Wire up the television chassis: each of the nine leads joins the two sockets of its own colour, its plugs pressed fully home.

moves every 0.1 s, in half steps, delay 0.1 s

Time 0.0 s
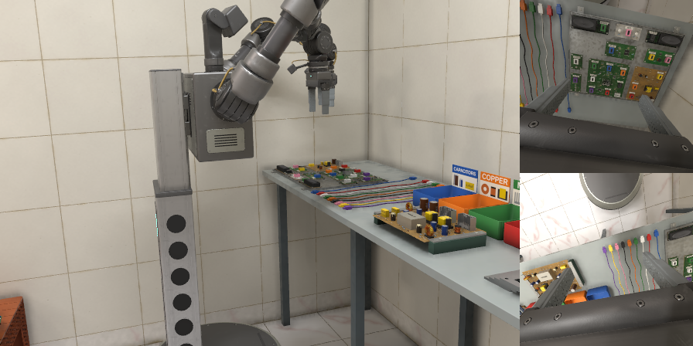C512 R547537660500600500475500597110e540447598 L568540776500600500476500597110e506463788

hold
R500496500 L500496500
R500490500e500490500 L500488500e500490500
R500478500e500478500 L500478500e500478500
R498466499e502464501 L500466500e499464502
R498456499e500456500 L498456499e500456500
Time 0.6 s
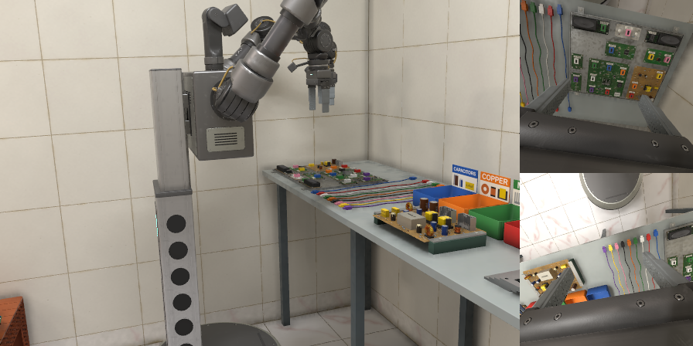C512 R547535660500600500475500597110e540445598 L568538776500600500476500597110e506461788

R498446499e497450498 L498446499e499450497
R500442500e495450497 L498442499e497448496
R500446500e497452498 L500446500e499450497
R500452500e500454500 L500452500e500454500
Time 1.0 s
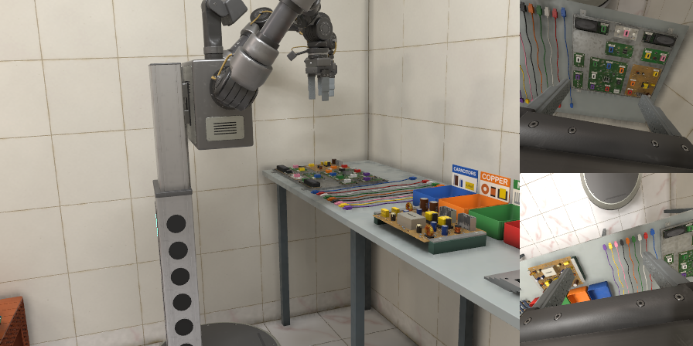C512 R547525660500600500475500597110e539436598 L568528776500600500476500597110e506452787

R500454500e500454500 L500454500e500454500
R500452500e500452500 L500452500e500452500
R500452500e500452500 L500452500e500452500
R500454500e502452501 L500454500e502454501
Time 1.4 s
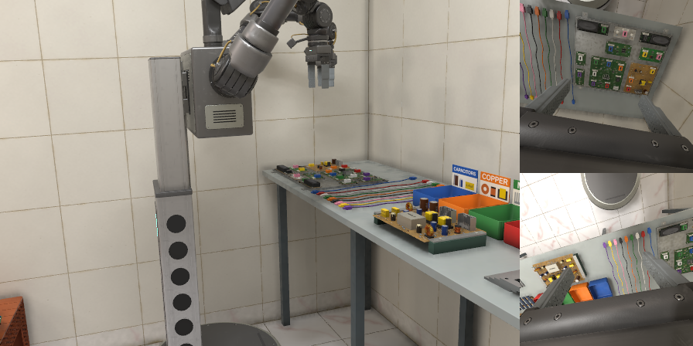C512 R547516660500600500475500597110e539427598 L568519776500600500475500597110e506443787

R500454500e502454501 L500454500e500454500
R500452500e500452500 L500452500e500452500
R500452500e500452500 L500452500e500452500
R500452500e500452500 L498452499e500452500
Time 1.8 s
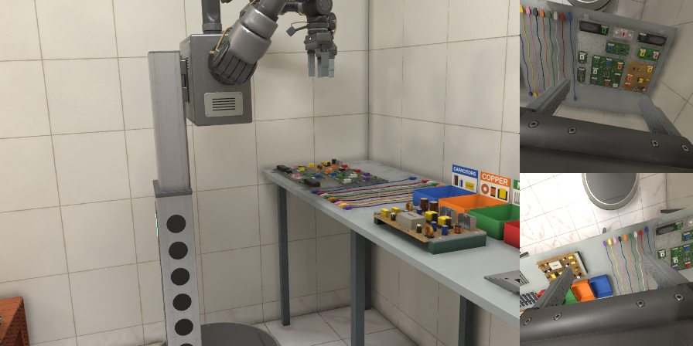C512 R547506660500600500475500597110e539418598 L568509776500600500476500597110e506434787

R498454499e500454500 L498454499e500454500
R498454499e500454500 L500454500e500454500
R500454500e500454500 L500454500e500454500
R500456500e502454501 L500454500e500454500
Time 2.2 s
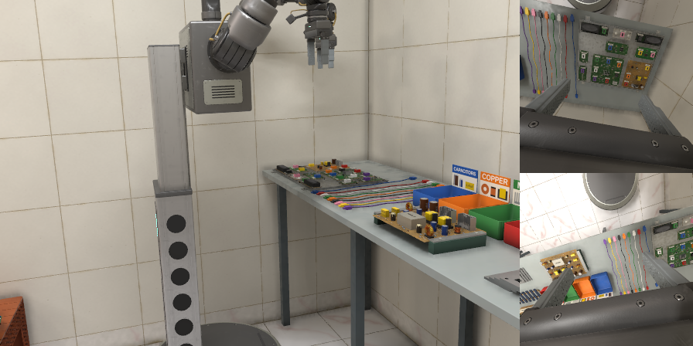C512 R547497660500600500475500597110e539408598 L568500776500600500476500597110e506425787

R500454500e500454500 L500452500e500452500
R500456500e502454501 L500456500e500454500
R500458500e502456501 L500460500e501456503
R500468500e507458504 L498468499e502462505
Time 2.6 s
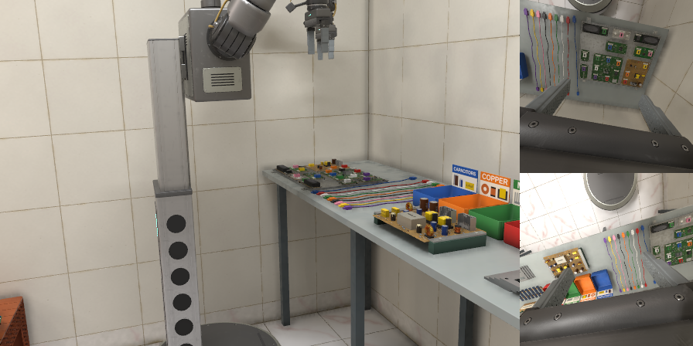C512 R547488660500600500475500597110e539400598 L568491776500600500476500597110e506416787

R500478500e505472503 L500478500e502474505
L500490500
hold
hold
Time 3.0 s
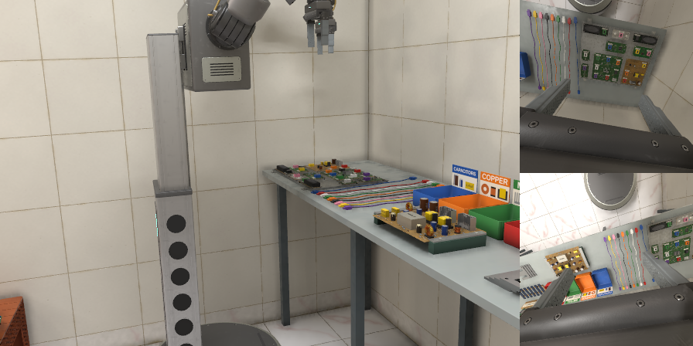C512 R547484660500600500475500597110e541394598 L568487776500600500476500597110e506410788

hold
R498498499
R498498499500500500491
R507512483497508501500 L500514500499500502500
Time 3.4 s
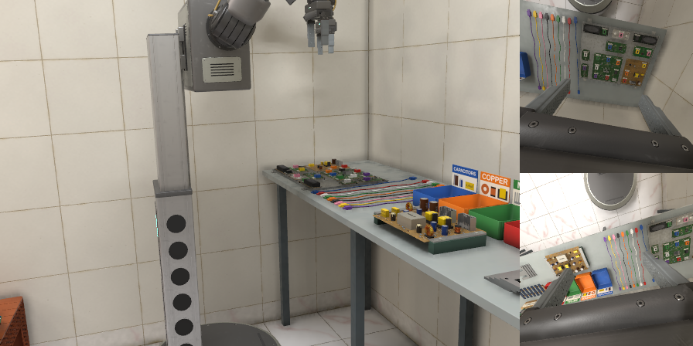C512 R547484660500600500475500597110e540394598 L568487776500600500476500597110e506410788

R521530459493518501489 L497540501498502503500
R531550432489530503500 L495562502498504508500
R536558419487536502500 L496572500497504510500
R533562415486540501500e527528472 L496574500497504510500
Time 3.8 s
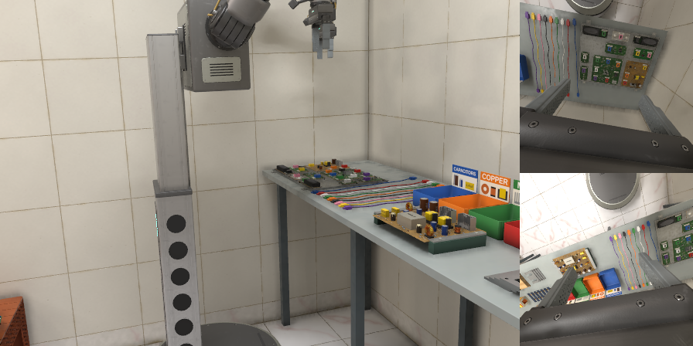C512 R550489654499600496486503599099e543397596 L567493776498600499477500597110e508414790

R529560415486542501496e525528475 L492576498495504509500
R521556420487542499500 L488576498495504509500
R517554425487542499500 L483578497495504509500
R514554430488542498500e531544469 L480580498495504509500
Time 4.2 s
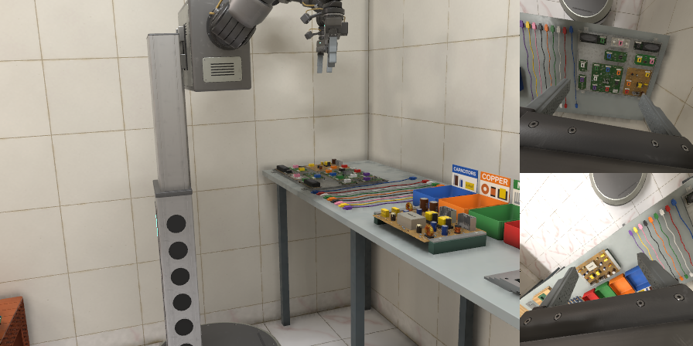C512 R556500638495599488513512598095e549403590 L566508776491600496479502598110e513422793

R515552433488542498496e532548467 L481578494493504508500
R511550435488542498500e530550466 L481578494493504508500e513558521
R508546440488542498497 L479576493495504509500
R505546446490542497500 L474578493496502507500
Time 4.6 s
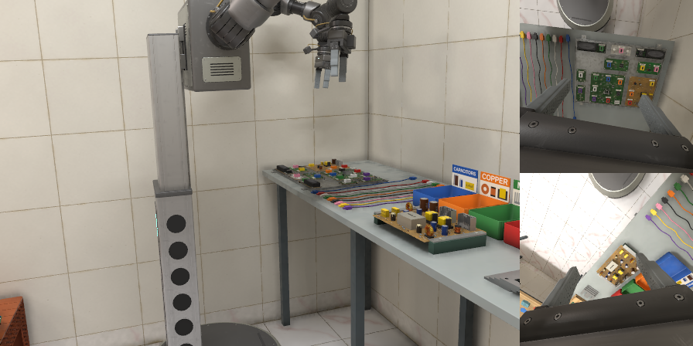C512 R559511625492598482540520590091e554412584 L562523775485599493482504598110e516432796

R503542449491542495500 L473576492494502506500
R502542451491542495500 L469576490493502508500
R501540453490542494496 L469574490493502508500
R501540457490542492500 L468574487493502508500e507566516
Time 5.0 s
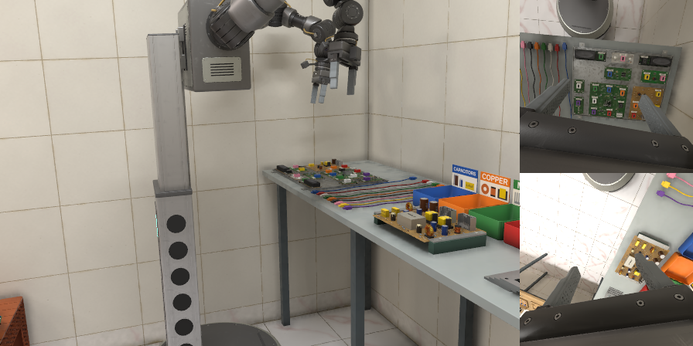C512 R559519614489597478564524573088e558419578 L557538774480597490483507598110e518442799

R502538460492542493500 L468572487493500508500e503572520
R501536462492542493500 L464572487493500508500
R500534463492542493496 L461570488493500508500
R499534465492542493500 L460570485493500508500
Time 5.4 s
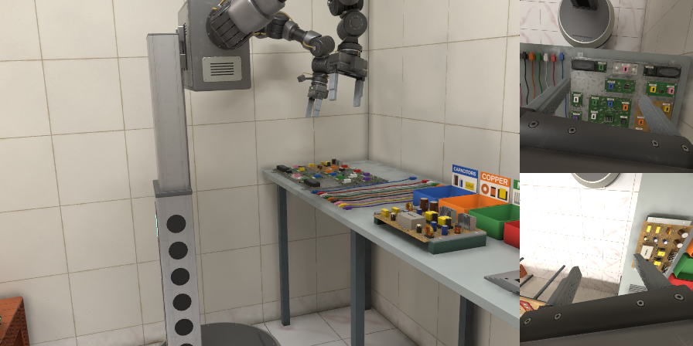C512 R560527606486596476583524551084e559425573 L551553771474596486483510598110e519455803

R500532468493542492500e503538474 L459570484493500508500
R501532469491542491500e503542470 L457570483493498508500
R500532470491542491495e503538474 L457568483493498508500
R499530472493542492500 L455564482493498508500
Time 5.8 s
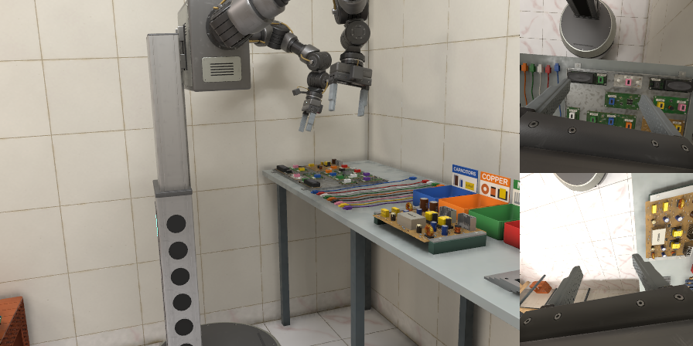C512 R560533601484596476593522528080e560432568 L544565769470594482483513598110e519466804

R499528472493542492500 L452564483493498508500
R499528472493542492500 L451564482493498508500
R501528473491542491496 L449562481493496508500
R500528475492540489500 L450560479494496506500
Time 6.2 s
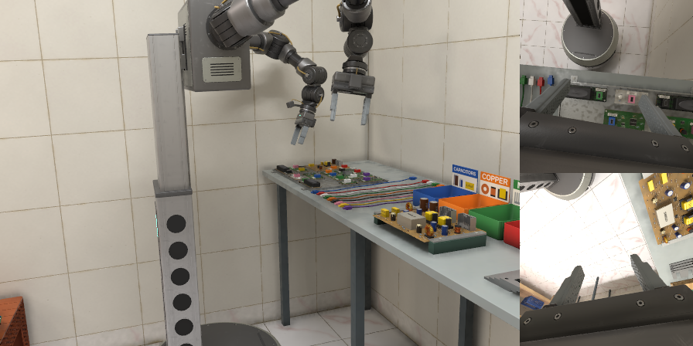C512 R560539594482595476598517496075e560438563 L534579765465591477480516597110e518476805

R500528475494540490500 L447560480493496508500
R500526475494542490500 L447560480493496508500
R502526476494542490496e494516483 L445558479493496508500
R502526476492542489500 L444556478496494507500
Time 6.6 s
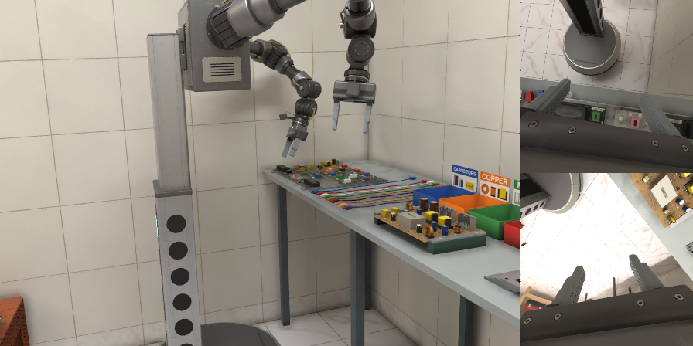C512 R560544590482595476595511472071e559443559 L525589761461588473477519595110e515486806

R503524479492540489500 L443554480496494507500
R503524479492542489500e494528478 L443554480495494509500
R503522479494542490500e489536471 L443552480495494509500
R501518482495532493500e490530474 L455540482
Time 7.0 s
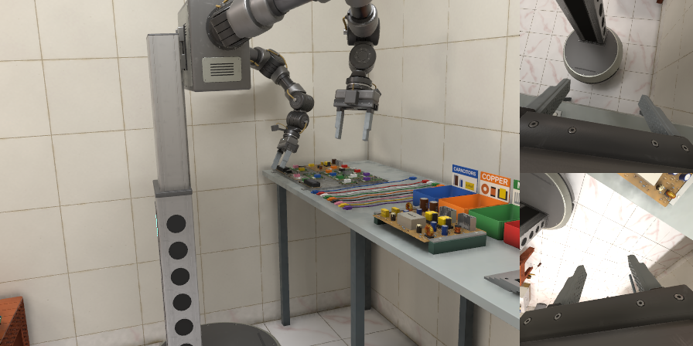C512 R561550585482596477582501443067e558446556 L513602757457585468472521594110e512496806

R502510488497516496497 L475520491498498503500
L495504497
hold
hold
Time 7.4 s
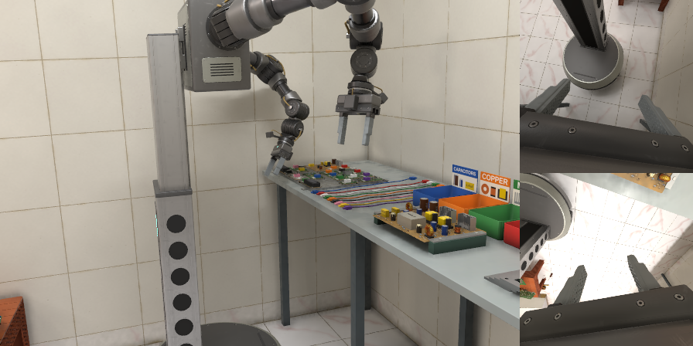C512 R561552582482596477573498431064e557450553 L507607754455583466470522593110e510500805

hold
hold
R498502499499502497500 L497502498
R500508491498516495500 L477518492499496502500
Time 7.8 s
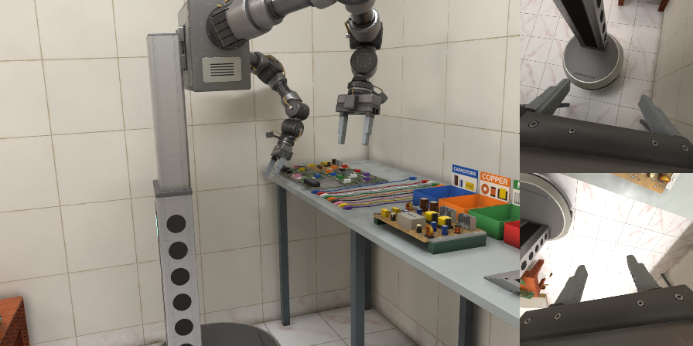C512 R561552583482596477573497432064e557450553 L507607755455583466470522593110e510500805

R502516485495530493496 L454536484497494505500
R504520477494540490500 L438548479496492507500e464558498
R504522477492542489494 L437550477495492509500e461560497
R505522475493542487500 L437548477497492510500e462556495
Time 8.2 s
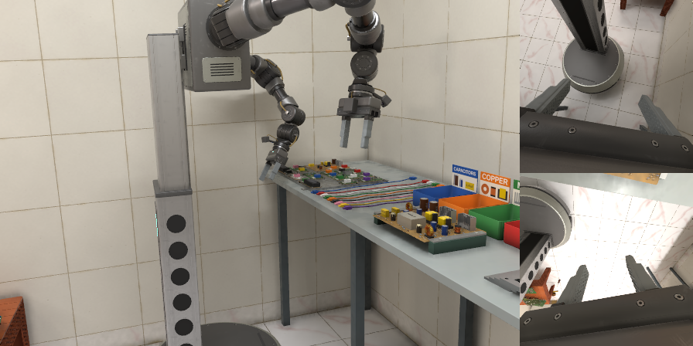C512 R561555580482596478561493421060e556452551 L501612752454581463466522592110e507506805

R504522477492542489500 L437548477498492508500e470548492
R505520475492542489500 L435546477498492508500
R505518475492540489496 L434546479498492508500
R505518475493540487500 L434544479498492508500
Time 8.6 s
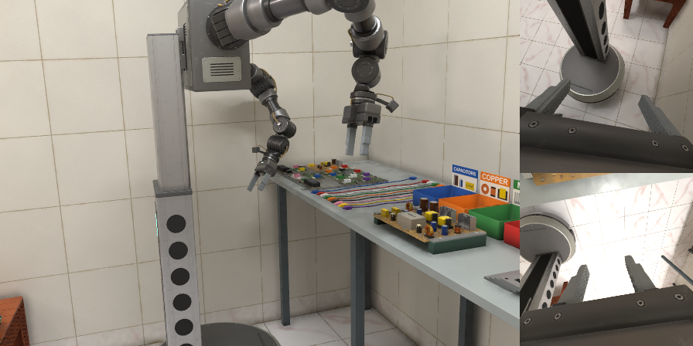C512 R562559576483596478535485408058e554456548 L488622748451577459460522589110e500517804

R506518473493542487500 L434544479500492509500
R506518473493542487500 L435542477500490509500
R506518473493540487495 L434542479500490509500
R506518473493540487500e480530478 L433542481500490509500
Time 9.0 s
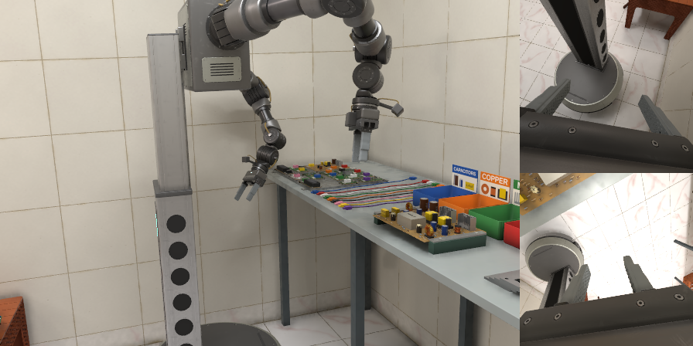C512 R563562571485596478507479403054e551459544 L475630744449574456454520586110e494525801

R506516473493540487500e480530478 L433540481501490507500e470536483
R506516473493542487500 L431540480502490508500
R507514472492542486496 L430540482502490508500
R507516472492540486500 L430542482501490510500
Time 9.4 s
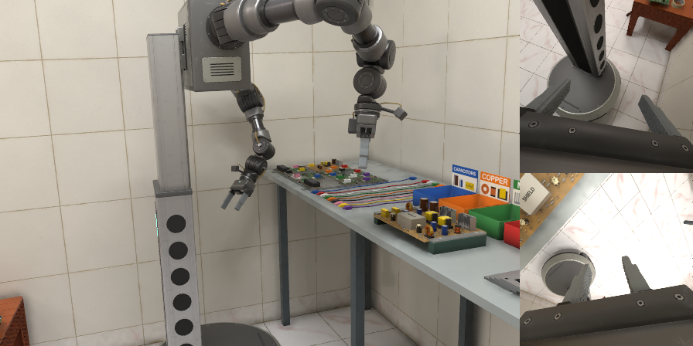C512 R565566565487597477479475406049e548463540 L463638740448571453447517583110e488532798

R507514472493540487500 L432540483502490508500
R507514472494540485500 L432540483502490508500
R506514469494540485496 L431538484502490508500
R507514467493540484500 L429538483502488508500
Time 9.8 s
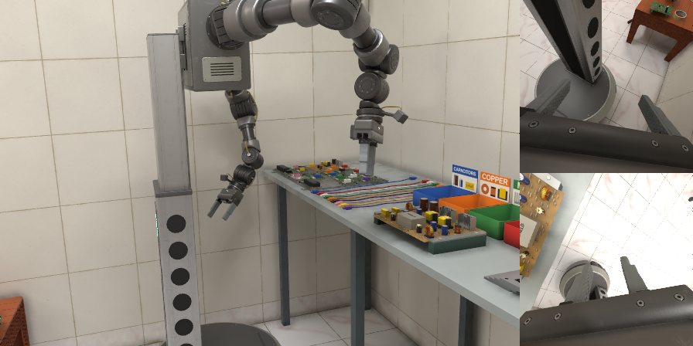C512 R566568561489596476455474415045e545465538 L451645737447569450441513580110e480540794

R507512467492540486500e483516486 L431538484503488506500e469520485
R507512467493542484500 L428540485505488507500e459532470
R505512466494542485496 L430540486505490507500
R507510467494540485500 L430538486505488507500
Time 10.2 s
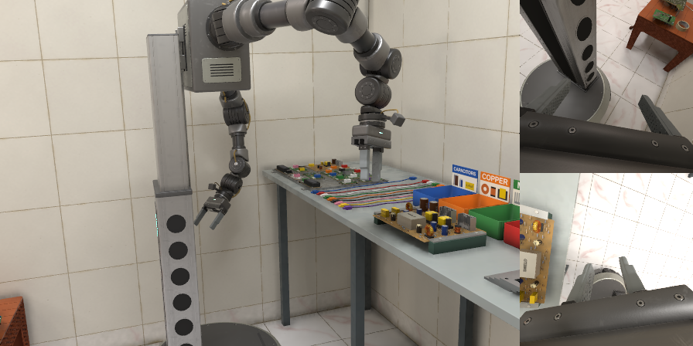C512 R567571553492596474428476434041e542468535 L436654733447567447434507575110e472546789

R503510465493540484500 L429538488505488507500
R506508464493540484500 L428538490508488507500
R505508466493538484495 L431538489508488507500
R506508464494538483500 L430538491508488507500
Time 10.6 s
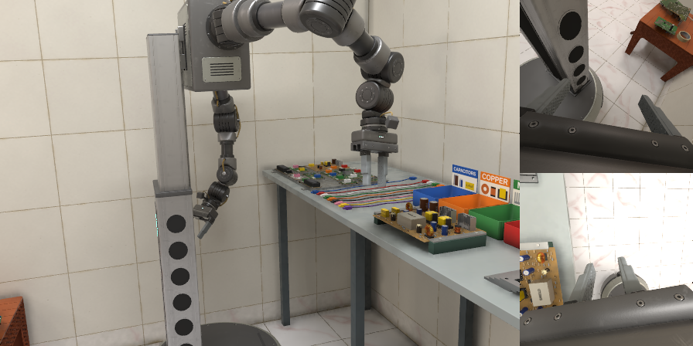C512 R568573547494596472411482457037e539470533 L422661731448566445428501570110e462553781

R504508463494540483500e477516487 L434536491507486504500
R504506463494538483500 L437534495507486504500e445522451
R504506463494536485496 L443532496508486502500e448518446
R505504466494534485500 L450526495508488502500e451514441
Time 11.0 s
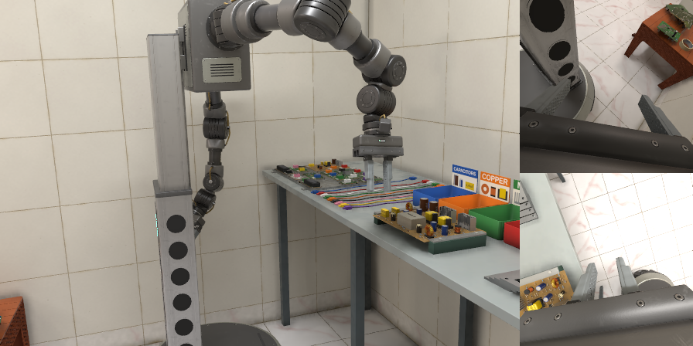C512 R569575540497595469402491483032e535472531 L409668729450566444422495563110e451558772

R506506469494532485500 L454522497508490502500e457514446
R503504479496522491500 L470514500
hold
L499502502
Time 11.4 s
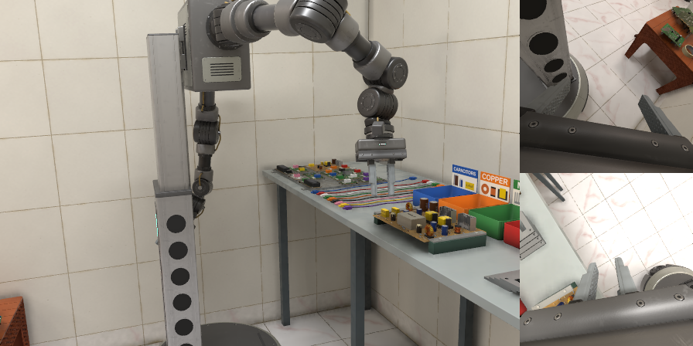C512 R570576534499594466400500503028e533472530 L400673728453568444418491557110e443560762

hold
hold
hold
hold
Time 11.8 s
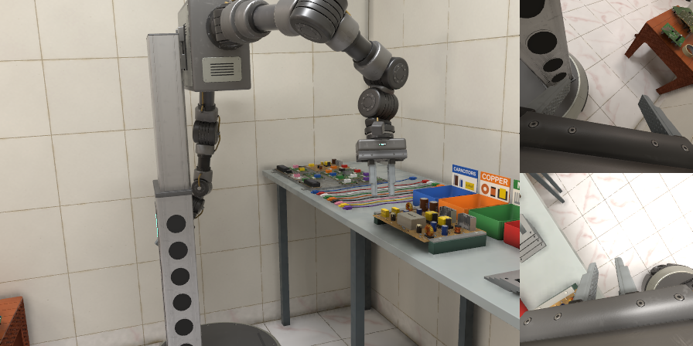C512 R570576534498594466400500504028e534472530 L400673729453568444418491557110e443560761

B501500503
B501500509
B502500517
B503500524
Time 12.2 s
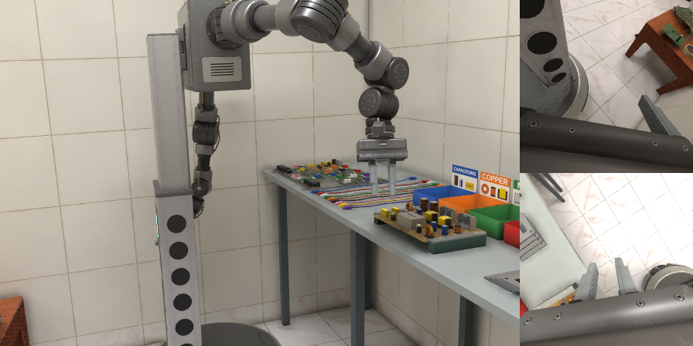C512 R571576535499594466400500503028e535472530 L400673728454568443418491557110e442560761

R501498503 L498500499500498500500 B505500530
B506500536
B507500543
R502500501 B508500549
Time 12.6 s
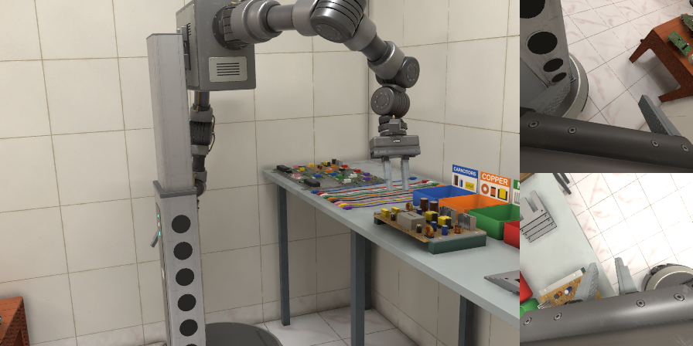C512 R584576546502594466400500495028e548472538 L397673724459568440413491549110e436560761

B509500555
R501500503 B509501561
B510501566
B511501569
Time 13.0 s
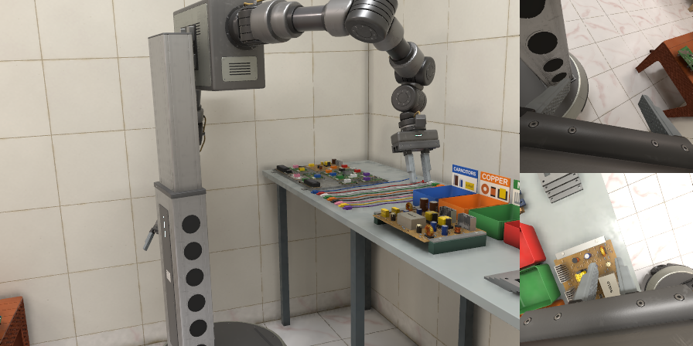C512 R604576568507594467402500480028e570472556 L392673716469568434407491535110e426560758

B512501573
R501500503 B512501577
B513501581
B513501584
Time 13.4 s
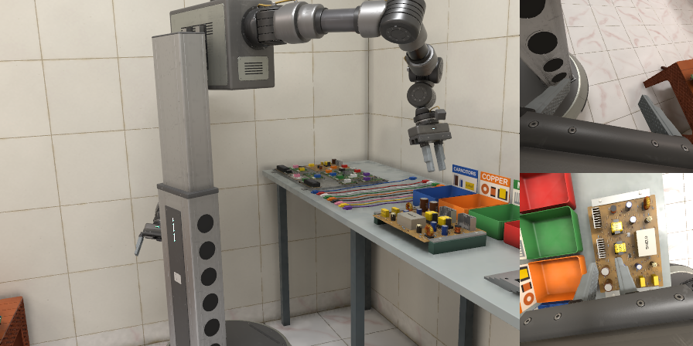C512 R626576604513594469408500460028e595472584 L388673705483568429402491515110e412560753

B513501586
L498500499 B514501589
R500498500 B514501590
B514501591
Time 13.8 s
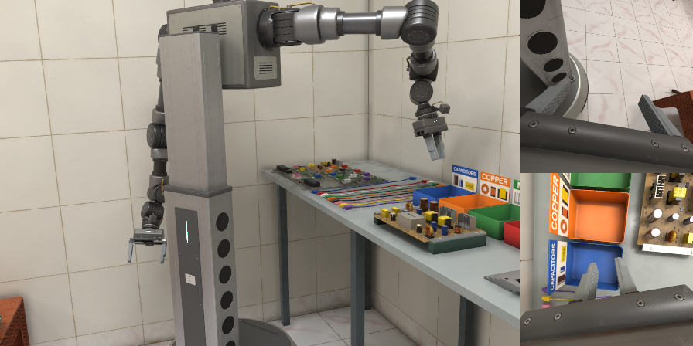C512 R642576650520594473421500439028e617472624 L387673690501568427401491491110e399560743

B514501591
R497498501501498498500 B515501591
B514501590
B514501588
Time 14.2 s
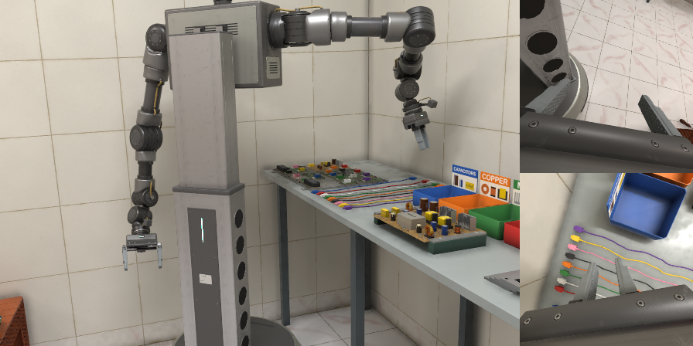C512 R646576702527594479439500421028e628472670 L389673675519568430406491466110e387560729

B513501587
B513501584
B513501581
R501500498 B513501578
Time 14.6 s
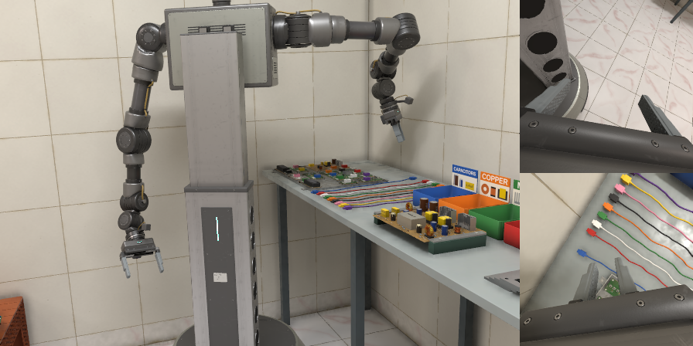C512 R639576745531594486458500409028e628472714 L394673663534568435416491447110e379560714

B512501573
B510501569
R499498497 B510501564
B509501559
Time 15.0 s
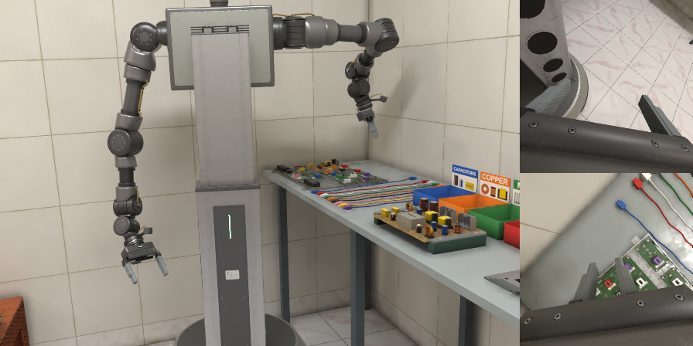C512 R621576790534594494481500402028e619472753 L402673652548568445431491428110e376560699

L500500500 B509501553
R501500498 L499500502 B507501548
B507501542
B506501536
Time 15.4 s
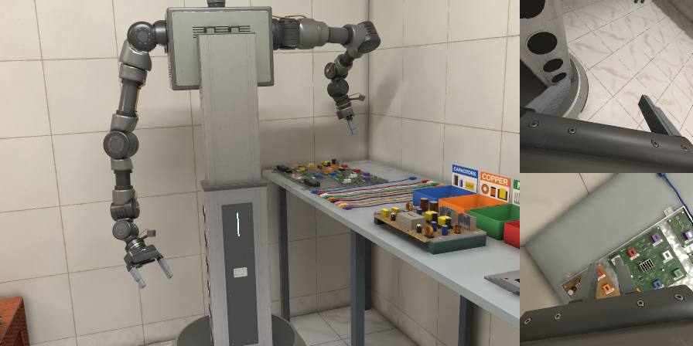C512 R603576816534594499497500400028e607472779 L408673646556568454443491418110e376560688

R501500498500502500500 B505501528
B503501522
R503500499 L500500500 B502501515
R504500497 B501501509
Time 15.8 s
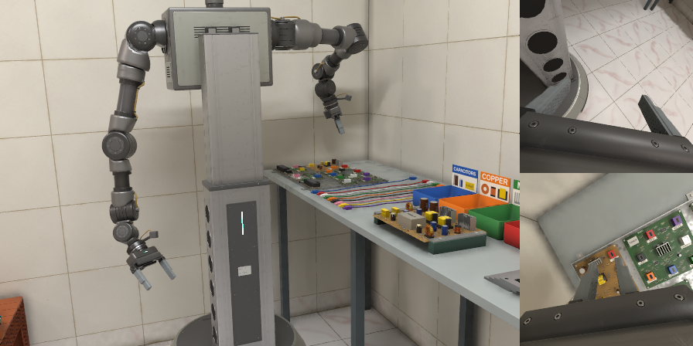C512 R592576829534594502504500400028e599472793 L412673643560568459451491414110e376560682

hold
hold
hold
hold
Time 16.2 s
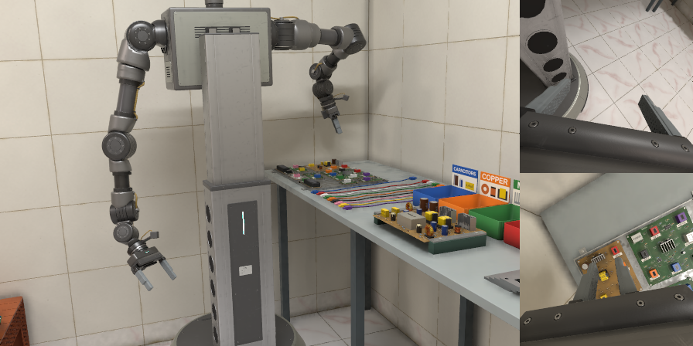C512 R590576831534594502506500400028e598472795 L413673642561568460452491413110e376560681

B499500500
B492500499
B478500497
B461500496
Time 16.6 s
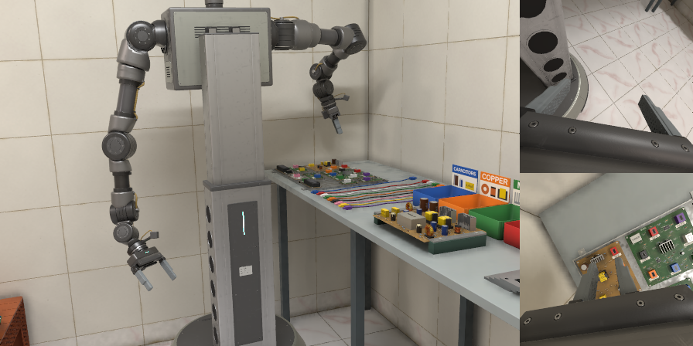C512 R590576830534594502506500400028e598472793 L413673642561568459452491413110e377560681

B449500497
B442500496
B441500494
B446500494
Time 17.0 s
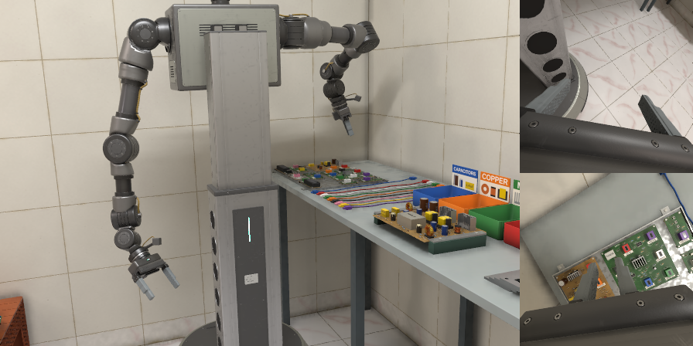C512 R600576809534594501504500400028e606472773 L418673625560568458450491414110e382560665

B457500495
B471500497
B486499499
hold
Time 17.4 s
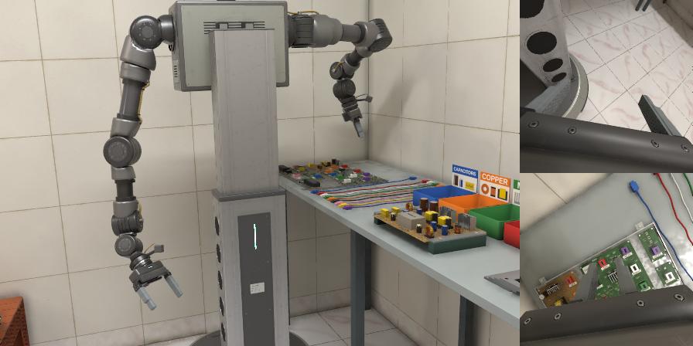C512 R608575788534594501502501400028e614472753 L424673607559569458449492415110e388560649

hold
hold
hold
hold
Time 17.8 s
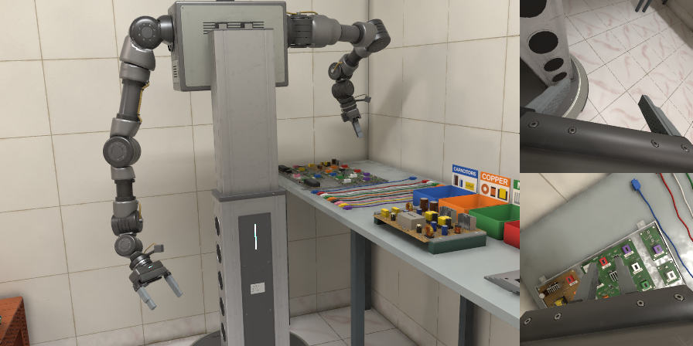C512 R607576790534594501502500400028e613472753 L423673608559568457449491415110e388560648

hold
hold
hold
hold
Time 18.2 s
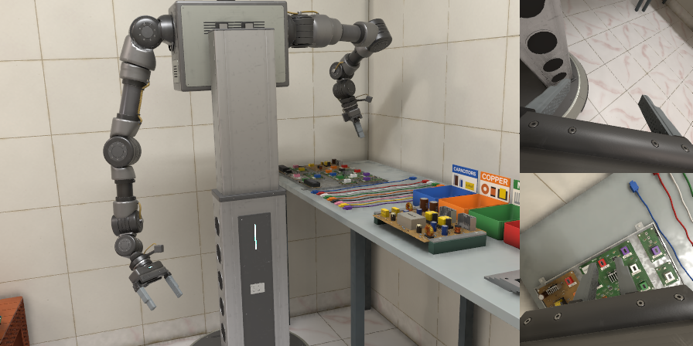C512 R607576789534594501502500400028e614472753 L423673607559568457449491415110e388560648

hold
R506508476500504500500 B500500500
R512516454501508498500
R514520442500520496500
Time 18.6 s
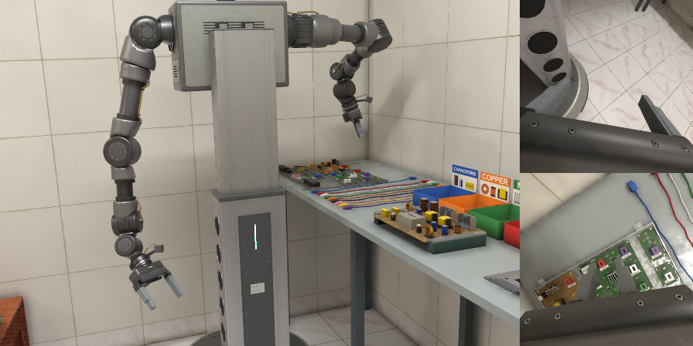C512 R608577787534594500500500400028e614472752 L423673608559568457448491415110e388560648

R510518446498530495500
R505516450499538493500
R499516452498540492500
R495516451498542492500
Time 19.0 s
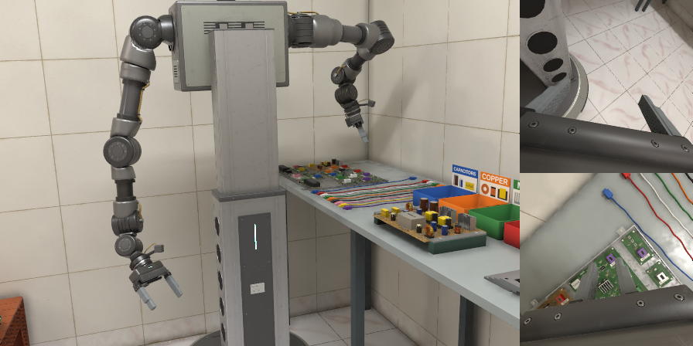C512 R610580776538592493481501402028e615474750 L423673608559568457448491415110e388560648

R490514451497542494500
R486512456497542494500
R485510457497542494500
R480510462495542493500
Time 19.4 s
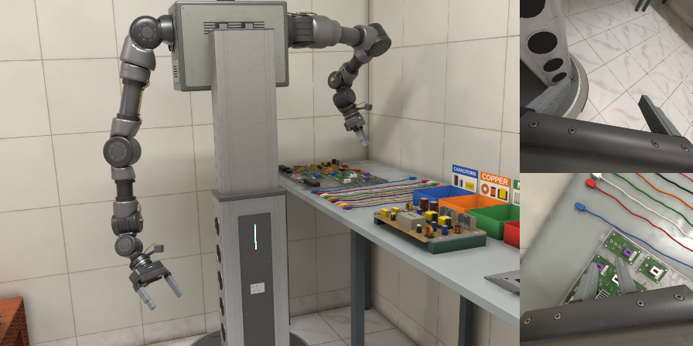C512 R608583767538590481454500411028e613476753 L423673608559568457449491415110e388560648

R479510463494540494500
R476510464494540494500
R476508464494542494500
R476508466494542494500
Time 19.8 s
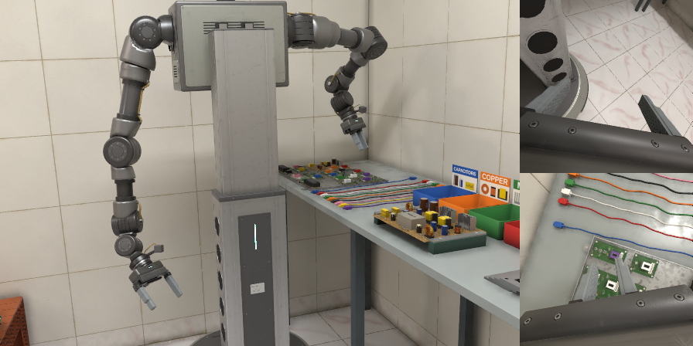C512 R604585760535588468432500427028e610479757 L423673608559568457448491415110e388560648

R475508468493542496500
R473506471495540497500
R471506470495542497500
R473506471493540496500
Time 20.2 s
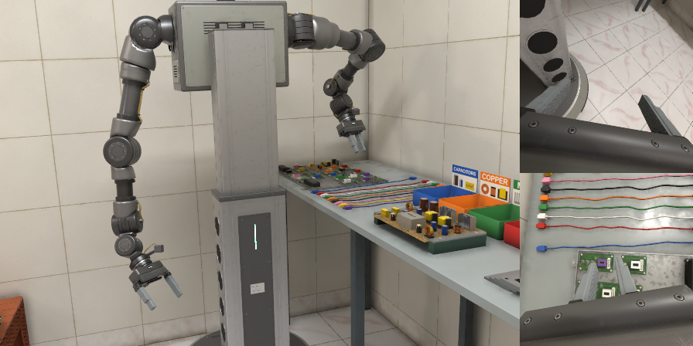C512 R599586754527586456414500448028e609481758 L423673608559568457448491415110e388560648

R473506471492542498500
R471506475492540498500
R469504474492542498500
R469504474492540498500
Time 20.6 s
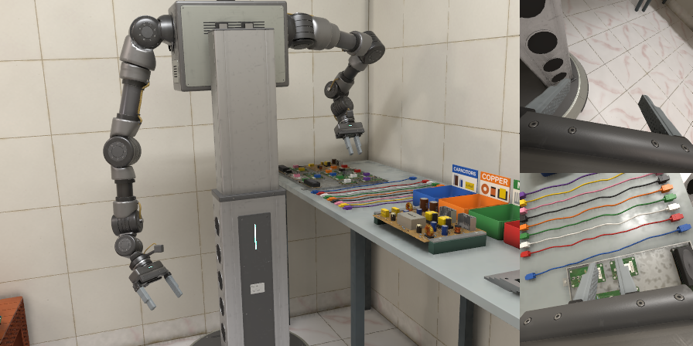C512 R593587749515583446404500474028e608483758 L423673608559568457448491415110e388560648

R471504475493542501500
R471506475493542501500
R470504476493542501500
R468504475493540501500
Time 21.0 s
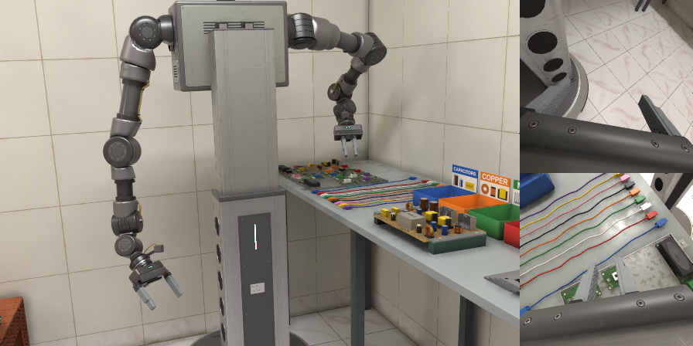C512 R587588744499580439400500501028e610484756 L423673608559568457448491415110e388560648

R468504475492540502500
R468506475492540502500
R468506475492542502500
R466506474494542503500
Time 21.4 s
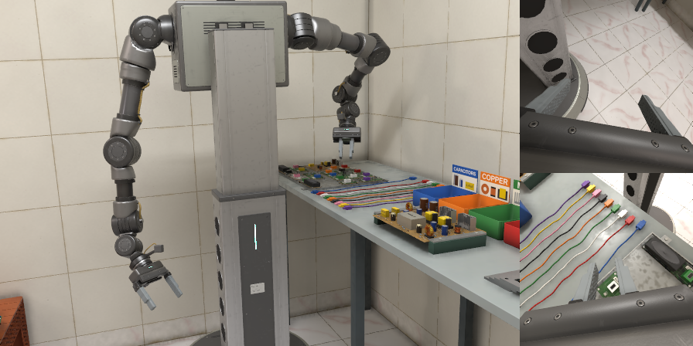C512 R582589740484577438403500525028e612485753 L423673608559568457448491415110e388560648

R466506474494542503500
R466506474494540503500
R467506473493540505500
R464508473494542506500
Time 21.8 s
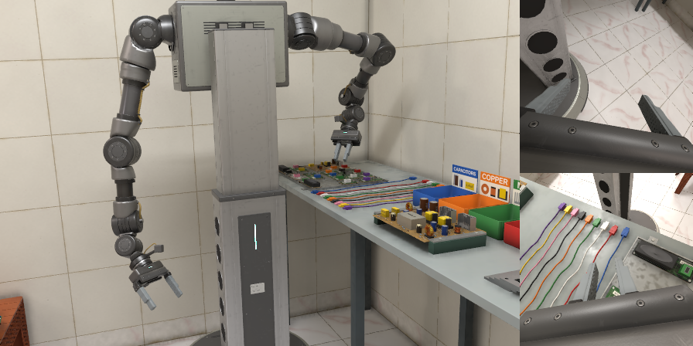C512 R575591734464573442415501553028e616486747 L423673608559568457448491415110e388560648

R465510472494542506500
R465512472494542506500
R465512472496540507500
R470512476497532505500
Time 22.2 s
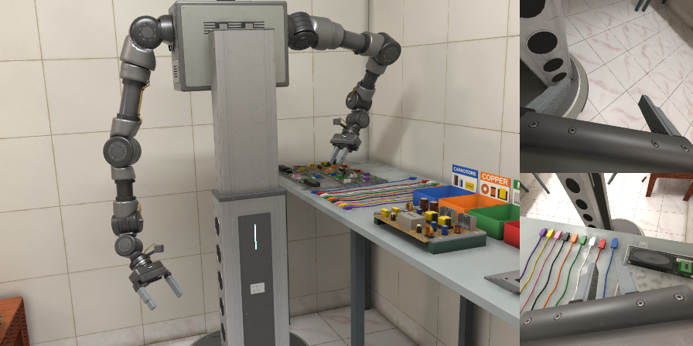C512 R568593729446569451433501574028e619485741 L423673608559568457449491415110e388560648

R477510483498524503500e512510470
R485508490499516502500e512516466
R492506493499512502500e511514467
R496504495e507510474
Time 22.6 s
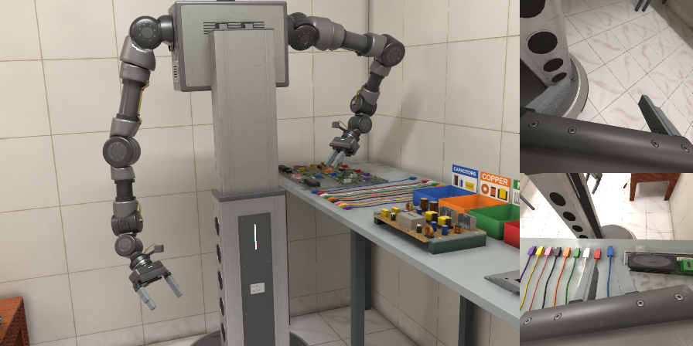C512 R564595726438567459445500583028e621487736 L423673608559568457449491415110e388560648

R497502498500504500500
R499500497500502500500
hold
hold
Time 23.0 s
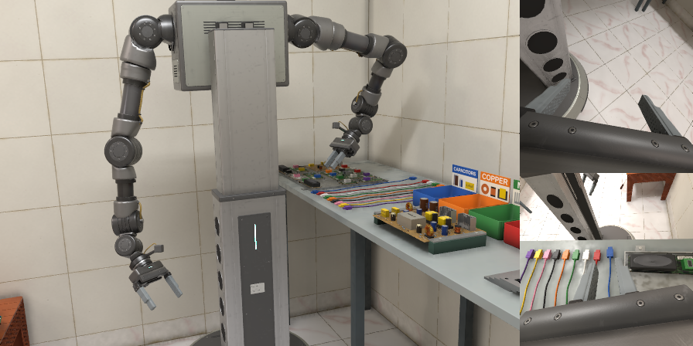C512 R564595725437567460447500585028e622488732 L423673608559568457448491415110e389560648

hold
R498490499
R498480499e508490486
R498472499e511486481
R499472497e511488476
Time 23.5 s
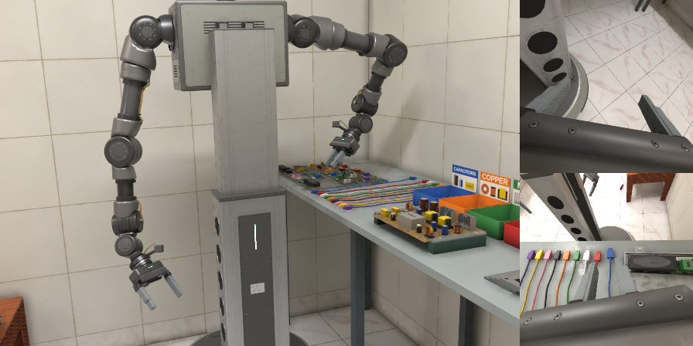C512 R563593726437567461447500585028e623487732 L423673608559568457448491415110e389560648

R498470499e511486476
R490482497499502502500e509502471
R483496490499506502500e510528449
R480508487499512502500e509542434
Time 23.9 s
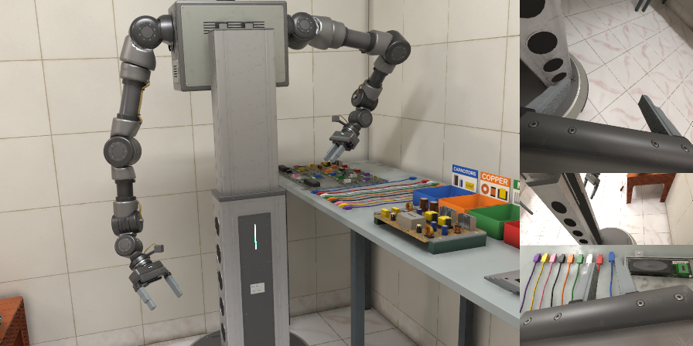C512 R563588725437567461447500585028e625485727 L423673607559568457449491415110e388560648

R482512483499514502500e506538439
R486534488501516503500e498552446
R490566494500520504500
R497582498498518503500
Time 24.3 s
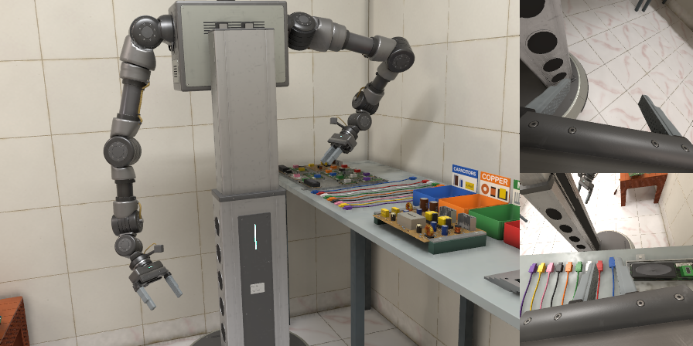C512 R559591722433565465454500589028e626493716 L423673607559568457449491415110e388560648

R497574501
R499546502
R499520502
hold
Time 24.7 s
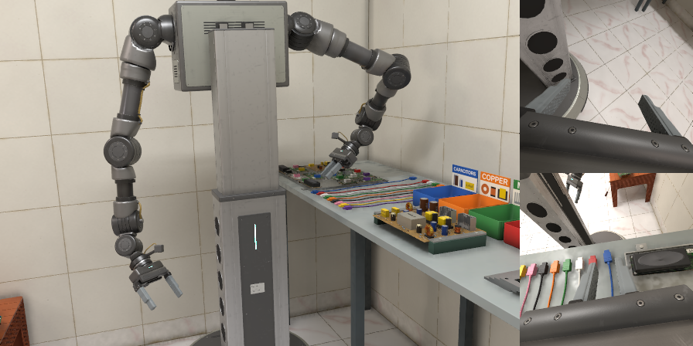C512 R559605722429564470462500592028e622507710 L423673608559568457448491415110e388560648

hold
R482514492
R465532485
R454544479
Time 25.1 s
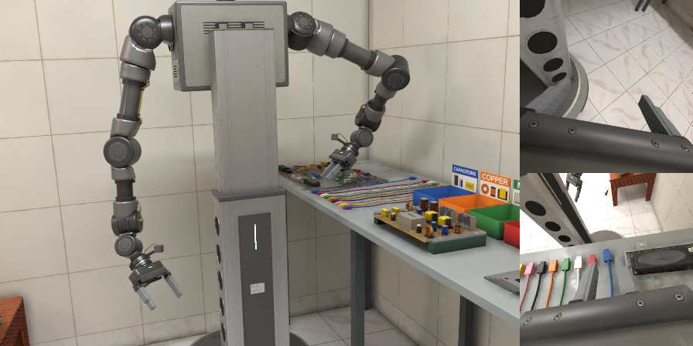C512 R558606722429564470461500592028e622509710 L423673608559568457448491415110e388560648

R460544482
R469538485501500498500
R479530493
R493518496
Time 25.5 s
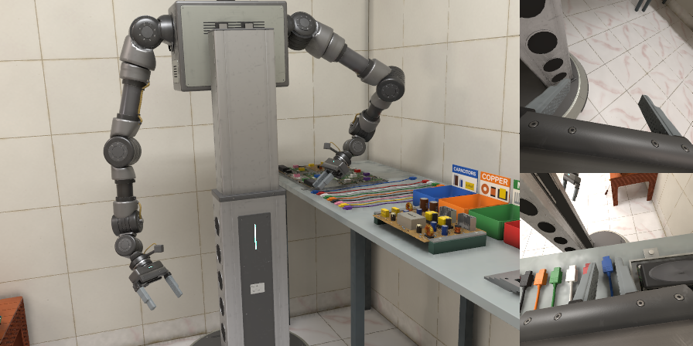C512 R550614718429564470461500592028e617518707 L423673608559568457448491415110e388560648

hold
R500500500
R498500499500500500472
hold
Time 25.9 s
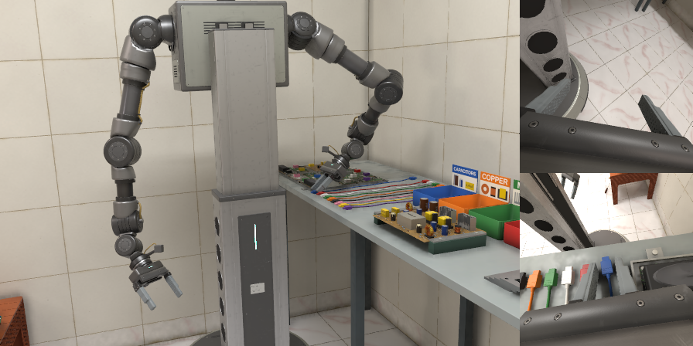C512 R549616718430565471461500592028e616520706 L423673608559568457449491415110e388560648

R500500500
hold
hold
hold
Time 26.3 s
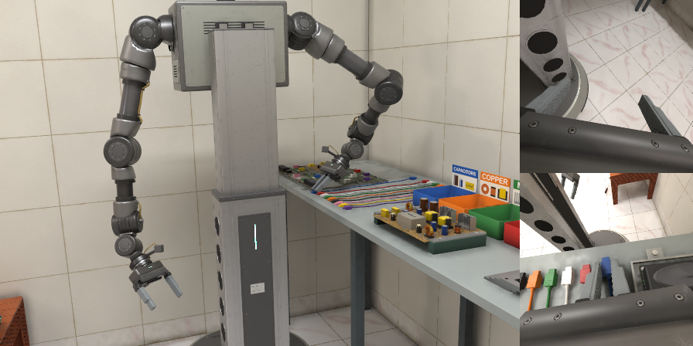C512 R549616718429565471461500592016e616520706 L423673608559568457448491415110e388560648

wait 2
R515486518501496498500
R530474533503494495500
R541466546508486486500
R539466545510478478500
R537466544515472474500
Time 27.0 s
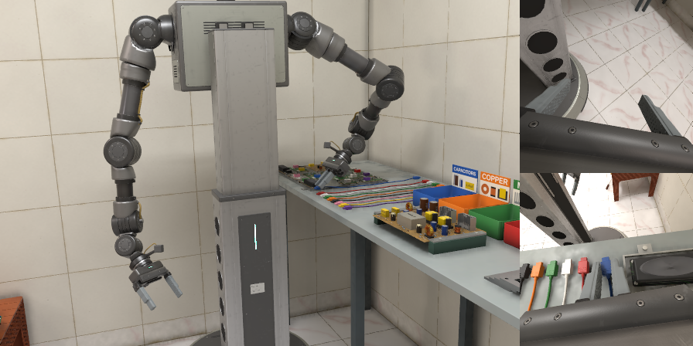C512 R554613722433568469458500591016e618516710 L423673608559568457449491415110e388560648

R534468542515470474500
R533470539516470475500
R533472539519470474500
R532474536521470475500
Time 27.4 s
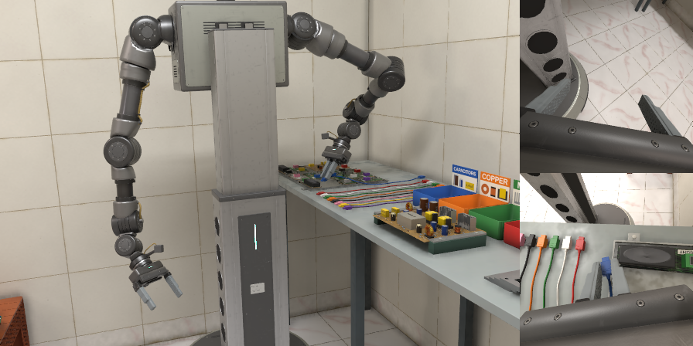C512 R560606731452581465441500581016e620508719 L423673608559568457448491415110e388560648

R531474535522470478500
R529474534522470478500
R527476533523472479500
R526476535525472480500
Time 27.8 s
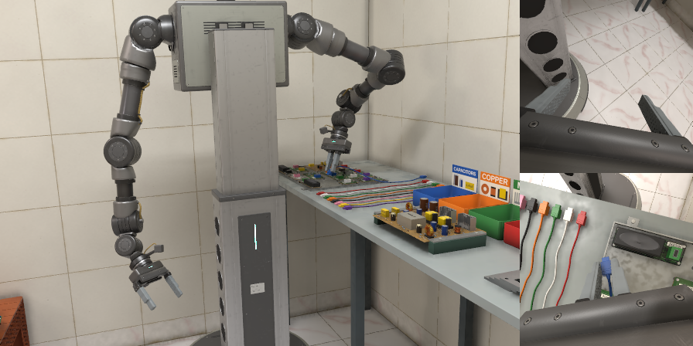C512 R567601738473592470426500567016e621502724 L423673608559568457448491415110e388560648

R527478533524472481500
R526476535526470482500
R524478536527470485500
R523478538528470486500
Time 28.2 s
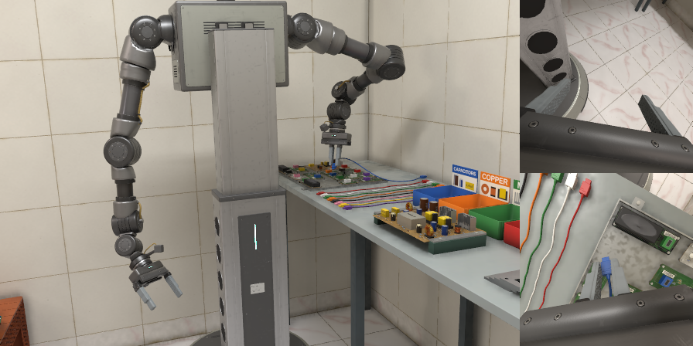C512 R572597744490598483415500552016e622498727 L423673608559568457448491415110e388560648

R520480538528470486500
R520482538529472489500
R519482540529472489500
R518482542530472491500
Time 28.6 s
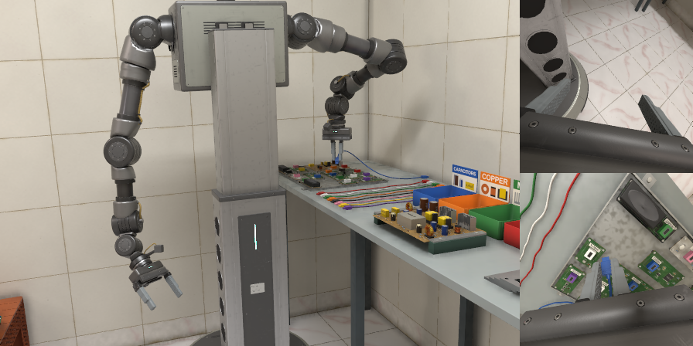C512 R576593752500600501406500534016e623492727 L423673608559568457448491415110e388560648

R514484544532470492500
R510486547531470494500
R505490549531470497500
R500492550530470499500
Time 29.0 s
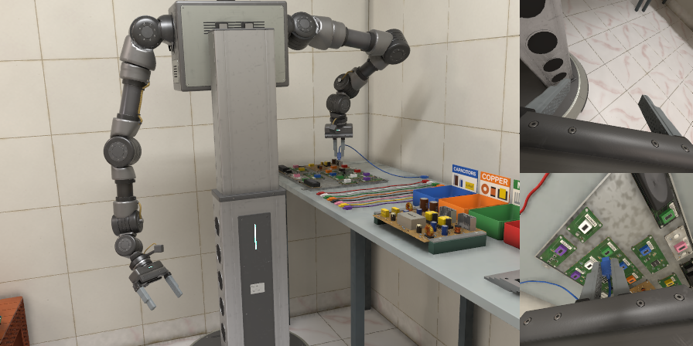C512 R579590760504598521401501515016e625483728 L423673608559568457448491415110e388560648

R498496554532472500500
R491500557531472501500
R490508556533472502500
R489516558532470504500
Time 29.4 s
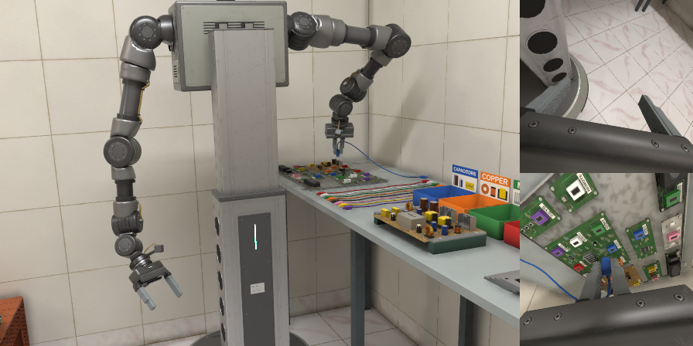C512 R578589770499592540400500496016e625479729 L423673608559568457448491415110e388560648

R491526552532470504500
R491540545530472508500
R491552532526476507500
R495560518518484505500
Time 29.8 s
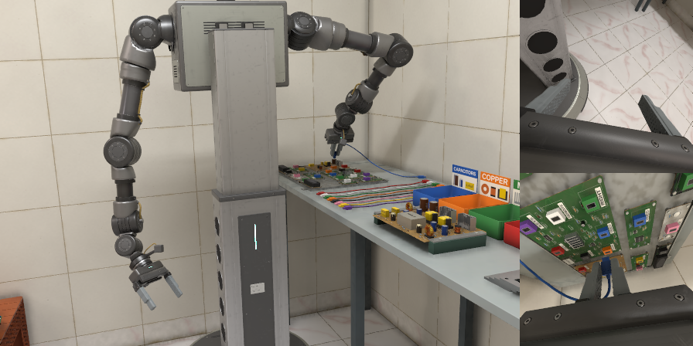C512 R577593781487581557403501476016e626490721 L423673608559568457449491415110e388560648

R496556507
R497540501
hold
hold
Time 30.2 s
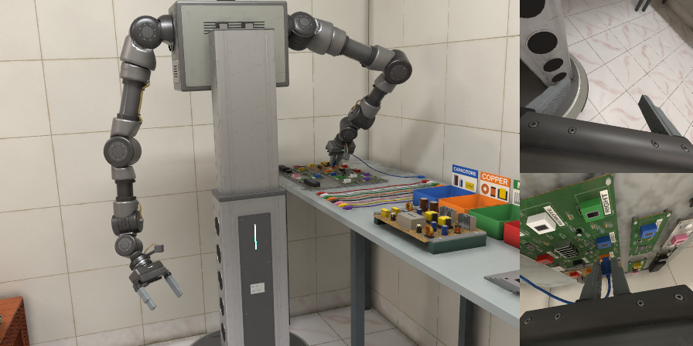C512 R576603783481576562405501470016e623503714 L423673608559568457449491415110e388560648

hold
hold
R498508499
R498516499501500503500
R499522497
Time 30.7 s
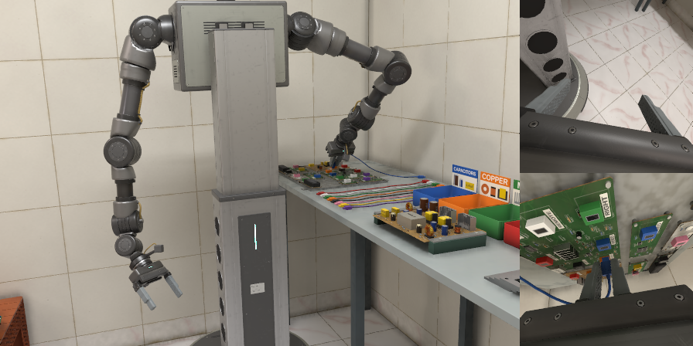C512 R576604783481576562405501470016e623504714 L423673608559568457448491415110e388560648

R501520498
R501518498
R498516499
R500516500
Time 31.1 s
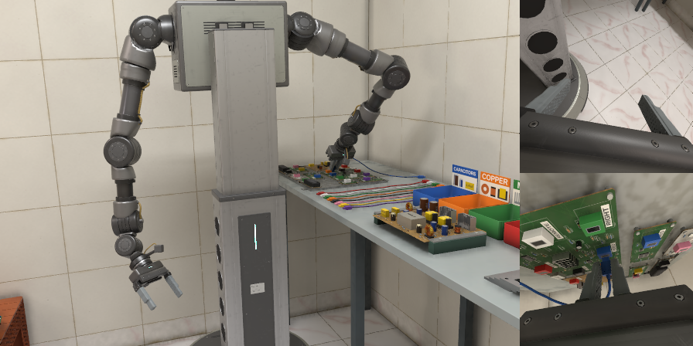C512 R576608783480576562405499470016e622508712 L423673608559568457449491415110e388560648

R500516500
hold
hold
hold
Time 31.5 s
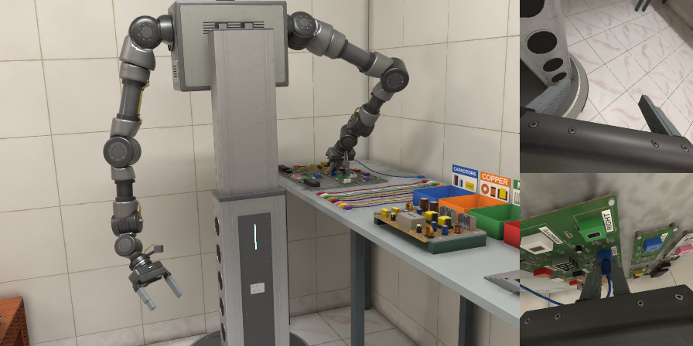C512 R576610783480575563405500470016e621510711 L423673607559568457448491415110e388560648

R501516498
R501520498
R501522498
R501520498
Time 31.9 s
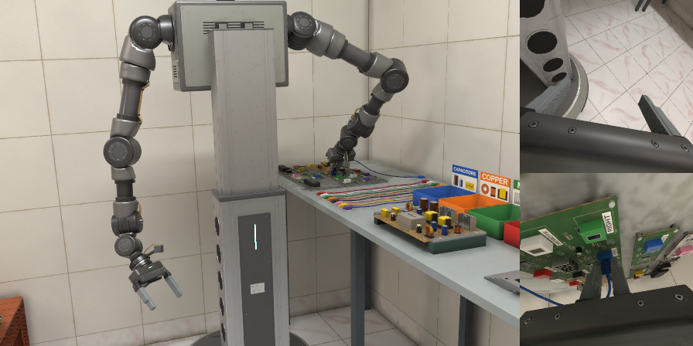C512 R576611783480575563405500470016e620511711 L423673607559568457448491415110e388560648

hold
R501520498
hold
hold
R501510498
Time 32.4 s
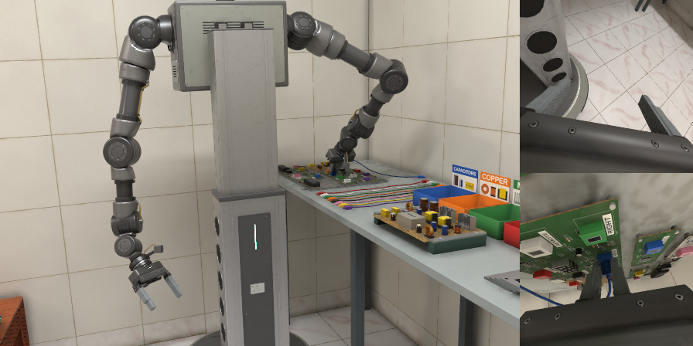C512 R576611783480574564405500470016e620511710 L423673607559568457448492415110e388560648

R500502500496500500511
hold
R500500500
hold
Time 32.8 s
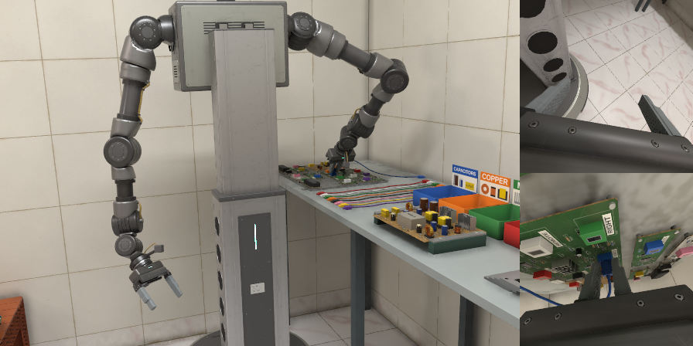C512 R576611783480576562405500470025e620511711 L423673608559568457449491415110e388561648

hold
hold
hold
hold
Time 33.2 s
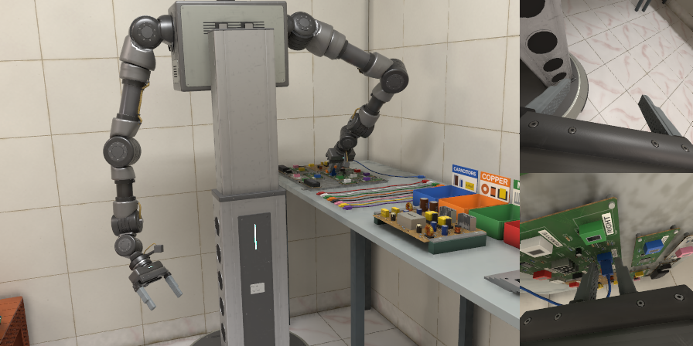C512 R576611783480576562405500470027e620510711 L423673608559568457449491415110e388560648

R503478486498498499505
R507454474494496499500
R512430470485488494500
R517428477475482491500
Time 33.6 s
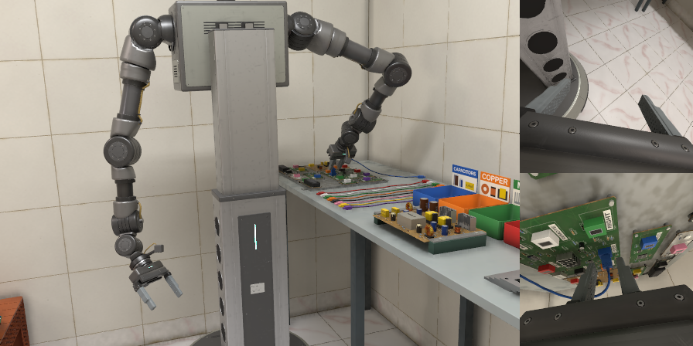C512 R577605780479577560405499468032e623505712 L423673608559568457448491415110e388560648

R534442492470478488500
R556462502468476487500
R571480505469476485500
R575488505469476483500
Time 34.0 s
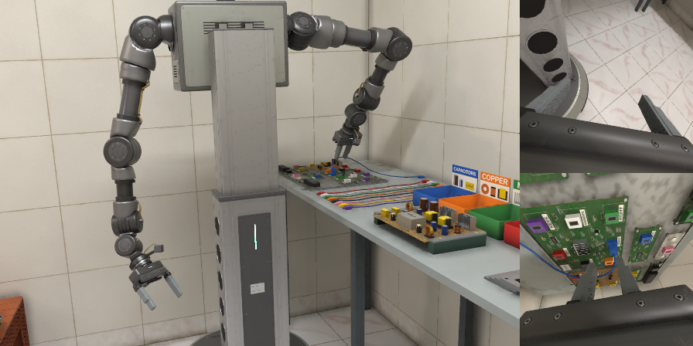C512 R584595778479589541411500455032e626482726 L423673608559568457448491415110e388560648

R572494506470478481500
R571494508470478481500
R570496507472476480500
R566498505473476478500
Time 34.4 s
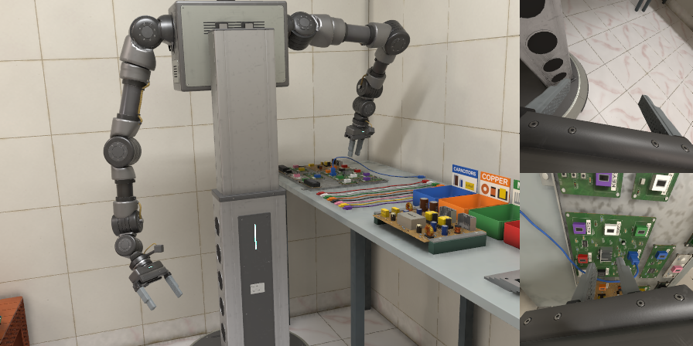C512 R598594779485597520419500442032e625476731 L423673608559568457448491415110e388560648

R566500505474476476500
R563498505474478476500
R562500504475478475500
R560500503475476475500
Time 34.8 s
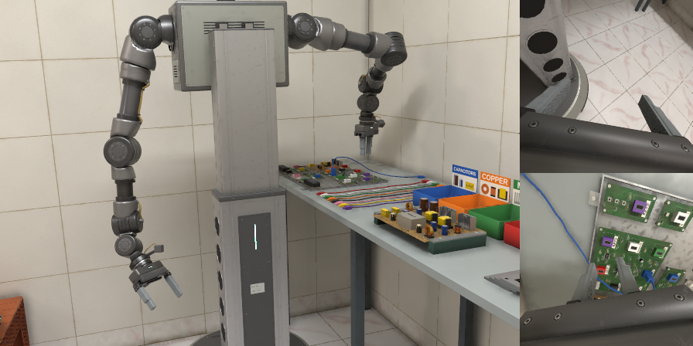C512 R611593780498600502429500430032e624486730 L423673608559568457448491415110e388560648

R560502503476476473500
R561500506477476471500
R562502504480476470500e471530544
R562502504480474470500e473514544
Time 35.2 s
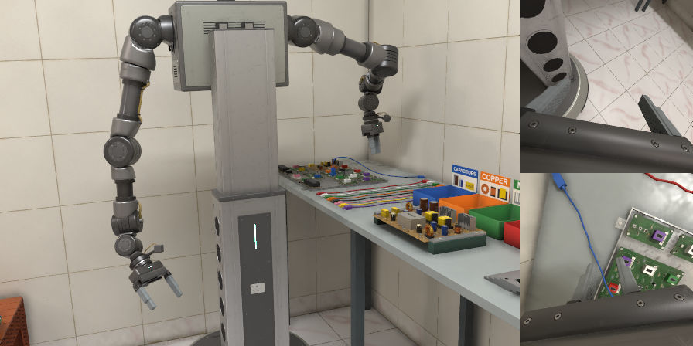C512 R623593781516598488440500420032e619497736 L423673608559568457449491415110e388560648

R565500502481476469500
R565498502483476470500
R567500498483476468500
R569502495486476467500
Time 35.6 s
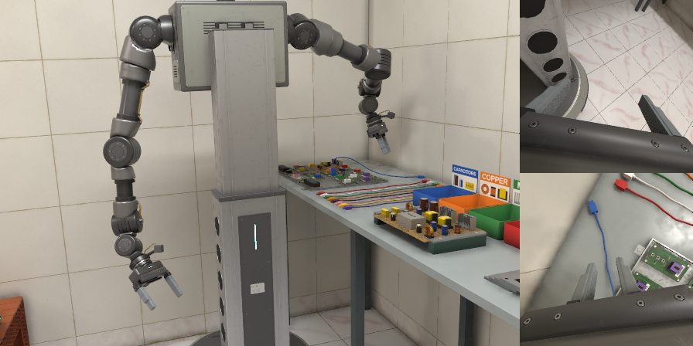C512 R635593781536591480453499412032e614500743 L423673608559568457449491415110e388560648

R570500489487476465500
R567500482489476466500
R561502465489476466500
R552508451491476467500
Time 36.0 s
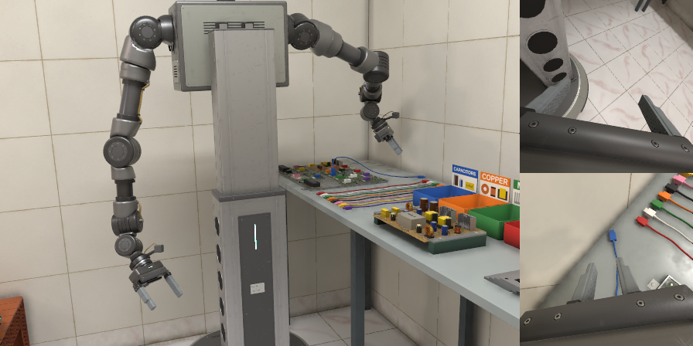C512 R649593778558579480468500405032e612502744 L423673608559568457449491415110e388560648

R540528449491478470500
R528548458496482475500
R514558476497490485500
R506554490
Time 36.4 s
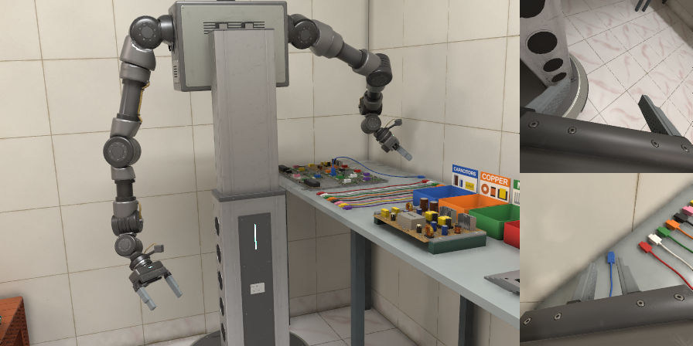C512 R655598770573567485480500402032e613505740 L423673607559568457449491415110e388560648

R500536500501498498500
hold
hold
hold
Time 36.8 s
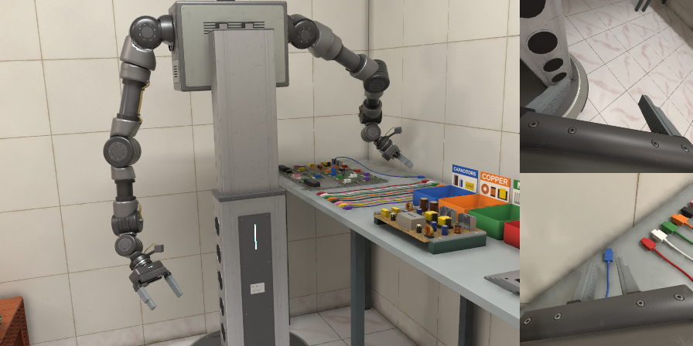C512 R656606769576564486482500402032e611511740 L423673608559568457449491415110e388560648

hold
R519514495
R535530490
R546544487497502501500
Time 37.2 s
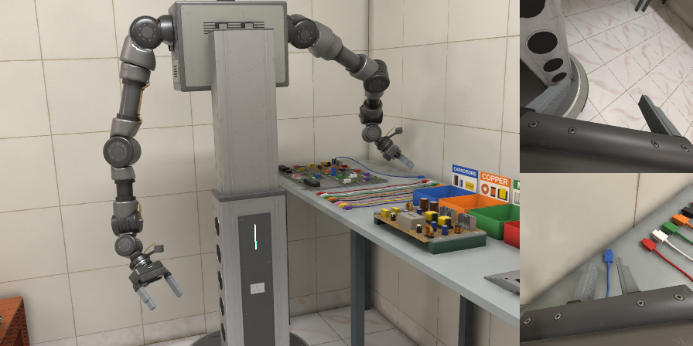C512 R658607769576564486482500402032e611511740 L423673608559568457448491415110e388560648

R543544489
R529540493
R518530496
R507516499
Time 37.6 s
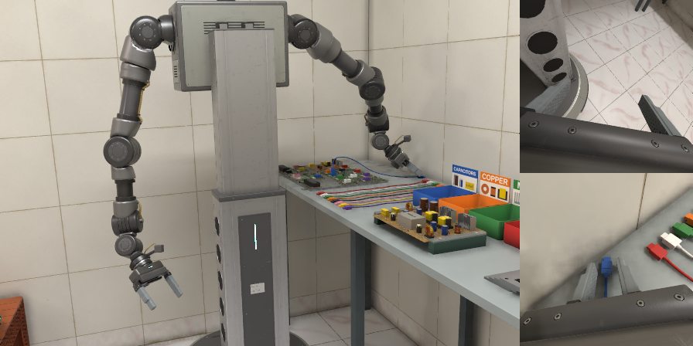C512 R666615767575564485481499402032e606517740 L423673608559568457449491415110e388560648

hold
R500500500
R500500500500500500468
hold
hold
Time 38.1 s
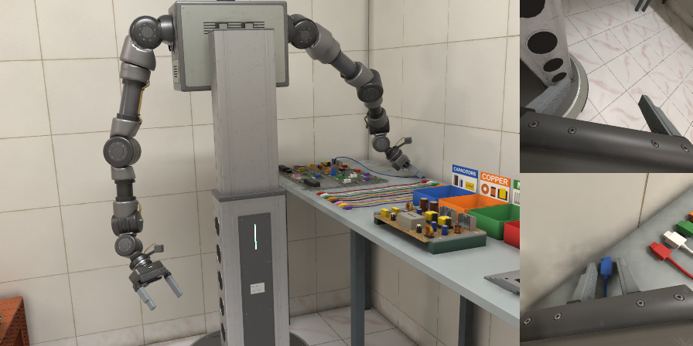C512 R666616767575564485481499402028e605519740 L423673608559568457449491415110e388560648

hold
hold
hold
R500472500502500501500
R498444499502504505500
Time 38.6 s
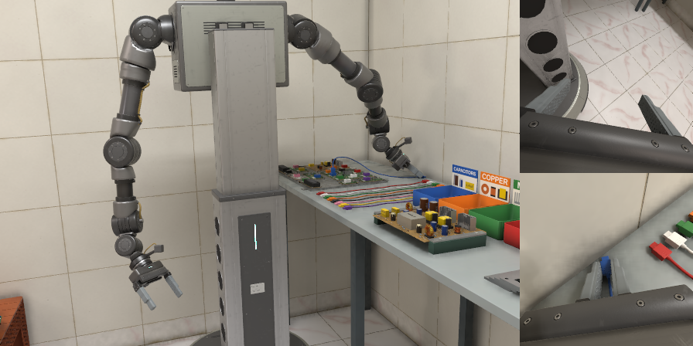C512 R666616767575564485481499402016e605519740 L423673608559568457448491415110e388560648

R488416498503510515500
R470410497507518524500
R448416499509522530500
R429434495509524533500
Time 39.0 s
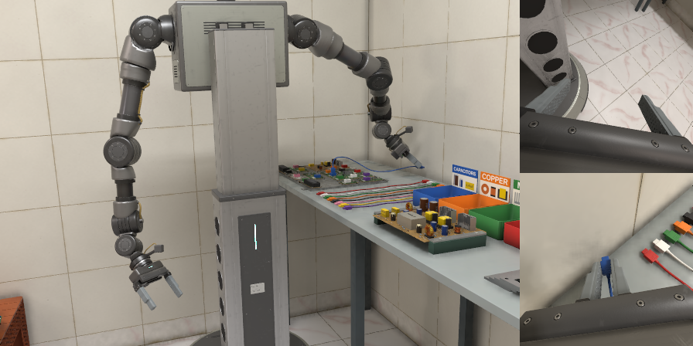C512 R664603766569571483476500403016e614506738 L423673608559568457448491415110e388560648

R415452496511526534500
R412468494511526534500
R412480494511524534500
R412488494514524533500
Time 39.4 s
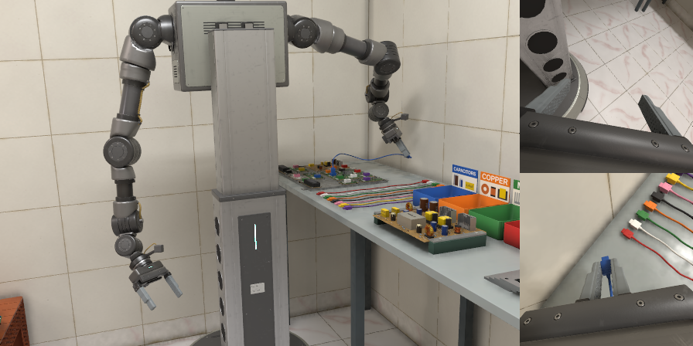C512 R649593766550584480461501408016e620493736 L423673608559568457448491415110e388560648

R413494495517524532500
R414498494517524530500
R416500495517524530500
R415500496519524531500
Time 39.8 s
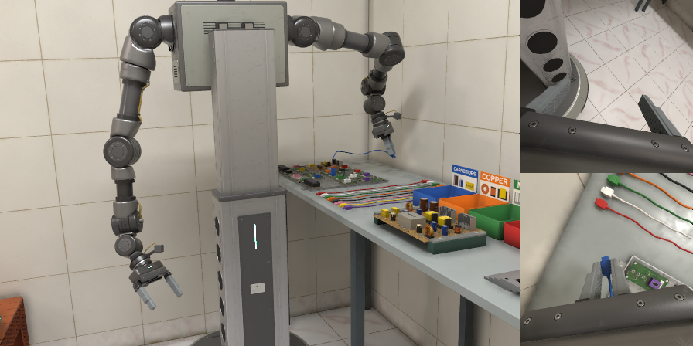C512 R633592765529594483447501415016e623485734 L423673608559568457448491415110e388560648

R417500497522524530500
R418500496523524529500
R418500496524524527500
R415500496524524527500
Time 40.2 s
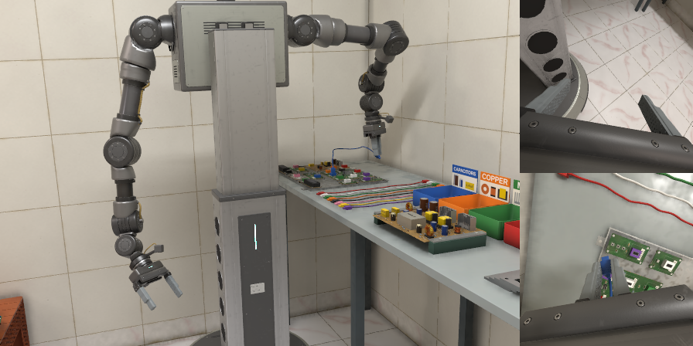C512 R618592764509599493435501424016e624475732 L423673608559568457448491415110e388560648

R414500498525524525500
R415500501525524525500
R416500503528524524500
R416500506529524523500
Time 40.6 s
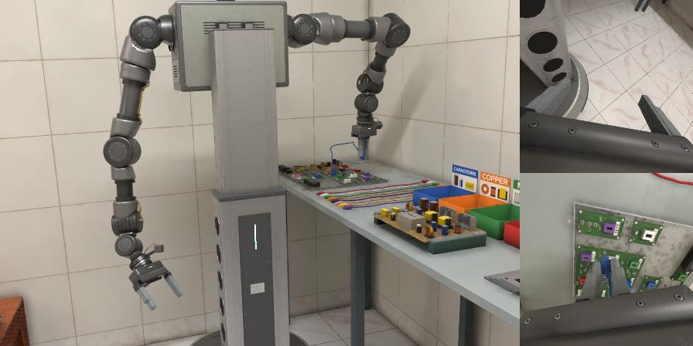C512 R604592764495600507425501434016e625469732 L423673608559568457448491415110e388560648

R413500509530524521500
R414500511529522518500
R410500518530522517500
R409502525530522517500
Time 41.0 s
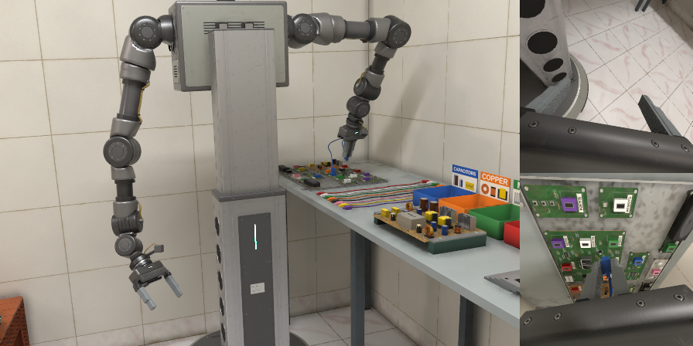C512 R587592765483595527415500447016e625471731 L423673608559568457448491415110e388560648

R406504533532524516500
R408510538531524515500
R418524537528522511500
R430540532525516509500
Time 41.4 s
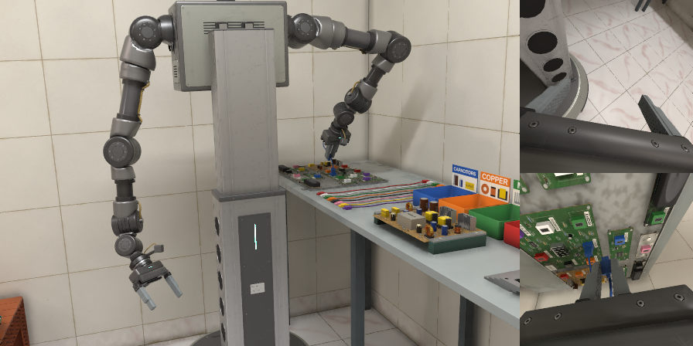C512 R568593771480584550407500462016e625487728 L423673608559568457448491415110e388560648

R456552521516510504500
R478554511508504502500
R495536504
hold
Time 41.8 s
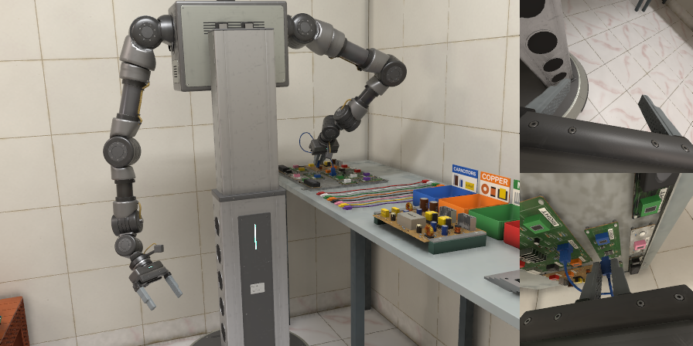C512 R558602776481577561405500470016e620507722 L423673608559568457448491415110e388560648

hold
hold
hold
hold
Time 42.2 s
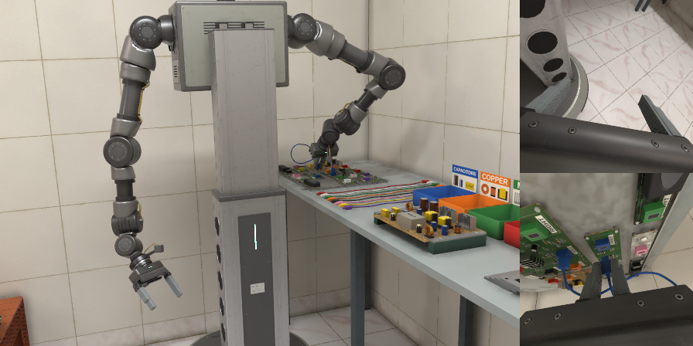C512 R558604776481577561405500470016e619508722 L423673608559568457448491415110e388560648

hold
hold
R500508500
R500516500502500501500
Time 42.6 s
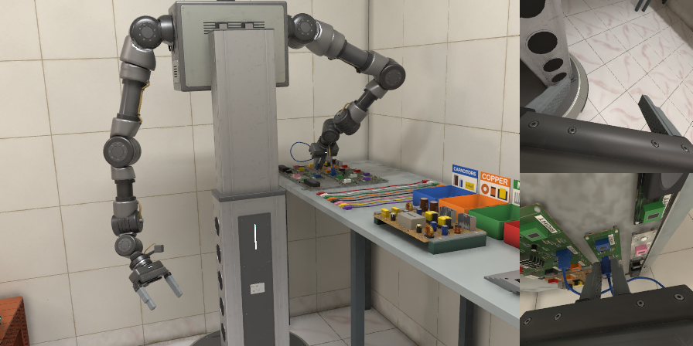C512 R558604776481577561405500470016e619508722 L423673608559568457448491415110e388560648

R500522500
R500520500
R500518500
R500516500
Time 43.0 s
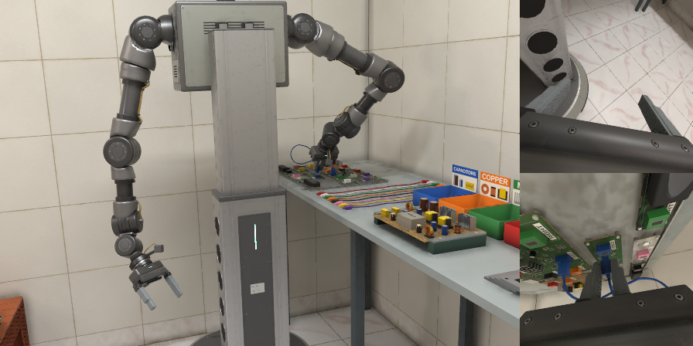C512 R558607776480576562405500470016e618511721 L423673608559568457448491415110e388560648

R500514500
R500516500
hold
R500514500
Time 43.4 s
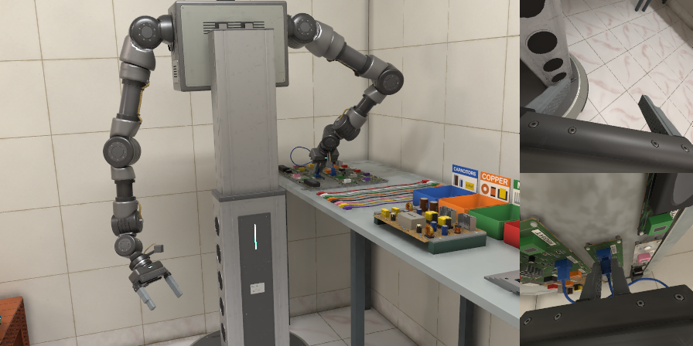C512 R558609776480576563405500470016e617513720 L423673607559568457448491415110e388560648

hold
hold
R500516500
R500520500
hold
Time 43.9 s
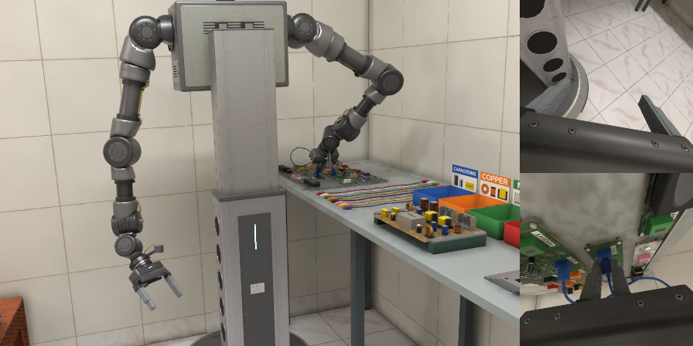C512 R558609776480575563405500470016e617513720 L423673607559568457448491415110e388560648

hold
hold
R500520500
R500518500
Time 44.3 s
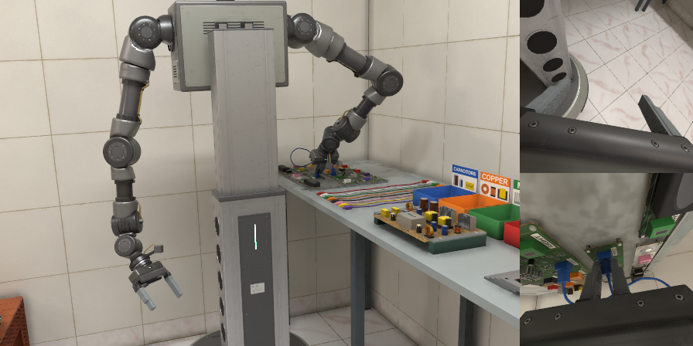C512 R558610776480575563405500470016e617514720 L423673607559568457448491415110e388560648

R498520499
R498522499
hold
hold
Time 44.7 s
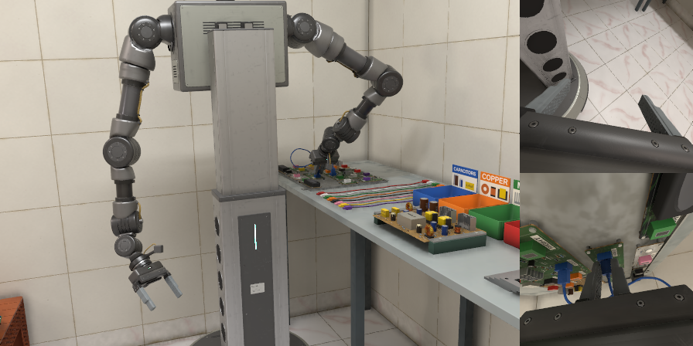C512 R558611776480575564404500470016e616515720 L423673607559568457448492415110e388560648

R498512499
R498502499494498499511
R498500499
hold
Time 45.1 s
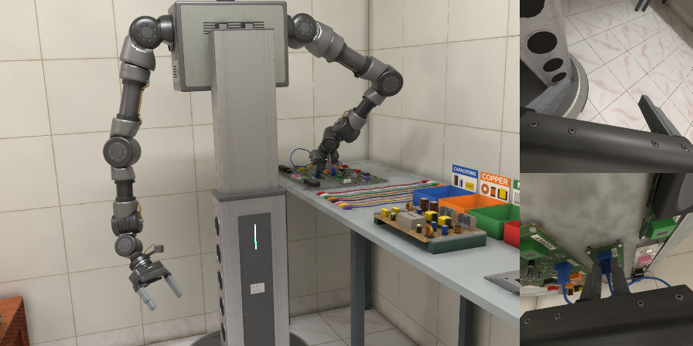C512 R558611776480576562405500470020e617514720 L423673607559568457449491415110e388561648

hold
hold
hold
hold
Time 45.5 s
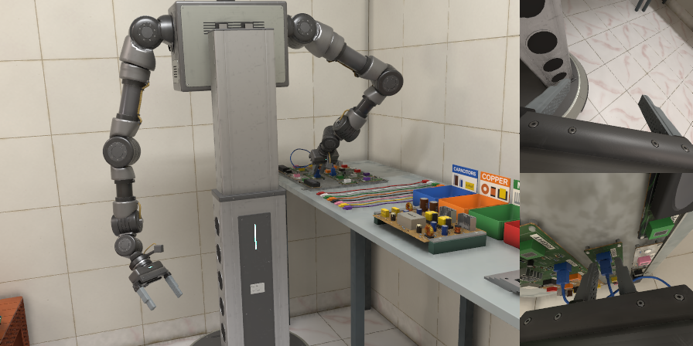C512 R558610776480576562405500470027e617514720 L423673607559568457449491415110e388560648

R504480489498502499496
R508456477495506497500
R509438471487514495500
R509438475478522495500
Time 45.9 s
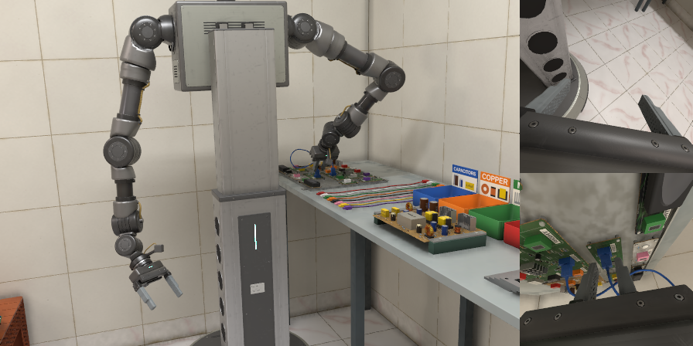C512 R559605773483578560404500472027e619510720 L423673608559568457449491415110e388560648

R517446477472528496500
R528456479471530495500
R540472477470528497500
R547484473470528497500
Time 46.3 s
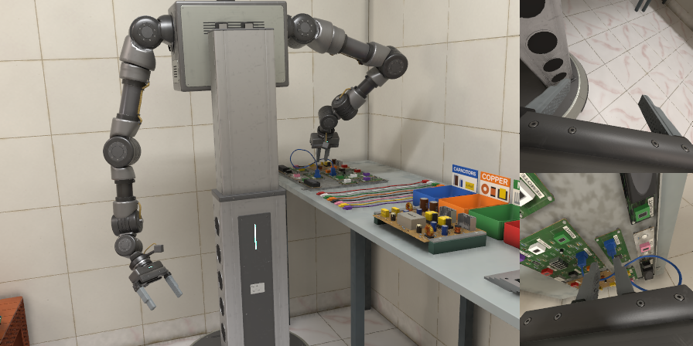C512 R562595769495588548401500490023e622498726 L423673608559568457448491415110e388560648

R552492472470530500500
R551496471470530501500
R550498473469530503500
R550500473469530503500
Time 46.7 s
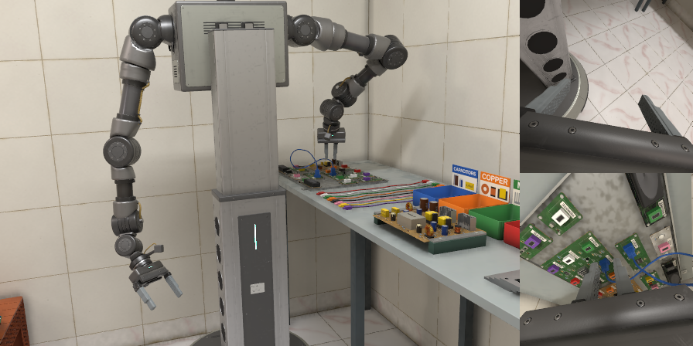C512 R572594763502595531400499508023e623489731 L423673608559568457448491415110e388560648

R545500472469530503500
R543502469469530506500
R538500464468530508500
R533500461470530509500
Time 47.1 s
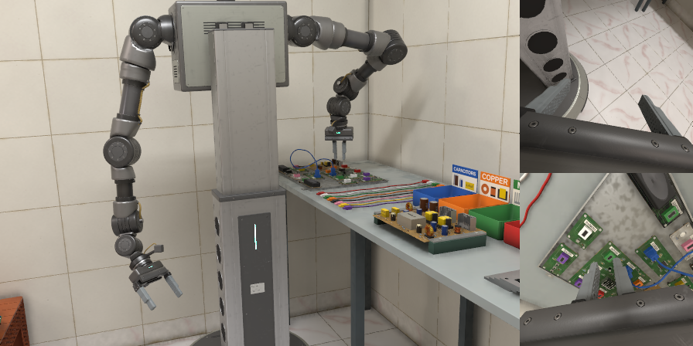C512 R580594758503599510404500528023e623484732 L423673608559568457448491415110e388560648

R523498458472530510500
R515500456473530512500
R507500451473530515500
R499500452473530515500
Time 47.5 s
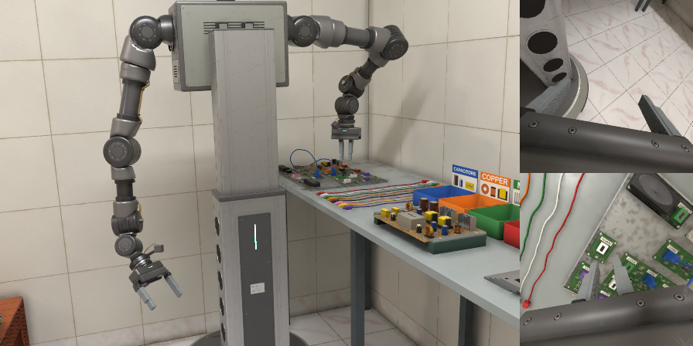C512 R584593750496600492412500547023e624480732 L423673608559568457448491415110e388560648

R491498449475528516500
R485500453477528517500
R481500453478528520500
R477500455478530520500
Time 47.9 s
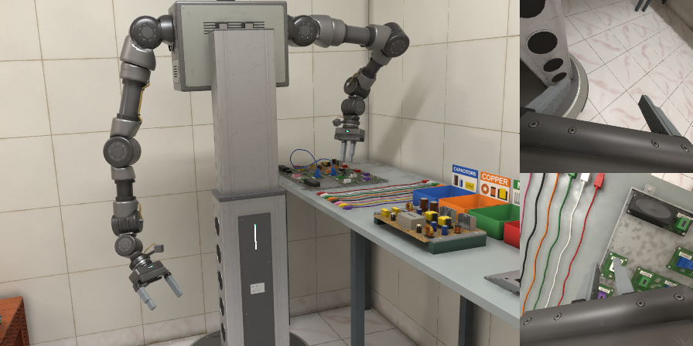C512 R583593740482596478422500563023e624478732 L423673608559568457448491415110e388560648

R474498456478530520500
R473498458479528521500
R478500470486520517500
R485500478491514511500
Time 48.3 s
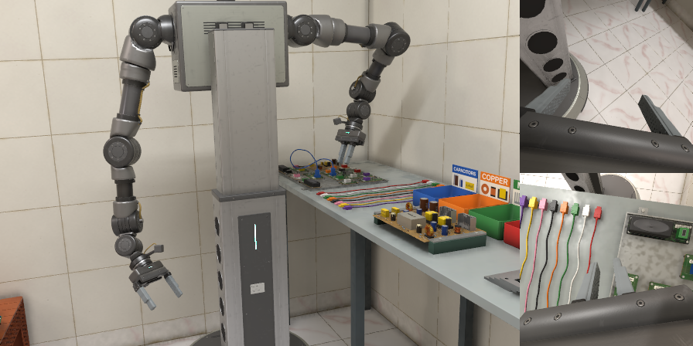C512 R578593732465589470436500577023e625477731 L423673608559568457449491415110e388560648

R489500487496510507500
R491500488496508507500
R489502487496506507500
R490502485494506506500
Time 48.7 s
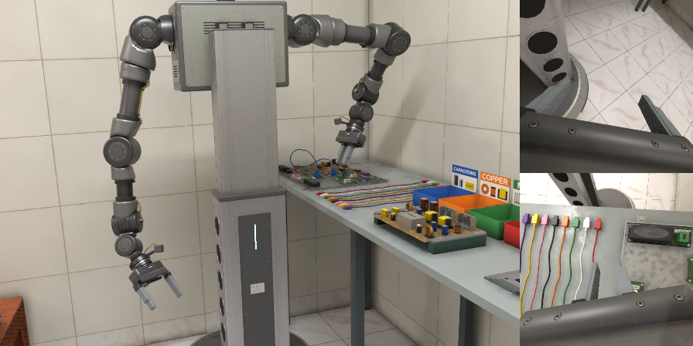C512 R576593729458585469441500581023e625477730 L423673608559568457448491415110e388560648

R491502488494508506500e503504495
R487502486495510509500e502510492
R486502481494512510500e509520468 Le500500500
R484502480493512512500e512526454
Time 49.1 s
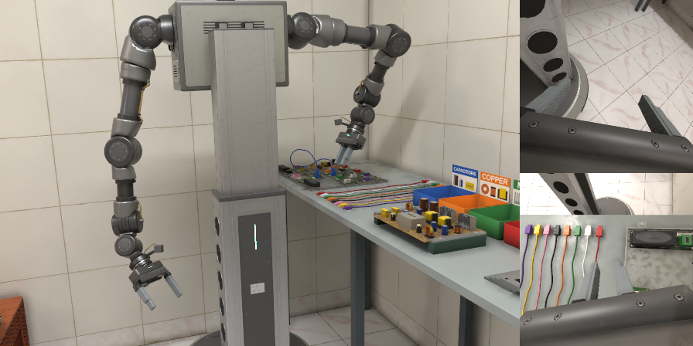C512 R574594727453583469445500583023e625478729 L423673608559568457449491415110e389560648

R486502476491516511500e513532443
R485500469490520515500e514532430
R479506459489524519500e511540422
R469516457492526523500e505550425
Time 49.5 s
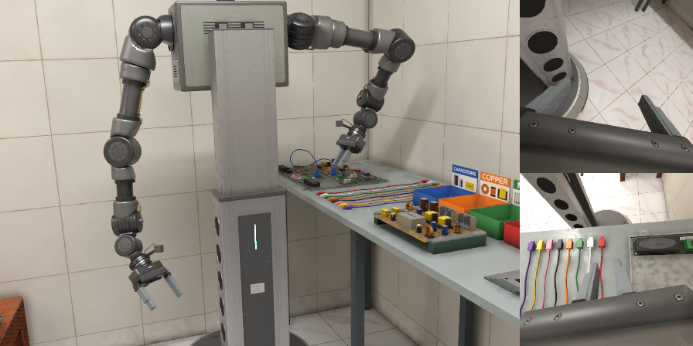C512 R570594722442576470454501589023e627484721 L423673608559568457449491415110e388560648

R466530454491526525500e498562430
R472540464493522521500e490568440
R482550479
R491546491498504503500
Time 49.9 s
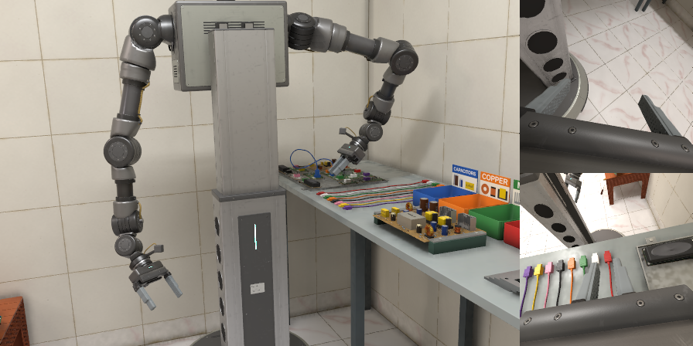C512 R565600714428565476469500595023e627495707 L423673608559568457448491415110e388560648

R497530498
hold
hold
hold
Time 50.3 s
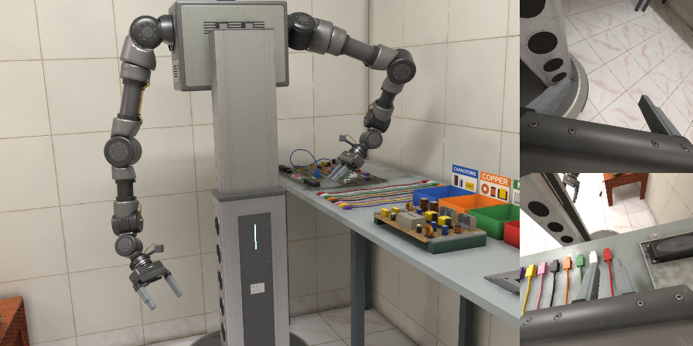C512 R564605714427564476469500595023e625502704 L423673608559568457448491415110e389560648

R481514494
R463530489
R453542485
R459542487
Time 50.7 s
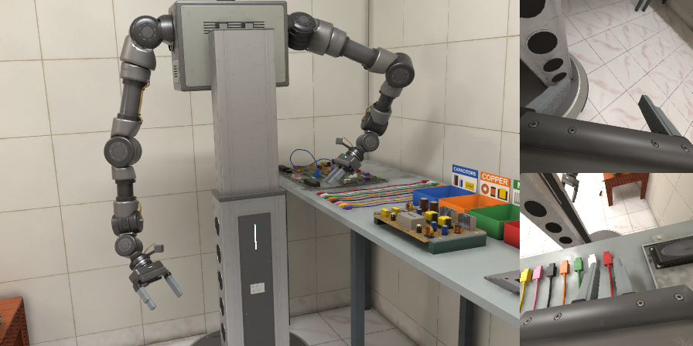C512 R560609712427564476469500595023e623505703 L423673608559568457448491415110e389560648

R469538490
R481530494
R490518497
hold
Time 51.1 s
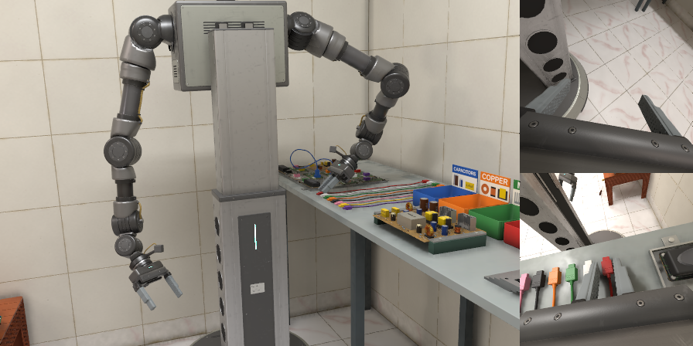C512 R554616710427564476469500595023e619514701 L423673608559568457449491415110e389560648

hold
R500500500500500500477
hold
hold
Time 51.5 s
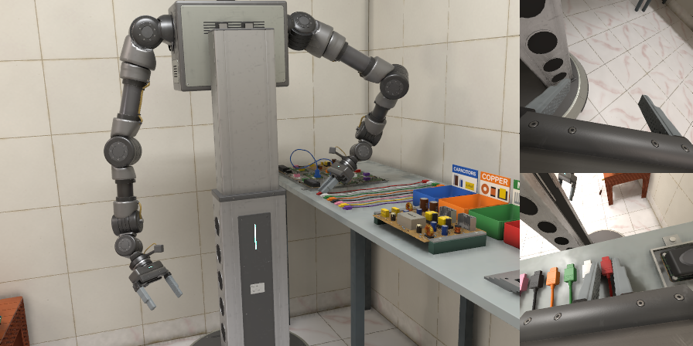C512 R554616710427564476469500595020e619515701 L423673608559568457449491415110e389560648

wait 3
R515486518501498498500
R534470537503496495500
R550458555505486487500
R555452562509478480500
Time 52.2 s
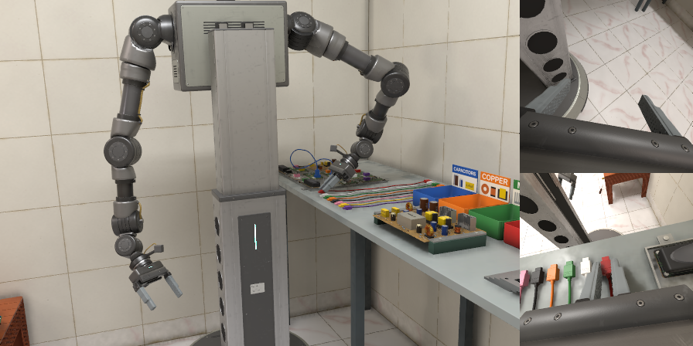C512 R557614713428566476468500595016e620512703 L423673607559568457448491415110e389560648

R555450565512472475500
R554452564513472473500
R551456560515470474500
R548458561515470474500
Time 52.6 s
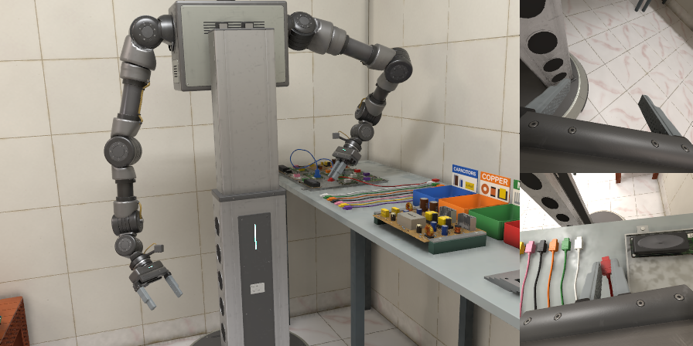C512 R567605725444577471453499588016e624500714 L423673608559568457449491415110e389560648

R545462559515470476500
R541466562517472477500
R538470560519472478500
R534472562521470479500
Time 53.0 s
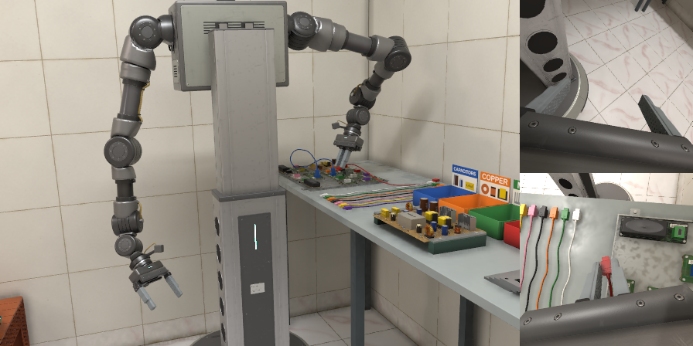C512 R576597737463588470437500577016e625490724 L423673608559568457448491415110e389560648

R531476563521470479500
R529478567522470480500
R527480567524470481500
R525482566524470481500
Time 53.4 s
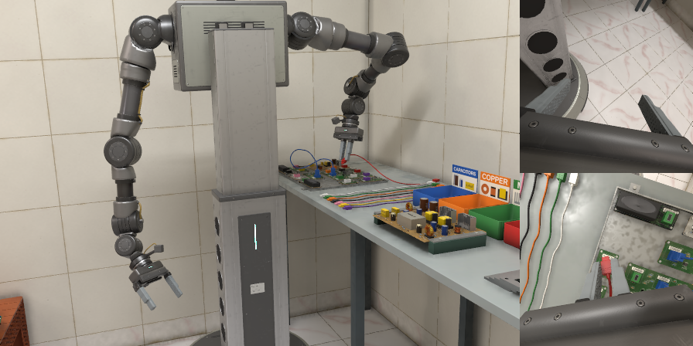C512 R582592749481596477423499563016e624487728 L423673608559568457448491415110e389560648

R522486567525472484500
R519490568527472485500
R518492570526472487500
R516494571527470488500
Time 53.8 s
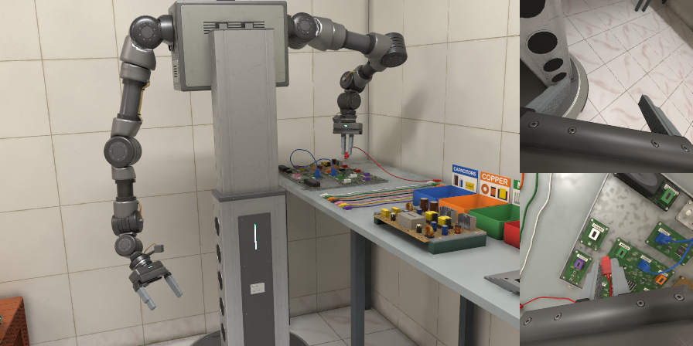C512 R587589763495600492412499547016e624487729 L423673608559568457448491415110e389560648

R512494573529470489500
R510496572528470490500
R509498574530472491500
R510500577529472493500
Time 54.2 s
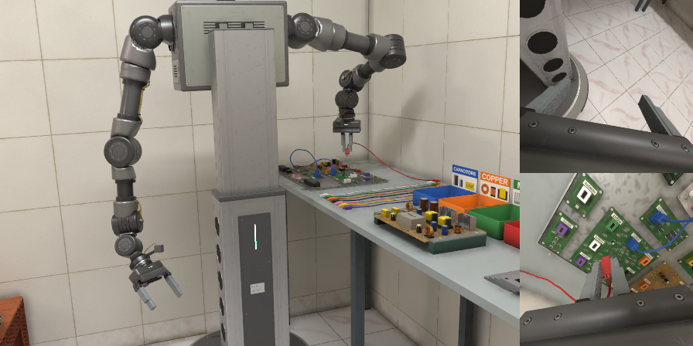C512 R590588776502600509404499528016e623489730 L423673608559568457449491415110e389560648

R508500576531472494500
R507500577530470496500
R508502580530470499500
R509502583530470500500
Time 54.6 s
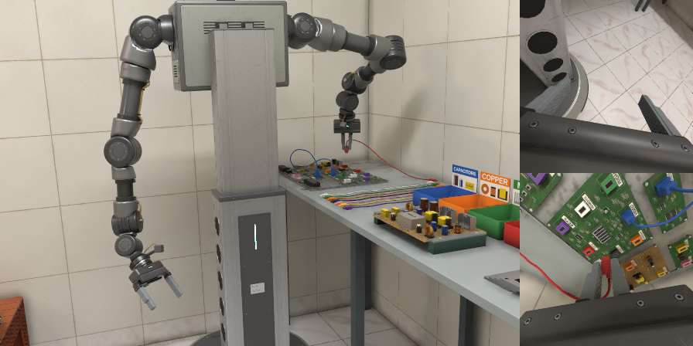C512 R591588791502596529400500509016e623490729 L423673608559568457449491415110e389560648

R508506585531472501500
R509508587531472501500
R510516590530472503500
R509524592529470505500
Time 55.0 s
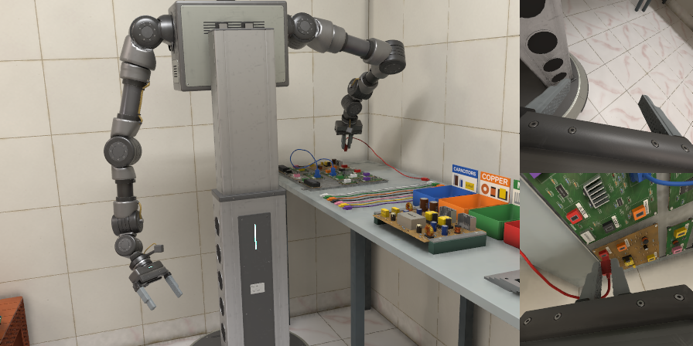C512 R593589807495588547401500490016e622495727 L423673608559568457449491415110e389560648

R507540582527472506500
R506552567524478506500
R504560541515486506500
R499556518
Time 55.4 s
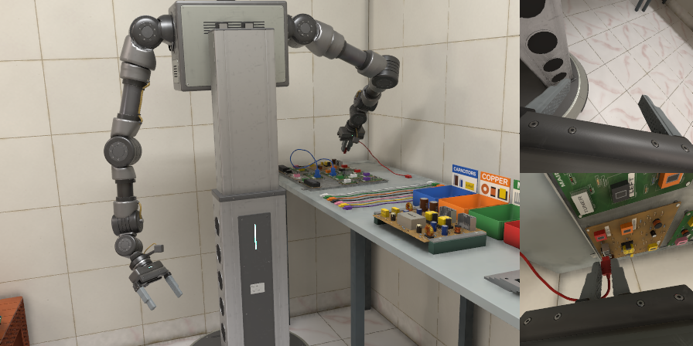C512 R595595822484580558404500473016e617509729 L423673608559568457448491415110e389560648

R498536503
hold
hold
hold
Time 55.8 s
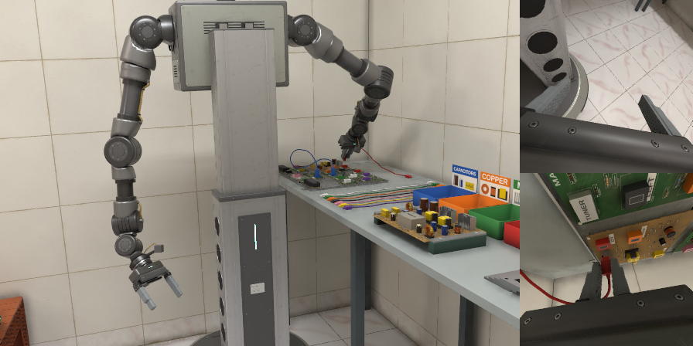C512 R595604826480576561405499469016e612516730 L423673608559568457449491415110e389560648

hold
R500510500501500498500
R500518500
R499524497
R500520500
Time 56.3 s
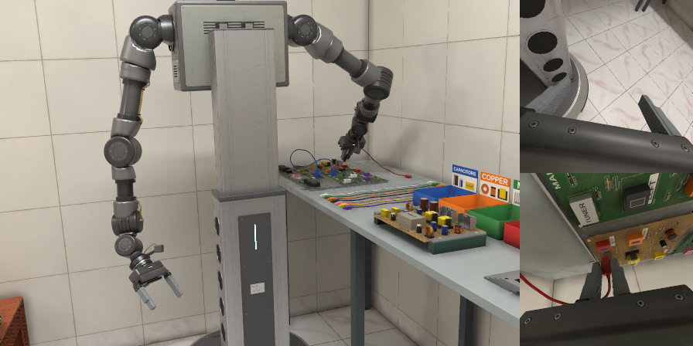C512 R595605825480576561405500469016e611517730 L423673608559568457449491415110e389560648

R498518499
R500516500
R501518498
R501520498500502500500
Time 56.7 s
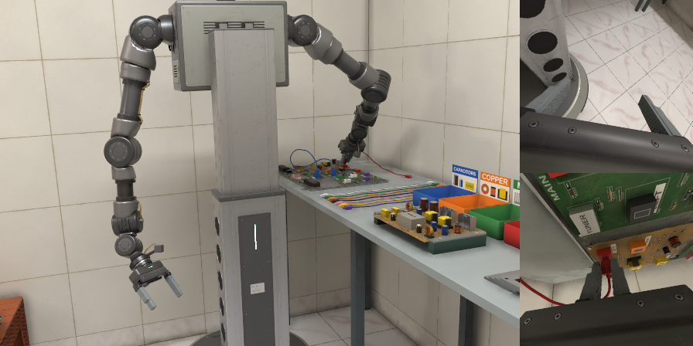C512 R595609825480576562405500469016e609520731 L423673608559568457449491415110e389560648

hold
hold
hold
R501522498
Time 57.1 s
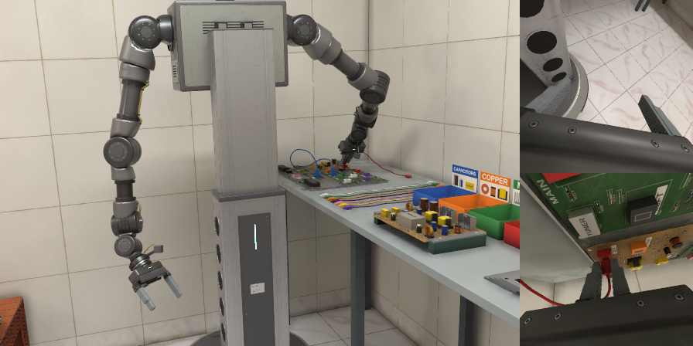C512 R595609825481575563405500470016e609521730 L423673607559568457448492415110e389560648

R501526498
hold
hold
hold
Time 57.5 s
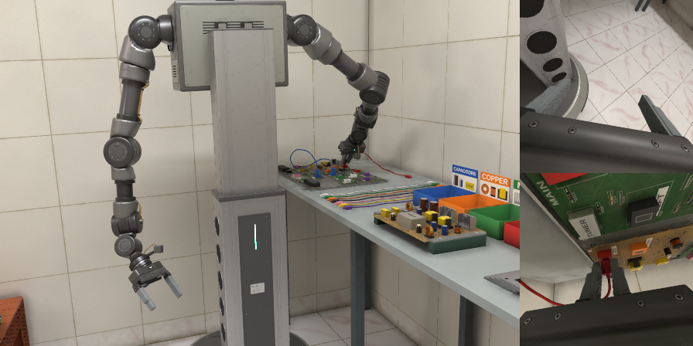C512 R595609825480575564405500470016e608522730 L423673607559568457448492415110e389560648

R501528498
R499532497
R499534497
R499538497
hold
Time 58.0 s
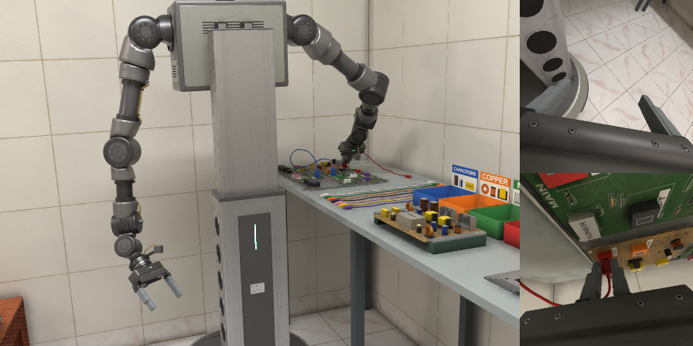C512 R595611825481574564405501470016e607522731 L423673607559568457448492415110e389560648

hold
hold
R501520498
R501512498494500499511
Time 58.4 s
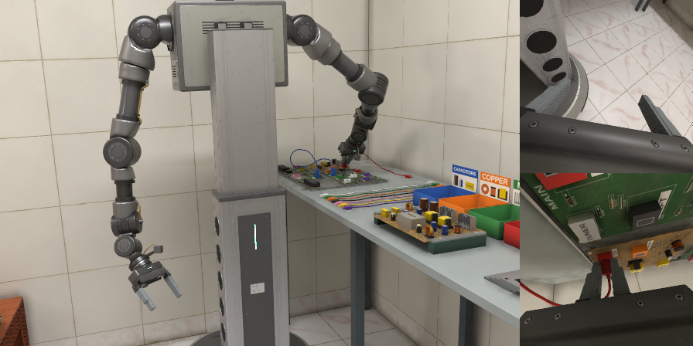C512 R595611825480574564405501470016e607523731 L423673607559568457448492415110e389560648

R499510497
hold
hold
hold
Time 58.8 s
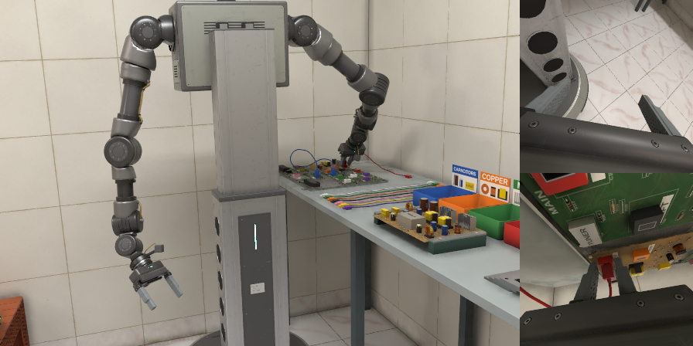C512 R595612825481576562405500470027e608522731 L424673608559568457449491415110e388560648

hold
hold
hold
hold
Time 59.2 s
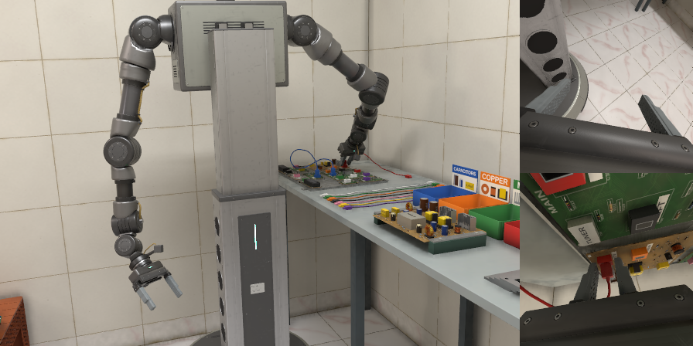C512 R595612825481576562405500470027e608522731 L423673608559568457449491415110e388560648

R505476487498500499500
R507450474497500498500
R514424467489500496500
R517416461478500495500
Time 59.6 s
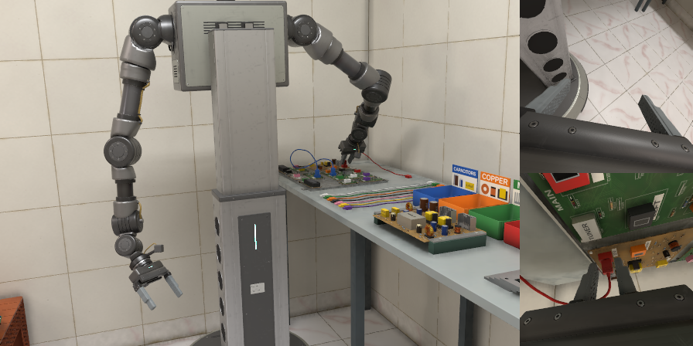C512 R596608823481577561405501470027e611518729 L423673608559568457448491415110e388560648

R535424446471500491500
R551442425466498490500e544384506
R560464408465498490500e535390508
R567472404462500490500e524400511
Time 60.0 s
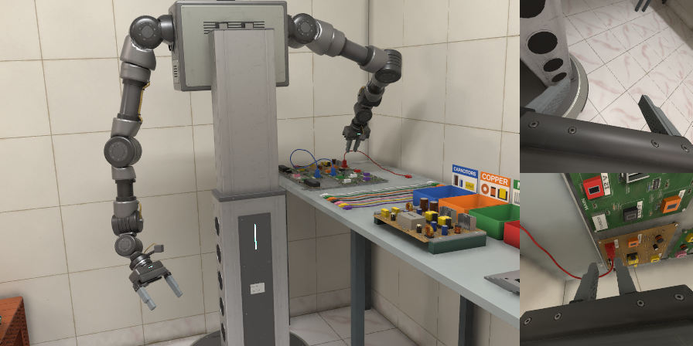C512 R602594813486587547405501470027e621499728 L423673608559568457448491415110e389560648

R565480403460500489500e514414512
R565480408461500488500
R564482410461500488500
R564484410461500488500
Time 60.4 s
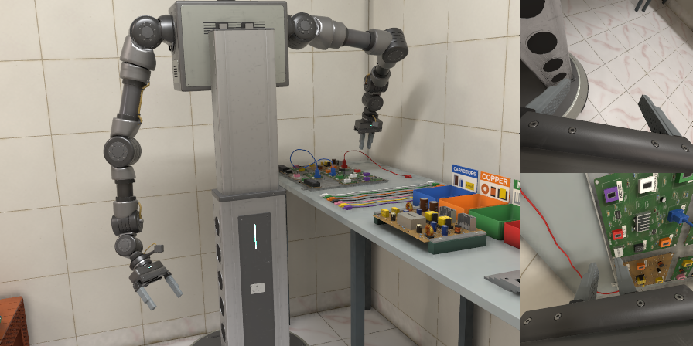C512 R613590797491596528405500470027e624481731 L423673607559568457449491415110e388560648

R561484410460500489500
R560484412460500489500
R555484421463500489500
R549488429467500489500
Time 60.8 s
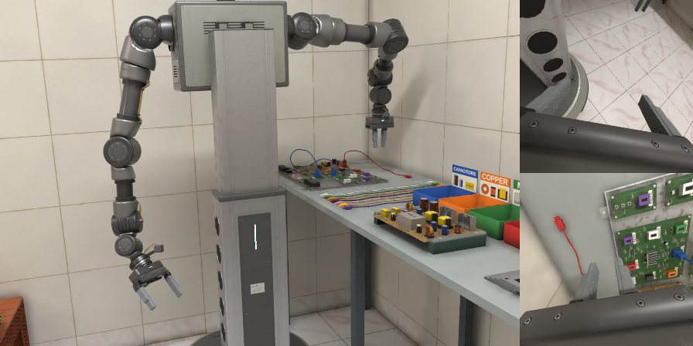C512 R626586778500600500405500470027e624475733 L423673608559568457449491415110e388560648

R540490440473500492500
R531492453479500493500
R516494472
R507498488
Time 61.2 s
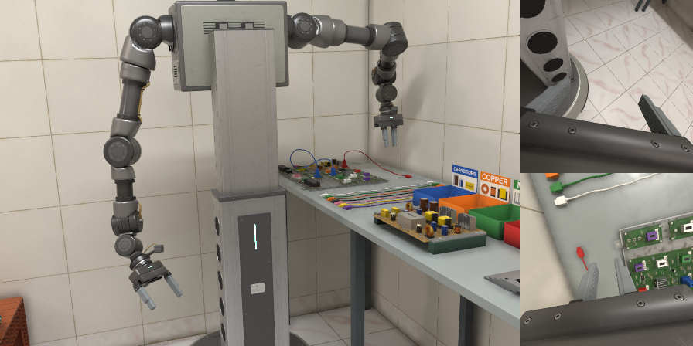C512 R634584766506598481405500470027e624478732 L423673608559568457449491415110e388560648

hold
hold
R499500502499500502500
hold
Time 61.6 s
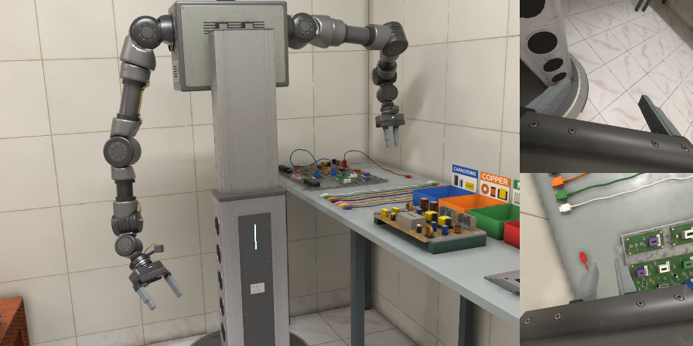C512 R635583765507598479405500470027e624477732 L423673608559568457448491415110e388560648

R500500500
hold
hold
hold
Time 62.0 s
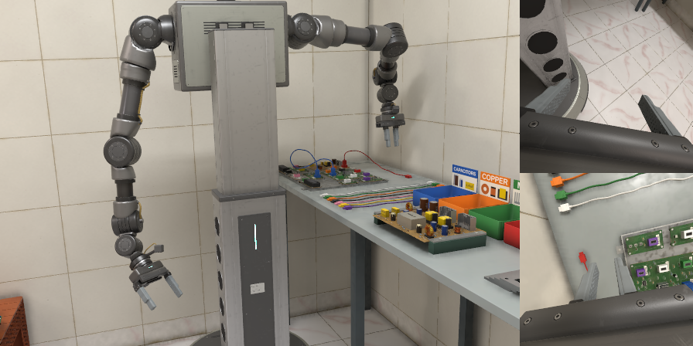C512 R635584765506598479405499470027e624478732 L423673608559568457449491415110e388560648

B503500500
B511500500
R499500502 B523500500
B535500500
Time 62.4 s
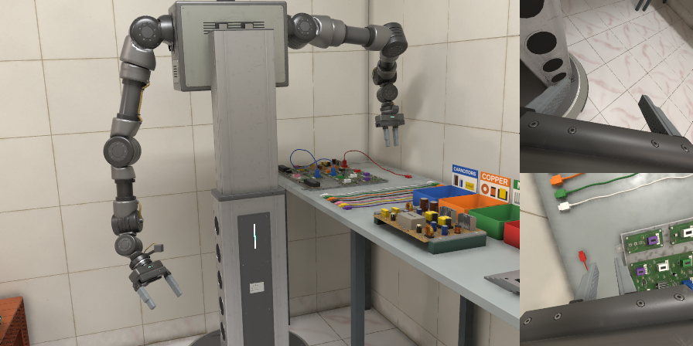C512 R634583766506598479405499470027e624478734 L423673610559569457448492415110e388560650

B546500501
B555500501
B562500501
B568500500
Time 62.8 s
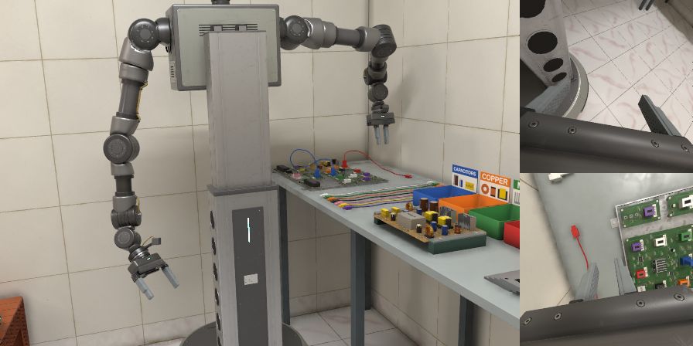C512 R628583786506598479405499470027e618478750 L417673628559568457449491415110e382560666

B570500500
B569500500
B566500500
B563500500
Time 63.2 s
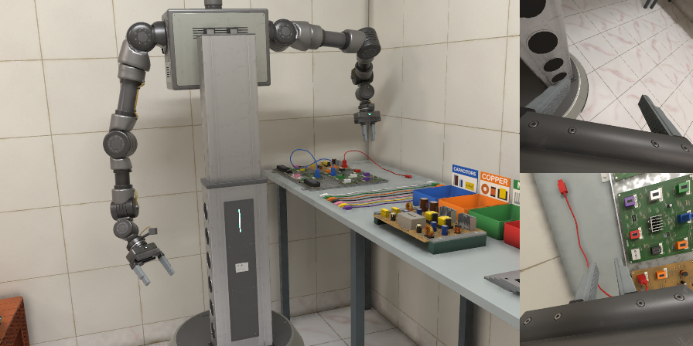C512 R619584813506598479405499470027e610478777 L408673655559568457449491415110e374560692

B556500500
B546500501
B535500501
B523500500
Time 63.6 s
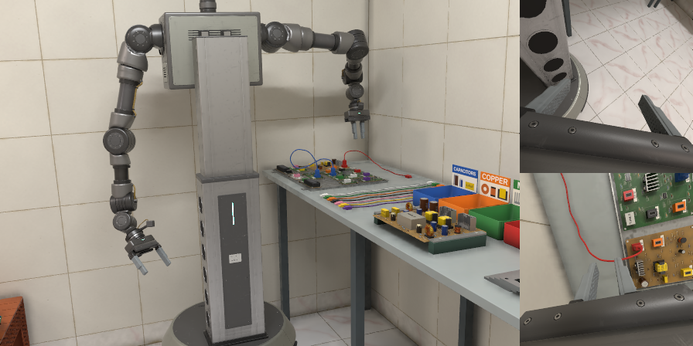C512 R613584834506598479405499469027e603478799 L402673676559568457449491415110e367560715

hold
hold
hold
hold
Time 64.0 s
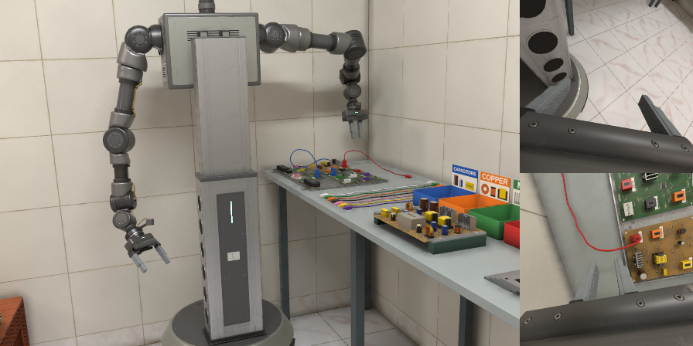C512 R612583837506598479405499469027e601478805 L401673680559568457449491415110e365560720

hold
hold
R499504502 L500504500e500504500
R501514498e500516500 L501516498e500516500
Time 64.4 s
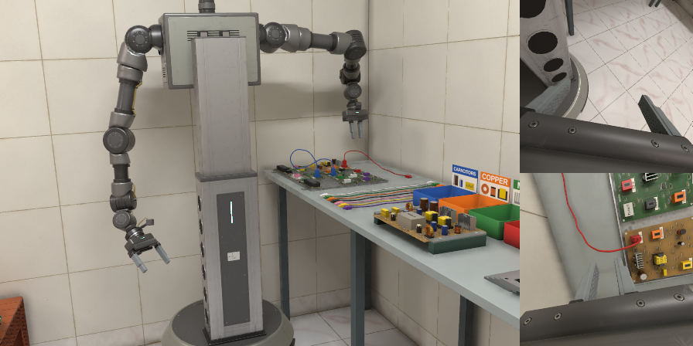C512 R612584837506598479405499469027e601478804 L400673680559568457449491415110e365560720

R499532497e500532500 L501532498e500532500
R501548498e500550500 L500548500e519548499
R499560502e499564497 L500560500e557560497
R501556503e499560497 L500556500e542556498
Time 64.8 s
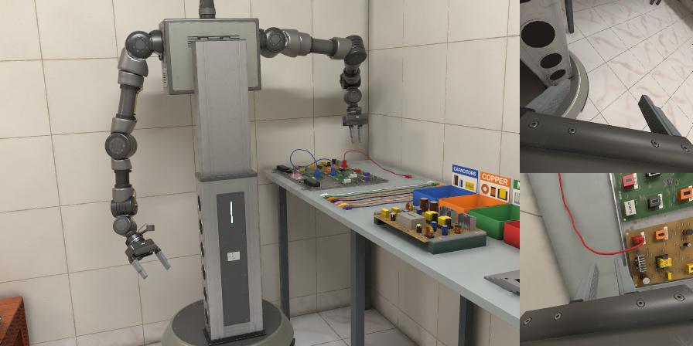C512 R612590837506598479405499469027e601484804 L401680680559568457449491415110e367566720

R500552500e500554500 L501550498e522552498
R501544498e500544500 L498546499e493546501
R498538499e502538501 L500542500e470542501
R497526501e501522503 L497530501e442528502
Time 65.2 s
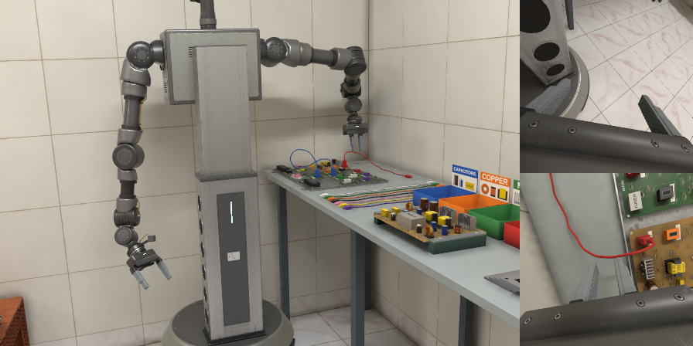C512 R612601837506598479405499469027e601495804 L401690679559568457449491415110e373576720

hold
hold
hold
hold
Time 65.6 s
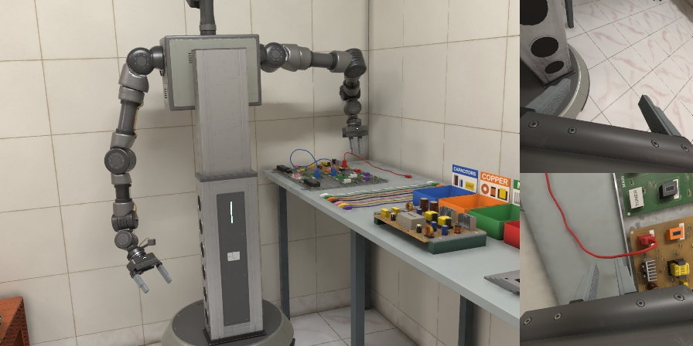C512 R612603837506598479405499469027e601497804 L400692680559568457449491415110e365580720

hold
R513496480492500498500
R528492458482500495500
R545488436474500490500
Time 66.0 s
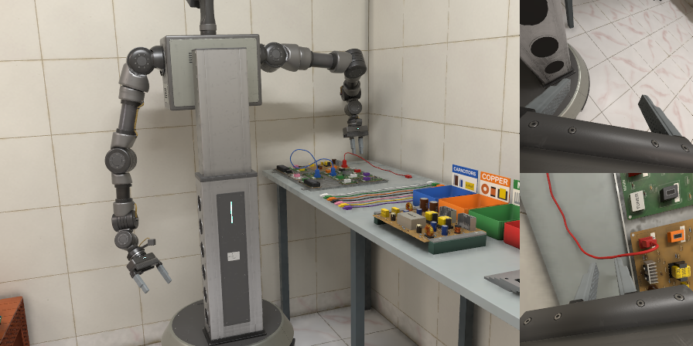C512 R613602835507597476405499469027e601498804 L400692680559568457449491415110e365580720

R552488423467500489500
R560486412465500490500e494524506
R561484406463500489500e493518512
R565480403464500487500e493506517
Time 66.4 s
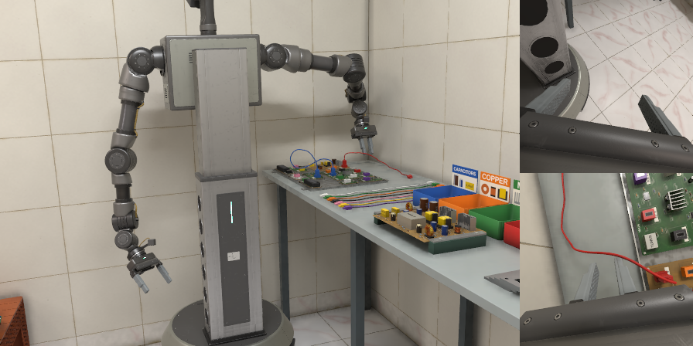C512 R624600820513589457405499470027e601502804 L401692679559568457449491415110e365580720

R564482405466498488500e492510514
R566484406469498490500e494512515
R565488403471500491500
R565492403477500492500
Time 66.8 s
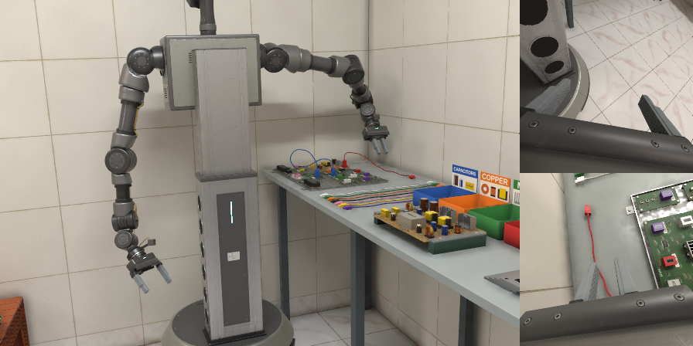C512 R636597802519577439405499469027e599504807 L400692680559568457449491415110e365580720

R563502407
R556514416495500497500
R547528432499500497500
R529542456
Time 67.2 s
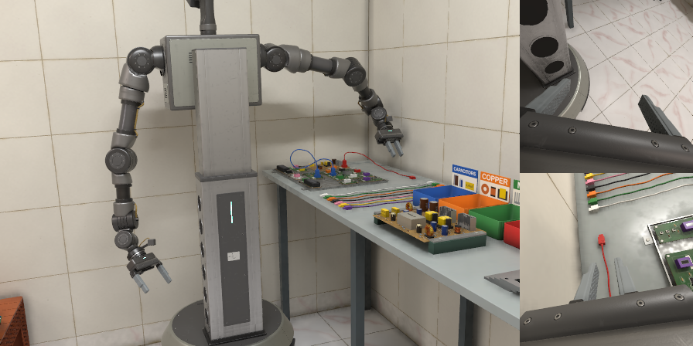C512 R648598785521571432405500470027e600506805 L401692680559568457449491415110e365580720

R512546482501500498500
R502534497
hold
hold
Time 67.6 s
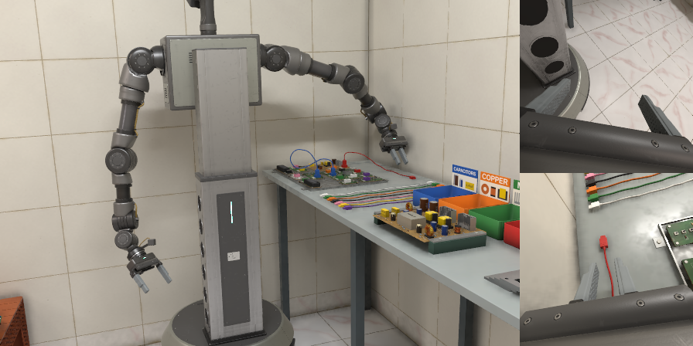C512 R650605781522571433405501470027e598514804 L401692680559568457449491415110e365580720

R500498500
hold
R505504491498496499505
R511512472496492500500
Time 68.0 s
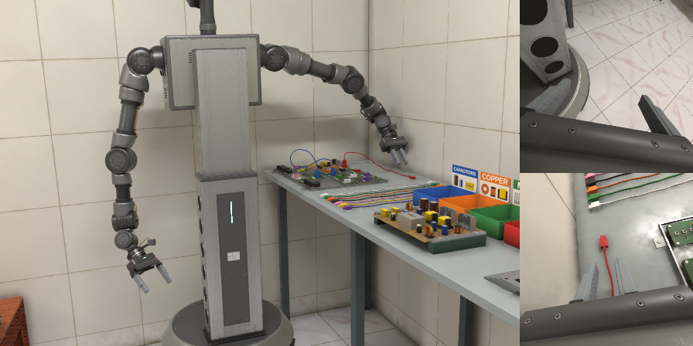C512 R650605781522571433405501470027e598515804 L401692680559568457449491415110e365580720

R516520451494486499500
R521528438492482498500
R522532439490480497500
R520534447490484497500
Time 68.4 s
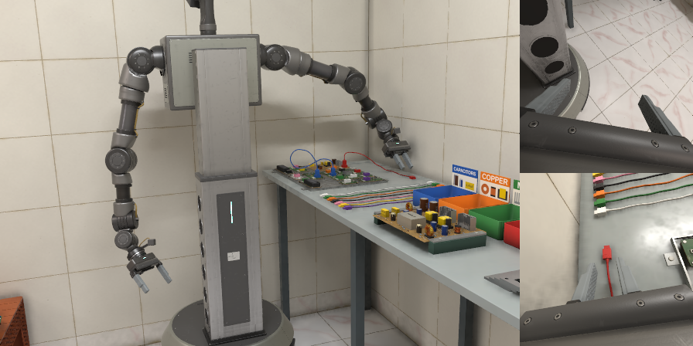C512 R654609772529567432408500461032e599515801 L401692680559568457449491415110e365580720

R515532460495488497500
R509528475
R505520487
R502512497
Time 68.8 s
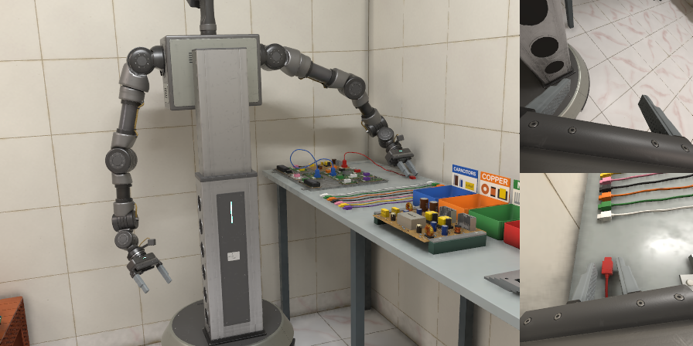C512 R656615765535565432411500455032e598521798 L401692680559568457449491415110e365580720

hold
R500500500
R500500500500500500468
hold
hold
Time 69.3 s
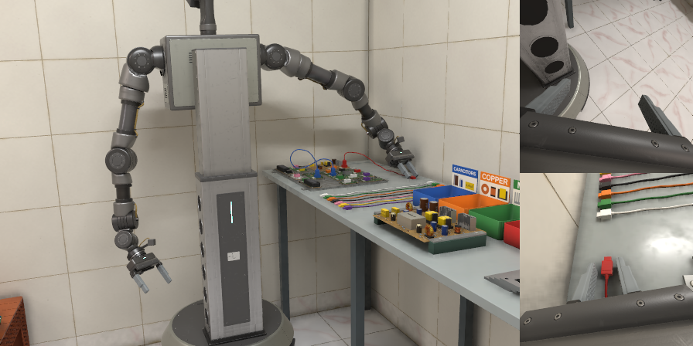C512 R657616764535565432411500455032e597523798 L401692680559568457449491415110e365580720

hold
R500498500
hold
hold
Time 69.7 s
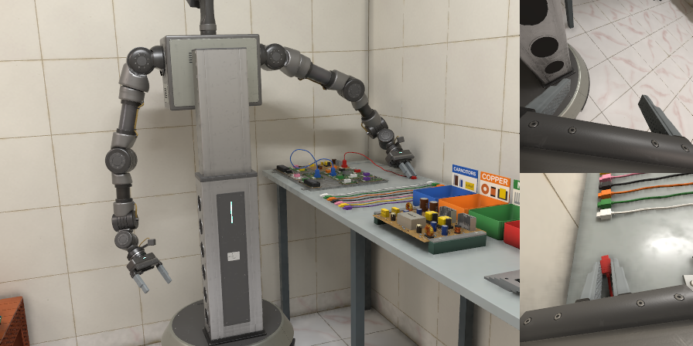C512 R657617764535565432411500455016e597523798 L401692680559568457449491415110e365580720

hold
R500474500
R497448501503500502500
R493420505512502507500
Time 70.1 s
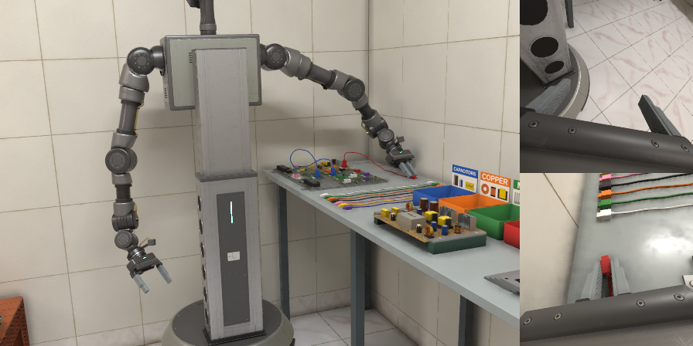C512 R656616764535565432411500455016e598522798 L401692680559568457449491415110e365580720

R475412511519502511500
R452414528527504513500
R428428540530504517500e498346524
R412448552533506518500e490364513
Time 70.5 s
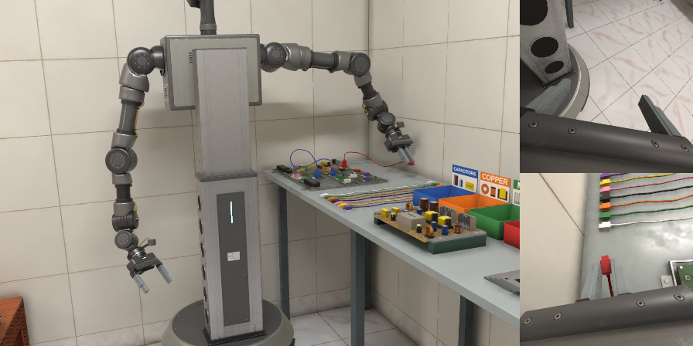C512 R653600767531573439411501455016e603494800 L401692679559568457449491415110e365580720

R406468553535506519500
R405484555536506518500
R405492555538504519500
R410498555538504519500
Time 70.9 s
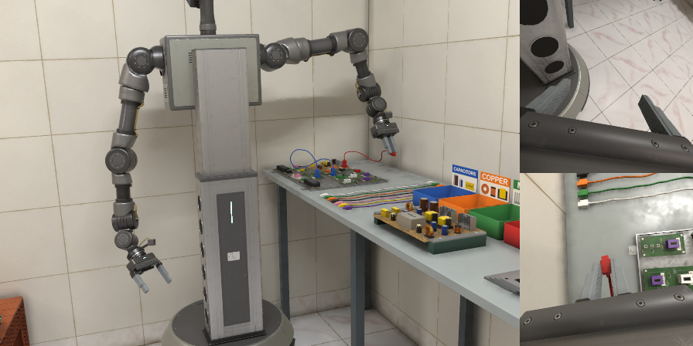C512 R636592777521588457409500458016e601472802 L401692680559568457449491415110e366580720

R413500554536504518500
R414502555537506516500
R418502557537504516500
R428502556535504515500
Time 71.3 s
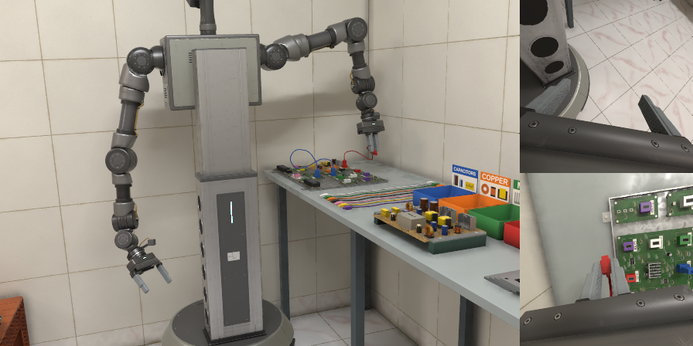C512 R619592787510597478408500460016e600462799 L401692680559568457449491415110e366580720

R438502555531502515500
R451500546525502512500
R463500537518502508500
R480500523511502504500
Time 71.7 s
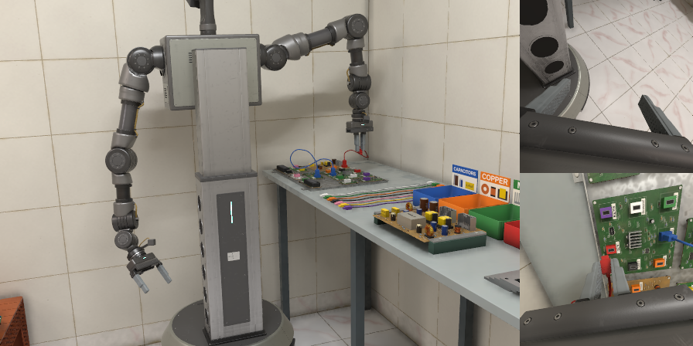C512 R606592797500600499407500462016e600460796 L401692680559568457449491415110e366580720

hold
hold
hold
B497500500
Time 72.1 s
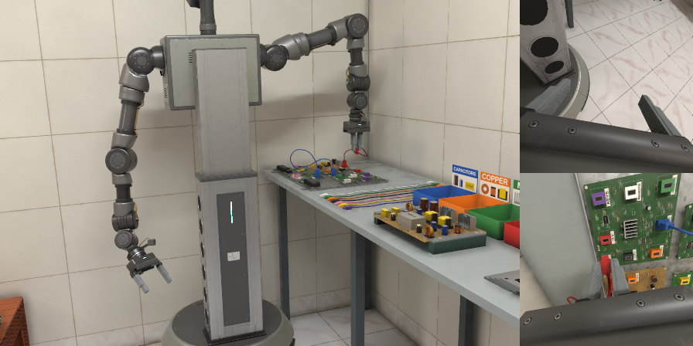C512 R604592800499600504407500463016e600460795 L401692680559568457449491415110e366580720

B488500500
B474500500
B460500500
B450500500
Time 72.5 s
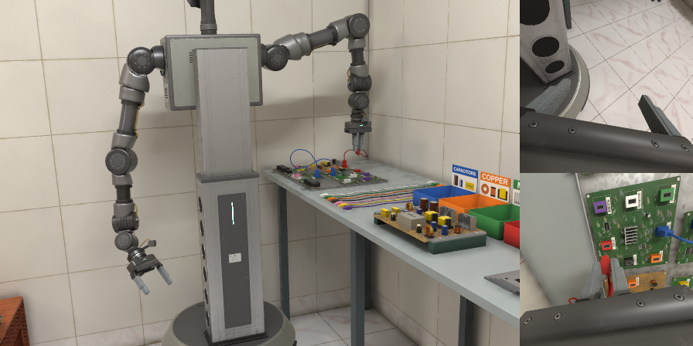C512 R605592795499600503407500463016e601460791 L402692674559568457449491415110e367580716

B441500500
B436500500
B433500500
B434500500
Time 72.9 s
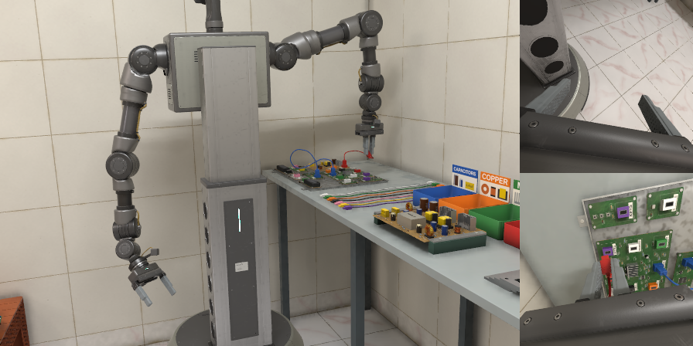C512 R613592771499600503407500463016e608460769 L410692650559568457449491415110e374580694

B438500499
B445500499
B455500500
B467500500
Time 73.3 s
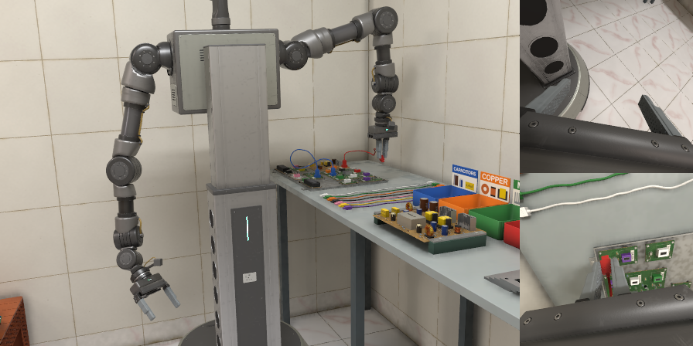C512 R621592747498600504407500463016e616460745 L418692626559568458449491415110e382580670

B482500500
hold
hold
L499498502
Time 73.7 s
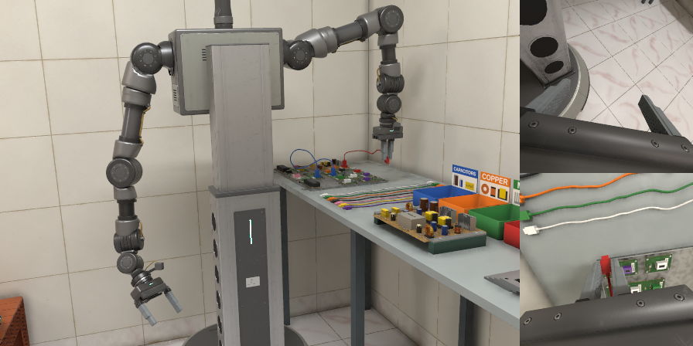C512 R623592740498600504407500463016e619460736 L419692620559568457449491415110e384580661

hold
hold
hold
hold
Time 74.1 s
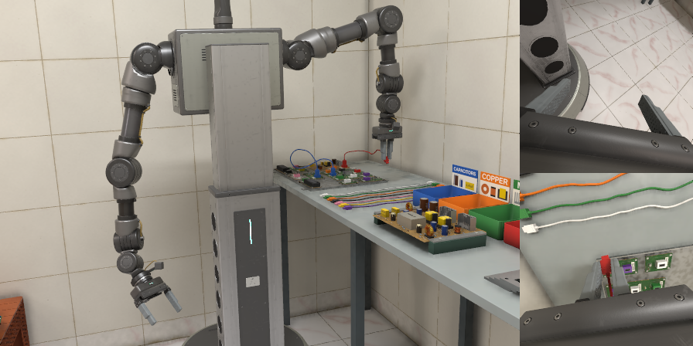C512 R623592741499600504407500463016e619460736 L419692620559568457449491415110e384580661

hold
hold
hold
hold
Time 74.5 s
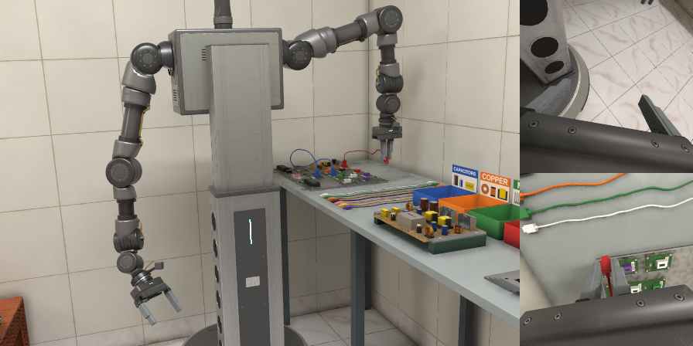C512 R623592741499600503407500463016e619460736 L419692620559568457449491415110e384580661

R485500519510500503500
R469500540518502508500
R456500563528504511500
R454500575532504513500
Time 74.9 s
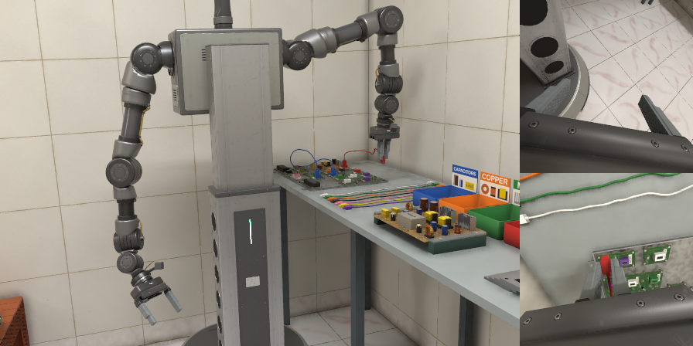C512 R619592746496599511407500464016e619460736 L419692620559568457449491415110e384580661

R455500589536504513500
R458500600538504514500
R466502607539504512500
R475502612539504512500
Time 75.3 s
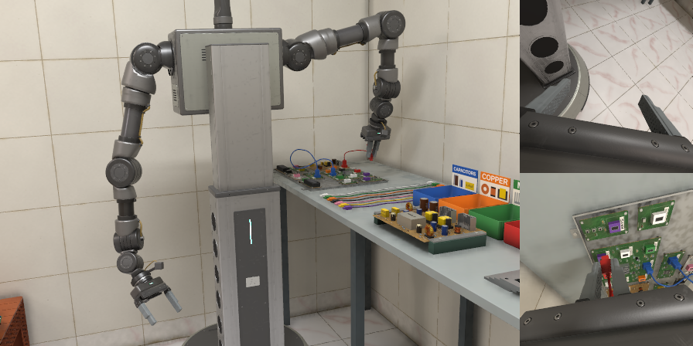C512 R611592763488593534406500466016e621464734 L419692620559568457449491415110e384580661

R478506618539504512500
R479512616536504513500
R480526606533504511500
R484536587526502507500
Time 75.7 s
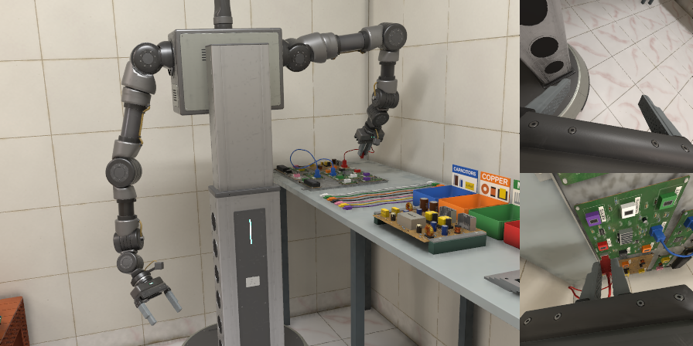C512 R606594785481581556405500469016e623474735 L419692620559568457449491415110e384580661

R490546554516502504500
R496546528
R499534506
hold
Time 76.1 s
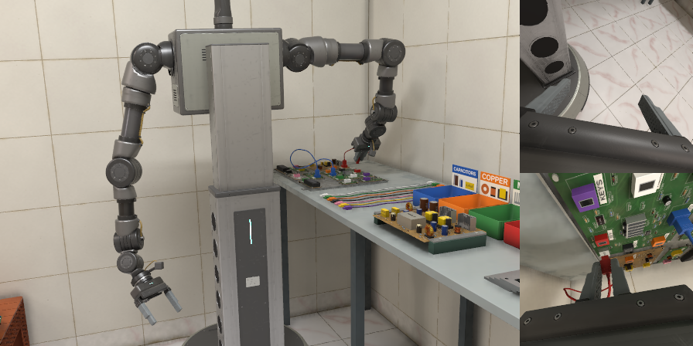C512 R605602795480575563405500470016e623488739 L419692620559568457449491415110e384580661

hold
hold
hold
hold
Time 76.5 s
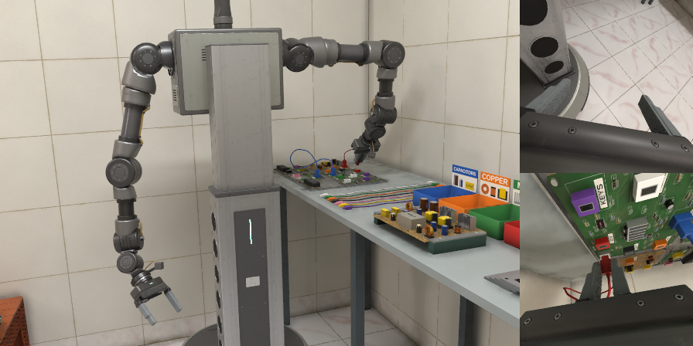C512 R604603795480575563405500470016e622490740 L419692620559568457449491415110e384580661

hold
R500508500
R500516500
R500522500
R502522501
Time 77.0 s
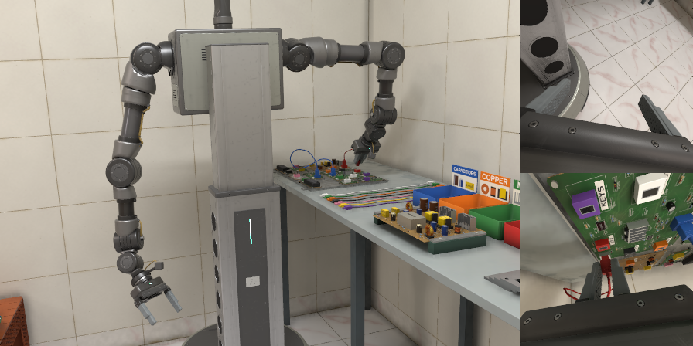C512 R604605795480575563405500470016e622492740 L419692620559568457449491415110e384580661

R502518501
R500518500
R499516497
R499518497
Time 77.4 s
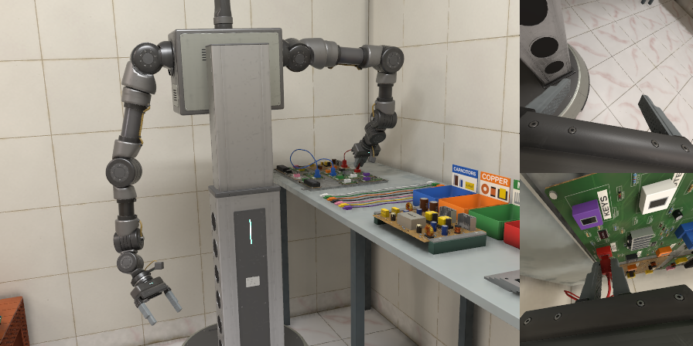C512 R605608795480575564405500470016e622495741 L419692620559568457449491415110e384580661

R501518498
R501516498
hold
hold
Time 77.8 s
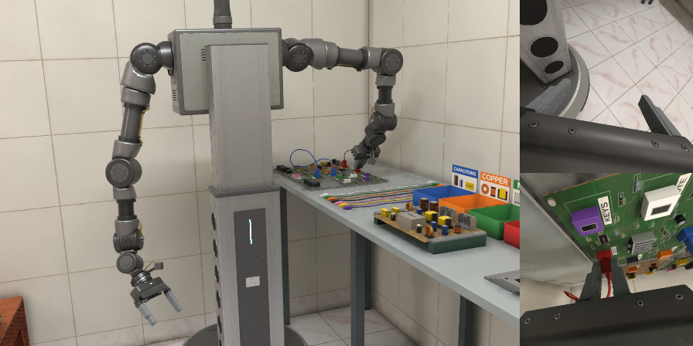C512 R605610795480574564405500470016e621497741 L419692620559568457449491415110e384580661

hold
R501510498
R501512498
R501514498
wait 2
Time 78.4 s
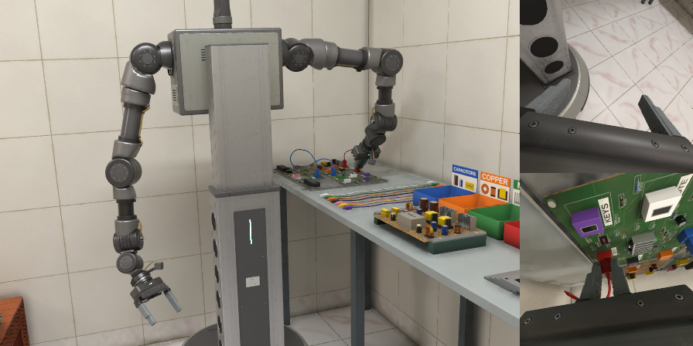C512 R605610795480574565405500470016e621498742 L419692620559568457449491415110e384580661

R501516498
R501518498
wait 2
R501512498
R501506498496500500511
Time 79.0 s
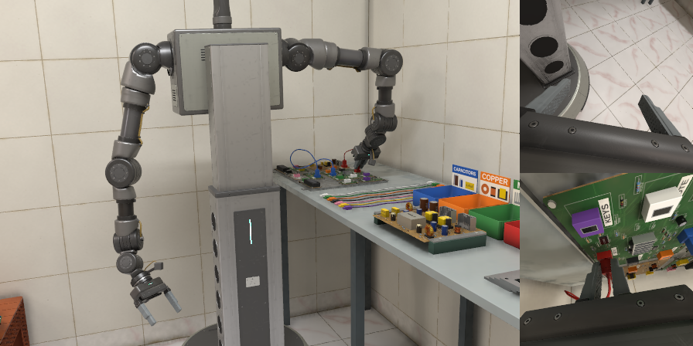C512 R605610795480573565405500470016e621498742 L419692620559568457449492415110e384580661

R501504498
hold
hold
R498496499
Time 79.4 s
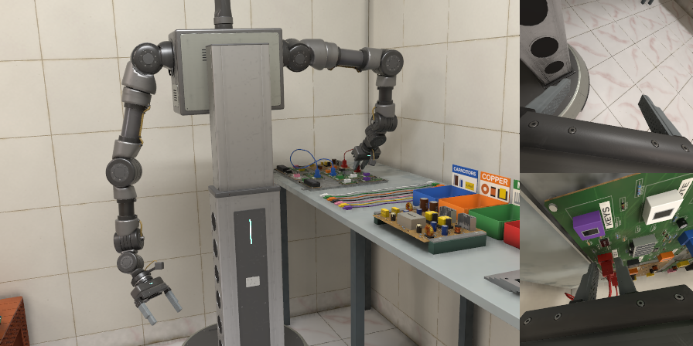C512 R605611795479574564405499470027e621498742 L420692620559568457449491415110e384580661

hold
hold
hold
R504484489500500500496
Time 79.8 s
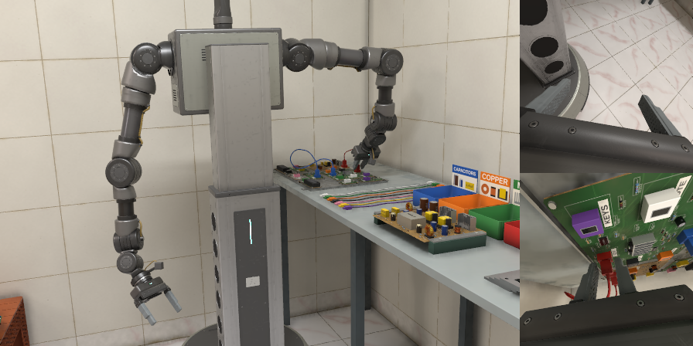C512 R605611795480574564405500470027e621497741 L419692620559568457449491415110e384580661

R505464478498500499500
R508448473495506497500
R506444476489510496500
R505448482489512496500
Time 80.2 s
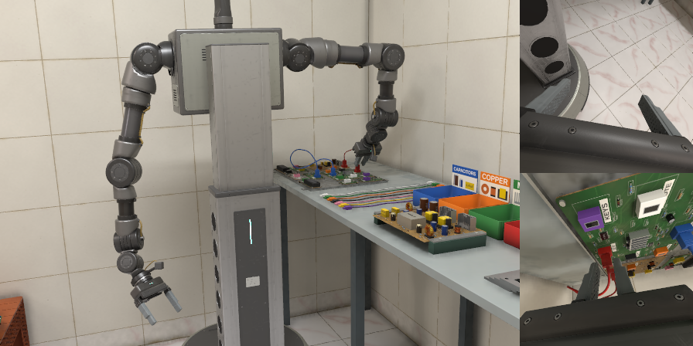C512 R606605792481576563404500471023e622491740 L419692620559568457449491415110e384580661

R506458490489510496500
R503476495494508499500
hold
hold
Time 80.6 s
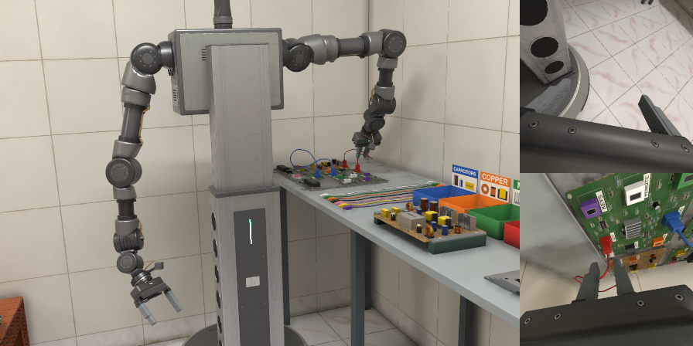C512 R607597789487580558402501478023e623480737 L419692620559568457449491415110e384580661

hold
R500496500 L500496500e500496500
R500482500e502482497 L500484500e500484500
R500464500e500464496 L500466500e494466499
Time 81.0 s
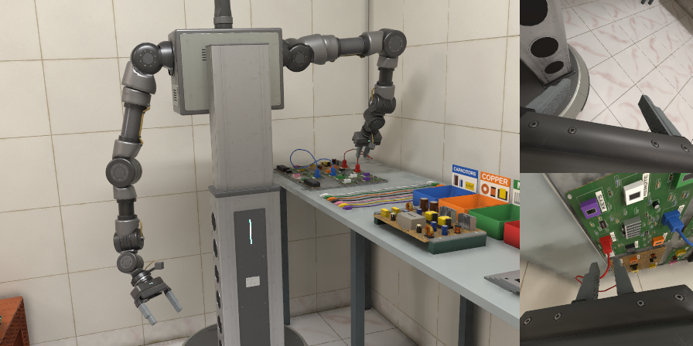C512 R607597789487580558402500478023e623480737 L419692620559568457449491415110e384580661

R500450500e500450496 L498448499e478450499
R499444497e499444497 L497442501e470444500
R500448500e501448498 L499446502e484448500
R500452500e500452500 L502452501e497452501
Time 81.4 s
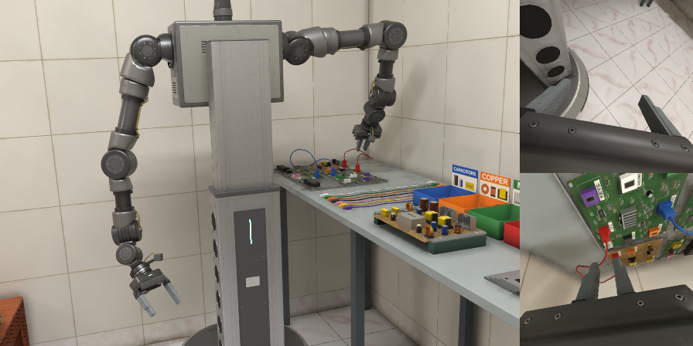C512 R607588789487580559402500478023e623471736 L419683620559568457449491415110e380571661

R502458501e499456502 L501456498e512456500
R501468498e500464504 L501466498e536464502
L500484500e534482501
R498496499
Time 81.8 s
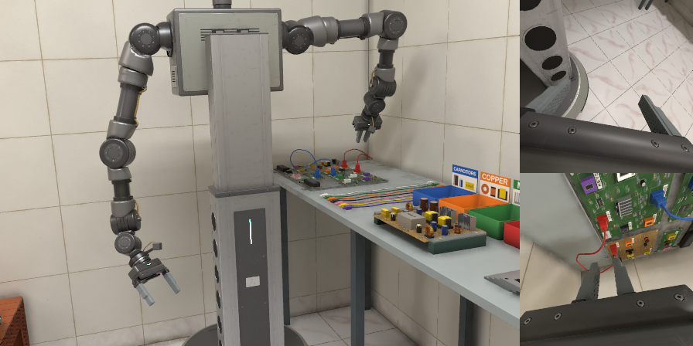C512 R607580789487580558402500478023e623463736 L419675620559568457449491415110e382563661

hold
L500500500
hold
hold
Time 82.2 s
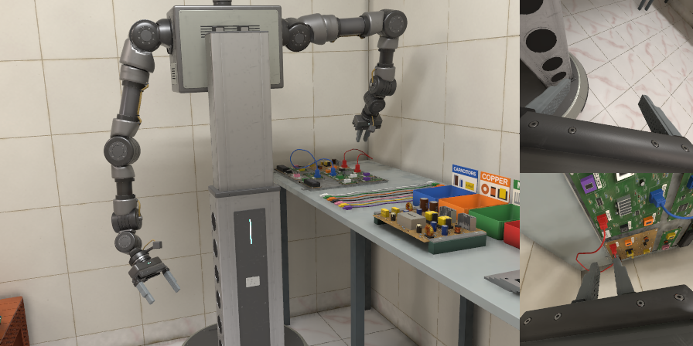C512 R607579789487580558402500478023e623462737 L419674620559568457449491415110e384562661

hold
R502500501e497496510
Re495496518
hold
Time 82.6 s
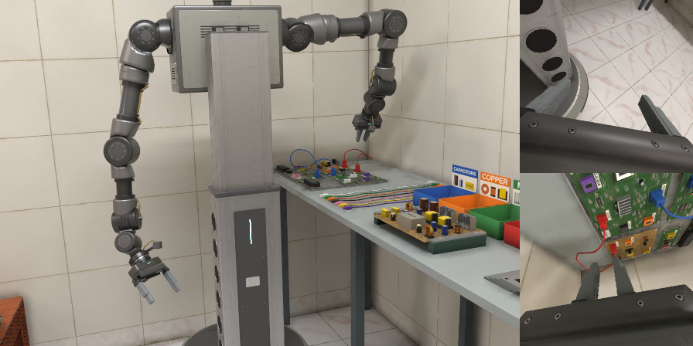C512 R607579789487580559402500478023e623462737 L419674620559568457449491415110e384562661

Re494496519
hold
Re493496521
R499498502500500500500e492494523
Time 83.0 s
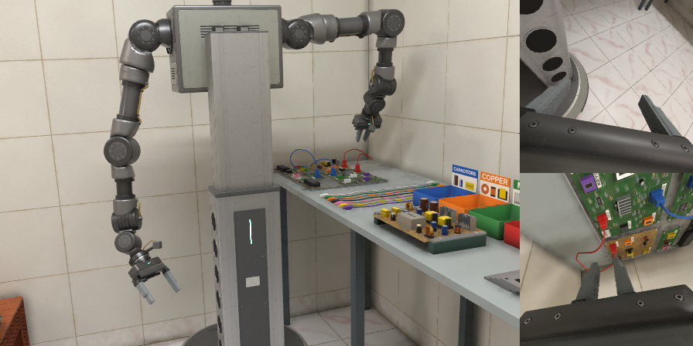C512 R607579789487580558402500478023e622462741 L419674620559568457449491415110e384562661

Re492496523
Re493498521
R500500500 Le498500499
R507500495498502499500e492496518
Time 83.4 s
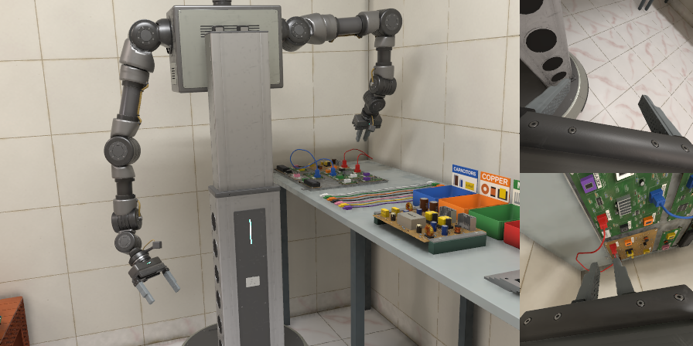C512 R607579789487580558402500478023e620461745 L419674620559568457449491415110e385562661

R525496484492508498500e491484516
R544494470485514498500e488472521
R561498461479522497500e490468513 Le502498501
R570506452474526497500
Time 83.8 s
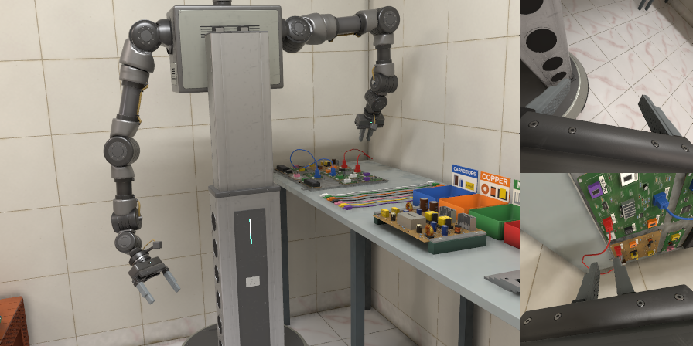C512 R610579788490582556402500481023e619458748 L419674620559568457449491415110e384562661

R576512450471528498500
R571514450470528500500
R564516446470528500500
R552518440470530501500
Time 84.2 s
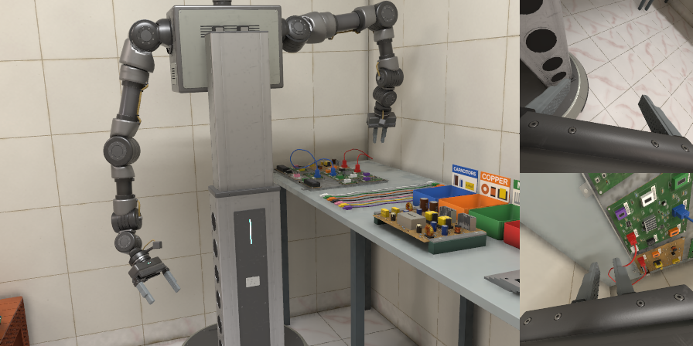C512 R625580777500592540400500500023e617454750 L419674620559568457449491415110e384562661

R532518431469530503500
R510518428470530504500
R488516427471528507500
R471514429471528507500
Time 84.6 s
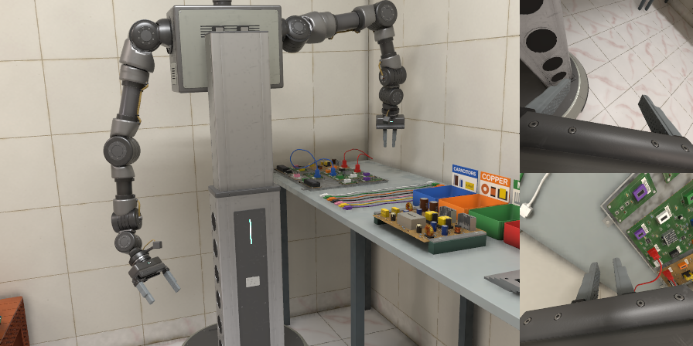C512 R632584765504598521402500520023e617454750 L419674620559568457449491415110e384562661

R458510436470528509500
R451508441471528511500
R445508447473528512500e497506510
R440508448474530513500
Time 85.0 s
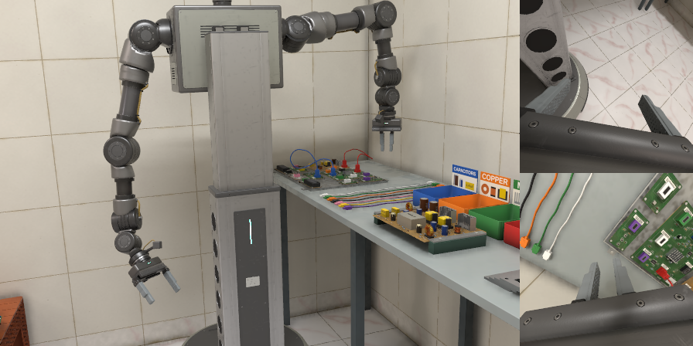C512 R625586752500600501408500538023e617454751 L419674620559568457449491415110e384562661

R439508450473530515500
R438506452475528516500
R439506453474528518500
R438506452476528519500
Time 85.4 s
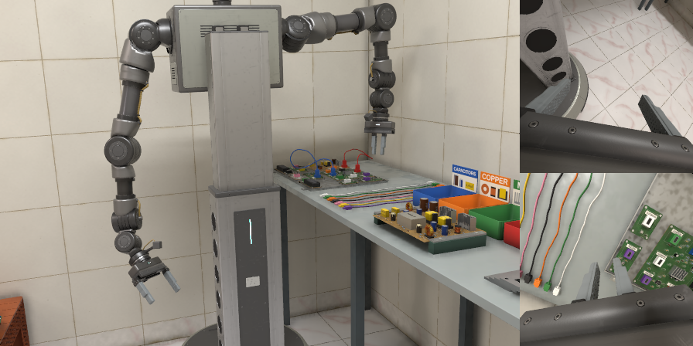C512 R613588743490598485417500556023e617456751 L419674620559568457449491415110e385562661

R437506453478528520500
R436506451478528520500
R436506451478530522500
R435506448480530523500
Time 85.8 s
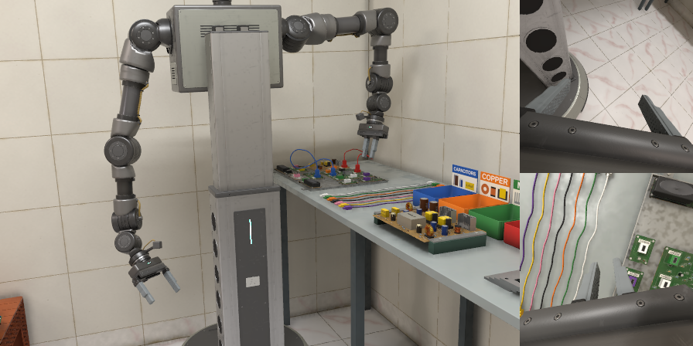C512 R601589733474593474429500570023e618460749 L419674620559568457449491415110e385562661

R433506447482528524500
R432508446482528524500
R428510444484528525500
R426514443485530526500
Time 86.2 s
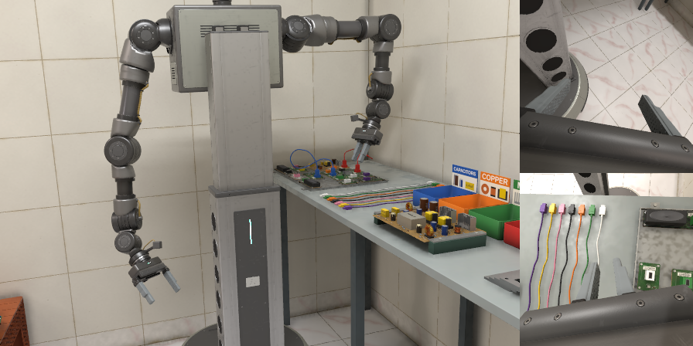C512 R589590723454583469444500583023e620467746 L419674620559568457449491415110e385562661

R423520441487528527500
R426526443488526525500
R439530453491522520500e509568450
R452532462494518515500e507562442
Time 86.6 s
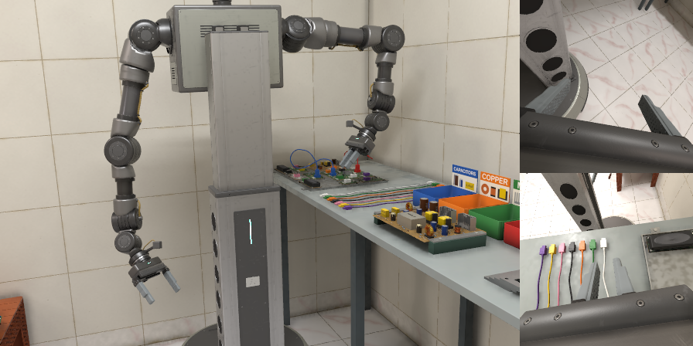C512 R574594712435571472460500592023e622479739 L419674620559568457449491415110e385562661

R466536470496514511500
R476546482
R488546493
R496528500500500500500
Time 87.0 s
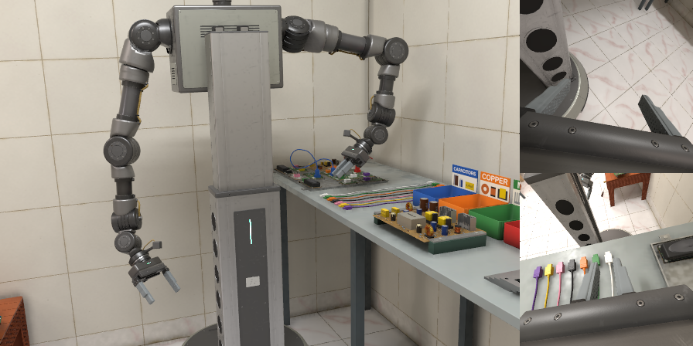C512 R567601706427564477470500595023e623491729 L419674620559568457449491415110e384562661

R499510502
hold
hold
R483516493
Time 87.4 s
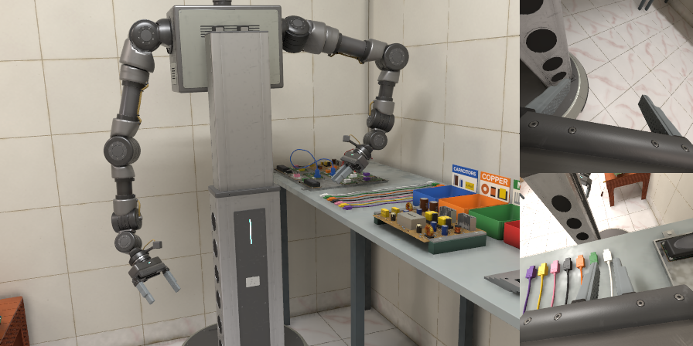C512 R566605706427564477470500595023e623494726 L419674620559568457449491415110e384562661

R466532488
R455546486
R459546487
R469540490
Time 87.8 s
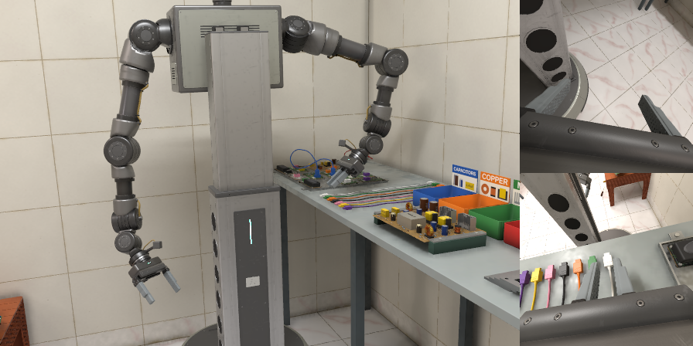C512 R562609704427564477470500595023e621500723 L419674620559568457449491415110e384562661

R479530493
R490518497
hold
hold
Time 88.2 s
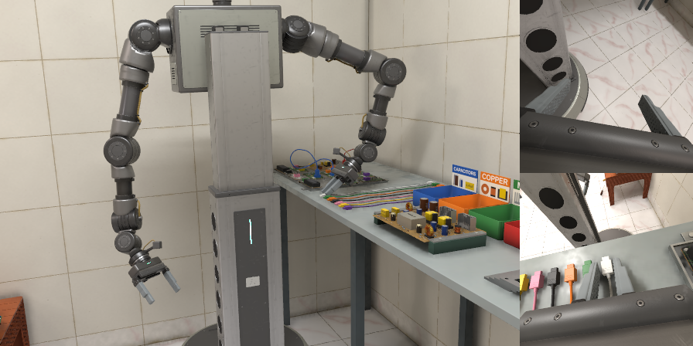C512 R556616703427564477470500595023e619507720 L419674620559568457449491415110e384562661

R502500501499498497477
hold
R500500500500500500500
hold
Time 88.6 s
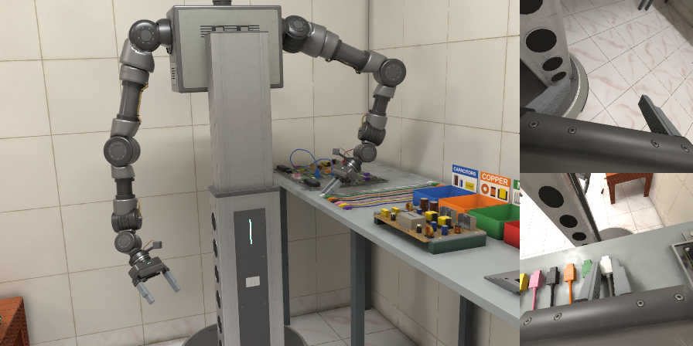C512 R556616703428565476469500595016e619507720 L419674620559568457449491415110e384562661

hold
hold
R521484507501498498500
R542470514501494494500
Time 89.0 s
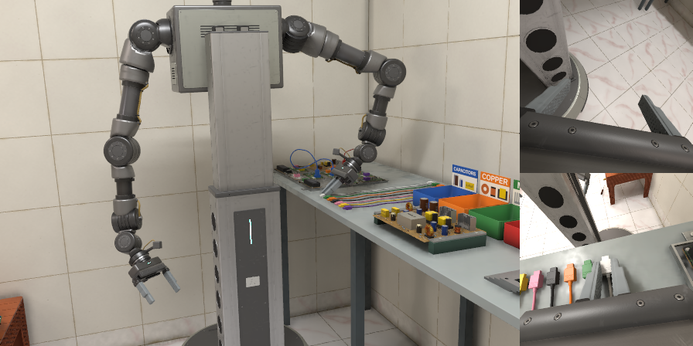C512 R556616703427564477470500595016e619507720 L419674620559568457449491415110e384562661

R558460519505486487500
R558458519509478480500
R557458518512472475500
R554460518513470473500
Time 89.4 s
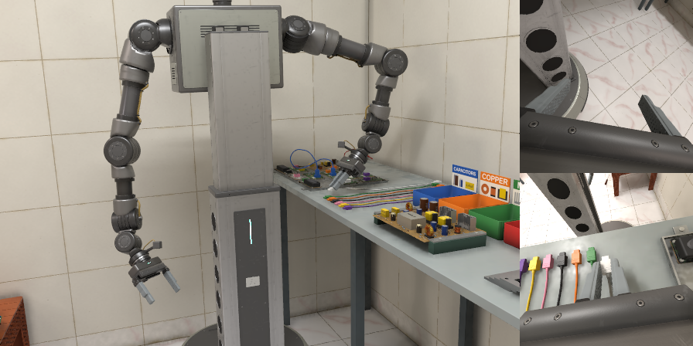C512 R564611705432569474464500593016e622497726 L419674620559568457449491415110e384562661

R551462519514470476500
R551464519514472476500
R547466522515472476500
R546468524518470476500
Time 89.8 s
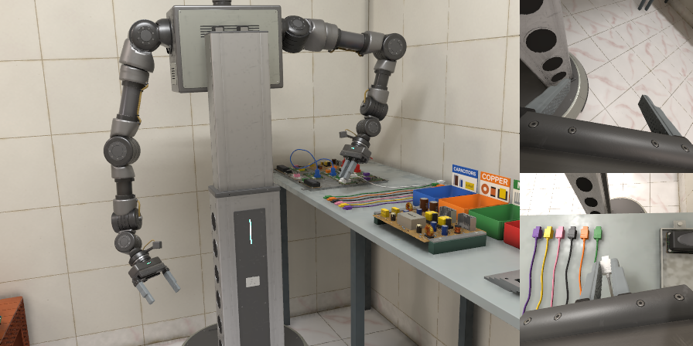C512 R576603709453583469445500583016e623483737 L419674620559568457449491415110e384562661

R543470526519470478500
R540472527519470478500
R537474532521472479500
R535474536522472480500
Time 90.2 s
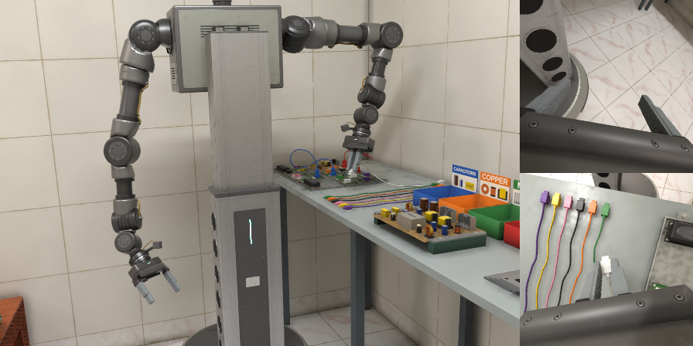C512 R584597714472592472429500571016e621473744 L419674620559568457449491415110e384562661

R533476539524472481500
R530480542526470482500
R526482544525470484500
R523484545527470485500
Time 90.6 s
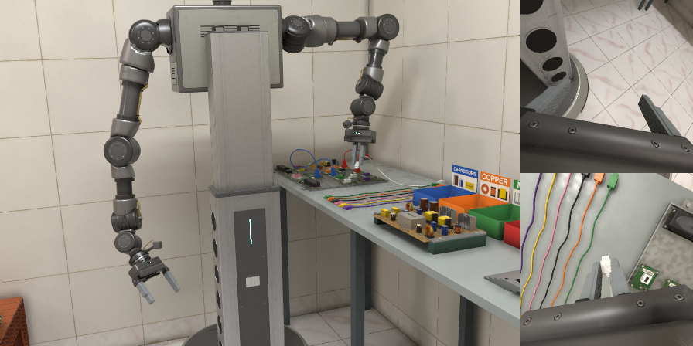C512 R591592722489598483417500556016e619466749 L419674620559568457449491415110e384562661

R519486547526472487500
R517490548527472488500
R514492553528470490500
R511494554528470490500
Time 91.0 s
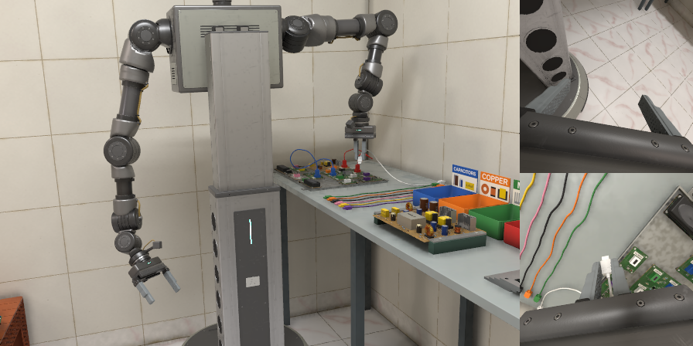C512 R595589731500600499408500538016e618463751 L419674620559568457449491415110e384562661

R507496554530472491500
R503498557529472493500
R501500556531470494500
R501502560530470496500
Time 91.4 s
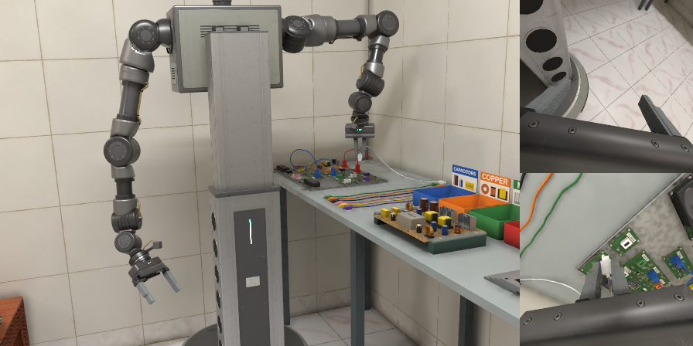C512 R596588741503598519402500520016e619465749 L419674620559568457449491415110e384562661

R502502558530472496500
R500504562530472499500
R500506562531470501500
R499510564530470503500
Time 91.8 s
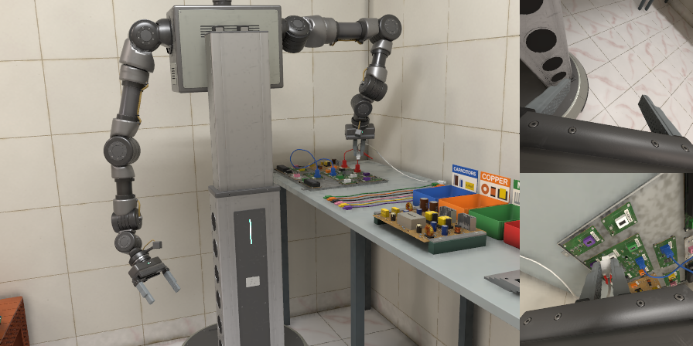C512 R597589753500593538400500500016e621469745 L419674620559568457449491415110e384562661

R498516565530470503500
R498526565529472505500
R499538559527474506500
R499548547522478505500
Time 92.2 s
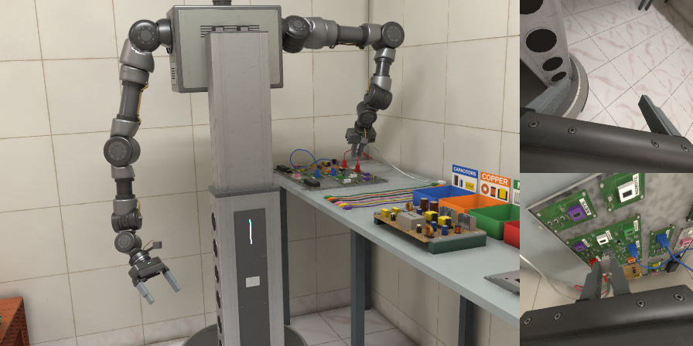C512 R596592765489583554402500480016e622476740 L419674620559568457449491415110e384562661

R500554530514486503500
R499552513506494501500
R501534503
R498514499
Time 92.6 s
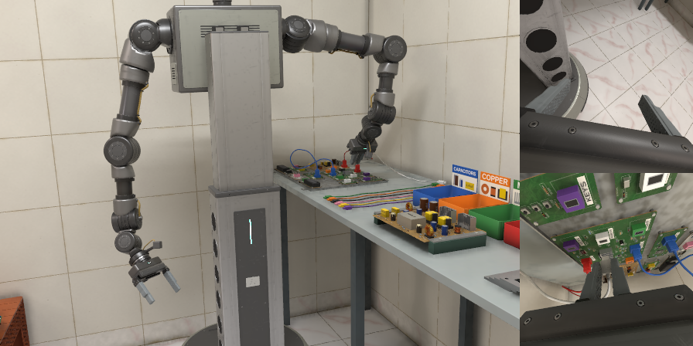C512 R596602772480576561405500470016e622488734 L419674620559568457449491415110e384562661

hold
hold
hold
R503510499
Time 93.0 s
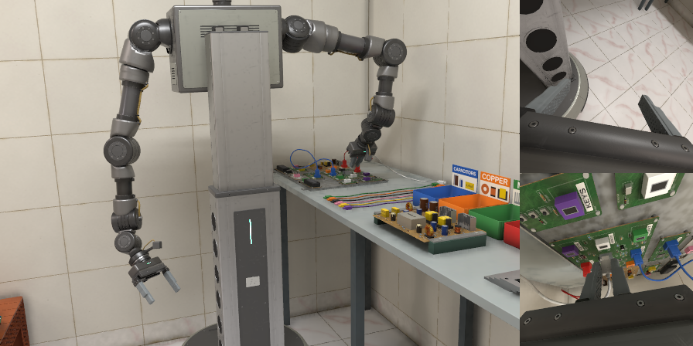C512 R596604772481577561405500470016e622490733 L419674620559568457449491415110e384562661

R503518499
R500522500
R498520499
R500518500502500501500
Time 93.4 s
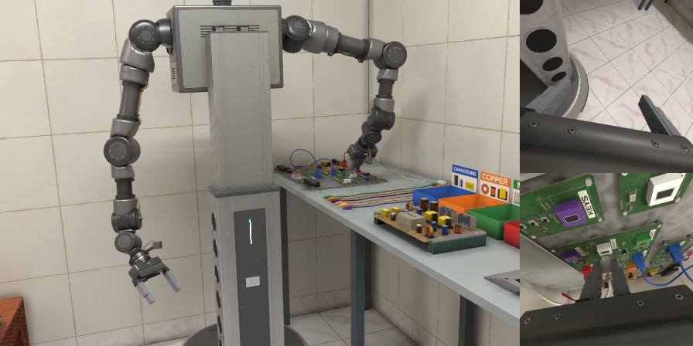C512 R596607772481577561405500470016e622492732 L419674620559568457449491415110e384562661

R500516500
R500518500
R500518500
R500520500
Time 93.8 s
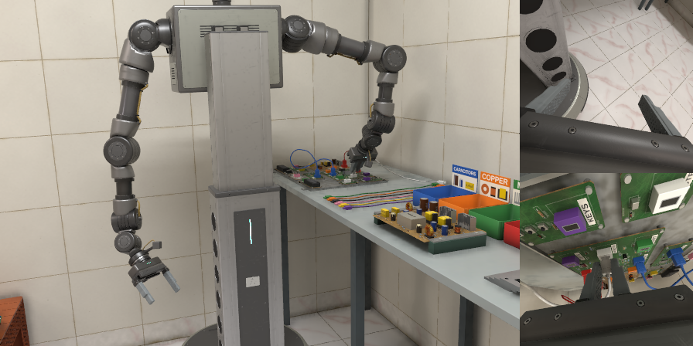C512 R596609772480575563405500470016e622496730 L419674620559568457449491415110e384562661

hold
hold
hold
hold
R501510498
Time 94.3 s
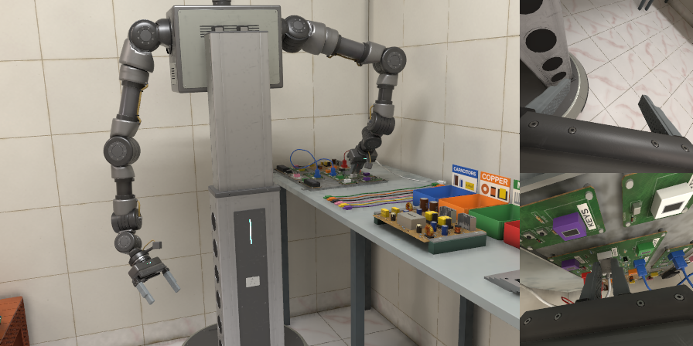C512 R596610772480575563405500470016e621497729 L419674620559568457449491415110e384562661

R503514499
hold
hold
R502514501496500500500
hold
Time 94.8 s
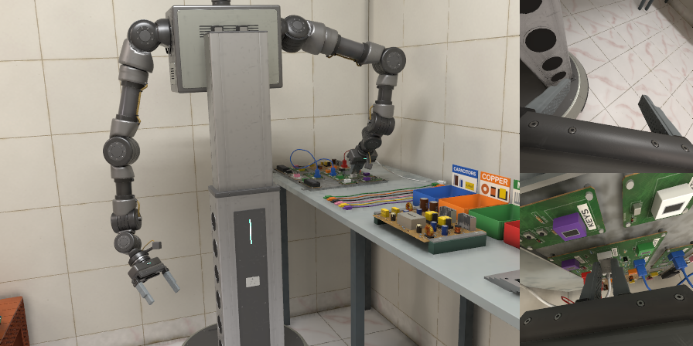C512 R596610772480575563405500470016e621498729 L419675620559568457449492415110e384562661

hold
R503516499
R503518499
hold
hold
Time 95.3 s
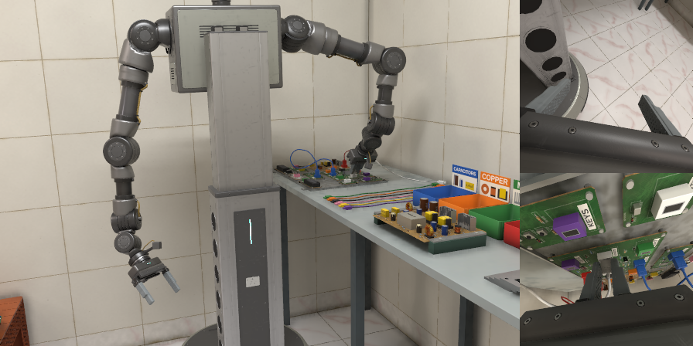C512 R596610772480575563405500470016e621498729 L419675620559568457449492415110e384562661

R502510501
R502502501496500500511
R502500501
hold
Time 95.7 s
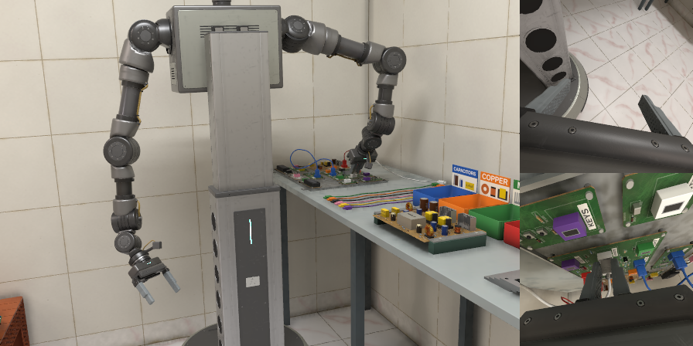C512 R596610772480576562405500470020e621497729 L419674620559568457449491415110e384562661

hold
hold
hold
hold
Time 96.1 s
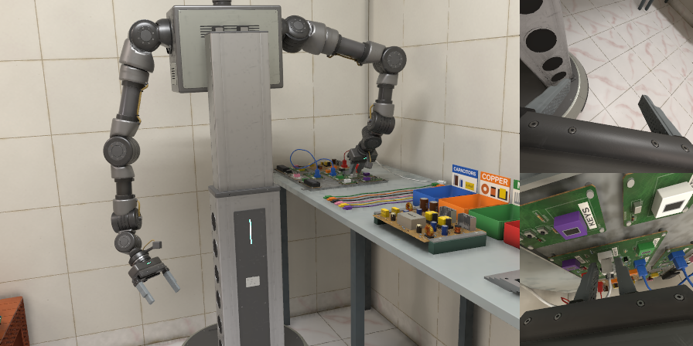C512 R596610772480576562405500470027e621496730 L419674620559568457449491415110e384562661

hold
R503478486497498498495
R507454474492496498500
R510434469483492493500
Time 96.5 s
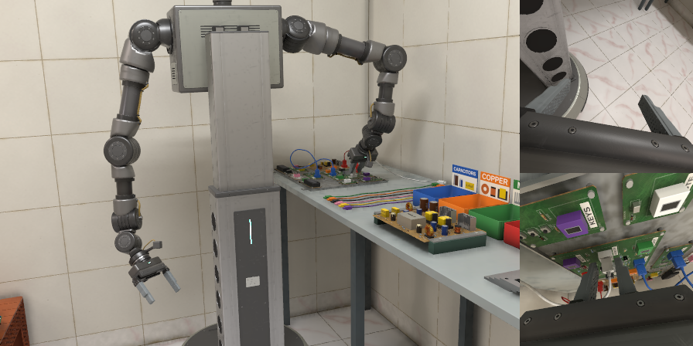C512 R597608770480577560405500469027e622495730 L419674620559568457449491415110e384562661

R514430476475486491500
R530444480468482487500
R549462482467480486500
R561480481467480486500
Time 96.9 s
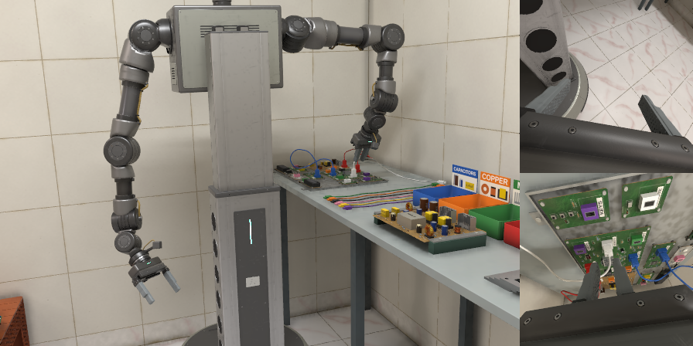C512 R601596765481587545408501461022e622476741 L419674620559568457449491415110e384562661

R564488480468480484500
R563494482469480483500
R563496482467480482500
R560496483468480480500
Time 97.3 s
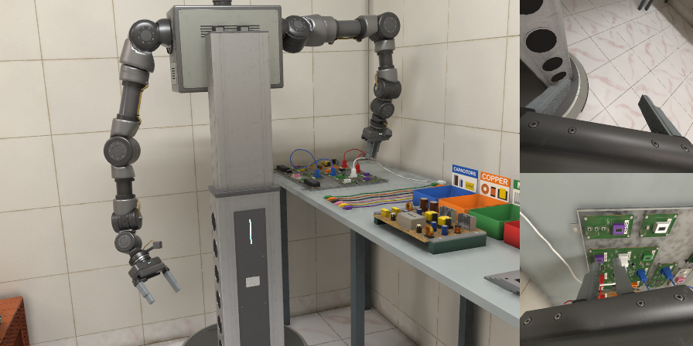C512 R613594762486596523414500448022e619465748 L419674620559568457449491415110e384562661

R558496482469480478500
R556498481470482476500
R558498482470482476500
R557498484471482477500
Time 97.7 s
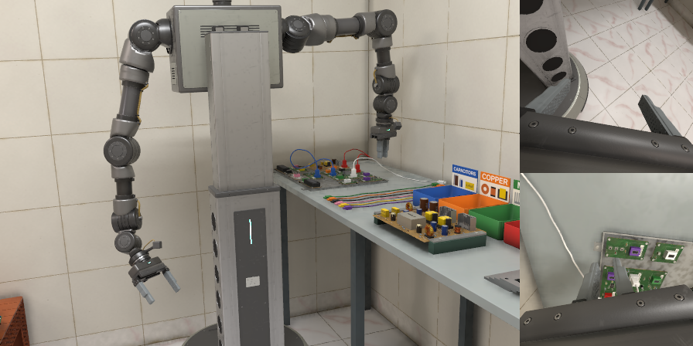C512 R624594758499600502422500438022e617461751 L419674620559568457449491415110e384562661

R555498483472480476500
R555500480473480474500e500520504
R555500483473480474500e502526501
R558500482474480472500e507540495
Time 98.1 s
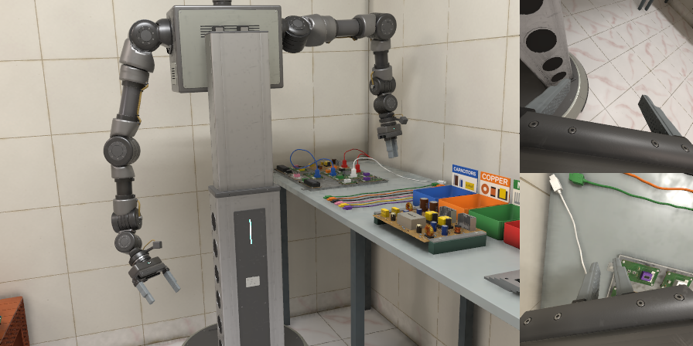C512 R635593755516598485430500428022e617463753 L419674620559568457449491415110e384562661

R559500485477482471500
R561502481478482470500
R563502482478482470500
R563504478478480470500e522598416
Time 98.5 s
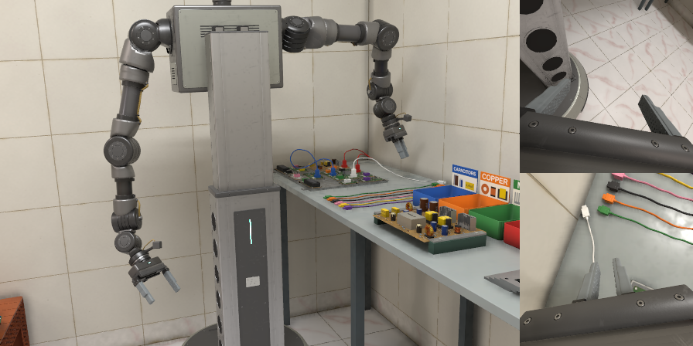C512 R646594752536590474440501420022e619472749 L419674620559568457449491415110e384562661

R564506476478480470500
R563512478479480468500
R564518479482480467500
R560530483485482469500
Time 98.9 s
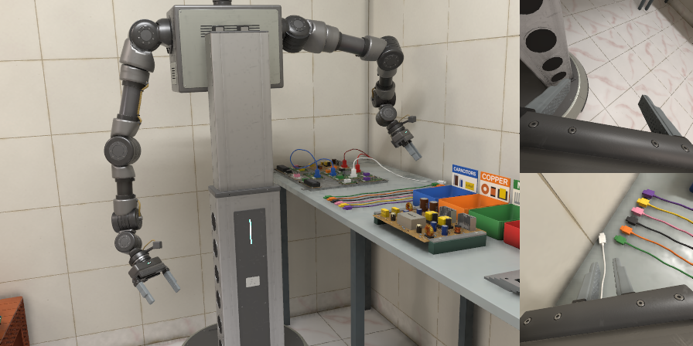C512 R659595748556576468451500413022e621490736 L419674620559568457449491415110e385562661

R554540484488484473500
R535550490492490482500
R518550496
R503534502
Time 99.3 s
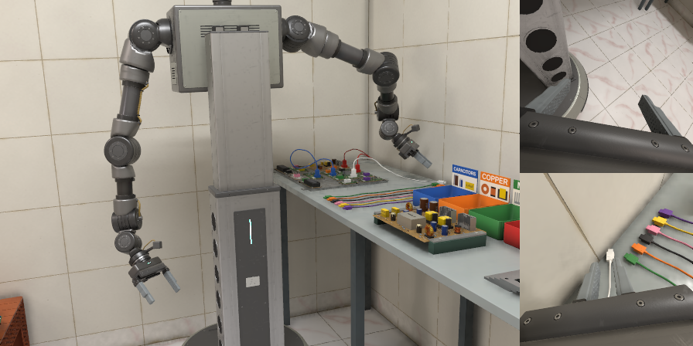C512 R668602745569565468458499409022e618504732 L419674620559568457449491415110e385562661

R501516503
hold
hold
hold
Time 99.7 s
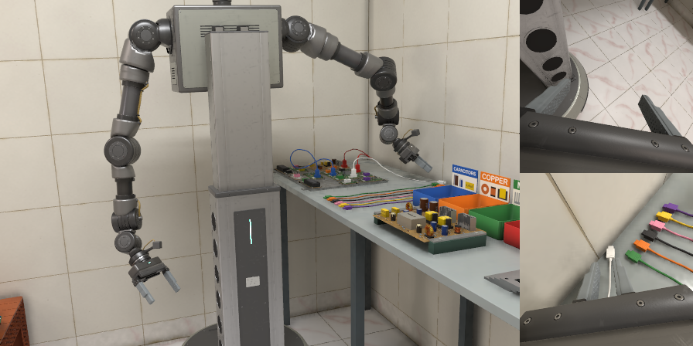C512 R668606745570564468459500409022e616509732 L419674620559568457449491415110e385562661

R510514494
R521530487502502501500
R525542484
R523542488
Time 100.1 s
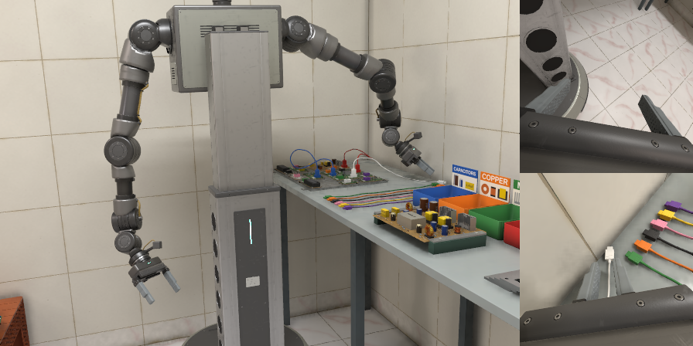C512 R671610743569564468458500409022e615511731 L419674620559568457449491415110e385562661

R515536490
R510526494
R505514498
hold
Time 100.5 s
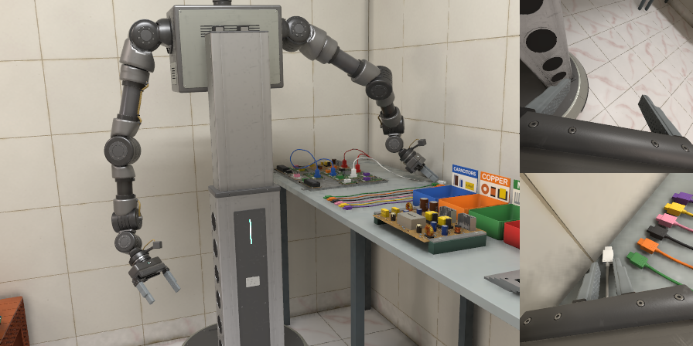C512 R674616742569564468458500409022e612517731 L419674620559568457449491415110e385562661

hold
R500500500500500500478
hold
hold
hold
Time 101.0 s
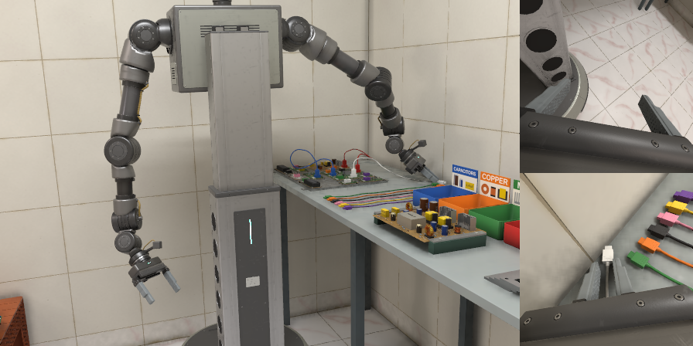C512 R674617742569565468458500409015e612518731 L419674620559568457449491415110e385562661

hold
hold
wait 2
R491496500500498500500
R481494501500496500500
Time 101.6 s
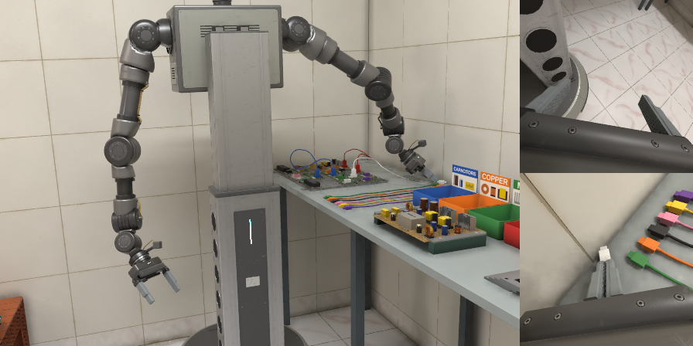C512 R674617742569565468458500409002e612518731 L419674620559568457449491415110e385562661

R469494503500492500500
R464496503500490500500
R465498506500488500500
R469500506498490499500
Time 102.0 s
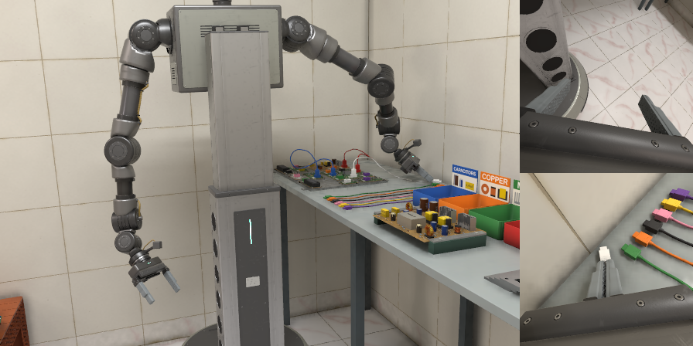C512 R668616742571565472463500407002e614515730 L419674620559568457449491415110e385562661

R472504505498492499500
R478504502500494500526
R488502500
R496500500
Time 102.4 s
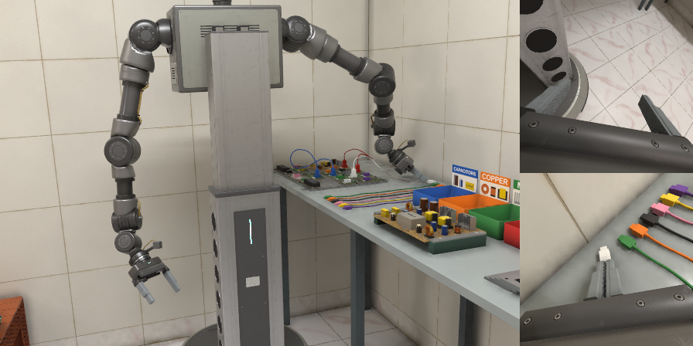C512 R663616743573564475468500405002e614514729 L419674620559568457449491415110e385562661

hold
hold
hold
hold
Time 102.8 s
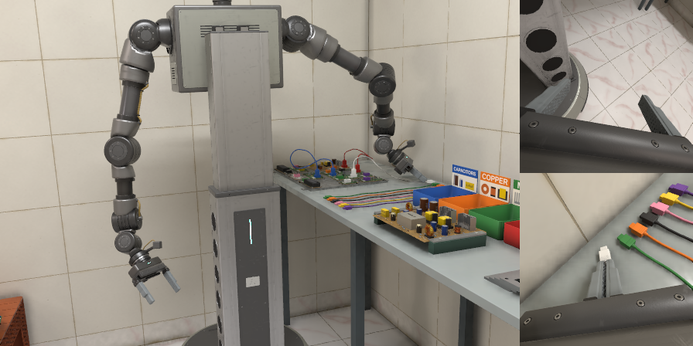C512 R663616743573564476468500405007e614514729 L419674620559568457449491415110e385562661

hold
hold
hold
hold
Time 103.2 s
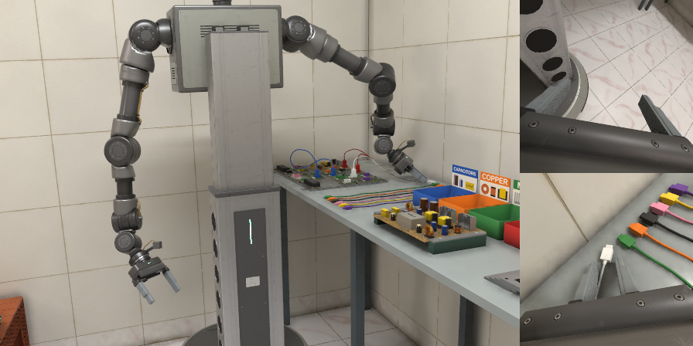C512 R663616743573564476468500405028e614514729 L419674620559568457449491415110e385562661

hold
R503494499500510500500
R507490499500520500500
R510486499500530500500
R511486497498534499500
R512488495498536499500
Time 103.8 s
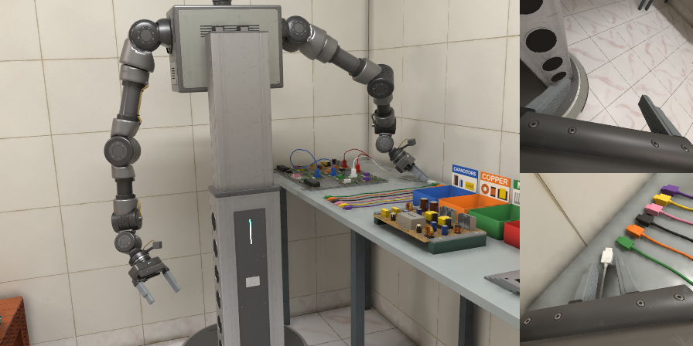C512 R664615743569564468458500409028e613516730 L419674620559568457449491415110e385562661

R511494492499536502500
R511502492500532500500
R509508491500526500500
R508516493498516499500
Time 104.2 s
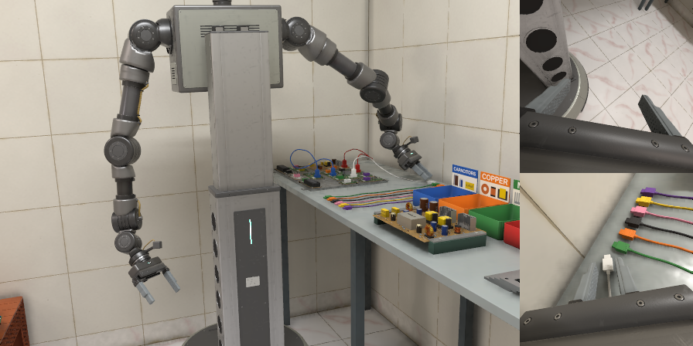C512 R666613742560564452438500422028e608521737 L419674620559568457449491415110e385562661

R508518493
hold
R504504497
hold
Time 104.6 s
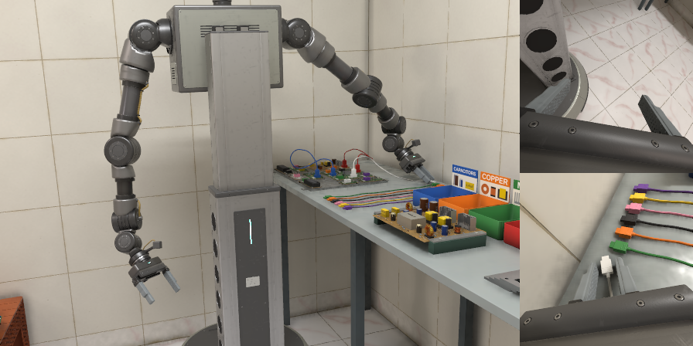C512 R668616740556564448432499426028e603525742 L419674620559568457449491415110e385562661

R501500498500500500471
hold
hold
hold
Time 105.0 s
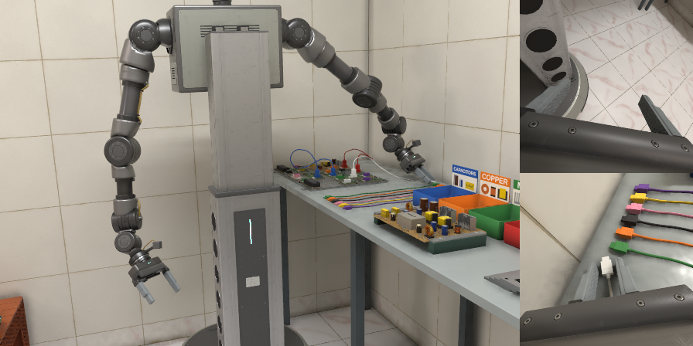C512 R668617740556564448432499426023e603525741 L419674620559568457449491415110e385562661

hold
hold
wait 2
R500470500
R496438500502502501500
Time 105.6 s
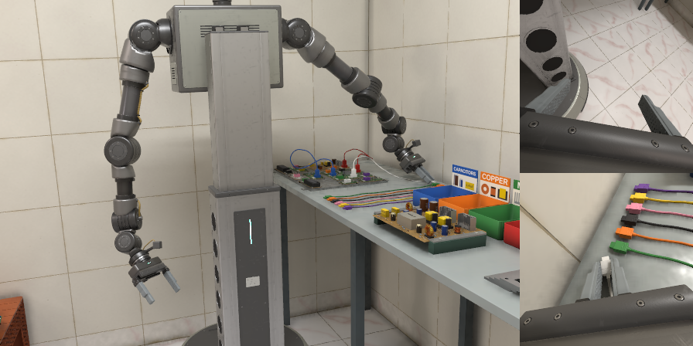C512 R668617740556564448432499426016e603525741 L419674620559568457449491415110e385562661

R480406503502508501500
R459402504502514501500
R447422509502514501500e531434515
R443448507503514504500e521432537
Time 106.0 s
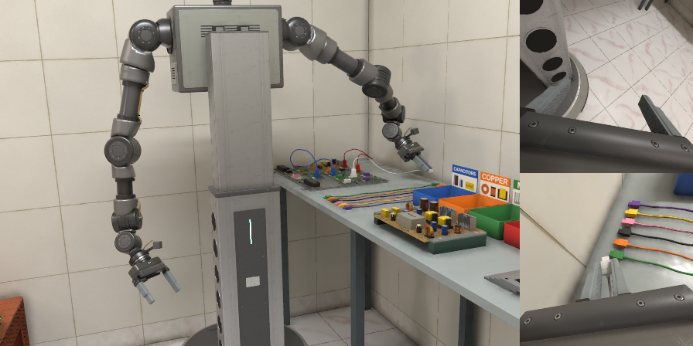C512 R664602741554565447430500429016e612514737 L419674620559568457449491415110e385562661

R442466502502514505500e514432544
R437470502503514506500e512434536
R417476502512516511500e516430525
R398482503521520516500e520420509
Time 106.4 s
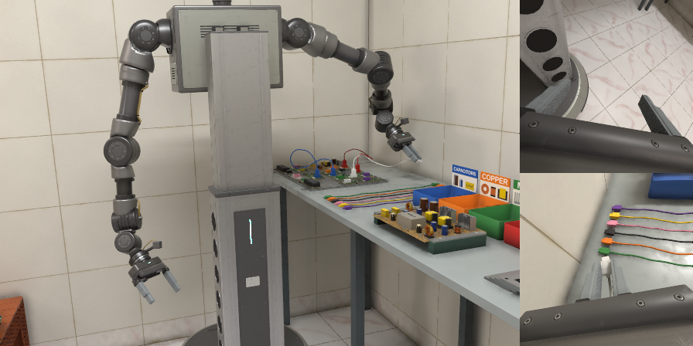C512 R653594743549567444424500434016e616502744 L419674621559568457449491415110e384562661

R393488503527522522500
R402494503532520525500
R416498506534516526500
R426500505537514525500
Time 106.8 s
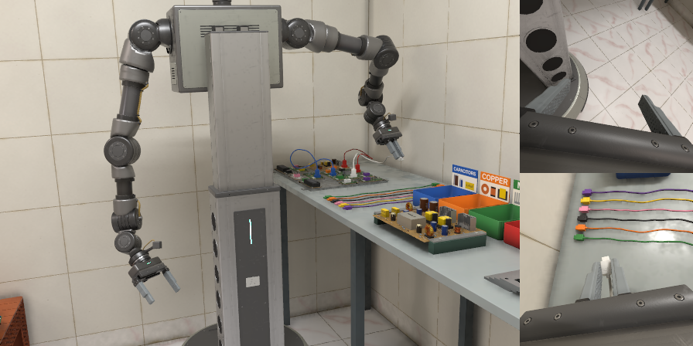C512 R637592743536579450418501443016e619486744 L419674620559568457449491415110e385562661

R434502504537512525500
R438500504537512523500
R440500505537512523500
R443500505538510521500
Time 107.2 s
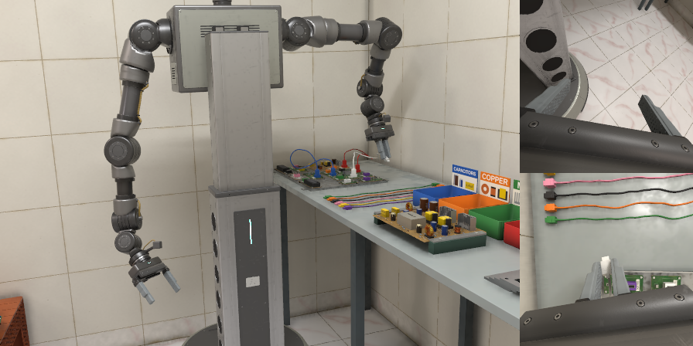C512 R622592744517594470413501451016e621469745 L419674620559568457449491415110e385562661

R447500505538510521500
R450500504541510521500
R450502504541510521500
R450504504542508519500
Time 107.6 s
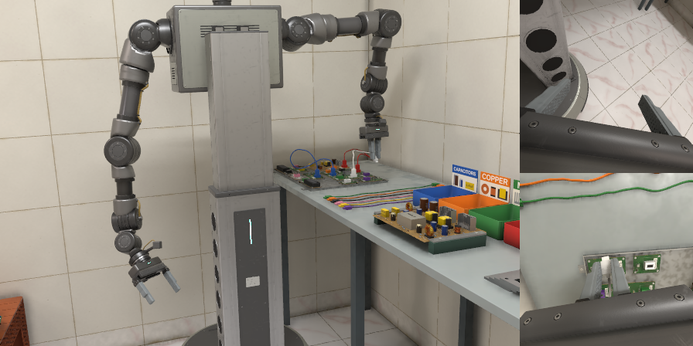C512 R613592745505599491410500457016e620461745 L419674620559568457449491415110e384562661

R450504504540508518500
R452504503541508516500
R451506505541508516500
R451508505541506516500
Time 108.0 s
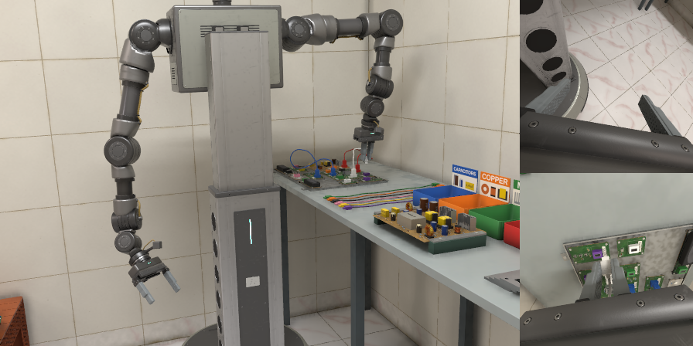C512 R602593746492598521407500462016e621464743 L419674620559568457449491415110e384562661

R450512504541506516500
R450516504542508514500
R450522504541508513500
R452528503535506510500
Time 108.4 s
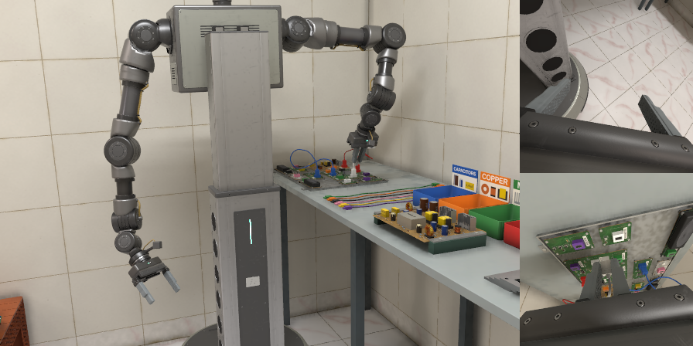C512 R593595747484587546406500467016e623480737 L419674620559568457449491415110e384562661

R465540501524504506500
R477546503
R489534503
R496516503500500500500
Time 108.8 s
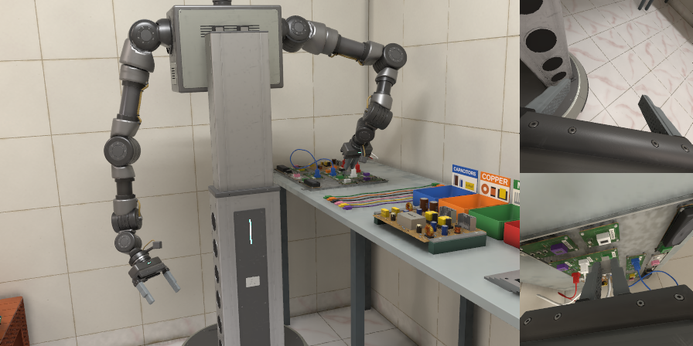C512 R586602747481577561405500470016e621497729 L419674620559568457449491415110e384562661

hold
hold
hold
hold
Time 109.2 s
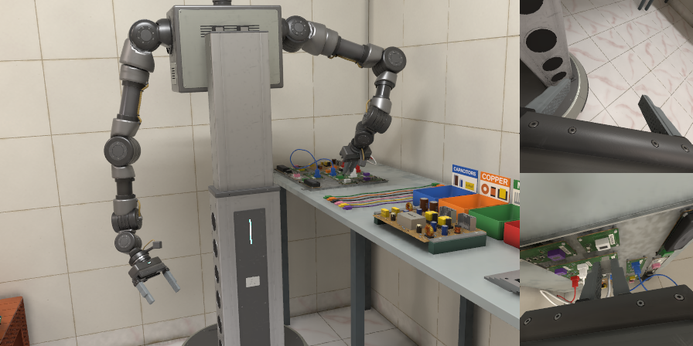C512 R585604748481577561405500470016e621499729 L419674620559568457449491415110e384562661

hold
R501508498503500502500
R501516498505500503500
R501522498505500503500
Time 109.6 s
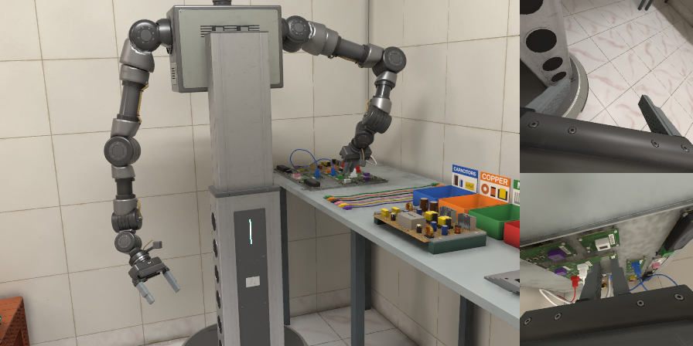C512 R585604748481577561405500470016e621500728 L419674620559568457449491415110e384562661

R502520501504500500500
R500518500
R500516500
R500518500
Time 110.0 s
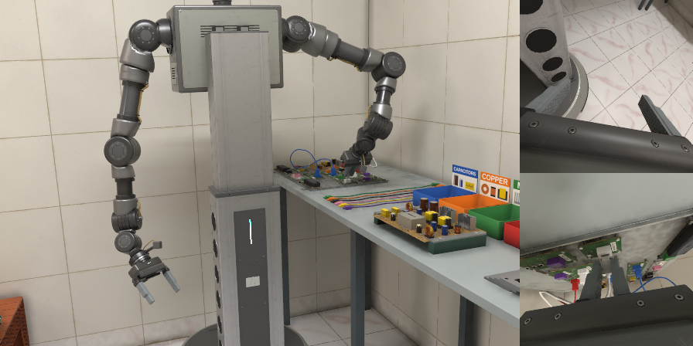C512 R586608747480574564405500470016e619504726 L419674620559568457449491415110e384562661

R500520500
R500520500
R500516500497500501500
hold
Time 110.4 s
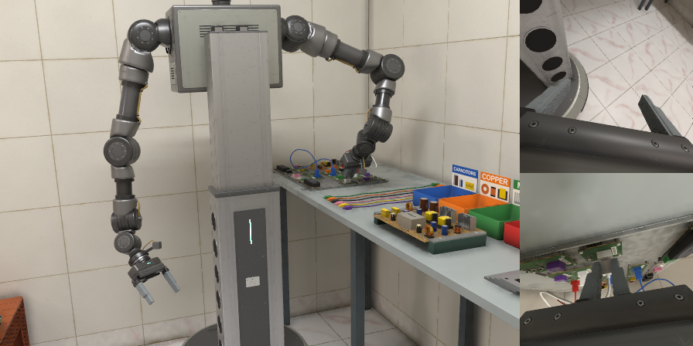C512 R585610747480573565405501470016e619506725 L419675620559568457449491415110e385562661

hold
hold
R500514500
R500516500
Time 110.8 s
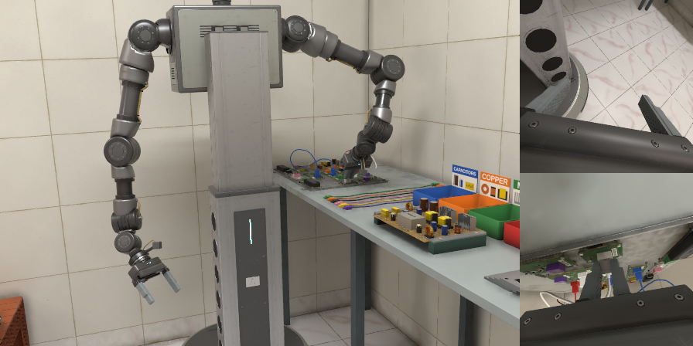C512 R586610747479573565405500470016e619507725 L419674620559568457449491415110e385562661

R500520500
R500522500
hold
hold
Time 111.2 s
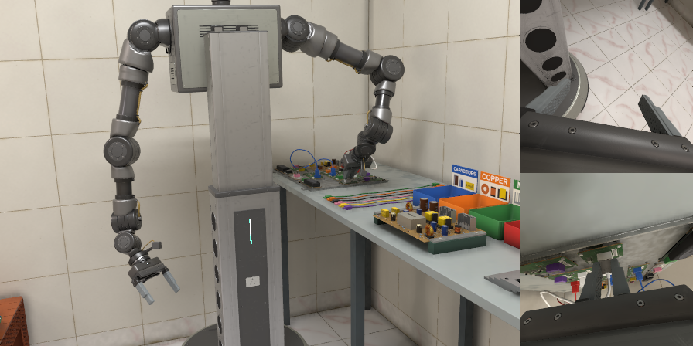C512 R586611747479573566405500470016e618507724 L419675620559568457449492415110e385562661

R500510500
R500500500494500499511
R500498500
hold
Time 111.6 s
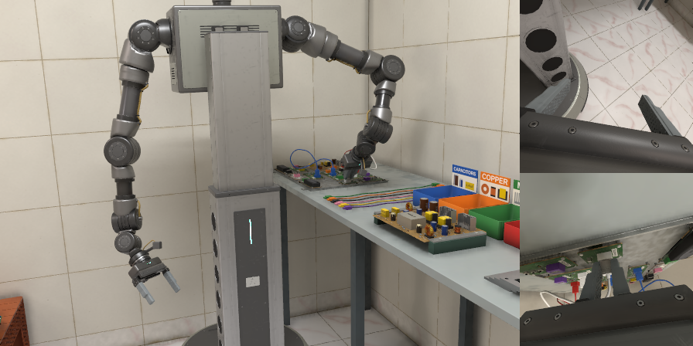C512 R586611747479573565405500470016e619507725 L419675620559568457449491415110e385562661

R500498500
hold
hold
hold
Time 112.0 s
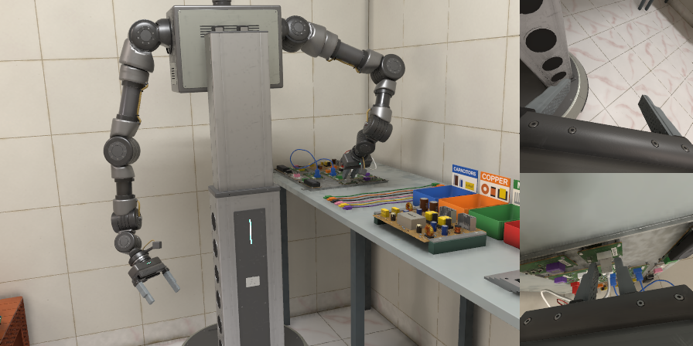C512 R585610747480574564405500470027e619506725 L419674620559568457449491415110e384562661

R505480487496504500496
R507460474492508498500
R507452472484516496500
R504458480476522494500
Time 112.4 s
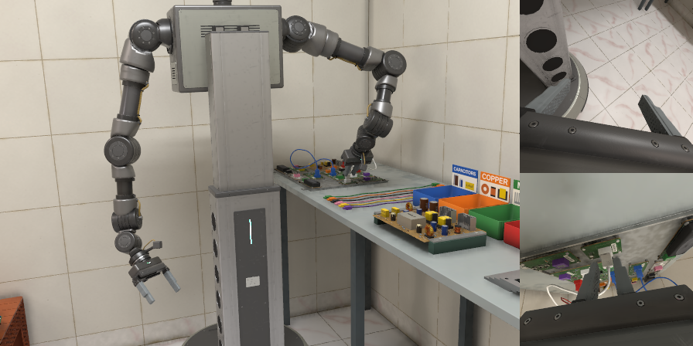C512 R587606744483577562404500473023e620503726 L419674620559568457449491415110e384562661

R502464488469528494500
R502466492468530496500
R499470490470530497500
R496474486469530499500
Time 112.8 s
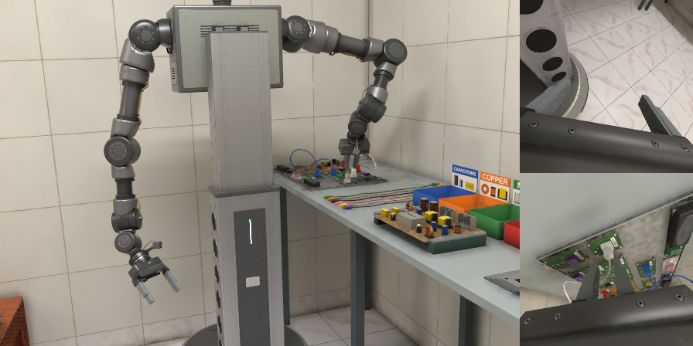C512 R587599742496588547400500491023e622492731 L419674620559568457449491415110e384562661

R493482480468528500500
R492486477467528502500
R490492474468528505500
R491492475468530505500
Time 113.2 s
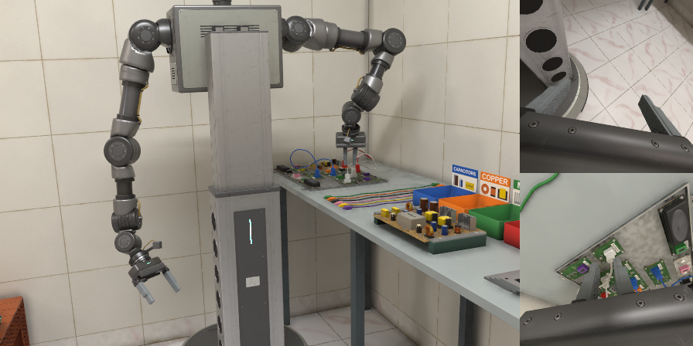C512 R586595738503596528401500511023e623482737 L419674620559568457449491415110e384562661

R491496475469530506500
R491494475468530508500
R490496472469528510500
R492496473468530512500
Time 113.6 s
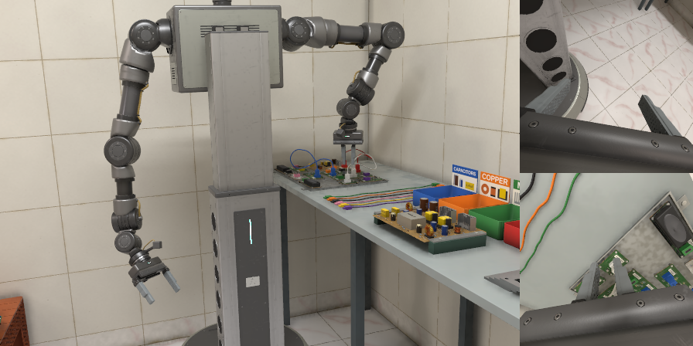C512 R584594734503599510404499528023e622474741 L419674620559568457449491415110e384562661

R492498473468530512500
R493498476469530515500
R492498473471530516500
R492498473472530517500
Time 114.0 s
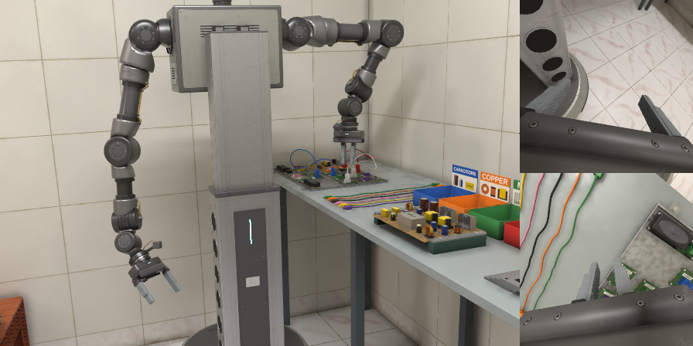C512 R582593728493599488413500549023e622471742 L419674620559568457449491415110e384562661

R490498474471530518500
R491500475473528519500
R491500475475528520500
R490500472477530521500
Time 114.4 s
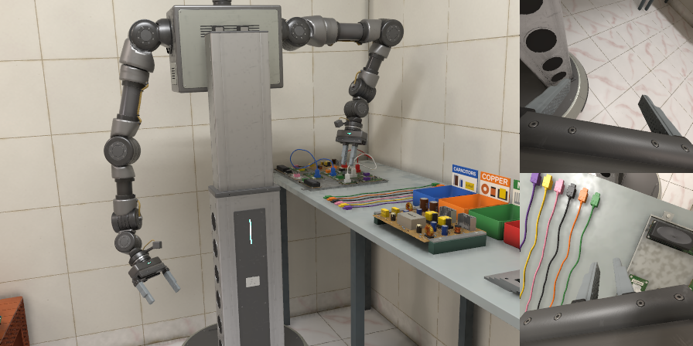C512 R581593723477594473424500565023e622470743 L419674620559568457449491415110e384562661

R490498472477530524500
R492498473479530525500
R492500473481528526500
R491500470481528526500
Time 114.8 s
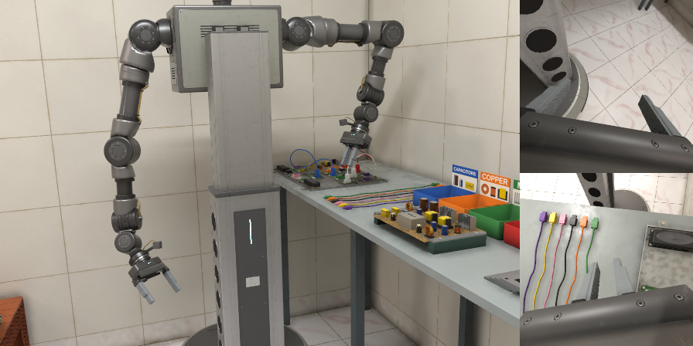C512 R579593718457584467438500579023e622472742 L419674620559568457449491415110e384562661

R490500469483528527500
R491500467484528525500
R491500475488524521500
R495500481491518516500
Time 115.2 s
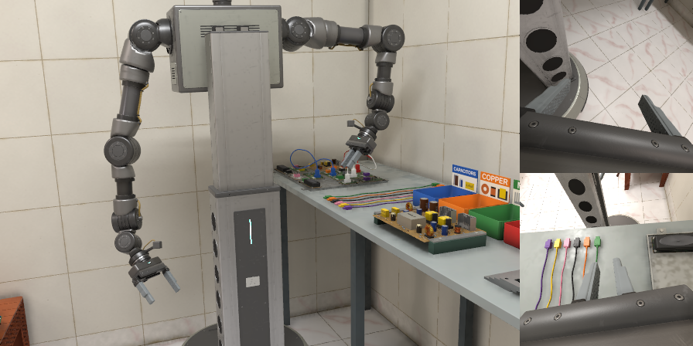C512 R577593712438571468454500589023e622477740 L419674620559568457449491415110e384562661

R496500486495514513500
R493502487496512511500
R492502482496512511500
R487506458495512513500e505530471
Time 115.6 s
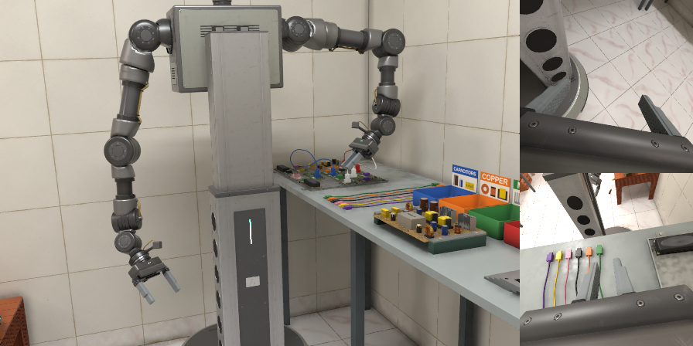C512 R576593709429564471463500593023e622481738 L419674620559568457449491415110e384562661

R481512432494514515500e506544453
R475526413
R473540412
R482550446502502501500
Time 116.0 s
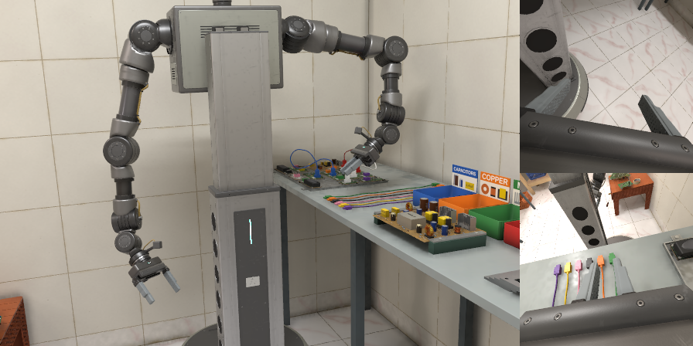C512 R573597696422557475470500595023e623489731 L419674620559568457449491415110e384562661

R490554472
R498536495500500500500
R498516499
R500502500
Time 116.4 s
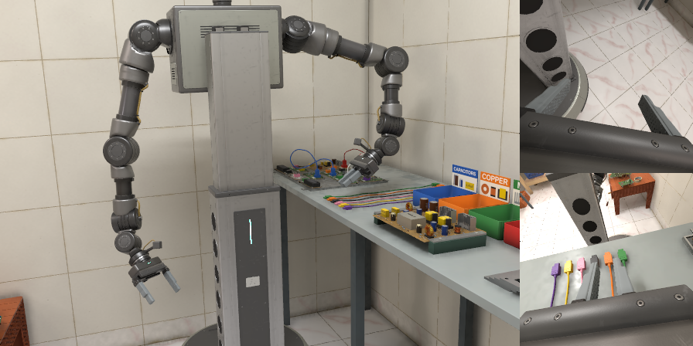C512 R571605691422557476470500595023e622499724 L419674620559568457449491415110e384562661

hold
hold
R482516495501500494500
R465532490503498490500
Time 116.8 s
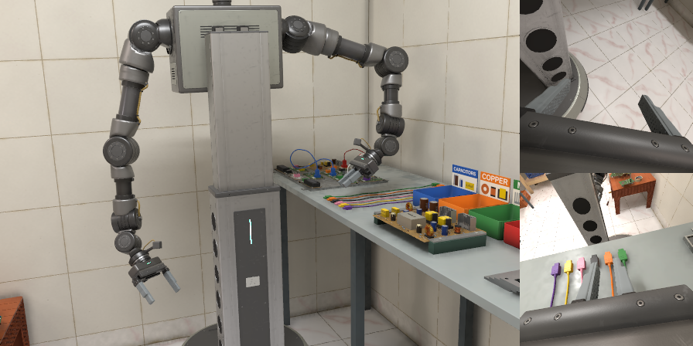C512 R571605691422557475470500595023e622499724 L419674620559568457449491415110e384562661

R452544487504498489500
R458544488504498489500
R470540492502500492500
R481532494500500496500
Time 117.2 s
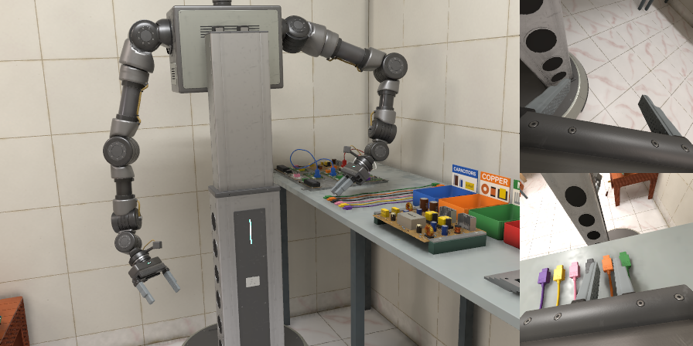C512 R563613689427564476469500595023e620504721 L419674620559568457449491415110e384562661

R492518498
hold
hold
R500500500500500500477
hold
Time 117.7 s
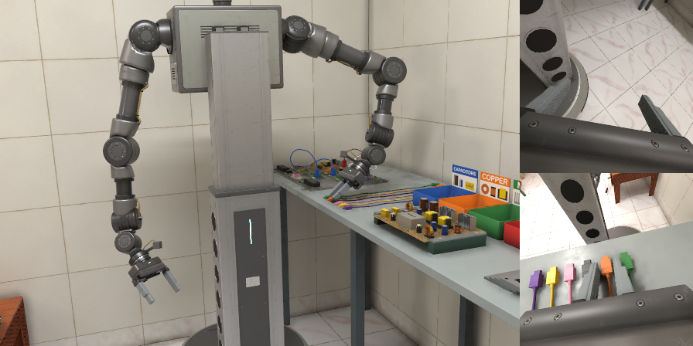C512 R561616688427564476469500595023e619508720 L419674620559568457449491415110e384562661

hold
hold
hold
hold
R498472503501496498500
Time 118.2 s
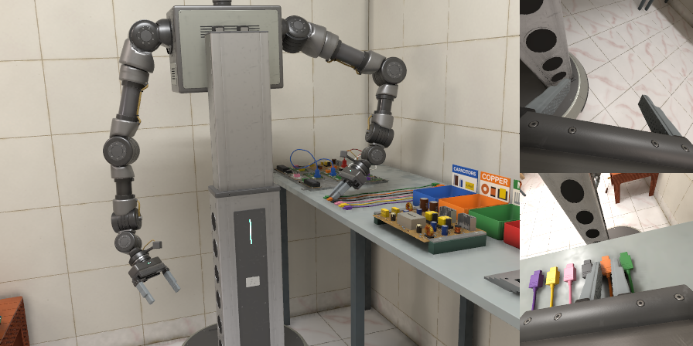C512 R561616688427564476469500595016e619508720 L419674620559568457449491415110e384562661

R496444511502490497500
R490422531503478495500
R482422549503466495500
R477426565503460495500
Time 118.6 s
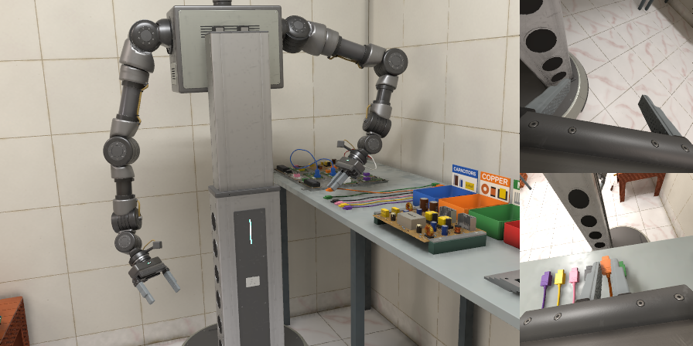C512 R560606692432567471460500592016e621500725 L419674620559568457449491415110e384562661

R477432570504458493500
R477440570504458493500
R477448570507458492500
R483452573508460490500
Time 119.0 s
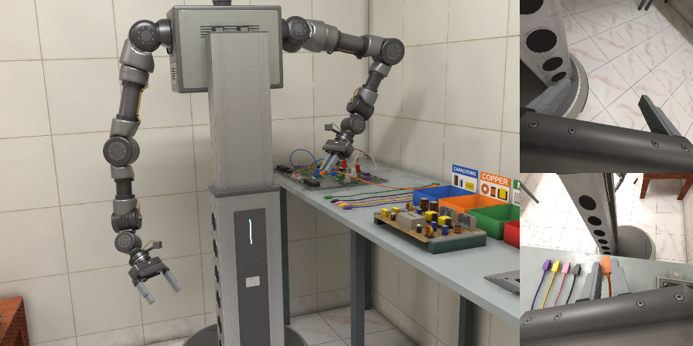C512 R555593705445571455437500577016e622488737 L419674620559568457449491415110e384562661

R489458574509460491500
R497462576510460490500
R503468577512460491500
R512474578515462490500
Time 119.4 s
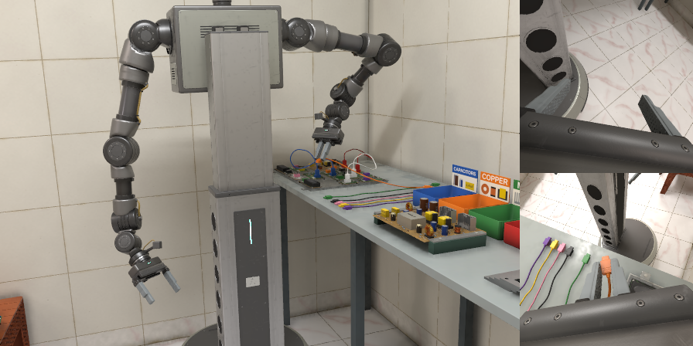C512 R554585720463577448418500558016e620486743 L419674620559568457449491415110e384562661

R519482577517464489500
R526488576522464489500
R529492576524464490500
R529496576525466491500
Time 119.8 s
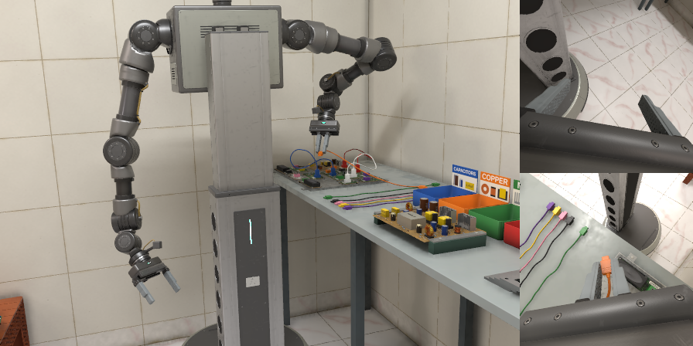C512 R558582735481586452407499536016e618490747 L419674620559568457449491415110e384562661

R528500573525468491500
R528502573529472493500
R525502574531472494500
R523502574534474496500
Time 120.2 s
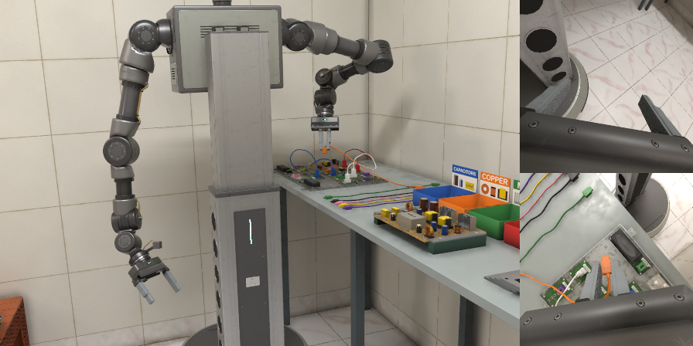C512 R563582749494594465401500516016e616492750 L419674620559568457449491415110e384562661

R523504574536476497500
R523504574538478498500
R522504572538480498500
R519506572538480501500
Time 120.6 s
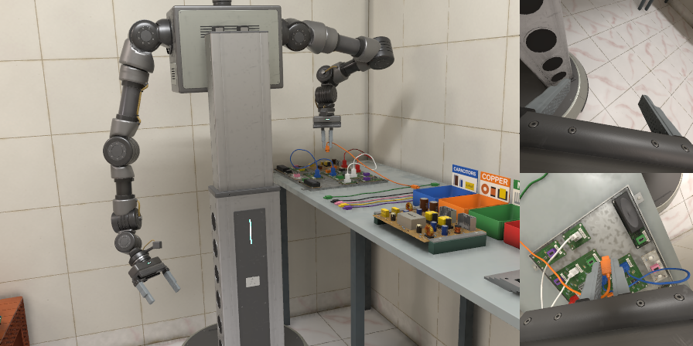C512 R567582764500599488400500500016e617489749 L419674620559568457449491415110e384562661

R519506572539482503500
R517506571538484505500
R518506574540484506500
R517506576540486506500
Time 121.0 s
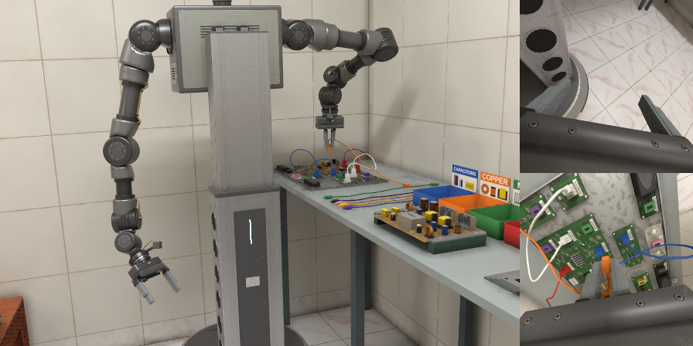C512 R571584778498599513401499488016e619481747 L419674620559568457449491415110e384562661

R519506577540486506500
R518506579542486507500
R520510580541486509500
R521512582542488512500
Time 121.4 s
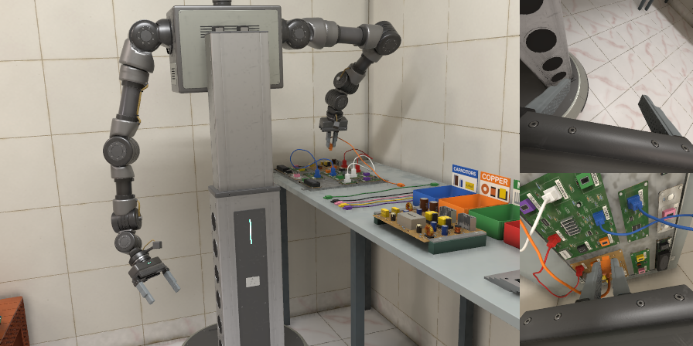C512 R575585792492592538402500478016e620475745 L419674620559568457449491415110e384562661

R522516588540488511500
R524524593535490510500
R522534597527492508500
R519550586518496505500
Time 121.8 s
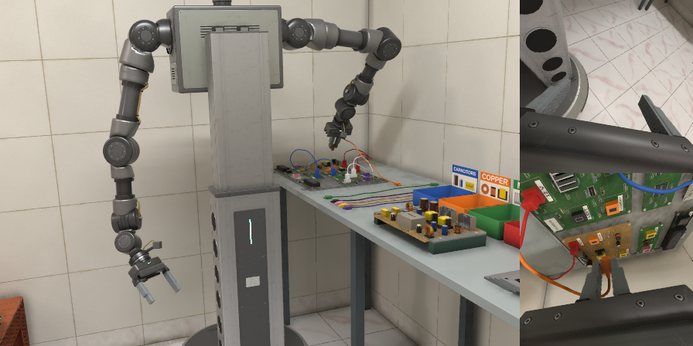C512 R579589810482580558404500471016e620481744 L419674620559568457449491415110e384562661

R514562570
R507568541
R501560519e479556509
R499536502e487532507
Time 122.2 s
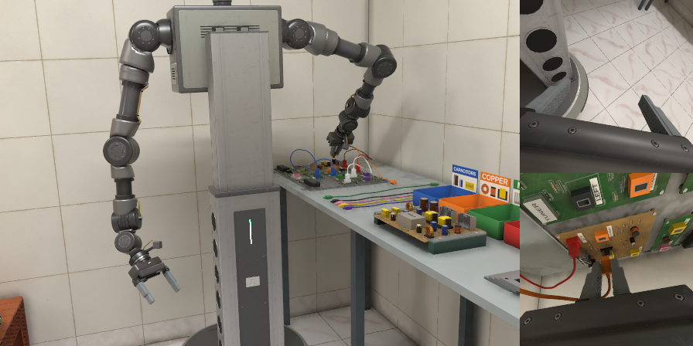C512 R582600821481576562405500470016e617497744 L419674620559568457449491415110e384562661

R498514499
hold
hold
hold
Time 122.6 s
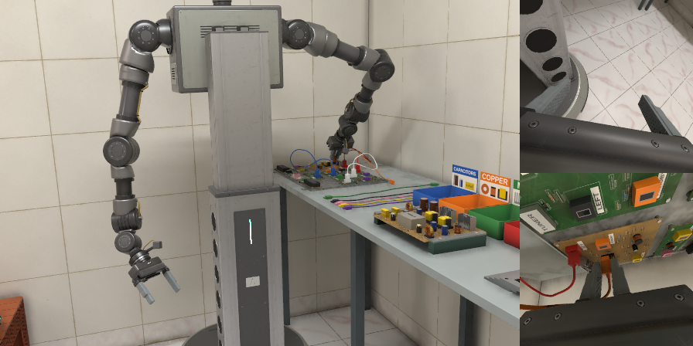C512 R582604821481576562405500470016e615501745 L419674620559568457449491415110e384562661

R500500500
hold
hold
hold
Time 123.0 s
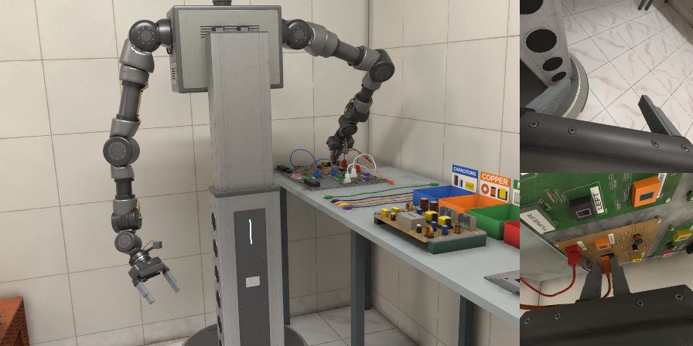C512 R582604821481576562405500470016e615501745 L419674620559568457449491415110e384562661

hold
R500510500
R502518501
R502522501
R502518501
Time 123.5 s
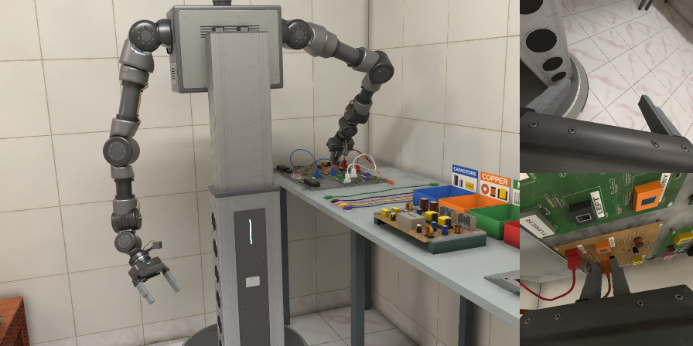C512 R582606822481576562405500470016e615502745 L419674620559568457449491415110e384562661

R498518499
R501516498
R501516498
R500518500
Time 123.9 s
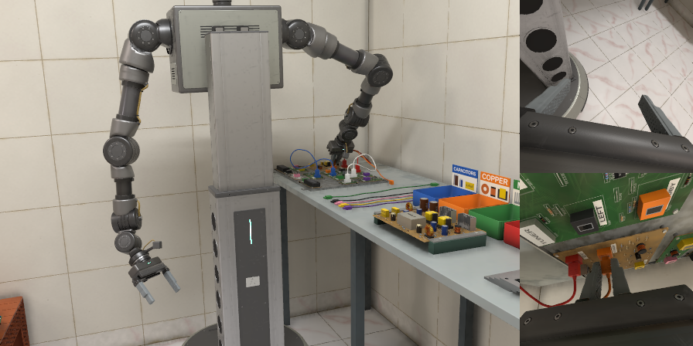C512 R582609821480576562405500470016e614505745 L419674620559568457449491415110e384562661

R500518500
R500518500497500501500
hold
hold
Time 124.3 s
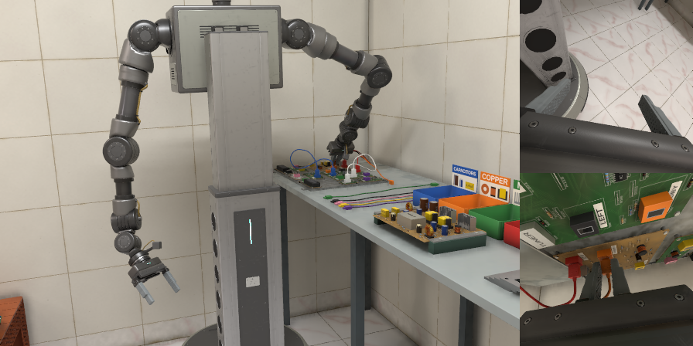C512 R582609821480575563405500470016e613507744 L419675620559568457449491415110e384562661

R500518500
R500524500
R501528498
R501532498
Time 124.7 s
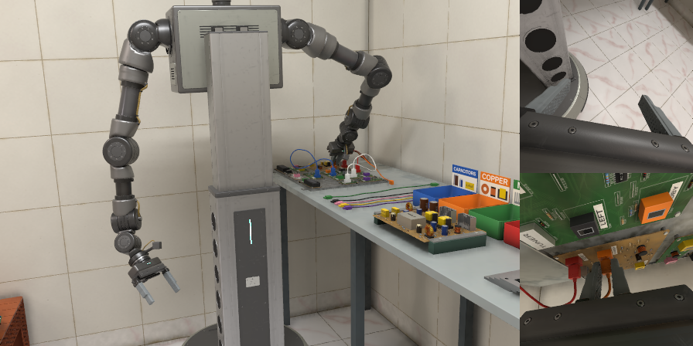C512 R582610821480575563405500470016e613507744 L419675620559568457449492415110e384562661

R501526498
hold
hold
R501516498
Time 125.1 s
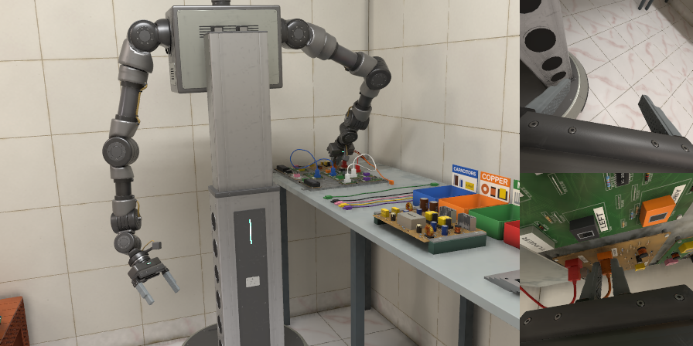C512 R582610821480575563405500470016e613508744 L419675620559568458449492415110e384562661

R500508500494500499511
R500506500
hold
hold
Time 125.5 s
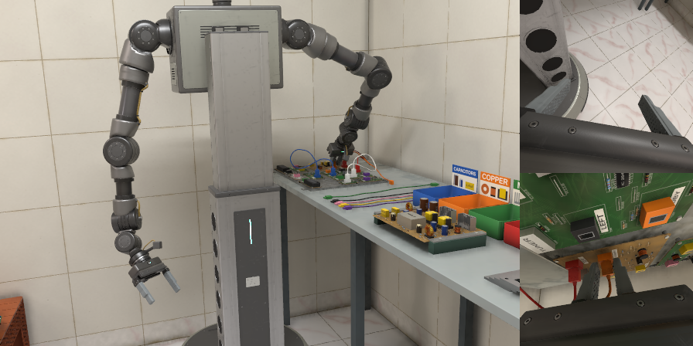C512 R582611821480576562405500470027e613508744 L419674620559568457449491415110e384562661

hold
hold
hold
hold
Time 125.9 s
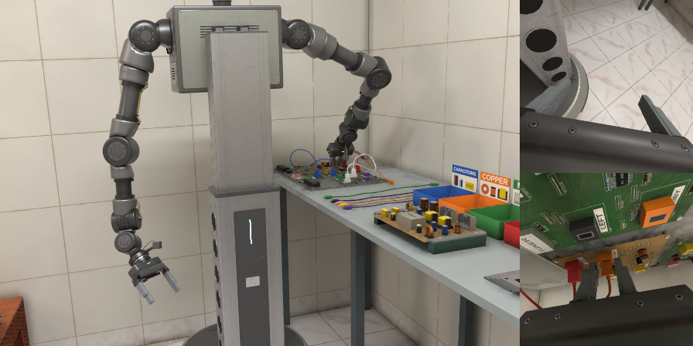C512 R582611821480576561405500470027e613508745 L419674620559568457449491415110e383562661

R505476487498500499495
R508448477496500500500
R508418473488500498500
R504404477478502495500
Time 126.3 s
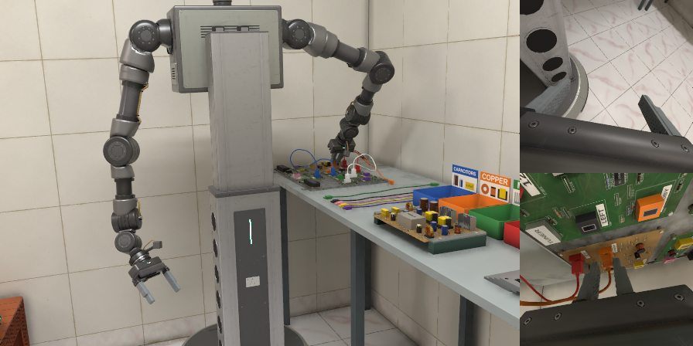C512 R583607819481577561405500470022e615503744 L419674621559568457449491415110e384562661

R503392483471504491500
R500390484467504489500
R498400462465504490500
R493416434462504490500
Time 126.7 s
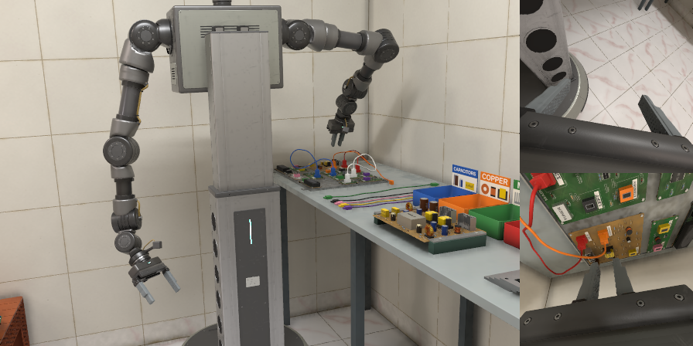C512 R583585815487588545404500472022e619482746 L419674620559568457449491415110e384562661

R492444407460504489500
R490468394460504489500
R497486391459504491500
R506496394457504490500
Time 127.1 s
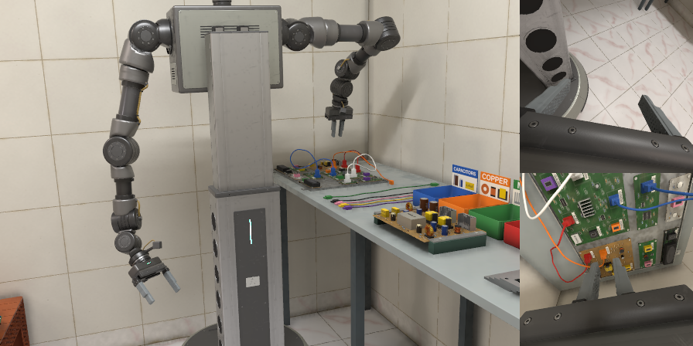C512 R582575797494597522403500475022e620471746 L419674620559568457449491415110e384562661

R524500399457504490500
R540502403457506490500
R558500411459506491500
R572500419459506491500
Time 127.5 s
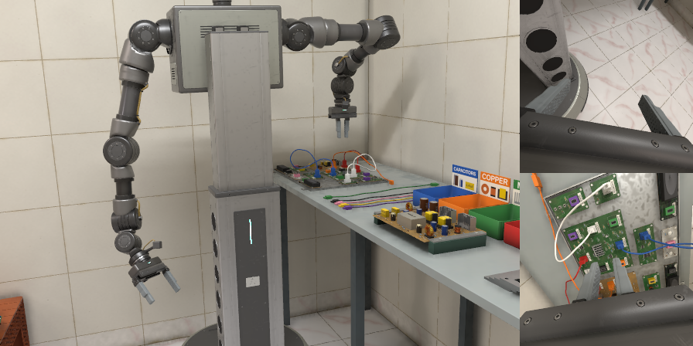C512 R587575778501600495402500478022e620470746 L419674620559568457449491415110e384562661

R584500430458504493500
R591502443458504493500
R597506449459504491500
R595512452461504492500
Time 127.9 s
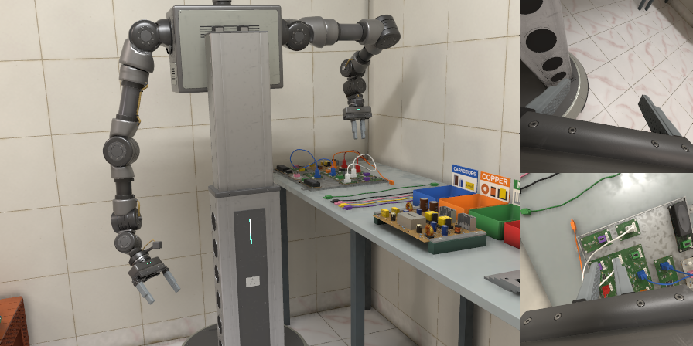C512 R603574766505595469402499481022e620470745 L419674620559568457449491415110e384562661

R573514463469504494500
R546516475480502496500e494538510
R526516487488500498500e493524517
R521516491490500497500e491514520
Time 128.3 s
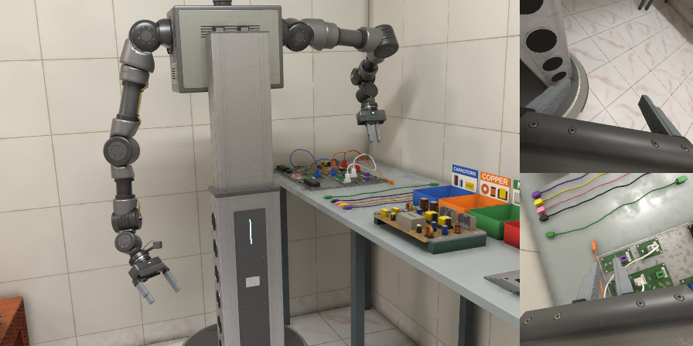C512 R616577759507587452401499484022e619478747 L419674620559568457449491415110e384562661

R524516490490502497500e491514520
R526516490490502497500e490514522
R527516488489500499500e489518519
R531534485483500497500e476538535
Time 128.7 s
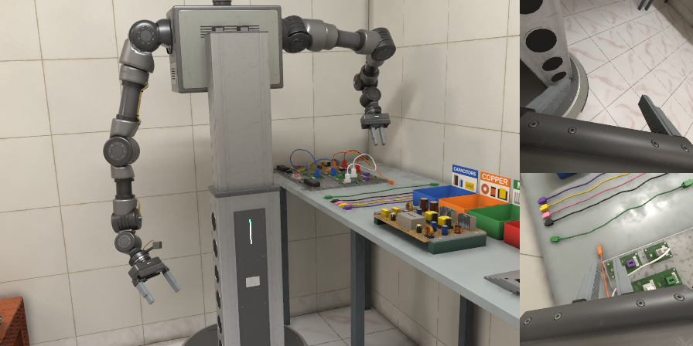C512 R621580757507584446401499485022e618481751 L419674620559568457449491415110e384562661

R536566481475502495500e451572564
R531590485473504494500e426598587
R520596493475502495500e406612587
R510586499484500496500e410606567
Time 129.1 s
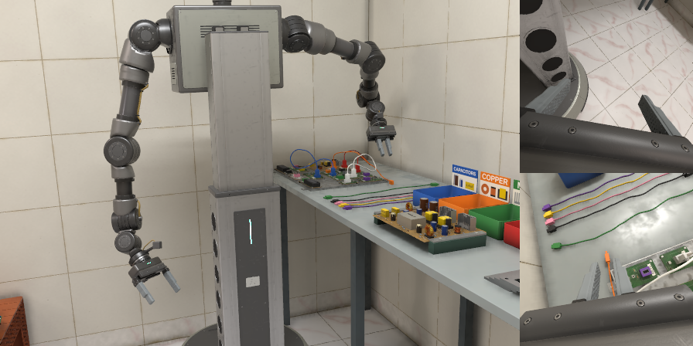C512 R627593754508575434401499487022e610493761 L419674620559568457449491415110e384562661

R502570501e428586540
R500546500e455552519
Re480524507
R503506499500500500500 Le496500500
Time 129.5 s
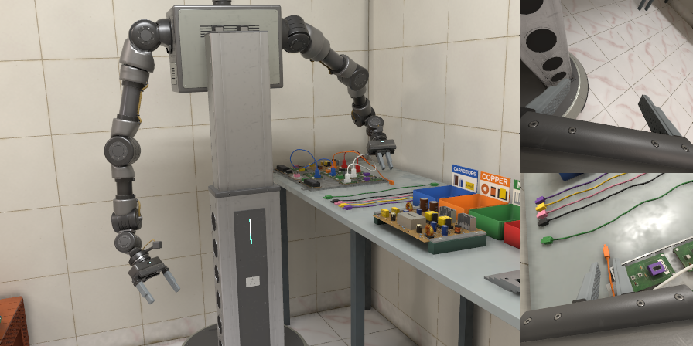C512 R627605754509571430401500487022e595509771 L419674620559568457449491415110e385562661

hold
hold
hold
R500514479
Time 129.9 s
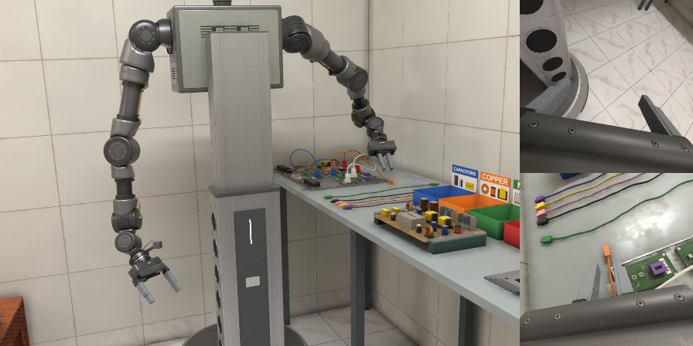C512 R628605754509571430401500487022e594511771 L419674620559568457449491415110e384562661

R503530461
R506544448
R505546455503498499500
R501540469
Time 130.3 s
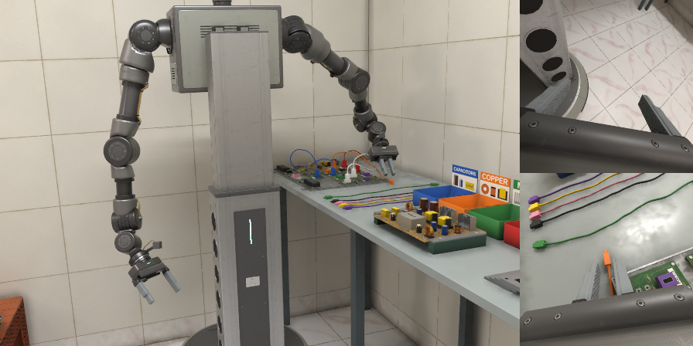C512 R628611747509571430401500487022e595513768 L419674620559568457449491415110e384562661

R502530480
R500518491
hold
hold
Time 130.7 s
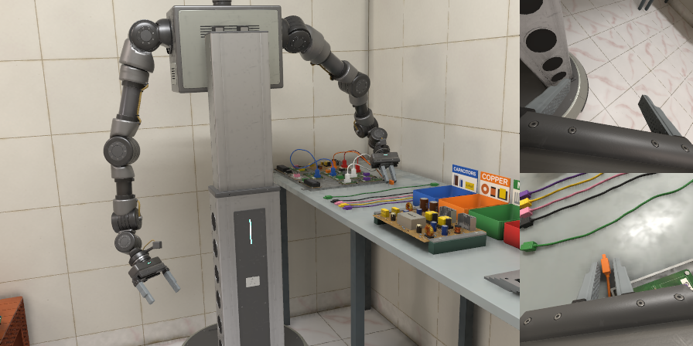C512 R629616743510571431401500486022e595517765 L419674620559568457449491415110e384562661

R500500500500500500478
hold
hold
hold
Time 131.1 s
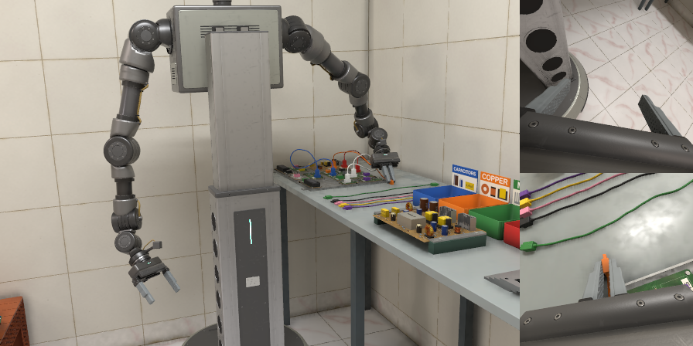C512 R629616743510571431401500486010e595517765 L419674620559568457449491415110e384562661

hold
hold
R500470500502498501500
R500440500504494500500
R502414501514484503500
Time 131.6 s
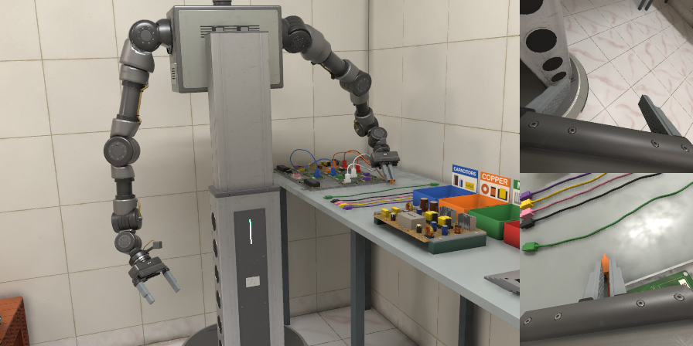C512 R629613744511572431401500485010e596515765 L419674620559568457449491415110e384562661

R500410504522474505500
R500410512527470508500
R498416520526468510500
R500426532525468512500
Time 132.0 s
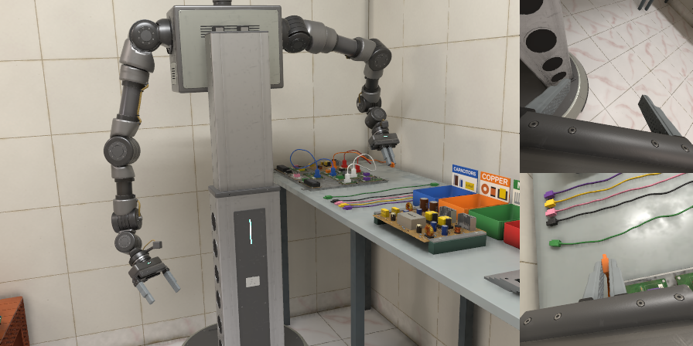C512 R629597745518581445405500469010e614490755 L419674620559568457449491415110e384562661

R503436545525468512500
R504452555526468515500
R505464560525468516500
R504478566525468516500
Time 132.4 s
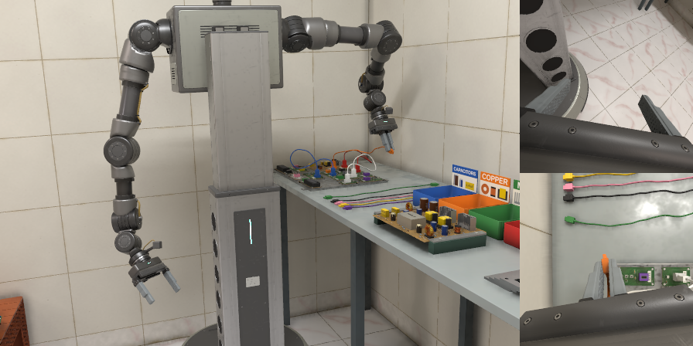C512 R630585754521591464414500449010e621475743 L419674620559568457449491415110e384562661

R503490568523468517500
R498498570523468517500
R492500569522468519500
R482500565522468522500e505498487
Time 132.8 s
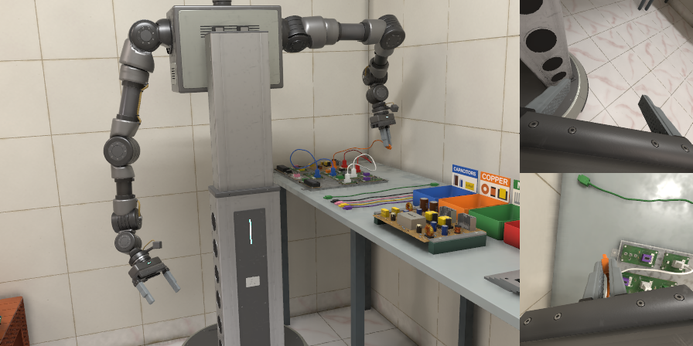C512 R630583767516597482427500432010e623470739 L419674620559568457449491415110e384562661

R473500561520468522500 Le500500500
R464500553519468524500
R457500549517468523500
R451502544516468525500
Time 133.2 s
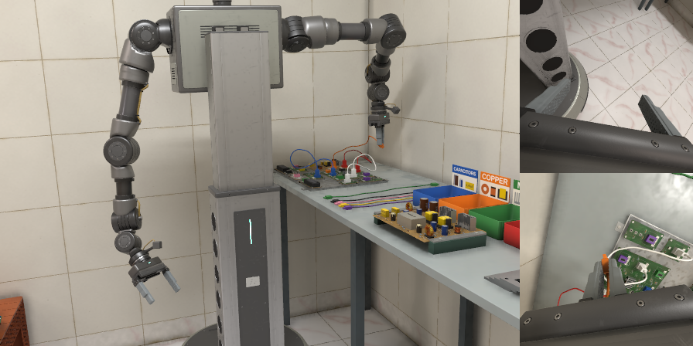C512 R624583778503600497443499418010e623470737 L419674620559568457449491415110e384562661

R445500541515468527500
R441500536514468528500
R441500531512468527500
R439500528510468526500
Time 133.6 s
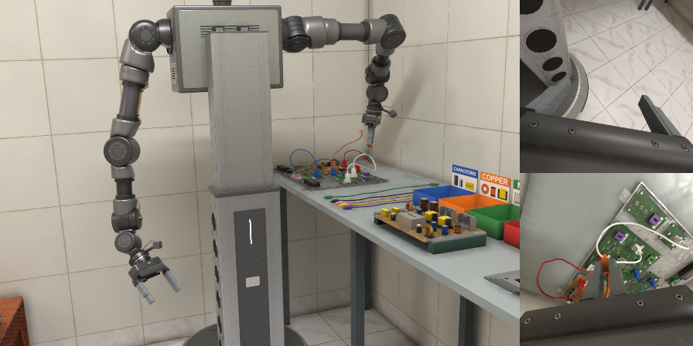C512 R614583786485599506462500407010e623470737 L419674620559568457449491415110e384562661

R435500526508468527500
R434502525507468529500
R432502524504468530500
R430504523504468530500
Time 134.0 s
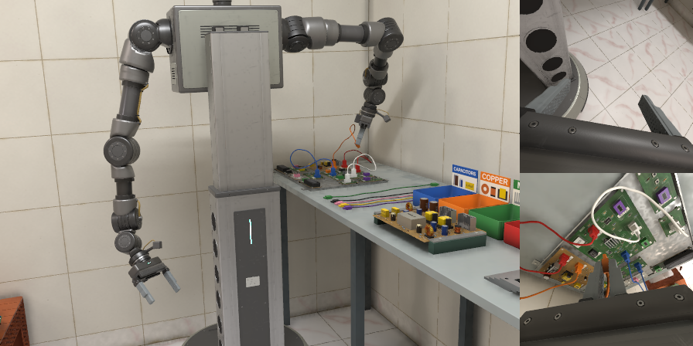C512 R602584791466594505483500401010e622473741 L419674620559568457449491415110e384562661

R427506524502468529500
R426512523500468530500
R426516523500468530500
R425526524497468530500
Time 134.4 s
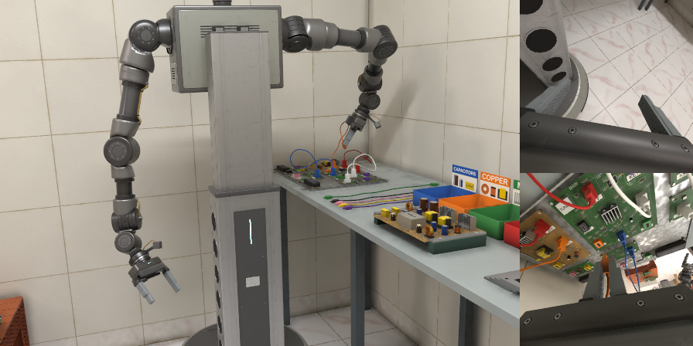C512 R588585795448585497505500400010e619479749 L419674620559568457449491415110e384562661

R428538522496468528500e445558579
R439556519495470525500e431568587
R457566515496474520500
R476568507497484514500
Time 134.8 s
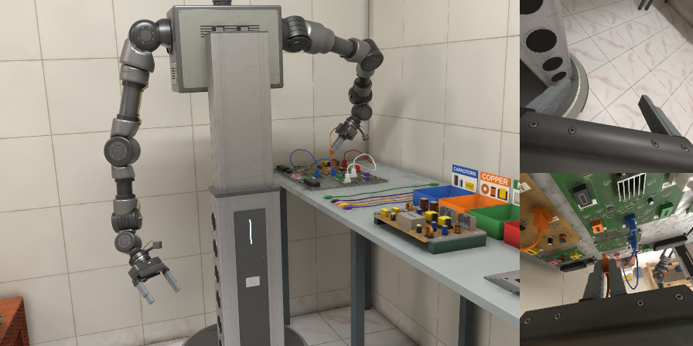C512 R575593800435574483526500403010e608490764 L419674620559568457449491415110e384562661

R490562501
R499540497
hold
hold
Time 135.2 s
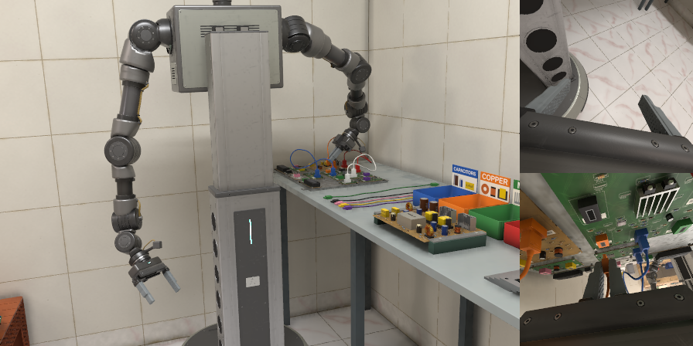C512 R573604800433571479530500405010e598502772 L419674620559568457449491415110e385562661

hold
hold
hold
hold
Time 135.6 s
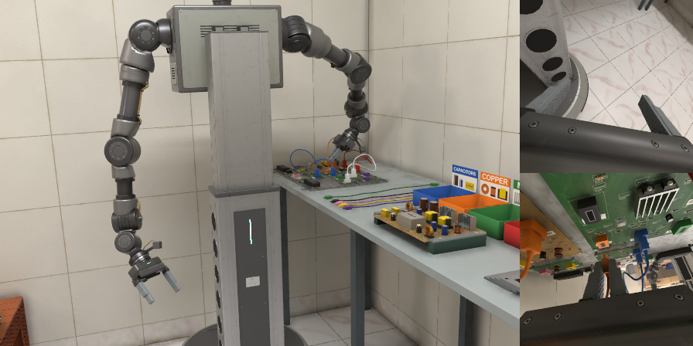C512 R573604800433571479530500405010e598502772 L419674620559568457449491415110e385562661

R502508501499500502500
R502516501
R500522500
R499520502
R500518500
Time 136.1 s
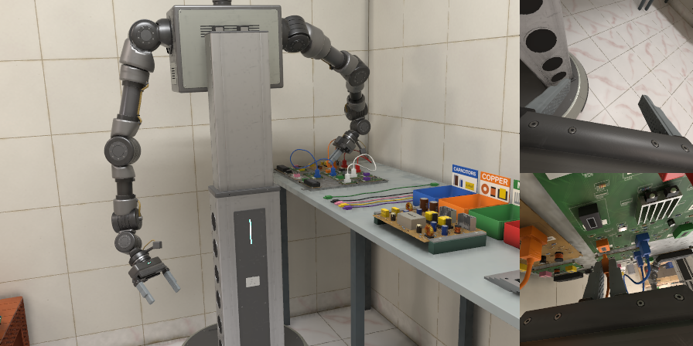C512 R573606800432570479530500405010e596505772 L419674620559568457449491415110e385562661

R500516500
R502516501498500499500
R500518500
R502518501
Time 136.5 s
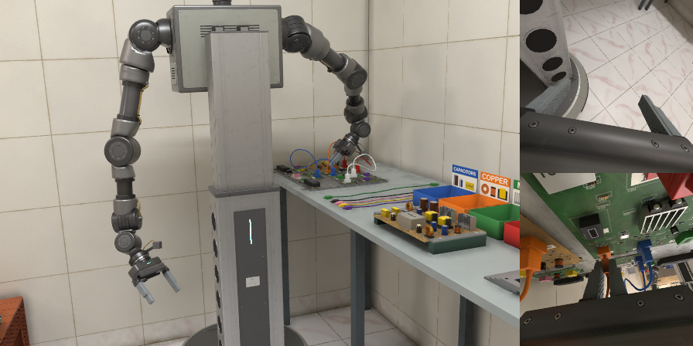C512 R573609800432570478530500405010e593509773 L419674620559568457449491415110e385562661

R502516501501500498500
hold
hold
hold
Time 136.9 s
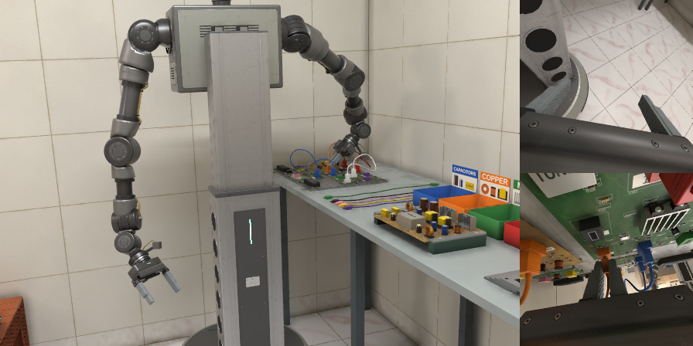C512 R573609800431569478530500405010e592510774 L419675620559568457449491415110e385562661

hold
hold
hold
R502518501
R502522501
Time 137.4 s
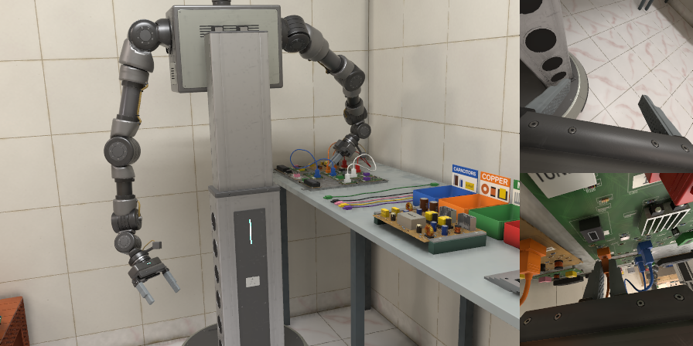C512 R573609800431569478530500405010e592510773 L419675620559568457449491415110e385562661

R502526501
R502524501
hold
hold
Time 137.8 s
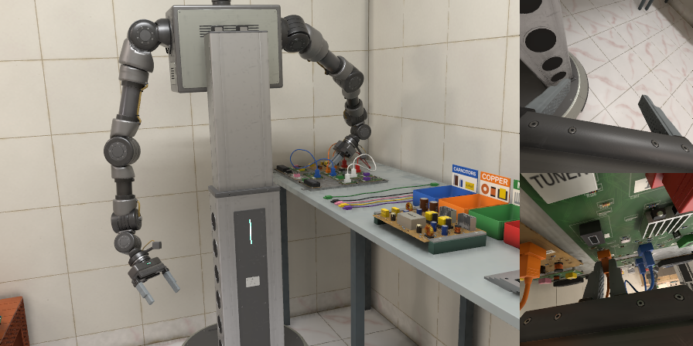C512 R573610800431569478530500405010e591512774 L419675620559568458449492415110e385562661

hold
R502510501
R501500503500500496511
R501498503
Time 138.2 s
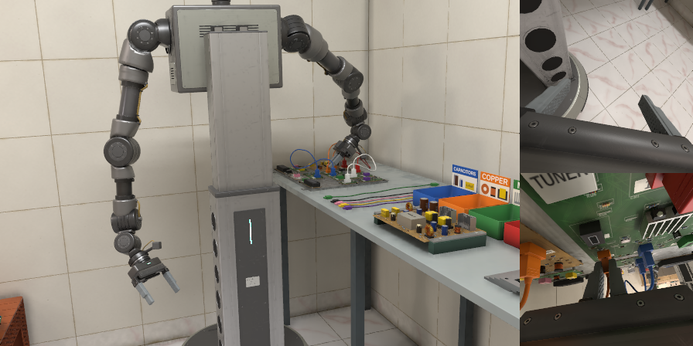C512 R573610800431569478530500405010e591512774 L419675620559568457449492415110e385562661

hold
hold
hold
hold
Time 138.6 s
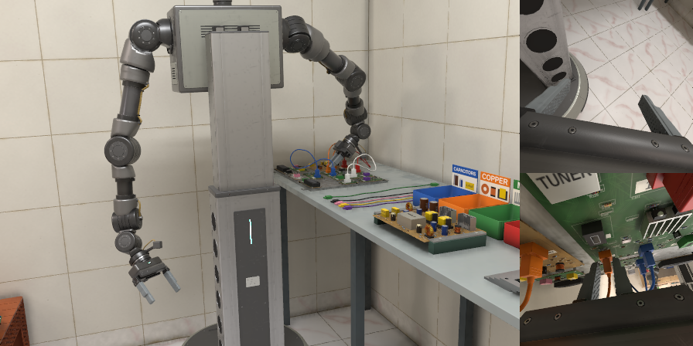C512 R573610800432570478530500405021e592510773 L419674620559568457449491415110e384562661

hold
hold
hold
hold
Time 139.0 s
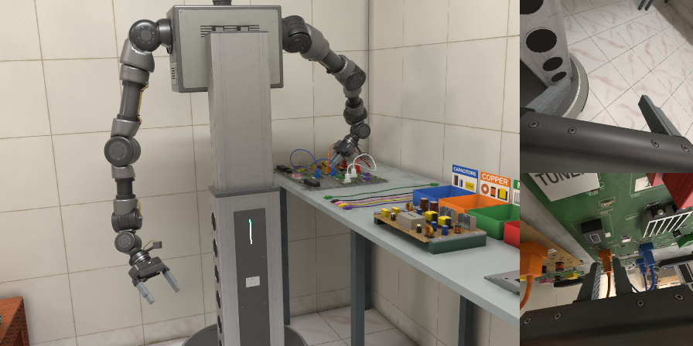C512 R573610800432570478530500405021e592510773 L419674620559568457449491415110e385562661

R509484500
R521472500500502500500
R527468497501514498500
R523474488500526496500
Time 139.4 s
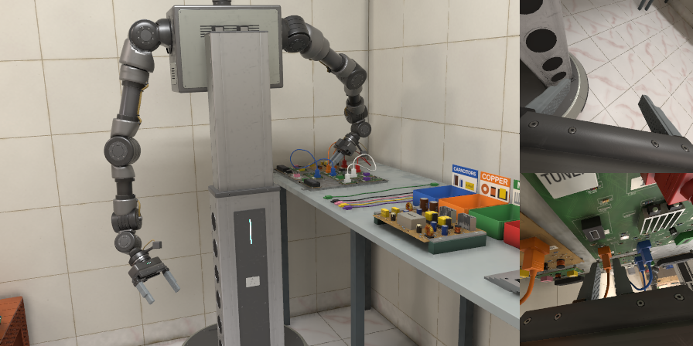C512 R575607801432570479530500405021e594507773 L419674620559568457449491415110e385562661

R520480481501536494500
R516484479501540494500
R512488479501542494500
R511490481499542493500
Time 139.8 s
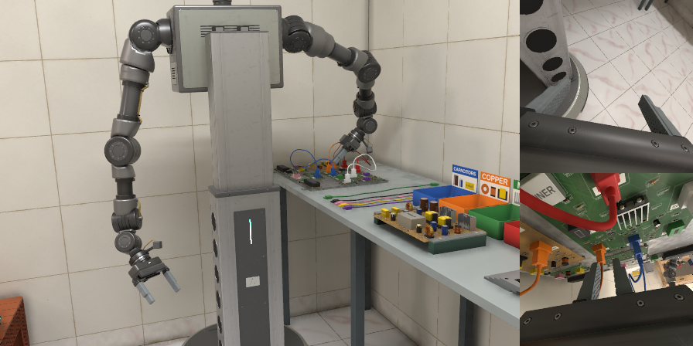C512 R579604798432573493510500400021e607500761 L419674620559568457449491415110e385562661

R509492480499544493500
R509494480499544493500
R508494477499544493500
R506494476498542495500
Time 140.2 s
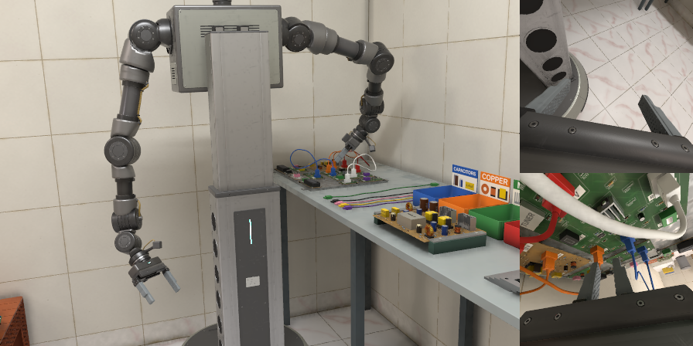C512 R581602794437576512481499402021e616493749 L419674620559568457449491415110e385562661

R506496476498540495500
R506498476498536495500
R507498479497530496500
R505498482499522497500
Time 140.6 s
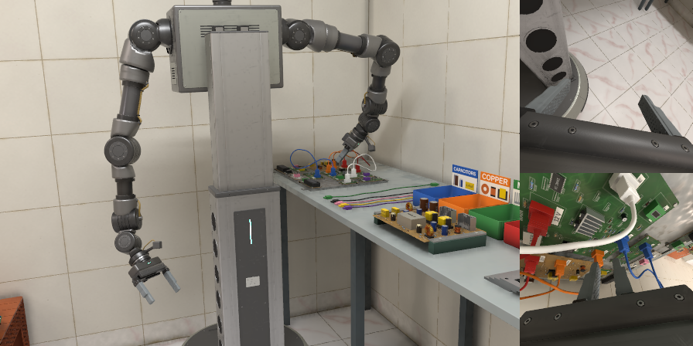C512 R582601790444579525458500409021e619486744 L419674620559568457449491415110e385562661

R503500490501514498500
hold
hold
hold
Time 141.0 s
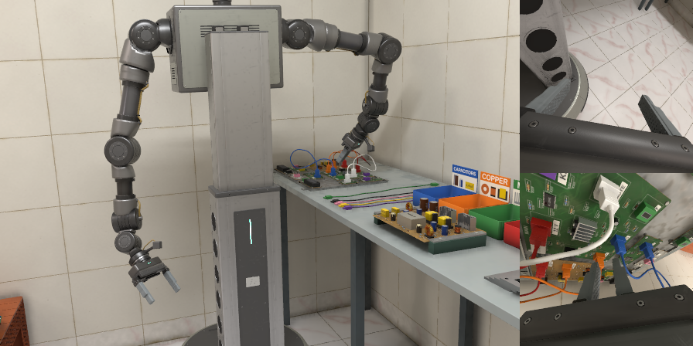C512 R583601787450580533446500416021e620485743 L419674620559568457449491415110e385562661

R499474497497500498503
R498450495494504494500
R499436486490512485500
R497446473485520478500
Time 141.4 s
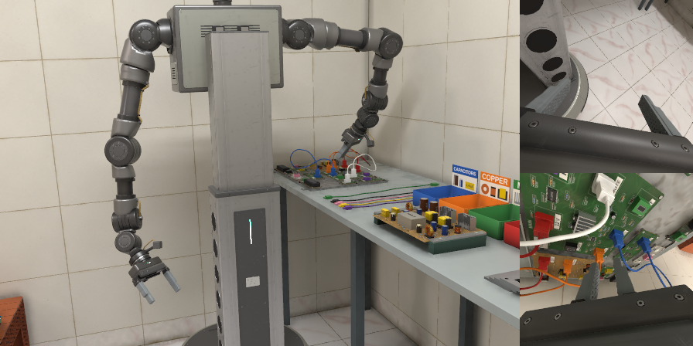C512 R583595787452582532444500417024e621480743 L419674620559568457449491415110e385562661

R497456460480524475500
R498468451478524474500
R498480446475526475500
R500486447475526475500
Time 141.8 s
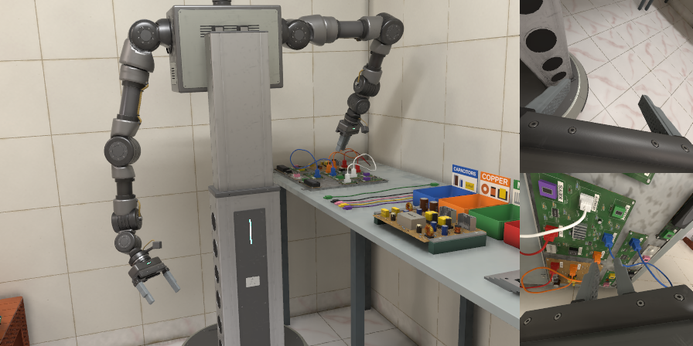C512 R582587779471592526432500427024e622467742 L419674620559568457449491415110e385562661

R498492446474526476500
R497494448473526478500
R495496447472526480500
R497498448471526482500
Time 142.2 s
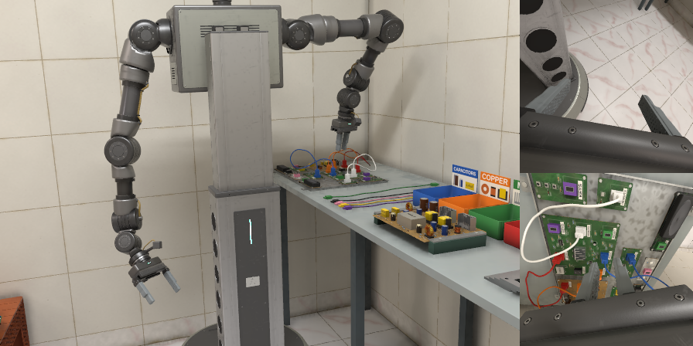C512 R582586768490599513420500440024e621465742 L419674620559568457449491415110e385562661

R499500449471526482500
R499502449470528483500
R496502450469528485500
R496504450468528487500
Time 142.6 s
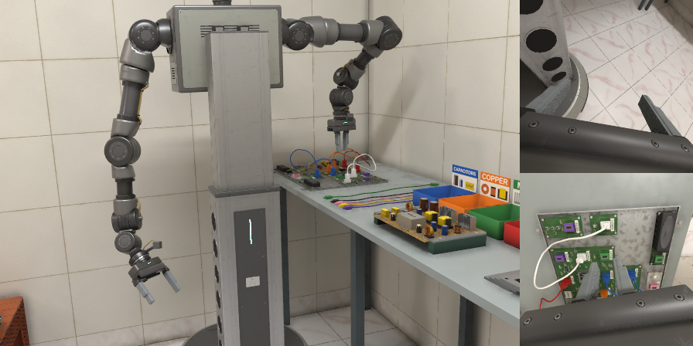C512 R582585759502600495410499456024e621471744 L419674620559568457449491415110e385562661

R499504449468528487500
R499504449469530490500
R497504448468530491500
R498506446470530492500
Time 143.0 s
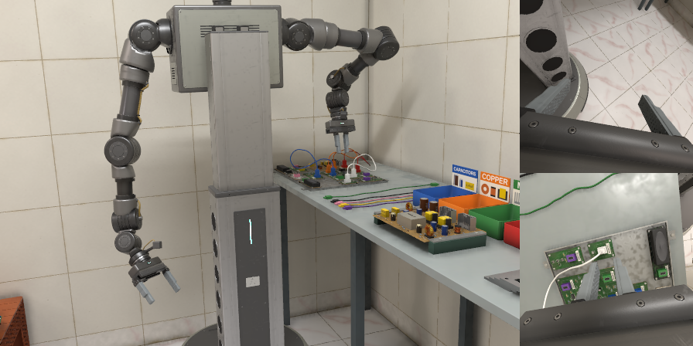C512 R581586749506597475404499474024e620480746 L419674620559568457449491415110e385562661

R498506446469530494500
R498504446471532495500
R496504445471532498500
R497504443473532499500
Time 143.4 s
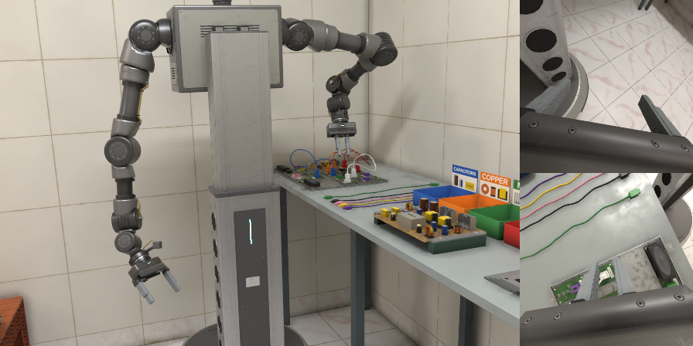C512 R581587739502589455400500495024e618485747 L419674620559568457449491415110e385562661

R497504443474534502500
R497504443476536503500
R498504442476536505500
R499504440478536506500
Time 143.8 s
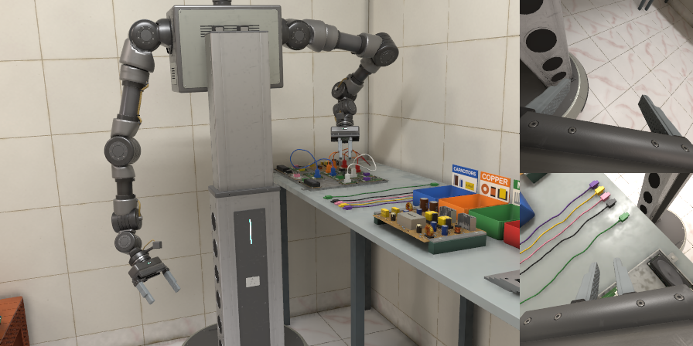C512 R580588728489580441402500518024e619486746 L419674620559568457449491415110e385562661

R498504437481538505500
R497504436484540505500
R497506432487540507500
R497506432489540508500
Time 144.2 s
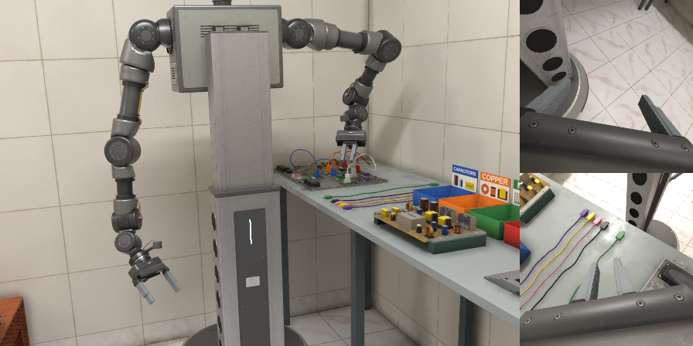C512 R580589717473573437408500539024e620483744 L419674620559568457449491415110e385562661

R499506428491542509500
R497506427492542507500
R497506423494542506500
R497508423496542503500
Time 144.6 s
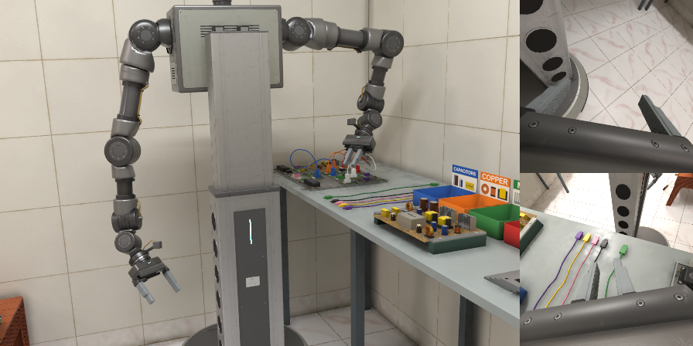C512 R579590702451566443424499565024e622480741 L419674620559568457449491415110e385562661

R498510421498544503500
R497512418499544502500
R497518416500544500500
R496524413500542500500e500562450
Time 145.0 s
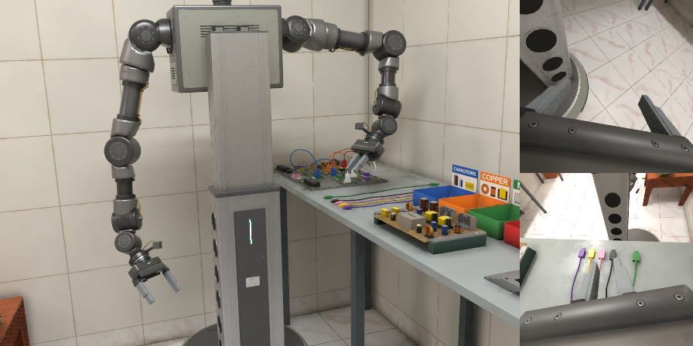C512 R578592686435564458446500584024e622483736 L419674620559568457449491415110e385562661

R496534417502540501500e497574435
R496544429503534499500
R498550451501522498500
R497552476
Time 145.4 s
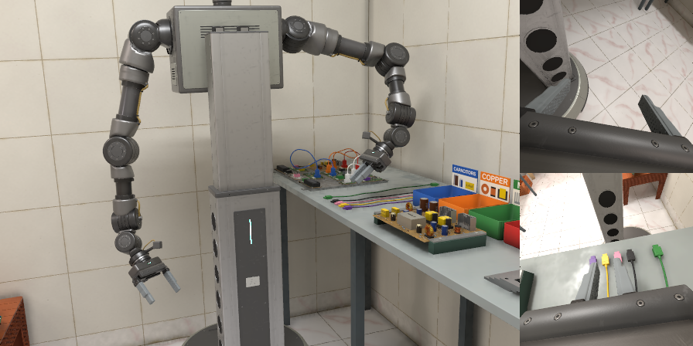C512 R578599671427564476468500595024e622497724 L419674620559568457449491415110e383562661

R497538496
hold
hold
hold
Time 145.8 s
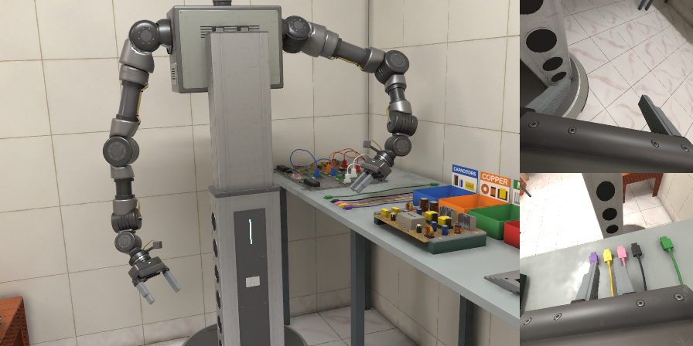C512 R578605669427564477470500595024e621503718 L419674621559568457449491415110e383562661

hold
R483516493
R466532488
R455546486
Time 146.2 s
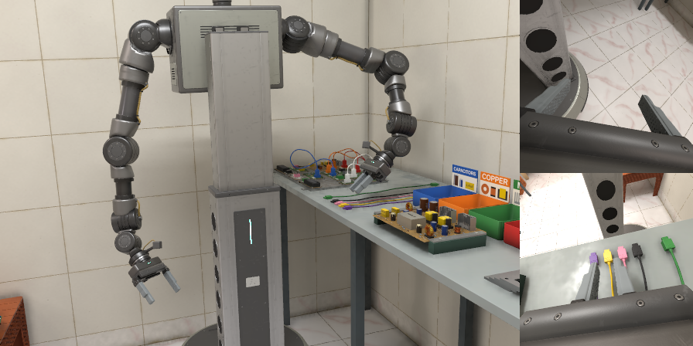C512 R576607668427564477470500595024e621504718 L419674620559568457449491415110e383562661

R460546489
R470540492
R481532494
R490518497
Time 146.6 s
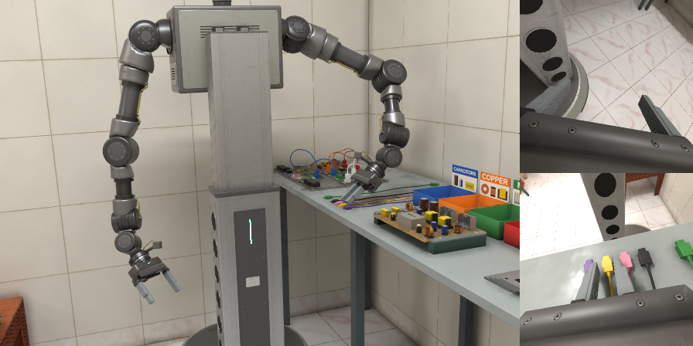C512 R569615666427564477470500595024e618512714 L419674620559568457449491415110e383562661

R494508499501500498476
R500500500
hold
hold
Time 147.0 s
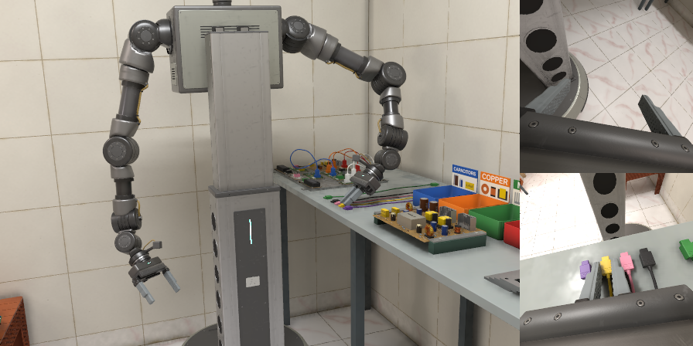C512 R568616666427565477470500595016e617513713 L419674620559568457449491415110e383562661

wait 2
R499470502500498500500
R496440507502496497500
R491410520502494492500
R482400536503490490500
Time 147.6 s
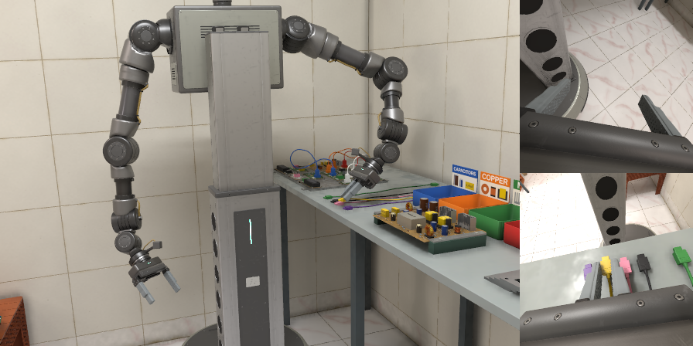C512 R568609667429566477468499595016e619509716 L419674620559568457449491415110e383562661

R479394550504488489500
R478398561505486487500
R488410576506486485500
R501424592507484483500
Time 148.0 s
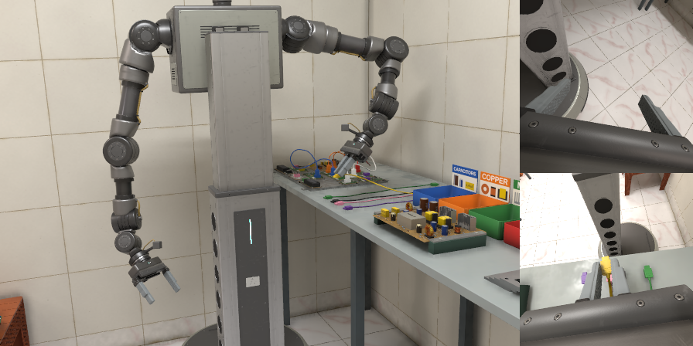C512 R564590677437573473460500592016e623491729 L419674620559568457449491415110e383562661

R521442603509484484500
R537458610509484484500
R550476612510482483500e487404536
R557486612512480482500e485416526
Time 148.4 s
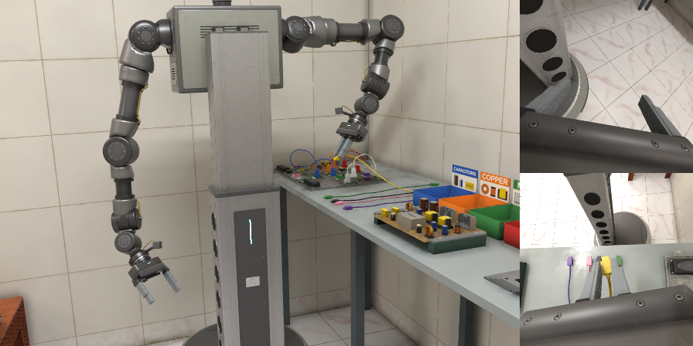C512 R569579697449581471451500587016e622470741 L419674620559568457449491415110e383562661

R561494612513478480500
R567498610513478480500
R566502612516476479500
R568502613518476480500
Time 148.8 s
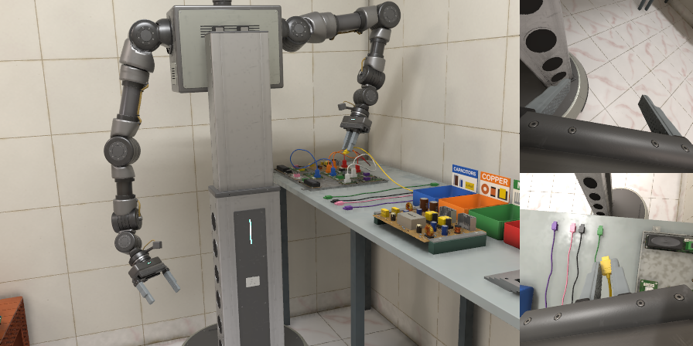C512 R579578715462588472440500580016e619456746 L419674620559568457449491415110e384562661

R568502613519474478500
R569502611521472479500
R569502611523470479500
R567502610524470481500
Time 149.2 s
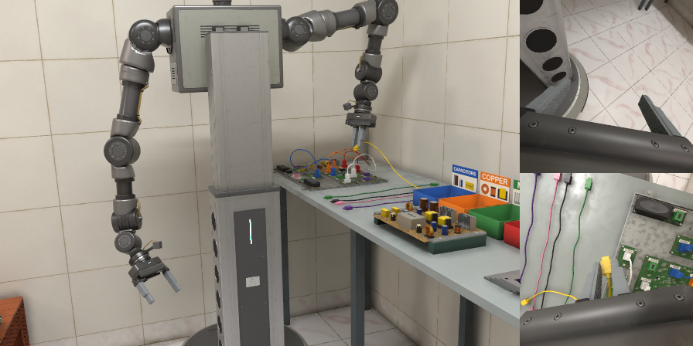C512 R594578740481596479425500566016e617450747 L419674620559568457449491415110e384562661

R566502608524470481500
R564502604526470482500
R562502603528470483500
R560502602528468486500
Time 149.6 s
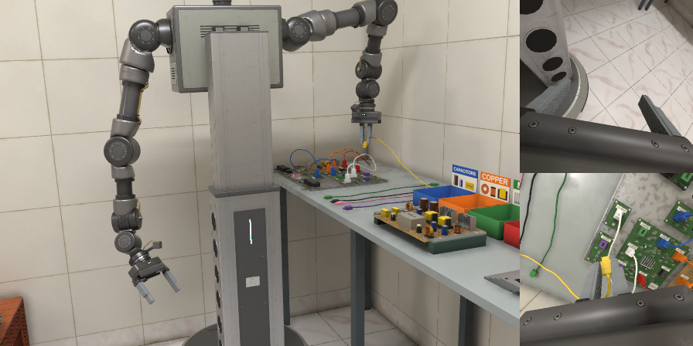C512 R607579760496600493413500550016e617449748 L419674620559568457449491415110e384562661

R561502600528468486500
R561502600529468489500
R560502598529470489500
R560502598530470491500
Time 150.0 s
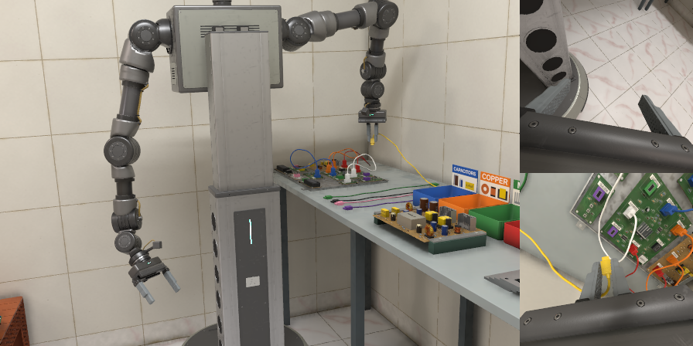C512 R618579780503599512405500530016e618451747 L419674620559568457449491415110e384562661

R559500599529468493500
R558500601530468496500
R549502605530468496500
R536502609531470497500
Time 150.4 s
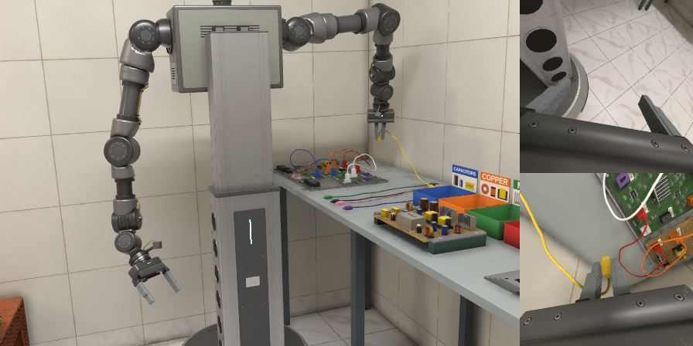C512 R628579797503596529401500512016e619458747 L419674620559568457449491415110e384562661

R508502614530470499500
R476502613531468501500
R435502597530468503500
R404500575529470505500
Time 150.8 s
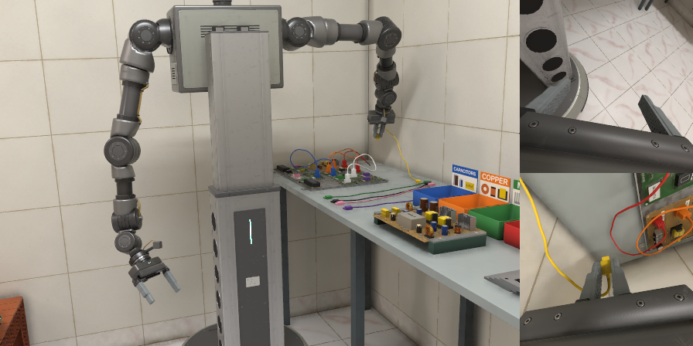C512 R630580821494587549401500488016e620471745 L419674620559568457449491415110e384562661

R381500553527472506500
R374500537522476505500
R371500527
R375500524505494503500
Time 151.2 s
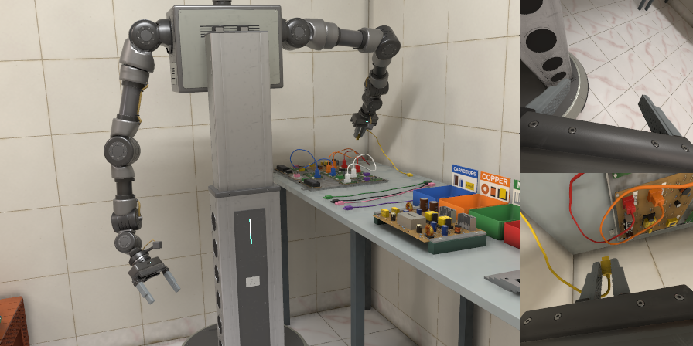C512 R608580831482577561404500471016e620480745 L419674620559568457449491415110e384562661

R375502522
R375504522
R375508522
R377516523
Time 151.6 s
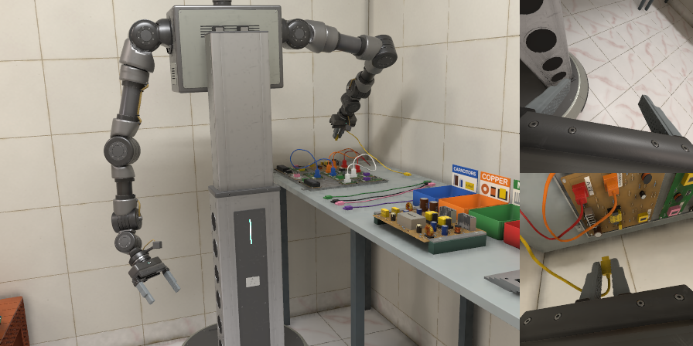C512 R584581835481577561405500470016e619488746 L419674620559568457449491415110e384562661

R385536521
R395554520
R421576515
R449586510
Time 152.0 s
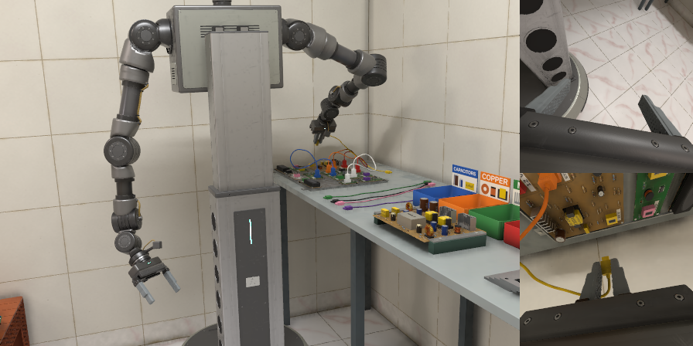C512 R563588839481577561405500470016e611505750 L419674620559568457449491415110e384562661

R476582503
R493566501
R501538498
hold
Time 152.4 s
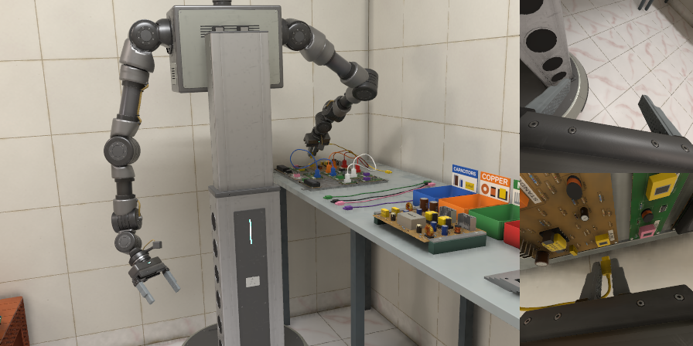C512 R558603840481577561405500470016e603519751 L419674620559568457449491415110e384562661

hold
hold
R500500500
R500502500
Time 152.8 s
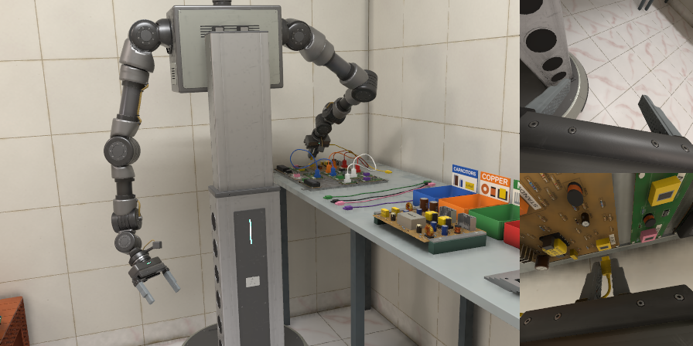C512 R558604840481577561405500470016e603520751 L419674620559568457449491415110e384562661

R500508500
R498516499
R498520499
R498520499
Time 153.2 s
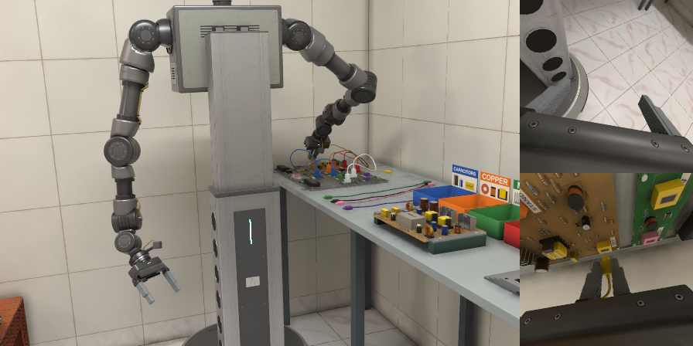C512 R558606840481577561405500470016e602521751 L419674620559568457449491415110e384562661

R500518500
R500516500
R500516500
R500518500
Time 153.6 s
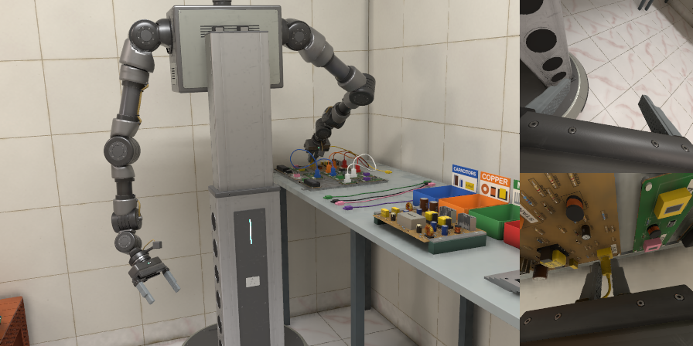C512 R558609840481576562405500470016e600523751 L419674620559568457449491415110e384562661

R500518500500500500500
hold
hold
hold
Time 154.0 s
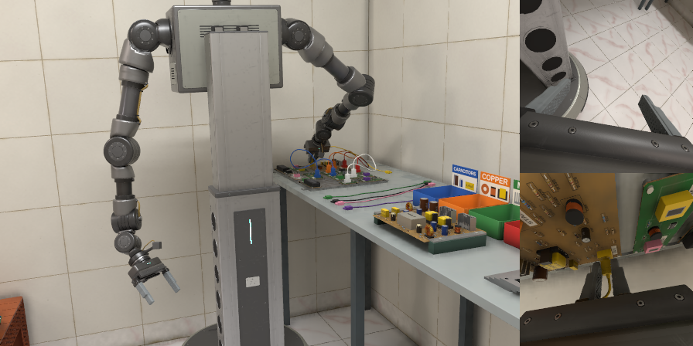C512 R558610840480575563405500470016e600524750 L419675620559568457449491415110e384562661

hold
R500518500
R501524498
R501528498
R501532498
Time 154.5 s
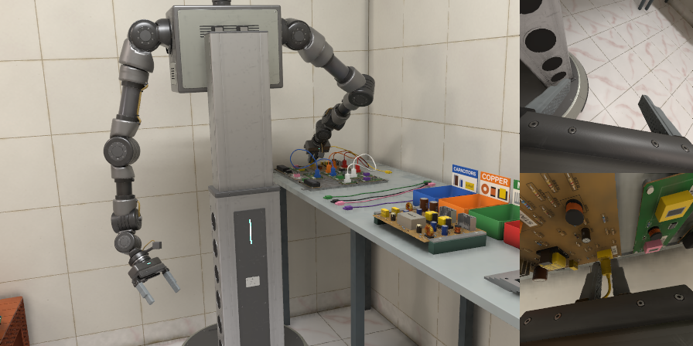C512 R558610840480575563405500470016e600524750 L419675620559568457449492415110e384562661

hold
hold
hold
R501516498
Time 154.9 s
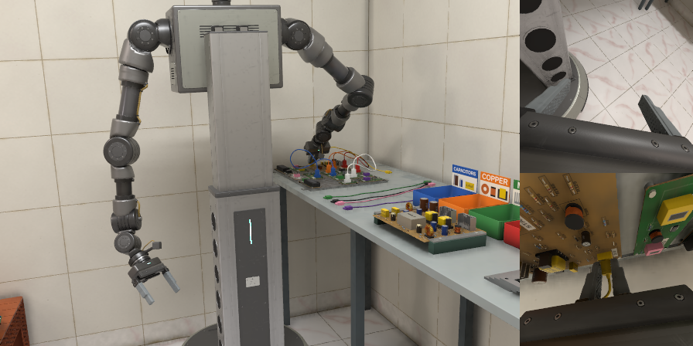C512 R558611840480575563405500470016e599525750 L419675620559568458449492415110e384562661

R501510498494498499511
R501508498
hold
R500508500498500499500
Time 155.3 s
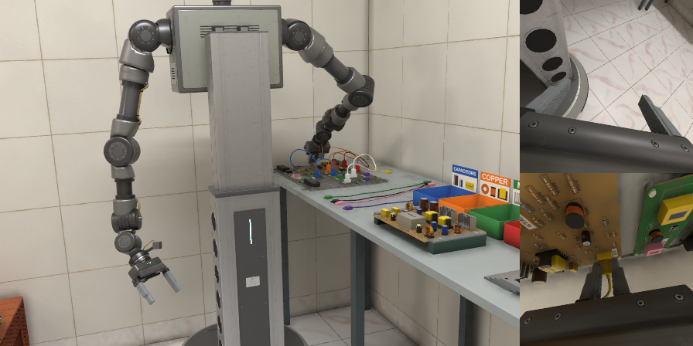C512 R558611840480575563405500470016e599525750 L419674620559568457449491415110e384562661

hold
hold
hold
R505474487498500499505
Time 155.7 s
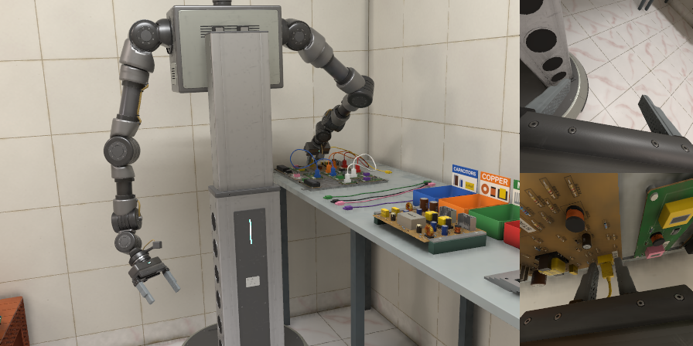C512 R558612840480576562405500469027e599525751 L419674620559568457449491415110e384562661

R509448475496500500500
R511416472490496497500
R505404475484494496500
R502388488479492493500
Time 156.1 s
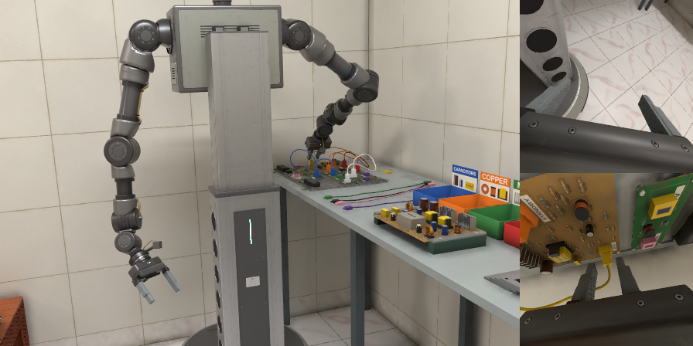C512 R559604836481578559405500469032e605518749 L419674621559568457449491415110e384562661

R502388492475490491500
R508396482474490490500
R517412457472490489500
R528442424470490488500
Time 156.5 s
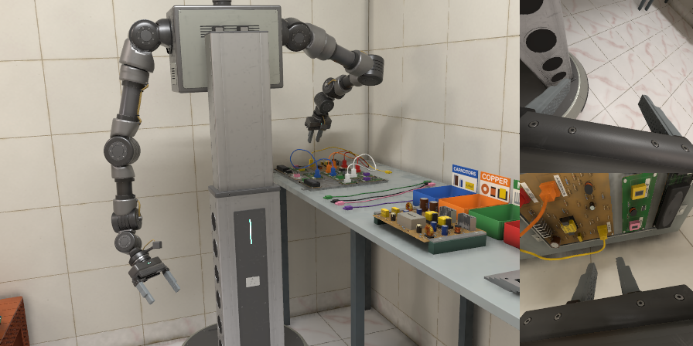C512 R560585834482586549407501464032e610503755 L419674620559568457449491415110e384562661

R538468398468488487500
R543490382468488487500
R546498377467488486500
R549500379466486483500
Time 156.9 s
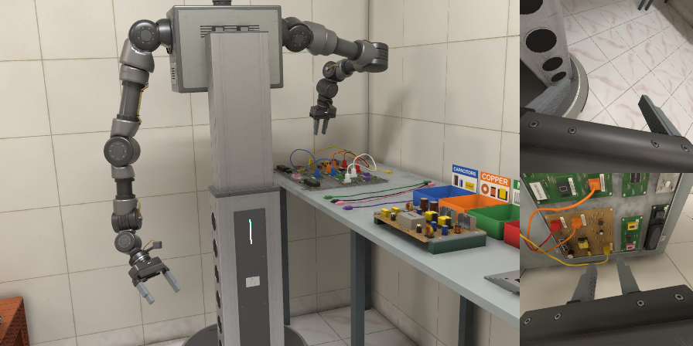C512 R566574816487595528410501457032e614492753 L419674620559568457449491415110e384562661

R554500382466486483500
R563500386467486482500
R573500389465488481500
R582500397466488479500
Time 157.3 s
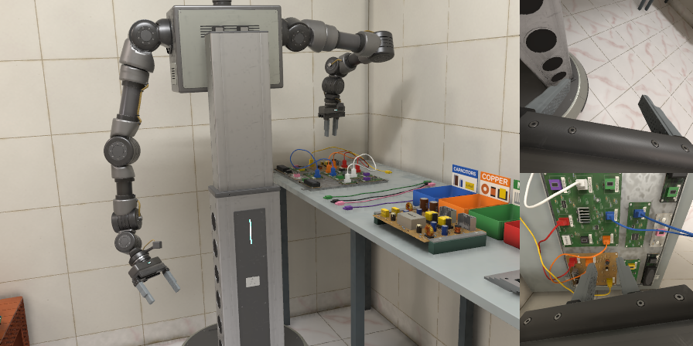C512 R577574794497600507414501449032e618482750 L419674620559568457449491415110e384562661

R589500405466486479500
R598502415468486480500
R602500424469486478500
R608500429470488476500
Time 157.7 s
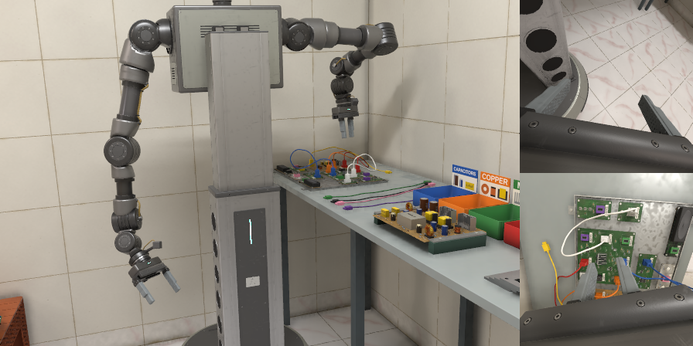C512 R593574776511598485419500442032e620475747 L419674620559568457449491415110e384562661

R612498434470488476500
R614500440471488477500
R612500443474488476500
R604504445478488478500
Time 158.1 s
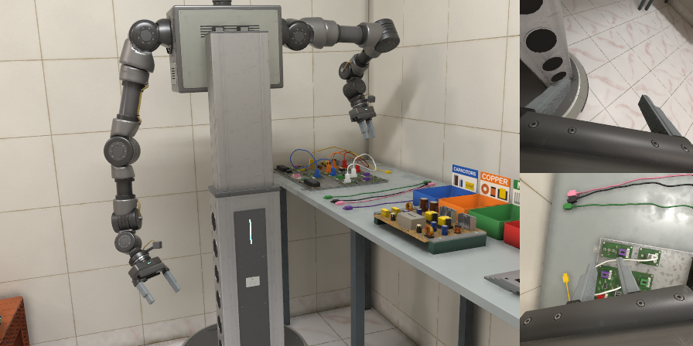C512 R614574763527591468424500435032e620473746 L419674620559568457449491415110e384562661

R592506453481490480500
R577510460484492484500
R558512470486494488500
R534508484493496492500
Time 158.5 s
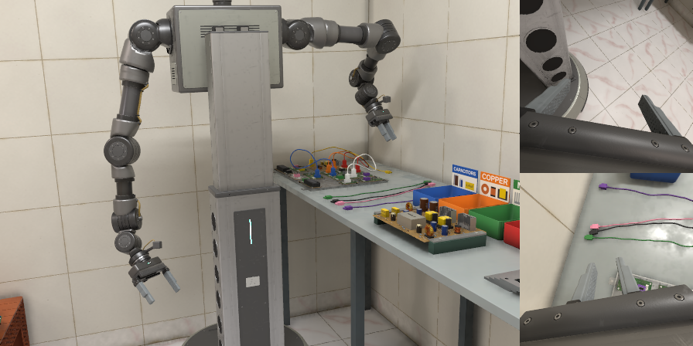C512 R631575754539583459428500431032e620474746 L419674620559568457449491415110e384562661

R513504493
hold
hold
hold
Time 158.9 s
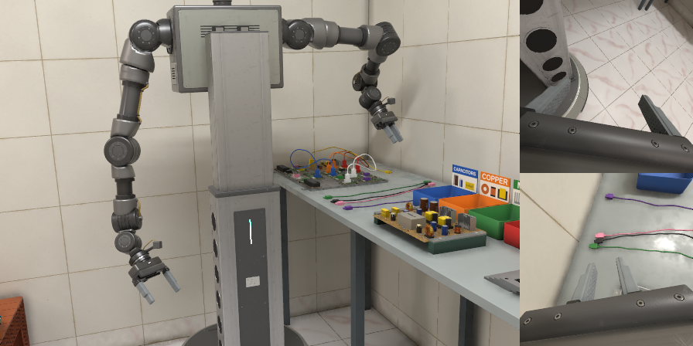C512 R637576751544579457429500429032e620476746 L419674620559568457449491415110e384562661

B503500500
B512500500
B526500500
B539500500
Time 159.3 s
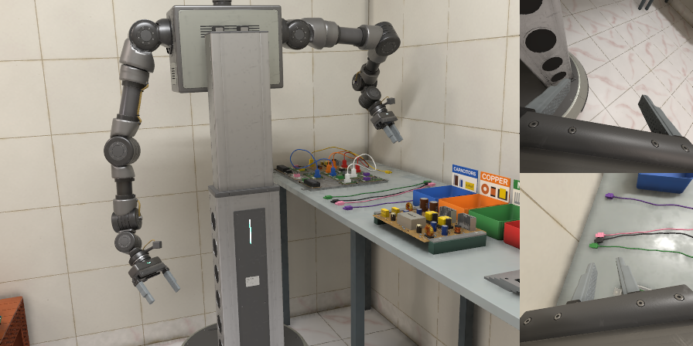C512 R637576752544579457429500429032e620476747 L419674622559569458449491415110e384562663

B551500499
B559500499
B565500499
B567500499
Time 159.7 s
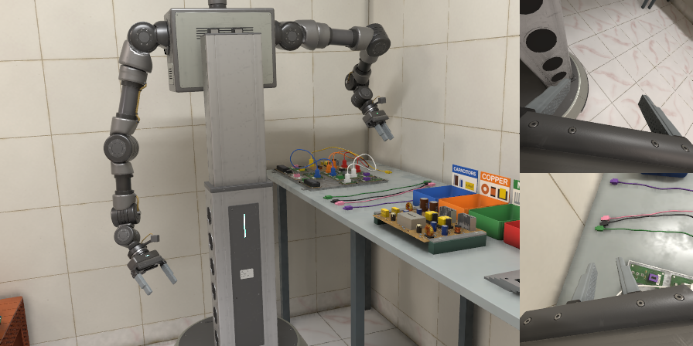C512 R631576770544579457429500429032e614476765 L413674640559568457448491415110e378562681

B566500499
B561500499
B555500500
B545500500
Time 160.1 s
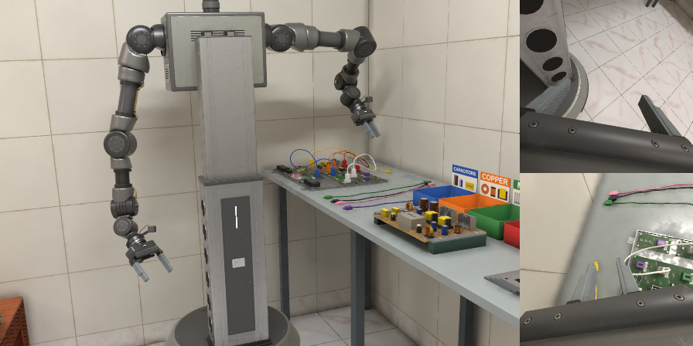C512 R623576796544579457429500429032e606476790 L405674666559568457448491415110e370562707

B533500500
B519500500
hold
hold
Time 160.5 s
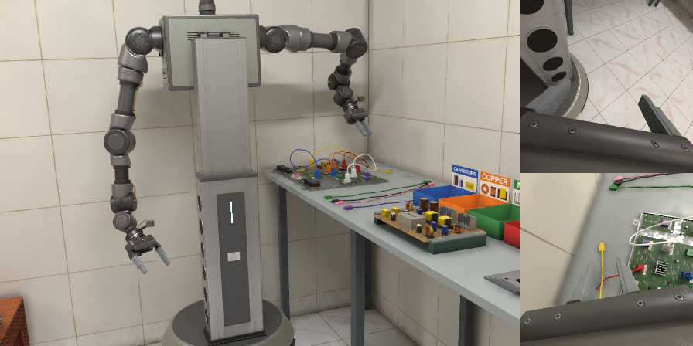C512 R619576810544579456429500429032e602476804 L400674680559568457448491415110e366562720

hold
hold
hold
hold
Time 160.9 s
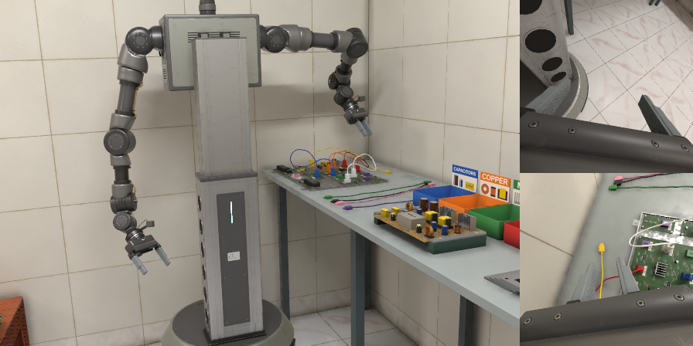C512 R619576809544579457429500429032e602476804 L401674679559568457448491415110e366562720

hold
hold
R524514486496498495500
R548532476490494490500
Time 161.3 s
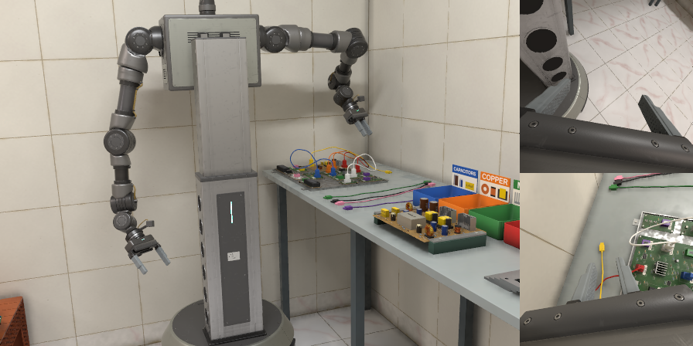C512 R619576809544579457429500429032e602476804 L401674680559568457448491415110e366562720

R562562470485492485500
R560584474485490482500
R540598481485490482500
R521596491487492486500
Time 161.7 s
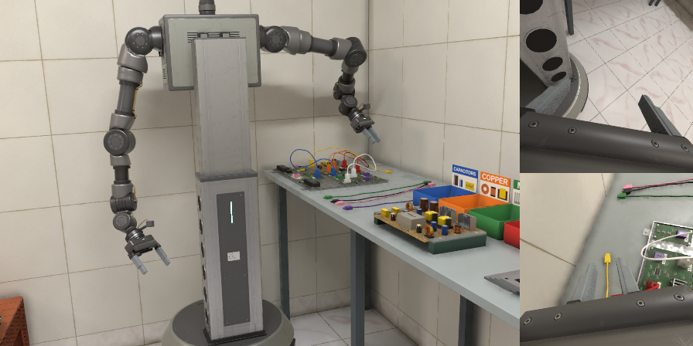C512 R627584805550573453432500427032e600489804 L400674680559568457448491415110e366562720

R504584500491494491500
R499566502
R496540503
hold
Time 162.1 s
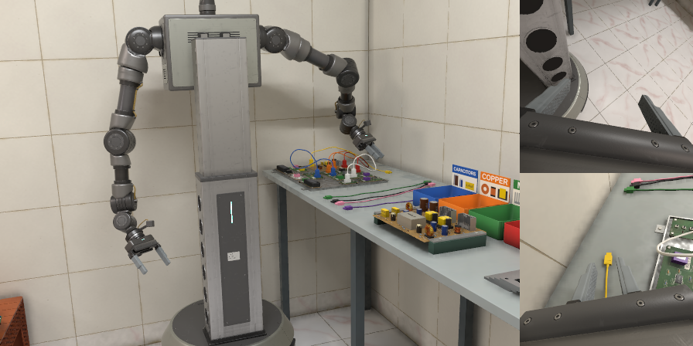C512 R632603803558564450435499424032e593508805 L400674680559568457448491415110e366562720

hold
hold
R510510494500510500496
R521520487500520500500
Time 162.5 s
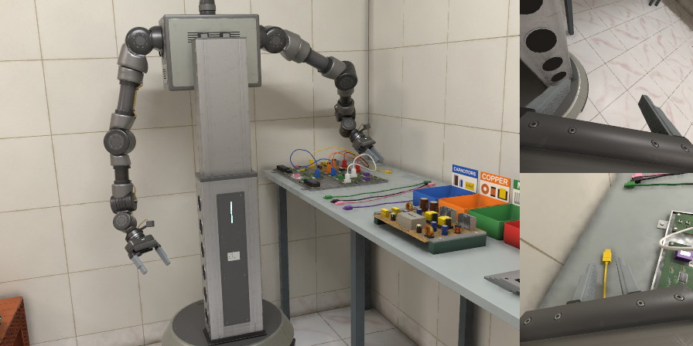C512 R631605803558564450435500424032e592510806 L401674680559568457448491415110e366562720

R527530481500528500500
R527532481500530500500
R522534480500526500500
R519532483501520498500
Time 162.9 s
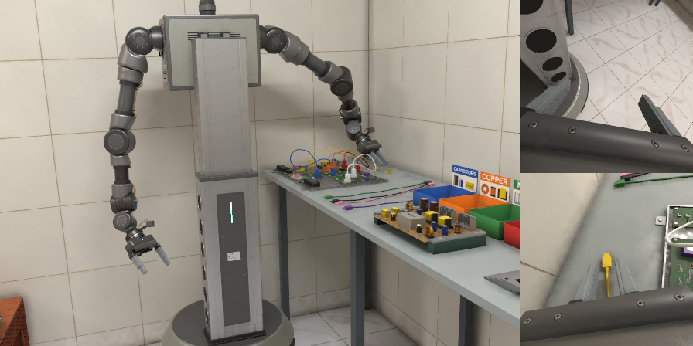C512 R636610800550564441424499435028e587517808 L401674680559568457448491415110e366562720

R514528487501510498500
R510522490
R507512492
hold
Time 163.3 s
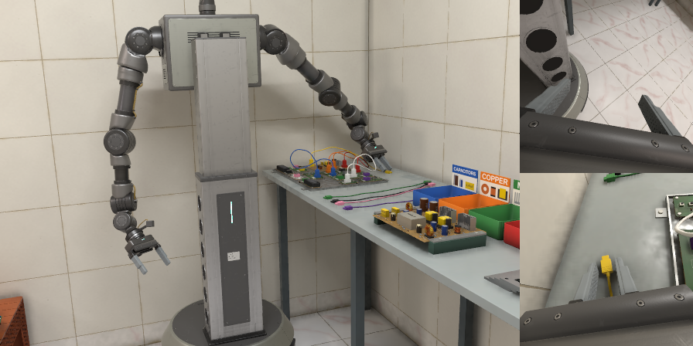C512 R639616798544564438418500442028e575528814 L400674680559568457448491415110e366562720

hold
R500500500500500500472
hold
hold
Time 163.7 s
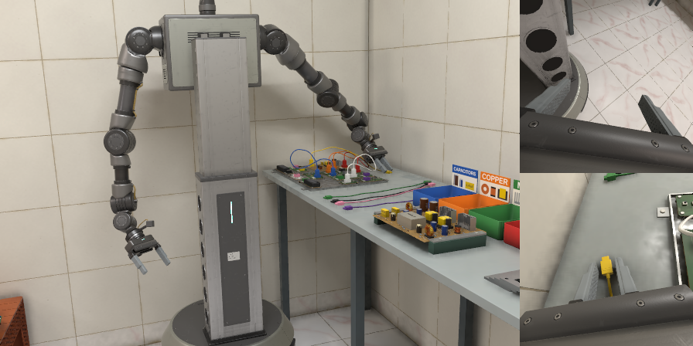C512 R639616797544564438418500442028e574529814 L401674680559568457448491415110e366562720

hold
hold
hold
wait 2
R502484501502500501500
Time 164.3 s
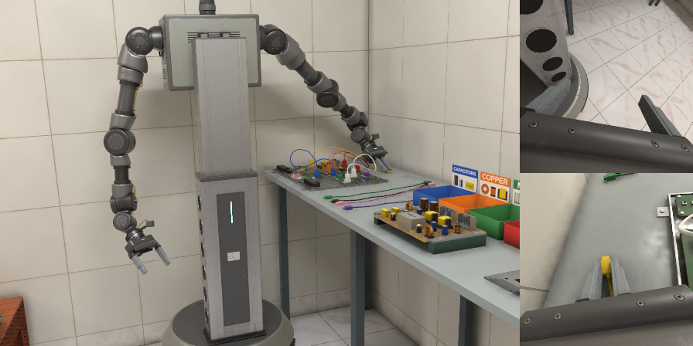C512 R639616797544564438418500442016e574529814 L401674680559568457448491415110e366562720

R502466501
R501450498503502502500
R496442495508504507500
R492428498515504510500
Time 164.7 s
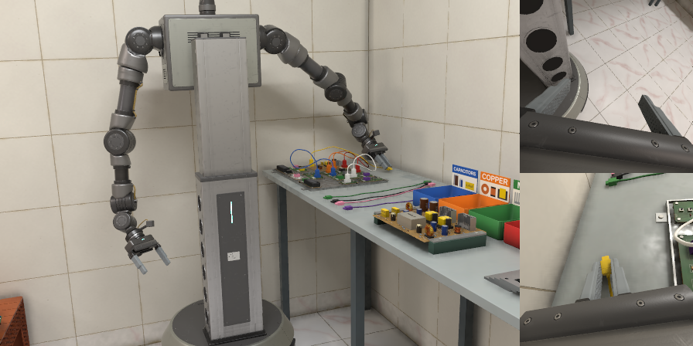C512 R639612797544565438418500442016e584520810 L401674680559568457448491415110e366562720

R487418499520506513500
R470412501525506516500
R451414502528508520500
R425424504531508522500
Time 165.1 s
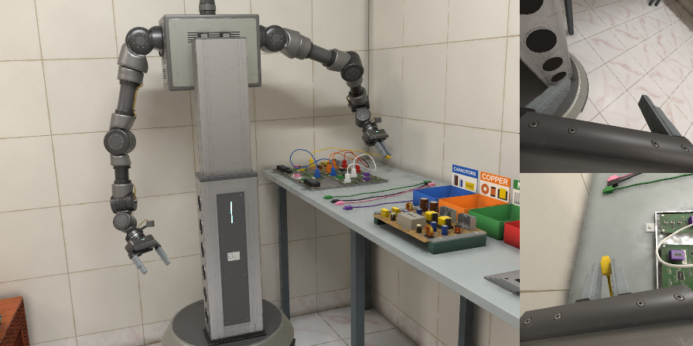C512 R637597797538575446417502445016e599496801 L401674680559568457448491415110e366562720

R405440502532508525500
R393458500534508526500
R390472501536510527500
R394488501537510525500
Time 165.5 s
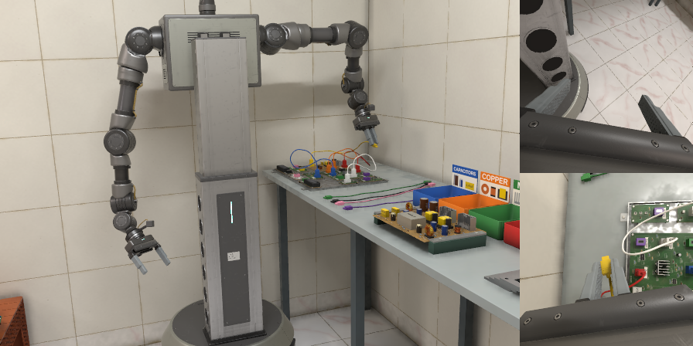C512 R621585798524589462415501448016e601464806 L400674680559568457448491415110e366562720

R396496502537510523500
R398500503537508520500
R399500505538508521500
R398500507538508521500
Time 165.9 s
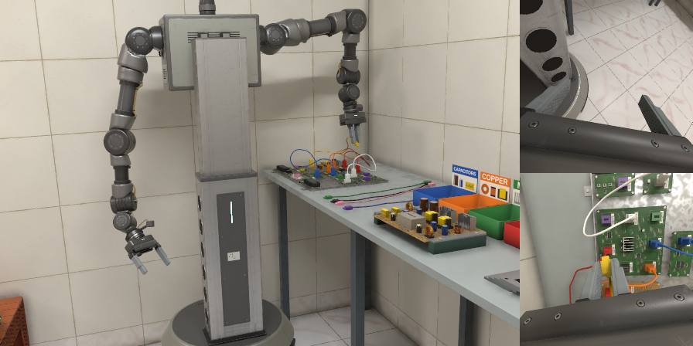C512 R601583798509598483411500454016e599452806 L401674680559568457448491415110e366562720

R399500508539510520500
R399502513538508519500
R398502514539508517500
R399502522539508517500
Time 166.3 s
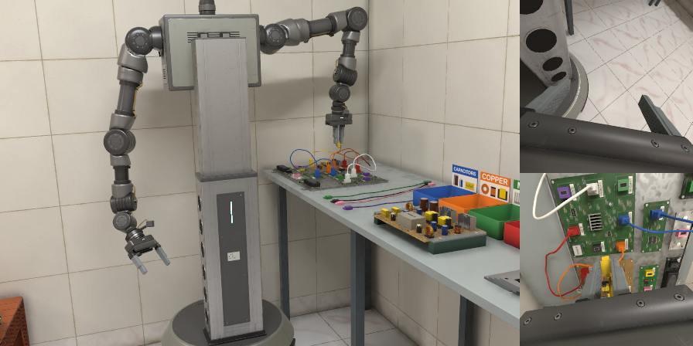C512 R581583799496600508409500459016e601453803 L400674680559568457448491415110e366562720

R399500529539508517500
R401502543540508515500
R401504555540508515500
R409522564540508515500
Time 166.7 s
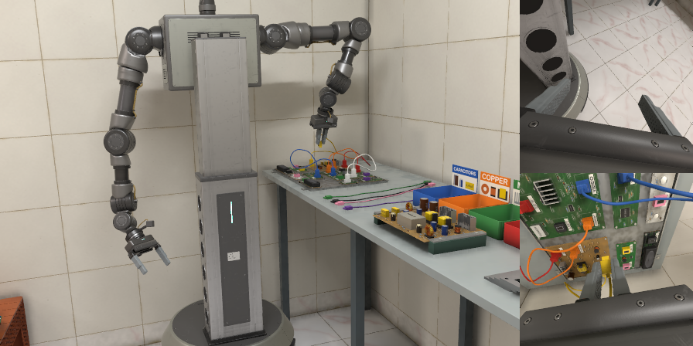C512 R562583804487594533407499463016e604467799 L401674680559568457448491415110e366562720

R418542564538508514500
R442566550534508510500
R464580532527506508500
R485580515518504505500
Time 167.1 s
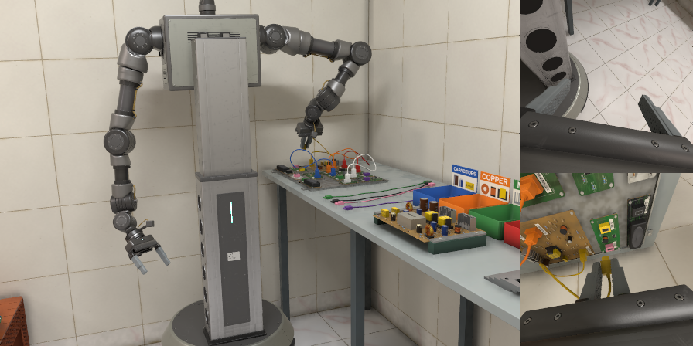C512 R547589815481583553405499468016e603493794 L400674680559568457448491415110e366562720

R494568506
R499540502
R500518500
hold
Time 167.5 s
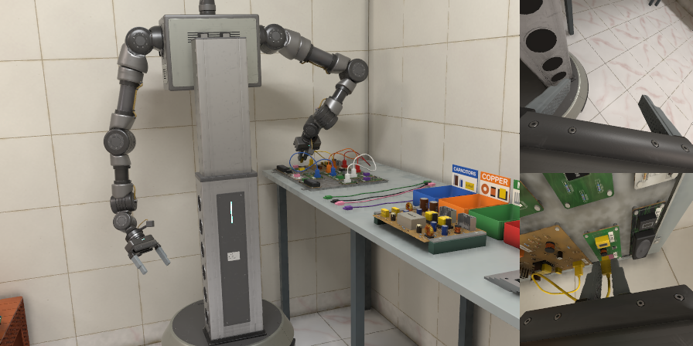C512 R544603818480576562405499470016e599507790 L400674680559568457448491415110e366562720

hold
hold
hold
R500508500
R498516499503498499500
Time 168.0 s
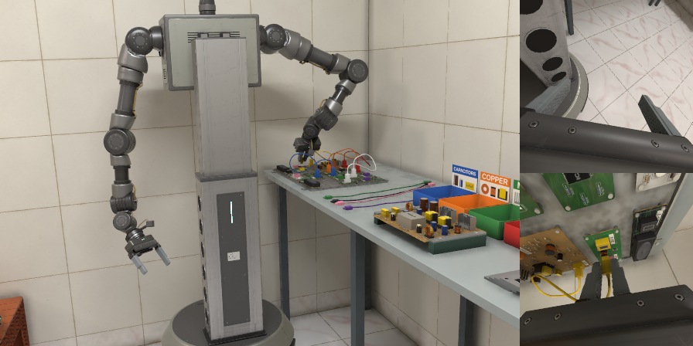C512 R544604818480577561405499470016e599507790 L401674680559568457448491415110e366562720

R498520499
R500520500
R500518500
R500516500
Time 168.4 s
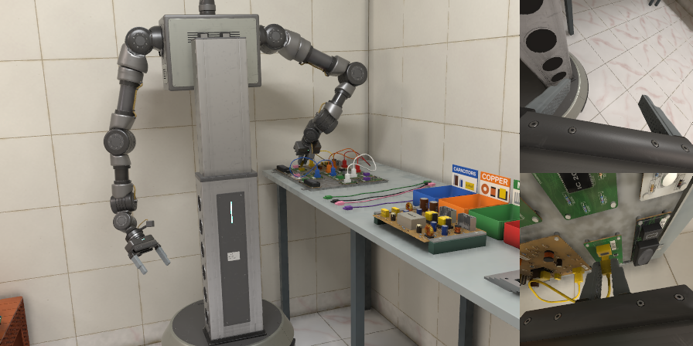C512 R544608817480576562405500469016e598510790 L401674680559568457448491415110e366562720

R500516500
R500516500
R500516500
hold
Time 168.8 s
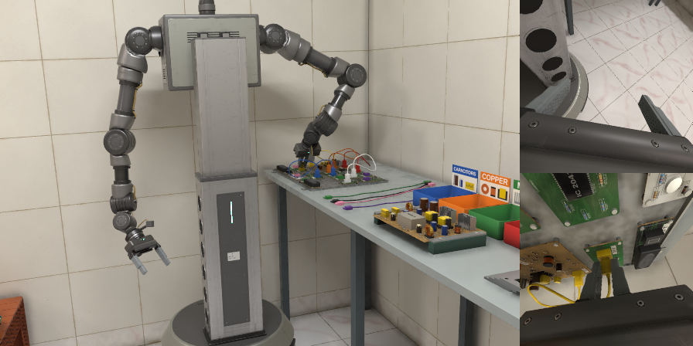C512 R544609817480575563405500470016e597512789 L400674680559568457448491415110e366562720

hold
hold
R500514500e495506509
R500516500
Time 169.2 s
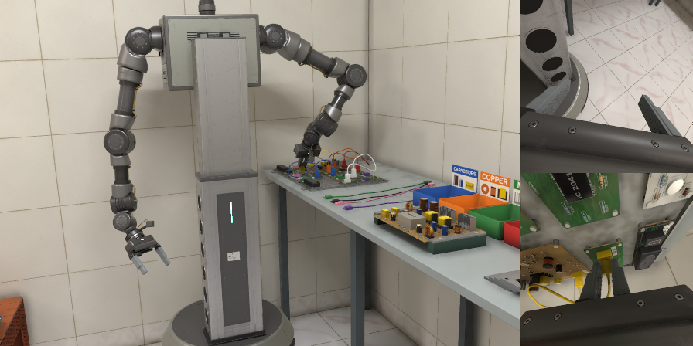C512 R544610817480575563405500470016e597512789 L400674680559568457448491415110e366562720

R500518500
R500518500
hold
R500520500
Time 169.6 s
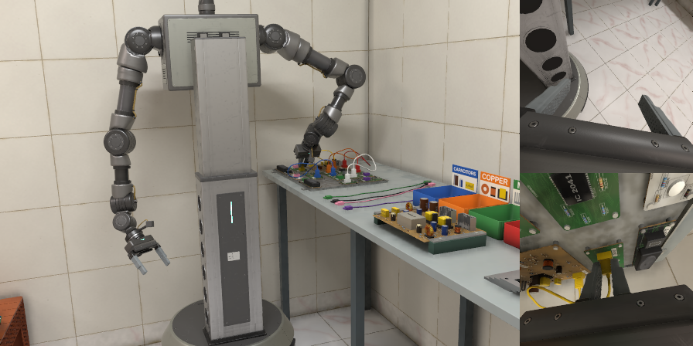C512 R544610817480575563405500470016e596513790 L400675680559568457448491415110e366562720

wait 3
R500506500
R500496500496498500511
R500494500
R500494500498500499500
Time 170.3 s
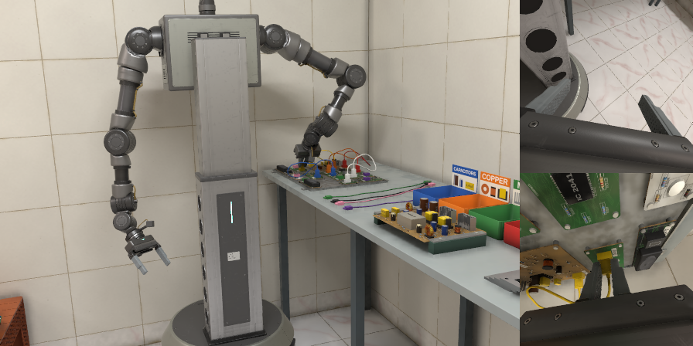C512 R544610818480576562405500469021e596512790 L401674680559568457448491415110e366562720

hold
hold
hold
hold
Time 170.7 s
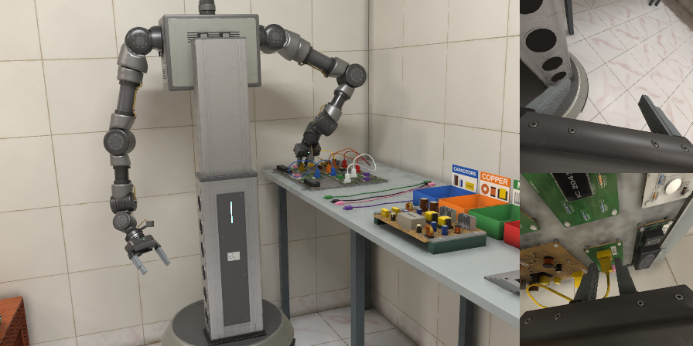C512 R544610817480576562405500470027e597512790 L400674680559568457448491415110e366562720

hold
hold
R502478488500504500496
R505456478500510500500
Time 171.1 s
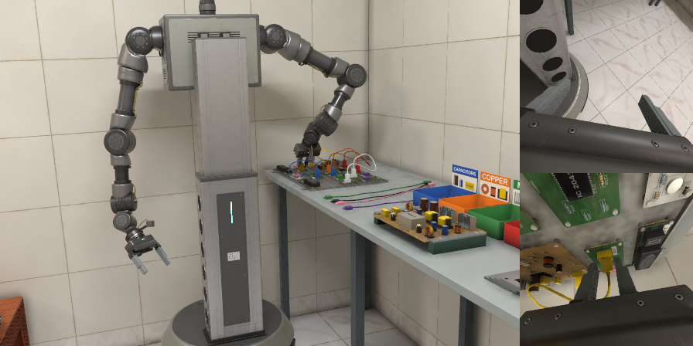C512 R544610817480576562405500470027e597512790 L400674680559568457448491415110e366562720

R508430473500520500500
R507414479500528500500
R503404486500534500500e512490461
R504404493500534500500e511494447
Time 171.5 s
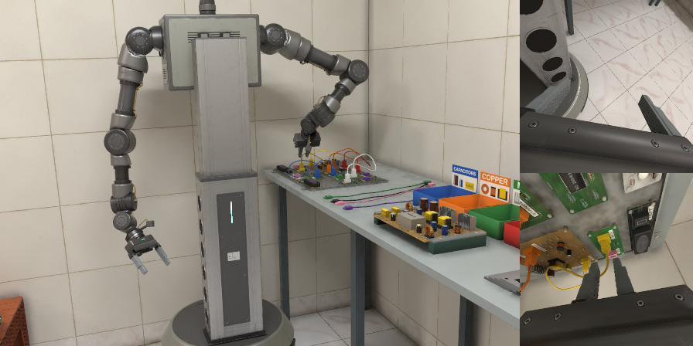C512 R546596813489577563401500483023e599508787 L401674680559568457448491415110e366562720

R514418496500532500500e513492436
R524434497497530501500e513482436
R535458499497526501500e510476449
R537476500500520500500e511476472
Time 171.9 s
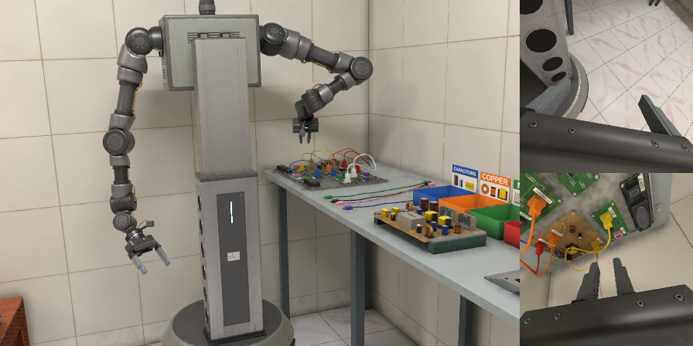C512 R548582812501577563400500502023e601506777 L400674680559568457448491415110e365562720

R527492501501512498500e507488492
Re502498497
hold
hold
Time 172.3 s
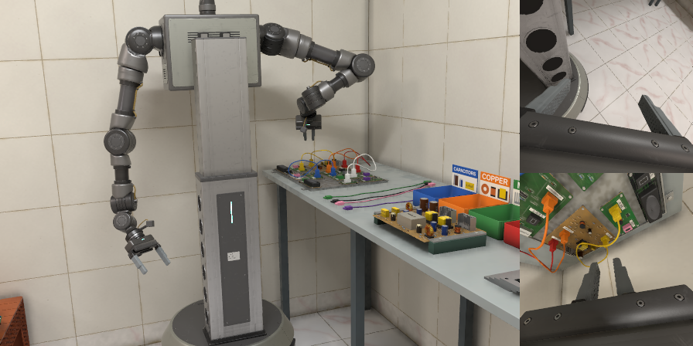C512 R553579812507578562401500511023e603502774 L401674680559568457448491415110e366562720

hold
B496500500
B485500500
B469500500
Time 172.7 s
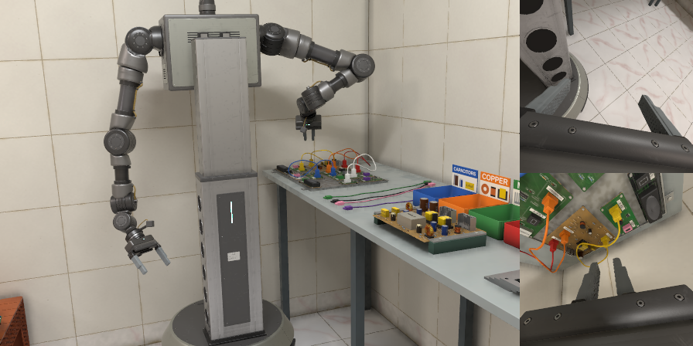C512 R553579812507578562401500511023e603503773 L401674679559568457448491415110e366562720

B454500500
R502496488502500501500 B444500500
B440500500
B443500500
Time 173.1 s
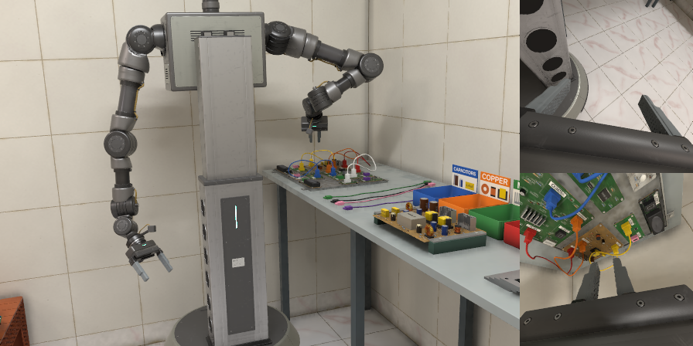C512 R559579793507578563401500511023e608503757 L407674660559568457448491415110e371562704

B452500500
B465500500
B482500500
hold
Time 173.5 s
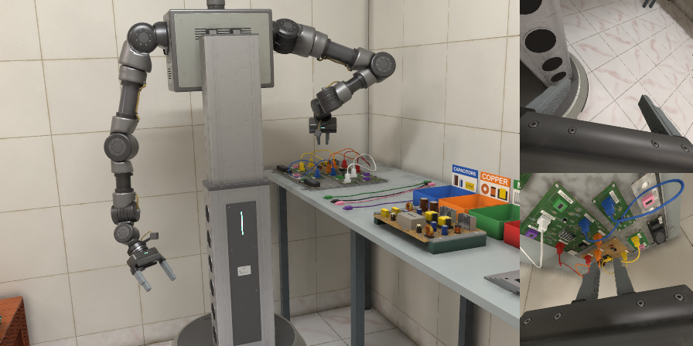C512 R564579775507577563401500511023e614503738 L412675643559569457448492415110e377562685

R498502508
hold
hold
hold
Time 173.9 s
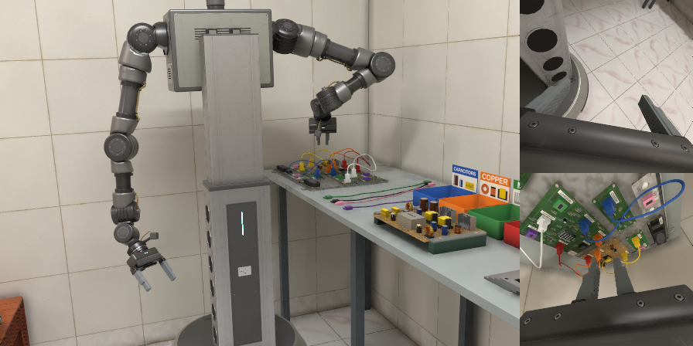C512 R564579776507578562401500511023e614503737 L412674644559568457448491415110e377562684

hold
hold
hold
R522506501497510501500
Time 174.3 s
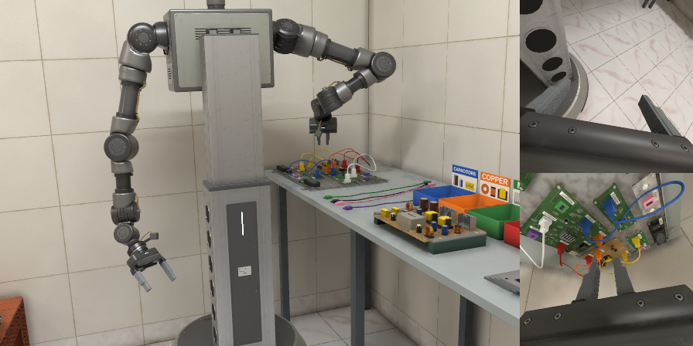C512 R564579775507578563401500511023e614503737 L412674643559568457448491415110e377562684

R548512497496520500500e508476511
R570522493493530501500
R578532488489536503500
R577534476486538504500
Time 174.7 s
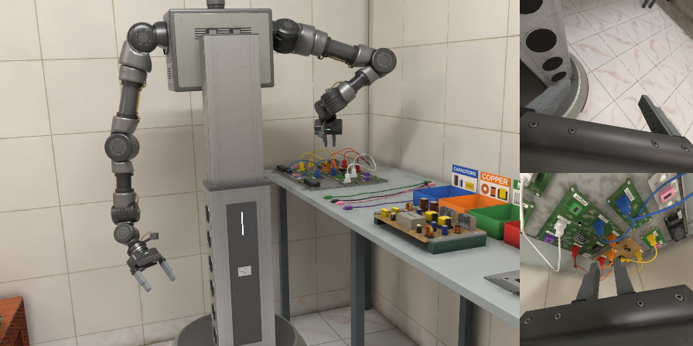C512 R574582775515580558403500525023e615499739 L412674643559568457448491415110e378562684

R569534458485538506500
R549526436482536508500
R532518422480536512500
R515508415477534512500
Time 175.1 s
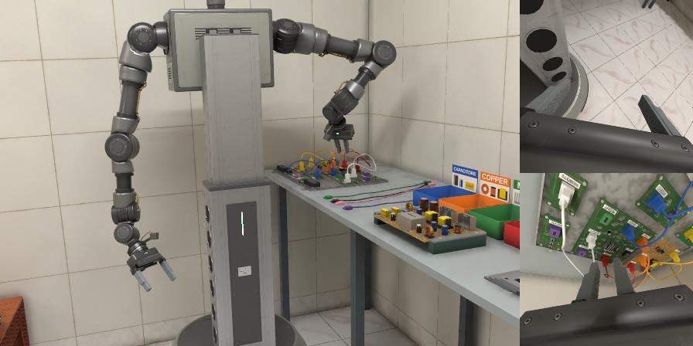C512 R585588766524586545412500548023e616492746 L412674643559568457448491415110e378562684

R503504417476532514500
R495500419476530519500
R489498421475528520500
R486496422476526523500
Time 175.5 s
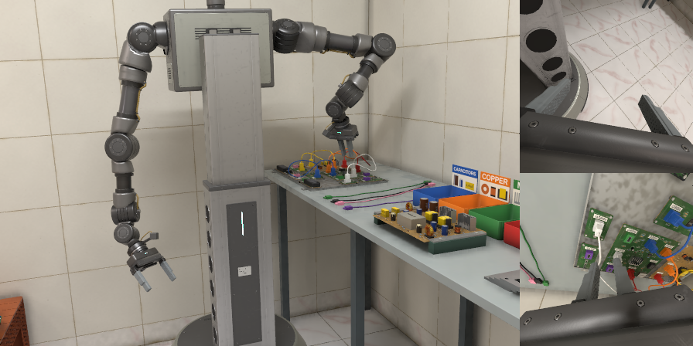C512 R586589752523593528423500564023e617486750 L412674643559568457448491415110e378562684

R484494425475522525500
R483494427476522528500
R484494429475520529500
R484494429475520529500
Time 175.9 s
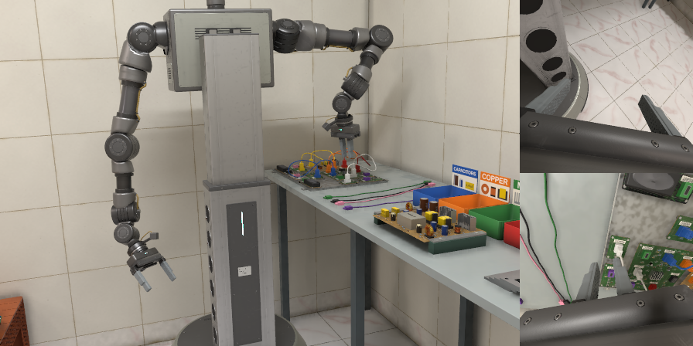C512 R583588735509599508435500576023e616478758 L412674643559568457448491415110e378562684

R485494432475518532500
R485494432477518533500
R487494433477516533500
R486494435479516534500
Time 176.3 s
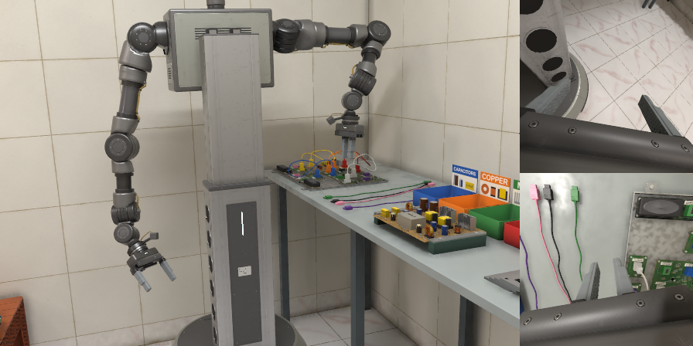C512 R581587722489599493445500584023e615473763 L412674643559568457448491415110e378562684

R486496435479514534500
R486496435481514535500
R486498435482514536500
R486500435482514536500
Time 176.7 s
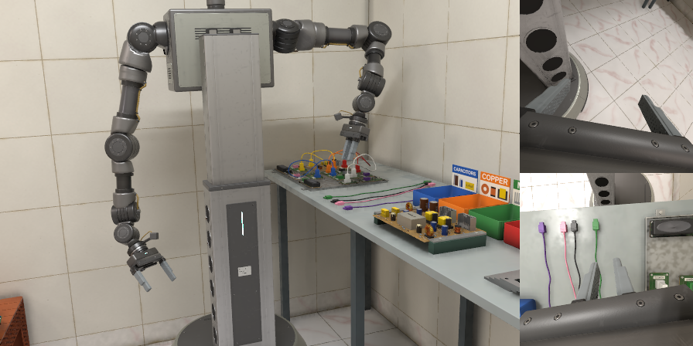C512 R578586710465592482454500589023e616474761 L412674643559568457448491415110e378562684

R485504432482512536500
R486510430484512537500
R486516430484512537500e505554441
R487526433486512538500
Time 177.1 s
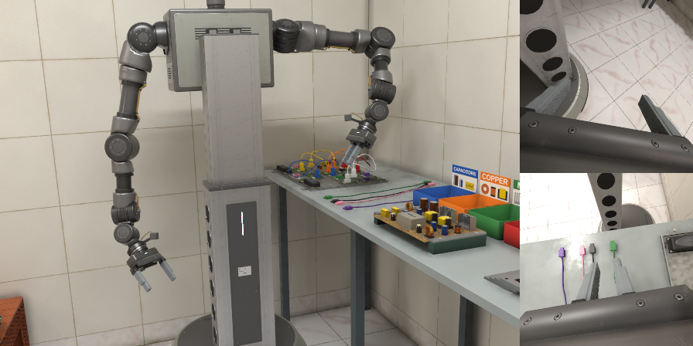C512 R576587697443578477462500592023e617480753 L412674643559568457448491415110e378562684

R486538439486510538500
R489552450489508533500
R490564465491508525500
R495568481495504513500
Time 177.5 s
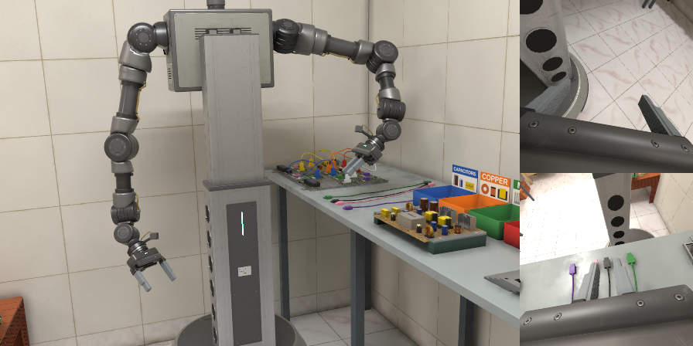C512 R573595686424561475468499595023e617494740 L412674643559568457448491415110e377562684

R498560492
R500536500
R499516502
hold
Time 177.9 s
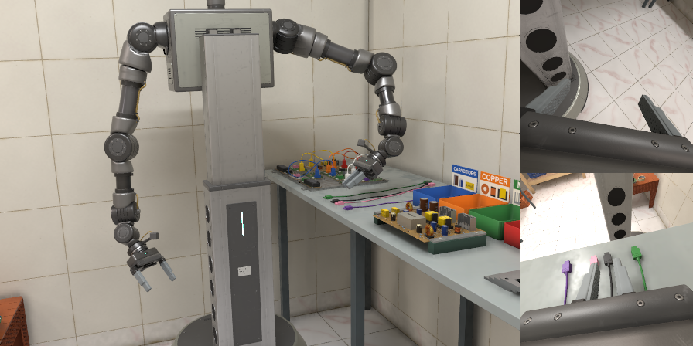C512 R573605684422557475470500595023e613504732 L412674643559568457448491415110e377562684

R500500500
hold
hold
R481516494502500497500
R464532487503500490500
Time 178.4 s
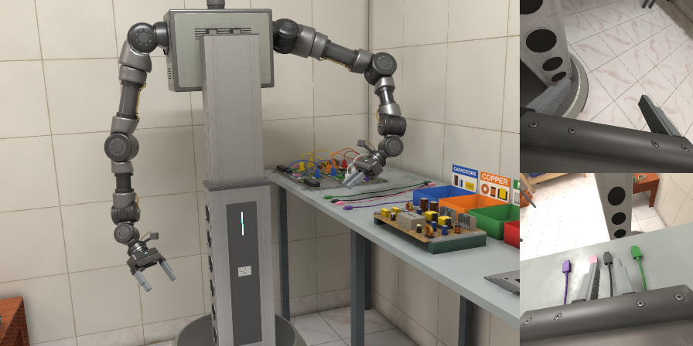C512 R573605684422558475469500595023e613504732 L412674643559568457448491415110e378562684

R454544484504500489500
R462544486504500489500
R469540490502500492500
R481532494
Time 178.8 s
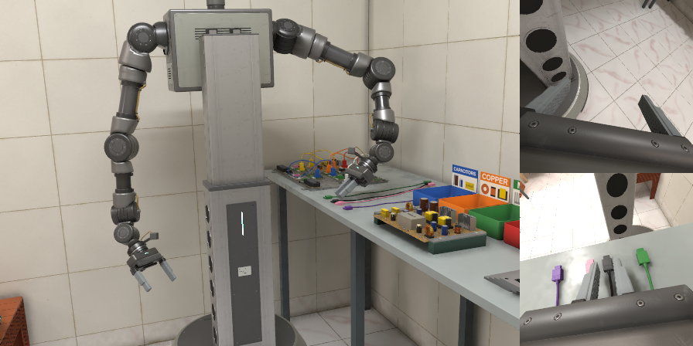C512 R565613681426563477470500595023e612509729 L412674643559568457448491415110e378562684

R492518498
hold
hold
R498500499500500500477
hold
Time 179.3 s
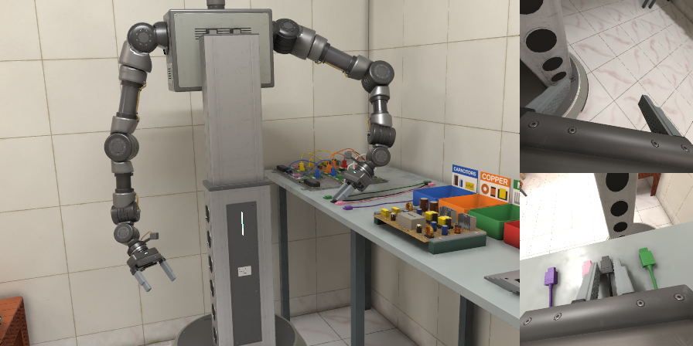C512 R563616681427564476469500595023e610512727 L412674643559568457448491415110e377562684

hold
hold
hold
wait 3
R499472506500496500500
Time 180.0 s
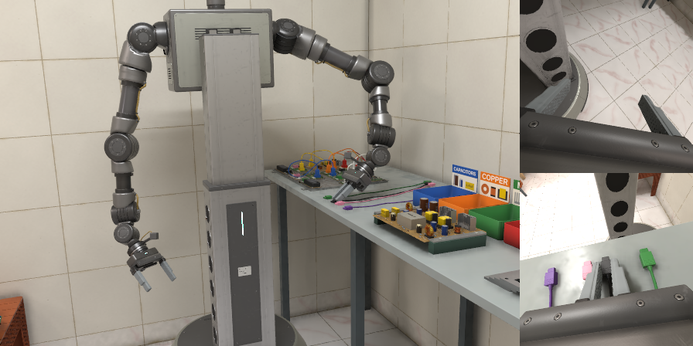C512 R563616681427564476469500595016e610512727 L412674643559568457448491415110e378562684

R497444517499490502500
R494422540497478505500
R487420564496468511500
R485424581496460511500
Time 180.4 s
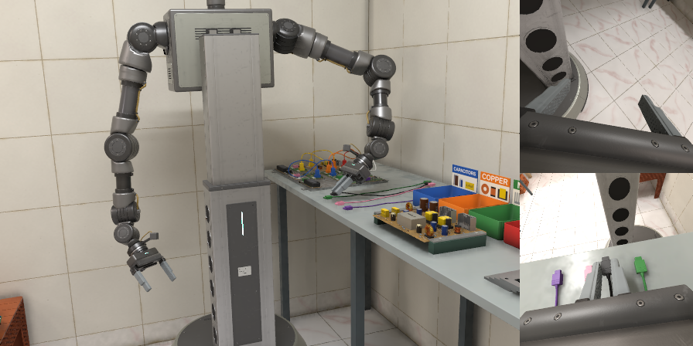C512 R563608684428563472463500593016e613505734 L412674643559568457448491415110e378562684

R485432585494458510500
R485440585494458506500
R485446585495458504500
R487450585499456502500
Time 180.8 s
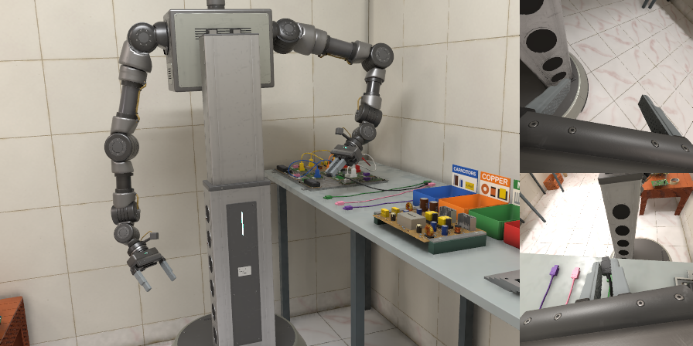C512 R560596697433558454443500582016e615493753 L412674643559568457448491415110e378562684

R492454585503456499500
R498458586507458495500
R502464583511460492500
R506468579515462490500
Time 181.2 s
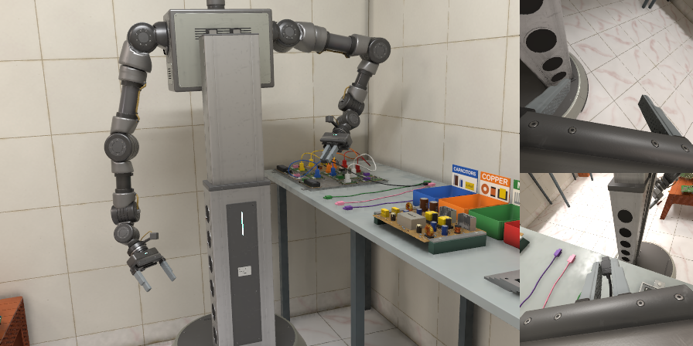C512 R558586716452560436420500560016e614485762 L412674643559568457448491415110e378562684

R508472576517464489500
R511476570523468488500
R512480569526470490500
R514482565531472490500
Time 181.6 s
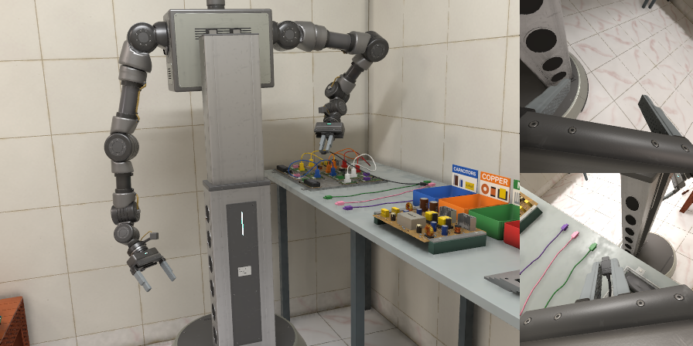C512 R560580731472570434408500539016e614481765 L412674643559568457448491415110e378562684

R516484562533474491500
R516486557534476492500
R517488555534478492500
R517490553536480493500
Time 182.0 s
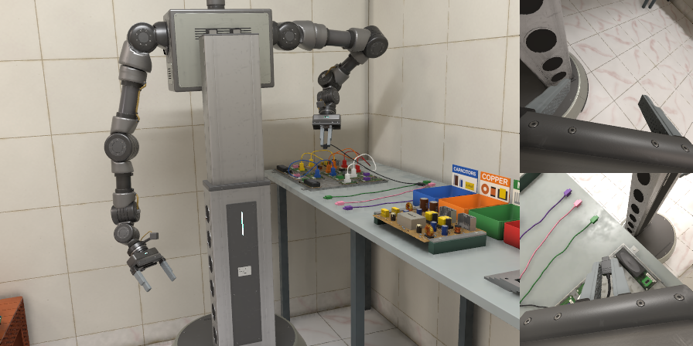C512 R563577743488584447402500521016e614477767 L412674643559568457448491415110e378562684

R517492553537480495500
R517494551539480496500
R518494549539482496500
R518496549539482499500
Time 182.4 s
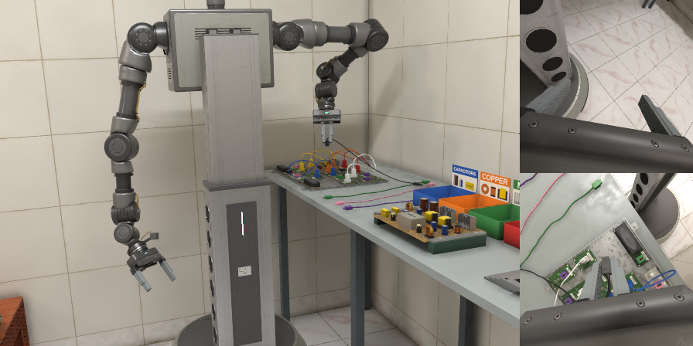C512 R566575754497595468400500508016e614470766 L412674643559568457448491415110e378562684

R517498548540484502500
R518500546540484502500
R518500546540484502500
R518502549539484503500
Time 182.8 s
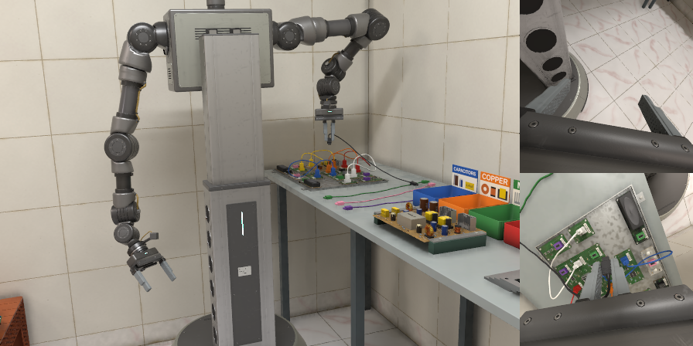C512 R569575763500600494400500496016e614459765 L412674643559568457448491415110e378562684

R520502550541486504500
R522506551543486505500
R523508549542486507500
R522510551542486507500
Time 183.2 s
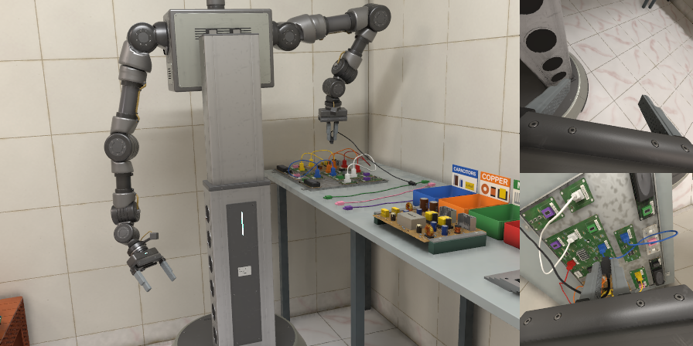C512 R573575772497598520401500486016e614454761 L412674643559568457448491415110e378562684

R522512551541486509500
R521516553541486509500
R523520554541486509500
R527524558538488510500
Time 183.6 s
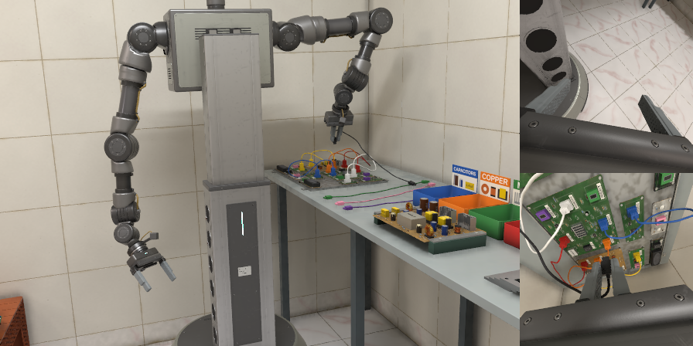C512 R578577782489589544403500477016e616460759 L412674643559568457448491415110e377562684

R531532563532488509500
R536548575519492506500
R538564580
R533578569
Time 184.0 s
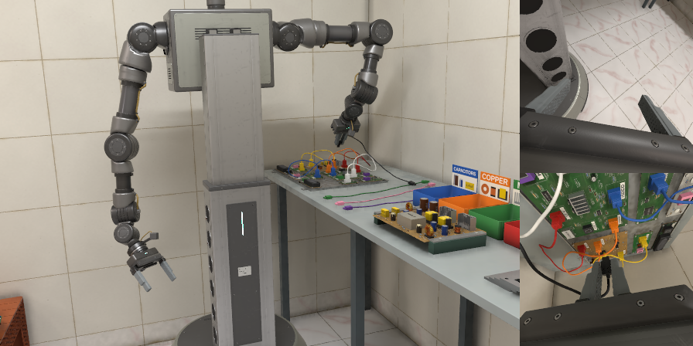C512 R583582792481578560405500470016e616472760 L412674643559568457448491415110e377562684

R524584548
R512578523
R505564507
R500538500
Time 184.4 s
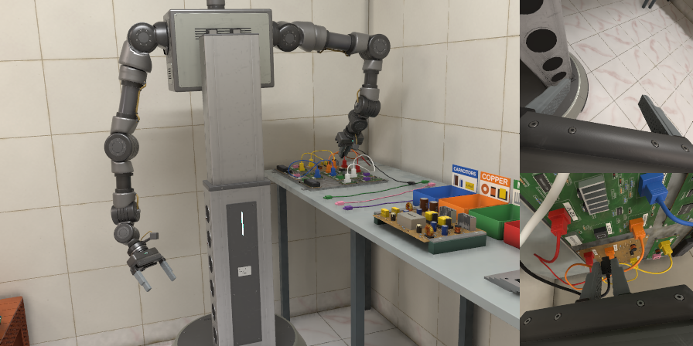C512 R589599804480577561405500469016e614485763 L412674643559568457448491415110e377562684

hold
hold
hold
hold
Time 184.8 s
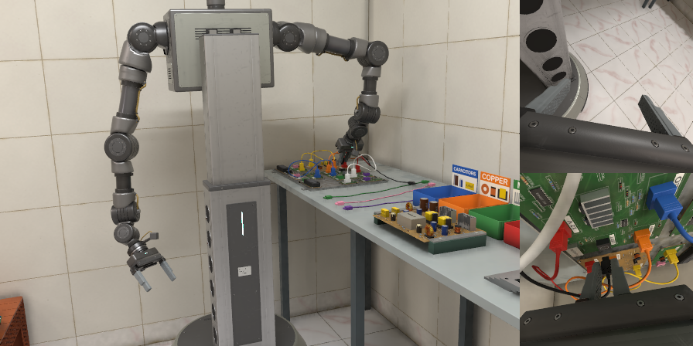C512 R589604804480577561405500469016e613489764 L412674643559568457448491415110e378562684

R500508500
R500518500502502501500
R498522499
R500520500
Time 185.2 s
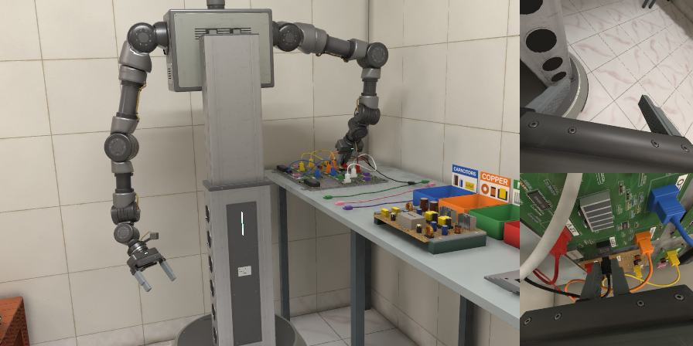C512 R589606804480576561405500470016e613491764 L412674643559568457448491415110e378562684

R500516500
R500516500
R499516497
R500518500
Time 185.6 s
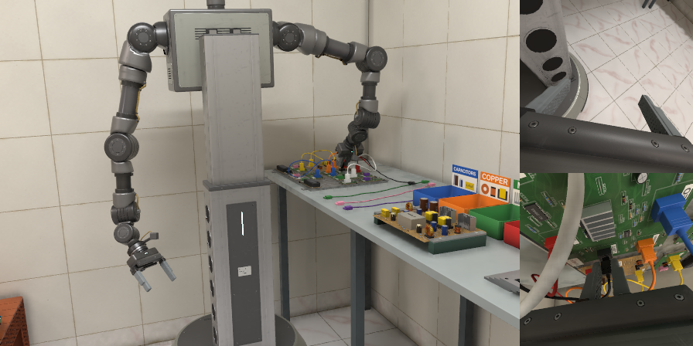C512 R589609804481576562405500470016e612494764 L412674643559568457448491415110e378562684

hold
R500514500
hold
hold
R500516500
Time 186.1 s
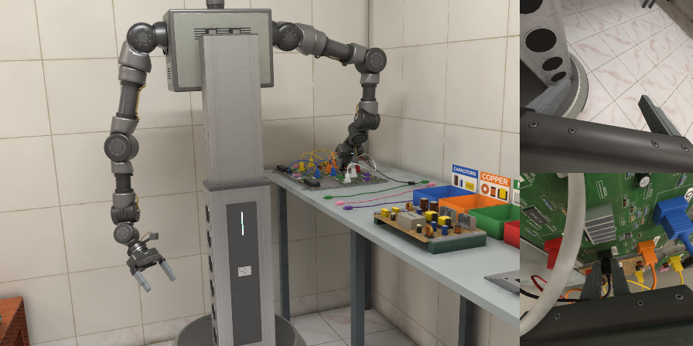C512 R589610804480575563404500470016e611496764 L412675643559568457448491415110e378562684

R500520500e492514510
R500524500
R500522500
hold
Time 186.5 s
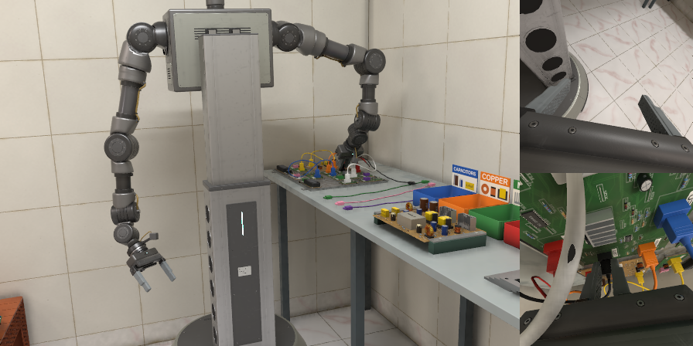C512 R589611804481575563405500470016e610497764 L412675643559568457448491415110e378562684

hold
hold
R500512500
R500502500496500500511
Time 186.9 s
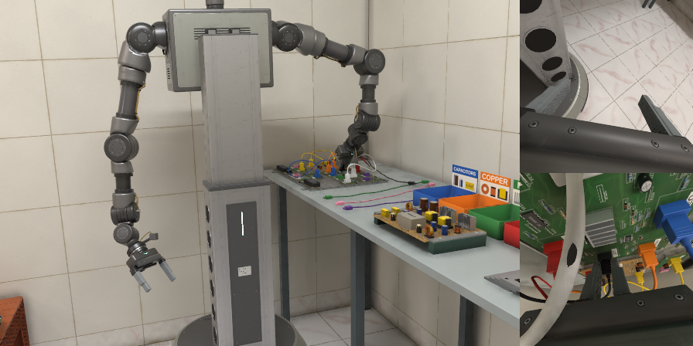C512 R589611804481575563404500470016e610498764 L412675643559568457448492415110e378562684

hold
R500500500
hold
hold
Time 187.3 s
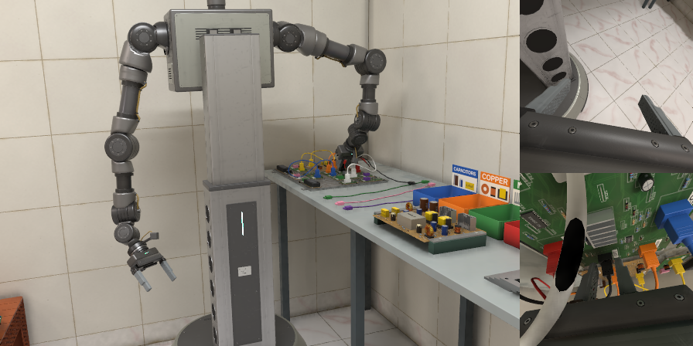C512 R589611804481576562404500470027e611497765 L412674643559568457448491415110e378562684

hold
hold
hold
hold
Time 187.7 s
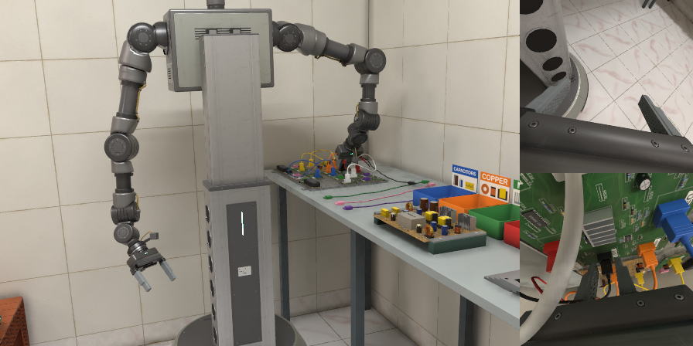C512 R589611804481576562404500470027e611497765 L412674643559568457448491415110e378562684

R505474487497498498500
R507446474490498497500
R511420472479498493500
R506410476469496490500
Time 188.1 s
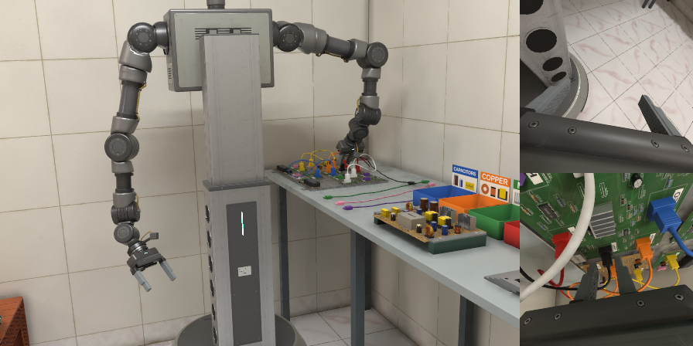C512 R590604801481579559405500470027e612491764 L412674643559568457448491415110e378562684

R512408479461494488500
R520420472458494488500
R536444460458494486500
R551466449458494486500
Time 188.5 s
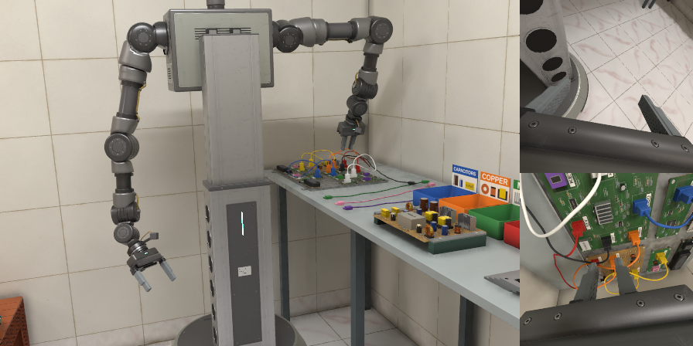C512 R593588796487592537406500467027e616466760 L412674643559568457448491415110e378562684

R557486442458494486500
R560496442458496486500
R554504443459496484500
R554506443459496484500
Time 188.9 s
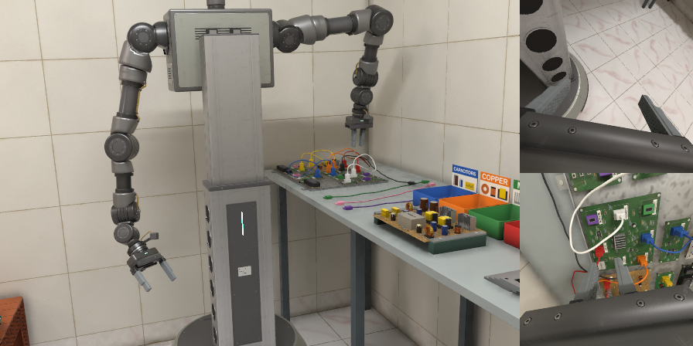C512 R604585786495599511407499464027e616457758 L412674643559568457448491415110e378562684

R552508447460494482500
R552510447460494482500
R553512445460494482500
R553512445460496482500
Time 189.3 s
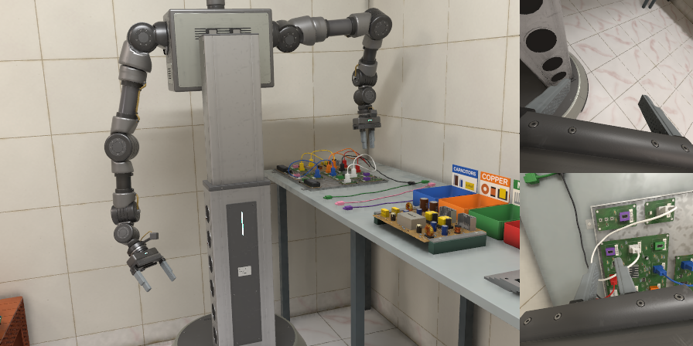C512 R614587775507599484408500460027e615461760 L412674643559568457448491415110e378562684

R553514445460496482500
R554514443460496482500
R555516442461494480500
R558520441461494480500
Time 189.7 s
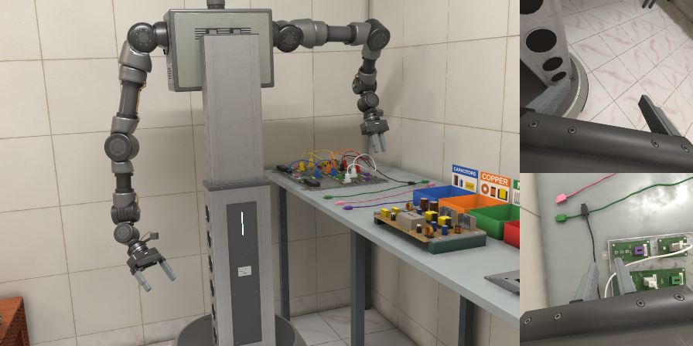C512 R624589764518590460409499458027e615471764 L412674643559568457448491415110e378562684

R559526439461494480500
R560530437461496480500
R556540440465496481500
R550550448470496483500
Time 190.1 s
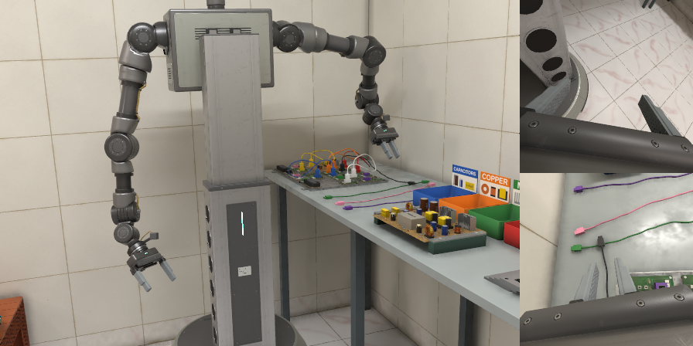C512 R636594753530573439411499455027e612487768 L412674643559568457448491415110e378562684

R534556464481496489500
R517554482
R506538494
R501518498499498497500
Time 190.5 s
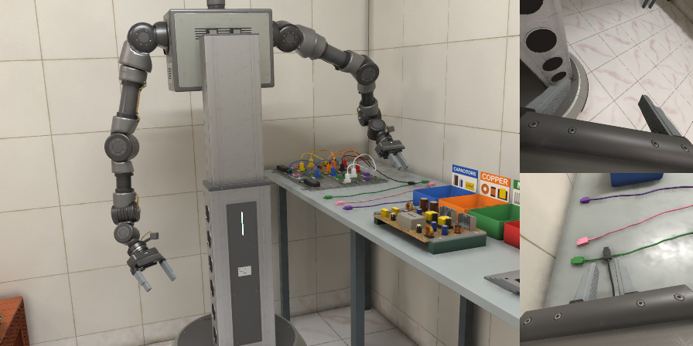C512 R641604746535564432411499454027e606504770 L412674643559568457448491415110e378562684

hold
R499500502
hold
R506504494
R512512479498502499500
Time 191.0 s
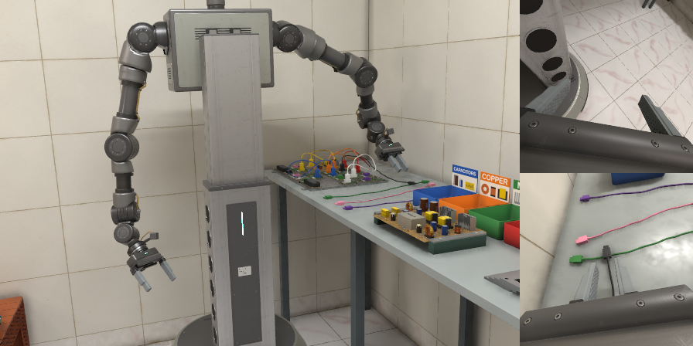C512 R641605746536564432412500453027e604507771 L412674643559568457448491415110e378562684

R518522467497502498500
R520530461495502497500
R520532463495502497500
R515532469495502497500
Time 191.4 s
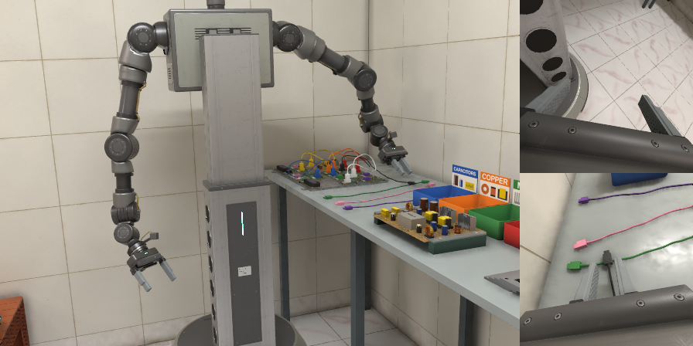C512 R644609741536562430411500454027e603512769 L412674643559568457448491415110e378562684

R511528481
R506524485
R505514491
R502508497
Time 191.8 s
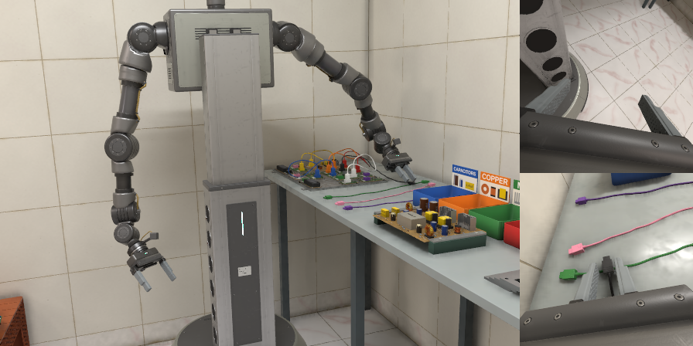C512 R647614736536560428410500455027e598520768 L412674643559568457448491415110e378562684

hold
hold
R500500500500500500473
hold
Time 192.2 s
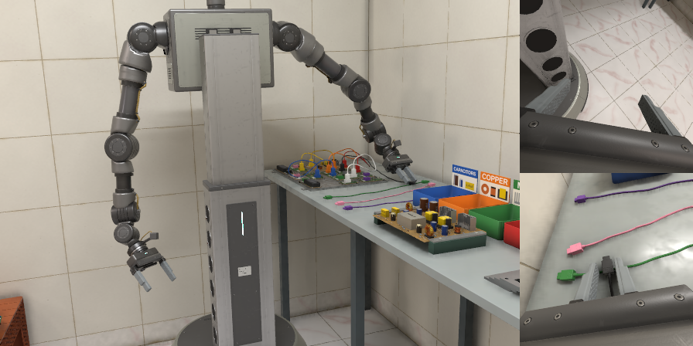C512 R647615736536560428411500455027e597522768 L412674643559568457448491415110e378562684

hold
hold
hold
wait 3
R499472502502500501500
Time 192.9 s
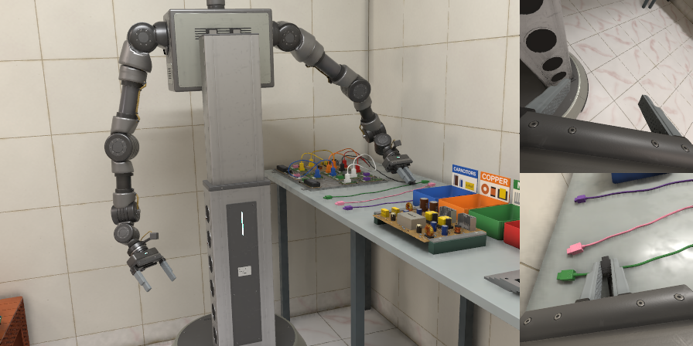C512 R647615736536560428411500455016e597522768 L412674643559568457448491415110e378562684

R498440503503500502500
R496408511510502506500
R488396518517504510500
R484386528524504511500
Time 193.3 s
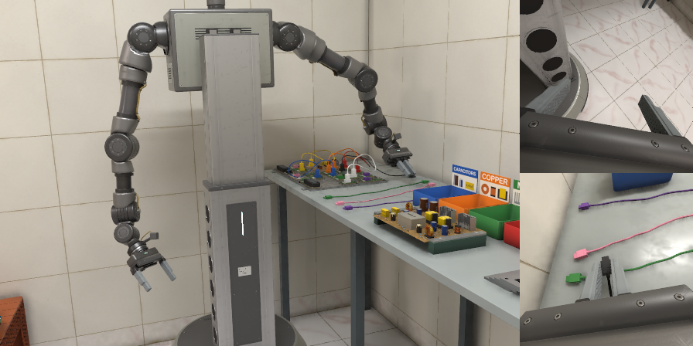C512 R647606737535562430411500455016e606508767 L412674643559568457448491415110e378562684

R477386533524504514500
R462394543528504516500
R442406550530504517500e511350483
R422428558532504516500
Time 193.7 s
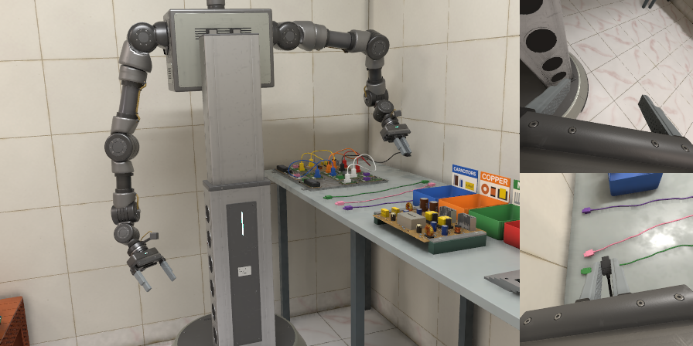C512 R643585743529575441410500457016e614476765 L412674643559568457448491415110e378562684

R405450559532504516500
R393470564534504517500
R388486566536504518500
R383498566538506519500
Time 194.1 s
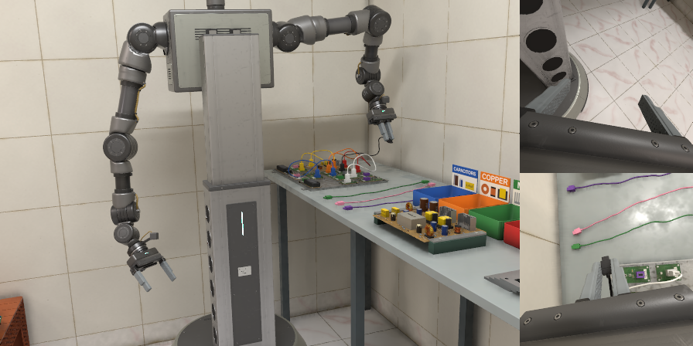C512 R626574754520588458409501458016e615456761 L412674643559568457448491415110e377562684

R383506563538506519500
R383508563540504518500
R383510563540504518500
R383510563540504518500
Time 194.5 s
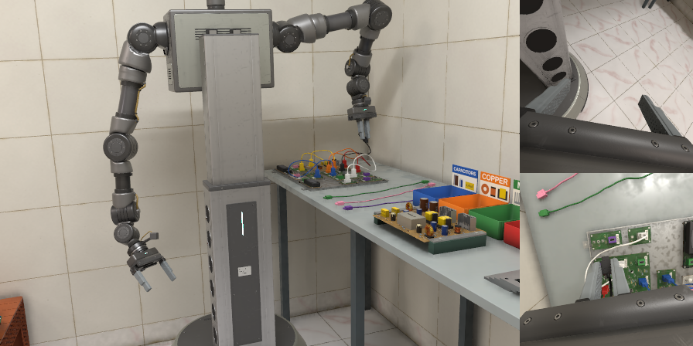C512 R604575766508598480408500461016e614451758 L412674643559568457448491415110e377562684

R383510563539504517500
R383510563539504517500
R383510563540504515500
R385510562538504514500
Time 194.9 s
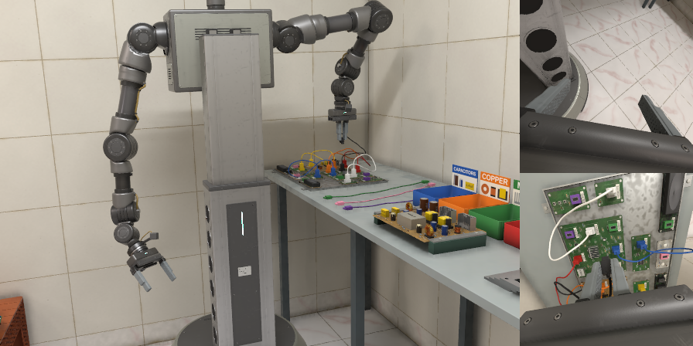C512 R584576777499600503407500463016e615455758 L412674643559568457448491415110e377562684

R384510561538504514500
R384510561536504513500
R385512559536504513500
R388520561534502512500
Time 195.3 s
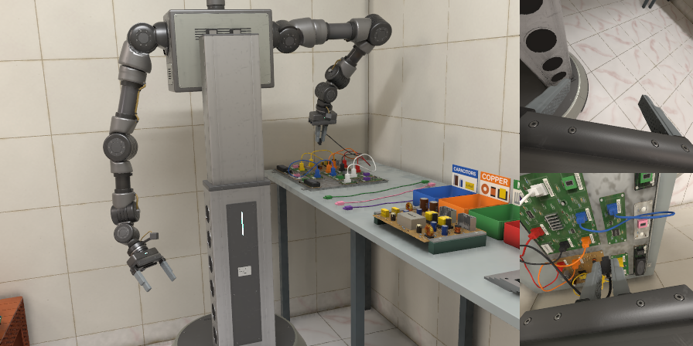C512 R559579790489595530406500466016e615468762 L412674643559568457448491415110e377562684

R392528559533502511500
R398544556531502510500
R410560546527504508500
R435578535526502507500
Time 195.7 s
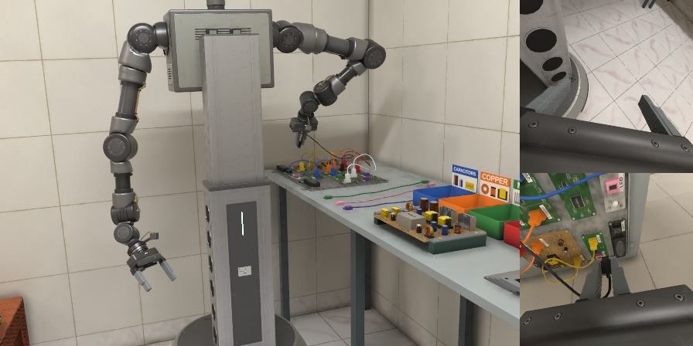C512 R538584801483585550405500468016e610492768 L412674643559568457448491415110e376562684

R461584522519502506500e448618487
R483578511514500503500e462578490
R494566503
R500540500
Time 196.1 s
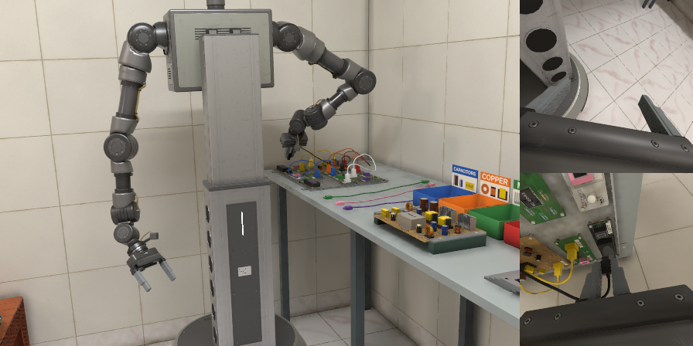C512 R529599806480577561405500469016e601516767 L412674643559568457448491415110e377562684

hold
R500502500
hold
hold
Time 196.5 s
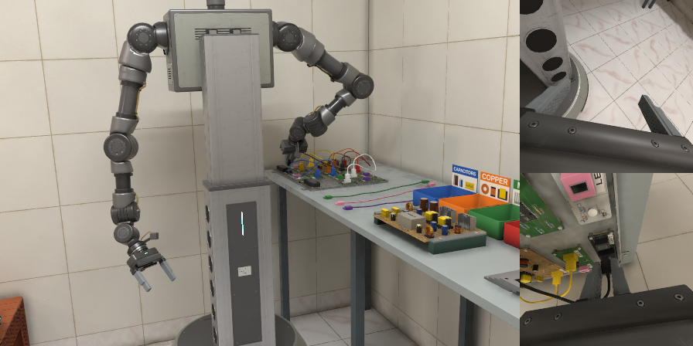C512 R529604806480576561405500469016e600519767 L412674643559568457448491415110e377562684

R502508501500502500500
R502518501
R501522498
R501520498
R500518500
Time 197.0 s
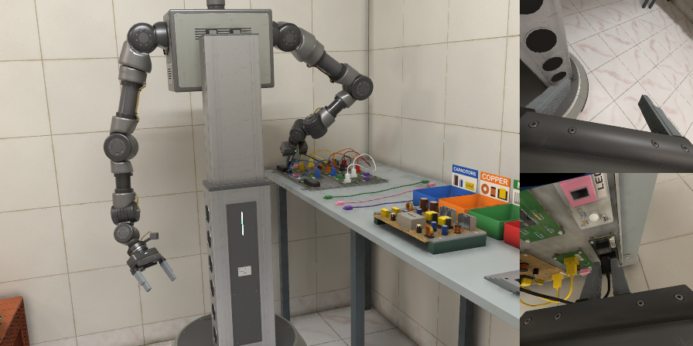C512 R529606806481576562405500470016e599521766 L412674643559568457448491415110e377562684

R500516500
R500516500
R500518500
hold
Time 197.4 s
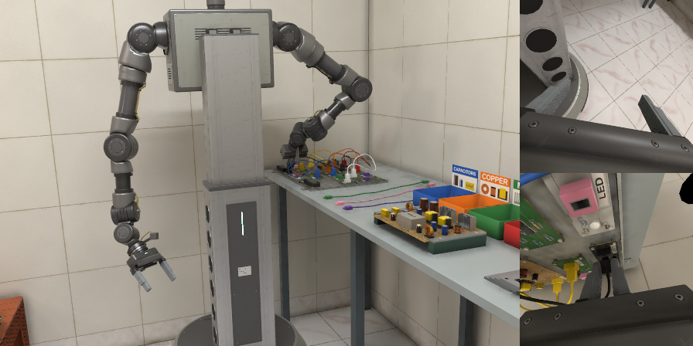C512 R529609806480576562405500470016e598522766 L412674643559568457448491415110e377562684

R500518500
hold
hold
R501520498
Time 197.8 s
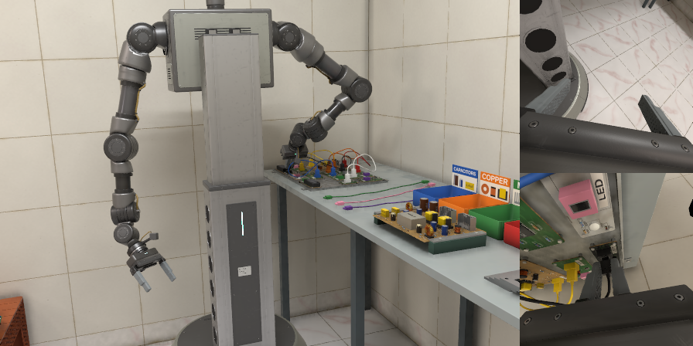C512 R529609806480575563404500470016e598523766 L412675643559568457448491415110e377562684

R501522498
hold
hold
R501526498
R501528498
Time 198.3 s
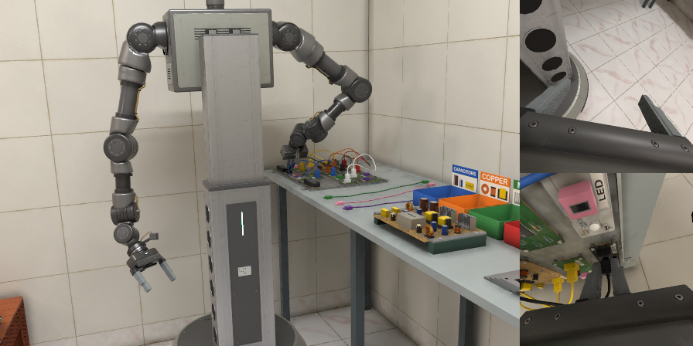C512 R529609806480575564404500471016e598523765 L412675643559568457448492415110e377562684

R501528498
hold
hold
R501518498
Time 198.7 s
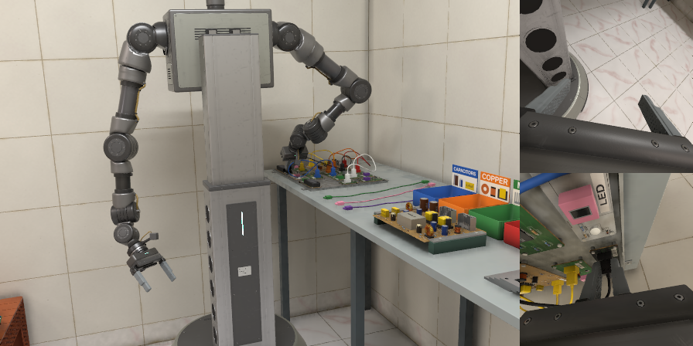C512 R529611806480575563405500470016e597524765 L412675643559568457448491415110e377562684

R501520498
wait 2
R501510498
R501500498494500499511
hold
R501498498
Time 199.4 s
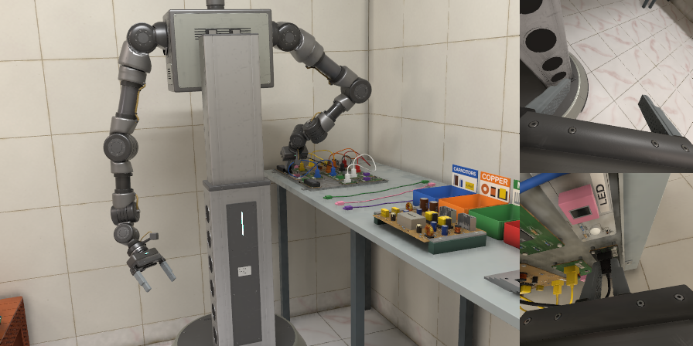C512 R529611806481576562404500470016e597523766 L412674643559568457448491415110e377562684

hold
hold
hold
hold
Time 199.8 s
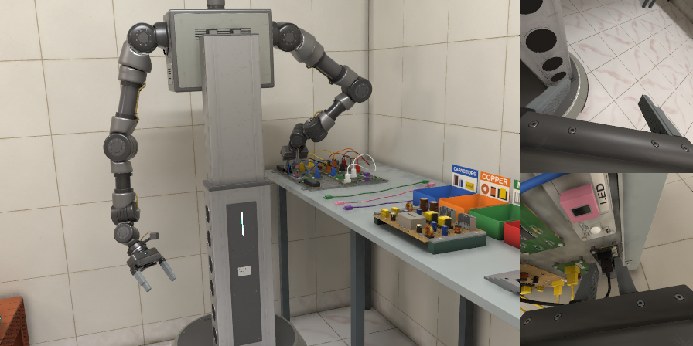C512 R529610806481577561404500470027e598523766 L412674643559568457448491415110e377562684

R504476489500498500500
R509446475500494500500
R510412469500484500500
R511394476502474501500
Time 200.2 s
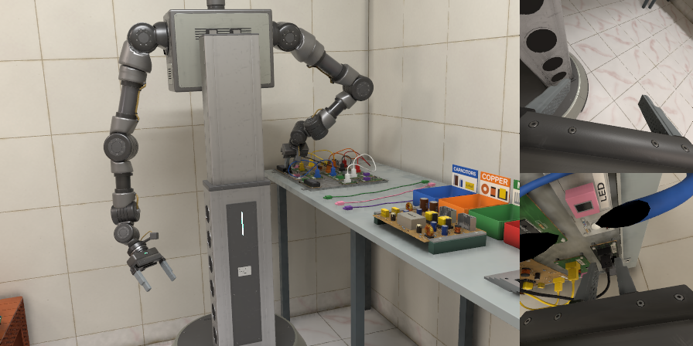C512 R530606804480577561405499469027e600520765 L412674643559568457448491415110e377562684

R521390479500468500500
R536398476500466500500
R563426462498464499500
R586454447498462499500
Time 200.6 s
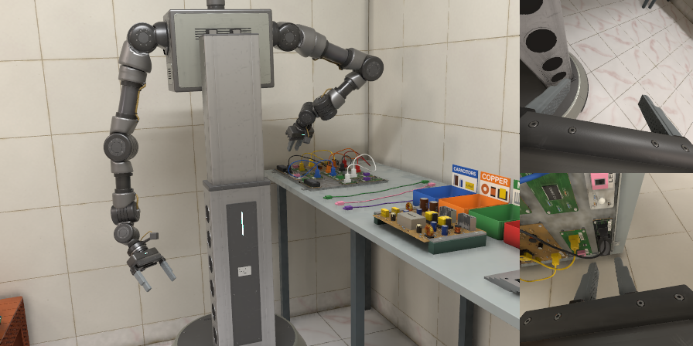C512 R534586799469577556412500452027e610498765 L412674643559568457448491415110e377562684

R601482437495460497500
R606496437494458494500
R602508440492458493500
R598512442491458491500
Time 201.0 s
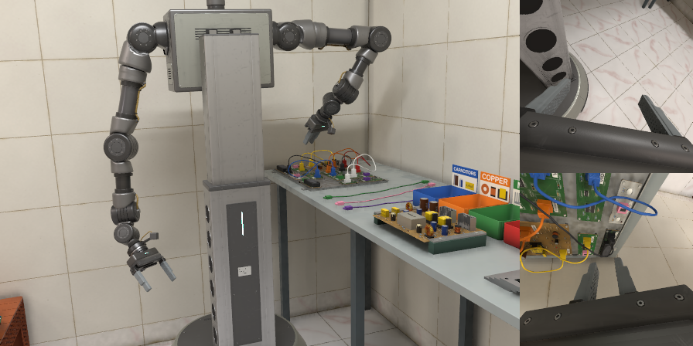C512 R552580788458579544428500431027e615473762 L412674643559568457448491415110e377562684

R596514443491460488500
R593512444490462485500e498458495
R589512447489462483500e498464495
R585510451490462481500e498470495
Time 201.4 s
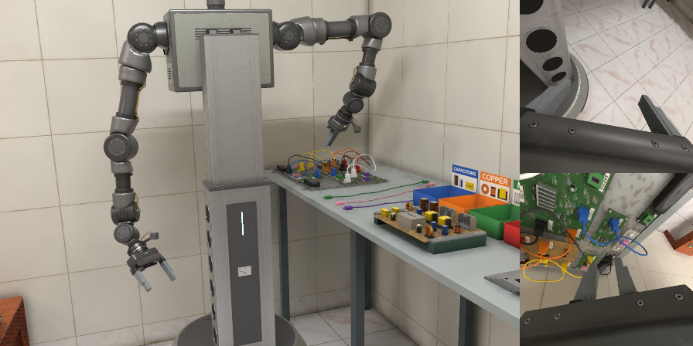C512 R570582777454584528449500414027e615462762 L412674643559568457448491415110e377562684

R579510452492464477500
R578510454491466475500
R573510456492468473500
R573510456493468471500
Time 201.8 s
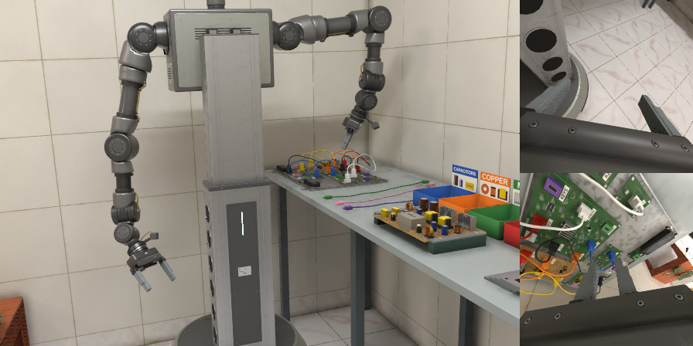C512 R586584768462592512471500404027e615457761 L412674643559568457448491415110e378562684

R570508456494470469500
R568508460495472468500
R565508461498472467500
R564508463500472468500
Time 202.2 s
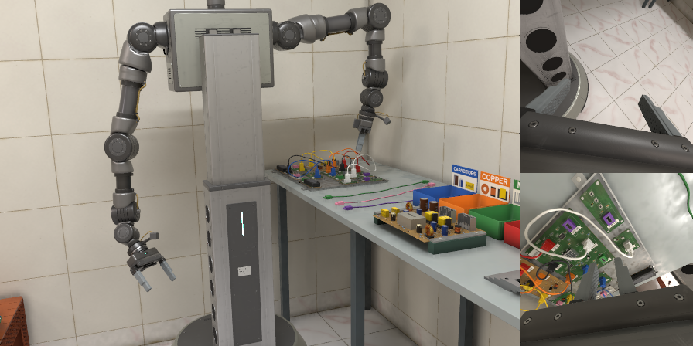C512 R600586760479598502491500400027e614454762 L412674643559568457448491415110e378562684

R565508461501472466500
R563508462501474466500
R561508461503476465500
R560508462505476466500
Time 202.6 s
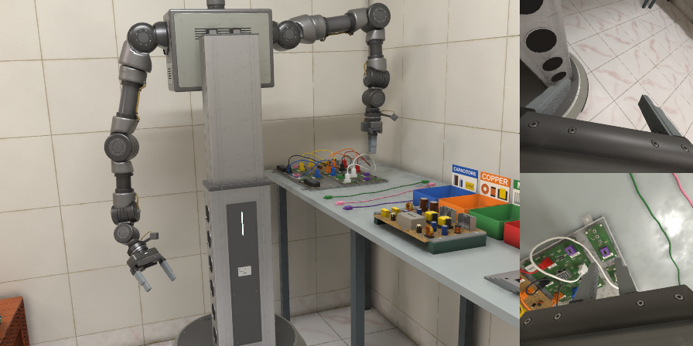C512 R613587752501600500510500400027e614455762 L412674643559568457448491415110e378562684

R563508462506476464500
R562508463509476464500
R562508463510476465500
R563510462512476466500
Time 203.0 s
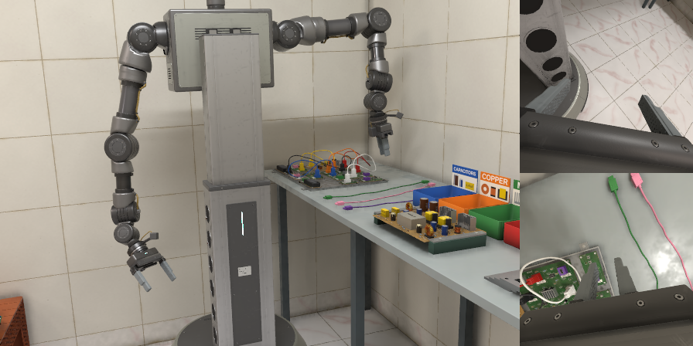C512 R624589745523597506526500403027e615461762 L412674643559568457448491415110e378562684

R563510462512476466500
R564510460514478467500
R565512461517478466500
R566516459517476466500
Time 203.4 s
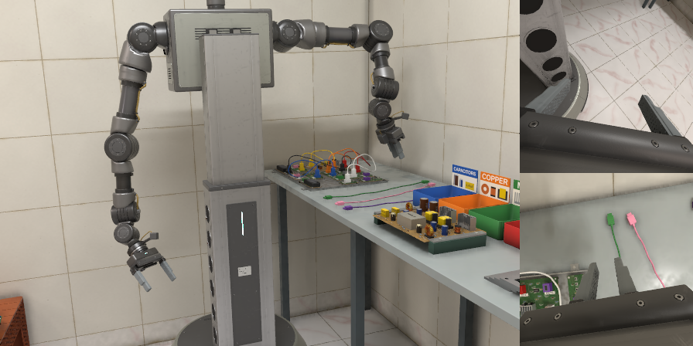C512 R635591739540590517539500408027e616475759 L412674643559568457448491415110e378562684

R566520459518476467500
R566526459520478468500
R561536461520480472500
R552544465518482476500
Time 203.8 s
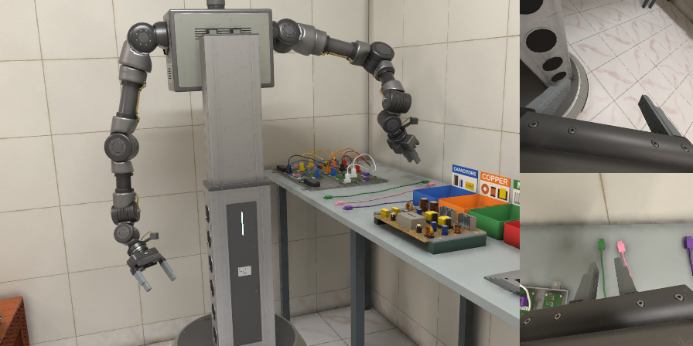C512 R648594731555577533553499415027e615497748 L412674643559568457448491415110e378562684

R533550477513488484500
R517552491
R505538498502500497500
hold
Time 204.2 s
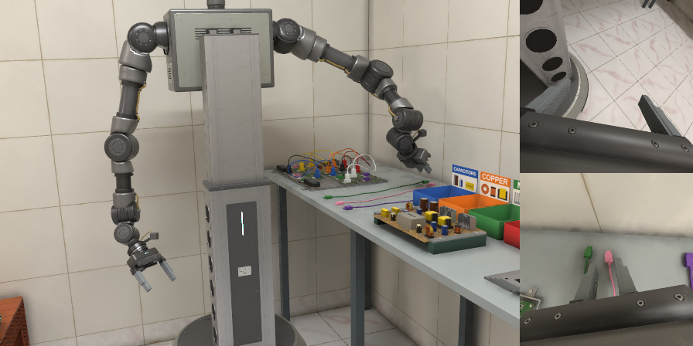C512 R657603725560565547562500421027e610512734 L412674643559568457448491415110e378562684

hold
hold
hold
R516516513500504500500
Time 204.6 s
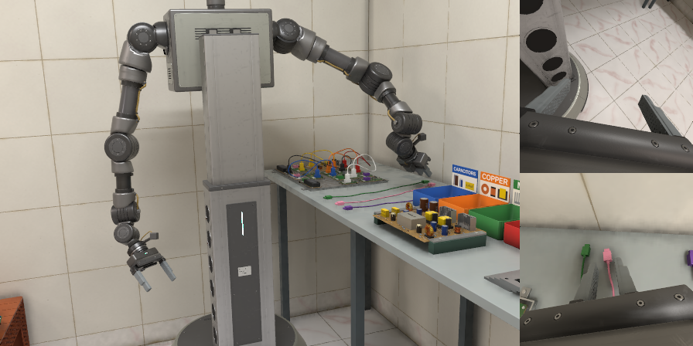C512 R657605725561564547561500421027e609513734 L412674643559568457448491415110e378562684

R529530525500506500500
R537542532502508501500
R534544526500508500500
R523540517500506500500
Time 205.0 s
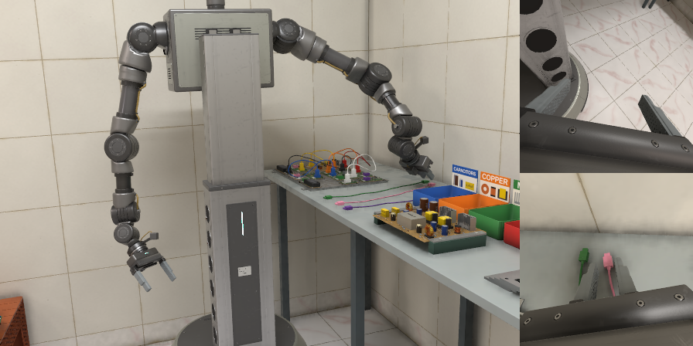C512 R662610729562564545559500419027e609514735 L412674643559568457448491415110e378562684

R515530510
R507516504
hold
hold
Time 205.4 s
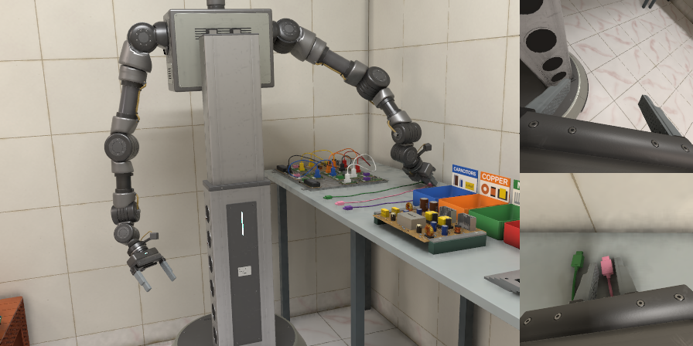C512 R665617731563564544557500418027e607518734 L412674643559568457448491415110e378562684

R500500500500502500473
hold
hold
hold
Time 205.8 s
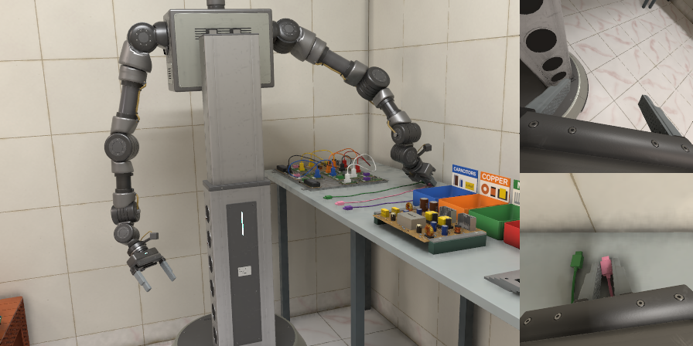C512 R665617731563564543556500417019e607517734 L412674643559568457448491415110e378562684

hold
hold
R498468499499502502500
R497436501498506503500
R497404501495514509500e540406564
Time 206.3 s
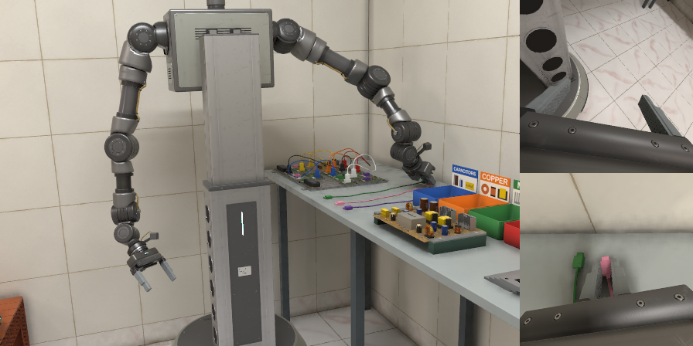C512 R665613731564564542555500417016e608516735 L412674643559568457448491415110e378562684

R490390501493524512500e539384579
R488378500491530516500
R486376501492534518500
R483378502493536521500
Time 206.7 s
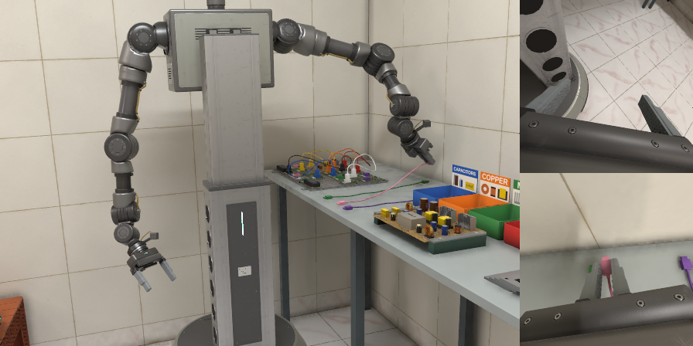C512 R663592731564571529541500409016e615495748 L412674643559568457448491415110e377562684

R478380502492538523500
R470384504494538524500
R461392508495538525500
R445404513497538526500
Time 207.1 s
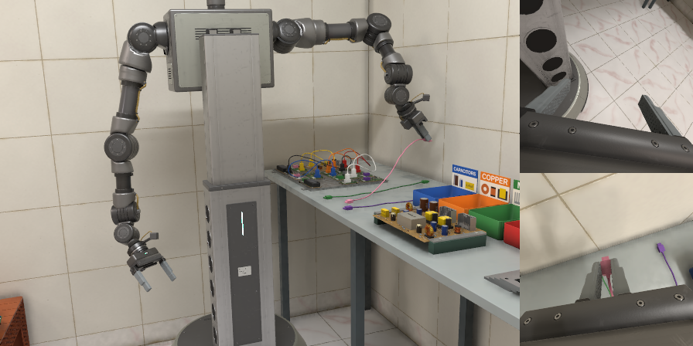C512 R659570732558581511518501402016e615466761 L412674643559568457448491415110e377562684

R432418519497538526500
R417438525499536527500
R408454529502536526500
R402472532503536527500
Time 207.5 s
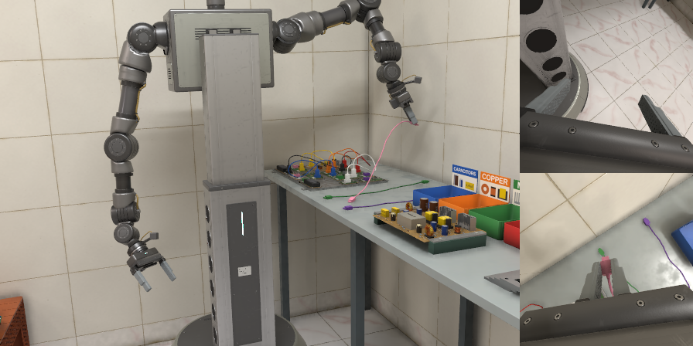C512 R646555736545589498494501400016e608442770 L412674643559568457448491415110e377562684

R401488534503536527500
R400500536505536528500
R401506534507536529500
R403510535510534528500
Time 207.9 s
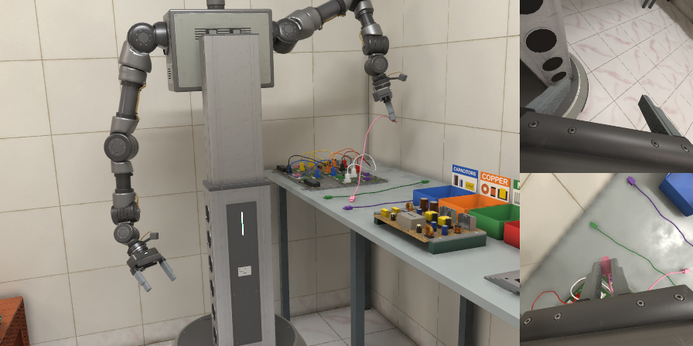C512 R629553741530595492473501404016e600431775 L412674643559568457448491415110e377562684

R403512535510534526500
R404514536513534526500
R404516536515532527500
R405520539517532528500e512512491
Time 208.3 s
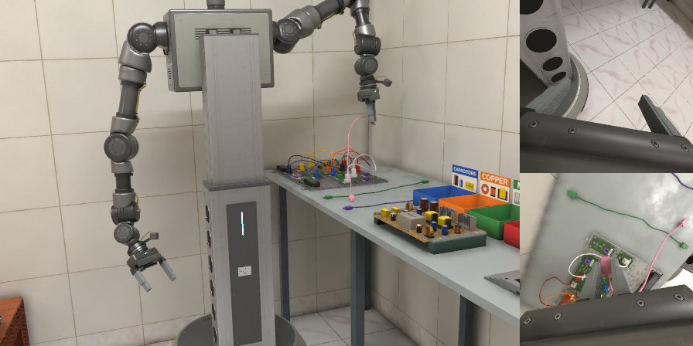C512 R608556749509599495449501414016e598428776 L412674643559568457448491415110e377562684

R404524541518532526500
R406526542519530524500
R403528542521530523500
R405530543524530523500
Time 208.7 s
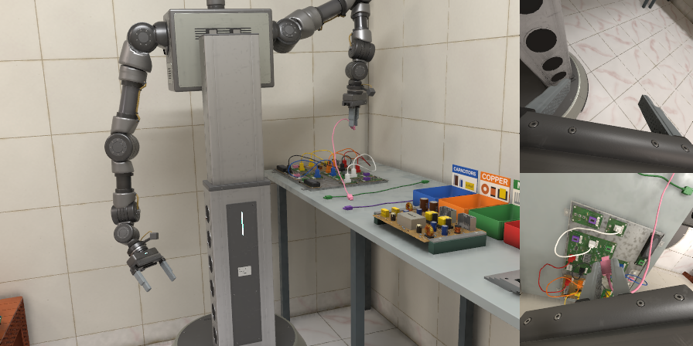C512 R590560757493599507432500426016e602431774 L412674643559568457448491415110e378562684

R403532542524530523500
R403536547527528522500
R406536546526528519500
R431526533520520513500
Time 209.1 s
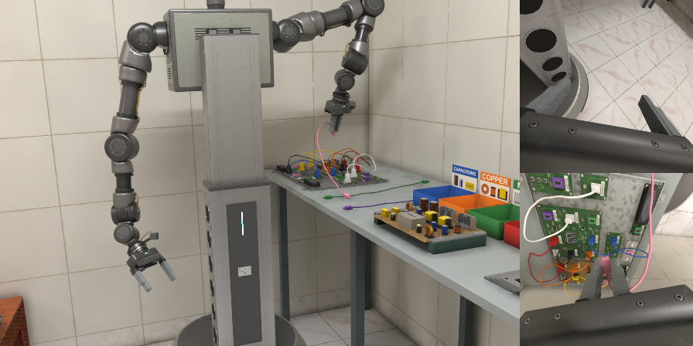C512 R571567766482595526419500441016e610444768 L412674643559568457448491415110e378562684

R462514520510512508500
R481508510505506503500
R482508508505504503500
R483508506505504503500
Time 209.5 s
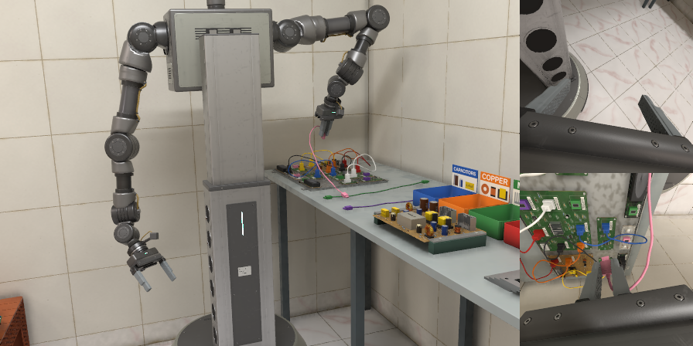C512 R564570770480592534415500448016e614457764 L412674643559568457448491415110e378562684

R484508507505504503500
R483508509505504503500
R483508509505504503500
R483506509505504503500
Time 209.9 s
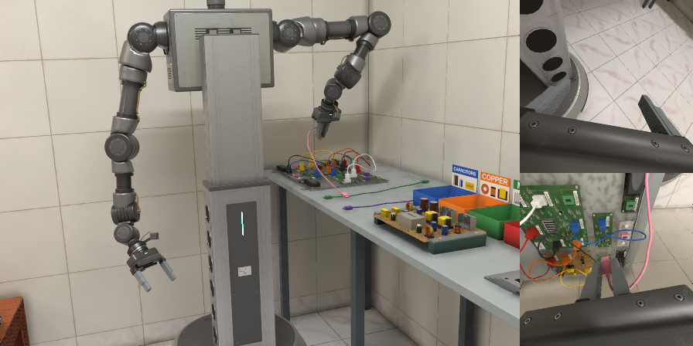C512 R560572771479590538413500450016e615463763 L412674643559568457448491415110e378562684

R484506507505506503500e505530482
R484506507505506503500e507530479
R480510512505506503500e505534482
R456526521510510506500e492598507
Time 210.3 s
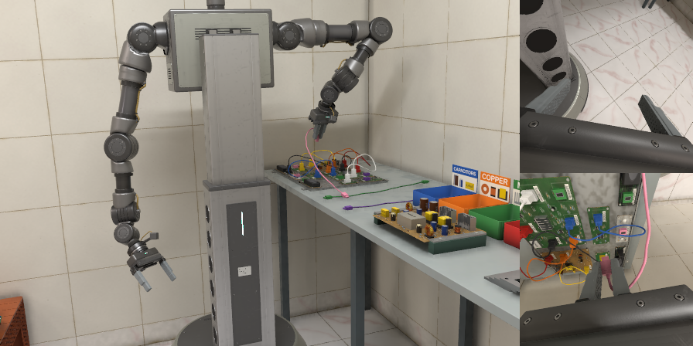C512 R557573773478588542411500454016e616469760 L412674643559568457448491415110e377562684

R424546538520516509500e471678523
R411568544526522510500e447728517
R419582539525524509500e436716480
R436590529519520506500e443662462
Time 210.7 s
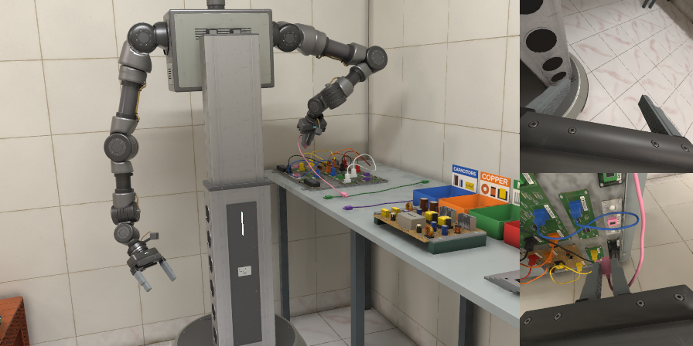C512 R544582780478581555407500463016e612496763 L412674643559568457448491415110e377562684

R458594518e460602457
R480586507504506500500e477558467
R494574503e486534481
R499546502
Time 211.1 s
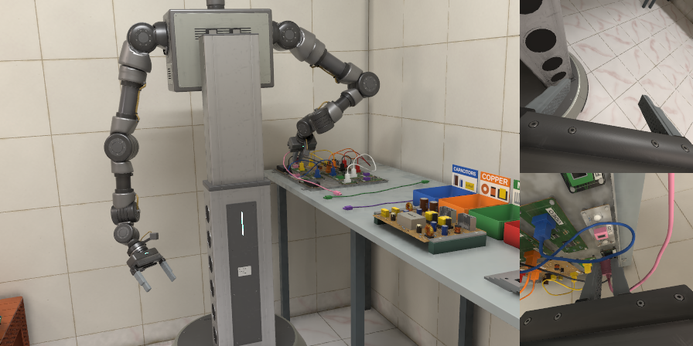C512 R536600783481576562405501470016e603520756 L412674643559568457448491415110e378562684

R502520501
hold
hold
hold
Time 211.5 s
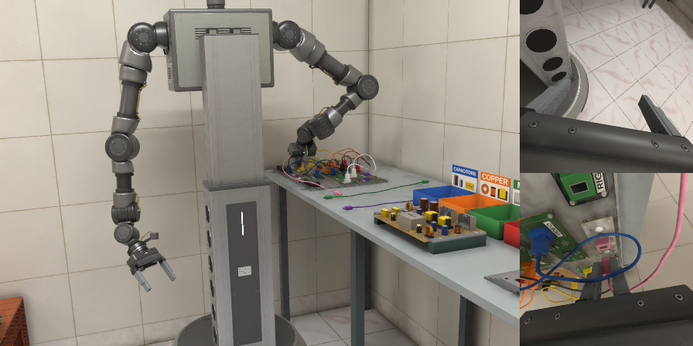C512 R536604783481576562405501470016e602522755 L412674643559568457448491415110e378562684

hold
R499510502
R501518503
R500522500499498502500
R500520500
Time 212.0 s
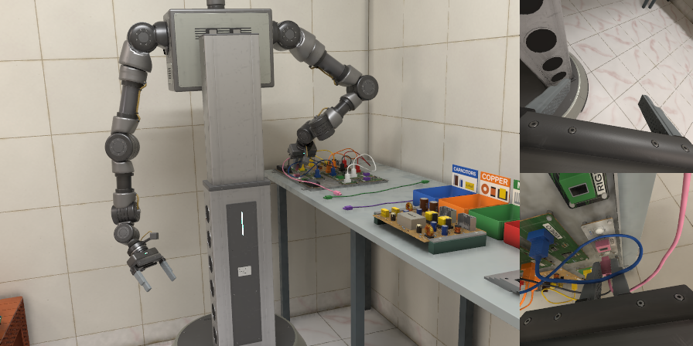C512 R536605783481576562405500470016e601523755 L412674643559568457448491415110e378562684

R500518500
R500518500
R501516498
R500518500
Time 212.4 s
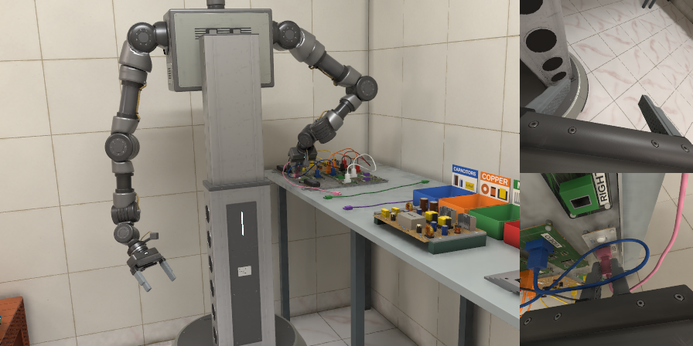C512 R536609783480576561405500469016e601523756 L412674643559568457448491415110e378562684

hold
hold
hold
R500516500
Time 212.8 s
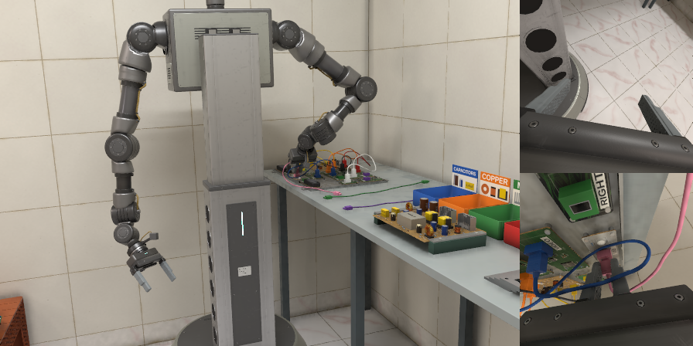C512 R536610783480575563405500470016e600524755 L412674643559568457448491415110e378562684

R500520500
R500522500
R500520500
R500520500
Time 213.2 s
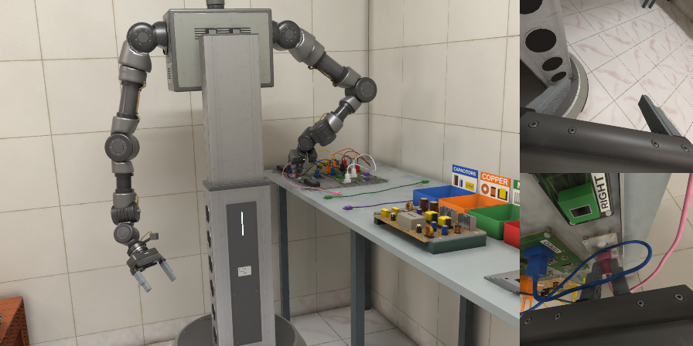C512 R536611783480575563405500470016e600525755 L412674643559568457448491415110e378562684

hold
hold
R500506500
R500496500495500497511
R500494500
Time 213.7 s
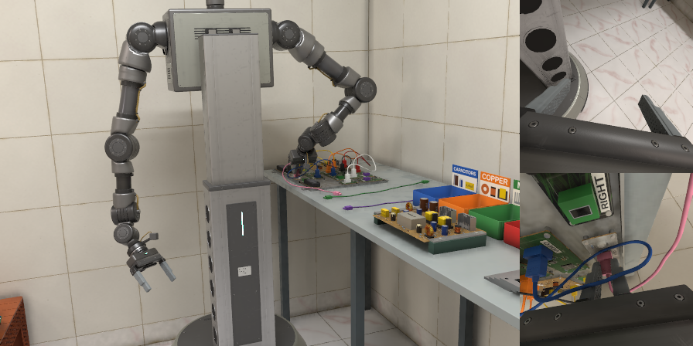C512 R536611783480575563405500470016e600525755 L412675643559568457448491415110e378562684

hold
hold
hold
hold
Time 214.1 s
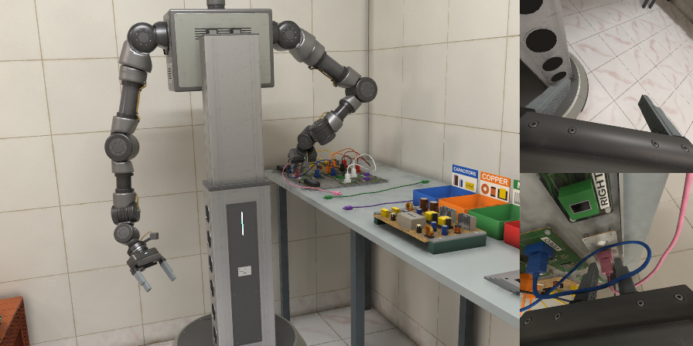C512 R536610783481577561405500470027e600524755 L412674643559568457448491415110e378562684

hold
hold
R505474487497500501505
R507446474494498499500
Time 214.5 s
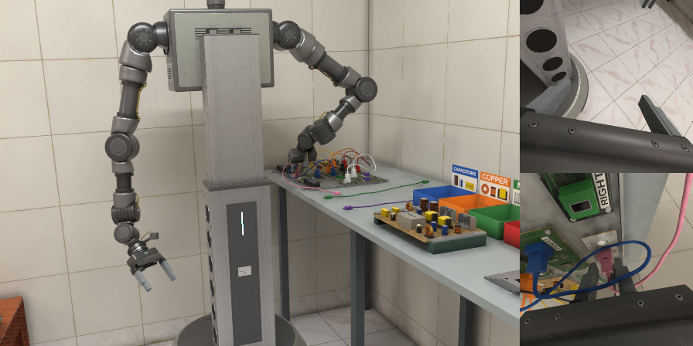C512 R536610783481577561405500470027e600524755 L412674643559568457448491415110e378562684

R509418471482496495500
R505408478475494491500
R507424488477494492500
R506454494485496494500
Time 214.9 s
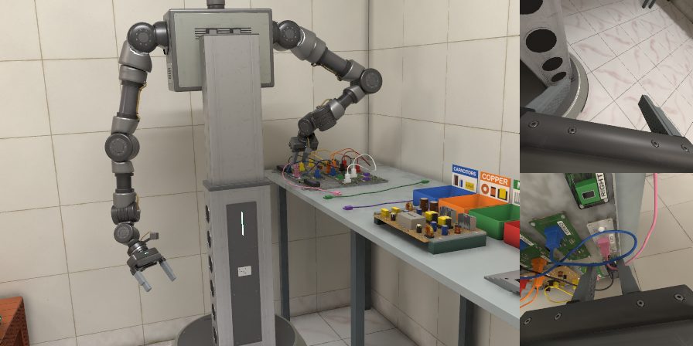C512 R538597778482583553405500468032e606514756 L412674643559568457448491415110e378562684

R506476497490498497500
R506480497492498498500
R507480495492498498500
R507480495492498498500
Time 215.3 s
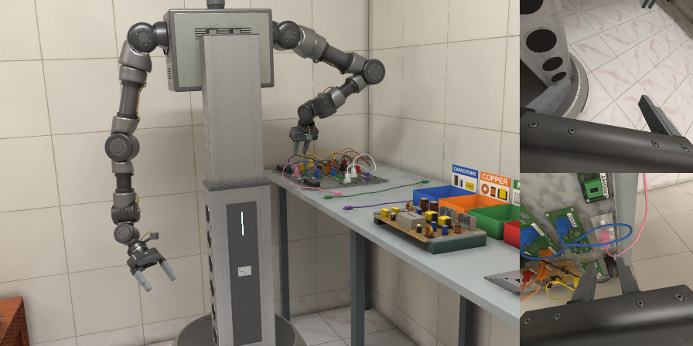C512 R539589778484588545406500466032e609506759 L412674643559568457448491415110e378562684

R506480497490498497500
R505480496489498499500e514456496
R507480495490498497500e522452480
R527480485485496494500e524420495
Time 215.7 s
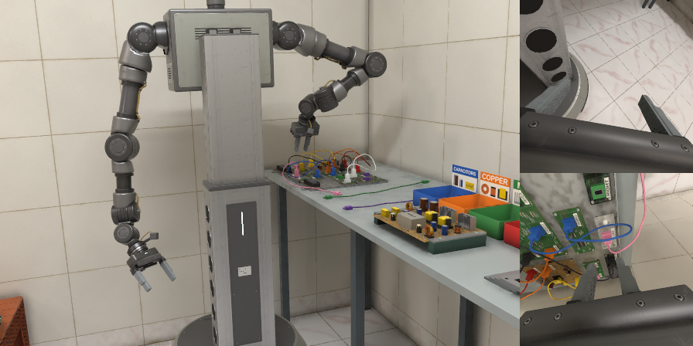C512 R540585777484590540406500465032e611499761 L412674643559568457448491415110e378562684

R549480477477494492500e517382528
R569484470470492488500
R582494463465492485500
R587504459461492483500
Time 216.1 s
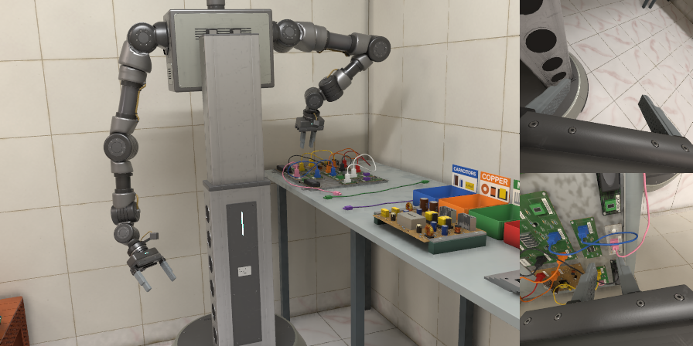C512 R548582773488595527408499461032e615481763 L412674643559568457448491415110e377562684

R587510455460492482500
R582512452461492480500
R578514447461492480500
R564518439461492480500
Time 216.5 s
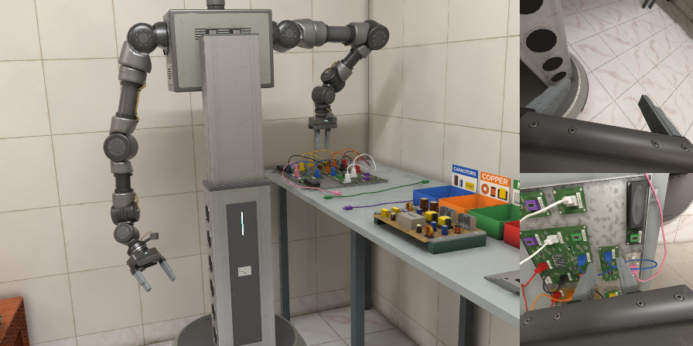C512 R562583766497600506410500457032e614470766 L412674643559568457448491415110e377562684

R549520429461492480500
R530520418462492481500
R511520410463492480500
R495518415467492482500
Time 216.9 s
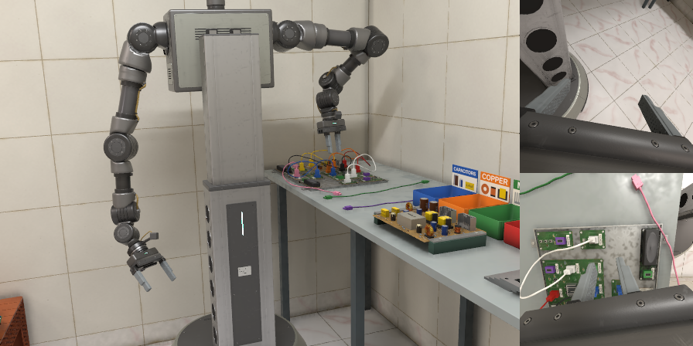C512 R574586752512597478413500451032e614479766 L412674643559568457448491415110e377562684

R484514434475494484500e471614507
R482512451480494487500e467588523
R478510461483496490500e460564544
R479510459483496490500e455552557
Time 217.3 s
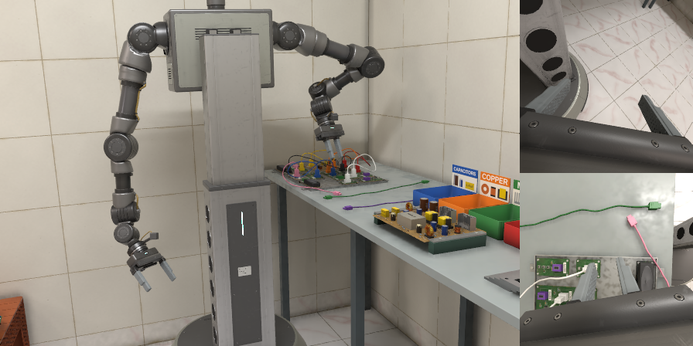C512 R573589738523590462415500448032e609499766 L412674643559568457448491415110e377562684

R476514448479496488500e437560572
R471520436476494485500e416578577
R468528430475492484500e402592569
R468540430476492482500e396596552
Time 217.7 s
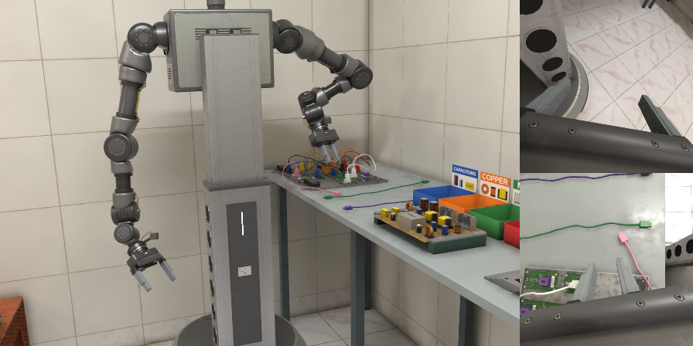C512 R568592729531582452416499446032e598511779 L412674643559568457448491415110e377562684

R472554439478494486500e402586537
R482560463487498490500e428558522
R494552483493500496500e458530513
R497532496
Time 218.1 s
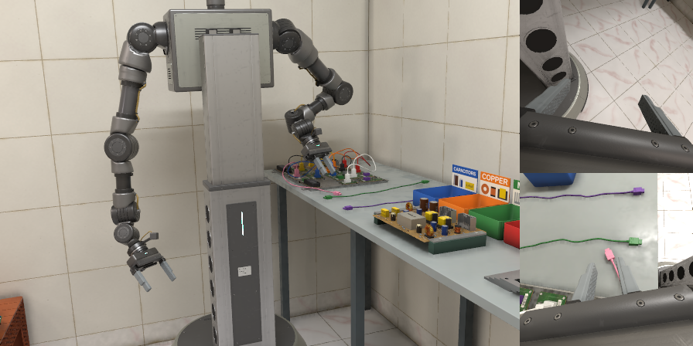C512 R563601718541571443419500442032e580527787 L412674643559568457448491415110e377562684

hold
R500502500
hold
R500500500500498500496
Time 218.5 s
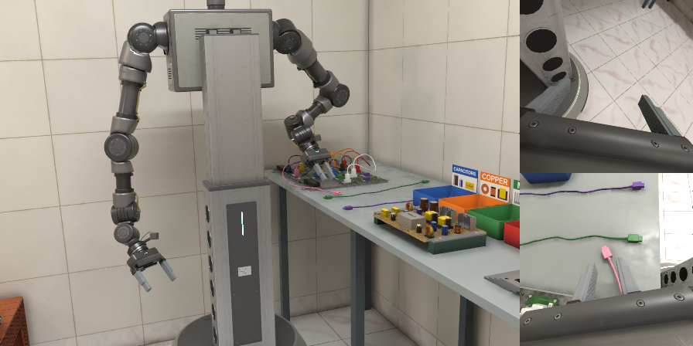C512 R563605717541571442418500442032e578528787 L412674643559568457448491415110e377562684

R505506491500494500500e485510503
R512516479498486499500e467524507
R518524471498478499500e454538500
R519530470498472499500
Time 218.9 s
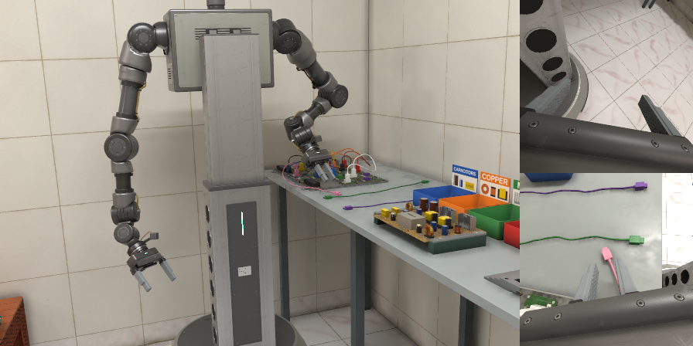C512 R564607715543570444421500439028e576530788 L412674643559568457448491415110e377562684

R520532472499474497500
R517532477499480497500
R514530483
R510524490498496499500
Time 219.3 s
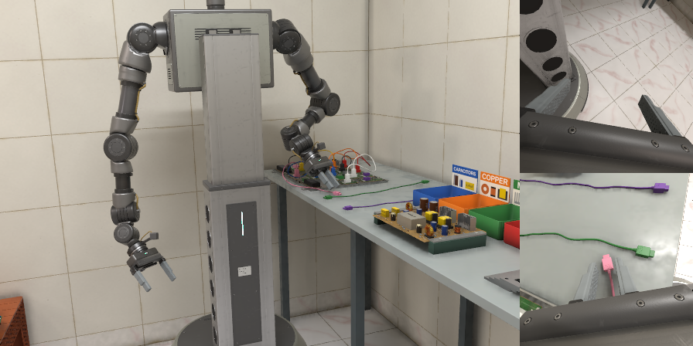C512 R567613710553569451432500427028e567539785 L412674643559568457448491415110e377562684

R507516495
hold
hold
R498500499502500501472
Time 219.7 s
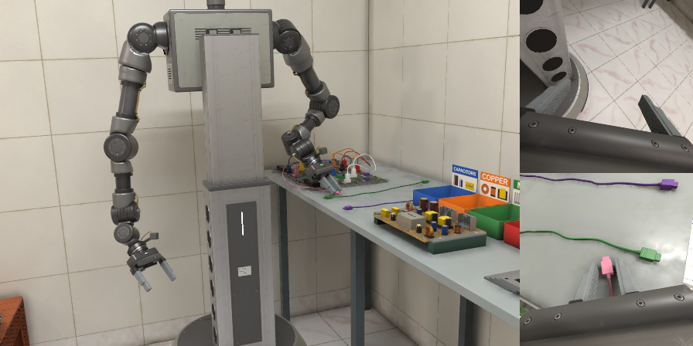C512 R569616709554569451433500426028e567540783 L412674643559568457448491415110e377562684

hold
hold
hold
hold
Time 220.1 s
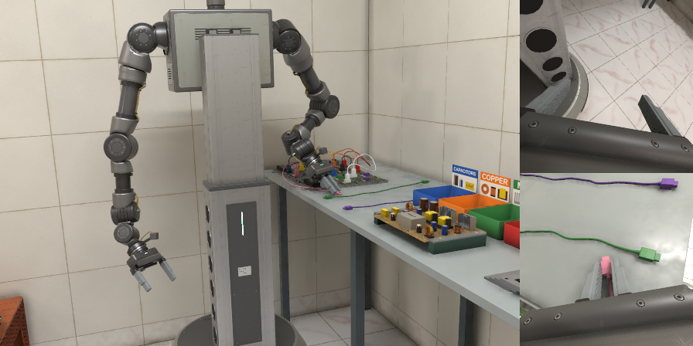C512 R569616709554569452433500426016e567540783 L412674643559568457448491415110e377562684

hold
R501472503500502500500
R503440506503504504500
R509412517507512508500
R515400527513522514500
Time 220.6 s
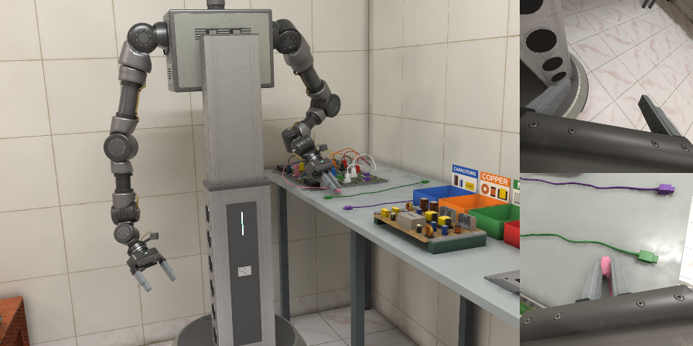C512 R569611709553570451432500427016e569538784 L412674643559568457448491415110e377562684

R522396539518530517500
R524400552521532516500
R519414568521532516500
R513426583524532515500
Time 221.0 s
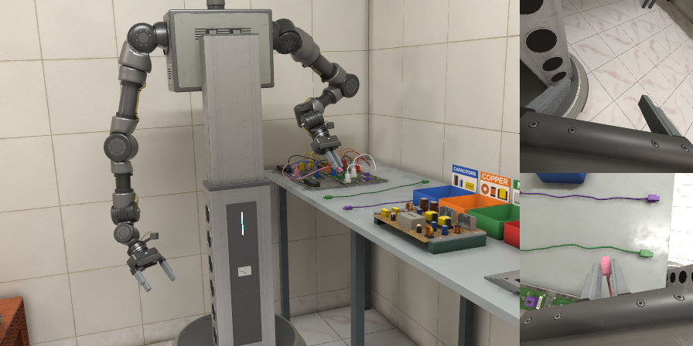C512 R573592716537579452421500439016e591515785 L412674643559568457448491415110e377562684

R508442593526530515500
R505454599529530514500
R501466606529528514500
R499472609530528512500
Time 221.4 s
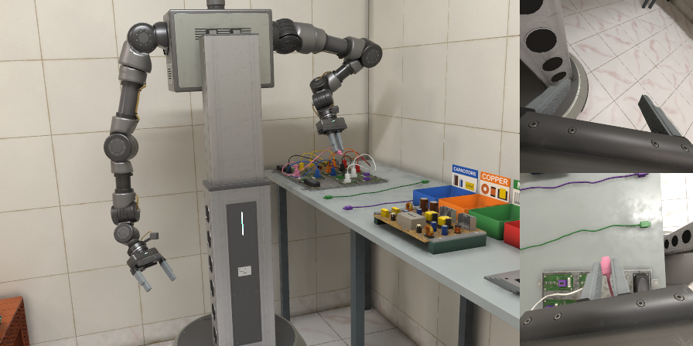C512 R574580733520589460410500456016e611484772 L412674643559568457448491415110e377562684

R495478612533526511500
R493480615533526511500
R487484618535522510500
R482486623536520509500e508488477
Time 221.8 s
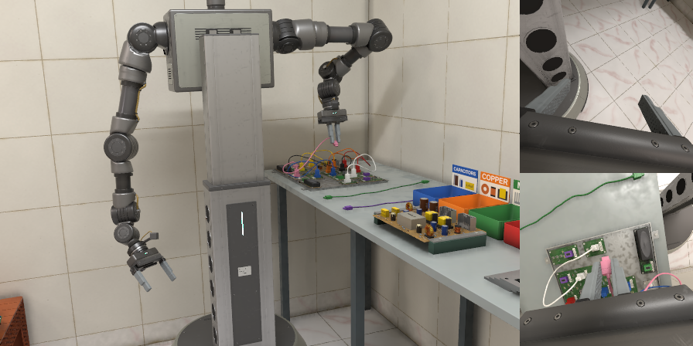C512 R574575754507597477404500473016e616470759 L412674643559568457448491415110e377562684

R473490627539516508500e502502492
R467494630540512506500
R458500625540508506500
R452502624540504506500
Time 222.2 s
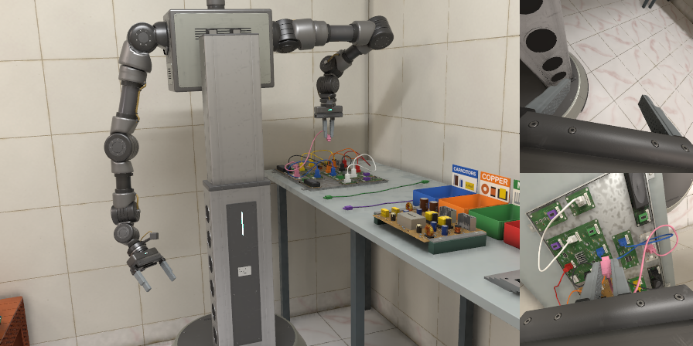C512 R569573778500600501401500484016e617470757 L412674643559568457448491415110e378562684

R445506620540500506500
R439508617540496506500
R435514613538492505500
R433520609536490506500
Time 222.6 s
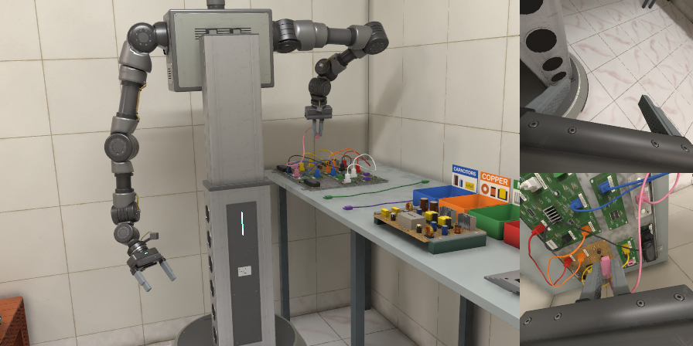C512 R561574799497597524401500485016e614474766 L412674643559568457448491415110e378562684

R432530606535488508500
R435542601533486507500
R441558593531486506500e464558553
R450574578528486507500e458566550
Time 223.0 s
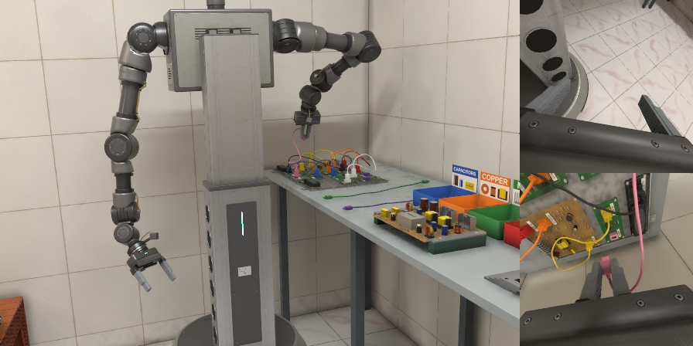C512 R547579823489588547402500478016e608483777 L412674643559568457448491415110e378562684

R465588554526488507500
R479594530519490506500
R491584509511494504500
R498566499
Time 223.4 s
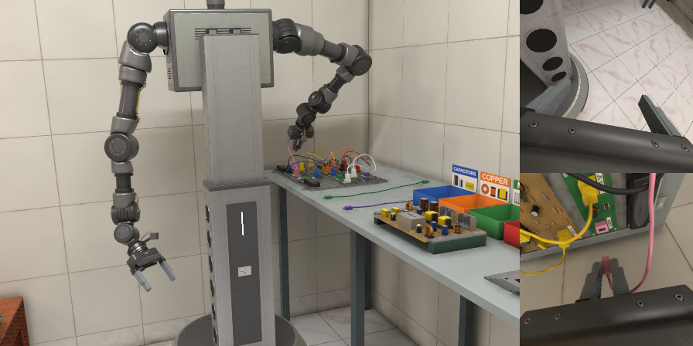C512 R539595835482578560404500471016e601496785 L412674643559568457448491415110e378562684

R500540496
R499518497
hold
hold
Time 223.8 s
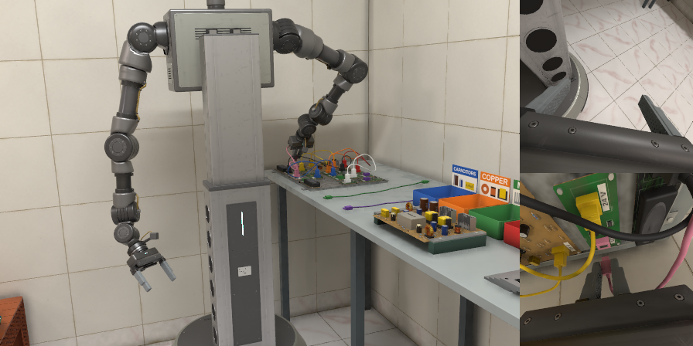C512 R539604835480577561405500469016e597503786 L412674643559568457448491415110e378562684

R501500498
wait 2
R501508498504500500500
R501518498
R501524498504502500500
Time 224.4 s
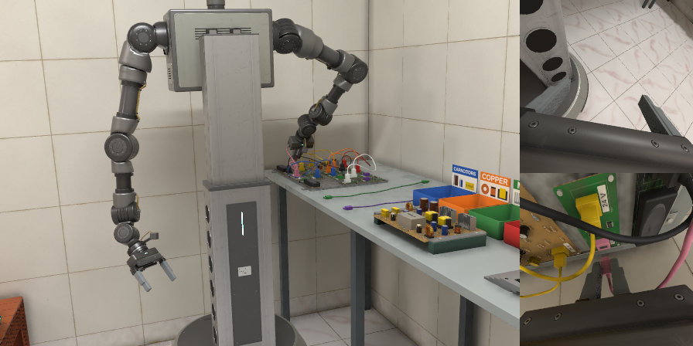C512 R539604835480576562405500469016e597503786 L412674643559568457448491415110e378562684

R500522500
R498518499502500501500
R501516498
R501516498
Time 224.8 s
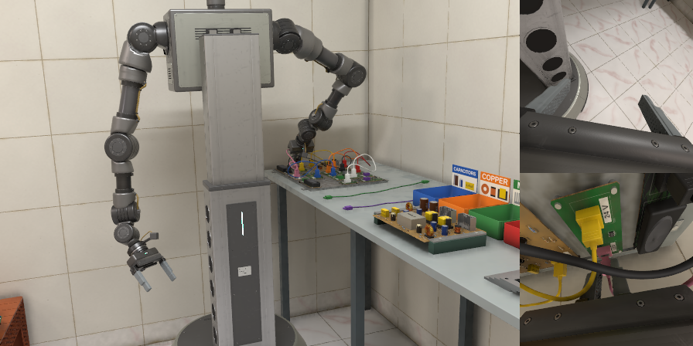C512 R539608835480575563405500470016e595507786 L412674643559568457448491415110e378562684

R501518498
R501518498
hold
hold
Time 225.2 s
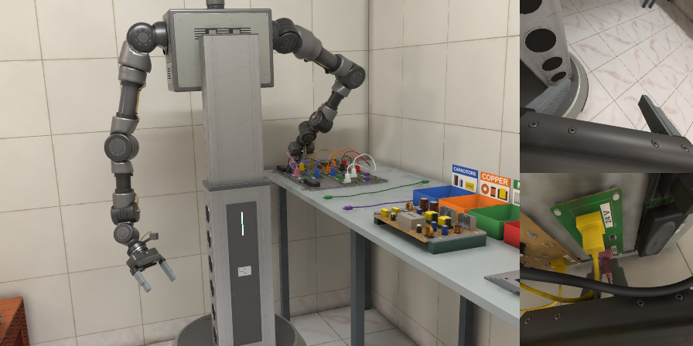C512 R539609835480574565405500470016e595509786 L412675643559568457448491415110e378562684

hold
R501518498
R501522498
R501524498
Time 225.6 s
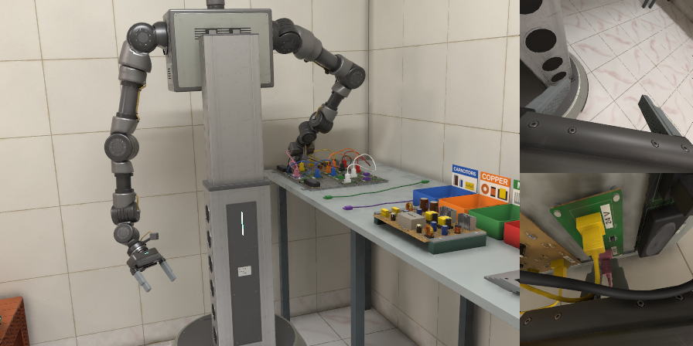C512 R539610835480574565405500470016e594509786 L412675643559568457448491415110e378562684

R501524498e488508509
hold
hold
hold
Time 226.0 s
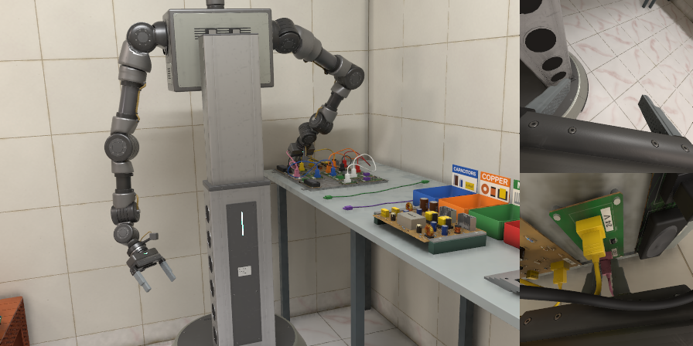C512 R539611835480573565405500470016e594510786 L412675643559568457448492415110e378562684

R501512498
R501504498495500497511
R501502498
hold
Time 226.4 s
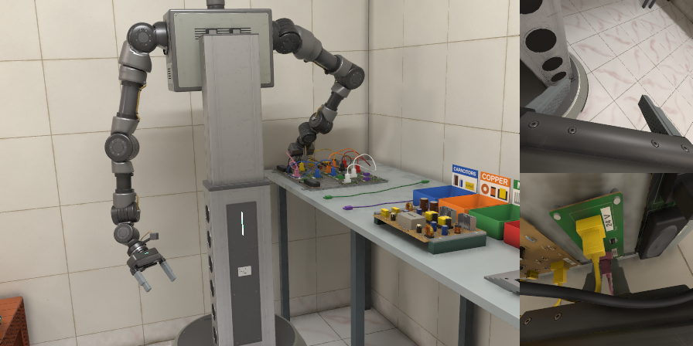C512 R539611835480574564405500470016e594509786 L412674643559568457448491415110e378562684

hold
hold
hold
hold
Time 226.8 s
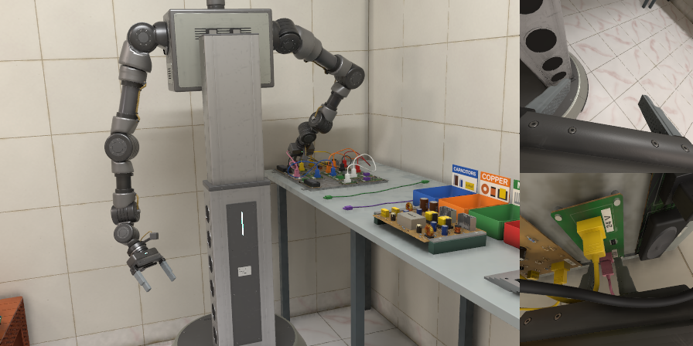C512 R539611835481575563405501470027e594509787 L412674643559568457448491415110e378562684

R504474489497498501500
R507446474496494500500
R509412471489486496500
R510396474482480492500
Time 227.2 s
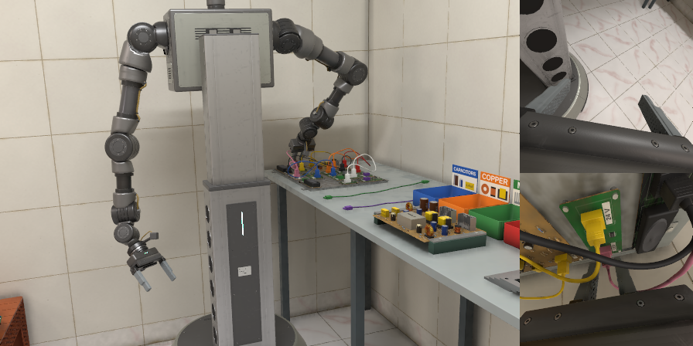C512 R540605832479576561405500468027e597505785 L412674643559568457448491415110e378562684

R519390478476474489500
R535402469473472487500
R559428455471470486500
R577458440472470484500
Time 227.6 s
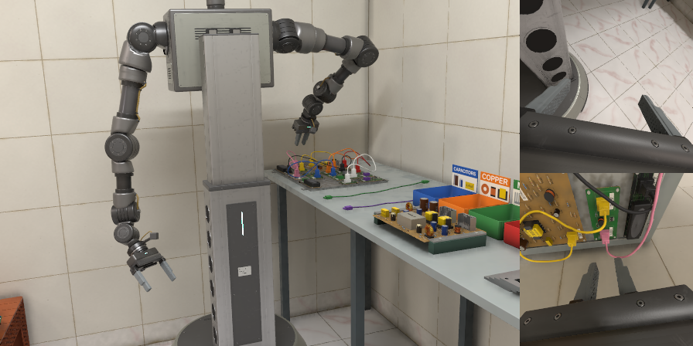C512 R544585826476586545412501452027e607486779 L412674643559568457448491415110e378562684

R586484431473468483500
R586496431474468481500
R584504435474470481500
R582508438475470479500
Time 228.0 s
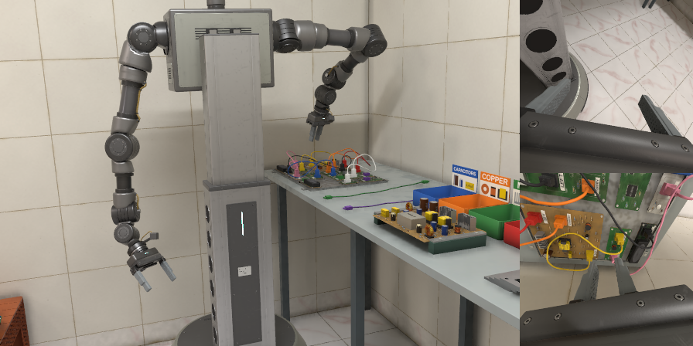C512 R558581815478594528422501437027e613476768 L412674643559568457448491415110e378562684

R581510440478470478500
R580510439479468477500
R578510438480470475500
R575510439481470473500
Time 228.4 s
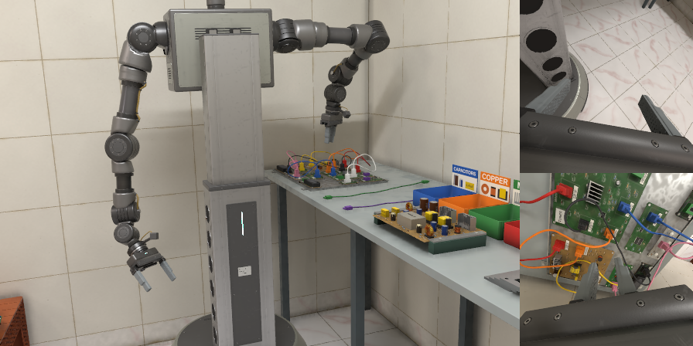C512 R576583802490599508439500421027e615473763 L412674643559568457448491415110e378562684

R576510442483470472500
R575510443485470473500
R576510442486470472500
R574510441487470470500e504500489
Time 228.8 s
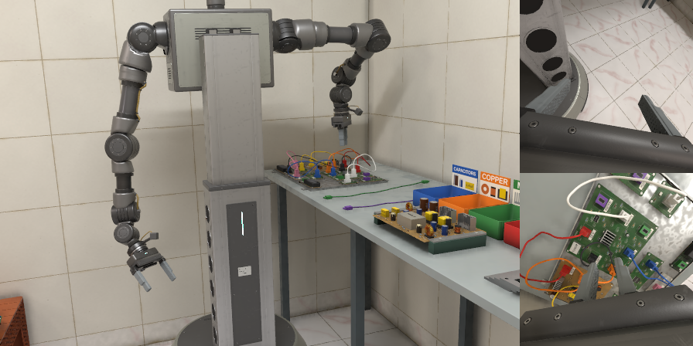C512 R589585792505600497454500411027e615472762 L412674643559568457448491415110e378562684

R575510439489470471500e505502487
R574508441490470472500
R575508439491470470500
R577510440494470469500
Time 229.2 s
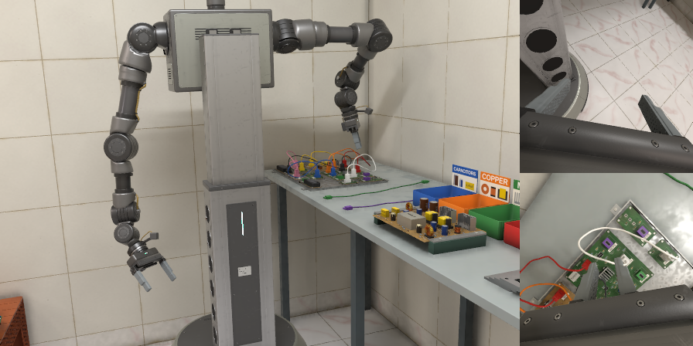C512 R605587779527596493475500403027e616472759 L412674643559568457448491415110e377562684

R578510438495470468500
R581510437497470469500
R580510435499468470500
R583512434500470470500
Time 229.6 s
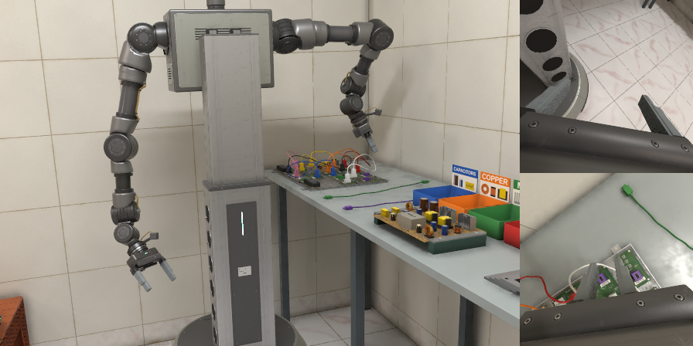C512 R620589767547588497495500400027e617471758 L412674643559568457448491415110e377562684

R584512430501470469500
R587514429503470470500
R589518430505470471500
R590524433506472473500e484588525
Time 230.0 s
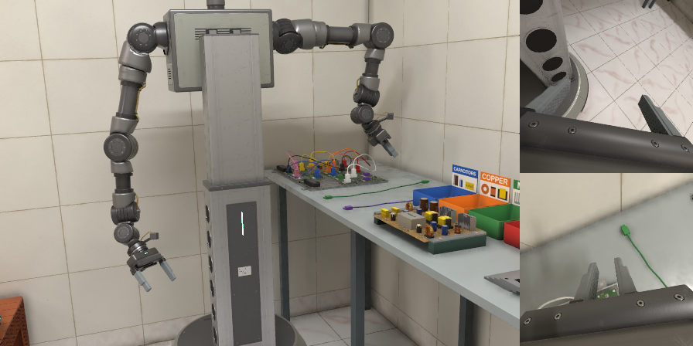C512 R637591753564576509515499401027e617473758 L412674643559568457448491415110e377562684

R580536439506474476500e484610507 Le502500501
R567548446506478481500e485614482
R543558460507486488500
R523562476
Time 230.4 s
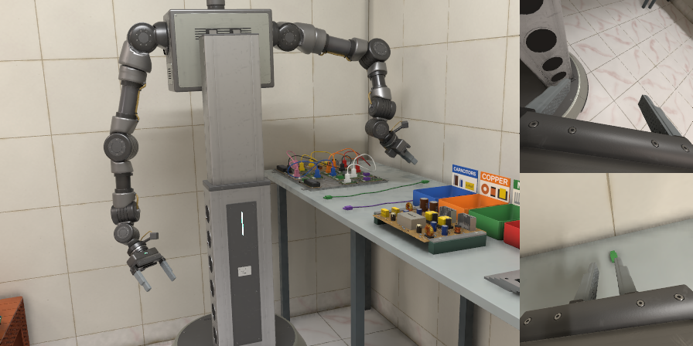C512 R650597744571567521530499405027e614490760 L412674643559568457448491415110e377562684

R504542497
hold
R496504503
R497502501500500500500
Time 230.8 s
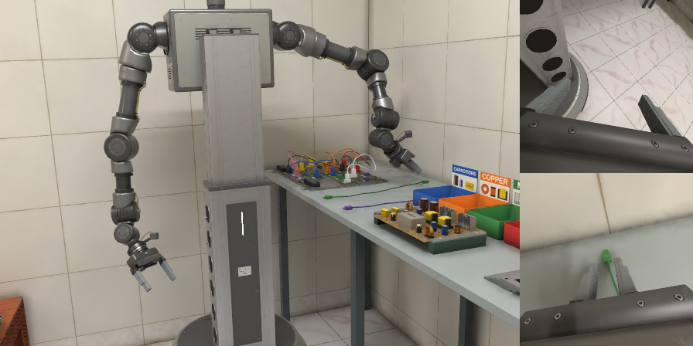C512 R654605740572564525532500405027e612500757 L412674643559568457448491415110e377562684

hold
R508508502500498500500
R523522508500496500500
R538536514500494500500
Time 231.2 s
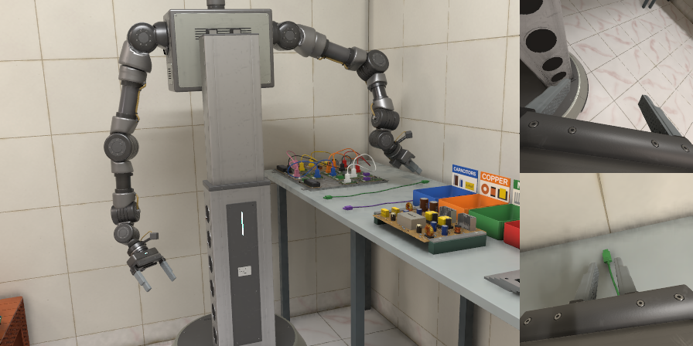C512 R654606741572564525533500406027e612501757 L412674643559568457448491415110e377562684

R541544516500492500500
R534544512500494500500
R525536509
R515524506
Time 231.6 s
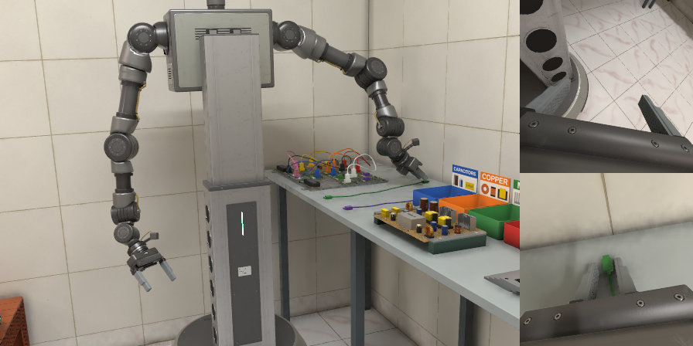C512 R662614744571564529537500407027e609508755 L412674643559568457448491415110e377562684

R505512503
hold
hold
R498500499500500500473
R500500500
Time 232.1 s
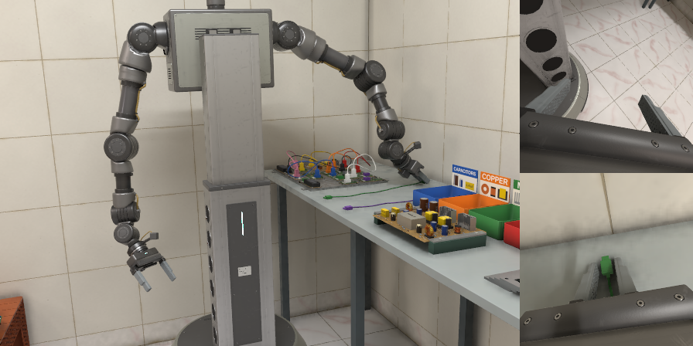C512 R663617744571564529537500407027e608511754 L412674643559568457448491415110e377562684

hold
hold
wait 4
R500472500499502502500
R499440497498506503500
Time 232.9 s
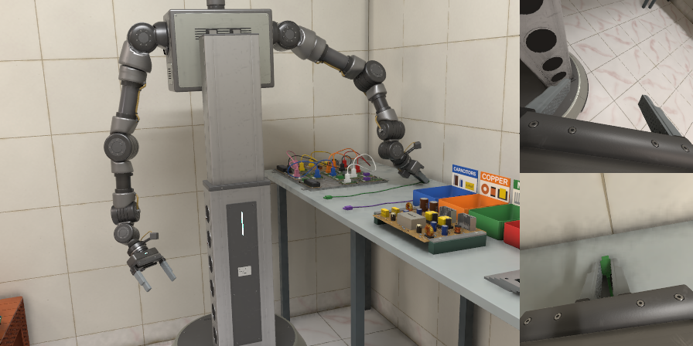C512 R663617744571564529537500407016e608511754 L412674643559568457448491415110e377562684

R504406493497514510500
R502394485495522518500
R503386481494530524500
R502386480494534527500
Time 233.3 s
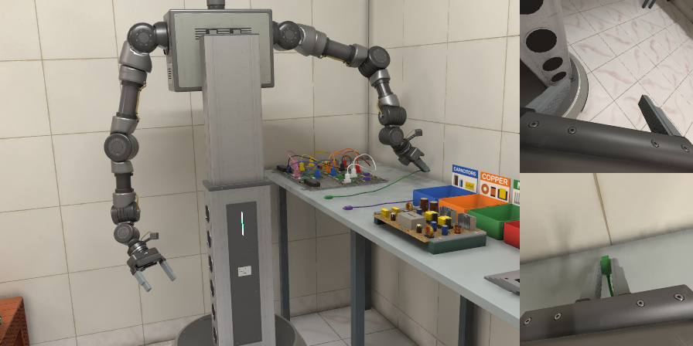C512 R663602743569569521530500404016e614494758 L412674643559568457448491415110e377562684

R500390479496534528500
R499394477496534528500
R491404479498534529500e492368489
R478410481499534527500
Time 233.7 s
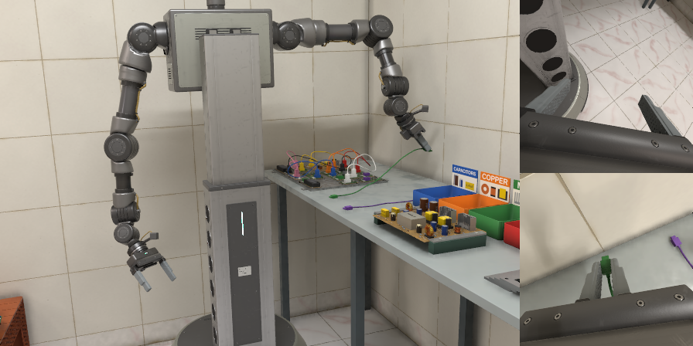C512 R663581739559580505508500400016e616465759 L412674643559568457448491415110e377562684

R458426486501534528500
R440442489502534529500
R426470498504532530500
R418492503507532529500
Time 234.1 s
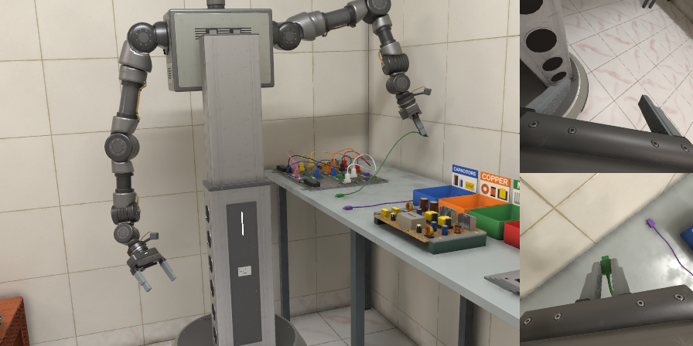C512 R656567736544590494486500401016e613444757 L412674643559568457448491415110e378562684

R418512507507532529500
R421522511510532528500
R424528513510532528500
R425528516512530527500
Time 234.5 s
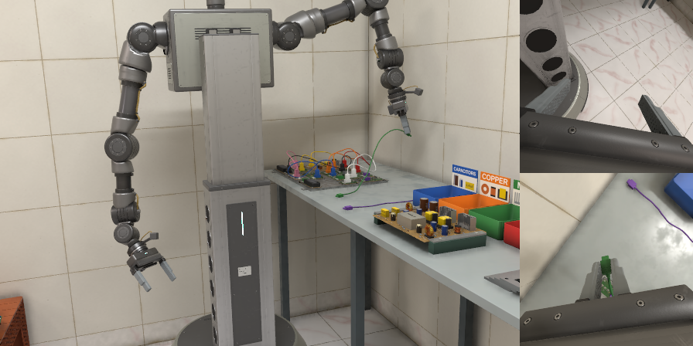C512 R641567737525597491465500406016e612439756 L412674643559568457448491415110e378562684

R427526517515530527500
R425526520515530527500
R427526521516530525500
R428524526518530526500
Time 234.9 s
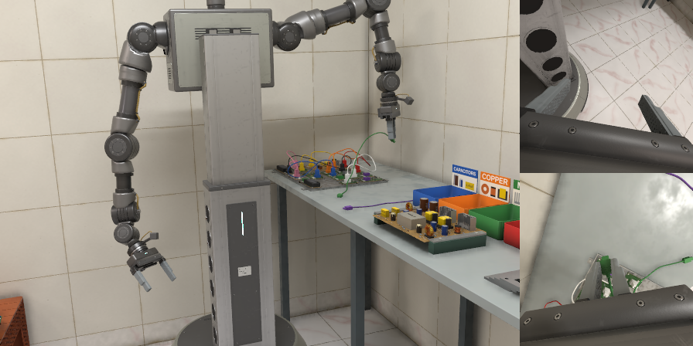C512 R626572740506600497447500415016e613442754 L412674643559568457448491415110e378562684

R430524527520528525500
R430522532521528523500
R429522536522530522500
R430520539522530522500
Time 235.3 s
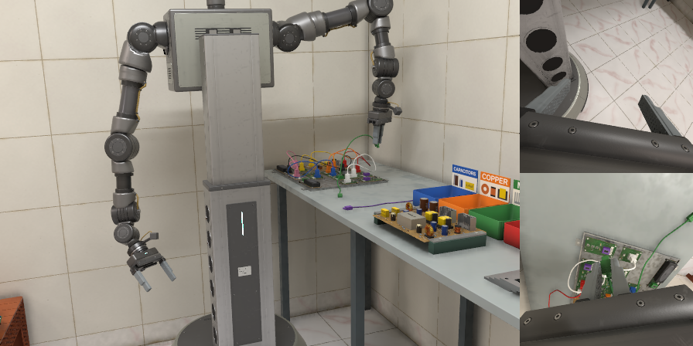C512 R612577746490599510431500428016e615447752 L412674643559568457448491415110e378562684

R431520542525528521500
R431520546526528519500e507564520
R431524551527528517500e503588531
R432530549527528517500e500604537
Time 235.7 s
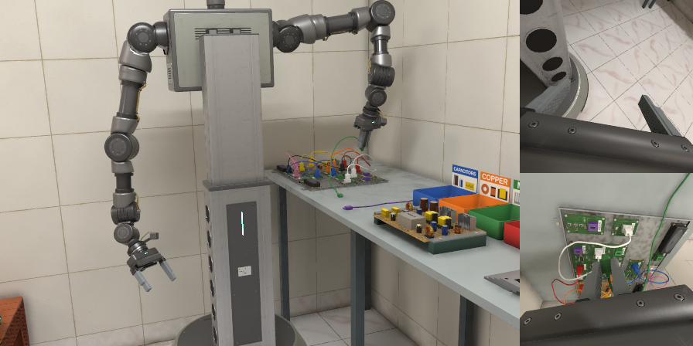C512 R599581754480594529418500442016e617457753 L412674643559568457448491415110e378562684

R431540551530528517500
R434550548529528514500
R446564539528526511500e482648504
R462574527525524509500e478642481
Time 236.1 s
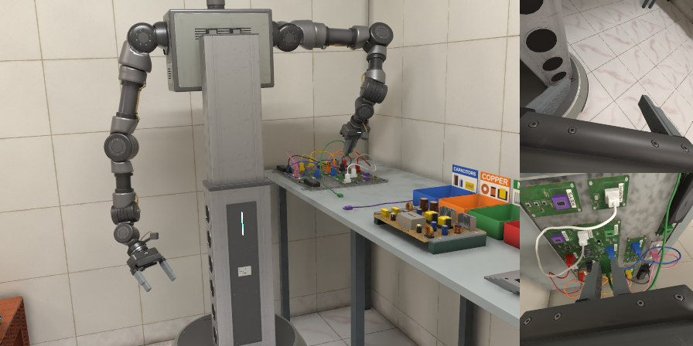C512 R586588763478584549409500458016e616479759 L412674643559568457448491415110e377562684

R480572512518516505500e481610469
R490560506511508501500e485572473
R499538502
hold
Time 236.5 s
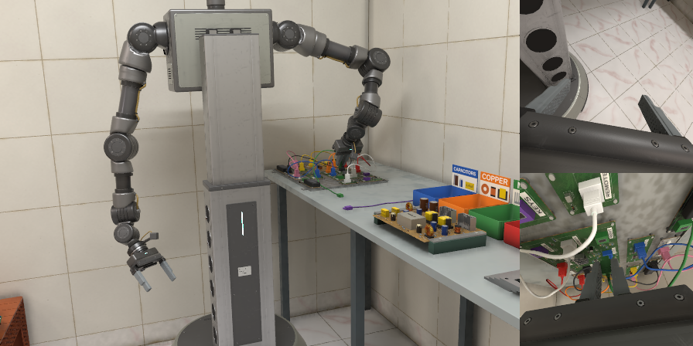C512 R581600767480577561405500469016e612500755 L412674643559568457448491415110e377562684

hold
hold
hold
R500508500
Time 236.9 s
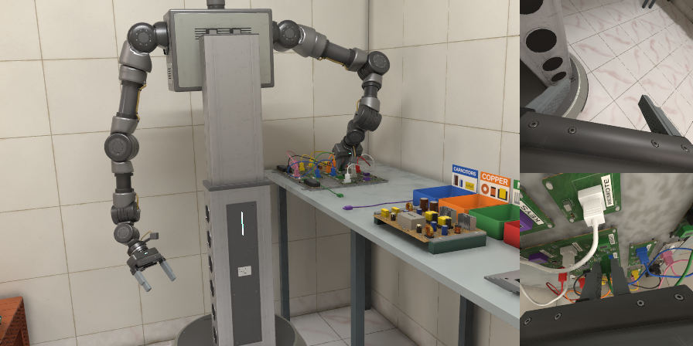C512 R581604767481576562405501469016e612502754 L412674643559568457448491415110e378562684

R500516500499500502500
R500522500
R500520500
R498518499
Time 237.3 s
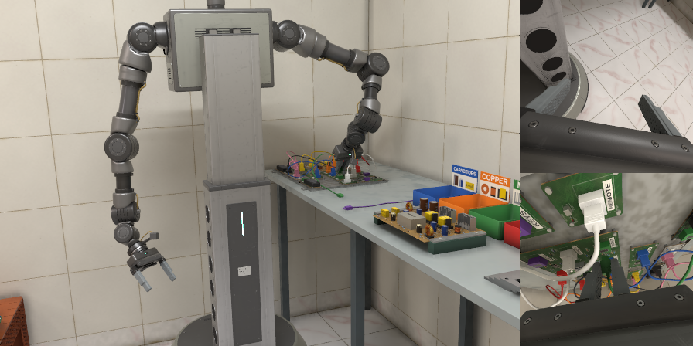C512 R581606767480576561405500469016e611504754 L412674643559568457448491415110e378562684

R500516500
R501516498502502501500
R500516500
R500516500
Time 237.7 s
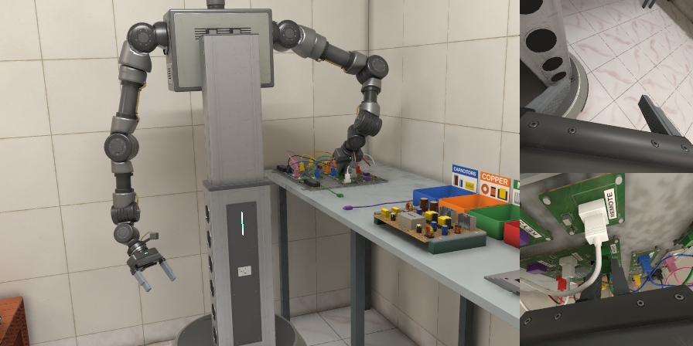C512 R581609767480576562405500470016e610506753 L412674643559568457448491415110e378562684

R500514500
hold
hold
hold
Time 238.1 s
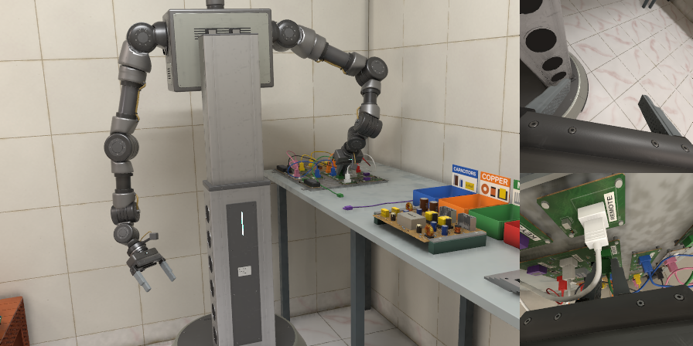C512 R581610767480575563404500470016e610508753 L412675643559568457448491415110e378562684

hold
R500512500
R500516500
R500518500
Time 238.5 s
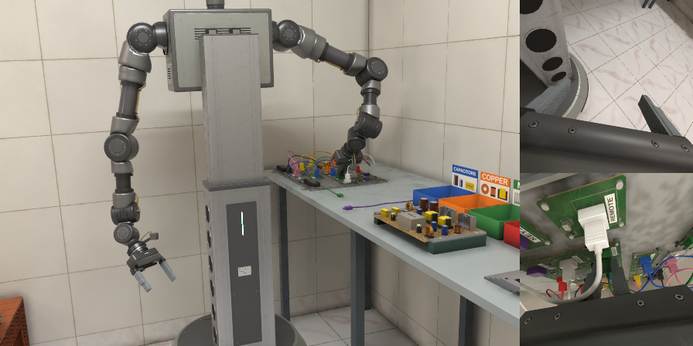C512 R581610767480575563405500470016e610508753 L412674643559568457448491415110e378562684

R500518500
hold
R498520499
hold
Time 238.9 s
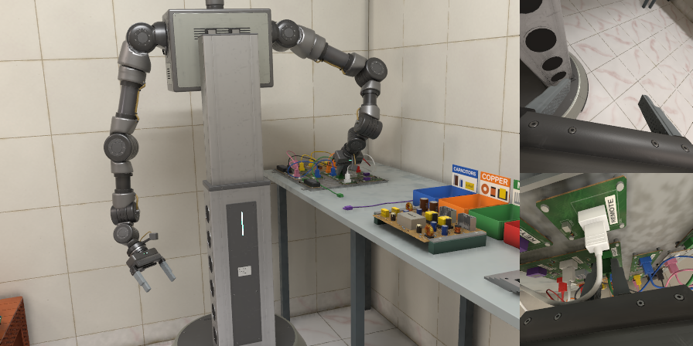C512 R581610767480575563404500470016e610509752 L412675643559568457448491415110e378562684

hold
R500508500
R500498500494498499511
R500494500
R499494502
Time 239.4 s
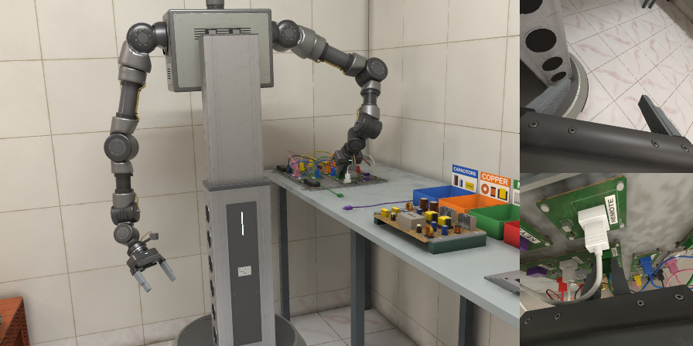C512 R581611767480575563405500470021e610508753 L412675643559568457448491415110e378562684

hold
hold
hold
hold
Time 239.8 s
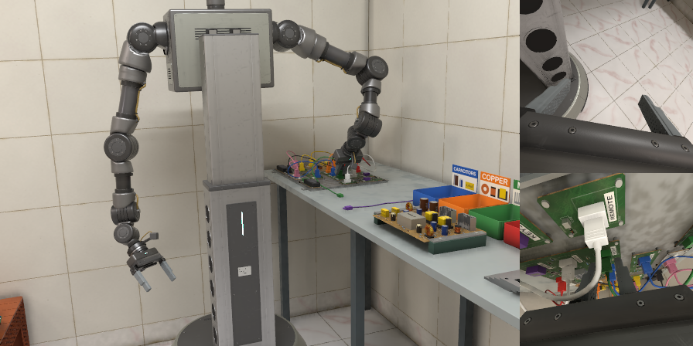C512 R581610767480576562405500470027e610507753 L412674643559568457448491415110e377562684

hold
hold
R503476486497500498500
R507452474490500497500
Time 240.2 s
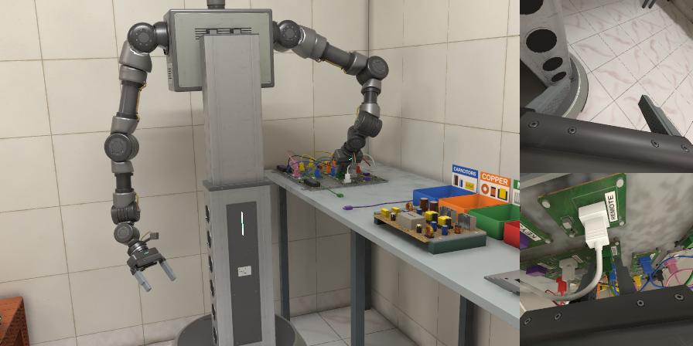C512 R581610767480576562405500470027e610507753 L412674643559568457448491415110e377562684

R511432472479500493500
R508430477469500490500
R502430480463500489500
R495438476460500489500
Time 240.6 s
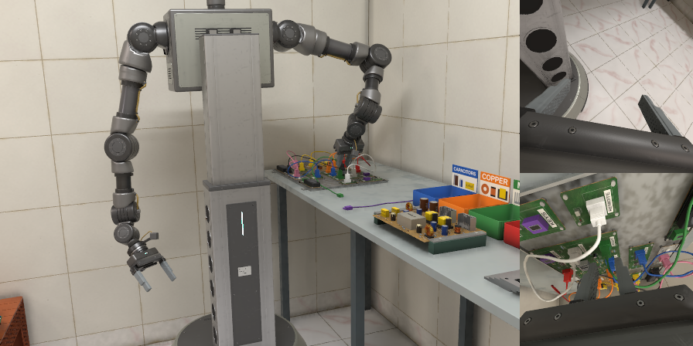C512 R582599762484584552405500470027e614492756 L412674643559568457448491415110e378562684

R489452466458500488500
R485470453457500487500
R484486443457500487500
R484494443458500488500
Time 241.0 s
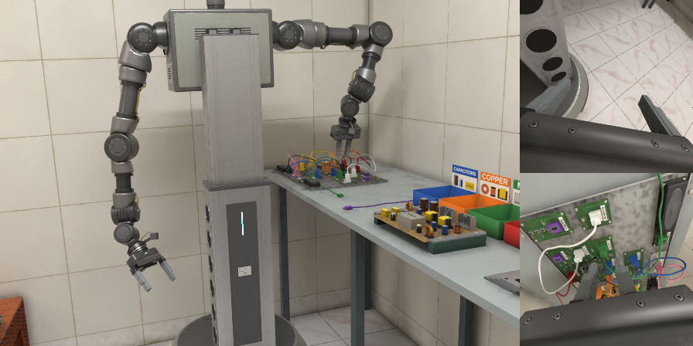C512 R581589756491596528405500470027e616472760 L412674643559568457448491415110e378562684

R484500443458498488500
R483502445458498488500
R484504446458500486500
R484506446458500486500
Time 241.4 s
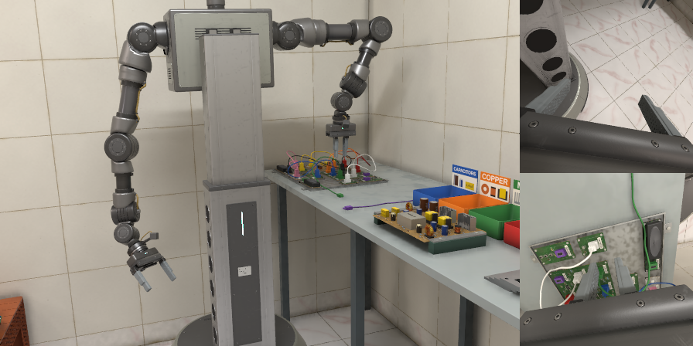C512 R577589745499600501405499470027e616468761 L412674643559568457448491415110e378562684

R486508447458500486500
R485508444458500486500
R485510444458500486500
R485512444458500486500
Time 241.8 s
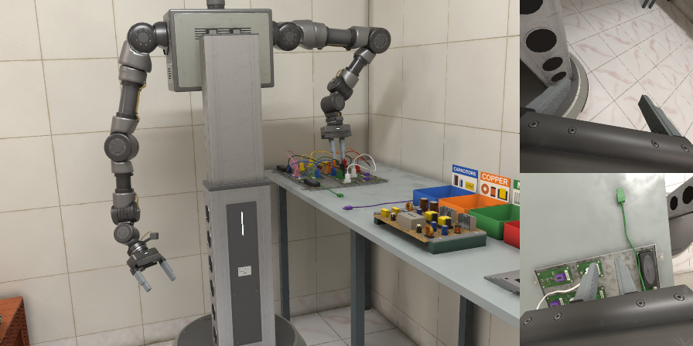C512 R574589735508596474405500470027e615478764 L412674643559568457448491415110e378562684

R484516443458500486500
R484518443458500486500
R481522439458500486500e452606528
R481526439458500486500
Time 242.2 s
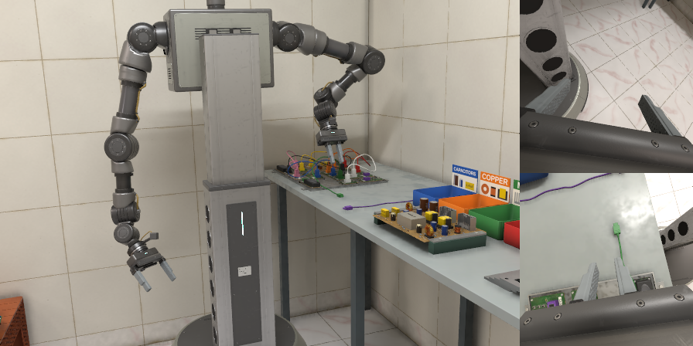C512 R572592724516585450405500469027e610497767 L412674643559568457448491415110e377562684

R482536442462500486500
R483542449466500488500e444588519
R487552465479500493500e453568515
R494552483490500497500
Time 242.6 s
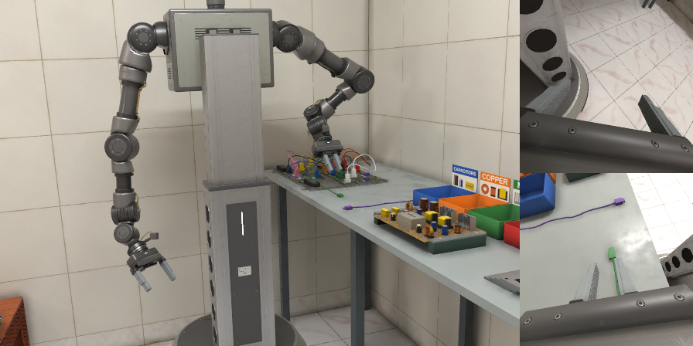C512 R568598713523568430405500470027e600515771 L412674643559568457448491415110e378562684

R498536495
R501516498
hold
hold
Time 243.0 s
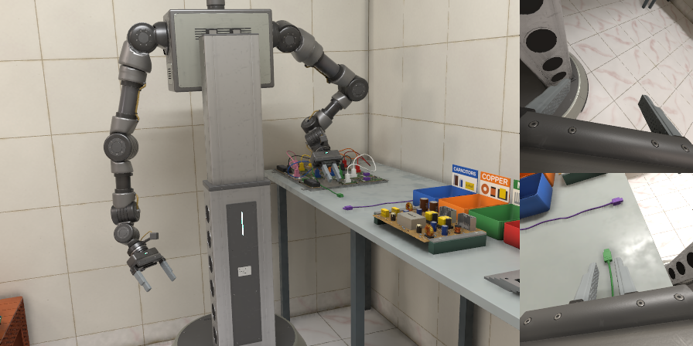C512 R568605711523564427405500470027e595521772 L412674643559568457448491415110e377562684

hold
R505516482
R510532465
R515542453500502500500
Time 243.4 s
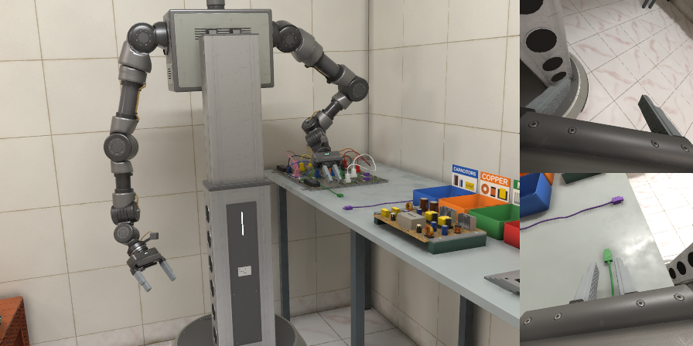C512 R568606710523564427405500470027e595522772 L412674643559568457448491415110e377562684

R512544458
R509540468
R504532480
hold
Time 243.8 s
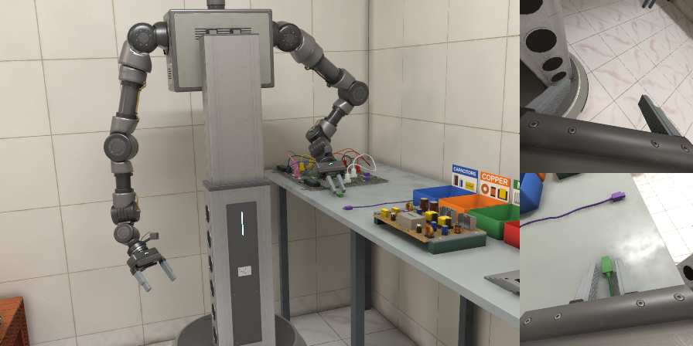C512 R570615701523564427405500470027e594526767 L412674643559568457448491415110e377562684

R501506498
hold
R500500500500500500473
hold
hold
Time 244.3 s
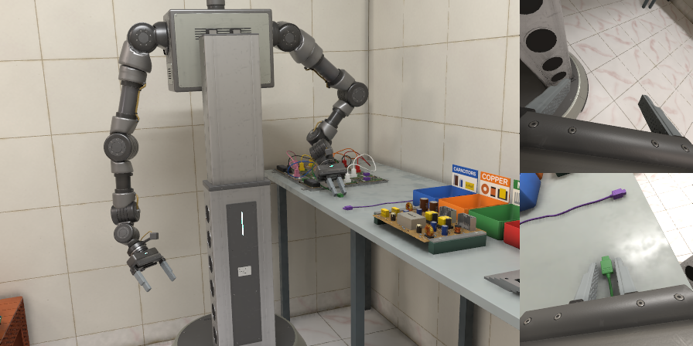C512 R571616701523564427404500470027e594527766 L412674643559568457448491415110e377562684

hold
hold
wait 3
R499472502503500502500
R498444503510500503500
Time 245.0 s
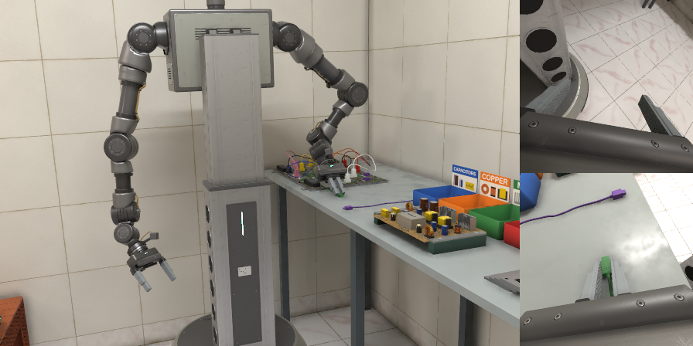C512 R571616701523564427404500470016e594527766 L412674643559568457448491415110e377562684

R498426512521500507500
R494426519531500510500
R489434533537500511500
R483448543539500512500
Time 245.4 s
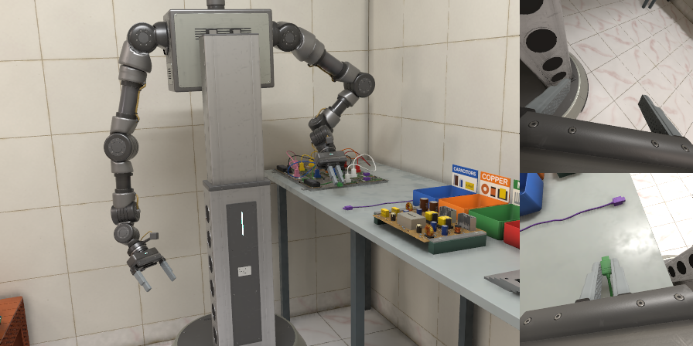C512 R570605703520574436405500470016e602516766 L412674643559568457448491415110e377562684

R477466554541500513500
R473478556541500513500
R472486555541500513500
R473488553541500513500
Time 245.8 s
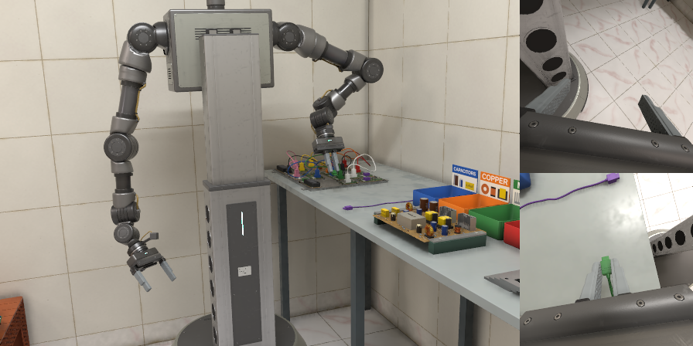C512 R566597712514589457405500470016e609503764 L412674643559568457448491415110e377562684

R475490550539500512500
R479494546534500512500
R479496546533500511500e517478457
R480498548533500511500e513498443
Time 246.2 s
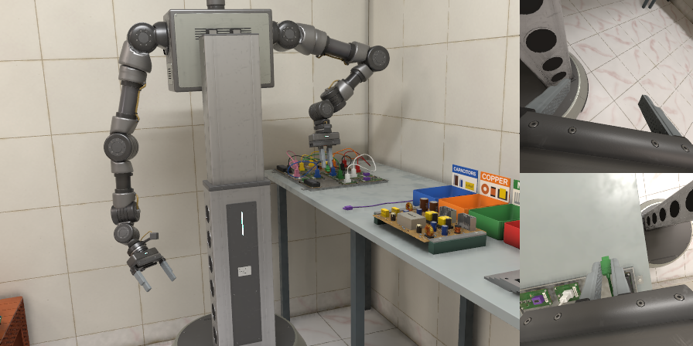C512 R561594721506598480405500470016e613494759 L412674643559568457448491415110e377562684

R481496547535500510500e510520428
R481498551537500511500e504530422
R482498554542500512500
R477500558543500513500
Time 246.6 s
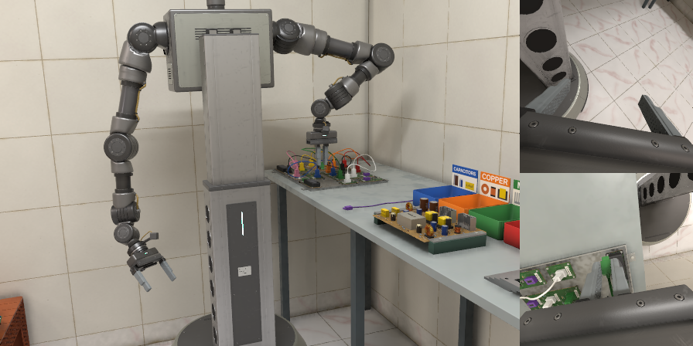C512 R557593729499600498405499470016e615495748 L412674643559568457448491415110e377562684

R476500560544500511500
R475500562544498511500
R472502562544498511500
R469506565543500513500
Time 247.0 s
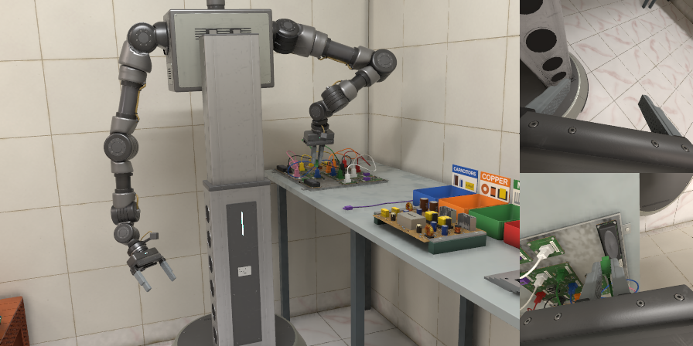C512 R552593741491596528405500470016e614502735 L412674643559568457448491415110e377562684

R468510567542500514500
R469520565539500512500
R472532558534500512500
R479544541523500508500
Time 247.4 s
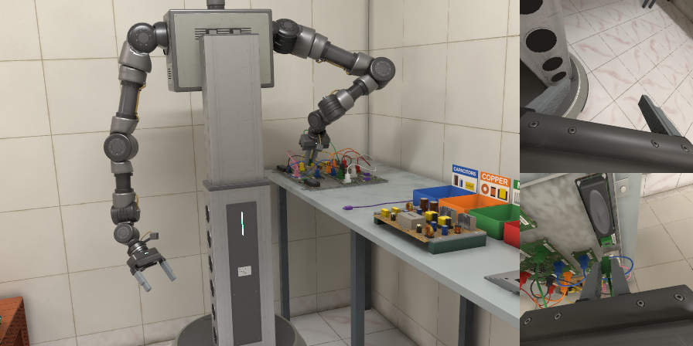C512 R547595754483583553405500469016e611509728 L412674643559568457448491415110e377562684

R489550524
R495538509
R499520502500500500500
hold
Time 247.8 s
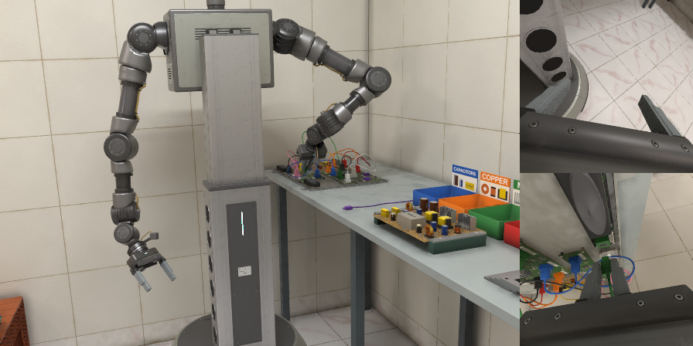C512 R544603760480576561405500470016e607517726 L412674643559568457448491415110e377562684

hold
hold
hold
R501508498
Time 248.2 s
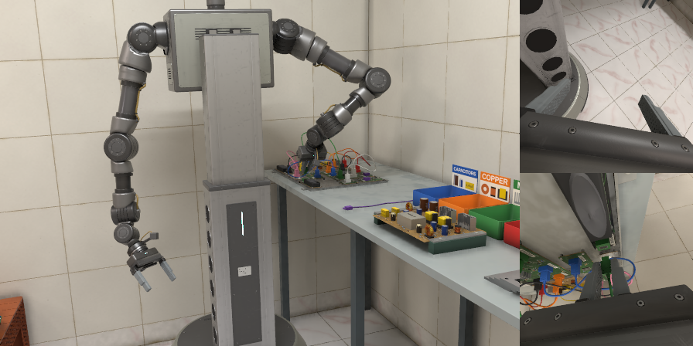C512 R544604760480576561405500469016e607517726 L412674643559568457448491415110e377562684

R499516497
R499520497502500501500
R501520498
R500518500
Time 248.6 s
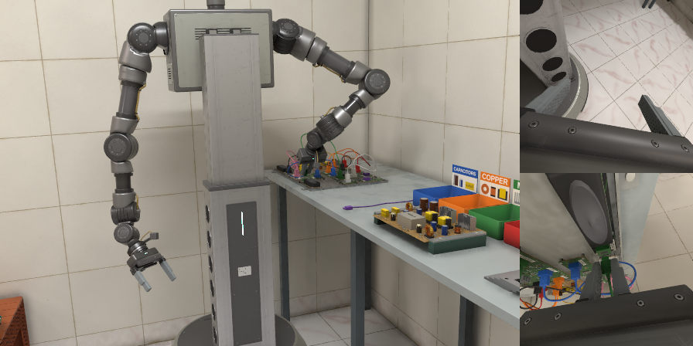C512 R544607759480576562405500469016e606518726 L412674643559568457448491415110e377562684

R500516500
R500516500
R501516498
R501516498
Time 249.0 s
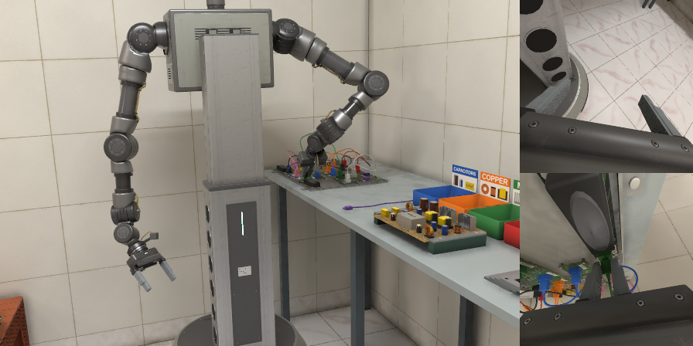C512 R544609759480575563405500469016e606520725 L412674643559568457448491415110e377562684

hold
hold
hold
hold
R501510498
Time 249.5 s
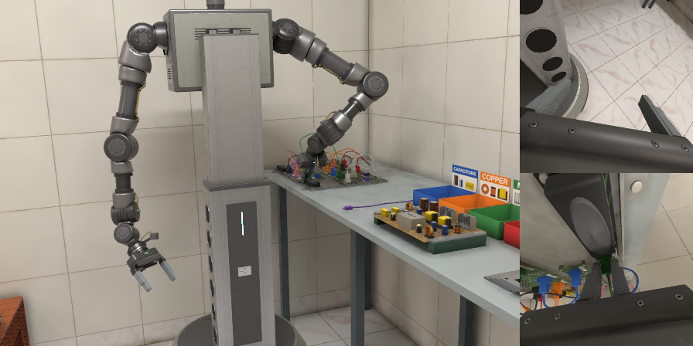C512 R544610759480575563405500469016e605520725 L412674643559568457448491415110e377562684

R501512498e494508506
R501516498e494510506
R501518498497500498500e494510503
R501520498e495510502
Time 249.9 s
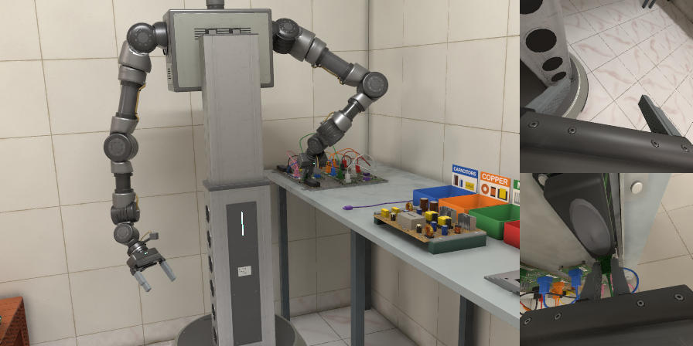C512 R544611759480575563405500470016e605521725 L412674643559568457448491415110e377562684

hold
hold
hold
R501506498
R500496500494500499511
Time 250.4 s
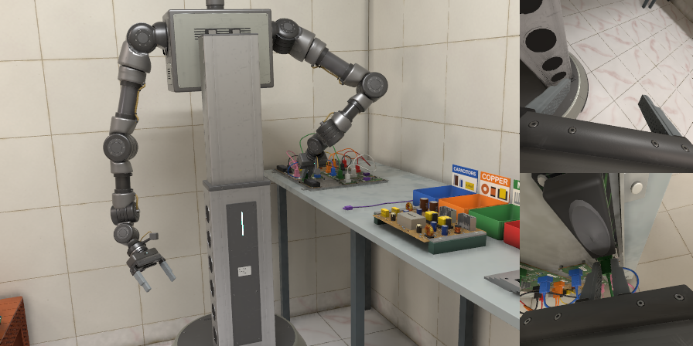C512 R544611759480574564405500470016e605521725 L412675643559568457448491415110e377562684

R500494500
hold
hold
hold
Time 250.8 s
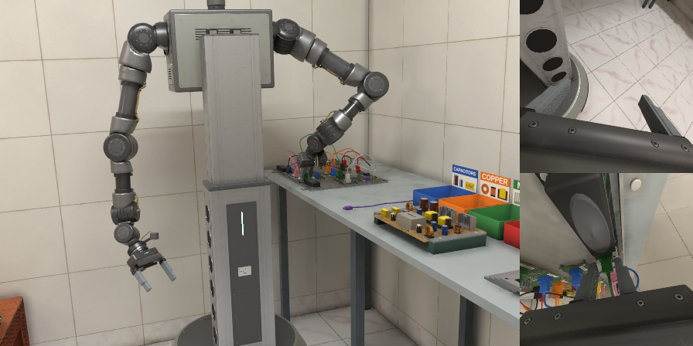C512 R544610759480576562405500470027e605521726 L412674643559568457448491415110e377562684

hold
R500500500
hold
hold
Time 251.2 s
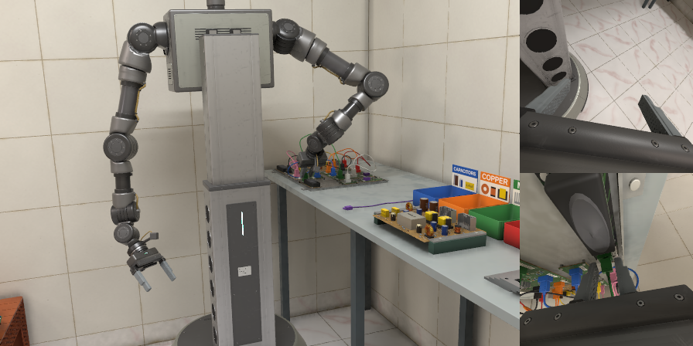C512 R544610759480576562405500470027e605520726 L412674643559568457448491415110e377562684

hold
hold
R506478485498498499508
R511454467497496498500
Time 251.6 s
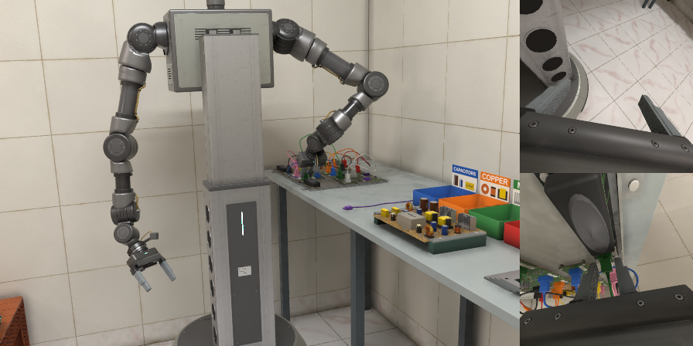C512 R544610759480576562405500470027e605520726 L412674643559568457448491415110e377562684

R521432445489490496500
R529428431479482493500
R551438425474476490500
R570454427473474487500
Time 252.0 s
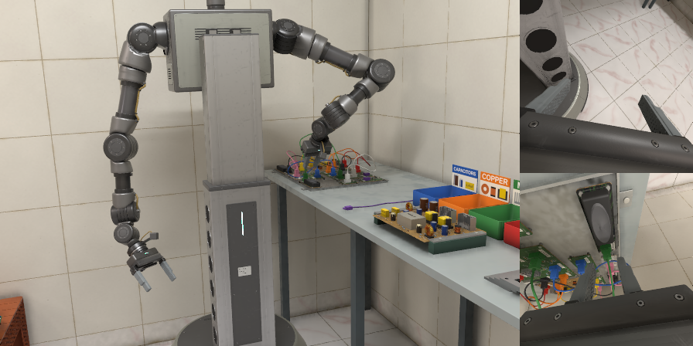C512 R548597748478582553407500462035e611510727 L412674643559568457448491415110e377562684

R588474437472474484500
R592484446472476484500
R594492454473474483500
R592496457473474483500
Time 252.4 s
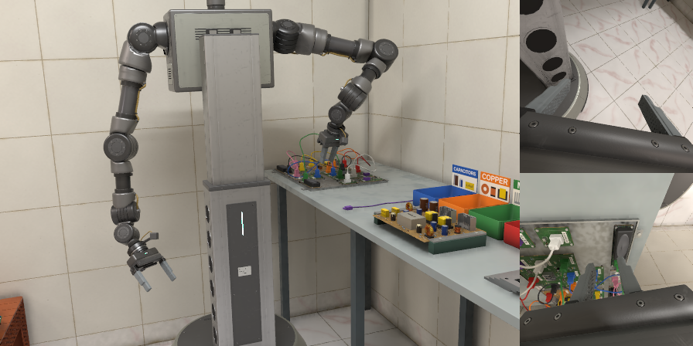C512 R563592738479591535414500449035e617492741 L412674643559568457448491415110e377562684

R592498462472474480500
R592500462473476478500
R589500463476474477500
R587502463476474477500
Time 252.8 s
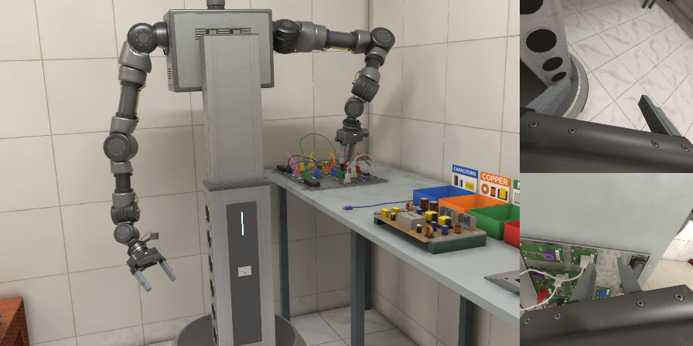C512 R582592729488598513425500433035e617480754 L412674643559568457448491415110e377562684

R586502465477474476500
R586502468480474475500
R585500467480474475500
R587500466481474473500
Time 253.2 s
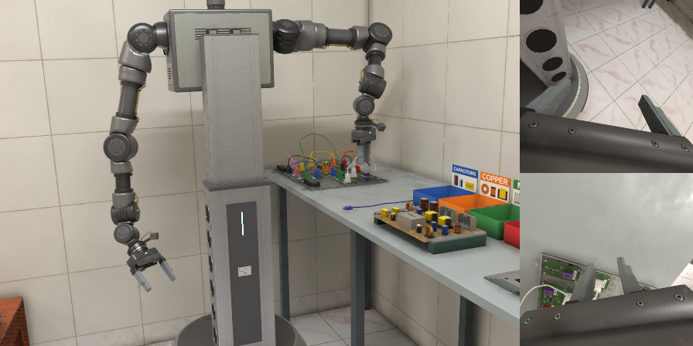C512 R599592722503600498438501421035e616475760 L412674643559568457448491415110e377562684

R585500467481476473500
R586500465483476472500
R586502465484474471500
R587502463484474471500
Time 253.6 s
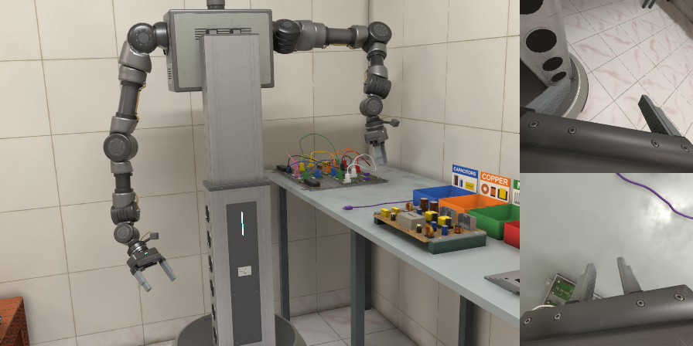C512 R616592716522597488452500412035e616474761 L412674643559568457448491415110e377562684

R588502464487474470500
R588500464487476470500
R590500461488474468500
R592502462491474467500
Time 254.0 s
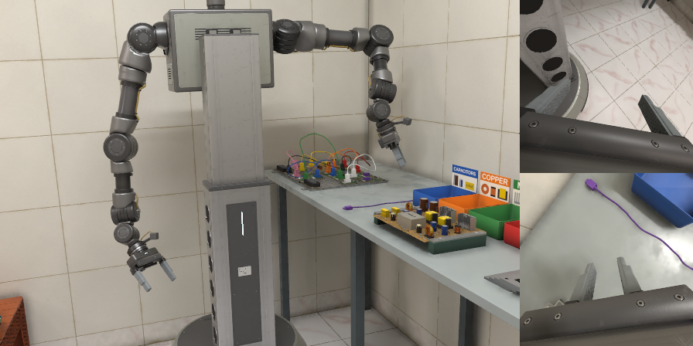C512 R633592709543589485468500405035e616478758 L412674643559568457448491415110e377562684

R598504460493474467500
R600506460495476468500
R604510457495476468500
R604516457497476469500
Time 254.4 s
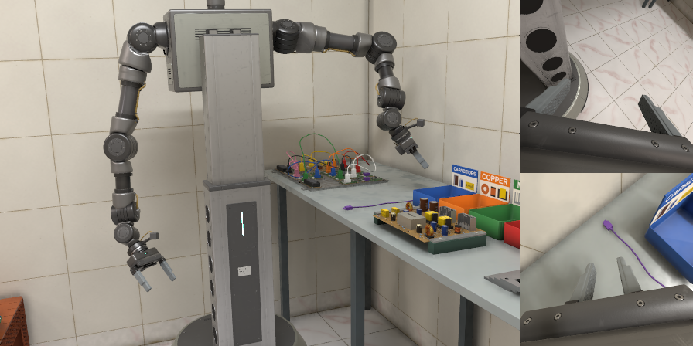C512 R652593701563577490485500401035e617485749 L412674643559568457448491415110e377562684

R593530460497478473500
R578542468498482478500
R548552479501490487500
R522550489501496494500
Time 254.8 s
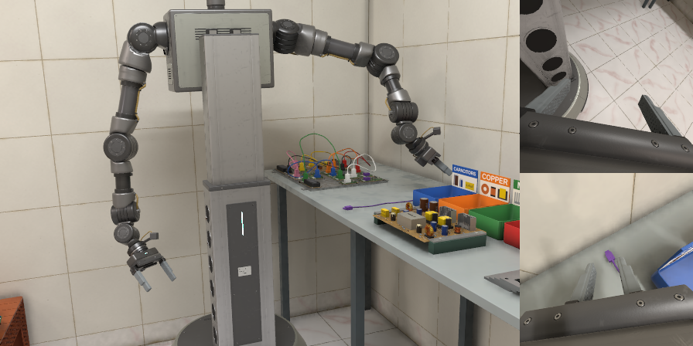C512 R670599694575566499499499400035e616496735 L412674643559568457448491415110e377562684

R504534497
hold
R499504502
hold
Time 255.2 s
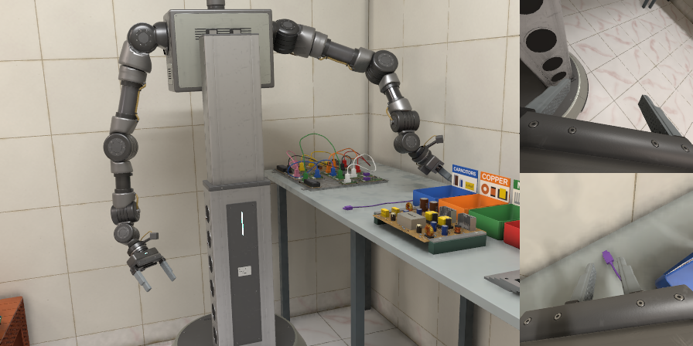C512 R671605694576564499499500400035e614503729 L412674643559568457448491415110e377562684

hold
hold
R518514501
R537530500
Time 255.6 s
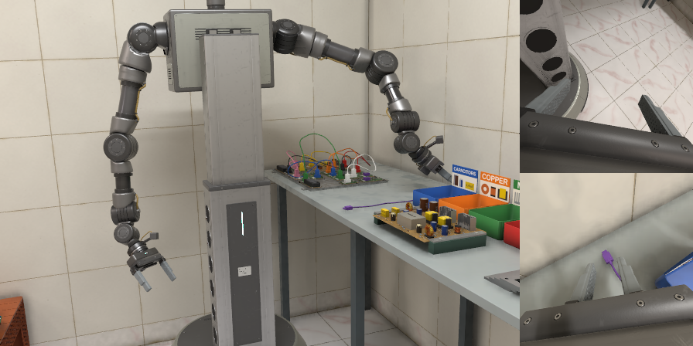C512 R671605693576565499499500400035e614503729 L412674643559568457448491415110e377562684

R546544500
R539546499
R528540499
R517530498
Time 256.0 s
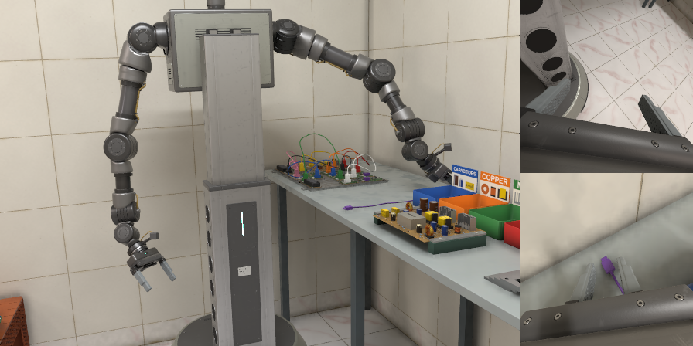C512 R679613693576565499499500400035e610510723 L412674643559568457448491415110e377562684

R507516499
hold
hold
R500500500500500500465
hold
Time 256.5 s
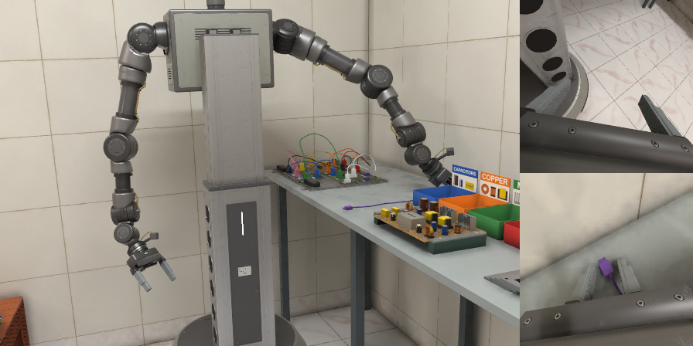C512 R681616693576565499499500400035e607515720 L412674643559568457448491415110e377562684

hold
hold
hold
hold
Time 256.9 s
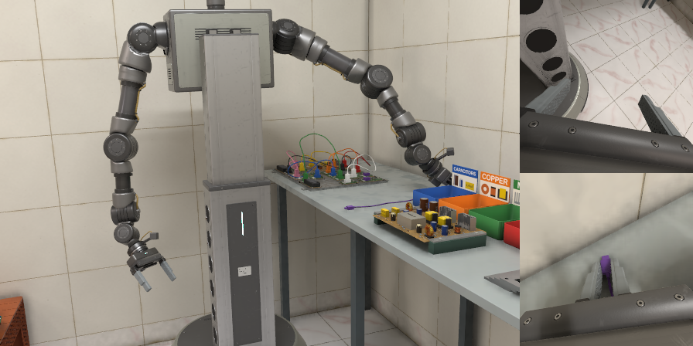C512 R681616693576565499499500400016e607515720 L412674643559568457448491415110e377562684

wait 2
R499472502501502503500
R498442503502506505500
R499412511501512514500
R491402516502520526500
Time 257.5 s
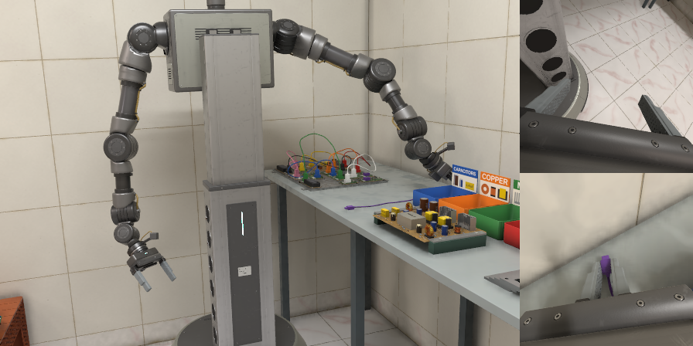C512 R681610694575566498497501400016e611510723 L412674643559568457448491415110e377562684

R487400523502524533500e535390602
R481406526504526534500e519406606
R475418532505528532500e507422595
R466430541507528533500e501430581
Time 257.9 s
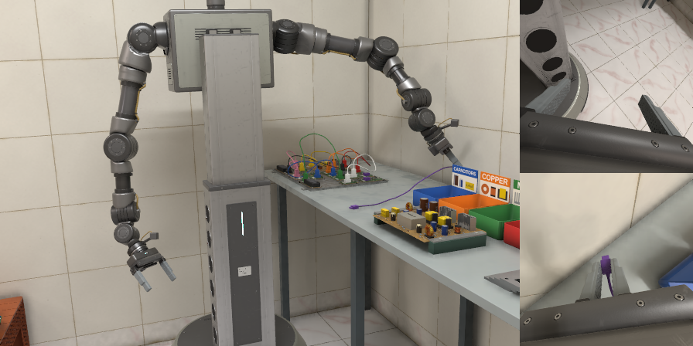C512 R678591698559580489481500402016e617490741 L412674643559568457448491415110e377562684

R458448547508528534500e497440567
R450464552511526534500
R445478554512526532500
R443486558514526533500
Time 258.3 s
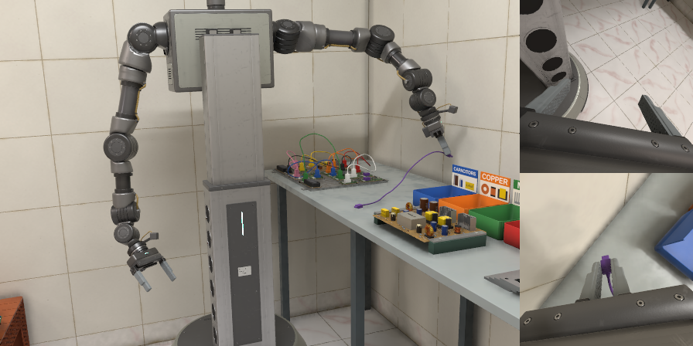C512 R670582707539591486464500407016e617478755 L412674643559568457448491415110e377562684

R444494556514528533500
R447500555515526531500
R445504554517526530500
R444506556520526530500
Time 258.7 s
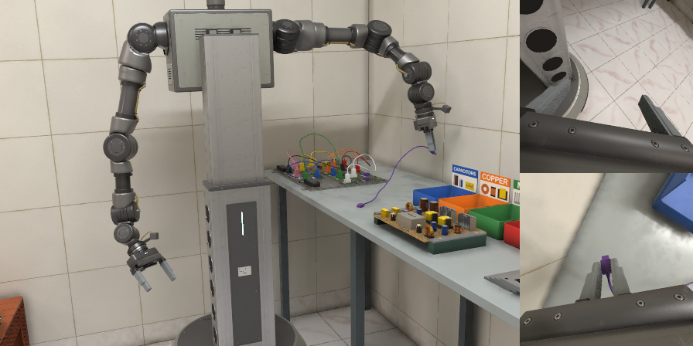C512 R659581718517598489448500414016e616473760 L412674643559568457448491415110e377562684

R445506554521528528500
R445508554521526528500
R445508554522526526500
R445510554523526524500
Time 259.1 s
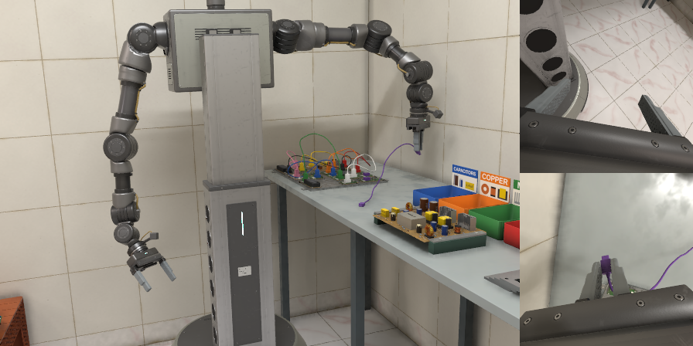C512 R648583728498600502434500425016e616473760 L412674643559568457448491415110e377562684

R445510554526526524500
R444510556526526524500
R443510558527526522500
R443512562528526520500
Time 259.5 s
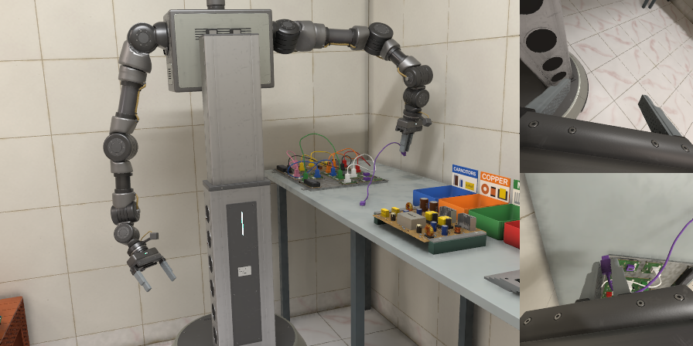C512 R638584739484597519422500438016e617475758 L412674643559568457448491415110e377562684

R442514564529526518500
R443516566529526518500
R442518571530526517500
R443522574531526515500
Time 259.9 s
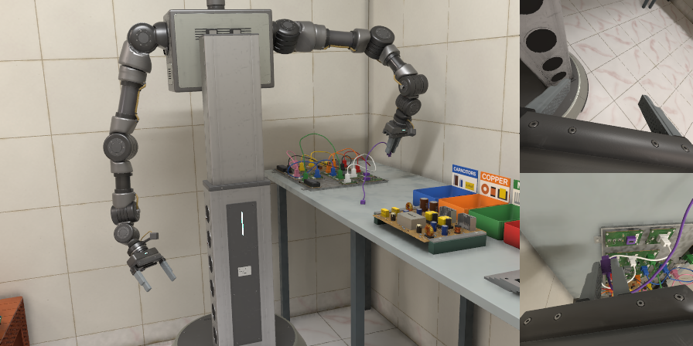C512 R627587751478589540412500452016e617479755 L412674643559568457448491415110e377562684

R444526581532526513500
R443532585530526512500
R449542584518518508500
R458548575509508505500
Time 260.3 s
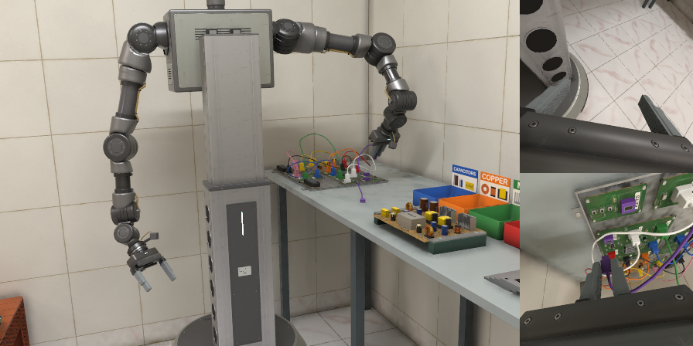C512 R616593767480577561405500468016e617486751 L412674643559568457448491415110e377562684

R473552553
R484550528
R493536508
hold
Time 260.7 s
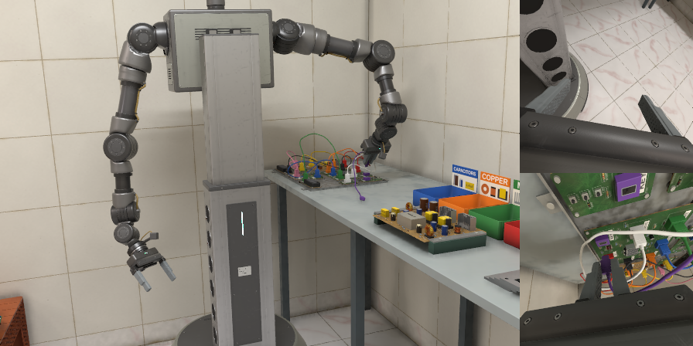C512 R611603777479575563405499470016e616492750 L412674643559568457448491415110e377562684

hold
hold
hold
R500500500
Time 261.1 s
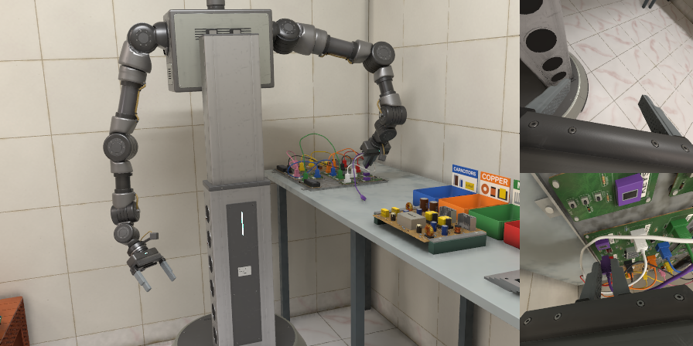C512 R611604776480575563405499470016e616493749 L412674643559568457448491415110e377562684

hold
hold
hold
hold
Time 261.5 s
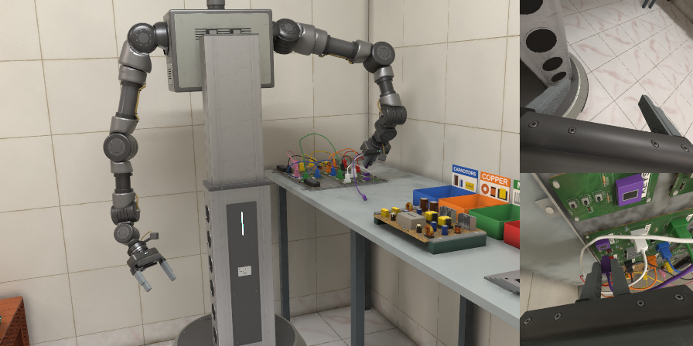C512 R611604776480575563405499470016e616493749 L412674643559568457448491415110e377562684

hold
hold
hold
R501508498501500498500
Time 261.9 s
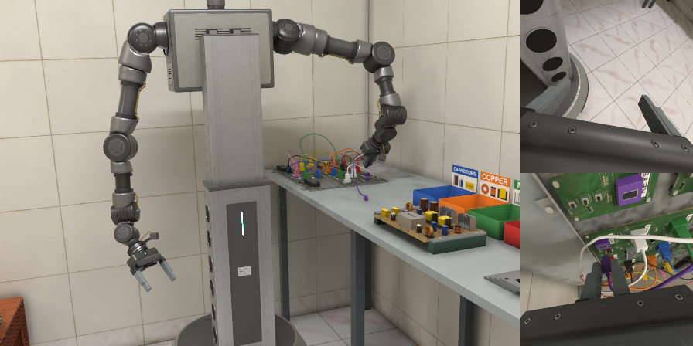C512 R611604776480575563405499470016e616493749 L412674643559568457448491415110e377562684

R501516498
R501520498503500499500
R502518501
R500518500
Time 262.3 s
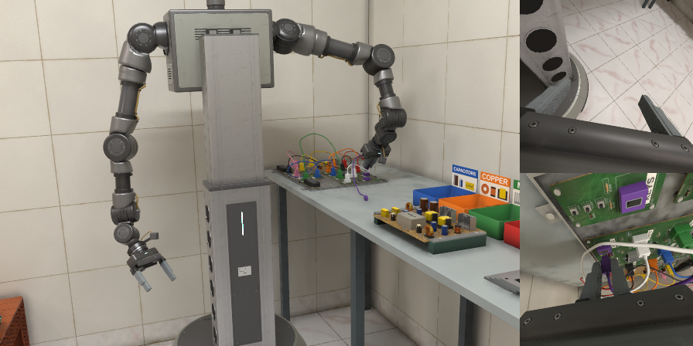C512 R611606776480575563405500470016e615496748 L412674643559568457448491415110e377562684

R499516502
R498516499
R498518499
hold
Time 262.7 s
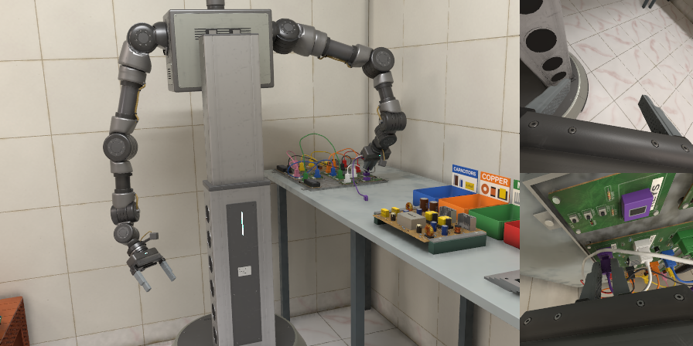C512 R611609776480574564405501470016e615499746 L412674643559568457448491415110e377562684

R501516498
hold
hold
R501518498
R501522498
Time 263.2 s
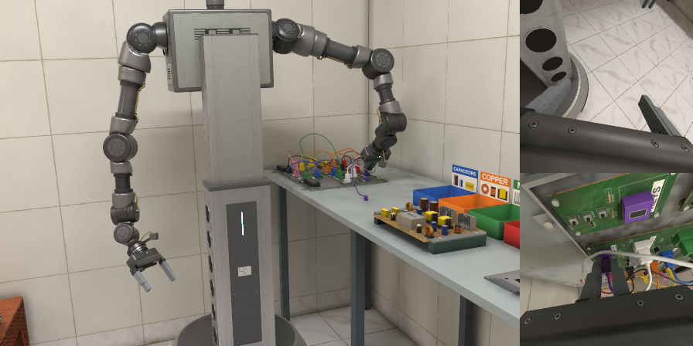C512 R611609776480573565405501469016e614500745 L412675643559568457448491415110e377562684

R501526498
R501528498
R501524498
hold
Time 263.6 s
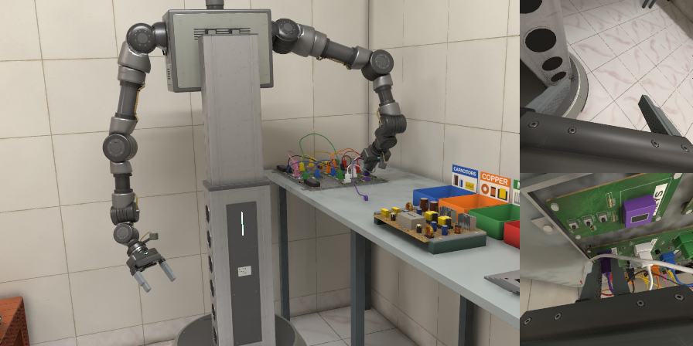C512 R611610776480573565405501470016e614501744 L412675643559568457448491415110e377562684

hold
hold
R501510498
R501502498494500499511
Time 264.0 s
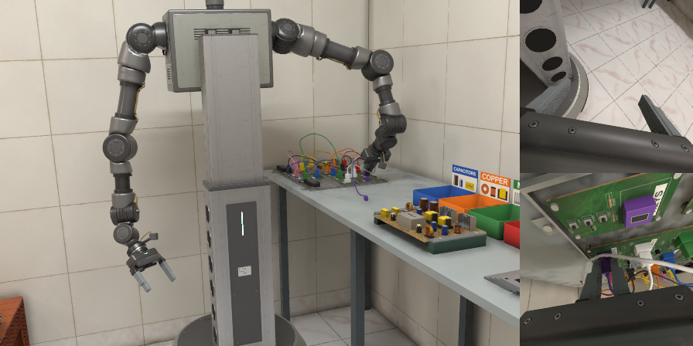C512 R611610776480573565405501470016e614501744 L412675643559568457448492415110e377562684

R500500500
hold
hold
R499498497
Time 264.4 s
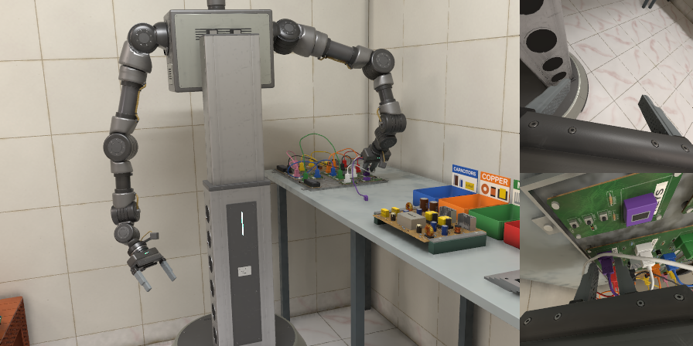C512 R611610776480575564405500470027e614500746 L412674643559568457448491415110e376562684

hold
hold
hold
hold
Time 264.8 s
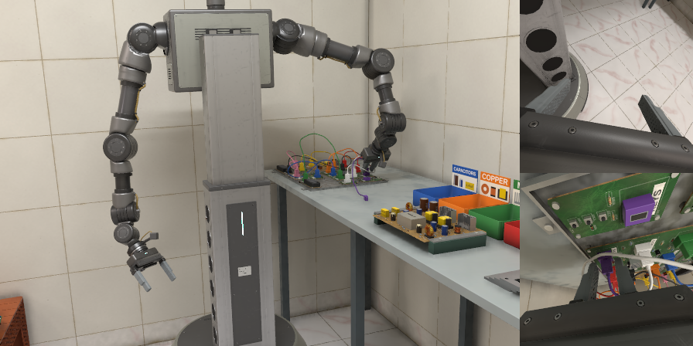C512 R611610776480575563405500470027e614499746 L412674643559568457448491415110e376562684

R503476486498502499495
R507450474494502499500
R510422469482504495500
R514410471471506491500
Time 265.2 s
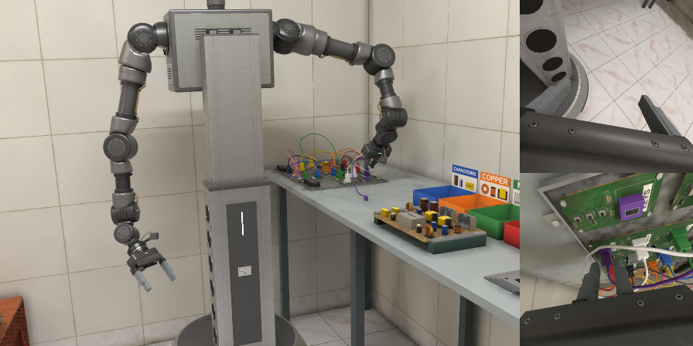C512 R612604773481577561404500471022e615495747 L412674643559568457448491415110e377562684

R524422461465508490500
R536446447462508490500
R549474433461508492500
R553488429459508491500
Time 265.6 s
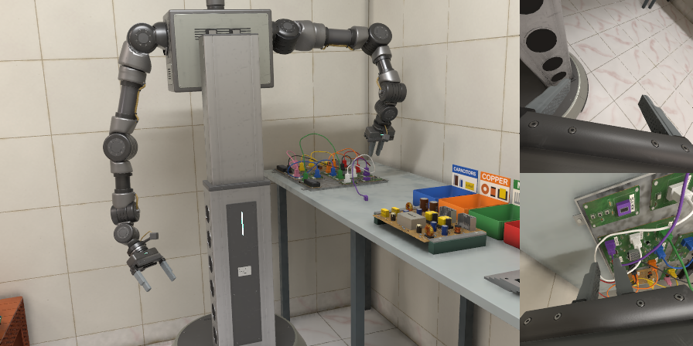C512 R616592766489588545403501475022e616476760 L412674643559568457448491415110e377562684

R548500426461510492500
R536502426461510492500
R520504422461508492500
R504504422458508493500
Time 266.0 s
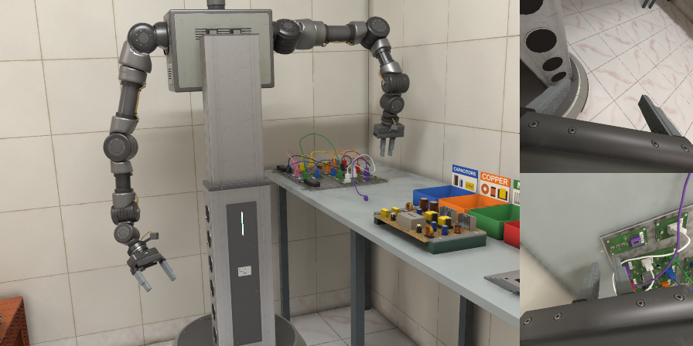C512 R626590750497598518402500482022e614469765 L412674643559568457448491415110e377562684

R489504421458508493500
R480504425460508494500
R469504428459508496500
R461504430459510496500
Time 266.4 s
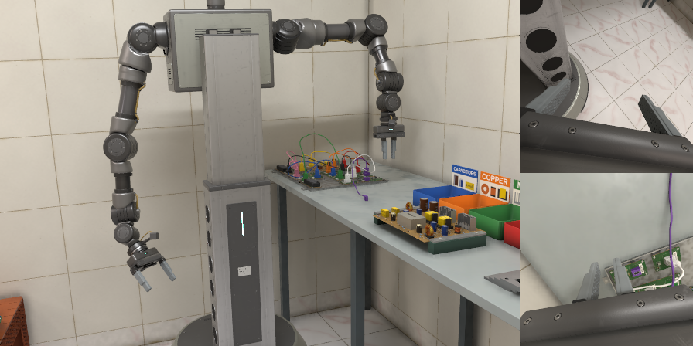C512 R623591735501600492401500487022e613466768 L412674643559568457448491415110e377562684

R455502434459510496500
R450502433459510496500
R448504437458508497500
R444504437460508498500
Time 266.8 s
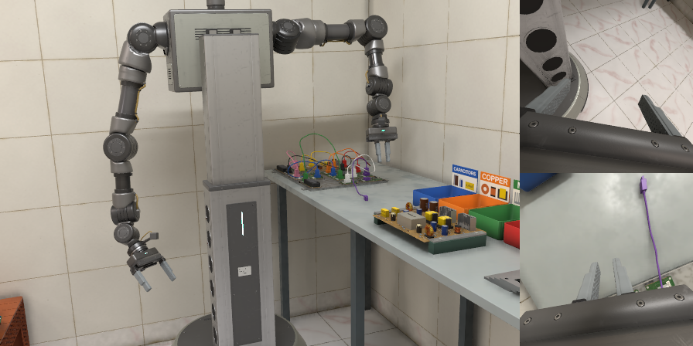C512 R616592724503595469400501493022e613467769 L412674643559568457448491415110e377562684

R442506436459508500500
R439508432459510500500
R438512431459510500500
R437518428459508500500
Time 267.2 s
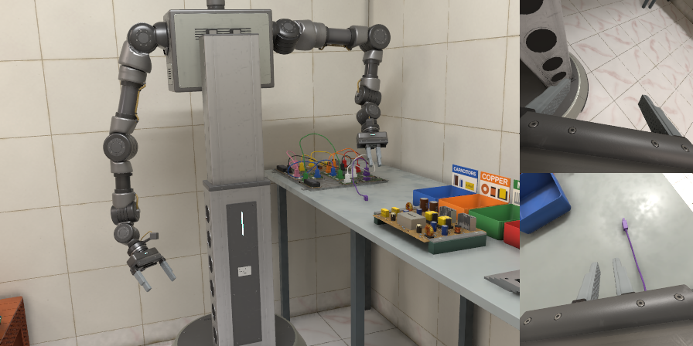C512 R604593710500581442400500499022e615475764 L412674643559568457448491415110e377562684

R440530430463506500500
R449542440468506500500
R467548461479504500500
R481550480
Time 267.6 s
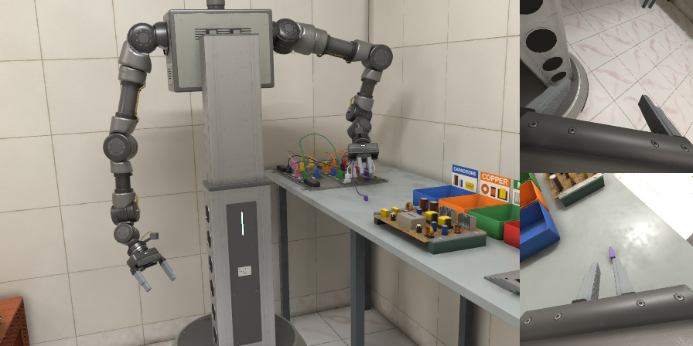C512 R593599697497566425400500504022e615493754 L412674643559568457448491415110e377562684

R494534494
hold
hold
R500500500
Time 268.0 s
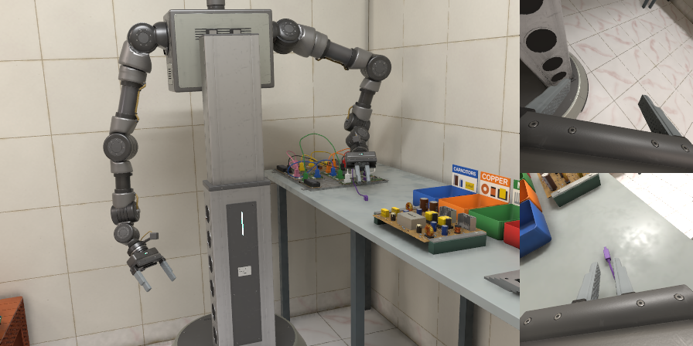C512 R592605696497564423400500504022e613502750 L412674643559568457448491415110e377562684

hold
R499506493500498500500
R500516479500496500500
R498526467500492500500
R500532459500490500500
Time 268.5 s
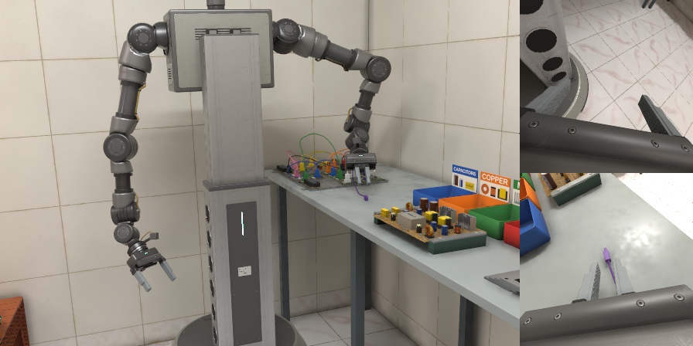C512 R592607694498564423400500503022e613503749 L412674643559568457448491415110e377562684

R498536462500490500500
R499534470500492500500
R500532479
R499524486
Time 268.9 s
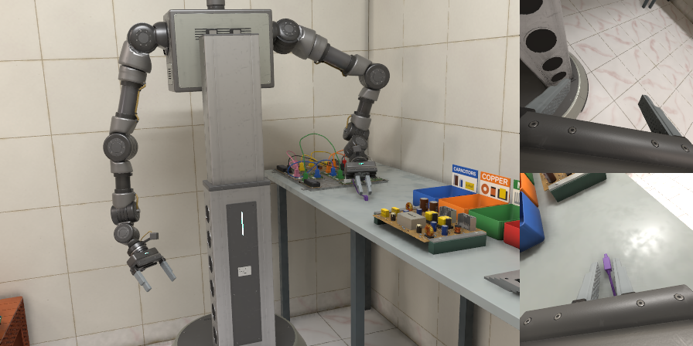C512 R591613687502564423400500497022e610510744 L412674643559568457448491415110e377562684

R500516491
hold
R501502498
hold
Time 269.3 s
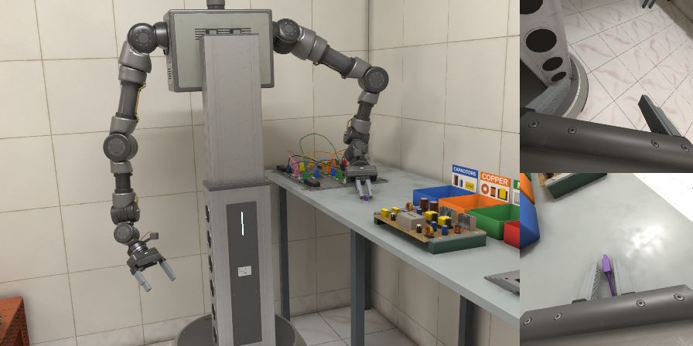C512 R591616685503564423400500497022e609514742 L412674643559568457448491415110e377562684

R500500500500500500478
hold
hold
hold
hold
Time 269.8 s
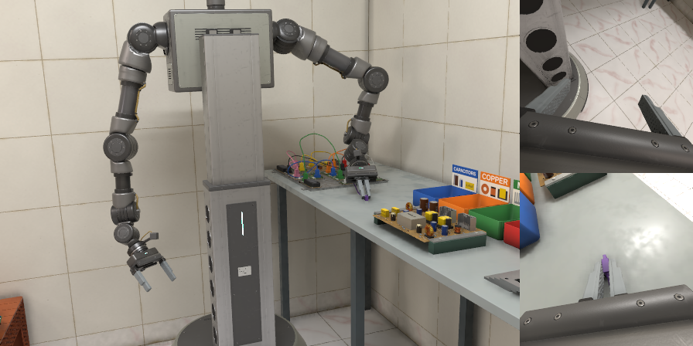C512 R592616685503564423400500497010e609514742 L412674643559568457448491415110e377562684

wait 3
R500474500502498501500
R502450501506492501500
R508432502513484501500
R510436503521476503500
R516438504525470505500
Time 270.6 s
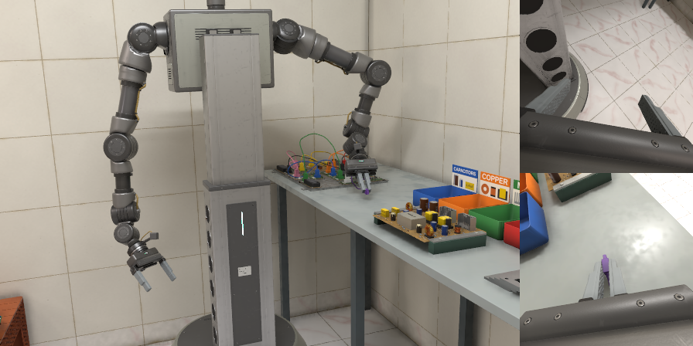C512 R592609686506567426400500491010e612506745 L412674643559568457448491415110e377562684

R518444508527468506500
R523452517526468507500
R524460527527468508500
R524470536526468510500
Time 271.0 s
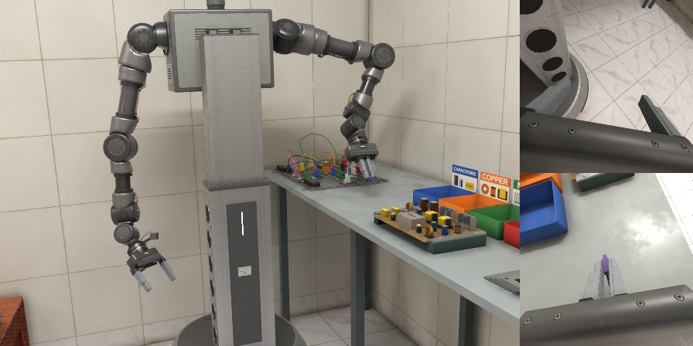C512 R595599687517578439404500474010e616492749 L412674643559568457448491415110e377562684

R522478539525468512500
R520484543524470514500
R520486543524468514500
R520490546526468515500
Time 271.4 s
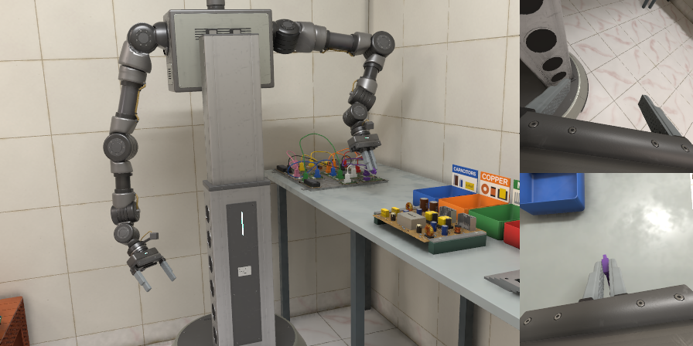C512 R599593693522588457411499454010e617482754 L412674643559568457448491415110e377562684

R519492545525468516500
R518492546523468517500
R516494545522468519500
R516496545521466521500
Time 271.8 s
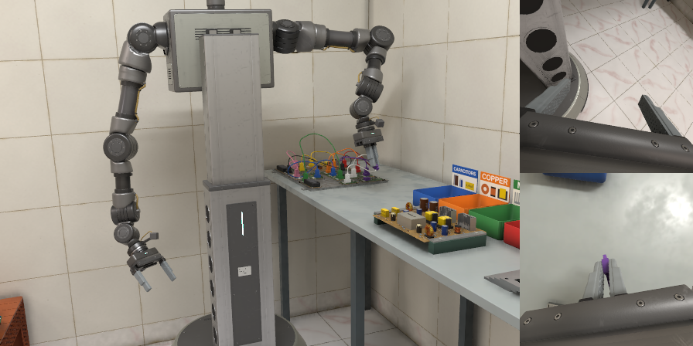C512 R603591703519596478425500434010e617478756 L412674643559568457448491415110e377562684

R516496545520468522500
R513498546518468521500
R513498546517468523500
R511498545517468523500
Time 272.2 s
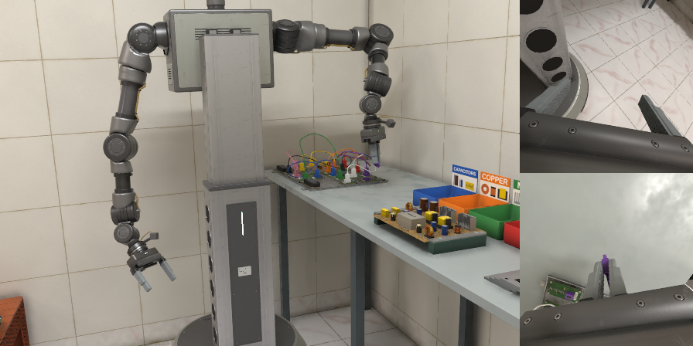C512 R606590712508599493441499419010e616476758 L412674643559568457448491415110e377562684

R510496547514468524500
R509498546511468525500
R508500548510468526500e497488510
R505500549510468526500e500486504 Le504500500
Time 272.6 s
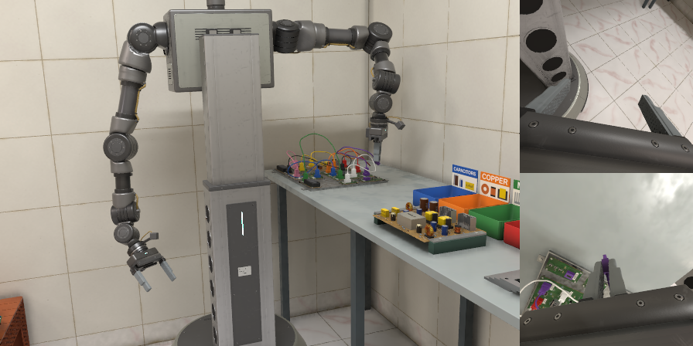C512 R609589721493600503460500408010e616475760 L412674643559568457448491415110e377562684

R505500549509468525500
R501502551508468527500
R500500553505466528500
R497504551502468529500
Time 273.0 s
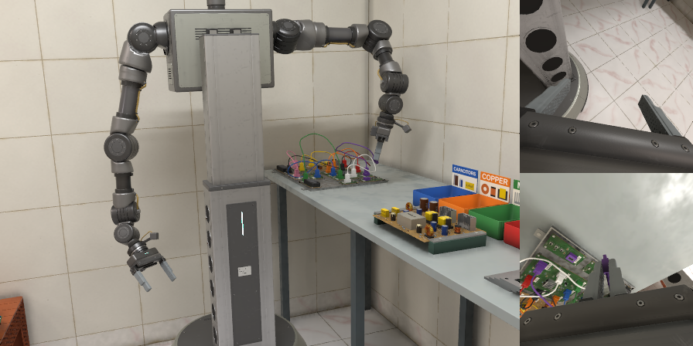C512 R609590729477597506478500403010e616472761 L412674643559568457448491415110e377562684

R496506553502468529500
R495506554501468528500
R492510555499468527500
R490514556497468526500
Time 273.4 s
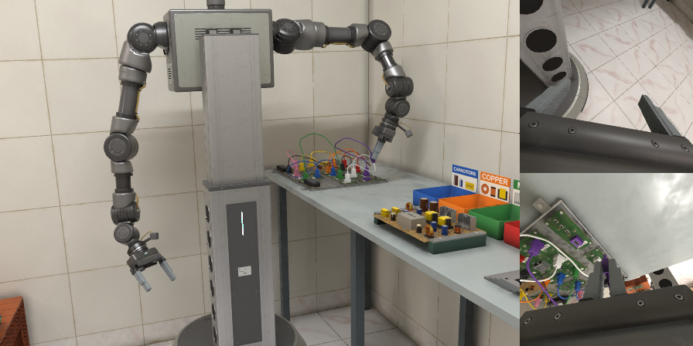C512 R609591740456590499502500400010e615472762 L412674643559568457448491415110e377562684

R490522556496468528500
R491532552495470525500
R493540546495474522500
R494548531495484513500
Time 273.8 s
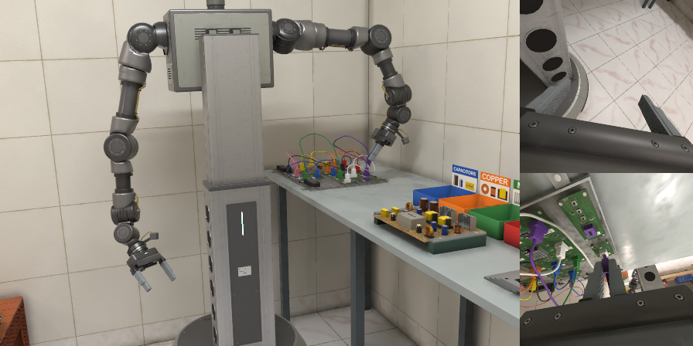C512 R607595751442580486523500403010e615477761 L412674643559568457448491415110e377562684

R496550516497492505500
R498536503
hold
hold
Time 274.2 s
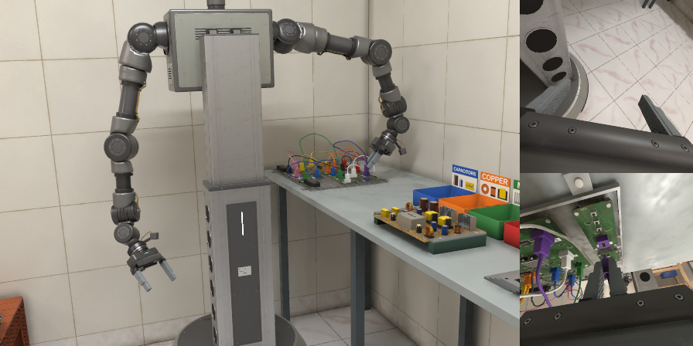C512 R606604755438576480531500405010e615488758 L412674643559568457448491415110e377562684

R500498500500500500500
R500500500
R500500500
hold
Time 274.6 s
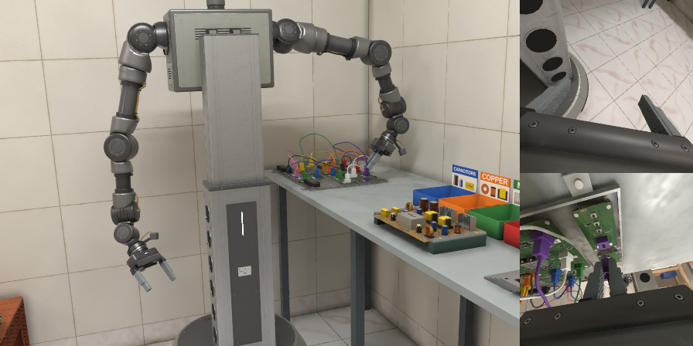C512 R606604755439576480531500405010e615489758 L412674643559568457448491415110e377562684

hold
R500508500
R500516500499502502500
R500522500
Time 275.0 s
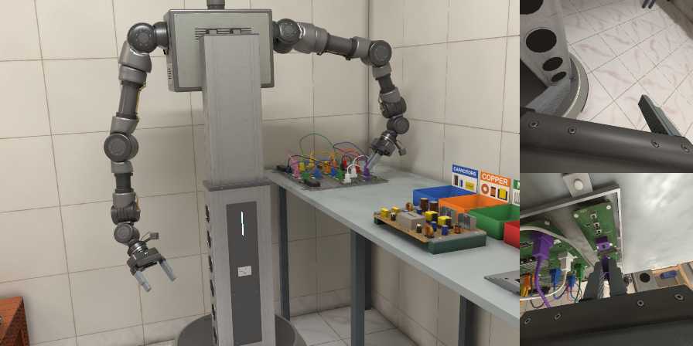C512 R606604755439577480531500405010e615489758 L412674643559568457448491415110e377562684

R501520498
R500516500
R498516499
R500516500
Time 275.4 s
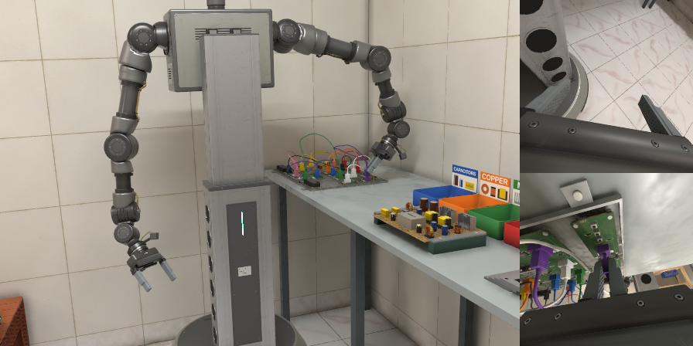C512 R607608755438576480530500405010e614494757 L412674643559568457448491415110e377562684

R500518500
hold
R500516500
hold
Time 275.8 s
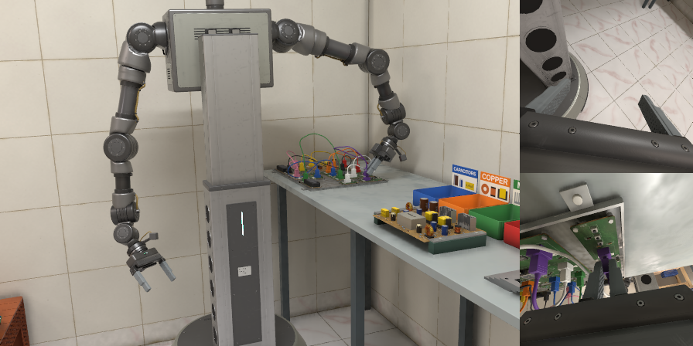C512 R606609755437575480530500405010e613497757 L412675643559568457448491415110e377562684

hold
hold
R500516500
R500520500
R502524501
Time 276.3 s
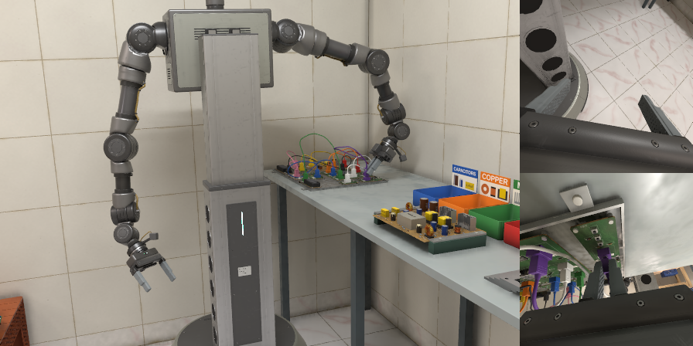C512 R606609755437575480530500405010e613497757 L412675643559568457448491415110e377562684

R502528501
hold
hold
hold
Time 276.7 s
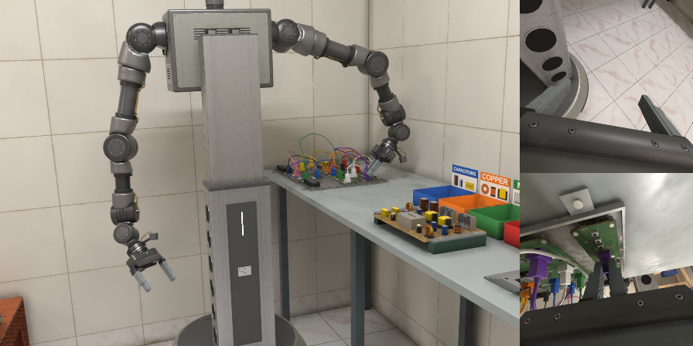C512 R606610755437575480530500405010e612499757 L412675643559568457448491415110e377562684

R500510500
R500500500502500497511
hold
R500498500
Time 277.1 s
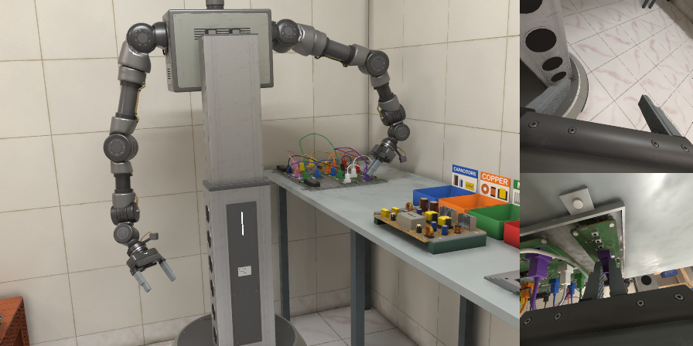C512 R607610755437575480530500405014e613498757 L412675643559568457448491415110e377562684

hold
hold
hold
hold
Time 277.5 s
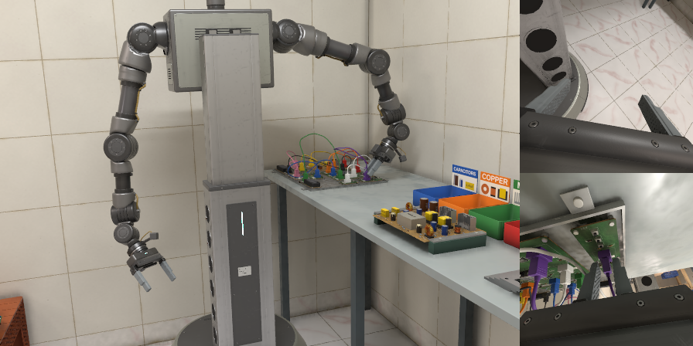C512 R606610755438576481530500405021e613497757 L412674643559568457448491415110e377562684

hold
hold
R511478501
R525454505
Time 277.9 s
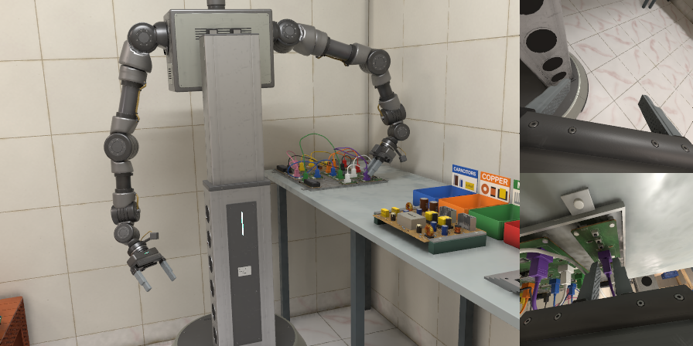C512 R607610755438576481530500405021e613496757 L412674643559568457448491415110e377562684

R540430502500500496500
R541418493501500494516
R539412476502500488500
R532414463505500487533
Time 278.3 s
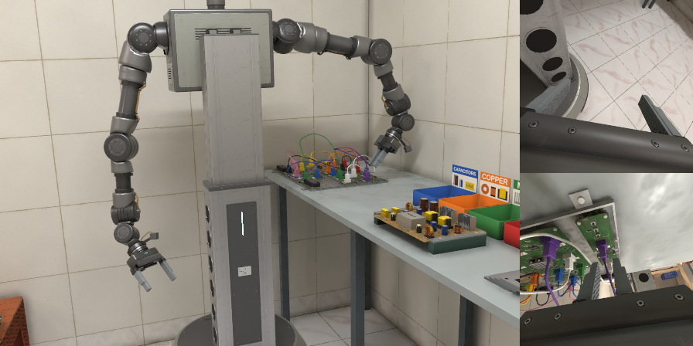C512 R613599755440578481530500405025e615485759 L412674643559568457448491415110e377562684

R529418448506500485500
R531418440507500483526
R531422432506500481500
R532428431506500481516
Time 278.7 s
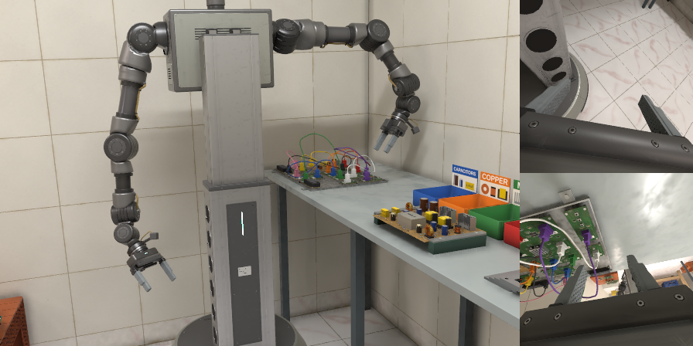C512 R619583746449584483530499405072e614470766 L412674643559568457448491415110e377562684

R528436433507500483500
R525444438505500487500
R519454449503500490500
R516464459501500494500
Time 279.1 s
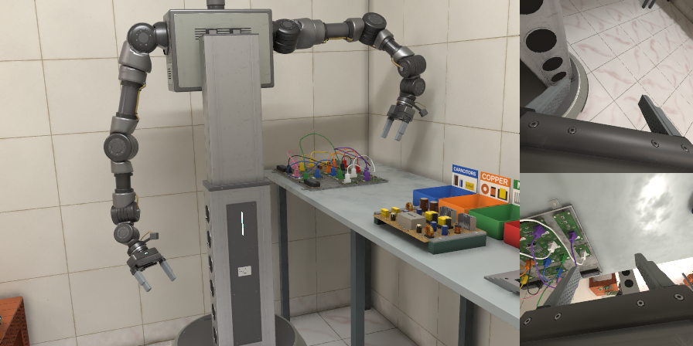C512 R625570733459590487530500405088e613464769 L412674643559568457448491415110e377562684

R509478475502500497500
hold
hold
hold
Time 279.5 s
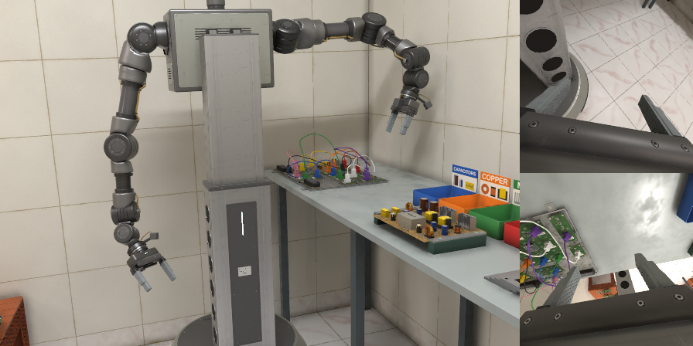C512 R627565727462592488530500405088e613464769 L412674643559568457448491415110e377562684

hold
hold
hold
hold
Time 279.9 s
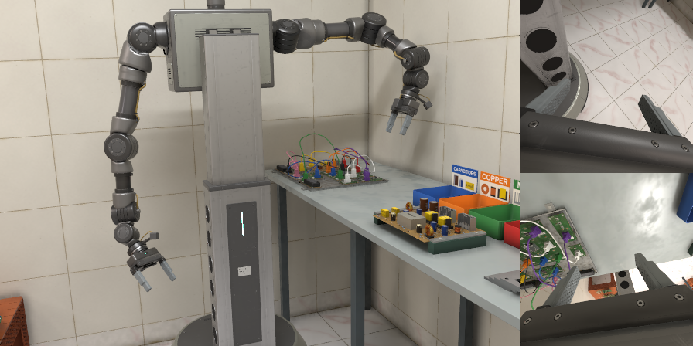C512 R627565727462592488530500405088e613464768 L412674643559568457448491415110e377562684

hold
hold
hold
hold
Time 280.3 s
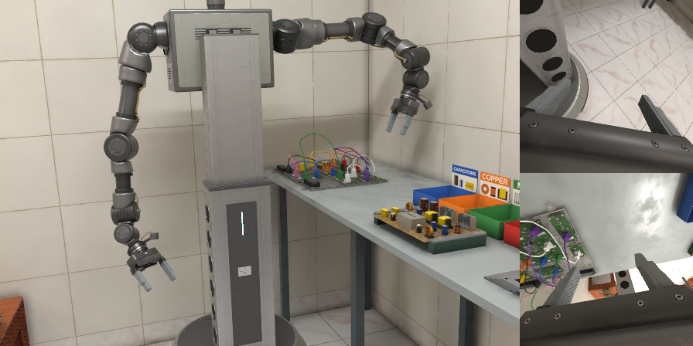C512 R627565727462592488530500405088e613464768 L412674643559568457448491415110e377562684

done
